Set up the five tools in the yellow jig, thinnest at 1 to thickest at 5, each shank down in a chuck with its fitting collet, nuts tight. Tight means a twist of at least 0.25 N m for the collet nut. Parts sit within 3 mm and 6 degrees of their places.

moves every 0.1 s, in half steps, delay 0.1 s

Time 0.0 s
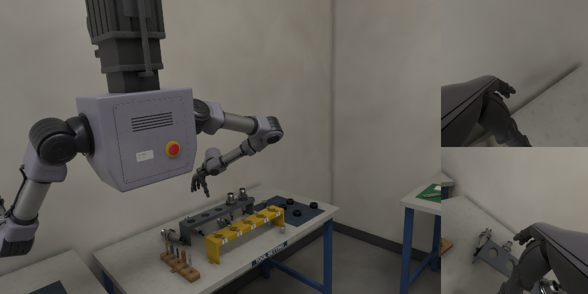C513 R465640628500600500436500577096t515488623i526605624m505606625r484606622l460602603e545558571 L261640533500600500564500423096t515512623i526395624m505394625r484394622l460398603e340604466

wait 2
Rr501490501l500498501
Rr504458494l505476507
Rr505437467l511447495
Rr503450447l512440467
Rr501479458l507463454
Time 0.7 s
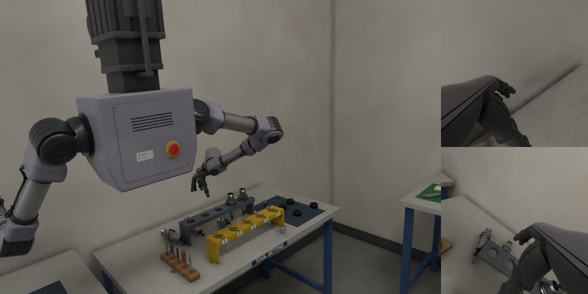C513 R465640628500600500436500577096t515488623i526605624m505606625r488561613l466573609e545558571 L261640533500600500564500423096t515512623i526395624m505394625r484394622l460398603e340604466

Rr500497480l501491467
Rr500499494l499502485
Rr500500495l500501494
R498504509t500504501i500497501m500496500
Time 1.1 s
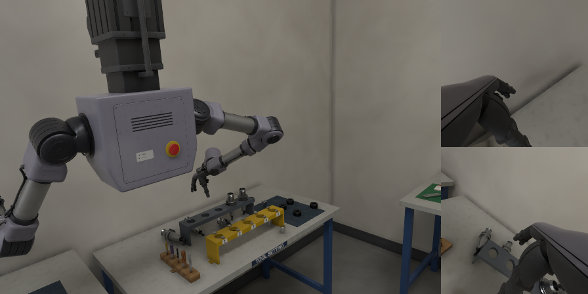C513 R465640628500600500436500577096t515488623i526605624m505606625r489539570l473538563e545558571 L261640533500600500564500423096t515512623i526395624m505394625r484394622l460398603e340604466

R489512519t500507501i499493501m500493500r500501498
R473524535500502500500t500509501i499490501m500490500
R457536553t500510500i499490500m500490500
R445546566t500510500i499491500m500489500
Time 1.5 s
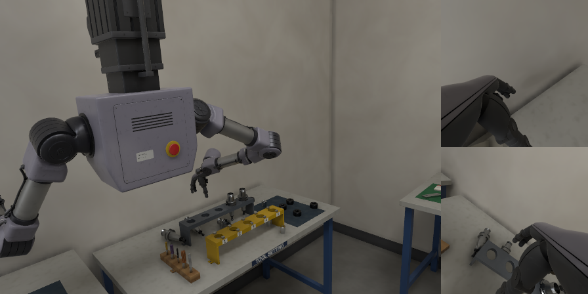C513 R463643632500600500437500577089t515495624i525598626m505599625r489540566l473537560e540576563 L261640532500600500564500423096t515512623i526395624m505394625r484394622l460398603e340604466

R440550572t500511500i499490500m500489500
R440552578t500506500i500496500m500495500
R441552581t500506500i500497500m500495500
R443552581503502500500t500501500i500501500m500499500
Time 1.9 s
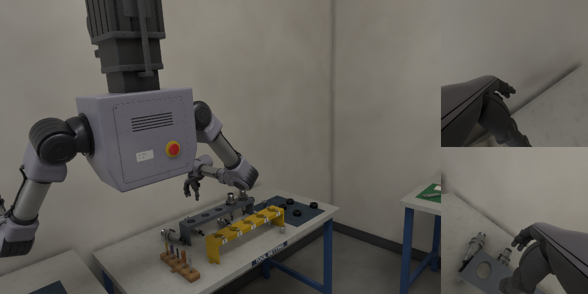C513 R451653646500600499437500577064t515507624i524586626m505587625r489540566l473537560e513603561 L260640532500600500564500423096t515512623i526395624m505394625r484394622l460398603e340604466

R442552579t500512500i500495500m500494500r500500499l500500498
R448548572t500501500i500499500m500498500r500501500l500500499
R454544566t500502500r500500501
R467532551t500496500i500499500m500501500r500500501l500500501
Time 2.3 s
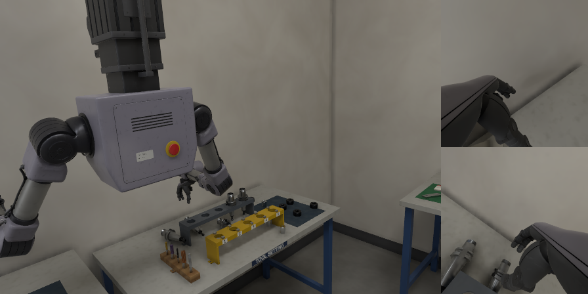C513 R438663662499600499437500577054t515514624i524584626m505582625r489540565l473537559e487608570 L261640533500600500564500423096t515512623i526395624m505394625r484394622l460398603e340604466

R482520532503504497500i500499500
R496512517
hold
R503502503
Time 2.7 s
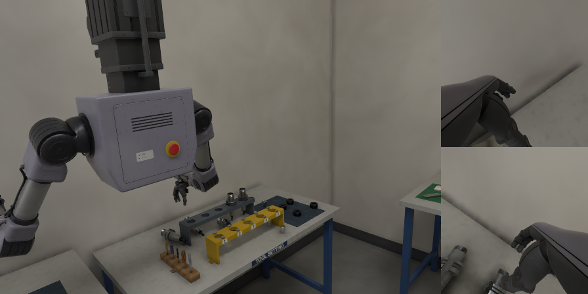C513 R432668669500600500438500578057t515511624i524584626m505583625r489540566l473537560e475606576 L261640533500600500564500423096t515512623i526395624m505394625r484394622l460398603e340604466

R504500501500500500500
hold
hold
hold
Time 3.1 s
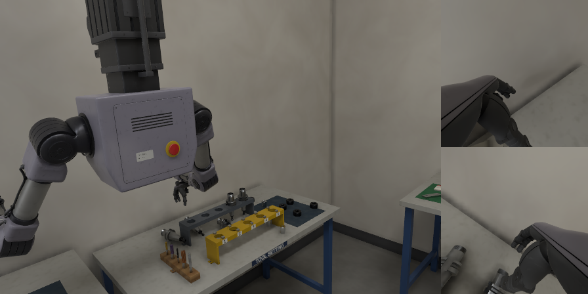C513 R433668670500600500438500578058t515511624i524584626m505583625r489540566l473537560e475605576 L261640533500600500564500423096t515512623i526395624m505394625r484394622l460398603e340604466

R500496500 L500494500
R500482500e500482500 L500480500e500482500
R500464500e500464500 L500464500e500464500
R500452500e501454498 L499452502e500454500
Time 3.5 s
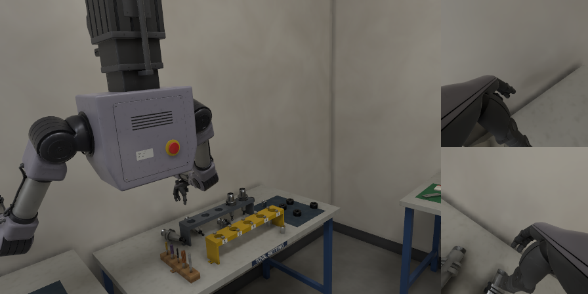C513 R433666670500600500438500578058t515511624i524584626m505583625r489540566l473537560e475604576 L261638532500600500564500423096t515512623i526395624m505394625r484394622l460398603e339603466

R500450500e503456500 L500450500e500454500
R501458498e500458500 L500456500e500456500
R500468500e496458502 L500468500e502460501
R500486500
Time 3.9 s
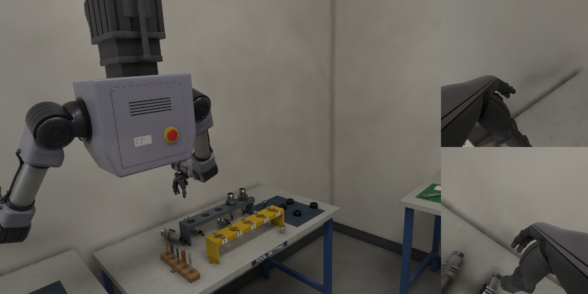C513 R433656670500600500438500578058t515511624i524584626m505583625r489540566l473537560e476595576 L260628533500600500564500423096t515512623i526395624m505394625r484394622l460398603e339594466

hold
L501502498
hold
hold
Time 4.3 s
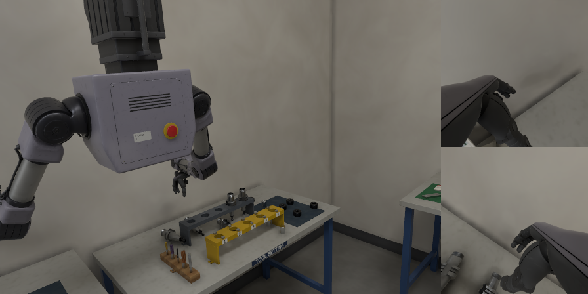C513 R433655670500600500438500578058t515511624i524584626m505583625r489540566l473537560e475592576 L261627532500600500564500423096t515512623i526395624m505394625r484394622l460398603e340591466

R500500500 B500499500
B498494500
B495486500
B491475500
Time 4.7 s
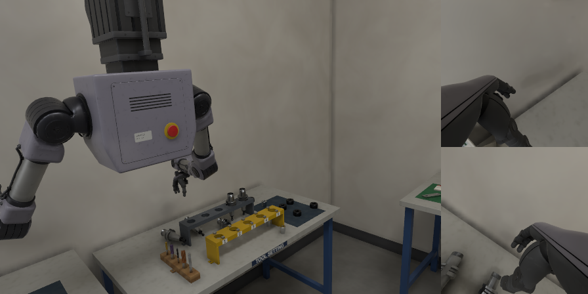C513 R434655670500600500438500578058t515511624i524584626m505583625r489540566l473537560e476592577 L262627533500600500564500423096t515512623i526395624m505394625r484394622l460398603e340591466

B488465500
B485456500
B482449500
B480443500
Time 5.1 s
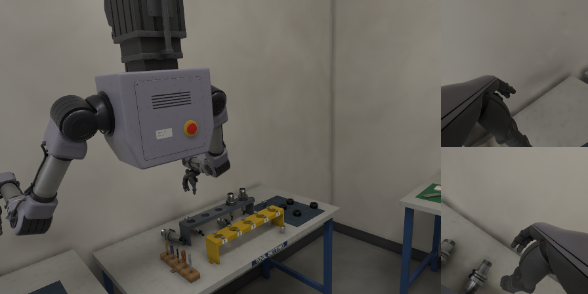C513 R449655676500600500438500578058t515511624i524584626m505583625r489540566l473537560e489592582 L277627539500600500564500423096t515512623i526395624m505394625r484394622l460398603e353591471

B478439500
B477436500
B477433500
B477433500
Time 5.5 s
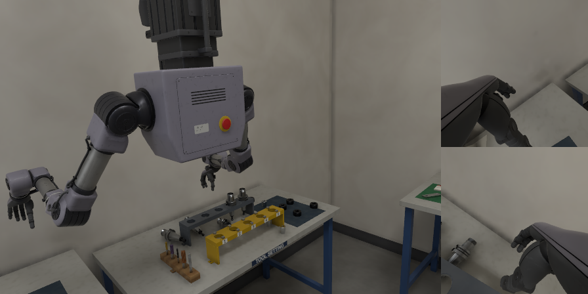C513 R475655685500600500438500578058t515511624i524584626m505583625r489540566l473537560e514592591 L303627548500600500564500423096t515512623i526395624m505394625r484394622l460398603e379591480

B477433500
B478437500
B479442500
B482449500
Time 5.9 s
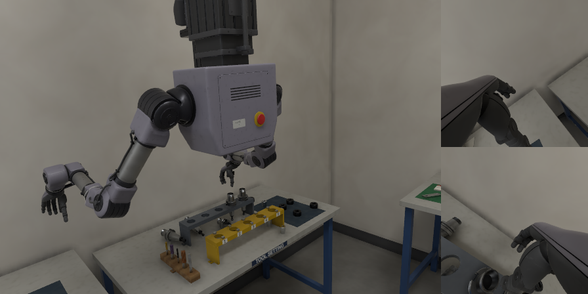C513 R502655695500600500438500578058t515511624i524584626m505583625r489540566l473537560e541592601 L330627558500600500564500423096t515512623i526395624m505394625r484394622l460398603e406591491

B484455500
B487464500
B490473500
B494483500
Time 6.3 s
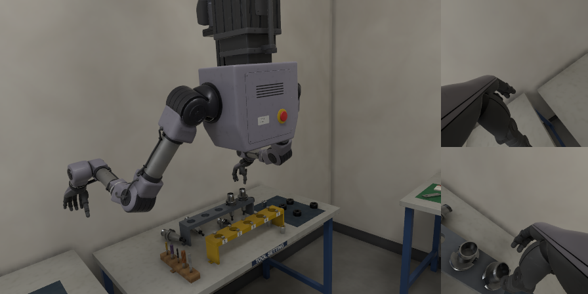C513 R520655702500600500438500578058t515511624i524584626m505583625r489540566l473537560e560592608 L348627565500600500564500423096t515512623i526395624m505394625r484394622l460398603e425591497

hold
hold
hold
hold
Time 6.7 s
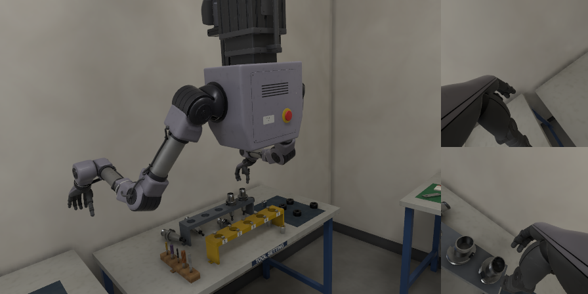C513 R522655703500600500438500578058t515511624i524584626m505583625r489540566l473537560e565592610 L350627566500600500564500423096t515512623i526395624m505394625r484394622l460398603e429591499

hold
hold
hold
R497510497
R493520496500502500500
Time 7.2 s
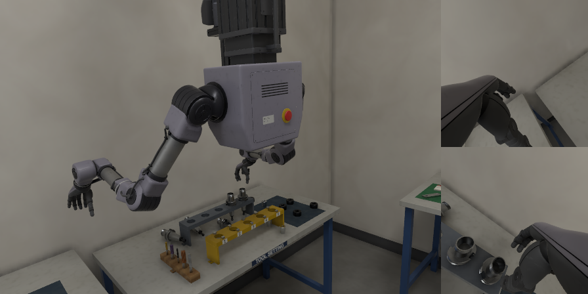C513 R522655703500600500438500578058t515511624i524584626m505583625r489540566l473537560e564592610 L350627566500600500564500423096t515512623i526395624m505394625r484394622l460398603e429591499

R491530495500504500500
R493534496
R494530498
R496520499
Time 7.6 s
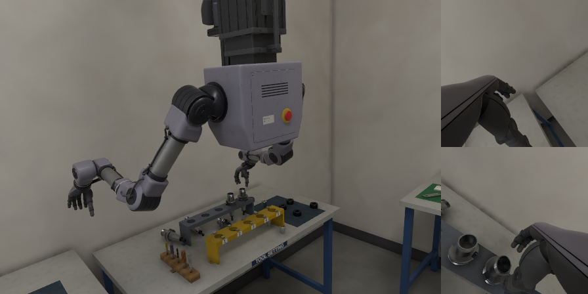C513 R521661702500600500439500579058t515511624i524584626m505583625r489540566l473537560e561592609 L350627566500600500564500423096t515512623i526395624m505394625r484394622l460398603e429591499

R498510499500502500500
R500506500
hold
hold
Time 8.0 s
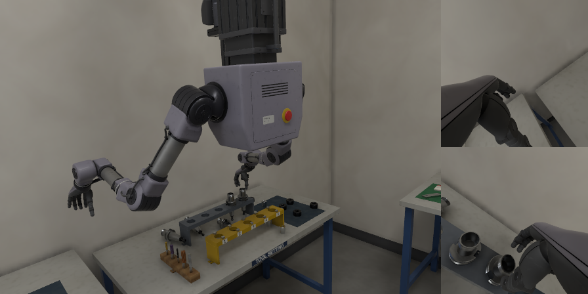C513 R520664702500600500440500580058t515511624i524584626m505583625r489540566l473537560e560592610 L350627566500600500564500423096t515512623i526395624m505394625r484394622l460398603e429591499

hold
R501492498
R500484497500502500500
R498488499500504500500
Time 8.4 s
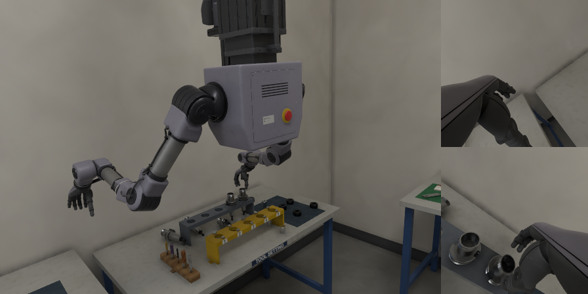C513 R520663702500600500440500580058t515511624i524584626m505583625r489540566l473537560e560592609 L350627566500600500564500423096t515512623i526395624m505394625r484394622l460398603e429591499

R498498499500506500500
R498506499
R500512497
R498510499
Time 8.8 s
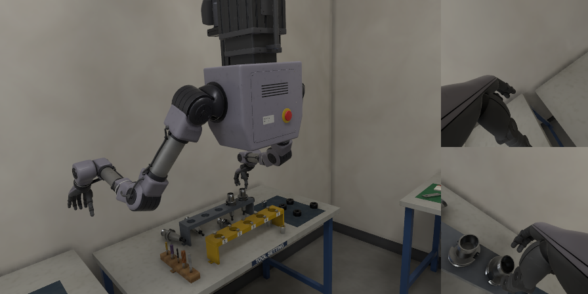C513 R520663701500600500442500582058t515511624i524584626m505583625r489540566l473537560e560593608 L350627566500600500564500423096t515512623i526395624m505394625r484394622l460398603e429591499

R499506502
hold
hold
hold
R500514497t500503500i500498500m500496500
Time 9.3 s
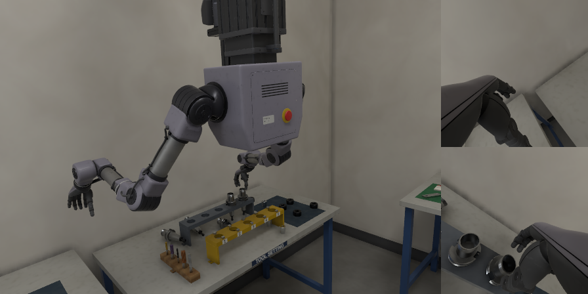C513 R520664701500600500442500582058t515511624i524584626m505583625r489540566l473537560e559593609 L350627566500600500564500423096t515512623i526395624m505394625r484394622l460398603e429591499

R501526498t500505500i500496500m500495500
R498532499i500496500m500495500
R499528502t500504500i500496500
R499524502t500508499i500496499m500496499r500500499l500500499
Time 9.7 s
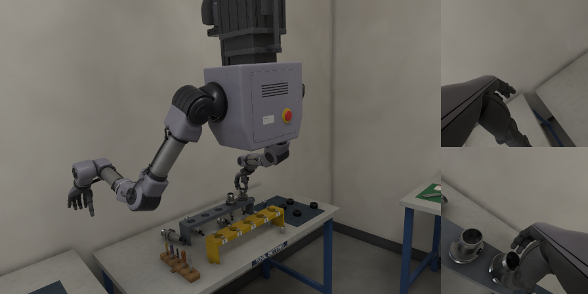C513 R520669701500600500442500582049t515515624i523580626m505578625r489540566l473537560e557592610 L350627566500600500564500423096t515512623i526395624m505394625r484394622l460398603e429591499

R501518498t499500500i500498500m500499500l500501500
R500508500t500499500l500501500
Rl500500501
Rm500501500
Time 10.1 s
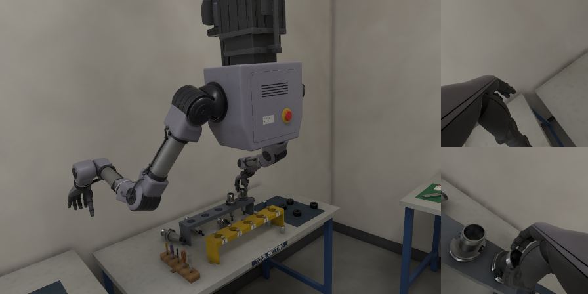C513 R520672701500600500442500582045t515517624i523577626m505576625r489540566l473538559e555591611 L350627566500600500564500423096t515512623i526395624m505394625r484394622l460398603e429591499

Rr500500501
Rt500502500i500497500m500498500
Rt500505500i499494500m500495500
Ri499494500m500495500
Rt500504500i499494500m500495500
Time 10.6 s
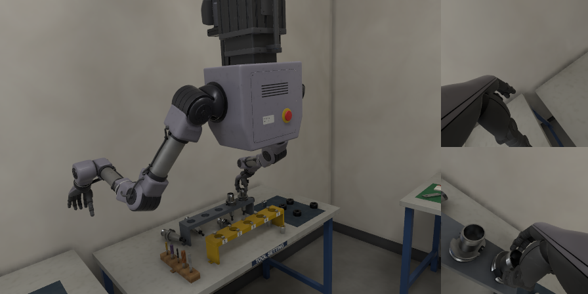C513 R520672701500600500442500582039t515520624i523573626m505574625r489540566l473538560e555591611 L350627566500600500564500423096t515512623i526395624m505394625r484394622l460398603e429591499

Rt500504500i499494500m500495500
Rt500499500i500498500m500499500
Rt501514497i499492498m500494498r500500498l500500498
Rt502529491i499485495m500487495r500500497
R501498498t504538485i498480493m500482492r500500497l500500497
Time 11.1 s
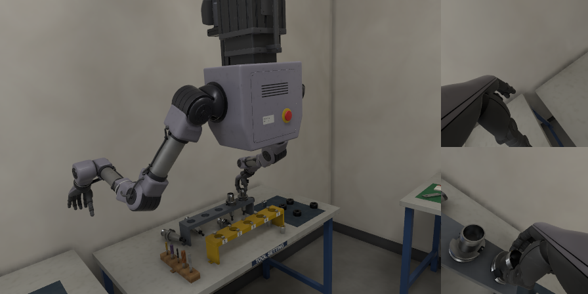C513 R520672701500600500442500582032t515523624i522569626m505571625r489540565l473538559e555591611 L350627566500600500564500423096t515512623i526395624m505394625r484394622l460398603e429591499

R500486500r500500497
R502470501t504537485i498479493m500480492r500500497l500500498
R500442503r500500497l500500498
R500416506r500500497l500500498
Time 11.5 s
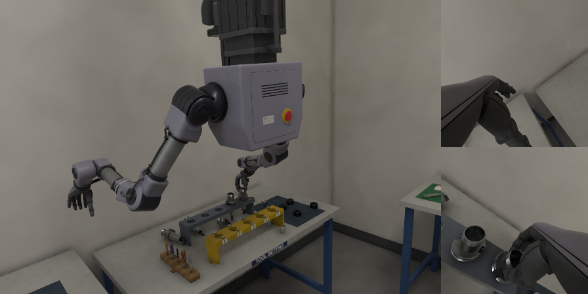C513 R520669700500600500442500582031t514524624i522569625m505570625r489540561l473538556e556592610 L350627565500600500564500423096t515512623i526395624m505394625r484394622l460398603e429591499

R498398506
R499394502t505537485r500501497l500501498
R503408487500498500500
R510428467500496500500
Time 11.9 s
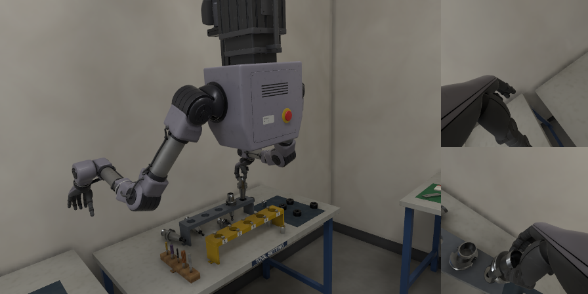C513 R520650700500600500442500582030t514524624i522568625m505570625r488541558l473538554e564594607 L350627566500600500564500423096t515512623i526395624m505394625r484394622l460398603e429591499

R520450438500488500500r500501499l500501498
R528468416500482500500
R531482400500474500500
R532486396499466502500
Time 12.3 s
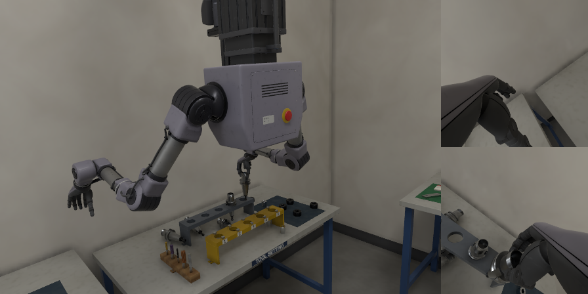C513 R525642686501600501435500576030t514524624i522568625m505570625r488542557l472539552e578597599 L350627565500600500564500423096t515512623i526395624m505394625r484394622l460398603e429591499

R532488396499464502500
R532488396499464502500
R532488393499464502500
R531490397497464500500
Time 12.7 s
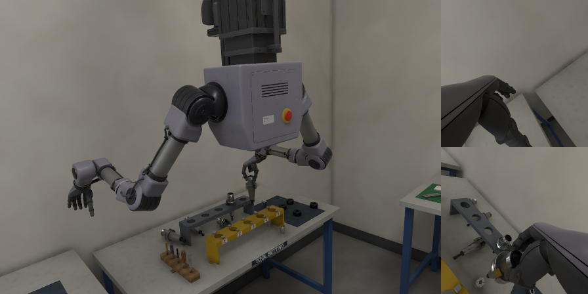C513 R532641663500600501418500558030t514524624i522568625m505570625r488542557l472539552e599594588 L350627565500600500564500423096t515512623i526395624m505394625r484394622l460398603e429591499

R527494407497466500500
R525502419499470502500
R519522442499480502500t506538485r500501499l500501499
R510542467499488502500
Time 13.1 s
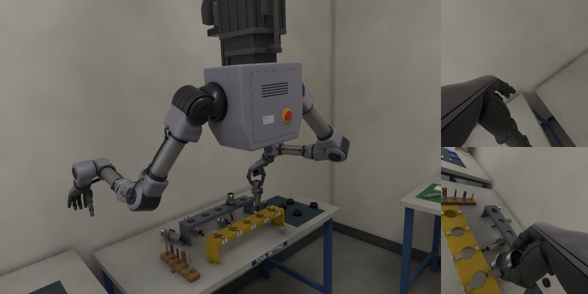C513 R538642645500600500408500538030t514524624i522568625m505570625r488542556l472539552e617585581 L350627566500600500564500423096t515512623i526395624m505394625r484394622l460398603e429591499

R503564487
R500574497
R500570500
R500556500
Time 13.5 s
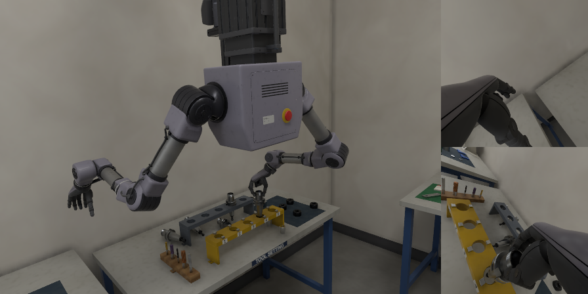C513 R538656642500600500406500535030t515524624i522568625m505570625r488543556l472540551e612589574 L350627566500600500564500423096t515512623i526395624m505394625r484394622l460398603e429591499

R500534503
R500518503501500498500
R500506503
hold
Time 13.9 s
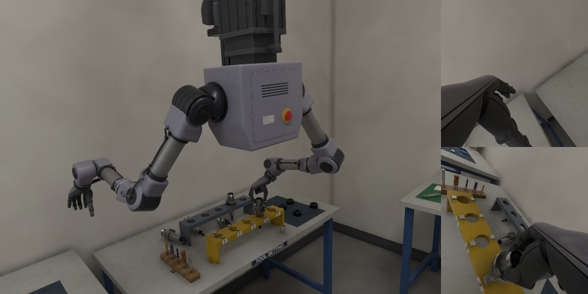C513 R538664642500600500406500535030t515524624i522568625m505570625r488543556l472540551e607593572 L350627566500600500564500423096t515512623i526395624m505394625r484394622l460398603e429591499

hold
hold
R499494502
hold
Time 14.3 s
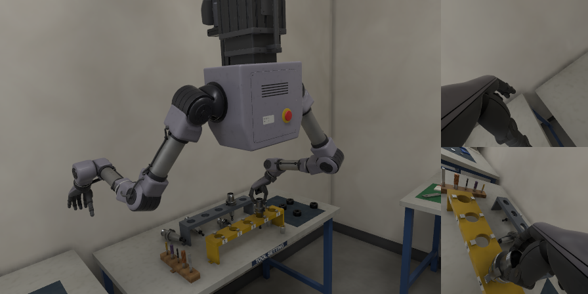C513 R538664642500600500406500535030t515524624i522568625m505570625r488543556l472540551e606594572 L350627566500600500564500423096t515512623i526395624m505394625r484394622l460398603e429591499

hold
hold
hold
R499492502
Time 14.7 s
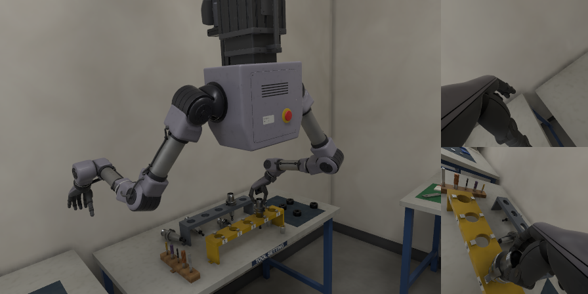C513 R538664642500600500406500535030t515524624i522568625m505570625r488543556l472540551e606594572 L350627566500600500564500423096t515512623i526395624m505394625r484394622l460398603e429591499

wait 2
R500494503
hold
R500496503
R502498501
R500502500
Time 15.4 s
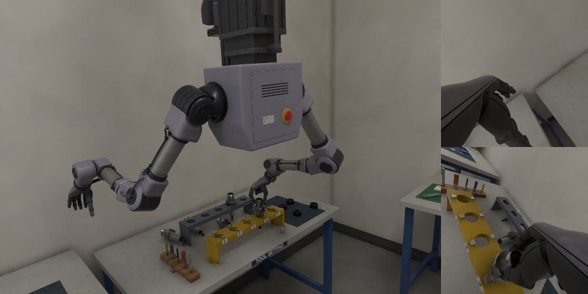C513 R538665642500600500406500535030t515524624i522568625m505570625r488543556l472540551e606594572 L350627566500600500564500423096t515512623i526395624m505394625r484394622l460398603e429591499

R500506500500500497500
R500510500
R502514501
R502516501
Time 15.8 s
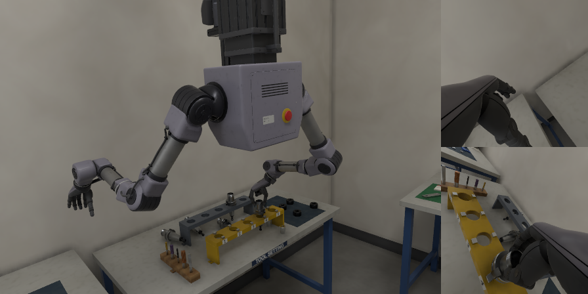C513 R538667642501600500406501535030t515524624i522568625m505570625r488543556l472540551e604595571 L350627565500600500564500423096t515512623i526395624m505394625r484394622l460398603e429591499

R500514503
R499512502
R502506501
R502502501
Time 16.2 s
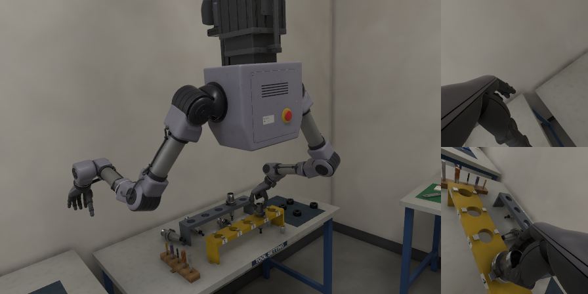C513 R539672642501600500406501535030t515524624i522568625m505570625r488543556l472540551e602596571 L350627566500600500564500423096t515512623i526395624m505394625r484394622l460398603e429591499

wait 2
R502502501t504529490i499484495m500485494
Rt501510498i500495499m500495499
R502502501t500499500i500501500m500501500
R502502501498500499500
Ri500501500m500501500
Rt500500499i500501500m500501500
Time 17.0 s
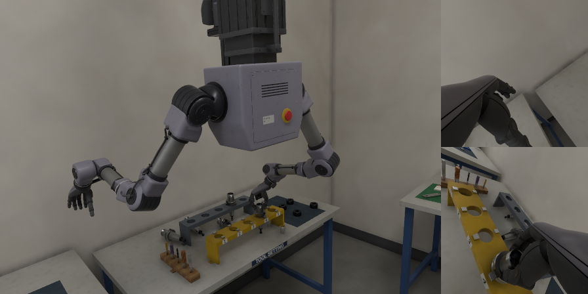C513 R538672642501600500406501535035t515521624i523570626m505571625r488543556l472540551e601596571 L350627566500600500564500423096t515512623i526395624m505394625r484394622l460398603e429591499

Rt500498500i500503500m500503500
Rt500494500i501506500m500507500r500499503l500499502
Rt500492500i501509500m500509500r500499505l501498505
Rt500491500i501509500m500510500r500499505l501497506
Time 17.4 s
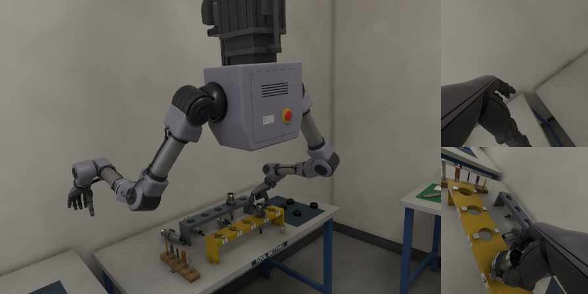C513 R539672642502600499406502535044t515517624i523575626m505577625r488542557l472540552e601596571 L350627566500600500564500423096t515512623i526395624m505394625r484394622l460398603e429591499

Rr500499505l500499505
Ri500503500m500503500r500499505l500500504
Rm500499500r500499504
Rm500499500
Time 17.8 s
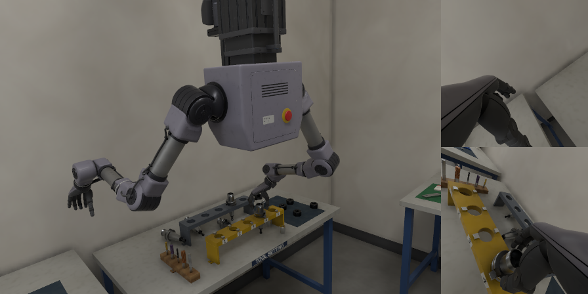C513 R539672642502600499406502535058t515510624i524583626m505584625r489541564l473538558e601596571 L350627566500600500564500423096t515512623i526395624m505394625r484394622l460398603e429591499

R500498500r500499501
R500488500
R500476500
R496460505
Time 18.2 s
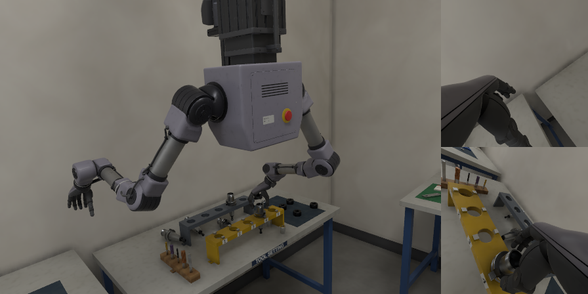C513 R539670642502600499406502535058t515510624i524583626m505584625r489540566l473538559e602596571 L350627566500600500564500423096t515512623i526395624m505394625r484394622l460398603e429591499

R488448514
R472450532
R458460551
R443476569
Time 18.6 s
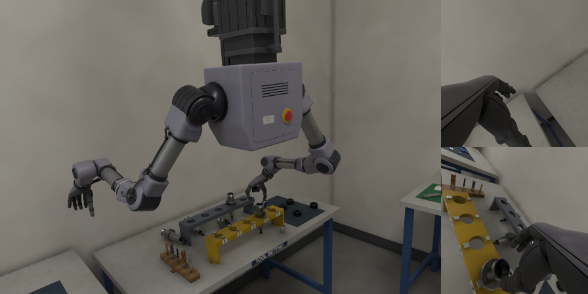C513 R535661646502600500406502535058t515510624i524583626m505584625r489540566l473538559e603595574 L350627566500600500564500423096t515512623i526395624m505394625r484394622l460398603e429591499

R432484581502500501500
R428488586
R429490584
R432490584502500501500
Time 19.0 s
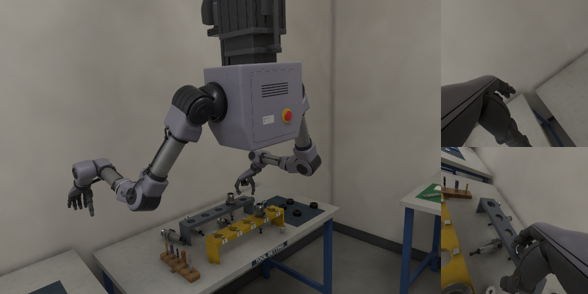C513 R521658663501600500406501535058t515510624i524583626m505584625r489540566l473538559e587599586 L350627566500600500564500423096t515512623i526395624m505394625r484394622l460398603e429591499

R431492586
R436500580
R440508570502500501500
R454520553
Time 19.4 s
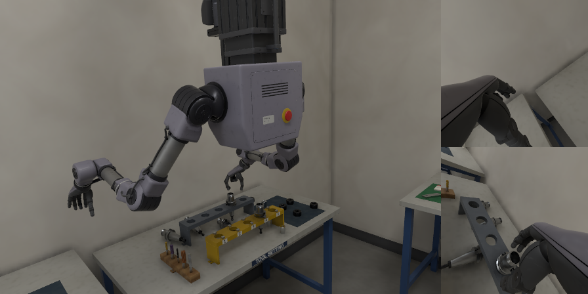C513 R507657680500600500406501535058t515510624i524583626m505584625r489540566l473538559e566597600 L350627566500600500564500423096t515512623i526395624m505394625r484394622l460398603e429591499

R471530536
R487530518
R495522506
hold
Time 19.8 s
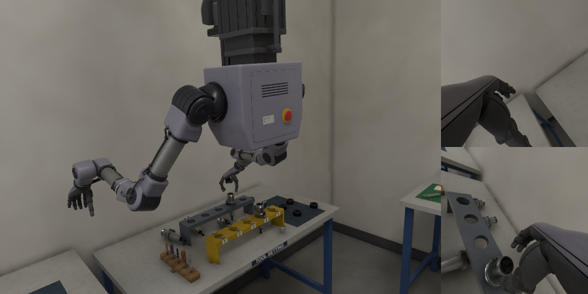C513 R502662686500600500406500535058t515510624i524583626m505584625r489540566l473538559e555593608 L350627566500600500564500423096t515512623i526395624m505394625r484394622l460398603e429591499

R500506500
hold
hold
hold
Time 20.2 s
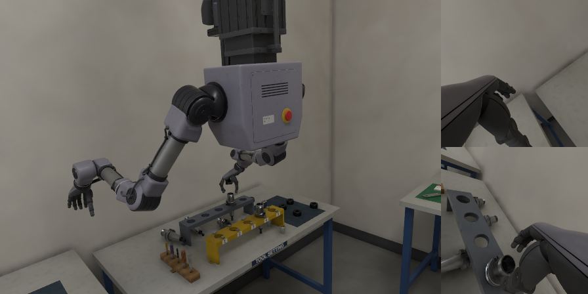C513 R502664686500600500406500535058t515510624i524583626m505584625r489540566l473538559e554592608 L350627566500600500564500423096t515512623i526395624m505394625r484394622l460398603e429591499

hold
hold
hold
R501502498
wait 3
R500512500500502500500t500503500i500499500m500498500
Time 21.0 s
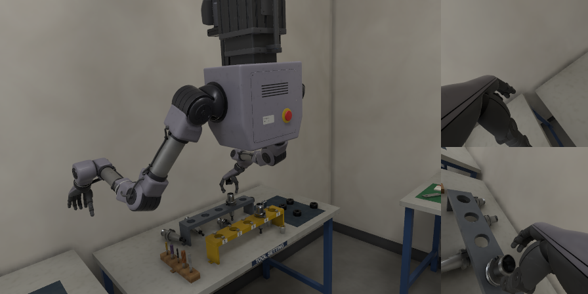C513 R502664686500600500406500535058t515510624i524583626m505584625r489540566l473538559e554592608 L350627566500600500564500423096t515512623i526395624m505394625r484394622l460398603e429591499

R501526498500504500500t500506500i500496500m500495500
R500532497500506500500m500495500
R500528497500506500500t500504500i500496500m500496500
R500522500t500509499i500496499m500496499
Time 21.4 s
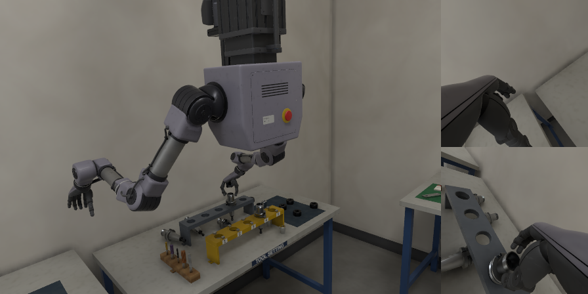C513 R502669686500600500407500538049t515515624i523579626m505579625r489540566l473538559e552592609 L350627566500600500564500423096t515512623i526395624m505394625r484394622l460398603e429591499

R500518500500502500500t499500500i500499500m500499500
R500510500t500503500i500497500m500497500
Rt500497500i500501500m500501500
Rt500498500
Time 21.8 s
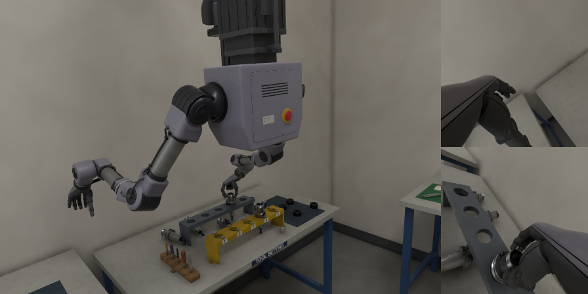C513 R502672686500600500408500539042t515519624i523576625m505576625r489540566l473538559e551591609 L350627566500600500564500423096t515512623i526395624m505394625r484394622l460398603e429591499

Ri500501500
Rt500501500i500498500m500498500
Rt500505500i500495500m500496500
Rm500496500
Ri500495500m500496500
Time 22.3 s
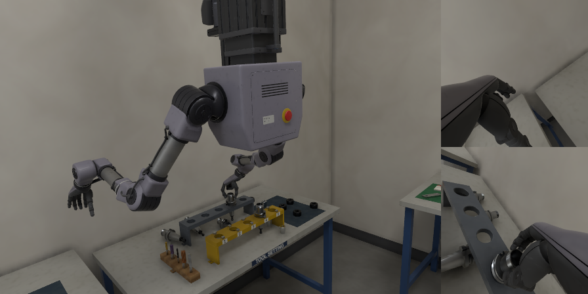C513 R502672686500600500408500539040t515520624i523574625m505574625r489540566l473538559e551591609 L350627566500600500564500423096t515512623i526395624m505394625r484394622l460398603e429591499

Rt500503500i500495500m500496500
Rt500503500i500495500m500496500
Rt500499500i500499500m500499500
Rt501514497i500494498m500494498r500500499l500500499
Rt503529491i499487496m500487495r500500497l500500497
Rt504538486i499481494m500482493
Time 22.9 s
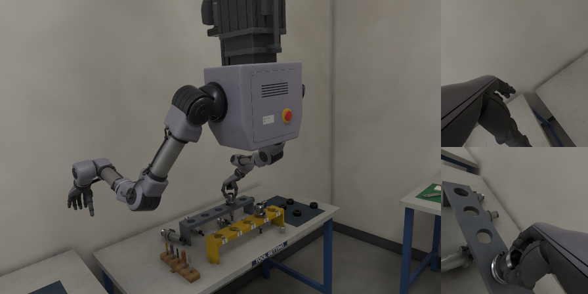C513 R502672686500600500408500539032t515523624i523570625m505571625r489540565l473538559e551591609 L350627566500600500564500423096t515512623i526395624m505394625r484394622l460398603e429591499

R500496500t504536486r500500497l500500498
R500486500t504536486i498480494m500481493r500500497l500500498
R499470502l500500498
R499440504r500500497l500500498
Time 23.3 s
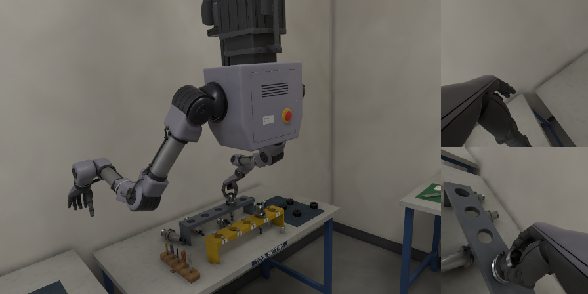C513 R502671685500600500408500539031t514524624i522569625m505571625r489540561l473538555e551592609 L350627565500600500564500423096t515512623i526395624m505394625r484394622l460398603e429591499

R499416507500500500500
R499404504t505537485r500501497l500501498
R500390503500502500500
R508390499500506500500
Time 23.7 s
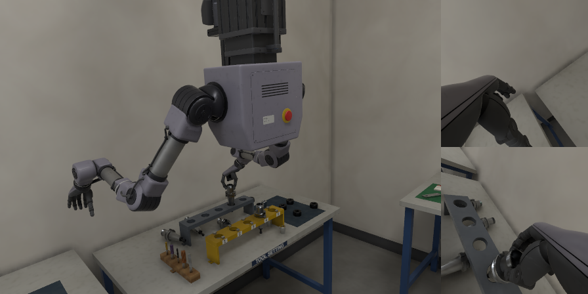C513 R502656685500600500408500539031t514524624i522569625m505570625r488540558l473539553e557594606 L350627565500600500564500423096t515512623i526395624m505394625r484394622l460398603e429591499

R519402493500512500500m500481492r500501499l500501498
R541424483500528500500
R559446472500544500500
R575468462499558502500r500502499
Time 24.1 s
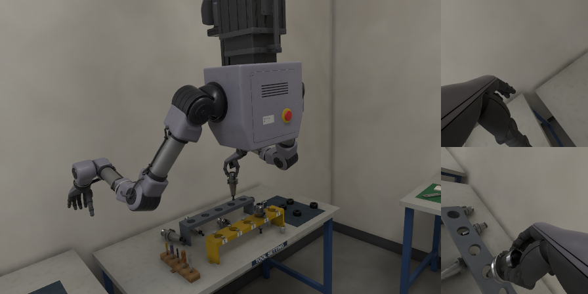C513 R508638683500600500415500552031t514524624i522569625m505570625r488542556l472540551e566596602 L350627566500600500564500423096t515512623i526395624m505394625r484394622l460398603e429591499

R581482459499564502500
R586488456500568500500
R586494456500568500500
R585494457500568500500
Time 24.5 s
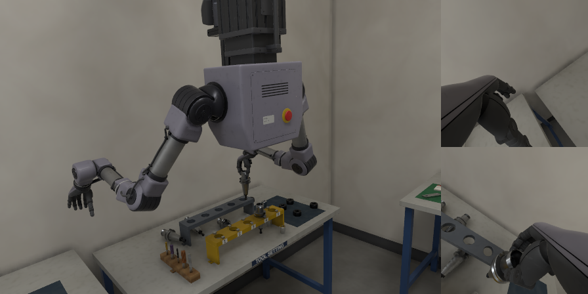C513 R526636673500600500447500585030t514524624i522569625m505570625r488543556l472540551e583599589 L350627565500600500564500423096t515512623i526395624m505394625r484394622l460398603e429591499

R586494458500568500500
R588494457501570498500
R588498457500570497500
R578508462498564499500
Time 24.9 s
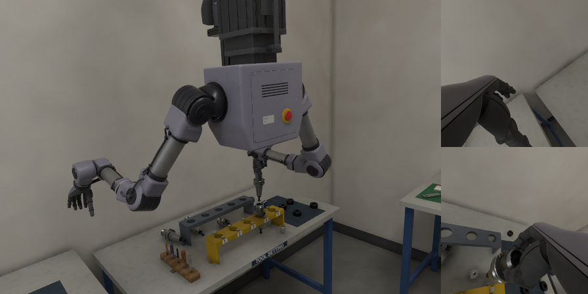C513 R544636664499600500494500600030t514524624i522569625m505570625r488543556l472540551e595599577 L350627565500600500564500423096t515512623i526395624m505394625r484394622l460398603e429591499

R566520470498558499500
R548540478500544497500
R527560487500530497500
R512576495
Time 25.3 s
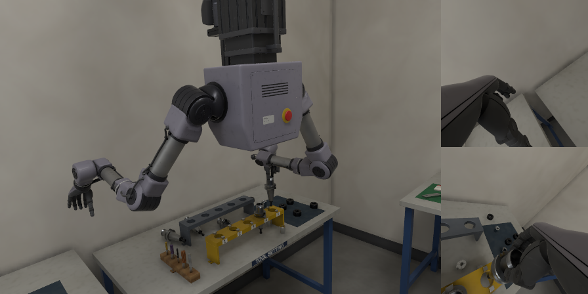C513 R556643658500600500530500595030t514524624i522569625m505570625r488543556l472540551e599598569 L350627565500600500564500423096t515512623i526395624m505394625r484394622l460398603e429591499

R503578500500506500500
R502572501
R500558500
R500536503
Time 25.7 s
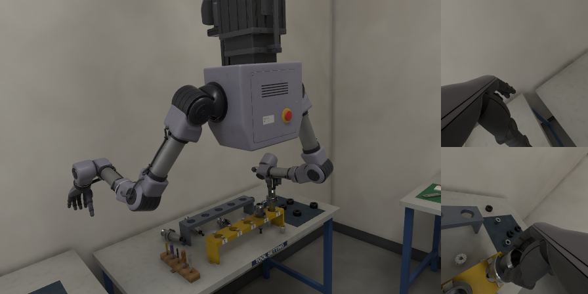C513 R557659657499600499535501594030t514524624i522569625m505570625r488543556l472540551e593601565 L350627565500600500564500423096t515512623i526395624m505394625r484394622l460398603e429591499

R500520503
R500506503
hold
hold
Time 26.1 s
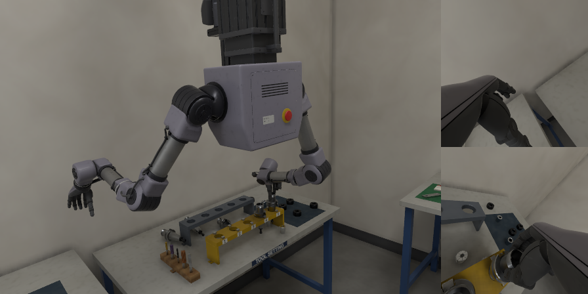C513 R557664657500600500535500594030t514524624i522569625m505570625r488543556l472540551e590601565 L350627565500600500564500423096t515512623i526395624m505394625r484394622l460398603e429591499

hold
hold
hold
hold
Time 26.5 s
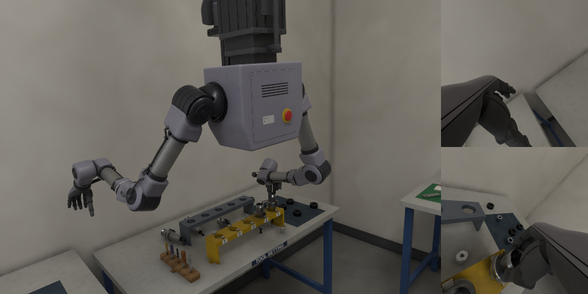C513 R557664657500600500535500594030t514524624i522569625m505570625r488543556l472540551e590601565 L350627565500600500564500423096t515512623i526395624m505394625r484394622l460398603e429591499

hold
R500496503
R500498503
R500504503t506537485l500501500
R500508503503500500500
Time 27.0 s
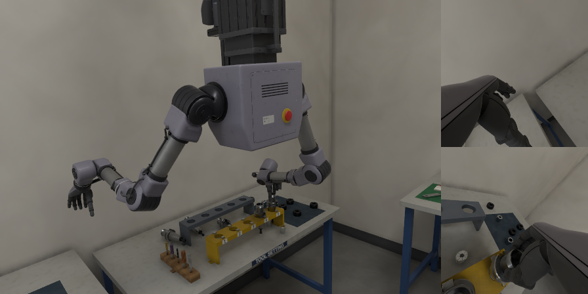C513 R557665657500600500535500594030t514524624i522569625m505570625r488543556l472540551e590602565 L350627565500600500564500423096t515512623i526395624m505394625r484394622l460398603e429591499

R500514503
R499518502
R499518502
R499516502
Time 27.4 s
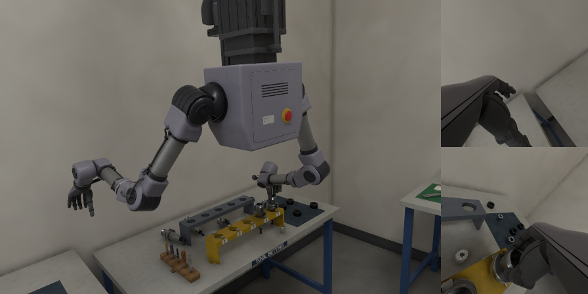C513 R557669658500600501535499594030t515524624i522569625m505570625r488543556l472541551e589602565 L350627565500600500564500423096t515512623i526395624m505394625r484394622l460398603e429591499

R502510501
R500504503
hold
R502498501
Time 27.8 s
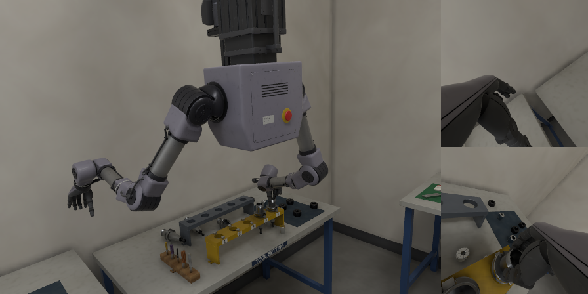C513 R557672658500600501535499594030t516524624i522569625m505570625r488543556l472541551e587602565 L350627565500600500564500423096t515512623i526395624m505394625r484394622l460398603e429591499

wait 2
R502502501t502520495i499490498m500490497 L500488500
Rt499500500i500499500m500499500 L500472500
R502502501t500499500i500501500m500501500 L499448502
L499430502
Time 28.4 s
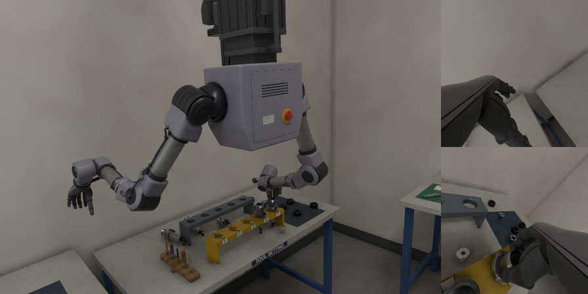C513 R557672658500600501535499594032t516522624i522569625m505570625r488543556l472541551e587602565 L350625565500600500564500423096t515512623i526395624m505394625r484394622l460398603e428591499

Rt500501500i500501500m500501500 L500414500
Rt500501500i500502500m500502500 L500410500
Rt500497499i500505500m500505500 L500416500
Rt500493499i501508500m500508500r500498504l500498504 L500432500
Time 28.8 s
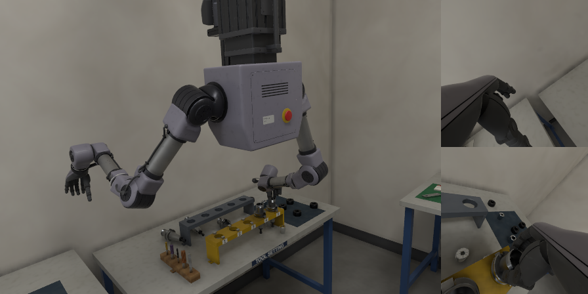C513 R557672658500600501535499594036t516520625i523571625m505571625r488543556l472541551e587602565 L350608566500600500564500423096t515512623i526395624m505394625r484394622l460398603e424588499

Rm500506500r500497506l500499504 L502452501
Rt499497500m500502500r500498507l500499504 L500470500
Rt499500501r500499506l500499504
Rl500499504 L500496500
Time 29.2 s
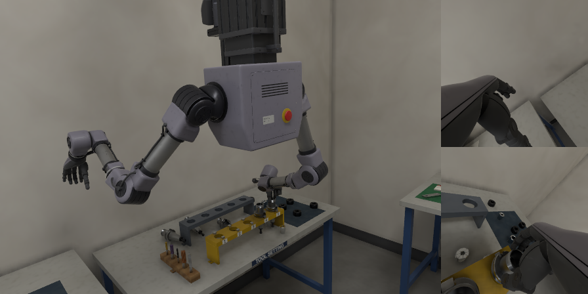C513 R557672658500600501535499594050t516514624i523578625m505579625r489541561l473539555e587602565 L350598566500600500564500423096t515512623i526395624m505394625r484394622l460398603e421585500

Rr500500503l500499503
R500498500t500501500l500499502
R500488500r500500501
R500476500
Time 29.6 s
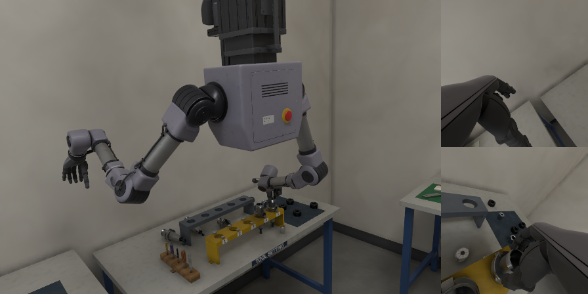C513 R557672658500600501535499594049t515515625i523578625m505578625r489540566l473538559e587602565 L350597566500600500564500423096t515512623i526395624m505394625r484394622l460398603e420584500

R494460500500496500500
R487448499500490500500
R473448501498478499500
R457456500498464496500
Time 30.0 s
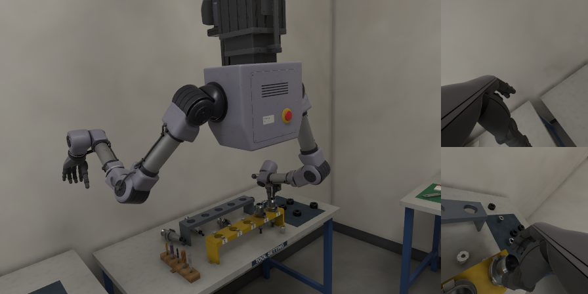C513 R556665658500600501532499595048t515515624i523578625m505578625r489540566l473537559e590602564 L350597566500600500564500423096t515512623i526395624m505394625r484394622l460398603e420584500

R439468500498450496500
R428476498498440496500
R423480500497436495500
R422482501498434493500
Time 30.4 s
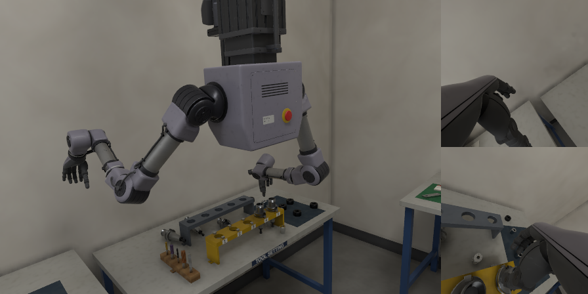C513 R544657658503600500499500600048t515515624i523578625m505578625r489540566l473537559e587602564 L350597566500600500564500423096t515512623i526395624m505394625r484394622l460398603e420584500

R422482501500434494500
R422482498498436496500
R422480498497434495500
R421480500497434495500
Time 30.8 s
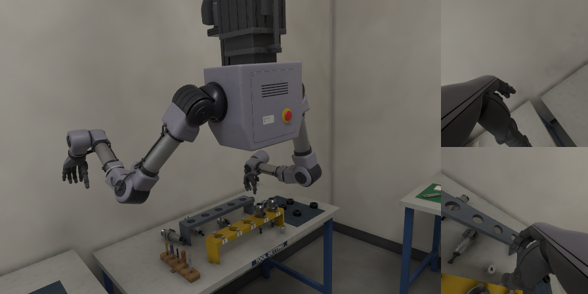C513 R529654658507600502454502589048t515515624i523578625m505578625r489540566l473537559e580604567 L350597566500600500564500423096t515512623i526395624m505394625r484394622l460398603e420584500

R421482500497434495500
R422482498497434495500
R423482500497434495500
R426482500497436495500
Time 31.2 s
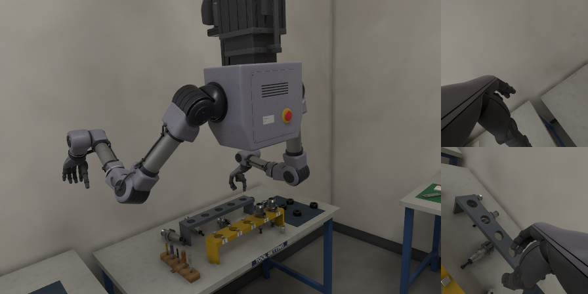C513 R512650657511599504418506558048t515515624i523578625m505578625r489540566l473537559e569605574 L350597566500600500564500423096t515512623i526395624m505394625r484394622l460398603e420584500

R423482500497436495500
R423482497497436495500
R422482498498434493500
R423482500498434493500
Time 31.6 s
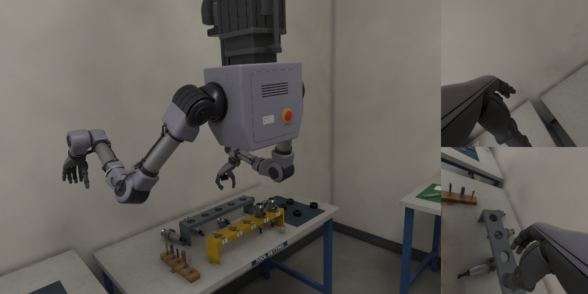C513 R496646657512599508402511515048t515515624i523578625m505578625r489540566l473537559e555603584 L350597566500600500564500423096t515512623i526395624m505394625r484394622l460398603e420584500

R423480500497434495500
R426480500497436495500
R432482499500442494500
R438486499498448496500
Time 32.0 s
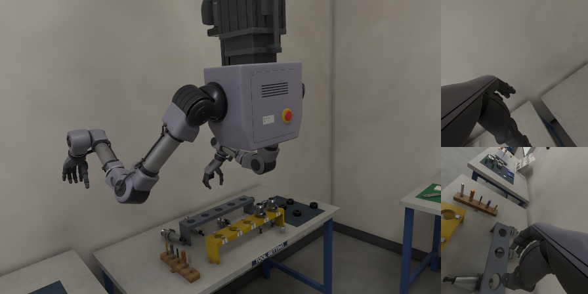C513 R480642657512599512406515468048t515515624i523578625m505578625r489540566l473537559e537596594 L350597566500600500564500423096t515512623i526395624m505394625r484394622l460398603e420584500

R456490499498462496500
R472492499500476497500
hold
R496498499
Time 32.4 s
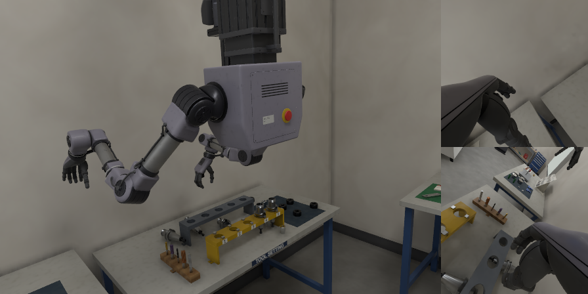C513 R471640657511598515420518442048t515515624i523578625m505578625r489540566l473537559e525588599 L350597566500600500564500423096t515512623i526395624m505394625r484394622l460398603e420584500

R500500500
hold
B501501500
B508505500
B521513500
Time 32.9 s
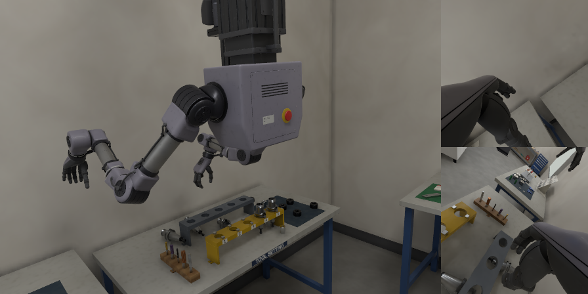C513 R470640657511598515421518442048t515515624i523578625m505578625r489540566l473537559e525588600 L350597566500600500564500423096t515512623i526395624m505394625r484394622l460398603e420584500

B534520500
B543526501
B546527501
B541524500
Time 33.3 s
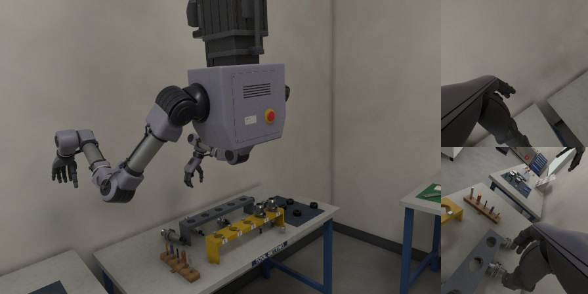C513 R454640663510598515421517442048t515515624i523578625m505578625r489540566l473537559e511588604 L334597571500600500564500423096t515512623i526395624m505394625r484394622l460398603e407584504

B532518500
B516510500
hold
hold
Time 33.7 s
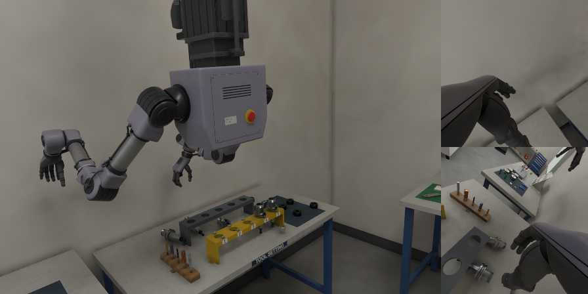C513 R441639667510598515421517442048t515515624i523578625m505578625r489540566l473537559e496588610 L321597576500600500564500423096t515512623i526395624m505394625r484394622l460398603e392584510

hold
hold
hold
hold
R500502500 L500502500
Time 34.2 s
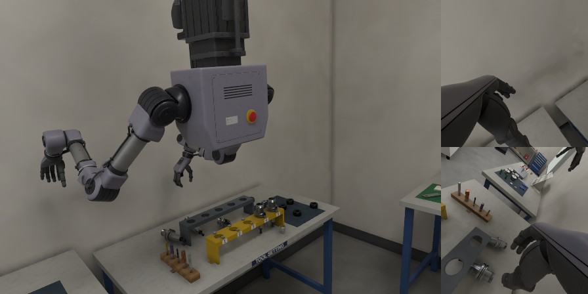C513 R442640667510598515421518442048t515515624i523578625m505578625r489540566l473537559e497588609 L322597575500600500564500423096t515512623i526395624m505394625r484394622l460398603e393584509

R500508500e500508500 L500508500e500508500
R500518500e500520500 L500518500e500520500
R500532500e500534500 L500532500e500532500
R500540500e500540500 L500542500e500540500
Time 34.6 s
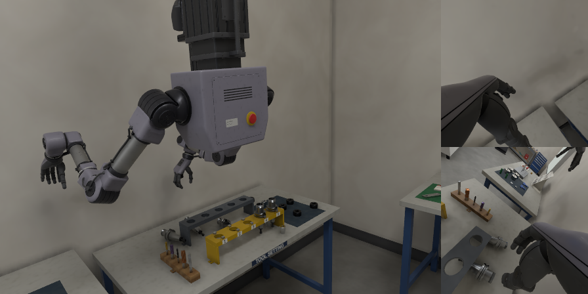C513 R442642667511598515421518442048t515515624i523578625m505578625r489540566l473537559e497590609 L322600575500600500564500423096t515512623i526395624m505394625r484394622l460398603e393586509

R500552500e500544500 L500552500e503546500
R500554500e500544500 L500554500e504548498
R500550500e500544500 L500548500e501546498
R500544500e500544500 L500546500e501544498
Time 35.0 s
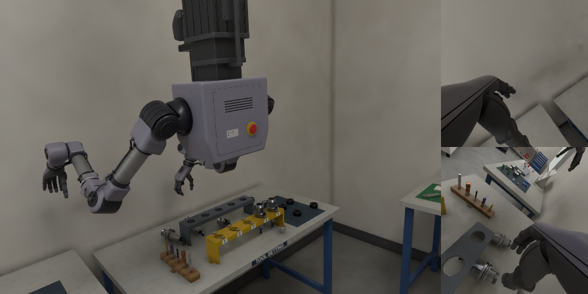C513 R442653667511598515421518442048t515515624i523578625m505578625r489540566l473537559e497598609 L322610575500600500564500423096t515512623i526395624m505394625r484394622l460398603e393595509

R500542500e500544500 L500542500e500544500
R500542500e500544500 L500542500e500544500
R500542500e500544500 L500540500e500544500
R500546500e500544500 L500544500e500544500
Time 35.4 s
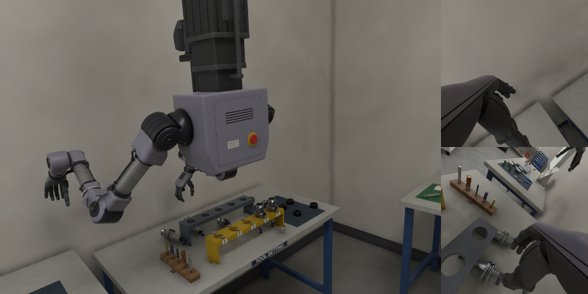C513 R442662667510598515421518442048t515515624i523578625m505578625r489540566l473537559e497607609 L322619575500600500564500423096t515512623i526395624m505394625r484394622l460398603e393604509

R501544498e500542500 L500544500e500542500
R500542500e500542500 L500542500e500542500
R500540500e500542500 L500542500e500542500
R500540500e500542500 L500540500e500542500
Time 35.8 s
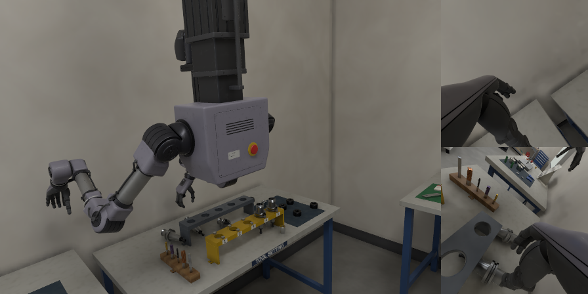C513 R442671667511598515421518442048t515515624i523578625m505578625r489540566l473537559e497616609 L322628575500600500564500423096t515512623i526395624m505394625r484394622l460398603e393613509

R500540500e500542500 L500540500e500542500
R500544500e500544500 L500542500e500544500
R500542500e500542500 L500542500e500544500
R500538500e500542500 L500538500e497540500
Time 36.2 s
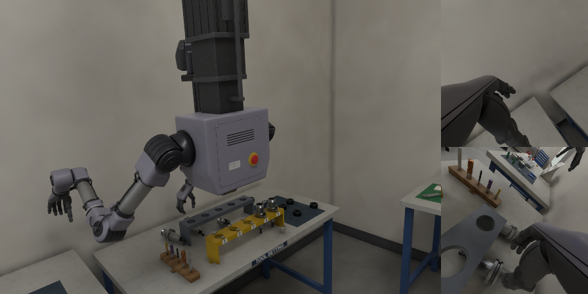C513 R442680667511598515421518442048t515515624i523578625m505578625r489540566l473537559e497625609 L322637575500600500564500423096t515512623i526395624m505394625r484394622l460398603e393622509

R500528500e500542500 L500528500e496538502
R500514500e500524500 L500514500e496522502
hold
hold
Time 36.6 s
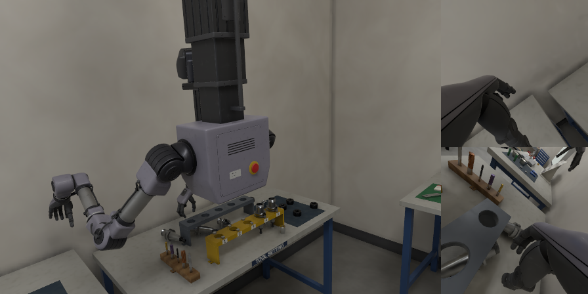C513 R442684666511598515421518442048t515515624i523578625m505578625r489540566l473537559e497633609 L322642575500600500564500423096t515512623i526395624m505394625r484394622l460398603e392629509

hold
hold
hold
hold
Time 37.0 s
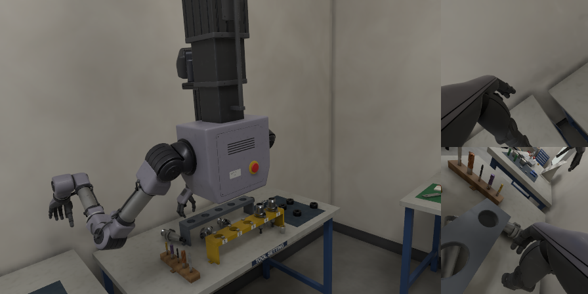C513 R442684667510598515421518442048t515515624i523578625m505578625r489540566l473537559e497633609 L322642575500600500564500423096t515512623i526395624m505394625r484394622l460398603e393629509

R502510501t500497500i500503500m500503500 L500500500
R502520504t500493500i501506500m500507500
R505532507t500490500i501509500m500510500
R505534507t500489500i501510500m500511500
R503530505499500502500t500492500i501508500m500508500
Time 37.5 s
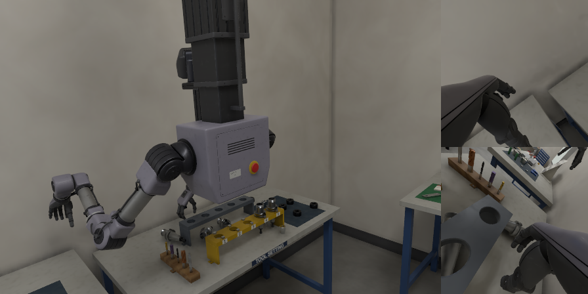C513 R442688667510598515421517442061t515509625i524584625m505585625r489540566l473537559e497632610 L322642575500600500564500423096t515512623i526395624m505394625r484394622l460398603e393629509

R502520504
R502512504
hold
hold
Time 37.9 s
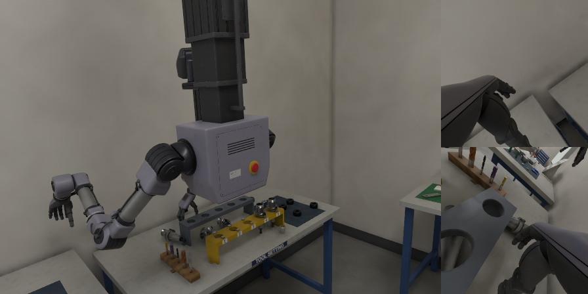C513 R443693668510598515421517442076t515501625i525592625m505592625r489540566l473537559e497632611 L322642575500600500564500423096t515512623i526395624m505394625r484394622l460398603e393629509

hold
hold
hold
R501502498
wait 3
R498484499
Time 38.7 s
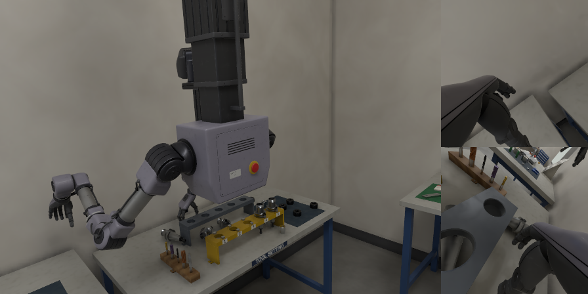C513 R443693668510598515421517442076t515501624i525592625m505592625r489540566l473537559e498632611 L322642575500600500564500423096t515512623i526395624m505394625r484394622l460398603e393629509

R498466499
R497440497
R498420496
R497404495
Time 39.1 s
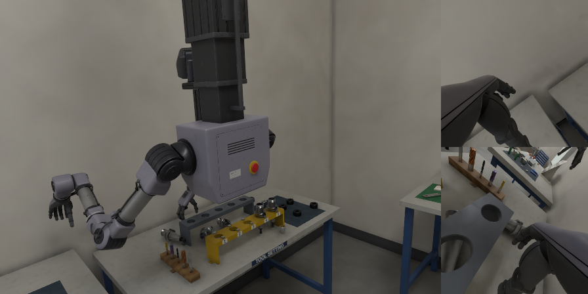C513 R443687668510598515421517442076t515501624i525592625m505592625r489540566l473537559e498633610 L322642575500600500564500423096t515512623i526395624m505394625r484394622l460398603e393629509

R497398495
R495406496
R495420496
R497444497
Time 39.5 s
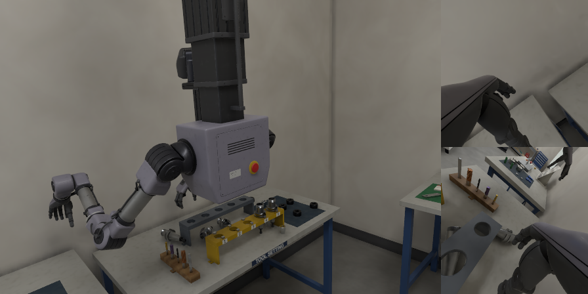C513 R442667667509598515421517442076t515501624i525592625m505592625r489540566l473537559e496631610 L322642575500600500564500423096t515512623i526395624m505394625r484394622l460398603e393629509

R500470497
R500488497
R498494499
hold
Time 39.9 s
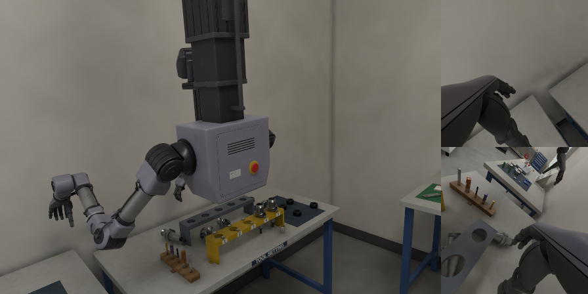C513 R442659666510598515421517442076t515501624i525592625m505593625r489540566l473537559e494630611 L322642575500600500564500423096t515512623i526395624m505394625r484394622l460398603e393629509

hold
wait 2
Lr501508501l500501501
Lr503538496l504520506
Lr505562470l511551497
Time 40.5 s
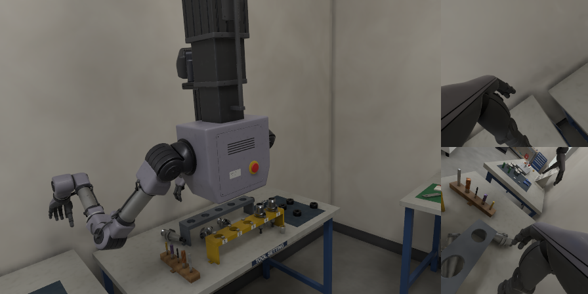C513 R442658666510598515421517442076t515501624i525592625m505593625r489540566l473537559e494630611 L322642575500600500564500423096t515512623i526395624m505394625r484400622l461400604e393629509

Lr504552450l512561470
Lr501525455l507539452
Lr500504475l502513464
hold
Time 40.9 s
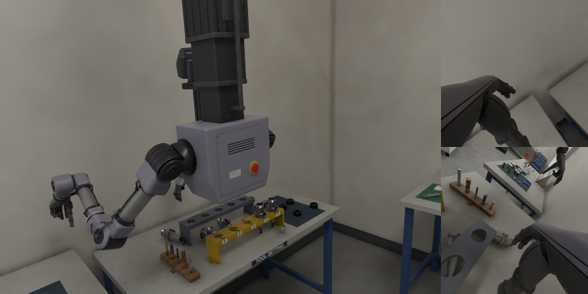C513 R442659666510598515421517442076t515501624i525592625m505593625r489540566l473537559e494630612 L322642575500600500564500423096t515512623i526395624m505394625r489460573l473464569e393629509

Lr500500496l500500496
L506502500500504500500t500497501i500503501m500503500r500500498l500499497
L517506502500512497500t500493501i499507501m500507500
L536512505501524496500t500491501i499509501m500510500
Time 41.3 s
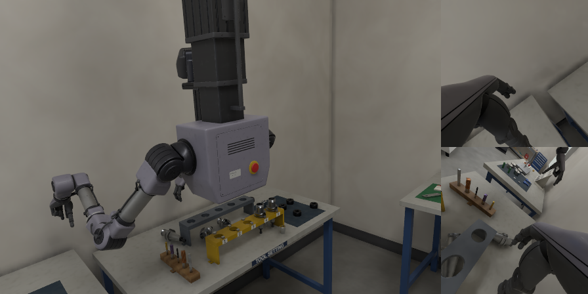C513 R442658666510598515421517442076t515501624i525592625m505593625r489540566l473537559e494630612 L323642575500600500562500422096t515511624i526396625m505396625r489460567l473463560e393629509

L554518507502536491500i500505500m500510500
L569526509504548490500t500495500i500504500m500505500
L577530511505554488500t500499500i500499500m500501500
L582534513503558487500t500489501i500505500m500505500r500500499l500500499
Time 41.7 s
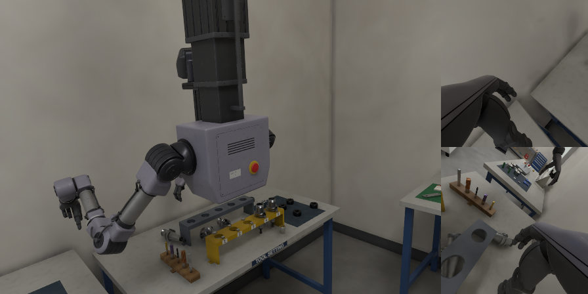C513 R442659666510598515421517441076t515501624i525592625m505593625r489540566l473537559e494630612 L335647577505600501538498408081t515502624i525405626m505406625r489460566l473463560e394631505

L580538511503558487500t500498500i500501500m500501500r500500499
L567540511503554487500t500499500i500499500m500501500
L552542508502548489500i500500499m500499500r500500501
L533538508502538491500i500502500l500500501
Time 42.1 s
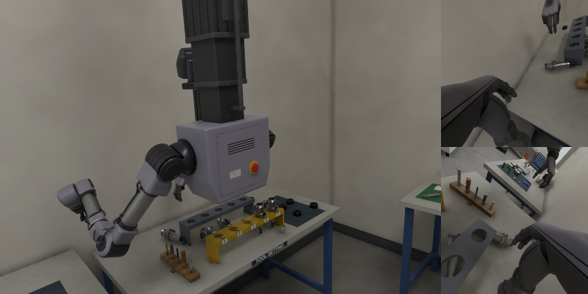C513 R442659666510598515421517442076t515501624i525592625m505593625r489540566l473537559e494630612 L350654579514599498500498400077t515498625i525405626m505408625r489460565l473463559e396633503

L517528504502524494500t500501500i500502500
L507518501501514496500
R500500500
hold
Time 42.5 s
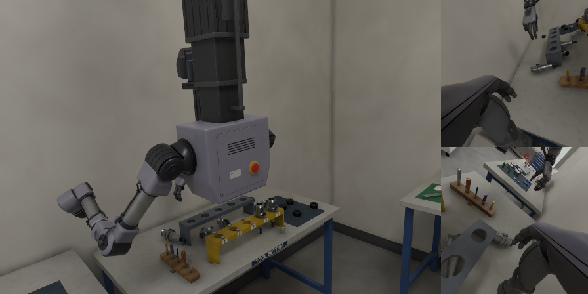C513 R442659666510598515421517442076t515501624i525592625m505593625r489540566l473537559e494630611 L354660580517599497483500401077t515499625i525407626m505408625r489460566l473463560e397633506

hold
B499499496
B499496486
B498492471
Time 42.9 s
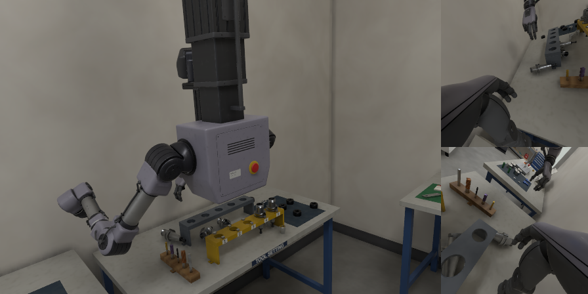C513 R443658666510598515420517442076t515501624i525592625m505593625r489540566l473537559e494630612 L354660580517599497482500402077t515499625i525407626m505408625r489460566l473463560e397633506

B498488456
B496485443
B496483433
B495482428
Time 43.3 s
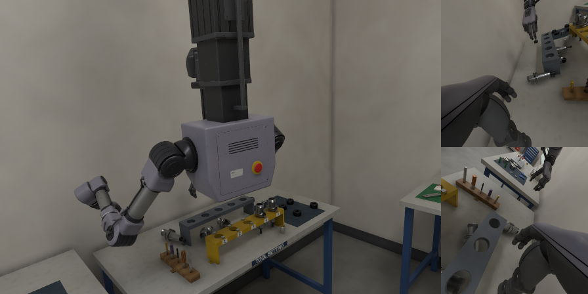C513 R467658675512598513413517453076t515501624i525592625m505593625r489540566l473537559e508630613 L367660602516598495469500405077t515499625i525407626m505408625r489460567l473463560e399633520

B495481425
L500500500 B495481426
B495482430
B495484437
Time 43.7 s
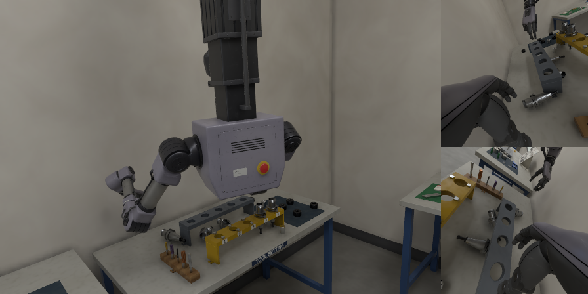C513 R506658682514598510405516473076t515501624i525592625m505593625r489540566l473537559e533630613 L394660631515598491450500414077t515499625i525407626m505408625r489460567l473463560e407633545

R498500499 B496487448
B498491463
B499495479
hold
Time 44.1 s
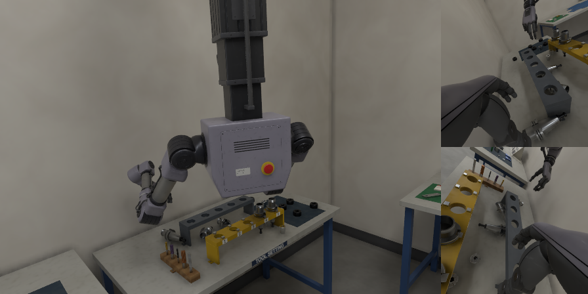C513 R532658681515598508402516486076t515501624i525592625m505593625r489540566l473537559e551630609 L413660647513598489438500421077t515499625i525407626m505408625r489460567l473463560e416633561

hold
hold
hold
hold
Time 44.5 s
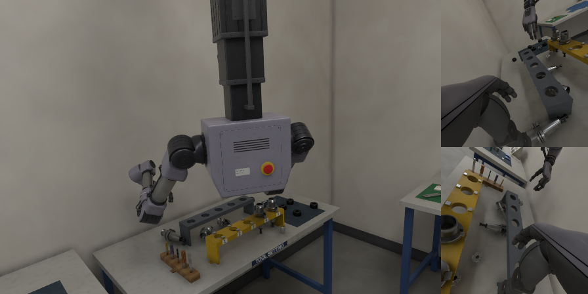C513 R532658681516598508402517487076t515501624i525592625m505593625r489540566l473537559e552630608 L414660647513599489438500422077t515499625i525407626m505408625r489460567l473463560e417633562

hold
hold
L500516500
L500536500
L500564500
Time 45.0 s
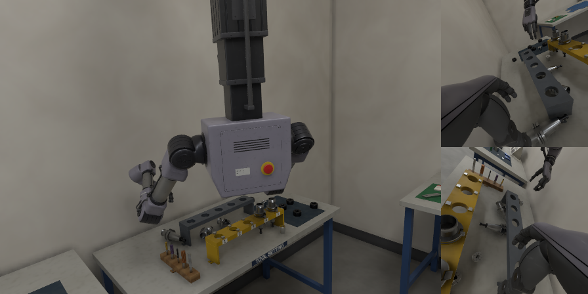C513 R532658681516598508402517487076t515501624i525592625m505593625r489540566l473537559e552630608 L414661647513599489438500422077t515499625i525407626m505408625r489460567l473463560e417633562

L502586501
L503600500
L504596498
L503584497
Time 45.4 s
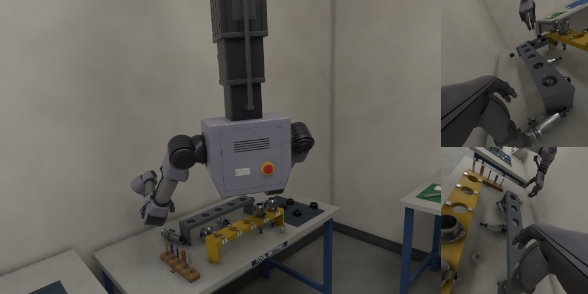C513 R532658681516598508402517487076t515501624i525592625m505593625r489540566l473537559e552630608 L414677647514598489438500422077t515499625i525407626m505408625r489460567l473463560e421636562

L504568495
L504546498
L504528498
L501514498
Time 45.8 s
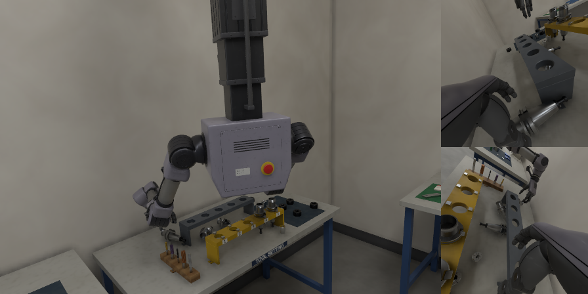C513 R532658681516598508402517487076t515501624i525592625m505593625r489540566l473537559e552630608 L415691647514598489438500422077t515499625i525407626m505408625r489460567l473463560e425638562

hold
hold
hold
L501512498500498500500
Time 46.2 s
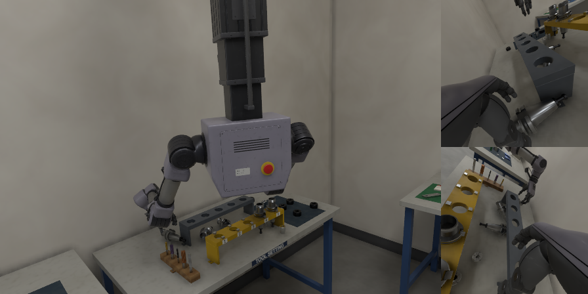C513 R532658681516598508402517487076t515501624i525592625m505593625r489540566l473537559e552630608 L415693646514598489438500422077t515499625i525407626m505408625r489460567l473463560e426638562

L503524497
L505532497
L505534497500498500500
L504534498
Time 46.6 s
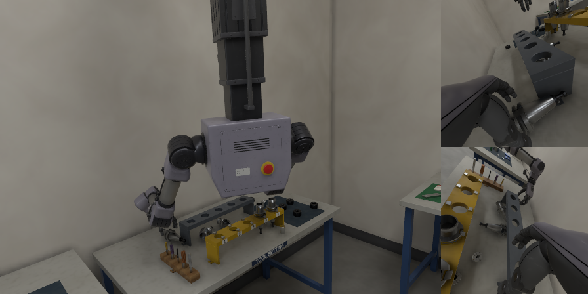C513 R532658681516598508402517487076t515501624i525592625m505593625r489540566l473537559e552630608 L416698646514598489439500421077t515499625i525407626m505408625r489460567l473463560e427638562

L504532495499498502500
L503522497
L501516498
hold
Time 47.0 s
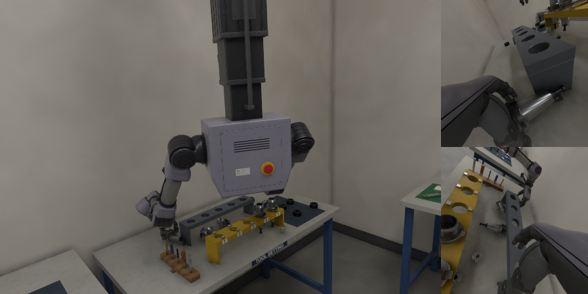C513 R532658681516598508402517487076t515501624i525592625m505593625r489540566l473537559e552630608 L416704645513598489440499420077t515499625i525407626m505408625r489460567l473463560e428639563

L500502500
hold
hold
Lt500498500i500503500m500504500
Lt500496500i500504500m500505500
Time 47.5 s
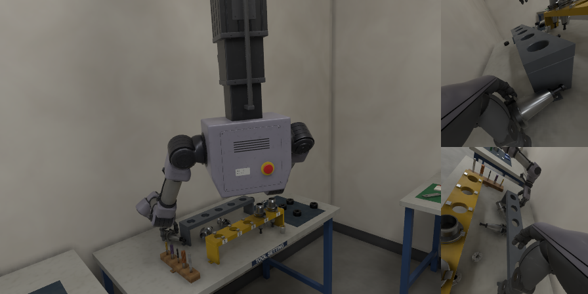C513 R532658681516598508402517487076t515501624i525592625m505593625r489540566l473537559e552630608 L416705645513599489440499420077t515499625i525407626m505408625r489460567l473463560e429639563

Li500504500m500505500
Lt500496500i500504500m500505500
Lt500496500i500504500m500505500
Lt500496500i500504500m500501500
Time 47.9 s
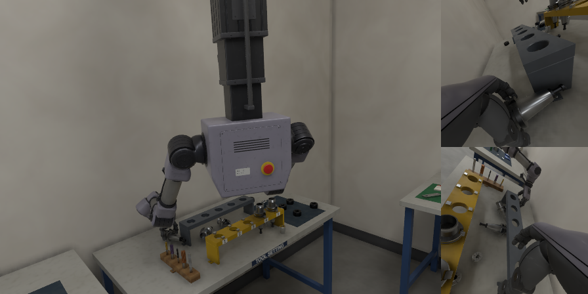C513 R532658681516598508402517487076t515501624i525592625m505593625r489540566l473537559e552630608 L416705645513599489440499420066t515495625i524413626m505414625r489460567l473463560e429639563

L500500500t500496500i500504500m500499500
Lt500496500i500499500m500499500
Lt500496500i500499500
Lt500496500
Lt500494500i500504500m500504500r500500499l500500499
Lt501479497i499512499m500512498r500500497l500500498
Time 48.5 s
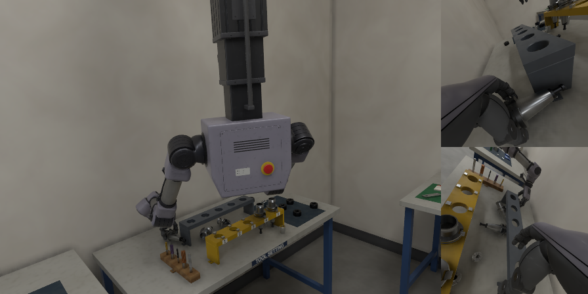C513 R532658681516598508402517487076t515501624i525592625m505593625r489540566l473537559e552630608 L416705645513599489440499420060t515489625i524414625m505414625r489460566l473463560e429639563

Lt502465492i498520498m500519496l500500497
Lt503461490i498520498m500519496r500500497
L500496500t504460489i498523497m500521495r500500497l500500497
L500488500r500500497
L499476502t504460488r500500497l500500498
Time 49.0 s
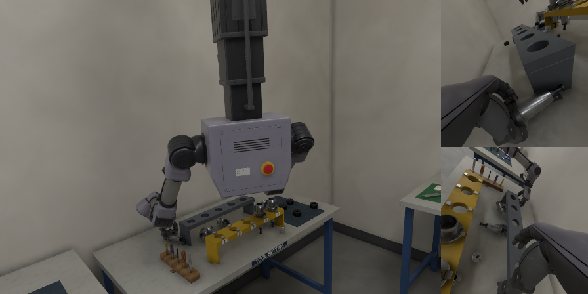C513 R532658681516598508402517487076t515501624i525592625m505593625r489540566l473537559e552630608 L417705645513598489440499420056t515487625i524416625m505416625r489460562l473463556e429639563

L497458503m500521495r500500497l500500498
L498444506
L496430505r500499498l500499498
L497430503
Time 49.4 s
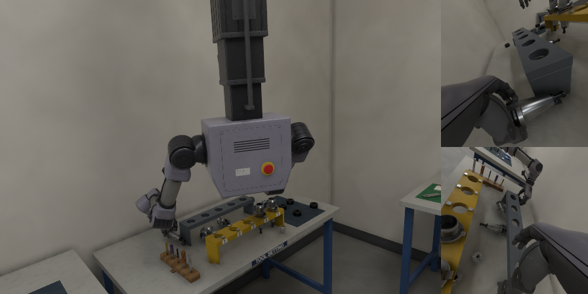C513 R532658681516598508402517487076t515501624i525592625m505593625r489540566l473537559e552630608 L417698645513599489440499420056t514487625i524416625m505416625r489460559l473463554e428640561

L499434502
L499438502t506459488r500499499l500499499
L499438502
L499436504
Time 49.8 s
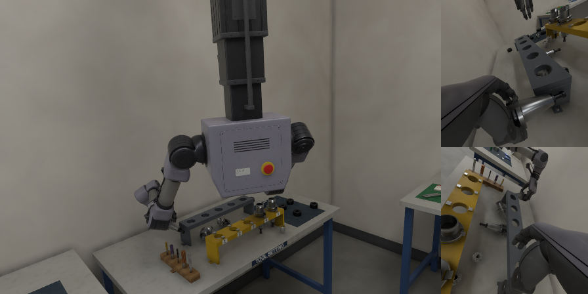C513 R533658681516598508402517487076t515501624i525592625m505593625r489540566l473537559e552630608 L417686645513599489440499420056t514487625i524416625m505416625r488459557l473461552e425639559

L499438504r500499499l500499499
L497440503
L499442502
L499452502
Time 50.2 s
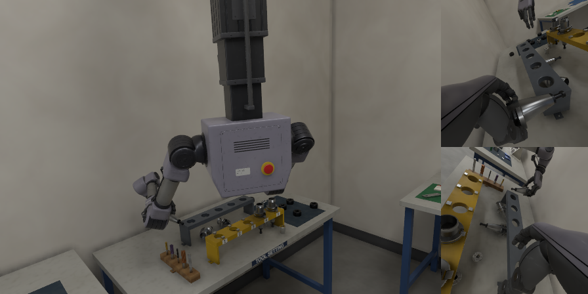C513 R533658681516598508402517487076t515501624i525592625m505593625r489540566l473537559e552630608 L417674645513599489440499420056t514487625i524416625m505416625r488457556l472460551e422638558

L499466502
L499478502
L499486502
hold
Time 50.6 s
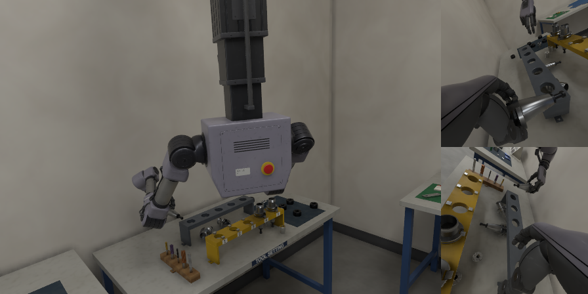C513 R532658681516598508402517487076t515501624i525592625m505593625r489540566l473537559e552630608 L417668645513599489440499420056t514487625i524416625m505416625r488457556l472460551e420637559

L497492503
hold
hold
hold
hold
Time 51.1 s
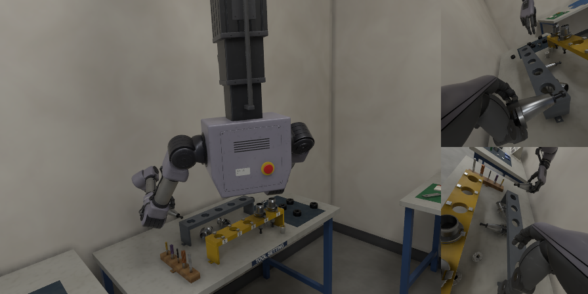C513 R533658681516598508402517487076t515501624i525592625m505593625r489540566l473537559e552630608 L416667645513599489440499420056t514487625i524416625m505416625r488457556l472460551e420636559

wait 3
L503484503503500500500
L507472504506502502500t507459488
L516458503516508509500
L524454503527512515500
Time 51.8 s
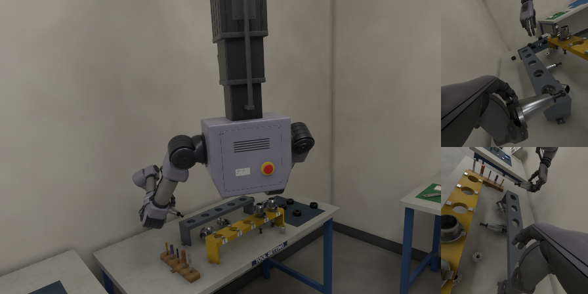C513 R532658681516598508402517487076t515501624i525592625m505593625r489540566l473537559e552630608 L418664646511599492439501421056t516487625i524416625m505416625r488457556l472460551e420637558

L534456500535518520500
L541460498544522525500
L544466501547524528500
L547470501549524529500t502459488
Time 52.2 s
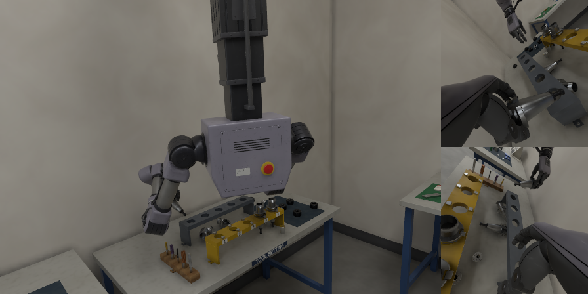C513 R532658681516598508402517487076t515501624i525592625m505593625r489540566l473537559e552630608 L424656647495598520428510432056t518488625i524416625m505417625r488457556l472460551e423640552

L548474502547524528500
L548476502549524526500
L548478502549524526500
L547478504549524529500
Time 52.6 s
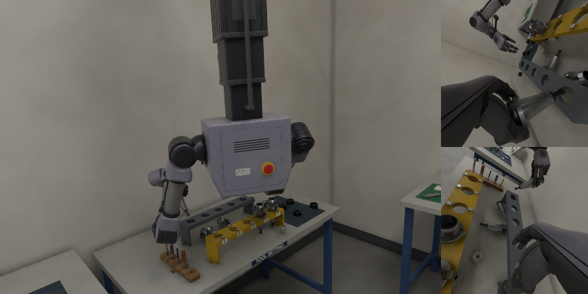C513 R533658681516598508402517487076t515501624i525592625m505593625r489540566l473537559e552630608 L434652648483583554415515450056t517488625i524416625m505417625r488457556l472460551e435647543

L547480504549524529500
L544482504549524529500
L543484503546522526500
L537484503541520523500t500459488m500519496
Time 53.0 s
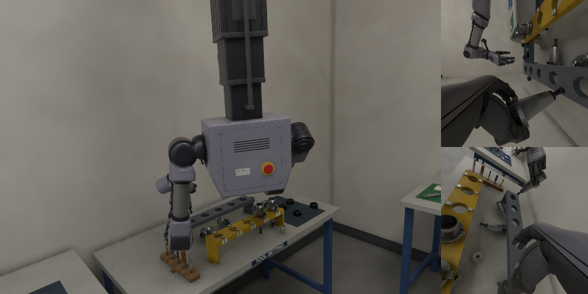C513 R533658681516598508402517487076t515501624i525592625m505593625r489540566l473537559e552630608 L443647650480554581405510470056t518488625i524416625m505417625r488457556l472460551e448650535

L527486505532516518500
L516488503521510513500
L509492502510506506500
hold
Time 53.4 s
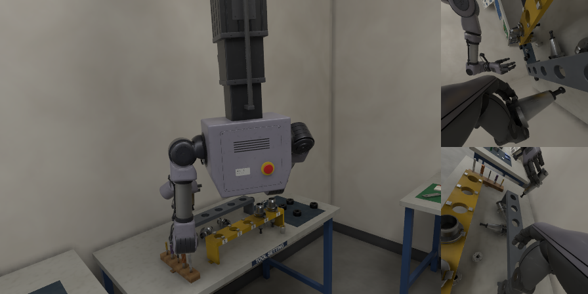C513 R532658681516598508402517487076t515501624i525592625m505593625r489540566l473537559e552630608 L449645651483535592402503480056t517488625i524416625m505417625r488457556l472460551e454651530

hold
hold
B499498502
L499496502502500501500 B495492509
Lt499459488i499521497 B489482518
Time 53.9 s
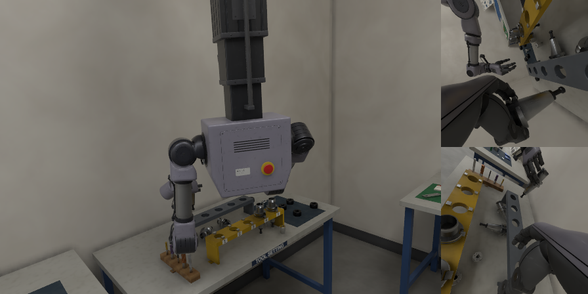C513 R532658681516598508402517487076t515501624i525592625m505593625r489540566l473537559e552630608 L449645651483534592402503481056t517488625i524416625m505417625r488457556l472460551e454651530

B483471528
B478462537
B474454545
L500496500 B470447552
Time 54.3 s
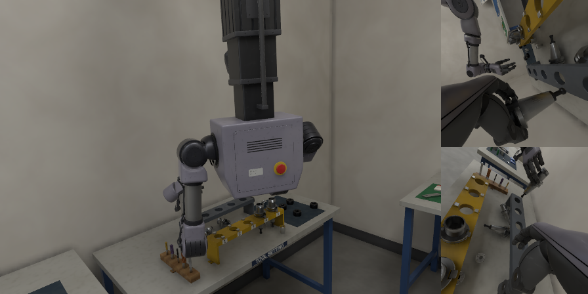C513 R533659678515598509404517480076t515501624i525592625m505593625r489540566l473537559e558630607 L452645642476533591403503474056t515487625i524416625m505416626r488457556l472460551e466651521

B468444555
B466441558
B466438560
B467440558
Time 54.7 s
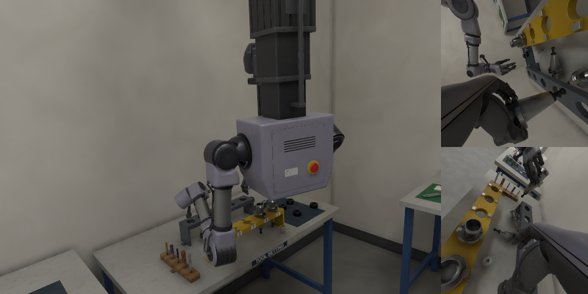C513 R535658671513598511408517464076t515501624i525592625m505593625r489540566l473537559e572630605 L461645623462533586409503459056t515487625i524416625m505416626r488457556l472460551e494650505

B468443556
B470446554
B473452548
B477460539
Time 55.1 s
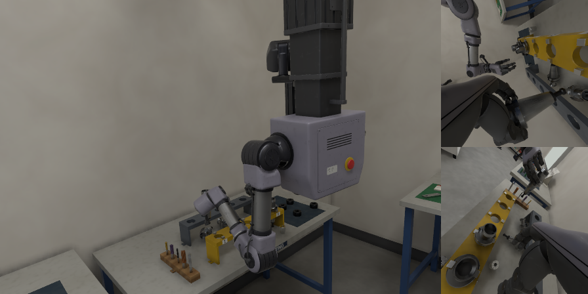C513 R540659664512598513415517450076t515501624i525592625m505593625r489540566l473537559e586630605 L474645605449533579417503445056t515487625i524416625m505416626r488457556l472460551e525650494

B481468532
B486477523
B492487513
hold
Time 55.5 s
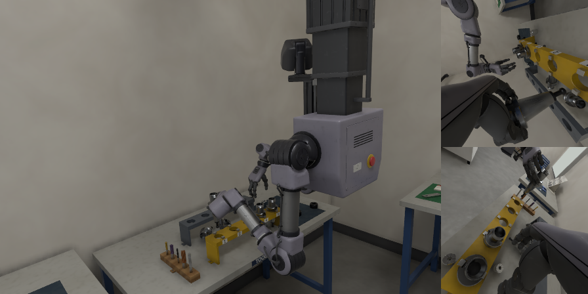C513 R543659661510598515420517442076t515501624i525592625m505593625r489540566l473537559e594630606 L483645595441534574423503437056t515487625i524416625m505416626r488457556l472460551e545651491

hold
hold
hold
hold
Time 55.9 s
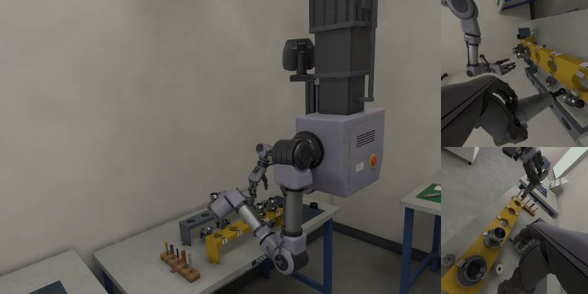C513 R542658661510598515421517441076t515501624i525592625m505593625r489540566l473537559e595630607 L483645595440533573423503436056t515487625i524416625m505416626r488457556l472460551e546651490

hold
hold
L502506501503500503500
L503516503503500505500t503459488m500521495
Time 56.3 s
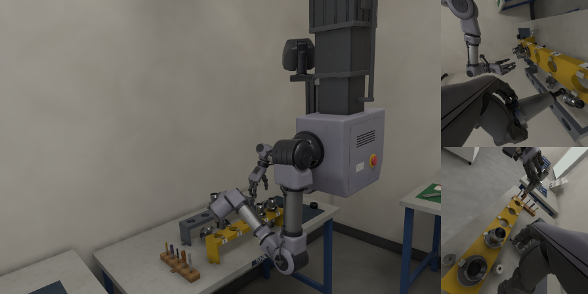C513 R542658661510598515421517441076t515501624i525592625m505593625r489540566l473537559e595630606 L483645595440533573423503436056t515487625i524416625m505416626r488457556l472460551e546651490

L505522504503500505500
L503516505505500504500
L502510504503500503500
hold
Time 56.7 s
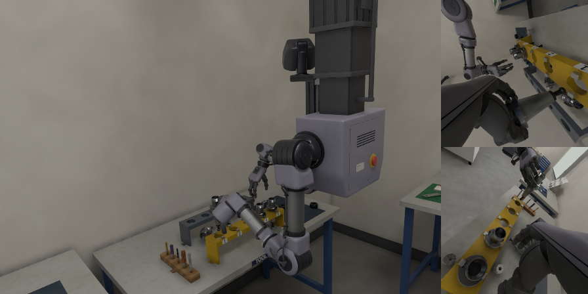C513 R543659661510598515421517441076t515501624i525592625m505593625r489540566l473537559e595630607 L484649596439529574423502436056t516487625i524416625m505416626r488457556l472460551e549651490

L500498500
hold
hold
L499504502502500501500
L499514502
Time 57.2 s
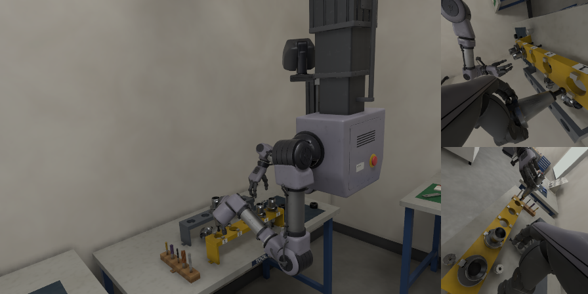C513 R543658661510598515421517441076t515501624i525592625m505593625r489540566l473537559e595630607 L484650596439529574423502436056t516487625i524416625m505416626r488457556l472460551e549651490

L500534500502500501500
L500550500
L500566500500500503500
L499570502
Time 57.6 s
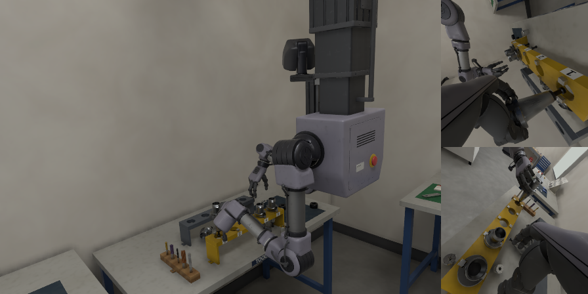C513 R543659661510598515421517441076t515501624i525592625m505593625r489540566l473537559e595630607 L484658596439527574423502436056t516487625i524416625m505416626r488457556l472460551e550650488

L500566500
L498552499
L498536499
L499520502
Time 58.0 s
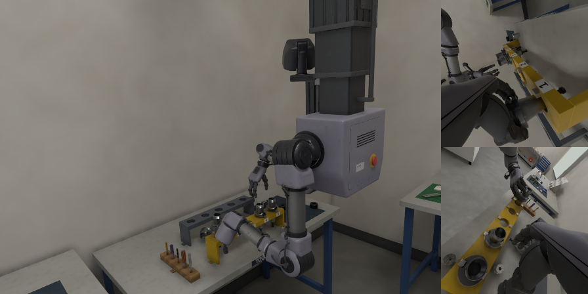C513 R543659661510598515421517441076t515501624i525592625m505593625r489540566l473537559e595630607 L484672596439527574423501436056t516487625i524416625m505416626r488457556l472460551e550650487

L499506502
L499500502t501459488i499522497m500520495
hold
hold
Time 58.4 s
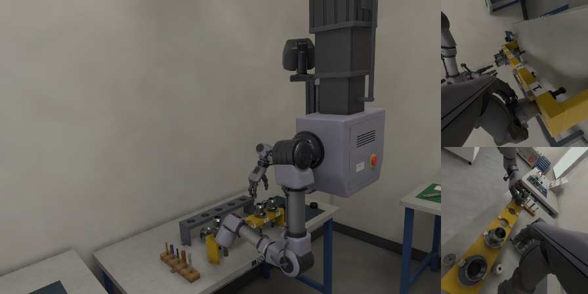C513 R543658661510598515421517441076t515501624i525592625m505593625r489540566l473537559e595630607 L484674596439527574423501436056t516487625i524416625m505416626r488457556l472460551e549650487

hold
L500498500
L500502500500498500500
L501510498
L501516498
L501520498
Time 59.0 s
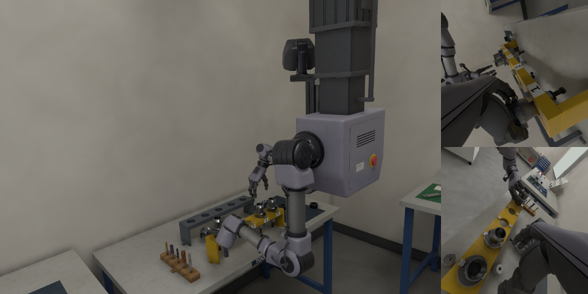C513 R543658661510598515421517441076t515501624i525592625m505593625r489540566l473537559e595630607 L484675596438527574424501435056t516487625i524416625m505416626r488457556l472460551e550650487

L500518500
L499514502
L499508502
hold
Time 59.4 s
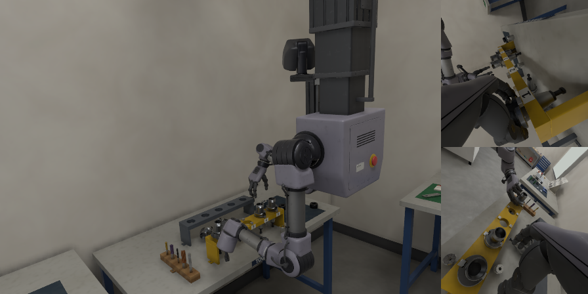C513 R543659661510598515421517441076t515501624i525592625m505593625r489540566l473537559e595630607 L485680596438527574424501435056t516487625i524416625m505416626r488457556l472460551e549650487

L500500500
hold
hold
L499498502t500469493i499516499m500516497
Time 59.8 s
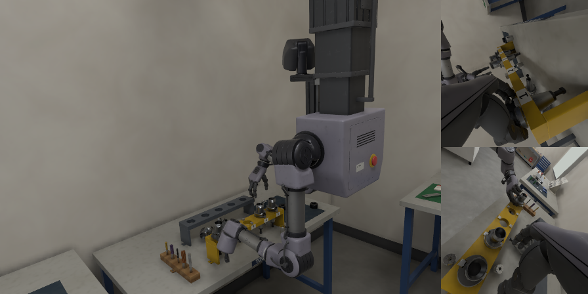C513 R543659661510598515421517441076t515501624i525592625m505593625r489540566l473537559e595630607 L485681596438527574424501435056t515487625i524416625m505416626r488457556l472460551e549650487

Lt500489499i500505500m500505499
Lt500501500i500499500m500499500
hold
Lt499500500m500499500
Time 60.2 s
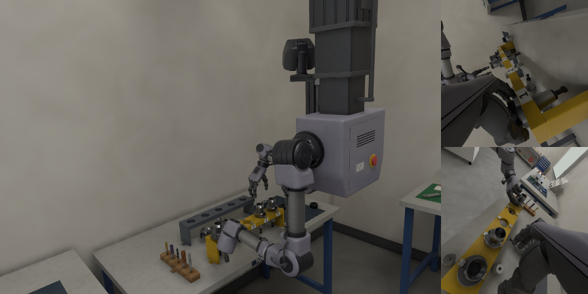C513 R542658661510598515421517441076t515501624i525592625m505593625r489540566l473537559e595630607 L484680596438527574424501435060t516490625i524415626m505415626r488457556l472460551e549650487

Lt499500500i500499500m500499500
Lt500502500i500497500m500497500
Lt500506499i501493500m500494500r500501503l500501502
Lt500508499i501493500m500494500r500502506l500502505
Lt500505500i500497500r500502507l501502505
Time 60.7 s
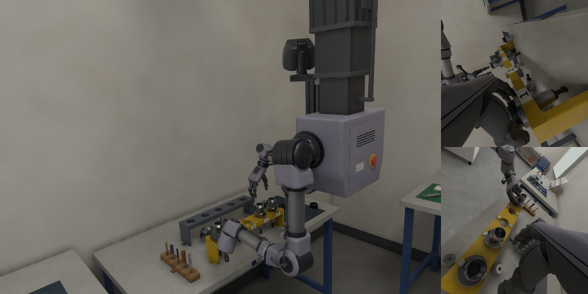C513 R542658661510598515421517441076t515501624i525592625m505593625r489540566l473537559e595630606 L484680596438527574424501435069t516494624i525409626m505410626r488458558l472461552e549650487

L500498500t500501500m500500499r500501505l500501505
L500488500i500502500m500502500r500500504l500500504
L500474500t500498500i500503500
L500454500i500503500m500502500r500500502
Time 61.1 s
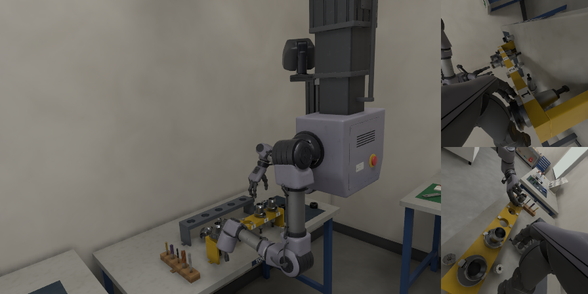C513 R542658661510598515421517441076t515501624i525592625m505593625r489540566l473537559e595630607 L484679596438527574424501435073t516496624i525408626m505410625r489460565l473462558e549650487

L500436500
L500424500
L500422497500498497500i500501500
L502436489501492490500
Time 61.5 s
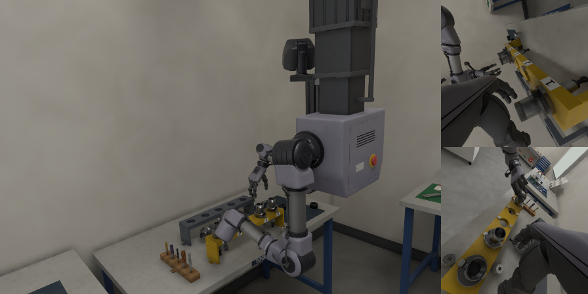C513 R542658661510598515421517441076t515501624i525592625m505593625r489540566l473537559e595630607 L484666596438527574424501435070t515496624i524411626m505411625r489460566l473462559e551650487

L503450479503484481500
L504476461502474470500
L504496450503464460500
L506508441504460453500
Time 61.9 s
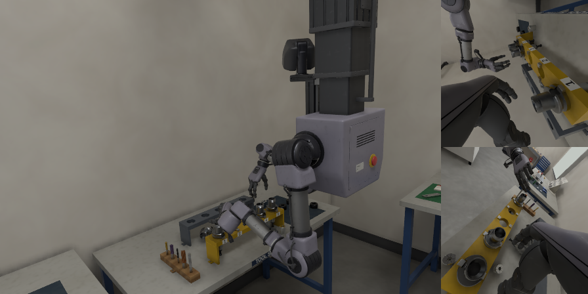C513 R542658661510598515421517441076t515501624i525592625m505593625r489540566l473537559e595630607 L485658590434537565434513426069t515495624i524411626m505411625r489460566l473462559e555650486

L506512439505456449500
L504514440505456449500
L504516440504456450500
L503516439504456450500
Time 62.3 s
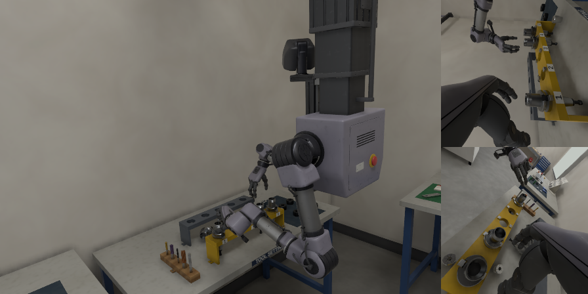C513 R542658661510598515421517441076t515501624i525592625m505593625r489540566l473537559e595630607 L486661576435560546469534411069t515495624i524411626m505411625r489460566l473462559e567648481

L501516438504458450500
L501514438503456447500
L501516438502456449500
L501516438502456449500
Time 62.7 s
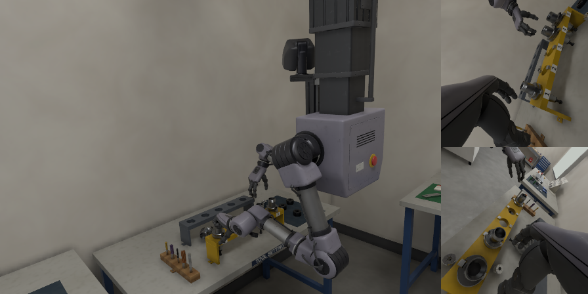C513 R542658661510598515421517441076t515501624i525592625m505593625r489540566l473537559e595630607 L487665563450581530511541409069t515495624i524411626m505411625r489460566l473462559e574645476

L498518438504458450500
L497516439504460453500
L497516442501462456500
L498512456500470466500
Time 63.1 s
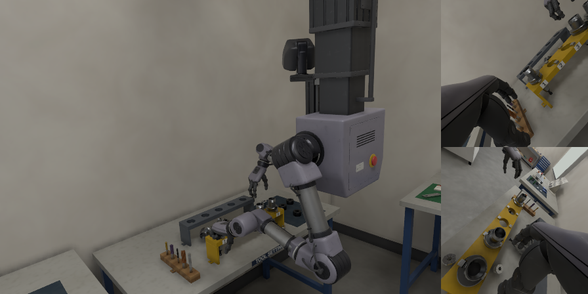C513 R542658661510598515421517441076t515501624i525592625m505593625r489540566l473537559e595630607 L488669550473594522549533419069t515495624i524411626m505411625r489460566l473462559e571643467

L499508473501480477500
L499504489
hold
L500502500498500499500
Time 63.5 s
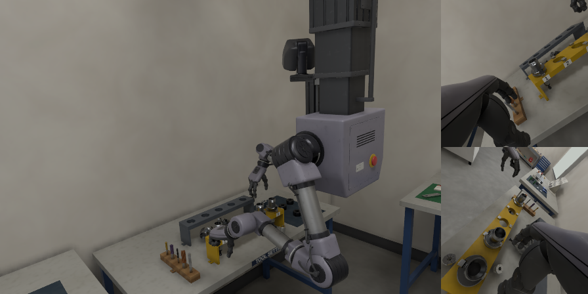C513 R542658661510598515421517441076t515501624i525592625m505593625r489540566l473537559e595630607 L488670545484597520562526426069t515495624i524411626m505411625r489460566l473462559e566641460

hold
L500500500
B501501499
B505504492
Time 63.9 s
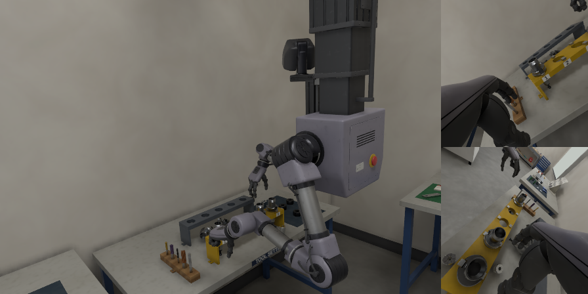C513 R542658661510598515421517441076t515501624i525592625m505593625r489540566l473537559e595630607 L488670545484597519563525426069t515495624i524411626m505411625r489460566l473462559e566641460

B514509479
B525515463
B535521449
B542525438
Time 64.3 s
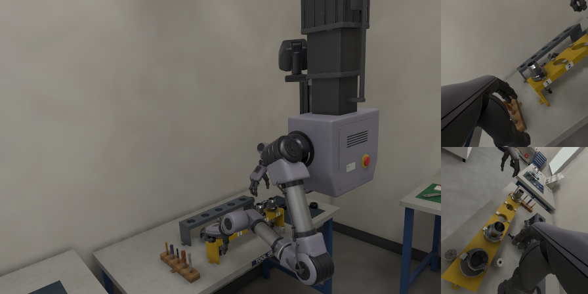C513 R545659667511598514417517447076t515501624i525592625m505593625r489540566l473537559e593630608 L482671555486597520557525422069t515495624i524411626m505411625r489460566l473462559e557641464

B547528431
B551529425
B552529425
B551529427
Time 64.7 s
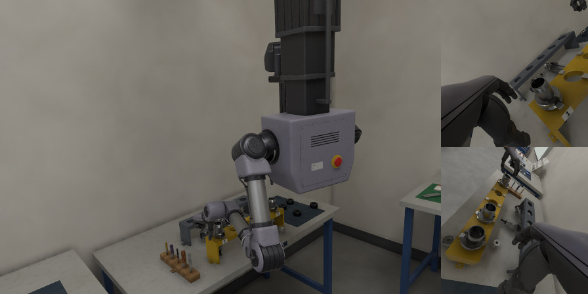C513 R553658684513598511408516465076t515501624i525592625m505593625r489540566l473537559e590630616 L469670587490597523540525412069t515495624i524411626m505411625r489460566l473462559e526641481

B546526433
B539523442
B530518454
B521513469
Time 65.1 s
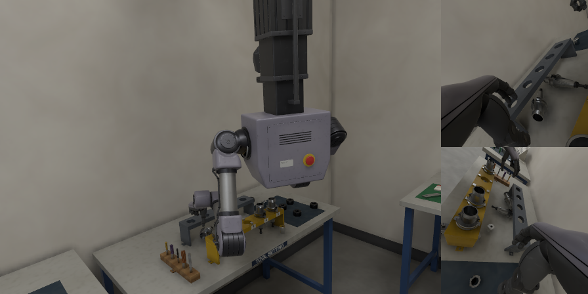C513 R564658698515598509403516483076t515501624i525592625m505593625r489540566l473537559e587630625 L463670618494597524523525406069t515495624i524411626m505411625r489460566l473462559e498641505

B511506484
hold
hold
hold
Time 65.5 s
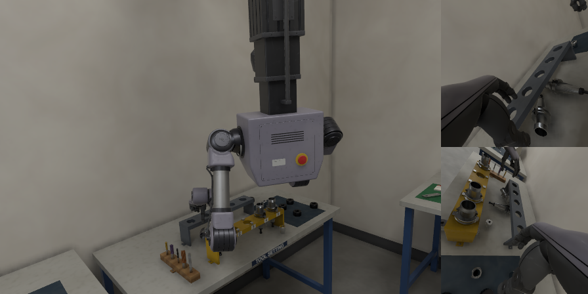C513 R567658701516598508402517487076t515501624i525592625m505593625r489540566l473537559e587630628 L463670625496597524519525405069t515495624i524411626m505411625r489460566l473462559e490641513

hold
hold
hold
L500502500499508504500t500499500m500501500
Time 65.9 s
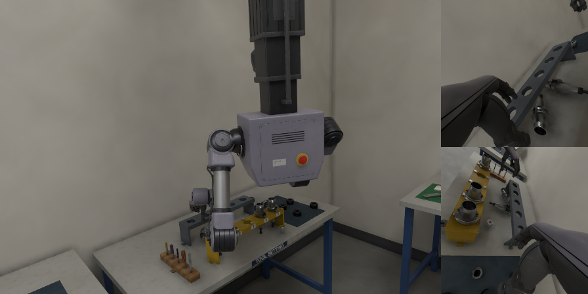C513 R567658700516598508402517487076t515501624i525592625m505593625r489540566l473537559e587630628 L463670625496597524519525405069t515495624i524411626m505411625r489460566l473462559e491641513

L502506501496516510500t500495500i500504500m500504500
L503512503496530517500t500494500m500505500
L506516505495542524500i500504500m500505500
L505518504492550530500t500496500m500502500
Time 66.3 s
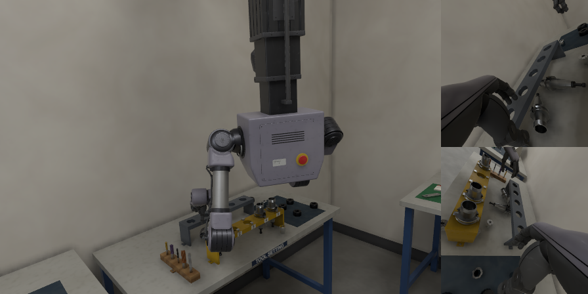C513 R567658701516598508402517487076t515501624i525592625m505593625r489540566l473537559e587630628 L464672625490597523502523403061t516491624i524415626m505415625r489460566l473462559e488641513

L505520504491552532500t500485499i499507500m500507499r500500498l500500499
L507522504491554532500t499499500i500502500m500501500r500501500l500501500
L507522504491556532500r500500501
L506522502491556532500r500500501l500500501
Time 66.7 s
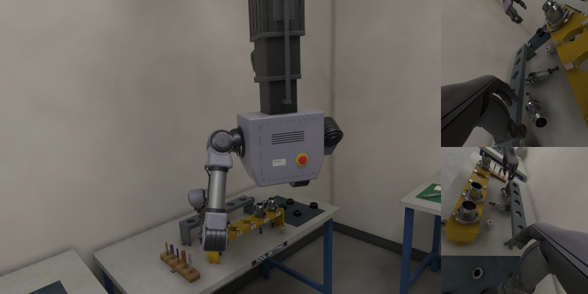C513 R567658700516598508402517487076t515501624i525592625m505593625r489540566l473537559e587630628 L464676626477594523461513409050t515484624i524419626m505419625r489460565l473463559e483642515

L506522502491556532500t500503500
L506522502491554532500
L506522502491554532500
L503522503491556532500
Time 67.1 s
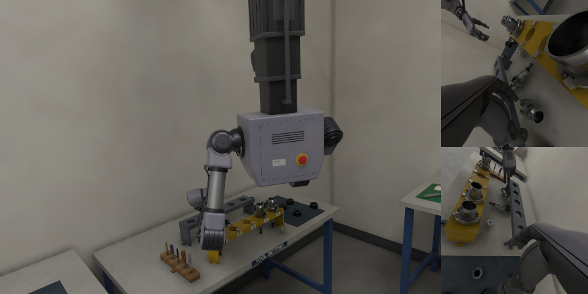C513 R567658701516598508402517487076t515501624i525592625m505593625r489540566l473537559e587630628 L465681627465589529428494431056t515488624i524418626m505418625r489460566l473462560e481643520

L503522503491556532500
L503522503490554533500
L506522502490554533500
L504522501491554532500
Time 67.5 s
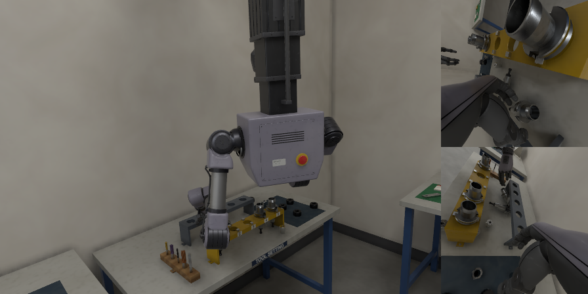C513 R567658700516598508402517487076t515501624i525592625m505593625r489540566l473537559e587630628 L466685628458582539411471465056t515488624i524418626m505418625r489460566l473462560e484646526

L503522500491554532500
L503522500492554533500
L504524501492554533500
L502526501491550532500
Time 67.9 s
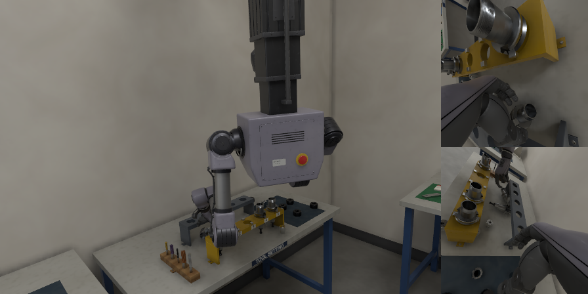C513 R567658701516598508402517487076t515501624i525592625m505593625r489540566l473537559e587630628 L466690628458575551414449502056t515488624i524418626m505418625r489460566l473462560e492649533

L500528500491546529500
L500524500493534520500
L500518500497522513500
L500510500499510507500
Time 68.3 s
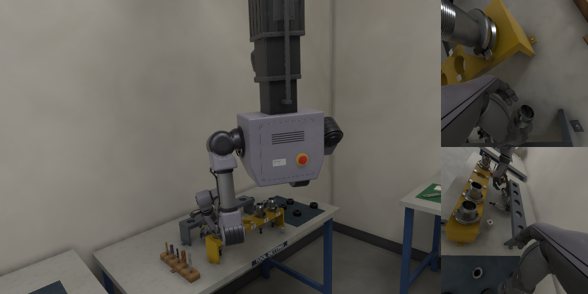C513 R567658701516598508402517487076t515501624i525592625m505593625r489540566l473537559e587630628 L467695629461570559429436529056t515488624i524418626m505418625r489460566l473462560e499649537

L500504500499504504500
hold
L500500500
hold
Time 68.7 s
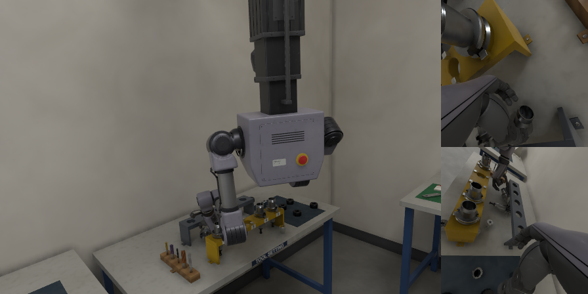C513 R567658701516598508402517487076t515501624i525592625m505593625r489540566l473537559e587630628 L467696629461570560432434532056t515488624i524418626m505418625r489460566l473462560e501649538

hold
hold
hold
L501500498
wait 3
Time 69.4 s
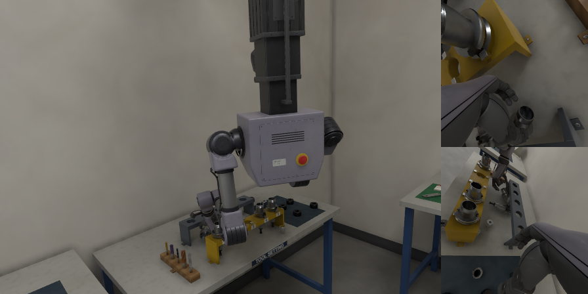C513 R567658700516598508402517487076t515501624i525592625m505593625r489540566l473537559e587630628 L467696629461570560431434532056t515488624i524418626m505418625r489460566l473462560e501649538

L496510507
L491522516
L489526519
L489524519502502501500
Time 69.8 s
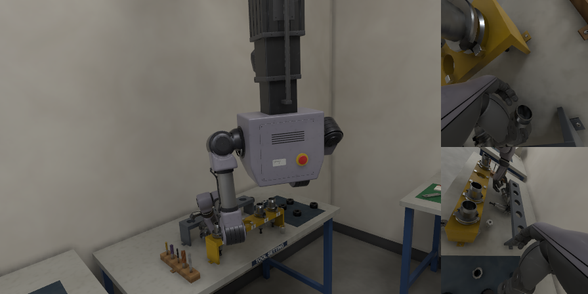C513 R567658700516598508402517487076t515501624i525592625m505593625r489540566l473537559e587630628 L466699631461570560431434532056t515488624i524418626m505418625r489460566l473462560e500650539

L494520513
L496514510
L498508506
hold
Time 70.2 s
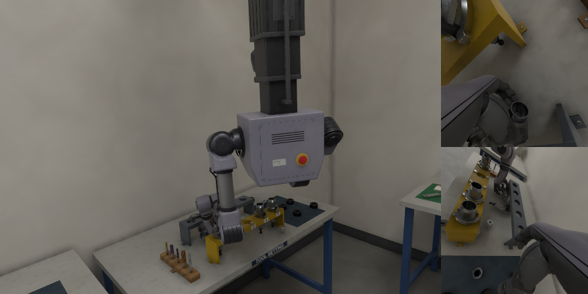C513 R567658700516598508402517487076t515501624i525592625m505593625r489540566l473537559e587630628 L464702633461569561432434532056t515488624i524418626m505418625r489460566l473462560e498650541

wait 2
Lt500496500i500503500m500503500
Lt500494500i500505500m500505500
Lm500505500
Lt500496500i500505500m500505500
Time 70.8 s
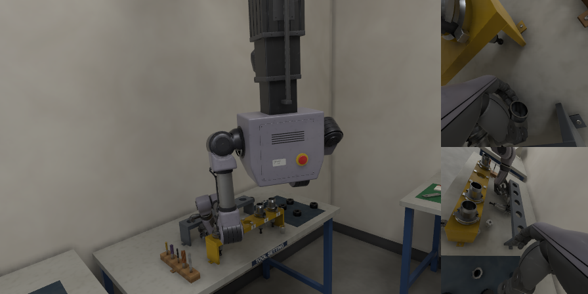C513 R567658701516598508402517487076t515501624i525592625m505593625r489540566l473537559e587630628 L464702633461569561432434532050t515485624i523421626m505420625r489460566l473462560e498650541

Lt500496500i500505500m500505500
Li499505500m500505500
Lt500496500i499506500m500499500
Lt500496500i499506500
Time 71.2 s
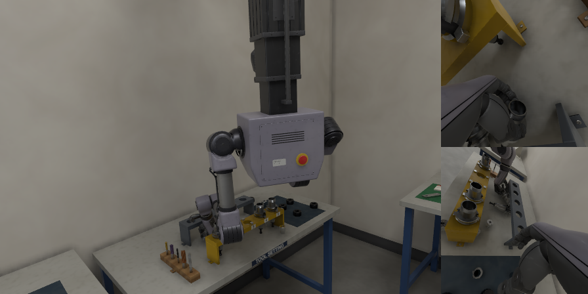C513 R567658701516598508402517487076t515501624i525592625m505593625r489540566l473537559e587630628 L464702633461569561432434532039t515480624i523427626m505426625r489460566l473462560e498650541

Lt500496500i500501500
Lt500496500
Lt501487497i499509498m500507498r500500499l500500499
Lt503474492i499518495m500514496r500500497l500500497
Lt504464485i498524492m500519493
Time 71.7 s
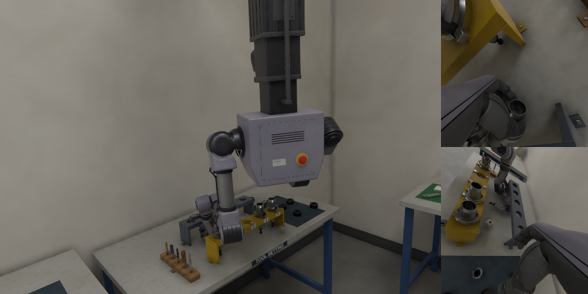C513 R567658701516598508402517487076t515501624i525592625m505593625r489540566l473537559e587630628 L464702633461569561432434532033t515476624i523429626m505426625r489460566l473462559e498650541

Lm500517494r500500497l500500497
L498498496500502500500t503471490i498520495m500514496r500500497l500500498
L495498490500504500500t503475492i499518495m500512497l500500498
L487498478500508500500t503473491i498519495m500513496r500500497l500500498
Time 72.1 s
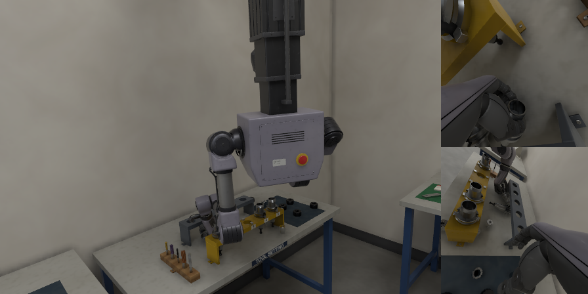C513 R567658701516598508402517487076t515501624i525592625m505593625r489540566l473537559e587630628 L464702633462569561432434532031t515475624i523429626m505427625r489460561l473462555e498650541

L478496465500514500500t504469488i498521493m500515495l500499498
L471498454500518500500t504466486i498523493m500517494r500499497l500499498
L468498451500522500500t504464485i498524492m500518494l500499498
L467498450500524500500t504468487i498522493m500516494r500499498l500499498
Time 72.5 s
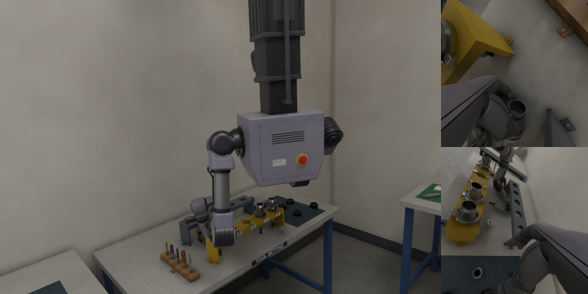C513 R567658700516598508402517487076t515501624i525592625m505593625r489540566l473537559e587630628 L460702626468569565436434539031t515474624i523429626m505427625r488459558l473461553e490649534

L468498448500524500500t504464485i498524492m500518494r500499498
L468498448500522500500l500499499
L468498448500522500500r500499499
L467498450499522502500
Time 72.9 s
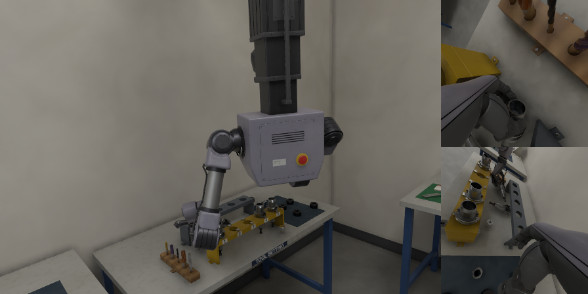C513 R567658701516598508402517487076t515501624i525592625m505593625r489540566l473537559e587630628 L454702616479569570443434549031t515474624i523429626m505427625r488458556l472460551e475643522

L467498450499524502500
L468498451500524500500
L470500453500522500500
L474500459500518500500
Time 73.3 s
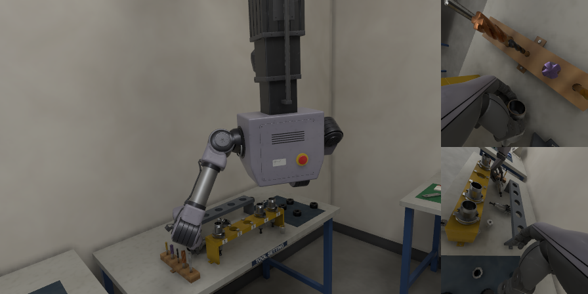C513 R567658701516598508402517487076t515501624i525592625m505593625r489540566l473537559e587630628 L448702606491569572452434557031t515474624i523429626m505427625r488457556l472460551e459632512

L482500471500512500500
L490502484499508502500
L495502490
hold
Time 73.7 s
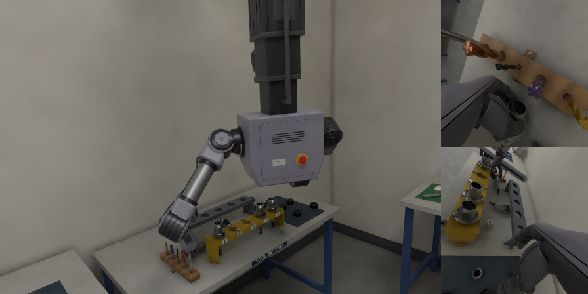C513 R567658701516598508402517487076t515501624i525592625m505593625r489540566l473537559e587630628 L445703601496568573457433561031t515475624i523430626m505428625r488457556l472460551e450624508

hold
hold
Lt502481494i499512497m500509497
Lt500499500i500500501m500501500
Lt500501500i500499500m500499500
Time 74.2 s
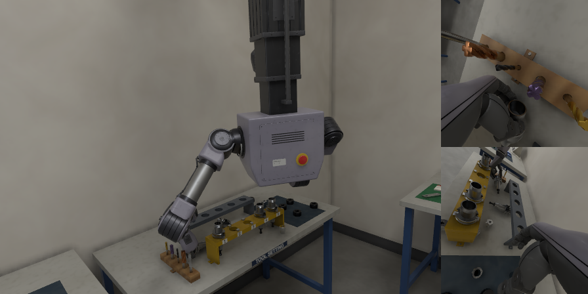C513 R567658701516598508402517487076t515501624i525592625m505593625r489540566l473537559e587630628 L445703601497569573457433561032t515476624i523430626m505428625r488457556l472460551e449623508

hold
Lt500499500i500499500m500499500
Lt500499500i500499500m500499500
Lt500503500i500495500m500495500
Lt501508499i501493499m500492500r500502505l500501504
Lt501509499r500501505
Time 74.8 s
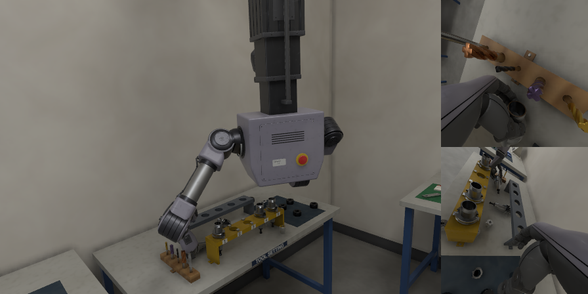C513 R567658701516598508402517487076t515501624i525592625m505593625r489540566l473537559e587630628 L445703601496569572457433561038t514479625i523427626m505425625r488457556l472460551e449623508

Lt501504500m500497500r500501505l500501505
Lm500501500r500501506l500501504
Lm500502500l500501504
L500494494t500499500i500501500m500503500
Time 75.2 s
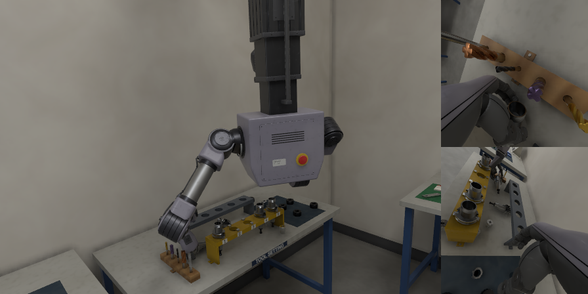C513 R567658701516598508402517487076t515501624i525592625m505593625r489540566l473537559e587630628 L445703601496569572457433561051t515486624i523421625m505419625r489459562l473462557e450623508

L501486487
L499470480500498497500m500501500r500500501
L500448479500496497500
L501432490500486494500
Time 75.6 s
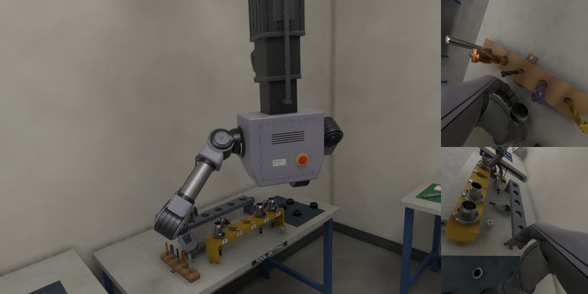C513 R567658701516598508402517487076t515501624i525592625m505593625r489540566l473537559e587630628 L445700598496569572457434561049t515485624i523422625m505422625r489460566l473462559e445618506

L504426514499474489500
L508432539499460480500
L510442556498446475500
L512456566498438472500
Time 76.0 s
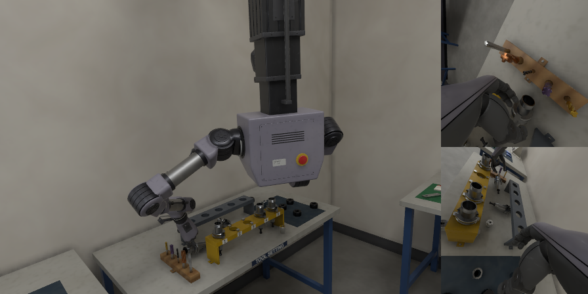C513 R567658700516598508402517487076t515501624i525592625m505593625r489540566l473537559e587630628 L445685600489570570442438553048t515485624i523422625m505422625r489460566l473462559e425596512

L511466570498436472500
L511472576498436472500
L508476579497436473500
L507480577498438475500
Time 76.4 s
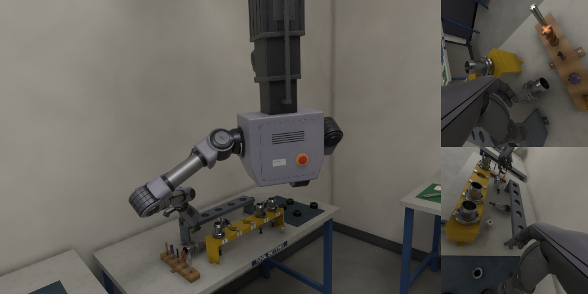C513 R567658700516598508402517487076t515501624i525592625m505593625r489540566l473537559e587630628 L446678614473575560414453520048t515485624i523422625m505422625r489460566l473462559e427605517

L506482579499438473500
L501480578499438473500
L496480581497436473500
L492480580497436473500
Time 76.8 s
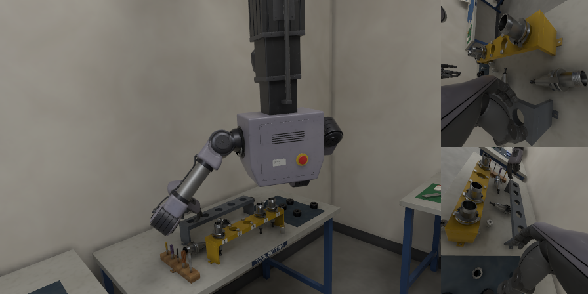C513 R567658700516598508402517487076t515501624i525592625m505593625r489540566l473537559e587630627 L447674628466581547406469485048t515485624i523422625m505422625r489460566l473462559e441627526

L487482579497436473500
L483482575498436475500
L477480575498436475500
L474480573498436475500
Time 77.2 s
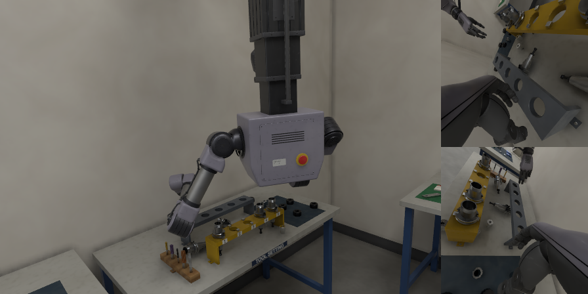C513 R567658700516598508402517487076t515501624i525592625m505593625r489540566l473537559e587630628 L444670646466590526422488439048t515485624i523422625m505422625r489460566l473462559e452639543

L470482572498436475500
L465482571498436475500
L460482571498436475500
L457482568498438475500
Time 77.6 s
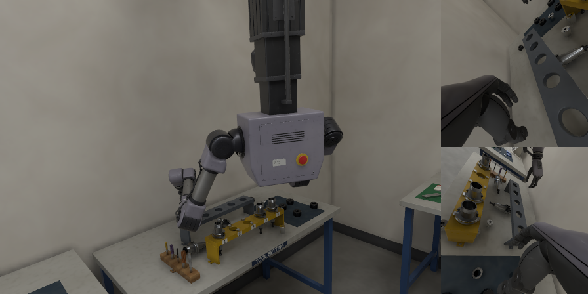C513 R567658700516598508402517487076t515501624i525592625m505593625r489540566l473537559e587630628 L439667660476597510456499410048t515485624i523422625m505422625r489460566l473462559e457642560

L455484564498438475500
L453484563495438475500
L453484563491438474500
L452484564485442474500
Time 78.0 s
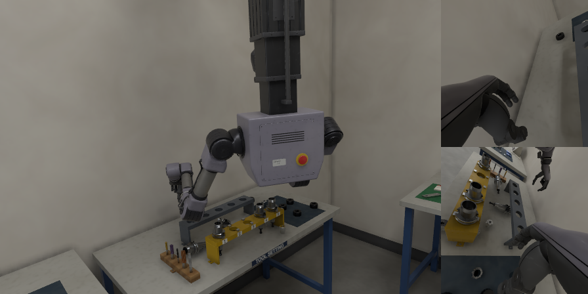C513 R567658700516598508402517487076t515501624i525592625m505593625r489540566l473537559e587630628 L431663674494600501499501400048t515485624i523422625m505422625r489460566l473462559e458639577

L453486560481450473500
L461488548480462477500
L471492533485474484500
L483496517489484491500
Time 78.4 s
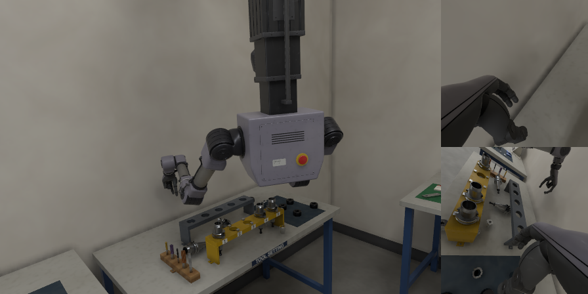C513 R567658701516598508402517487076t515501624i525592625m505593625r489540566l473537559e587630627 L423660686515598490533485407048t515485624i523422625m505422625r489460566l473462559e458628597

L492500506
hold
hold
hold
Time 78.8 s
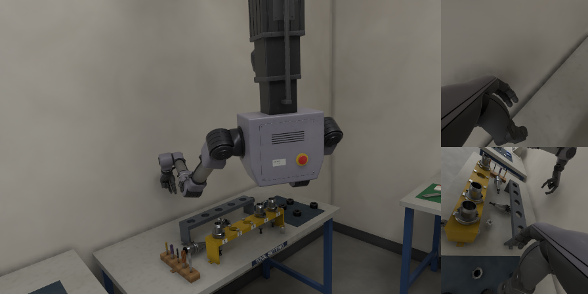C513 R567658700516598508402517487076t515501624i525592625m505593625r489540566l473537559e587630628 L421659688521597486539479410048t515485624i523422625m505422625r489460566l473462559e457624603

hold
B499499501
B497494506
L501500498 B493485516
B489473528
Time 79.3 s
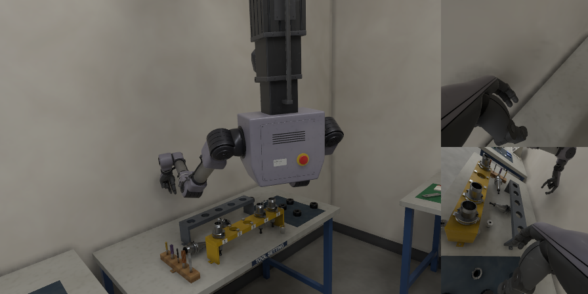C513 R567658700515598508402517486076t515501624i525592625m505593625r489540566l473537559e587630627 L420659686520597487540479411048t515485624i523422625m505422625r489460566l473462559e458624602

B484463539
B481454548
B478446556
B476440562
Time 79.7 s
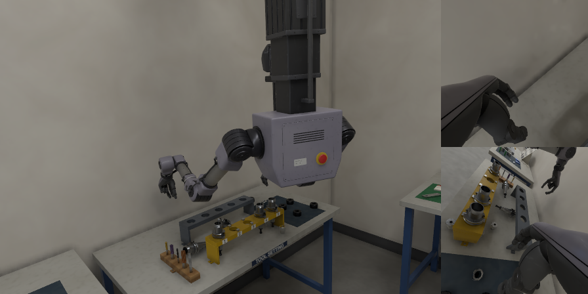C513 R567658698515598510405517474076t515501624i525592625m505593625r489540566l473537559e594630628 L423659666522597489550479416048t515485624i523422625m505422625r489460566l473462559e468624589

B475437565
B475435567
B475437565
B476441561
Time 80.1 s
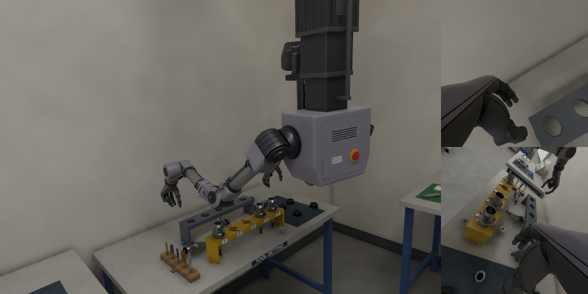C513 R567659694513598512411517457076t515501624i525592625m505593625r489540566l473537559e607630631 L432660636523597494565479427048t515485624i523422625m505422625r489460566l473462559e490624569

B479448555
B482455548
B485463539
B489475527
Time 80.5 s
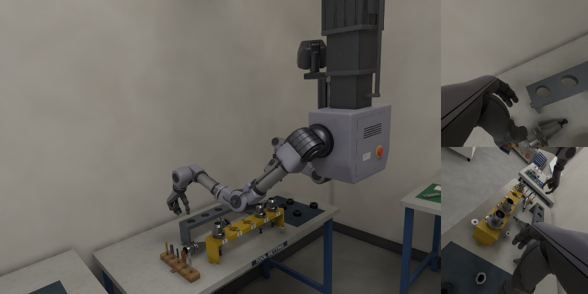C513 R568658691511598514419517444076t515501624i525592625m505593625r489540566l473537559e618630635 L444660614524597497575480437048t515485624i523422625m505422625r489460566l473462559e513624555

B493485516
hold
hold
hold
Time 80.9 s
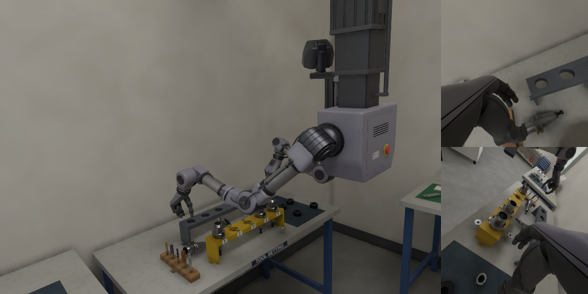C513 R568658691510598515421517441076t515501624i525592625m505593625r489540566l473537559e621630636 L447660608524597498578480441048t515485624i523422625m505422625r489460566l473462559e520624551

hold
hold
hold
hold
L500516500t500503500i500496500m500496500
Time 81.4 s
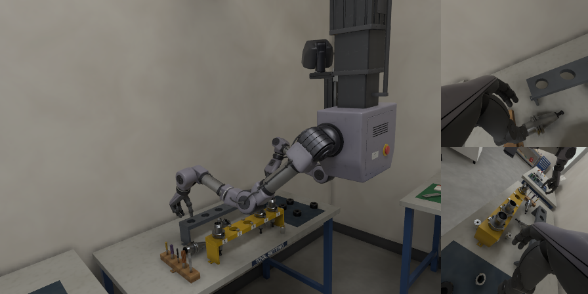C513 R568658690510598515421517441076t515501624i525592625m505593625r489540566l473537559e621630636 L447659608524597498578479440048t515485624i523422625m505422625r489460566l473462559e520624551

L499536502t500507500i501493500m500493500
L500566503t500510500i501490500m500490500
L500586503500500503500t500511500i501490500m500489500
L503600503i501492500
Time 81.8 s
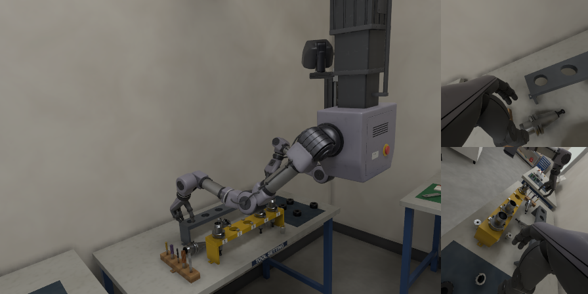C513 R568658691510598515421517441076t515501624i525592625m505593625r489540566l473537559e621630636 L446669608524597498578479440065t515493624i524413625m505413625r489460566l473462559e521625552

L504598501500500503500
L506584502500500503500
L506568500
L506548500500500503500
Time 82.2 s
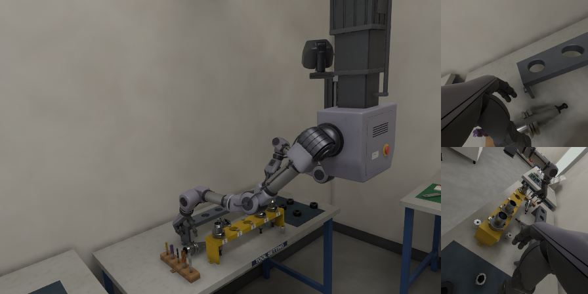C513 R568658691510598515421517441076t515501624i525592625m505593625r489540566l473537559e621630636 L447688609523597498578480440077t515499624i525407625m505407625r489460566l473462559e524626554

L506528500
L503514500
hold
L500502500
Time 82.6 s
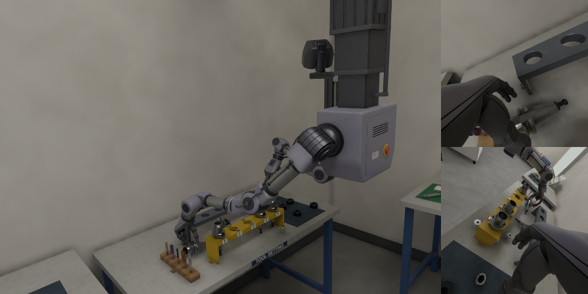C513 R568658690510598515421517441076t515501624i525592625m505593625r489540566l473537559e621630636 L448693609522597498578481440077t515499624i525407625m505407625r489460566l473462559e525627555

hold
hold
L503510500
L504522498
L506530500502500501500
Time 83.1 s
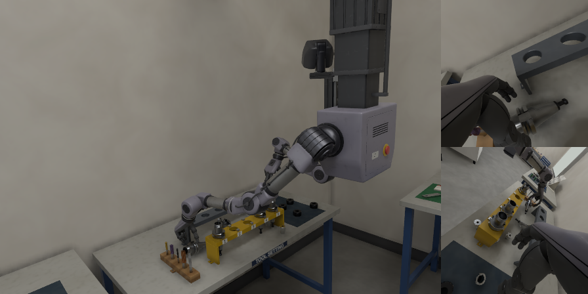C513 R568658690510598515421517441076t515501624i525592625m505593625r489540566l473537559e621630636 L449695609522597498578481440077t515499624i525407625m505407625r489460566l473462559e525627555

L506534500
L507534498
L507530498502500501500
L503522500
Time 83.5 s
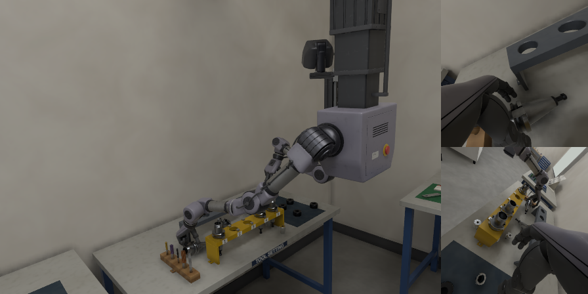C513 R568658691510598515421517441076t515501624i525592625m505593625r489540566l473537559e621630636 L450701608522598499578482440077t515499624i525407625m505407625r489460566l473462559e525627556

L503516500
hold
hold
hold
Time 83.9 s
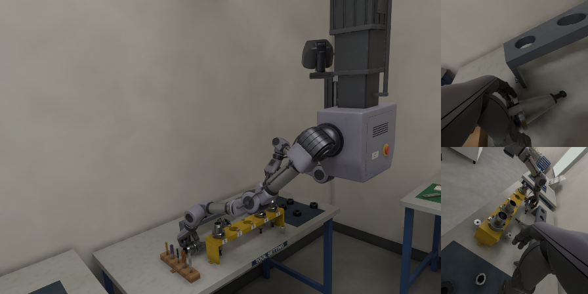C513 R568658690510598515421517441076t515501624i525592625m505593625r489540566l473537559e621630636 L450704608521598499578483440077t515499624i525407625m505407625r489460566l473462559e526627557

hold
hold
L499500502
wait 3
Lt500497500i500502500m500502500
Lt500494500i499506500m500505500
Lt500494500m500505500
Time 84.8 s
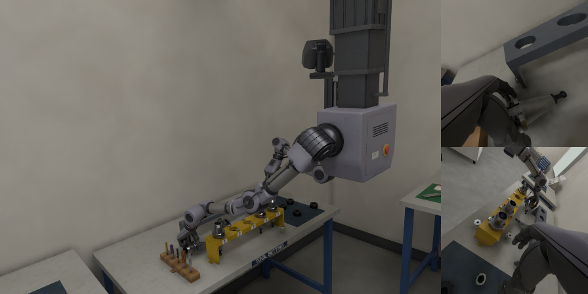C513 R568658690510598515421517441076t515501624i525592625m505593625r489540566l473537559e621630636 L450704609521598499578483440076t515498624i525407625m505408625r489460566l473462559e525626557

Lt500494500i499505500m500505500
Lt500499500i499505500m500505500
Li499505500m500505500
Li500505500m500505500
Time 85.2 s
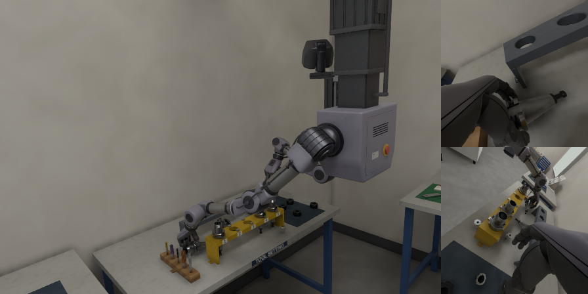C513 R568658690510598515421517441076t515501624i525592625m505593625r489540566l473537559e621630636 L450704609521598499578483440064t515493624i524415625m505414625r489460566l473462559e525626557

Li500505500m500505500
Li500505500m500505500
Lt500492500i500503500m500502500
Lt501476498i499509499m500509498r500500498l500500498
Lt502461493i499517497m500516495r500500497
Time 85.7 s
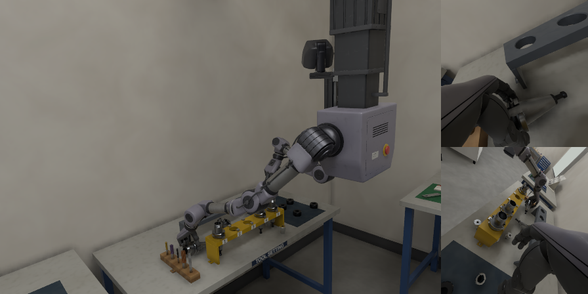C513 R568658691510598515421517441076t515501624i525592625m505593625r489540566l473537559e621630636 L450704609521598499578483440059t515493624i524419625m505419625r489460566l473462559e525626557

L500498500t503458491i498520497m500519495r500500497l500500497
L497490500t504457490i498522496m500521494r500500497
L497476500r500500497l500500498
L497454500r500500497l500500498
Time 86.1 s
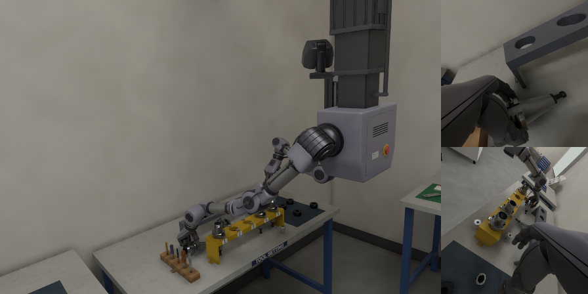C513 R568658690510598515421517441076t515501624i525592625m505593625r489540566l473537559e621630636 L451704608522598499578482440056t514490624i524419625m505419625r489460562l473462556e525627557

L496432502r500500497l500500498
L493416502
L493412502r500499497l500499498
L493410502
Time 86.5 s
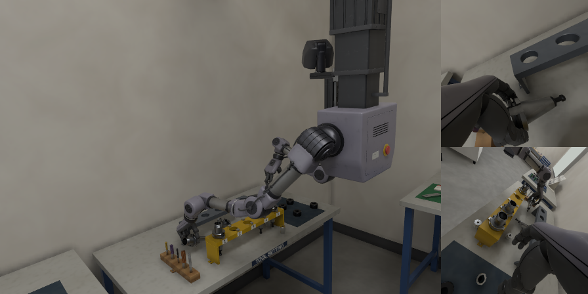C513 R569658690510598515421517441076t515501624i525592625m505593625r489540566l473537559e621630636 L451691608521598499578483440056t514491625i524419625m505420625r489460559l473462554e527630552

L496416502500502500500
L496420502r500499499l500499498
L496426502
L496442502
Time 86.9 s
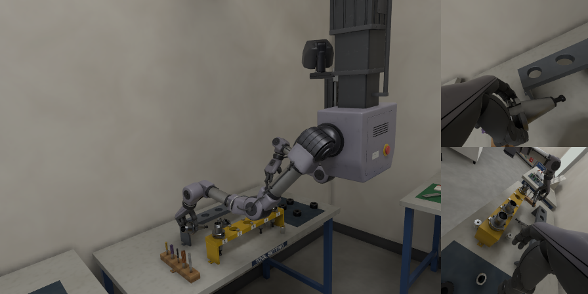C513 R569658690510598515421517441076t515501624i525592625m505593625r489540566l473537559e621630636 L450676608520598499578483439056t514491625i524419625m505420625r488458556l472461551e527630549

L496460502
L499480502
L499488502
hold
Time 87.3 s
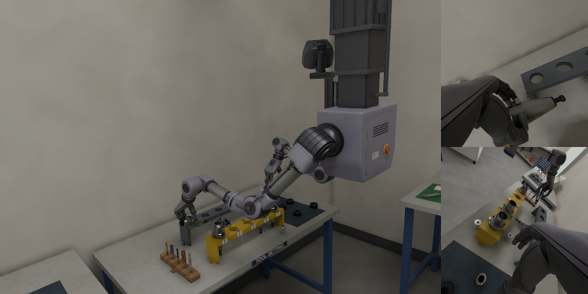C513 R569658690510598515421517441076t515501624i525592625m505593625r489540566l473537559e621630636 L450669608520598499578483439056t514491625i524419625m505420625r488458556l472460551e525630549

hold
L496492502
hold
L499482502500506506500
L504472501501514514500
L516458503502526523500
L527448502501538533500t506458489r500499499l500499500
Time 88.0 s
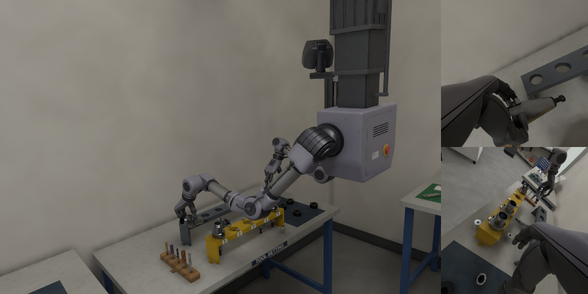C513 R568658690510598515421517441076t515501624i525592625m505593625r489540566l473537559e621630636 L451667608516599498576487436056t514491625i524419625m505420625r488458556l472460551e526631548

L540444503502546541500
L551450502503548542500
L563458504502548544500
L568464504502548544500
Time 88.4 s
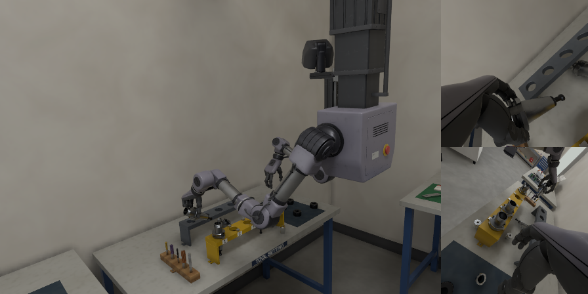C513 R568658690510598515421517441076t515501624i525592625m505593625r489540566l473537559e621630636 L458658609488599498554505416056t516491625i524419626m505420625r488457555l472459551e534638541

L574474503502550544500
L571482501502550541500
L574486500502550544500
L574488500502548544500t501458489m500520494
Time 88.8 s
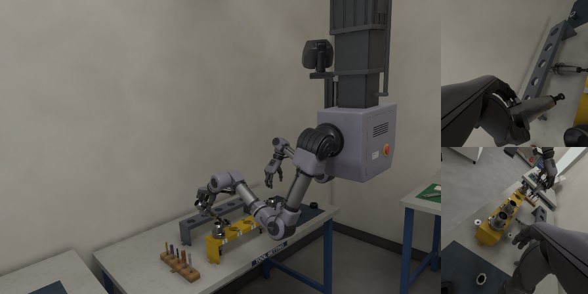C513 R568658690510598515421517441076t515501624i525592625m505593625r489540566l473537559e621630636 L471653610458590508518517403056t517491625i524419626m505420625r488457555l472459551e548645533

L575492502502550544500
L572494502502550544500
L571494501502550544500
L569494499503548542500
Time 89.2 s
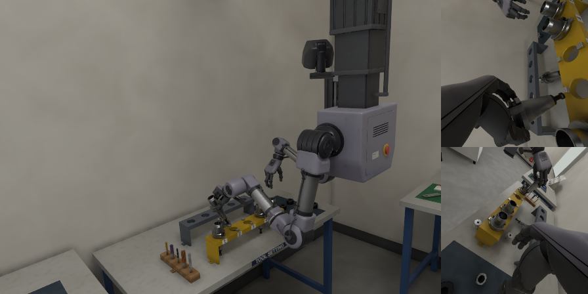C513 R568658690510598515421517441076t515501624i525592625m505593625r489540566l473537559e621630636 L486651611437572528477517404056t517491625i524419625m505420625r488457555l472459551e562650524

L567494499502546541500
L558494500501542535500
L543494503501532527500
L524494503501520517500
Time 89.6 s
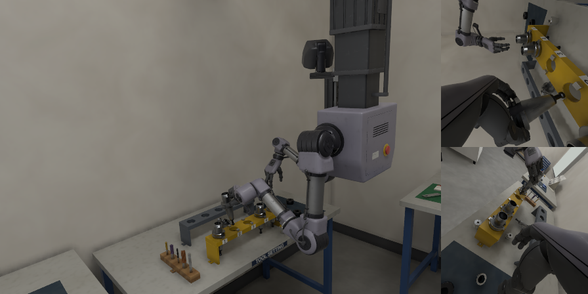C513 R569659690510598515421517441076t515501624i525592625m505593625r489540566l473537559e621630636 L500650611431552549445506417056t517491625i524419625m505420625r488457555l472459551e572650515

L511496502501512508500t500458489
L504496501
hold
hold
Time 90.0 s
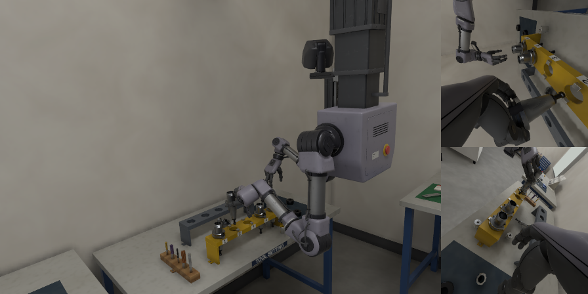C513 R568658690510598515421517441076t515501624i525592625m505593625r489540566l473537559e621630636 L503650612432546557436501423056t517491625i524419625m505420625r488457555l472459551e573650512

L500504500499500502500
L499514502498500506500
L500534503496500507500t499458489
L500550503495500506500
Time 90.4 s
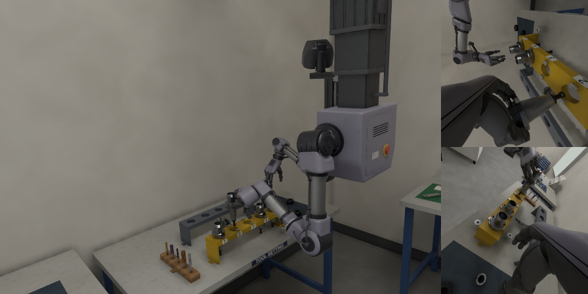C513 R568658690510598515421517441076t515501624i525592625m505593625r489540566l473537559e621630636 L503651612431546556436499423056t517491625i524419625m505420625r488457555l472459551e574650513

L500564500
L500568500497500503500
L500566500
L500554500
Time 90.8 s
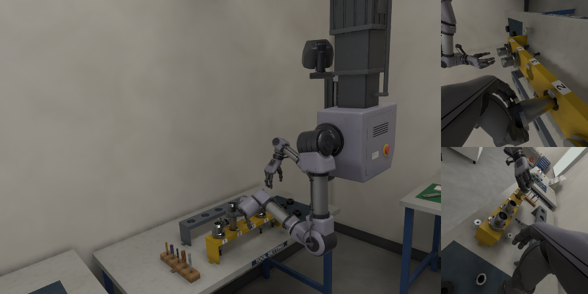C513 R568659690510598515421517441076t515501624i525592625m505593625r489540566l473537559e621630636 L503666612430545555436495423056t515491625i524419625m505420625r488457555l472459551e578650513

L500534500
L498520499
L500506500
L500500500
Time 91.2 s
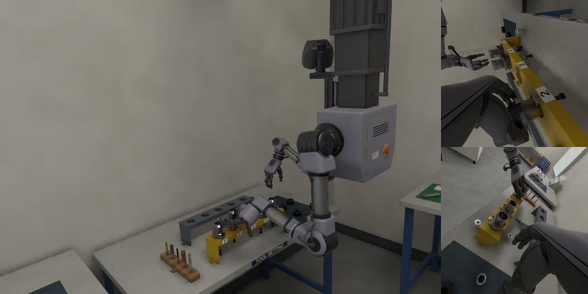C513 R568658690510598515421517441076t515501624i525592625m505593625r489540566l473537559e621630636 L503674612430545555436495423056t515491625i524419625m505420625r488457555l472459551e579650513

hold
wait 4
L497494500
hold
hold
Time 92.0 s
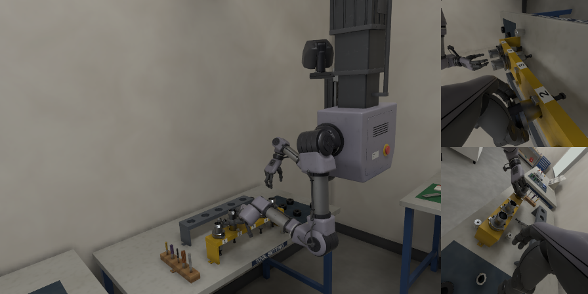C513 R568659690510598515421517441076t515501624i525592625m505593625r489540566l473537559e621630636 L503674612430545555436495423056t515491625i524419625m505420625r488457555l472459551e579650513

L500496500
hold
L500498500
L500500500501502498500
L500506500
L501512498501500498500
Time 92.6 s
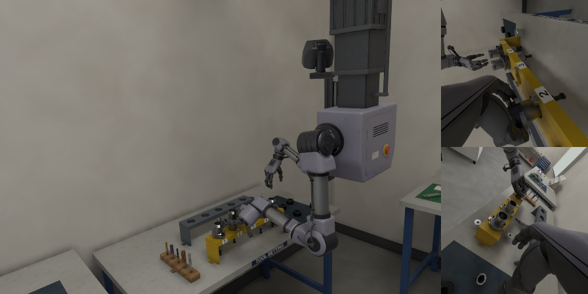C513 R568658690510598515421517441076t515501624i525592625m505593625r489540566l473537559e621630636 L503674612430545555436495423056t515491625i524419625m505420625r488457555l472459551e578650512

L501518498501500498500
L503520500
L500518500501502498500
L499512502
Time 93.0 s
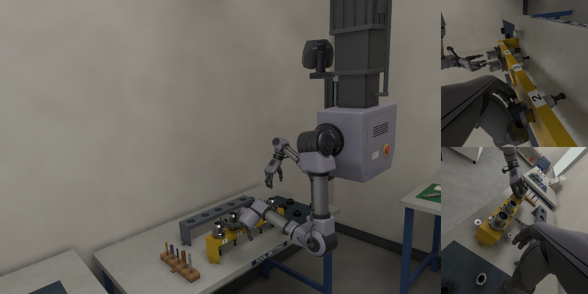C513 R568659690510598515421517441076t515501624i525592625m505593625r489540566l473537559e621630636 L504679612431546556436496423056t515491625i524419625m505420625r488457555l472459551e578650512

L499506502
hold
hold
L500502500t500478497i499511499m500510498
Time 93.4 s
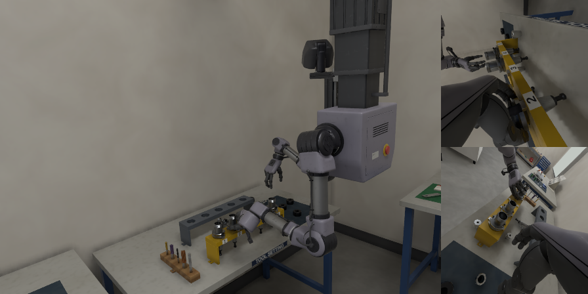C513 R568658690510598515421517441076t515501624i525592625m505593625r489540566l473537559e621630636 L503680612431546557435498424056t514491624i523420625m505420625r488457555l472459551e577650511

Lt500499500i500500501m500501500
Lt500501500i500499500m500499500
hold
Lt499499500i500499500m500499500
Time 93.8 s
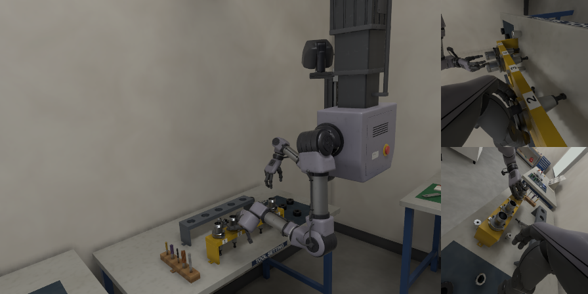C513 R568658690510598515421517441076t515501624i525592625m505593625r489540566l473537559e621630636 L503680612432545557435498424060t515494624i524419626m505419625r488457555l472459551e577650511

Lt499499500i500498500m500498500
Lt499503500i501494500m500495500r500500501
Lt500505500i501489500m500492500r500502505l500502504
Lt500503500i501488499m500494500r500504505l500501504
Lt501500500i501489499r500501506l500501504
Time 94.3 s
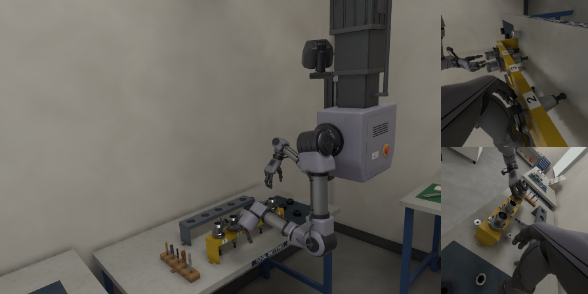C513 R568659690510598515421517441076t515501624i525592625m505593625r489540566l473537559e621630636 L503680612431545557435498424070t514498624i524413626m505413625r488459558l472461553e577650511

L504502498t501498500r500501506l500501504
L509496492t500497500r500500506l500501504
L519484484498498499500t500498500r500500506l500501503
L528466477i500502500r500500503l500501502
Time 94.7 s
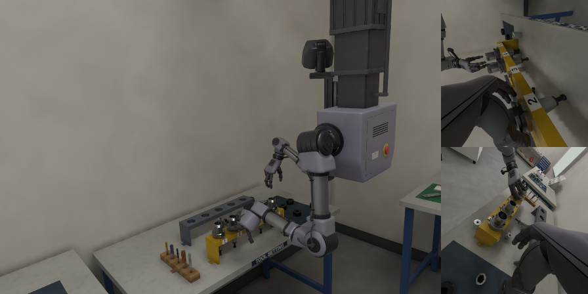C513 R568658691510598515421517441076t515501624i525592625m505593625r489540566l473537559e621630636 L505680611431546557435498424073t515496624i525405625m505411625r489460565l473462558e578649510

L525452480499492492500i499506501r500500501
L511444491500480482500i499506501r500500499
L496444502501468472500
L485454511500460463500i500502500
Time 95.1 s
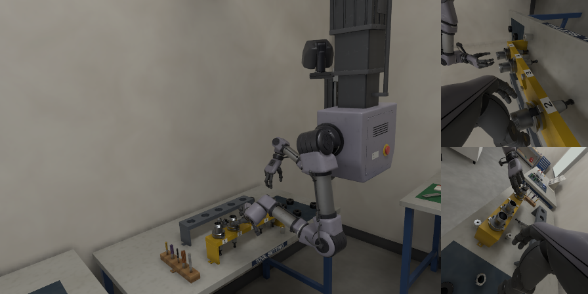C513 R568658690510598515421517441076t515501624i525592625m505593625r489540566l473537559e621630636 L508670607431552550443503418070t515496624i524410626m505411625r489460567l473463559e585649509

L480466514501454456500
L477474514501450453500
L475480513500450455500
L474482515500450455500
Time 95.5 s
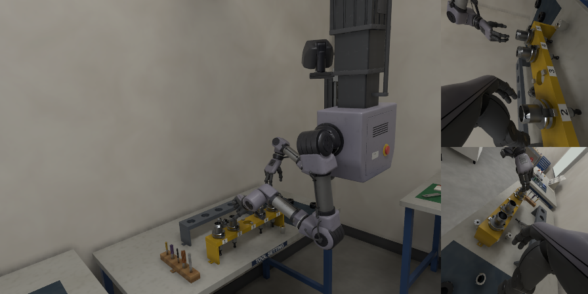C513 R568658690510598515421517441076t515501624i525592625m505593625r489540566l473537559e621630636 L504664609438573528476516404069t515496624i524412626m505411625r489460566l473463559e588650523

L473486516501452456500
L471488515501450456500
L470490514500450455500
L468490515500450455500
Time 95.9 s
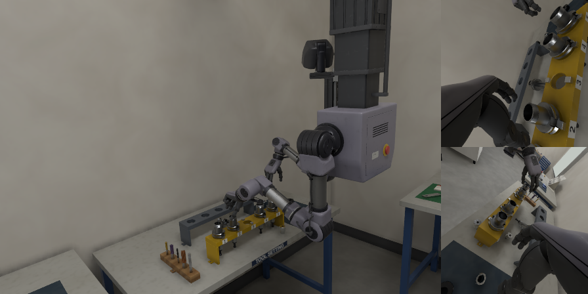C513 R568658690510598515421517441076t515501624i525592625m505593625r489540566l473537559e621630636 L499662611457590510516519403069t515495624i524412626m505411625r489460566l473463559e583650537

L467492514502450454500
L468494512501450456500
L468496512503450457500
L468498512503448463500
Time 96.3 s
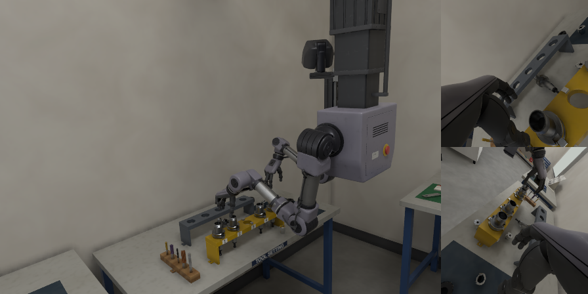C513 R568658690510598515421517441076t515501624i525592625m505593625r489540566l473537559e621630636 L494661614487599501554508416069t515495624i524412626m505411625r489460566l473463559e571648547

L470500511503444466500
L471500509505442470500
L471500509504440474500
L471500509505438476500
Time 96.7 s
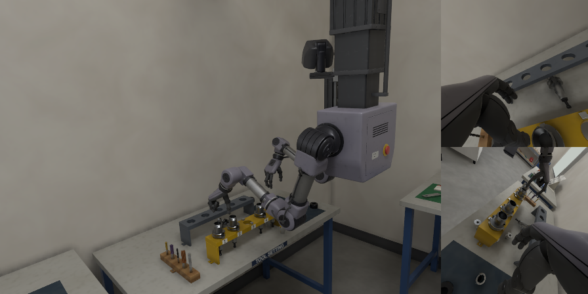C513 R568658691510598515421517441076t515501624i525592625m505593625r489540566l473537559e621630636 L488661616511599504583493444069t515495624i524412626m505411625r489460566l473463559e561645553

L472500510504438477500
L471502509504438477500
L472502508504440477500
L472502508505438476500
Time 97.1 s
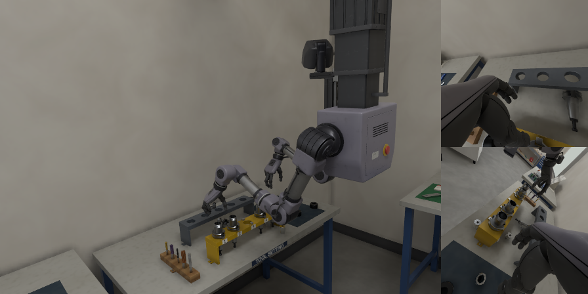C513 R568658691510598515421517441076t515501624i525592625m505593625r489540566l473537559e621630636 L483661618524596515596478485069t515495624i524412626m505411625r489460566l473463559e555641558

L474504506504438477500
L476508506504438477500
L480510504504440477500
L483512504504442477500
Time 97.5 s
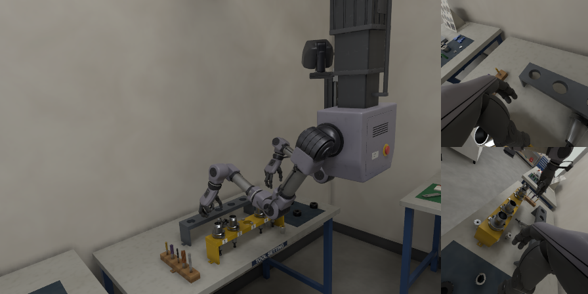C513 R568658691510598515421517441076t515501624i525592625m505593625r489540566l473537559e621630636 L478662620530590531589462526069t515495624i524412626m505411625r489460566l473463559e547637563

L487512502503452481500
L492510503503466487500
L496506502501480493500
hold
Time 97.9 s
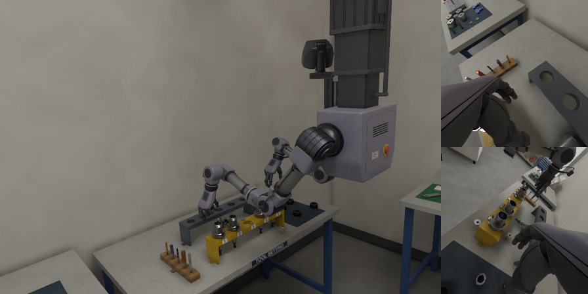C513 R568658690510598515421517441076t515501624i525592625m505593625r489540566l473537559e621630636 L476664621530586542572451550069t515495624i524412626m505411625r489460566l473463559e543634564

hold
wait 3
L501502498
hold
hold
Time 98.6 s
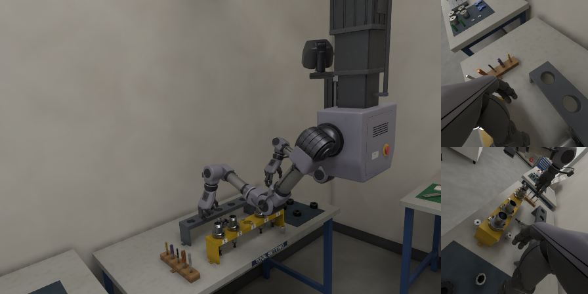C513 R568658691510598515421517441076t515501624i525592625m505593625r489540566l473537559e621630636 L476664621529586542570451551069t515495624i524412626m505411625r489460566l473463559e542633565

hold
hold
B504492500
B509478499
B516463498
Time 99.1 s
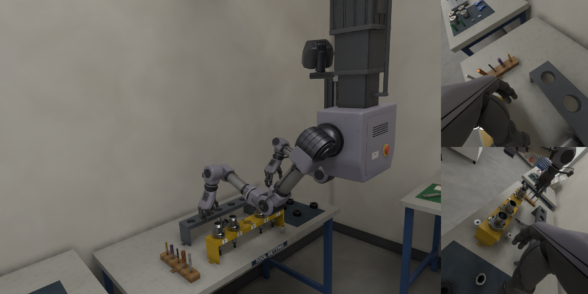C513 R568659691510598514421516441076t515501624i525592625m505593625r489540566l473537559e621630637 L476665621529586542571451551069t515495624i524412626m505411625r489460566l473463559e543633565

B520453498
B522448498
B520451499
B516461499
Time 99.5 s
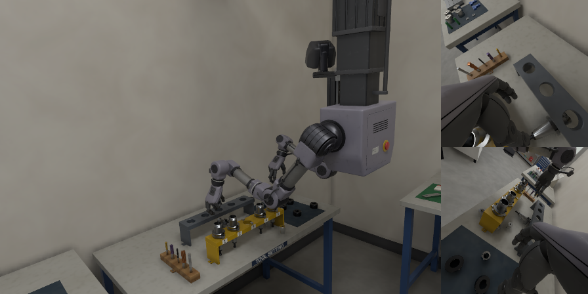C513 R578658709510598515421517441076t515501625i525592625m505593625r489540566l473537559e630630654 L485665640529586542571451551069t515495624i524412626m505411625r489460566l473463559e551633583

B511474499
B505490500
hold
hold
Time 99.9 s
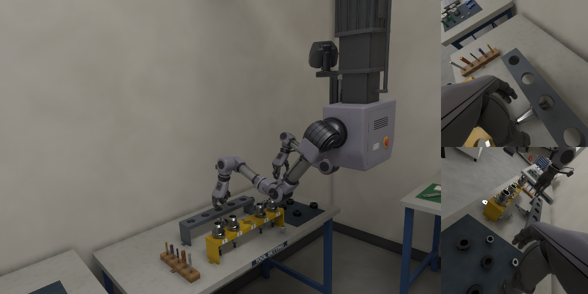C513 R585658721510598515421517442076t515501624i525592625m505593625r489540566l473537559e637630666 L492665653530586542571451550069t515495624i524412626m505411625r489460566l473463559e558633595

hold
hold
hold
hold
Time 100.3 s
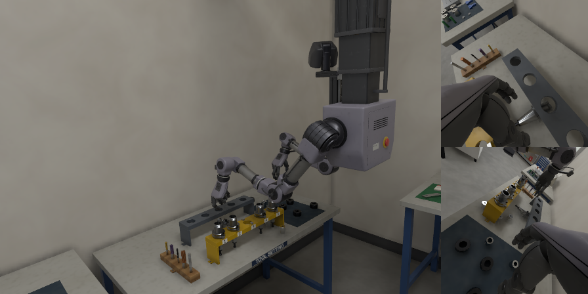C513 R584658720510598515421517441076t515501624i525592625m505593625r489540566l473537559e636630665 L491665651529586542571451551069t515495624i524412626m505411625r489460566l473463559e557633594

L500516500t500498500i500501500m500502500
L500536500t500495500i500504500m500505500
L503564500t500495500m500505500
L502584501t500495500i500504500m500505500
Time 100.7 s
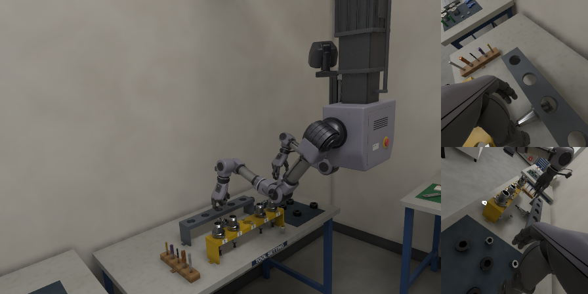C513 R584658720510598515421517441076t515501625i525592625m505593625r489540566l473537559e636630666 L491668651530586542571451550066t515494624i524413626m505413625r489460566l473463559e558634594

L505598504t500495500i500502500m500502500
L506594508t501484499i499508500m500508499r500500497l500499498
L509580511t500499500i500501500m500501500r500500499l500499500
L511566515t500504500m500499500r500500501l500500501
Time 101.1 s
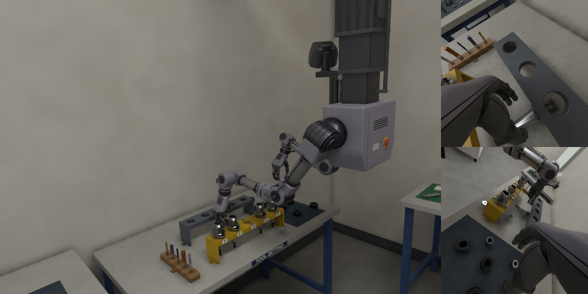C513 R584658720510598515421517441076t515501625i525592625m505593625r489540566l473537559e636630666 L492686652530586542571451550052t515485624i524418626m505419625r489460566l473462559e560635593

L509544514
L506524511i500499500r500500501
L503512505
L502506501500498500500
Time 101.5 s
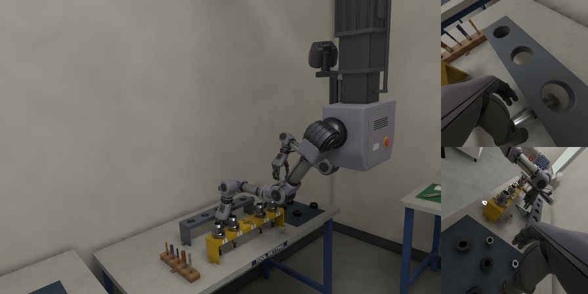C513 R584658720510598515421517441076t515501625i525592625m505593625r489540566l473537559e636630666 L494696655530586542571451550056t515488624i524418626m505418625r489460566l473462560e561635595

hold
hold
L503510505
L506520511
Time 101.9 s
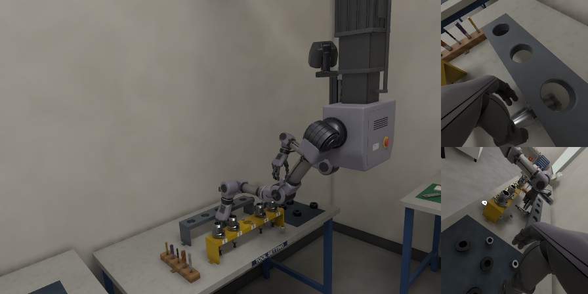C513 R584658720510598515421517441076t515501624i525592625m505593625r489540566l473537559e636630666 L494697655529586543570451551056t515489624i524418626m505418625r489460566l473462560e561635595

L509524514
L508522512
L508520509
L505514507
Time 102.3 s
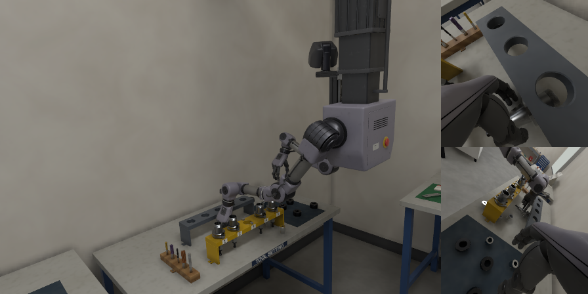C513 R584658720510598515421517441076t515501625i525592625m505593625r489540566l473537559e636630666 L495702657530586542570450551056t515489624i524418626m505418625r489460566l473462560e561634597

L502506504
hold
hold
hold
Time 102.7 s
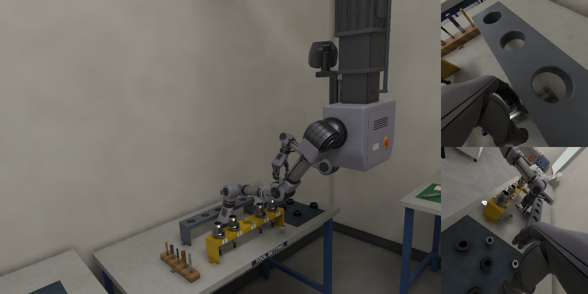C513 R584658720510598515421517441076t515501625i525592625m505593625r489540566l473537559e636630666 L496703658529586543570451551056t515489624i524418626m505418625r489460566l473462560e561633598

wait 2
Lt500496500i500503500m500503500
Lt500494500i500505500m500505500
Lm500505500
Lt500496500i500505500m500505500
Lt500496500i499505500m500505500
Li499506500m500505500
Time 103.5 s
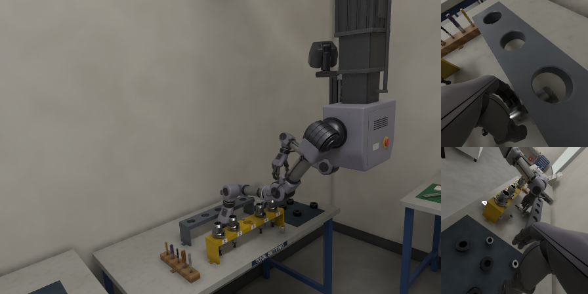C513 R584658720510598515421517441076t515501625i525592625m505593625r489540566l473537559e636630666 L496703658529586543570451551045t515483624i523423626m505424625r489460566l473462560e561633598

Lt500496500i500501500m500505500
Lt500496500m500505500
Lt500496500m500499500
Lt499500500i500502500m500501500
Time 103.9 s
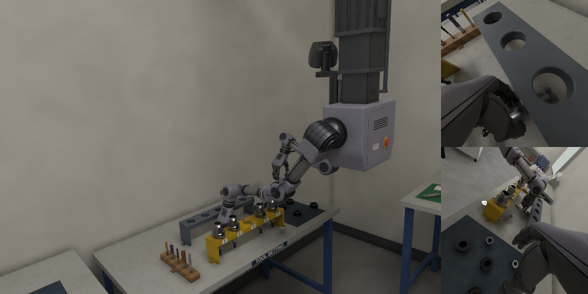C513 R584658720510598515421517441076t515501625i525592625m505593625r489540566l473537559e636630666 L496703658529586542570451551037t515478625i523425626m505427626r489460566l473462560e561633598

Lt501486497i499509498m500508497r500500498l500500499
Lt503472491i499517496m500516494r500500497l500500497
Lt504463485i498521494m500521492r500500497
Lr500500497l500500497
L498500499500504500500i498521494r500500497l500500498
L498500496500508500500m500521492r500500497l500500498
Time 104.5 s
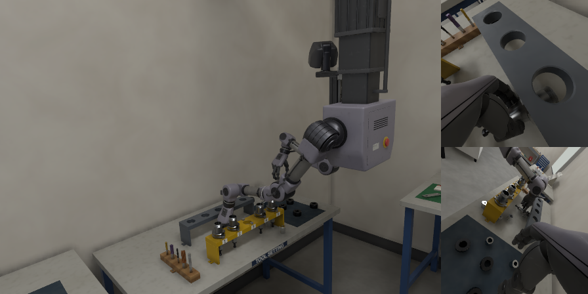C513 R584658720510598515421517441076t515501624i525592625m505593625r489540566l473537559e636630666 L496703658529586543570450551032t515475624i523427625m505429625r489460563l473462557e561633598

L498500490500514500500t504464486r500500497l500500498
L499498483500522500500
L498498477500528500500r500499497l500499498
L498498475500534500500
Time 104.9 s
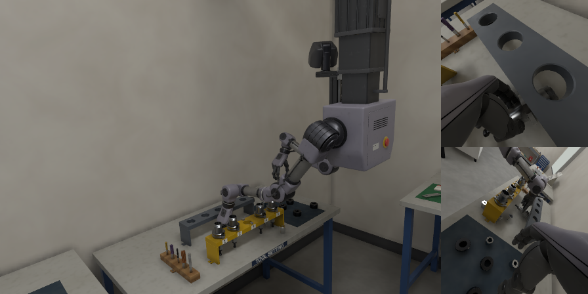C513 R584658720510598515421517441076t515501625i525592625m505593625r489540566l473537559e636630666 L496704657534585540575450544032t515475624i523427625m505430625r489460559l473462554e561634596

L498498475500536500500
L497498476499536502500t505464485r500499499l500499498
L497500476499534502500
L498498477500534500500
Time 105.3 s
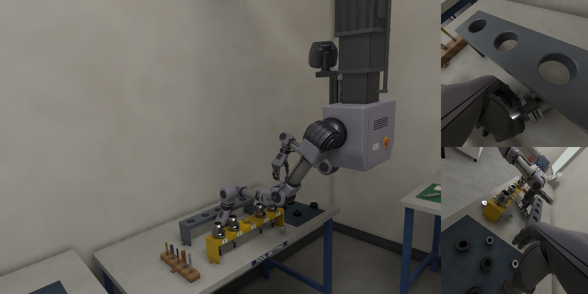C513 R584658720510598515421517441076t515501624i525592625m505593625r489540566l473537559e636630666 L496703652541585531583450527032t515475624i523427625m505430625r488459557l473461553e560636591

L497498476500536500500
L498498477500538500500
L498498477500536500500
L498500477500536500500
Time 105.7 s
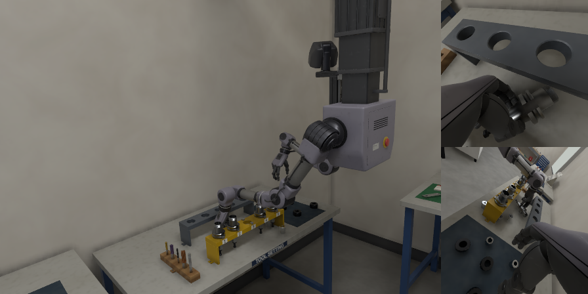C513 R584658720510598515421517441076t515501625i525592625m505593625r489540566l473537559e636630666 L496703646548586518587451502032t516475624i523427625m505430625r488458556l472461551e558637588

L499500480502534501500
L499498480503534500500
L500500482507530498500
L500502482512526495500
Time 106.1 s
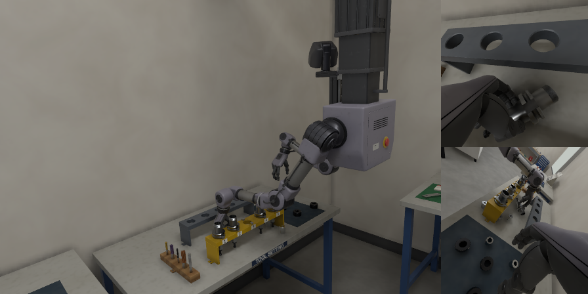C513 R584658720510598515421517441076t515501625i525592625m505593625r489540566l473537559e636630666 L496704642551586506585451480032t516475624i523427625m505430625r488458556l472461551e556638584

L501506480519520493500
L501508480523516491500
L503508484522510490500
L504504490515506492500
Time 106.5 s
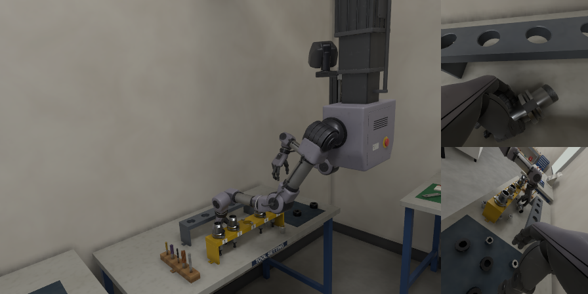C513 R584658720510598515421517441076t515501625i525592625m505593625r489540566l473537559e636630666 L496705638556583508578451461032t516475624i523427625m505430625r488458556l472461551e554639577

L502502494510504495500
hold
hold
hold
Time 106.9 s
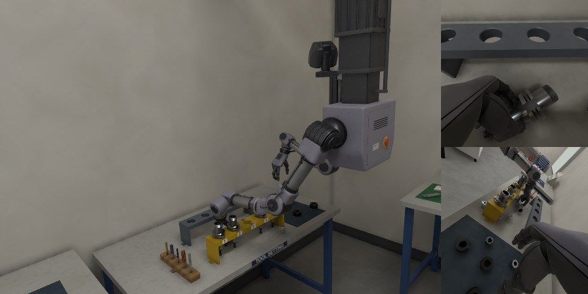C513 R584658720510598515421517441076t515501624i525592625m505593625r489540566l473537559e636630666 L497705637559580513575452454032t516475624i523427625m505430625r488458556l472461551e552639573

R502506507499508502500 Lt501481495i499511498m500510497r500499500
R506512518495520503500 Lt501500500i500501500m500501500r500501500
R510520535490536505500 Lt500501500i500499500m500499500r500501500
R510526546489548506500
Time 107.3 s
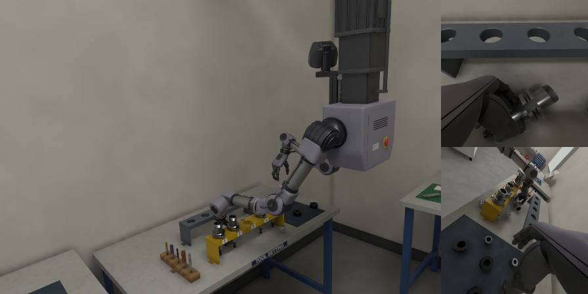C513 R584660722510599512417515446076t515501625i525592625m505593625r489540566l473537559e638630667 L497705637559580513575452454034t516477624i523426625m505429626r488458556l472461551e552639573

R514530554488558508500 Lt499500500i500499500m500499500r500499500
R516534558486564509500 Li500499500
R516534558488564511500 Lt500504500i500495500m500495500r500500501
R516536558488564511500 Lt500509500i501492500m500492500r500501505l500501504
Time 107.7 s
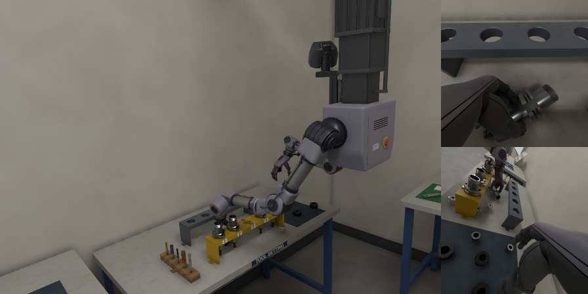C513 R587665732507600500402507481076t515501625i525592625m505593625r489540566l473537559e646631672 L497705637559580513575452454038t516478624i523425625m505428626r488458556l472461551e552639573

R517534557488562511500 Lt499507500i501495500m500494500r500501505l501502505
R515530550489556509500 Lt499503500i500499500m500498500r500501506l500501506
R511522539492542506500 Li500502500r500501505l500501504
R507516525495528506500 Li500502500l500500503
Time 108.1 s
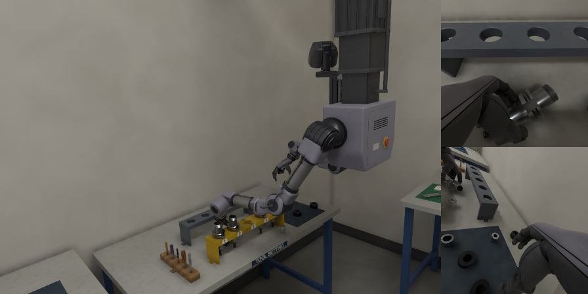C513 R589672743498599489403501524076t515501625i525592625m505593625r489540566l473537559e652632675 L497705637559580513575452454051t515486624i524418625m505421626r489459562l473462556e552639573

R504508514497514503500 Li500503500r500500502
Li500502500l500500501
L493492499
L487482497
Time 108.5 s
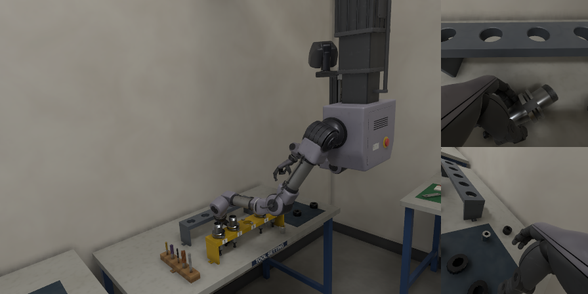C513 R590674746494599486407500536076t515501625i525592625m505593625r489540566l473537559e654632675 L497705637559580513575452454049t515485624i523421625m505421626r489460565l473462559e552639573

L476466495
L468454494
L464442493
L471436494
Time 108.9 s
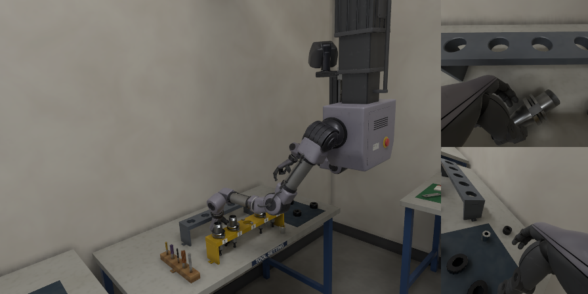C513 R590674746494599487407500536076t515501625i525592625m505593625r489540566l473537559e654632675 L493699636559580513575452454049t515485624i523422625m505421626r489460566l473463559e549638572

L480430496
L489424498
L496420499
L500414500
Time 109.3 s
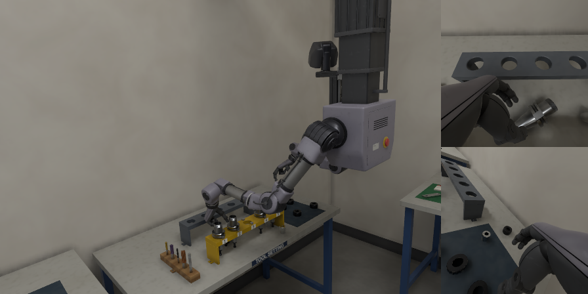C513 R590674746494599487407500536076t515501625i525592625m505593625r489540566l473537559e654632675 L488685635559580513575452454049t515485624i523422625m505421626r489460566l473463559e545636570

L502408501
L500404500
L497410500
L500426500
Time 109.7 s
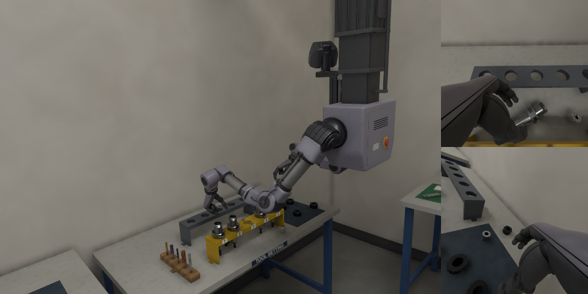C513 R590674746494599487407500536076t515501625i525592625m505593625r489540566l473537559e654632675 L488666635559580513575452454049t515485624i523422625m505421626r489460566l473463559e542634568

L500446500
L500466500
L500486500
hold
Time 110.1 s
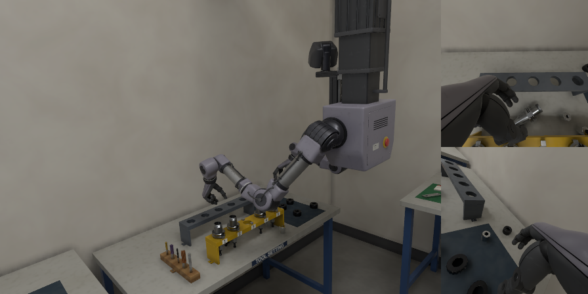C513 R590674746494599487407500536076t515501625i525592625m505593625r489540566l473537559e654632675 L488654635559580513575452454049t515485624i523422625m505421626r489460566l473463559e538631569

hold
L500500500 B500501500
B499505500
B498511500
B497520500
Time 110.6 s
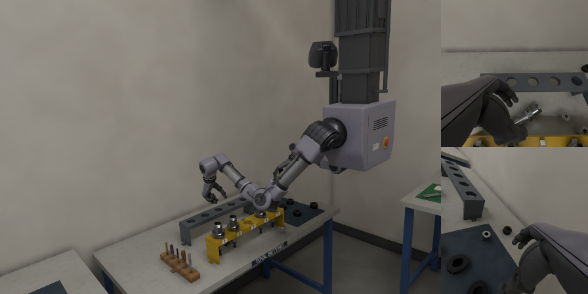C513 R590674746494599487407500536076t515501625i525592625m505593625r489540566l473537559e653632675 L488653635559579513575452454049t515485624i523422625m505421626r489460566l473463559e537631568

B496528500
B495537500
B494544500
B493550500
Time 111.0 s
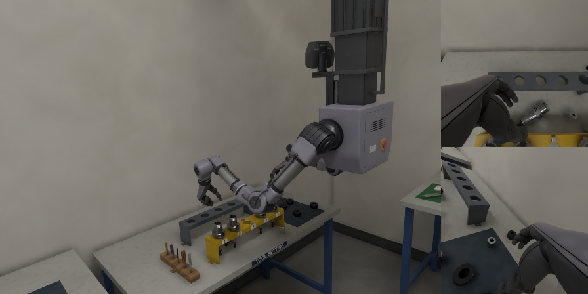C513 R583674738494599487407500536076t515501625i525592625m505593625r489540566l473537559e646632667 L480653626559580513575452454049t515485624i523422625m505421626r489460566l473463559e530631560

B491555500
B490561500
B490565501
B490569501
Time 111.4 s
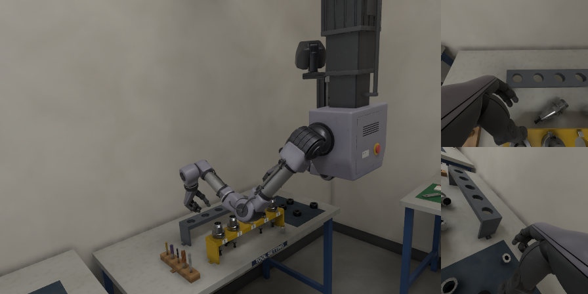C513 R568674721494599487407500536076t515501625i525592625m505593625r489540566l473537559e631632649 L465653609559580513575452454049t515485624i523422625m505421626r489460566l473463559e515631543

B490573500
B489574500
B489574500
B489571500
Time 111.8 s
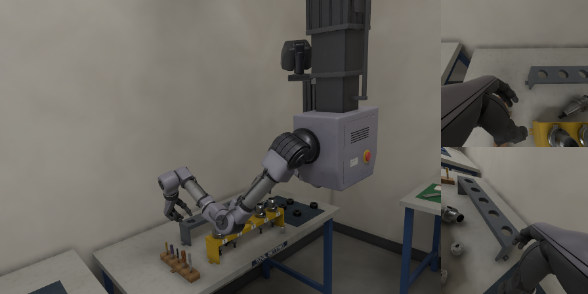C513 R550674701494599487407500536076t515501625i525592625m505593625r489540566l473537559e611632627 L448653590559580513575452454049t515485624i523422625m505421626r489460566l473463559e495631520

B490571500
B490569500
R498500499 B490567501
B491562501
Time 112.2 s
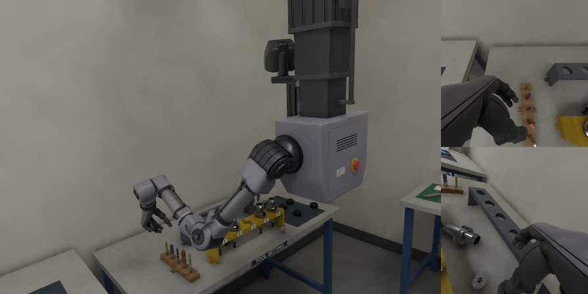C513 R527674676494599487407500536076t515501625i525592625m505593625r489540566l473537559e591632605 L425653564559580513575452454049t515485624i523422625m505421626r489460566l473463559e475631498

B492556500
B493550500
B493543500
B494536500
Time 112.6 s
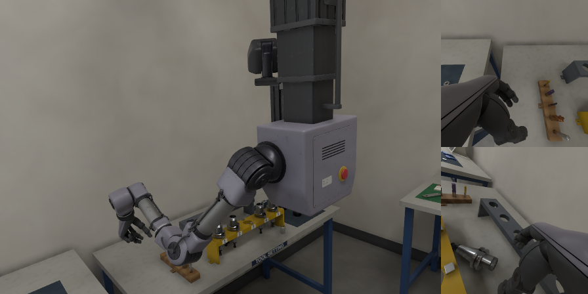C513 R511674658494599487407500536076t515501625i525592625m505593625r489540566l473537559e575632587 L409653546559580513575452455049t515485624i523422625m505421626r489460566l473463559e459631480

B496529500
B497520500
L502500504 B498512500
hold
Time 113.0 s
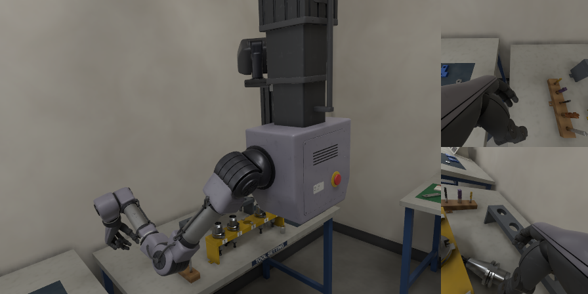C513 R502674648494599487407500536076t515501625i525592625m505593625r489540566l473537559e566632577 L400653536559580513575452455049t515485624i523422625m505421626r489460566l473463559e451631470

hold
hold
hold
hold
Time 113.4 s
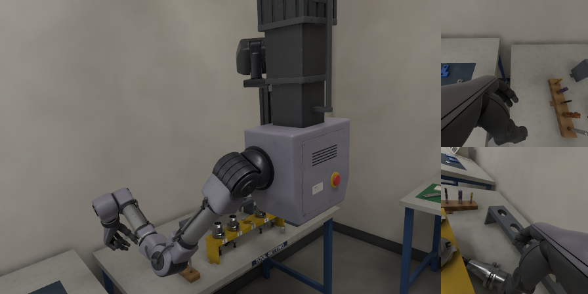C513 R502674648494599487407500536076t515501625i525592625m505593625r489540566l473537559e566632576 L400653536559579513575452454049t515485624i523422625m505421626r489460566l473463559e450631470

R500514500
R500530500501498498500
R497548497
R495560496503498497500
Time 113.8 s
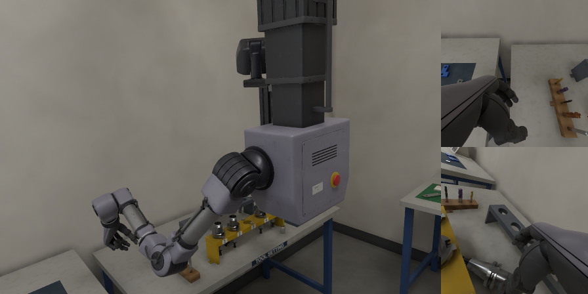C513 R502677647495599487407500536076t515501625i525592625m505593625r489540566l473537559e565632576 L400653536559580513575452455049t515485624i523422625m505421626r489460566l473463559e450631470

R495562496501498496500
R498558496503498497500
R497540497
R498524496
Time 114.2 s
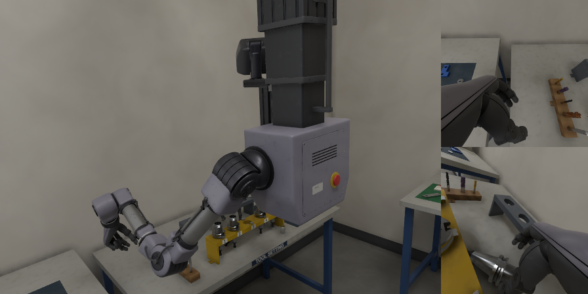C513 R501690647497599488406502534076t515501625i525592625m505593625r489540566l473537559e563631576 L400653536559580513575452455049t515485624i523422625m505421626r489460566l473463559e450631470

R498512499500500500500
hold
hold
hold
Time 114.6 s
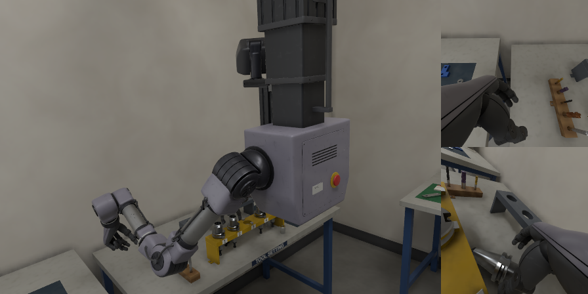C513 R501693646497599488406502534076t515501625i525592625m505593625r489540566l473537559e562631576 L400653536559580513575452455049t515485624i523422625m505421626r489460566l473463559e450631470

hold
R500512500
R500522497
R498532496500502497500
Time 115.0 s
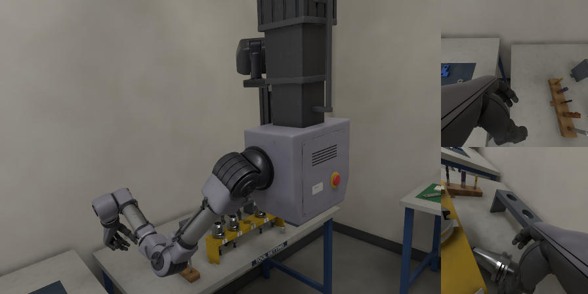C513 R501695646497599488406502534076t515501625i525592625m505593625r489540566l473537559e562631576 L400653536559580513575452455049t515485624i523422625m505421626r489460566l473463559e450631470

R498534496
R498534496498502499500
R500530497498502499500
R500522497
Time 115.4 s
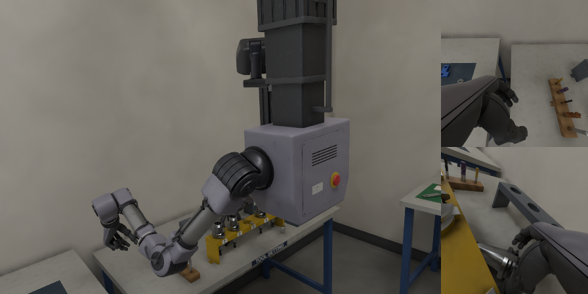C513 R501701645499599487406503535076t515501625i525592625m505593625r489540566l473537559e560629577 L400653536559580513575452455049t515485624i523422625m505421626r489460566l473463559e450631470

R500514497
R498508499
R500504500
hold
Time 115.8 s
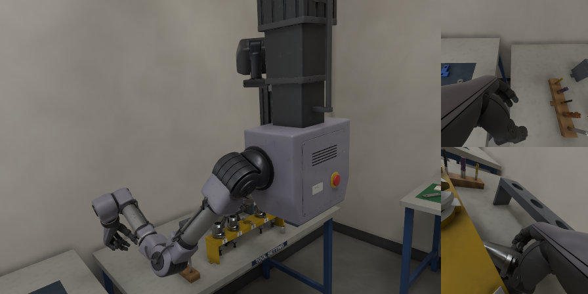C513 R501704645499599487407504536076t515501625i525592625m505593625r489540566l473537559e559628577 L400653536559580513575452455049t515485624i523422625m505421626r489460566l473463559e450631470

hold
Rt500501500i500498500m500498500
Rt500504500i500495500m500495500
hold
Rt500504500i500495500m500495500
Rt500504500i500495500m500495500
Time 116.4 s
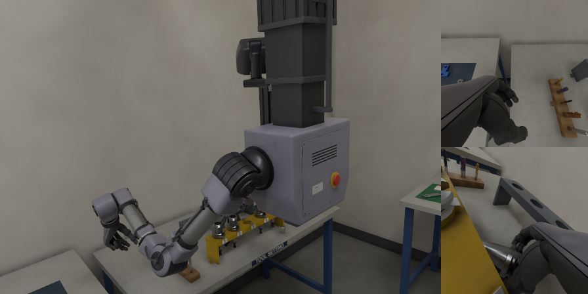C513 R501704645499599487407504536069t515504624i524588625m505588625r489540566l473537559e559628577 L400653536559580513575452455049t515485624i523422625m505421626r489460566l473463559e450631470

Rt500504500i500495500m500495500
Rt500504500i500495500m500495500
Rt500504500i500499500m500495500
Rt500501500m500499500
Rt501515499i499492500m500493499r500500498l500500499
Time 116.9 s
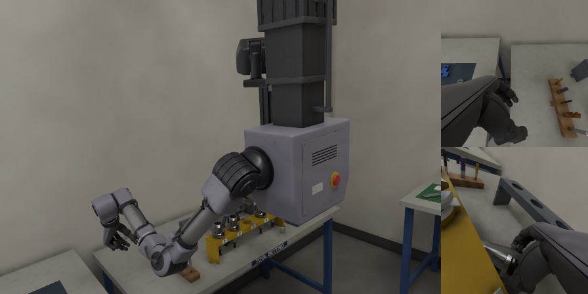C513 R501704645499599487407504536060t515508624i524584625m505583626r489540566l473537559e559628577 L400653536559580513575452455049t515485624i523422625m505421626r489460566l473463559e450631470

Rt502531495i499484498m500486496r500500497l500500497
Rt503541491i498479497m500480495
R500498500501500498500t503539491m500481495r500500497l500500497
R500490500504500498500t503541489i498477496m500479494r500500497l500500498
R498480499508500497500l500500498
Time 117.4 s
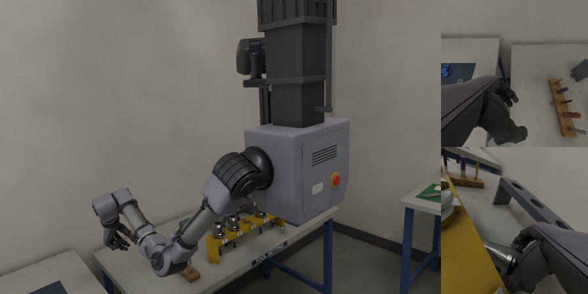C513 R501704645500599488407504536056t515511625i524582625m505582625r489540562l473537556e559628577 L400653536559580513575452455049t515485624i523422625m505421626r489460566l473463559e450631470

R498466499515500495500t504541489m500478494r500500497l500500498
R494452500525500493500
R496448499530500489500r500501497l500501498
R495442496532500488500
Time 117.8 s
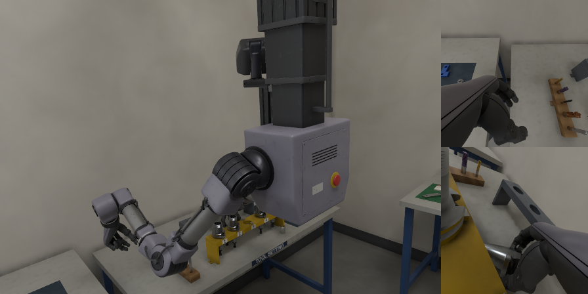C513 R501698645504600501407503536056t514511625i524582625m505582625r489541559l473537554e561634570 L400653535559580513575452455049t515485624i523422625m505421626r489460566l473463559e450631470

R497438497529500488500
R496434499522500493500t505541489i498478496m500479494r500501498l500501499
R496430502512500495500
R497422503
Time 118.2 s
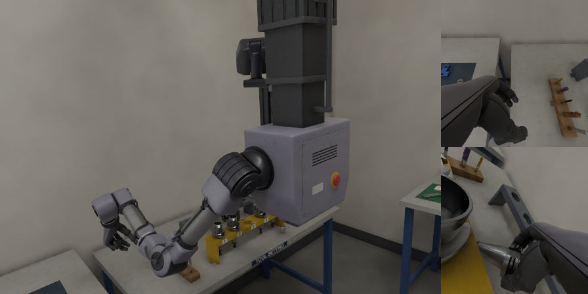C513 R501687644511598519407503537056t515511625i524582625m505581625r488542556l473539552e560639560 L400653535559580513575452455049t515485624i523422625m505421626r489460566l473463559e450631470

R497422503r500501500l500501499
R497428503
R499444502
R499462502
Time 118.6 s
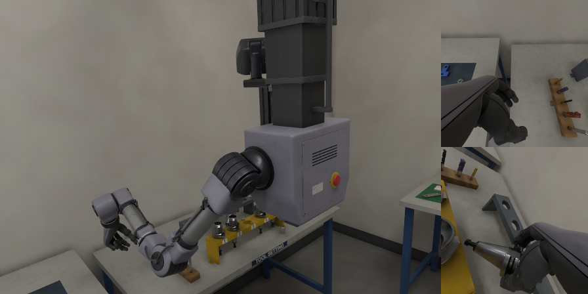C513 R501674644512597520407503537056t515511625i524582625m505581625r488543556l472540551e558638560 L400653535559580513575452455049t515485624i523422625m505421626r489460566l473463559e450631470

R499478502
R499486502
hold
hold
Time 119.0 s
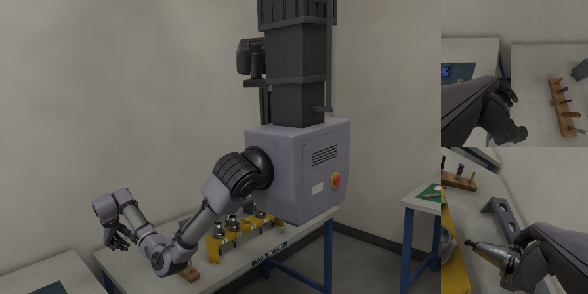C513 R501669644512597520407504537056t515511625i524582625m505581625r488543556l472540551e558638561 L400653535559580513575452455049t515485624i523422625m505421626r489460566l473463559e450631470

hold
hold
R497492503
R498492506
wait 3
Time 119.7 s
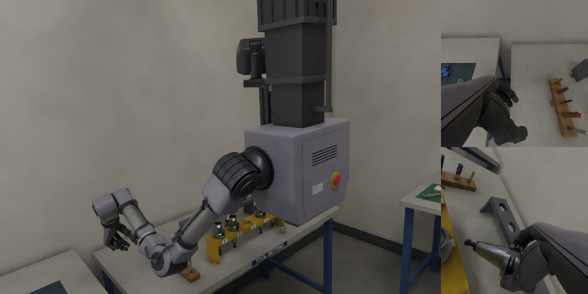C513 R501669645512597520407504537056t515511625i524582625m505581625r488543556l472540551e558637561 L400653536559580513575452455049t515485624i523422625m505421626r489460566l473463559e450631470

R500486500504494501500
R501474498511486502500
R504458495522476506500
R505446491529466506500
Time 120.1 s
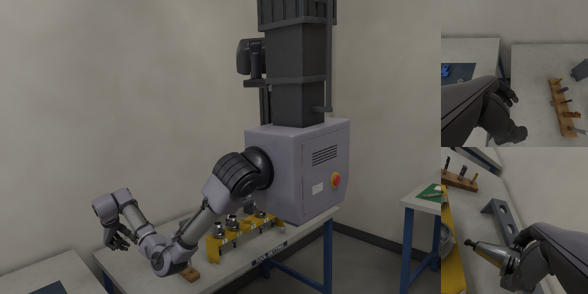C513 R501667645509596526405501531056t515511625i524582625m505581625r488543556l472540551e558638561 L400653535559580513575452455049t515485624i523422625m505421626r489460566l473463559e450631470

R510438488536460507500
R516436485539456507500
R525442477542454507500
R532448472542454507500
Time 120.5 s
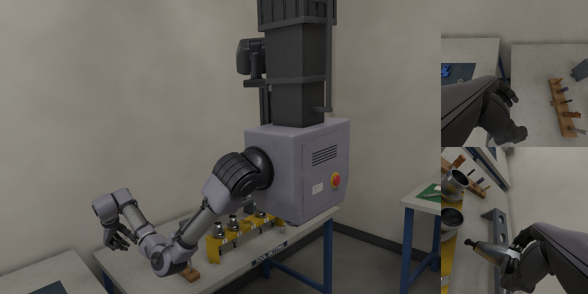C513 R503655643494586551400492501056t516511625i524582625m505581625r488543556l472540551e565642557 L400653535559579513575452455049t515485624i523422625m505421626r489460566l473463559e450631470

R541462464540454508500
R547474461539454507500t501541489m500480495
R552488458539454507500
R554496456539454507500
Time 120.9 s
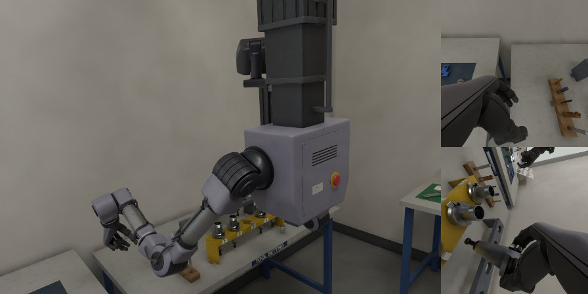C513 R510647636470567568406492466056t516511625i524582625m505581625r488543556l472540551e585647553 L400653535559579513575451455049t515485624i523422625m505421626r489460566l473463559e450631470

R550504461536458507500
R543506466533460508500
R531508477524472505500
R520506486516482503500
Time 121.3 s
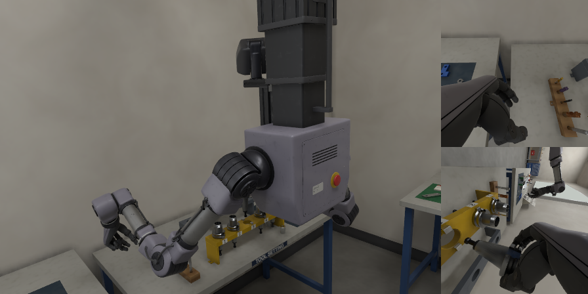C513 R519648628447547570420500440056t516511625i524582625m505581625r488543556l472540551e614643553 L400653535559579513575451455049t515485624i523422625m505421626r489460566l473463559e450631470

R510502495509490502500
R504498501504494501500
R502498501
hold
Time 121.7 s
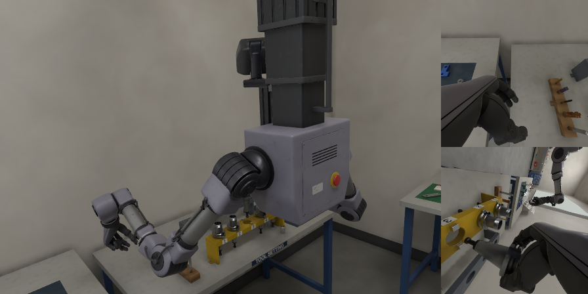C513 R521649627441542569424502435056t516511625i524582625m505581625r488543556l472540551e623640554 L400653535559580513575452455049t515485624i523422625m505421626r489460566l473463559e450631470

hold
hold
R502504501503500500500
R502514501504500501500t500541489
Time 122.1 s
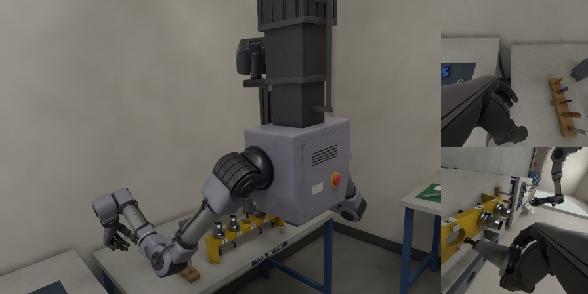C513 R521649626441542569424502435056t516511625i524582625m505581625r488543556l472540551e623640554 L400653535559580513575452455049t515485624i523422625m505421626r489460566l473463559e450631470

R500534500504502501500
R499550502503502503500
R500564500503500503500
R502572501
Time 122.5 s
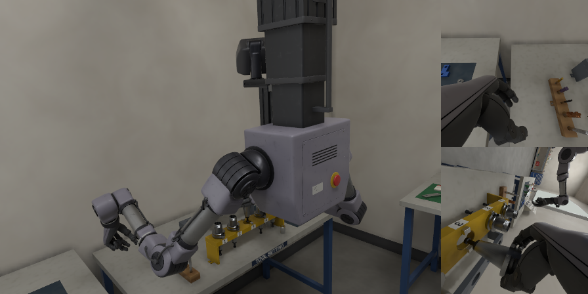C513 R521658627441540571424503435056t515511625i524582625m505581625r488543556l472540551e621641550 L400653535559580513575452455049t515485624i523422625m505421626r489460566l473463559e450631470

R502566501
R500554500
R500534500
R502520501
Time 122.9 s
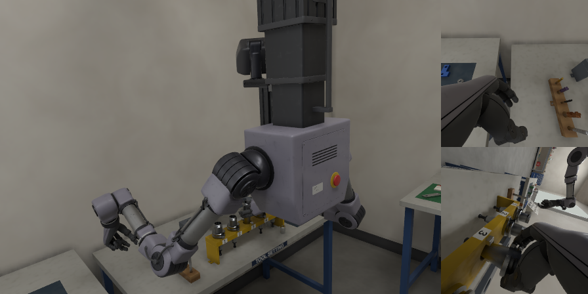C513 R521671627441539571424503435056t515511625i524582625m505581625r488543556l472540551e618644547 L400653535559580513575452455049t515485624i523422625m505421626r489460566l473463559e450631470

R500506503
hold
R500498500
R500496500
R500496500
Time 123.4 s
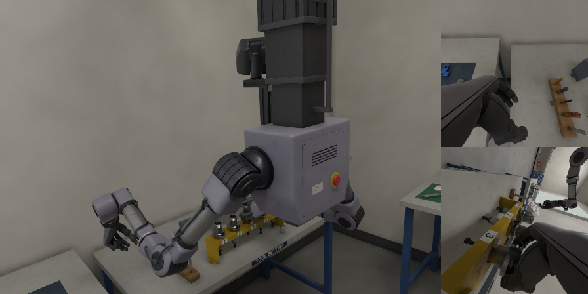C513 R521674627441539571424503435056t515511625i524582625m505581625r488543556l472540551e617644547 L400653535559580513575452455049t515485624i523422625m505421626r489460566l473463559e450631470

hold
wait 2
R500498500
R500502500
R500510500500502500500
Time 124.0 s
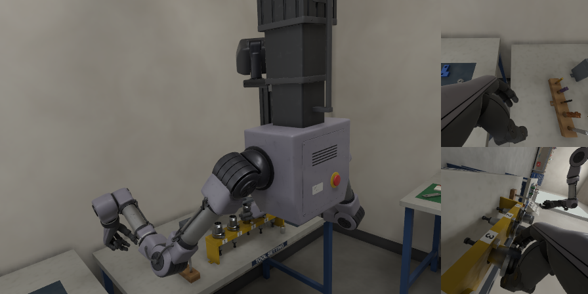C513 R521674626441539571424503435056t515511625i524582625m505581625r488543556l472540551e617644546 L400653535559580513575452455049t515485624i523422625m505421626r489460566l473463559e450631470

R502516501
R503520500
R500518500499500502500
R500514500
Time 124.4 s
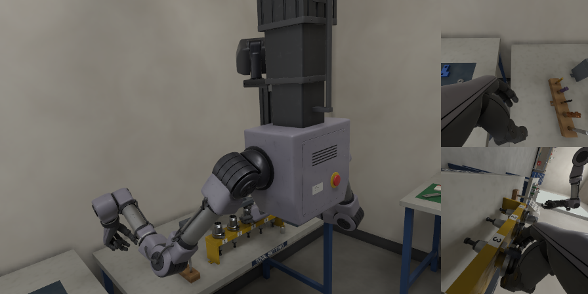C513 R521678626442539571423503436056t515511625i524582625m505581625r488543556l472540551e616645546 L400653535559580513575452455049t515485624i523422625m505421626r489460566l473463559e450631470

R499508502
R502504501
hold
hold
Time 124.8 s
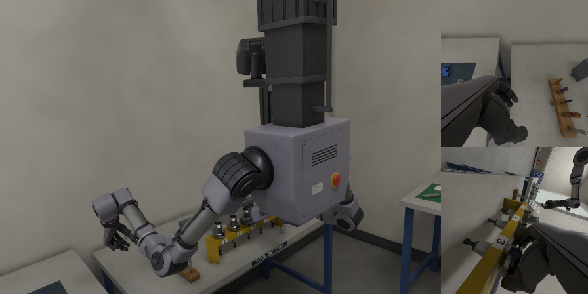C513 R521680626442539571423502436056t513511625i524582625m505582626r488543556l472540551e616645545 L400653536559580513575452455049t515485624i523422625m505421626r489460566l473463559e450631470

hold
R499504502t501521497i499489499m500489498
Rt501500500i500499500m500499500
Rt500499500i500501500m500501500
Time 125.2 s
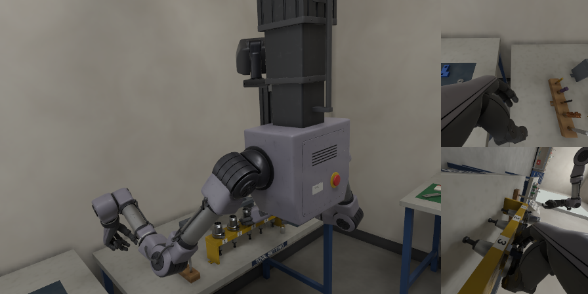C513 R521681626442539571423502436057t514510625i524582625m505582626r488543556l472540551e615645545 L400653536559580513575452455049t515485624i523422625m505421626r489460566l473463559e450631470

hold
Rt499501500i500501500m500501500
Rt499500500i500501500m500501500
Rt500496500i500504500m500504500
Rt501492499i501508500m500507499r500498504l500499504
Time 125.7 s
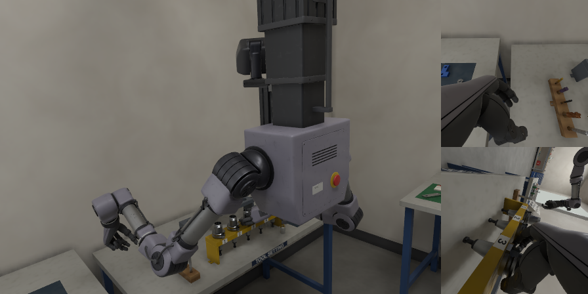C513 R521680627441539571423502436062t513508625i524585625m505584626r488543556l472540551e615645546 L400653536559580513575452455049t515485624i523422625m505421626r489460566l473463559e450631470

Rt501495500i501506500r500497507
Rt501499500m500502500r500497507l500499505
R503496497t501502500m500499500r500499505l500499504
R507486492r500501504l500499504
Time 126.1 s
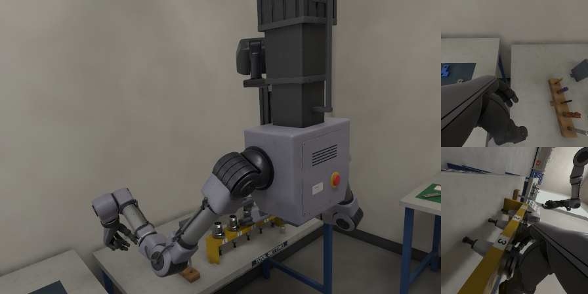C513 R521680626441539571423502436073t514503624i525591625m505590625r489540563l473539556e615645546 L400653536559580513575452455049t515485624i523422625m505421626r489460566l473463559e450631470

R512466486497502500500r500500503
R517446483493508499500t500501500i500498500
R523428491484518500500
R529414504473530503500i500498500
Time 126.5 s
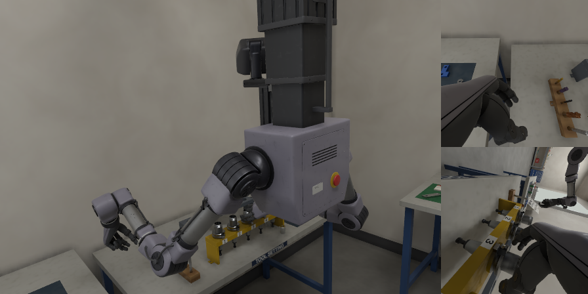C513 R524672624444542572421500439070t515504624i524591625m505589625r489540566l473538559e620644544 L400653536559579513575452455049t515485624i523422625m505421626r489460566l473463559e450631470

R538412523465540507500
R553422543459546507500i500499500
R565440559456548505500
R573460569456548505500
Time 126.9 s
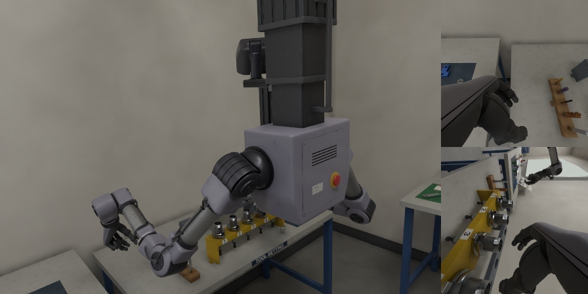C513 R534656630463559572408485465069t515505624i524589625m505589625r489540566l473538559e628639547 L400653536559579513575452455049t515485624i523422625m505421626r489460566l473463559e450631470

R579474574458548506500
R583486575458550506500
R585494579456550505500
R585500579456550505500
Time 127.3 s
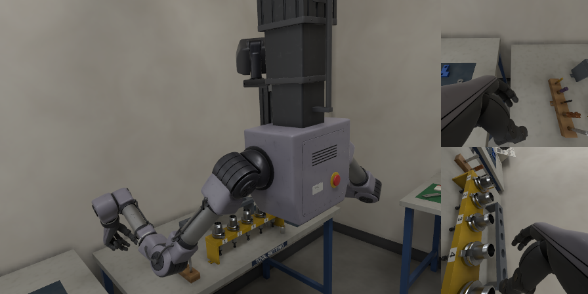C513 R551652644483579559403476505069t515505624i524589625m505589625r489540566l473538559e642625561 L400653536559579513575452455049t515485624i523422625m505421626r489460566l473463559e450631470

R582508576456550505500
R582518576456550505500
R576534571456550505500
R562554559458548503500
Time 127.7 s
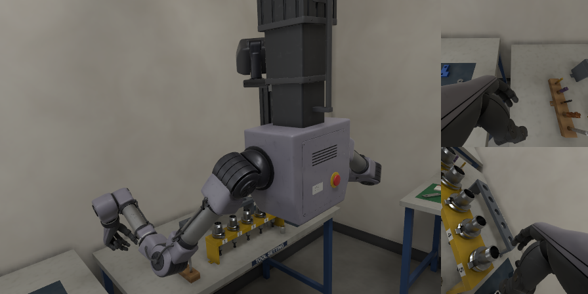C513 R568655659497594534412481544069t515505624i524589625m505589625r489540566l473538559e647611572 L400653536559579513575452455049t515485624i523422625m505421626r489460566l473463559e450631470

R543570542459546504500
R523578525462540504500
R509568511472530502500
R502550504482520500500
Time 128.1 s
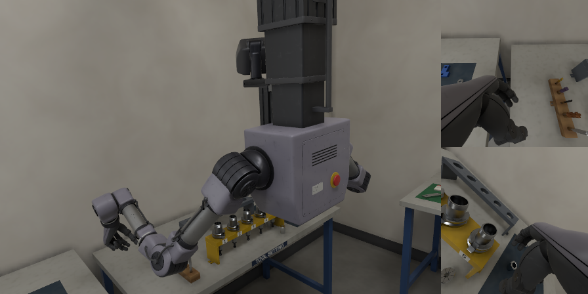C513 R576667666500600509429493570069t515505624i524589625m505589625r489540566l473538559e636619575 L400653536559580513575452455049t515485624i523422625m505421626r489460566l473463559e450631470

R500526500490512499500
R497510500
hold
R500500500
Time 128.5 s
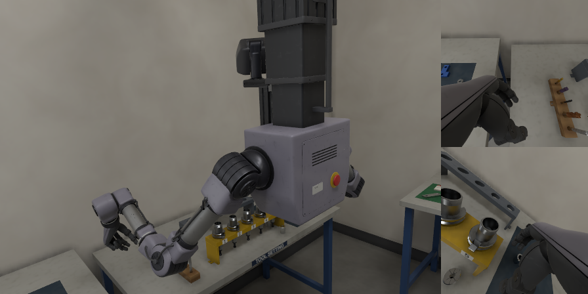C513 R576674666500600500436500577069t515505624i524589625m505589625r489540566l473538559e630624576 L400653536559580513575452455049t515485624i523422625m505421626r489460566l473463559e450631470

hold
R500500500 B503498500
B511495500
B522491500
B534487499
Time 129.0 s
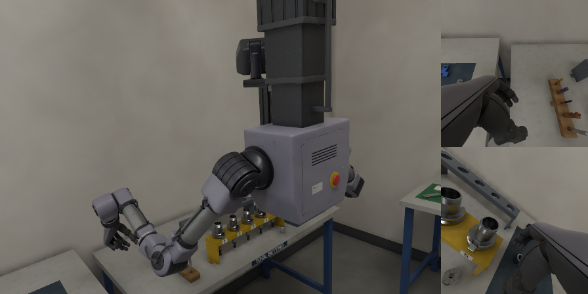C513 R576674667500600500436500577069t515505624i524589625m505589625r489540566l473538559e629624577 L400653537559580513575451455049t515485624i523422625m505421626r489460566l473463559e450631471

B545483499
B553480499
B559478499
B562476499
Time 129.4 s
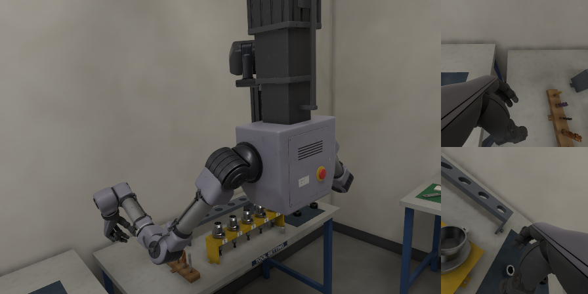C513 R570674685500600500436500577069t515505624i524589625m505589625r489540566l473538559e623624594 L394653555559580513575452454049t515485624i523422625m505421626r489460566l473463559e444631489

B562476499
B561477499
B557478499
B550481499
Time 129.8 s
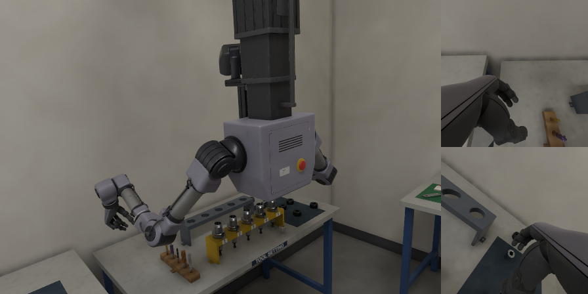C513 R562674711500600500437500577069t515505624i524589625m505589625r489540566l473538559e615624620 L385653582559579513575452454049t515485624i523422625m505421626r489460566l473463559e435631515

B541484500
B531488500
B520492500
hold
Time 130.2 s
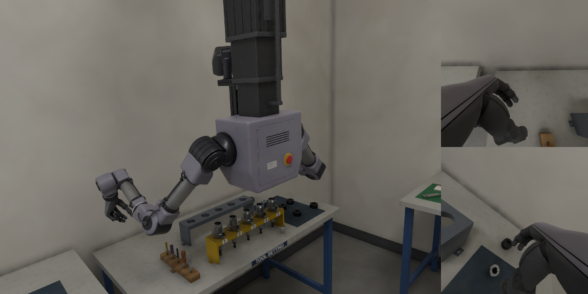C513 R556674729500600500437500577069t515505624i524589625m505589625r489540566l473538559e609624638 L379653600559580512574452454049t515485624i523422625m505421626r489460566l473463559e429631534

hold
hold
hold
hold
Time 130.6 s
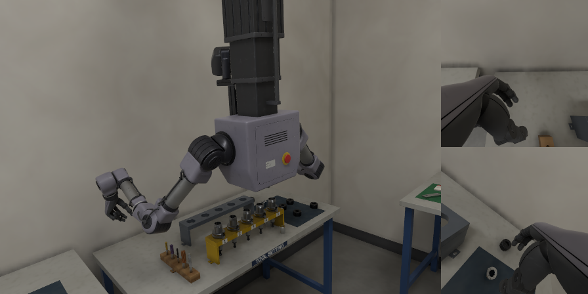C513 R556674731500600500437500577069t515505624i524589625m505589625r489540566l473538559e608624640 L378653601559580512574451454049t515485624i523422625m505421626r489460566l473463559e428631536

hold
hold
hold
R500502500t500501500
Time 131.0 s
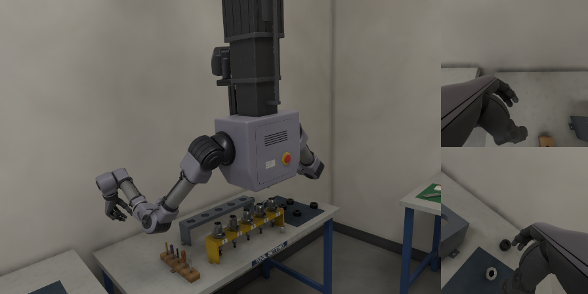C513 R556674731500600500437500577069t515505624i524589625m505589625r489540566l473538559e608624640 L378653602559580512574452454049t515485624i523422625m505421626r489460566l473463559e428631536

R500512500t500504500i500496500m500496500
R500526497t500506500i499493500m500493500
R500544497t500506500i500495500m500495500
R501560496t500505500i500495500m500495500
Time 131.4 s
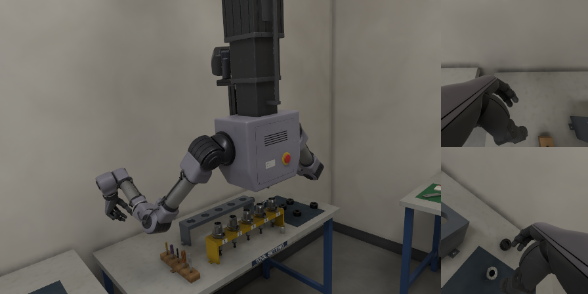C513 R555677731500600500437500577062t515508624i524585625m505585625r489540566l473538559e607625640 L378653602559580512574452454049t515485624i523422625m505421626r489460566l473463559e428631536

R500568497t500504500i500496500m500496500
R500570497t500504500i500498500m500498500r500500499
R500560497500498500500t501516498i499492499m500492498r500500498l500500499
R500548497t500501500i500499500m500499500r500501500l500500501
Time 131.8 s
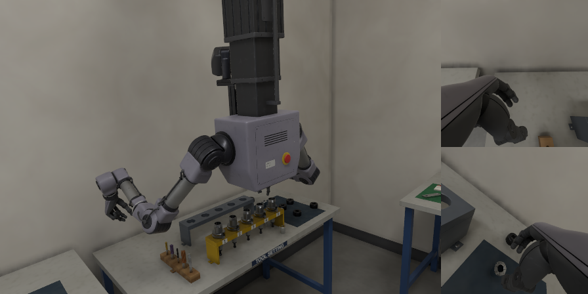C513 R556690730500600500437500577051t515514624i523580625m505580625r489540566l473538559e601630638 L378653602559580512574452454049t515485624i523422625m505421626r489460566l473463559e428631536

R500532500r500500501
R500522500r500500501
R500510500
hold
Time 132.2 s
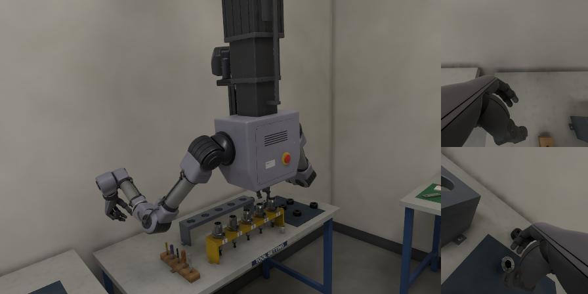C513 R555697730500600500436500577048t515516624i523579625m505579625r489540566l473538560e597633637 L378653602559580512574452454049t515485624i523422625m505421626r489460566l473463559e428631536

hold
R500500500
hold
hold
R500500497
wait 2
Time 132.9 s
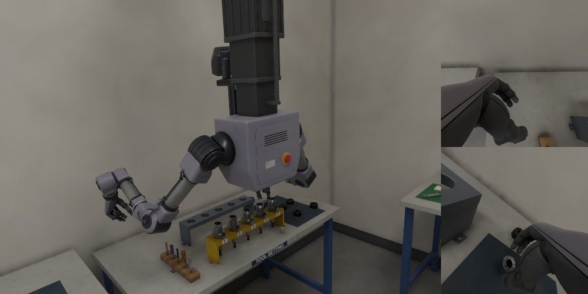C513 R555698730500600500436500577049t515515624i523579625m505579625r489540566l473538560e597633637 L378653602559580512574452454049t515485624i523422625m505421626r489460566l473463559e428631536

hold
R500512500t500503500i500498500m500498500
R500524500t500505500i500495500m500495500
R499528502t500502500i500499500m500499500
R500522503t501506500i500498500m500498500r500500499l500500499
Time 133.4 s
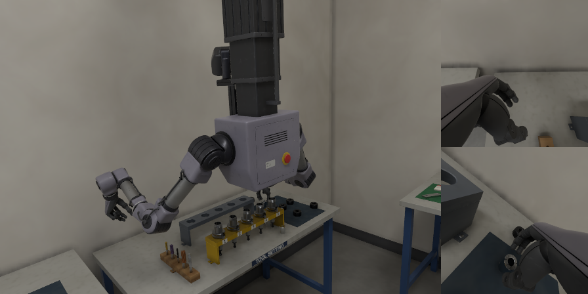C513 R556700730500600500436500577045t515517624i523577625m505577625r489540566l473538560e595633637 L378653602559580512574452454049t515485624i523422625m505421626r489460566l473463559e428631536

R502512501t500501500i500498500r500500499
Rt500502500i500498500
Rt500508499i500495499m500495499r500500499l500500499
Rt500501500i500499500m500499500r500500501l500500501
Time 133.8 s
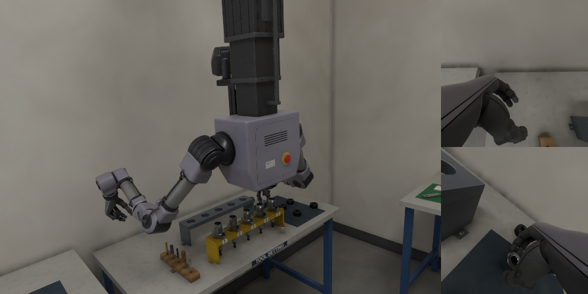C513 R556703730500600500436500577039t515520624i523574625m505575625r489540565l473538559e593634637 L378653602559580512574452454049t515485624i523422625m505421626r489460566l473463559e428631536

Ri500499500m500499500r500500501l500500501
Rt500500501i500497500m500497500
Rt500503500i500496500m500495500
Rt500505500i500496500
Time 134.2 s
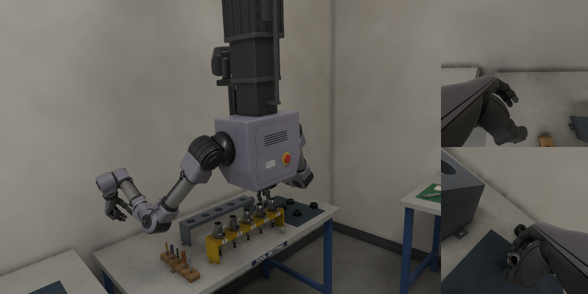C513 R556703730500600500436500577034t515522624i523572625m505572625r489540566l473538560e593634637 L378653602559580512574452454049t515485624i523422625m505421626r489460566l473463559e428631536

Rt500505500i500496500m500496500
Rt500499500i500496500m500500501
Rt500503499i500499500m500499500
Rt501510497i500497499m500496498r500500498l500500498
Rt501516496i500494498m500493497r500500497
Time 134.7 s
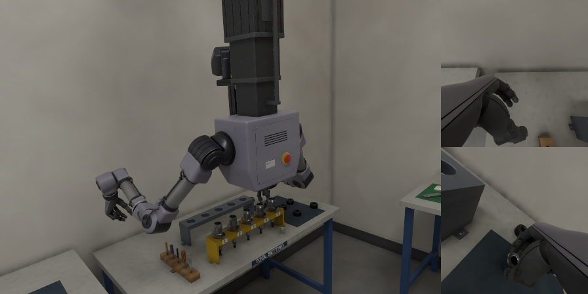C513 R556703730500600500436500577028t515525624i522568625m505568626r489540566l473538560e593634637 L378653602559580512574452454049t515485624i523422625m505421626r489460566l473463559e428631536

Rr500500497l500500497
Ri499493499m500493498r500500497
R500492500t501514497r500500497l500500498
R498480499t502515496i499493498r500500497l500500498
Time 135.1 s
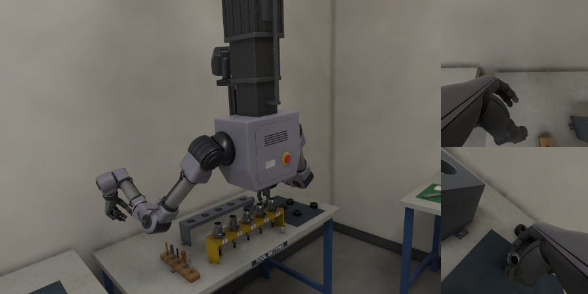C513 R556703730500600500436500577026t515527624i522567625m505568625r489540562l473538557e593634637 L378653602559580512574452454049t515485624i523422625m505421626r489460566l473463559e428631536

R498462499502502501500r500500497l500500498
R498444493i499492498m500492497r500501497l500500498
R494430479503500503500t501516496l500501498
R486424461505500504500r500501498l500501498
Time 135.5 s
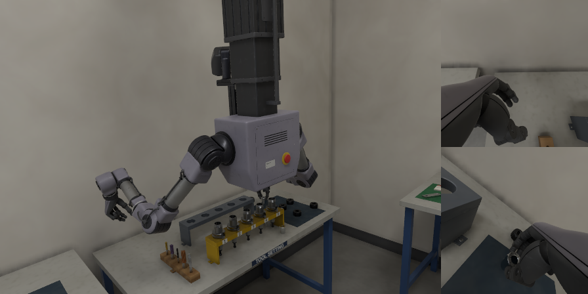C513 R555694729499600501437499577025t515527624i522567625m505568625r488541558l473538554e598633636 L378653602559580512574452454049t515485624i523422625m505421626r489460566l473463559e428631536

R479434439506500505500
R472444420508500507500r500501499l500501498
R468458406508498507500
R463468399506498508500
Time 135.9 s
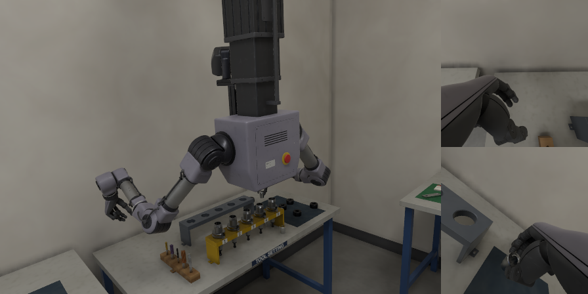C513 R550681715496600506437493577025t515527624i522567625m505568625r488542557l472539552e612629628 L378653602559579512574452454049t515485624i523422625m505421626r489460566l473463559e428631536

R462476398506500508500
R462482398506500508500
R463486396508500507500
R463488396508500507500
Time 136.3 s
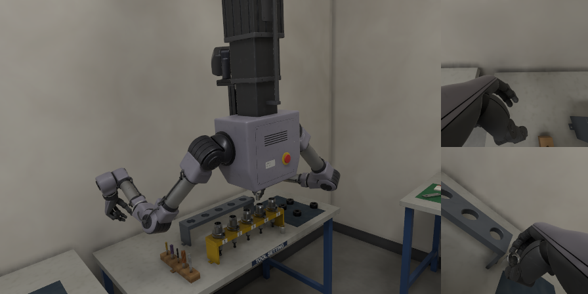C513 R542676694491599512437485576025t515527624i522567625m505568625r488542556l472540551e619630614 L378653602559579512574452454049t515485624i523422625m505421626r489460566l473463559e428631536

R462488398506500508500
R462488398506498508500
R467490410506498505500
R472492425505500504500
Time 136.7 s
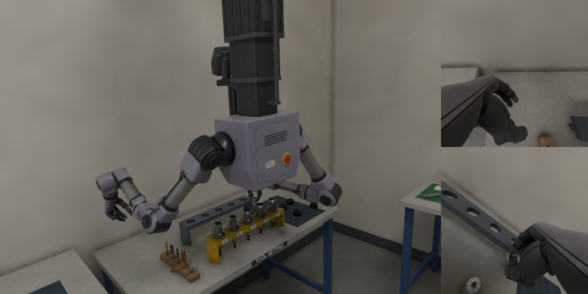C513 R535674673486598517438478575025t515527624i522567625m505568625r488542556l472540551e612638589 L378653602559580512574452454049t515485624i523422625m505421626r489460566l473463559e428631536

R479492448
R488494468502500501500
hold
R500500497
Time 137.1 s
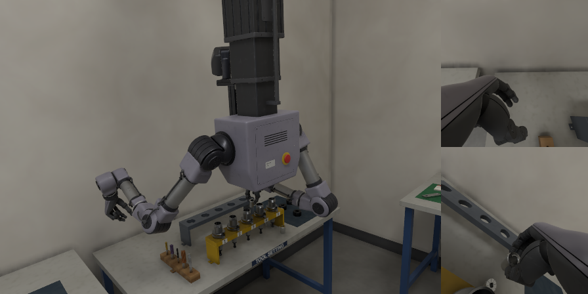C513 R531672663485597520439475575025t515527624i522567625m505568625r488542556l472540551e600641571 L378653602559580512574452454049t515485624i523422625m505421626r489460566l473463559e428631536

hold
hold
R500498500
R500492500e504492501 L500494500e500494500
R500482500e504482501 L500482500e500484500
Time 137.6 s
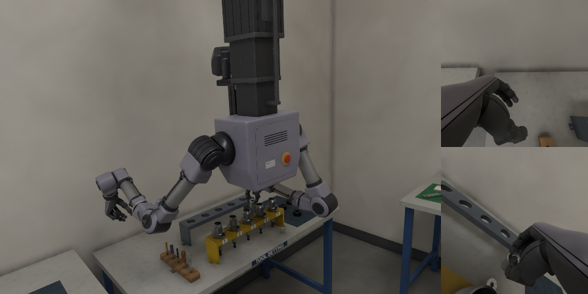C513 R531672663485597519438475575025t515527624i522567625m505568625r488542556l472540551e599641570 L378653602559580512574452454049t515485624i523422625m505421626r489460566l473463559e428631536

R500470500t503516496r500501499l500501500e503468500 L500470500e500470500
R500460500e502460501 L500460500e500460500
R500448500e502456501 L500450500e499454502
R500444500e502456504 L500446500e496454502
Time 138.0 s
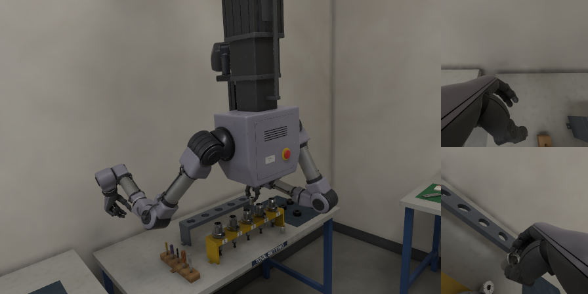C513 R531667663485597519438475575025t516527624i522567625m505568625r488543556l472540551e600636570 L378647602559580512574452454049t515485624i523422625m505421626r489460566l473463559e428625536

R499446502e502456501 L499448502e497454500
R500456500e500456500 L500456500e500456500
R500458500e500456500 L500458500e500456500
R500456500e501454498 L500456500e500456500
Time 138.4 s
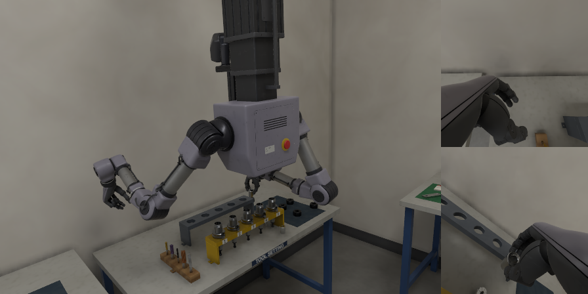C513 R531656663485597519438475575025t516527624i522567625m505568625r488543555l472541551e600627571 L378637602559580512575452454049t515485624i523422625m505421626r489460566l473463559e427616536

R500456500t501516495i499491497m500493498e502456501 L500456500e500456500
R500454500e502456501 L500456500e500456500
R500456500e502456501 L500458500e500458500
R500456500e500456500 L500456500e500456500
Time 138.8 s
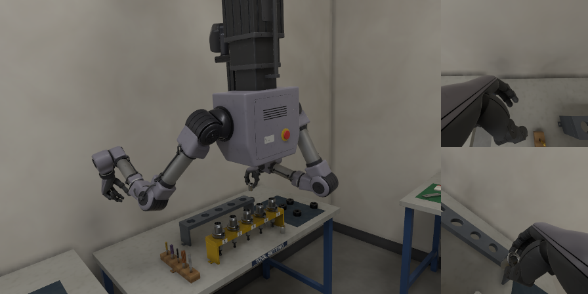C513 R531647663485597519438475575025t516527624i522567625m505568625r488543555l472541551e600618571 L378628602559580512574452454049t515485624i523422625m505421626r489460566l473463559e427607536

R500458500e500456500 L500458500e500458500
R500458500e500456500 L500458500e500458500
R500456500e500456500 L500458500e500456500
R500456500e500456500 L500456500e500458500
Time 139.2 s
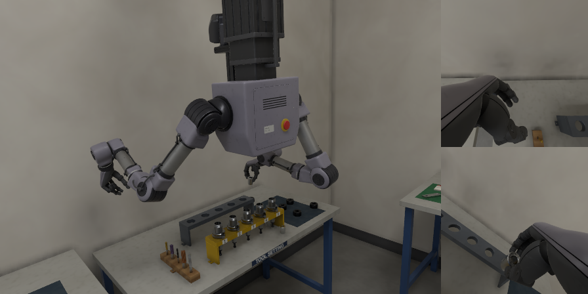C513 R531638663485597519438475575025t515527624i522567625m505568625r488543555l472541551e600608571 L378619602559580512574452454049t515485624i523422625m505421626r489460566l473463559e427597536

R498456499e500456500 L500456500e500456500
R500462500e501456498 L500464500e503458500
R500474500e501460498 L500476500e506464500
R500484500 L502486501
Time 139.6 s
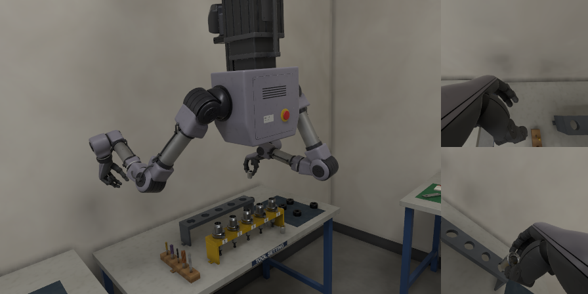C513 R531629663485597519438475575025t515527624i522567625m505568625r488543555l472541551e600600571 L378610602559580512574452454049t515485624i523422625m505421626r489460566l473463559e428589536

hold
hold
Rt500515496
hold
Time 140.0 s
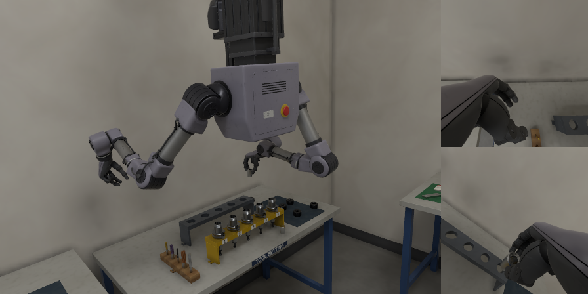C513 R531628663485597519439475575025t515527624i522567625m505568625r488543555l472541551e599597570 L378609602559580512574452454049t515485624i523422625m505421626r489460566l473463559e428586536

hold
B498501501
B496501501
hold
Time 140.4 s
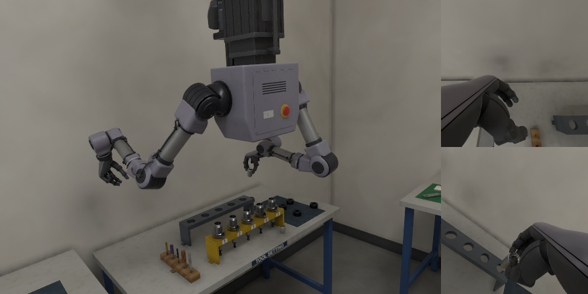C513 R531628663485597519438475575025t514527624i522567625m505568625r488543555l472541551e599597570 L378608602559580512574452454049t515485624i523422625m505421626r489460566l473463559e428586536

hold
L499500502
hold
Rt502516496
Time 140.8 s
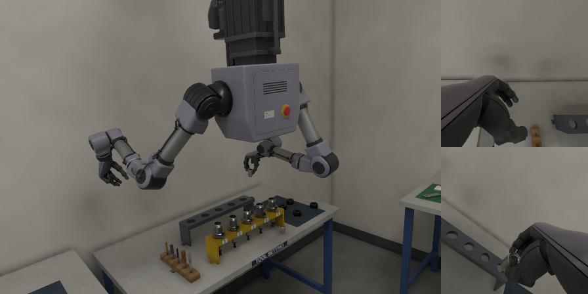C513 R531628662485597519438475575025t514527624i522567625m505568625r488543555l472541551e600597569 L379608601559580513575452454049t515485624i523422625m505421626r489460566l473463559e428586535

hold
hold
R502508491498500499500
R506520481495500496500
R512538465492500493500
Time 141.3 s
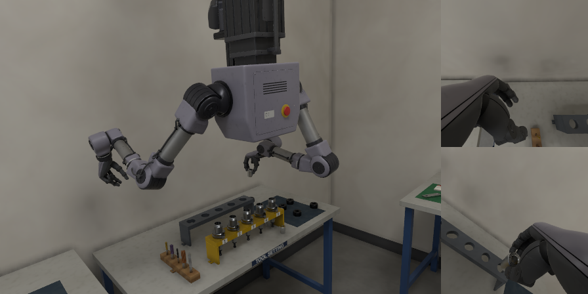C513 R531628662485597519438476575025t514527624i522567625m505568625r488543555l472541551e599597569 L379609601559580512575452454049t515485624i523422625m505421626r489460566l473463559e428586535

R517550453489500491500
R520564443488500487500
R520568443488500487500
R519570448486500488500
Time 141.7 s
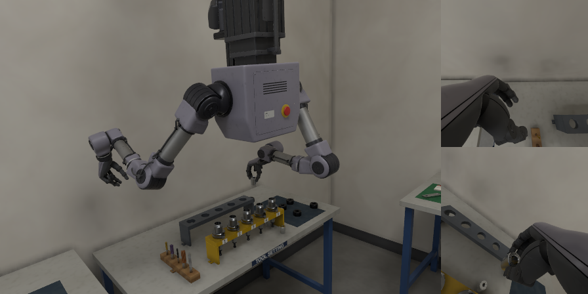C513 R535638653491599513437485576025t514527624i522567625m505568625r488543555l472541551e596595560 L379609601559580512575452454049t515485624i523422625m505421626r489460566l473463559e428586535

R517564456488500490500
R511556469491500492500
R506548478494500495500t503516496
R504534490495500496500
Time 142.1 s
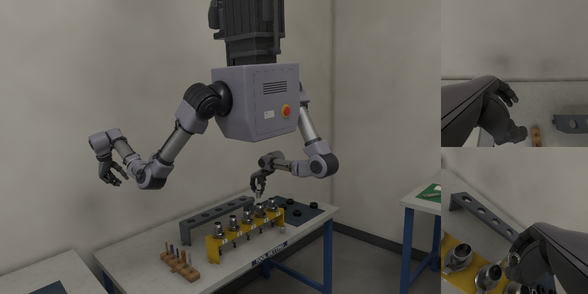C513 R538652643499600504436496577025t514527624i522567625m505568625r488543555l472541551e593593553 L379608601559580512575452454049t515485624i523422625m505421626r489460566l473463559e428586535

R501520496
R500508500
R500504500
hold
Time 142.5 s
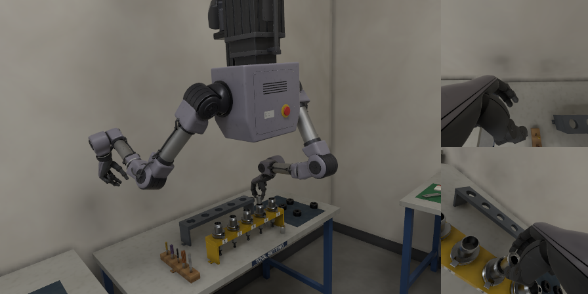C513 R539657642501600502436499577025t515527624i522567625m505568625r488543555l472541551e592593553 L379608601559580512575452454049t515485624i523422625m505421626r489460566l473463559e428586535

hold
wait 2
R500502500501500498500
R500506500
R499514502501498498500
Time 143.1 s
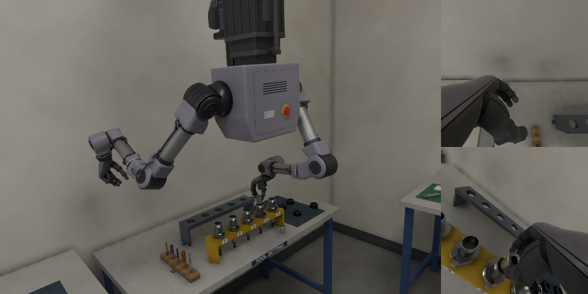C513 R539658642501600503436499577025t515527624i522567625m505568625r488543555l472541551e592593553 L379609601559580512575452454049t515485624i523422625m505421626r489460566l473463559e428586535

R500522503
R502528501
R500528500
R500522500
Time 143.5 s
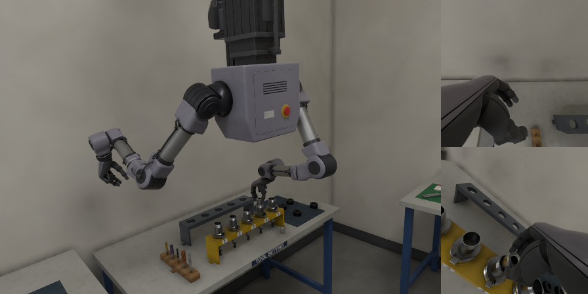C513 R539662642502600503436499576025t515527624i522567625m505568625r488543555l472541551e592594554 L379608601559580512575452454049t515485624i523422625m505421626r489460566l473463559e428586535

R500514500
R500506500
hold
hold
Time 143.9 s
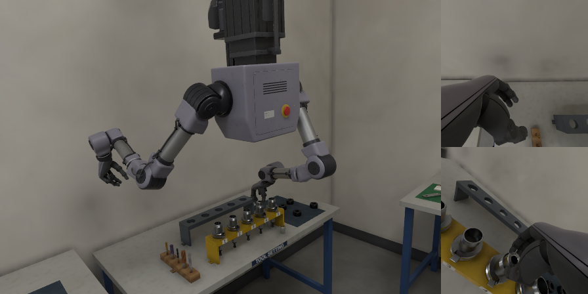C513 R539665642502600503436498576025t516527624i522567625m505567625r488543555l472541551e592594555 L379608601559580512575452454049t515485624i523422625m505421626r489460566l473463559e428586535

R501504498t500508498i500496499m500497499
Rt499500500i500500501m500500501
Rt500499500i500501500m500501500
hold
Ri500501499m500502500
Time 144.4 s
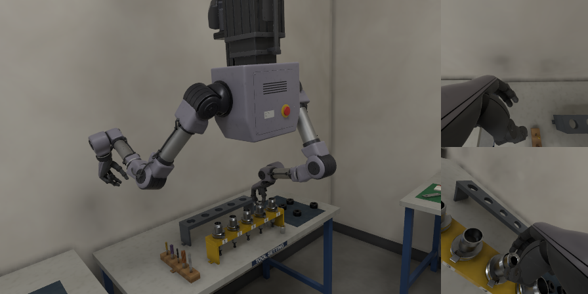C513 R539665642501600504436498576028t515525625i522568625m505567625r488543555l472541551e592594555 L379608601559580512575452454049t515485624i523422625m505421626r489460566l473463559e428586535

Rt500500499i500501500m500503501
Rt500495500i501505500m500507501r500500501
R500502500t500490499i501509500m500512501r500498505l500498504
Rt500490500i501509500m500513501r500499505l500499504
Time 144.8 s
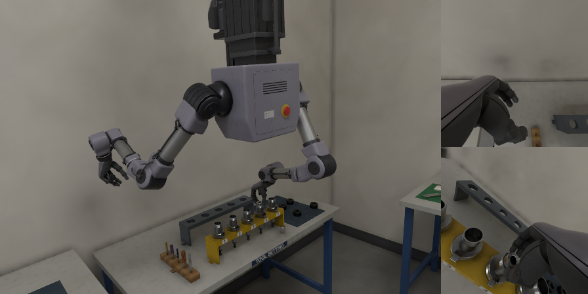C513 R539665642502600504436498576031t515523624i523570625m505569625r488543556l472541551e592594555 L379609601559580512575452454049t515485624i523422625m505421626r489460566l473463559e428586535

Rt500494500m500505500r500499505l500499504
Rt500498500r500499505l500499504
Rm500498500r500499505l500499504
R500494500l500499503
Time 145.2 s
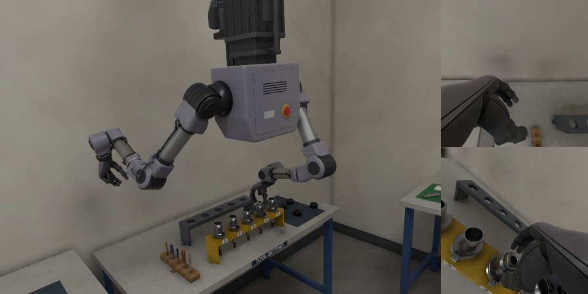C513 R539666642502600503436499576050t515514624i523579625m505580625r489541562l473539556e592594555 L379608601559580512575452454049t515485624i523422625m505421626r489460566l473463559e428586535

R500482500
R508472509
R519466527
R535470551
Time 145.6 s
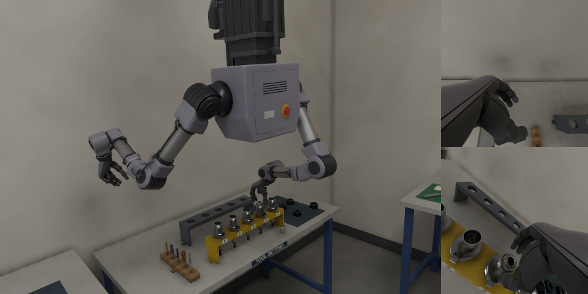C513 R539663642502600503436499577049t515514624i523579625m505579625r489541566l473538559e593594555 L378608601559580512575452454049t515485624i523422625m505421626r489460566l473463559e428586535

R548482573
R557494587
R562500593499500502500
R565502596
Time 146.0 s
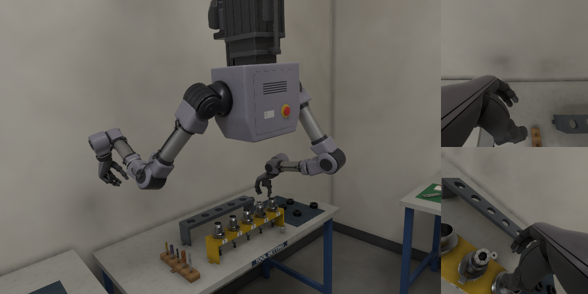C513 R548659656502600503436499576049t515514624i523579625m505579625r489541566l473538559e609593572 L379608601559580512574452454049t515485624i523422625m505421626r489460566l473463559e428586535

R565504596
R563508595
R563516595500500500500
R560528589
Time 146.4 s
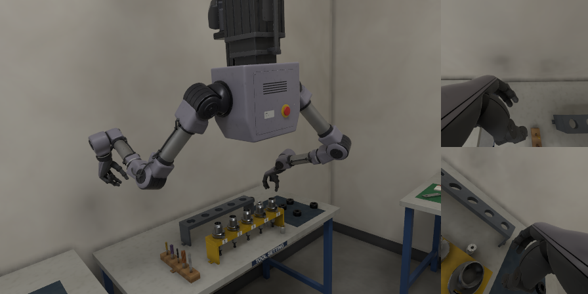C513 R561660676501600502435499576049t515514624i523579625m505579625r489541566l473538559e624585596 L379608601559580512575452454049t515485624i523422625m505421626r489460566l473463559e428586535

R554542581500502500500
R545562568
R532582549500500500500
R519596527498500499500
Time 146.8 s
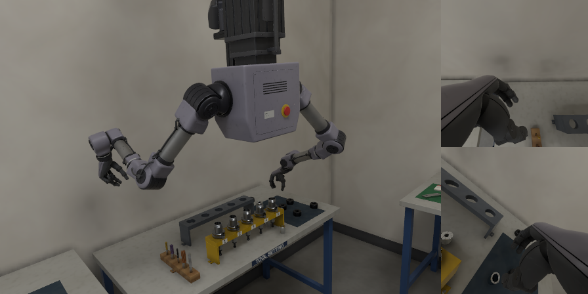C513 R573668693500600501436499577049t515514624i523579625m505579625r489541566l473538559e622584610 L379609601559580512575452454049t515485624i523422625m505421626r489460566l473463559e428586535

R506600511498500499500
R502592504
R500580500500500500500
R500560500
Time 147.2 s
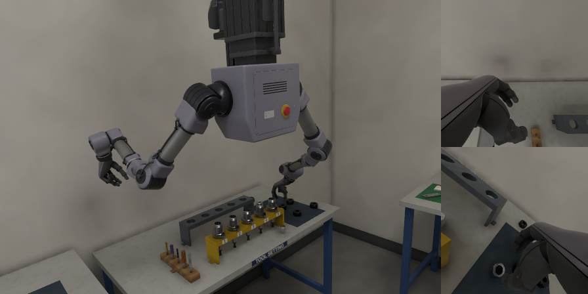C513 R575688697500600500436500577049t515514624i523579625m505579625r489541566l473538559e607593615 L379608601559580512575452454049t515485624i523422625m505421626r489460566l473463559e428586535

R500538500
R500520500
R501510498
R500504500
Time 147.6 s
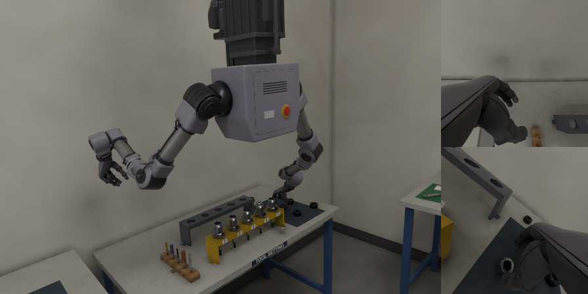C513 R575697697500600500436500577049t515514624i523579625m505579625r489541566l473538559e599595619 L379608601559580512575452454049t515485624i523422625m505421626r489460566l473463559e428586535

hold
hold
hold
R501514498t500503501i500497501m500496500
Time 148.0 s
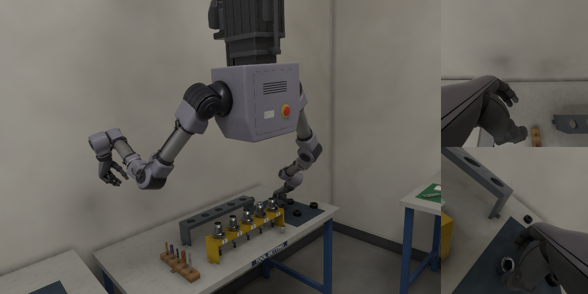C513 R575698697500600500436500577049t515514624i523579625m505579625r489541566l473538559e599596620 L379608601559580512575452454049t515485624i523422625m505421626r489460566l473463559e428586535

R501526498t500505500i500495500m500495500
R500526500
R503520500i500498500r500499500
R503512500t500508499i500497500m500496499r500500499l500500499
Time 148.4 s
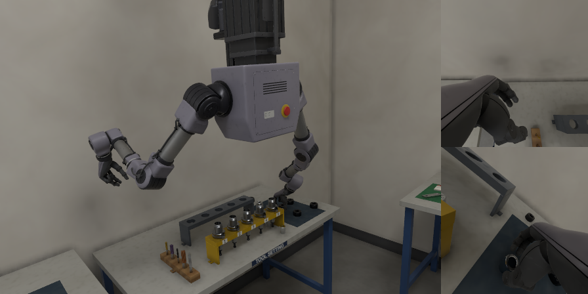C513 R576702697500600500436500577040t515519624i523575625m505574625r489541566l473538559e595596623 L379608601559580512575452454049t515485624i523422625m505421626r489460566l473463559e428586535

Rt500501500i500499500m500499500r500500501l500500501
R500502500t500504500i500497500m500498500r500500499l500499500
Rt500497500i500501500m500502500r500500501l500500501
Rt500498500i500501500
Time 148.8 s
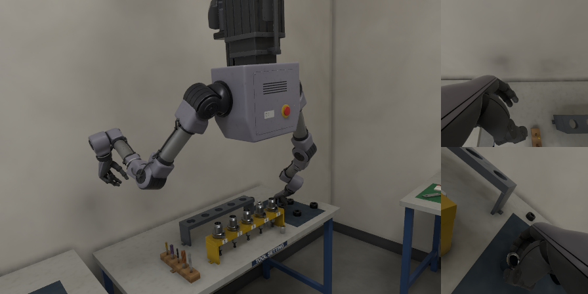C513 R576703697500600500436500577034t515523624i523572625m505572625r489540565l473537559e594596624 L379608601559580512575452454049t515485624i523422625m505421626r489460566l473463559e428586535

Rt500500501i500498500m500498500
Rt500503500i500495500m500496500
Rt500504500m500496500
Rt500505500i500495500m500495500
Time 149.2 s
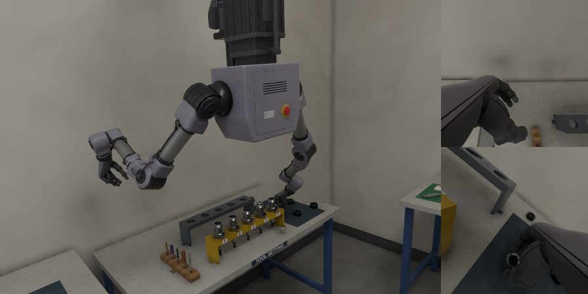C513 R576703697500600500436500577032t515523624i523570625m505570625r489540566l473538560e593596625 L379608601559580512575452454049t515485624i523422625m505421626r489460566l473463559e428586535

Ri500495500m500496500
Rt500498500i500498500m500496500
Rt500503499m500499499
Rt501511498i500496499m500497499r500500498l500500498
Rt501518496i499493498m500495498r500500497
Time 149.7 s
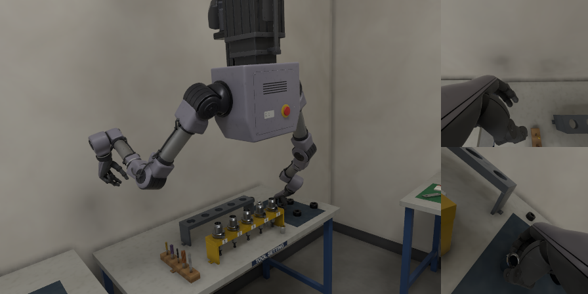C513 R576703697500600500436500577028t515524624i522567625m505566625r489540566l473538560e593596625 L379608601559580512575452454049t515485624i523422625m505421626r489460566l473463559e428586535

Rt501518496i499492498m500493498r500500497l500500497
R500498500i499490497m500492497r500500497
R500490500r500500497l500500498
R500480500r500500497l500500498
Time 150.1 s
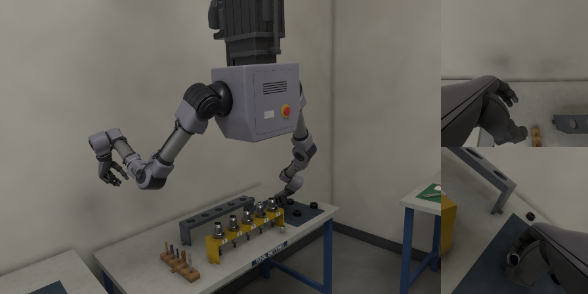C513 R576703697500600500436500577025t515526624i522567625m505566625r489540562l473538557e594596624 L379608601559580512575452454049t515485624i523422625m505421626r489460566l473463559e428586535

R500460500t502517495r500500497l500500498
R498440496
R495420485r500501497l500501498
R487410473
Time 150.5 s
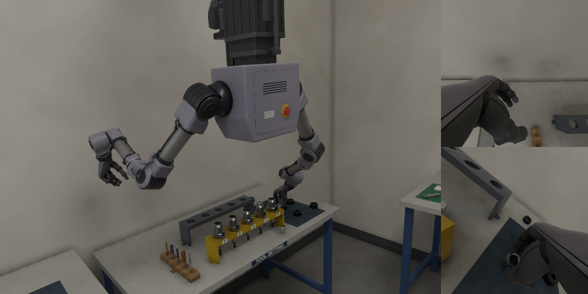C513 R576694696500600500436500577025t515526624i522566625m505566625r488541559l473538554e601595618 L379608601559579512574452454049t515485624i523422625m505421626r489460566l473463559e428586535

R479406458
R472412444r500501499l500501498
R467418431
R463424423
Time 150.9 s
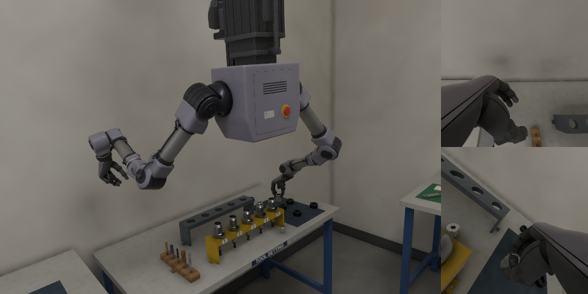C513 R571675687501600501436500577025t515526624i522566625m505566625r488542556l472539552e617589606 L379608601559579512574452454049t515485624i523422625m505421626r489460566l473463559e428586535

R460428418
R460436418
R460442418
R465454425
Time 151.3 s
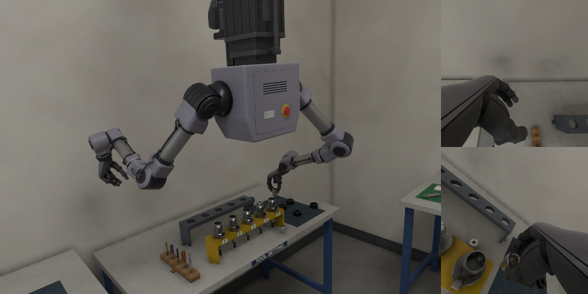C513 R563660670500600501436500577025t515526624i522566625m505566625r488542556l472540551e626584594 L379608601559579512574452454049t515485624i523422625m505421626r489460566l473463559e428586535

R470472437
R478492455
R485508474
R492512488
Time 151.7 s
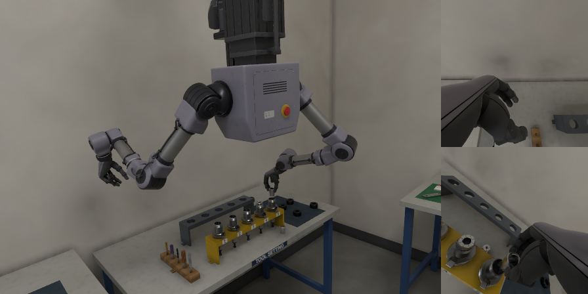C513 R558656658500600501436500577025t515526624i522566625m505566625r488542556l472540551e624584581 L379608601559580512575452454049t515485624i523422625m505421626r489460566l473463559e428586535

R497510497
hold
R500502500
hold
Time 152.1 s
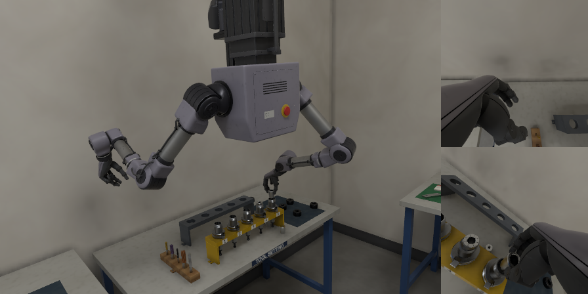C513 R557657657500600500436500577025t515526624i522566625m505566625r488542556l472540551e622586579 L379608601559580512575452454049t515485624i523422625m505421626r489460566l473463559e428586535

hold
hold
R501502498
R501506498501500498500
R501514498503500497500
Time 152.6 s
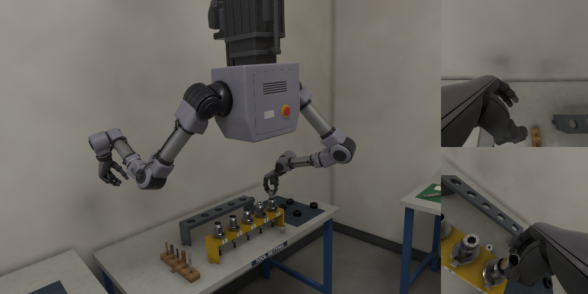C513 R557658657500600500436500577025t515526624i522566625m505566625r488542556l472540551e622586578 L379608601559580512575452454049t515485624i523422625m505421626r489460566l473463559e428586535

R498522499
R500528497500500497500
R500530500
R500524500t503517496r500501499l500501499
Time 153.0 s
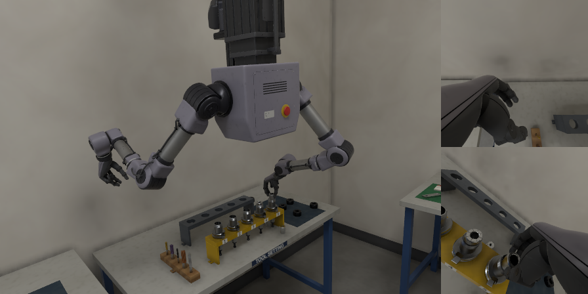C513 R557662657502600501436500577025t515526624i522566625m505566625r488542556l472540551e618588577 L379608601559580512575452454049t515485624i523422625m505421626r489460566l473463559e428586535

R500514500
R501506498
R501504498
hold
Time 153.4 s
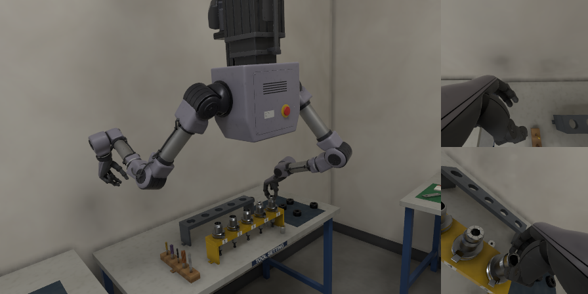C513 R557665657502600501436500577025t516526624i522566625m505566624r488543555l472540550e616589576 L379608601559580512575452454049t515485624i523422625m505421626r489460566l473463559e428586535

hold
Rt501509498i500495499m500496499 L508508497502504501500t500497500i500503500m500503500
Rt500501500i500500501m500500501 L518518492503510505500t500491499i500504500m500505499
Rt500499500i500501500m500501500 L533530483506518508500t500499500i500501500m500502500
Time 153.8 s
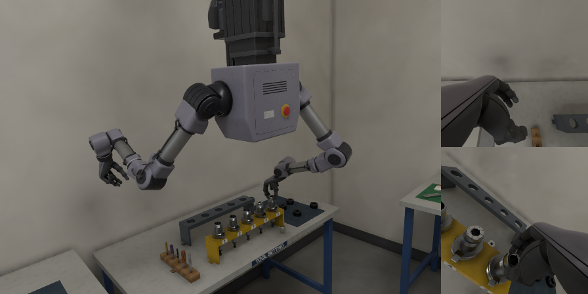C513 R557665657502600502436500577026t516525625i522567625m505566624r488543555l472540550e616589576 L380609601559580512574453452046t515484624i523423626m505423626r489460566l473463559e429586534

Rm500501500 L545542478508526512500t500496499i500503499m500503499
Ri500501499m500502500 L553550472509530514500t500502500i500501500m500499500
Rt500499500i500501500 L555552473511532515500i500500501
Rt500495500i500505500m500506501r500500501 L556554472511534515500i500499500
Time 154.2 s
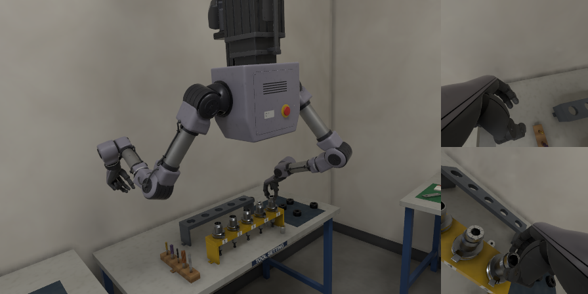C513 R557665657502600501436500577029t516524625i522569625m505567624r488543555l472540550e616589576 L389618596553585506568462437040t515480624i523425625m505425625r489460566l473463559e436592525

Rt500494500i501507500m500510501r500498505l500499504 L559556472511534515500
Ri500505500m500511502r500499505 L558554473512532513500
Rt499498500r500499505l500499504 L558552473512532513500
Rm500500501r500499505l500499504 L559554472511534515500
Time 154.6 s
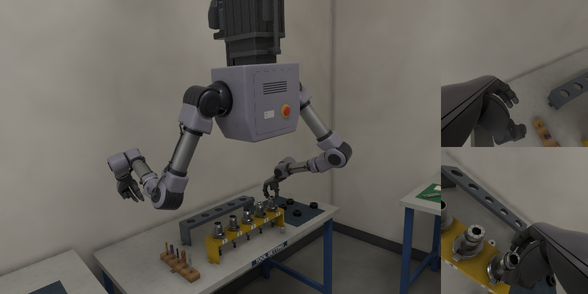C513 R557666657502600501436501577042t516519625i523575625m505577625r488542560l472540554e616589576 L400630590544590502553475419042t515481624i523425625m505424625r489460566l473463559e445598513

Rm500497500r500499505l500499504 L559554472511534515500
R500492500r500499504l500499504 L558554473511532515500
R500484500l500499502 L559554472511532515500
R500474500 L559556472511532515500
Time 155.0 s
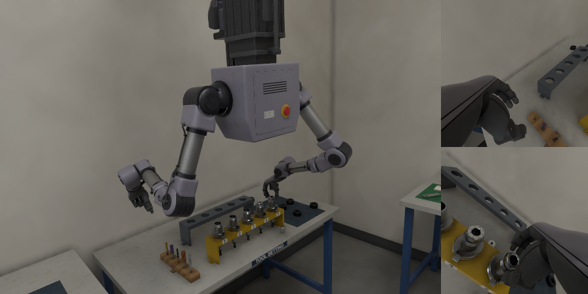C513 R557665657502600501436501577042t515518625i523575625m505575626r489540566l473538559e616589576 L412641584534594499535487407042t515481624i523425625m505424625r489460566l473463559e456600504

R500472500 L556554472511532515500
R499474502 L557556470511534515500
R500480500 L557554470511534515500
R500488500 L556554472511532515500
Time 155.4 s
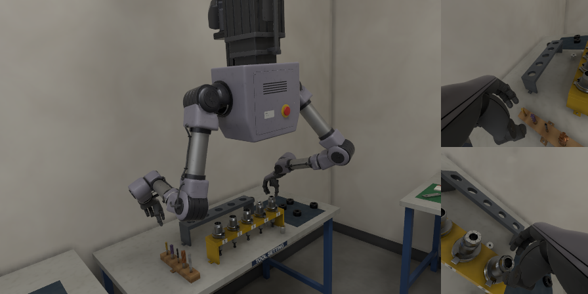C513 R557660657502600501436501577042t515518625i523575625m505575626r489540566l473538559e619587577 L424653578523597500512497401042t515481624i523425625m505424625r489460566l473463559e467601496

R500494500 L556554472511532515500
R500498500 L559556472511534515500
L555556473511532515500
L551560475511532515500
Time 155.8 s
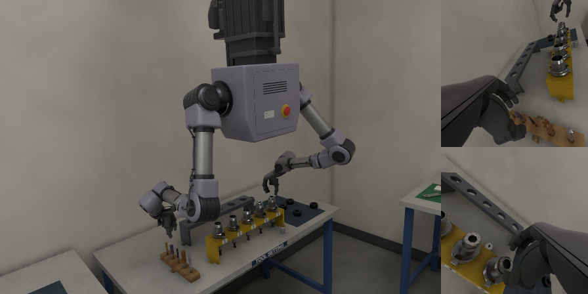C513 R557658657502600501436501577042t515518625i523575625m505575626r489540566l473538559e620587577 L435664573512599503488505401042t515481624i523425625m505424625r489460566l473463559e478601491

L544560480511530512500
L533556486509524511500
L523550491506518508500
L511538496503510505500
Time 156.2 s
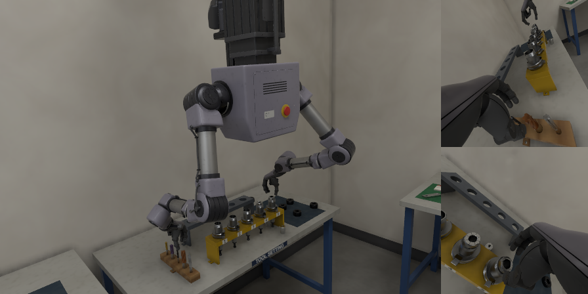C513 R557658657502600501436501577042t515518625i523575625m505575626r489540566l473538559e620587577 L444676569505600509469510405042t515481624i523425625m505424625r489460566l473463559e484601491

L504526498
L502512501
L502506501
hold
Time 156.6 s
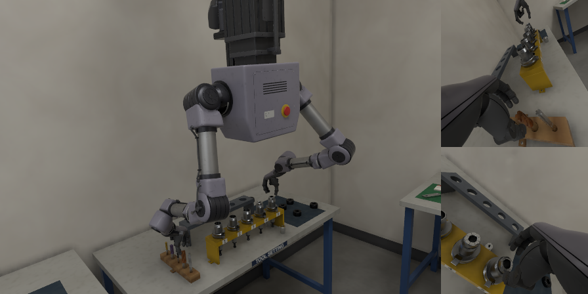C513 R557658657502600501436501577042t515518625i523575625m505575626r489540566l473538559e620587577 L445681569503599509466510407042t515481624i523425625m505424625r489460566l473463559e485601493

hold
hold
L500512500t500497500i500502500m500503500
L500524503500502500500t500496500i500504500m500505500
L500528503t500496500
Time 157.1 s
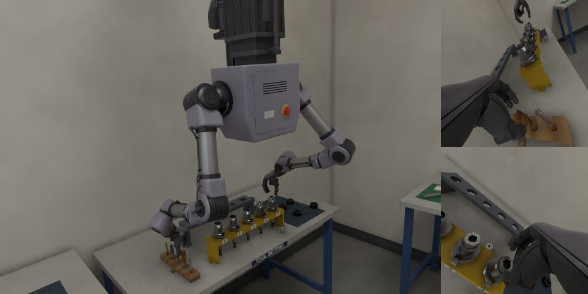C513 R557658657502600501436501577042t515518625i523575625m505575626r489540566l473538559e620587577 L445683569504600509466510407039t515480624i523426625m505426625r489460566l473463559e485602493

L500526503t500496500i500504500m500504500
L500522500t500499500i500500501m500501500
L502516501t500493499i500503500m500504499r500500499l500500499
L499508502t500499500i500502500m500501500r500500501l500500501
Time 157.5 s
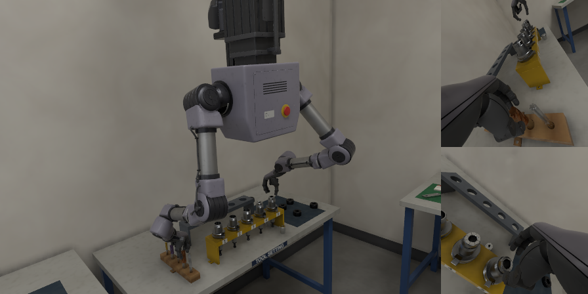C513 R557658657502600501436501577042t515518625i523575625m505575626r489540566l473538559e620587577 L445688569504599509465510407032t515476624i523429626m505430625r489460566l473463559e484603496

Lt500497499i500504499m500502499r500501500l500499500
Lt501491498i500506499m500505499r500500498l500499498
Lt500502501i500499500m500499501r500500501l500500501
Lt500504501i500499500m500499501r500500501l500501501
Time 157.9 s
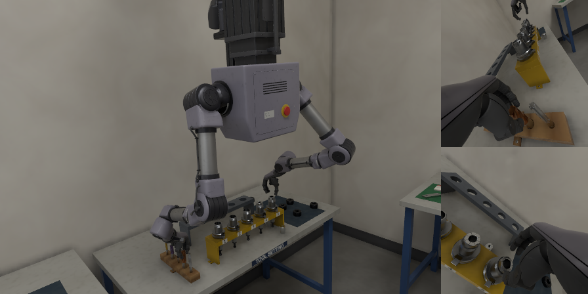C513 R557658657502600501436501577042t515518625i523575625m505575626r489540566l473538559e620587577 L445689570503599509465510407020t516469623i522435625m505435624r489460565l473462558e483603497

Lt499502502i500502501m500501501
Lt500497500i500503500m500505500
Lt500495500i500504500m500505500
Lt500495500i500505500m500505500
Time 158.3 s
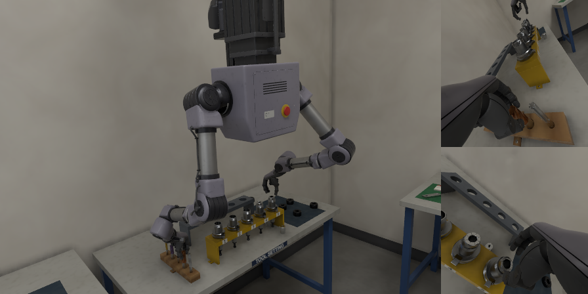C513 R557658657502600501436501577042t515518625i523575625m505575626r489540566l473538559e620587577 L445689569503599509465510407021t515471624i522435625m505436625r489460566l473463560e483603497

Lm500505500
Lt500496500i500505500m500503500
Lt500497499i500502499m500502499
Lt501489496i500504498m500505497r500500498l500499498
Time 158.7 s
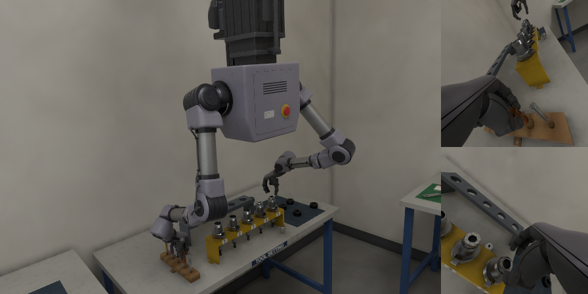C513 R557658657502600501436501577042t515518625i523575625m505575626r489540566l473538559e620587577 L445689570503599509465510407015t515469625i522439626m505439626r489460566l473463560e483603497

Lt502482494i499508497m500508496r500500497l500500497
R500498500 L500498500t502480493i499509497m500509496r500500497
R500490500 L500490500r500500497l500500498
R500482500 L500480500m500510496r500500497l500500498
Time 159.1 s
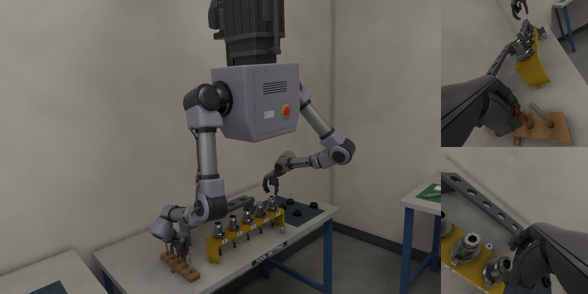C513 R557658657502600501436501577042t515518625i523575625m505575626r489540566l473538559e620587577 L445689569504599509465510407012t515467624i522440625m505440625r489460563l473463557e483603497

R500476500 L499466502i499509497r500500497l500500498
R500478500 L496450502r500500497l500500498
R500486500 L489436501
R500496500 L476428503r500499497l500499498
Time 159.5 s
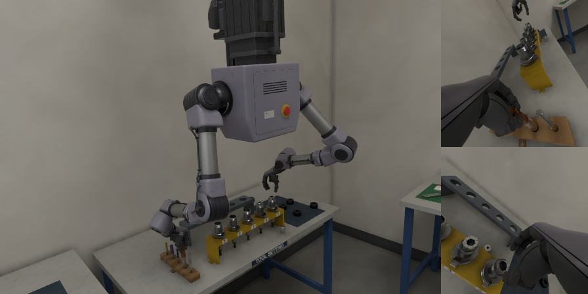C513 R557653657502600501436500577042t515518625i523575625m505575626r489540566l473538559e623585578 L444681570503600509465510407012t515467624i522440625m505440625r489460559l473462554e484602494

L459420504
L448412505
L441408507r500499499l500499498
L440406509
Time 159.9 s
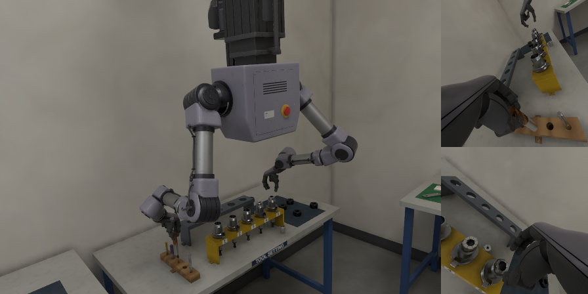C513 R557653657502600501436501577042t515518625i523575625m505575626r489540566l473538559e623584579 L436664570503600509465510407012t515467624i522440625m505440625r488459557l473461553e478600488

L438408507
L438408507r500499499l500499499
L445420505
L455430506
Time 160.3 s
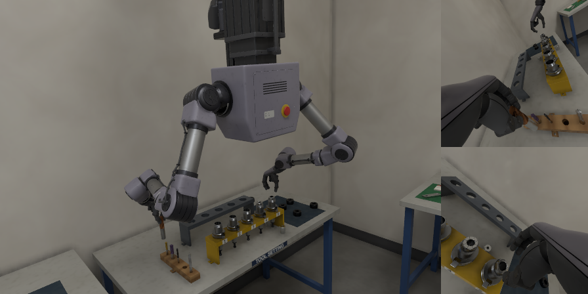C513 R557653657502600501436501577042t515518625i523575625m505575626r489540566l473538559e623584579 L423645572503600509465510407012t515467624i522440625m505440625r488458556l472460551e461594482

L468452504
L479468503
hold
hold
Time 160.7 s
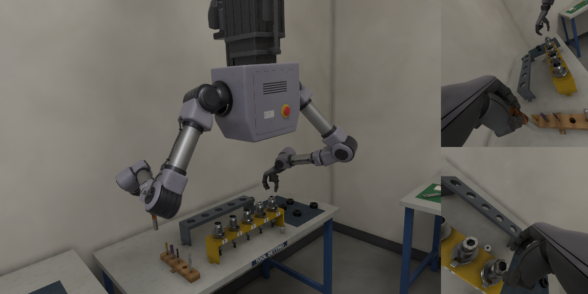C513 R557653657502600501436501577042t515518625i523575625m505575626r489540566l473538559e623584578 L417636573504600509465510407012t515467624i522440625m505440625r488457555l472460550e449588479

L500500500
hold
hold
B499497500
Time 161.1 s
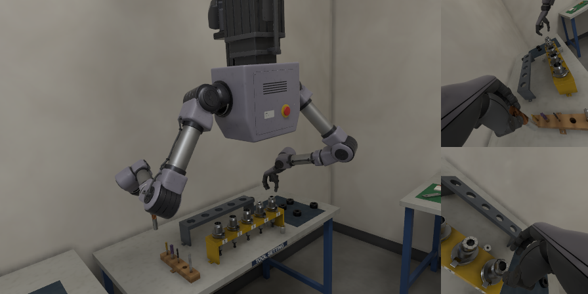C513 R557653657502600501436501577042t515518625i523575625m505575626r489540566l473538559e623585578 L417636573504599509465510407012t515467624i522440625m505440625r488457555l472460550e449587479

B499491500
B498483500
B496475500
B495469500
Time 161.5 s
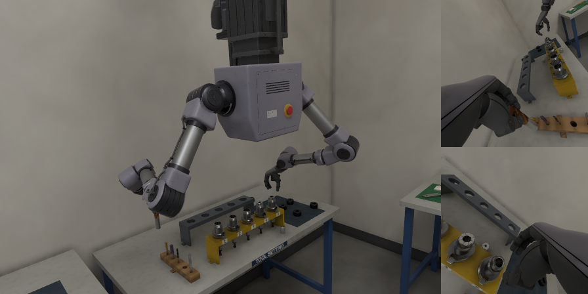C513 R561653659502600501436500577042t515518625i523575625m505575626r489540566l473538559e626585580 L421635575503599509465510407012t515467624i522440625m505440625r488457555l472460550e451587481

B494463501
B494457501
B493451501
B492445500
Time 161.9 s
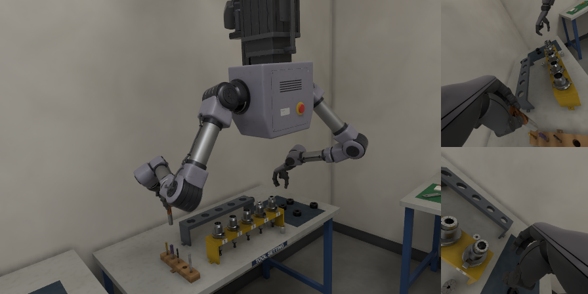C513 R575653667502600501436501577042t515518625i523575625m505575626r489540566l473538559e639585588 L434635583503600509465510407012t515467624i522440625m505440625r488457555l472460550e464587488

B491441500
B490437501
B490433501
B489429501
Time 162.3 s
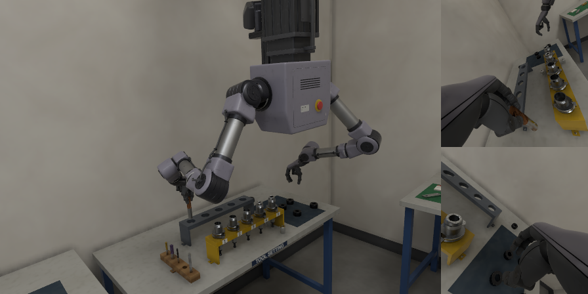C513 R593653679502600501436501577042t515518625i523575625m505575626r489540566l473538559e660585601 L453636594503599509465510407012t515467624i522440625m505440625r488457555l472460550e485587501

B489428501
B489426501
Lt501482493 B489425501
B488423500
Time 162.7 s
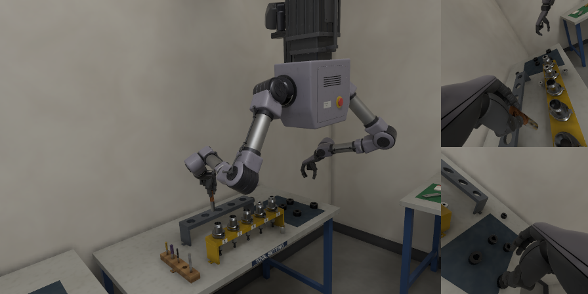C513 R622653697502600501435501576042t515518625i523575625m505575626r489540566l473538559e685585617 L482636611503599509466510407012t515467624i522440625m505440625r488457555l472460550e511587516

B488424500
B489426501
B489428501
B490431501
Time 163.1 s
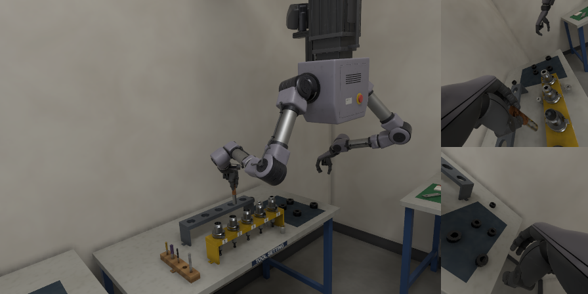C513 R649653714502600501435501576042t515518625i523575625m505575626r489540566l473538559e713585634 L510636628504599509466510407012t515467624i522440625m505440625r488457555l472460550e539587533

B490433501
B491437501
B491441500
B492446500
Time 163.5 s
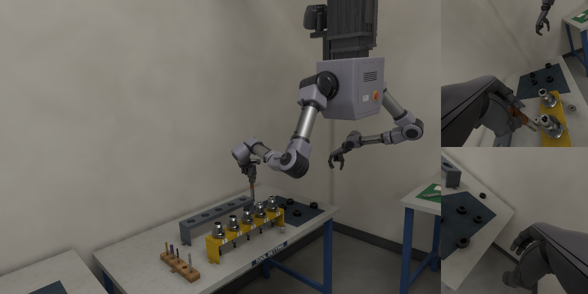C513 R672653728502600501435501576042t515518625i523575625m505575626r489540566l473538559e737585649 L533636642504599509466510406012t515467624i522440625m505440625r488457555l472460550e563587547

B492450501
B493458501
B494463500
B496469500
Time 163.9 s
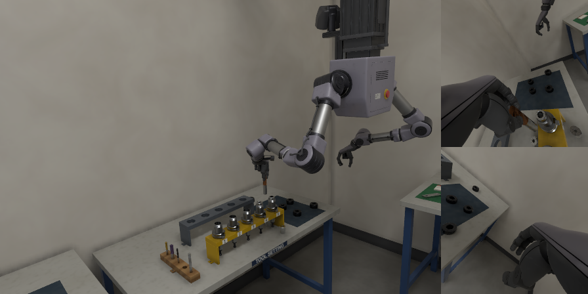C513 R689653738502600501435501576042t515518625i523575625m505575626r489540566l473538559e755584660 L550636652503599509466510406012t515467624i522440625m505440625r488457555l472460550e581588558

B497476500
B497483500
B498491500
hold
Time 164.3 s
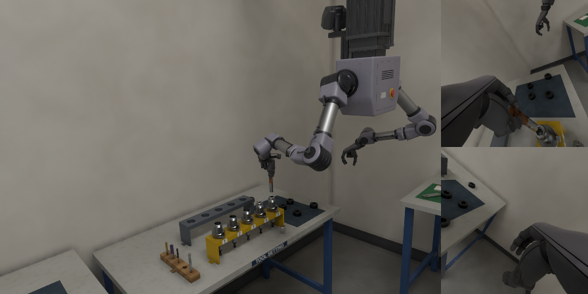C513 R697653743502600501435501576042t515518625i523575625m505575626r489540566l473538559e764584666 L558636658503600509466510406012t515467624i522440625m505440625r488457555l472460550e590588564

hold
hold
hold
hold
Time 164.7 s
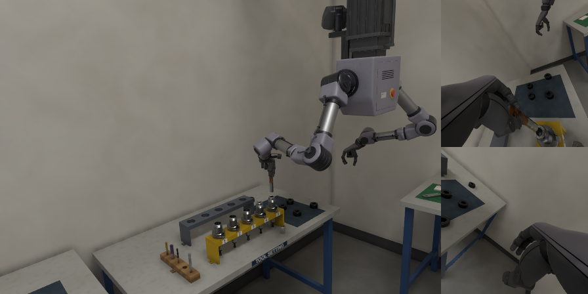C513 R697653743502600501435501576042t515518625i523575625m505575626r489540566l473538559e764585666 L558636657503599509466510406012t515467624i522440625m505440625r488457555l472460550e591587564

hold
L500504500
L498512499
L498516499
L498518499
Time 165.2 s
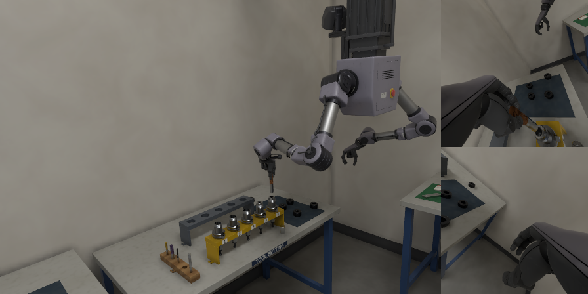C513 R697653743502600501435501576042t515518625i523575625m505575626r489540566l473538559e764585666 L558637657503599509466510406012t515467624i522440625m505440625r488457555l472460550e591588565

L497516500499502502500
L497512500
hold
L498502499
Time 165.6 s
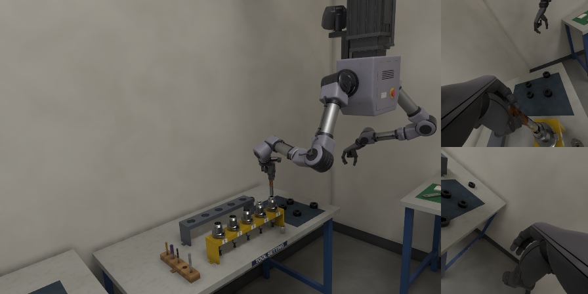C513 R697653744502600501435501576042t515518625i523575625m505575626r489540566l473538559e764585666 L558640657503600509465509407012t515467624i522440625m505440625r488457555l472460550e593590567

L500500500
hold
Lt501483494m500511494
hold
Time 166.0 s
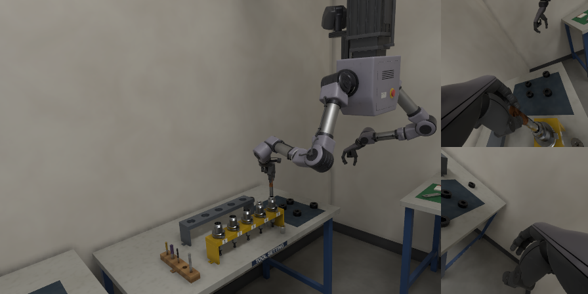C513 R697653743502600501435501576042t515518625i523575625m505575626r489540566l473538559e764585666 L557641657503600509465509407012t515467624i522440625m505440625r488457555l472460550e593590567

hold
L500500500
L500502500501498498500
L499506502
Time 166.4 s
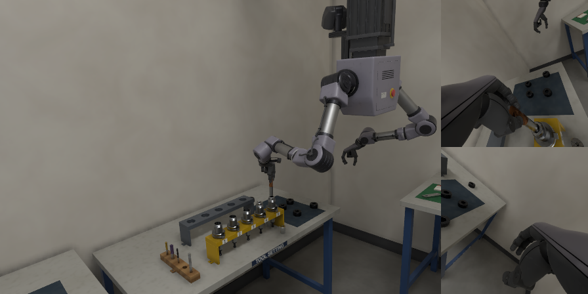C513 R697653743502600501435501576042t515518625i523575625m505575626r489540566l473538559e764585666 L557641657503600509465509407012t515467624i522440625m505440625r488457555l472460550e593590567

L497508500t501482494m500510495
L499510502
L500510500
L501508498
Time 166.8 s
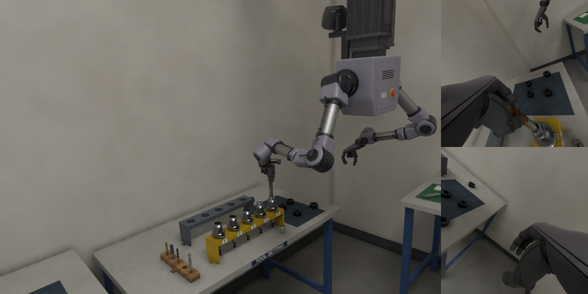C513 R697653743502600501435501576042t515518625i523575625m505575626r489540566l473538559e764585666 L557643657504599510466510406012t515467624i522440625m505440625r488457555l472460550e594591567

L500508497
hold
L501508498
hold
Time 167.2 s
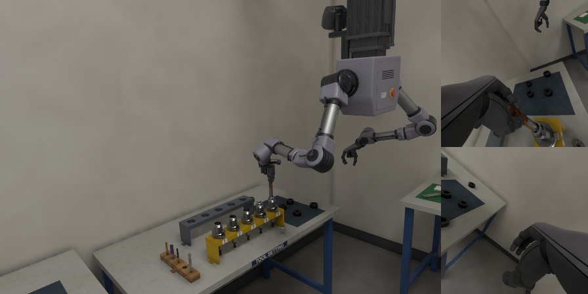C513 R697653743502600501435501576042t515518625i523575625m505575626r489540566l473538559e764585666 L557643658503599510466510406012t515467624i522440625m505440624r488457555l472460550e594591568

hold
L501504498
L501502498
L500496497
L500490497
L500488500
L500490500
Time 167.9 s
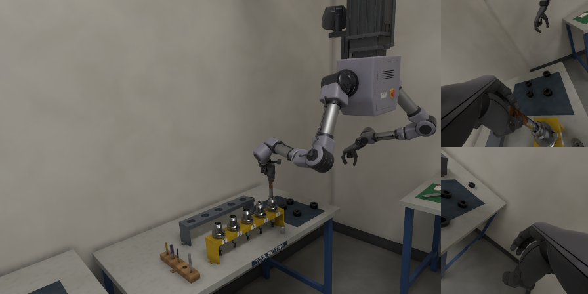C513 R697653743502600501435501576042t515518625i523575625m505575626r489540566l473538559e764585666 L557642657503600509466510406012t515467624i522441625m505440624r488457555l472460550e593590567

L500492500
hold
Lt502482494m500509496
hold
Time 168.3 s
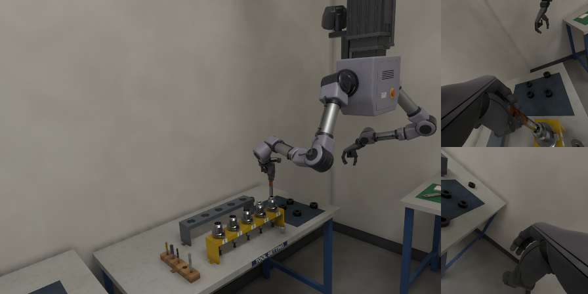C513 R697653743502600501435501576042t515518625i523575625m505575626r489540566l473538559e764584666 L557641657504599509466510406012t515467624i522441625m505440624r488457555l472460550e593590566

hold
L499500502498500499500
L499504502
L499506502498502499500
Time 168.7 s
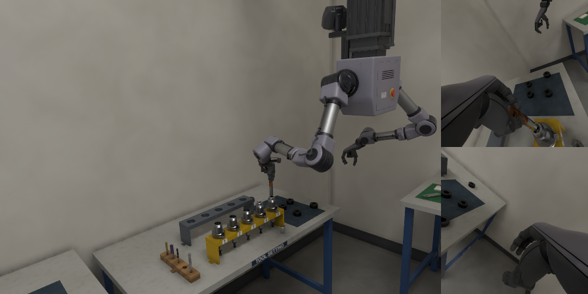C513 R697653743502600501435501576042t515518625i523575625m505575626r489540566l473538559e764584666 L557641657504600509466510406012t515467624i522441625m505440625r488457555l472460550e593590567

L500510500497502500500
L500510500
L501510498498500499500
L500508497
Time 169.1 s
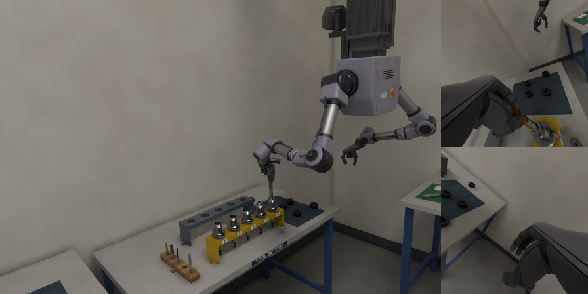C513 R697653744502600501435501576042t515518625i523575625m505575626r489540566l473538559e764585666 L557643657504600508465509407012t515467624i522441625m505440624r488457555l472460550e594591569

L500510500
hold
hold
hold
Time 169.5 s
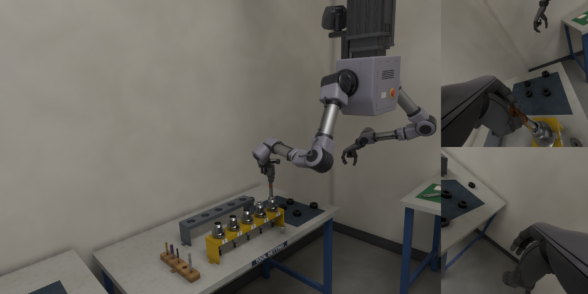C513 R697653743502600501435501576042t515518625i523575625m505575626r489540566l473538559e764584666 L557643658505600507465509407012t515467624i522441625m505440624r488457555l472460550e594592569

L501506498
L501502498
L501496498
L501492498
L500488500
L500488500
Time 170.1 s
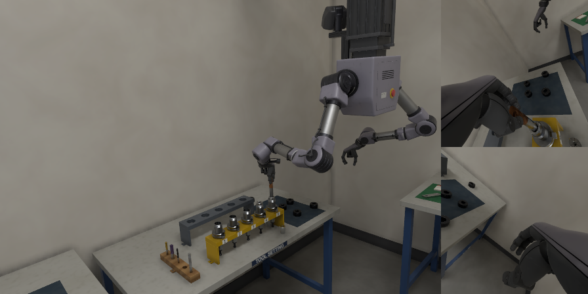C513 R697653743502600501435501576042t515518625i523575625m505575626r489540566l473538559e764585666 L557642657505600507465508407012t515467624i522441625m505440624r488457555l472460550e593591569

hold
hold
hold
hold
L499500502503500500500
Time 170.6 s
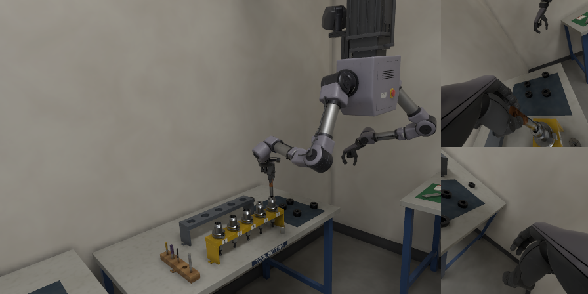C513 R697653743502600501435501576042t515518625i523575625m505575626r489540566l473538559e764584666 L557641657505600507465508407012t515467624i522441625m505440624r488457555l472460550e593590568

L499502502504500501500
L500502500504500501500
L500504500
L500506500
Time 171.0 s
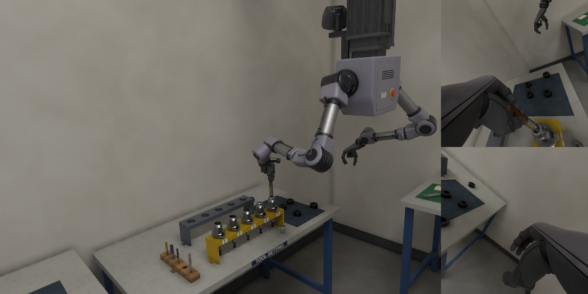C513 R697653743502600501435501576042t515518625i523575625m505575626r489540566l473538559e764585666 L557641658504599509465510407012t515467624i522441625m505440624r488457555l472460550e593590567

L499508502
L500510500
L500508500
L500508497
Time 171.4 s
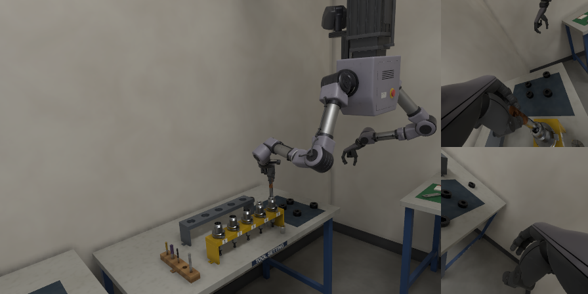C513 R697653743502600501435501576042t515518625i523575625m505575626r489540566l473538559e764584666 L557643658504599510465511407012t515467624i522441625m505440624r488457555l472460550e593591568

L500508497
hold
L501508498m500508497
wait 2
L501506498
L501502498
L501496496
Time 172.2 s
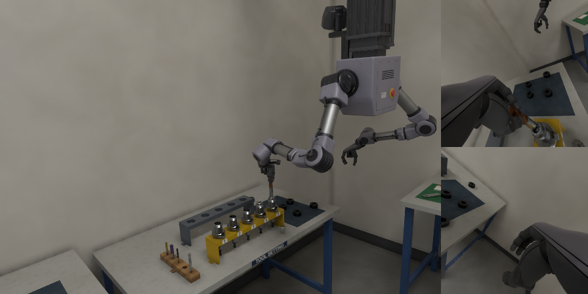C513 R697653743502600501435501576042t515518625i523575625m505575626r489540566l473538559e764585666 L557643658504599510465511407012t515467624i522440625m505440624r488457555l472460550e594591568

L501490496
L500488497
L500490500
L500494500
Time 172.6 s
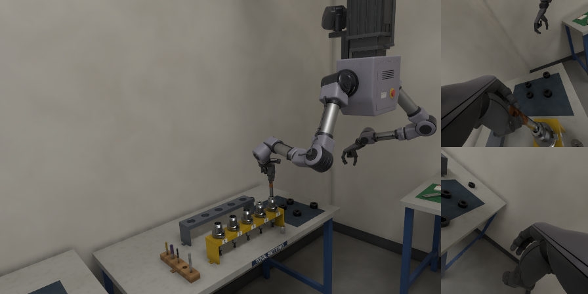C513 R697653743502600501435501576042t515518625i523575625m505575626r489540566l473538559e764585666 L557641657504599510465511407012t515467624i522440625m505440625r488457555l472460550e593590567

hold
L500496500
hold
hold
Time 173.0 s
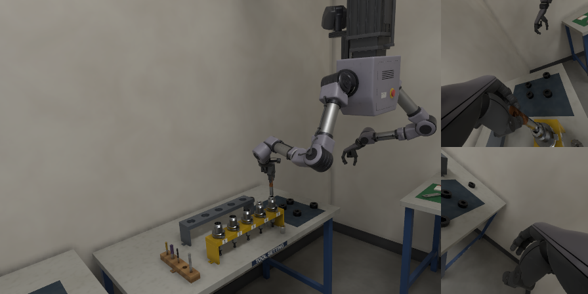C513 R697653743502600501435501576042t515518625i523575625m505575626r489540566l473538559e764584666 L557641657504599510465511407012t515467624i522440625m505440625r488457555l472460550e592589566

hold
L500500497502498501500
L500502497
L501504496503500503500
L501504496502500504500
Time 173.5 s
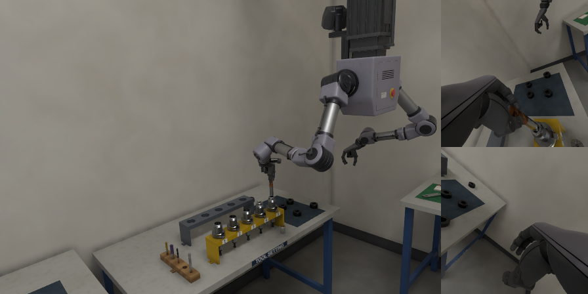C513 R697653743502600501435501576042t515518625i523575625m505575626r489540566l473538559e764584666 L557641657504599511466511407012t515467624i522440625m505440625r488457555l472460550e592589565

L501504496
L500506497502500501500
L500510500
L500510500
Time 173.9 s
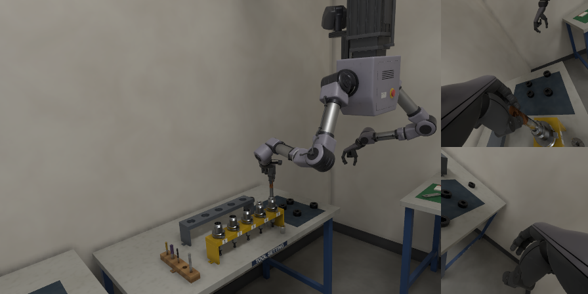C513 R697653744502600501435501576042t515518625i523575625m505575626r489540566l473538559e764585666 L557642656502599512466512407012t515467624i522440625m505440625r488457555l472460550e593589564

L500508500
L497506500
hold
hold
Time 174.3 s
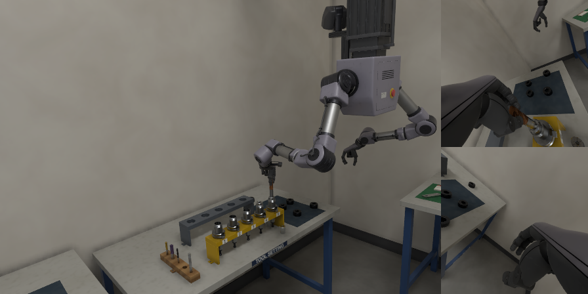C513 R697653743502600501435501576042t515518625i523575625m505575626r489540566l473538559e764585666 L557644656502599512466512407012t515467624i522440625m505440625r488457555l472460550e594590565

hold
L500502500
L500508500
L502516501
L500522503
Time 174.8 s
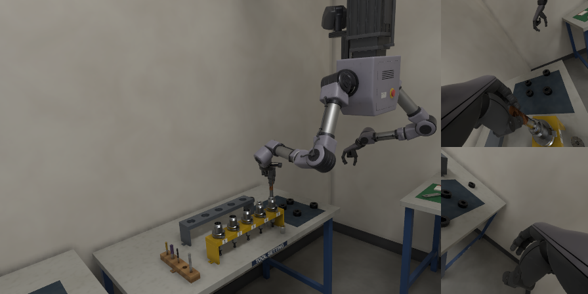C513 R697653743502600501435501576042t515518625i523575625m505575626r489540566l473538559e764585666 L557646656502599512466512407012t515467624i522440625m505440625r488457555l472460550e595590566

L499526502
L499526502
L500520503
L500514503
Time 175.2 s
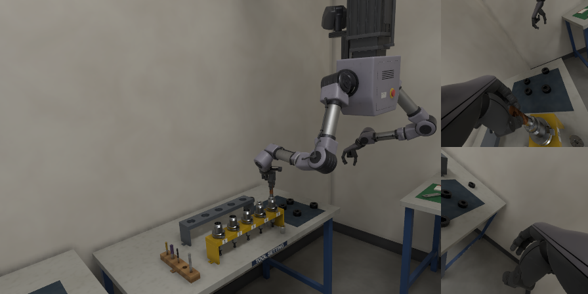C513 R697653743502600501435501576042t515518625i523575625m505575626r489540566l473538559e764585666 L557650656502599512466512407012t515467624i522440625m505440625r488457555l472460550e597593569

hold
hold
hold
L500500500t501486496i500507498m500507498
Lt500495499i500502499m500502499
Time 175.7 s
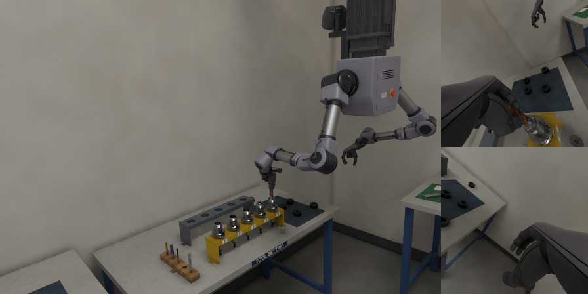C513 R697653743502600501435501576042t515518625i523575625m505575626r489540566l473538559e764585666 L557652657502599512466512407012t515467624i522440625m505440625r488457555l472460550e598594570

Lt500501500i500499500m500500499
Lm500499500
Lt500501500
Lt500501500i500499500m500499500
Lt500503500i500497500m500497500
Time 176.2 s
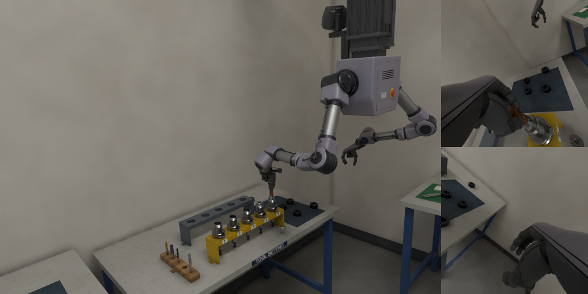C513 R697653743502600501435501576042t515518625i523575625m505575626r489540566l473538559e764585666 L557652657502599512466512407016t515469624i522439625m505438626r488457555l472460550e598594570

Lt500507500i501492500m500492500r500501503l500501503
Lt500508500i501491500m500491500r500502506l500501504
Lr500502508l500501504
Ll500501505
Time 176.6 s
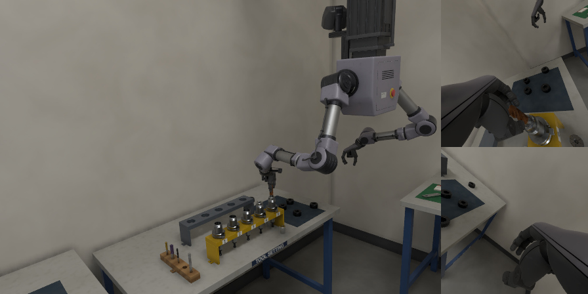C513 R697653743502600501435501576042t515518625i523575625m505575626r489540566l473538559e764585666 L557652657502599512466512407031t515476624i523430625m505429625r488459560l473461554e598594570

Lr500500504l500501504
L500498500t500501500r500500503l500501504
L500490500
L500480500
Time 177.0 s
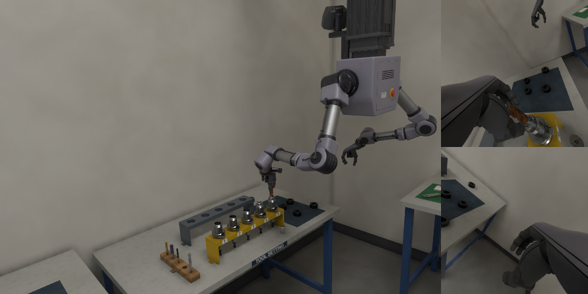C513 R697653743502600501435501576042t515518625i523575625m505575626r489540566l473538559e764585666 L557652657502599512466512407035t515478624i523428625m505428625r489460566l473462559e598594570

L498468496499504502500
L499460492499508502500
L500462482497516500500
L499472473494522500500
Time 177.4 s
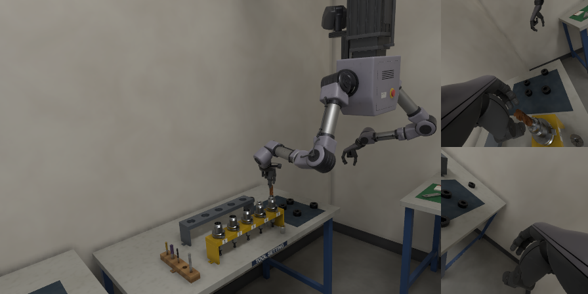C513 R697653744502600501435501576042t515518625i523575625m505575626r489540566l473538559e764584666 L557645656501599511462511408035t515478624i523428625m505428625r489460566l473462559e595591567

L498482466493528502500
L499488462493532502500
L498492459493534502500
L498492459493534502500
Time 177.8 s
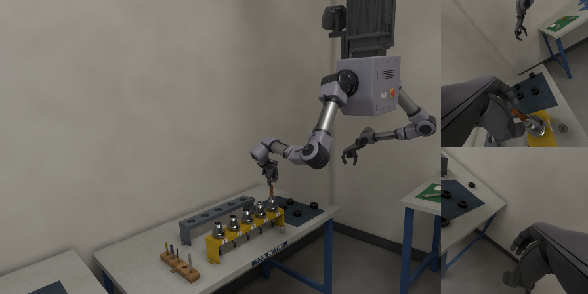C513 R697653743502600501435501576042t515518625i523575625m505575626r489540566l473538559e764584666 L557642648502600506444506418035t515478624i523428625m505428625r489460566l473462559e588585562

L500492463493532502500
L499492467495528503500
L500496476496522502500
L499498483496514502500
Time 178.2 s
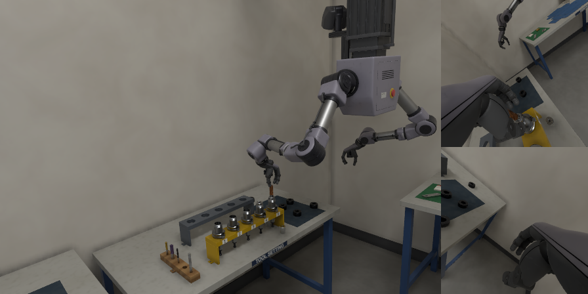C513 R697653743502600501435501576042t515518625i523575625m505575626r489540566l473538559e764584666 L557640641500600502427501432035t515478624i523428625m505428625r489460566l473462559e583580560

L501498493497506500500
hold
hold
hold
B504501500
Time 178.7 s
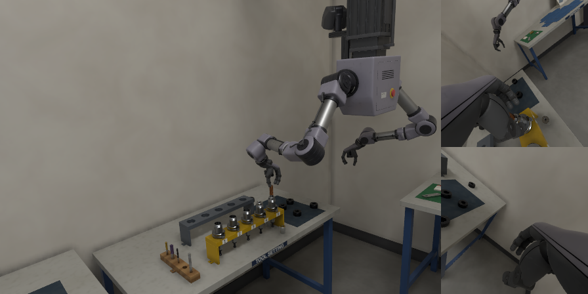C513 R697653743502600501435501576042t515518625i523575625m505575626r489540566l473538559e764585666 L557640639500600500424500435035t515478624i523428625m505428625r489460566l473462559e582580560

B515501499
B531501499
B546501498
B556502498
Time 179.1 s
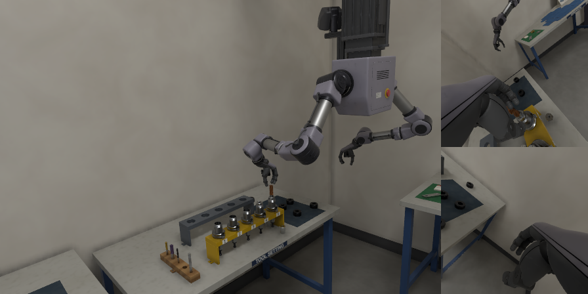C513 R692653749502600501435501576042t515518625i523575625m505575626r489540566l473538559e760584670 L552640645500600500424500435035t515478624i523428625m505428625r489460566l473462559e578580565

B558502498
B554502498
B544501498
B531501499
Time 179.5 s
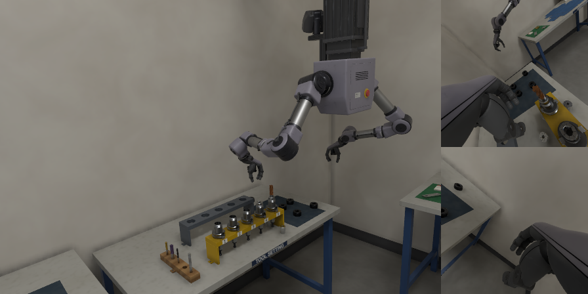C513 R677653767502600501436500576042t515518625i523575625m505575626r489540566l473538559e745585686 L536640663500600500424500435035t515478624i523428625m505428625r489460566l473462559e562580582

B515500500
hold
hold
hold
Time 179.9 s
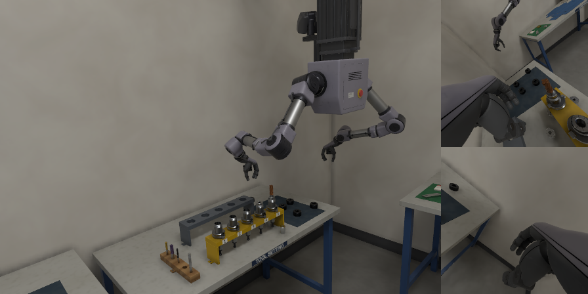C513 R673653771502600501436501577042t515518625i523575625m505575626r489540566l473538559e739585693 L532640668500600500424500435035t515478624i523428625m505428625r489460566l473462559e556580589

hold
hold
L500516500t500502500i500498500m500499500
L500536500t500506500i501494500m500495500
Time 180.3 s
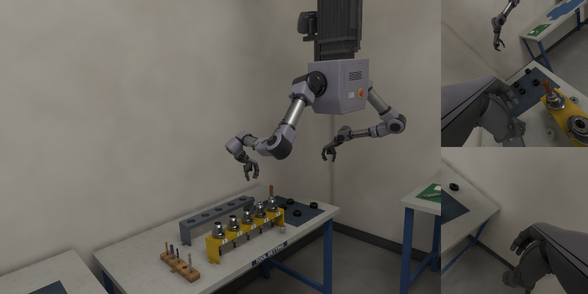C513 R673653771502600501436501577042t515518625i523575625m505575626r489540566l473538559e740585692 L532640667500600500424500435035t515478624i523428625m505428625r489460566l473462559e557580589

L502566501t500507500i501493500m500494500
L500588500m500495500
L500606500
L500614500
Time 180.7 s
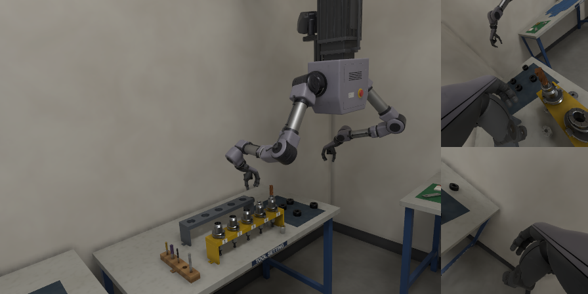C513 R673653771502600501436501577042t515518625i523575625m505575626r489540566l473538559e740585692 L532655668501600501424501435048t515485624i523421625m505422625r489460566l473462559e563588595

L500616500
L500612500499502502500
L503610500
L502602501
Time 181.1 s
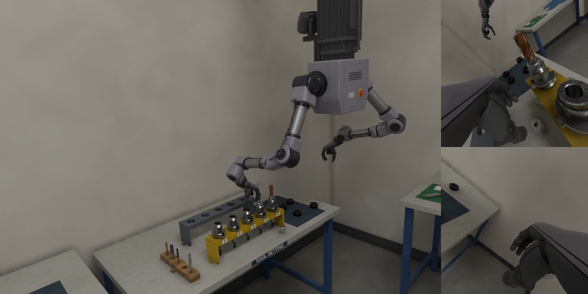C513 R673653771502600501436501577042t515518625i523575625m505575626r489540566l473538559e740585692 L532676667501600500423501436049t515485624i523421625m505421625r489460566l473462559e570597610

L500584500
L500568500
L500546500
L500528500
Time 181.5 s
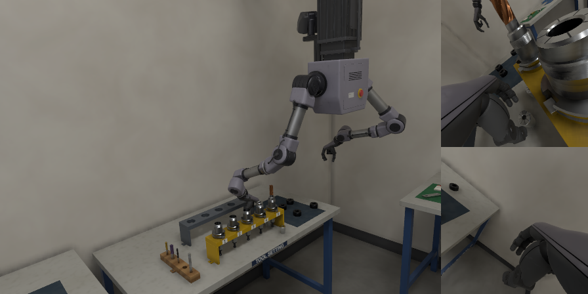C513 R673653771502600501436500577042t515518625i523575625m505575626r489540566l473538559e740585692 L533696668501600500423501436049t515485624i523421625m505421625r489460566l473462559e569600624

L497514500
L498506499
hold
L500500500
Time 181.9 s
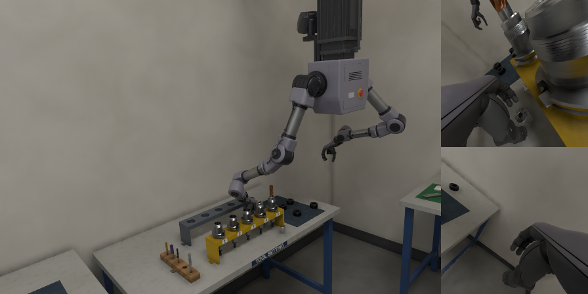C513 R673653771502600501436501577042t515518625i523575625m505575626r489540566l473538559e740585693 L532698668500600500423500436049t515485624i523421625m505421625r489460566l473462559e567600628

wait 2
L500512500t500496500i500503500m500504500
L503522500t500495500i500505500m500505500
L504526501
L503520500t501496500i500502500m500502499
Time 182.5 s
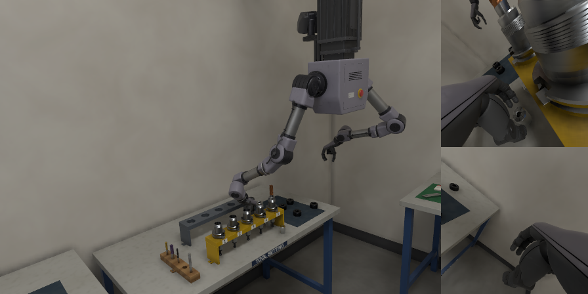C513 R673653771502600501436501577042t515518625i523575625m505575626r489540566l473538559e740585693 L532701668500600500423500436043t515482624i523424625m505424625r489460566l473462559e566600630

L501512498t500500501m500501500
L500504500t500499500i500501500m500502500
Lt500492498i500505499m500505499r500500498l500500498
Lt500499500i500501500m500499500r500501500l500500501
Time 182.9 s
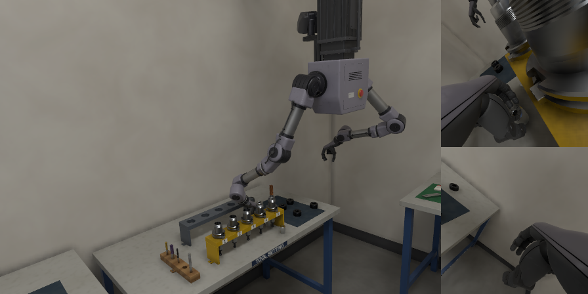C513 R673653771502600501436501577042t515518625i523575625m505575626r489540566l473538559e740585693 L533704667500600500423500436039t515480625i523426625m505427625r489460566l473462559e565599634

Lt500500501m500501500r500500501l500500501
Lt500503501i500502501m500503501r500500501l500500501
Li500504500
Li500505500m500505500
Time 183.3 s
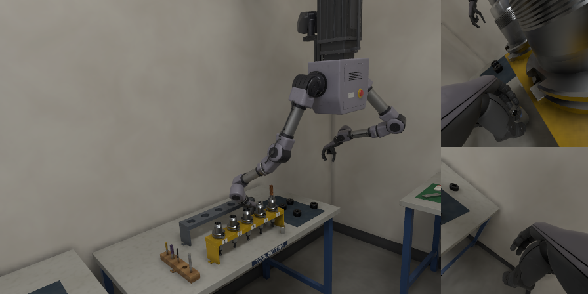C513 R673653771502600501436501577042t515518625i523575625m505575626r489540566l473538559e740585693 L533704668500600500423500436034t515478625i523429625m505430625r489460566l473462560e565599634

Li500505500m500505500
Li500505500m500503500
Li500505500m500499500
Li500503500
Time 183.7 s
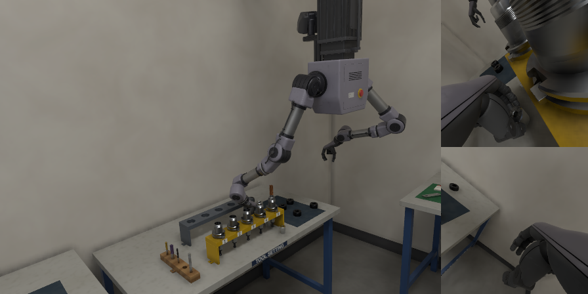C513 R673653771502600501436501577042t515518625i523575625m505575626r489540566l473538559e740585693 L533704668500600500423500436029t515479625i522435625m505435626r489460566l473462560e565599634

Lt500493499i500503499m500504499r500500499l500500499
Lt501488498i500504498m500507498r500500497l500500497
Lt501491499i500503499m500505499
L500492500t501491499i500505499m500504499r500500497l500500497
L500480500t501489498i500506499m500505499r500500497l500500498
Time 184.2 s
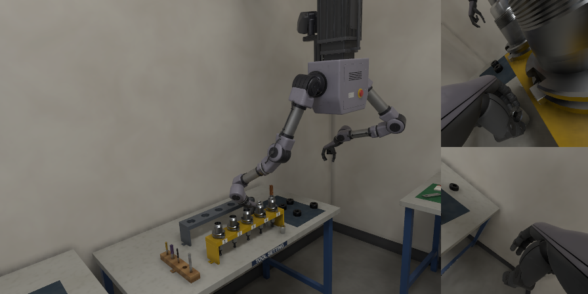C513 R673653771502600501436501577042t515518625i523575625m505575626r489540566l473538559e740585693 L533704667500600500423500436027t515477624i522435625m505436625r489460564l473462557e565599634

L498460499500498500500t501488497i499507498m500507498r500500497l500500498
L497442497500496500500r500500497l500500498
L495418493500490500500t501487497i499507498m500507497r500499497l500499498
L493404486500486500500t501485497i499508498l500499498
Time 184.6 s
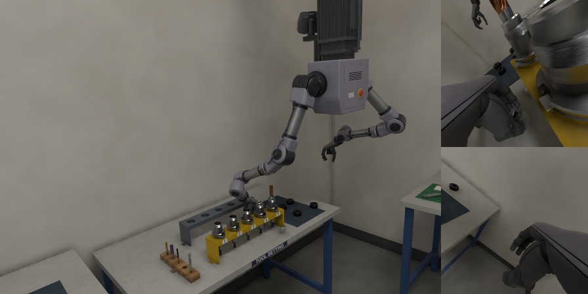C513 R673653771502600501436501577042t515518625i523575625m505575626r489540566l473538559e740584693 L533696667500600500424500435026t515477624i522436625m505436626r489460560l473462555e569600625

L485398474500482500500t501483496m500508497r500499498l500499498
L479402463501482498500t501482496i499509498r500499498l500499498
L471410448503480500500i499509497
L464420435501480498500m500508496r500499499l500499499
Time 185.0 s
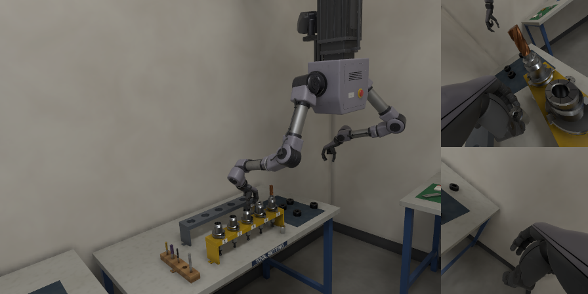C513 R673653771502600501436501576042t515518625i523575625m505575626r489540566l473538559e740584693 L530676662499600499432499427025t515476624i522436626m505436626r488459557l473461552e569595603

L458432424501480498500
L452446418501480498500
L448456410501480498500
L446464406500482500500
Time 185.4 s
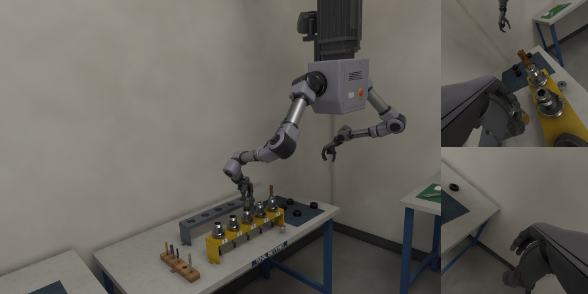C513 R673653771502600501436501576042t515518625i523575625m505575626r489540566l473538559e740584693 L522661648500600500443500418025t514476624i522436625m505437625r488458556l472460551e558574582

L446468403500480500500
L446474403500480500500
L448480407500482500500
L451486416500484500500
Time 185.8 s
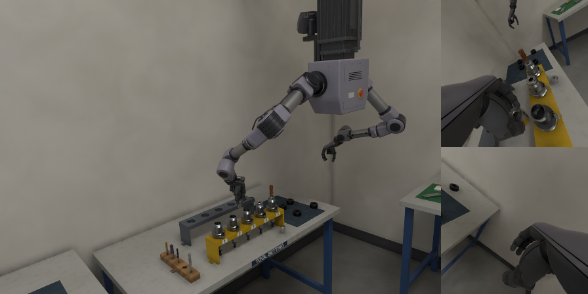C513 R673653771502600501436501576042t515518625i523575625m505575626r489540566l473538559e740584693 L512655628500600500455500411025t514476624i522436625m505437625r488458556l472460551e545551574

L463500436500486500500
L475514452500490500500
L487520473500494500500
L493516486
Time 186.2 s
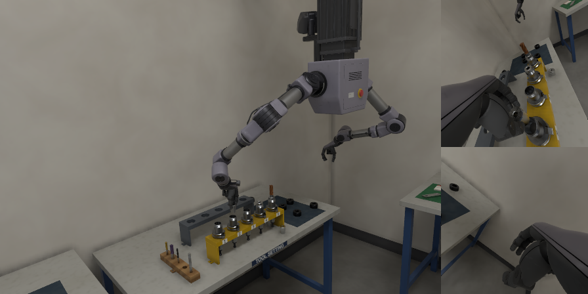C513 R673653771502600501436501577042t515518625i523575625m505575626r489540566l473538559e740584693 L503655613500600500464500407025t514477624i522436625m505437625r488458556l472460551e543547574

L497510497
hold
L500502500
Lt503482496m500508497
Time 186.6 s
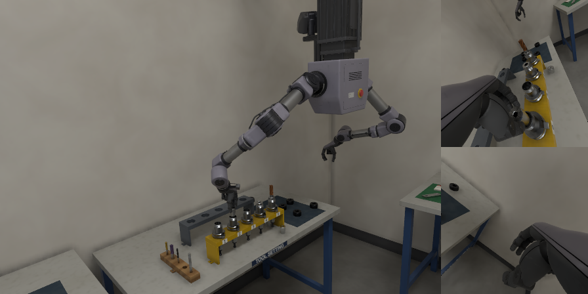C513 R673653771502600501436501577042t515518625i523575625m505575626r489540566l473538559e740585693 L503657612500600500465500406025t514477624i522436625m505437625r488458556l472460551e545551575

hold
hold
L500502500
L500506500502498501500
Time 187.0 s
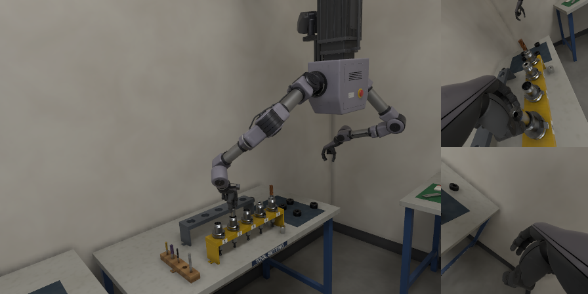C513 R673653771502600501436501577042t515518625i523575625m505575626r489540566l473538559e740585693 L503657612499600500465500406025t515476625i522436625m505437625r488458556l472460551e545551575

L500514503503498503500
L500520503503500503500
L502528501
L502528501
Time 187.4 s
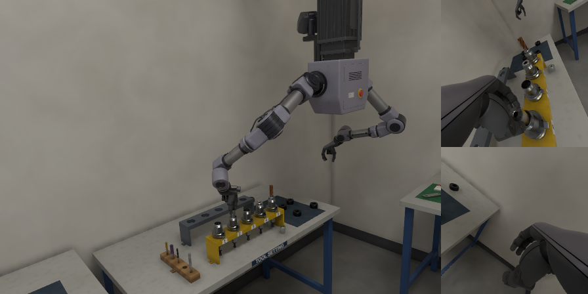C513 R673653771502600501436501577042t515518625i523575625m505575626r489540566l473538559e740585693 L503660612498600501466501406025t515476625i522436625m505437625r488458556l472460551e547555575

L502524501
L500514500
L498508499
hold
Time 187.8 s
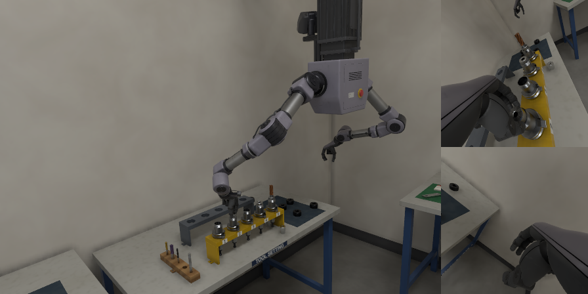C513 R673653771502600501436501577042t515518625i523575625m505575626r489540566l473538559e740585693 L503665612498600502466501406025t515476625i522436625m505437625r488458556l472460551e549562578

Lt501482495
hold
Lt500487497i500506498m500506498
Lt500496499i500502499m500502499
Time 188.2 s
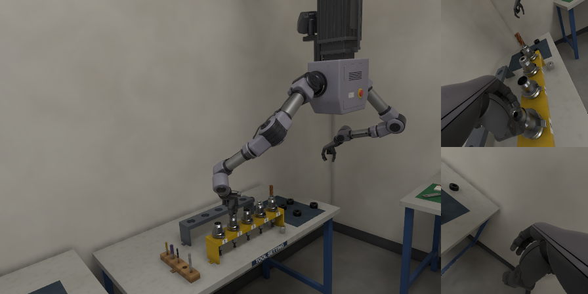C513 R673653771502600501436501577042t515518625i523575625m505575626r489540566l473538559e740585693 L503665612498600502465501406025t515476625i522436625m505437625r488458556l472460551e549562578

L500502500t501500500i500499500m500499500
Lt501500500
Lt501500500i500499500
Lt500501500i500499500m500498501
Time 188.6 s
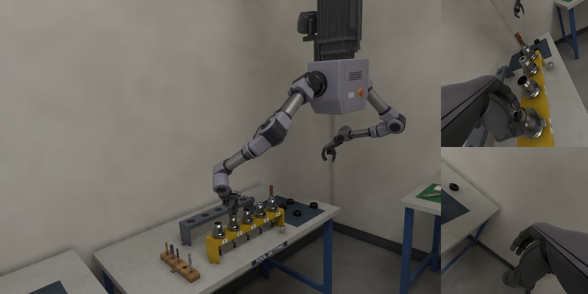C513 R673653771502600501436501577042t515518625i523575625m505575626r489540566l473538559e740585693 L503665612498600502466501406028t516478625i522435625m505436624r488458556l472460551e549562578

Lt500503500i500497500m500496501
Lt500506500i501492500m500489501r500501503l500501502
Lt499507500i501489500m500483501r500501505l500502505
Li501491500r500501505l501502505
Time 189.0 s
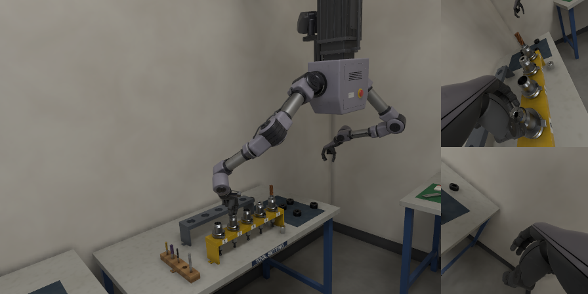C513 R673653771502600501436501577042t515518625i523575625m505575626r489540566l473538559e740585693 L503665612498600502466501406035t516481625i522431625m505432625r488458557l472460551e549562578

Lt500502500m500495500r500501505l500501505
Li500498500r500501505l500500504
L500498500t500499500m500502500
L500488500m500501500
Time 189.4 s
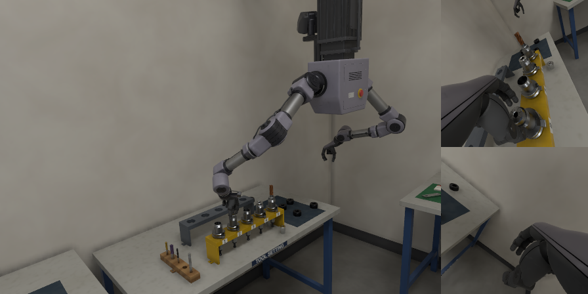C513 R673653771502600501436501577042t515518625i523575625m505575626r489540566l473538559e740585693 L503666612498600502466501406050t515486625i523422625m505420625r489460564l473462558e549562578

L499476502500496500500r500500501
L499458513502488501500
L502446531503476500500
L507448559505462497500
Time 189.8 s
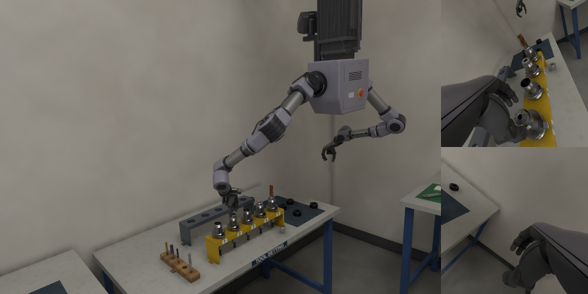C513 R673653771502600501436501577042t515518625i523575625m505575626r489540566l473538559e740584693 L503661613497600502469501405049t515485625i523422625m505421625r489460566l473462559e547555575

L511462579507452495500
L514480573505456494500
L510492556503466497500
L506498548503470497500
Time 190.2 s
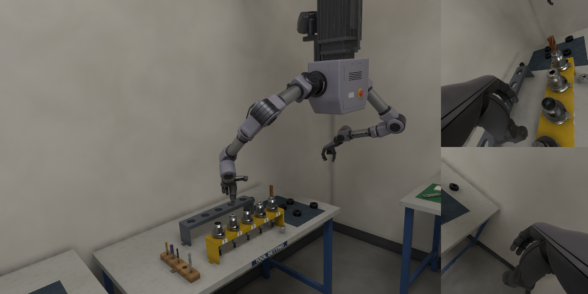C513 R673653771502600501436501577042t515518625i523575625m505575626r489540566l473538559e740584693 L504653625499600504495504400049t515485625i523422625m505421625r489460566l473462559e540540574

L506498545501474498500
L506498542504476498500
L507498541506478500500
L505500536503480500500
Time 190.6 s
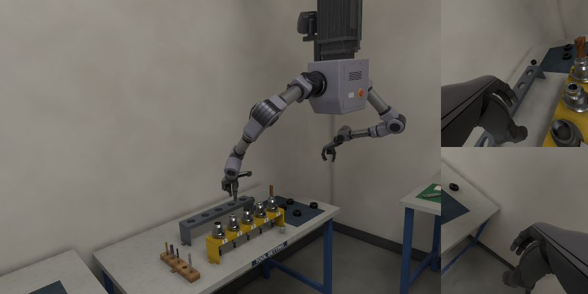C513 R673653771502600501436501577042t515518625i523575625m505575626r489540566l473538559e740585693 L506652636500600505518505402049t515485625i523422625m505421625r489460566l473462559e543542573

L505498536503480500500
L505500534503480500500
L504500530502482501500
L504502530502482501500
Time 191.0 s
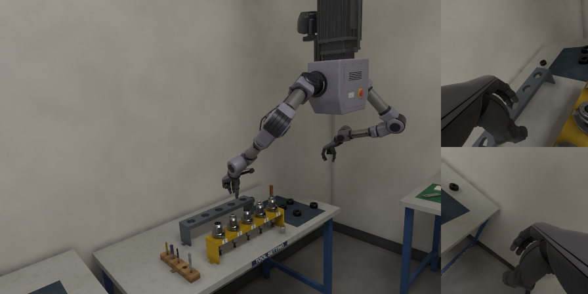C513 R673653771502600501436501577042t515518625i523575625m505575626r489540566l473538559e740585693 L507652644501600507532507405049t515485625i523422625m505421625r489460566l473462559e553553569

L506502542503476500500
L509500569504460498500
L517500594505446497500
L526500604507438495500
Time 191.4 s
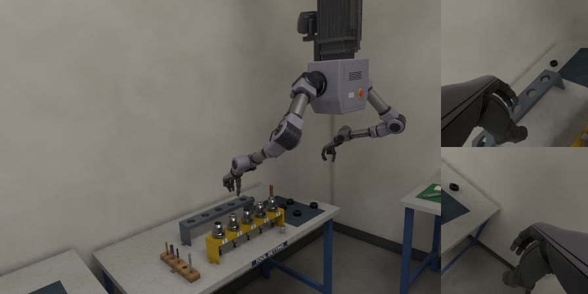C513 R673653771502600501436501577042t515518625i523575625m505575626r489540566l473538559e740585692 L508652653500600509549508413049t515485625i523422625m505421625r489460566l473462559e565569571

L535500597505436497500
L552500574505434497500
L569500539505434497500
L576500489505436497500
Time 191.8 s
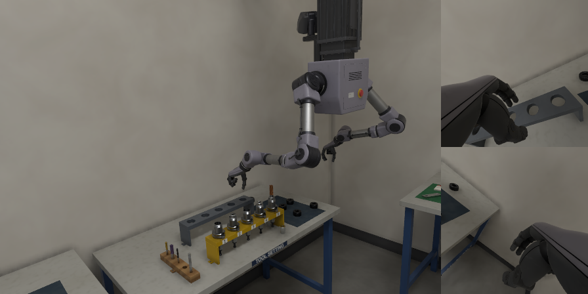C513 R673653771502600501436500577042t515518625i523575625m505575626r489540566l473538559e739585692 L515651673498599513583509444049t515485625i523422625m505421625r489460566l473462559e591595593

L576502452505436497500
L573504425507436495500
L568504413507438495500
L563504406504438495500
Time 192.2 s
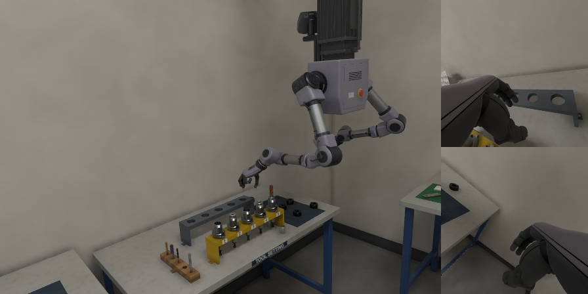C513 R673653771502600501436501577042t515518625i523575625m505575626r489540566l473538559e740585693 L531651666494598516599508488049t515485625i523422625m505421625r489460566l473462559e616596599

L564506402505436494500
L560510406505438494500
L553516411504442495500
L546526426504446495500
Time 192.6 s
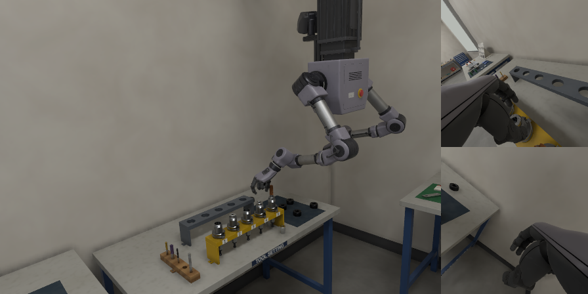C513 R673653771502600501436501577042t515518625i523575625m505575626r489540566l473538559e740584693 L543652647490598517594504533049t515485625i523422625m505421625r489460566l473462559e631588593

L534532445504454495500
L521528470503468497500
L509520487501482498500
L503512497498492499500
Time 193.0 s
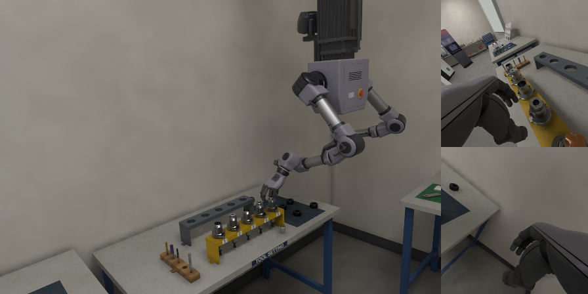C513 R673653771502600501436501577042t515518625i523575625m505575626r489540566l473538559e740585693 L551657635487598517579500561049t515485625i523422625m505421625r489460566l473462559e636585592

hold
hold
hold
B499498500
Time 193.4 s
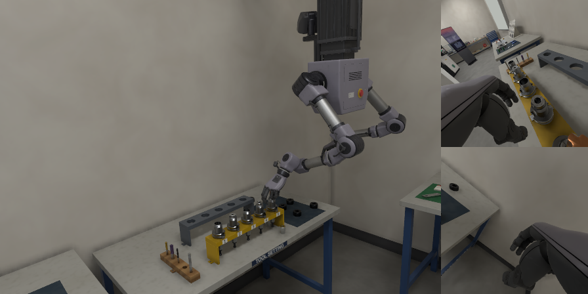C513 R673653771502600501436501577042t515518625i523575625m505575626r489540566l473538559e740585693 L551659634487598516577500564049t515485625i523422625m505421625r489460566l473462559e636586593

B495488500
B490474500
B486462499
B485459499
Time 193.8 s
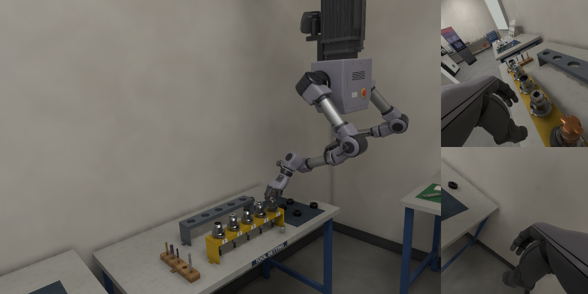C513 R680653773502600501436501577042t515518625i523575625m505575626r489540566l473538559e744585694 L558659637487598516577500564049t515485625i523422625m505421625r489460566l473462559e640586594

B487465500
B492479500
hold
L493498496
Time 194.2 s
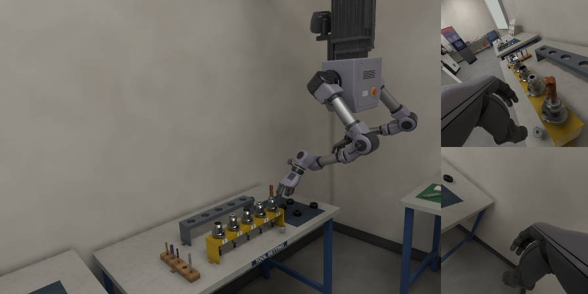C513 R694653778502600501436501577042t515518625i523575625m505575626r489540566l473538559e759584699 L571659642487598516577500564049t515485625i523422625m505421625r489460566l473462559e655586600

hold
hold
hold
hold
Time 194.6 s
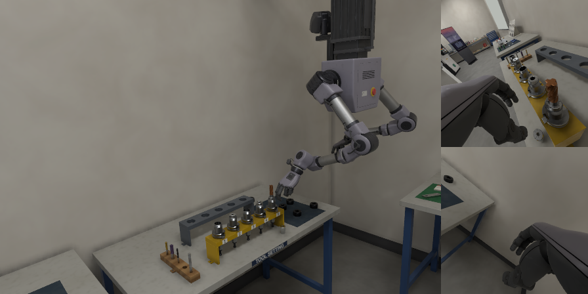C513 R692653777502600501436501577042t515518625i523575625m505575626r489540566l473538559e759585699 L570659641487598516577500564049t515485625i523422625m505421625r489460566l473462559e654586599

L500514500
L500530500
L500554500
L501574498
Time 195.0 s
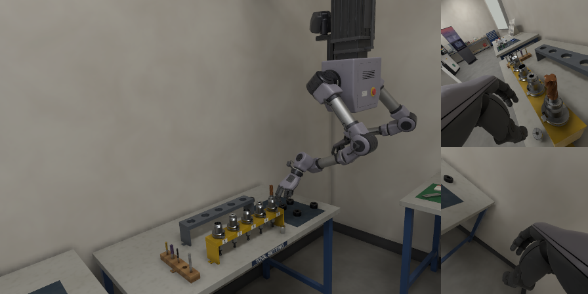C513 R692653777502600501436501577042t515518625i523575625m505575626r489540566l473538559e759585699 L570663641487598516577500564049t515485625i523422625m505421625r489460566l473462559e653586600

L503590500
L502594501
L500590503
L497580503
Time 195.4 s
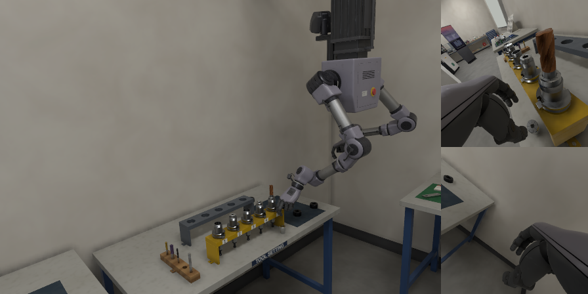C513 R692653777502600501436501577042t515518625i523575625m505575626r489540566l473538559e759585699 L570682641487598516577500564049t515485625i523422625m505421625r489460566l473462559e649591604

L497570503
L496554505
L499538504
L497522503
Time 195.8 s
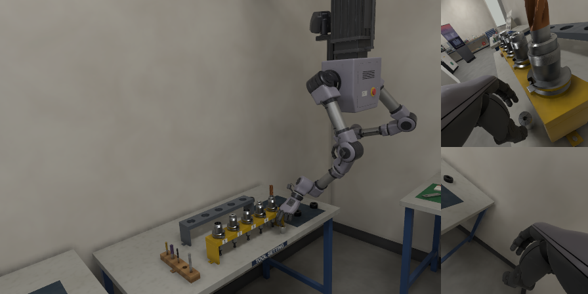C513 R692653777502600501436501577042t515518625i523575625m505575626r489540566l473538559e759585699 L569695642487598516577500564049t515485625i523422625m505421625r489460566l473462559e642596610

L499512502
hold
hold
hold
L497514503
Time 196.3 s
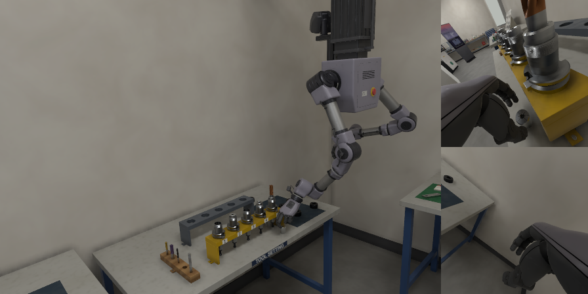C513 R692653777502600501436501577042t515518625i523575625m505575626r489540566l473538559e759585699 L569698642487598516577500564049t515485625i523422625m505421625r489460566l473462559e641597611

L496528507
L495530509502500501500
L496524507
hold
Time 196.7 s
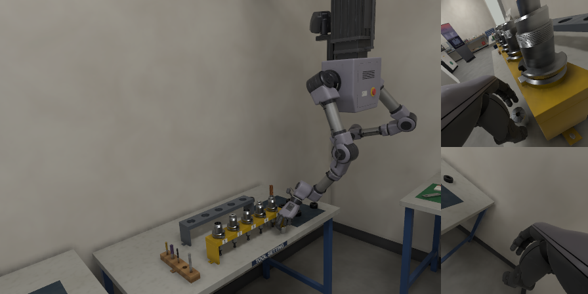C513 R692653777502600501436500577042t515518625i523575625m505575626r489540566l473538559e759585699 L569702644487598516577500564049t515485625i523422625m505421625r489460566l473462559e638599614

L499504502
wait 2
Lt500498500i500502500m500502500
Lt500495500i500505500m500505500
Lt500495500m500505500
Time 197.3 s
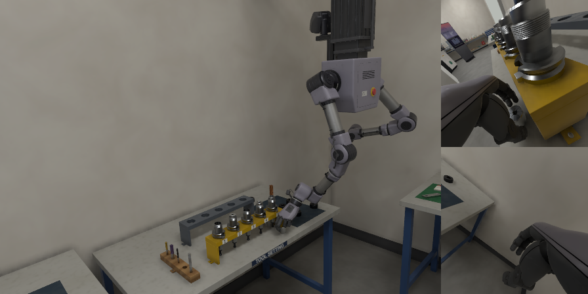C513 R692653777502600501436501577042t515518625i523575625m505575626r489540566l473538559e759585699 L568704644486598516577500564048t515485625i523422625m505421625r489460566l473462559e637600615

Lt500495500i500505500m500505500
Lt500495500i500505500m500505500
Lt500495500i500505500m500505500
Lt500495500i500505500m500505500
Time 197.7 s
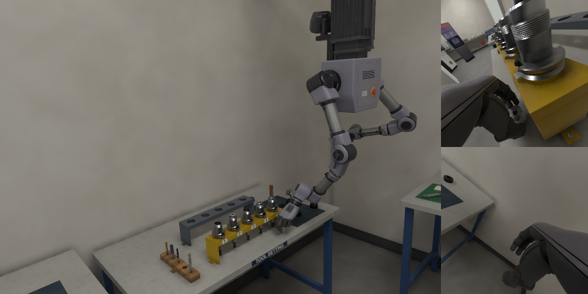C513 R692653777502600501436501577042t515518625i523575625m505575626r489540566l473538559e759585699 L568704644486598516577500564037t515479625i523428625m505427625r489460566l473462559e637600615

Lt500495500i500505500m500505500
Lt500499500i500505500m500505500
Lt500495499i500501500m500502499
Lt501488497i500504499m500504498r500500498l500500498
Lt501481495i500506498m500506497r500500497
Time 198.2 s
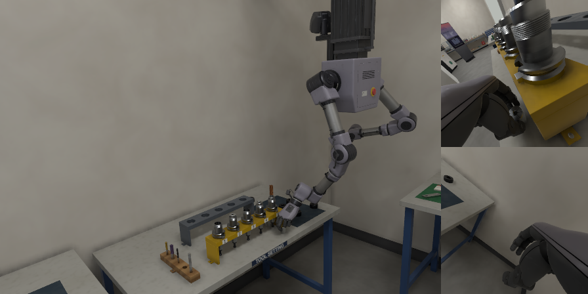C513 R692653777502600501436501577042t515518625i523575625m505575626r489540566l473538559e759585699 L568704644486598516577500564028t515476625i522433626m505433626r489460566l473462559e637600615

L498498499t501481495i499508498m500508497r500500497l500500497
L498492499t501481495i499509498m500510497r500500497
L500482500t502482495r500500497l500500498
L500466500r500500497l500500498
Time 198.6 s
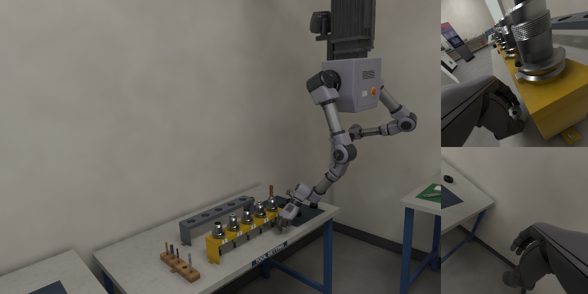C513 R692653777502600501436501577042t515518625i523575625m505575626r489540566l473538559e759585699 L568703644487598516577500564026t515473624i522433625m505432625r489460563l473462556e637600615

L500452500r500500497l500500498
L501442498
L500438500i499509497r500499497l500499498
L500438500
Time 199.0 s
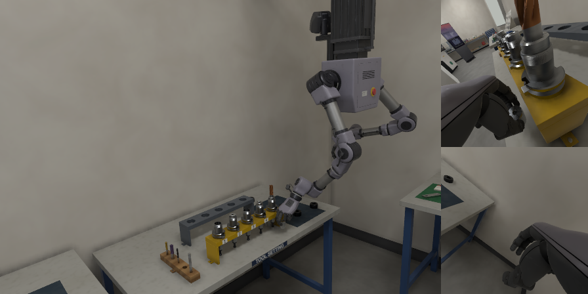C513 R692653777502600501436501577042t515518625i523575625m505575626r489540566l473538559e759584699 L568694644487598516577500564026t515474624i522434626m505433626r489460559l473462554e642597611

L500440500
L500442500r500499499l500499498
L500440500
L499438502
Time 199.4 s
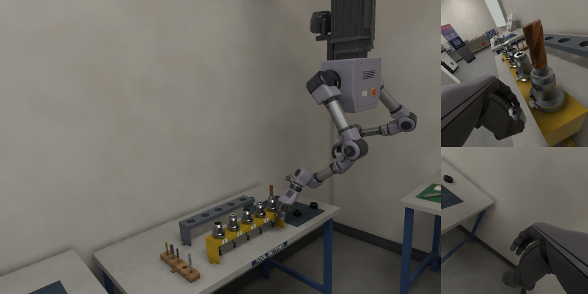C513 R692653777502600501436501577042t515518625i523575625m505575626r489540566l473538559e759584699 L568682644487598516577500564025t515474625i522434625m505433626r488458556l472461552e647593606

L498438499
L490436494500502500500
L475438486500504500500
L451444474500506500500
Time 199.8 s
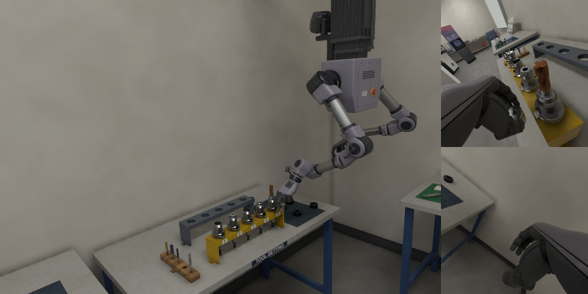C513 R693653777502600501436501577042t515518625i523575625m505575626r489540566l473538559e759584699 L568669643487598516577500564025t515474625i522434625m505433626r488458556l472460551e650590602

L434452464500506500500
L416460454499508502500
L407470449499508502500
L401480446500508500500
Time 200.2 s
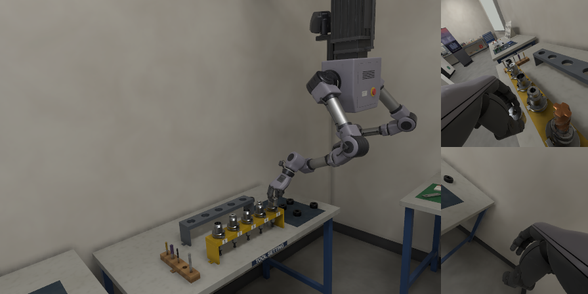C513 R692653777502600501436501577042t515518625i523575625m505575626r489540566l473538559e759584699 L555659636488598517580500560025t515474625i522434625m505433626r488458556l472460551e636585588

L400484445500508500500
L402486445499508502500
L404488446499508502500
L404488446500508500500
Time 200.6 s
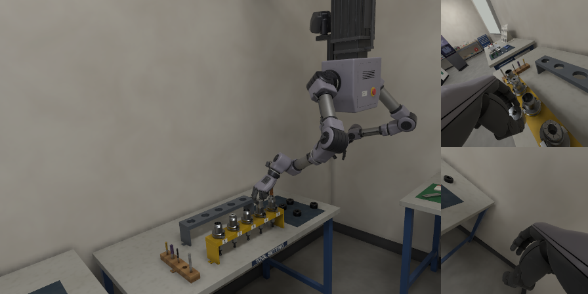C513 R692653777502600501436501577042t515518625i523575625m505575626r489540566l473538559e759584699 L535655625488598518584500555025t515474625i522434625m505433626r488458556l472460551e608572573

L402488445500508500500
L401488443499508502500
L404488446499508502500
L401490446500508500500
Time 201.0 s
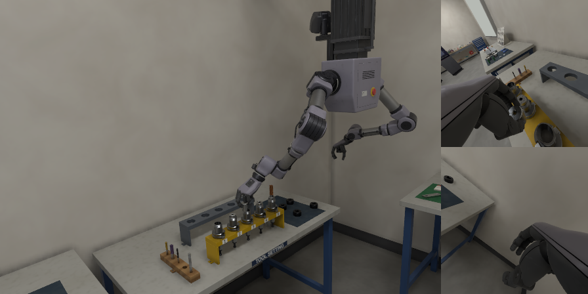C513 R692653777502600501436501577042t515518625i523575625m505575626r489540566l473538559e759584699 L515653614489598519587500550025t515474625i522434625m505433626r488458556l472460551e585556570

L403492447500508500500
L410496448499506502500t503482495m500510496r500499500l500499500
L417502452499506502500
L436514463499506502500
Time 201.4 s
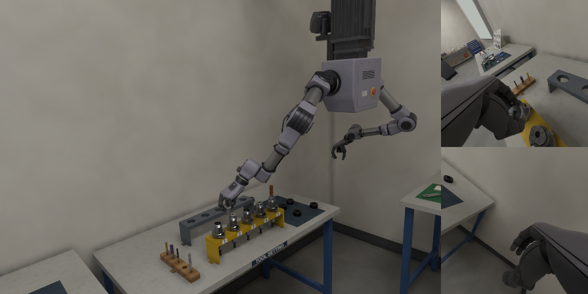C513 R692653777502600501436501577042t515518625i523575625m505575626r489540566l473538559e759584699 L495652602491598519589500545025t515474625i522434625m505433626r488458556l472460551e575552573

L456524475
L475526486
L491520495
L498514499
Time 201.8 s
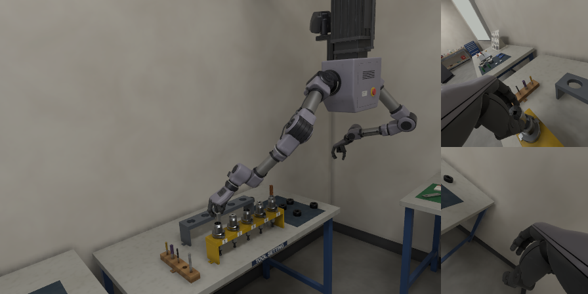C513 R692653777502600501436501577042t515518625i523575625m505575626r489540566l473538559e759585699 L484656597491598520591500542025t516474625i522434625m505433625r488457556l472459551e576562578

hold
hold
hold
hold
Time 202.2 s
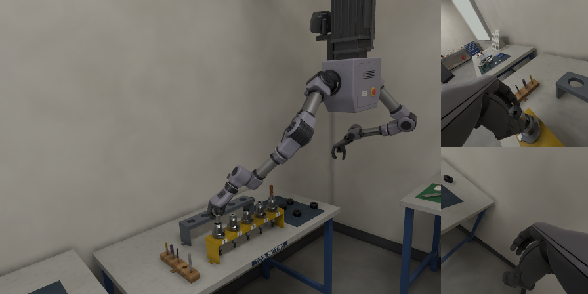C513 R692653777502600501436501577042t515518625i523575625m505575626r489540566l473538559e759585699 L484657596491598519591500542025t516474625i522434625m505433625r488457556l472459551e577565580

L499502502497502497500
L497506503495502496500
L497512503494500498500
L500520503494500498500
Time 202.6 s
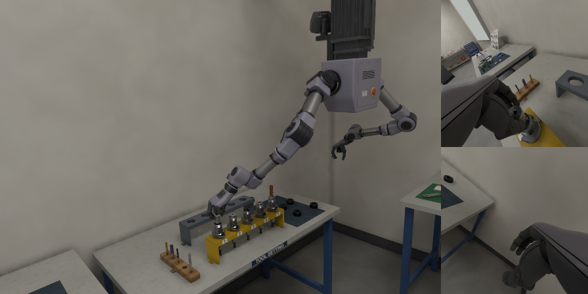C513 R692653777502600501436501577042t515518625i523575625m505575626r489540566l473538559e759585699 L484658597492598518591500541025t516474625i522434625m505433625r488457556l472459551e577566581

L500526503495500496500
L499526502497500497500
L499520502
L500514500
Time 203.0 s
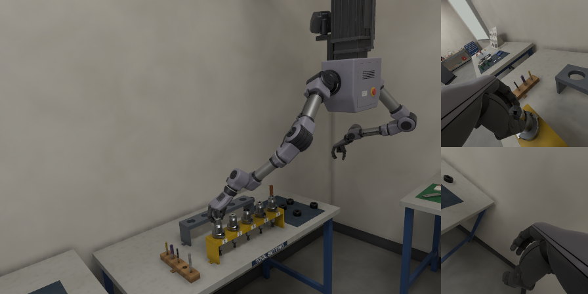C513 R692653777502600501436501577042t515518625i523575625m505575626r489540566l473538559e759585699 L484663597494599515591499542025t516474625i522434625m505433625r488457556l472459551e578572585

L500506500
L500502500
hold
hold
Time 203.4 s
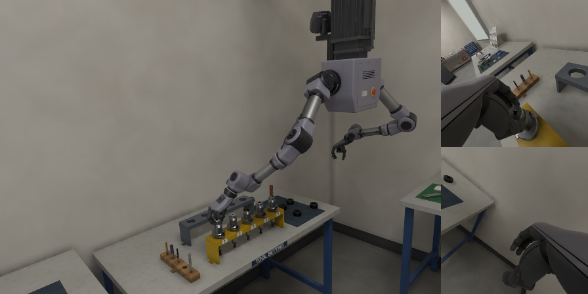C513 R692653777502600501436501577042t515518625i523575625m505575626r489540566l473538559e759585699 L484665597494599514591499542025t516474625i522434625m505434625r488457556l472459551e578574587

L502502501t500491498i500504499m500504499
Lt499500500i500500501m500500501
Lt500501500i500499500m500499500
hold
Lt501500500i500499500m500498500
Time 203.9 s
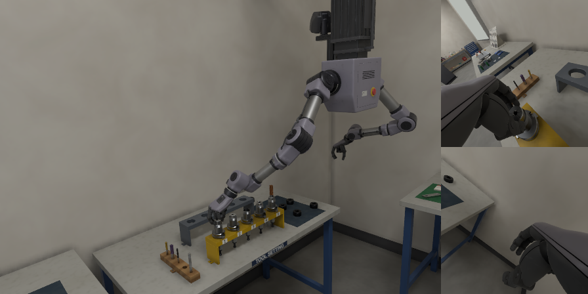C513 R692653777502600501436501577042t515518625i523575625m505575626r489540566l473538559e759585699 L484665597494599514591500542028t515476625i522433626m505433625r488457556l472459551e578574587

Li500498500
Lt500505500i500495500m500495500
Lt499507500i501492500m500492500r500502504l500502504
Lt499508499i501491500m500491500r500503506l500501504
Lr500503507l500501504
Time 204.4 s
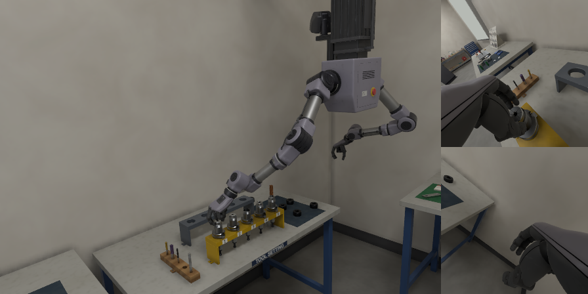C513 R692653777502600501436501577042t515518625i523575625m505575626r489540566l473538559e759585699 L484665597494599514591499542038t516480625i523428626m505427625r488458557l472460552e578574587

Lr500501506l500501504
Lt500501500l500501504
L500494497l500501503
L500482497l500501502
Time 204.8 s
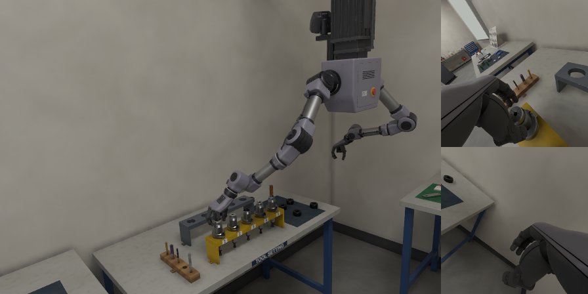C513 R692653777502600501436501577042t515518625i523575625m505575626r489540566l473538559e759585699 L484665597494599514591499542049t515485624i523422625m505421625r489460565l473461557e578574587

L504466501501504498500
L509448514504510498500
L518442534507518498500
L528448559510526495500
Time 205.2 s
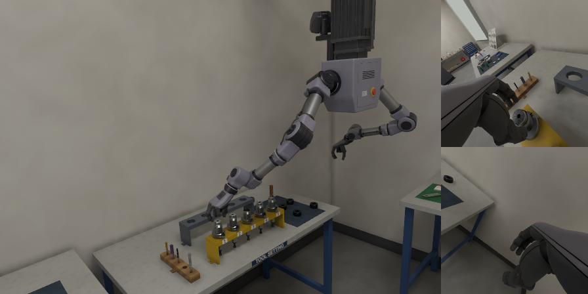C513 R692653777502600501436501577042t515518625i523575625m505575626r489540566l473538559e759584699 L485659598495599516592499539049t515485624i523421625m505421625r489460566l473463559e577566581

L540462582514530493500
L545474595515534492500
L545484600515534492500
L545490600515534492500
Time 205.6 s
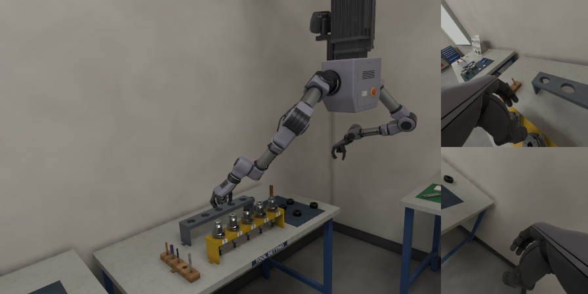C513 R692653777502600501436501577042t515518625i523575625m505575626r489540566l473538559e759584699 L493650613502597523598493519049t515485624i523421625m505421625r489460566l473463559e572551575

L546492603515536492500
L544494599515534492500
L544494602515534492500
L545496600514534493500
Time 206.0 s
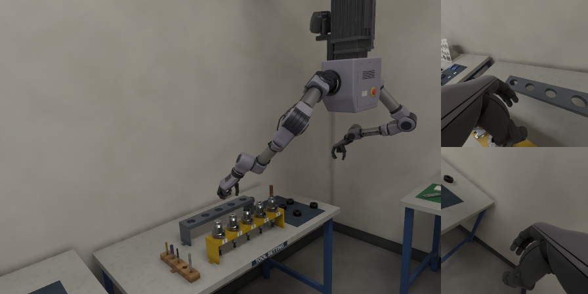C513 R692653777502600501436501577042t515518625i523575625m505575626r489540566l473538559e759585699 L502648635514594531599487494049t515485624i523421625m505421625r489460566l473463559e572553576

L544496599514534493500
L545496600514534493500
L547494602514534493500
L547494599514534493500
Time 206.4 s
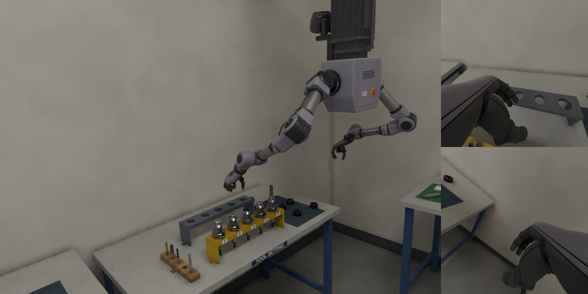C513 R692653777502600501436501577042t515518625i523575625m505575626r489540566l473538559e758585699 L512647656527590536594484469049t515485624i523421625m505421625r489460566l473463559e575563580

L551494600515536492500
L554494594514536493500
L562494588514534493500
L572494581514534493500
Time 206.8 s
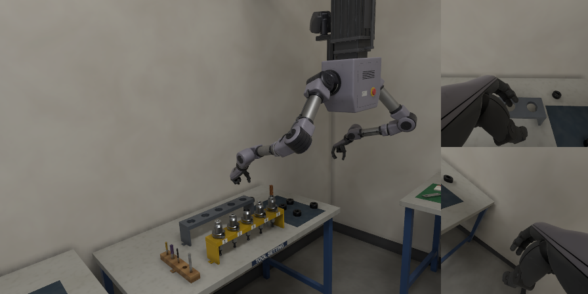C513 R692653777502600501436501577042t515518625i523575625m505575626r489540566l473538559e758585699 L523646676540584536583484446049t515485624i523421625m505421625r489460566l473463559e578576589

L583494569514534493500
L590494555514534493500
L599494538514534493500
L602496522514534493500
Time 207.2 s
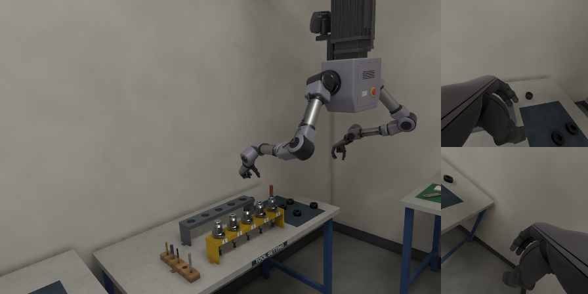C513 R692653777502600501436501577042t515518625i523575625m505575626r489540566l473538559e758585699 L540644691552579533566488426049t515485624i523421625m505421625r489460566l473463559e583585596

L608496509515534492500
L609494496514534491500
L607494487512534492500
L606496481514534493500
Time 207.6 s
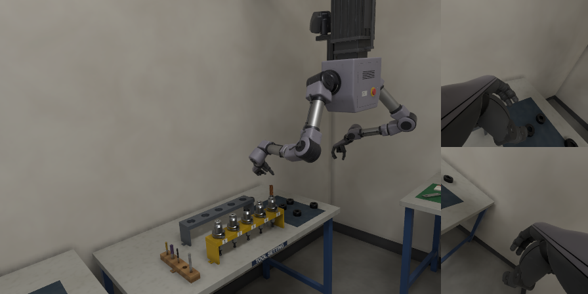C513 R692653777502600501436501577042t515518625i523575625m505575626r489540566l473538559e759585699 L563643694563573527546493411049t515485624i523421625m505421625r489460566l473463559e590588595

L609496478514534493500
L610496477512534492500
L608496477512534492500
L608496477512534492500
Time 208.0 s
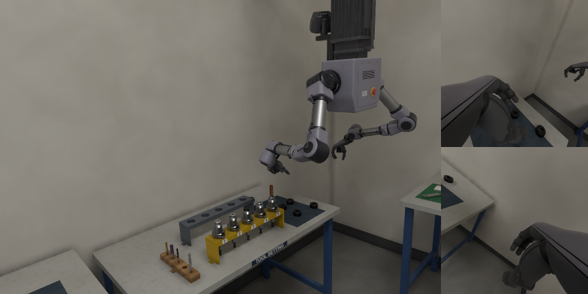C513 R692653777502600501436501577042t515518625i523575625m505575626r489540566l473538559e759585699 L585642690571568517523501403049t515485624i523421625m505421625r489460566l473463559e599589592

L609496475512534492500
L609496475512534492500
L602496477512532492500
L592496479509530492500
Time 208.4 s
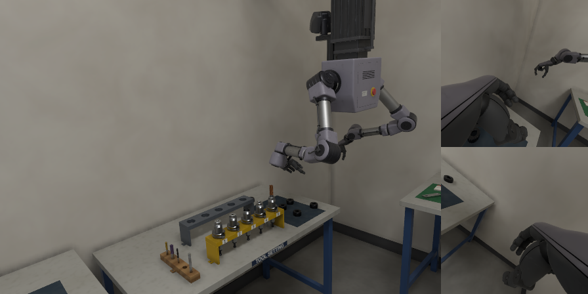C513 R692653777502600501436501577042t515518625i523575625m505575626r489540566l473538559e759585699 L608640685577564506499510401049t515485624i523421625m505421625r489460566l473463559e612592594

L568498485507522495500
L546500490504516495500
L523502491
L508502497500504500500
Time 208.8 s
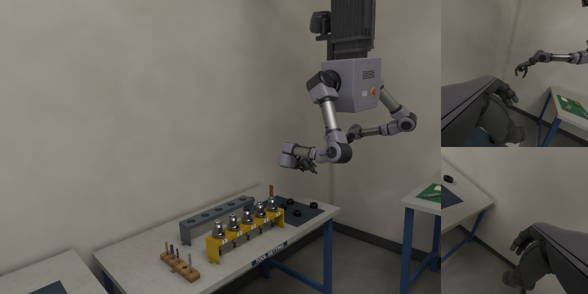C513 R693653777502600501436501577042t515518625i523575625m505575626r489540566l473538559e759585699 L623639682580561497483517403049t515485624i523421625m505421625r489460566l473463559e625594598

hold
hold
L498500499
B501503500
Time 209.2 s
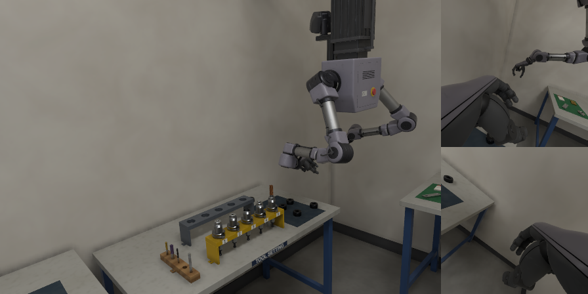C513 R692653777502600501436501577042t515518625i523575625m505575626r489540566l473538559e759585699 L624639682579561496482518403049t515485624i523421625m505421625r489460566l473463559e626594598

B505509500
B511518500
B516528500
B522537500
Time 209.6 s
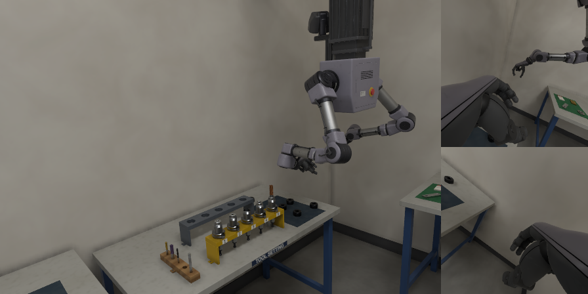C513 R689653777502600501436501577042t515518625i523575625m505575626r489540566l473538559e755584698 L621639681580560496482517403049t515485624i523421625m505421625r489460566l473463559e622594598

B526545500
B530551500
B532555500
B535559501
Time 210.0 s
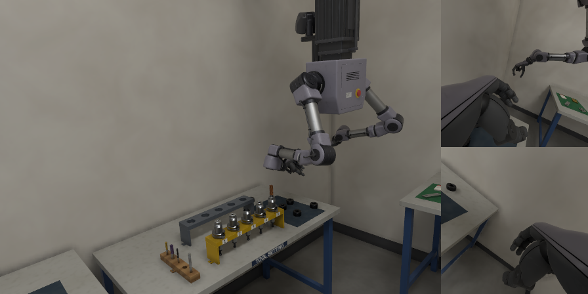C513 R669653773502600501436500577042t515518625i523575625m505575626r489540566l473538559e735584695 L601639678580561496482517403049t515485624i523421625m505421625r489460566l473463559e602594594

B535561501
B535560500
B534559500
B533556500
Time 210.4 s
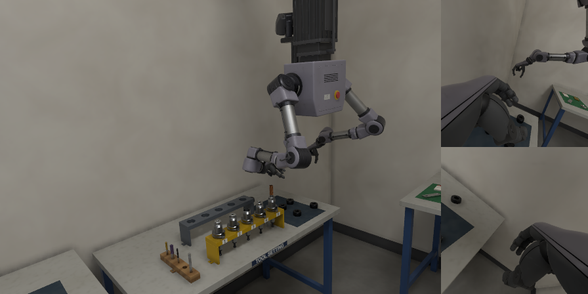C513 R640653768502600501436501577042t515518625i523575625m505575626r489540566l473538559e706584690 L572639673580561496482517403049t515485624i523421625m505421625r489460566l473463559e574594589

B530552500
B526544500
B522537500
B517529500
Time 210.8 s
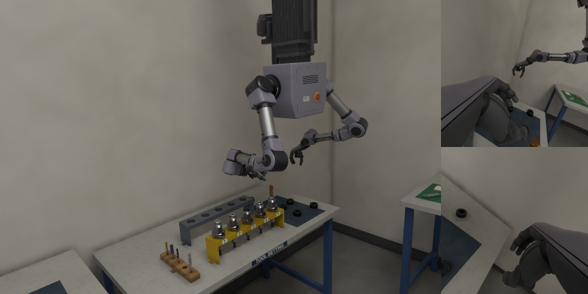C513 R615653764502600501436501577042t515518625i523575625m505575626r489540566l473538559e682585686 L547639668579561496482517403049t515485624i523421625m505421625r489460566l473463559e549594585

B511520500
B506510500
hold
hold
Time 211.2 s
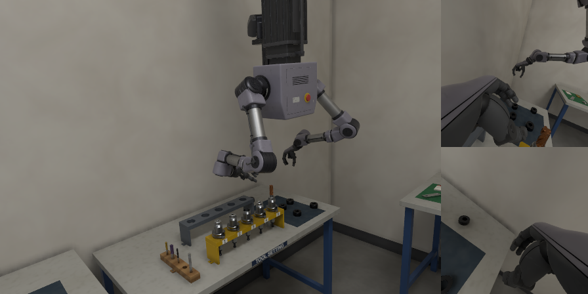C513 R605653762502600501436501577042t515518625i523575625m505575626r489540566l473538559e671585684 L537639666579561496482517403049t515485624i523421625m505421625r489460566l473463559e539594583

hold
hold
hold
hold
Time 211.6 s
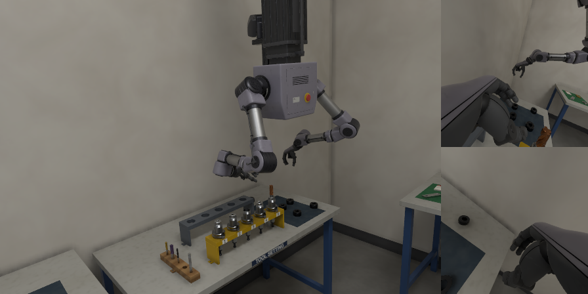C513 R605653763502600501436501577042t515518625i523575625m505575626r489540566l473538559e672585684 L537639667580561496482517403049t515485624i523421625m505421625r489460566l473463559e539594584

L500516500
L502536501
L502562504
L500584503
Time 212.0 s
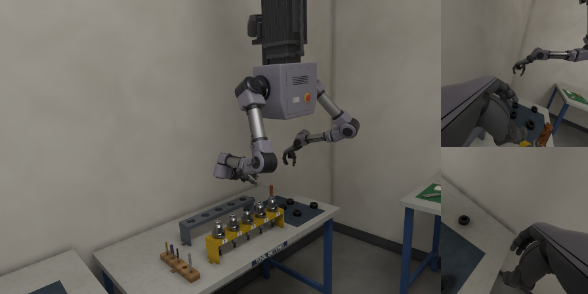C513 R605653763502600501436501577042t515518625i523575625m505575626r489540566l473538559e671585684 L537644667580560496482517403049t515485624i523421625m505421625r489460566l473463559e540595585

L500600503
L502606504
L502598504
L500590503
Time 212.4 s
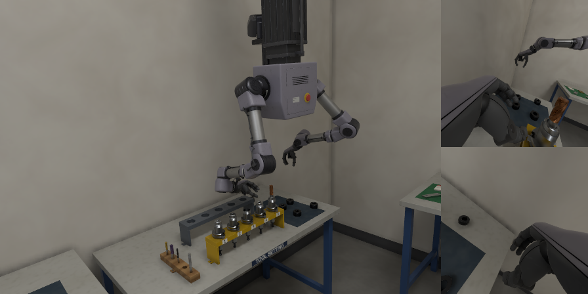C513 R605653763502600501436501577042t515518625i523575625m505575626r489540566l473538559e671585684 L537662668580560496482518403049t515485624i523421625m505421625r489460566l473463559e540600595

L500576500
L500566500500498503500
L500562500
L498556499
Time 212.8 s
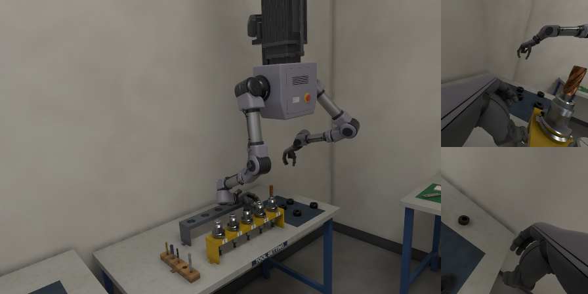C513 R605653763502600501436500577042t515518625i523575625m505575626r489540566l473538559e671585684 L538681668580560497483518403049t515485624i523421625m505421625r489460566l473463559e536603605

L497552500
L499546502
L502536501
L503530500
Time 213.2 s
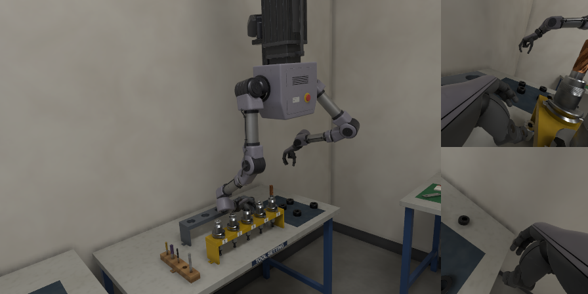C513 R605653763502600501436500577042t515518625i523575625m505575626r489540566l473538559e671585684 L538691668580560497483518403049t515485624i523421625m505421625r489460566l473463559e531605613

L507524501
L513522498
L517518499
L521518497
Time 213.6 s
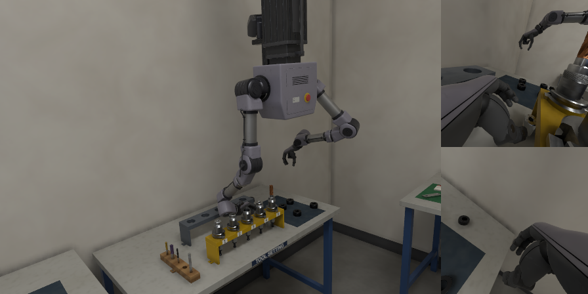C513 R605653763502600501436501577042t515518625i523575625m505575626r489540566l473538559e671585684 L540696668580561497483518403049t515485624i523421625m505421625r489460566l473463559e528606618

L521516500
L518514500
L514512499
L508508499
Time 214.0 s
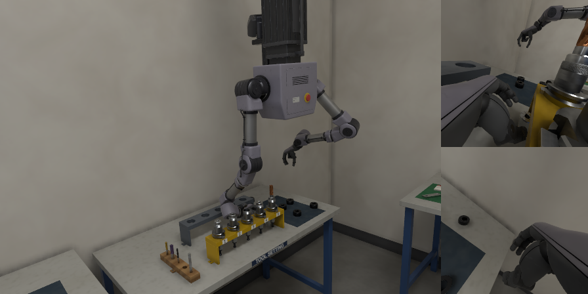C513 R605653763502600501436501577042t515518625i523575625m505575626r489540566l473538559e671585684 L544699668579561497483518403049t515485624i523421625m505421625r489460566l473463559e528606621

hold
L500502500
hold
L500500500
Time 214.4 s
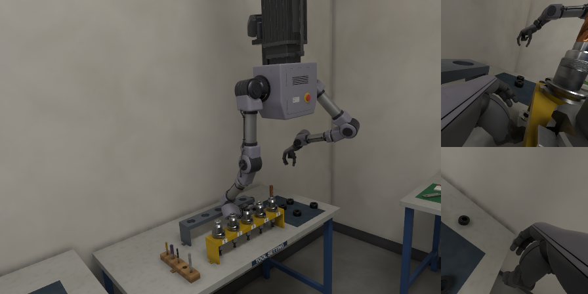C513 R605653763502600501436501577042t515518625i523575625m505575626r489540566l473538559e671585684 L544700668579561497483518403049t515485624i523421625m505421625r489460566l473463559e528606622

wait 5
L503500500
hold
hold
hold
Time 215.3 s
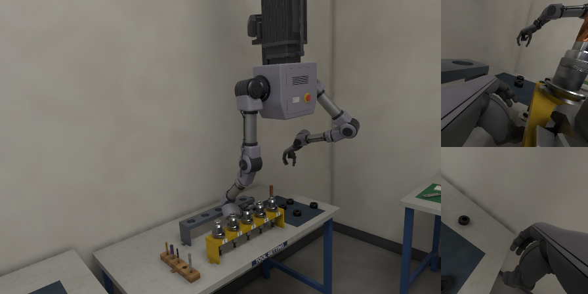C513 R605653763502600501436501577042t515518625i523575625m505575626r489540566l473538559e671585684 L545700668579561497483518403049t515485624i523421625m505421625r489460566l473463559e528606622

L508506499
L520514499
L525516498
L523514498498502499500
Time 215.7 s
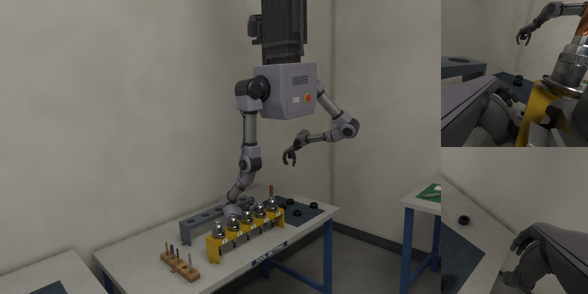C513 R605653763502600501436501577042t515518625i523575625m505575626r489540566l473538559e671585684 L547702667579561497483518403049t515485624i523421625m505421625r489460566l473463559e528606624

L518512497
L513508501
L508504499
hold
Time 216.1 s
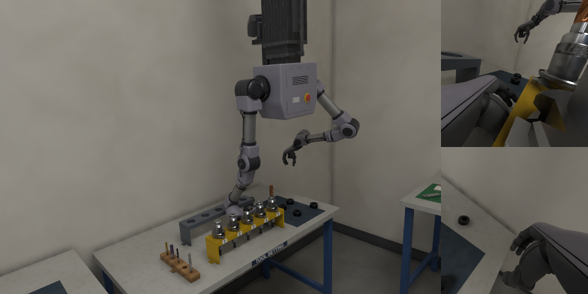C513 R605653763502600501436501577042t515518625i523575625m505575626r489540566l473538559e671585684 L551704667580560496482517403049t515485624i523421625m505421625r489460566l473463559e526606628

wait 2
Lt500498500i500502500m500502500
Lt500495500i500505500m500505500
Lt500495500m500505500
Lt500496500i499505500m500505500
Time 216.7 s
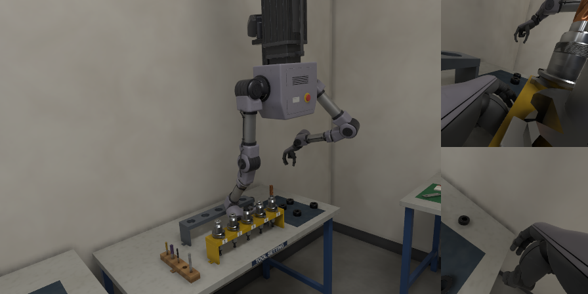C513 R605653763502600501436501577042t515518625i523575625m505575626r489540566l473538559e671585684 L551704667580560496482517403043t515482624i523425625m505424625r489460566l473463559e527606628

Lt500496500i499505500m500505500
Lt500496500i499505500m500505500
Lt500496500i499506500m500505500
Lt500496500i499506500m500505500
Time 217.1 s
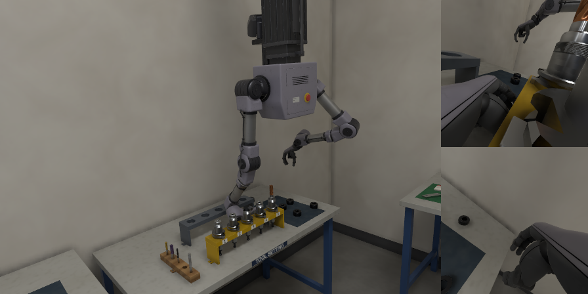C513 R605653763502600501436501577042t515518625i523575625m505575626r489540566l473538559e671585684 L551704667580560496482517403032t515478624i522431626m505431625r489460566l473463559e527606628

Lt500496500i500501500m500505500
Lt500501500m500502500
Lt500494499i500505499m500502499l500500499
Lt501487497i499509498m500505498r500500497l500500498
Ll500500497
L497496500t501487497i499509498m500506498r500500497
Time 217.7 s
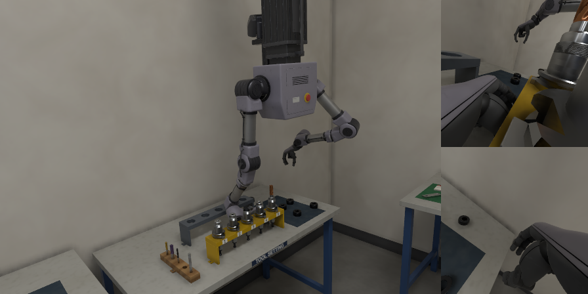C513 R605653763502600501436501577042t515518625i523575625m505575626r489540566l473538559e671585684 L551704667580560496482517403027t515476624i522433626m505434625r489460564l473463558e527606628

L494492500r500500497l500500498
L490484499i499508498l500500498
L483480501r500500497l500500498
L475476502
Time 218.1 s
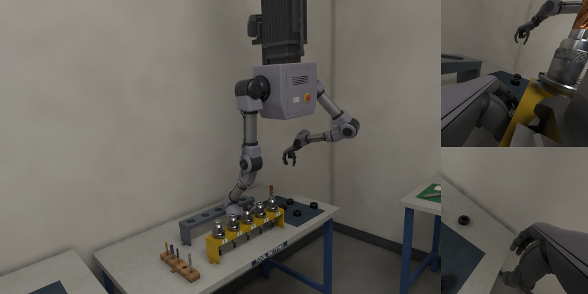C513 R605653763502600501436501577042t515518625i523575625m505575626r489540566l473538559e672585684 L549702667580560496482517403027t515476624i522434626m505434625r489460560l473463555e529606625

L472476502t502485497i499508498m500506498r500499497l500499498
L472476502t502484496i499509497m500507497l500499498
L475476502t502482495i499510497m500508497r500499498l500499498
L477472502r500499499l500499498
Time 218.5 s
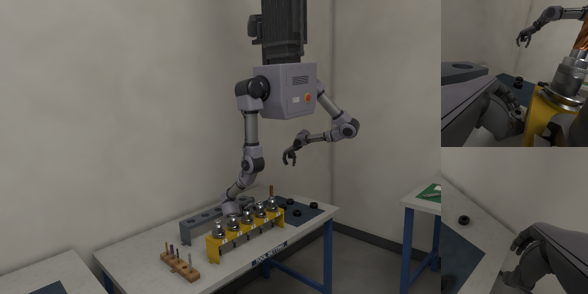C513 R605653763502600501436501577042t515518625i523575625m505575626r489540566l473538559e672584684 L544697668580560496482517403026t515476624i522434626m505435625r488459557l473462553e530606620

L484468500t503482495r500499499
L493466499r500498499l500499499
L499464502
L500464500
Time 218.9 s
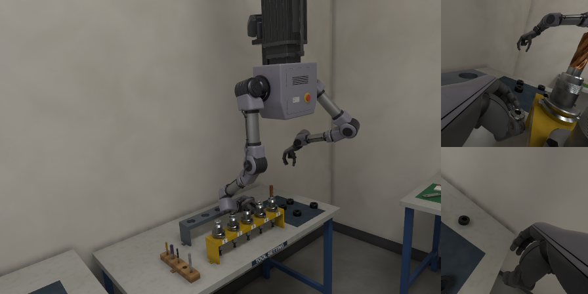C513 R605653763502600501436501577042t515518625i523575625m505575626r489540566l473538559e672584684 L541690667579561496482517403026t515475624i522434626m505435625r488457556l472461551e533605614

L500462500
L500462500
L500462500
L500462500
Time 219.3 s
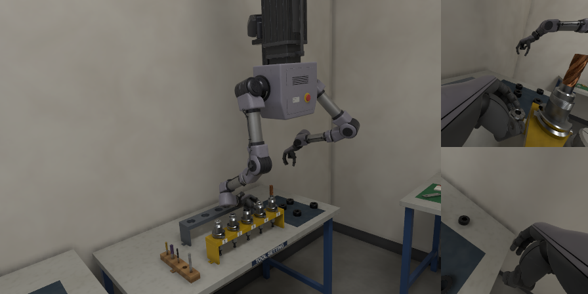C513 R605653763502600501436501577042t515518625i523575625m505575626r489540566l473538559e672584685 L541683668579561496482517403026t515475624i522434626m505435625r488457556l472460551e537604607

L500462500
L500464500
L499464502
L500462500
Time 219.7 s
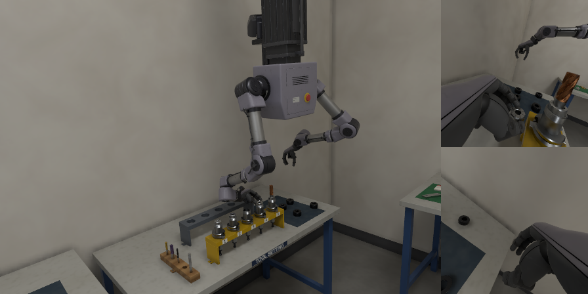C513 R605653763502600501436501577042t515518625i523575625m505575626r489540566l473538559e672584684 L541675668579561496482517403026t515476624i522434626m505435625r488457556l472460551e540602602

L500460500
L498458496
L494454489500498500500
L482448469
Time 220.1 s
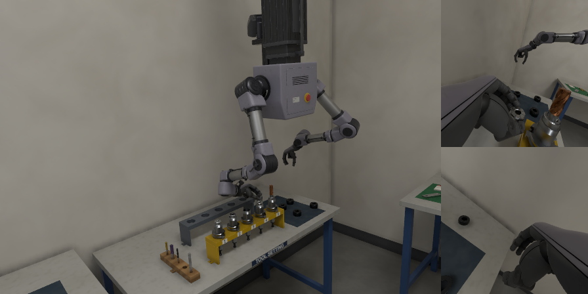C513 R605653763502600501436501577042t515518625i523575625m505575626r489540566l473538559e672584684 L541667667579561496482517403026t515475624i522434626m505435625r488457556l472460551e542600598

L472446450501496498500
L461454429501494498500
L454462413501494498500
L449474403500494500500
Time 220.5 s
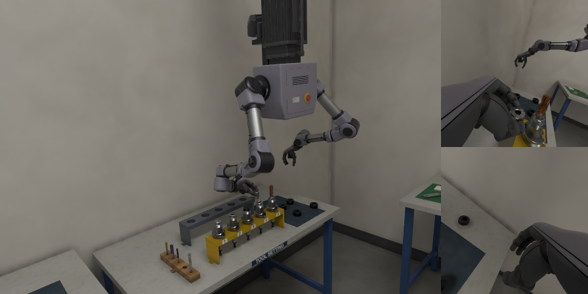C513 R605653763502600501436501577042t515518625i523575625m505575626r489540566l473538559e672584685 L534656656579561499485517403026t515475624i522434626m505435625r488457556l472460551e536594582

L448482404500494500500
L450490409500494497500
L453498411500496497500
L462510430500496500500
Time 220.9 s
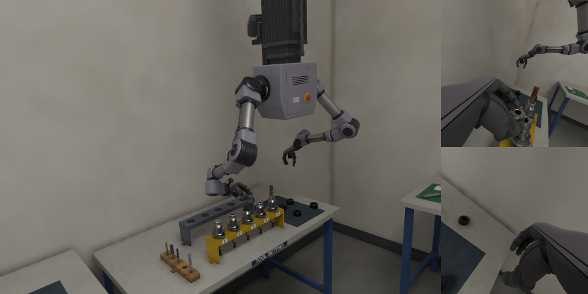C513 R605653763502600501436501577042t515518625i523575625m505575626r489540566l473538559e672584685 L524653636580560502489517402026t515476624i522434626m505435625r488457556l472460551e517578564

L475520452
L487522473500498500500
L494518489
L498512496
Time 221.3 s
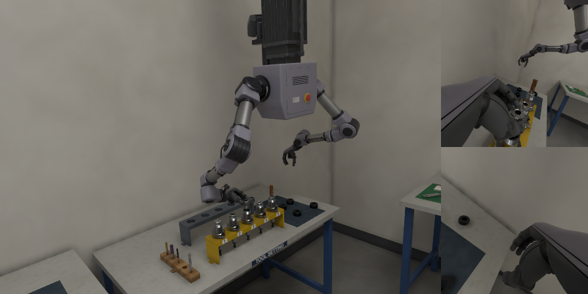C513 R605653763502600501436501577042t515518625i523575625m505575626r489540566l473538559e672584684 L519657627579561503491517402026t515476624i522434626m505435625r488457556l472460551e511573561

L500506500
hold
hold
hold
L500502500500500497500
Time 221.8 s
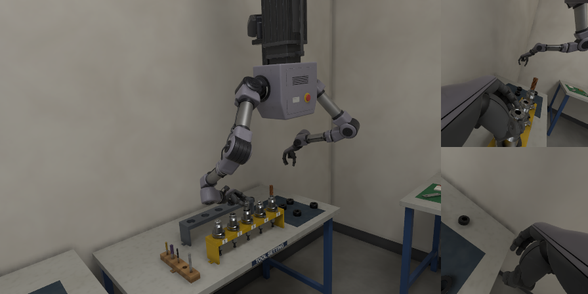C513 R605653763502600501436501577042t515518625i523575625m505575626r489540566l473538559e671585684 L519658627579561503491517402026t515476624i522434626m505435625r488457556l472460551e511574562

L500506500501500496500
L499514502501500496500
L499520502500500494500
L500522500
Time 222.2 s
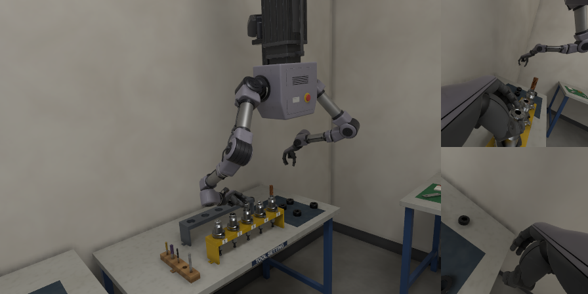C513 R605653763502600501436501577042t515518625i523575625m505575626r489540566l473538559e671585684 L519660627581558504491518402026t515476624i522434626m505435625r488457556l472460551e512577564

L500522500
L500518500
L500512500
L500506500
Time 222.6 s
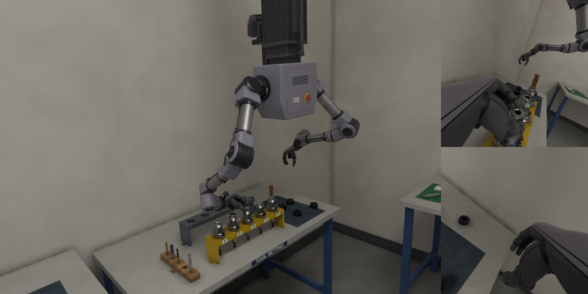C513 R605653763502600501436501577042t515518625i523575625m505575626r489540566l473538559e671585684 L519664627582557503492518402026t515476624i522434626m505435625r488457556l472460551e514581568

hold
hold
R486506504500490500500t500503500i500498500m500497500 L500500500t502486497i499507498m500505498
R472512508500480503500t500506500i500495500m500494500 Lt501495499i500502499m500502499
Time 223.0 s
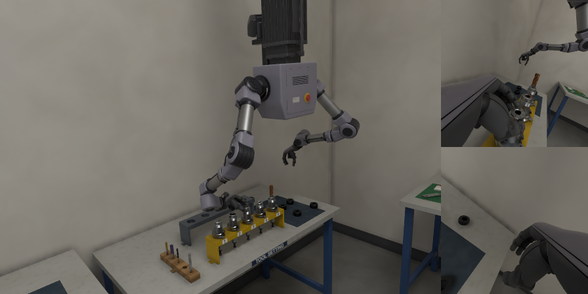C513 R605653763502600501435501576042t515518625i523575625m505575626r489540566l473538559e671585684 L519665627582557503492518402026t515476624i522434626m505435625r488457556l472460551e514582568

R450522515500464503500 Lt500501500i500499500m500499500
R435532520499450504500t501506499m500497499r500500499
R417536526500442506500t500501500m500499500r500499500 Li500499500m500499500
R413538528499436507500i500499500 Lt500501500
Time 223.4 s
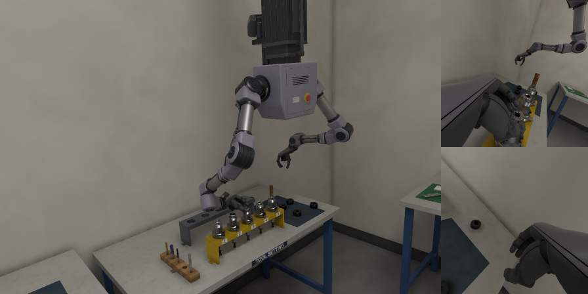C513 R594659766500600501417499555030t515525624i523570625m505569625r489540566l473538559e665590690 L519665627582557503492518402029t515477624i522433625m505433625r488457556l472460551e514582568

R408538526499434507500t500499500 Lt500503500i500497500m500497500
R411538529499434507500 Lt500506500i501492500m500492500r500501503l500501502
R410538528499434507500r500501500 Lt500504500m500493500r500503506l500501504
R413536528499436507500 Li500496500r500503507l500501504
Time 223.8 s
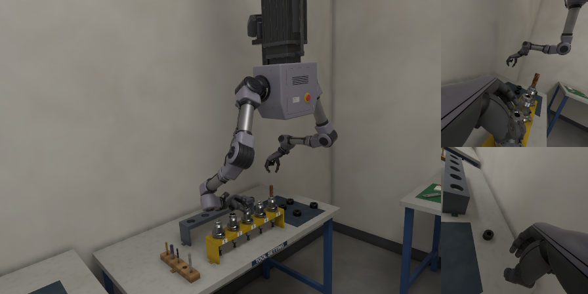C513 R575667771495600500401495512030t515524624i522569625m505569626r489539566l473538559e647600704 L519665627582557503492518402039t515481624i523427626m505427625r488458557l473461552e514582568

R420534526500442506500 Lr500502506l500501505
R432528520500450506500 L498498499t500499500r500500504l500501504
R453520512500464503500 L495490496l500501503
R472512508500480503500 L490480496500498500500r500500502l500500502
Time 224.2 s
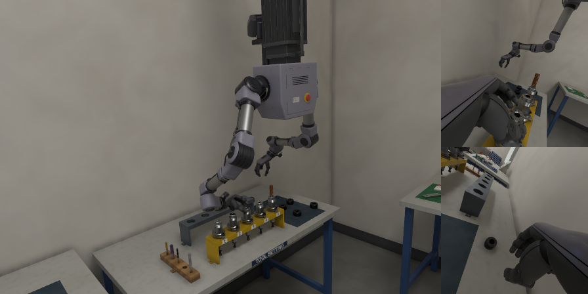C513 R559674776491600497404490472030t515524624i522569625m505569626r489540566l473538559e625603719 L519664627582557503492518402041t515482624i523425625m505425625r489460565l473462558e514582568

R489506504500492500500 L482468500499494504500
L472458508498490509500
L463456521497484516500
R500500500500500500500 L459462536494478522500
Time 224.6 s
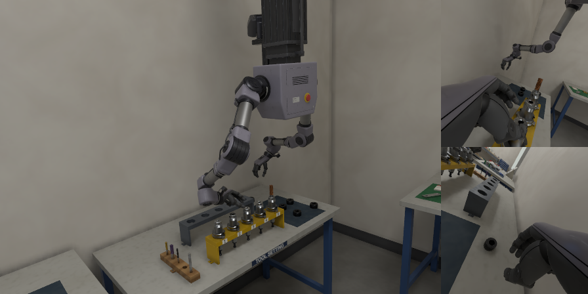C513 R557675777491600497406490467030t515524624i522569625m505569626r489540566l473538559e619602723 L514657628579561506496516401041t515481624i523425625m505425625r489460566l473462559e509575563

L457468547493474526500
L455470549495472527500
L454470547495472527500
L455470549495472527500
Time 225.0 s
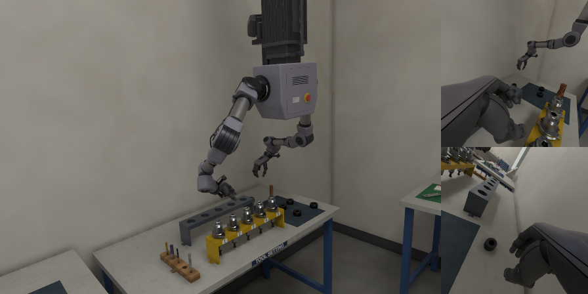C513 R557675777491599496406490466030t515524624i522569625m505569626r489540566l473538559e619602723 L505651638564575516511512401041t515481624i523425625m505425625r489460566l473462559e500562557

L457472547495474527500
L461474545496476526500
L462476544495476524500
L462476547495476524500
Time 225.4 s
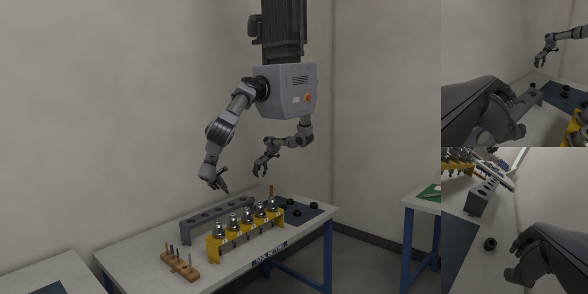C513 R557675777491599496406490467030t515524624i522569625m505569626r489540566l473538559e619602723 L495646647546586522525511404041t515481624i523425625m505425625r489460566l473462559e495554555

L462474547496476526500
L458472548496474529500
L454472550495472530500
L453474552494470529500
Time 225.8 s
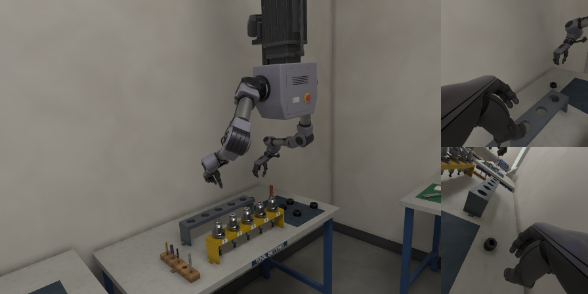C513 R557675777491599497406490467030t515524624i522569625m505569626r489540566l473538559e619602723 L486640657527593525539513409041t515481624i523425625m505425625r489460566l473462559e511563555

L451472553494470529500
L453474552494470529500
L455474551494472529500
L459476547493474526500
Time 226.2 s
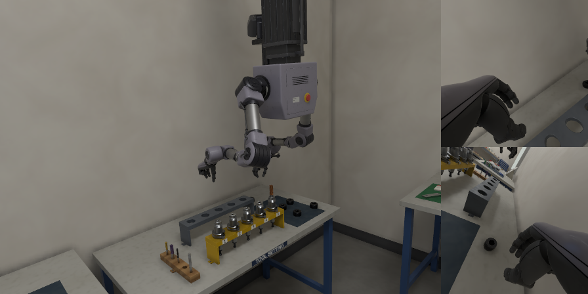C513 R557675777491600497406490467030t515524624i522569625m505569626r489540566l473538559e619602723 L475635667503597524554519418041t515481624i523425625m505425625r489460566l473462559e531582567

L465480541493478523500
L475488529494484516500
L486492519496490510500
hold
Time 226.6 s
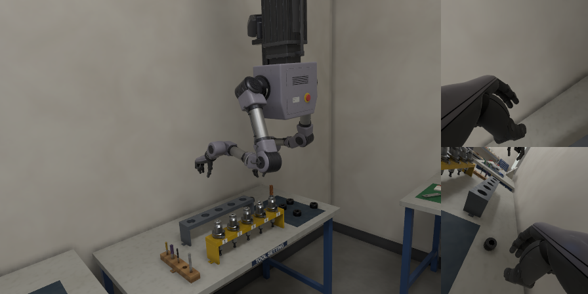C513 R557675777491600497406490467030t515524624i522569625m505569626r489540566l473538559e619602723 L469631674487597520561524424041t515481624i523425625m505425625r489460566l473462559e545595587

L496500502
hold
hold
hold
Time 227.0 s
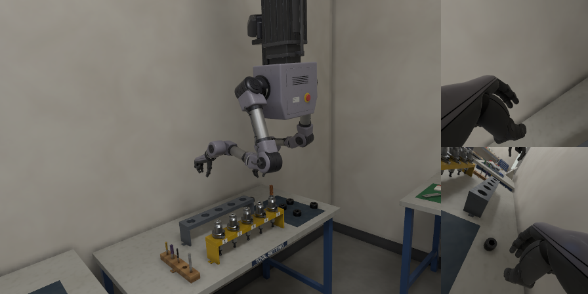C513 R557675777491600497406490467030t515524624i522569625m505569626r489540566l473538559e619602723 L468631675485597519562524425041t515481624i523425625m505425625r489460566l473462559e546596590

hold
B499501500
B498505500
L501500498 B496511500
B494517500
B492522500
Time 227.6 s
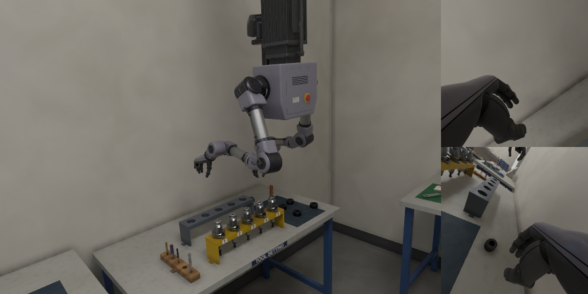C513 R556675775491600497406490467030t515524624i522569625m505569626r489540566l473538559e618602721 L467631674485597519562524425041t515481624i523425625m505425625r489460566l473462559e545596588

B491527500
B489531501
B487536501
B486540501
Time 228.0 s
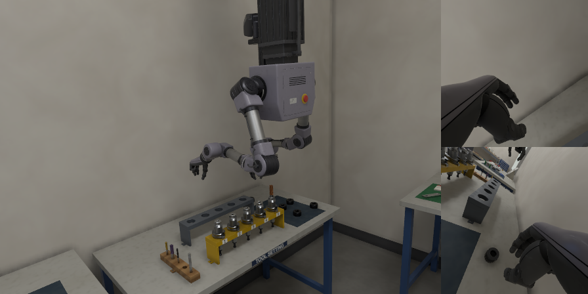C513 R550675766491600497406490466030t515524624i522569625m505569626r489540566l473538559e612602712 L461631664485597519562524425041t515481624i523425625m505425625r489460566l473462559e539596579

B485545500
B483549500
B481553500
B480556501
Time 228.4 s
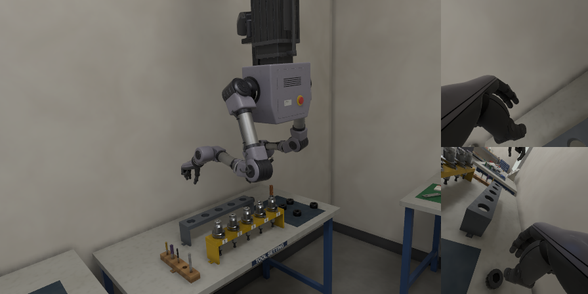C513 R540675749491600497406490466030t515524624i522569625m505569626r489540566l473538559e602602695 L451631647485597519562524425041t515481624i523425625m505425625r489460566l473462559e530596562

B479560501
B479561501
B478565501
B477568501
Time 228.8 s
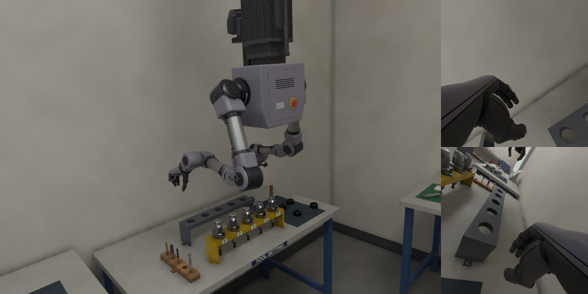C513 R527675727491600497406490466030t515524624i522569625m505569626r489540566l473538559e589602673 L438631625485597519562524426041t515481624i523425625m505425625r489460566l473462559e517596540

B475570500
B475570500
B475572501
B475573501
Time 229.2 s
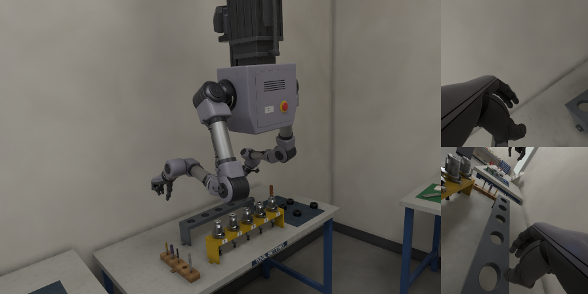C513 R511675700491600497406490466030t515524624i522569625m505569626r489540566l473538559e573602647 L423631598485597519562524426041t515481624i523425625m505425625r489460566l473462559e501596514

B475573501
B474573501
B474573501
B474574501
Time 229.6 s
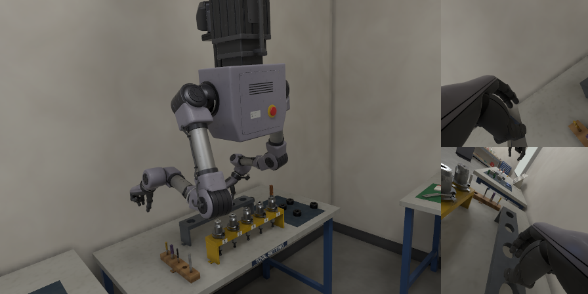C513 R494675673491600496407490466030t515524624i522569625m505569626r489540566l473538559e557602619 L406631570485597519563524426041t515481624i523425625m505425625r489460566l473462559e485596486

B475572501
B476570501
B476569500
B476568500
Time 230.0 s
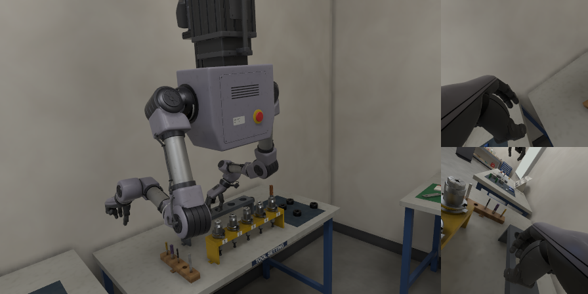C513 R478675645491600496407490465030t515524624i522569625m505569626r489540566l473538559e540602592 L390631542485597519563524426041t515481624i523425625m505425625r489460566l473462559e469596458

B477565501
B479562501
B480558501
B480557500
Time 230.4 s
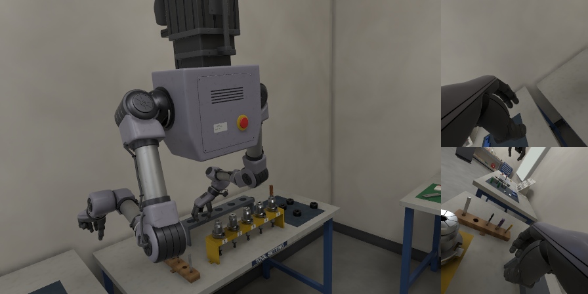C513 R463675620491599496407490465030t515524624i522569625m505569626r489540566l473538559e526602567 L375631517485597519563524426041t515481624i523425625m505425625r489460566l473462559e455596433

B482552500
B483548500
B484545501
B486541501
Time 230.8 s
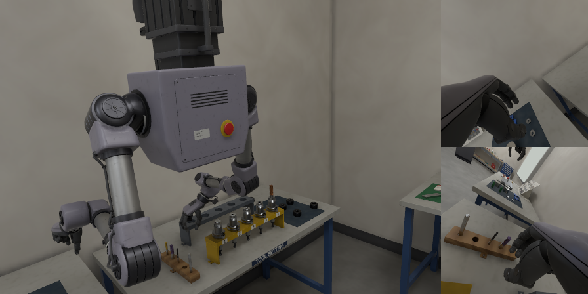C513 R451675600491600496407490465030t515524624i522569625m505569626r489540566l473538559e514602547 L363631497485597519563524426041t515481624i523425625m505425625r489460566l473462559e443596413

B488536501
B489531500
B491526500
B492522500
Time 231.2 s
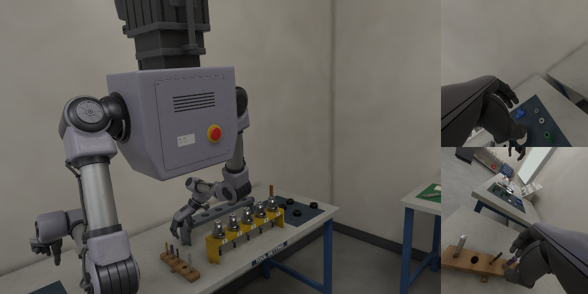C513 R442675585491600496407490465030t515524624i522569625m505569626r489540566l473538559e505602533 L355631483485597519563524426041t515481624i523425625m505425625r489460566l473462559e435596399

B494516500
B496511500
B498506500
hold
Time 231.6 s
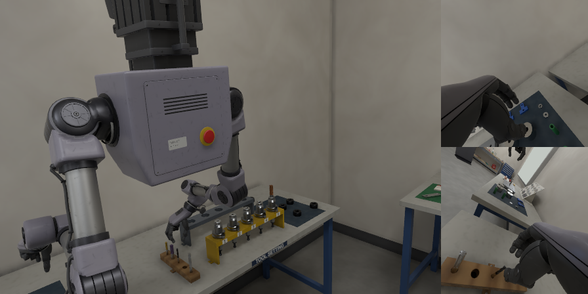C513 R439675578491600496407490465030t515524624i522569625m505569626r489540566l473538559e502602526 L352631476485597519563524426041t515481624i523425625m505425625r489460566l473462559e431596392

hold
hold
hold
hold
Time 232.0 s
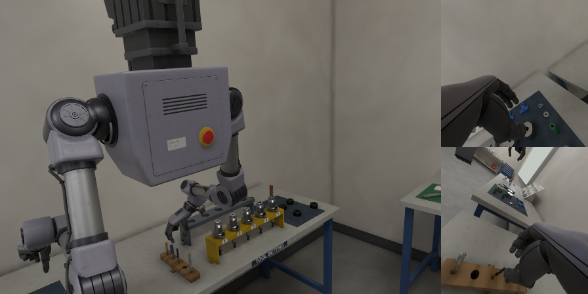C513 R438675578491600496407490465030t515524624i522569625m505569626r489540566l473538559e501602526 L351631475485597519563524426041t515481624i523425625m505425625r489460566l473462559e431596391

hold
R499510502
R496520505500502500500
R495530506
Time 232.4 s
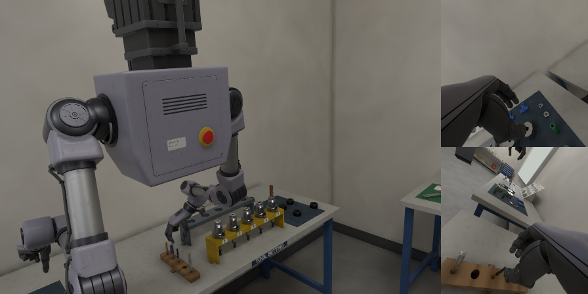C513 R438676578491599496407490465030t515524624i522569625m505569626r489540566l473538559e501602526 L351631475485597519563524426041t515481624i523425625m505425625r489460566l473462559e431596391

R496534505
R497530503
R497520503
R499510502
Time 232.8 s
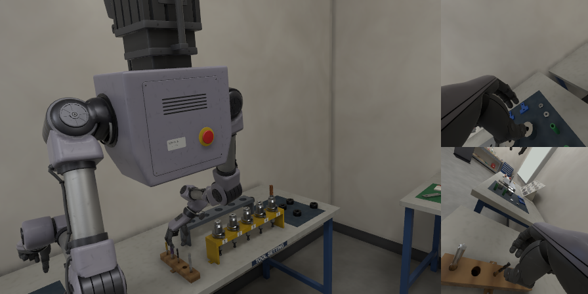C513 R437683579491599496407490466030t515524624i522569625m505569626r489540566l473538559e497602528 L351631475484597519563524426041t515481624i523425625m505425625r489460566l473462559e431596391

R498504499500502500500
hold
hold
hold
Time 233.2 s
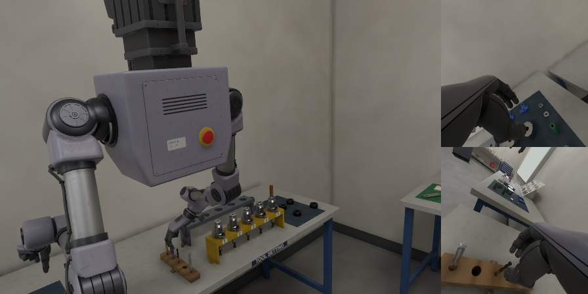C513 R437683579491599496406490467030t515524624i522569625m505569626r489540566l473538559e496601529 L351631475485597519563524426041t515481624i523425625m505425625r489460566l473462559e431596391

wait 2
R499510502t500503500i500497500m500496500
R499522502t500505500i500495500m500494500
R497526500i500495500
R497524500t500502500i500499500m500499499
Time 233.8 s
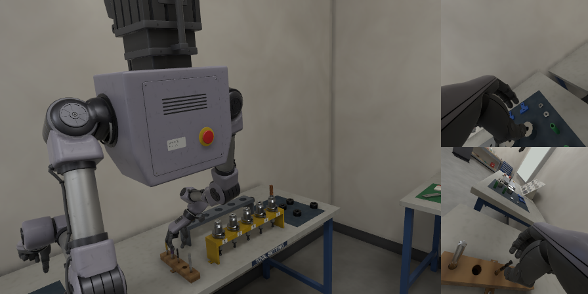C513 R437686579491599496406490467024t515527624i522567625m505566626r489540566l473538559e495601530 L351631475485597519563524426041t515481624i523425625m505425625r489460566l473462559e431596391

R499520502t500504499i500498499m500497499r500500499
R499514502t500501500i500498500m500499500r500499500
R500508500i500499500m500499500
Rt500505499i500498500m500498499r500500499l500500499
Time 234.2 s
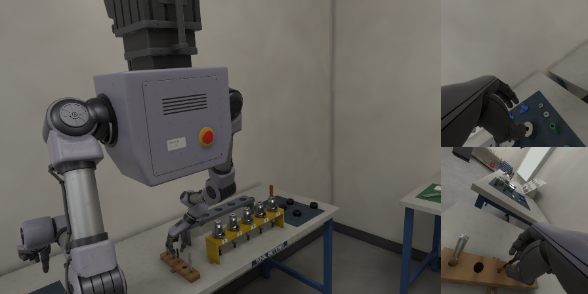C513 R437690580491599496406490467017t515531624i522563625m505562625r489540566l473538559e492600532 L351631475485597519563524426041t515481624i523425625m505425625r489460566l473462559e431596391

Rt500500501i500499500m500501500r500501500l500500501
Rt500500501i500500501l500500501
Rt500498501i500501501r500500501
hold
Rt500505499i500495499m500497500
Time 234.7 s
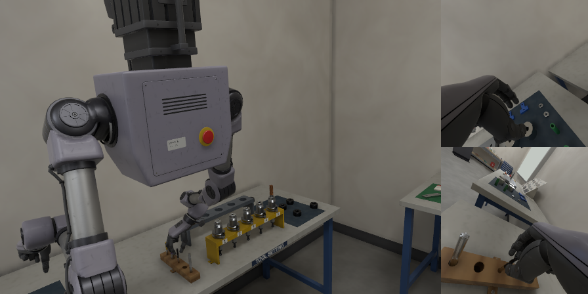C513 R437690579491599496406490467017t515531625i522563626m505563625r489540566l473538560e491600532 L351631475485597519563524426041t515481624i523425625m505425625r489460566l473462559e431596391

Rt500507499i499493499m500495500
Ri499493499
Rt500504500i500495500m500495500
Rt500503500i500496500m500495500
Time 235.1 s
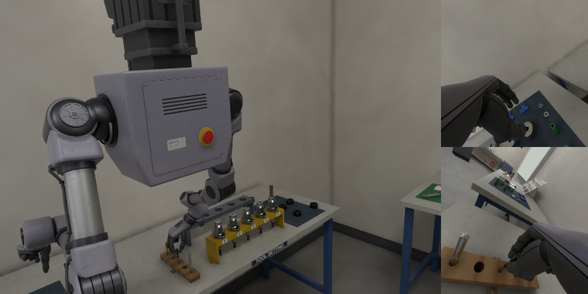C513 R437690579491599496406490467005t515537624i521556625m505558625r489540566l473538560e491600532 L351631475485597519563524426041t515481624i523425625m505425625r489460566l473462559e431596391

Rt500503500i500496500m500495500
Rt500499500m500499500
Rt500504498i500498499m500499498r500500499l500500499
R500500500t501510496i500497498m500497497r500500497l500500497
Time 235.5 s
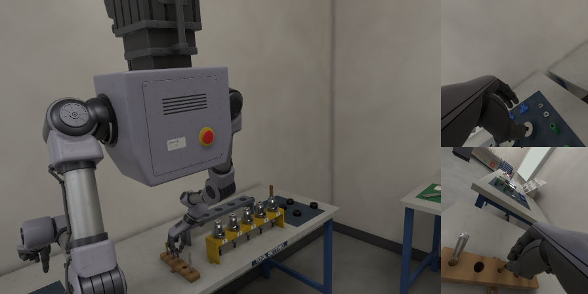C513 R437690580491599496406490467002t515537624i521553625m505555626r489540566l473538560e492600532 L351631475485597519563524426041t515481624i523425625m505425625r489460566l473462559e431596391

Rt501511496m500496498
R500494500t501507498r500500497l500500497
R500486500r500500497l500500498
R500476500l500500498
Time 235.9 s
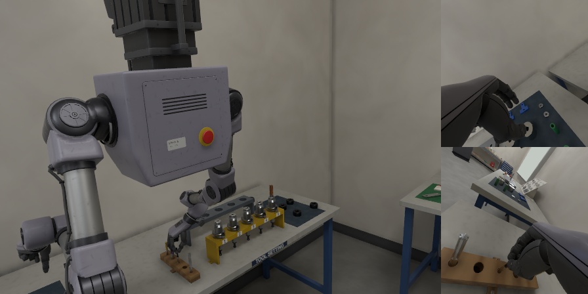C513 R437689580491599496406490467000t515540623i521552624m505555625r489540563l473538556e492600532 L351631475485597519563524426041t515481624i523425625m505425625r489460566l473462559e431596391

R500460500t500506498r500500497l500500498
R507446504
R523440507500502500500r500501497l500501498
R541436514500504500500t500507498m500495498r500501497l500501498
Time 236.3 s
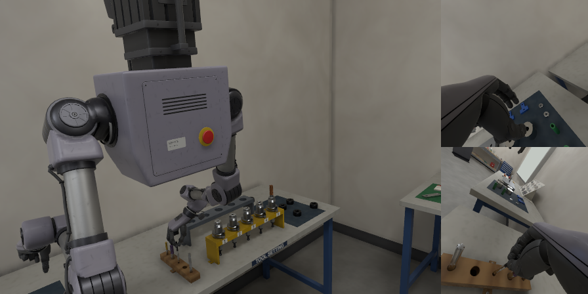C513 R438681580491600497406490467000t515540623i521552624m505555625r489540559l473538554e497601528 L351631475485597519563524426041t515481624i523425625m505425625r489460566l473462559e431596391

R560430520500506500500t500508497i500497499l500501498
R570430523500506500500t500510497i500496499m500494497r500501498
R577428527500508500500l500501499
R580426527499508502500r500502499
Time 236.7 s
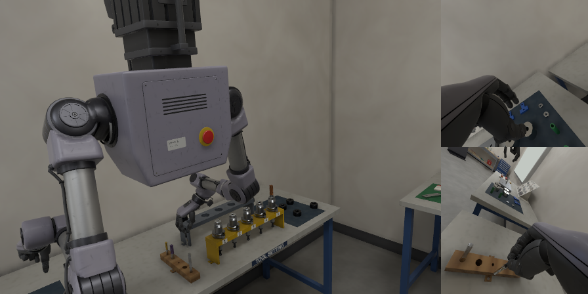C513 R450666584491600498405491471000t515541623i521552625m505555625r488542556l473539552e513601527 L351631475485597519563524426041t515481624i523425625m505425625r489460566l473462559e430596391

R581426528499508502500m500493497l500501499
R581426528499508502500
R581428528499510502500
R579432528499508502500
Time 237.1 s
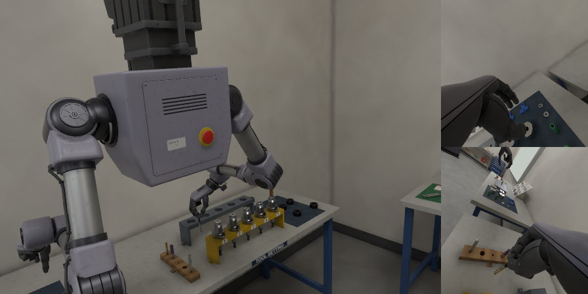C513 R466651590490600499403490477000t515541624i521551624m505555625r488543555l472540551e536591533 L351631475485597519563524426041t515481624i523425625m505425625r489460566l473462559e430596391

R574440527500508500500
R563456522500506500500
R552478516497504500500
R533500510497504500500
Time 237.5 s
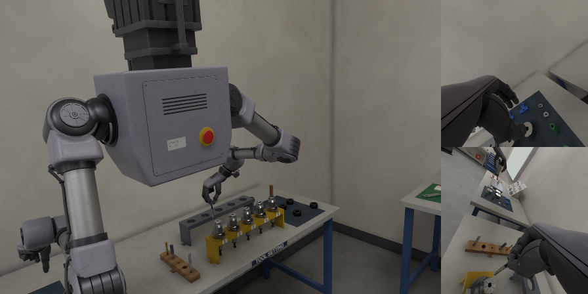C513 R481640595490600499402491481000t515541624i521551624m505555625r488543555l472540551e555570542 L351631475485597519563524426041t515481624i523425625m505425625r489460566l473462559e430596391

R518510507
R506512502
R502508501
hold
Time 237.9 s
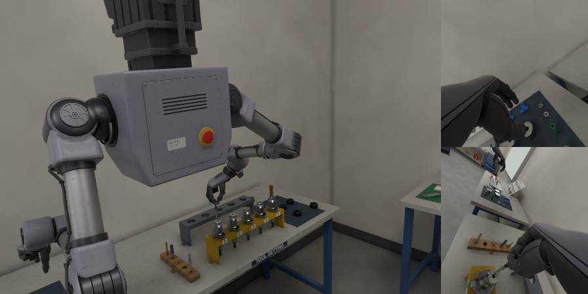C513 R484641596490600498402490483000t515541623i521551624m505555625r488543555l472540551e557567543 L351631475485597519563524426041t515481624i523425625m505425625r489460566l473462559e431596391

hold
hold
R500502500
R502504501
R503508503
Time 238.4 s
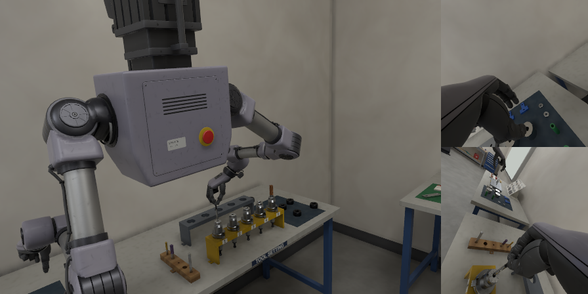C513 R484642596490600498402490483000t515541623i521551624m505555625r488543555l472540551e557568543 L351631475485597519563524426041t515481624i523425625m505425625r489460566l473462559e431596391

R503512503
R502514501
R500514500
R500510500
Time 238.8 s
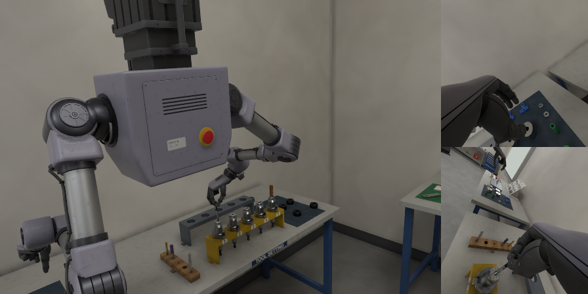C513 R485644596490600498402490483000t515541623i521551624m505555625r488543555l472540551e556570542 L351631475485597519563524426041t515481624i523425625m505425625r489460566l473462559e431596391

R503510500m500492496
hold
R503510497
hold
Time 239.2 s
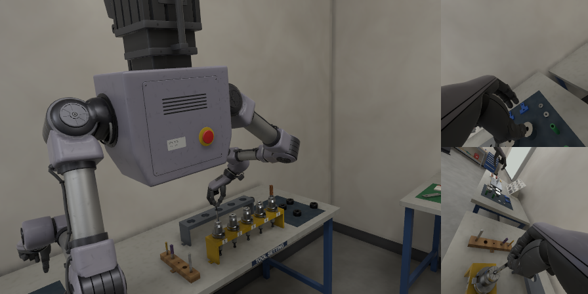C513 R485645597490599499402490483000t515542623i521550624m505556625r488543555l472540551e555571542 L351631475485597519563524426041t515481624i523425625m505425625r489460566l473462559e431596391

hold
R503504497
R503500497
R503496497
R501490498
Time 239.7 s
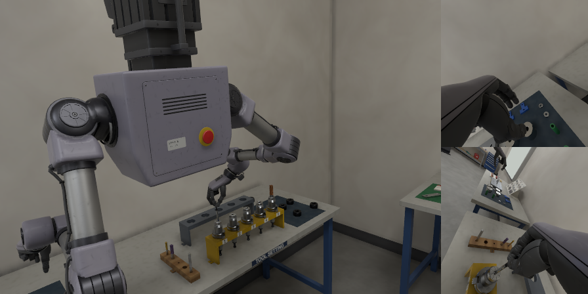C513 R485644597490600498402490483000t515542623i521550624m505556625r488543555l472540551e555570542 L351631475485597519563524426041t515481624i523425625m505425625r489460566l473462559e431596391

R500488500
R499490502t499508497i500499500
R500496500
R500498500
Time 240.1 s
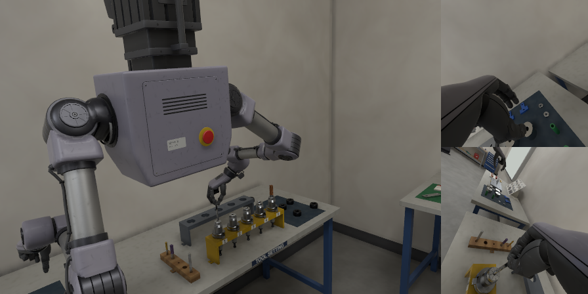C513 R485643597490600498402490483000t515542623i521550624m505556625r488543555l472540551e556568543 L351631475485597519563524426041t515481624i523425625m505425625r489460566l473462559e431596391

hold
hold
R500500500502500501500
R502502501
R503506500502500501500
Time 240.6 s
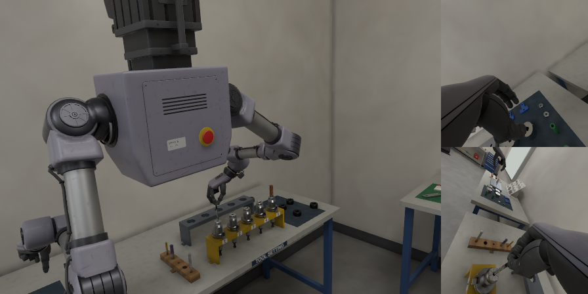C513 R485642597490599499402490483000t515542623i521550624m505556625r488543555l472540551e557568543 L351631475485597519563524426041t515481624i523425625m505425625r489460566l473462559e431596391

R502510501500500503500
R502512501500500503500
R500512500
R500510500
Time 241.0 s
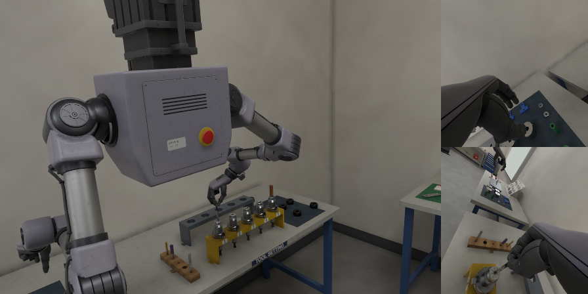C513 R485644597489599499402489483000t515542623i521550624m505556625r488543555l472540551e556569542 L351631475485597519563524426041t515481624i523425625m505425625r489460566l473462559e431596391

R500506500
hold
hold
R500504500
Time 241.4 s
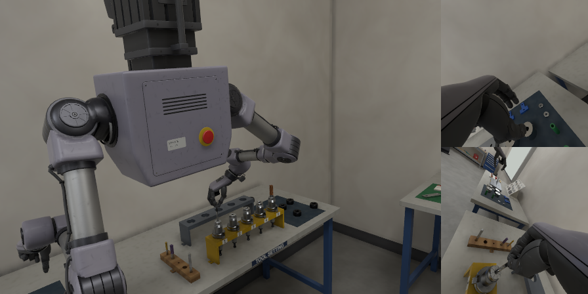C513 R485646597488599499402488483000t515542623i521550624m505556625r488543555l472540551e555570542 L351631475485597519563524426041t515481624i523425625m505425625r489460566l473462559e431596391

R500508500
R500516500
R500524500
R500528500
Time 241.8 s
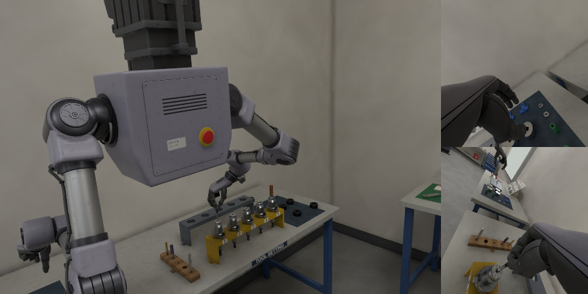C513 R485648597488599499402488483000t515542623i521550624m505556625r488543555l472540551e554572541 L351631475485597519563524426041t515481624i523425625m505425625r489460566l473462559e431596391

R500528500
R500522500
R500516500i500500499m500491495
hold
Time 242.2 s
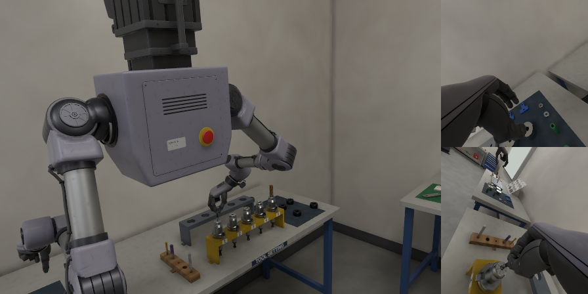C513 R485653597488599499402488483000t515542623i521550624m505556625r488543555l472540551e551577539 L351631475485597519563524426041t515481624i523425625m505425625r489460566l473462559e431596391

hold
hold
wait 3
R500500503
hold
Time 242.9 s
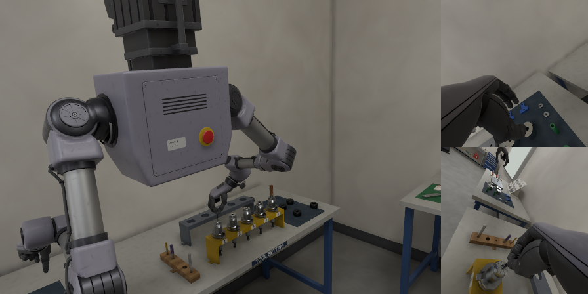C513 R485654597488599499402488483000t515542623i521551624m505556625r488543555l472540551e550577539 L351631475485597519563524426041t515481624i523425625m505425625r489460566l473462559e431596391

hold
hold
Rt499504499m500495498
Rt501500500m500499500
Rt500499500i500501500m500501500
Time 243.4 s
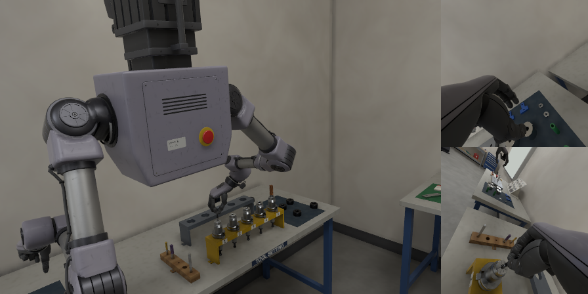C513 R485654597488599499402488483000t515541624i521551624m505556625r488543555l472540551e550578539 L351631475485597519563524426041t515481624i523425625m505425625r489460566l473462559e431596391

hold
Rt499499500i500502500m500501500
Rt500499500i500502500
Rt500495500i501507501m500505500
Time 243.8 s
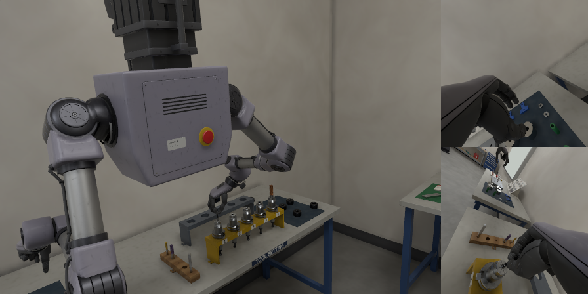C513 R485654597488599499402489483000t515540624i521552624m505558625r488543555l472540551e550578539 L351631475485597519563524426041t515481624i523425625m505425625r489460566l473462559e431596391

Rt500490500i501514501m500510499r500498505l500499504
Rt500487500i502519501m500514499r500497506
Rt500488501i501515501m500510500r500498507l500499504
Rt500492501i501507501m500504501r500499505l500499504
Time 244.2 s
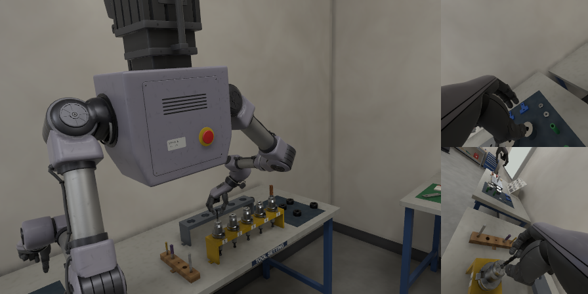C513 R485654597488599499402488483025t515529624i522568625m505570624r489541560l473539554e550578539 L351631475485597519563524426041t515481624i523425625m505425625r489460566l473462559e431596391

Ri500501501r500500504l500499504
Rt500498500i500499500l500499503
Rr500500502
R500494500l500500501
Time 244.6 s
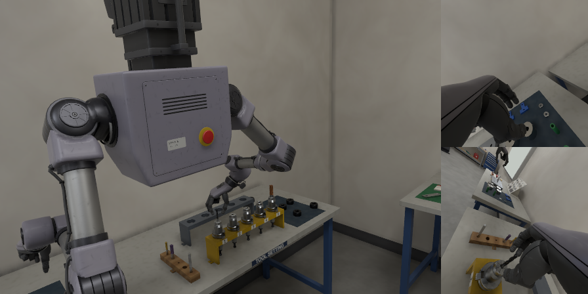C513 R485654597488599499402488483034t515523625i523572625m505572625r489541565l473538559e550578539 L351631475485597519563524426041t515481624i523425625m505425625r489460566l473462559e431596391

R500482500
R495466496500502500500
R488452484500504500500
R472450465500506500500
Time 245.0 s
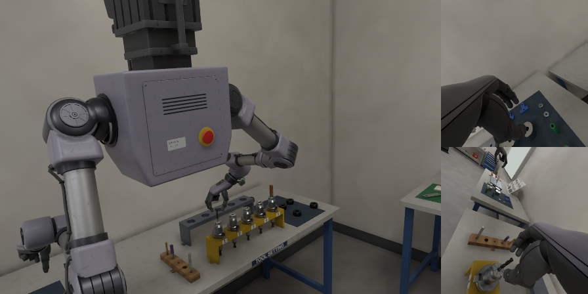C513 R484649597489599499402489484034t515523624i523572625m505572625r489540566l473538559e552575540 L351631475485597519563524426041t515481624i523425625m505425625r489460566l473462559e431596391

R453458444500510500500
R438474425500512500500
R430490416499514502500
R429502414499514502500
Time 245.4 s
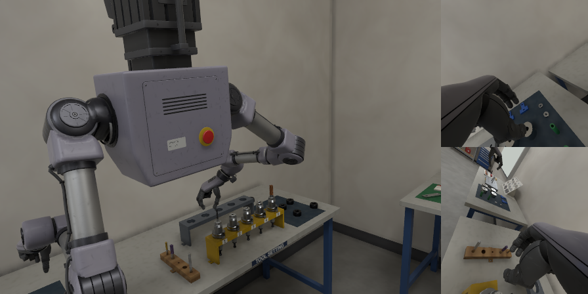C513 R476642586489599500401489490034t515523624i523572625m505572625r489540566l473538559e559571536 L351631475485597519563524426041t515481624i523425625m505425625r489460566l473462559e431596391

R426510412500514500500
R432526420500514500500
R440544429500516500500
R452566445498516499500
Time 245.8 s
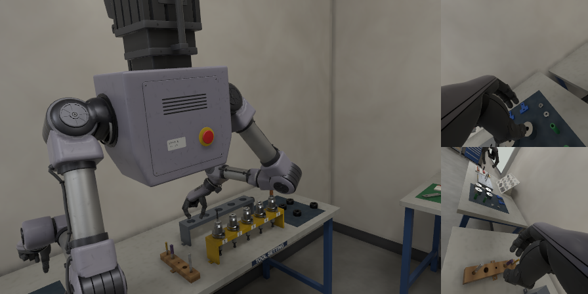C513 R460645567489599501401489501034t515523624i523572625m505572625r489540566l473538559e549589515 L351631475484597519563524426041t515481624i523425625m505425625r489460566l473462559e431596392

R467586461498514499500
R480598477500514500500
R489600491501514498500
R496592499501512498500
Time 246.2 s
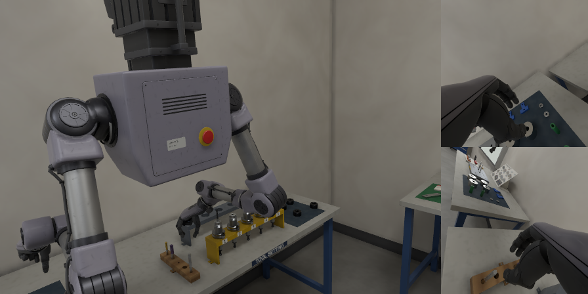C513 R454663560489599501401489512034t515523624i523572625m505572625r489540566l473538559e531600496 L351631475484597519563524426041t515481624i523425625m505425625r489460566l473462559e431596392

R497578500501508498500
R499556502
R497536500500502500500
R499520502500502500500
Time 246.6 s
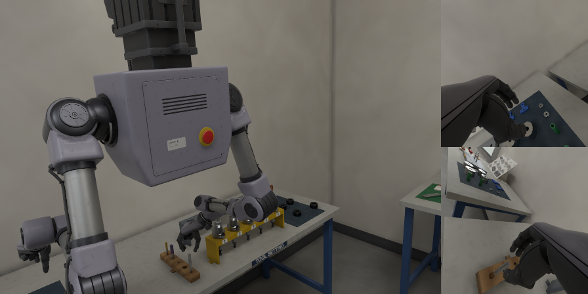C513 R453678560490599502402490517034t515523624i523572625m505572625r489540566l473538559e523602494 L351631475484597519563524426041t515481624i523425625m505425625r489460566l473462559e431596391

hold
R500504500
R500500500
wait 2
R498510499t500504500i500497500m500496500
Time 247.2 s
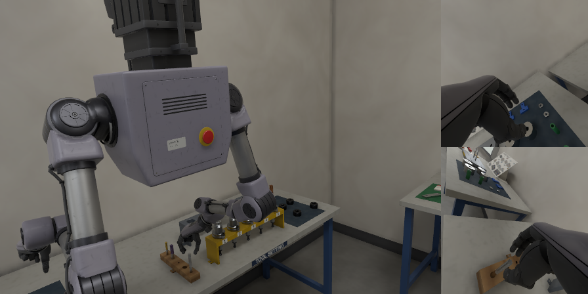C513 R453680560490599502402490518034t515523624i523572625m505572625r489540566l473538559e522603495 L351631475485597519563524426041t515481624i523425625m505425625r489460566l473462559e431596391

R498522499t500505500i500495500m500495500
R497526497t500505500m500495500
R498524499t500501500i500499500m500499500
R498520499t500505499i500498500m500497499r500500499l500500499
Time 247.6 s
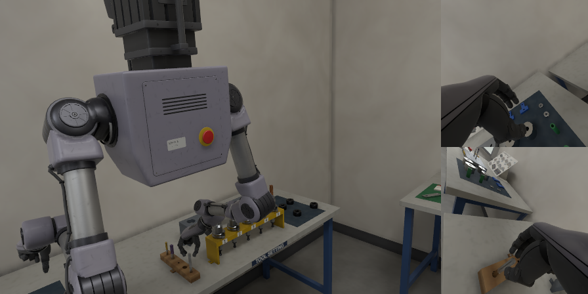C513 R453683560490599502402490518025t515527624i522567625m505567625r489540566l473538559e520603495 L351631475485597519563524426041t515481624i523425625m505425625r489460566l473462559e431596391

R499514502t500501500i500499500m500498500r500499500l500499500
R499508502t500502500m500499500
Rt500506499i500497499m500497499r500500499l500500499
Rt500499500i500499500m500501500r500501500l500501500
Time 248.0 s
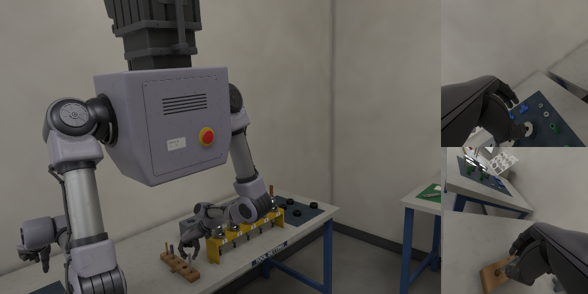C513 R452686560490599502402490518021t515529624i522566625m505565625r489540566l473537559e519604496 L351631475485597519563524426041t515481624i523425625m505425625r489460566l473462559e431596391

Rm500501500
Rt500499501m500500501r500500501l500500501
Rt500503500i500496500m500496500
Rt500505500i500495500m500495500
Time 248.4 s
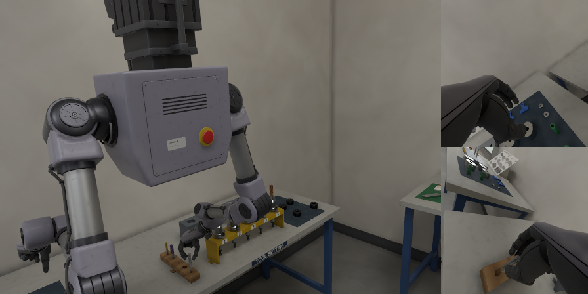C513 R452686560490599502402490518020t515530624i522565625m505564625r489540566l473538559e519604496 L351631475485597519563524426041t515481624i523425625m505425625r489460566l473462559e431596391

Rt500505500i500495500m500495500
Rt500504500i500495500m500495500
Rt500504500i500495500m500495500
Rt500504500i500495500m500495500
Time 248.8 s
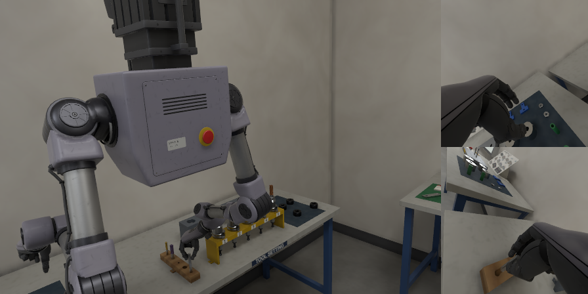C513 R452686560490599502402490518008t515535624i521558625m505558625r489540566l473538560e519604496 L351631475485597519563524426041t515481624i523425625m505425625r489460566l473462559e431596391

Rt500499500i499495500m500500499
Ri499494500
Rt500506498i500498499m500496498r500500499
R500500500t501513496i500498498m500494498r500500497l500500498
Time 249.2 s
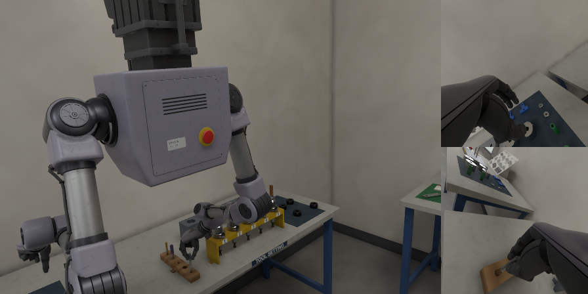C513 R452686560490599502402490518006t515534625i521553626m505558625r489540566l473538560e519604496 L351631475485597519563524426041t515481624i523425625m505425625r489460566l473462559e431596391

Rt501512497i500498498
R500498500m500494498r500500497l500500497
R500490500t500508498i500497499m500493498r500500497
R500480500r500500497l500500498
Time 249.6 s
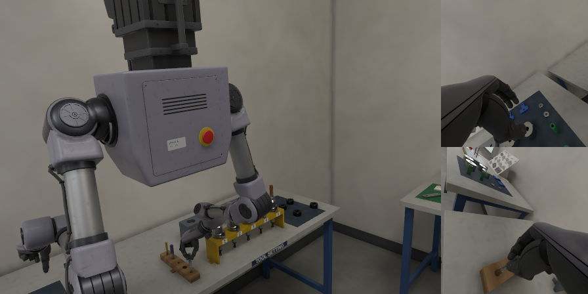C513 R452686560490599502402490518003t515537624i521553625m505557626r489540563l473538557e519604496 L351631475485597519563524426041t515481624i523425625m505425625r489460566l473462559e431596391

R500464500m500493497r500500497l500500498
R500450503
R501436511t501511496m500492496r500501497l500501498
R500426524t501512496l500501498
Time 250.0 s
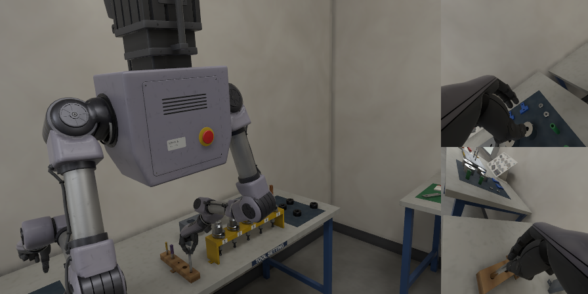C513 R453678560490599502402490518003t515537625i521552625m505557626r489540559l473538555e521603494 L351631475485597519563524426041t515481624i523425625m505425625r489460566l473462559e431596391

R501422548499498502500t501513496i500497499m500491496r500501498l500501498
R503424566r500501498l500501498
R508430586500496500500
R514438591r500501499l500501499
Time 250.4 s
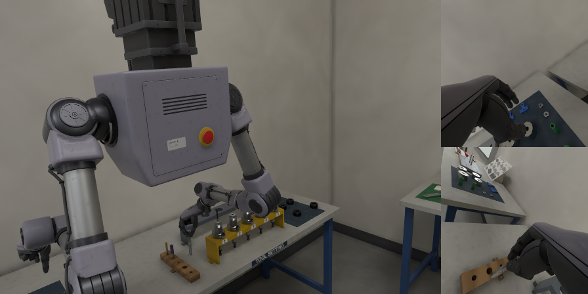C513 R453662571490599502402490517002t515537625i521552625m505557626r488542556l472539552e527601501 L351631475485597519563524426041t515481624i523425625m505425625r489460566l473462559e431596391

R525444593
R539448589500498500500
R556454585
R569458579500498500500
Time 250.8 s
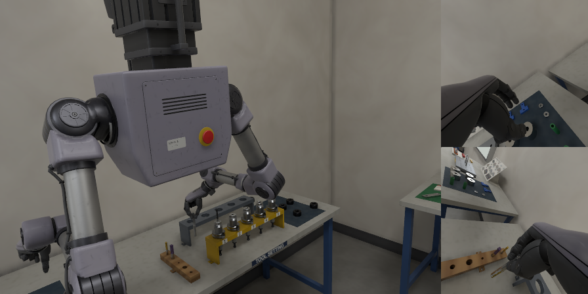C513 R459651589490600502402490515002t516537625i521552625m505557626r488543556l472540551e535596521 L351631475485597519563524426041t515481624i523425625m505425625r489460566l473462559e431596391

R580460569500496500500m500490495
R587464562
R592466559500498500500
R595470556500498500500
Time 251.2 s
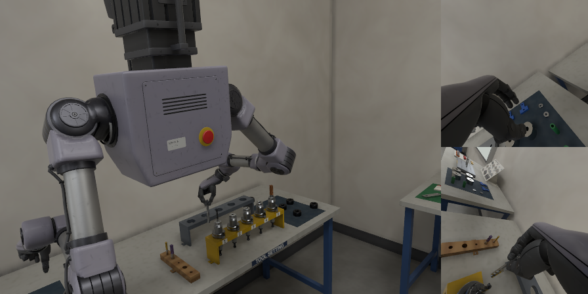C513 R476643604490600502401490513002t516537625i521552625m505556626r488543556l472540551e549580537 L351631475485597519563524426041t515481624i523425625m505425625r489460566l473462559e430596391

R599472551
R600474550499498502500
R600474550
R597474547500496500500t500513495i500498499
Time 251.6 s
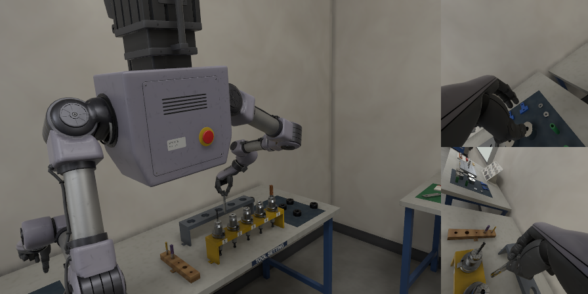C513 R496637614490599501401490511002t516537625i521552625m505556626r488543556l472540551e559560548 L351631475485597519563524426041t515481624i523425625m505425625r489460566l473462559e430596391

R595480546
R587488543
R569502533
R550514525498498499500t500512496i500499499m500489494
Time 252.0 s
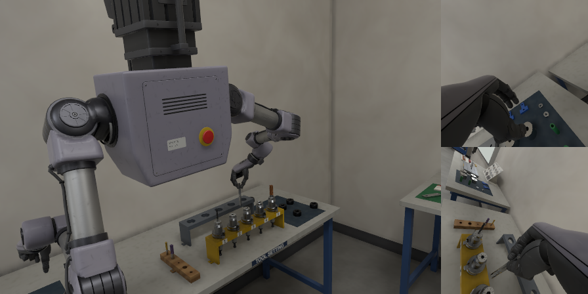C513 R515634624490599502401490510002t516537624i521553624m505557626r488543556l472540551e559552553 L351631475485597519563524426041t515481624i523425625m505425625r489460566l473462559e431596391

R528520514
R513518506
R504512501
hold
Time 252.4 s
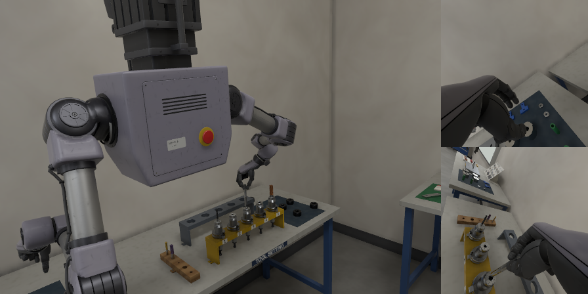C513 R521637626490599501401490509002t516537624i521553624m505556625r488543556l472540551e555557554 L351631475485597519563524426041t515481624i523425625m505425625r489460566l473462559e431596391

hold
hold
R502502501
R501504498503500500500
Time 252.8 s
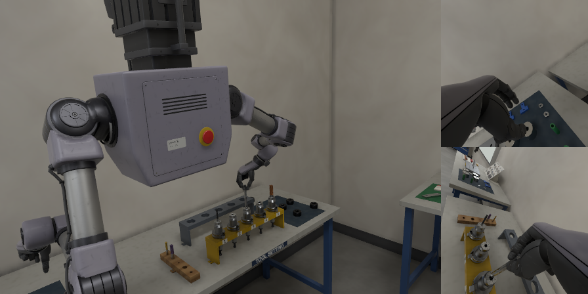C513 R520638626490600501401490509002t516537624i521553624m505556625r488543556l472540551e554558554 L351631475485597519563524426041t515481624i523425625m505425625r489460566l473462559e431596391

R501508498
R501512498504500498500
R499514502
R498514499
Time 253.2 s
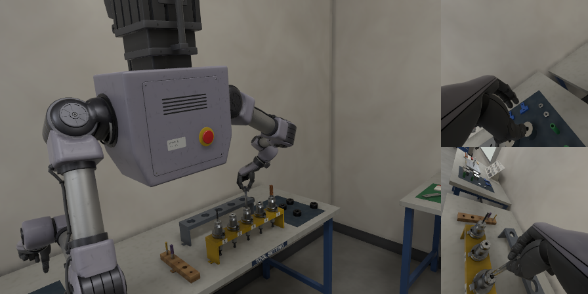C513 R521640626491600503401491509002t516537624i521553624m505556625r488543556l472540551e555559554 L351631475485597519563524426041t515481624i523425625m505425625r489460566l473462559e431596391

R500510500
R500506500
hold
R500500500
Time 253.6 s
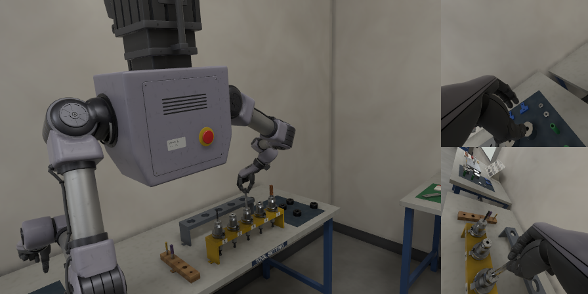C513 R521642626491600503401491509002t516537624i521553624m505556625r488543556l472540551e553561553 L351631475485597519563524426041t515481624i523425625m505425625r489460566l473462559e431596391

Rt499513496i500498500
hold
hold
R500504500
R500508500
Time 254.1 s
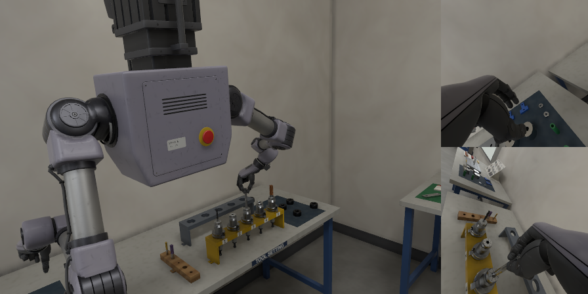C513 R521642626491600503401491509002t515537625i521553625m505556625r488543556l472540551e553561553 L351631475485597519563524426041t515481624i523425625m505425625r489460566l473462559e431596391

R500516500
R500522500
R500528500
R499528502
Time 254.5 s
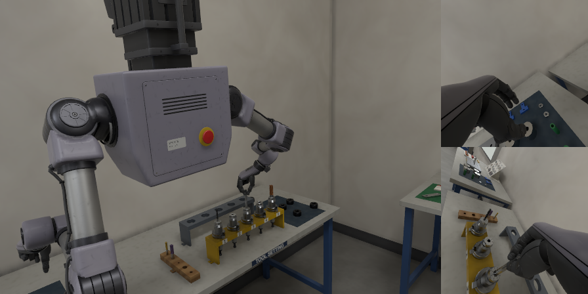C513 R521645626491600503401491509002t515537625i521553625m505556625r488543556l472540551e551563554 L351631475485597519563524426041t515481624i523425625m505425625r489460566l473462559e431596391

R499524502
R500516500
hold
hold
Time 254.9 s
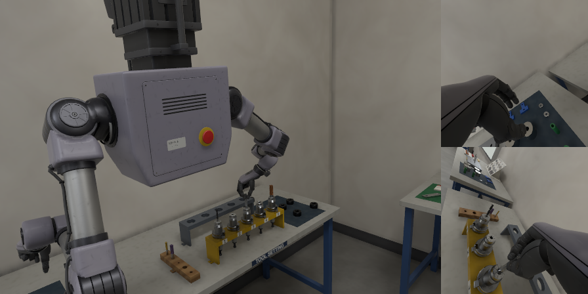C513 R521650626491600503401490509002t515537625i521553625m505556625r488543556l472540551e547567554 L351631475484597519563524426041t515481624i523425625m505425625r489460566l473462559e431596391

hold
R500502500t499510497m500492496
Rt500503499i500499500m500497499
Rt500499500i500501500m500501500
hold
Rt500499500i500501500m500501500
Ri500502500
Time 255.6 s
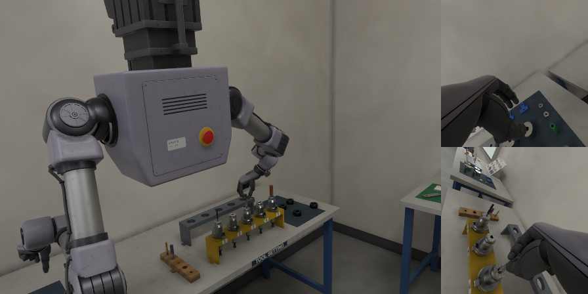C513 R521650626491600503401491509005t515535625i521554625m505558626r488543556l472540551e547567554 L351631475485597519563524426041t515481624i523425625m505425625r489460566l473462559e431596391

Rt500497500i500504500m500503500
Rt500494499i501509500m500507499r500499503l500499502
Rt500491499i501511500m500509499r500498506l500499504
Rt500490500i501512501m500510500r500497506l500499504
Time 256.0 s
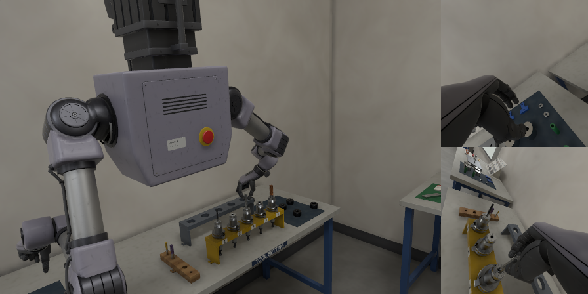C513 R521650626491600503401491509015t515531624i522560625m505563625r488542557l472539552e547567554 L351631475485597519563524426041t515481624i523425625m505425625r489460566l473462559e431596391

Rm500506500r500499506l500499505
Rt500497500r500500504l500499504
Rr500500503l500499503
Ri500501500
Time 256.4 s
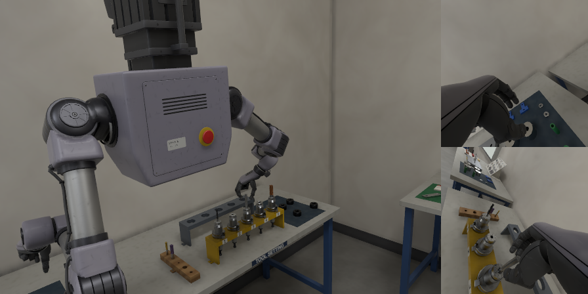C513 R521650626491600503401491509032t515524624i523570626m505571625r489540565l473538559e547567554 L351631475485597519563524426041t515481624i523425625m505425625r489460566l473462559e431596391

R500498500r500500501
R500488500
R500474500
R494458498
R480452493
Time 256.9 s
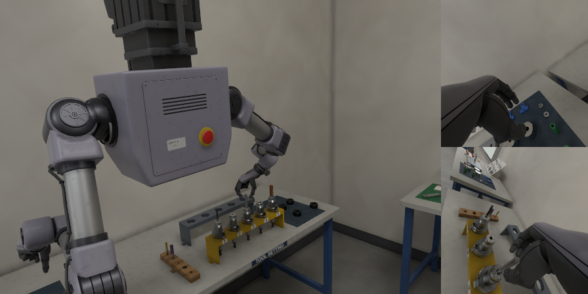C513 R521648626491600503401491509032t515524624i523570626m505571625r489540566l473538559e549566554 L351631475485597519563524426041t515481624i523425625m505425625r489460566l473462559e431596391

R451460484500502500500
R423476479
R403490471499502502500
R391498469
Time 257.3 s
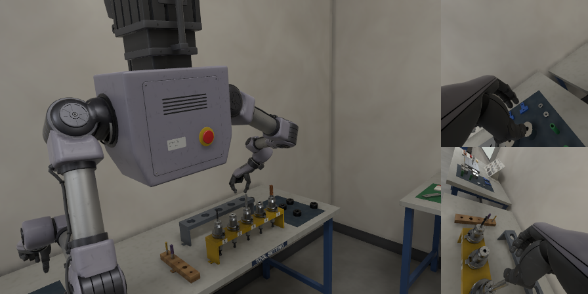C513 R512640623492600504401491510032t515524624i523570626m505571625r489540566l473538559e556559552 L351631475485597519563524426041t515481624i523425625m505425625r489460566l473462559e431596391

R387500468499502502500
R387500468
R389500470
R389500470500502500500
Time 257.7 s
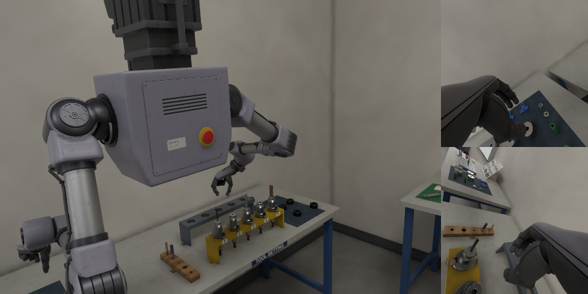C513 R489639617491600502401491511032t515524624i523570626m505571625r489540566l473538559e553568547 L351631475484597519563524426041t515481624i523425625m505425625r489460566l473462559e431596392

R389500470500504500500
R390500471
R389502470500502503500
R387504468500502503500
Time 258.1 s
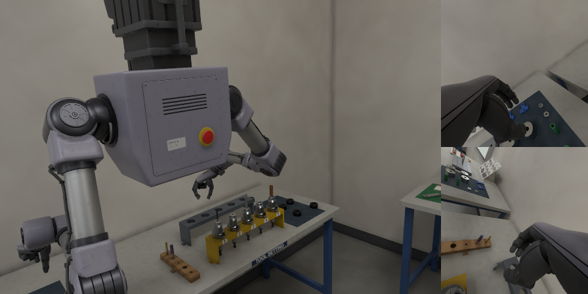C513 R466640610491600502401491513032t515524624i523570626m505571625r489540566l473538559e539584542 L351631475484597519563524426041t515481624i523425625m505425625r489460566l473462559e431597392

R388508467500502500500
R390514468500502500500
R396526471500502500500
R402538473500502500500
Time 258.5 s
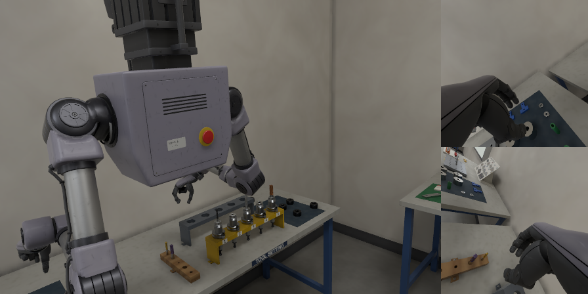C513 R443641604490600502402490514032t515524624i523570626m505571625r489540566l473538559e516597534 L351631475484597519563524426041t515481624i523425625m505425625r489460566l473462559e431597392

R415558476500502500500
R433576482500502500500
R458594487500502500500
R477604493
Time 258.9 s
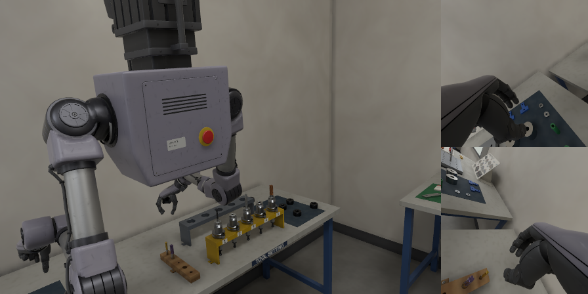C513 R425653599490600502402490516032t515524624i523570626m505571625r489540566l473538559e495602528 L351631475484597519563524426041t515481624i523425625m505425625r489460566l473462559e431597392

R493606496500502500500
R500600500
R500586503502504501500
R499570502
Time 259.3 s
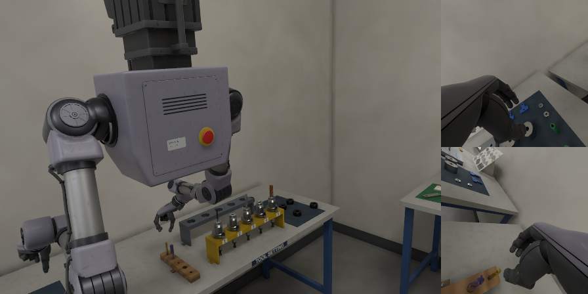C513 R422674598490600501402490517032t515524624i523571626m505571625r489540566l473538559e487600530 L351631475484597519563524426041t515481624i523425625m505425625r489460566l473462559e431596391

R499550502
R500528500501500498500
R502512501
R500506500
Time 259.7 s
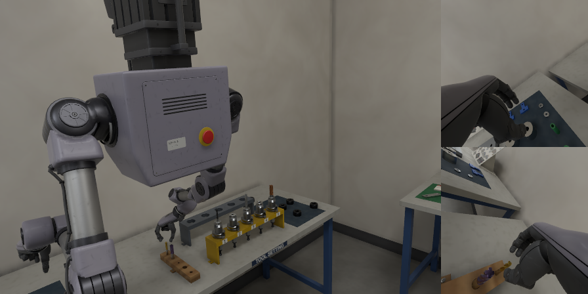C513 R421685598490599502402490518032t515524624i523570626m505571625r489540566l473538559e482597535 L351631475484597519563524426041t515481624i523425625m505425625r489460566l473462559e431596391

hold
hold
hold
hold
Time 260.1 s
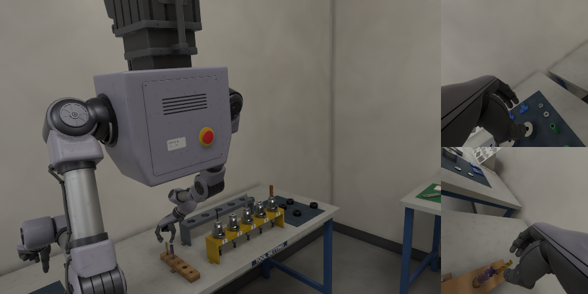C513 R421686598490600502402490518032t515524624i523571626m505571625r489540566l473538559e481597535 L351631475485597519563524426041t515481624i523425625m505425625r489460566l473462559e431596391

R500512500t500503501i500496500m500497501
R499522502t500504501i499494500m500496501
R496526502t500505500m500495500
R497524500m500498499
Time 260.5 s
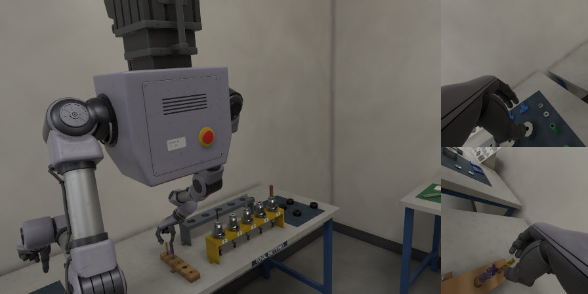C513 R421689598490600502402490518025t515526625i522566626m505568626r489540566l473538559e480596537 L351631475485597519563524426041t515481624i523425625m505425625r489460566l473462559e431596391

R498520499t500508498i500496499m500496499r500500499l500500499
R500514500t500501500i500499500m500499500r500500501l500500501
R499508502t500504499i500497499m500498499r500500499l500500499
R500502500499500502500t500498500i500501500m500500501r500500501l500500501
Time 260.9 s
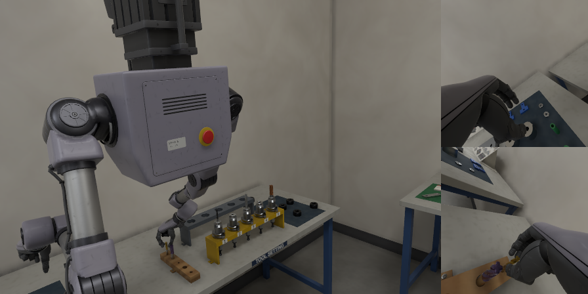C513 R421692598490600502402490518017t515531624i522563625m505564625r489540566l473538559e475591543 L351631475485597519563524426041t515481624i523425625m505425625r489460566l473462559e431596391

Rt500498500
R500500500500500500500m500500501
R500500500
hold
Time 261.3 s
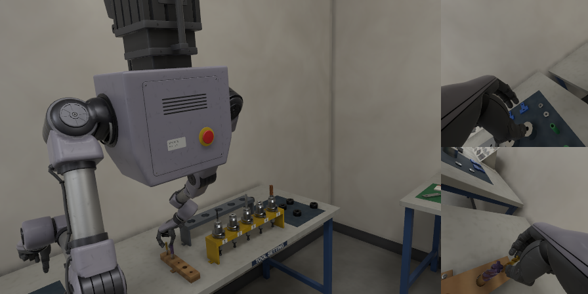C513 R420693598490599502402490518019t515530624i522563625m505564626r489540566l473538560e474590544 L351631475485597519563524426041t515481624i523425625m505425625r489460566l473462559e431596391

hold
hold
hold
Rt500502500i500498500m500496499
Rt500504500i500496500m500494499
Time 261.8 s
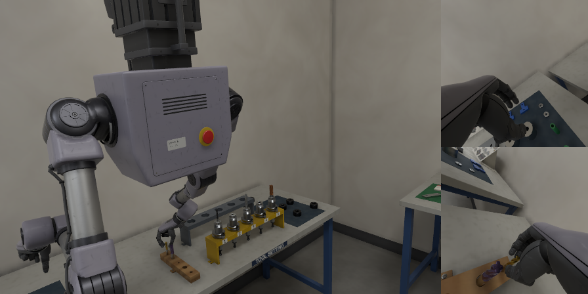C513 R421693598490599502402490518019t515530624i522564625m505564626r489540566l473538560e475591544 L351631475485597519563524426041t515481624i523425625m505425625r489460566l473462559e431596391

hold
Rt500503500i500496500m500496500
Rt500503500i500496500m500496500
Ri500496500m500496500
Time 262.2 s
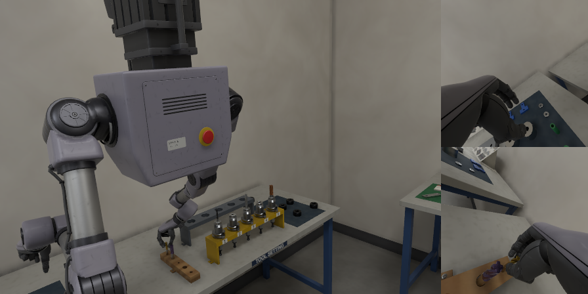C513 R421693598490599502402490518009t515534624i521559625m505557625r489540566l473538560e475591544 L351631475485597519563524426041t515481624i523425625m505425625r489460566l473462559e431596391

Rt500503500i500496500m500496500
Rt500499500i500496500m500500501
Ri500495500m500501500
Rt500502500i500499500m500498499r500500499
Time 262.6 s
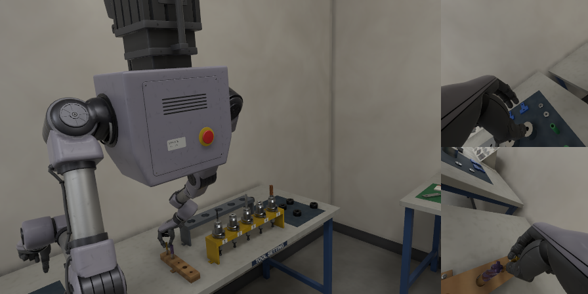C513 R421693598490599502402490518005t515535624i521554625m505555626r489540566l473538560e475591544 L351631475485597519563524426041t515481624i523425625m505425625r489460566l473462559e431596391

Rt500507498i500499499m500496498r500500498l500500498
Rr500500497
R499496502i500499499r500500497l500500497
R499486502t500506499i500498499m500495498r500500497
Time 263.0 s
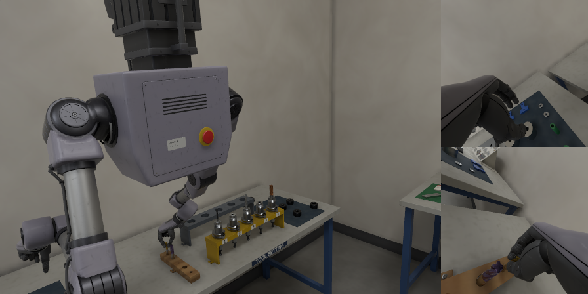C513 R421693598490599502402490518002t515537624i521553625m505555625r489540564l473538558e475591544 L351631475485597519563524426041t515481624i523425625m505425625r489460566l473462559e431596391

R500472500t500507498i500497499r500500497l500500498
R501458498r500500497l500500498
R513448501t500508498i500497499m500494498r500500497l500500498
R530442505m500494497r500501497l500500498
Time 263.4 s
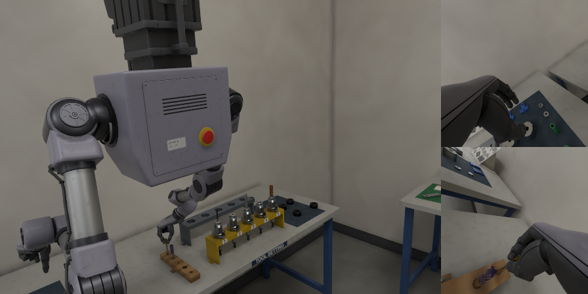C513 R421686598490599502402490518001t516537624i521553625m505555625r489540560l473538555e480596537 L351631475485597519563524426041t515481624i523425625m505425625r489460566l473462559e431596391

R556444509500498500500t500509497i500496499m500493497l500501498
R579446513t500511496i500496498m500492496r500501498l500501498
R593446515500496500500r500501498l500501498
R602446517
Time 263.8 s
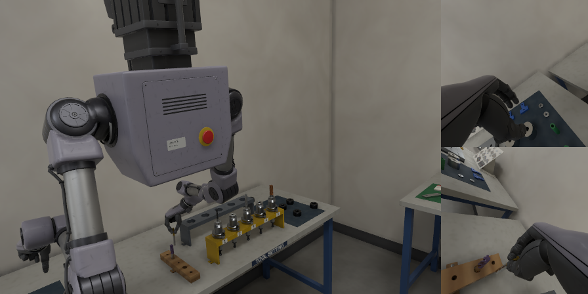C513 R433674600490600502402490517000t516538624i521552624m505554626r488541557l473539553e494601531 L351630475485597519563524426041t515481624i523425625m505425625r489460566l473462559e431596391

R599448517499496502500i500497499r500501499l500501499
R601448518499496502500
R603446518
R600448516499496502500
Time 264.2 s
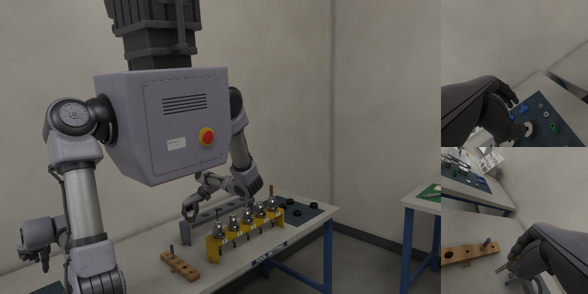C513 R454663604490599502402490514000t516538624i521552624m505554626r488542556l472539551e517598532 L351631475485597519563524426041t515481624i523425625m505425625r489460566l473462559e430596391

R600446516
R602446517498496499500
R599446517
R599448517499496502500
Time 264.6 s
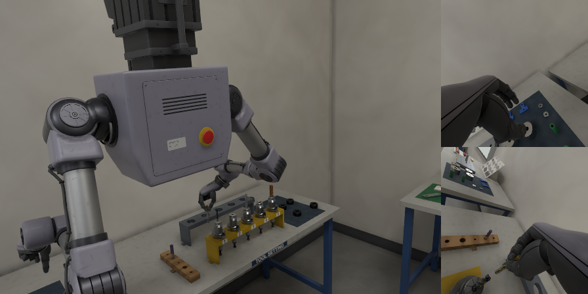C513 R475652607490600501401490512000t516538624i521552624m505554626r488542556l472540551e540586537 L351631475485597519563524426041t515481624i523425625m505425625r489460566l473462559e430596391

R602450517
R598456516500496500500
R582472513
R562494511
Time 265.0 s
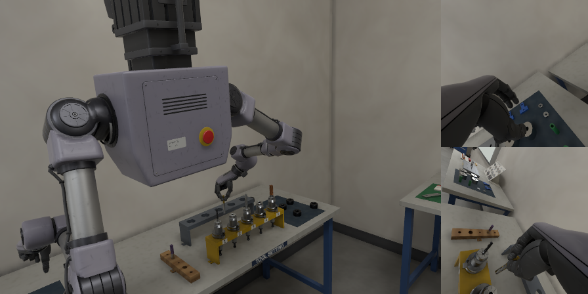C513 R495642610490600502401490510000t516538624i521552624m505554626r488542556l472540551e558564545 L351631475485597519563524426041t515481624i523425625m505425625r489460566l473462559e430596391

R540510506
R520516501
R508514499
R503508500
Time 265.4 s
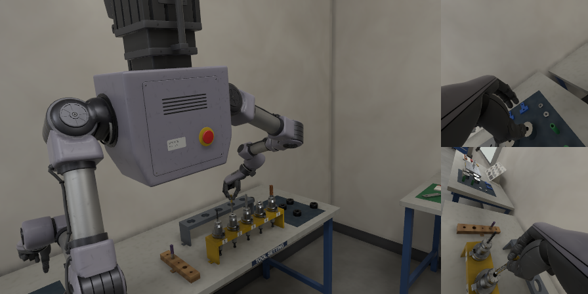C513 R502643611490599501401490509000t516538624i521552624m505554626r488542556l472540551e561558547 L351631475485597519563524426041t515481624i523425625m505425625r489460566l473462559e431596391

R502502501
hold
hold
R500502500502498501500
Rt499510496i500498499m500491495r500501500l500501499
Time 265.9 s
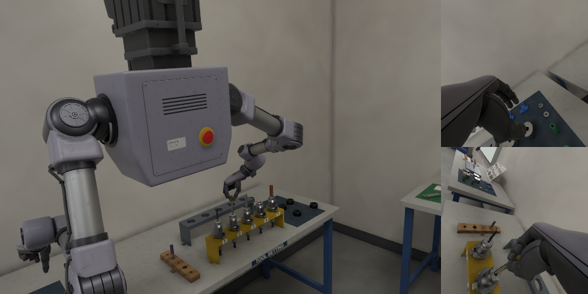C513 R503644611490599501401490509000t516538624i521552624m505554626r488542556l472540551e560559547 L351631475485597519563524426041t515481624i523425625m505425625r489460566l473462559e431596391

R500504500504500501500
R501504498506500502500
R501506498
R502508501
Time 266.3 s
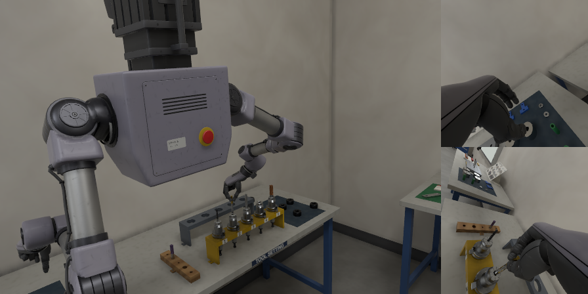C513 R503645611489599504401488508000t516538623i521552624m505554625r488543556l472540550e560559546 L351631475485597519563524426041t515481624i523425625m505425625r489460566l473462559e431596391

R499510502
R500510500
R500508500
R500508500
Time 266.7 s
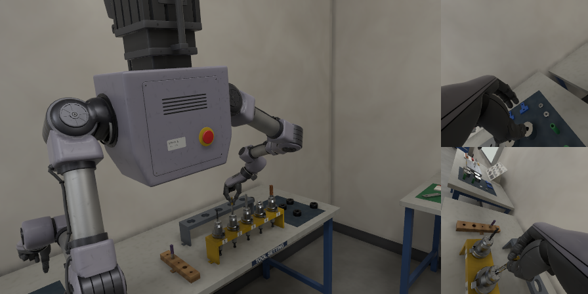C513 R503647611488599504401488508000t516538623i521552624m505554625r488543556l472540550e559562546 L351631475485597519563524426041t515481624i523425625m505425625r489460566l473462559e431596391

R500504500
hold
hold
R500504500
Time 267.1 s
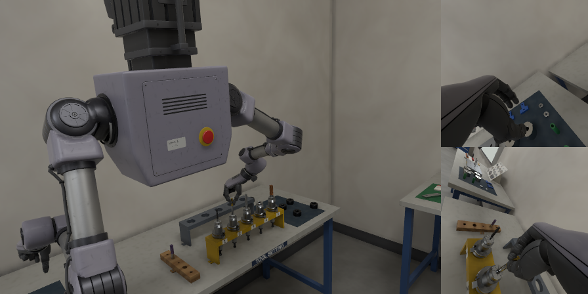C513 R503648611488599504401488508000t516538623i521552624m505554625r488543556l472540550e559563545 L351631475485597519563524426041t515481624i523425625m505425625r489460566l473462559e431596391

R500508500
R500516500
R500522500
R500528500
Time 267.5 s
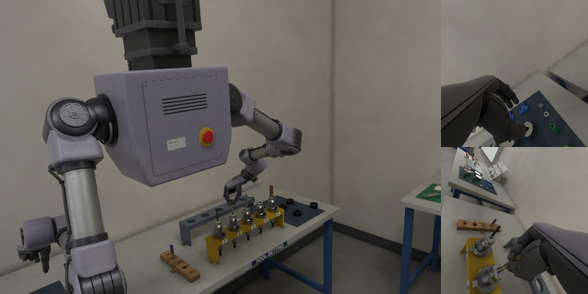C513 R503650611488599504401488508000t516538623i521552624m505554625r488543556l472540550e558565545 L351631475485597519563524426041t515481624i523425625m505425625r489460566l473462559e431596391

R500528500
R500522500
R500516500
R500508500
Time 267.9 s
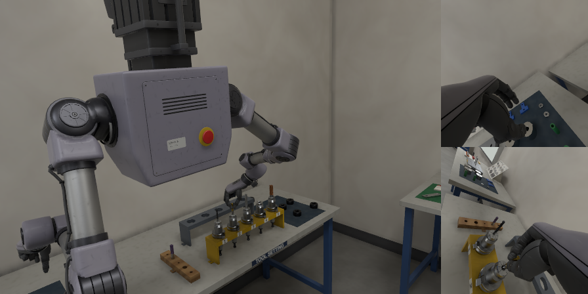C513 R503655611488599504401488508000t516538623i521552624m505554625r488543556l472540550e554570544 L351631475484597519563524426041t515481624i523425625m505425625r489460566l473462559e431596391

hold
hold
Rt498510497i500499500m500491495
Rt499507498m500493496
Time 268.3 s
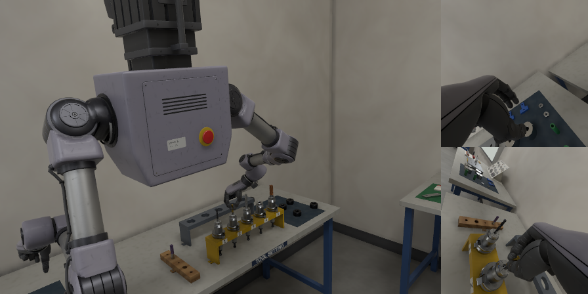C513 R503656611488599504401488508000t516538623i521552624m505554625r488543556l472540550e554571543 L351631475485597519563524426041t515481624i523425625m505425625r489460566l473462559e431596391

Rt500502499m500497499
Rt501500500i500500499m500501500
Rt500499500i500501500
hold
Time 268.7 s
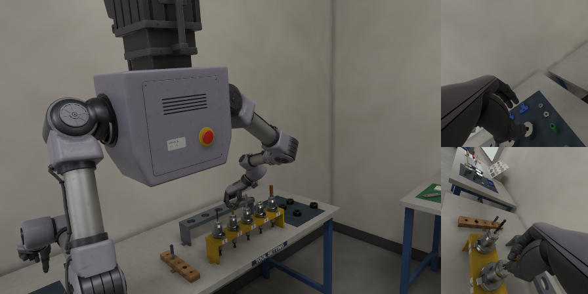C513 R503656611488599504401488508002t516536624i521552624m505555626r488543556l472540550e554571543 L351631475485597519563524426041t515481624i523425625m505425625r489460566l473462559e431596391

Rt500499500i500502500m500501500
Rt500497500i500503500m500503500
Rt499492500i501510500m500509499r500499503l500499502
Rt499491500i501512500m500511499r500498506l501498505
Rt500494500i501509501m500508500r500497507l501498506
Rr500498506l500498505
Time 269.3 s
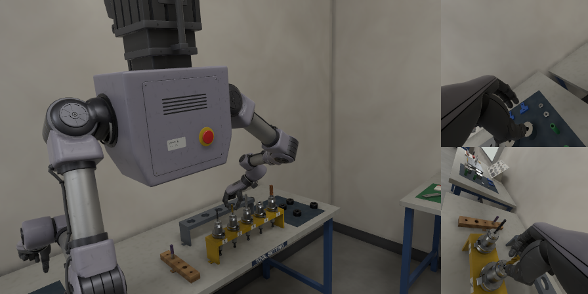C513 R503656611488599504401488508019t515529624i522562624m505564625r488542559l472539553e554571543 L351631475485597519563524426041t515481624i523425625m505425625r489460566l473462559e431596391

Rm500500501r500499504l500499504
hold
R502490501
R499476502r500500501l500500501
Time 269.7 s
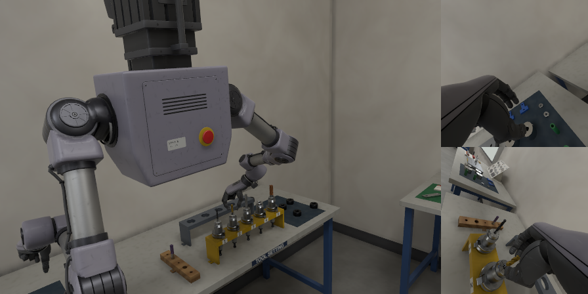C513 R503656611488599504401488508025t515527624i522566625m505567626r489540565l473537559e554571543 L351631475485597519563524426041t515481624i523425625m505425625r489460566l473462559e431596391

R489460498
R472452492500502500500
R448460481500506500500
R424472474500510500500
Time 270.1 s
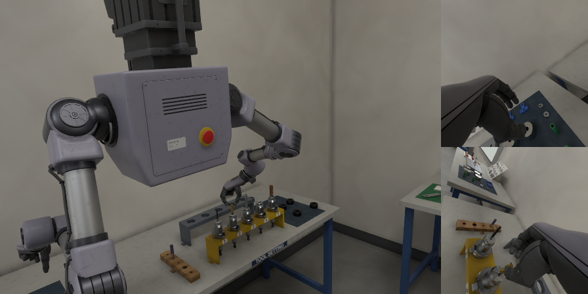C513 R500649611488599504401488509025t515527624i522566625m505567626r489540566l473537559e558565544 L351631475485597519563524426041t515481624i523425625m505425625r489460566l473462559e431596391

R404486467499516502500
R395494465499522502500
R393498465499526502500
R393500465500526500500
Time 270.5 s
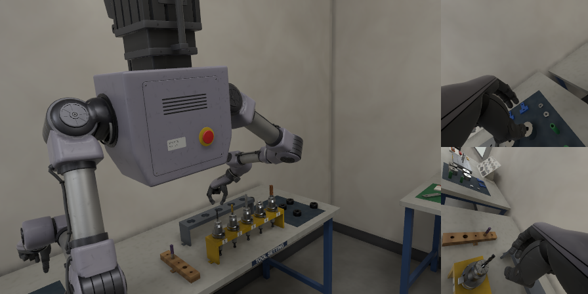C513 R485645605489599505402488517025t515527624i522566625m505567626r489540566l473537559e556572538 L351631475485597519563524426041t515481624i523425625m505425625r489460566l473462559e431596391

R394500466500526500500
R394500466500524500500
R396500468500524500500
R397502466500524500500
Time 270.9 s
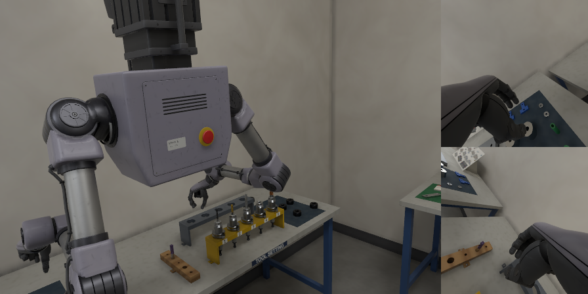C513 R460645597490599506408488537025t515527624i522566625m505567626r489540566l473537559e538593524 L351631475484597519563524426041t515481624i523425625m505425625r489460566l473462559e431597392

R397508466498526499500
R403518469498526499500
R414538473498526499500
R432562478501524498500
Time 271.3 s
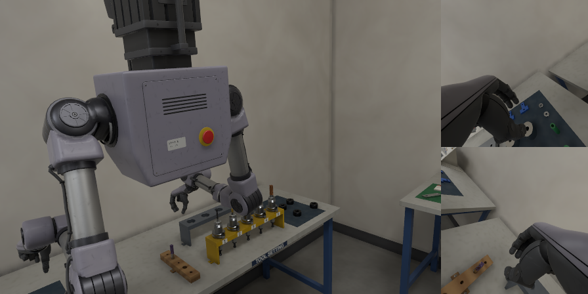C513 R439647591491599506416489553025t515527624i522566625m505567626r489540566l473537559e509605509 L351631475484597519563524426041t515481624i523425625m505425625r489460566l473462559e431597392

R458584485501524498500
R478600492500524500500
R494602498500522500500
R499598502500520500500
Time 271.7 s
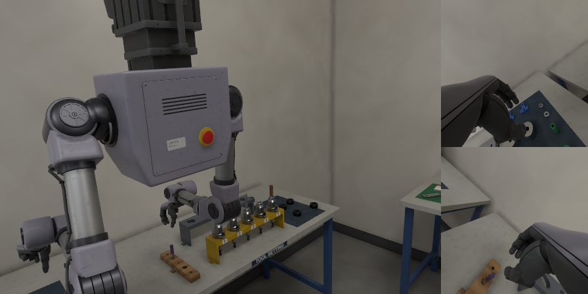C513 R429662587492599507427490567025t515527624i522566625m505567626r489540566l473537559e493606501 L351631475484597519563524426041t515481624i523425625m505425625r489460566l473462559e431596392

R500582503501516498500
R502568501501512498500
R503546503
R503528503500502500500
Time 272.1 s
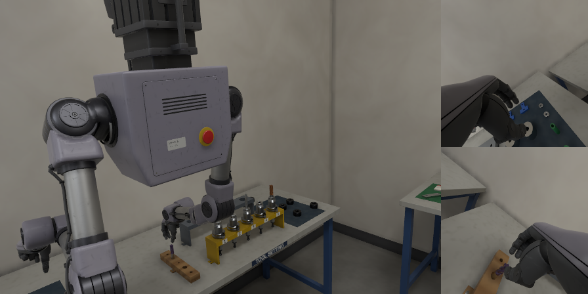C513 R428680587493600507435490575025t515527624i522566625m505567626r489540566l473537559e488605503 L351631475484597519563524426041t515481624i523425625m505425625r489460566l473462559e431596391

R502514504
R502506501
hold
hold
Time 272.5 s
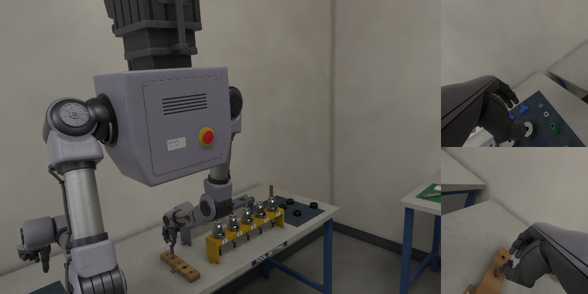C513 R428684588493600507436490576025t515527624i522566625m505567626r489540566l473537559e487605504 L351631475485597519563524426041t515481624i523425625m505425625r489460566l473462559e431596391

hold
Rt500498500i500503500m500502499
Rt500494500i501506500m500506499
Ri501506500m500506500
hold
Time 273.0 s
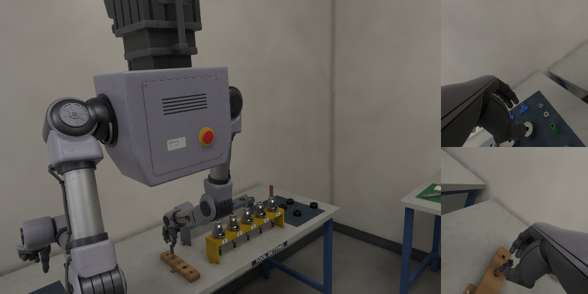C513 R428684588493600507436490576030t515525624i522569625m505569625r489540566l473537559e488605504 L351631475485597519563524426041t515481624i523425625m505425625r489460566l473462559e431596391

hold
hold
R499514502500502500500t500504501i500497500m500496500
R499526502i500496500m500495500
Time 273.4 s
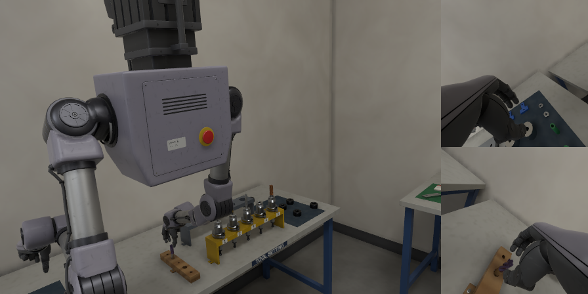C513 R428684588493600507436490576037t515521624i523573625m505573625r489540566l473537559e488605504 L351631475485597519563524426041t515481624i523425625m505425625r489460566l473462559e431596391

R499530502t500504500i500496500m500495500
R499526504i500499500m500499500
R497522503t500508498i500496499m500496499r500500499l500500499
R499518502500502500500t500501500i500498500m500499500r500500501l500501500
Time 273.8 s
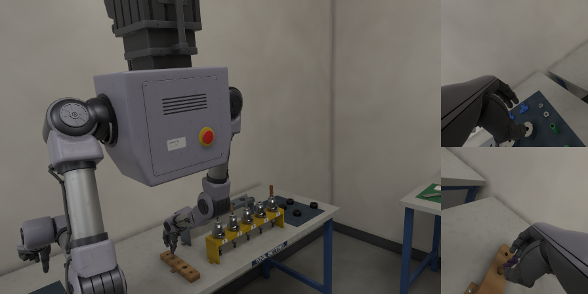C513 R428690588494600507436490576028t515526624i522569625m505568625r489540566l473537559e486605507 L351631475485597519563524426041t515481624i523425625m505425625r489460566l473462559e431596391

R500510500t500505499i500497500m500497499r500500499l500500499
Rt500498501i500501501m500501501r500500501l500500501
Ri500500501m500501500
hold
Rt500501500i500498500m500498500
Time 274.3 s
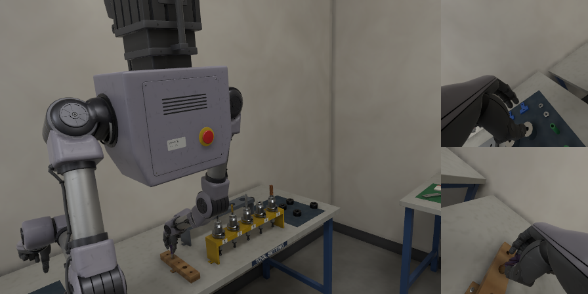C513 R428692588494600507437490577024t515527624i522567626m505567625r489540567l473538560e484605509 L351631475485597519563524426041t515481624i523425625m505425625r489460566l473462559e431596391

Rt500505500i499494499m500495500
Ri499493499r500500499
Rt500504500i499494500m500495500
Rt500504500i500495500m500495500
Rt500504500i500495500m500495500
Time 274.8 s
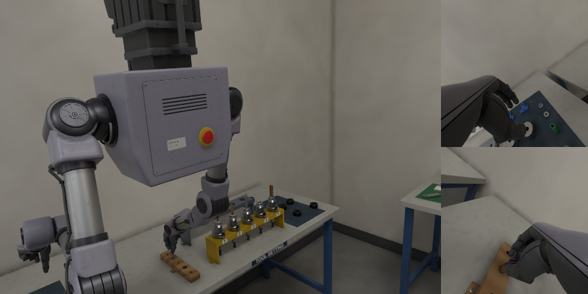C513 R428692588494600507437490577014t515532624i522560625m505562625r489540566l473538560e484605509 L351631475485597519563524426041t515481624i523425625m505425625r489460566l473462559e431596391

Rt499500500i499494500m500499500
Rt500503499i500498499m500498499
Rt501512496i500496498m500495497r500500498l500500498
Rt502516495i500495497m500493497r500500497
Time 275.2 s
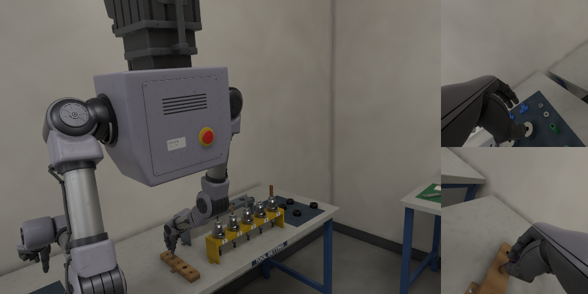C513 R428692588494600508437490577010t515532625i521556626m505559626r489540566l473538560e484605509 L351631475485597519563524426041t515481624i523425625m505425625r489460566l473462559e431596391

R500498500r500500497l500500497
R500490500i500494498r500500497
R500482500t501513496r500500497l500500498
R500468500m500492497r500500497l500500498
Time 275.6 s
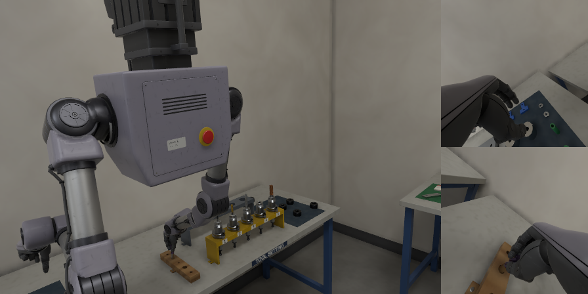C513 R428691588494600507437490577007t515535624i521556625m505559625r489540562l473538557e485605508 L351631475485597519563524426041t515481624i523425625m505425625r489460566l473462559e431596391

R503454503
R513448509t501515495i499493497m500492496r500501497l500500498
R530450518t502517494i499492497m500491496l500501498
R552452532t502519493i499491497m500490495r500501498l500501498
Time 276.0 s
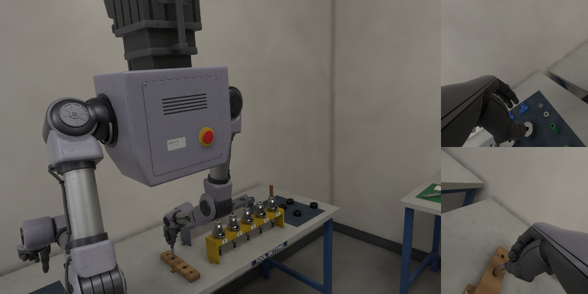C513 R429683589493600507437490577007t515535624i521556625m505559625r489540559l473538555e488605505 L351631475485597519563524426041t515481624i523425625m505425625r489460566l473462559e431596391

R571454543r500501499l500501498
R583458551r500501499l500501498
R586458553r500501499
R586460551500498500500
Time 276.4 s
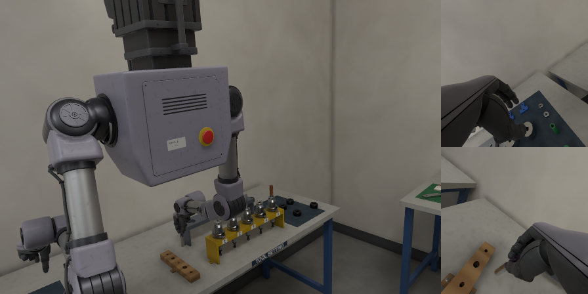C513 R443673597494599508437490577007t515535624i521556625m505558625r488542557l473539552e501606508 L351631475485597519563524426041t515481624i523425625m505425625r489460566l473462559e431596391

R587460552
R587460552
R586460551
R589460553
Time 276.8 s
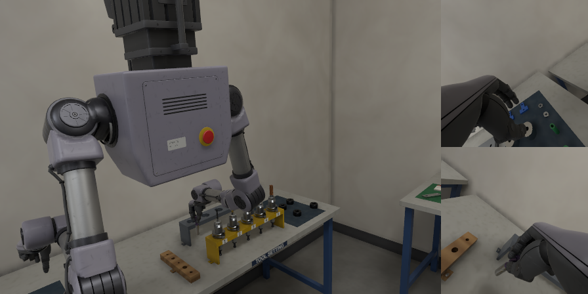C513 R460665607493599508436490576007t515535624i521556625m505558625r488542556l472539551e518602517 L351631475485597519563524426041t515481624i523425625m505425625r489460566l473462559e431596391

R587460552
R587460552
R586460551
R589458553
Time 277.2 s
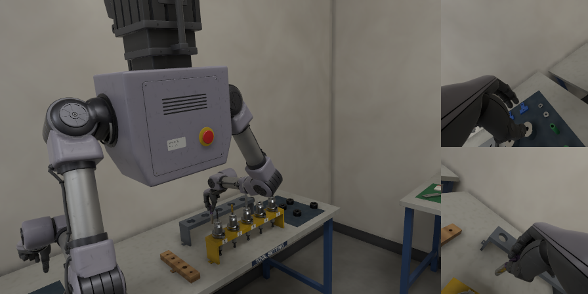C513 R478657618493599508436490576007t515535624i521556625m505558625r488542556l472539551e535593527 L351631475485597519563524426041t515481624i523425625m505425625r489460566l473462559e431596391

R589458553
R587460552
R586460551501498498500
R586460551
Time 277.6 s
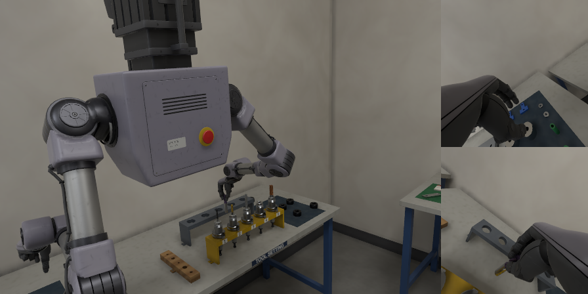C513 R496649629493599508436490576007t515535624i521556625m505558625r488542556l472539551e549579537 L351631475485597519563524426041t515481624i523425625m505425625r489460566l473462559e431596391

R586460551
R575466544
R564470537
R542480525
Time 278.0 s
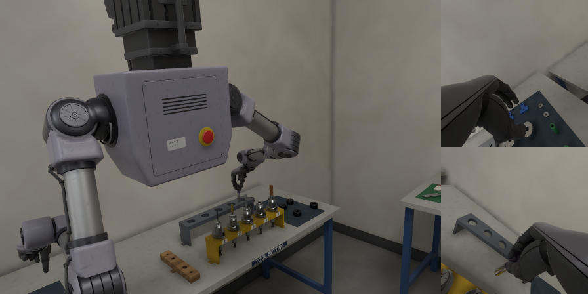C513 R514641639494599508435490576007t515535624i521556625m505558625r488542556l472539551e557565546 L351631475485597519563524426041t515481624i523425625m505425625r489460566l473462559e431596391

R527486518
hold
hold
R500500500
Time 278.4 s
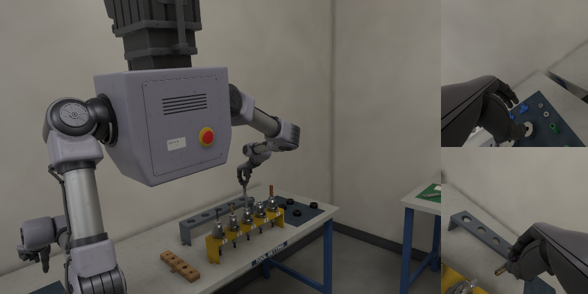C513 R520638643494599508435490576007t515535624i521556625m505558625r488542556l472539551e557561549 L351631475485597519563524426041t515481624i523425625m505425625r489460566l473462559e431596391

hold
B499499500
B494493499
B484482496
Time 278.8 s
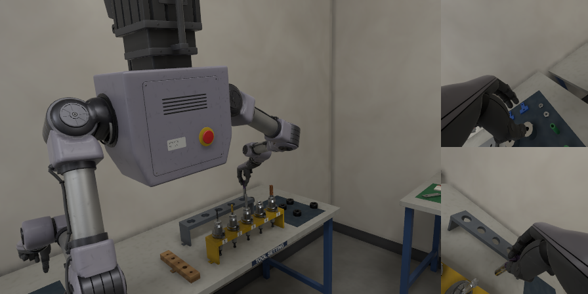C513 R520638643494599508436490576007t515535624i521556625m505558625r488542556l472539551e558561549 L351631475485597519563524426041t515481624i523425625m505425625r489460566l473462559e431596391

R506498500 B475473494
B473472494
R503498500 B481479496
hold
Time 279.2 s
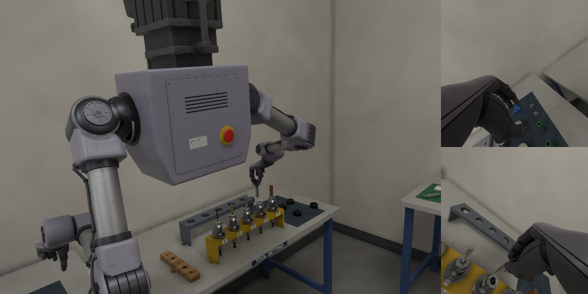C513 R538638641494600508437490577007t515535624i521556625m505558625r488542556l472539551e571561547 L366631476485597519562524425041t515481624i523425625m505425625r489460566l473462559e442596391

hold
hold
hold
hold
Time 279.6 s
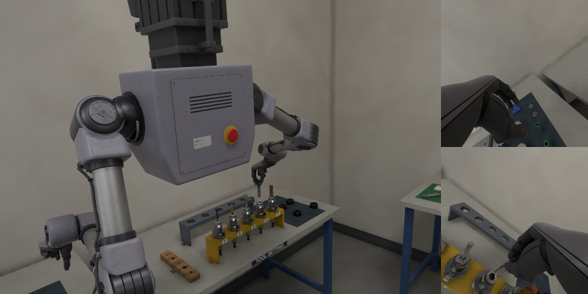C513 R538638641494599508437490577007t515535624i521556625m505558625r488542556l472539551e575561547 L367631477485597519562524425041t515481624i523425625m505425625r489460566l473462559e445596391

hold
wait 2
R500506500
R500512503498500499500
R500518503
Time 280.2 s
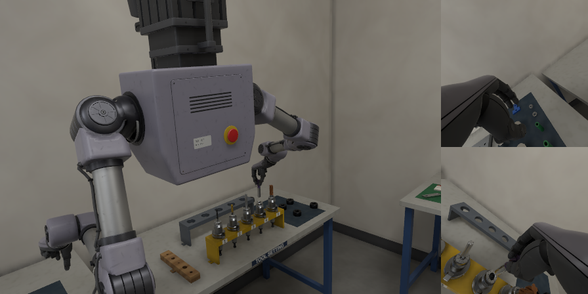C513 R539638641494599508437490577007t515535624i521556625m505558625r488542556l472539551e574561547 L367631477485597519562524425041t515481624i523425625m505425625r489460566l473462559e445596391

R499518502498498499500
R500516500
R499512502
hold
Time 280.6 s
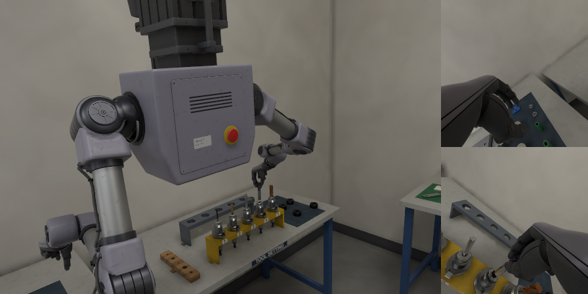C513 R538642642495600507436491576007t515535624i521556625m505558625r488542556l472539551e571565547 L367631477485597519562524425041t515481624i523425625m505425625r489460566l473462559e445596392

R500502500
hold
hold
hold
hold
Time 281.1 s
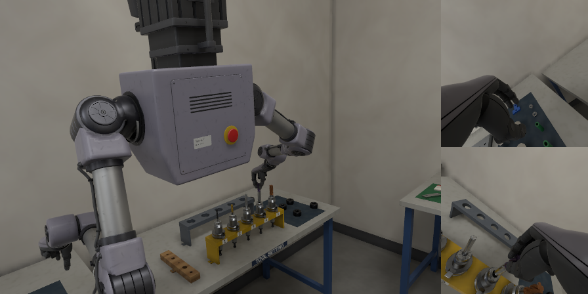C513 R538643642495600507436491576007t515535624i521556625m505558625r488542556l472539551e570566547 L367631477485597519562524425041t515481624i523425625m505425625r489460566l473462559e445596391

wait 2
R498502499498500499500
R497504500
R497506500498502499500
R499508502498502499500
R500510500498500499500
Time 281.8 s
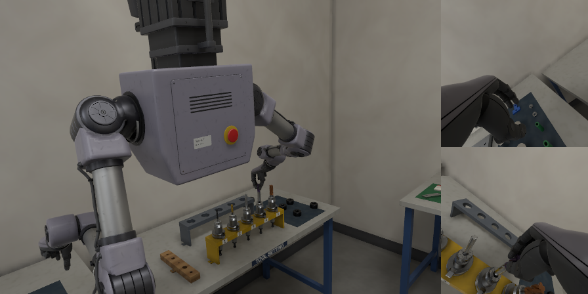C513 R538644642496600506436493577007t515535624i521556625m505558625r488542556l472539551e569567547 L367631477485597519562524425041t515481624i523425625m505425625r489460566l473462559e445596391

R500510500
R500508500
R500506500
hold
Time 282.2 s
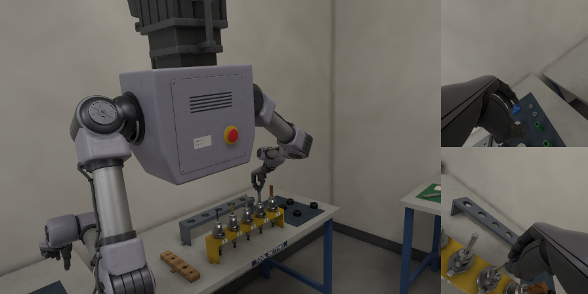C513 R538646641496600505436493577007t515535624i521556625m505558625r488542556l472539551e568569547 L367631477485597519562524425041t515481624i523425625m505425625r489460566l473462559e445596391

hold
hold
R500504500
R500508500
R500516500
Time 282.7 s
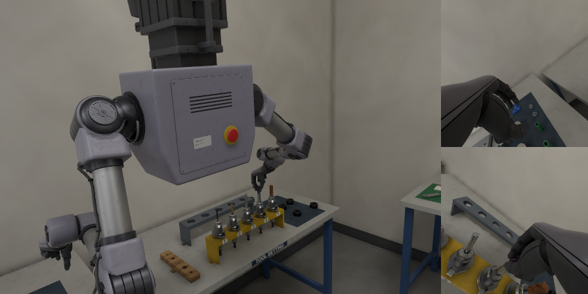C513 R538647641496600505436493577007t515535624i521556625m505558625r488542556l472539551e567569547 L367631477485597519562524425041t515481624i523425625m505425625r489460566l473462559e445596391

R502522501
R499526502
R500528500
R500522500
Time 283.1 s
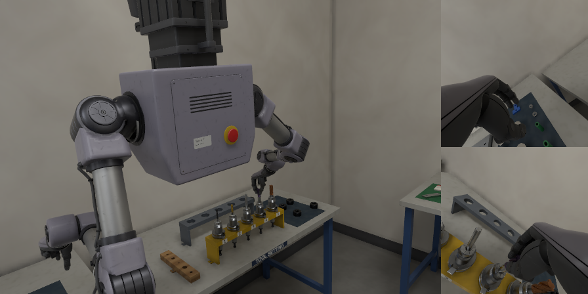C513 R538651641496600505436493577007t515535624i521556625m505558625r488542556l472539551e564572547 L367631477485597519562524425041t515481624i523425625m505425625r489460566l473462559e445596392

R500516500
hold
hold
hold
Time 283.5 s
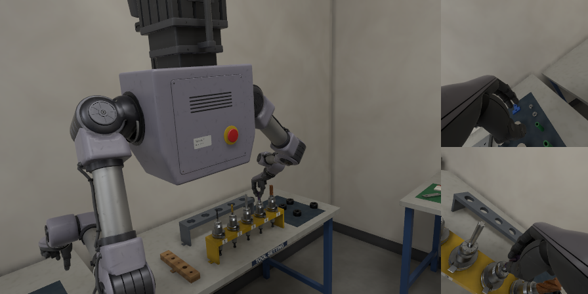C513 R538655642496600505436493577007t515535624i521556625m505558625r488542556l472539551e561574548 L367631477485597519562524425041t515481624i523425625m505425625r489460566l473462559e445596392

R500500500t500509497i500496498m500495498 L497504500498492499500t500504500i500497500m500497500
Rt500499500i500499500m500499500 L492508501498484496500t500507500i501493500m500493500
Ri500501500m500501500 L486514501497472492500t500510500i501490500m500491500
L480520501494462489500t500510500i501491500m500491500
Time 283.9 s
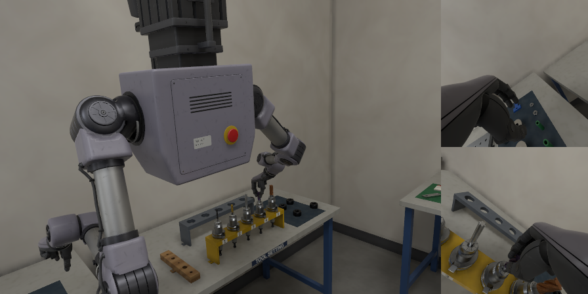C513 R538655642496600505436493577008t515534624i521556625m505559625r488542556l472539551e561575548 L366631477485597518566523429047t515484624i523422626m505422625r489460566l473462559e446597394

Rt500500499i500501500m500501500 L477524502492452488500
Ri500502500m500501500 L475526502492448488500t500503500i500497500
Rt500496500i500505500m500505500 L472528499491444486500
Rt500492500i501510500m500509499r500498505l500499504 L470528501492444485500
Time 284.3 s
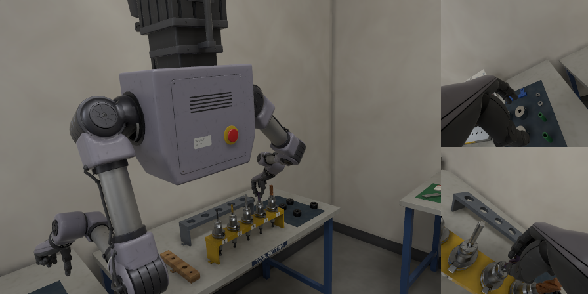C513 R538655642496600505436493577011t515533624i521558625m505561626r488542556l472539551e561574548 L362636476490599510587514452065t515494624i524413626m505413625r489460566l473462559e449601407

Rt500491500i501511500r500497506 L473526501492446488500
Rt500494500m500505500r500498506l500499505 L476522500494454489500
Rr500500505l500499504 L482518500494464492500
Rl500499504 L487510499494478495500
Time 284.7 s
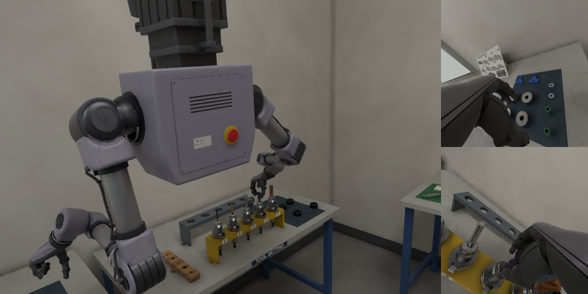C513 R538655642496600505436493577030t515524624i522569625m505570625r489540562l473538556e561575548 L357642476497600502599503487066t515494624i524413626m505413625r489460566l473462559e444604419

Rr500500503 L496504499497488497500
hold
Rr500500501 L500500500
hold
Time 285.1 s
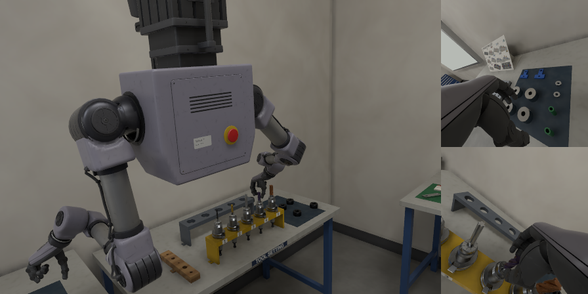C513 R538655642496600505436493577032t515523624i523570625m505570625r489540566l473537559e561574548 L355643476500600500600500498066t515494624i524413626m505413625r489460566l473462559e442605423

R500490500
R501478498
R504460498
R503444500
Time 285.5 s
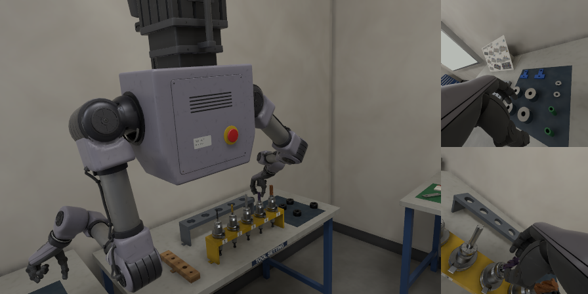C513 R538652641496600505436493577032t515523624i523570625m505570625r489540566l473537559e563573547 L355643476500600500600500498066t515494624i524413626m505413625r489460566l473462559e442605423

R501434498
R501436498
R500448500
R498466499
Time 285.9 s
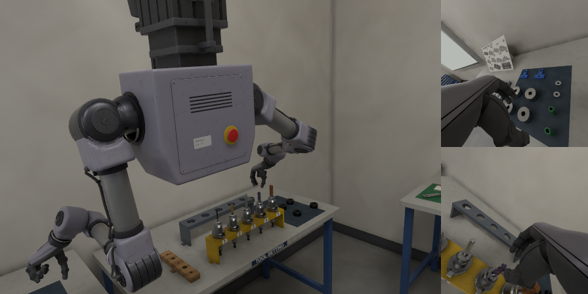C513 R539639641496600506436493577032t515523624i523570625m505570625r489540566l473537559e572564547 L355643476500600500600500498066t515494624i524413626m505413625r489460566l473462559e442605423

R498484499
hold
hold
hold
hold
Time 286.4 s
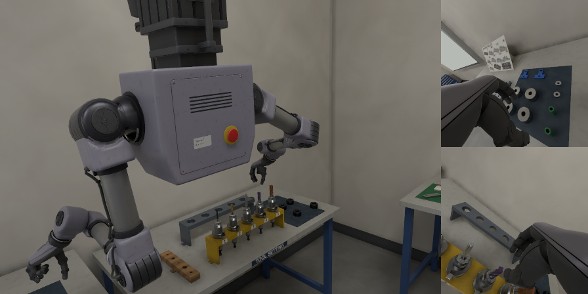C513 R538636641496600505436493577032t515523624i523570625m505570625r489540566l473537559e575559548 L355643476500600500600500498066t515494624i524413626m505413625r489460566l473462559e442605423

L500502500
L497502500
hold
hold
hold
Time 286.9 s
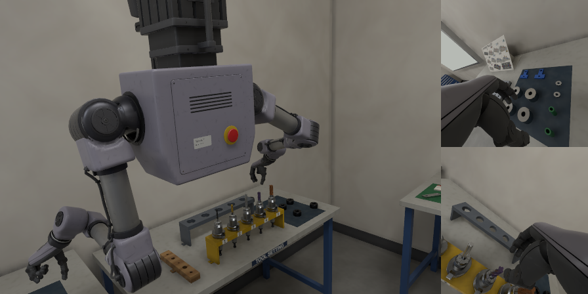C513 R538636641496600505436493577032t515523624i523570625m505570625r489540566l473537559e575559548 L355643476500600500600500498066t515494624i524413626m505413625r489460566l473462559e441605423

hold
B501498499
B503495498
B506491497
L502500501 B508486496
B510482495
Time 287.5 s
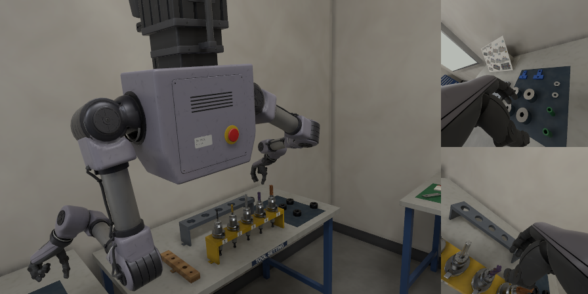C513 R540636642496600505437493577032t515523624i523570625m505570625r489540566l473537559e576559549 L355643478500600500600500497066t515494624i524413626m505413625r489460566l473462559e442605425

B512478494
B514474492
B516470491
B518467490
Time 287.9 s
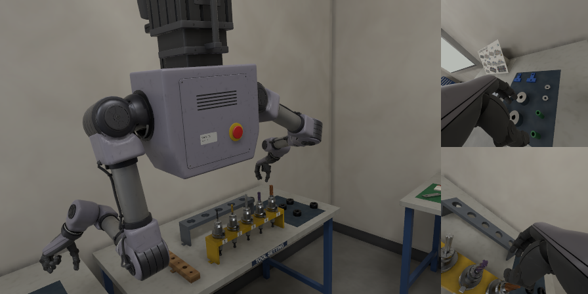C513 R547636651496600505438493578032t515523624i523570625m505570625r489540566l473537559e581559557 L360643490500600500600500495066t515494624i524413626m505413625r489460566l473462559e445605435

B520463489
B522460488
B524456487
B526453486
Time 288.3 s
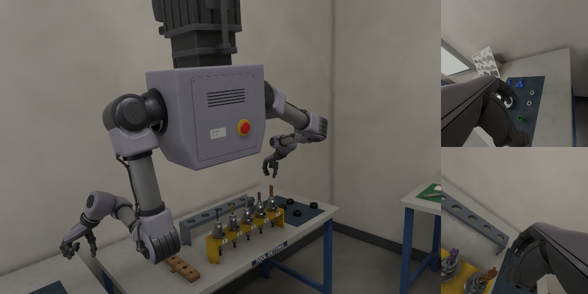C513 R559636664496600506441493580032t515523624i523570625m505570625r489540566l473537559e591559569 L367643509500600500600500492066t515494624i524413626m505413625r489460566l473462559e451605452

B527450485
B529447484
B530445483
B532442482
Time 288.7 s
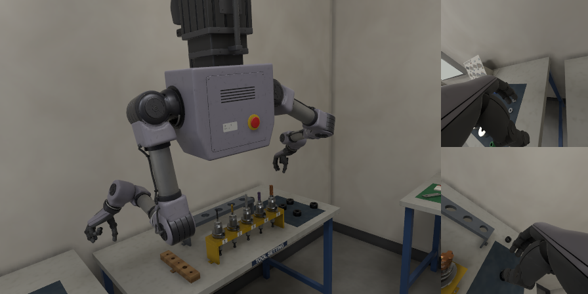C513 R577636682497600506444493583032t515523624i523570625m505570625r489540566l473537559e604559586 L378643536500600500599500488066t515494624i524413626m505413625r489460566l473462559e459605474

B532440482
B533438482
B534436481
B536434480
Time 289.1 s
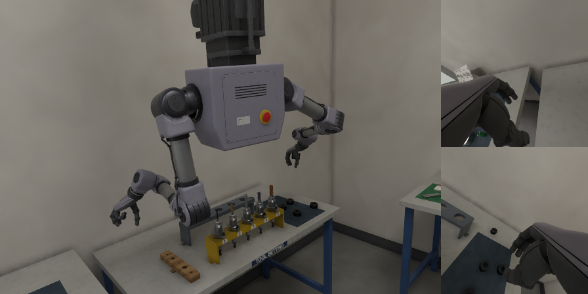C513 R599636702497600506448493585032t515523624i523570625m505570625r489540566l473537559e621559605 L393643566500600500599500483066t515494624i524413626m505413625r489460566l473462559e471605501

B536432480
B536432480
B537430479
B538430479
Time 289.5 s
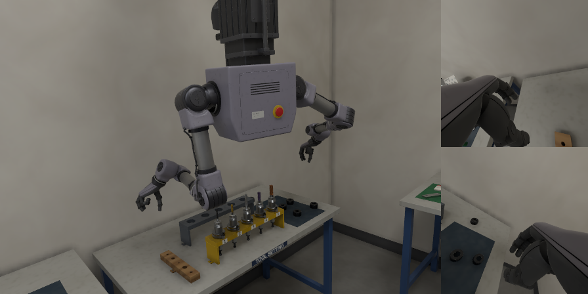C513 R625636724497600506453493588032t515523624i523570625m505570625r489540566l473537559e642559625 L412643600500600500597500477066t515494624i524413626m505413625r489460566l473462559e486605530

B537431479
B537431479
B537431479
B538430479
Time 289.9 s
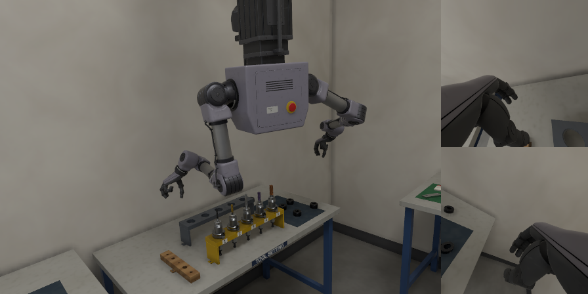C513 R654636745498600506459493591032t515523624i523570625m505570625r489540566l473537559e665559645 L433643634500600500596500471066t515494624i524413626m505413625r489460566l473462559e503605560

B537432480
B536432480
B535433480
B535435480
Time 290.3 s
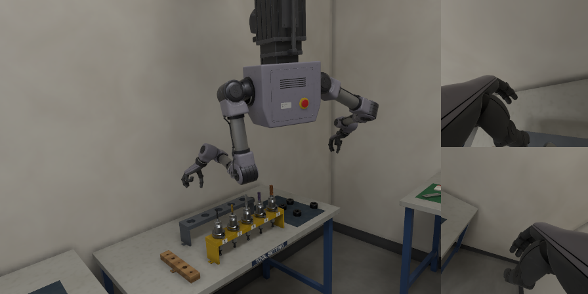C513 R680636762498600506464493593032t515523624i523570625m505570625r489540566l473537559e688559664 L454643663500600500594500466066t515494624i524413626m505413625r489460566l473462559e522605589

B535435480
B534438481
B533439482
B530443483
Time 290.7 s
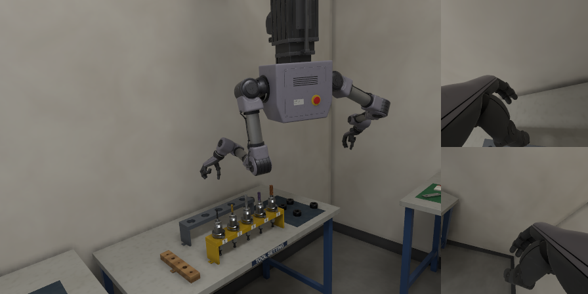C513 R712636780498600506470493595032t515523624i523570625m505570625r489540566l473537559e711559680 L480643696500600500592500460066t515494624i524413626m505413625r489460566l473462559e541605614

B529445484
B529447484
B528449485
B526453486
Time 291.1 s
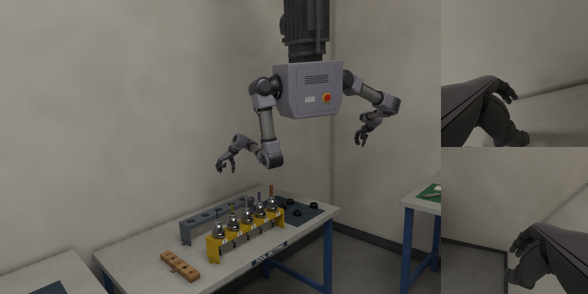C513 R737636793499600507474493596032t515523624i523570625m505570625r489540566l473537559e732559693 L502643719500600500590500456066t515494624i524413626m505413625r489460566l473462559e558605635

B523457487
B521461488
B520462488
B518467490
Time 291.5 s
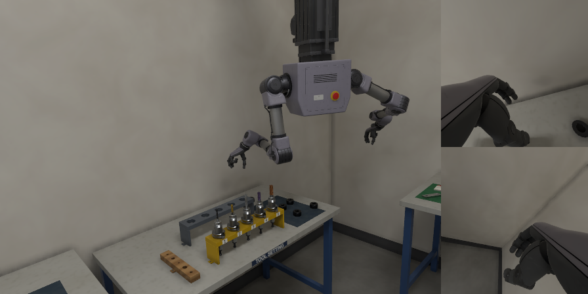C513 R758636802499600506478493597032t515523624i523570625m505570625r489540566l473537559e749559702 L520643738500600500588500453066t515494624i524413626m505413625r489460566l473462559e573605652

B516471491
B514475493
B513478493
B511481494
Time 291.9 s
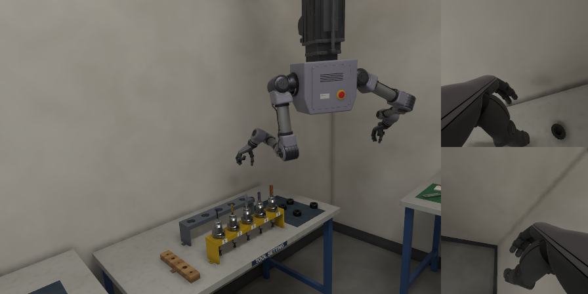C513 R772636808499600507481493598032t515523624i523570625m505570625r489540566l473537559e760559708 L533643750500600500587500450066t515494624i524413626m505413625r489460566l473462559e583605662

B508486496
B505491498
B503495498
hold
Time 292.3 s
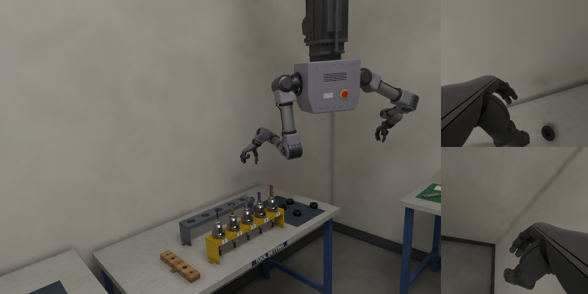C513 R780636811499600507482493598032t515523624i523570625m505570625r489540566l473537559e766559712 L539643756500600500586500449066t515494624i524413626m505413625r489460566l473462559e589605668

hold
hold
hold
hold
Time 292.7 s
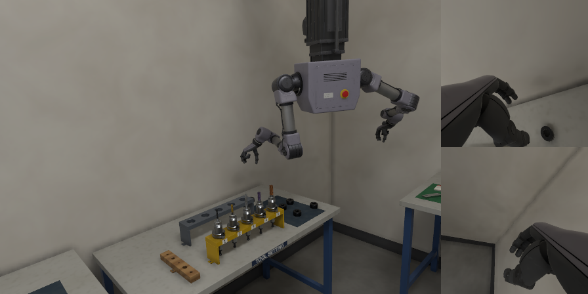C513 R780636811499600507482493598032t515523624i523570625m505570625r489540566l473537559e767559712 L540643757500600500586500449066t515494624i524413626m505413625r489460566l473462559e589605668

L498516499
L498536499
L496566499
L494590498
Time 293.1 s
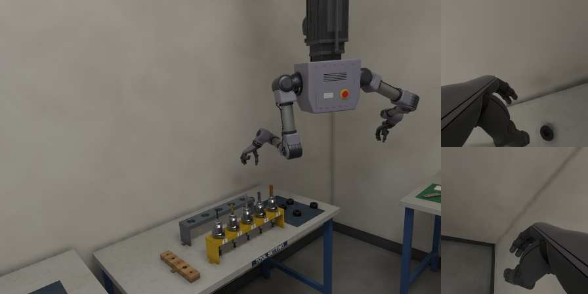C513 R780636811499600507482493598032t515523624i523570625m505570625r489540566l473537559e767559712 L539647757500600500586500449066t515494624i524413626m505413625r489460566l473462559e589605667

L493608496
L493612496
L493614496
L493612496
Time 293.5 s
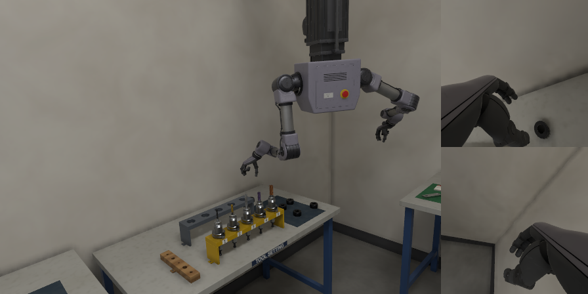C513 R780636811499600507482493598032t515523624i523570625m505570625r489540566l473537559e767559712 L538667756500600500586500449066t515494624i524413626m505413625r489460566l473462559e585605667

L493610496
L494600498
L496586499500498500500
L498570499
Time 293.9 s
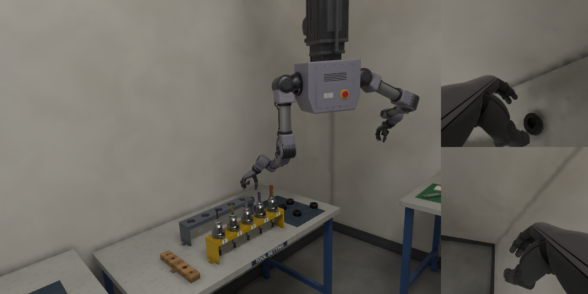C513 R780636811499600507482493598032t515523624i523570625m505570625r489540566l473537559e767559712 L536690755500600500586500449066t515494624i524413626m505413625r489460566l473462559e581606674

L500546500
L498528499
L498516499
L499506502
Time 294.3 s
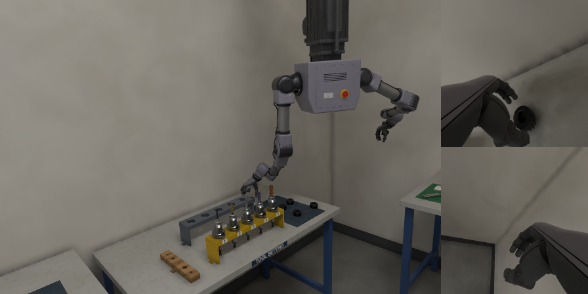C513 R780636811499600507482493598032t515523624i523570625m505570625r489540566l473537559e767559712 L536701755500600499586500450066t515494624i524413626m505413625r489460566l473462559e579606680

hold
hold
hold
L500514500t500496500i500503500m500504500
L502524501501500498500t500497500i500501500m500501500
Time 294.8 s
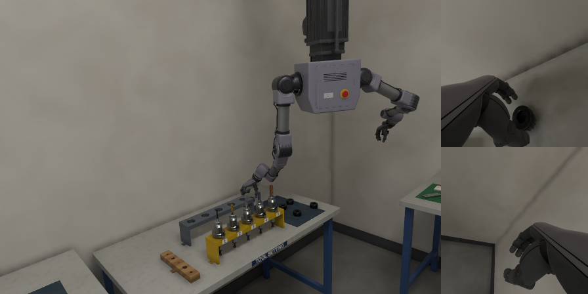C513 R780636811499600507482493598032t515523624i523570625m505570625r489540566l473537559e767559712 L536702755500600500586500450066t515494624i524413626m505413625r489460566l473462559e579606681

L502526501t501490500i500504500m500505500r500500498l500500499
L500520503t500498500i500502500m500502500r500500499l500501500
L500514500t500495500i500503500m500503500l500501500
Lt500503500i500501500m500499500r500500501l500500501
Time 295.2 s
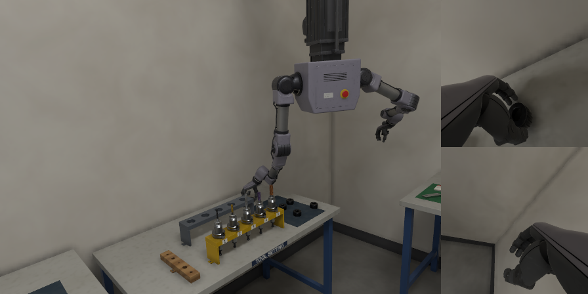C513 R780636811499600507482493598032t515523624i523570625m505570625r489540566l473537559e767559712 L536707756500600500586500450055t515487624i524416626m505417625r489460565l473462559e577606685

Lm500499500
Lt500503500m500499500
Lt500498500i500501500m500502500
Lt500495500i500505500m500505500
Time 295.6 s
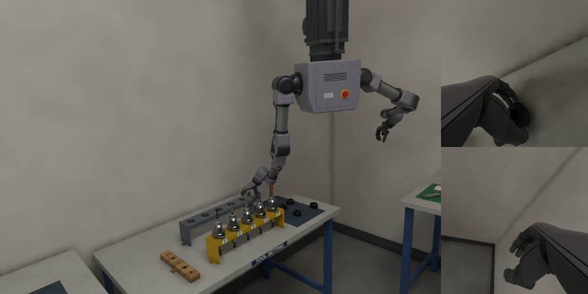C513 R780636811499600507482493598032t515523624i523570625m505570625r489540566l473537559e767559712 L536707756500600500586500450057t515489624i524417626m505417625r489460566l473462560e577606686

Lm500505500
Lt500496500i500505500m500505500
Lt500501500i500505500m500505500
Li499505500m500505500
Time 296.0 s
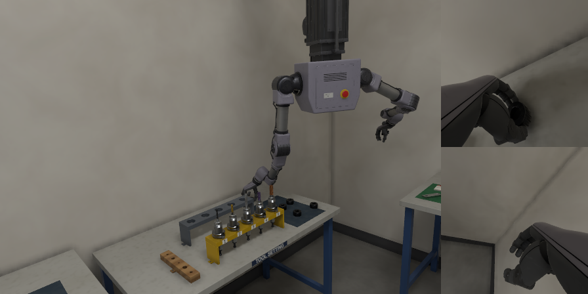C513 R780636811499600507482493598032t515523624i523570625m505570625r489540566l473537559e767559712 L536707756500600500586500450047t515485625i523423626m505423625r489460566l473462560e577606685

Lt499500500i500501500m500501500
Lt500490499i500503499m500503499r500500499l500500499
Lt501480497i500507499m500506498r500500497l500500497
Lt502476495i499511498m500510497
L500498500m500511497r500500497l500500497
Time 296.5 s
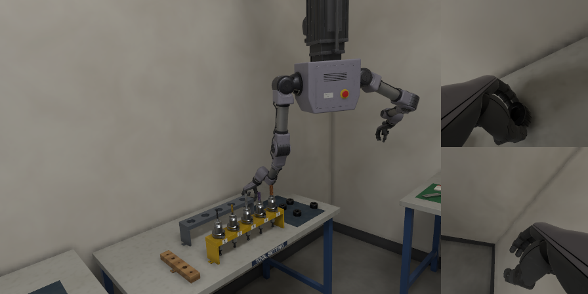C513 R780636811499600507482493598032t515523624i523570625m505570625r489540566l473537559e767559712 L536707756501600500586500450044t515484624i523425625m505425625r489460565l473462559e577606686

L500492500t502477495i499514497m500513496r500500497l500500498
L499482502l500500498
L496466499500498500500r500500497l500500498
L490452496500494500500
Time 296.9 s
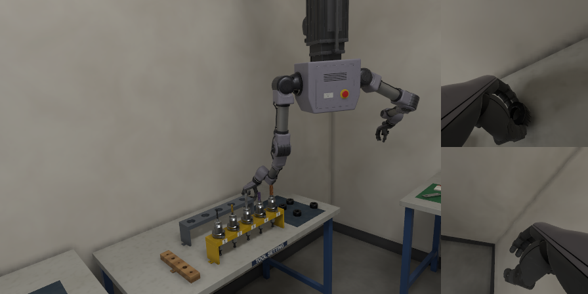C513 R780636811499600507482493598032t515523624i523570625m505570625r489540566l473537559e767559712 L536706756501600500586500450042t515483624i523426625m505426625r489460561l473462555e577606684

L478438489500484500500r500499497l500499498
L465430483499476502500
L454424476499468502500
L449424474500464500500r500499499l500499498
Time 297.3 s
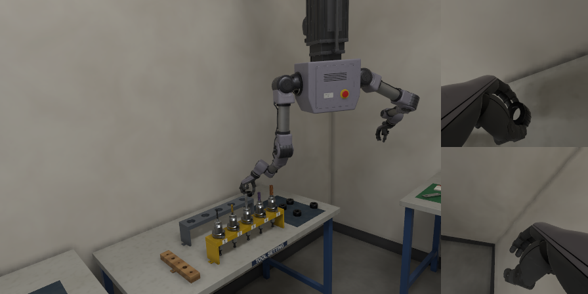C513 R780636811499600507482493598032t515523624i523570625m505570625r489540566l473537559e767559712 L532694754500600500591500459042t515483624i523426625m505426625r488459558l473462553e579606676

L447424473500464500500
L444420473499462502500
L446424474499462502500t503477495r500499499l500499499
L446422474499462502500
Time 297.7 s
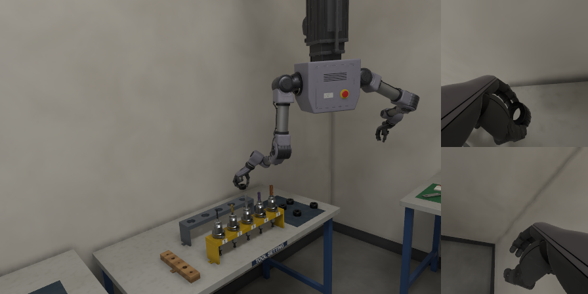C513 R780636811499600507482493598032t515523624i523570625m505570625r489540566l473537559e767559712 L522678748501600501599500483042t515483624i523426625m505426625r488458557l472461551e574605670

L443422471497462500500
L443422471497462500500
L443420474500462500500
L444420473500462500500
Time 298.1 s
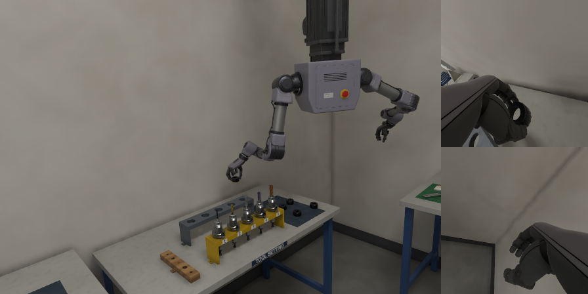C513 R780636811499600507482493598032t515523624i523570625m505570625r489540566l473537559e767559712 L511662742501600500600499510042t515483624i523426625m505426625r488457556l472460551e564604668

L443420471499460502500
L446424474499462502500
L450430478499466502500
L456440480497472500500
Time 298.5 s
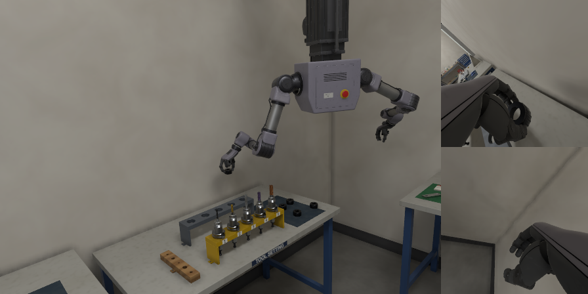C513 R780636811499600507482493598032t515523624i523570625m505570625r489540566l473537559e767559712 L500647736501600501593499536042t516483624i523426625m505426625r488457556l472460551e550600667

L468456485497478500500
L479472490499486502500
L490488496
L496496499500498500500
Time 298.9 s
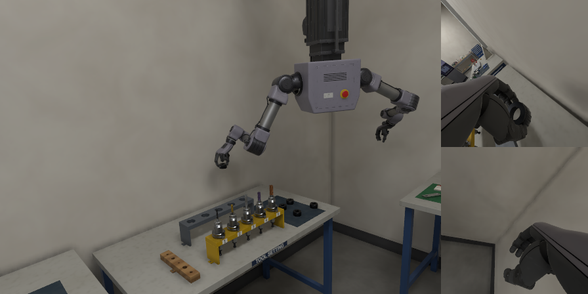C513 R780636811499600507482493598032t515523624i523570625m505570625r489540566l473537559e767559712 L494637733500600500587500550042t516483624i523426625m505426625r488457556l472460551e540595667

hold
hold
B499500501
B495501508
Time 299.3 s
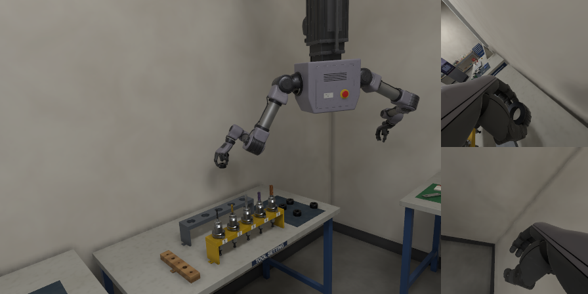C513 R780636811499600507482493598032t515523624i523570625m505570625r489540566l473537559e767559712 L493637733500600500586500551042t516483624i523426625m505426625r488457556l472460551e539594667

B486501521
B476501536
B467501550
B459501563
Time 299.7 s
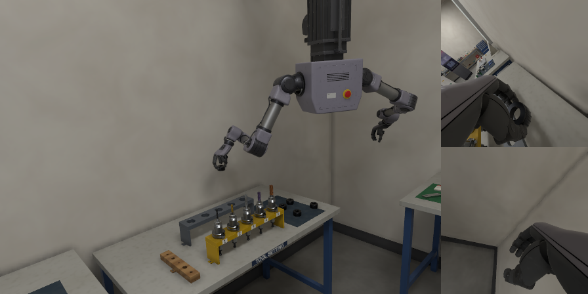C513 R772636814499600506475493597032t515523624i523570625m505570625r489540566l473537559e765559713 L491637716500600500582500557042t516483624i523426625m505426625r488457556l472460551e541594657

Lt501476495 B454500570
B451500575
B449500577
B451500575
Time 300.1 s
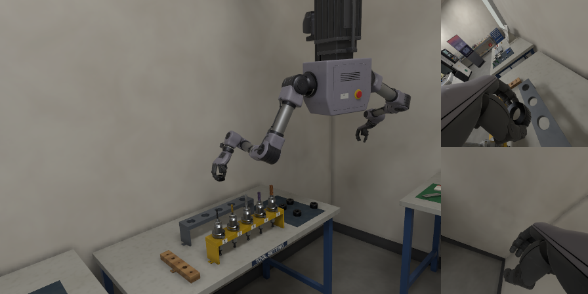C513 R749636819498600506459494591032t515523624i523570625m505570625r489540566l473537559e760559720 L490637673500600500571499570042t515483624i523426625m505426625r488457556l472460551e550594621

B456500566
B462501558
B470501547
B479501533
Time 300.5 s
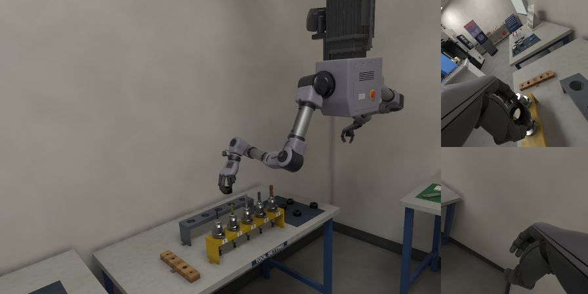C513 R721636820497600505440494580032t515523624i523570625m505570625r489540566l473537559e753559725 L499637621500600501554499584042t515483624i523426625m505426625r488457556l472460551e568594586

B489500517
hold
hold
hold
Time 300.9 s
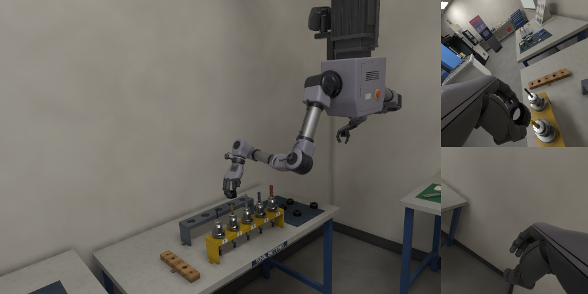C513 R715636820496600505436493577032t515523624i523570625m505570625r489540566l473537559e751559726 L502637611500600501551499586042t515483624i523426625m505426625r488457556l472460551e575594576

hold
hold
hold
L500504500500494500500
L499510502500488500500
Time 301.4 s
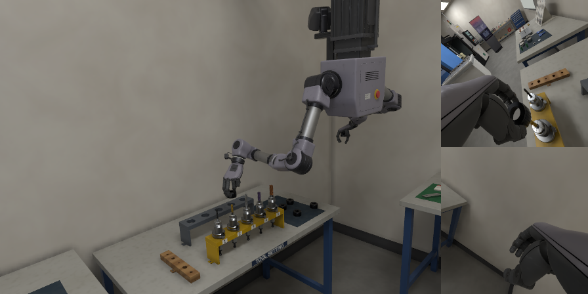C513 R715636820496600505436493577032t515523624i523570625m505570625r489540566l473537559e751559726 L502637611500600500550500586042t515483624i523426625m505426625r488457556l472460551e574594576

L500518503500480500500
L500524503500474500500
L500528503500472500500
L500530503500474500500
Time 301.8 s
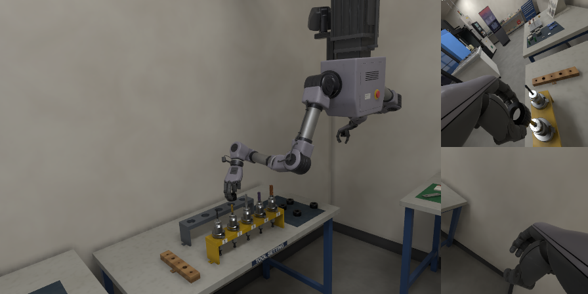C513 R715636820496600505436493577032t515523624i523570625m505570625r489540566l473537559e751559726 L502641612500600500536500593042t515483624i523426625m505426625r488457556l472460551e574596581

L502526501498480499500t503476495m500512497
L500518500
L498508499499496502500
L498504499
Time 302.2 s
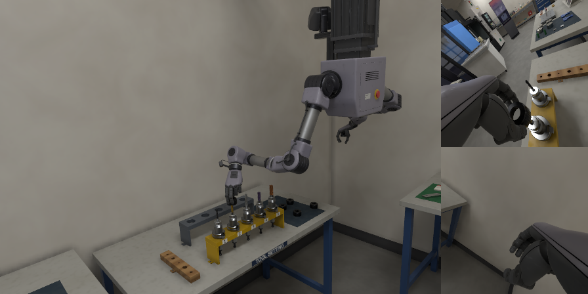C513 R715636820496600505436493577032t515523624i523570625m505570625r489540566l473537559e751559726 L502646612501600500525500597042t515483624i523426625m505426625r488457556l472460551e574598587

hold
hold
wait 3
L500498503
hold
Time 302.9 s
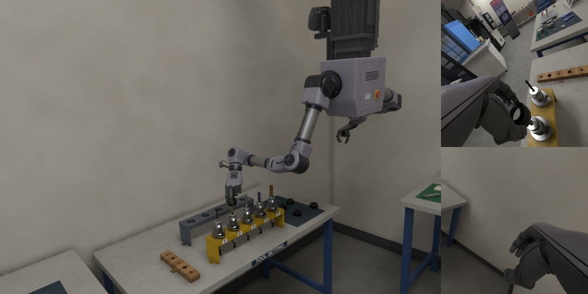C513 R715636820496600505436493577032t515523624i523570625m505570625r489540566l473537559e751559726 L502646612500600500525500597042t515483624i523426625m505426625r488457556l472460551e574598587

hold
hold
L498504499
L500510500
L499524502501498498500
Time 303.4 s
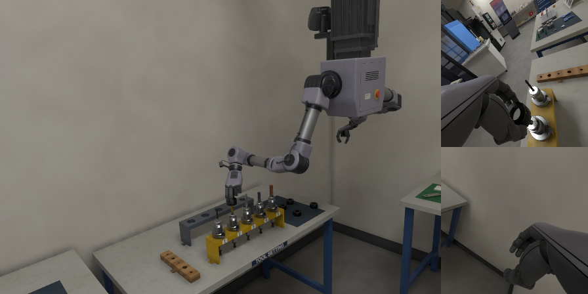C513 R715636820496600505436493577032t515523624i523570625m505570625r489540566l473537559e751559726 L502647612500600500525500597042t515483624i523426625m505426625r488457556l472460551e574598587

L499536502
L500546500
L500550500
L502548501
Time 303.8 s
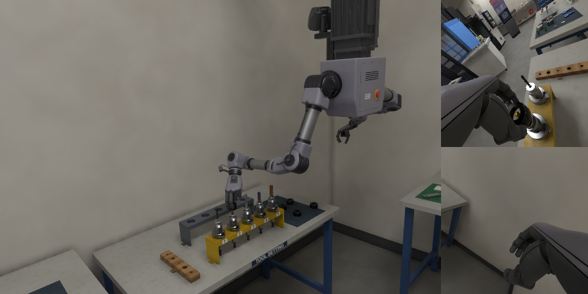C513 R715636820496600505436493577032t515523624i523570625m505570625r489540566l473537559e751559726 L502654612501600500524500597042t515483624i523426625m505426625r488457556l472460551e575599590

L500540500
L500530500
L500522500
L498512499
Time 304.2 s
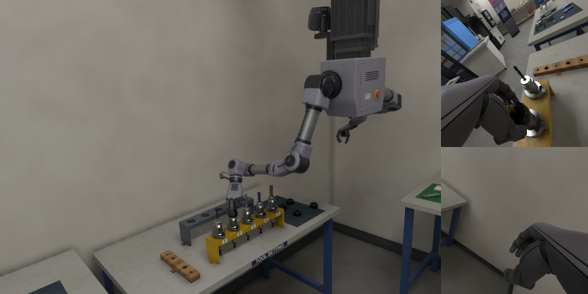C513 R715636820496600505436493577032t515523624i523570625m505570625r489540566l473537559e751559726 L502663612501600500524500597042t515483624i523426625m505426625r488457556l472460551e576600593

L501508498502504501500
L500504500502522501500
L500502500500548500500
L500502500500578500500
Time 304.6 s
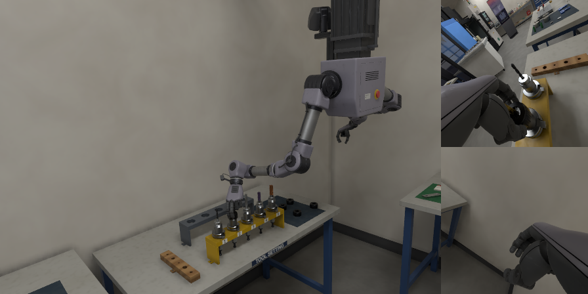C513 R715636820496600505436493577032t515523624i523570625m505570625r489540566l473537559e751559726 L502664612500600500530500595042t515483624i523426625m505426625r488457556l472460551e578600592

L500502500500600500500
L500502500502612501500
L500502500502618501500
L502502501502618501500
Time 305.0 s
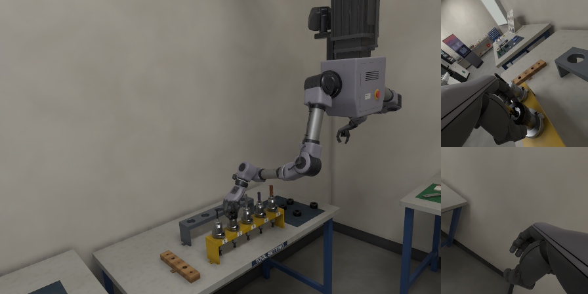C513 R715636820496600505436493577032t515523624i523570625m505570625r489540566l473537559e751559726 L502664612501600500581500558042t515483624i523426625m505426625r488457556l472460551e586598577

L502502501501614498500
L501502498501612498500
L501502498503610500500
L501500498503600500500
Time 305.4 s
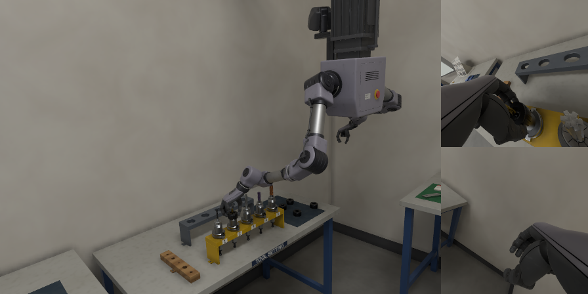C513 R715636819496600505436493577032t515523624i523570625m505570625r489540566l473537559e751559726 L502664612501600499598499480042t516483624i523426625m505426625r488457556l472460551e584587557

L501500498503584500500
L501502498502574501500
L500502497500570500500
L500502497498570499500
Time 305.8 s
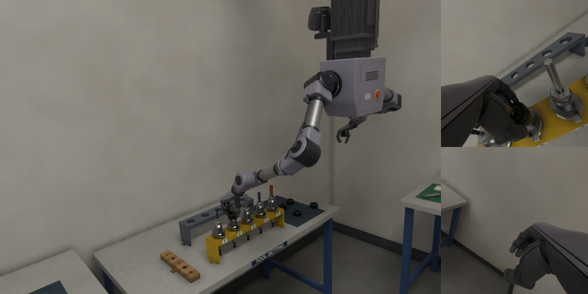C513 R715636820496600505436493577032t515523624i523570625m505570625r489540566l473537559e751559726 L502664612500600500567500425042t516483624i523426625m505426625r488457556l472460551e574577550

L500502497500572497500
L500502497501576498500
L500502497501584498500
L500500497501596498500
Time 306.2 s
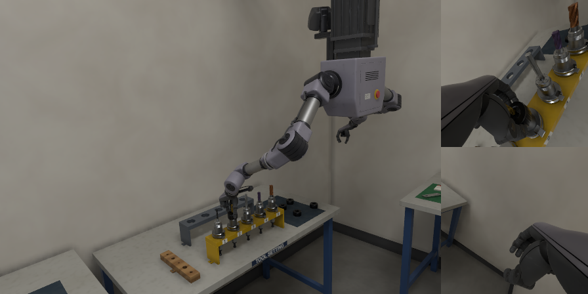C513 R715636820496600505436493577032t515523624i523570625m505570625r489540566l473537559e751559726 L502665612500600500522500403042t517483624i523426625m505426625r488457556l472460551e562571552

L500500497501606498500t499476495i499513498
L498500499500612500500
L498500499498616499500
L498500499498618499500
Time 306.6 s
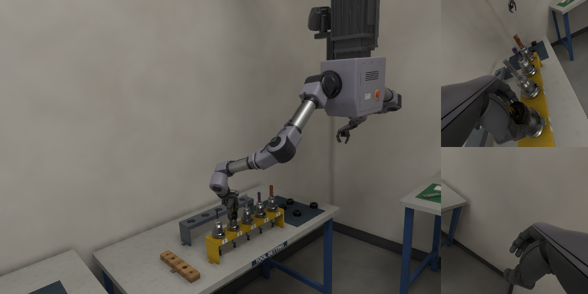C513 R715636820496600505436493577032t515523624i523570625m505570625r489540566l473537559e751559726 L502664612499600501453500412042t516482624i523425626m505426626r488457556l472460551e554577568

L500500500498614499500
L500500500498616499500
L499500502497616500500
L499500502497610500500
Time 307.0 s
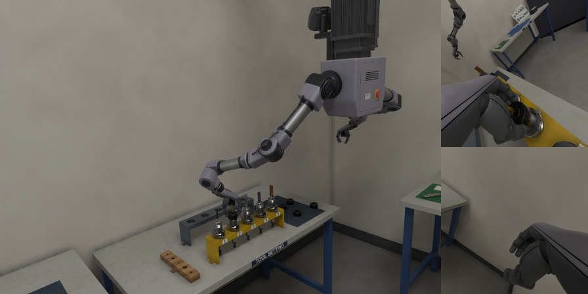C513 R715636820496600505436493577032t515523624i523570625m505570625r489540566l473537559e751559726 L502665612500600501403500475042t515482624i523425626m505425626r488457556l472460551e548583594

L500500503497570500500
L500500503498530499500
hold
hold
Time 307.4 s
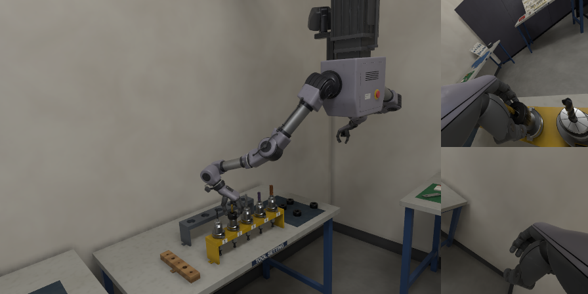C513 R715636820496600505436493577032t515523624i523570625m505570625r489540566l473537559e751559726 L502664612501600501404500527042t515482624i523425626m505425626r488457556l472460551e550586604

L500502500499496502500t501483497i499511498m500510497
L500502500499490502500t500494499i500504499m500503499
L500502500500478500500t500501500i500499500m500499500
L499502502500462500500
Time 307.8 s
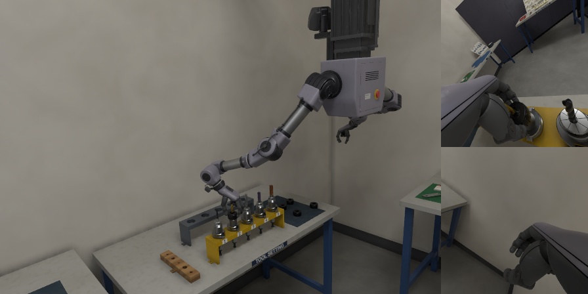C513 R715636820496600505436493577032t515523624i523570625m505570625r489540566l473537559e751559726 L502665612500600500403500525043t514483624i523425626m505425626r488457556l472460551e550586604

L500502500500432500500t501500500i500499500m500499500
L500500500500404500500t501501500
L498498496500388500500t501503500i500498500m500497500
L500498497503386500500t500506500i501494500m500494500r500501503l500501502
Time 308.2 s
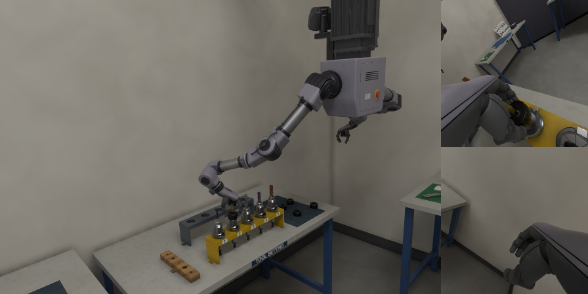C513 R715636820496600505436493577032t515523624i523570625m505570625r489540566l473537559e751559726 L502665612500600499402500480047t515485624i523422626m505423626r488457556l472460551e548583597

L501498498503386500500t500504500i501494500m500494500r500502506l500501504
L501498498503386500500i500497500m500497500r500503507l500501505
L501500498503384500500r500501506l500501505
L501500498503388500500i500501500r500500504l500501504
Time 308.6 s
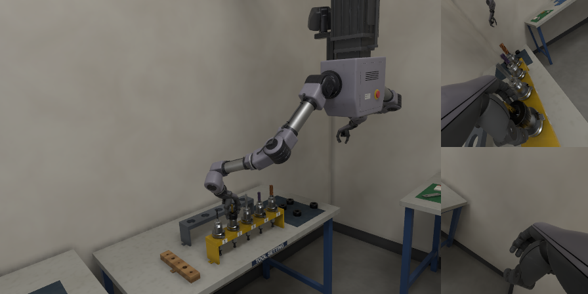C513 R715636820496600505436493577032t515523624i523570625m505570625r489540566l473537559e751559726 L502665612500600499447499415057t515489624i524417626m505417626r489460561l473461554e553579571

L501500498503398500500l500501503
L503500500502412501500l500501502
L503500500502420501500r500500501
L504500501503426503500
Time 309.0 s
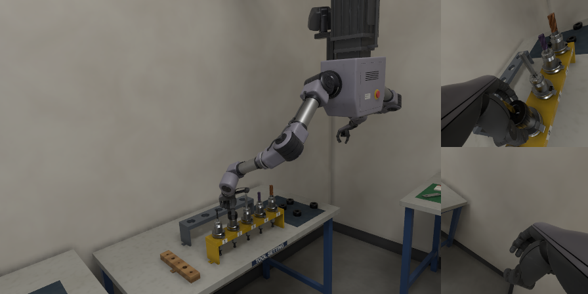C513 R715636820496600505436493577032t515523624i523570625m505570625r489540566l473537559e751559726 L502665611501600499517498402057t515489624i524417626m505417626r489460565l473462559e561571553

L502500501502430501500
L503500503502432501500
L500498503500430503500
L502500501500428503500
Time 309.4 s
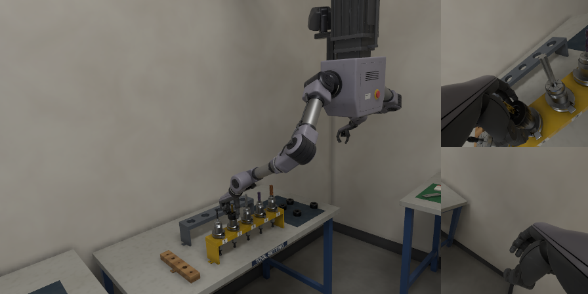C513 R715636820496600505436493577032t515523624i523570625m505570625r489540566l473537559e751559726 L502665612502600500564499423057t515489624i524417626m505417626r489460566l473463559e572576550

L500500503500422503500
L502502501499412502500
L500500500499396502500
L500500500497388503500
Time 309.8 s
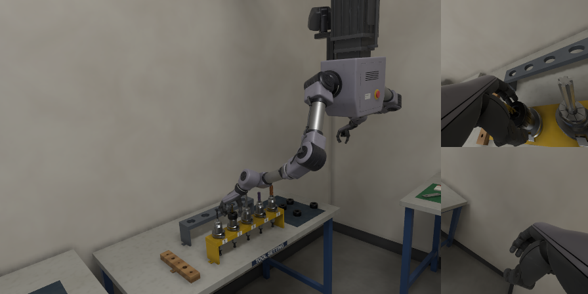C513 R715636820496600505436493577032t515523624i523570625m505570625r489540566l473537559e751559726 L502665612502600501595499468057t515489624i524417626m505417626r489460566l473463559e582585555

L499500502496386502500
L499500502497386500500
L499498502497386500500
L500500500496386499500
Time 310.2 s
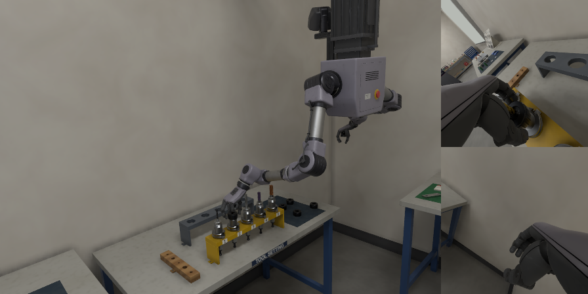C513 R715636820496600505436493577032t515523624i523570625m505570625r489540566l473537559e751559726 L502665612501600502588499547057t515489624i524417626m505417626r489460566l473463559e586597572

L502500501496386499500
L502498501497386497500
L501498498497384497500
L498496499497386497500
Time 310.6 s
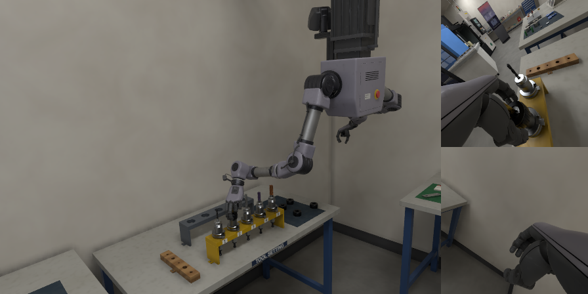C513 R715636820496600505436493577032t515523624i523570625m505570625r489540566l473537559e751559726 L502665612500600502527498596057t515489624i524417626m505417626r489460566l473463559e577600593

L498496499497390497500
L500498500497424497500
L501498498498464499500
L504500498498492499500
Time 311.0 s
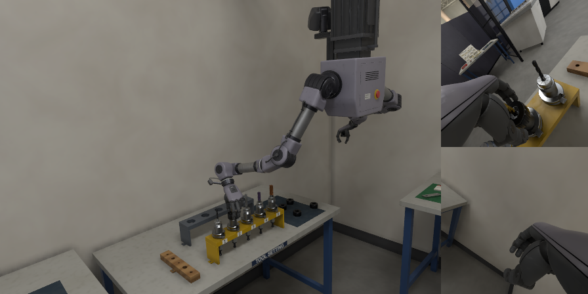C513 R714636820496600505436493577032t515523624i523570625m505570625r489540566l473537559e751559726 L502665612500600501457499590057t515489624i524417626m505417626r489460566l473463559e563595604

hold
hold
Lt500499500i500501500m500502500
Lt500495500i500504500m500505500
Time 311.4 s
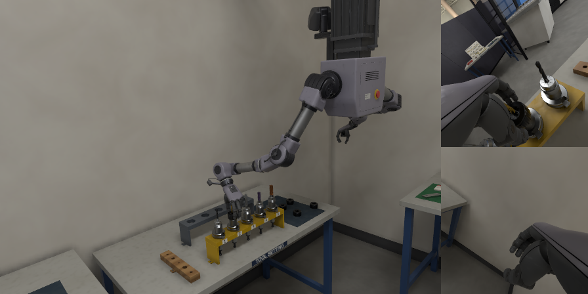C513 R715636820496600505436493577032t515523624i523570625m505570625r489540566l473537559e751559726 L502665612500600500454500589057t515489624i524418626m505417626r489460566l473463559e563595604

Li500505500m500506500
Lt500495500i500505500m500506500
Lt500496500i500505500m500504500
Lt500498500i500502500m500502499
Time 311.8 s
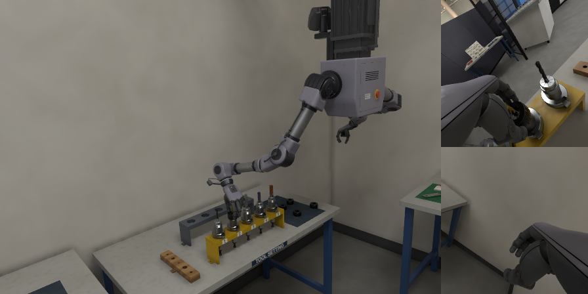C513 R715636820496600505436493577032t515523624i523570625m505570625r489540566l473537559e751559726 L502665612500600500454500589047t515485625i523423626m505424626r489460566l473463559e563595604

Lt501482497i499508498m500509497r500500498l500499499
Lt503468492i499515497m500516495r500500497l500500497
Lt503463489i499517496m500518494r500500497
L500498500500518500500t503467491i499515497m500516495r500500497l500500498
L500498500500542500500t502469491i499516497m500516495r500500497l500500498
L500500500500572500500t502474493i499513497m500514496r500500497l500500498
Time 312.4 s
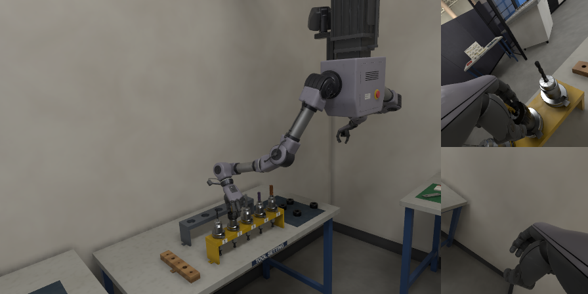C513 R715636820496600505436493577032t515523624i523570625m505570625r489540566l473537559e751559726 L502665612500600500458500591042t515482624i523425625m505425625r489460562l473463556e563595604

L500500500500596500500t502480495i499511498m500511497r500500497l500500498
L500500500502610501500t501485497i499508499m500509498r500499497l500499498
L500500500502612501500t501488498i500507499m500508498r500499497l500499498
L500500500502614501500t501488499i500506500m500507499l500499498
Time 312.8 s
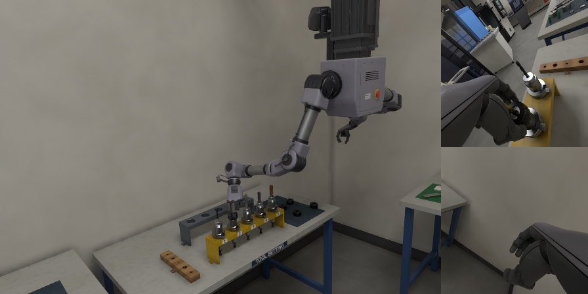C513 R715636820496600505436493577032t515523624i523570625m505570625r489540566l473537559e751559726 L502665612501600500519500598043t515483624i523425625m505425625r488459558l473462554e575600595

L500498500502614501500t501489499r500499498l500499498
L500498500502616501500t501485498i499507499m500508498
L500500500502616501500r500499499l500499499
L500500500503616500500t500487498i500506499m500507498r500499500
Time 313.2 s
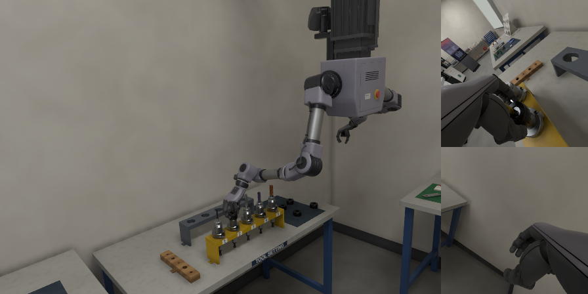C513 R715636820496600505436493577032t515523624i523570625m505570625r489540566l473537559e751559726 L502665612501600499585500553043t516483625i523425626m505425626r488458556l472461551e586598576

L500500500503614500500t500488498
L501500498503608500500
L501500498503600500500t500487498
L501498498503594500500t500486498i500507499m500508498
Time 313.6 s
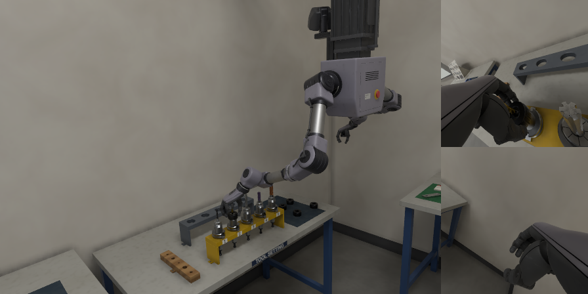C513 R715636820496600505436493577032t515523624i523570625m505570625r489540566l473537559e751559726 L502665612500600499597499476043t515483624i523425626m505425625r488457556l472460551e584587557

L501498498503582500500t500484497i500508499
L500500497501570498500m500509498
L498500499501570498500
L498500499500568497500t501485498
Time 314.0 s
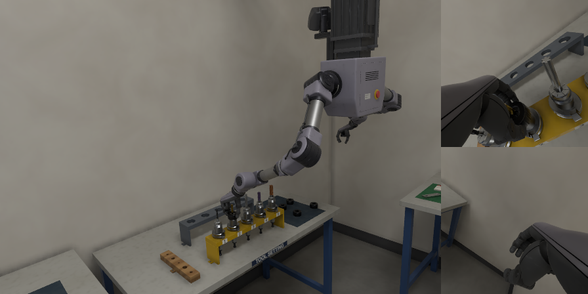C513 R715636820496600505436493577032t515523624i523570625m505570625r489540566l473537559e751559726 L502665612500600500566500425043t515483624i523425626m505425626r488457556l472460551e574577550

L500500497500570497500
L500498497500570497500t500486498m500508498
L500500497501582498500
L498498499501598498500t500488498i500507499
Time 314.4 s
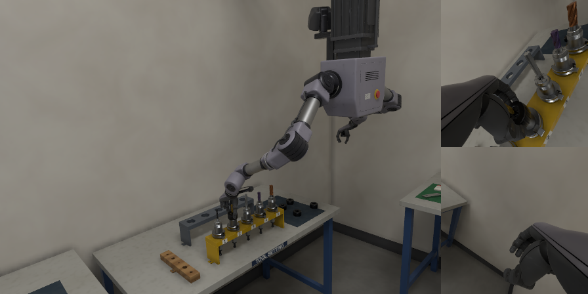C513 R715636820496600505436493577032t515523624i523570625m505570625r489540566l473537559e751559726 L502665612500600499522499403043t515483625i523425626m505425626r488457556l472460551e562571552

L498498499501608498500m500507498
L498498499500614497500m500508498
L498498499498616499500t500487498
L500498500498616499500t500486498i499509499m500509498
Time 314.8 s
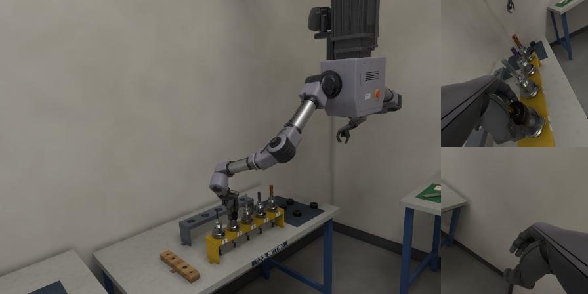C513 R715636820496600505436493577032t515523624i523570625m505570625r489540566l473537559e751559726 L502665612499600501451500413043t515483624i523424626m505424626r488457556l472460551e554578569

L500498500498616499500
L500498500497614497500
L499496502496582499500i500508499
L499496502496540499500t501488498i500507499m500508498
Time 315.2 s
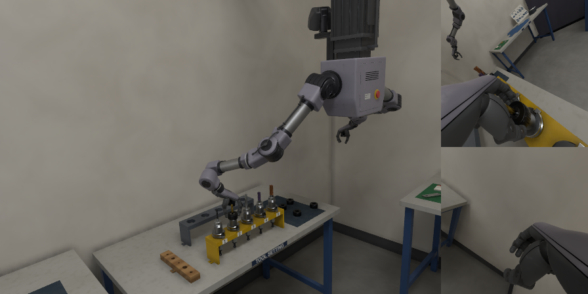C513 R715636820496600505436493577032t515523624i523570625m505570625r489540566l473537559e751559726 L502665612500600502403500476043t514483624i523425626m505425626r488457556l472460551e548583594

Lt500488498m500507498
Lt500489499i500505499m500506499
L498498499500500500500
Lt500490499
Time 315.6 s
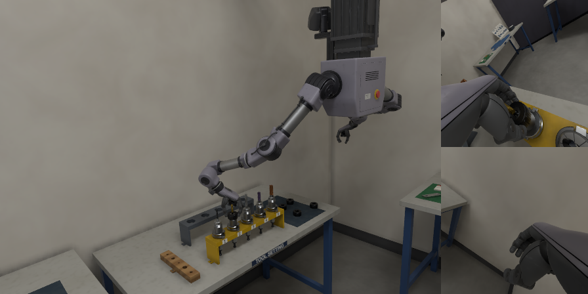C513 R715636820496600505436493577032t515523624i523570625m505570625r489540566l473537559e751559726 L502665612500600500400500493044t515483625i523425626m505425626r488457556l472460551e548584600

L500498500500498500500t500494499i500504499m500504499
L500500500500494500500t500499500i500501500m500501500
L498500499500488500500t500501500i500499500m500499500
L497500500500476500500
L499500502500458500500t500501500i500499500m500499500
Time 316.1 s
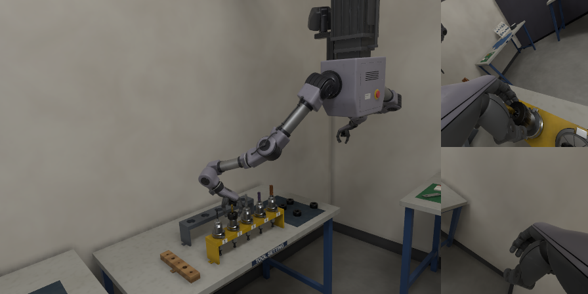C513 R715636820496600505436493577032t515523624i523570625m505570625r489540566l473537559e751559726 L502665612500600500401500489046t514485625i523424626m505424626r488457556l472460551e548583598

L500500500500426500500i500499500
L500500497500400500500t500504500i500497500m500497500
L500500497500388500500t501505500i501493500m500494500r500502504l500501503
L500498500503382500500t501503500i500495500m500495499r500501505l500501504
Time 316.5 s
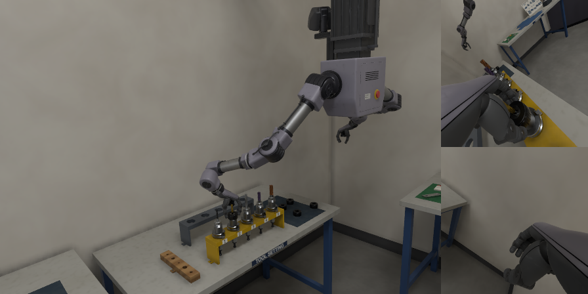C513 R715636820496600505436493577032t515523624i523570625m505570625r489540566l473537559e751559726 L502665612500600499417500445050t514486625i523421626m505422626r488457556l472460551e549582585

L503498500503384500500i500498500r500501505l500501505
L501500498503386500500r500501505l500501505
L503500500502400501500i500501500r500501505l500501504
L503500500502412501500m500501500r500501504l500501503
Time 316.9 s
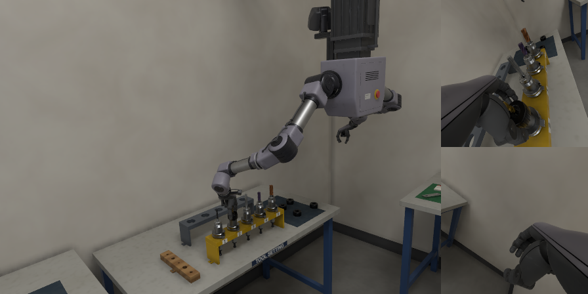C513 R715636819496600505436493577032t515523624i523570625m505570625r489540566l473537559e751559726 L502665611501600498484499401057t515489625i524417626m505417625r489459562l473462557e557574560

L502500501503420503500
L502502501503424503500
L503500503503428503500
L503500503502428501500
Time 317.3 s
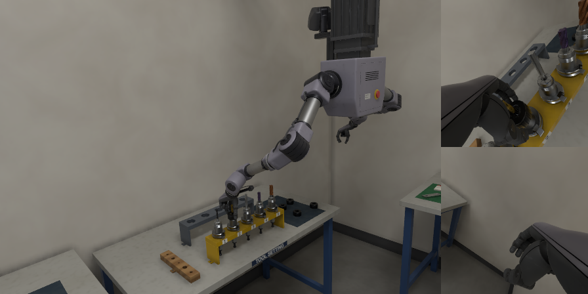C513 R715636820496600505436493577032t515523624i523570625m505570625r489540566l473537559e751559726 L502665611501600499542499409057t515489625i524417626m505418625r489460566l473463559e566572550

L500500503500428503500
L500500503500424503500
L500500503500420503500
L502502501499406502500
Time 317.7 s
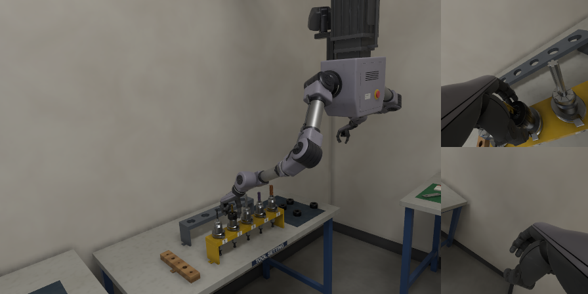C513 R715636820496600505436493577032t515523624i523570625m505570625r489540566l473537559e751559726 L502665612501600500581499442057t515489625i524417626m505418625r489460566l473463559e578580551

L502502501499392502500
L499500502499386502500
L499500502499384502500
L499500502497382500500
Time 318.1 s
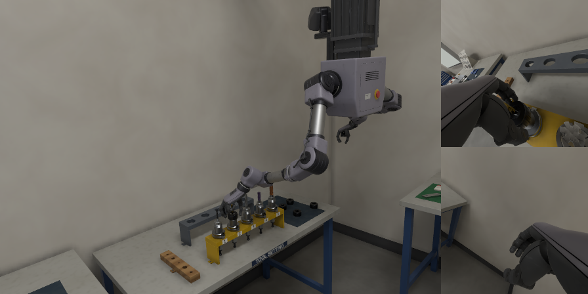C513 R715636820496600505436493577032t515523624i523570625m505570625r489540566l473537559e751559726 L502665612501600501599499510057t515489625i524417626m505418625r489460566l473463559e586592563

L502500501496384499500
L500498500496386499500
L500498503496382499500
L500500503496382499500
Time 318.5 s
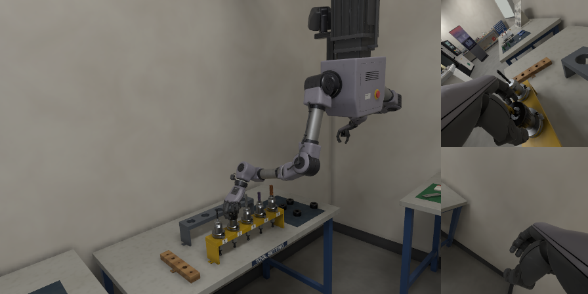C513 R715636820496600505436493577032t515523624i523570625m505570625r489540566l473537559e751559726 L502665612500600502560498580057t515489625i524417626m505418625r489460566l473463559e583600584

L500500503497384497500
L501498498497384497500
L501496498497394497500
L500498500497434497500
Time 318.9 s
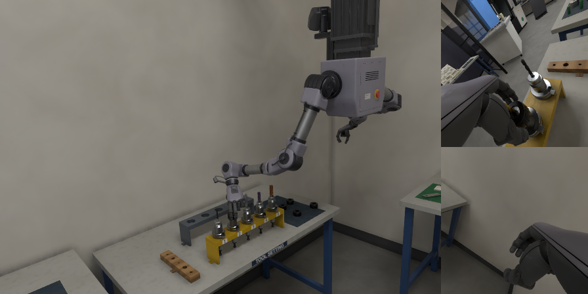C513 R715636820496600505436493577032t515523624i523570625m505570625r489540566l473537559e751559726 L502665612500600501481499598057t515489625i524417626m505418625r489460566l473463559e569598601

L500498500498476499500
hold
hold
Lt500499500i500501500m500502500
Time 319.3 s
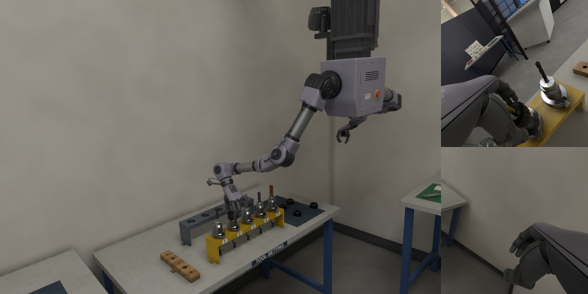C513 R715636820496600505436493577032t515523624i523570625m505570625r489540566l473537559e751559726 L502665612500600500453500588057t515489625i524417626m505418625r489460566l473463559e563595604

Lt500496500i500504500m500505500
Lm500505500
Lt500496500i500505500m500505500
Lt500496500i499505500m500504500
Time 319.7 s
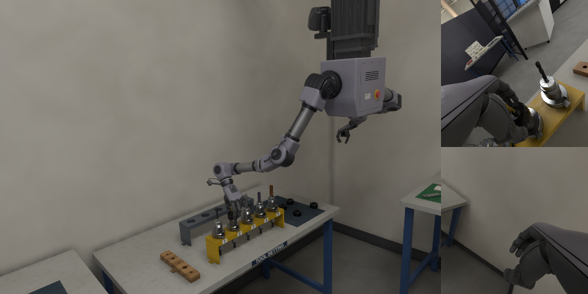C513 R715636820496600505436493577032t515523624i523570625m505570625r489540566l473537559e751559726 L502665612500600500453500589049t515486625i523421626m505423625r489460566l473463559e563595604

Lt500496500i500505500m500501500
Lt500499500i500502500m500501500
Lt501484497i499508498m500508498r500500499l500500499
Lt502471492i499515496m500515495r500500497l500500497
Lt502467490i499517496m500517494
L500500500500506500500t502472493i499514497m500514496r500500497l500500497
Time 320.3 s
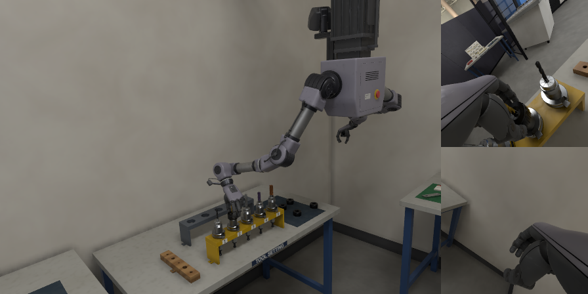C513 R715636820496600505436493577032t515523624i523570625m505570625r489540566l473537559e751559726 L502665612500600500453500589043t515482624i523425625m505425625r489460565l473463558e563595605

L500500500500524500500t502476494i499513497m500512496r500500497l500500498
L500500500500550500500t501480495i499511498m500510497l500500498
L500500500500580500500t501486497i499507499m500507498r500500497l500500498
L500500500500602500500t501488498i500506499m500506499l500499498
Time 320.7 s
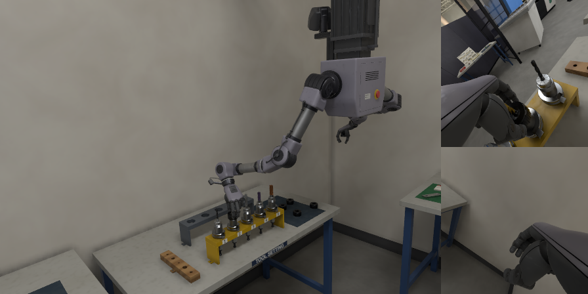C513 R715636820496600505436493577032t515523624i523570625m505570625r489540566l473537559e751559726 L502665612500600500469500595042t515482624i523425625m505425625r489460561l473463555e566596603

L500500500502612501500t501488498r500499497l500499498
L500500500502614501500l500499498
L500500500502612501500t501485498i499508499m500508498r500499498
L500500500502612501500t501482497i499509499m500509498r500499499l500499499
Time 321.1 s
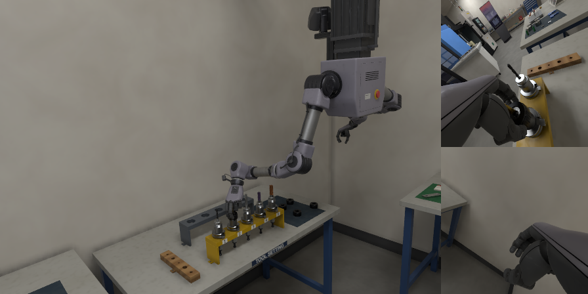C513 R715636820496600505436493577032t515523624i523570625m505570625r489540566l473537559e751559726 L502665612501600500545500589043t515483624i523425625m505425625r488459558l473462552e580601589

L501500498502614501500t501480496i499510498m500510497r500499499
L501500498502614501500r500499499l500499499
L501500498503616500500t501481496r500499499l500499499
L501500498503614500500t500482497i499509499m500509498
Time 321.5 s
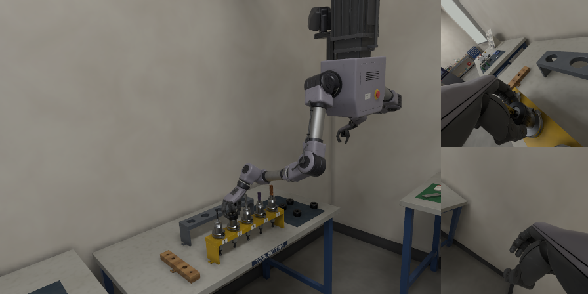C513 R715636820496600505436493577032t515523624i523570625m505570625r489540566l473537559e751559726 L502665612500600499595500530043t516483624i523425625m505425625r488458556l472461551e587595569

L500500497503606500500
L500498497503598500500
L500498497503588500500
L498500499501578498500t501484497i499509498m500508497
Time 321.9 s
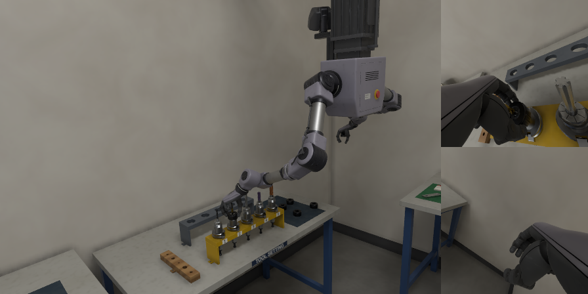C513 R715636820496600505436493577032t515523624i523570625m505570625r489540566l473537559e751559726 L502665612500600499589500455043t515482624i523425625m505425625r488457556l472460551e581583553

L498500499501570498500t501486498i499508499m500508498
L498500496501568498500
L498500496500570497500
L498500499500568497500t500485497
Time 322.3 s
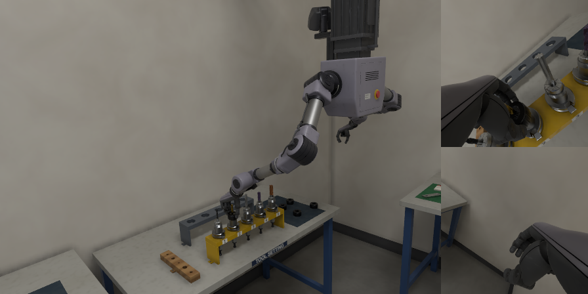C513 R715636820496600505436493577032t515523624i523570625m505570625r489540566l473537559e751559726 L502665612499600500553500415043t516483624i523425626m505425625r488457556l472460551e570574550

L498500499500572497500t499486497
L498500499500588497500
L498498499501600498500
L498498499501608498500t499484497i499510498m500509497
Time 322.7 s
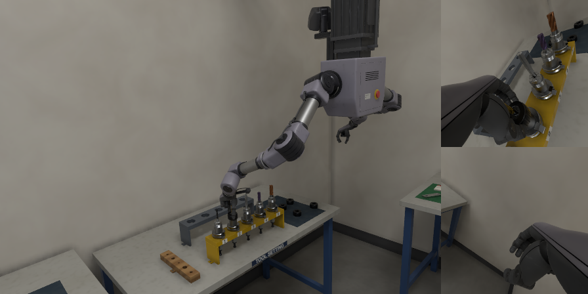C513 R715636820496600505436493577032t515523624i523570625m505570625r489540566l473537559e751559726 L502665612499600499501499400043t516482624i523424626m505425625r488457556l472460551e560572556

L498498499500614497500t500483497
L497498500498614499500
L497498500498616499500t501482496m500510497
L499498502497616497500t501481496i499511498m500511497
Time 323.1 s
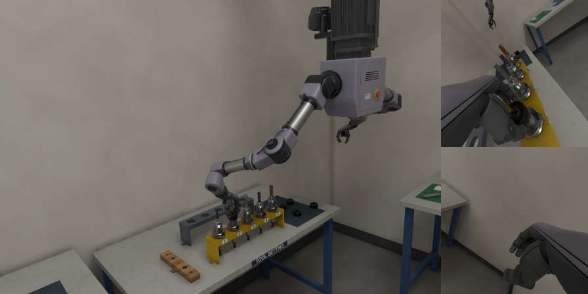C513 R715636820496600505436493577032t515523624i523570625m505570625r489540566l473537559e751559726 L502665612499600501430500429043t515482624i523425625m505425625r488457556l472460551e551580577

L499496502497608497500t501480496i499512498
L499496502497570497500
L500496500497530500500
Lt500481496i499511498
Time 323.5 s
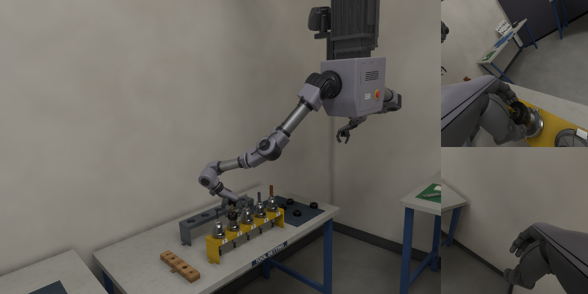C513 R715636820496600505436493577032t515523624i523570625m505570625r489540566l473537559e751559726 L502665612500600501400501491043t515482624i523425625m505425625r488457556l472460551e547583599

L500498500498500499500
Lt501482496i499509498m500509497
Lt501483497m500509498
Lt501487498i500507499m500507498
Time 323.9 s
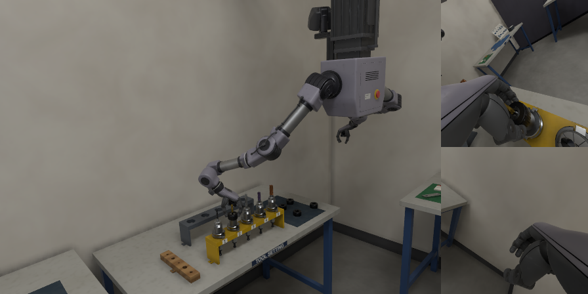C513 R715636820496600505436493577032t515523624i523570625m505570625r489540566l473537559e751559726 L502665612501600500400501493043t515482624i523425625m505425625r488457556l472460551e547584600

L499498502500496500500t500495500i500502500m500502500
L499498502500488500500t500500499i500499500m500499500
L499498502500476500500t500501500
L500500500500462500500i500499500m500499500
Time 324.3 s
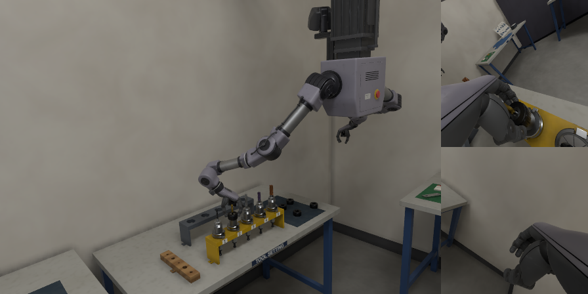C513 R715636820496600505436493577032t515523624i523570625m505570625r489540566l473537559e751559726 L502665612501600500401501488046t514484624i523423625m505424625r488457556l472460551e547583599

L498500499500432500500t500501500
L500500497500404500500t500502500i500498500m500497500
L498500496500388500500t501505500i501495500m500495500r500501503l500501502
L501500498502384501500t501504500i501495500r500501505l500501504
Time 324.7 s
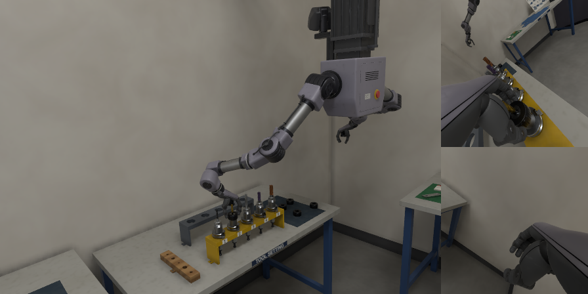C513 R715636820496600505436493577032t515523624i523570625m505570625r489540566l473537559e751559726 L502665612500600499421500439050t514486624i523421626m505421625r488457556l472460551e549582587

L502500501503382500500i500497500r500501505l500501505
L503500500503384500500m500499500r500501506l500501505
L501500498503394500500r500501505l500501504
L501500498502410501500t500499500r500501504l500501503
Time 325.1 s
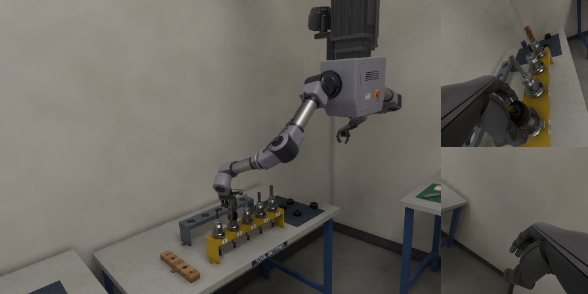C513 R715636819496600505436493577032t515523624i523570625m505570625r489540566l473537559e751559726 L502665612501600499490499401057t515489624i524417626m505418625r489459563l473462557e557575561

L501500498502418501500l500501502
L500500500503422503500
L502500501502428504500
L500500503500430503500
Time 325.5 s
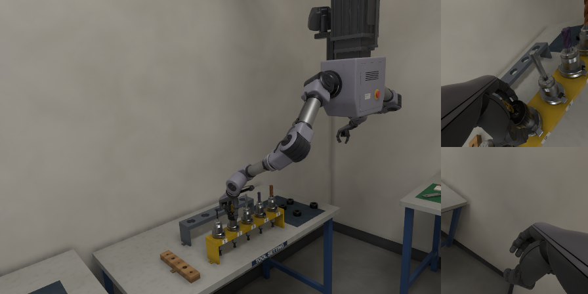C513 R715636820496600505436493577032t515523624i523570625m505570625r489540566l473537559e751559726 L502665611502600500546499411056t515489624i524417626m505418625r489460566l473463559e565572551

L502500504500426503500
L500500503500424503500
L502500501500422503500
L499500502499408502500
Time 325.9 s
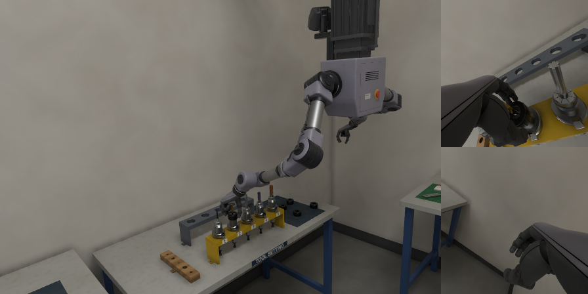C513 R715636820496600505436493577032t515523624i523570625m505570625r489540566l473537559e751559726 L502665612502600500584499446056t515489624i524417626m505418625r489460566l473463559e578580551

L499502502499396502500
L499500502497386503500
L500500500497384503500
L499500502497382500500
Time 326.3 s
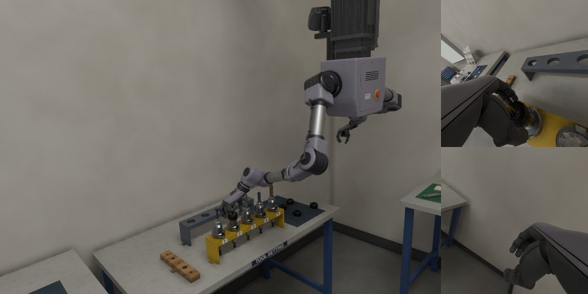C513 R715636820496600505436493577032t515523624i523570625m505570625r489540566l473537559e751559726 L502665612501600501598499517056t515489624i524417626m505418625r489460566l473463559e586591562

L499500502497384500500
L499500502497384500500
L502500501496386499500
L500500500497382497500
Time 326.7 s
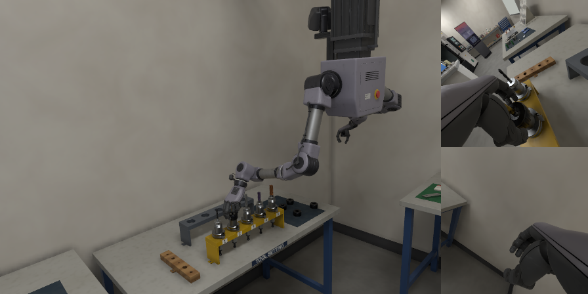C513 R715636820496600505436493577032t515523624i523570625m505570625r489540566l473537559e751559726 L502665612500600502555499584056t515489624i524417626m505418625r489460566l473463559e583600583

L499498502497384497500
L500498500497384497500
L500498500497388497500
L500496500497426497500
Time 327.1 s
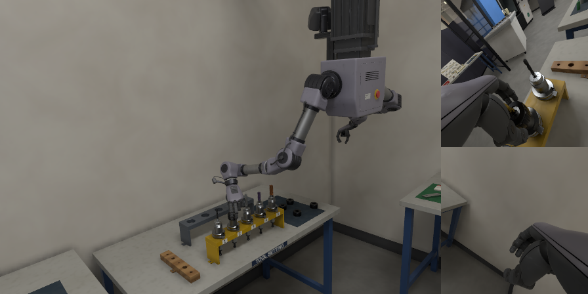C513 R715636820496600505436493577032t515523624i523570625m505570625r489540566l473537559e751559726 L502665612500600501475499597056t515489624i524417626m505418625r489460566l473463559e569598600

hold
hold
hold
L500500500500500500500t500498500i500501500m500501500
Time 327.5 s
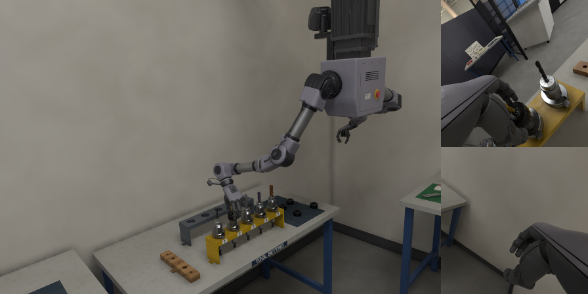C513 R715636820496600505436493577032t515523624i523570625m505570625r489540566l473537559e751559726 L502665612500600500454500589056t515489624i524417626m505418625r489460566l473463559e563595605

Lt500495500i500505500m500505500
Lt500492500i499508500m500508500
Lt500490500i499510500m500510500
Lt500501500i499510500
Lt500495499i500503499m500503499
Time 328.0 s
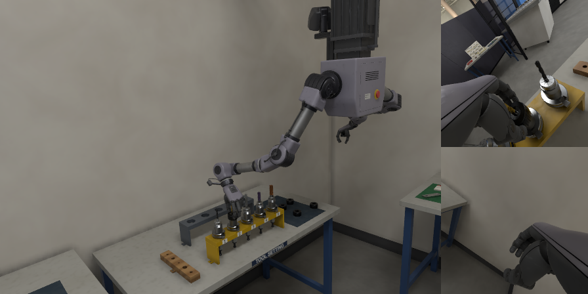C513 R715636820496600505436493577032t515523624i523570625m505570625r489540566l473537559e751559726 L502665612500600500454500589045t515484624i523424626m505424626r489460566l473463559e563595605

Lt502478496i499508498m500508497r500500498l500499498
Lt503463490i499514496m500514495r500500497l500500497
L499500502500502500500t504460487i499519495m500518493
L500502500500514500500t504460487i498521495m500520493r500500497l500500498
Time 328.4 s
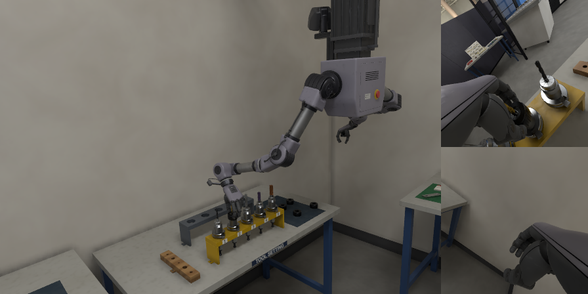C513 R715636820496600505436493577032t515523624i523570625m505570625r489540566l473537559e751559726 L502665612500600500454500589042t515482624i523425625m505425625r489460564l473462557e563595605

L500504500500532500500r500500497l500500498
L500506500500560500500l500500498
L500506500500588500500t504461486r500499497l500500498
L501506498502604501500
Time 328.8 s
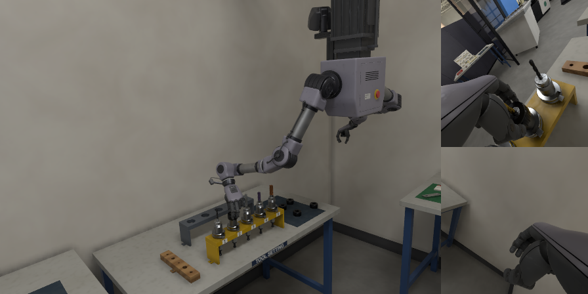C513 R715636820496600505436493577032t515523624i523570625m505570625r489540566l473537559e751559726 L502665612501600500475500597041t514482624i523425625m505425625r489460560l473462555e567597603

L501506498502606501500t506461486r500499497l500499498
L501506498500606500500
L501504498500608500500
L501504498502608501500m500520493r500499499l500499499
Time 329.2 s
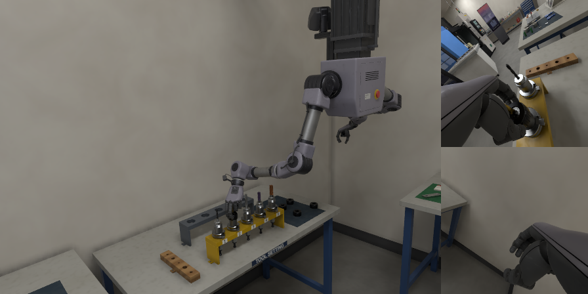C513 R715636820496600505436493577032t515523624i523570625m505570625r489540566l473537559e751559726 L502665612501600500547499588041t514482624i523426625m505426625r488458557l473462552e580601589

L501504498502608501500
L501504498502606501500
L501504498502608501500
L501504498502608501500
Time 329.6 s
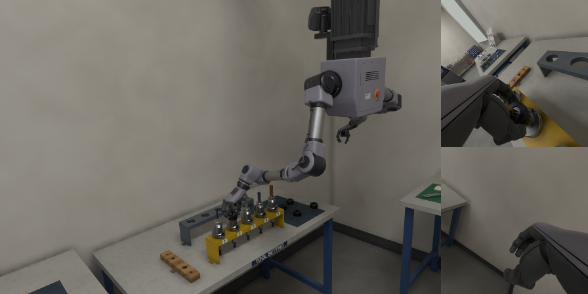C513 R715636820496600505436493577032t515523624i523570625m505570625r489540566l473537559e751559726 L502665612501600500595500532041t515482624i523426625m505426625r488457556l472461552e587596569

L501504498501606498500
L500504497501600498500
L500504497503588500500
L500504497502580501500
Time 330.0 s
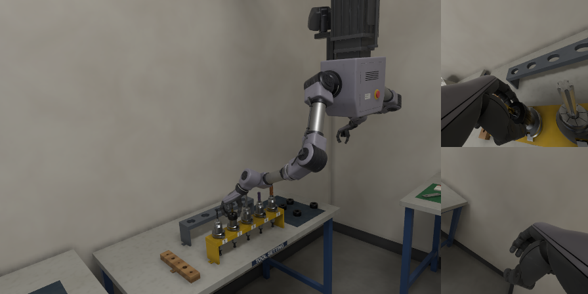C513 R715636819496600505436493577032t515523624i523570625m505570625r489540566l473537559e751559726 L502665612501600500591499459041t515482624i523426625m505426625r488457556l472461552e582584554

L500504497500576500500
L500504497500570500500
L500504497501568498500
L500504497501570498500
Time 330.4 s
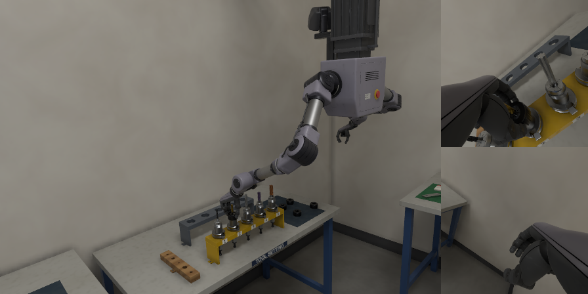C513 R715636820496600505436493577032t515523624i523570625m505570625r489540566l473537559e751559726 L502665612500600500556500417041t516482624i523425625m505426625r488457556l472461552e571575550

L498504499500572500500
L500504500500580500500
L500504500501592498500
L500504500501602498500
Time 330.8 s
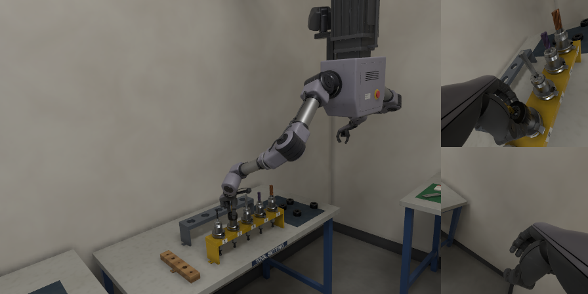C513 R715636820496600505436493577032t515523624i523570625m505570625r489540566l473537559e751559726 L502665612499600500508500400041t517482624i523425625m505426625r488457556l472461552e560572555

L500504500501604498500t502461486l500499499
L500504500498606499500
L500504500498608499500
L500502500498602499500
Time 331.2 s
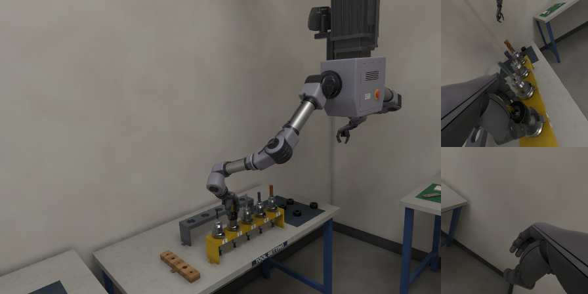C513 R715636820496600505436493577032t515523624i523570625m505570625r489540566l473537559e751559726 L502665612500600501439500421041t516481624i523425626m505426625r488457556l472460551e552580574

L500502500498588499500
L501502498498576499500
L501502498498562499500t499462487i498522494
L500502497497546500500
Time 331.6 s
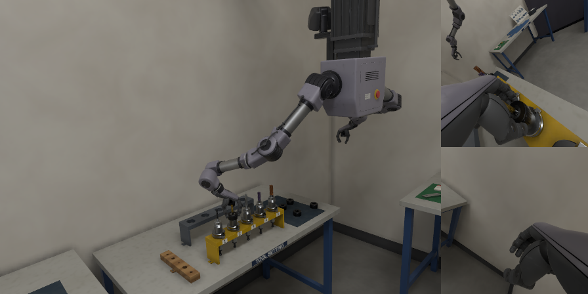C513 R715636820496600505436493577032t515523624i523570625m505570625r489540566l473537559e751559726 L502665612500600501404500472041t519481624i523424626m505426625r488457556l472460551e548583595

L501502496497526500500
L501502496
Lt494462486
hold
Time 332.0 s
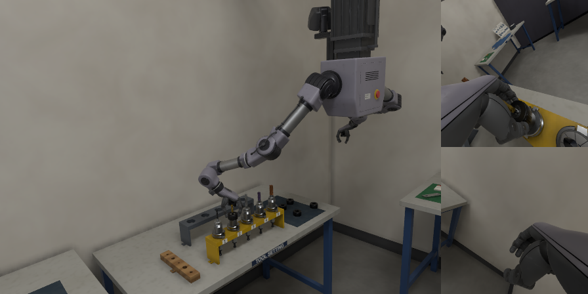C513 R715636820496600505436493577032t515523624i523570625m505570625r489540566l473537559e751559726 L502665612500600500400500491041t521481624i523424626m505426625r488457556l472460551e547583600

L501502496500502500500t497476494i499514497m500512496
L501502496500500500500t499496500i500502500m500502500
L501502496500492500500t500501500i500499500m500499500
L501502496498478499500
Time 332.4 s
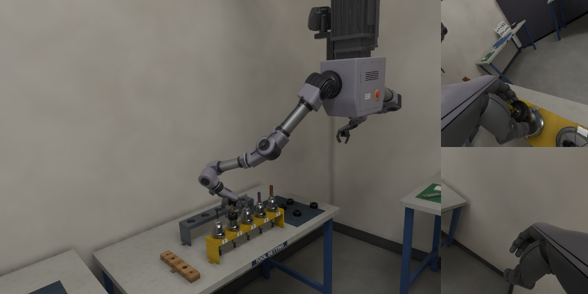C513 R715636820496600505436493577032t515523624i523570625m505570625r489540566l473537559e751559726 L502665613500600501401500489043t521482624i523423626m505425625r488457556l472460551e547583600

L500502494498456499500t500500499
L501502496500424500500i500499500m500499500
L500500497502402501500t501503500i500496500m500497500
L500500497500390500500t498508501i501492500m500492500r500501504l500502503
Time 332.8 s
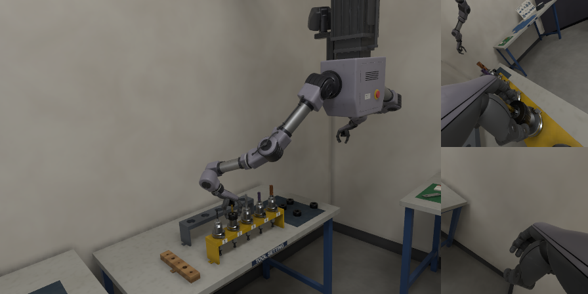C513 R715636820496600505436493577032t515523624i523570625m505570625r489540566l473537559e751559726 L502666612500600500413500451047t521484624i523421626m505423625r488457556l472460551e548583592

L500498500501386498500t496510501i501491500m500489500r500502506l501503505
L502498501503384500500t495508500i501493500r500502507l501502507
L501494498503400500500t497504500i500497500m500497500r500501505
L503484500504438501500t498501500i500500499r500500504l500500503
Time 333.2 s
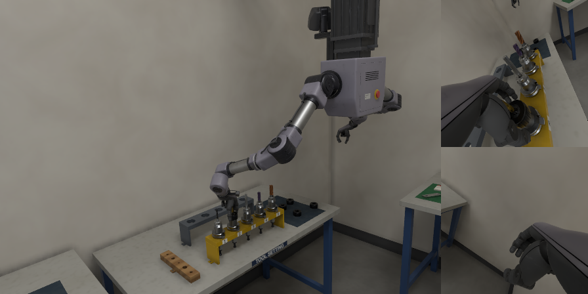C513 R715636819496600505436493577032t515523624i523570625m505570625r489540566l473537559e751559726 L502666612500600499474499403067t517493624i524412626m505412625r489460563l473463557e555577566

L500470500504466501500i500501500r500500502l500500502
L497452500502474501500
L500436500500470500500
L506426505500468500500
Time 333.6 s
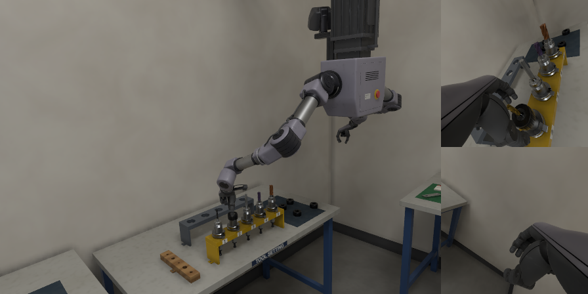C513 R715636820496600505436493577032t515523624i523570625m505570625r489540566l473537559e751559726 L502658612500600499502499400067t515494624i524412626m505412626r489460565l473463559e557567553

L514430515500472500500r500500501
L525442527501480498500
L532456533503486500500
L547466546503490500500
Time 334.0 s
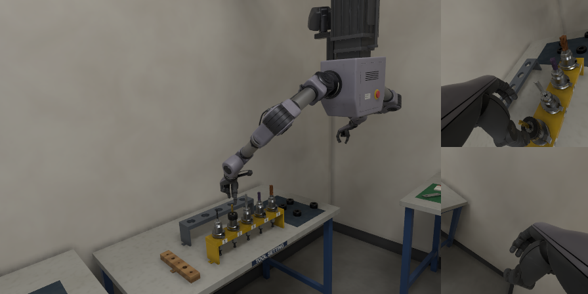C513 R715636820496600505436493577032t515523624i523570625m505570625r489540566l473537559e751559726 L505645615500600499520499402067t515494624i524412626m505412626r489460566l473463559e549544546

L562474559501494498500
L569484567501494498500
L568488572502492501500
L574492577502492501500
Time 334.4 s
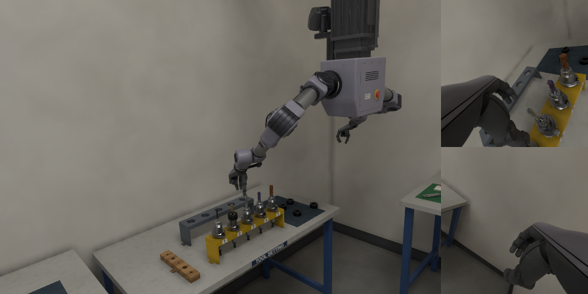C513 R715636820496600505436493577032t515523624i523570625m505570625r489540566l473537559e751559726 L517640627501600500525500403067t515494625i524412626m505412626r489460566l473463559e553546543

L577494580500492500500
L578494581501494498500
L577494580500494500500
L570496572500494500500
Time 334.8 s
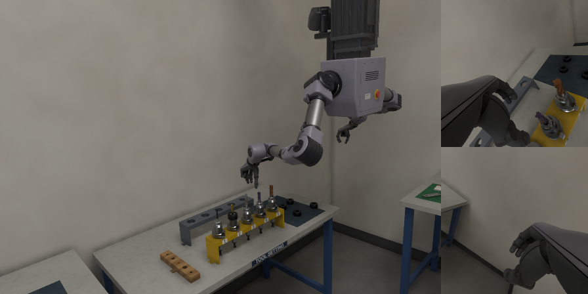C513 R715636820496600506436493577032t515523624i523570625m505570625r489540566l473537559e751559726 L533639643500600500530500404067t515494625i524413626m505412626r489460566l473463559e577577548

L564496566500494500500
L552498553500496500500
L534500534
L520500520498498499500
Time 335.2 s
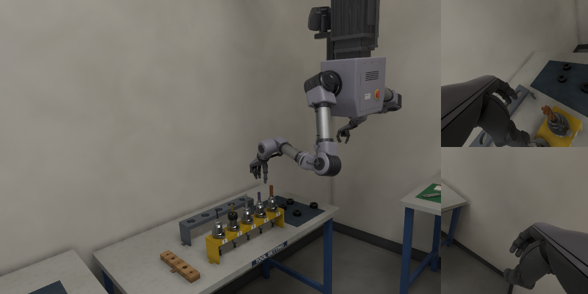C513 R715636820496600505436493577032t515523624i523570625m505570625r489540566l473537559e751559726 L545638656500600500533500406067t515494625i524413626m505412626r489460566l473463559e602598569

hold
hold
hold
hold
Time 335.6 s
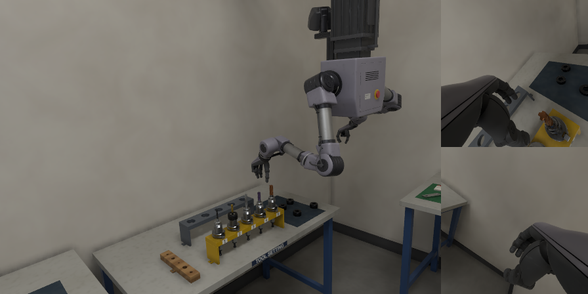C513 R715636820496600505436493577032t515523624i523570625m505570625r489540566l473537559e751559726 L547638658500600500534500406067t515494625i524413626m505412626r489460566l473463559e607600575

B500498500
B499490500
B498478500
B497464500
B496453500
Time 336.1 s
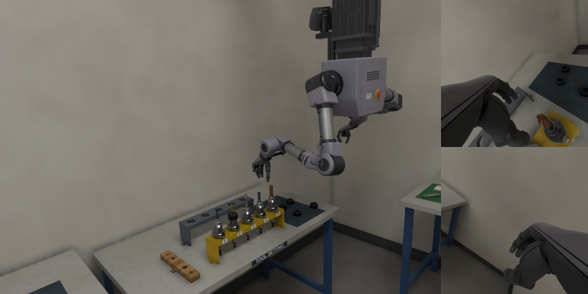C513 R718636822496600505436493577032t515523624i523570625m505570625r489540566l473537559e755559728 L550638659500600500534500406067t515494625i524413626m505412626r489460566l473463559e610600577

B495443500
L504500501 B494438500
B494436500
B494435500
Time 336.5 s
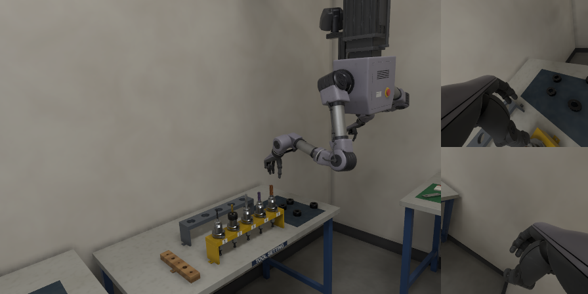C513 R736636835496600505436493577032t515523624i523570625m505570625r489540566l473537559e773559741 L568638672501600500534500406067t515494625i524413626m505412625r489460566l473463559e628600590

B494439500
B495444500
B496452500
B497464500
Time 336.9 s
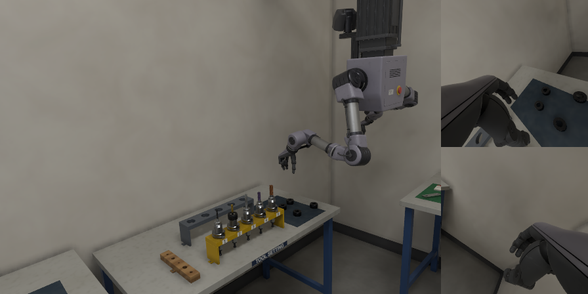C513 R758636849496600505436493577032t515523624i523570625m505570625r489540566l473537559e794559756 L590638687501600500534500406067t515494625i524413626m505412626r489460566l473463559e650600605

B498476500
hold
hold
hold
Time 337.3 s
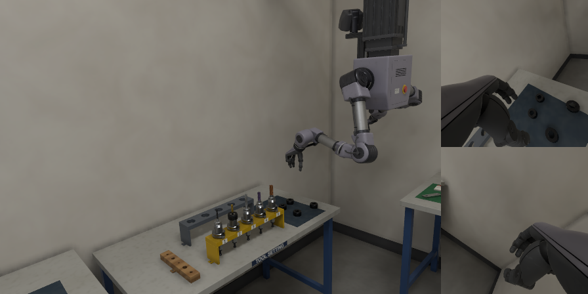C513 R767636856496600505436493577032t515523624i523570625m505570625r489540566l473537559e804559762 L600638694501600500534500406067t515494625i524413626m505412626r489460566l473463559e659600611

hold
hold
hold
hold
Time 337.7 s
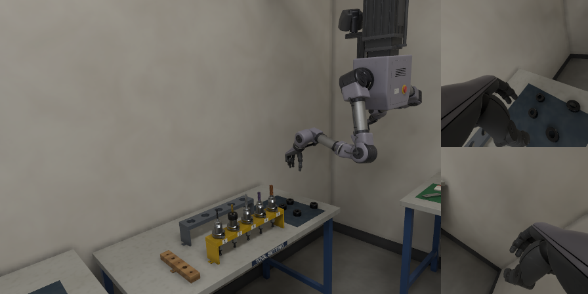C513 R767636855496600505436493577032t515523624i523570625m505570625r489540566l473537559e803559762 L599638693500600500534500406067t515494625i524413626m505412626r489460566l473463559e659600611

L500514500
L500532500
L503558500
L503580500
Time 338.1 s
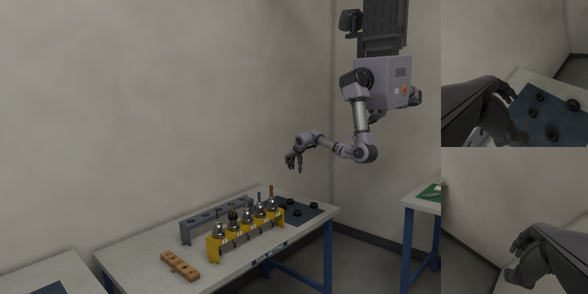C513 R767636856496600505436493577032t515523624i523570625m505570625r489540566l473537559e803559762 L599642693501600500534499406067t515494625i524413626m505412626r489460566l473463559e660600612

L503596500
L502602501
L503606500
L503606500
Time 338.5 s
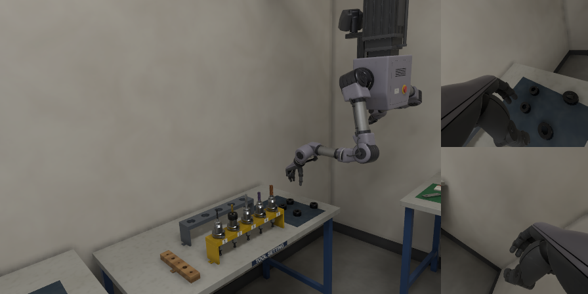C513 R767636856496600505436493577032t515523624i523570625m505570625r489540566l473537559e803559762 L599662694501600500534499406067t515494625i524413626m505412626r489460566l473463559e663601615

L501606498
L503604500
L502596501
L500588500
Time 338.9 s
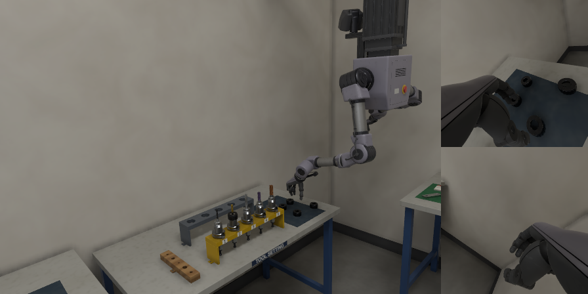C513 R767636856496600505436493577032t515523624i523570625m505570625r489540566l473537559e803559762 L600684693501600500534499406067t515494625i524413626m505412625r489460566l473463559e663603622

L501576498
L501560498
L500542500
L500524500
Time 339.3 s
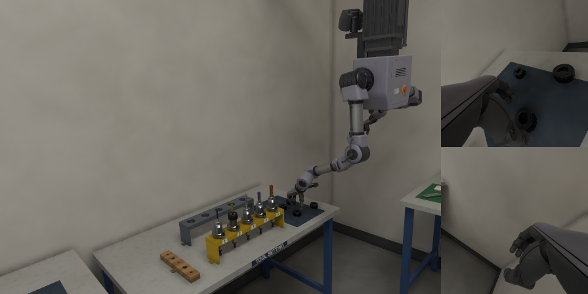C513 R767636856496600505436493577032t515523624i523570625m505570625r489540566l473537559e803559762 L600699693501600500534499406067t515494625i524413626m505412626r489460566l473463559e659605628

L500512500
hold
hold
L500500500
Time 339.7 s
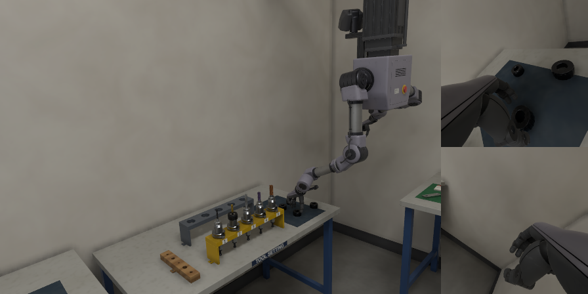C513 R767636856496600505436493577032t515523624i523570625m505570625r489540566l473537559e803559762 L600701693500600500534500406067t515494625i524413626m505412625r489460566l473463559e658605630

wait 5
L498500499
hold
hold
hold
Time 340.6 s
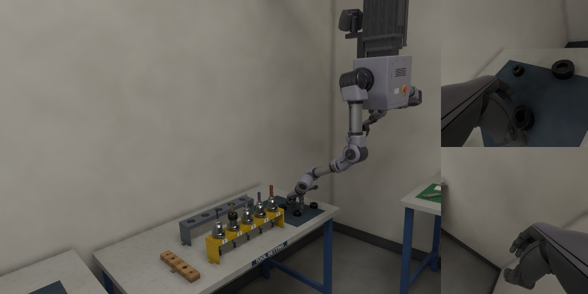C513 R767636856496600505436493577032t515523624i523570625m505570625r489540566l473537559e803559762 L600702693500600500534500406067t515494625i524413626m505412625r489460566l473463559e657605630

L499512502502500501500t500499500i500501500m500502500
L497524500t500496500i500504500m500504500
L497526500m500504500
L498520499i500501500m500501500
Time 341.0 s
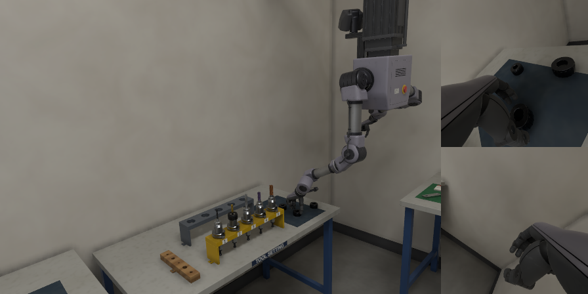C513 R767636856496600505436493577032t515523624i523570625m505570625r489540566l473537559e803559762 L599705693500600500534500406062t515492625i524415626m505415626r489460566l473463559e656605632

L498510499t500490500i500504500m500505499r500500498l500500499
Lt500499500i500500499m500501500r500500499l500499500
L500502500t500492499i500505499m500505499r500500499l500500499
L500502500500502500500t500504500i500499500m500498500r500500501l500500501
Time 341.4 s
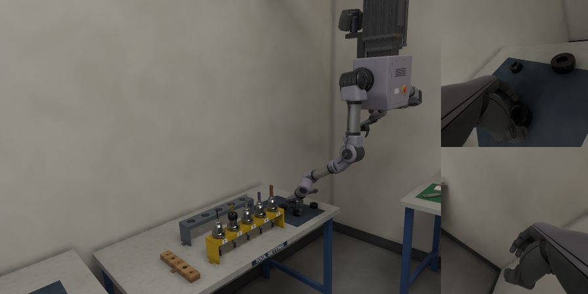C513 R767636856496600505436493577032t515523624i523570625m505570625r489540566l473537559e803559762 L599707693500600500534500406053t515486625i524418625m505418625r489460565l473462559e655606633

L500500500
Lt500505500
Lt500498500i500502500m500502500
Lt500495500i500505500m500505500
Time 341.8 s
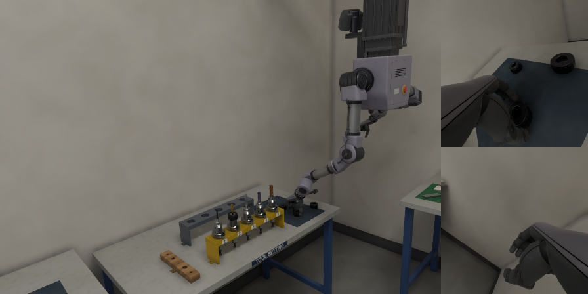C513 R767636856496600505436493577032t515523624i523570625m505570625r489540566l473537559e803559762 L599707693500600500533500406057t515489624i524417625m505417625r489460566l473462560e654606633

Lt500495500
Lt500495500i500505500m500505500
Lt500496500i500505500m500505500
Lt500501500i500502500
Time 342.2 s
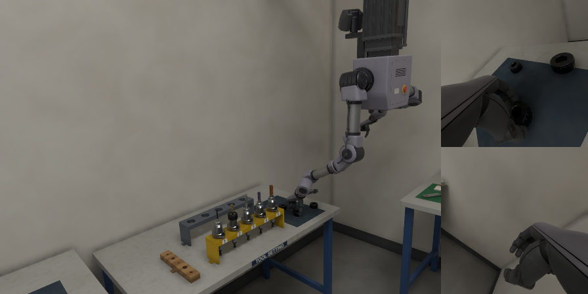C513 R767636856496600505436493577032t515523624i523570625m505570625r489540566l473537559e803559762 L599707693500600500533500406046t515484625i523422625m505423625r489460566l473462560e654606633

Li500499500m500501500
Lt500491498i500504499m500503499r500500499l500500499
Lt501482497i499509499m500507498r500500497l500500497
Lt502476495i499512498m500510497
L502498501m500510497r500500497l500500497
L502492501t502477495i499513498m500511497r500500497l500500498
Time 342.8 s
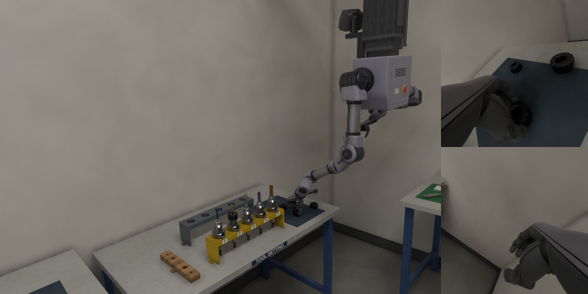C513 R767636856496600505436493577032t515523624i523570625m505570625r489540566l473537559e803559762 L599707693500600500533500406043t515482624i523424625m505426625r489460564l473462557e654606633

L500480500500498500500l500500498
L497462500500492500500r500500497l500500498
L497444500500484500500
L498430499500468500500r500499497l500499498
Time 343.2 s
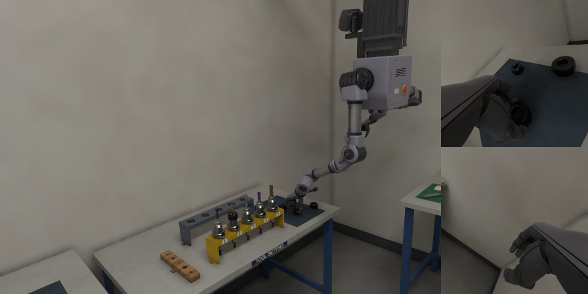C513 R767636856496600505436493577032t515523624i523570625m505570625r489540566l473537559e803559762 L599703693500600500535500406042t515482624i523424625m505426625r489460560l473462555e657605631

L497422495500452500500
L491414492502440501500
L485416490500434500500r500499498l500499498
L478416483500432500500
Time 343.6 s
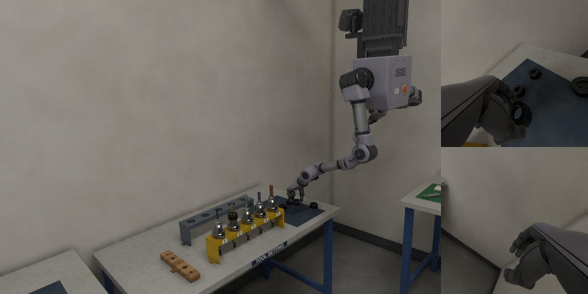C513 R767636856496600505436493577032t515523624i523570625m505570625r489540566l473537559e803559762 L598687692500600500562500422042t515482624i523424625m505426625r488459557l473461553e668604626

L471418478499430502500
L465424473499432502500
L459426467499430502500
L455434464500432500500
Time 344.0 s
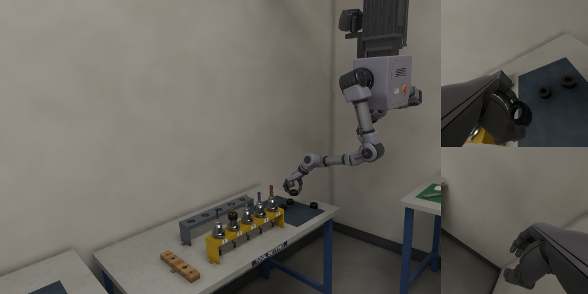C513 R767636856496600505436493577032t515523624i523570625m505570625r489540566l473537559e803559762 L593670688500600501592500460042t515482624i523424625m505426625r488458556l472461551e674603625

L452438461500432500500
L446440458500430500500
L443444456497430500500
L443448453497430500500
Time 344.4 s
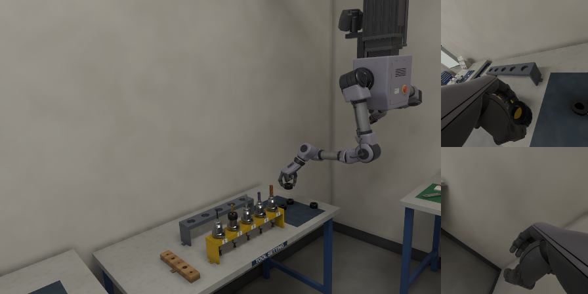C513 R767636856496600505436493577032t515523624i523570625m505570625r489540566l473537559e803559762 L583657679500600502600500508042t515482624i523424625m505426625r488458556l472461551e669604626

L440450450498430499500
L437452451498430499500
L437454451498430499500
L440458453498434499500
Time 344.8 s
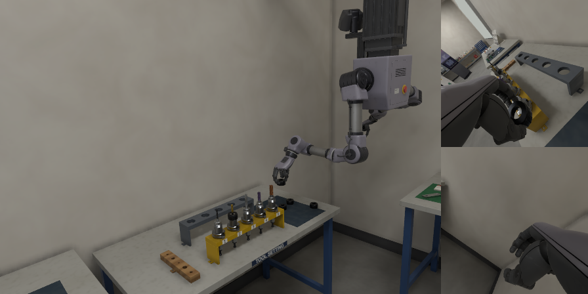C513 R767636855496600505436493577032t515523624i523570625m505570625r489540566l473537559e803559762 L572647669499600501584500555042t515482624i523424625m505426625r488458556l472461551e654605627

L443466453498438499500
L450482460497448497500
L461496469497458497500t504477495r500499500l500499500
L478508483498476499500
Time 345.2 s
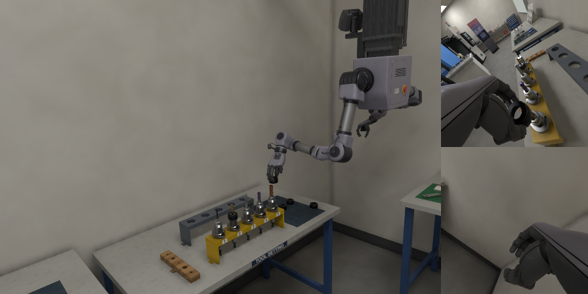C513 R767636856496600505436493577032t515523624i523570625m505570625r489540566l473537559e803559762 L560640660499600501552500585042t515482624i523424625m505426625r488458556l472461551e635602627

L488512490500488500500
L495510496500496500500
L498506499
hold
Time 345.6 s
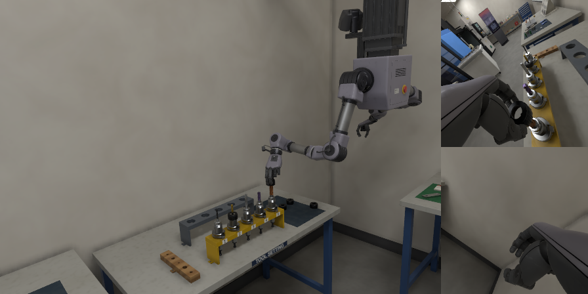C513 R767636856496600505436493577032t515523624i523570625m505570625r489540566l473537559e803559762 L557642657499600501542500591042t516482624i523424625m505426625r488457556l472460551e631601628

hold
Lt501476495
hold
hold
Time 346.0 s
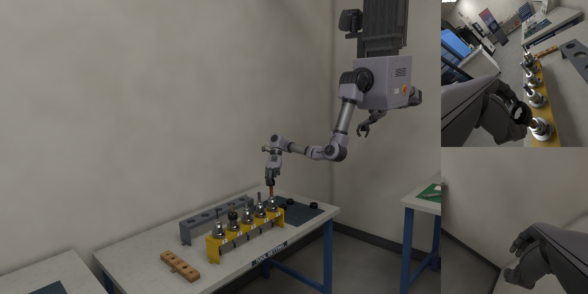C513 R767636856496600505436493577032t515523624i523570625m505570625r489540566l473537559e803559762 L557643657500600501542500591042t516482624i523424625m505426625r488457556l472460551e631601628

L500502500500498500500
L501506498
L503512500498498499500
L504518498
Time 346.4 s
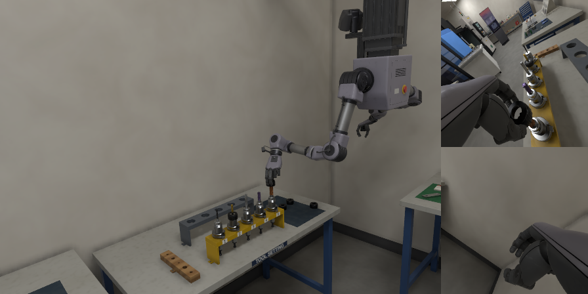C513 R767636856496600505436493577032t515523624i523570625m505570625r489540566l473537559e803559762 L557643657500600500541500591042t515482624i523424625m505426625r488457556l472460551e631601628

L503524500
L501524498
L500520500
L499512502
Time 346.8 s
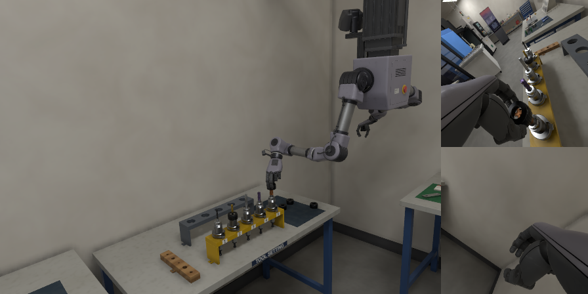C513 R767636856496600505436493577032t515523624i523570625m505570625r489540566l473537559e803559762 L558648657500600500541500591042t515482624i523424625m505426625r488457556l472460551e632601629

L500506500
hold
hold
hold
L499508502
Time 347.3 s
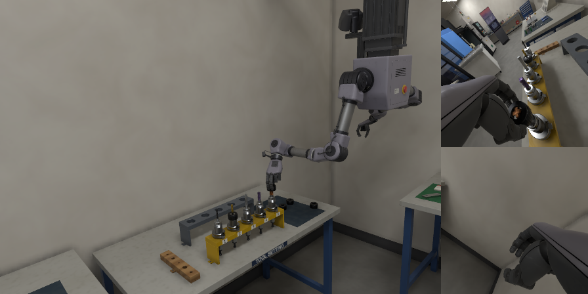C513 R767636856496600505436493577032t515523624i523570625m505570625r489540566l473537559e803559762 L558650657500600500541500591042t515482624i523424625m505426625r488457556l472460551e633602630

L500520500
L500536500
L500546500
L500544500
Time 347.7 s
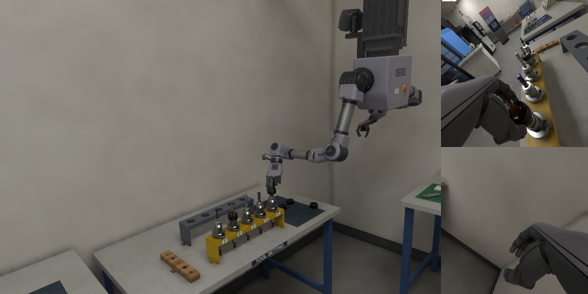C513 R767636856496600505436493577032t515523624i523570625m505570625r489540566l473537559e803559762 L558655657500600500541500591042t515482624i523424625m505426625r488457556l472460551e634602631

L500540500
L497530500
L497522500
L497510500
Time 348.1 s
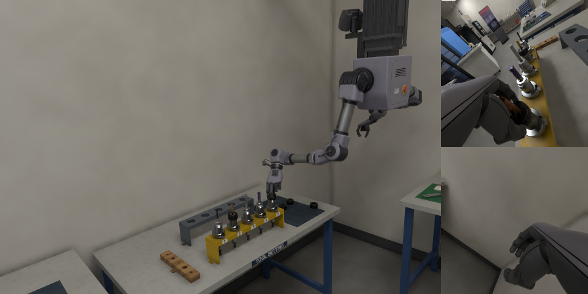C513 R767636856496600505436493577032t515523624i523570625m505570625r489540566l473537559e803559762 L558663657500600500541500591042t515482624i523424625m505426625r488457556l472460551e634603634

L497504500500504500500
L494502500500522500500
L496502499500546500500
L497502500502576501500
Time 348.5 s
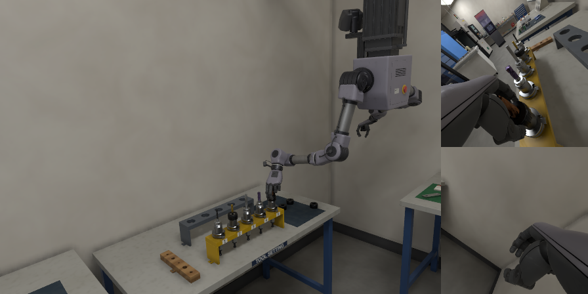C513 R767636856496600505436493577032t515523624i523570625m505570625r489540566l473537559e803559762 L557664657501600500550500587042t514482624i523425625m505426625r488457556l472460551e635603633

L497502500502600501500
L497500500500612500500t505476495
L499500502500614500500
L499500502502614501500
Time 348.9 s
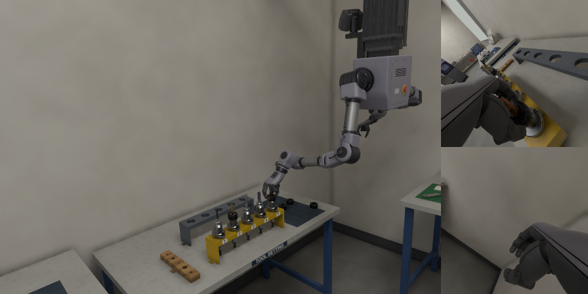C513 R767636855496600505436494577032t515523624i523570625m505570625r489540566l473537559e803559762 L557664657501600499593500535042t514483624i523425625m505426625r488457556l472460551e642601617

L500500503503616500500
L500502503503610500500
L502500501503606500500
L502500501501594498500
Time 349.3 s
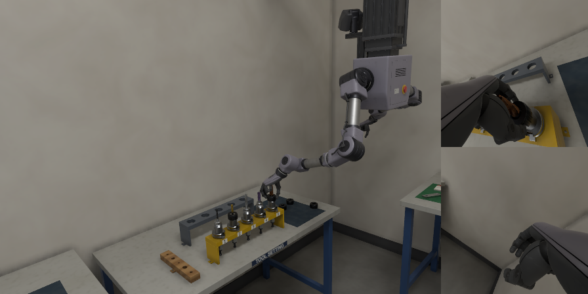C513 R766636855496600505436493577032t515523624i523570625m505570625r489540566l473537559e803559762 L557664657500600499590500457042t515483624i523425625m505427625r488457556l472460551e638591597

L502500501501586498500
L503502500501582498500
L503502500501582498500
L503502500498582499500
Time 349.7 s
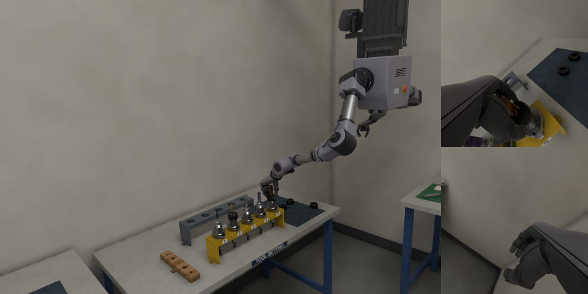C513 R767636856496600505436493577032t515523624i523570625m505570625r489540566l473537559e803559762 L556664657499600500549500413042t516482624i523424625m505426625r488457556l472460551e626581590

L504502498498584499500
L504502498500594497500
L504500498500604497500
L504500498500612497500
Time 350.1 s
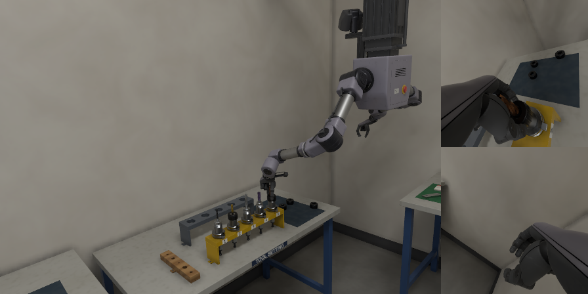C513 R767636856496600505436493577032t515523624i523570625m505570625r489540566l473537559e803559762 L556664657499600500488500401042t516482624i523424626m505426625r488457556l472460551e613577595

L504500498498614496500
L503500497497612497500t501477495
L503500497496616499500
L503500497496616499500
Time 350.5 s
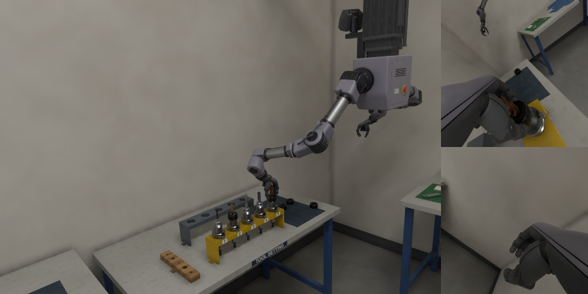C513 R767636856496600505436493577032t515523624i523570625m505570625r489540566l473537559e803559762 L557664658499600501421500439042t516482624i523424626m505426625r488457556l472460551e605583616

L501500496496614499500
L501500496496616499500
L500500497494604500500
L500498497494566500500
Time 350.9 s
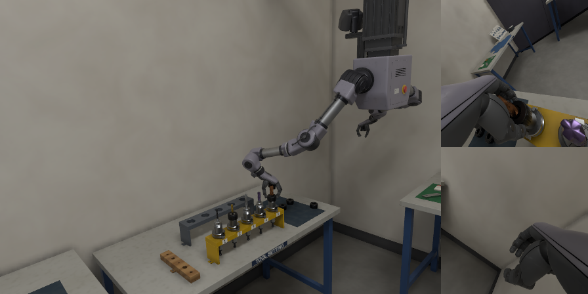C513 R767636856496600505436493577032t515523624i523570625m505570625r489540566l473537559e803559762 L557664658500600502401500516042t514481624i523424626m505425625r488457556l472460551e603587640

hold
hold
hold
L498500496497496500500t502484497i499509498m500508498
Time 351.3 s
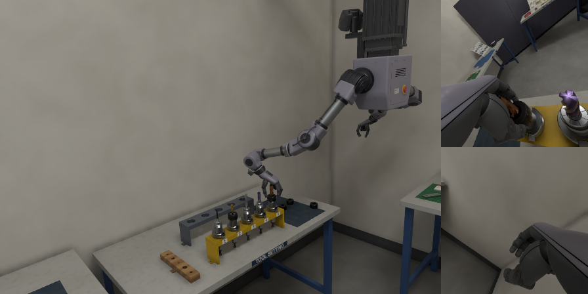C513 R767636856496600505436493577032t515523624i523570625m505570625r489540566l473537559e803559762 L557664658500600501406500534042t515482624i523424626m505426625r488457556l472460551e605588645

L497502497497490500500t501495500i500503500m500502500
L498502499499478502500t500501500i500499500m500499500
L500500497499462502500
L500502497499432502500t501501500i500499500
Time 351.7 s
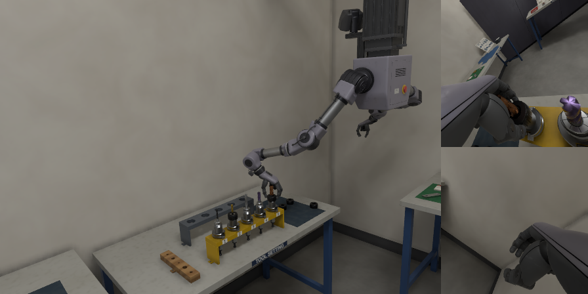C513 R767636856496600505436493577032t515523624i523570625m505570625r489540566l473537559e803559762 L557664658500600500403500524045t514483625i523422626m505423625r488457556l472460551e604588645

L498502499499402502500t501501500m500499500
L500500497500386500500t501503500i500497500m500497500
L500498497500384500500t500506500i501494500m500494500r500501503l500501503
L501498498501386498500t500504500i500496500r500503506l501502505
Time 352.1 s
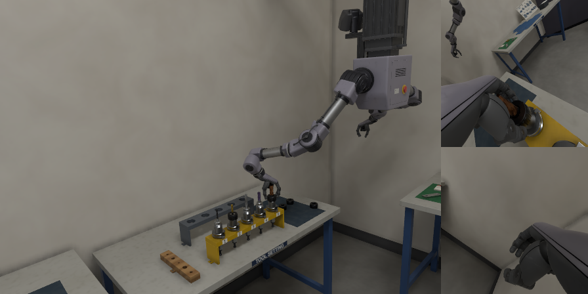C513 R767636856496600505436493577032t515523624i523570625m505570625r489540566l473537559e803559762 L557665657499600499410499457050t515486625i523420626m505421625r488457556l472460551e603586631

L503500500503384500500i500499500r500503507l501502506
L503500500503382500500r500501506
L503500500503386500500r500500504l500501503
L503500500503394500500
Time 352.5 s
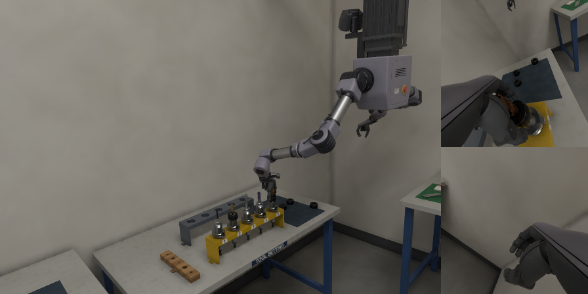C513 R767636855496600505436493577032t515523624i523570625m505570625r489540566l473537559e803559762 L557665657500600498469498405057t514489625i524417626m505417625r489460564l473462558e609581605

L503500500502402501500
L503500500503412503500r500500501l500500501
L503500503503416503500
L503500503503418503500
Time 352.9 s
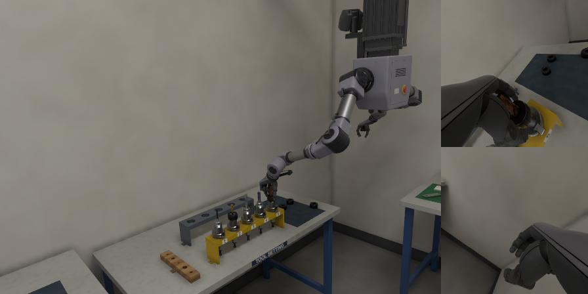C513 R767636856496600505436493577032t515523624i523570625m505570625r489540566l473537559e803559762 L557665657501600499535498406057t514489625i524417626m505417625r489460566l473463559e619578591

L503500505503414503500
L503500505502414501500
L503500503500410503500
L499500502500400503500
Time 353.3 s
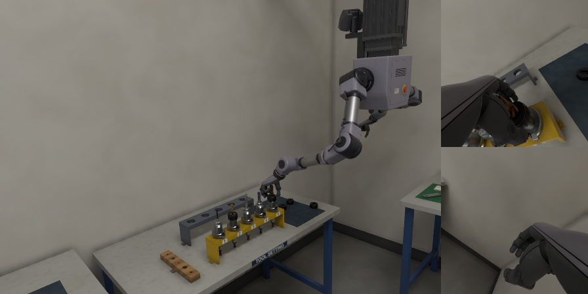C513 R767636856496600505436493577032t515523624i523570625m505570625r489540566l473537559e803559762 L557664657501600500582499443057t514489625i524417626m505417625r489460566l473463560e632586592

L502500501500390503500
L500500503499386502500
L500498503499384502500
L499498502499382502500
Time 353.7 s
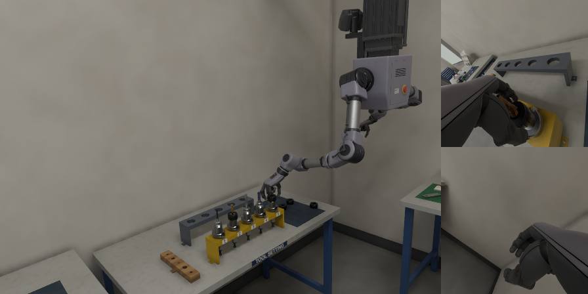C513 R767636856496600505436493577032t515523624i523570625m505570625r489540566l473537559e803559762 L557665657501600500599499516057t514489625i524417626m505417625r489460566l473463560e642596606

L500498503497384503500
L500500503496386502500
L500500503497382500500
L499498502497382500500
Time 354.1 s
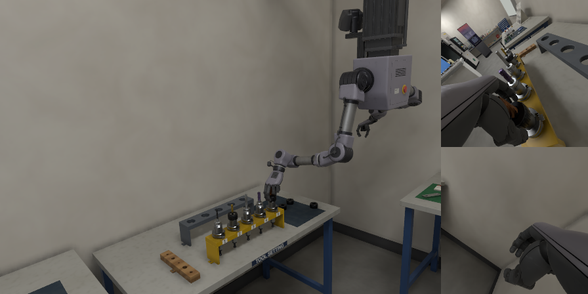C513 R767636856496600505436493577032t515523624i523570625m505570625r489540566l473537559e803559762 L557665657500600501556499583057t514489625i524417626m505417625r489460566l473463560e638603628

L500496500497382500500
L500496500497384500500
L500498500497392500500
L500498500498430499500
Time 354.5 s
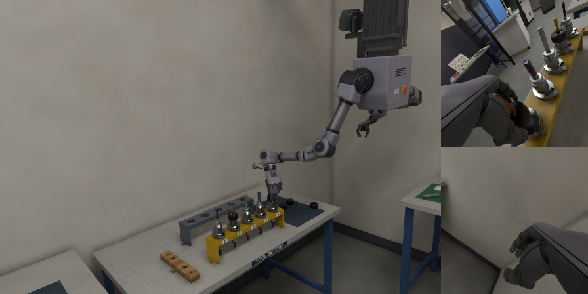C513 R767636856496600505436493577032t515523624i523570625m505570625r489540566l473537559e803559762 L557665657500600501477499597057t514489625i524417626m505417625r489460566l473463560e623599644

L503498500498472499500
hold
hold
L497498500t501499500i500501500m500502500
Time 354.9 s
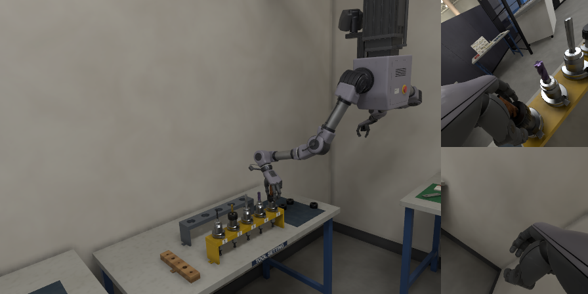C513 R767636856496600505436493577032t515523624i523570625m505570625r489540566l473537559e803559762 L557665657500600500457500590057t514489625i524417626m505417625r489460566l473463560e617596647

Lt501495500i500504500m500505500
Li500504500m500505500
Lt500495500i500505500m500505500
Lt500496500i500505500m500505500
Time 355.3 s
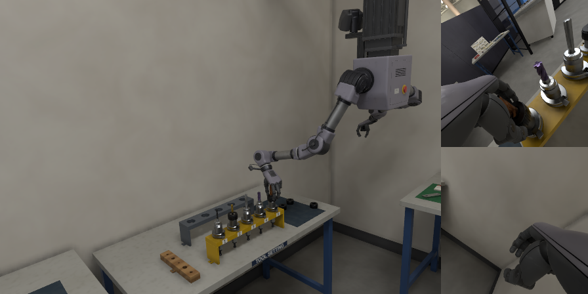C513 R767636856496600505436493577032t515523624i523570625m505570625r489540566l473537559e803559762 L557664657500600500457500590048t515485625i523421626m505422625r489460566l473463560e617596647

Lt500496500i500505500
Lt501487498i499507499m500506498r500500499l500500499
Lt502472493i499513497m500512496r500500497l500500497
L502500501500504500500t503465489i499518496m500516495
L500500500500522500500t503469491i499516496m500514495r500500497l500500497
L500500500500546500500t502471492m500515496r500500497l500500498
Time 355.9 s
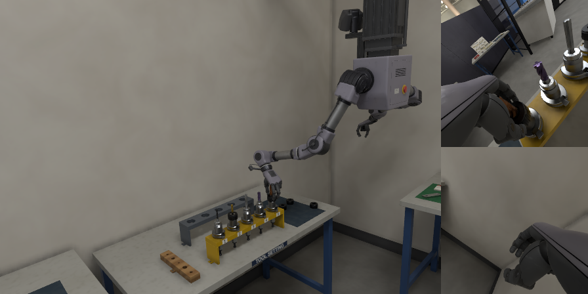C513 R767636856496600505436493577032t515523624i523570625m505570625r489540566l473537559e803559762 L557664657500600500458500591042t515481624i523424625m505424625r489460564l473463557e617596647

L500500500500576500500t502476494i499514498m500513497l500500498
L500500500500602500500t501480495i499512498m500511497r500500497l500500498
L500500500500612500500t501484497i499510499m500509498l500499498
L500500500500614500500t501488498i499508499m500507499r500499497l500499498
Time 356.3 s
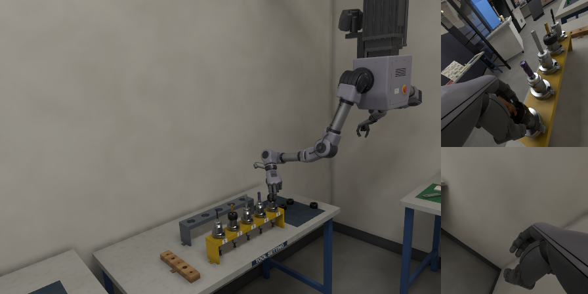C513 R767636856496600505436493577032t515523624i523570625m505570625r489540566l473537559e803559762 L557664657501600500507500600042t515481624i523424626m505424625r489460560l473463554e627601641

L500500500502614501500t501489499i499507499m500506499l500499498
L500500500502614501500t501490499i500506499r500499498
L500500500502618501500t501489498r500499498l500499499
L500500500503614500500t501487498i500507499r500499499
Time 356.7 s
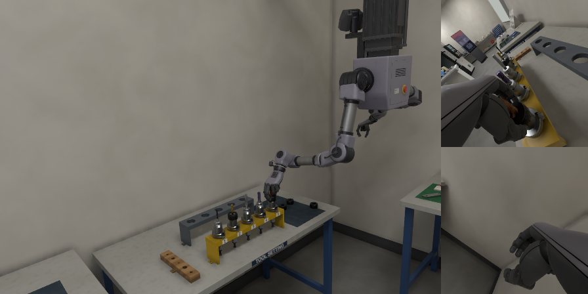C513 R767636856496600505436493577032t515523624i523570625m505570625r489540566l473537559e803559762 L557664657501600499578500563044t515483625i523424626m505425625r488459557l473461552e640602623

L500500500503614500500t501485497m500507498r500499499l500499499
L500500500503616500500t501482497i499509499m500508498l500499499
L500500500503612500500t501481497m500509498
L498500499504608498500
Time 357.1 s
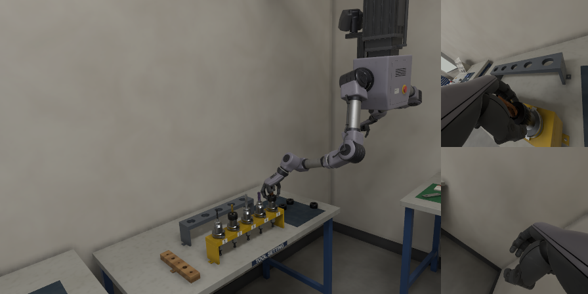C513 R767636855496600505436494577032t515523624i523570625m505570625r489540566l473537559e803559762 L557665657500600498599500486043t515482624i523424625m505425625r488457556l472460551e641594602

L498500499503598497500t501483497m500508498
L498500499501588498500t501484497i499508499m500507498
L498500499501582498500t501486498i500507499
L498500499501582498500t501487498i500506499m500506499
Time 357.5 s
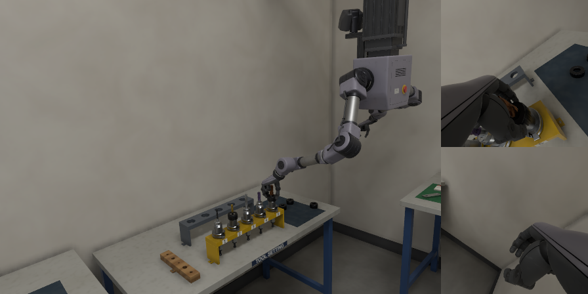C513 R767636855496600505436493577032t515523624i523570625m505570625r489540566l473537559e803559762 L557665657499600499566499425043t515483625i523425626m505425625r488457556l472460551e630583591

L497500500500582497500t500488498m500505499
L497500500500584497500
L497500500501596496500t499486498m500506499
L497498500501604496500t499483497i499508499m500507498
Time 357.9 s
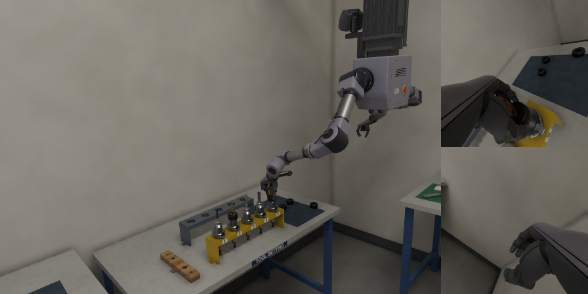C513 R767636856496600505436493577032t515523624i523570625m505570625r489540566l473537559e803559762 L557665657499600499512499401043t516483625i523424626m505425625r488457556l472460551e616577593

L499498502500610497500t499482497i499509499m500508498
L499498502500614497500
L499498502498614496500
L499498502498616496500t500484497
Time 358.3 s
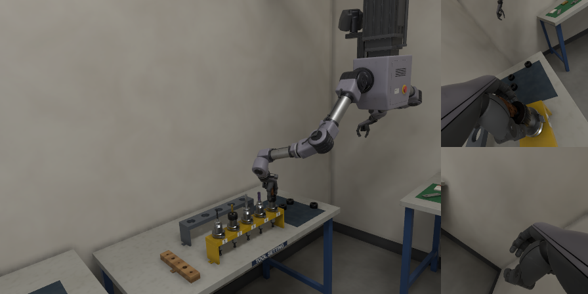C513 R767636855496600505436493577032t515523624i523570625m505570625r489540566l473537559e803559762 L557665657498600500439499421043t516482625i523424626m505425625r488457556l472460551e607582611

L499498502497616497500t500486497m500508498
L500498503497606497500t500487497i499509498
L500498503497566497500t500488498i500508499m500508498
Lt500487498
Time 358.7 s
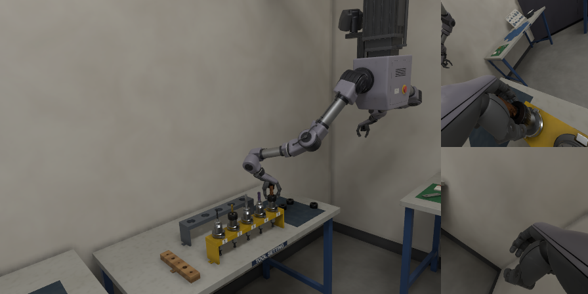C513 R767636856496600505436493577032t515523624i523570625m505570625r489540566l473537559e803559762 L557665657500600501401500489043t515482624i523424626m505424625r488457556l472460551e602586636

Lt500482497i499509499m500508498
Lt500481496i499510498
Lt500487498i500507499m500506499
L500498503500496500500t500496500i500502500m500502500
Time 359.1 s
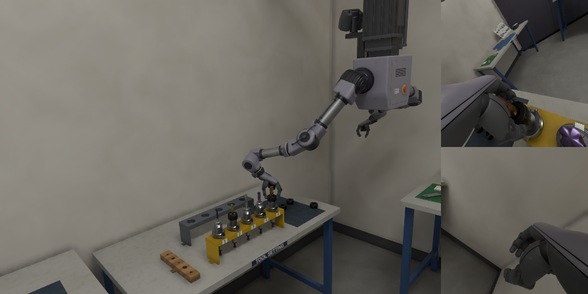C513 R767636855496600505436493577032t515523624i523570625m505570625r489540566l473537559e803559762 L557665657500600500400500500043t516482624i523424626m505425625r488457556l472460551e602586640

L499498502500488500500t500501500i500499500m500499500
L499500502500476500500
L499500502500460500500t500501500i500499500
L500500497499432502500i500499500m500499500
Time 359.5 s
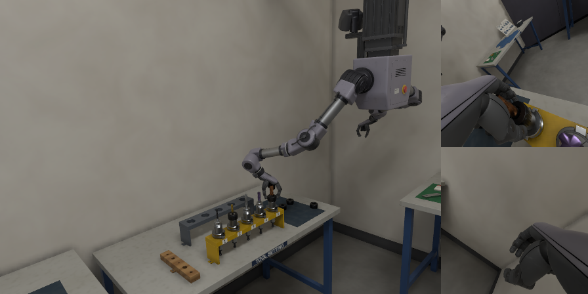C513 R767636856496600505436493577032t515523624i523570625m505570625r489540566l473537559e803559762 L557665658500600500400500491046t515484625i523422626m505423626r488457556l472460551e602586638

L500500497500408500500t500503500i500497500m500497500
L501500496502394501500t500505500i501494500m500494500r500501503l500501503
L500500500502392501500t500504500i500496500r500501505l501502505
L501500498503390500500r500501506l501502506
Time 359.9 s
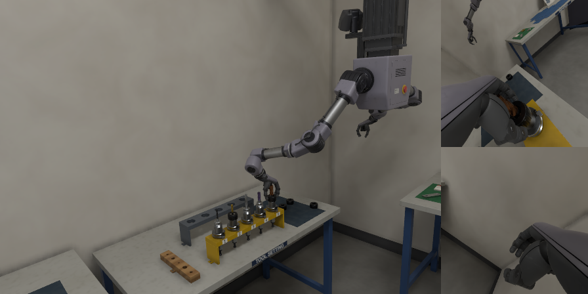C513 R767636856496600505436493577032t515523624i523570625m505570625r489540566l473537559e803559762 L557665657499600499422499438052t515487625i524419626m505420626r488458556l472460551e604584621

L501498498503390500500i500501500r500501506l500501505
L501500498502394501500r500501505l500500504
L503502500502394501500l500500502
L503500500503404503500
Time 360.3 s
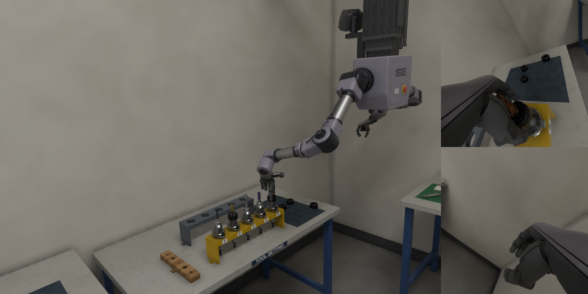C513 R767636855496600505436493577032t515523624i523570625m505570625r489540566l473537559e803559762 L557665657501600498487498401057t515489625i524417626m505417626r489459564l473462558e612578598

L502498501503412503500r500500501
L502500501503416503500
L500500503502416504500
L502500501500416503500
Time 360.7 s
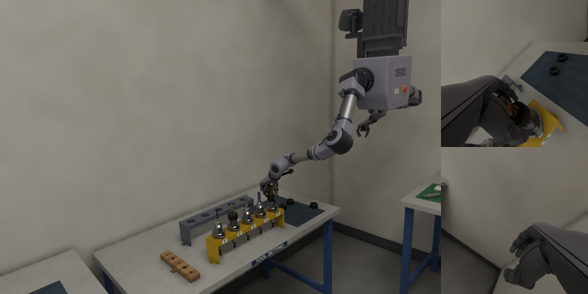C513 R767636856496600505436493577032t515523624i523570625m505570625r489540566l473537559e803559762 L557665657502600499550498413057t515489625i524418626m505417626r489460566l473462559e624580590

L502500501500410503500
L500502500499404504500
L500502500497396503500
L499500502499394502500
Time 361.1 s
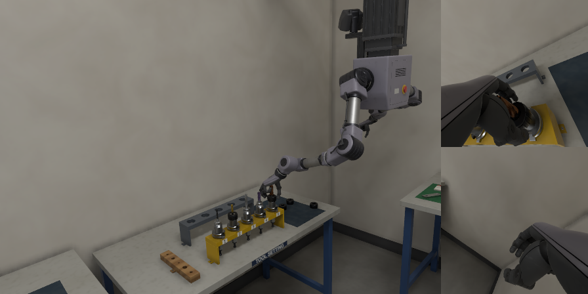C513 R767636855496600505436493577032t515523624i523570625m505570625r489540566l473537559e803559762 L557665657501600500592499460057t515489625i524418626m505417626r489460566l473462559e637590596

L499500502497394503500
L500500500497394503500
L500500500497394500500
L500500500497392500500
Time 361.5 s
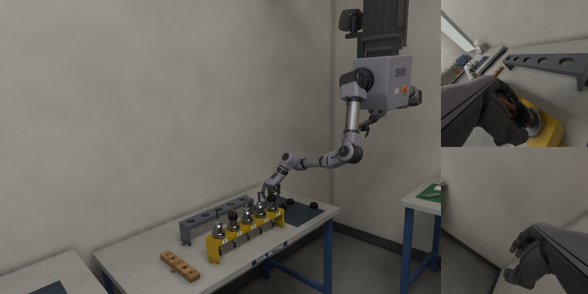C513 R767636856496600505436493577032t515523624i523570625m505570625r489540566l473537559e803559762 L557665657500600501594499534057t515489625i524418626m505417626r489460566l473462559e642600614

L499500502497392500500
L500500500497392500500
L500498500496392499500
L500498500497392497500
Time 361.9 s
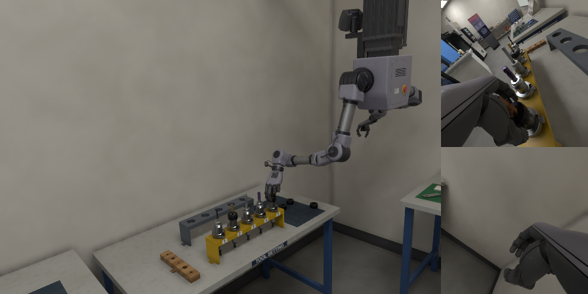C513 R767636856496600505436493577032t515523624i523570625m505570625r489540566l473537559e803559762 L557665657499600501544499590057t515489625i524418626m505417626r489460566l473462559e635603633

L499498502498392499500
L498498499498396499500
L501498498497428497500
L501498498497466497500
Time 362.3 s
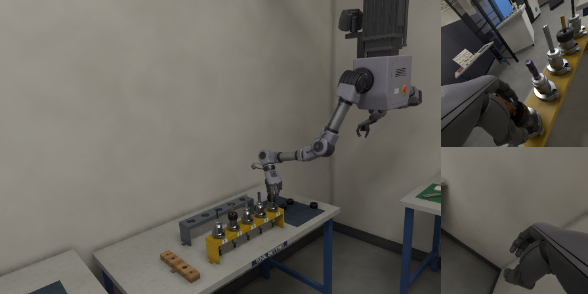C513 R767636856496600505436493577032t515523624i523570625m505570625r489540566l473537559e803559762 L557665658499600501471499596057t515489625i524418626m505417626r489460566l473462559e620598646

hold
hold
Lt500499500m500501500
Lt500496500i500504500m500505500
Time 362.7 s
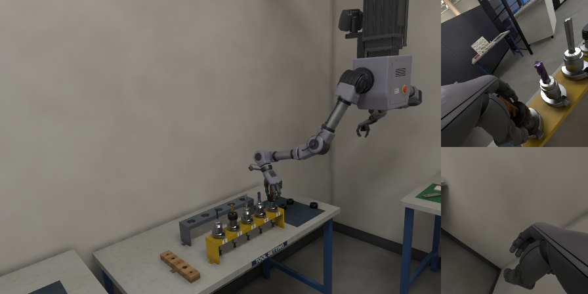C513 R767636856496600505436493577032t515523624i523570625m505570625r489540566l473537559e803559762 L557665657500600499457501590057t515489625i524418626m505417626r489460566l473462559e617596647

Lt500495500
Lt500495500i500505500m500505500
Lt500496500i499505500m500505500
Lt500496500
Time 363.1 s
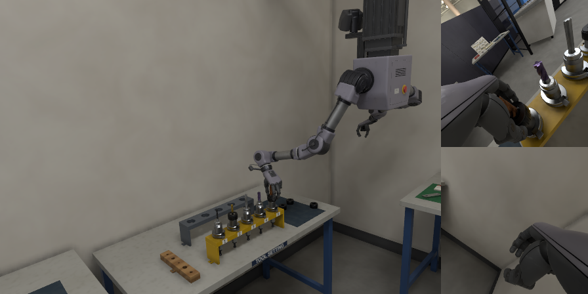C513 R767636856496600505436493577032t515523624i523570625m505570625r489540566l473537559e803559762 L557665657500600499457501590046t515484625i523423626m505423626r489460566l473462559e617596647

Lt500496499i500503499m500502499
Lt501481496i499510498m500509497r500500498l500500499
Lt503468491i499516496m500515495r500500497l500500497
L499498502500518500500t503467490i499517496m500516495
L500498500500540500500t503469491i499518496m500516495r500500497l500500498
L500498500500572500500t503472493i499516497m500515496r500500497l500500498
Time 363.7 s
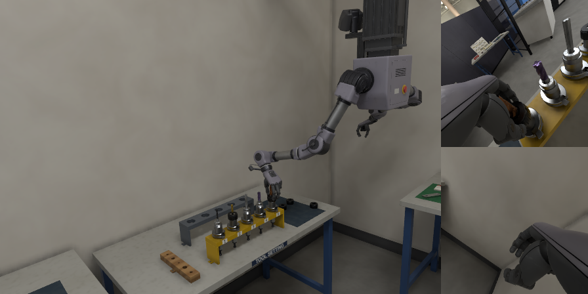C513 R767636856496600505436493577032t515523624i523570625m505570625r489540566l473537559e803559762 L557665657500600499461501592042t515481624i523424625m505425625r489460563l473462557e618597647

L500498500500596500500t502476494i499514497m500513496l500500498
L500500500500610500500t502480496i499512498m500511497r500500497l500500498
L500500500500614500500t501485497i499509499m500508498l500499498
L500498500502616501500t501489498i499507499m500507498r500499497l500499498
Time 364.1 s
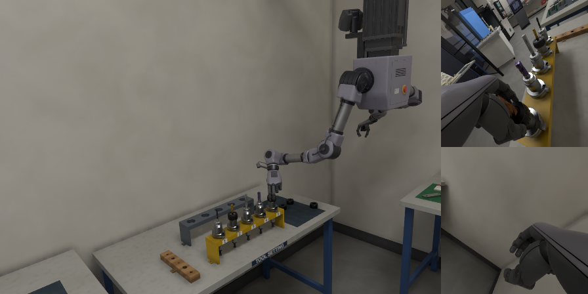C513 R767636856496600505436493577032t515523624i523570625m505570625r489540566l473537559e803559762 L557665657500600499512500599042t515482624i523424625m505425625r489460560l473462554e630602639

L500498500502616501500t501490499m500506499l500499498
L498498499502616501500t501488498r500499498
L499500502503616500500t500484497i499509499m500508498r500499499l500499499
L499500502503616500500t501481497i499510499m500509498r500499499
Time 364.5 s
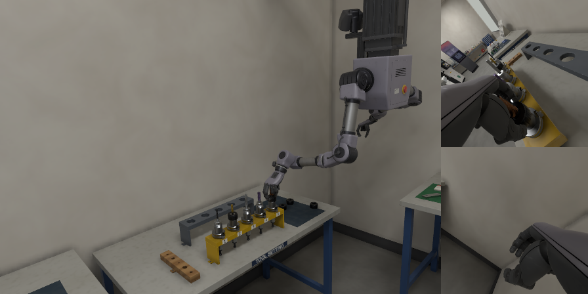C513 R767636856496600505436493577032t515523624i523570625m505570625r489540566l473537559e803559762 L557665657500600499587500550044t516483624i523424625m505425625r488458557l473461552e642601619

L500498500503616500500t501481496r500499499l500499499
L500498500503612500500t501482497
L500498500501608498500t501484497i499508498m500508498
L498498499501598498500t501485498m500507498
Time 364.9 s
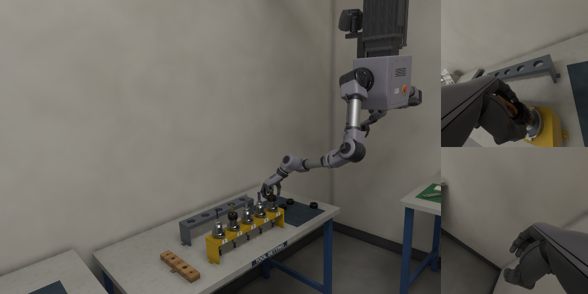C513 R767636855496600505436493577032t515523624i523570625m505570625r489540566l473537559e803559762 L557665657500600499595500470043t515483624i523425626m505425626r488457556l472460551e639592599

L498498499503592497500t501487498i500507499m500506498
L498500499503586497500t501486498m500507498
L498500499501582498500t501484497i499508499
L498498499500580497500t501483497
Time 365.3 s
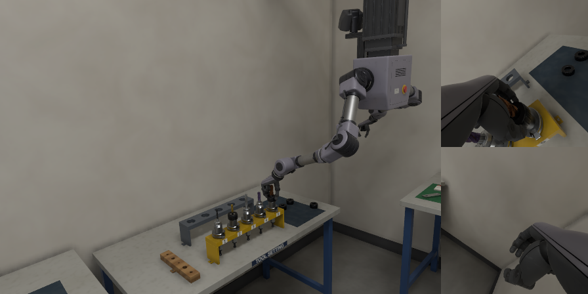C513 R767636855496600505436493577032t515523624i523570625m505570625r489540566l473537559e803559762 L557665657499600499556499417043t515483624i523424625m505425625r488457556l472460551e627582591

L498498499500582497500
L497498500501592496500t500483497i499509499m500508498
L497498500501602496500
L497498500501612496500
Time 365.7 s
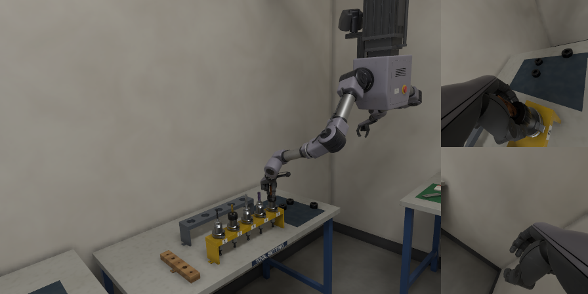C513 R767636856496600505436493577032t515523624i523570625m505570625r489540566l473537559e803559762 L557665657499600499499499400043t516482624i523424626m505425625r488457556l472460551e614578595

L499498502500614497500
L499498502500616497500
L499498502497616497500t499485497m500508498
L499498502497614497500
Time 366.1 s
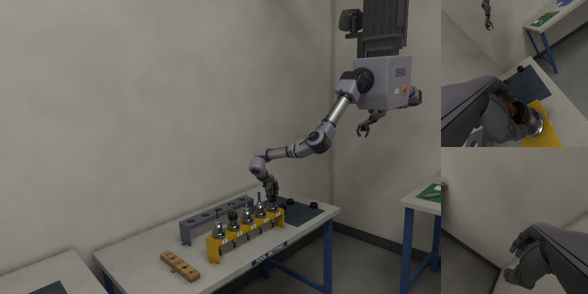C513 R767636856496600505436493577032t515523624i523570625m505570625r489540566l473537559e803559762 L557665657499600501426500433043t516482624i523424626m505425625r488457555l472460551e605584617

L499496502497612497500
L500496503497572497500t499486497i499509498m500508498
L500496503496532499500
L499496502497506500500
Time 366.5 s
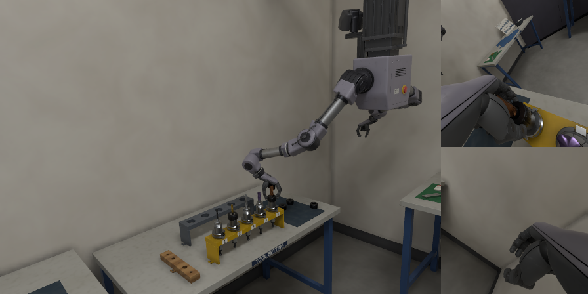C513 R767636856496600505436493577032t515523624i523570625m505570625r489540566l473537559e803559762 L557665657500600501400500497043t515482624i523424626m505425625r488457555l472460551e602586639

Lt500483497m500508498
Lt500486498i500507499m500507498
L499498502500496500500t500495500i500503500m500503500
L499498502500490500500t500501500i500499500m500499500
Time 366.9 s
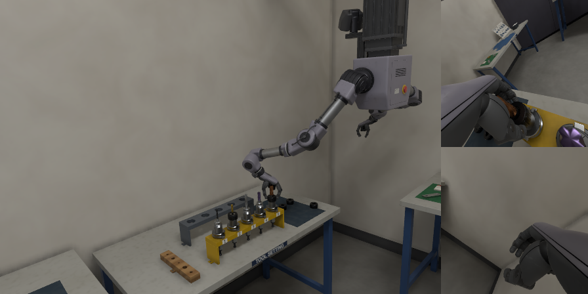C513 R767636855496600505436493577032t515523624i523570625m505570625r489540566l473537559e803559762 L557665657500600500400500500043t515483624i523424625m505425625r488457555l472460551e603586640

L499498502500478500500
L499498502500466500500t500501500
L498500499500438500500t500501500i500499500m500499500
L498502499500410500500t500503500i500498500m500497500
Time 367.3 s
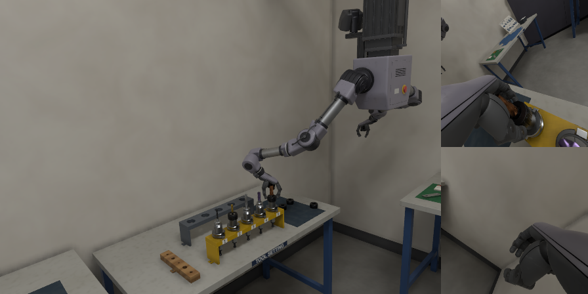C513 R767636856496600505436493577032t515523624i523570625m505570625r489540566l473537559e803559762 L557665658500600499401500486047t514484624i523422625m505423626r488457555l472460551e602586637

L501500496500394500500t500505500i501495500m500494500r500501502l500501502
L501500498502392501500t500504500r500502506l501502505
L501500498503392500500i500498500r500502508l501502506
L501500498504392501500r500502506l500501505
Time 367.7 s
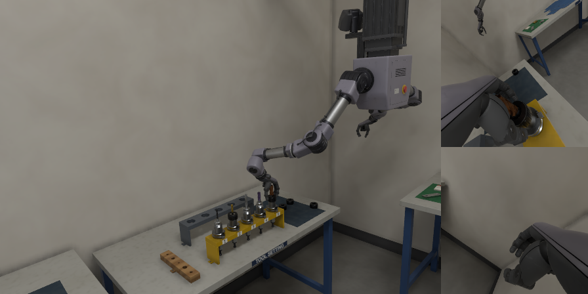C513 R767636856496600505436493577032t515523624i523570625m505570625r489540566l473537559e803559762 L557665657500600498433498426056t514489624i524418625m505418626r488458558l473461553e606584616

L501500498503392503500r500501504l500500504
L504500498502392501500t501500500
L503500500502402501500r500500502
L502500501503410503500
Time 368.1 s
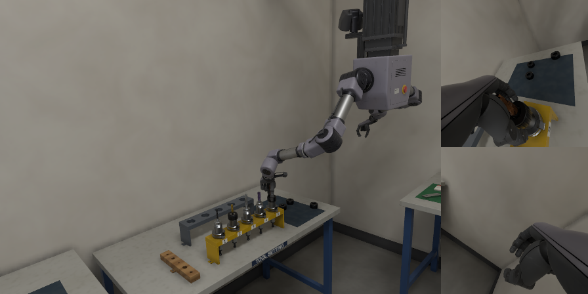C513 R767636855496600505436493577032t515523624i523570625m505570625r489540566l473537559e803559762 L557665657500600498493498400057t514489624i524418626m505417626r489460564l473462558e614578595

L502500501503416503500
L502500501503420503500
L502500501500418503500
L502502501500410503500
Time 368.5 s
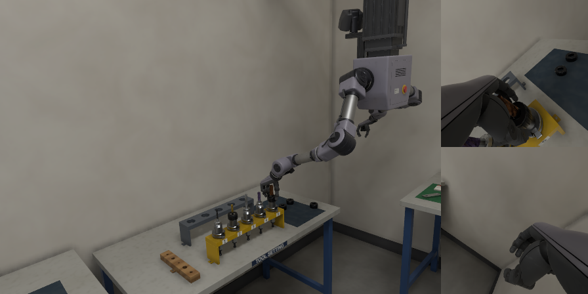C513 R767636856496600505436493577032t515523624i523570625m505570625r489540566l473537559e803559762 L557665657501600499559499419057t515489624i524418626m505417626r489460566l473462559e627582591

L499502502499402504500
L499502502497398503500
L500502500497394503500
L500500500499392502500
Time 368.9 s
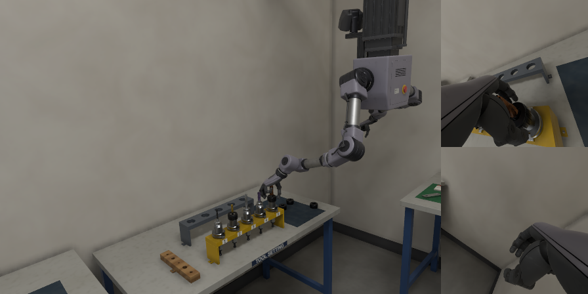C513 R767636856496600505436493577032t515523624i523570625m505570625r489540566l473537559e803559762 L557665657501600500596499473057t515489624i524418626m505417626r489460566l473462559e639592599

L500500500499392502500
L500500500497392500500
L500500500496392502500
L500500500497392500500
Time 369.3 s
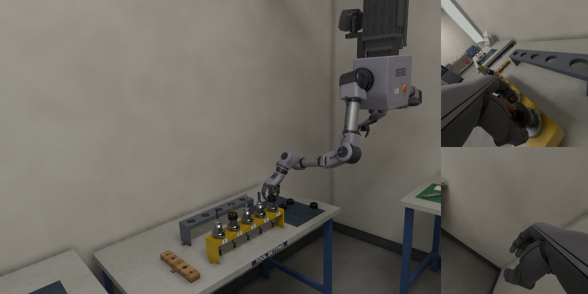C513 R767636856496600505436493577032t515523624i523570625m505570625r489540566l473537559e803559762 L557665657501600501588499548057t515489624i524418626m505417626r489460566l473462559e642601618

L500500500497390500500
L500500500497392497500
L502500501497394497500
L500498500497392497500
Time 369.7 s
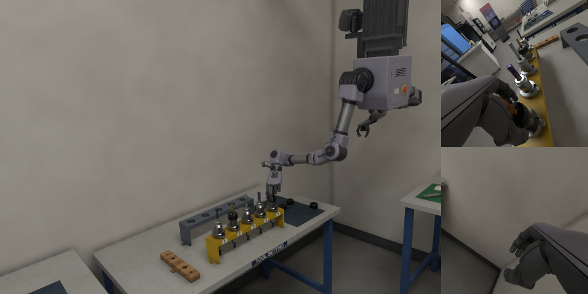C513 R767636856496600505436493577032t515523624i523570625m505570625r489540566l473537559e803559762 L557665657499600501530499596057t515489624i524418626m505417626r489460566l473462559e632602636

L500498500497392497500
L500498500497420497500
L501498498498462499500
L503500500498490499500
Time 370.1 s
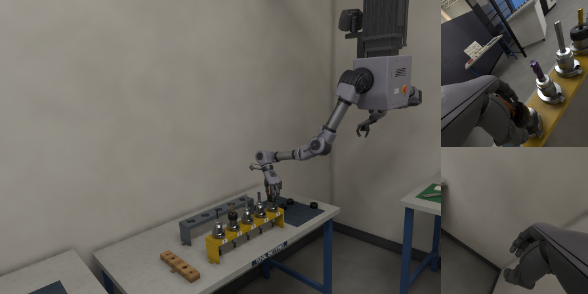C513 R766636856496600505436493577032t515523624i523570625m505570625r489540566l473537559e803559762 L557665658499600500461500592057t515489624i524418626m505417626r489460566l473462559e618597647

hold
hold
Lm500501500
Lt500496500i500504500m500504500
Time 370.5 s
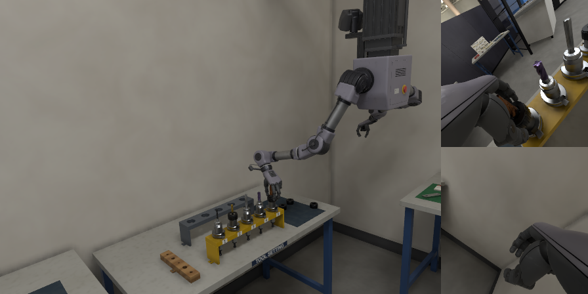C513 R767636856496600505436493577032t515523624i523570625m505570625r489540566l473537559e803559762 L557665657500600499457500590057t515489624i524418626m505417626r489460566l473462559e617596648

Lt500493500i499507500m500507500
Lt500490500i499510500m500510500
Lt500489500m500511500
Lt500494499i500504499m500504499
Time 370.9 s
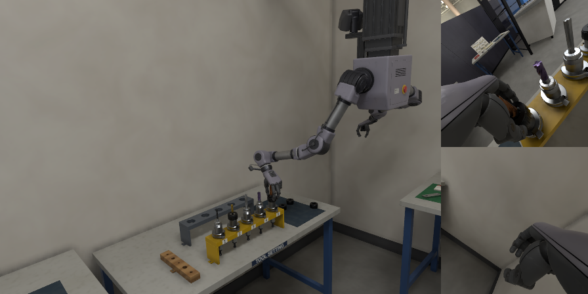C513 R767636855496600505436493577032t515523624i523570625m505570625r489540566l473537559e803559762 L557665657500600499457501590045t515483625i523423626m505424626r489460566l473462559e617596648

Lt502478495i499510498m500509496r500499498l500500498
Lt503465489i499518496m500516493r500500497
Lt504462487i498520495m500519493r500500497l500500498
L500500500500508500500t504461486i498523494m500521492r500500497l500500498
L500504500500524500500m500521493r500500497l500500498
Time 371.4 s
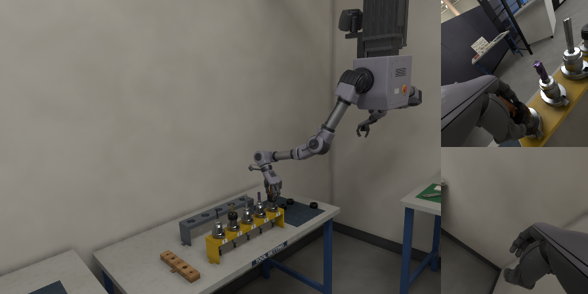C513 R767636856496600505436493577032t515523624i523570625m505570625r489540566l473537559e803559762 L557665657500600499457500590042t515481624i523424625m505424625r489460563l473462557e617596648

L500504500500552500500r500500497l500500498
L500504500500582500500r500500497l500500498
L501504498500602500500
L501504498500608500500r500499497l500499498
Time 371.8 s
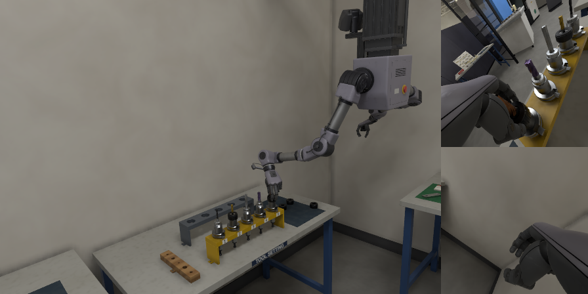C513 R767636856496600505436493577032t515523624i523570625m505570625r489540566l473537559e803559762 L557665658500600500490500599042t514481624i523424625m505424625r489460559l473462555e624599644

L500504500500610500500
L500504500500608500500
L498504499500606500500t506461486i498522495r500499499l500499498
L498504499502608501500
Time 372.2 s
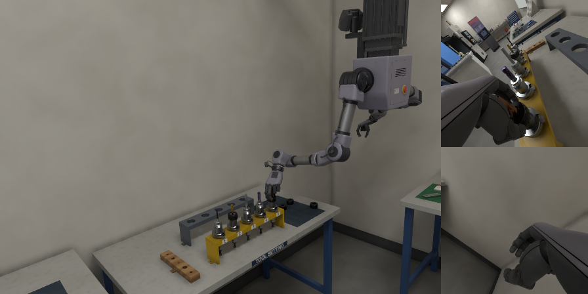C513 R767636855496600505436493577032t515523624i523570625m505570625r489540566l473537559e803559762 L557665658500600499561500579042t514481624i523424625m505425625r488459557l473461553e638603630

L500504500503610500500
L500504500501610498500
L500504500500608500500
L500504500503606500500
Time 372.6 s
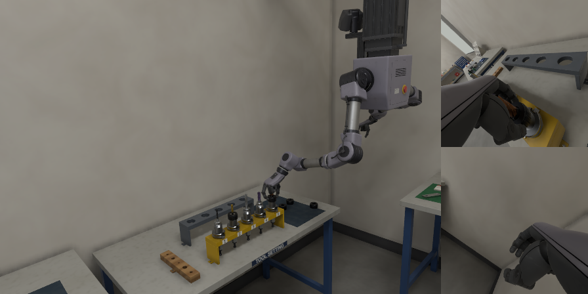C513 R767636855496600505436494577032t515523624i523570625m505570625r489540566l473537559e803559762 L557665657501600499599499513042t515482624i523425625m505426625r488458556l472460551e642598609

L500504500503602500500
L500504500503600500500
L500504500501594498500
L498504499501588498500
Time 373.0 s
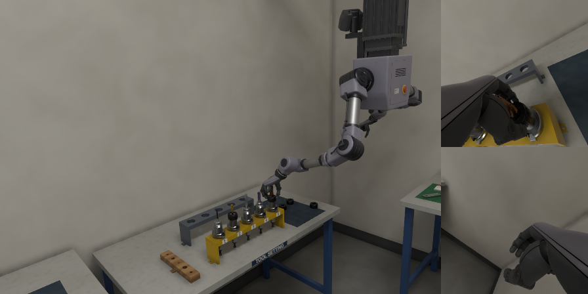C513 R767636855496600505436494577032t515523624i523570625m505570625r489540566l473537559e803559762 L557665657500600499582500443042t516483624i523426625m505426625r488458556l472460551e635588594

L498504499501584498500
L500504500501584498500t503459486i498520495m500518494r500499500
L500504500501584498500
L500504500501590498500
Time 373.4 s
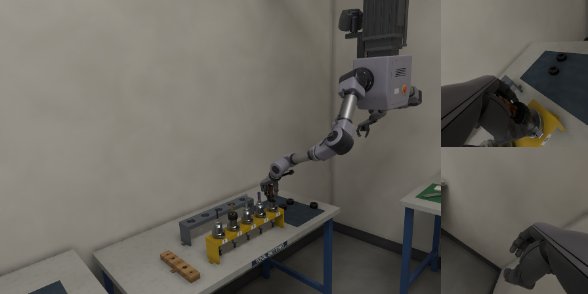C513 R767636855496600505436494577032t515523624i523570625m505570625r489540566l473537559e803559762 L557665657500600499535499406042t517483624i523426625m505427625r488458556l472460551e621579591

L500502500501596498500
L500502500501606498500
L500502500500606497500
L500502500498608499500
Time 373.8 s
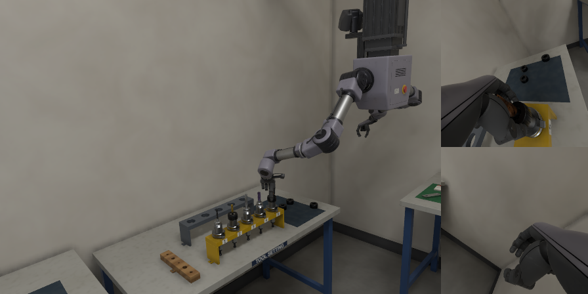C513 R767636856496600505436493577032t515523624i523570625m505570625r489540566l473537559e803559762 L557665657499600500468500405042t517482624i523425625m505427625r488457556l472460551e610580602

L499502502498610499500
L499502502498604499500
L499502502498592499500
L500502500498574499500t501460486
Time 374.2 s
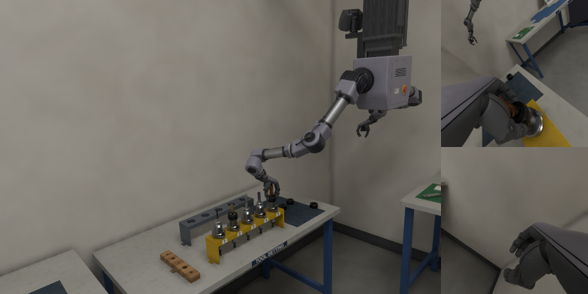C513 R767636856496600505436493577032t515523624i523570625m505570625r489540566l473537559e803559762 L557665657500600500412500453041t517482624i523425625m505426625r488457556l472460551e603585626

L500502500498562499500
L500502500498548499500
L500502500497528500500t498461486
hold
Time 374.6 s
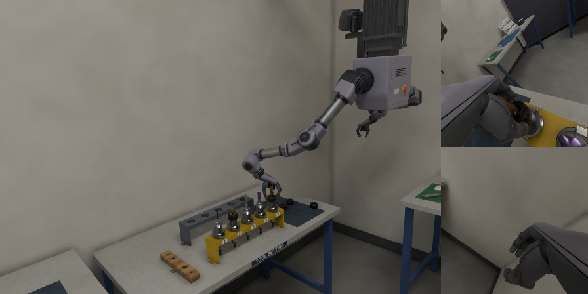C513 R767636856496600505436493577032t515523624i523570625m505570625r489540566l473537559e803559762 L557665658500600501400500495041t520481624i523424625m505426625r488457556l472460551e602586639

Lt495461486i498522494
hold
L500502497500504500500
L500502497500510500500t494461486
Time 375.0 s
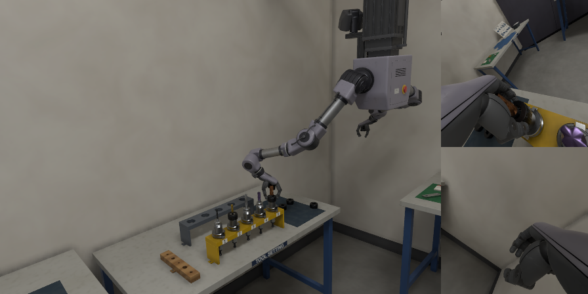C513 R767636856496600505436493577032t515523624i523570625m505570625r489540566l473537559e803559762 L557665658500600500400500499041t520481624i523424625m505426625r488457556l472460551e602586641

L500502497500514500500
hold
hold
L500502497500500500500t498465489i499520496m500517495
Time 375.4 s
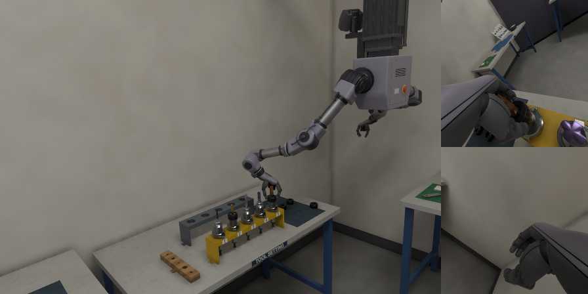C513 R767636856496600505436493577032t515523624i523570625m505570625r489540566l473537559e803559762 L557665658500600500400500503041t519481624i523424625m505426625r488457556l472460551e602586641

L500502497500494500500t496484497i500509499m500508498
L500502497500482500500t501500500i500499500m500501500
L500502497499466502500t500501500m500499500
L500502497499436502500
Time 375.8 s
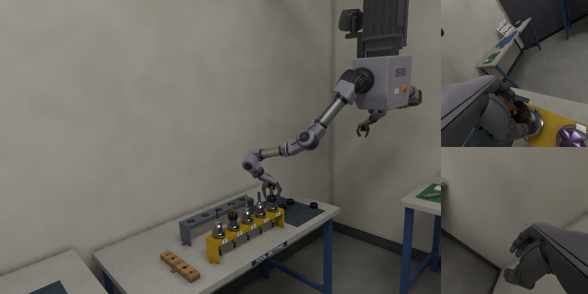C513 R767636856496600505436493577032t515523624i523570625m505570625r489540566l473537559e803559762 L557665658500600500400500493044t518483625i523422626m505425626r488457556l472460551e602586640

L500502497500406500500t501500500i500500499
L500500497500390500500t501501500i500499500m500499500
L501500498502386501500t500505499i501495500m500495499r500501501l500501501
L501498498503384500500t498508499i501491500m500491499r500501505l500501504
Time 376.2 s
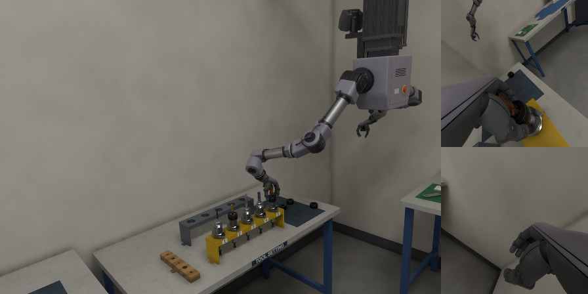C513 R767636856496600505436493577032t515523624i523570625m505570625r489540566l473537559e803559762 L557666657499600498419499441047t519484625i523421625m505423626r488457556l472460551e604585623

L501496498504392498500t497509500i501490500m500490500r500503506l501502505
L500486500504424498500m500494500r500502507l500502505
L502476501504462501500t498503500i500498500r500501505l500501504
L500456500502476501500i500501500l500500503
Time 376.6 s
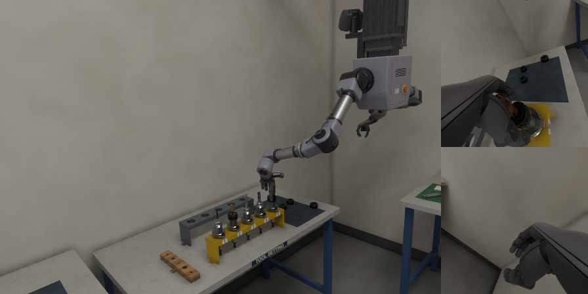C513 R767636855496600505436493577032t515523624i523570625m505570625r489540566l473537559e803559762 L557664657501600499479499402067t516494624i524411625m505413625r489460563l473463557e611579601

L501440498502476501500t499500500i500502500r500500502
L502426501502472501500
L503424508500470500500
L512434529501472498500
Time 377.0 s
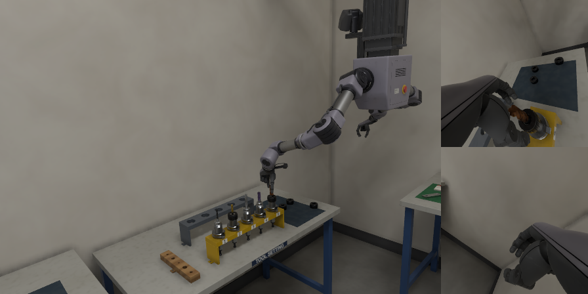C513 R767636855496600505436493577032t515523624i523570625m505570625r489540566l473537559e803559762 L557651658499600499498499400067t515494624i524412625m505413625r489460566l473462559e609566589

L522450551501474498500
L533468571501478498500
L539482589501480498500
L540492601502482501500
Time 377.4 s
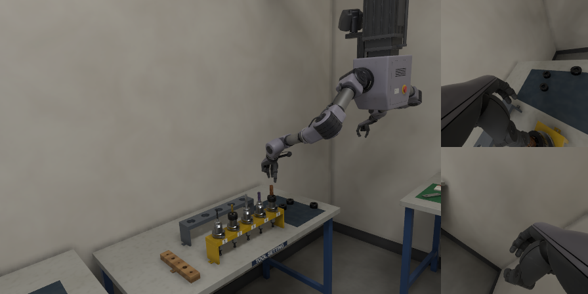C513 R767636855496600505436493577032t515523624i523570625m505570625r489540566l473537559e803559762 L562641669500600499515499401067t515494624i524412625m505413625r489460566l473462559e608560584

L541498602502482501500
L541502599500482500500
L541506599500482500500
L540516598499484502500
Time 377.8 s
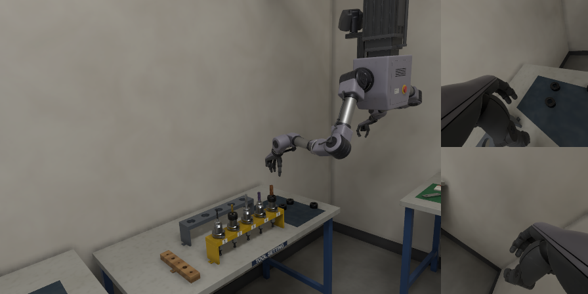C513 R767636855496600505436493577032t515523624i523570625m505570625r489540566l473537559e803559762 L570641690501600500528500404067t515494624i524412625m505413625r489460566l473462559e624587600

L539528592499484502500
L537546588500482500500
L532562576500482500500
L527578560499484502500
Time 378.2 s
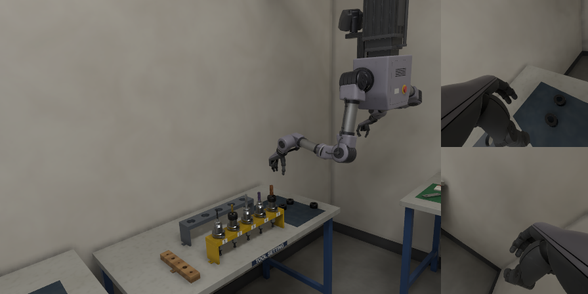C513 R767636856496600505436493577032t515523624i523570625m505570625r489540566l473537559e803559762 L578648709501600500540500408067t515494624i524412625m505413625r489460566l473462559e642603627

L520590544500484503500
L512600526500484503500
L505608512499482502500
L502610504499482502500
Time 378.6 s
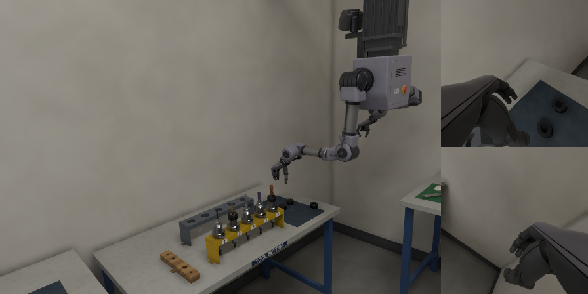C513 R767636856496600505436493577032t515523624i523570625m505570625r489540566l473537559e803559762 L582667717501600500550499413067t515494624i524412625m505413625r489460566l473462559e652606643

L501610498502482501500
L500602494502484501500
L498596496500486503500
L497582497500488503500
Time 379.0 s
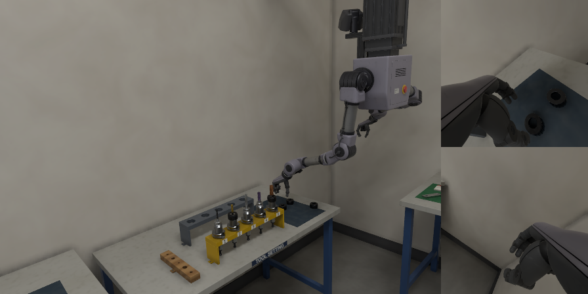C513 R767636855496600505436493577032t515523624i523570625m505570625r489540566l473537559e803559762 L582688718501600500560499420067t515494624i524412625m505413625r489460566l473462559e651606650

L497568495502492501500
L497544492
L498528493499498502500
L500514497499498502500
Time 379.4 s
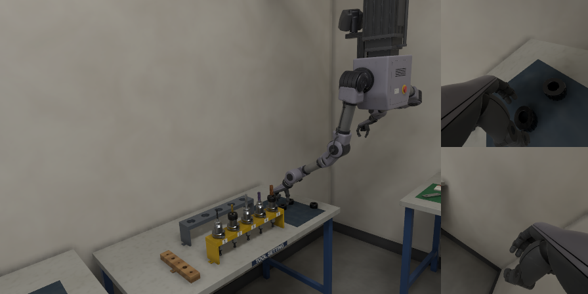C513 R767636856496600505436493577032t515523624i523570625m505570625r489540566l473537559e803559762 L582700717500600500564500423067t515494624i524412625m505413625r489460566l473462559e647604657

hold
L498502499
hold
hold
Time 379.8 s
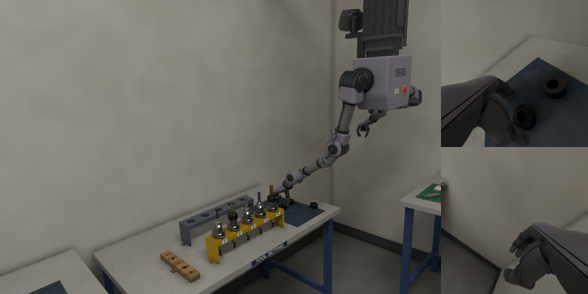C513 R767636856496600505436493577032t515523624i523570625m505570625r489540566l473537559e803559762 L582702717500600500564500423067t515494624i524412625m505413625r489460566l473462559e646604658

hold
L500512500t500496500i500504500m500503500
L502522501i500502500m500502500
L503524503t500488500i500505500m500505500r500500498l500500499
L503520503503500500500t500498500i500502500m500502500r500499500l500500501
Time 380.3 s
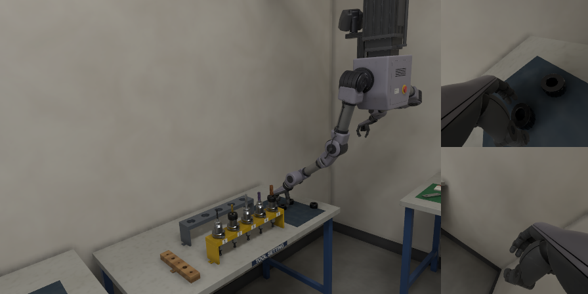C513 R767636856496600505436493577032t515523624i523570625m505570625r489540566l473537559e803559762 L582704717500600499564500423062t515491624i524415625m505415625r489460566l473462559e644603660

Lt500494500i500504500m500503500r500500499l500500501
L500504500500500500500t500504500i500500501m500500501r500500501
Lt500503500i500499500m500500501
L500500500i500499500m500499500
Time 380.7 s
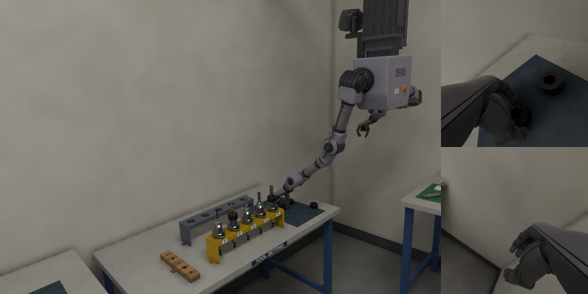C513 R767636856496600505436493577032t515523624i523570625m505570625r489540566l473537559e803559762 L582707718500600500564500423054t515486624i524418626m505417625r489460565l473462560e642602663

Lt500498500i500501499m500502499
Lt500495500i500505500m500506499
Lt500495500m500505500
Lt500495500i500505500m500505500
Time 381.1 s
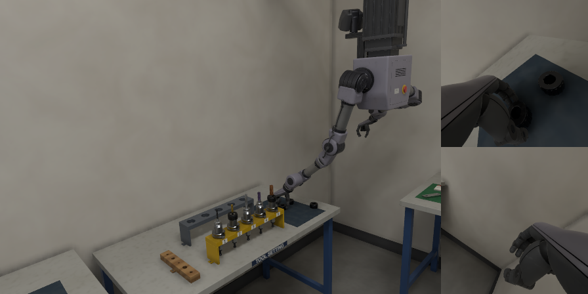C513 R767636856496600505436493577032t515523624i523570625m505570625r489540566l473537559e803559762 L582707718500600500564500423053t515487624i524419625m505419625r489460566l473462560e642602663

Lt500501500i500505500m500505500
Li500505500m500505500
Lt500497500i500501500m500501500
Lt501485498i500503499m500503499r500500498l500500498
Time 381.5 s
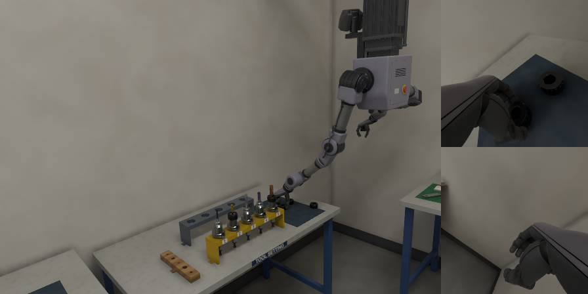C513 R767636856496600505436493577032t515523624i523570625m505570625r489540566l473537559e803559762 L582707718500600500564500423047t515486624i523424625m505425625r489460566l473462560e642602663

Lt502476496i500507499m500506498r500500497
Lt502476495i499510498m500509497r500500497l500500497
L500498500t501477495i499513498m500512497r500500497
L500492500i499514498r500500497l500500498
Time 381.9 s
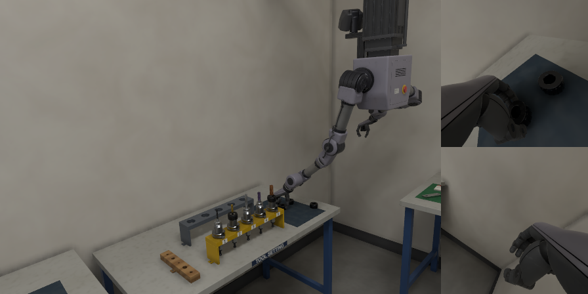C513 R767636856496600505436493577032t515523624i523570625m505570625r489540566l473537559e803559762 L583707718500600500564500423043t515482624i523423625m505424625r489460564l473462558e642602663

L500482500r500500497l500500498
L499464502500496500500t502477495r500500497l500500498
L500444500500490500500
L500424500500478500500t503477495r500499497l500499498
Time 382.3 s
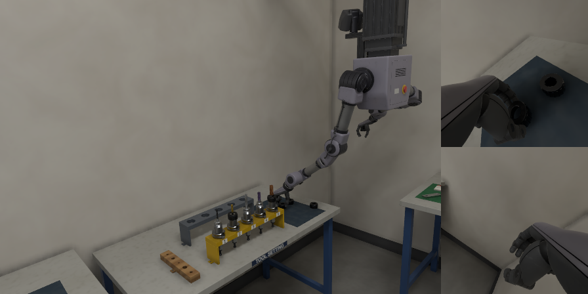C513 R767636856496600505436493577032t515523624i523570625m505570625r489540566l473537559e803559762 L583704717500600500564500423043t514482624i523424626m505425625r489460560l473462555e645604659

L500412497500466500500
L497402495500454500500
L495396488500448500500r500499499l500499498
L491398479500446500500
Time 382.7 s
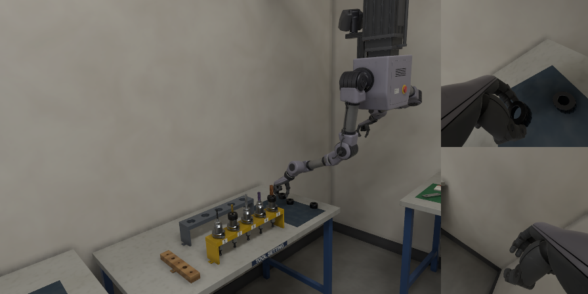C513 R767636856496600505436493577032t515523624i523570625m505570625r489540566l473537559e803559762 L582685717500600500580500440043t515482624i523424626m505425625r488459557l473462553e656606652

L488398471500444500500
L484406460500446500500
L479412448498446499500
L473420434497446500500
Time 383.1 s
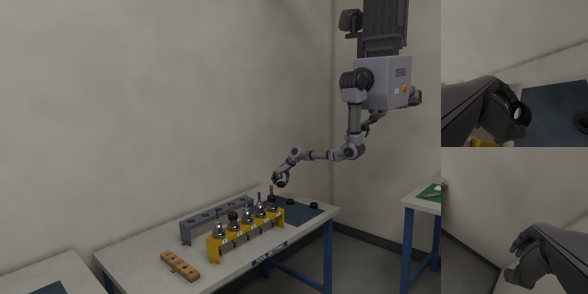C513 R767636856496600505436493577032t515523624i523570625m505570625r489540566l473537559e803559762 L580665711500600501597500475043t515482624i523424626m505425625r488458556l472461551e663606650

L469432426497446500500
L469444417498446499500
L465452412498446499500
L464460408497446500500
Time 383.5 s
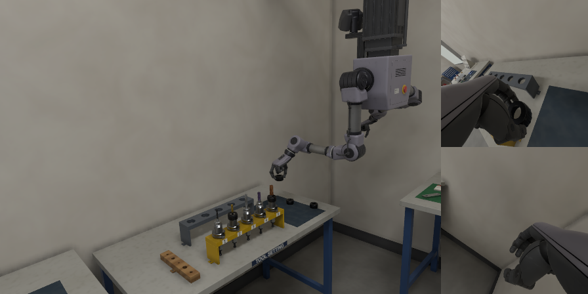C513 R767636856496600505436493577032t515523624i523570625m505570625r489540566l473537559e803559762 L575650696500600501599500514043t515482624i523424626m505425625r488458556l472461551e661606645

L461466405497446500500
L460470402498444499500
L459472401498444499500
L460472402498446499500
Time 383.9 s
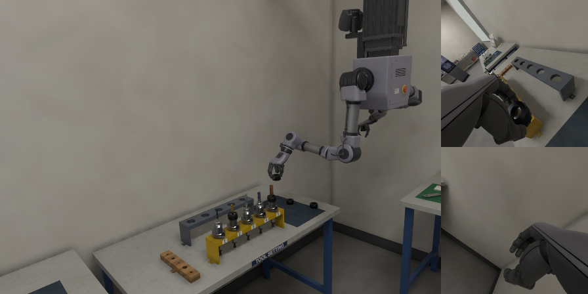C513 R767636856496600505436493577032t515523624i523570625m505570625r489540566l473537559e803559762 L567643676500600501586499551043t515482624i523424626m505425625r488458556l472461551e650605634

L462474403497448500500
L467476416497454500500
L471480427498460499500
L476486448498472499500
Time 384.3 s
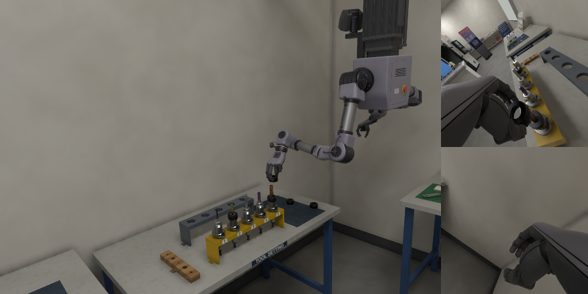C513 R767636855496600505436493577032t515523624i523570625m505570625r489540566l473537559e803559762 L560637657499600501562500578043t515482624i523424626m505425625r488458556l472461551e635600620

L485490468498484499500
L495496488498492499500
L498498496
hold
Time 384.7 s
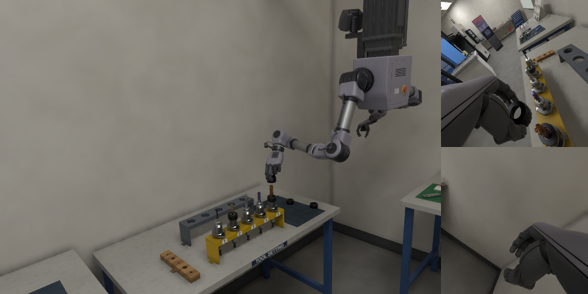C513 R767636856496600505436493577032t515523624i523570625m505570625r489540566l473537559e803559762 L557635650500600500550500586043t515482624i523424626m505425625r488458556l472461551e629596614

hold
B501505500
B505517500
B510532500
B514542500
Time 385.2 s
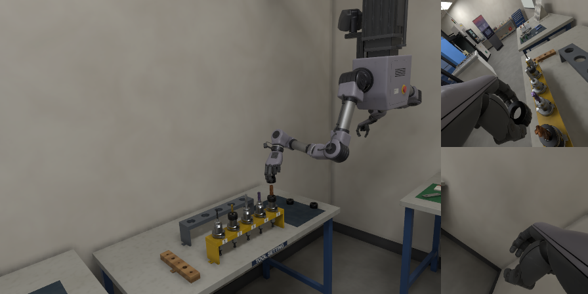C513 R765635855496600505436494577032t515523624i523570625m505570625r489540566l473537559e801559761 L556636649500600500550500587043t515482624i523424626m505425625r488458556l472461551e626596613

B513542500
B510532500
B505517500
hold
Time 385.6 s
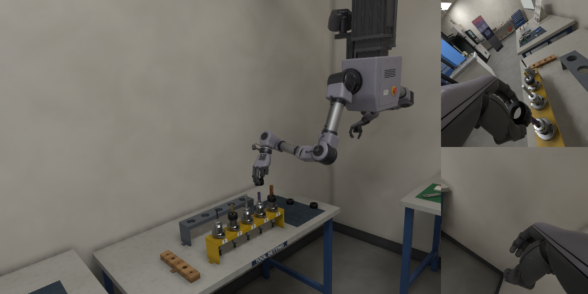C513 R748636848496600505436493577032t515523624i523570625m505570625r489540566l473537559e785559755 L539635642500600500550500587043t515482624i523424626m505425625r488458556l472461551e611596607

hold
hold
hold
hold
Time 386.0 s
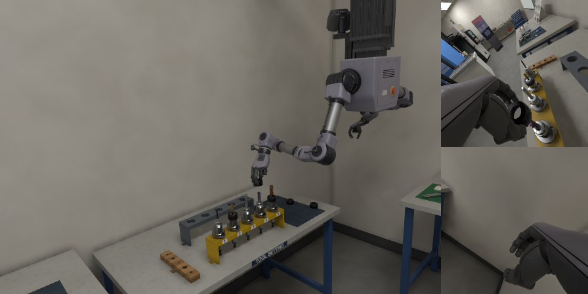C513 R748636848496600505436493577032t515523624i523570625m505570625r489540566l473537559e784559754 L538635642500600500550500587043t515482624i523424626m505425625r488458556l472461551e610596607

L502504501500496500500
L502510501500492500500
L503520503500488500500
L503528503500484500500
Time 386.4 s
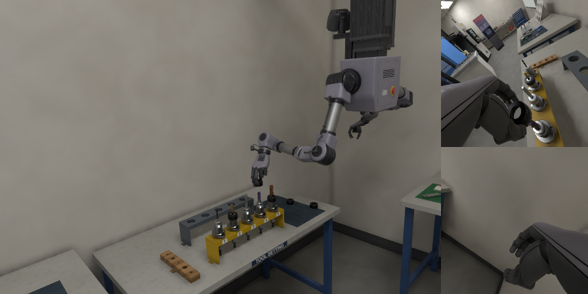C513 R748636848496600505436493577032t515523624i523570625m505570625r489540566l473537559e784559754 L538636642500600500548500588043t515482624i523424626m505425625r488458556l472461551e610597608

L503532503500482500500
L503532503500484500500
L503524503500488500500
L502514501
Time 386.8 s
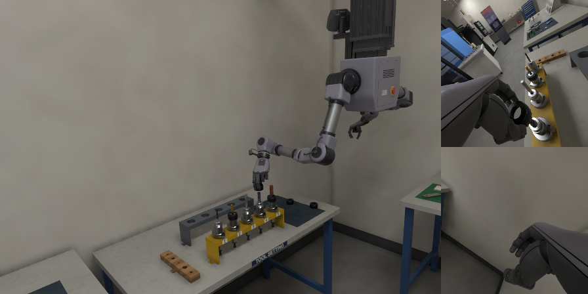C513 R748636848496600505436493577032t515523624i523570625m505570625r489540566l473537559e784559754 L539643642500600500537500593043t515482624i523424626m505425625r488458556l472461551e611599613

L500508500
hold
hold
hold
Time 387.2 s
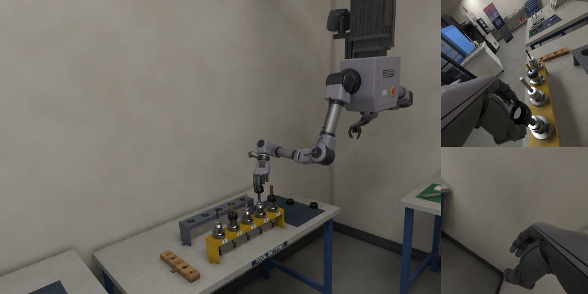C513 R748636848496600505436493577032t515523624i523570625m505570625r489540566l473537559e784559754 L539645642500600500535500594043t515482624i523424626m505425625r488458556l472461551e612599614

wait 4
L500504500
L500512500500498500500
L500528503
L499542502
L499552502
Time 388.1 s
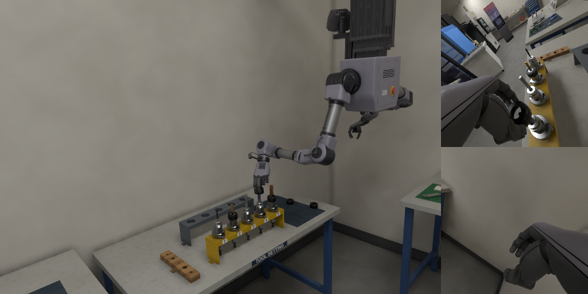C513 R748636848496600505436493577032t515523624i523570625m505570625r489540566l473537559e784559754 L539648643500600500534500594043t515482624i523424626m505425625r488458556l472461551e612600615

L500554500
L500548500
L500542500
L500530500
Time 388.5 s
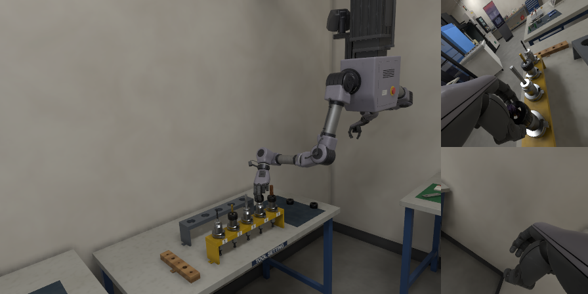C513 R748636848496600505436493577032t515523624i523570625m505570625r489540566l473537559e784559754 L539659643500600500534500594043t515482624i523424626m505425625r488458556l472461551e614601619

L498522499
L497512497
L497506500500504503500
L497500500500522503500
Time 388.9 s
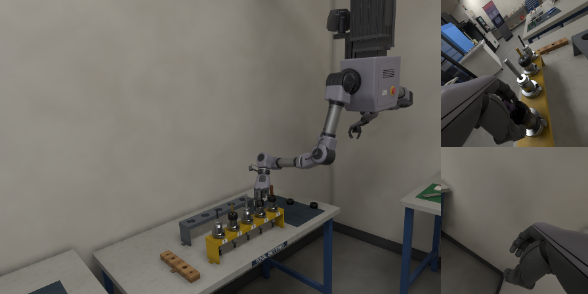C513 R748636848496600505436493577032t515523624i523570625m505570625r489540566l473537559e784559754 L539664642500600500534500594042t515482624i523424626m505425625r488458556l472461551e614602621

L497500500500546500500t504477495r500499500l500499499
L497502500500578500500
L497502500500602500500
L497500500500612500500
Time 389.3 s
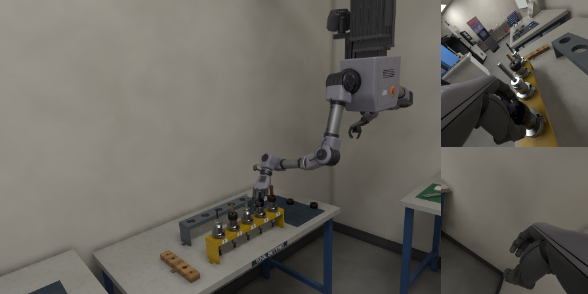C513 R748636848496600505436493577032t515523624i523570625m505570625r489540566l473537559e784559754 L539664642500600500561500579043t514482624i523425626m505425625r488457556l472460551e619601614

L496500502501616498500
L497500503503618500500
L500500503503616500500
L500500503503612500500
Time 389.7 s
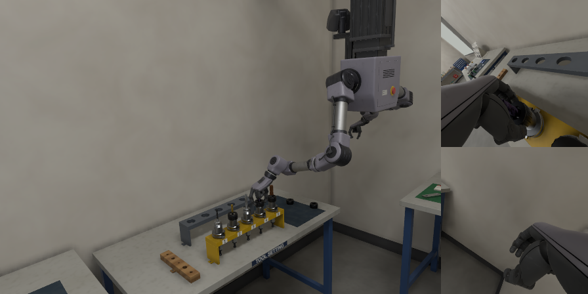C513 R748636847496600505436494577032t515523624i523570625m505570625r489540566l473537559e784559754 L539664642500600499599500511043t515483624i523425625m505426625r488457556l472460550e622594593

L500500503503608500500
L500500503503594500500
L502500501502582501500
L502502501500576500500
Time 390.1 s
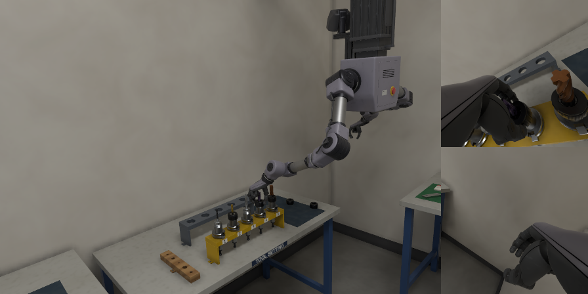C513 R748636847496600505436494577032t515523624i523570625m505570625r489540566l473537559e784559754 L538664642500600500580500440042t515483624i523425625m505426625r488457556l472460550e614581579

L502502501498574499500
L503502500500572497500
L503502500500570497500
L503502500500580497500
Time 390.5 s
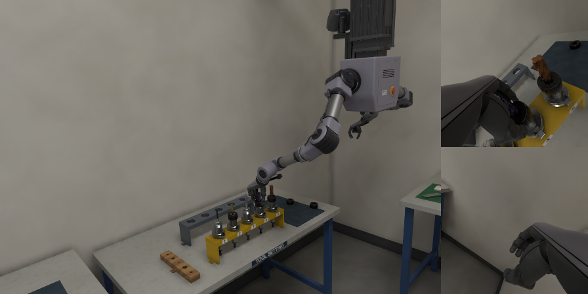C513 R748636848496600505436493577032t515523624i523570625m505570625r489540566l473537559e784559754 L538664642499600499538500408042t516483624i523425626m505426625r488457556l472460550e601573578

L503500500498592499500
L503500500500604497500
L503500500500612497500
L503500500498614499500
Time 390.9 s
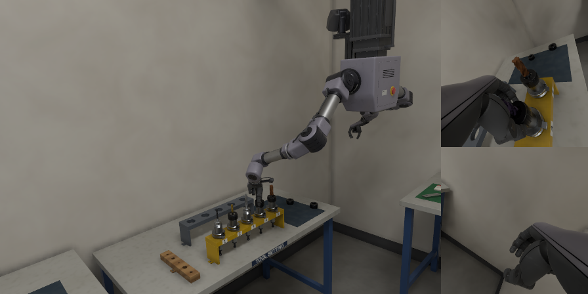C513 R748636848496600505436493577032t515523624i523570625m505570625r489540566l473537559e784559754 L538664642498600500477500403042t517482624i523424626m505426625r488457556l472460550e591574587

L503500497497614497500
L503500497496616499500t500476495
L503500497496616499500
L501500496496614499500
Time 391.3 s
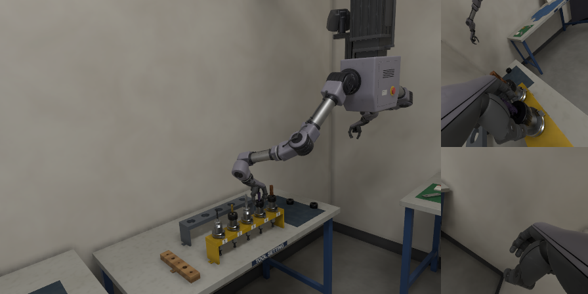C513 R748636848496600505436493577032t515523624i523570625m505570625r489540566l473537559e784559754 L538664643499600502413500451042t516482624i523424626m505426625r488457556l472460550e585583610

L500500497493616499500
L501500498494600500500
L500498500494554500500
hold
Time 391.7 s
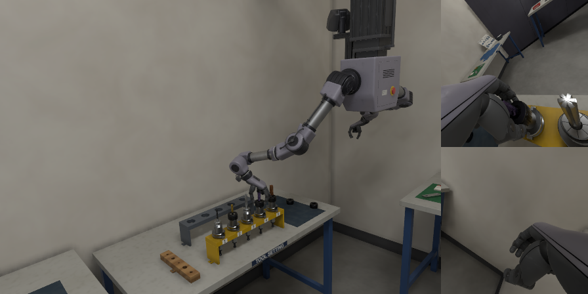C513 R748636848496600505436493577032t515523624i523570625m505570625r489540566l473537559e784559754 L539664643500600502403499526042t515482624i523424626m505425625r488457556l472460550e586588629

L498498499497504500500
hold
hold
L498500499499494502500t502486498i500508499m500507498
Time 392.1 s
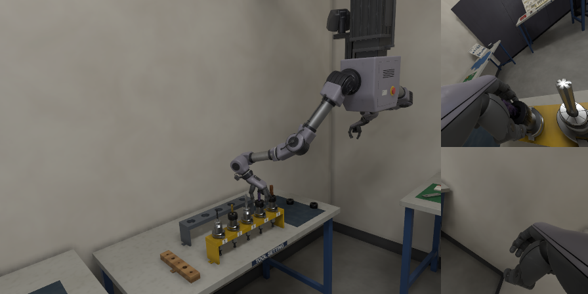C513 R748636848496600505436493577032t515523624i523570625m505570625r489540566l473537559e784559754 L539664643500600501406500534042t515482624i523424626m505425625r488457556l472460550e587589631

L500502500499488502500t500498500i500501500m500501500
L500502500500478500500t500501500i500499500m500499500
L500502500500464500500
L498500499500432500500t501500500i500499500m500499500
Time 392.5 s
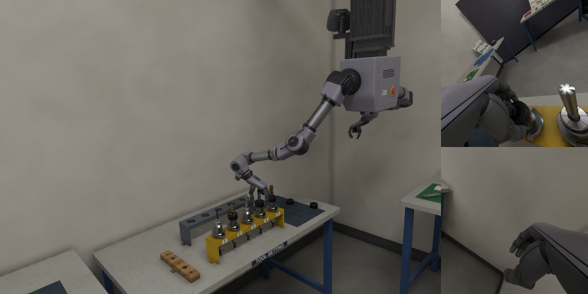C513 R748636848496600505436493577032t515523624i523570625m505570625r489540566l473537559e784559754 L539665643500600500404500526045t514484625i523423626m505424626r488457556l472460550e586588630

L500500497500404500500t501500500i500499500m500499500
L500500497500390500500t501504500i500496500m500496500
L501500498503386500500t501506500i501494500m500494500r500502504l500502504
L501498498503384500500t500505500i500496500r500503506l500501504
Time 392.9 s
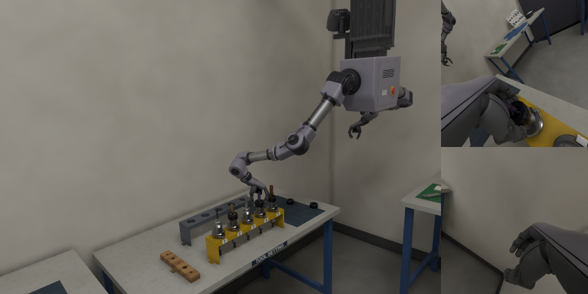C513 R748636848496600505436493577032t515523624i523570625m505570625r489540566l473537559e784559754 L538665642499600499405499467049t515485625i523421626m505422626r488457556l472460550e584585617

L501498498503386500500t500502500i500499500m500498500r500503507l500501505
L502500501504386501500r500501506l500501505
L503500500504386501500t500499500
L503500500504398501500l500501503
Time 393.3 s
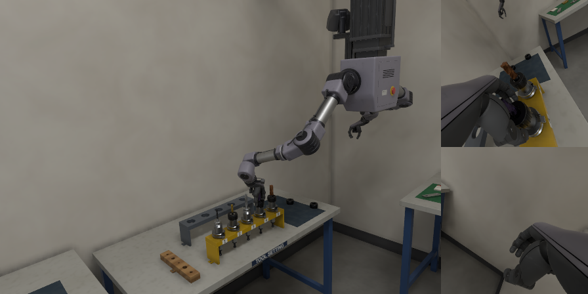C513 R748636848496600505436493577032t515523624i523570625m505570625r489540566l473537559e784559754 L538665642500600498460498408057t515489625i524417626m505417626r489460564l473462556e590577593

L502500501502408501500
L502500501502416501500r500500501
L502500501503422503500
L504500501503426503500
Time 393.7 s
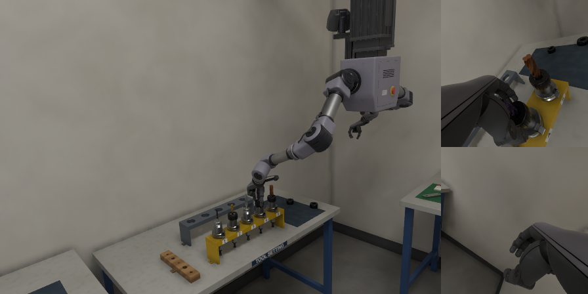C513 R748636848496600505436493577032t515523624i523570625m505570625r489540566l473537559e784559754 L538665642501600498527498404056t515489625i524417626m505418626r489460566l473463559e598572579

L503500503503426503500
L503500503500422503500
L502500504500422503500
L500502503500416503500
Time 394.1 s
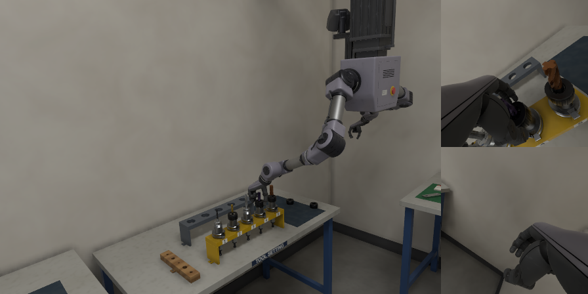C513 R748636848496600505436493577032t515523624i523570625m505570625r489540566l473537559e784559754 L539665642501600500572499431056t515489625i524417626m505418626r489460566l473463559e611579578

L500502500499402502500
L500500500499392502500
L500500503497386503500
L502500501497386503500
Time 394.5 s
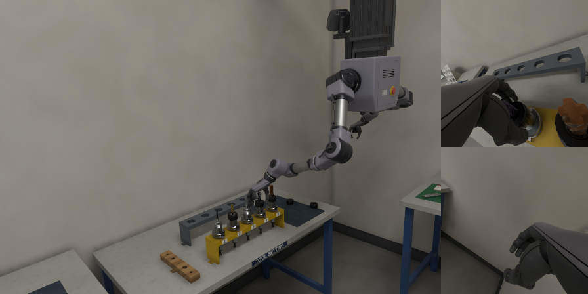C513 R748636848496600505436493577032t515523624i523570625m505570625r489540566l473537559e784559754 L539665642501600501600499491056t515489625i524417626m505418626r489460566l473463559e621590588

L502500501499386502500
L500500500497386500500
L499498502497384500500
L500498503497386500500
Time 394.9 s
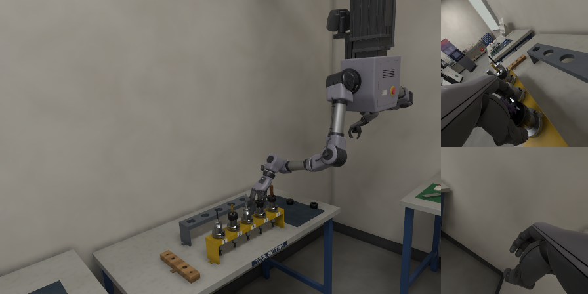C513 R748636848496600505436493577032t515523624i523570625m505570625r489540566l473537559e784559754 L539665642500600501574499567056t515489625i524417626m505418626r489460566l473463559e621600608

L502500501498384499500
L502498501497388497500
L500498500497386497500
L500496500498400499500
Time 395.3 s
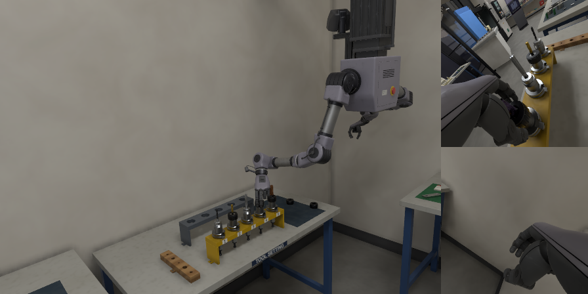C513 R748636848496600505436493577032t515523624i523570625m505570625r489540566l473537559e784559754 L539665643499600501503499600056t515489625i524417626m505418626r489460566l473463559e609601626

L500496500498444499500
hold
L503502500500498497500
hold
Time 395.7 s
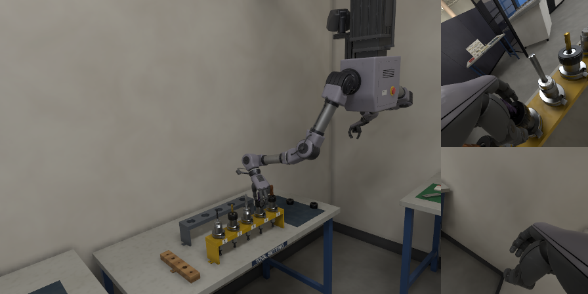C513 R748636848496600505436493577032t515523624i523570625m505570625r489540566l473537559e784559754 L539664643499600500459500591056t515489625i524417626m505418626r489460566l473463559e600597632

L500500500
Lt500498500i500502500m500503500
Lt500496500i500504500m500505500
Lt500496500i500504500m500505500
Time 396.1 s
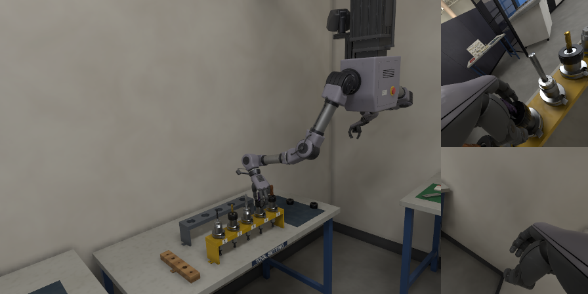C513 R748636848496600505436493577032t515523624i523570625m505570625r489540566l473537559e784559754 L539665643500600500459500591056t515488625i524418626m505418626r489460566l473463559e600597632

Lt500496500i500505500m500506500
Lt500496500i499505500
Lt500496500i500505500m500501500
Lt501490498i500506499m500506498r500500499
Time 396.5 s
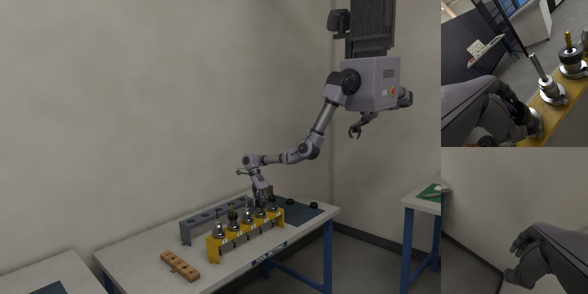C513 R748636848496600505436493577032t515523624i523570625m505570625r489540566l473537559e784559754 L539665642500600500459500591046t515484625i523423626m505424626r489460566l473463559e600597632

Lt502475494i499512497m500513496r500500497l500500498
L499500502500508500500t503467490i499517496m500518494
L499498502500528500500t503471492i499516497m500515495r500500497l500500497
L500498500500556500500t502473493m500516495r500500497
L498500499500586500500t502476494i499514497m500514496r500500497l500500498
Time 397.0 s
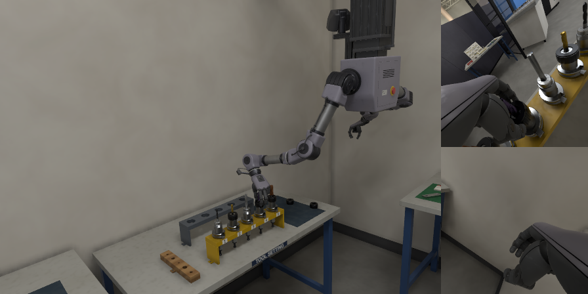C513 R748636848496600505436493577032t515523624i523570625m505570625r489540566l473537559e784559754 L539665643500600500466500594042t515481624i523424625m505425625r489460563l473463557e601598631

L497500500500604500500t502480496i499512498m500512497r500500497l500500498
L499498502502614501500t502484497i499510499m500510498r500499497l500500498
L499498502502616501500t502487498i499508499m500508498l500499498
L499500502500616503500t502489498i499507499m500507498r500499498l500499498
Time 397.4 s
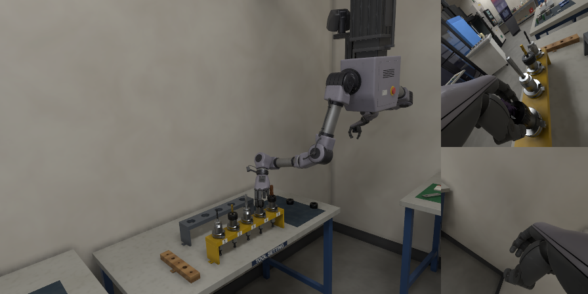C513 R748636848496600505436493577032t515523624i523570625m505570625r489540566l473537559e784559754 L539665642501600500534500594043t514482624i523424626m505425626r489460559l473463554e614602621

L499500502502612501500t501490498r500499498l500499498
L499498502502616501500t501488498
L499498502502614501500t501485498i499509499m500509498r500499499l500499499
L500498503502616501500t502479496i499511498m500511497r500499499
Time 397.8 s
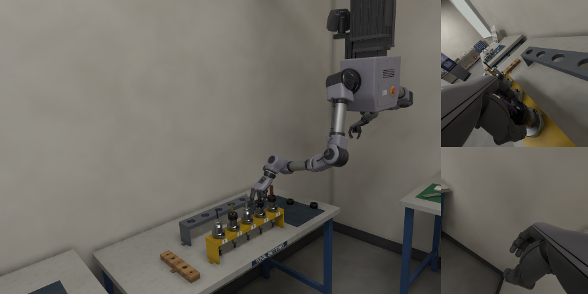C513 R748636848496600505436494577032t515523624i523570625m505570625r489540566l473537559e784559754 L539665642500600499592500539044t515483624i523424625m505425625r488458557l473461552e623598601

L500498503501610498500t503478496l500499499
L500498503501602498500t503480496l500499499
L499498502503598500500t503481496i499510498
L499498502503588500500t502483497m500510498
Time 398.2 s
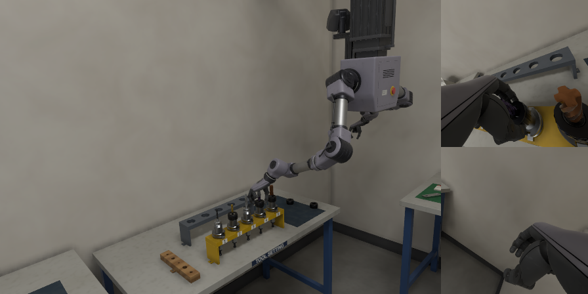C513 R748636848496600505436493577032t515523624i523570625m505570625r489540566l473537559e784559754 L539665642500600499592500462043t514482624i523424625m505425625r488457556l472460551e618586583

L499498502501576498500i499509499m500509498
L500500500501574498500t502484497i499508499
L500500500500572500500m500508498
L500500500498574499500t501485498m500507498
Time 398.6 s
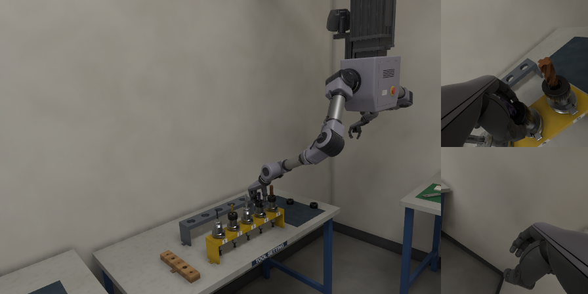C513 R748636848496600505436493577032t515523624i523570625m505570625r489540566l473537559e784559754 L539665642499600500556500417043t515483624i523424626m505426626r488457556l472460551e606576578

L502500501500574497500
L500498500500584497500
L502498501500600497500t500485498i499507499
L502498501500614497500t500486498
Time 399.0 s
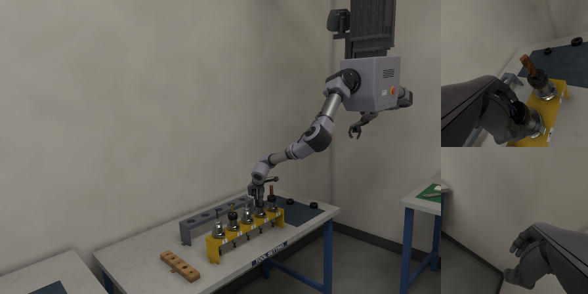C513 R748636848496600505436493577032t515523624i523570625m505570625r489540566l473537559e784559754 L539665642499600500505500400043t516483625i523424626m505426626r488457556l472460551e595572582

L500498500500616497500
L500498500498616499500t500487498
L500498500496618499500
L500498500496618499500m500507498
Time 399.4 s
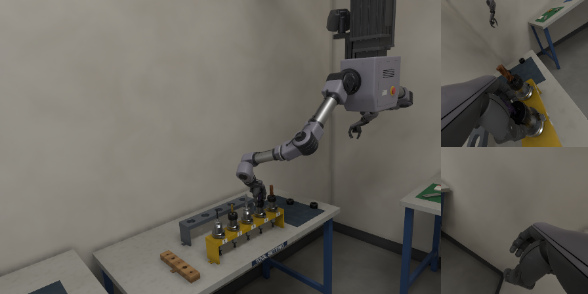C513 R748636848496600505436493577032t515523624i523570625m505570625r489540566l473537559e784559754 L539665643499600501440500420043t516483625i523424626m505425626r488457556l472460551e587581601

L500498500496614499500
L500498500496586499500
L500496500494546498500
hold
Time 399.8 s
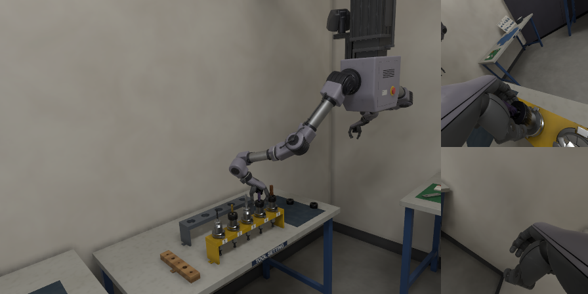C513 R748636848496600505436493577032t515523624i523570625m505570625r489540566l473537559e784559754 L539665643499600502400499494043t516483625i523424626m505425626r488457556l472460551e584586623

L500498500
hold
L500498500500498500500t500494499i500503499m500503499
L500498500500494500500t500501500i500499500m500499500
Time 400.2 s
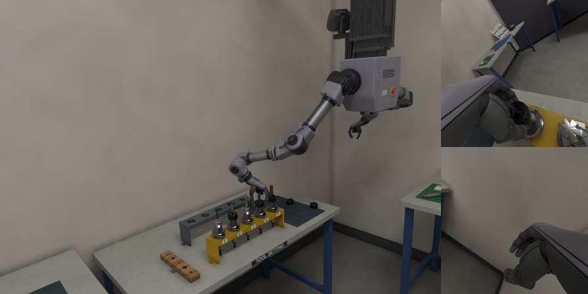C513 R748636848496600505436493577032t515523624i523570625m505570625r489540566l473537559e784559754 L539665643500600500400500500043t515483625i523424626m505425626r488457556l472460551e584587625

L500498500500482500500
L500500500500470500500i500499500m500499500
L500500497500444500500t500501500i500499500m500499500
L500502497500414500500i500498500m500498500
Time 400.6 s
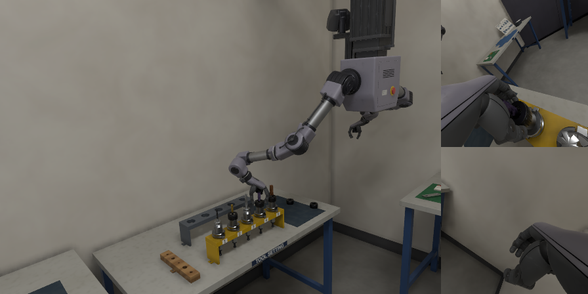C513 R748636848496600505436493577032t515523624i523570625m505570625r489540566l473537559e784559754 L539665643500600500401500488047t515485625i523422626m505424626r488457556l472460551e584586622

L500500497500392500500t500505500i500495500m500495500r500500501l500500501
L501500498503386500500m500495500r500501505l500501504
L501498498503384500500t500503500r500503506l500501504
L501500498503382500500r500502507l500501505
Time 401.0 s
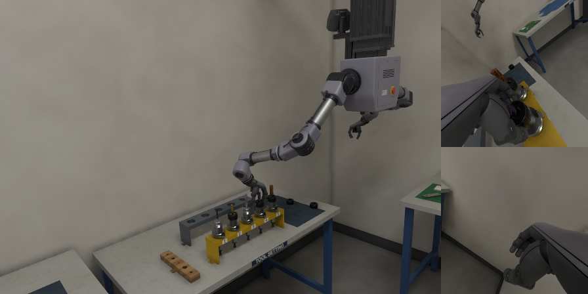C513 R748636848496600505436493577032t515523624i523570625m505570625r489540566l473537559e784559754 L538665643499600499431498427055t515488625i524418626m505419626r488458557l472460552e587581603

L500500500503388500500r500501505l500501504
L503500500504400501500i500501500r500500504l500501504
L503500500503410503500l500501503
L503500500502416501500
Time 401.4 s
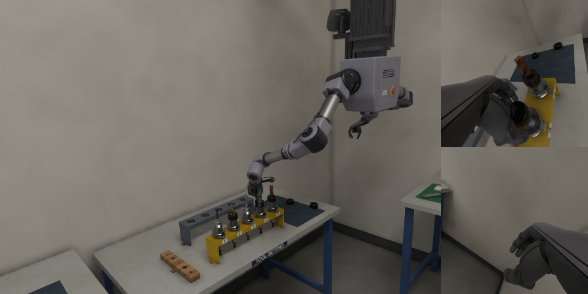C513 R748636848496600505436493577032t515523624i523570625m505570625r489540566l473537559e784559754 L538665642501600499502499400057t515489625i524417626m505418626r489460565l473462558e594573583

L502500501502424501500
L500500503502426504500
L500500503502426504500
L503500503500422503500
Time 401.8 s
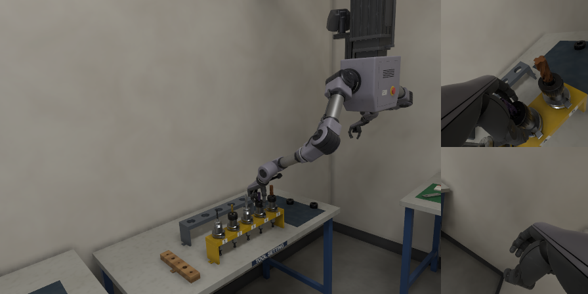C513 R748636848496600505436493577032t515523624i523570625m505570625r489540566l473537559e784559754 L538665642501600499555499416056t515489625i524418626m505418626r489460566l473462560e605575578

L502502501500420503500
L500502503500406503500
L499502502499394502500
L499500502499386502500
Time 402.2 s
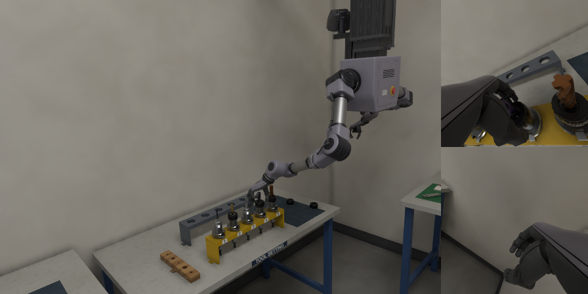C513 R748636848496600505436493577032t515523624i523570625m505570625r489540566l473537559e784559754 L539665642501600500592499461056t515489625i524418626m505418626r489460566l473462560e618585583

L500500500497384503500
L500500500497386503500
L500500503499382502500
L500500503497384500500
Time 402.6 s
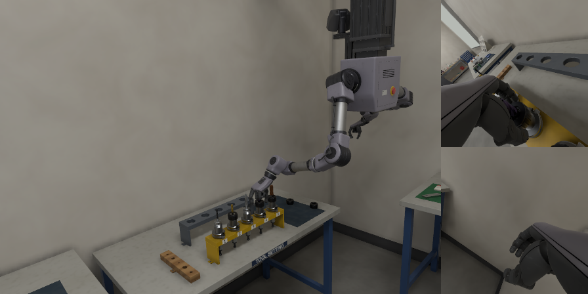C513 R748636848496600505436493577032t515523624i523570625m505570625r489540566l473537559e784559754 L539665642500600501591499541056t515489625i524418626m505418626r489460566l473462560e623598600

L500500500496384499500
L500498500497386497500
L500498500498382499500
L500498500498384499500
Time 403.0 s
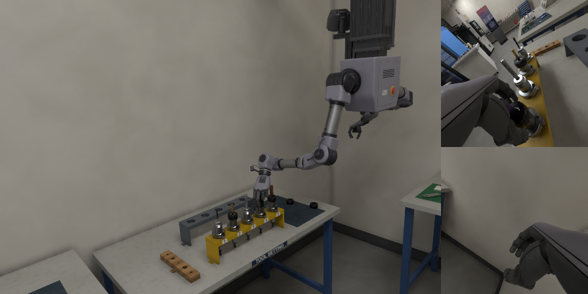C513 R748636848496600505436493577032t515523624i523570625m505570625r489540566l473537559e784559754 L539665642500600501532499595056t515489625i524418626m505418626r489460566l473462560e614601621

L500498500497388497500
L500496500497424497500
L502496501497470497500
hold
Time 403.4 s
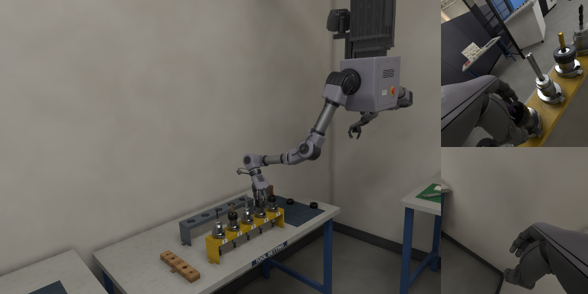C513 R747636848496600505436493577032t515523624i523570625m505570625r489540566l473537559e784559754 L538665643499600500462499592056t515489625i524418626m505418626r489460566l473462560e600597632

hold
Lt500499500i500501500m500502500
Lt500495500i500505500m500505500
Lm500506500
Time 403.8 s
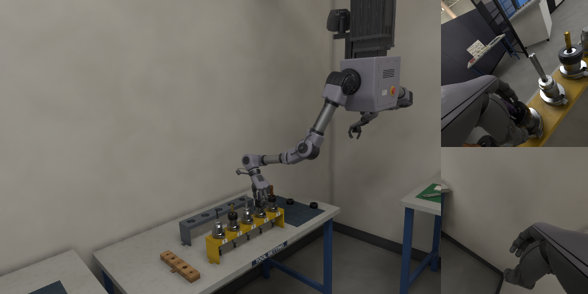C513 R748636848496600505436493577032t515523624i523570625m505570625r489540566l473537559e784559754 L539665643500600500459500591055t515489625i524419626m505419626r489460566l473462560e600597632

Lt500495500i500505500m500506500
Lt500496500i500505500
Lt500496500i500501500m500500499
Lt500494499i500503499m500504498
Lt501480496i499510498m500511497r500500498l500500498
Lt503468490i499518496m500518494r500500497
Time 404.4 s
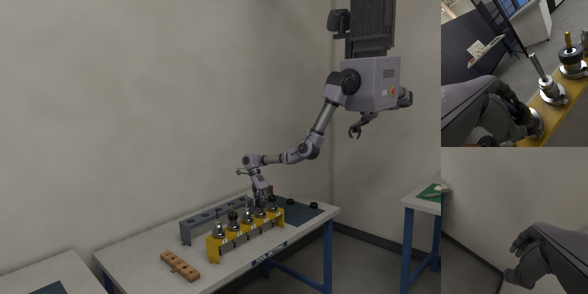C513 R748636848496600505436493577032t515523624i523570625m505570625r489540566l473537559e784559754 L539665642500600499459500591046t515484625i523423626m505423625r489460566l473462560e600597632

Lt503466489i499518496m500518494r500500497l500500497
L500500500500502500500t503469491i499518496m500518495r500500497
L498500499500520500500t503472493i499516497m500516496r500500497l500500498
L498500499502544501500t502477495i499514498m500513497r500500497l500500498
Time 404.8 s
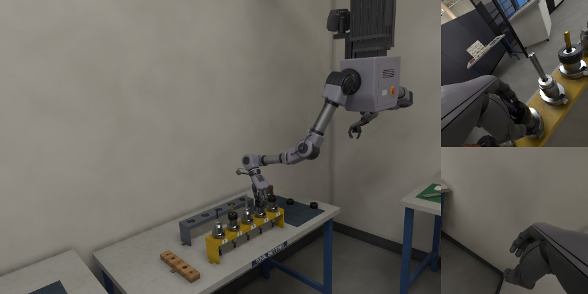C513 R748636848496600505436493577032t515523624i523570625m505570625r489540566l473537559e784559754 L539665643500600499460501592042t515481624i523424625m505425625r489460562l473462556e600597632

L500500500502574501500t502482496i499511498m500511497r500500497l500500498
L499500502500598500500t502487498i499508499m500508498r500499497l500500498
L499500502500612500500t502491499i500506500m500506499l500499498
L499500502502614501500t501491499r500499498l500499498
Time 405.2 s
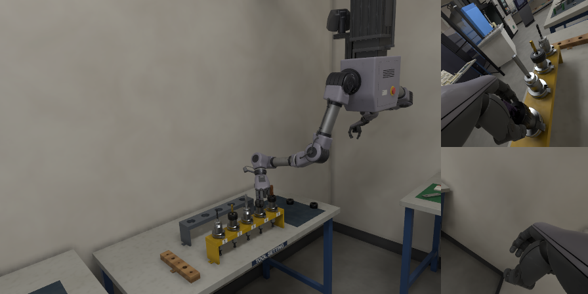C513 R748636848496600505436493577032t515523624i523570625m505570625r489540566l473537559e784559754 L539665642501600500516500599043t515483624i523424625m505425625r488459558l473462554e609601626

L499500502502616501500t501488498i499507499m500507499r500499498l500499498
L499500502502616501500t501487498r500499499
L499500502502616501500r500498499l500499499
L499500502502614501500t502486498m500507498
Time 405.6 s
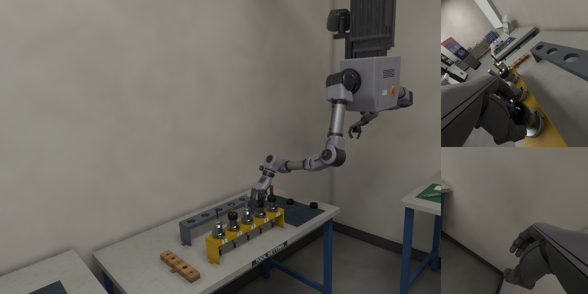C513 R748636848496600505436494577032t515523624i523570625m505570625r489540566l473537559e784559754 L539665642500600499583500555043t515483624i523424626m505425626r488458556l473461552e622600608

L500500503502616501500i499507499l500499499
L500500503503614500500
L500500503501608498500t502485498i499508499m500508498
L502500501501598498500
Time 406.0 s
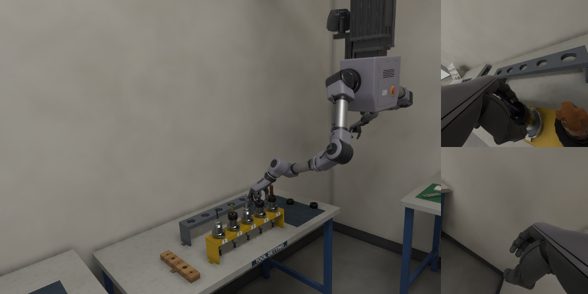C513 R748636847496600505436494577032t515523624i523570625m505570625r489540566l473537559e784559754 L539665642500600499597500476043t515483624i523424626m505425625r488457555l472460551e621590588

L502500501503590500500
L500500500503582500500
L500500500501578498500
L500500500500576497500t501486498i499507499m500507499
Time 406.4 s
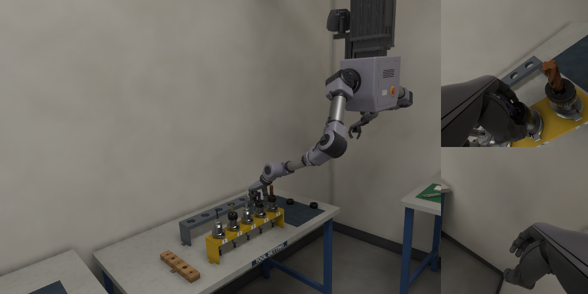C513 R748636848496600505436494577032t515523624i523570625m505570625r489540566l473537559e784559754 L539665642499600500565500424043t515483625i523425626m505426625r488457555l472460551e611579579

L502500501498574499500
L502500501498574499500t500487498
L500502500500580497500i500506499m500506498
L500500500500596497500t500488498
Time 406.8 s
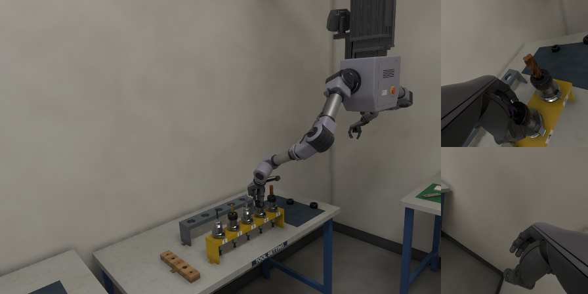C513 R748636848496600505436493577032t515523624i523570625m505570625r489540566l473537559e784559754 L538665642499600499517500401043t516483625i523425626m505426626r488457555l472460551e598572579

L502500501500610497500m500505499
L502500501500616497500t499486498i499507499m500506499
L501500498497614497500t500484497i499509499m500508498
L500500500497618497500t500483497
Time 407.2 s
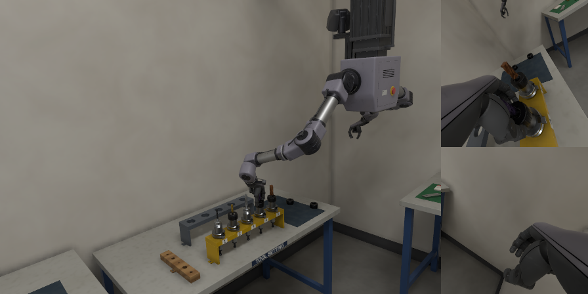C513 R748636848496600505436493577032t515523624i523570625m505570625r489540566l473537559e784559754 L539665643499600501445500417043t516483625i523424625m505426626r488457555l472460551e589578594

L500500500496618499500t500484497
L500500500496616499500t500486498
L502498501496600499500
L502498501496556499500t500487498i499508499m500508498
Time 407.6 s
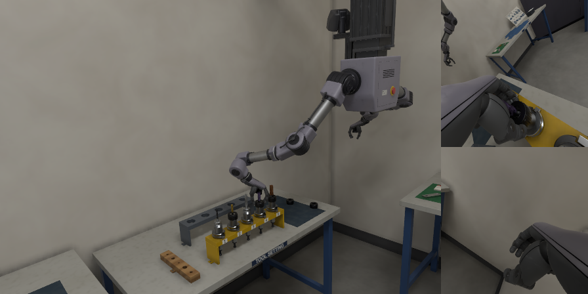C513 R748636848496600505436493577032t515523624i523570625m505570625r489540566l473537559e784559754 L539665643499600502403500475043t516482624i523424626m505425626r488457555l472460551e584585618

L500498500t499487498m500507498
Lt499488498
Li500507499
Lt500493499i500504499m500504499
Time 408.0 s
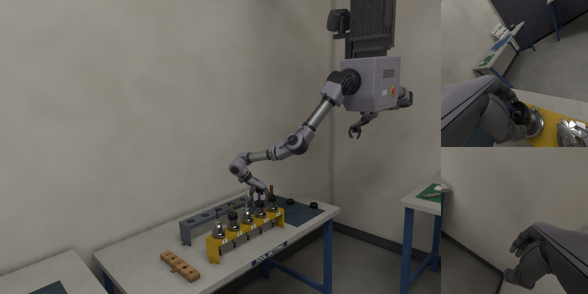C513 R748636848496600505436493577032t515523624i523570625m505570625r489540566l473537559e784559754 L539665643500600501400500500043t515483625i523424626m505425626r488457555l472460551e584586625

L500500500497494500500t500499500i500501500m500501500
L500500500500486500500t501500500i500499500m500499500
L498500499500474500500t501500500
L498500499500454500500t500501500i500499500m500499500
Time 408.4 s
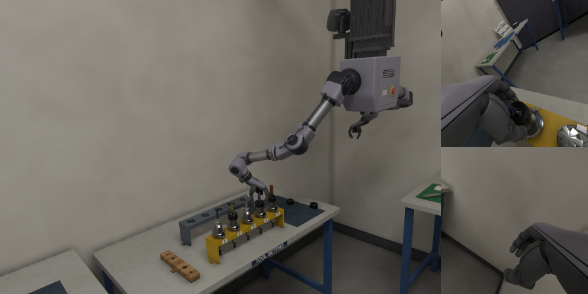C513 R748636848496600505436493577032t515523624i523570625m505570625r489540566l473537559e784559754 L539665643500600500400500495046t515484625i523423626m505424626r488457555l472460551e584586624

L500500500500422500500t500501500i500499500m500499500
L500500497500398500500t500504500i500496500m500496500
L500500497500386500500t500505500i501494500m500494500r500502504l500501503
L501500498503386500500t500503500i500496500r500503506l501502505
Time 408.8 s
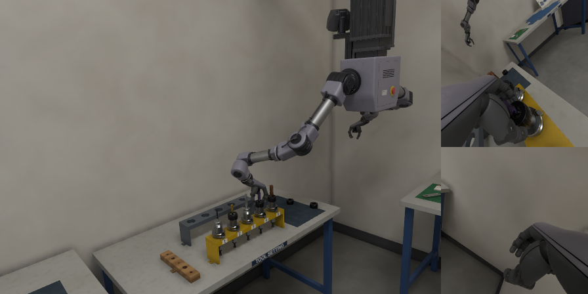C513 R748636848496600505436493577032t515523624i523570625m505570625r489540566l473537559e784559754 L538665642500600499421499439052t515487625i523420626m505421626r488457556l472460551e585583611

L503500500504386501500r500503507l501502506
L501500498503386500500i500501500r500501506l500501505
L501500498502398501500r500500504l500500504
L503500500503408503500l500500502
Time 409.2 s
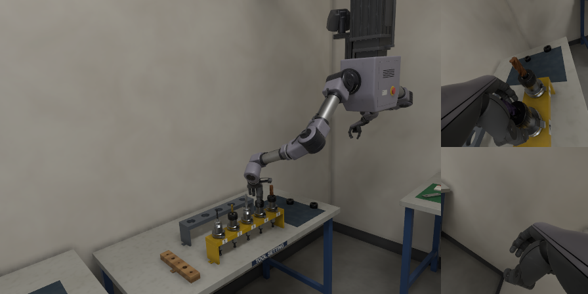C513 R748636848496600505436493577032t515523624i523570625m505570625r489540566l473537559e784559754 L538665642501600498490498401057t515489625i524417626m505417626r489460564l473462558e592575588

L503500500503416503500r500500501
L503500500503422503500r500500501
L500500503502426501500
L502500504502428501500
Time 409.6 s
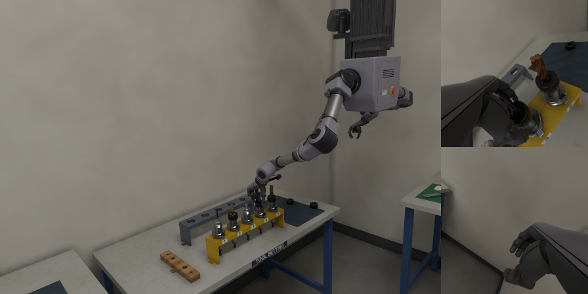C513 R748636848496600505436493577032t515523624i523570625m505570625r489540566l473537559e784559754 L539665642501600499546499411057t515489625i524418626m505417626r489460566l473462559e601573578

L502500501500422503500
L503500503500420503500
L502502501500410503500
L499502502500398503500
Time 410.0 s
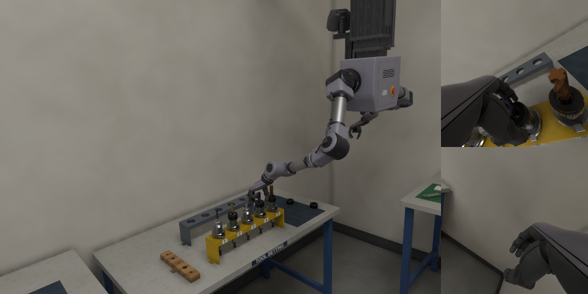C513 R748636848496600505436493577032t515523624i523570625m505570625r489540566l473537559e784559754 L539665643501600500586499449057t515489625i524418626m505417626r489460566l473462559e614582580

L500502500497388503500
L500500500497382503500
L499500502499384502500
L500500500499382502500
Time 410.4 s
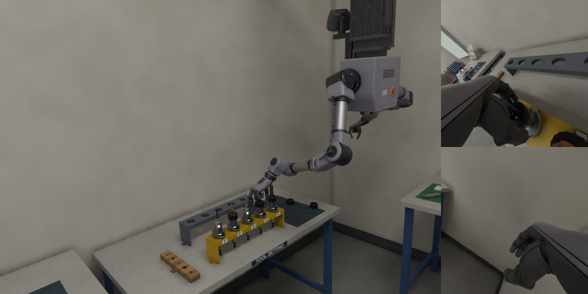C513 R748636848496600505436493577032t515523624i523570625m505570625r489540566l473537559e784559754 L539665642500600501597500525057t515489625i524418626m505417626r489460566l473462559e623594594

L500500500497384500500
L502500501497384500500
L500498503497386497500
L502498501497384497500
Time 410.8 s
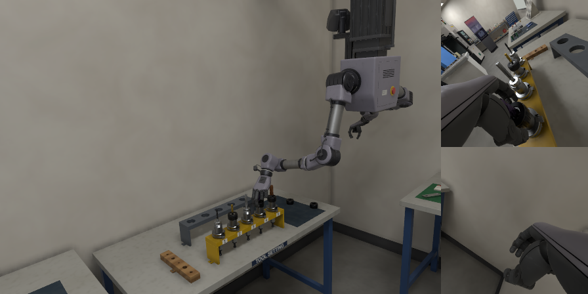C513 R748636848496600505436493577032t515523624i523570625m505570625r489540566l473537559e784559754 L539665642499600502546499589057t515489625i524418626m505417626r489460566l473462559e618601615

L500498500497384497500
L500498500498386499500
L500498500498414499500
L500498500497458497500
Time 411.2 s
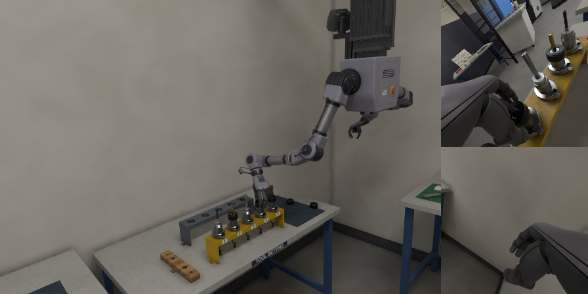C513 R748636848496600505436493577032t515523624i523570625m505570625r489540566l473537559e784559754 L539665643499600501468499595057t515489625i524418626m505417626r489460566l473462559e604599630

hold
hold
L501500498m500501500
Lt500496500i500503500m500505500
Lt500493500i499507500m500508500
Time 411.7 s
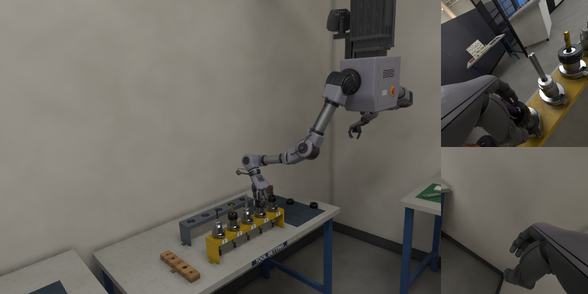C513 R748636848496600505436493577032t515523624i523570625m505570625r489540566l473537559e784559754 L539665643500600500459500591056t515489625i524418626m505418626r489460566l473462559e600597632

Lt500490500i499509500m500510500
Lt500489500i499510500m500506500
Lt500493499i500504499m500505498
Lt502478495i499511498m500511496r500500498l500500498
Lt503464488i499518495m500518493r500500497
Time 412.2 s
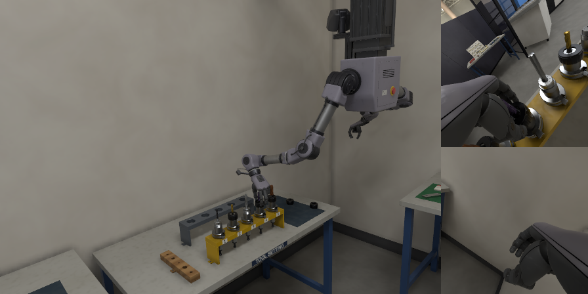C513 R748636848496600505436493577032t515523624i523570625m505570625r489540566l473537559e784559754 L539665642500600500459500591044t515483625i523424626m505425626r489460566l473462559e600597632

Lt504461487i498520495m500519493r500500497l500500497
L500500500500508500500t504460486i498523494m500522492r500500497
L500504500500524500500r500500497l500500498
L500504500500552500500r500500497l500500498
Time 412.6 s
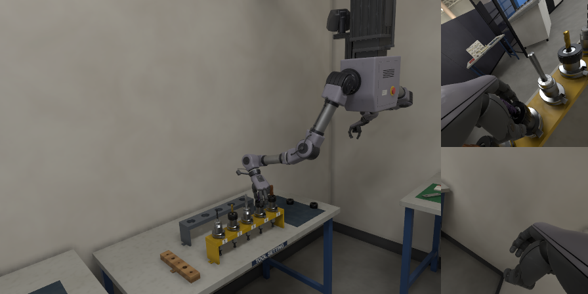C513 R748636848496600505436493577032t515523624i523570625m505570625r489540566l473537559e784559754 L539665642500600500461500592042t515481624i523424626m505425625r489460562l473462556e600597632

L500504500500582500500t505461486r500500497l500500498
L500504500500600500500
L500504500500606500500r500499497l500499498
L500504500502606501500
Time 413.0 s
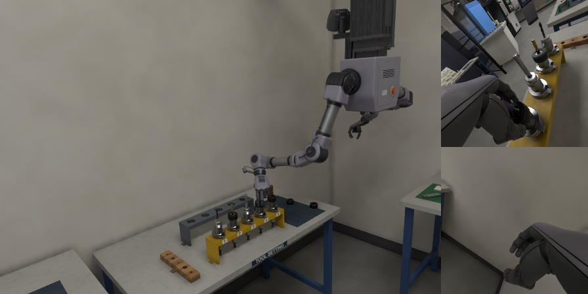C513 R748636848496600505436493577032t515523624i523570625m505570625r489540566l473537559e784559754 L539665642500600500511500599042t514481624i523425626m505425625r489460559l473462554e610601626

L500504500502608501500
L500504500500608500500t506460486r500499499l500499499
L499504502500610500500
L499504502502608501500
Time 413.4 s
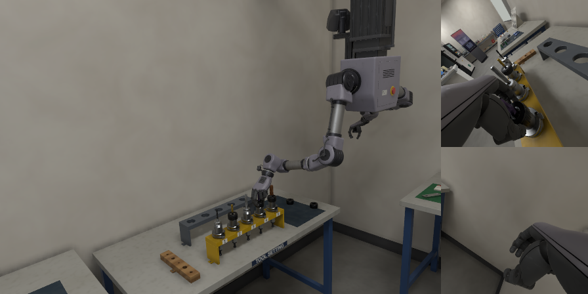C513 R748636848496600505436493577032t515523624i523570625m505570625r489540566l473537559e784559754 L539665642500600499576500565042t514482624i523425625m505426625r488458556l473461552e621600609

L500504500502608501500
L502504501503608500500
L502504501503608500500
L502504501503602500500
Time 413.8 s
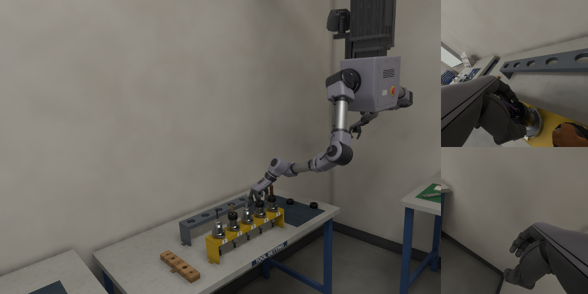C513 R748636848496600505436493577032t515523624i523570625m505570625r489540566l473537559e784559754 L539665642500600499600500503042t515482624i523425625m505426625r488458556l472460552e622592590

L502504501502590501500
L502502501500584500500
L500504500501578498500
L500504500501576498500
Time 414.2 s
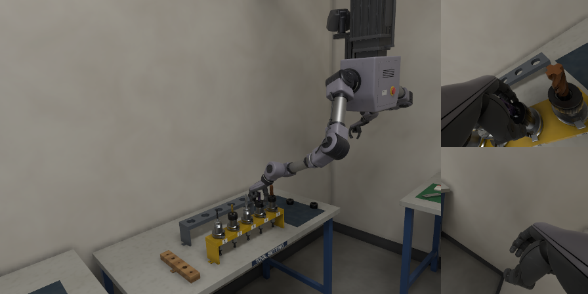C513 R748636848496600505436493577032t515523624i523570625m505570625r489540566l473537559e784559754 L539665642500600499574500433042t515482624i523425625m505426625r488458556l472460552e613581579

L500504500501574498500
L500504500500576500500
L502504501500578500500i498521495m500519494r500499500l500499499
L502504501500586497500
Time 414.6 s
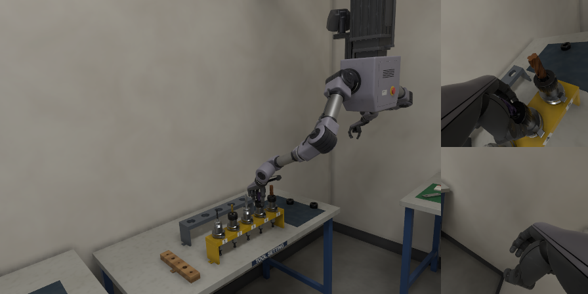C513 R748636848496600505436493577032t515523624i523570625m505570625r489540566l473537559e784559754 L538665642499600499529500404041t516482625i523425625m505427625r488458556l472460552e599573579

L502502501500596497500
L502502501501604498500
L500504500501604498500
L500504500498608499500
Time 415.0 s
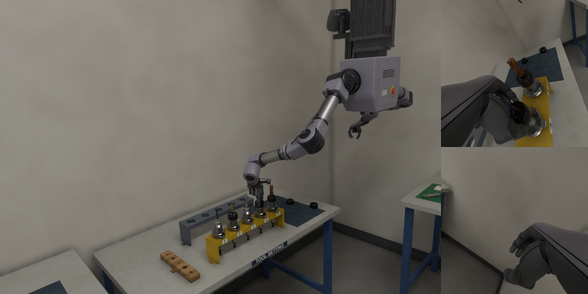C513 R748636848496600505436493577032t515523624i523570625m505570625r489540566l473537559e784559754 L539665642499600500465500406042t516482625i523425625m505426625r488457556l472460551e591577591

L500502500498608499500
L502502501497602497500
L500502500496588499500
L501502498497574500500t501460486m500520493
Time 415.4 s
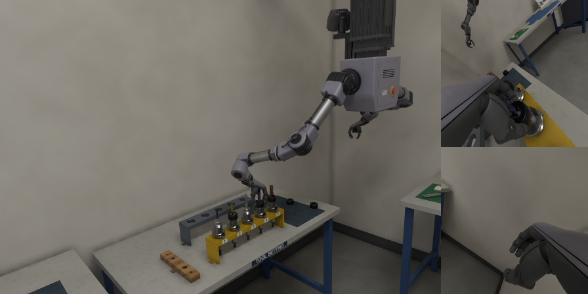C513 R748636848496600505436493577032t515523624i523570625m505570625r489540566l473537559e784559754 L539665643500600501411500455041t517482624i523424626m505426626r488457556l472460551e585584613

L501502498497560500500
L500502497497544500500
L500502497497524500500
Lt496460486i498523494
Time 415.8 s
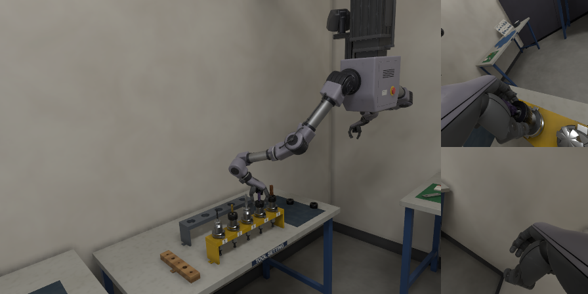C513 R748636848496600505436493577032t515523624i523570625m505570625r489540566l473537559e784559754 L539665643500600501400500496041t521481624i523424626m505427625r488457556l472460551e584586625

hold
Lt494460486
L501502496500508500500
L501502496500516500500
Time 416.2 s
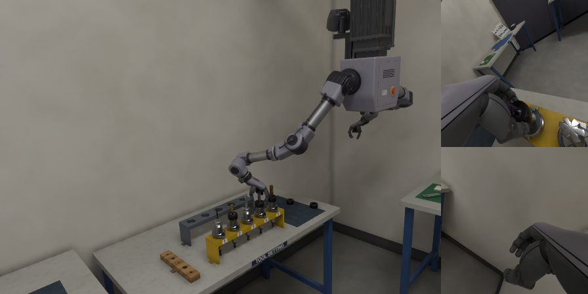C513 R748636848496600505436493577032t515523624i523570625m505570625r489540566l473537559e784559754 L539665643500600501400500499041t520481624i523424626m505427625r488457556l472460551e584586626

L500502497497520500500t494460485
L500502497497514500500
Lt493460485
hold
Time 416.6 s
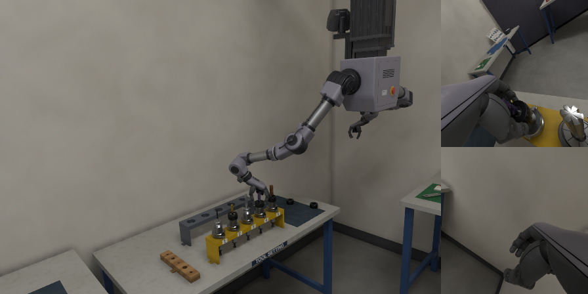C513 R748636848496600505436493577032t515523624i523570625m505570625r489540566l473537559e784559754 L539665643500600500400500507041t519481624i523424626m505427625r488457556l472460551e585587628

hold
L500502497499500502500t496477495i499513498m500511497
L500502497499494502500t500498500i500501500m500501500
L500502497500482500500t501500500i500499500m500499500
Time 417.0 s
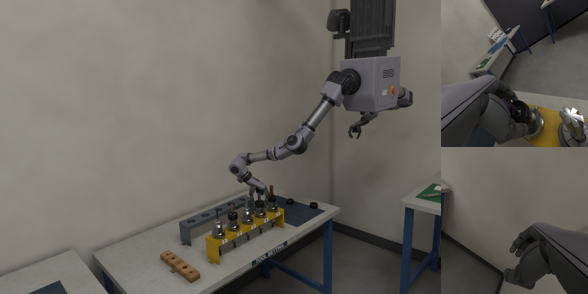C513 R748636848496600505436493577032t515523624i523570625m505570625r489540566l473537559e784559754 L539665643500600500400500505042t518482625i523424626m505427626r488457556l472460551e584587628

L500502497500466500500t501500500
L500502497499436502500t501500500i500499500
L500500497499406502500t501500500m500500499
L500500494500388500500t501503500i500496500m500496500
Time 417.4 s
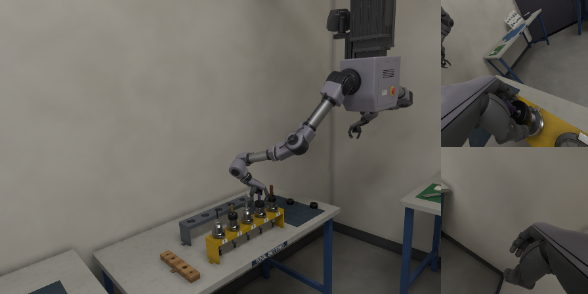C513 R748636848496600505436493577032t515523624i523570625m505570625r489540566l473537559e784559754 L539666643499600499404499472046t519485625i523422626m505425626r488457556l472460551e584586622

L500498497503384500500t498507500i501494500m500492500r500502504l500502504
L500498500503384500500t497509499i501491499m500489499r500501505l501503505
L500496500503392500500i501492500m500491500r500501505l501502506
L501486498503424500500t498504500i500496500m500495500r500501505l500501505
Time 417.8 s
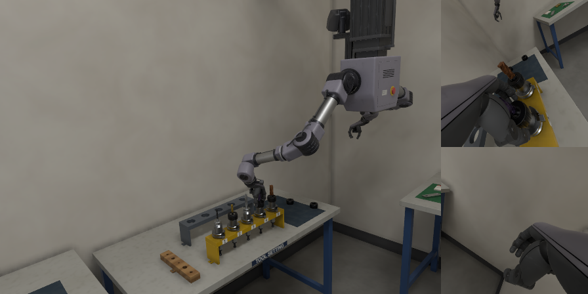C513 R748636848496600505436493577032t515523624i523570625m505570625r489540566l473537559e784559754 L538666643500600498455498411063t517492624i524414625m505415625r488458560l473462555e589580598

L500472500504460501500t499501500m500499500r500501505
L499452502503472503500i500501500r500501504l500500502
L500434500502470501500i500501500
L506424505501468498500
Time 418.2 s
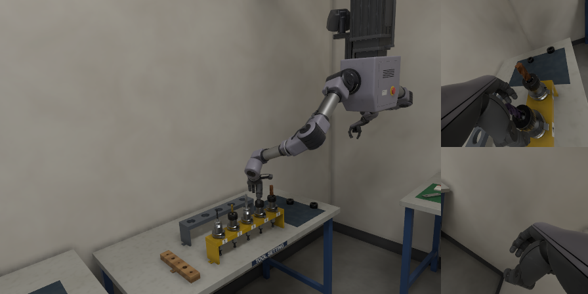C513 R748636848496600505436493577032t515523624i523570625m505570625r489540566l473537559e784559754 L538658642499600499486499401067t516494624i524412626m505412625r489460566l473462559e590570583

L513422519501470498500t499500500
L529438543501478498500
L544454565501484498500
L558474582503488500500
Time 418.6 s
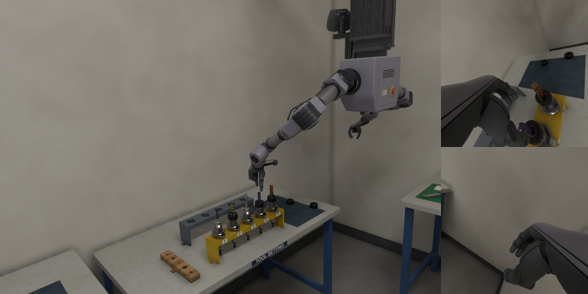C513 R748636848496600505436493577032t515523624i523570625m505570625r489540566l473537559e784559754 L542644648500600499505499400067t515494624i524412626m505413625r489460566l473462559e583547575

L563486589502490501500
L565492596502490501500
L561496595500490500500
L561500595500490500500
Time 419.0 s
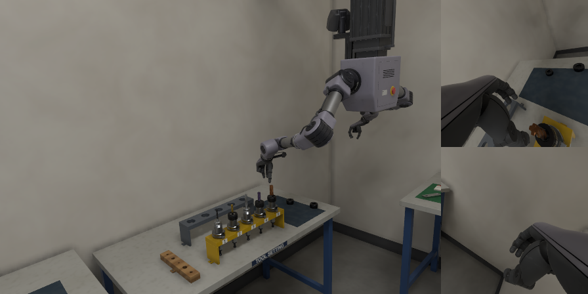C513 R748636848496600505436493577032t515523624i523570625m505570625r489540566l473537559e784559754 L555641667500600500512500401067t515494624i524412626m505412625r489460566l473462559e595565575

L561504595500492500500
L562512593500492500500
L560520592500492500500
L560536589500492500500
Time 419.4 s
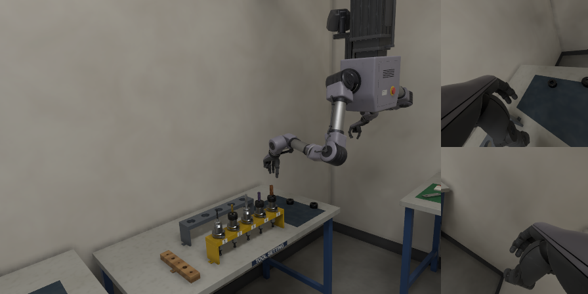C513 R748636848496600505436493577032t515523624i523570625m505570625r489540566l473537559e784559754 L568642686500600500518500402067t515494624i524412626m505412625r489460566l473462559e618595596

L557550584500492500500
L549568569500492500500
L538584554500492500500
L524598534499492502500
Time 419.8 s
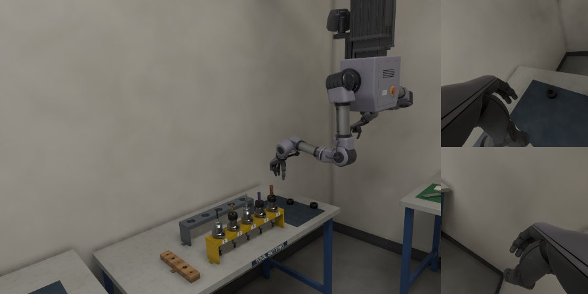C513 R748636848496600505436493577032t515523624i523570625m505570625r489540566l473537559e784559754 L579654703501600500524500403067t515494624i524412626m505412625r489460566l473462559e640605623

L514608520500492503500
L506610508502492501500
L502610501502492501500
L498602499502492501500
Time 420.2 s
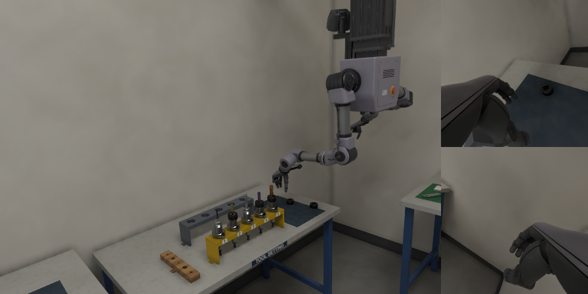C513 R748636848496600505436493577032t515523624i523570625m505570625r489540566l473537559e784559754 L581676707500600500529500404067t515494624i524412626m505412625r489460566l473462559e645606632

L500590497502492501500
L498562496
L497538497499496502500
L497516497
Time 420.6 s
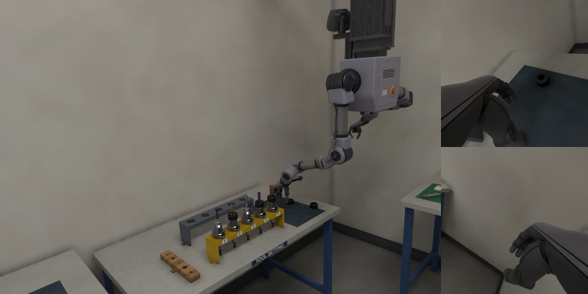C513 R748636848496600505436493577032t515523624i523570625m505570625r489540566l473537559e784559754 L581692707500600500533500406067t515494624i524412626m505412625r489460566l473462559e642606636

hold
hold
hold
B500499500
B503491500
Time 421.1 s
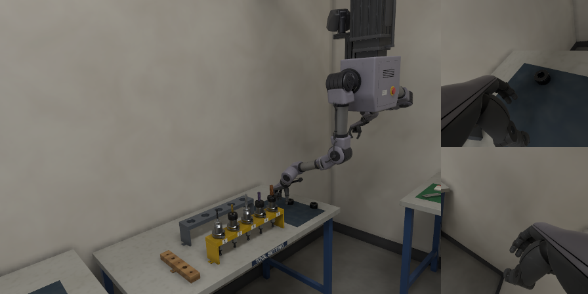C513 R748636848496600505436493577032t515523624i523570625m505570625r489540566l473537559e784559754 L581693706500600500534500406067t515494624i524412626m505412625r489460566l473462559e641606637

B509478500
B515463500
B519452500
B520447501
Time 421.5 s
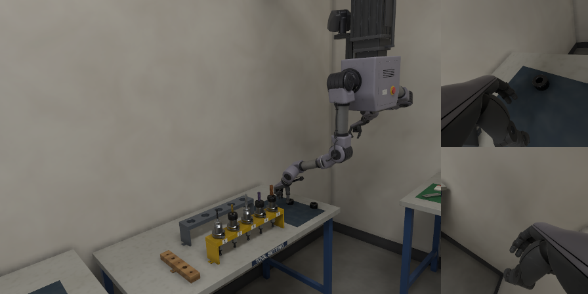C513 R752636855496600505436493577032t515523624i523570625m505570625r489540566l473537559e788559762 L585693713500600500534500406067t515494624i524412626m505412625r489460566l473462559e645606644

B520449501
B517457500
L497500497500500500500 B512469500
B505486500
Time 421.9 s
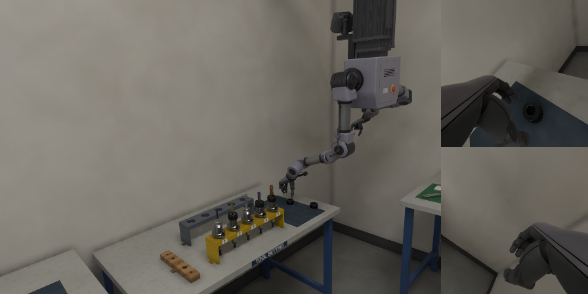C513 R762636875496600505436493577032t515523624i523570625m505570625r489540566l473537559e799559781 L596693733500600500534500406067t515494624i524412626m505412625r489460566l473462559e656606664

hold
hold
hold
hold
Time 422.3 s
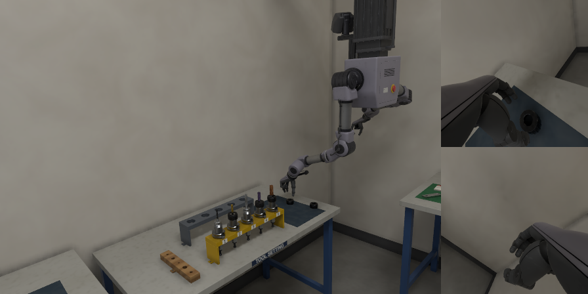C513 R764636878496600505436493577032t515523624i523570625m505570625r489540566l473537559e801559785 L598693736500600500534500406067t515494624i524412626m505412625r489460566l473462559e658606667

L500500500
hold
hold
L500510500
L500520500
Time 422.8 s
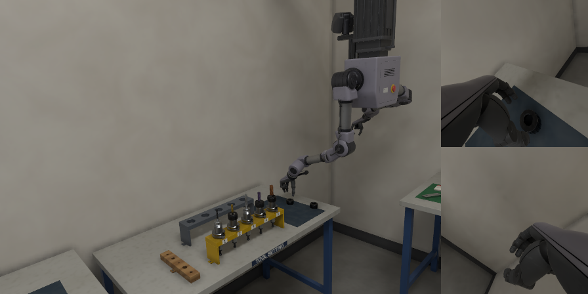C513 R764636878496600505436493577032t515523624i523570625m505570625r489540566l473537559e801559785 L598693736500600500534500406067t515494624i524412626m505412625r489460566l473462559e658606667

L502528501
L502532501
L502528501
L500520500
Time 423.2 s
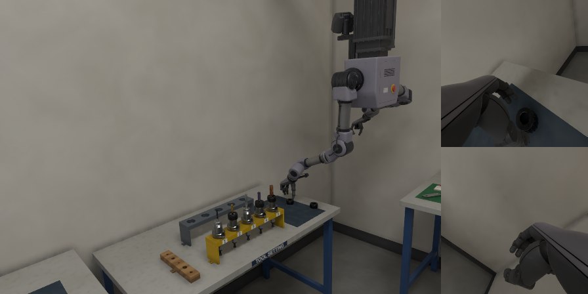C513 R764636878496600505436493577032t515523624i523570625m505570625r489540566l473537559e801559785 L598699737500600500534500406067t515494624i524412626m505412625r489460566l473462559e656606669

L500510500
L500506500
hold
hold
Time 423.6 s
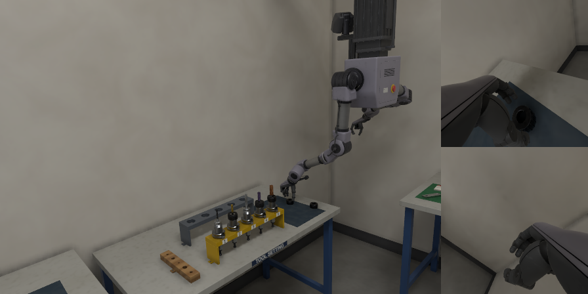C513 R764636878496600505436493577032t515523624i523570625m505570625r489540566l473537559e801559785 L598701737500600500534500406067t515494624i524412626m505412625r489460566l473462559e654606671

hold
L501512498500502500500t500496500i500502500m500503500
L501524498i500504500m500504500
L500526497t500496500m500504500
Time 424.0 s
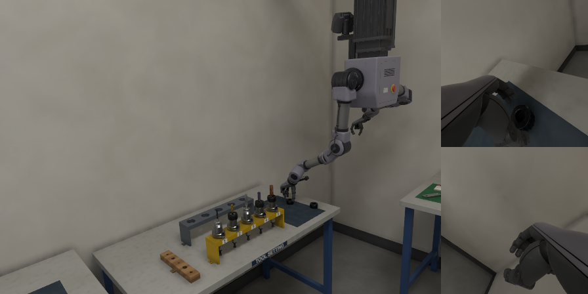C513 R764636878496600505436493577032t515523624i523570625m505570625r489540566l473537559e801559785 L598703736500600500533500406064t515492624i524413626m505414625r489460566l473462559e654606671

L500518500t500496500i500501500m500502500
L500510500t501489500i500504500m500505500r500500498l500500499
L500504500t500499500i500500499m500501500r500501500l500500501
Lt500503500i500501500m500499500r500500501
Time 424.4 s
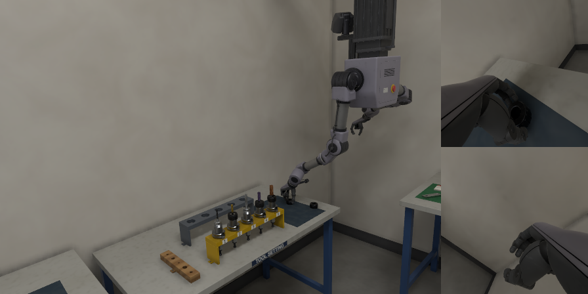C513 R764636878496600505436493577032t515523624i523570625m505570625r489540566l473537559e801559785 L598707736500600500533500406055t515486624i524416626m505418625r489460566l473462559e651606673

L500500500t500506500i500499500r500500501l500500501
Lt500498500i500502500m500502500
Lt500495500i500505500m500505500
hold
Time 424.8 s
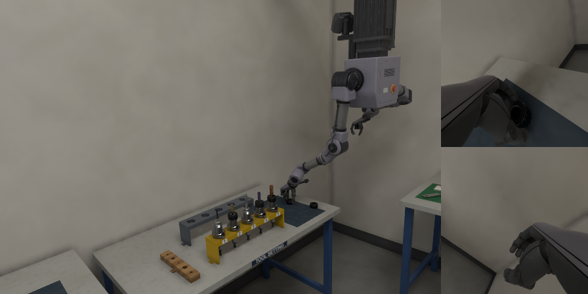C513 R764636878496600505436493577032t515523624i523570625m505570625r489540566l473537559e801559785 L598707736500600500533500406054t515487624i524418625m505419625r489460566l473462560e651606673

Lt500496500i500505500m500505500
Lt500496500i500505500m500505500
Lt500501500i500501500m500505500
Lt500497500i500502500m500501500l500500499
Lt501487498i500505499m500504499r500500498l500500498
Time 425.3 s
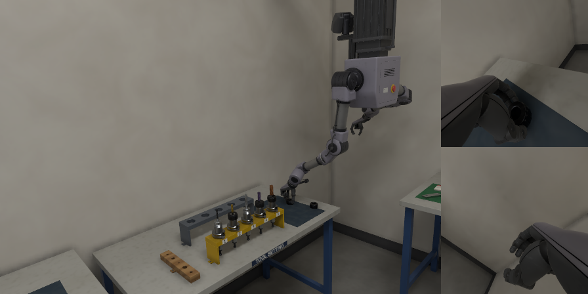C513 R764636878496600505436493577032t515523624i523570625m505570625r489540566l473537559e801559785 L598707736500600500533500406046t515485624i523423625m505425625r489460566l473462560e651606673

Lt502478496i499510499m500508498r500500497l500500497
Lt502476495i499511498m500510497r500500497
L500498500t502476495i499513498m500512497r500500497l500500498
L500490500r500500497l500500498
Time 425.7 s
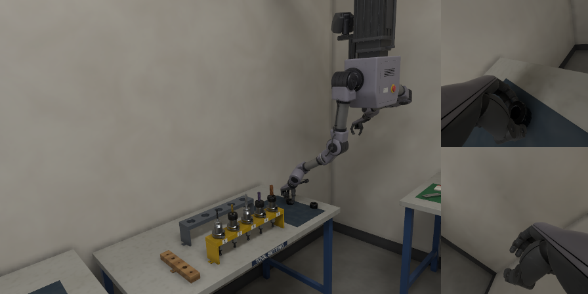C513 R764636878496600505436493577032t515523624i523570625m505570625r489540566l473537559e801559785 L598707736500600500533500406043t515482624i523424625m505425625r489460563l473462557e651606673

L500480500r500500497l500500498
L496464499501494498500r500500497l500500498
L490450494501484498500
L479440487500468500500r500499497l500499498
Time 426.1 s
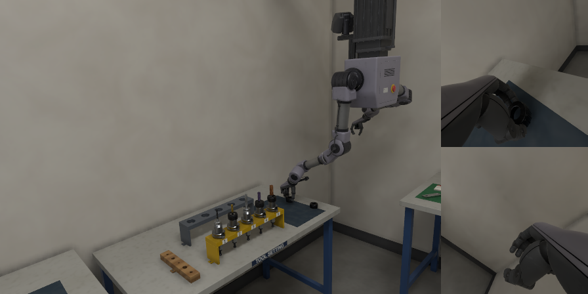C513 R764636878496600505436493577032t515523624i523570625m505570625r489540566l473537559e801559785 L598701736500600500536500407042t515482624i523424625m505425625r489460559l473462554e653606671

L472434481500452500500
L466432476500440500500
L463432473500434500500r500499499l500499498
L460432473499432502500
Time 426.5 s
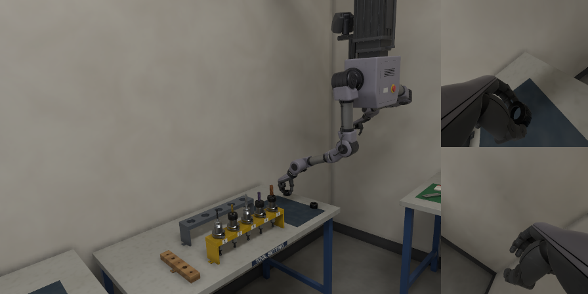C513 R764636878496600505436493577032t515523624i523570625m505570625r489540566l473537559e801559785 L592688731501600500566500425042t515482624i523424625m505425625r488459557l473461553e661606665

L458430475499430502500
L458430475499430502500
L460432473499430502500
L458430472499430502500
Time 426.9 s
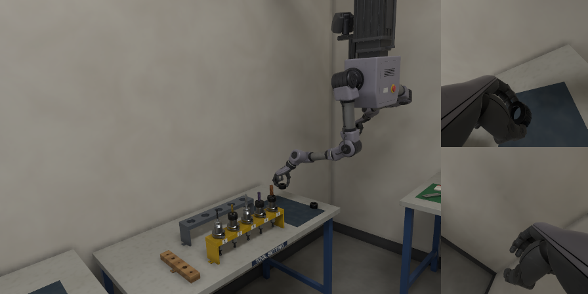C513 R764636878496600505436493577032t515523624i523570625m505570625r489540566l473537559e801559785 L584674726500600501594500466042t515482624i523424625m505425625r488458556l472461551e665606664

L458432472498432499500
L457430473498430499500
L457430473497430500500
L458430475497430500500
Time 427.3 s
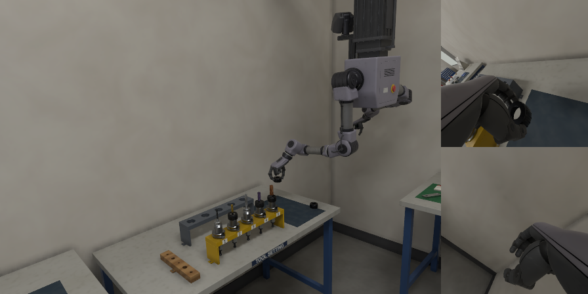C513 R764636878496600505436493577032t515523624i523570625m505570625r489540566l473537559e801559785 L576660720501600501599499514042t515482624i523424625m505425625r488458556l472461551e662606668

L458430472497430500500
L458430472497430500500
L460430473498432499500
L460434476498436499500
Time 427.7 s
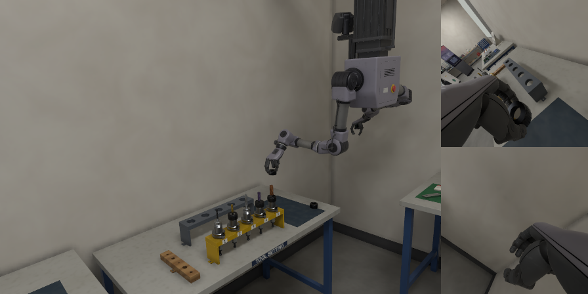C513 R764636878496600505436493577032t515523624i523570625m505570625r489540566l473537559e801559785 L568646714500600501580500560042t515482624i523424625m505425625r488458556l472461551e651606674

L466442478498442499500
L475458483497458497500
L484472488497474497500
L491486495498488499500
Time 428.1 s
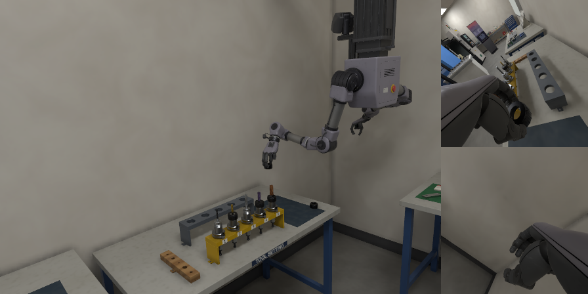C513 R764636878496600505436493577032t515523624i523570625m505570625r489540566l473537559e801559785 L561635710500600500554500584042t515482624i523424625m505425625r488458556l472461551e638603680

hold
hold
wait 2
B499502500
B498507500
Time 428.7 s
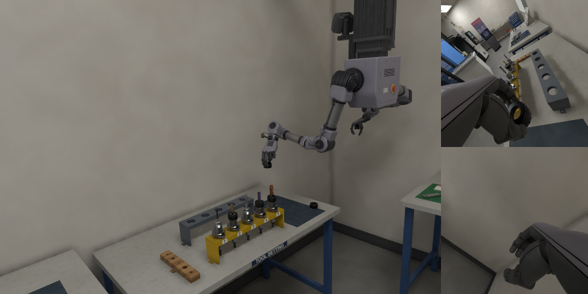C513 R764636878496600505436493577032t515523624i523570625m505570625r489540566l473537559e801559785 L561634709500600500551500586042t515482624i523424625m505425625r488458556l472461551e635602680

B496515500
B493524500
B491532500
B489539500
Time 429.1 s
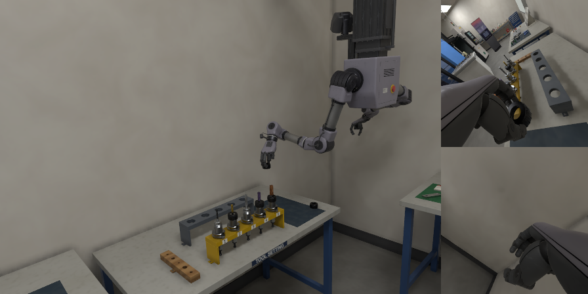C513 R761636874496600505436493577032t515523624i523570625m505570625r489540566l473537559e798559780 L558634705500600500551500586042t515482624i523424625m505425625r488458556l472461551e632602676

B487545500
B485551500
B484556500
B483561500
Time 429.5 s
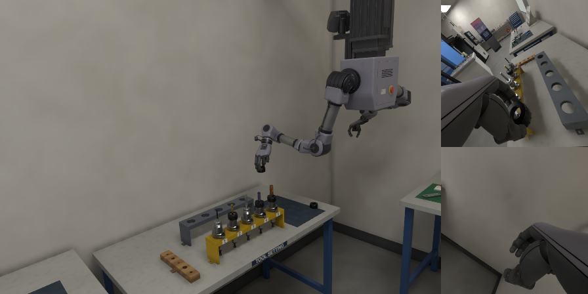C513 R751636858496600505436493577032t515523624i523570625m505570625r489540566l473537559e787559764 L547634689500600500551500586042t515482624i523424625m505425625r488458556l472461551e622602660

B481565500
B480568500
B480569500
B480570500
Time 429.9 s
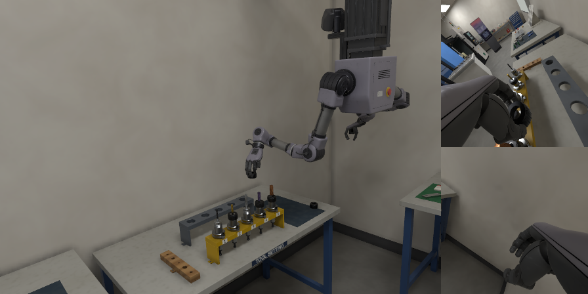C513 R735636834496600505436494577032t515523624i523570625m505570625r489540566l473537559e772559741 L531634666500600500551500586042t515482624i523424625m505425625r488458556l472461551e606602637

B480571499
B480571499
B480570500
B480567500
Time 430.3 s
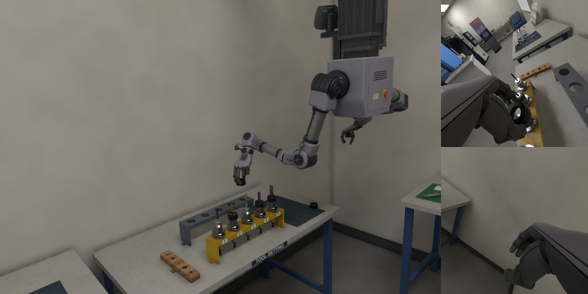C513 R718636809496600505436493577032t515523624i523570625m505570625r489540566l473537559e755559716 L514634641500600500551500586042t515482624i523424625m505425625r488458556l472461551e589602612

B481563500
B483558500
B484554500
B487547500
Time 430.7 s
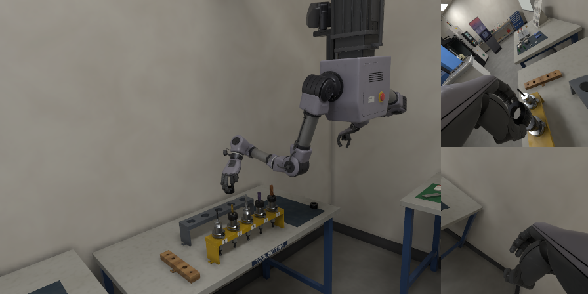C513 R703636786496600505436493577032t515523624i523570625m505570625r489540566l473537559e739559693 L499634618500600500551500586042t515482624i523424625m505425625r488458556l472461551e573602589

B488542500
B490535500
B492528500
B495519500
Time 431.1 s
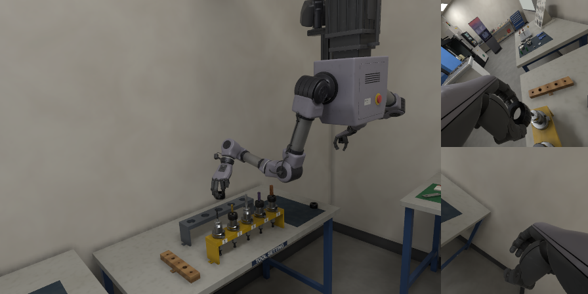C513 R692636771496600505436493577032t515523624i523570625m505570625r489540566l473537559e729559677 L488634602500600500551500586042t515482624i523424625m505425625r488458556l472461551e563602573

B497511500
hold
hold
hold
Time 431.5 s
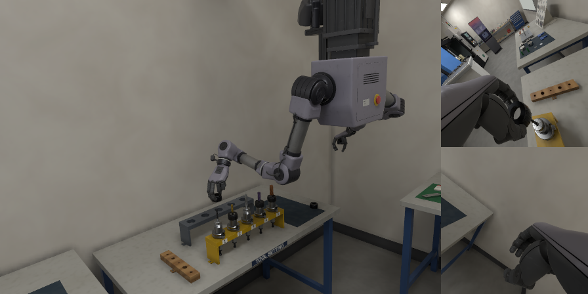C513 R689636766496600505436493577032t515523624i523570625m505570625r489540566l473537559e725559673 L485634598500600500551500586042t515482624i523424625m505425625r488458556l472461551e560602569

hold
hold
L498504499500496500500
L497510497500492500500
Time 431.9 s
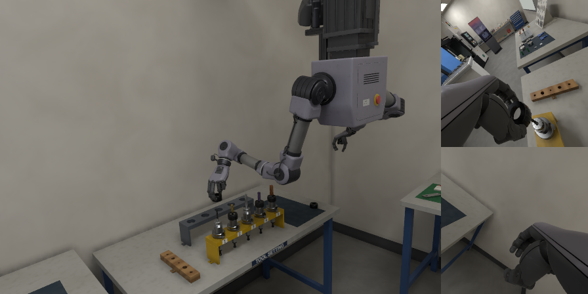C513 R689636766496600505436493577032t515523624i523570625m505570625r489540566l473537559e726559673 L485634598500600500551500586042t515482624i523424625m505425625r488458556l472461551e560602569

L497520495500486500500
L495526493500482500500
L495532493500480500500
L495530496500482500500
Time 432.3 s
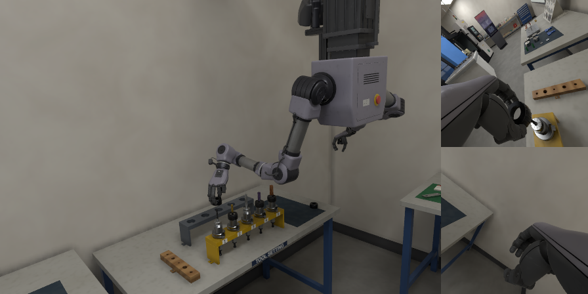C513 R689636766496600505436493577032t515523624i523570625m505570625r489540566l473537559e726559673 L485639597501600500542500591042t515482624i523424625m505425625r488458556l472461551e558602569

L498524499500488500500
L498516499
L500508500
hold
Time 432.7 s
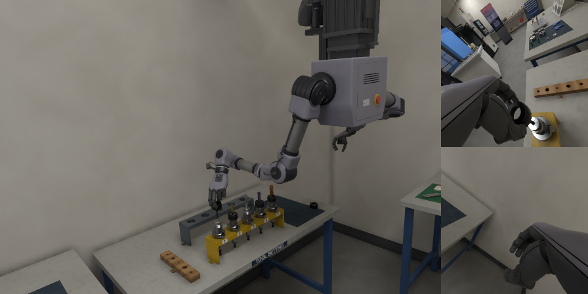C513 R689636766496600505436493577032t515523624i523570625m505570625r489540566l473537559e725559673 L484644597500600500535500594042t515482624i523424625m505425625r488458556l472461551e557601570

L500500500
hold
L498498499500498500500
hold
hold
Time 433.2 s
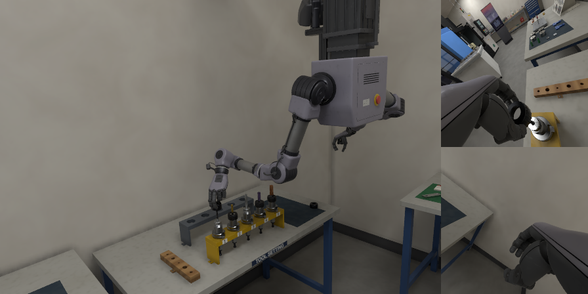C513 R689636766496600505436493577032t515523624i523570625m505570625r489540566l473537559e725559673 L484644596500600500534500594042t515482624i523424625m505425625r488458556l472461551e557601570

L500506503
L500514503499502502500
L500528503
L500542500
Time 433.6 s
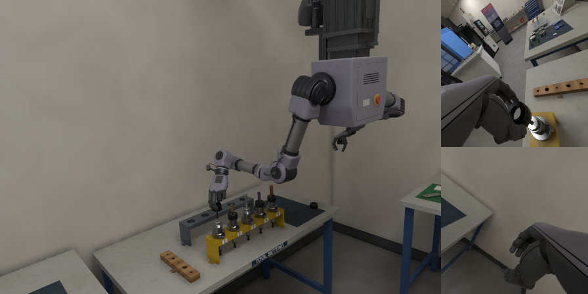C513 R689636766496600505436493577032t515523624i523570625m505570625r489540566l473537559e725559673 L484646597500600500535500594042t515482624i523424625m505425625r488458556l472461551e557601570

L500552500
L500558500
L500552500
L500544500
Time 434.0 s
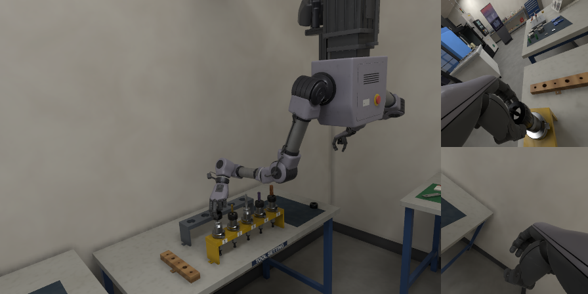C513 R689636766496600505436493577032t515523624i523570625m505570625r489540566l473537559e725559673 L484657597500600499535501594042t515482624i523424625m505425625r488458556l472461551e557601571

L500534500502500501500
L498526499
L498514499
L497506497500504500500
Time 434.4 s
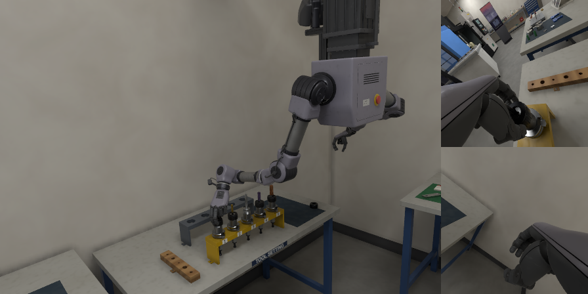C513 R689636766496600505436493577032t515523624i523570625m505570625r489540566l473537559e725559673 L484664597500600500535500594042t515482624i523424625m505426625r488458556l472461551e557601572

L497504497500522500500
L497504497500546500500
L498504499500574500500
L498504499500594500500
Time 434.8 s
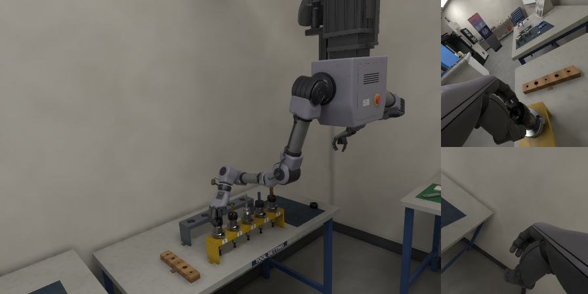C513 R689636766496600505436493577032t515523624i523570625m505570625r489540566l473537559e725559673 L484664597500600500554500584042t514482624i523425625m505426625r488458556l472461551e560602569

L498504499500606500500
L498504499499606502500
L498504499502606501500
L500504497502610501500
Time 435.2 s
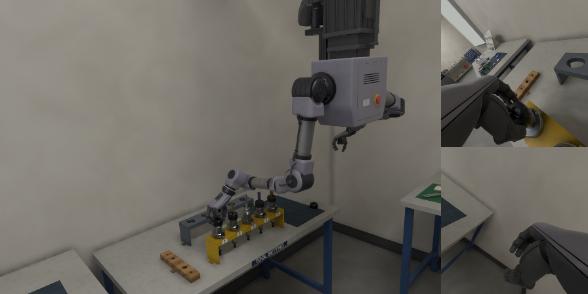C513 R689636766496600505436493577032t515523624i523570625m505570625r489540566l473537559e725559673 L484664597500600499597500526042t514483624i523425625m505426625r488458556l472461551e569606553

L500504497500610500500
L500504500500610500500
L501504498500610500500
L500504497503606500500
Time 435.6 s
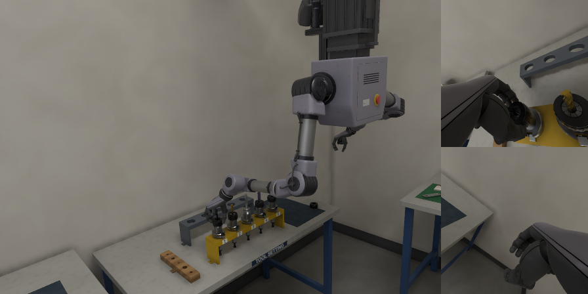C513 R689636766496600505436493577032t515523624i523570625m505570625r489540566l473537559e725559673 L484664597500600499588500452042t515483624i523425625m505426625r488458556l472461551e567603535

L500504497501608498500
L500504497500606500500
L501504498500608500500
L500504497500610497500
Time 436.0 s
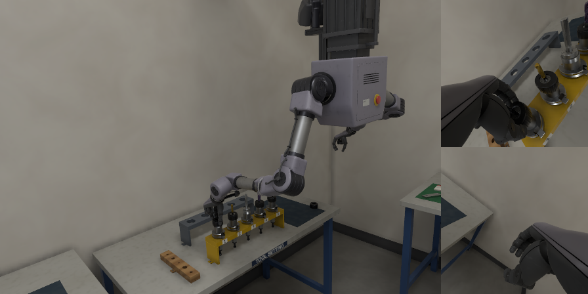C513 R689636766496600505436493577032t515523624i523570625m505570625r489540566l473537559e725559673 L484664597499600499539499408042t516483624i523425625m505426625r488458556l472461551e553597524

L500504497500608497500
L500502497500608497500
L500502497500608497500t500476494r500499499l500499500
L500502497500610497500
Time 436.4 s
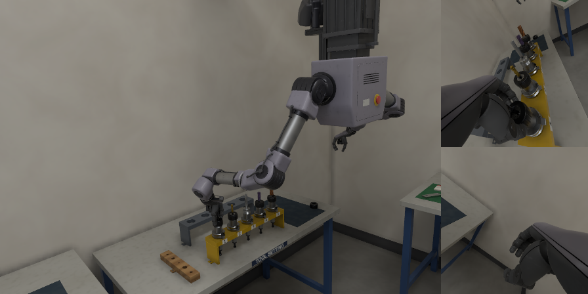C513 R689636766496600505436493577032t515523624i523570625m505570625r489540566l473537559e725559673 L484664597499600500456499410042t516482624i523424625m505426625r488458556l472461551e537592533

L500502497498610499500
L501502498498610499500
L501502498497610500500
L501502498497610500500t500478495m500513496
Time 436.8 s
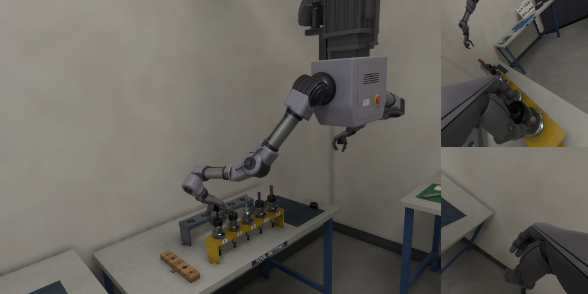C513 R689636766496600505436493577032t515523624i523570625m505570625r489540566l473537559e725559673 L484664597499600501410500457042t515481624i523423625m505425625r488457555l472460551e528589557

L501502498497608500500
L501502498497602500500
L501500498497568500500
L501500498497528500500
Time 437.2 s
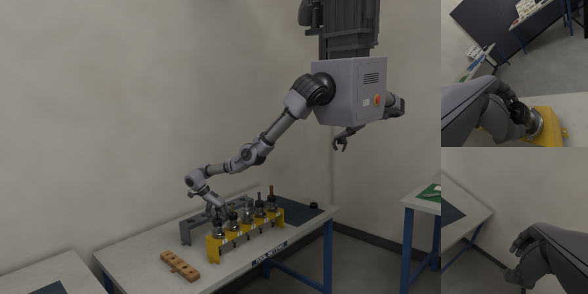C513 R689636766496600505436493577032t515523624i523570625m505570625r489540566l473537559e725559673 L484664597500600501407499536042t514481624i523424625m505425625r488457555l472460551e527584578

hold
Lt503477495
L498502499t502482497i500509499m500509498
L498502499500496500500t501494499i500503499m500503499
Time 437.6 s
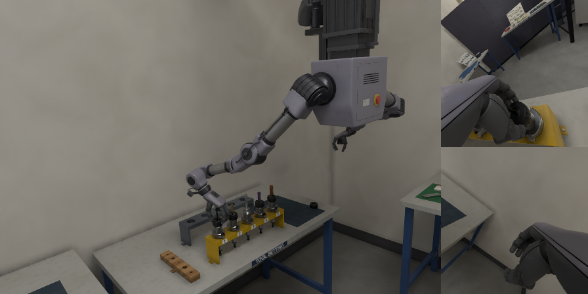C513 R689636766496600505436493577032t515523624i523570625m505570625r489540566l473537559e725559673 L484664597500600500409500541042t514482624i523424625m505425625r488457555l472460551e528583581

L500504500500490500500t500501500i500499500m500499500
L500504500500478500500
L500502500500462500500t500501500i500499500
L498500499502432501500m500499500
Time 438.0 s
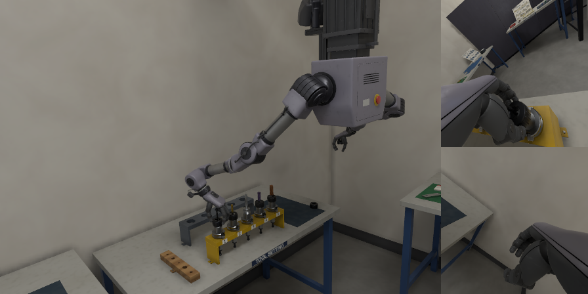C513 R689636766496600505436493577032t515523624i523570625m505570625r489540566l473537559e725559673 L484665597500600500405500531046t513484624i523422625m505423625r488457555l472460551e527583581

L498500499502404501500t500502500i500497500m500497500
L498500496500388500500t501506500i501494500m500494500r500501503l500501502
L498500499501386498500t501505500r500501505l501502505
L500500500503384500500t501503500i500498500m500498500r500501505l501502506
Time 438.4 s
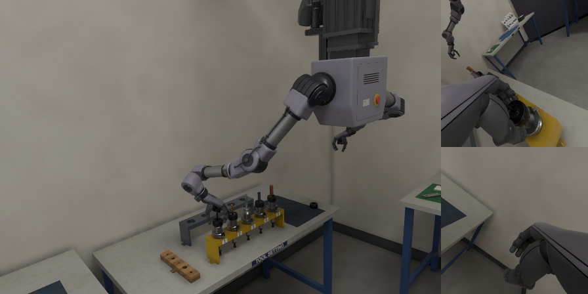C513 R689636766496600505436493577032t515523624i523570625m505570625r489540566l473537559e726559673 L483665597499600498406498465055t514487624i524418625m505419625r488458557l472461552e527587565

L503500500504384501500t501500500i500501500r500501506
L503498500504384501500t501500500r500501505l500500503
L503498500504388501500r500501504l500500502
L502500501504388501500
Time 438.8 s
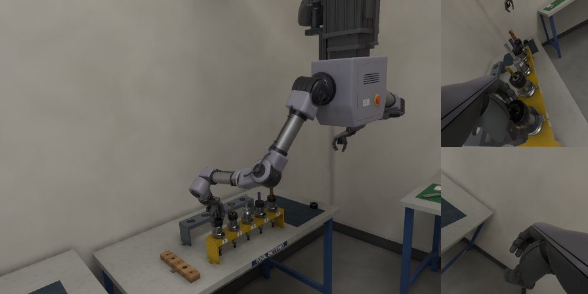C513 R689636766496600505436493577032t515523624i523570625m505570625r489540566l473537559e725559673 L483665596499600498462498408056t515489624i524417625m505418625r489459564l473462558e535592538

L503500500504386501500
L504500501504386501500r500500501
L503498503503390503500
L502498504502392504500
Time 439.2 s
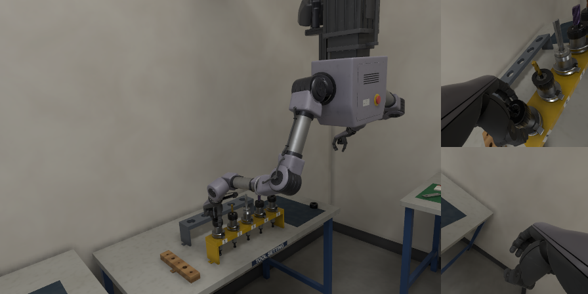C513 R689636766496600505436493577032t515523624i523570625m505570625r489540566l473537559e725559673 L484665596501600499540499408056t515489624i524418625m505418625r489460566l473462559e550596524

L500498503502388504500
L502500501500386503500
L500500503500386503500
L500500503499386504500
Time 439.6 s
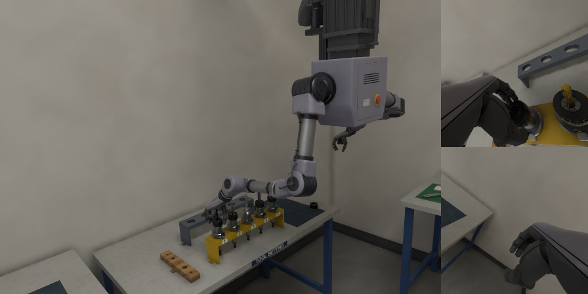C513 R689636766496600505436493577032t515523624i523570625m505570625r489540566l473537559e726559673 L484665596501600500593499464056t515489624i524418625m505418625r489460566l473462559e566603533

L500500503497384503500
L500498503499384502500
L499498502499384502500
L500498500497386500500
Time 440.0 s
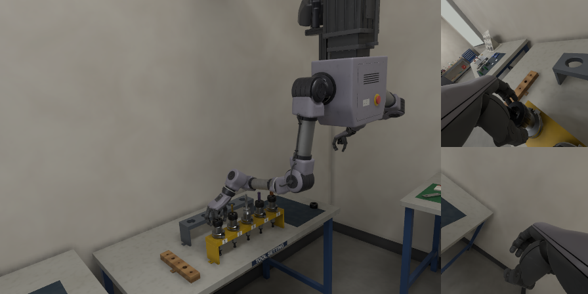C513 R689636766496600505436493577032t515523624i523570625m505570625r489540566l473537559e726559673 L484665597500600501590499544056t515489624i524418625m505418625r489460566l473462559e569606552

L502498501497386500500
L500498503497384500500
L499498502498388499500
L498496499498386499500
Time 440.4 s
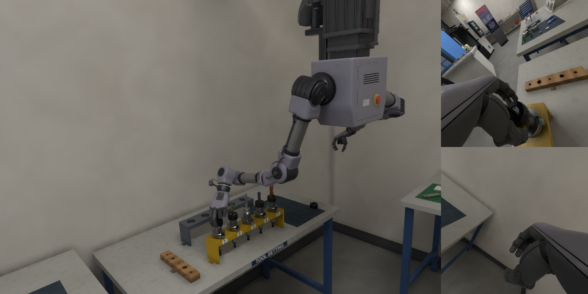C513 R689636766496600505436493577032t515523624i523570625m505570625r489540566l473537559e726559673 L484665597499600501531500595056t515489624i524418625m505418625r489460566l473462559e558602571

L500496500498388499500
L500496500498428499500
L501498498498468499500
hold
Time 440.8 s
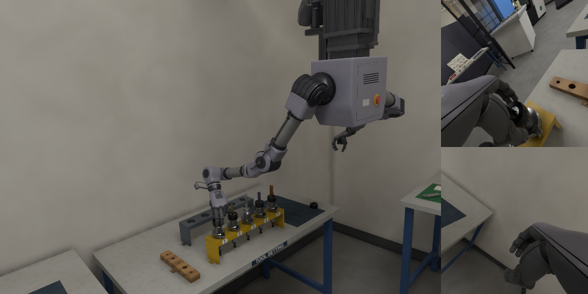C513 R689636766496600505436493577032t515523624i523570625m505570625r489540566l473537559e726559673 L483665597499600500469500595056t515489624i524418625m505418625r489460566l473462559e543593581

hold
Lt500498500i500501500m500502500
Lt500495500i500505500m500505500
Lt500495500m500505500
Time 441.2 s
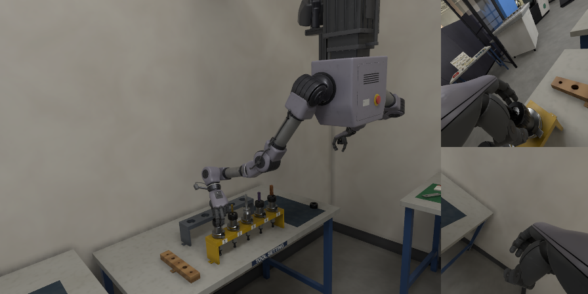C513 R689636766496600505436493577032t515523624i523570625m505570625r489540566l473537559e725559673 L484665597499600500468500595055t515488624i524418625m505419625r489460566l473462559e542592582

Lt500495500i500505500m500505500
Lt500496500i500505500m500504500
Lt500496500i500502500
Lt501480496i499509498m500509497r500500498l500500499
Lt503466491i499515497m500516495r500500497l500500497
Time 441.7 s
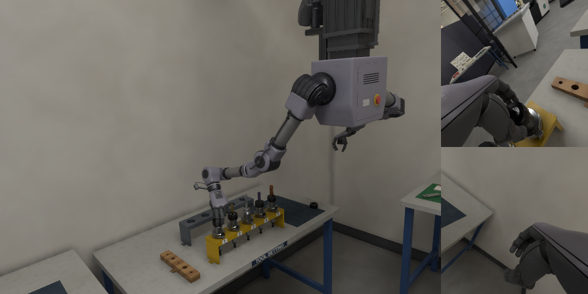C513 R689636766496600505436493577032t515523624i523570625m505570625r489540566l473537559e725559673 L484665596499600500468500595045t515484624i523424625m505424626r489460566l473462559e542592582

L500500500500502500500t504464489i499517496m500517494r500500497
L500500500500520500500t503466490m500518495r500500497l500500498
L500500500500544500500t503470492i499515497m500516495r500500497l500500498
L500500500500574500500t502475494i499513498m500513497r500500497l500500498
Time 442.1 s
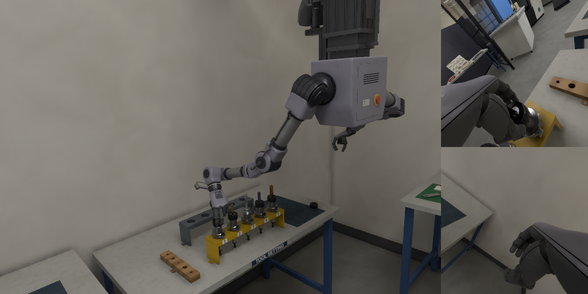C513 R689636766496600505436493577032t515523624i523570625m505570625r489540566l473537559e725559673 L484665597499600500477500597042t515481624i523425625m505425625r489460562l473462556e543593581

L500500500500598500500t502480496i499510499m500511498r500500497l500500498
L500500500500610500500t502485497i499507499m500508498r500499497l500499498
L501500498500614500500t501490498i500506499m500507498r500499497l500499498
L501500498499614502500t500492499i500504500m500505499l500499498
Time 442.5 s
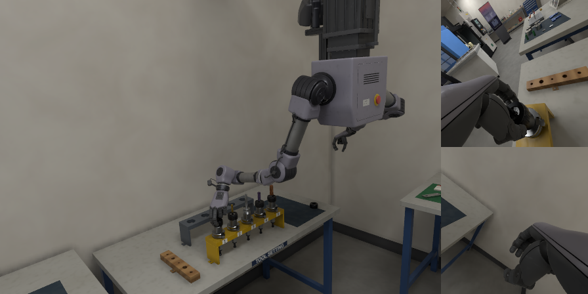C513 R689636766496600505436493577032t515523624i523570625m505570625r489540566l473537559e725559673 L484665597500600500545500589043t515482624i523425625m505425626r488459558l473462553e557601572

L500500500499616502500r500499499
L500500500500616500500t500487498i500506499m500506498l500499499
L500500497503616500500t500484497i499507498m500508497
L500500497503616500500m500508498r500499499
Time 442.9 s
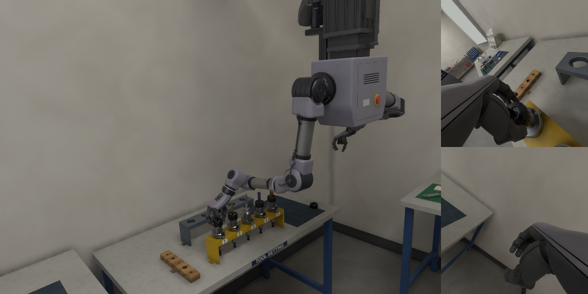C513 R689636766496600505436493577032t515523624i523570625m505570625r489540566l473537559e725559673 L484665597500600499596500529043t516483624i523425626m505425625r488458556l472460551e569605554

L500500497502616501500t500482497i499508499
L498500499502616501500t500479496i499510499m500510498
L498500499501614498500t500478495m500511497
L497500497501612498500t500479496i499510498
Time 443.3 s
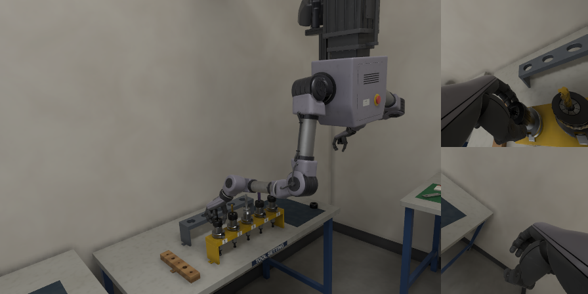C513 R689636766496600505436493577032t515523624i523570625m505570625r489540566l473537559e725559673 L484665597499600499586500449043t516483624i523425625m505425625r488457556l472460551e567603535

L497500497501610498500t500481496i499509498m500509497
L497500497501608498500t499483497i500508499m500508498
L497498497500610497500
L497498497500612497500
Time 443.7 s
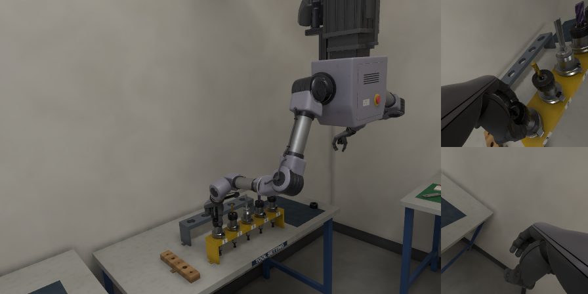C513 R689636766496600505436493577032t515523624i523570625m505570625r489540566l473537559e725559673 L484665597499600499525499403043t516483624i523425625m505425625r488457556l472460551e552596525

L496498499501614496500
L496498499501614496500t499484497
L496498499500612497500
L494498500498616499500
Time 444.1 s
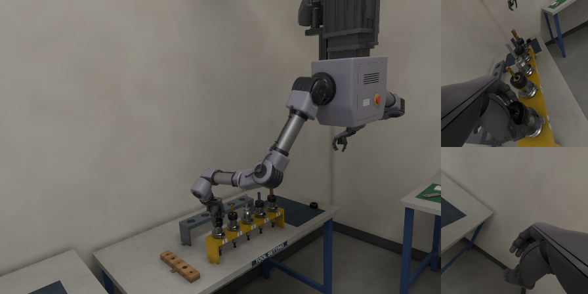C513 R689636766496600505436493577032t515523624i523570625m505570625r489540566l473537559e725559673 L484665596499600500447499415043t515482624i523425626m505425625r488457556l472460551e536592536

L496498502498614499500
L496498502498616499500t499486498
L497498503497616500500
L500496503496584499500
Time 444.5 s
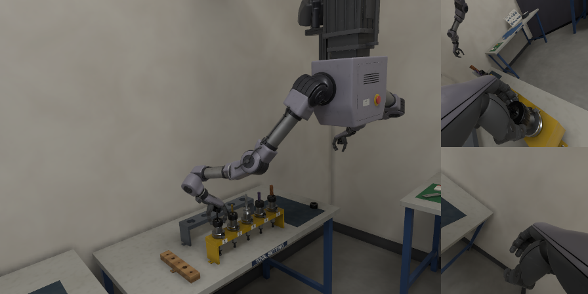C513 R689636766496600505436493577032t515523624i523570625m505570625r489540566l473537559e725559673 L484665596499600501402500481043t515482624i523424626m505424625r488457556l472460551e527588562

L500496503496538499500
Li500507499m500508498
Lt500487498m500507498
Li500506499
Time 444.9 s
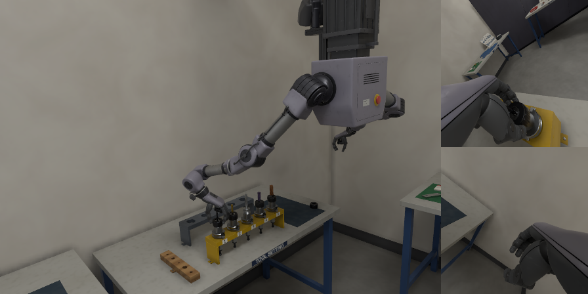C513 R689636766496600505436493577032t515523624i523570625m505570625r489540566l473537559e725559673 L484665596500600500400500508043t514483625i523425626m505425625r488457556l472460551e526584575

Lt501488498
L497498503m500506498
hold
L499496504m500507498
L499496504t501486498i500507499m500508498
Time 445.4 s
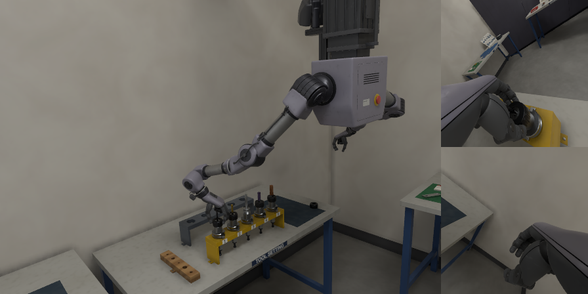C513 R689636766496600505436493577032t515523624i523570625m505570625r489540566l473537559e726559673 L484665596500600499400500508043t514482624i523424626m505424625r488457556l472460551e526584575

Lt501485497i500508498m500509498
hold
hold
L497498503502496501500t500490499i500505500m500506499
L497498503502488501500t500498500i500501500m500501500
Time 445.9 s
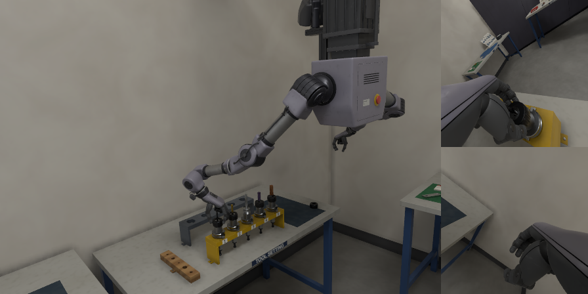C513 R689636766496600505436493577032t515523624i523570625m505570625r489540566l473537559e726559673 L484665597500600499400500508043t515482624i523425625m505424625r488457556l472460551e526584575

L497498503500476500500t500501500i500499500m500499500
L497498503500462500500
L497500500500432500500t500501500m500499500
L500502497502404501500i500501500
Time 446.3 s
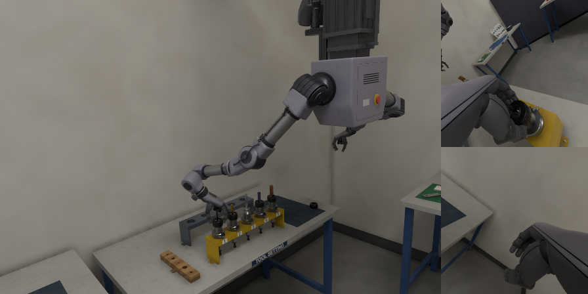C513 R689636766496600505436493577032t515523624i523570625m505570625r489540566l473537559e726559673 L484665598499600499401499487047t515484624i523422626m505423626r488457556l472460551e526585571

L500500494502388501500t500504500i500498500m500496500
L500500497503382500500t500505500i500496500m500495500r500502504l500501503
L501500498504384498500i500495500r500501505l500502505
L501500498503384500500i500497500r500501505l501502505
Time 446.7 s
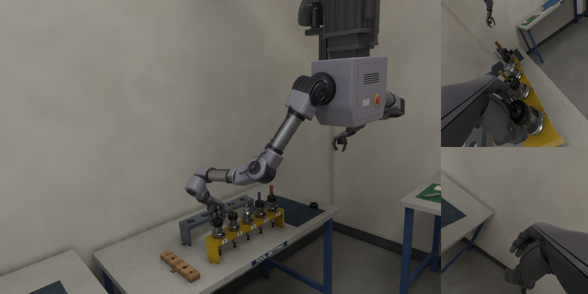C513 R689636766496600505436493577032t515523624i523570625m505570625r489540566l473537559e726559673 L483665597499600498440498420054t515488625i524418626m505419626r488458558l473461553e531591547

L504500498503386500500i500500499r500501506l500501504
L503500500504384501500i500501500l500500503
L503500500503386503500r500501504
L503500500503388503500
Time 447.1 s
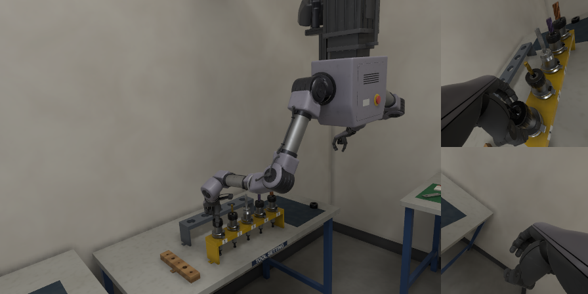C513 R689636766496600505436493577032t515523624i523570625m505570625r489540566l473537559e725559673 L483665597500600499517499401057t515489625i524417625m505418626r489460564l473462558e544594527

L502500501503388503500l500500501
L501502498500388503500
L502502501500388503500
L502502501499386504500
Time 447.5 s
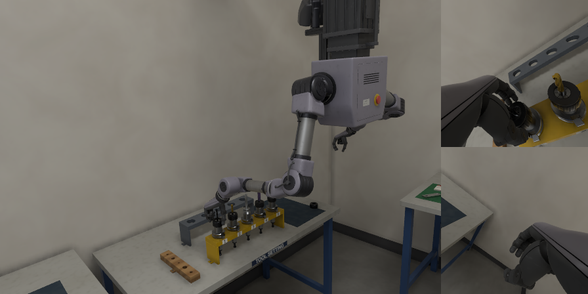C513 R689636766496600505436493577032t515523624i523570625m505570625r489540566l473537559e726559673 L483665597501600500582499442057t515489625i524418626m505418626r489460566l473462559e562601529

L502500501497384503500
L500500500499384502500
L499500502499382502500
L500500500496384502500
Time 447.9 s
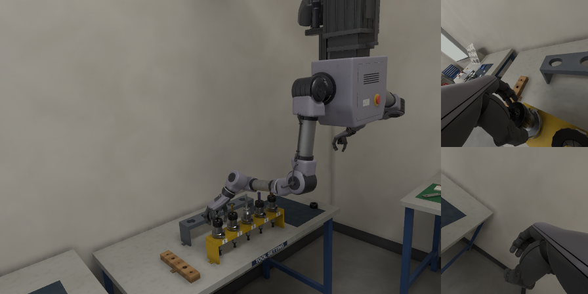C513 R689636766496600505436493577032t515523624i523570625m505570625r489540566l473537559e726559673 L484665597500600501598499520057t515489625i524418626m505418626r489460566l473462560e570605546

L500498500497382500500
L500498500497384500500
L500498500497382500500
L500500500497384500500
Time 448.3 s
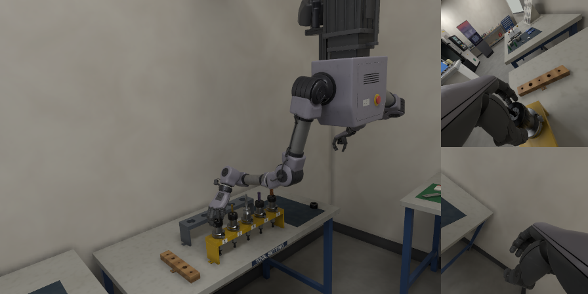C513 R689636766496600505436493577032t515523624i523570625m505570625r489540566l473537559e726559673 L484665597499600501551499586057t515489625i524418626m505418626r489460566l473462560e562603566

L500500497498386499500
L500498497498386499500
L501496498497422497500
hold
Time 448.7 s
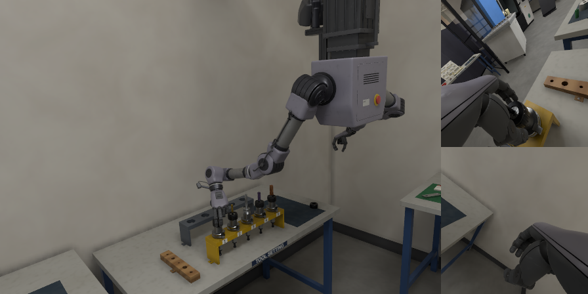C513 R689636766496600505436493577032t515523624i523570625m505570625r489540566l473537559e726559673 L483665597498600501475499597057t515489625i524418626m505418626r489460566l473462560e546595580

L503500497500492497500
L501500498
hold
hold
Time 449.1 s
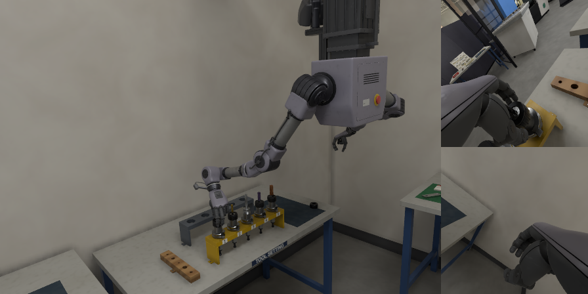C513 R689636766496600505436493577032t515523624i523570625m505570625r489540566l473537559e726559673 L483665597499600500468500595057t515489625i524418626m505418626r489460566l473462560e542592582

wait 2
L501502498
hold
L501502498
hold
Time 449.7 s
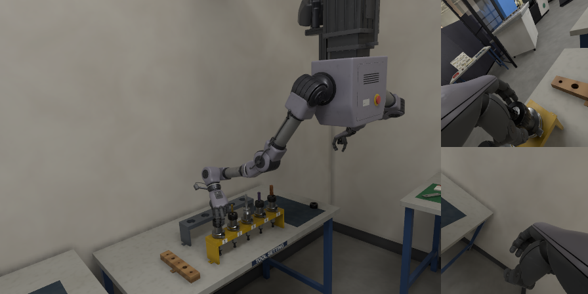C513 R689636766496600505436493577032t515523624i523570625m505570625r489540566l473537559e725559673 L484665597500600500468500595057t515489625i524418626m505418626r489460566l473462560e542592582

hold
Lt500497500i500503500m500504500
Lt500495500i500505500m500506500
hold
Lt500496500i500505500m500505500
Lt500496500i500504500
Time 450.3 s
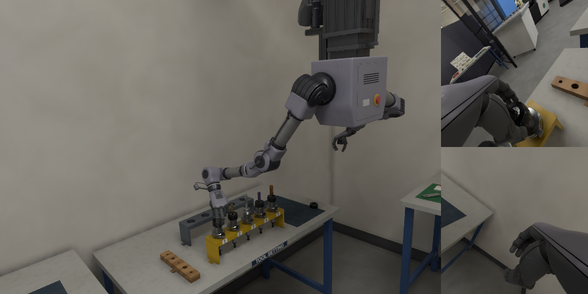C513 R689636766496600505436493577032t515523624i523570625m505570625r489540566l473537559e725559673 L484665597500600500468500595047t515485625i523423626m505423626r489460566l473462560e542592582

Lt500501500m500501500
Lt501489498i500505499m500507498r500500499l500500499
Lt502474494i499512497m500513495r500500497l500500497
L500500500500508500500t503465490i499517496m500518494
L500500500500528500500t503469492i499515497m500515495r500500497l500500498
L500500500500554500500t502471492m500515495r500500497l500500498
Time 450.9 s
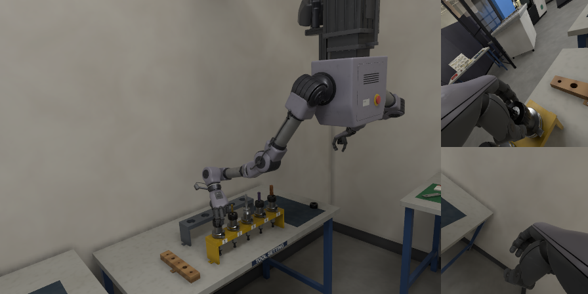C513 R689636766496600505436493577032t515523624i523570625m505570625r489540566l473537559e725559673 L484665597500600500472500596042t515482624i523425625m505425625r489460563l473462557e543593582

L500500500499586502500t502475494i499513498m500514496l500500498
L500500500499606502500t502479496i499511498m500511497r500500497l500500498
L500500500500612500500t502483497i499509499m500510498l500499498
L500500500500614500500t501487498i500507499m500508498r500499497l500499498
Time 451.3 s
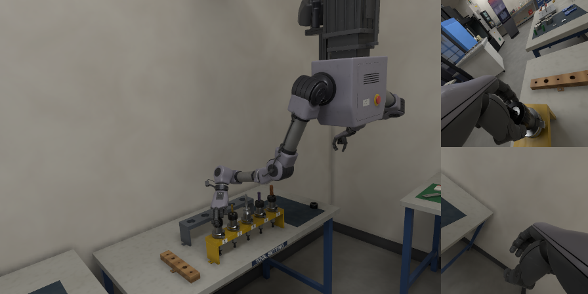C513 R689636766496600505436493577032t515523624i523570625m505570625r489540566l473537559e725559673 L484665597500600500534500594042t515482624i523425625m505425625r489460560l473462554e554600574

L500500500499614502500t501489498i500506499m500507498l500499498
L500500500500616503500t500491499i500505500m500506499r500499498l500499498
L498500499502614501500t500490498i500505499r500499499
L500500497501614498500t500485498i500507499m500508498r500499499l500499499
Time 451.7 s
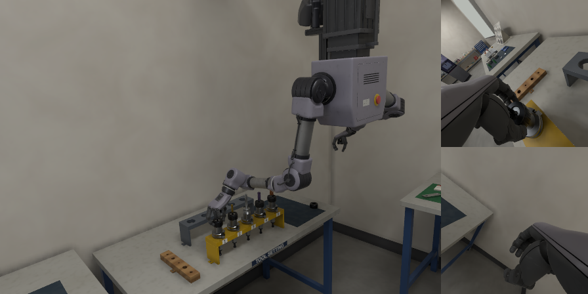C513 R689636766496600505436493577032t515523624i523570625m505570625r489540566l473537559e725559673 L484665597500600499587500549043t515483624i523425625m505425626r488459557l472461552e568605557

L501500498500614500500r500499499
L501500498502616501500t500483497i499508498m500508497r500499499
L500500497503616500500
L498500499501616498500t500485498i499508499
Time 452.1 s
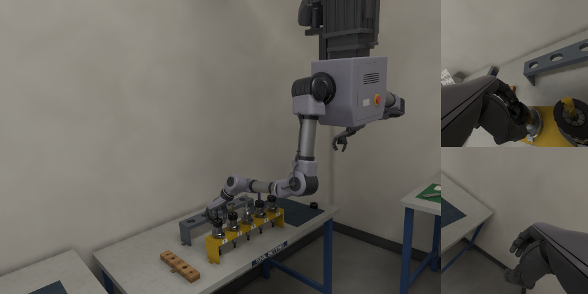C513 R689636766496600505436493577032t515523624i523570625m505570625r489540566l473537559e725559673 L484665597499600499592500460043t515483624i523425625m505425626r488457556l472460551e569604538

L498500499501610498500t500483497i499509499m500510498
L498498499501608498500t500480496i499511498m500511497
L500500497503608497500i499510498
L497500497501610496500t500482496m500510497
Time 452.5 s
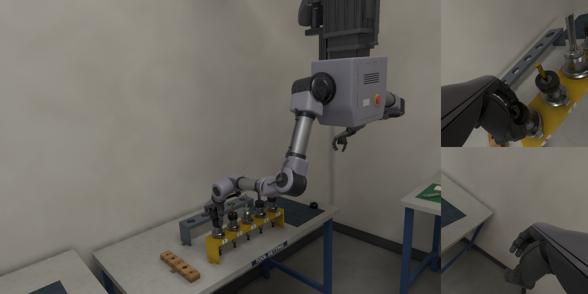C513 R689636766496600505436493577032t515523624i523570625m505570625r489540566l473537559e725559673 L484665597498600499536499407043t515483624i523425625m505425625r488457556l472460551e555598525

L497498497500612497500t500482497i499509499
L498498499500614497500t500483497
L498498499500614497500
L497498500500618497500t500484497m500510498
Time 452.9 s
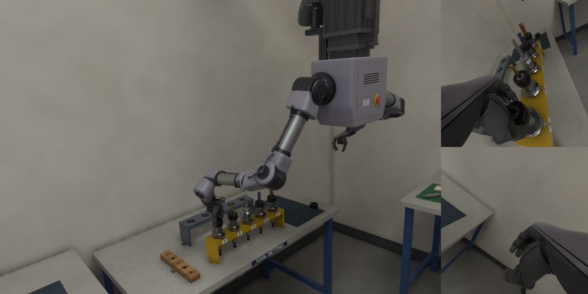C513 R689636766496600505436493577032t515523624i523570625m505570625r489540566l473537559e725559673 L484665597498600500459499409043t515482624i523425625m505425625r488457556l472460551e538593533

L497498500498616499500i500509499m500509498
L497498500497616497500t500485498
L497498500497616497500t500486498
L500498500496604499500t500487498
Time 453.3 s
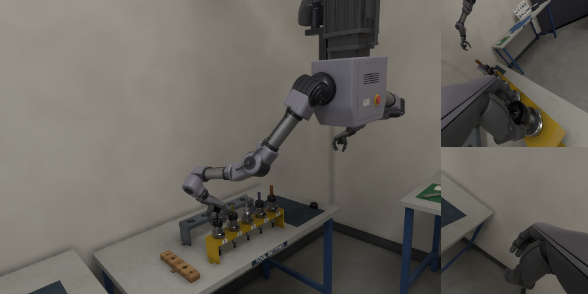C513 R689636766496600505436493577032t515523624i523570625m505570625r489540566l473537559e725559673 L484666597499600501405499469043t515482624i523424626m505425626r488457556l472460551e528589559

L500496500497566500500t500488498i500508499m500509498
hold
Li500507499m500507498
Lt500488498i500506499
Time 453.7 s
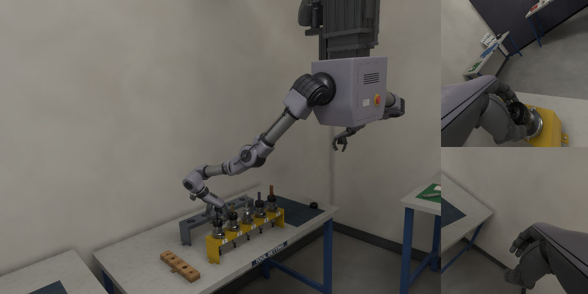C513 R689636766496600505436493577032t515523624i523570625m505570625r489540566l473537559e725559673 L484665597500600501400500508043t514483624i523425626m505425626r488457556l472460551e526584574

Lt500489498
hold
L497496500
L496496502t500487498
Lt500486498i500507499m500508498
hold
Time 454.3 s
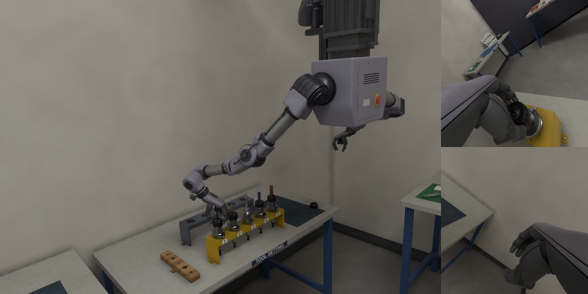C513 R689636766496600505436493577032t515523624i523570625m505570625r489540566l473537559e726559673 L484665597500600500400500507043t514483624i523425626m505425626r488457556l472460551e526584575

hold
L497496500500496500500t500491499i500505499m500506499
L497496500500490500500t500497500i500502500m500502500
L497498500500478500500t500501500i500499500m500499500
L497498500500462500500
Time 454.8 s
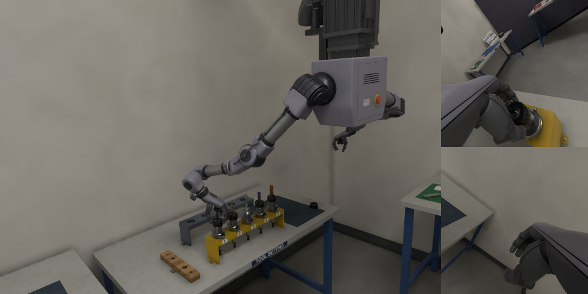C513 R689636766496600505436493577032t515523624i523570625m505570625r489540566l473537559e726559673 L484665597500600500400500502045t514483625i523424626m505424626r488457556l472460551e526584574

L497500500500432500500t500501500
L498500499502404501500t500501500i500500499m500500499
L500500497502388501500t500504500i500498500m500498500
L500500497503382500500t501505500i500496500m500494499r500501503l500501503
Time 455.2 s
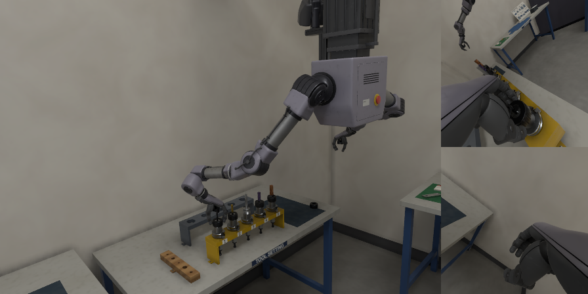C513 R689636766496600505436493577032t515523624i523570625m505570625r489540566l473537559e725559673 L483665597499600499413498451048t514484625i523421625m505422626r488457556l472460551e527588561

L500500500503384500500i500496500m500494499r500503506l500501504
L503502500503384500500i500498500m500497500r500502508l500501504
L504502498504384501500m500501500l500501504
L503502500504384501500i500501500r500500504l500501504
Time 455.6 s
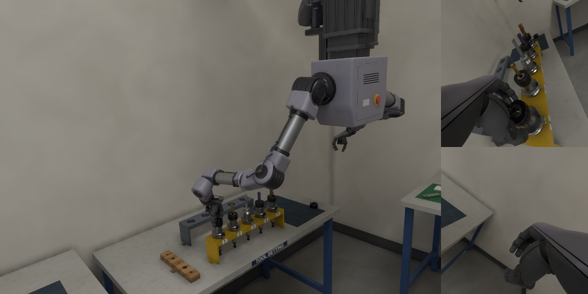C513 R689636766496600505436493577032t515523624i523570625m505570625r489540566l473537559e725559673 L483665597500600498476498403058t515489625i524417626m505416625r489460563l473461555e537592534

L503500500504386501500m500501500l500501503
L503500503503388503500r500500502
L503500500503390503500
L503502500500392503500
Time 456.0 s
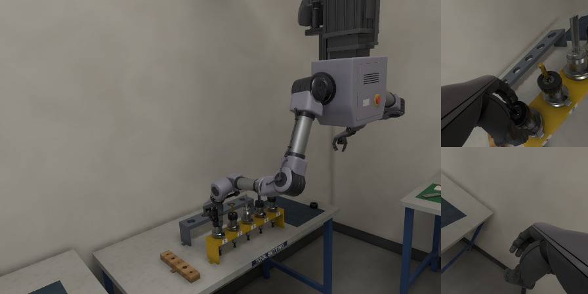C513 R689636766496600505436493577032t515523624i523570625m505570625r489540566l473537559e725559673 L483665597501600499553499415057t515489625i524418626m505417625r489460566l473462559e553597525

L503502500500388503500
L502502501499388502500
L502502501499384502500
L500500503497384503500
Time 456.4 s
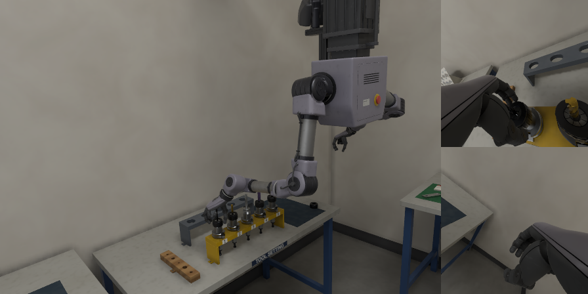C513 R689636766496600505436493577032t515523624i523570625m505570625r489540566l473537559e726559673 L483665596501600501598499480057t515489625i524418626m505417625r489460566l473462559e568604536

L502500501497386503500
L500500500499386502500
L500502500497384500500
L502502501497384500500
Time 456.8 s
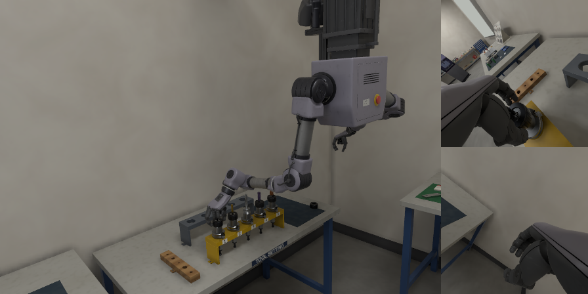C513 R689636766496600505436493577032t515523624i523570625m505570625r489540566l473537559e726559673 L483665597500600502582499558057t515489625i524418626m505417625r489460566l473462559e568605556

L502500501497384500500
L500498500498384499500
L500498500497386497500
L500498500498390496500
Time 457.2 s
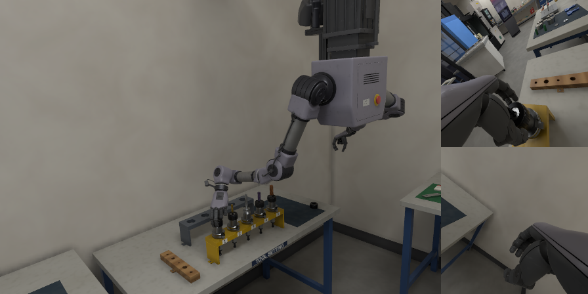C513 R689636766496600505436493577032t515523624i523570625m505570625r489540566l473537559e726559673 L483665597498600501513499599057t515489625i524418626m505417625r489460566l473462559e554600574

L503498500497420497500
L503498497498464499500
hold
hold
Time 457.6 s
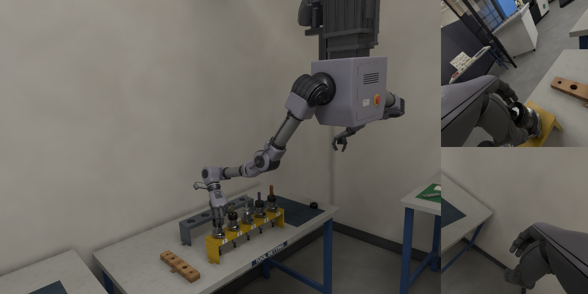C513 R689636766496600505436493577032t515523624i523570625m505570625r489540566l473537559e725559673 L483665597499600500468500595057t515489625i524418626m505417625r489460566l473462559e542592582

hold
hold
L502502501
L502502501
L502502501
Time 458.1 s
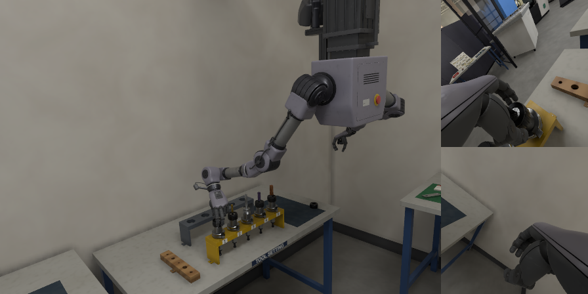C513 R689636766496600505436493577032t515523624i523570625m505570625r489540566l473537559e725559673 L484665597499600500468500595057t515489625i524418626m505417625r489460566l473462559e542592582

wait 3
Lt500497500i500503500m500503500
Lt500494500i499506500m500507500
Lt500491500i499509500m500509500
Lt500489500i499510500m500510500
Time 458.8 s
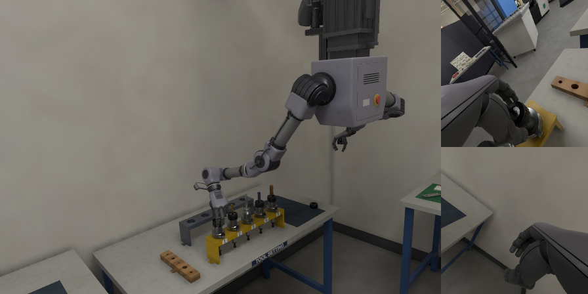C513 R689636766496600505436493577032t515523624i523570625m505570625r489540566l473537559e725559673 L484665597499600500468500595051t515487625i523421626m505421626r489460566l473462559e542592582

Lt500501500i500501500m500501500
Lt501488498i500505499m500506498r500500499
Lt502473493i499513497m500513495r500500497l500500498
Lt504460487i498520495m500519493
L500500500500506500500m500519493r500500497l500500497
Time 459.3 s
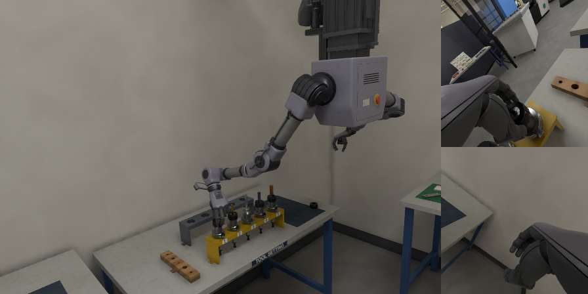C513 R689636766496600505436493577032t515523624i523570625m505570625r489540566l473537559e725559673 L484665597499600500468500595043t515482624i523425626m505425625r489460565l473462559e542592582

L500502500500520500500t504461486i498522494m500521492r500500497
L500504500500544500500t504461486l500500498
L500506500500578500500m500521493r500500497l500500498
L501504498500604500500
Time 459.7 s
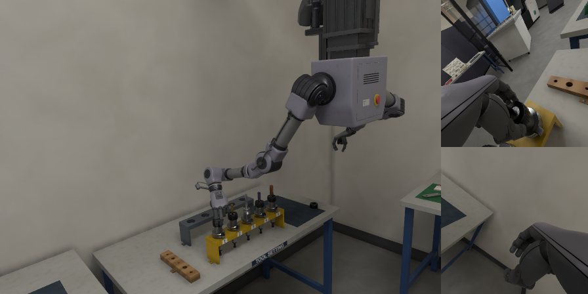C513 R689636766496600505436493577032t515523624i523570625m505570625r489540566l473537559e725559673 L484666597499600500482500598041t514481624i523425625m505425625r489460561l473462555e545594581

L501504498500616500500r500499497l500499498
L501504498500616500500
L501504498499616502500
L501504498499616502500t505460486r500499498l500499498
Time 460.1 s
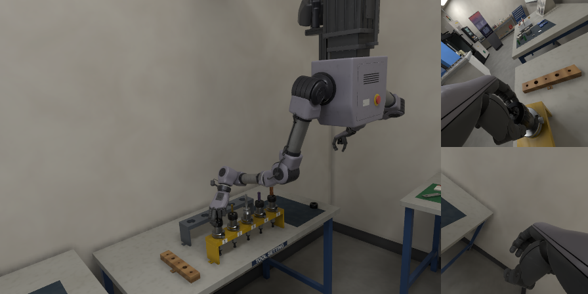C513 R689636766496600505436493577032t515523624i523570625m505570625r489540566l473537559e725559673 L484666597500600500556500583041t514482624i523426625m505425625r488459558l473462553e561603568

L501504498500618500500
L500504497500616500500
L500504497502616501500
L500504497502616501500
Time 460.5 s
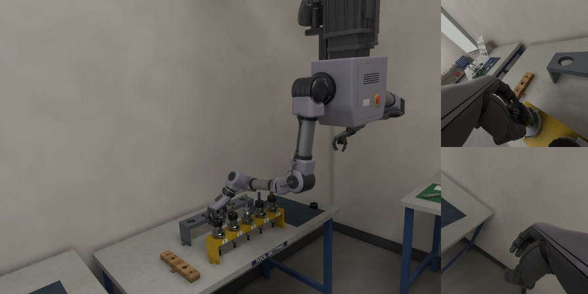C513 R689636766496600505436493577032t515523624i523570625m505570625r489540566l473537559e725559673 L484666597500600499599500514041t514482624i523426625m505426625r488458556l472461551e570605548

L500504497500614500500
L500504497500616500500
L498504496501614498500
L498504496501614498500
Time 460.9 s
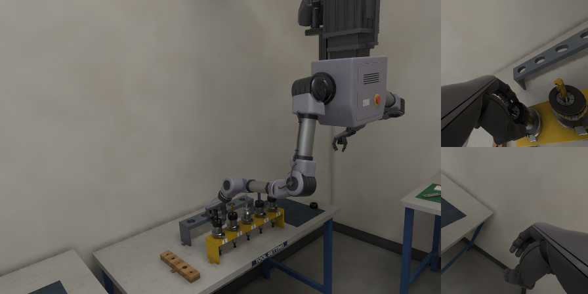C513 R689636766496600505436493577032t515523624i523570625m505570625r489540566l473537559e725559673 L484666597500600499578499438041t515482624i523426625m505426625r488458556l472461551e564602531

L498504496501610498500
L497504497501612498500
L497504497501614498500
L497502497501616498500
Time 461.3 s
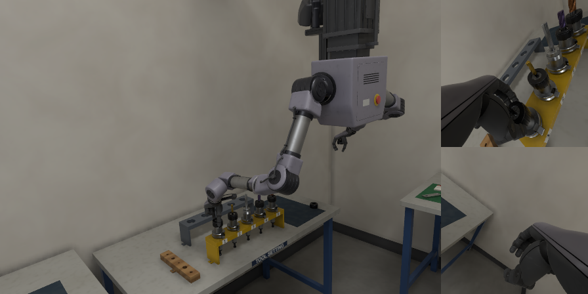C513 R689636766496600505436493577032t515523624i523570625m505570625r489540566l473537559e725559673 L484666597499600499510499400041t516482624i523426625m505426625r488458556l472461551e546594526

L497502497501616498500
L496502499498618499500
L497502500498616499500
L497502500498614499500
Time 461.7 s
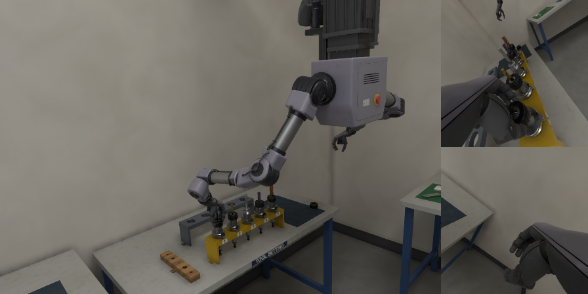C513 R689636766496600505436493577032t515523624i523570625m505570625r489540566l473537559e725559673 L484666597499600500434499425041t516482624i523425625m505425625r488458556l472461551e532591545

L499502502498596499500
L500502500497580500500
L500502500497562500500t500461486r500499500l500499500
L498502499497550500500
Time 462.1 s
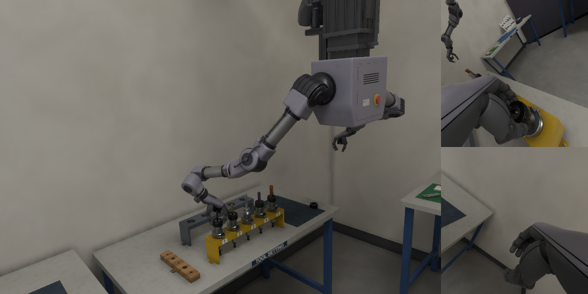C513 R689636766496600505436493577032t515523624i523570625m505570625r489540566l473537559e725559673 L484666597499600501401500484041t518481624i523425625m505426625r488458556l472461551e526586568

L500502497498530499500
hold
Lt495461486
hold
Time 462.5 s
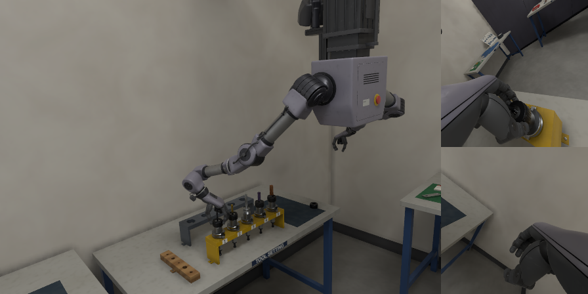C513 R689636766496600505436493577032t515523624i523570625m505570625r489540566l473537559e725559673 L484666597500600500400500506041t520481624i523425625m505426625r488457556l472460551e525583576

R497502497t500498500i500503500m500503500 L500502497499502502500t497472493i499516497m500514496
R489510491t500494500i501506500m500506500 L500502497499500502500t498492499i500505500m500504499
R477524480t500491500i501509500m500509500 L500502497500492500500t500501500i500499500m500499500
R459542465498500499500t500489500i501510500m500510500 L498502499500480500500
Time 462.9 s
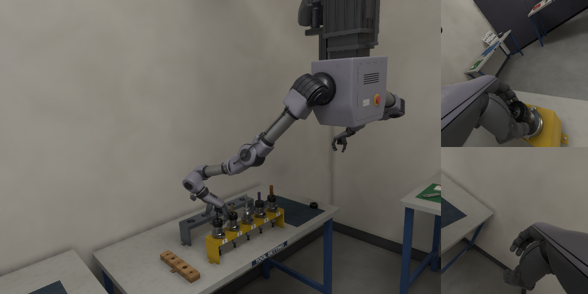C513 R688637765496600505436493577040t515520624i523574625m505574625r489540566l473537559e725559672 L484666597500600500400500504043t520482624i523424626m505425625r488457556l472460551e526584575

R444554452t500489500i501511500m500511500 L498502499500462500500i500499500
R436562442498500499500t500492500m500508500 L498502499500430500500t501500500m500500499
R433566440498500499500 L498500496502402501500t501503500i500497500m500498500
R430568440 L500500494502390501500t499507500i501494500m500493500r500501503l500501503
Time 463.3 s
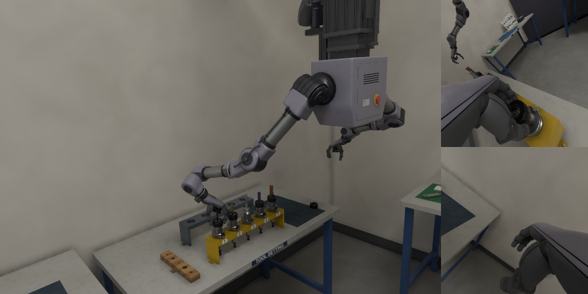C513 R676648755497600504436495577064t515508624i524586625m505587625r489540566l473537559e722571665 L484666597499600499405499467047t521484624i523422626m505423625r488457556l472460551e526586567

R429568441498500499500 L501498498503386500500t496509500i501490499m500490500r500501505l501502505
R429568441 L500498503503386500500t495505500i501494500r500501505l501502506
R432566441498500499500 L502496501506396500500i500499500m500498500r500501505
R432568438 L502486501506428500500i500503500m500502500r500501504l500501503
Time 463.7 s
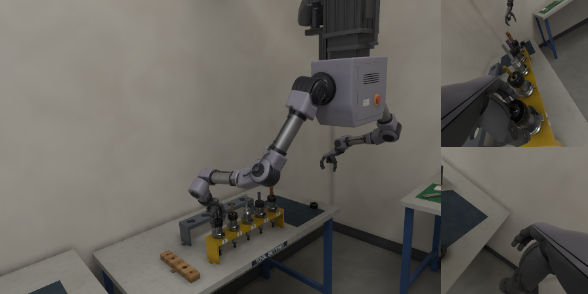C513 R662662743498600503436496577065t515507624i524587625m505587625r489540566l473537559e712586655 L484666597499600498457498410064t517492624i524413625m505413625r488458561l473462557e534592540

R429568438498500499500 L500472500504462501500t499499500r500502504
R429566444498500499500 L497452500502476501500
R431568443 L502438501500474500500l500500501
R433568440498500499500 L501432498500472500500
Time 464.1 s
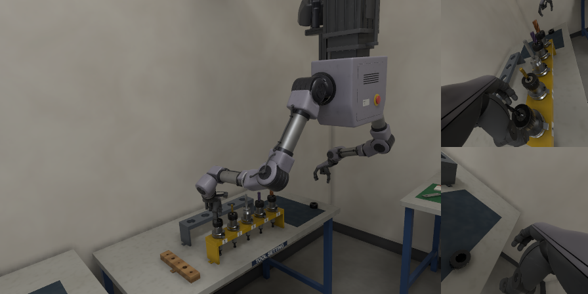C513 R648676730499600502436498577065t515507624i524587625m505587625r489540566l473537559e697598644 L484659597499600499486499401061t515491624i524416625m505415625r489460566l473463559e539591527

R433570442498500499500 L500434500503472500500
R438568449498500499500 L500450500503478500500
R450566457 L502470501500486500500
R464564469498500499500 L502486501
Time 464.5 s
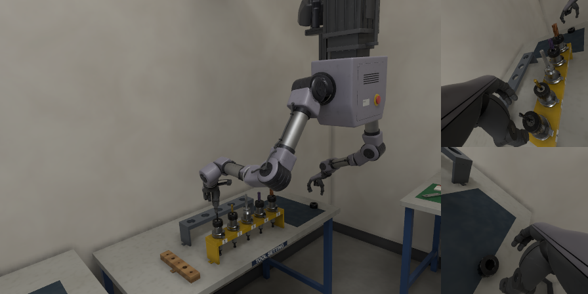C513 R634691719499600500436499577065t515507624i524587625m505587625r489540566l473537559e682604636 L484647597499600500503500400060t515491624i524416625m505415625r489460566l473463560e539587516

R477554480 L502494501
R488538492 L500498500501500498500
R498524496
R500512500
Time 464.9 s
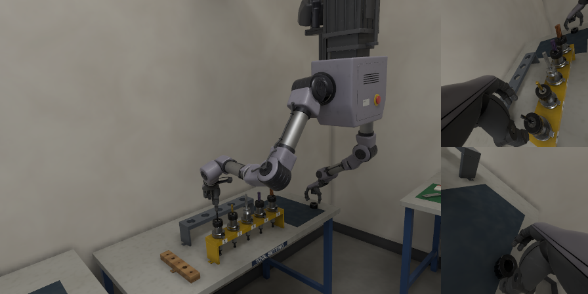C513 R630701715500600500436500577065t515507624i524587625m505587625r489540566l473537559e672605637 L484645597500600500505500400060t515491624i524416625m505415625r489460566l473463560e539586515

R501506498
R500502500
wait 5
R502500501
hold
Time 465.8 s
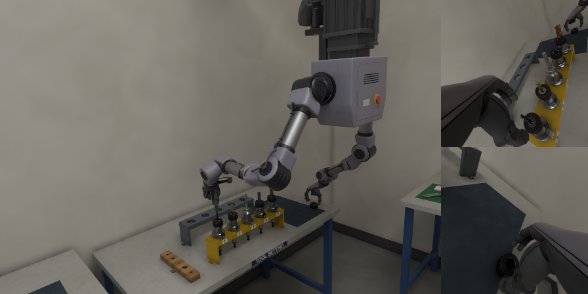C513 R630702715500600500436500577065t515507624i524587625m505587625r489540566l473537559e671605638 L484646597500600500505500400060t515491624i524416625m505415625r489460566l473463560e539586515

hold
hold
R502512501t500504500i500498500m500498500
R503522503t500503500i500499500m500499500
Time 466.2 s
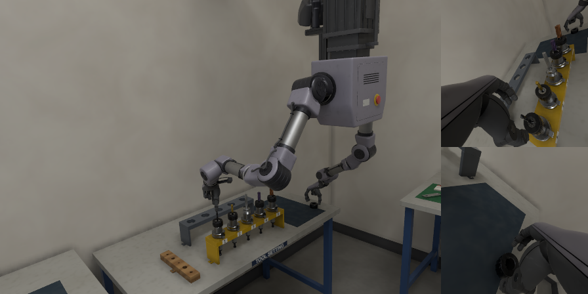C513 R630702715500600500436500577065t515507624i524587625m505587625r489540566l473537559e671605638 L484646597500600500505500400060t515491624i524416625m505415625r489460566l473463560e539586515

R505522504501498498500t500509500i500496500m500496499r500500499l500500499
R504518501t500501500i500498500m500499500r500501500l500501500
R503510500t500503500i500498500m500498500r500501500
R500504500t500498500r500500501l500500501
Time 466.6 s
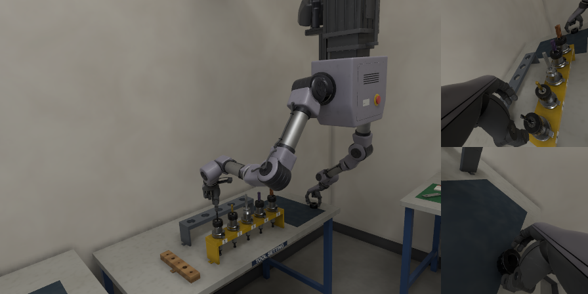C513 R631706716500600500436500577057t515512624i524584625m505585625r489540566l473538559e668605641 L484646597500600500505500400060t515491624i524416625m505415625r489460566l473463560e539586515

Rt500498500r500499500
Rm500499500
Rt500502500i500498500m500498500
Rt500505500i500495500m500495500
Rm500495500
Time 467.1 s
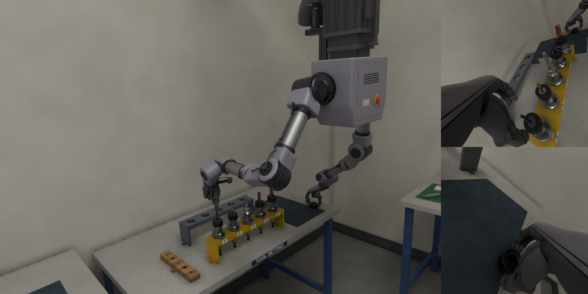C513 R631707716500600500436500577055t515512624i524582625m505582625r489540566l473538560e668604641 L484646597500600500505500400060t515491624i524416625m505415625r489460566l473463560e539586515

Rt500505500i500495500m500495500
Rt500504500i500495500m500495500
Rt500499500i500495500m500495500
Rt500501500i500499500m500499500
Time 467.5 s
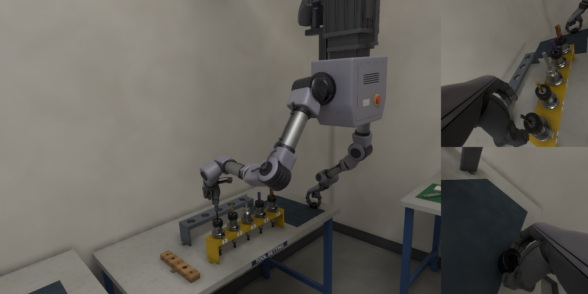C513 R631707716500600500436500577046t515516624i523577625m505577625r489540566l473538560e668604641 L484646597500600500505500400060t515491624i524416625m505415625r489460566l473463560e539586515

Rt501510499i500497500m500497499r500500499l500500498
Rt502520497i500494499m500494498r500500497
Rt502525495i499490498m500490497l500500497
Rt501522495i499489498r500500497 L500498500
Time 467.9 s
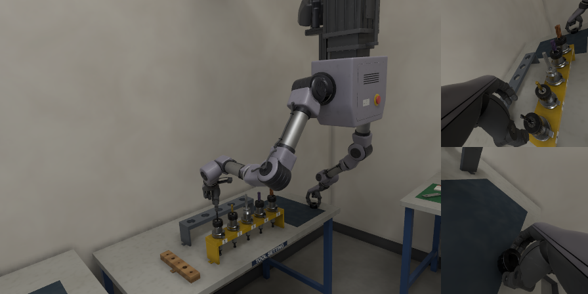C513 R631707716500600500436500577043t515518624i523576626m505576625r489540564l473538558e668604641 L484646597500600500505500400060t515491624i524416625m505415625r489460566l473463560e539586515

R500492500t501523495i499487498m500488497r500500497l500500498 L500490500
R500480500t502523495l500500498 L500482500
R500460500500494500500r500500497l500500498 L500476500
R500442500500486500500 L502478501
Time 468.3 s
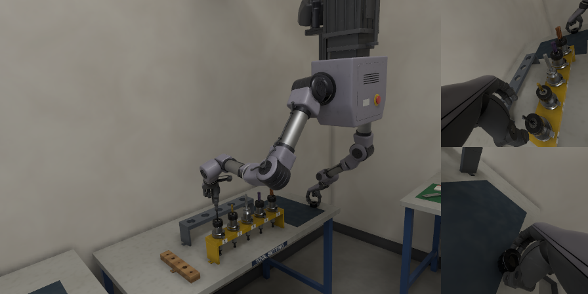C513 R631704715501600500435500576042t514518624i523576626m505575625r489540561l473538555e669605640 L484643597500600500505500400060t515491624i524416625m505415625r489460566l473463560e538585514

R502422501502470501500r500501497l500501498 L502486501
R503408500500454503500
R503394500500442503500
R501388498502436504500r500501499l500501498
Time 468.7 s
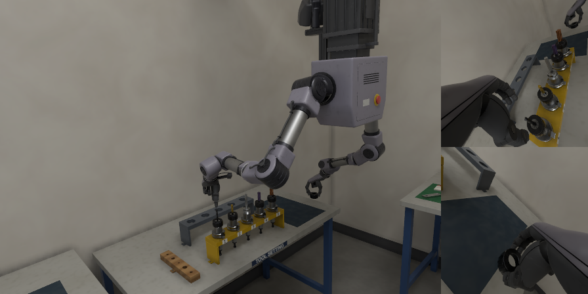C513 R632687715500600501419499558042t514518624i523576626m505575625r488541557l473538553e681604636 L484640597500600500505500400060t515491624i524416625m505415625r489460566l473463560e537583513

R498388496502432504500
R500388497500430503500
R498388499500432503500t503523495r500501499l500501499
R500386500500432503500
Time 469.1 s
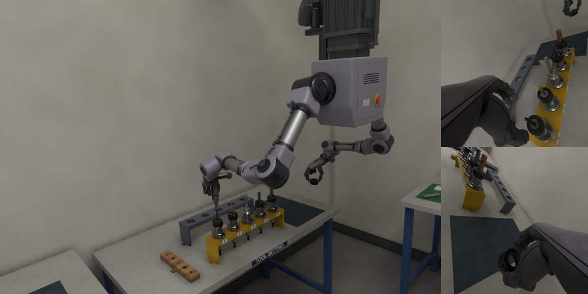C513 R632664715498600503401497514042t514518624i523576626m505575625r488542557l472539551e696598644 L484641597500600500505500400060t515491624i524416625m505415625r489460566l473463560e537583513

R501390498500432503500
R500388500500432503500
R500400500500440503500
R500416500500450503500
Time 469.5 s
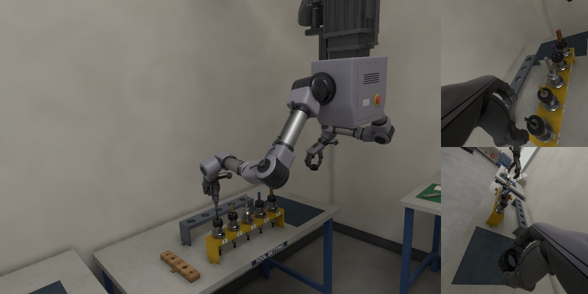C513 R631641714495600503406496467042t515518624i523576626m505575625r488542556l472540551e704589658 L484641597500600500505500400060t515491624i524416625m505415625r489460566l473463560e537583513

R500440500499464502500
R500464503499478502500
R500482500
hold
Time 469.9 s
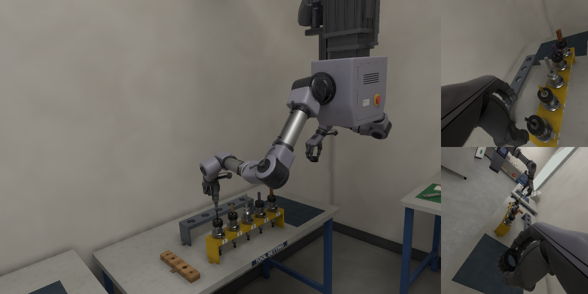C513 R632631714493600502416495446042t515518624i523576626m505575625r488542556l472540551e705584666 L484640597500600500505500400060t515491624i524416625m505415625r489460566l473463560e537583513

R500498500497500500500
hold
hold
hold
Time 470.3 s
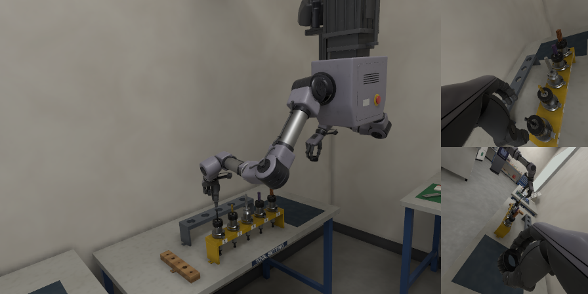C513 R632630714493600501416495446042t515518624i523576626m505575625r488542556l472540551e705584667 L484641597500600500505500400060t515491624i524416625m505415625r489460566l473463560e537583513

B500503500
B500510500
B500519500
B500527500
B500534500
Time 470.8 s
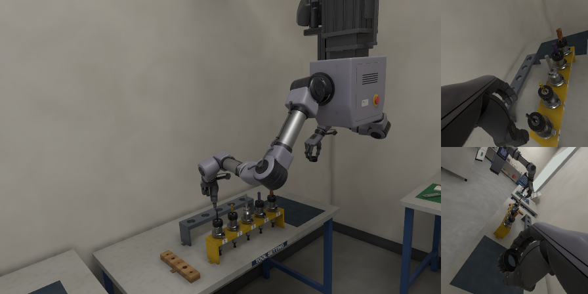C513 R629630712493600501416495446042t515518624i523576626m505575625r488542556l472540551e702584665 L481641595500600500505500400060t515491624i524416625m505415625r489460566l473463560e534583510

B500541500
B500548500
B500555500
B500559500
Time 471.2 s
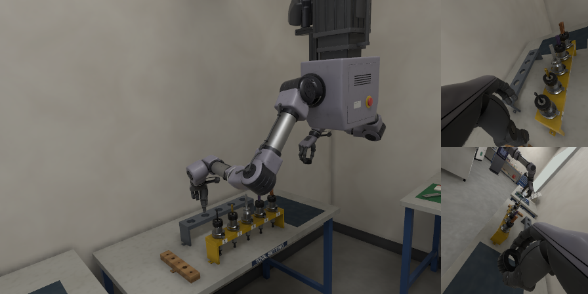C513 R616630701493600501416495446042t515518624i523575626m505575625r488542556l472540551e689584654 L469641584500600500505500400060t515491624i524416625m505415625r489460566l473463560e521583500

B500563500
B500566500
B500571501
B500573501
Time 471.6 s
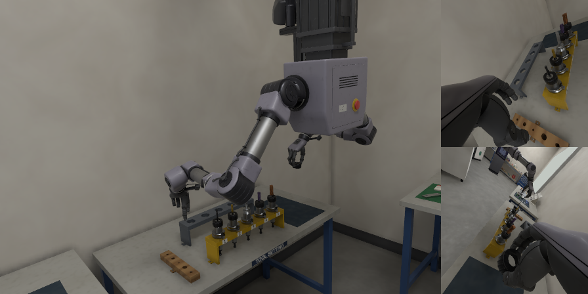C513 R596630685493600501416495446042t515518624i523575626m505575625r488542556l472540551e669584638 L449641568500600500505500400060t515491624i524416625m505415625r489460566l473463560e501583483

B500576500
B500576500
B500575500
B500573500
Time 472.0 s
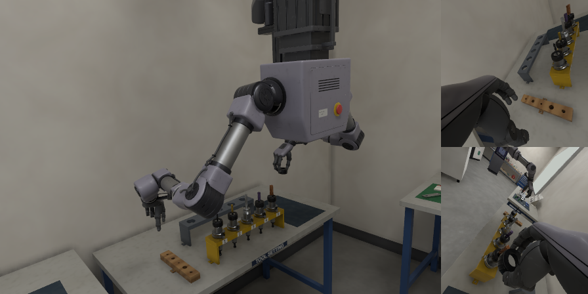C513 R572630664493600501416494446042t515518624i523576626m505575625r488542556l472540551e645584618 L425641547500600500505500400060t515491624i524416625m505415625r489460566l473463560e478583463

B500571500
B500570500
B500566500
B500560500
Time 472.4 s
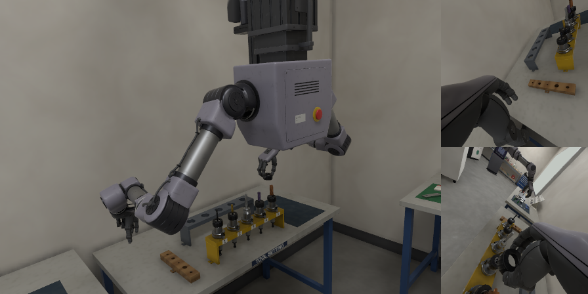C513 R549630645493600501416494446042t515518624i523576626m505575625r488542556l472540551e622584599 L402640528500600500505500400060t515491624i524416625m505415625r489460566l473463560e455583444

B500555500
B500550500
B500544500
B500537501
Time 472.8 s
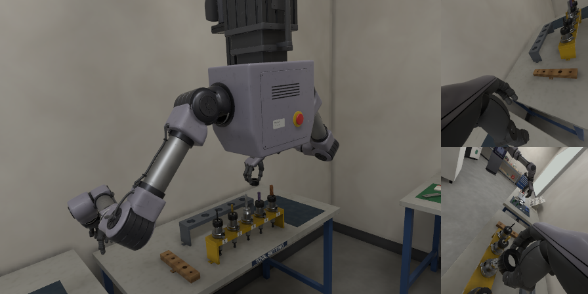C513 R531630630493600501416495446042t515518624i523576626m505575625r488542556l472540551e604584583 L383640513500600500505500400060t515491624i524416625m505415625r489460566l473463560e436583429

B500530501
Rt504524495 B500523500
B500515499
B500507500
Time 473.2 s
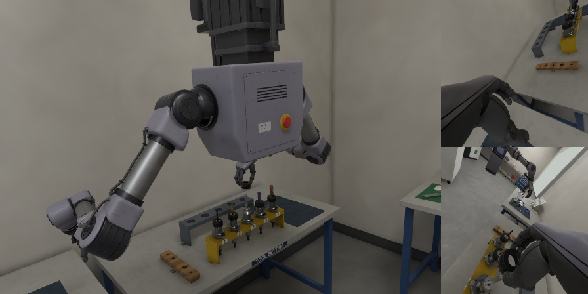C513 R520630621493600501416495446042t515518624i523576626m505575625r488542556l472540551e594584575 L373640504500600500505500400060t515491624i524416625m505415625r489460566l473463560e426583420

hold
hold
hold
Rt501523494
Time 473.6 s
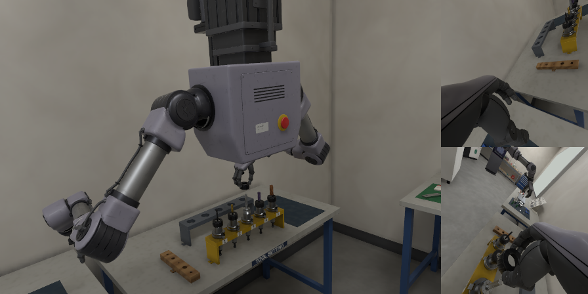C513 R519630620493600501416495446042t516518624i523576626m505575625r488542556l472540551e592584574 L372641503500600500505500400060t515491624i524416625m505415625r489460566l473463560e425583419

hold
hold
R502500504500494500500
R502504510500488497500
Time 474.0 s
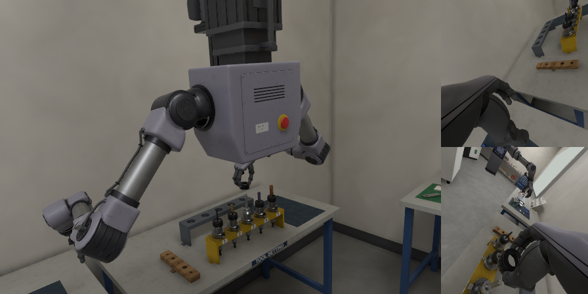C513 R519630620493600501416495446042t515518624i523576626m505575625r488542556l472540551e592584574 L372641503500600500505500400060t515491624i524416625m505415625r489460566l473463560e425583419

R501508517501480496500
R500510521501472496500
R503514524501464493500
R503518521501464493500
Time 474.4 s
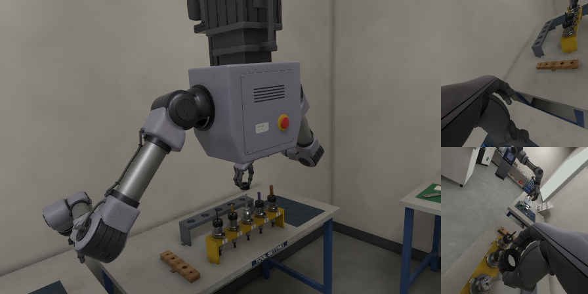C513 R520632623495600500424496435042t515518624i523576626m505575625r488542556l472540551e585587576 L372641503500600500505500400060t515491624i524416625m505415625r489460566l473463560e425583419

R501526514501468493500
R501530511500474494500
R500526506500484497500
R500518503501492498500
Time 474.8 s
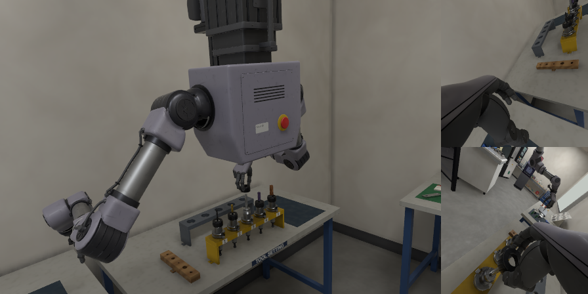C513 R520636627499600500439499420042t515518624i523576626m505575625r488542556l472540551e571590579 L372641503500600500505500400060t515491624i524416625m505415625r489460566l473463560e425583419

R501510498
R500504500
R500502500
hold
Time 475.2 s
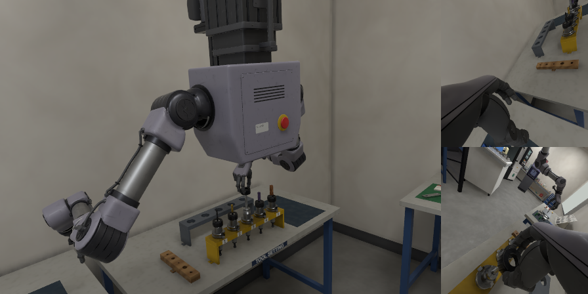C513 R521640627500600500444500417042t515518624i523576626m505575625r488542556l472540551e568591579 L372641503500600500505500400060t515491624i524416625m505415625r489460566l473463560e425583419

hold
hold
R499504502
R500510503498500499500
R500522503
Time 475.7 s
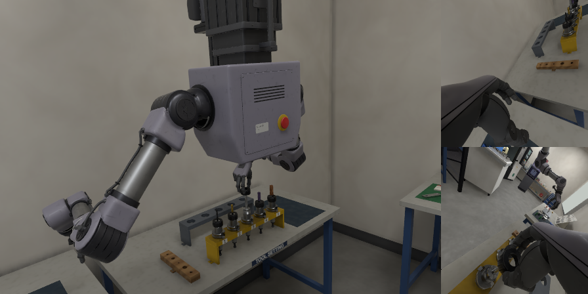C513 R520640627500600500444500417042t515518624i523576626m505575625r488542556l472540551e568591578 L372641503500600500505500400060t515491624i524416625m505415625r489460566l473463560e425583419

R502534501
R500548500
R500554500
R500554500
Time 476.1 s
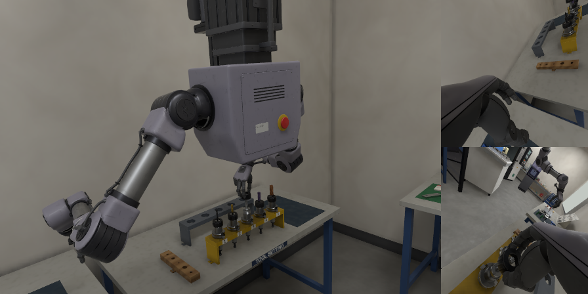C513 R521648627500600499444499417042t515518624i523576626m505575625r488542556l472540551e564592578 L372641503500600500505500400060t515491624i524416625m505415625r489460566l473463560e425583419

R500554500
R500546500
R499540502
R500530500
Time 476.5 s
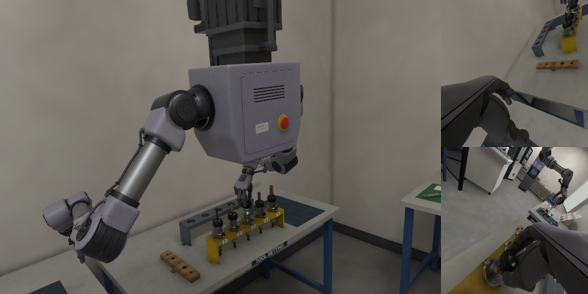C513 R521659627500600499444499417042t515518624i523576626m505575625r488542556l472540551e559592578 L372641503500600500505500400060t515491624i524416625m505415625r489460566l473463560e425583419

R500522500
R500512500
R500508500501502498500
R500504500501522498500
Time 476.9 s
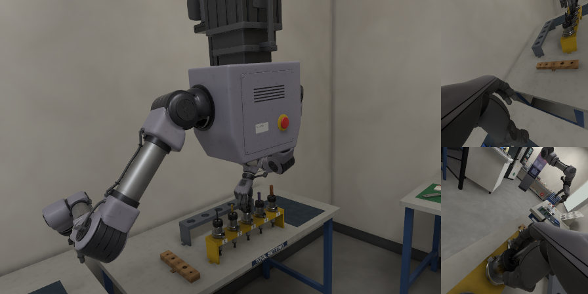C513 R521664627500600499444499417042t515518624i523576626m505575625r488542556l472540551e556592578 L372641503500600500505500400060t515491624i524416625m505415625r489460566l473463560e425583419

R500504500501546498500
R503504500503574500500
R503504500502594501500
R501504498502606501500
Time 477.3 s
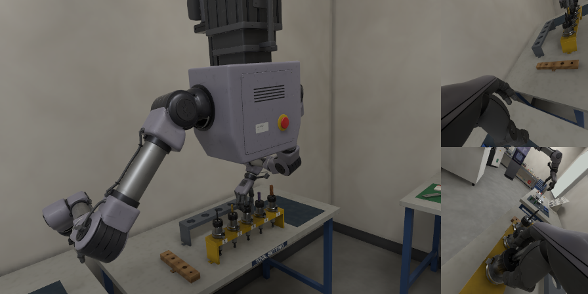C513 R521664627501600500422501437042t515518624i523576626m505575625r488542556l472540551e565594574 L372641503500600500505500400060t515491624i524416625m505415625r489460566l473463560e425583419

R501504498500610500500
R501504498502610501500
R500504500502608501500
R500502500503610500500
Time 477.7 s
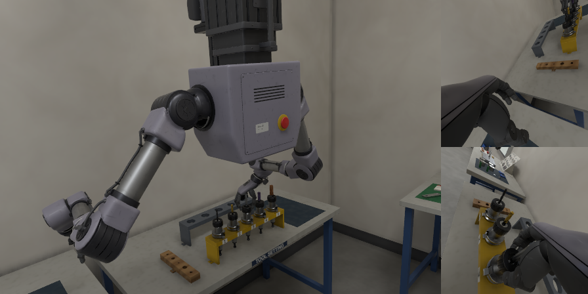C513 R521664627501600499400501508042t515518624i523576626m505575625r488542556l472540551e582596560 L372641503500600500505500400060t515491624i524416625m505415625r489460566l473463560e425583419

R500502500503610500500
R500502500503608500500
R500502500503610500500
R500502500501608498500
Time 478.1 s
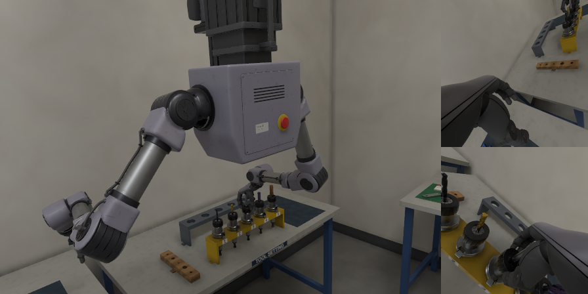C513 R521664627500600499434501575042t515518624i523575626m505575625r488542556l472540551e578602542 L372641503500600500505500400060t515491624i524416625m505415625r489460566l473463560e425583419

R500502500501608498500
R500502500501608498500
R500502500503610497500
R500502500500610497500
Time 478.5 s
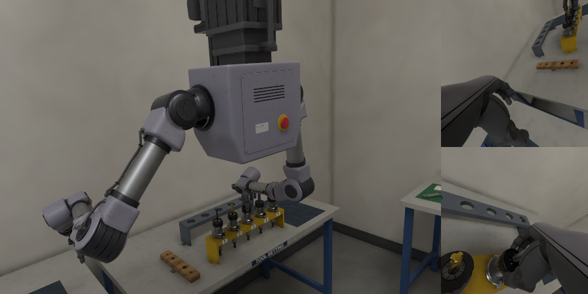C513 R521664627499600499505501600042t515518624i523575626m505575625r488542556l472540551e562606533 L372641503500600500505500400060t515491624i524416625m505415625r489460566l473463560e425583419

R500502500500610497500
R500502500501608498500
R500502500501608498500
R500502500498610499500
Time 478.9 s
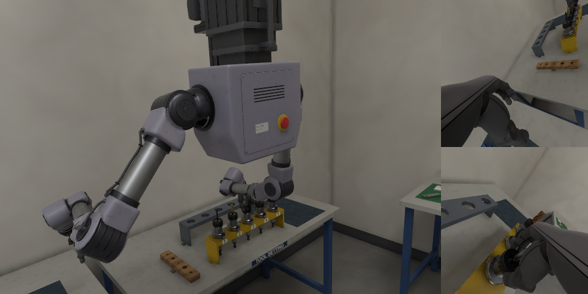C513 R521664627500600500573500569042t514517624i523575625m505575625r488542556l472540551e544605540 L372641503500600500505500400060t515491624i524416625m505415625r489460566l473463560e425583419

R500502500498608499500
R502502501498610499500
R500502500498608499500
R500500500498608499500
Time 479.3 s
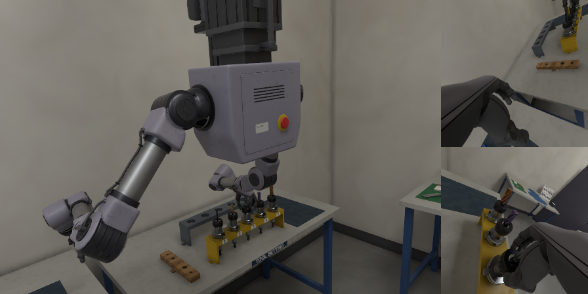C513 R521664627500600501600500498042t513518624i523575625m505575625r488542556l472540551e532600557 L372641503500600500505500400060t515491624i524416625m505415625r489460566l473463560e425583419

R500500500498600499500
R500500500498566499500
hold
R500500500499506502500
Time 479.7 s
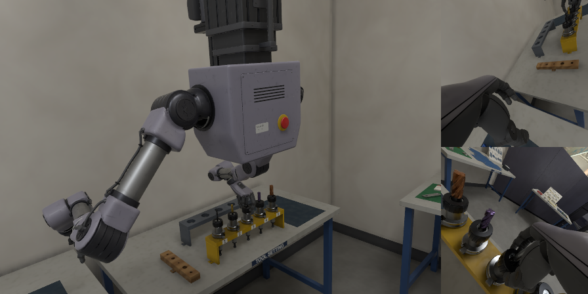C513 R521664627501600500578499438042t513518624i523575626m505575625r488542556l472540551e528592572 L372641503500600500505500400060t515491624i524416625m505415625r489460566l473463560e425583419

hold
hold
R500502500500496500500t503518497i499491498m500492498
R500502500500490500500t501506499i500497499m500497499
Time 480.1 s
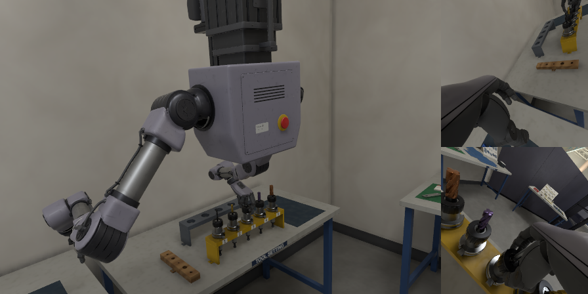C513 R521664627500600500577499436042t514518624i523575626m505575625r488542556l472540551e529592572 L372641503500600500505500400060t515491624i524416625m505415625r489460566l473463560e425583419

R500502500500478500500t500499500i500501500m500501500
R502502501500462500500
R502502501500432500500t499499500
R500502500500404500500i500501500m500501500
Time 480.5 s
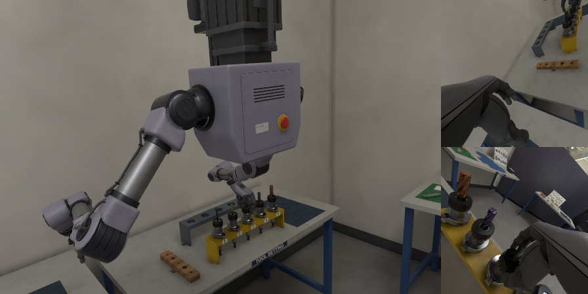C513 R521664627500600500586499448046t514516624i523577626m505577625r488542556l472540551e529593569 L372641503500600500505500400060t515491624i524416625m505415625r489460566l473463560e425583419

R498502496500392500500t500497500i500503500m500502500
R500502497500386500500t500494500i501506500m500506500r500499503l500499502
R501502498500384500500t501495500m500505500r500498506l500499504
R501500498502386501500t501498501i500502500m500503500r500498506l500499504
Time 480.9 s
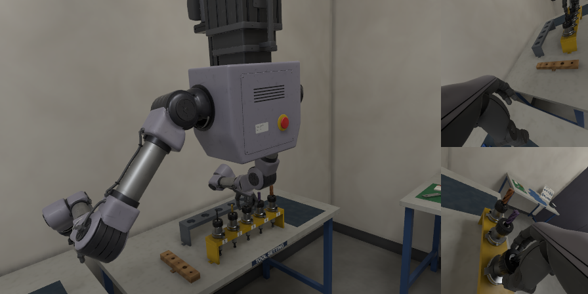C513 R520665627500600499598500519052t514513624i523580626m505580626r488542556l472540551e534601553 L372640503500600500505500400060t515491624i524416625m505415625r489460566l473463560e425583419

R501500498502386501500r500499506l500499505
R503500500503386500500r500500504l500499504
R502500501502386501500r500500503l500499504
R500498500500386503500
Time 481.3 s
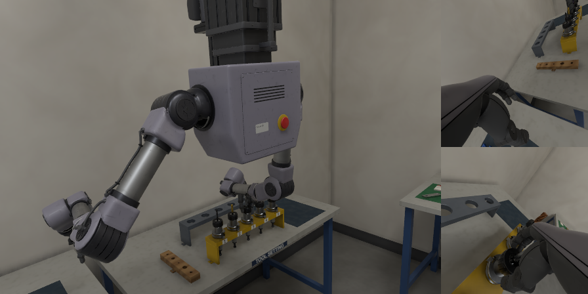C513 R521665627501600499554500584057t515511625i524582626m505583625r489540564l473538557e549606537 L372640503500600500505500400060t515491624i524416625m505415625r489460566l473463560e425583419

R500498500500386503500
R501500498500386503500
R502500501500386503500
R502498501500386503500
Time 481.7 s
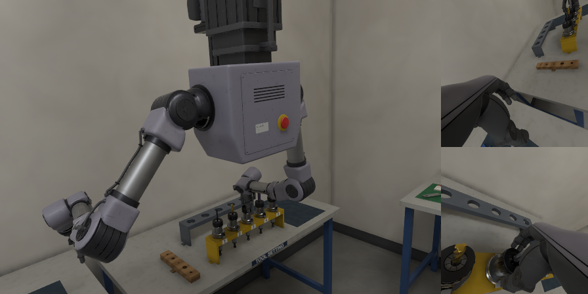C513 R521665627502600499476501597057t515511625i524582626m505583625r489540566l473538560e567605535 L372641503500600500505500400060t515491624i524416625m505415625r489460566l473463560e425583419

R499498502499386504500
R500498500497386503500
R499498502497386503500
R499496502497386503500
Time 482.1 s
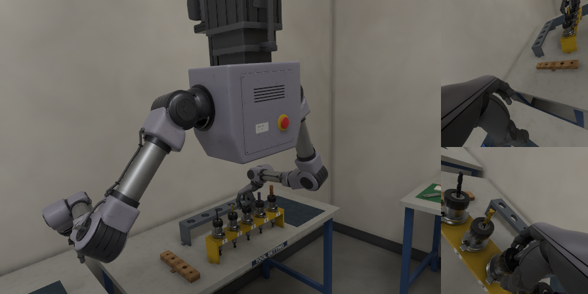C513 R521665627502600500414502550057t515511625i524582626m505583625r489540566l473538560e582600548 L372641503500600500505500400060t515491624i524416625m505415625r489460566l473463560e425583419

R499496502496388502500
R499496502496384502500
R499496502496386502500
R498498499496386502500
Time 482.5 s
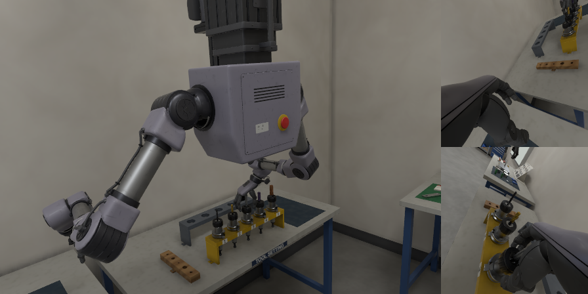C513 R521665627502600501402502481057t515511625i524582626m505583625r489540566l473538560e576595567 L372641503500600500505500400060t515491624i524416625m505415625r489460566l473463560e425583419

R498498499496386499500
R496498499496386499500
R497498497497384497500
R497496497497392497500
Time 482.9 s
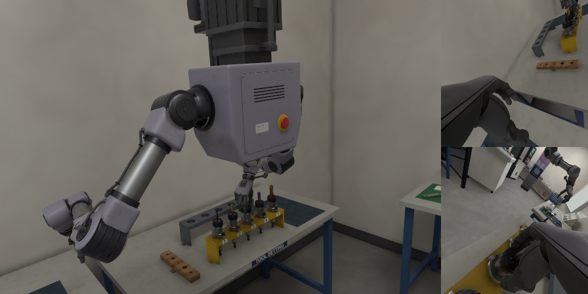C513 R521665628500600501454501411057t515511625i524582626m505583625r489540566l473538560e553592579 L372641503500600500505500400060t515491624i524416625m505415625r489460566l473463560e425583419

R498496499497430497500
hold
hold
hold
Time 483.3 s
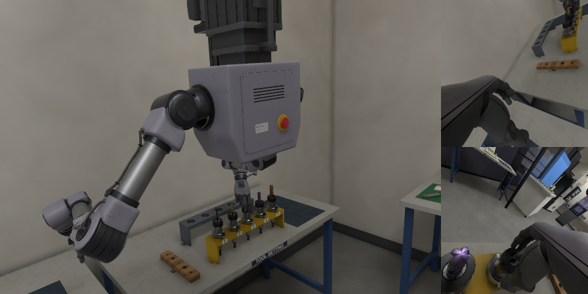C513 R521665627500600500504500400057t515511625i524582626m505583625r489540566l473538560e538588582 L372640503500600500505500400060t515491624i524416625m505415625r489460566l473463560e425583419

hold
hold
Rt500503500i500497500m500496500
Rt500504500i500495500m500495500
Rm500495500
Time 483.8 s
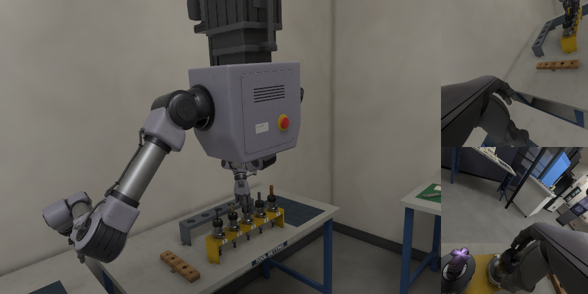C513 R521665627501600500504500400055t515511625i524581626m505582626r489540566l473538560e538588582 L372641503500600500505500400060t515491624i524416625m505415625r489460566l473463560e425583419

Rt500504500i500495500m500495500
Rt500504500i500496500m500496500
Rt500504500i500499500m500499500
Rt501507499i500496499m500496499
Rt502521496i499489498m500489497r500500498l500500498
Rt503533490i499482496m500483494r500500497
Rt503531491r500500497l500500497
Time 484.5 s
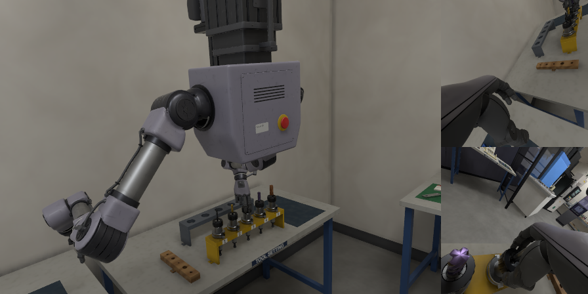C513 R521665627501600499504499400043t515518625i523576625m505576625r489540565l473538559e538588582 L372641503500600500505500400060t515491624i524416625m505415625r489460566l473463560e425583419

R500500500500512500500t503528492m500484495r500500497
R500498500500532500500t502524494i499486497m500486496r500500497l500500498
R500500500502562501500t502520496i499488498m500488497l500500498
R500500500503590500500t502516497i499490499m500491498r500501497l500500498
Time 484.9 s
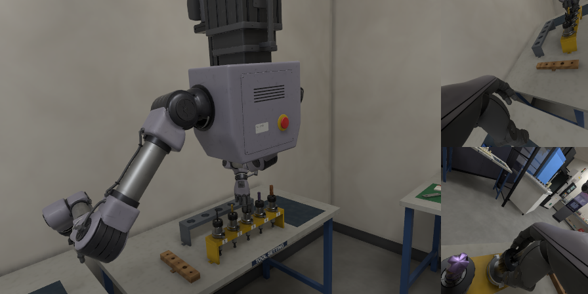C513 R521665627501600499498499400042t515518624i523575625m505575625r489540562l473538556e540589582 L372640503500600500505500400060t515491624i524416625m505415625r489460566l473463560e425583419

R500500500502608501500t501513498i499492499m500492498l500500498
R500500503502612501500t501511498i499493499m500493498r500501497l500501498
R500500503502614501500t501510498m500494499r500501498l500501498
R502500501502618501500t501511498m500493499r500501498l500501498
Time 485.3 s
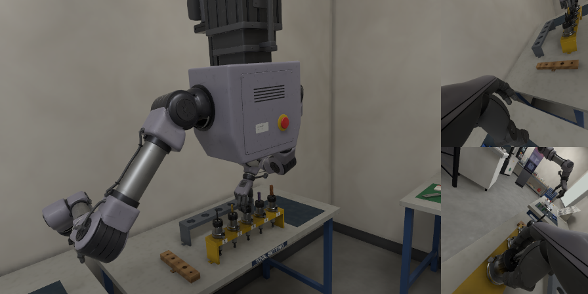C513 R521665627501600500431501427043t515517624i523576625m505575625r488541558l473538553e561594576 L372641503500600500505500400060t515491624i524416625m505415625r489460566l473463560e425583419

R502500501502614501500t501515497i499491498m500492498r500501499
R502500501502614501500t501520496i499489498m500490497l500501499
R502500501504616501500t501521496m500489497
R502500501504616501500i499489498l500501499
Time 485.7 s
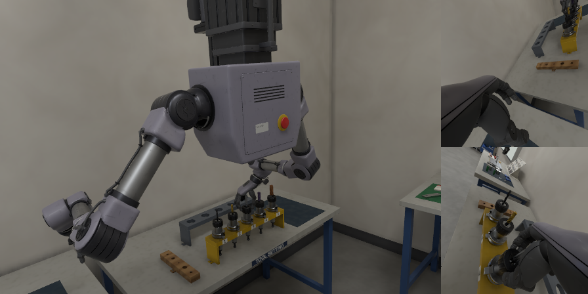C513 R520665627502600499400502501043t515517624i523575625m505575625r488542556l472539551e580596561 L372640503500600500505500400060t515491624i524416625m505415625r489460566l473463560e425583419

R502498501503616500500
R502498501503616500500
R502498501504616498500
R502498501503614497500t502519497i499490499m500490498
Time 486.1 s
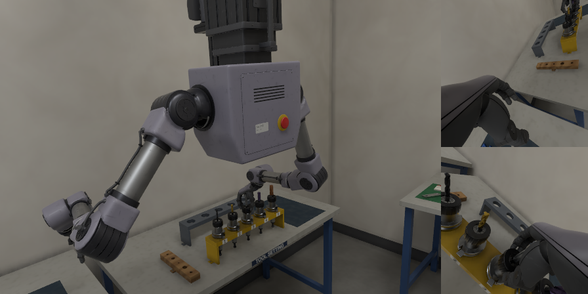C513 R520665627500600498433501574043t514517624i523575625m505575625r488543556l472540551e578602542 L372640503500600500505500400060t515491624i524416625m505415625r489460566l473463560e425583419

R502498501503612497500
R500498500503616497500t502518497m500491498
R500500500501616496500t501516497i499491499m500492498
R500500500501616496500t501513498i499493499m500493498
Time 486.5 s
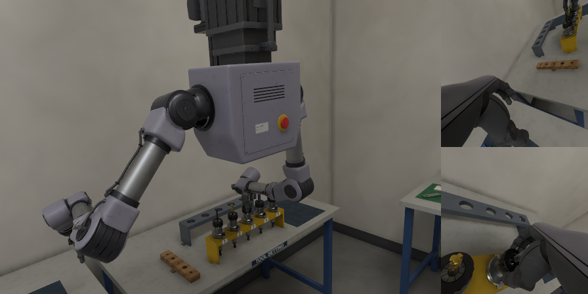C513 R521665627499600499507501600043t515517625i523575626m505575626r488543556l472540551e561606533 L372640503500600500505500400060t515491624i524416625m505415625r489460566l473463560e425583419

R500498500501616496500t501511498i500494499m500494498
R500498500500616497500t501509499i500495499m500495499
R500498500500616497500
R500498500500614497500t501512498i500494499m500494498
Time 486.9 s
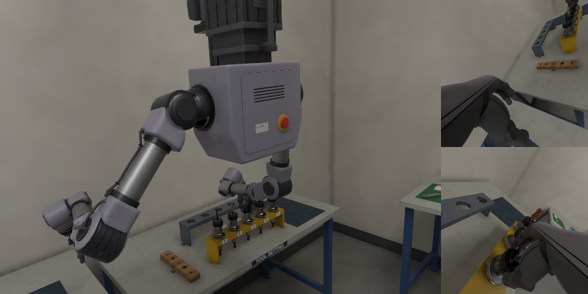C513 R521665627499600500578500562043t515517625i523575626m505575626r488543556l472540551e543605542 L372641503500600500505500400060t515491624i524416625m505415625r489460566l473463560e425583419

R498498499498614499500t501515498i499493499m500493498
R500498500498616499500t501516497i499492499m500492498
R498498499497590497500t502517497i499491499m500491498
R498496499497546497500
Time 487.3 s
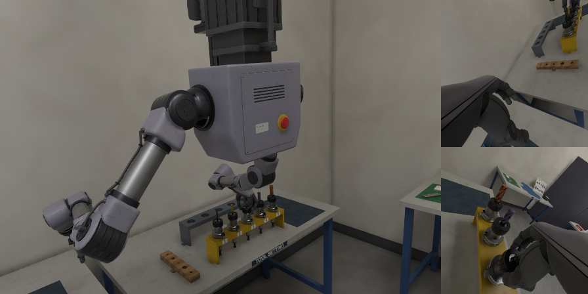C513 R521665627500600501599500485043t514517624i523575625m505575625r488543556l472540551e531598560 L372641503500600500505500400060t515491624i524416625m505415625r489460566l473463560e425583419

hold
Rt502515498m500492498
Rt501514498i499492499
R500498500500498500500t500507499i500496499m500496499
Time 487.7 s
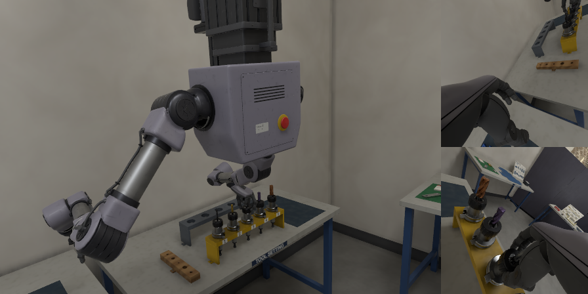C513 R521665627501600500594499466043t515517625i523575626m505575626r488543556l472540551e529596565 L372641503500600500505500400060t515491624i524416625m505415625r489460566l473463560e425583419

R500500500500494500500t500501500i500500499m500499500
R500500500500484500500t500499500i500501500m500501500
R500498500500472500500
R498500499499448502500t500499500i500501501m500501500
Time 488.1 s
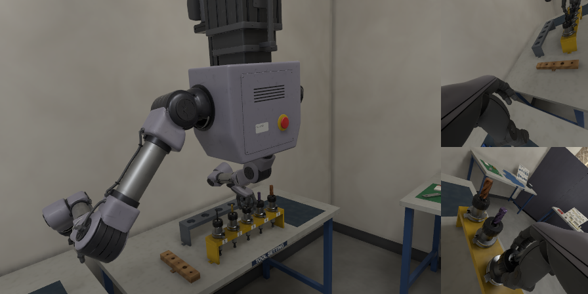C513 R521665627501600500596499473046t515515625i523577626m505576626r488543556l472540551e530596564 L372640503500600500505500400060t515491624i524416625m505415625r489460566l473463560e425583419

R500502500499416502500i500501500m500501500
R500502500500394500500t500496500i500505500m500505500
R501500498500386500500t500495499i501505499m500507499r500498505l500499504
R501500498502386501500t500497499m500504499r500499505l501497505
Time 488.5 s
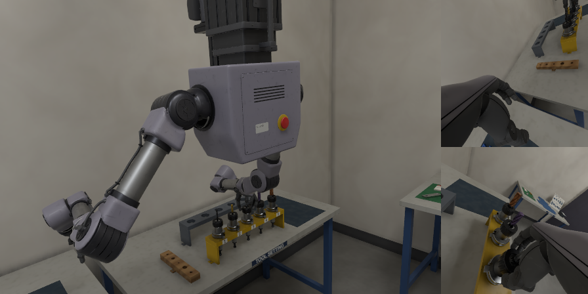C513 R521665627500600499594500534052t515513625i523580626m505580626r488542556l472540551e535602552 L372641503500600500505500400060t515491624i524416625m505415625r489460566l473463560e425583419

R501500498502386501500t500499500r500499505l501498506
R500500500502384501500r500499505l500499505
R500500500502386501500r500499505
R502500501502386501500l500500502
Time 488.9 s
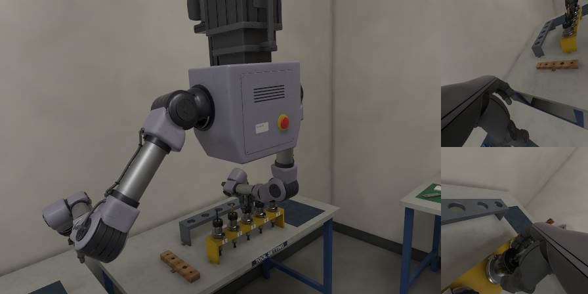C513 R520665627501600499540501592057t515511624i524583625m505583625r489540563l473538558e550606536 L372641503500600500505500400060t515491624i524416625m505415625r489460566l473463560e425583419

R503500500500386503500i500499500
R502500501500388503500
R502498501500386503500
R500498500497384503500
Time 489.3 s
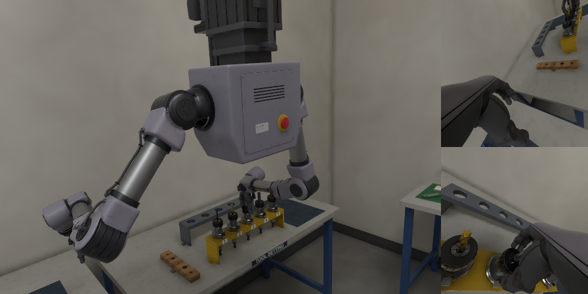C513 R521665627502600500461501592056t515511624i524582625m505583625r489540566l473538559e569605535 L372641503500600500505500400060t515491624i524416625m505415625r489460566l473463560e425583419

R499498502497384503500
R500498503497384503500
R502500501497386503500
R500498503496388502500
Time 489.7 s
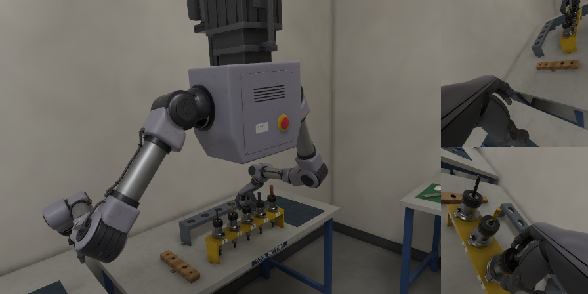C513 R521665627502600501406502533056t515511624i524582625m505583625r489540566l473538559e582599550 L372641503500600500505500400060t515491624i524416625m505415625r489460566l473463560e425583419

R499496502496386502500
R497496500496386502500
R499498502496384502500
R499498502494384500500
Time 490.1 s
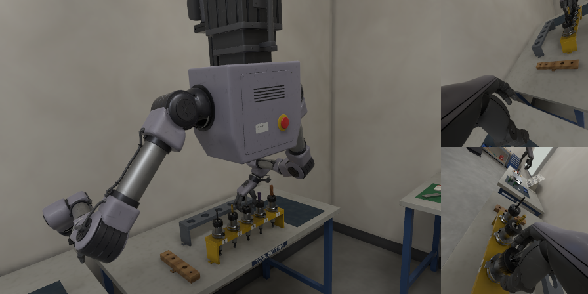C513 R521665627501600502411502454056t515511624i524582625m505583625r489540566l473538559e574595568 L372641503500600500505500400060t515491624i524416625m505415625r489460566l473463560e425583419

R497498500496384499500
R498496499497384497500
R498496499497386497500
R497496497497408497500
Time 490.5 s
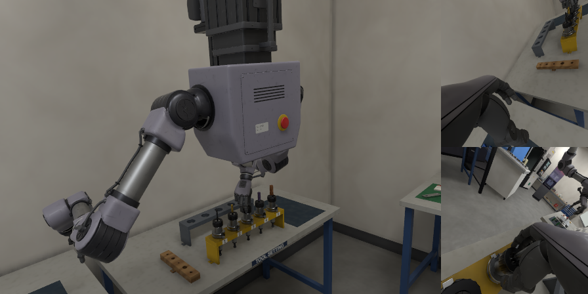C513 R521665627499600501474501404056t515511624i524582625m505583625r489540566l473538559e550591580 L372641503500600500505500400060t515491624i524416625m505415625r489460566l473463560e425583419

R497496497497454497500
R501498498498486496500
hold
hold
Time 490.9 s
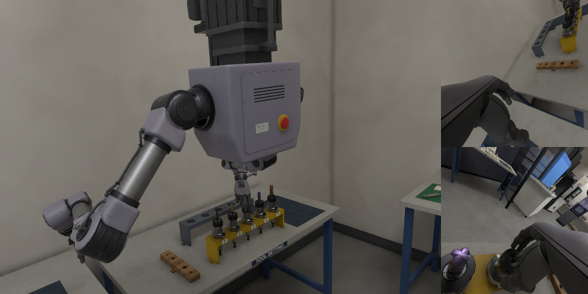C513 R521665627500600500505500400056t515511624i524582625m505583625r489540566l473538559e538588582 L372641503500600500505500400060t515491624i524416625m505415625r489460566l473463560e425583419

Rt500503500i500496500m500497500
Rt500505500i500495500m500495500
Ri500495500m500495500
Rt500504500i500495500m500495500
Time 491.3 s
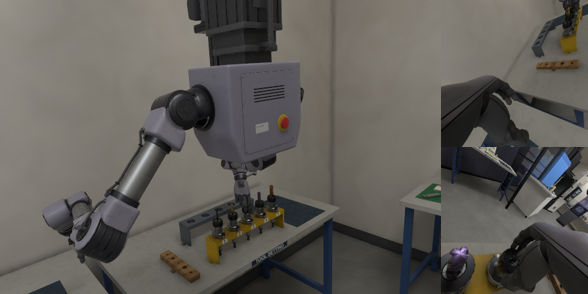C513 R521665627501600500504500400049t515514624i523578625m505579625r489540566l473538559e538588582 L372641503500600500505500400060t515491624i524416625m505415625r489460566l473463560e425583419

Rt500504500i500500501m500496500
Rt500499500m500500501
Rt501514498i499493499m500494499r500500499l500500499
Rt502529493i499485497m500487496r500500497l500500498
Rt503537488i498480495m500482493l500500497
Rt503532490i499483496m500485494r500500497
R500500500500512500500t503530491m500484495r500500497l500500498
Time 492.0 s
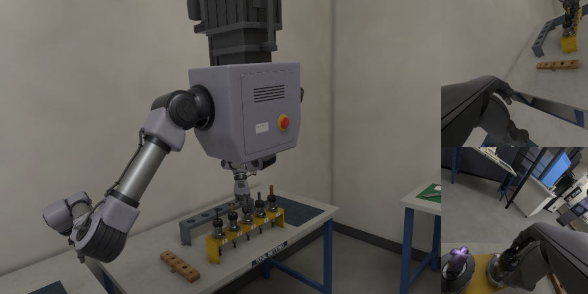C513 R521665627501600500504500400042t515519624i523576625m505575625r489540563l473538557e538588582 L372641503500600500505500400060t515491624i524416625m505415625r489460566l473463560e425583419

R500500500500534500500t503526493i499485497m500487496l500500498
R500500500500562500500t502522495i499488498m500489497r500500497l500500498
R502500501502590501500t502516498i499491499m500492499l500501498
R502500501502608501500t502514498i499492499m500493499r500501497l500501498
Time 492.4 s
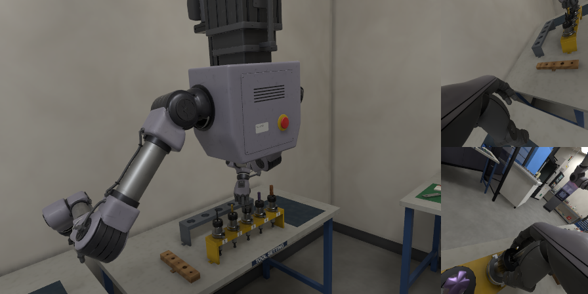C513 R521665627501600500474500404042t515518624i523576625m505575625r489540559l473538554e543589581 L372640503500600500505500400060t515491624i524416625m505415625r489460566l473463560e425583419

R500500500502614501500t502511499i499493499m500494499l500501498
R500502500502616501500t502509499i500494499m500495499r500501498l500501498
R501502498502614501500r500501499
R503500500502616501500t501513498i499493499m500494499r500501499l500501499
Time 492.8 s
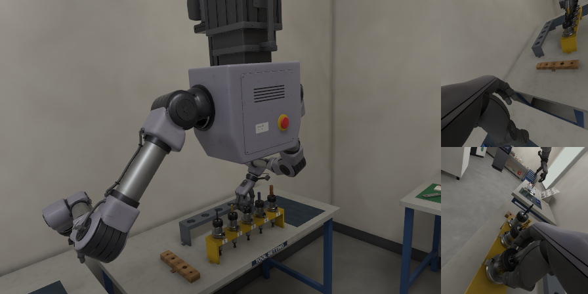C513 R521665627502600500412502453044t515517625i523576625m505575625r488541557l472539552e567594573 L372640503500600500505500400060t515491624i524416625m505415625r489460566l473463560e425583419

R503500500502614501500t501517497i499491499m500492498r500501499
R501502498502616501500t502518497
R500502500503616503500t502517497
R500500500504616501500t502516497
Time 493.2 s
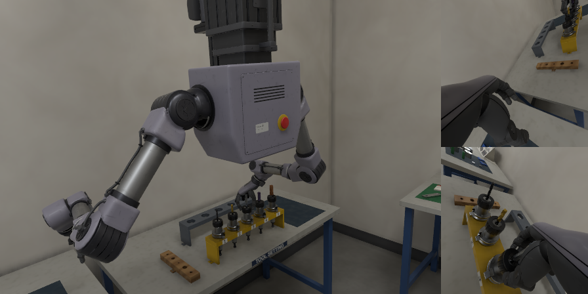C513 R521665627501600498405502532043t515518625i523576626m505575625r488543556l472540551e582597557 L372641503500600500505500400060t515491624i524416625m505415625r489460566l473463560e425583419

R500500500503614500500
R500500500503614500500
R500500500504614498500t502515497i499492498m500493498
R498500499503616497500t502514498i499492499
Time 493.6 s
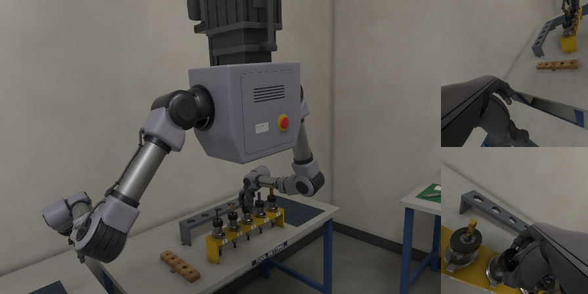C513 R521665627499600498458501591043t515518624i523576626m505575625r488543556l472540551e575603539 L372641503500600500505500400060t515491624i524416625m505415625r489460566l473463560e425583419

R498500499501614496500
R499500502503614497500t502516497i499491499m500492498
R497500500503616497500t502517497
R499500502501616496500
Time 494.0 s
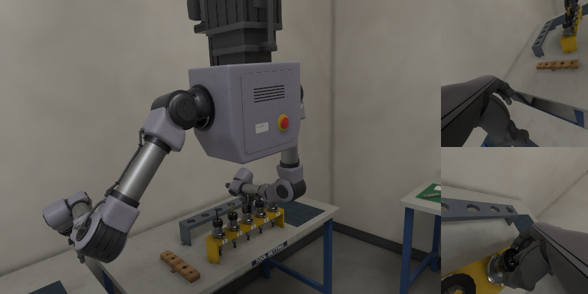C513 R521665627499600500538501593043t515517624i523576626m505575625r488543556l472540551e556606534 L372641503500600500505500400060t515491624i524416625m505415625r489460566l473463560e425583419

R499500502500614497500t502516497m500493498
R499500502500616497500
R499500502500616497500
R499498502500614497500
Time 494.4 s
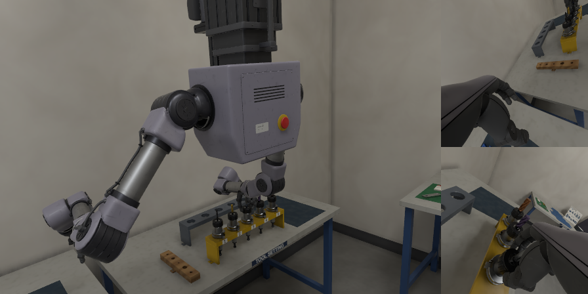C513 R521665627499600500594501535043t514517624i523576626m505575625r488543556l472540551e539604546 L372641503500600500505500400060t515491624i524416625m505415625r489460566l473463560e425583419

R500498500498612499500
R500498500498588499500
R499498502497548497500t504517497m500492498
hold
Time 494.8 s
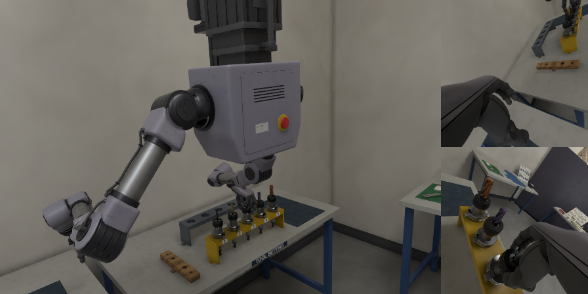C513 R521665627500600501595500468043t514517624i523576626m505575625r488543556l472540551e530597563 L372641503500600500505500400060t515491624i524416625m505415625r489460566l473463560e425583419

hold
hold
R502498501500494500500t501508499i500496499m500496499
R502500501500488500500t499500500i500499500m500499500
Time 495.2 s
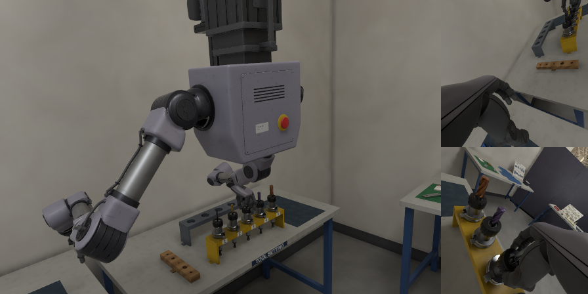C513 R521665627501600500594499466043t515517624i523576626m505575625r488543556l472540551e529596565 L372641503500600500505500400060t515491624i524416625m505415625r489460566l473463560e425583419

R502500501500478500500t500499500i500501500m500501500
R499500502500464500500
R498500499500432500500t501500500i500501500m500501500
R498502499500404500500t500499500i500502500m500501500
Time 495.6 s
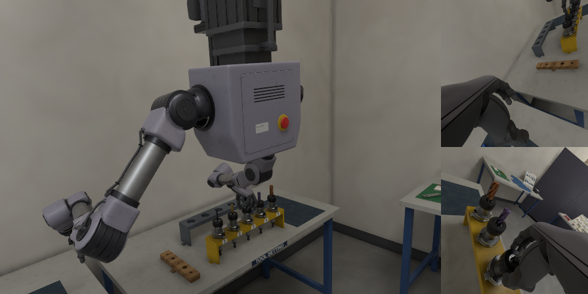C513 R521665627500600500599500486047t515515624i523577626m505577626r488543556l472540551e530597562 L372641503500600500505500400060t515491624i524416625m505415625r489460566l473463560e425583419

R501502498500388500500t500496500i500505500m500505500
R501500498500386500500t500495500r500498505l500499504
R501500498500386500500t500497500r500499505l501498505
R501500498502384501500r500500506l501498506
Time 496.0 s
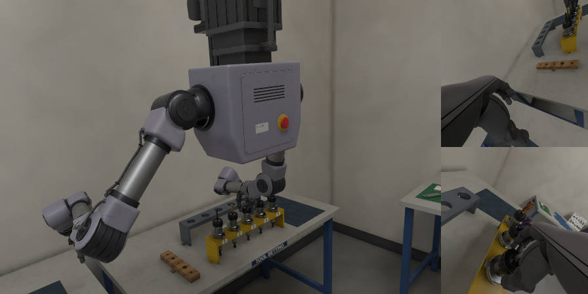C513 R521665627501600499579500561055t515512624i524582626m505582626r488541558l473539553e540604545 L372640503500600500505500400060t515491624i524416625m505415625r489460566l473463560e425583419

R501500498502388501500r500499505l500499504
R500500500500386503500r500499505l500500503
R502500501500384503500r500499503
R502500501500384503500l500500501
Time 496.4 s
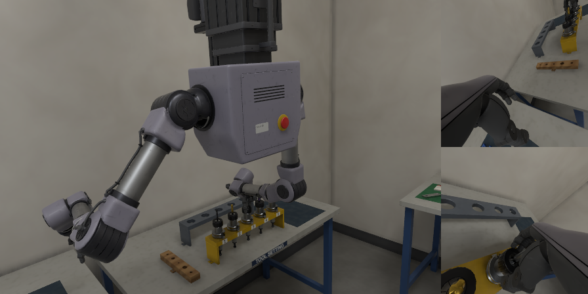C513 R520665627501600499510501600056t515511624i524582626m505582626r489540565l473538559e557606534 L372640503500600500505500400060t515491624i524416625m505415625r489460566l473463560e425583419

R503500500500388503500
R500498500500386503500
R500498500497384503500
R500498500497384503500
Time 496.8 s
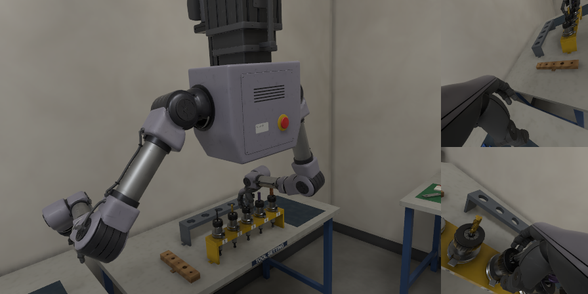C513 R521665627502600500434501575056t515511624i524582626m505582626r489540566l473538559e575603539 L372641503500600500505500400060t515491624i524416625m505415625r489460566l473463560e425583419

R499498502497386503500
R499498502497384503500
R499498502496386502500
R499496502496384502500
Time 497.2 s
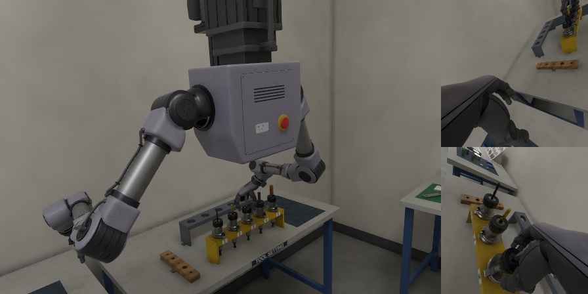C513 R521665627502600501400502504056t515511624i524582626m505582626r489540566l473538559e582597557 L372641503500600500505500400060t515491624i524416625m505415625r489460566l473463560e425583419

R499496502496384502500
R499498502496384502500
R498498499496384499500
R497496497496382499500
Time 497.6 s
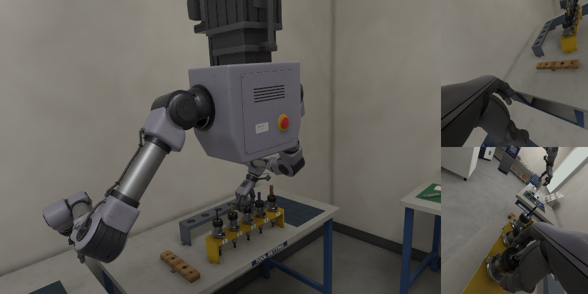C513 R521665628500600502429501430056t515511624i524582626m505582626r489540566l473538559e566594573 L372641503500600500505500400060t515491624i524416625m505415625r489460566l473463560e425583419

R497498497497382497500
R498498499497392497500
R498496499497430497500
R498496499498472496500
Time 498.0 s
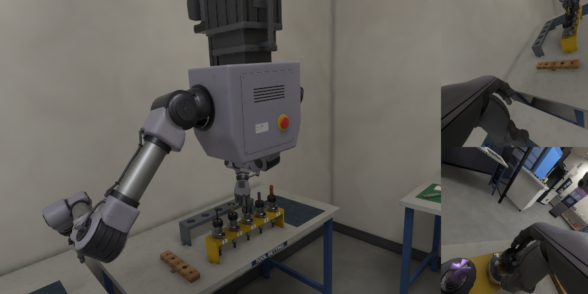C513 R521665627499600500499500400056t515511624i524582626m505582626r489540566l473538559e542589581 L372640503500600500505500400060t515491624i524416625m505415625r489460566l473463560e425583419

hold
hold
hold
hold
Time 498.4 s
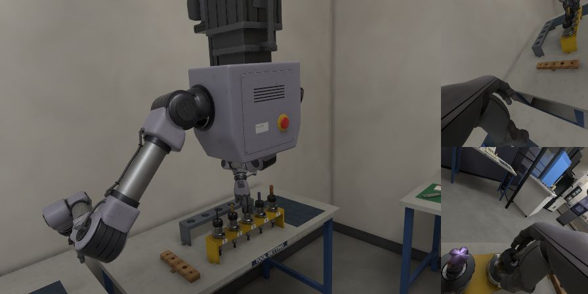C513 R521665627501600500504500400056t515511624i524582626m505582626r489540566l473538559e538588582 L372641503500600500505500400060t515491624i524416625m505415625r489460566l473463560e425583419

Rt500504500i500497500m500496500
Rt500507500i499494500m500492500
Rt500510500i499491500m500490500
Rt500511500i499489500m500489500
Rt500505499i500497499m500496498
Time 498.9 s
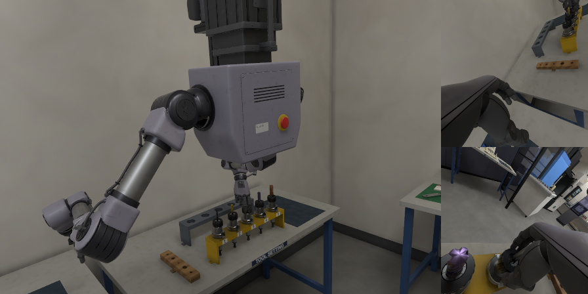C513 R521665627501600500504500400044t515517625i523576626m505575626r489540566l473538559e538588582 L372641503500600500505500400060t515491624i524416625m505415625r489460566l473463560e425583419

Rt502521496i499490498m500490496r500500498l500500498
Rt503535489i499483496m500484493r500500497
Rt504539487i498481495m500481493l500500497
R500500500500508500500t504540486i498478495m500479493r500500497
R500504500500522500500r500500497l500500498
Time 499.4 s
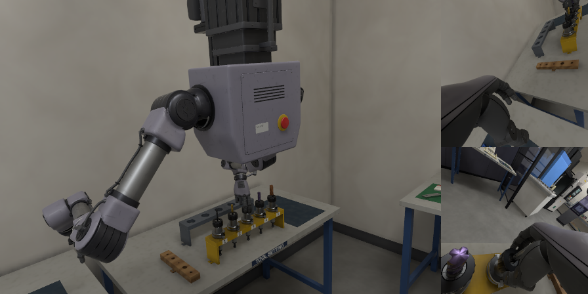C513 R521665627501600500503500400042t515519624i523576625m505575625r489540563l473538557e538588582 L372641503500600500505500400060t515491624i524416625m505415625r489460566l473463560e425583419

R500506500500550500500l500500498
R500506500502584501500t505539486r500501497l500500498
R501506498502606501500
R501506498502616501500i498478494r500501497l500501498
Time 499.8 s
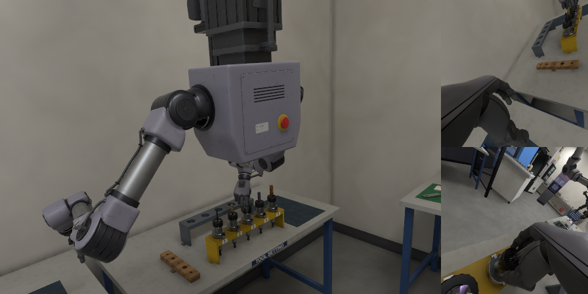C513 R521665627501600500461501408041t514519624i523576626m505575625r488541559l473538554e546590581 L372641503500600500505500400060t515491624i524416625m505415625r489460566l473463560e425583419

R501506498502618501500
R501506498500616503500
R501504498500616503500r500501499l500501499
R500504500502618501500
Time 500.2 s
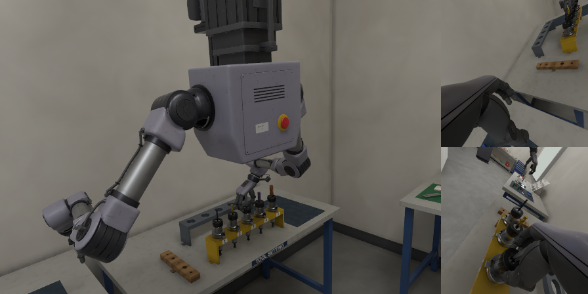C513 R521665627501600499406501466041t515519624i523576625m505575625r488542557l473539552e571595570 L372641503500600500505500400060t515491624i524416625m505415625r489460566l473463560e425583419

R500506500503618500500
R500504500503616500500i498479495l500501499
R501504498503616500500
R501504498503618500500
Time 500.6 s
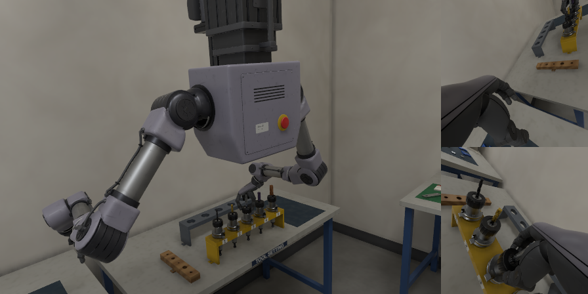C513 R521665627501600499411502546041t515518624i523575625m505574625r488542556l472540551e582598553 L372641503500600500505500400060t515491624i524416625m505415625r489460566l473463560e425583419

R500504500503618500500
R500504500503614500500
R498504499503616497500
R500504500503616497500
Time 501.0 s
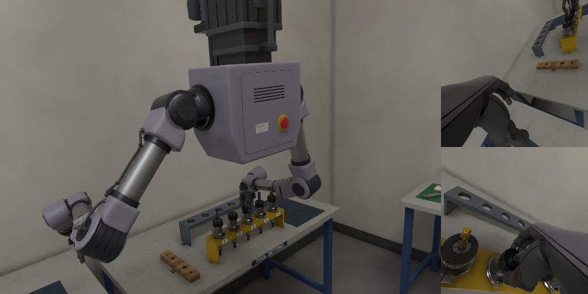C513 R521665627500600499474501597041t514518624i523575625m505574625r488542556l472540551e571604536 L372641503500600500505500400060t515491624i524416625m505415625r489460566l473463560e425583419

R500504500503618497500
R500504500501616498500
R500504500500616497500
R500504500500614497500
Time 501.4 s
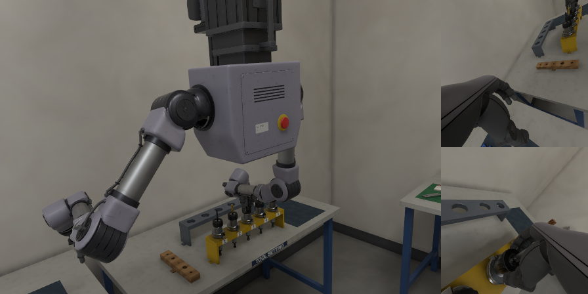C513 R521665627499600500545501589041t514518624i523575625m505574625r488542556l472540551e552606536 L372641503500600500505500400060t515491624i524416625m505415625r489460566l473463560e425583419

R500504500500616497500t507540486
R500504500500616497500
R500502500500608497500
R500502500500590497500
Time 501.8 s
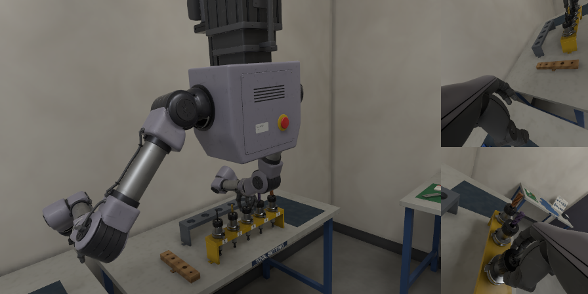C513 R521665627500600500598500518041t513518624i523575625m505574625r488542556l472540551e536602550 L372641503500600500505500400060t515491624i524416625m505415625r489460566l473463560e425583419

R500502500498570499500
R500502500498558499500
R501502498498542499500t510540486
R501502498498522499500
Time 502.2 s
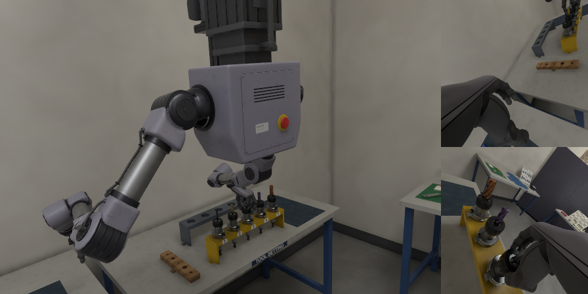C513 R521665627501600500596500471041t510518624i523574625m505575626r488542556l472540551e530597563 L372641503500600500505500400060t515491624i524416625m505415625r489460566l473463560e425583419

hold
hold
Rt513541485
R500502497500502500500t507522496i499490498m500489497
R500502497500498500500t499500500i500499500m500499500
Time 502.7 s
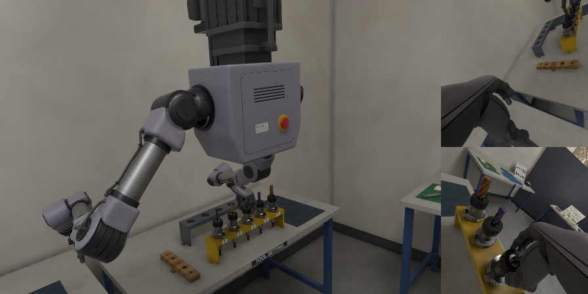C513 R521665627501600500595499467041t511518624i523574625m505575626r488542556l472540551e529596565 L372640503500600500505500400060t515491624i524416625m505415625r489460566l473463560e425583419

R501502498500488500500t500499500i500501500m500501500
R498502499500474500500
R498502499500450500500t500501500i500501500m500501500
R500502500500418500500t500500499i500501500m500501500
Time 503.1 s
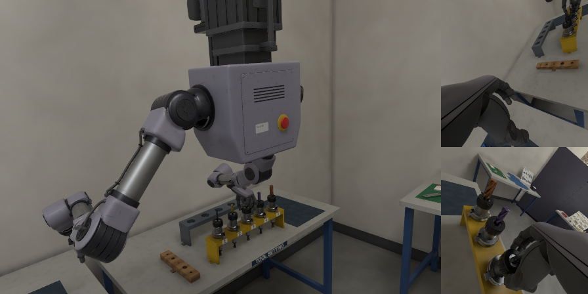C513 R521665627500600500598500481046t511515624i523576625m505576626r488542556l472540551e530597563 L372641503500600500505500400060t515491624i524416625m505415625r489460566l473463560e425583419

R500502500500396500500t500496500i500504500m500505500
R501500498500386500500t502493500i501508500m500509500r500498505l500499504
R501500498500386500500t503493500i501509500r500497506
R500500500502384501500t503496500i500505500m500503499r500498506l500499504
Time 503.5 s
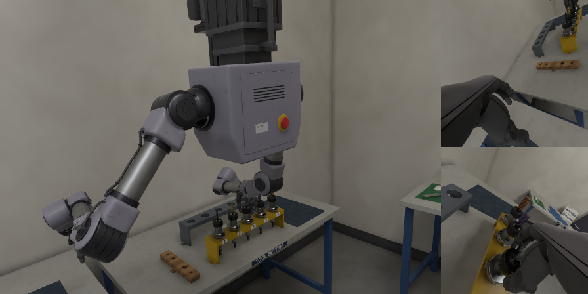C513 R521666627500600499586500552057t512510624i524582625m505583626r488541559l472539553e538603547 L372640503500600500505500400060t515491624i524416625m505415625r489460566l473463560e425583419

R500494500502408501500t502499500i500501500r500500505l500499504
R503482500503448500500i500499500m500499500l500499504
R500466503502476501500t501501500r500500503l500499503
R499452502502482501500i500499500
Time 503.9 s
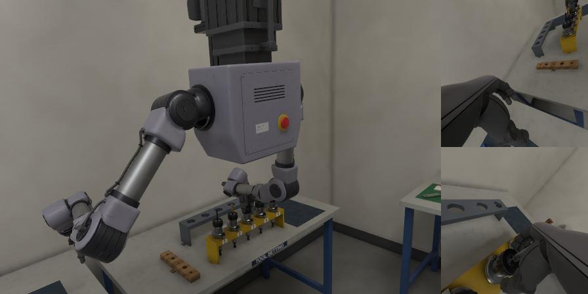C513 R521663627501600500547500588062t514508624i524585625m505584625r489540565l473538558e550606536 L372641503500600500505500400060t515491624i524416625m505415625r489460566l473463560e425583419

R500438500500478500500
R500428500500474500500
R498426499502470501500
R498434490502466501500
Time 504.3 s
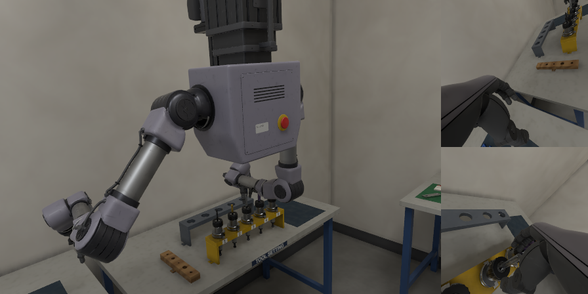C513 R521650627501600500532500595061t515509624i524584625m505584626r489540566l473538559e554606534 L372640503500600500505500400060t515491624i524416625m505415625r489460566l473463560e425583419

R495446475504460501500
R494456461509454502500
R494466449513448503500
R493472444515444505500
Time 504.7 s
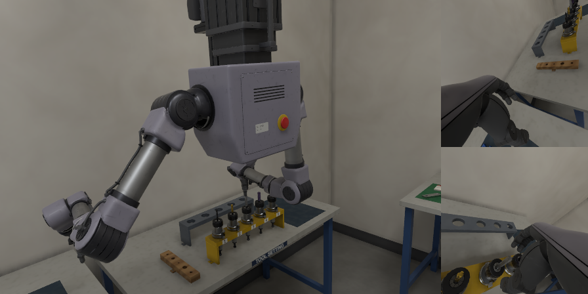C513 R520639621499600505502495600061t515509624i524584625m505584626r489540566l473538559e561606528 L372640503500600500505500400060t515491624i524416625m505415625r489460566l473463560e425583419

R492476442516442506500
R493476441516440506500
R493478444515444505500
R493480447515446505500
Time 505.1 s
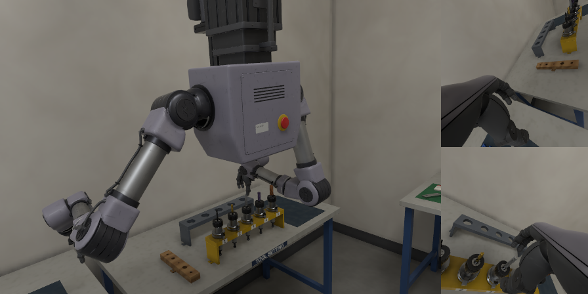C513 R518634610492599515462483591061t515509624i524584625m505584626r489540566l473538559e572602514 L372641503500600500505500400060t515491624i524416625m505415625r489460566l473463560e425583419

R494484458510458506500
R496490470506470505500
R497496485503482503500
R498498493
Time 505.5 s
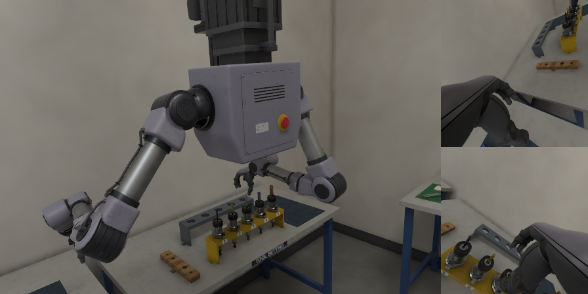C513 R516630602485597519440476576061t515509624i524584625m505584626r489540566l473538559e584597509 L372641503500600500505500400060t515491624i524416625m505415625r489460566l473463560e425583419

R500500497500496500500
hold
hold
hold
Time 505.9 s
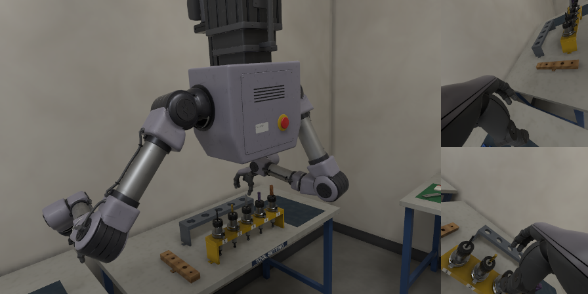C513 R516630602485597519437476574061t515509624i524584625m505584626r489540566l473538559e586597509 L372641503500600500505500400060t515491624i524416625m505415625r489460566l473463560e425583419

hold
hold
hold
hold
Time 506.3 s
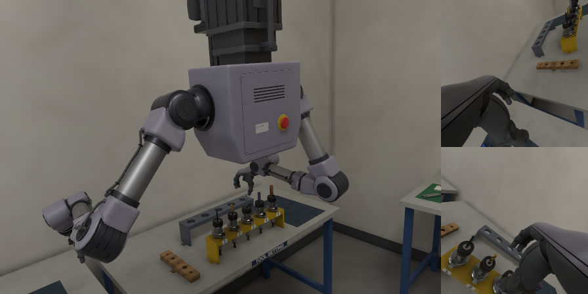C513 R516630602485597519437476574061t515509624i524584625m505584626r489540566l473538559e586597509 L372641503500600500505500400060t515491624i524416625m505415625r489460566l473463560e425583419

hold
hold
hold
hold
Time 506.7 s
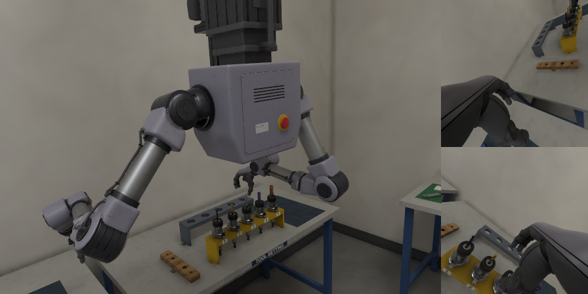C513 R516630602485597519437476574061t515509624i524584625m505584626r489540566l473538559e586597509 L372641503500600500505500400060t515491624i524416625m505415625r489460566l473463560e425583419

done
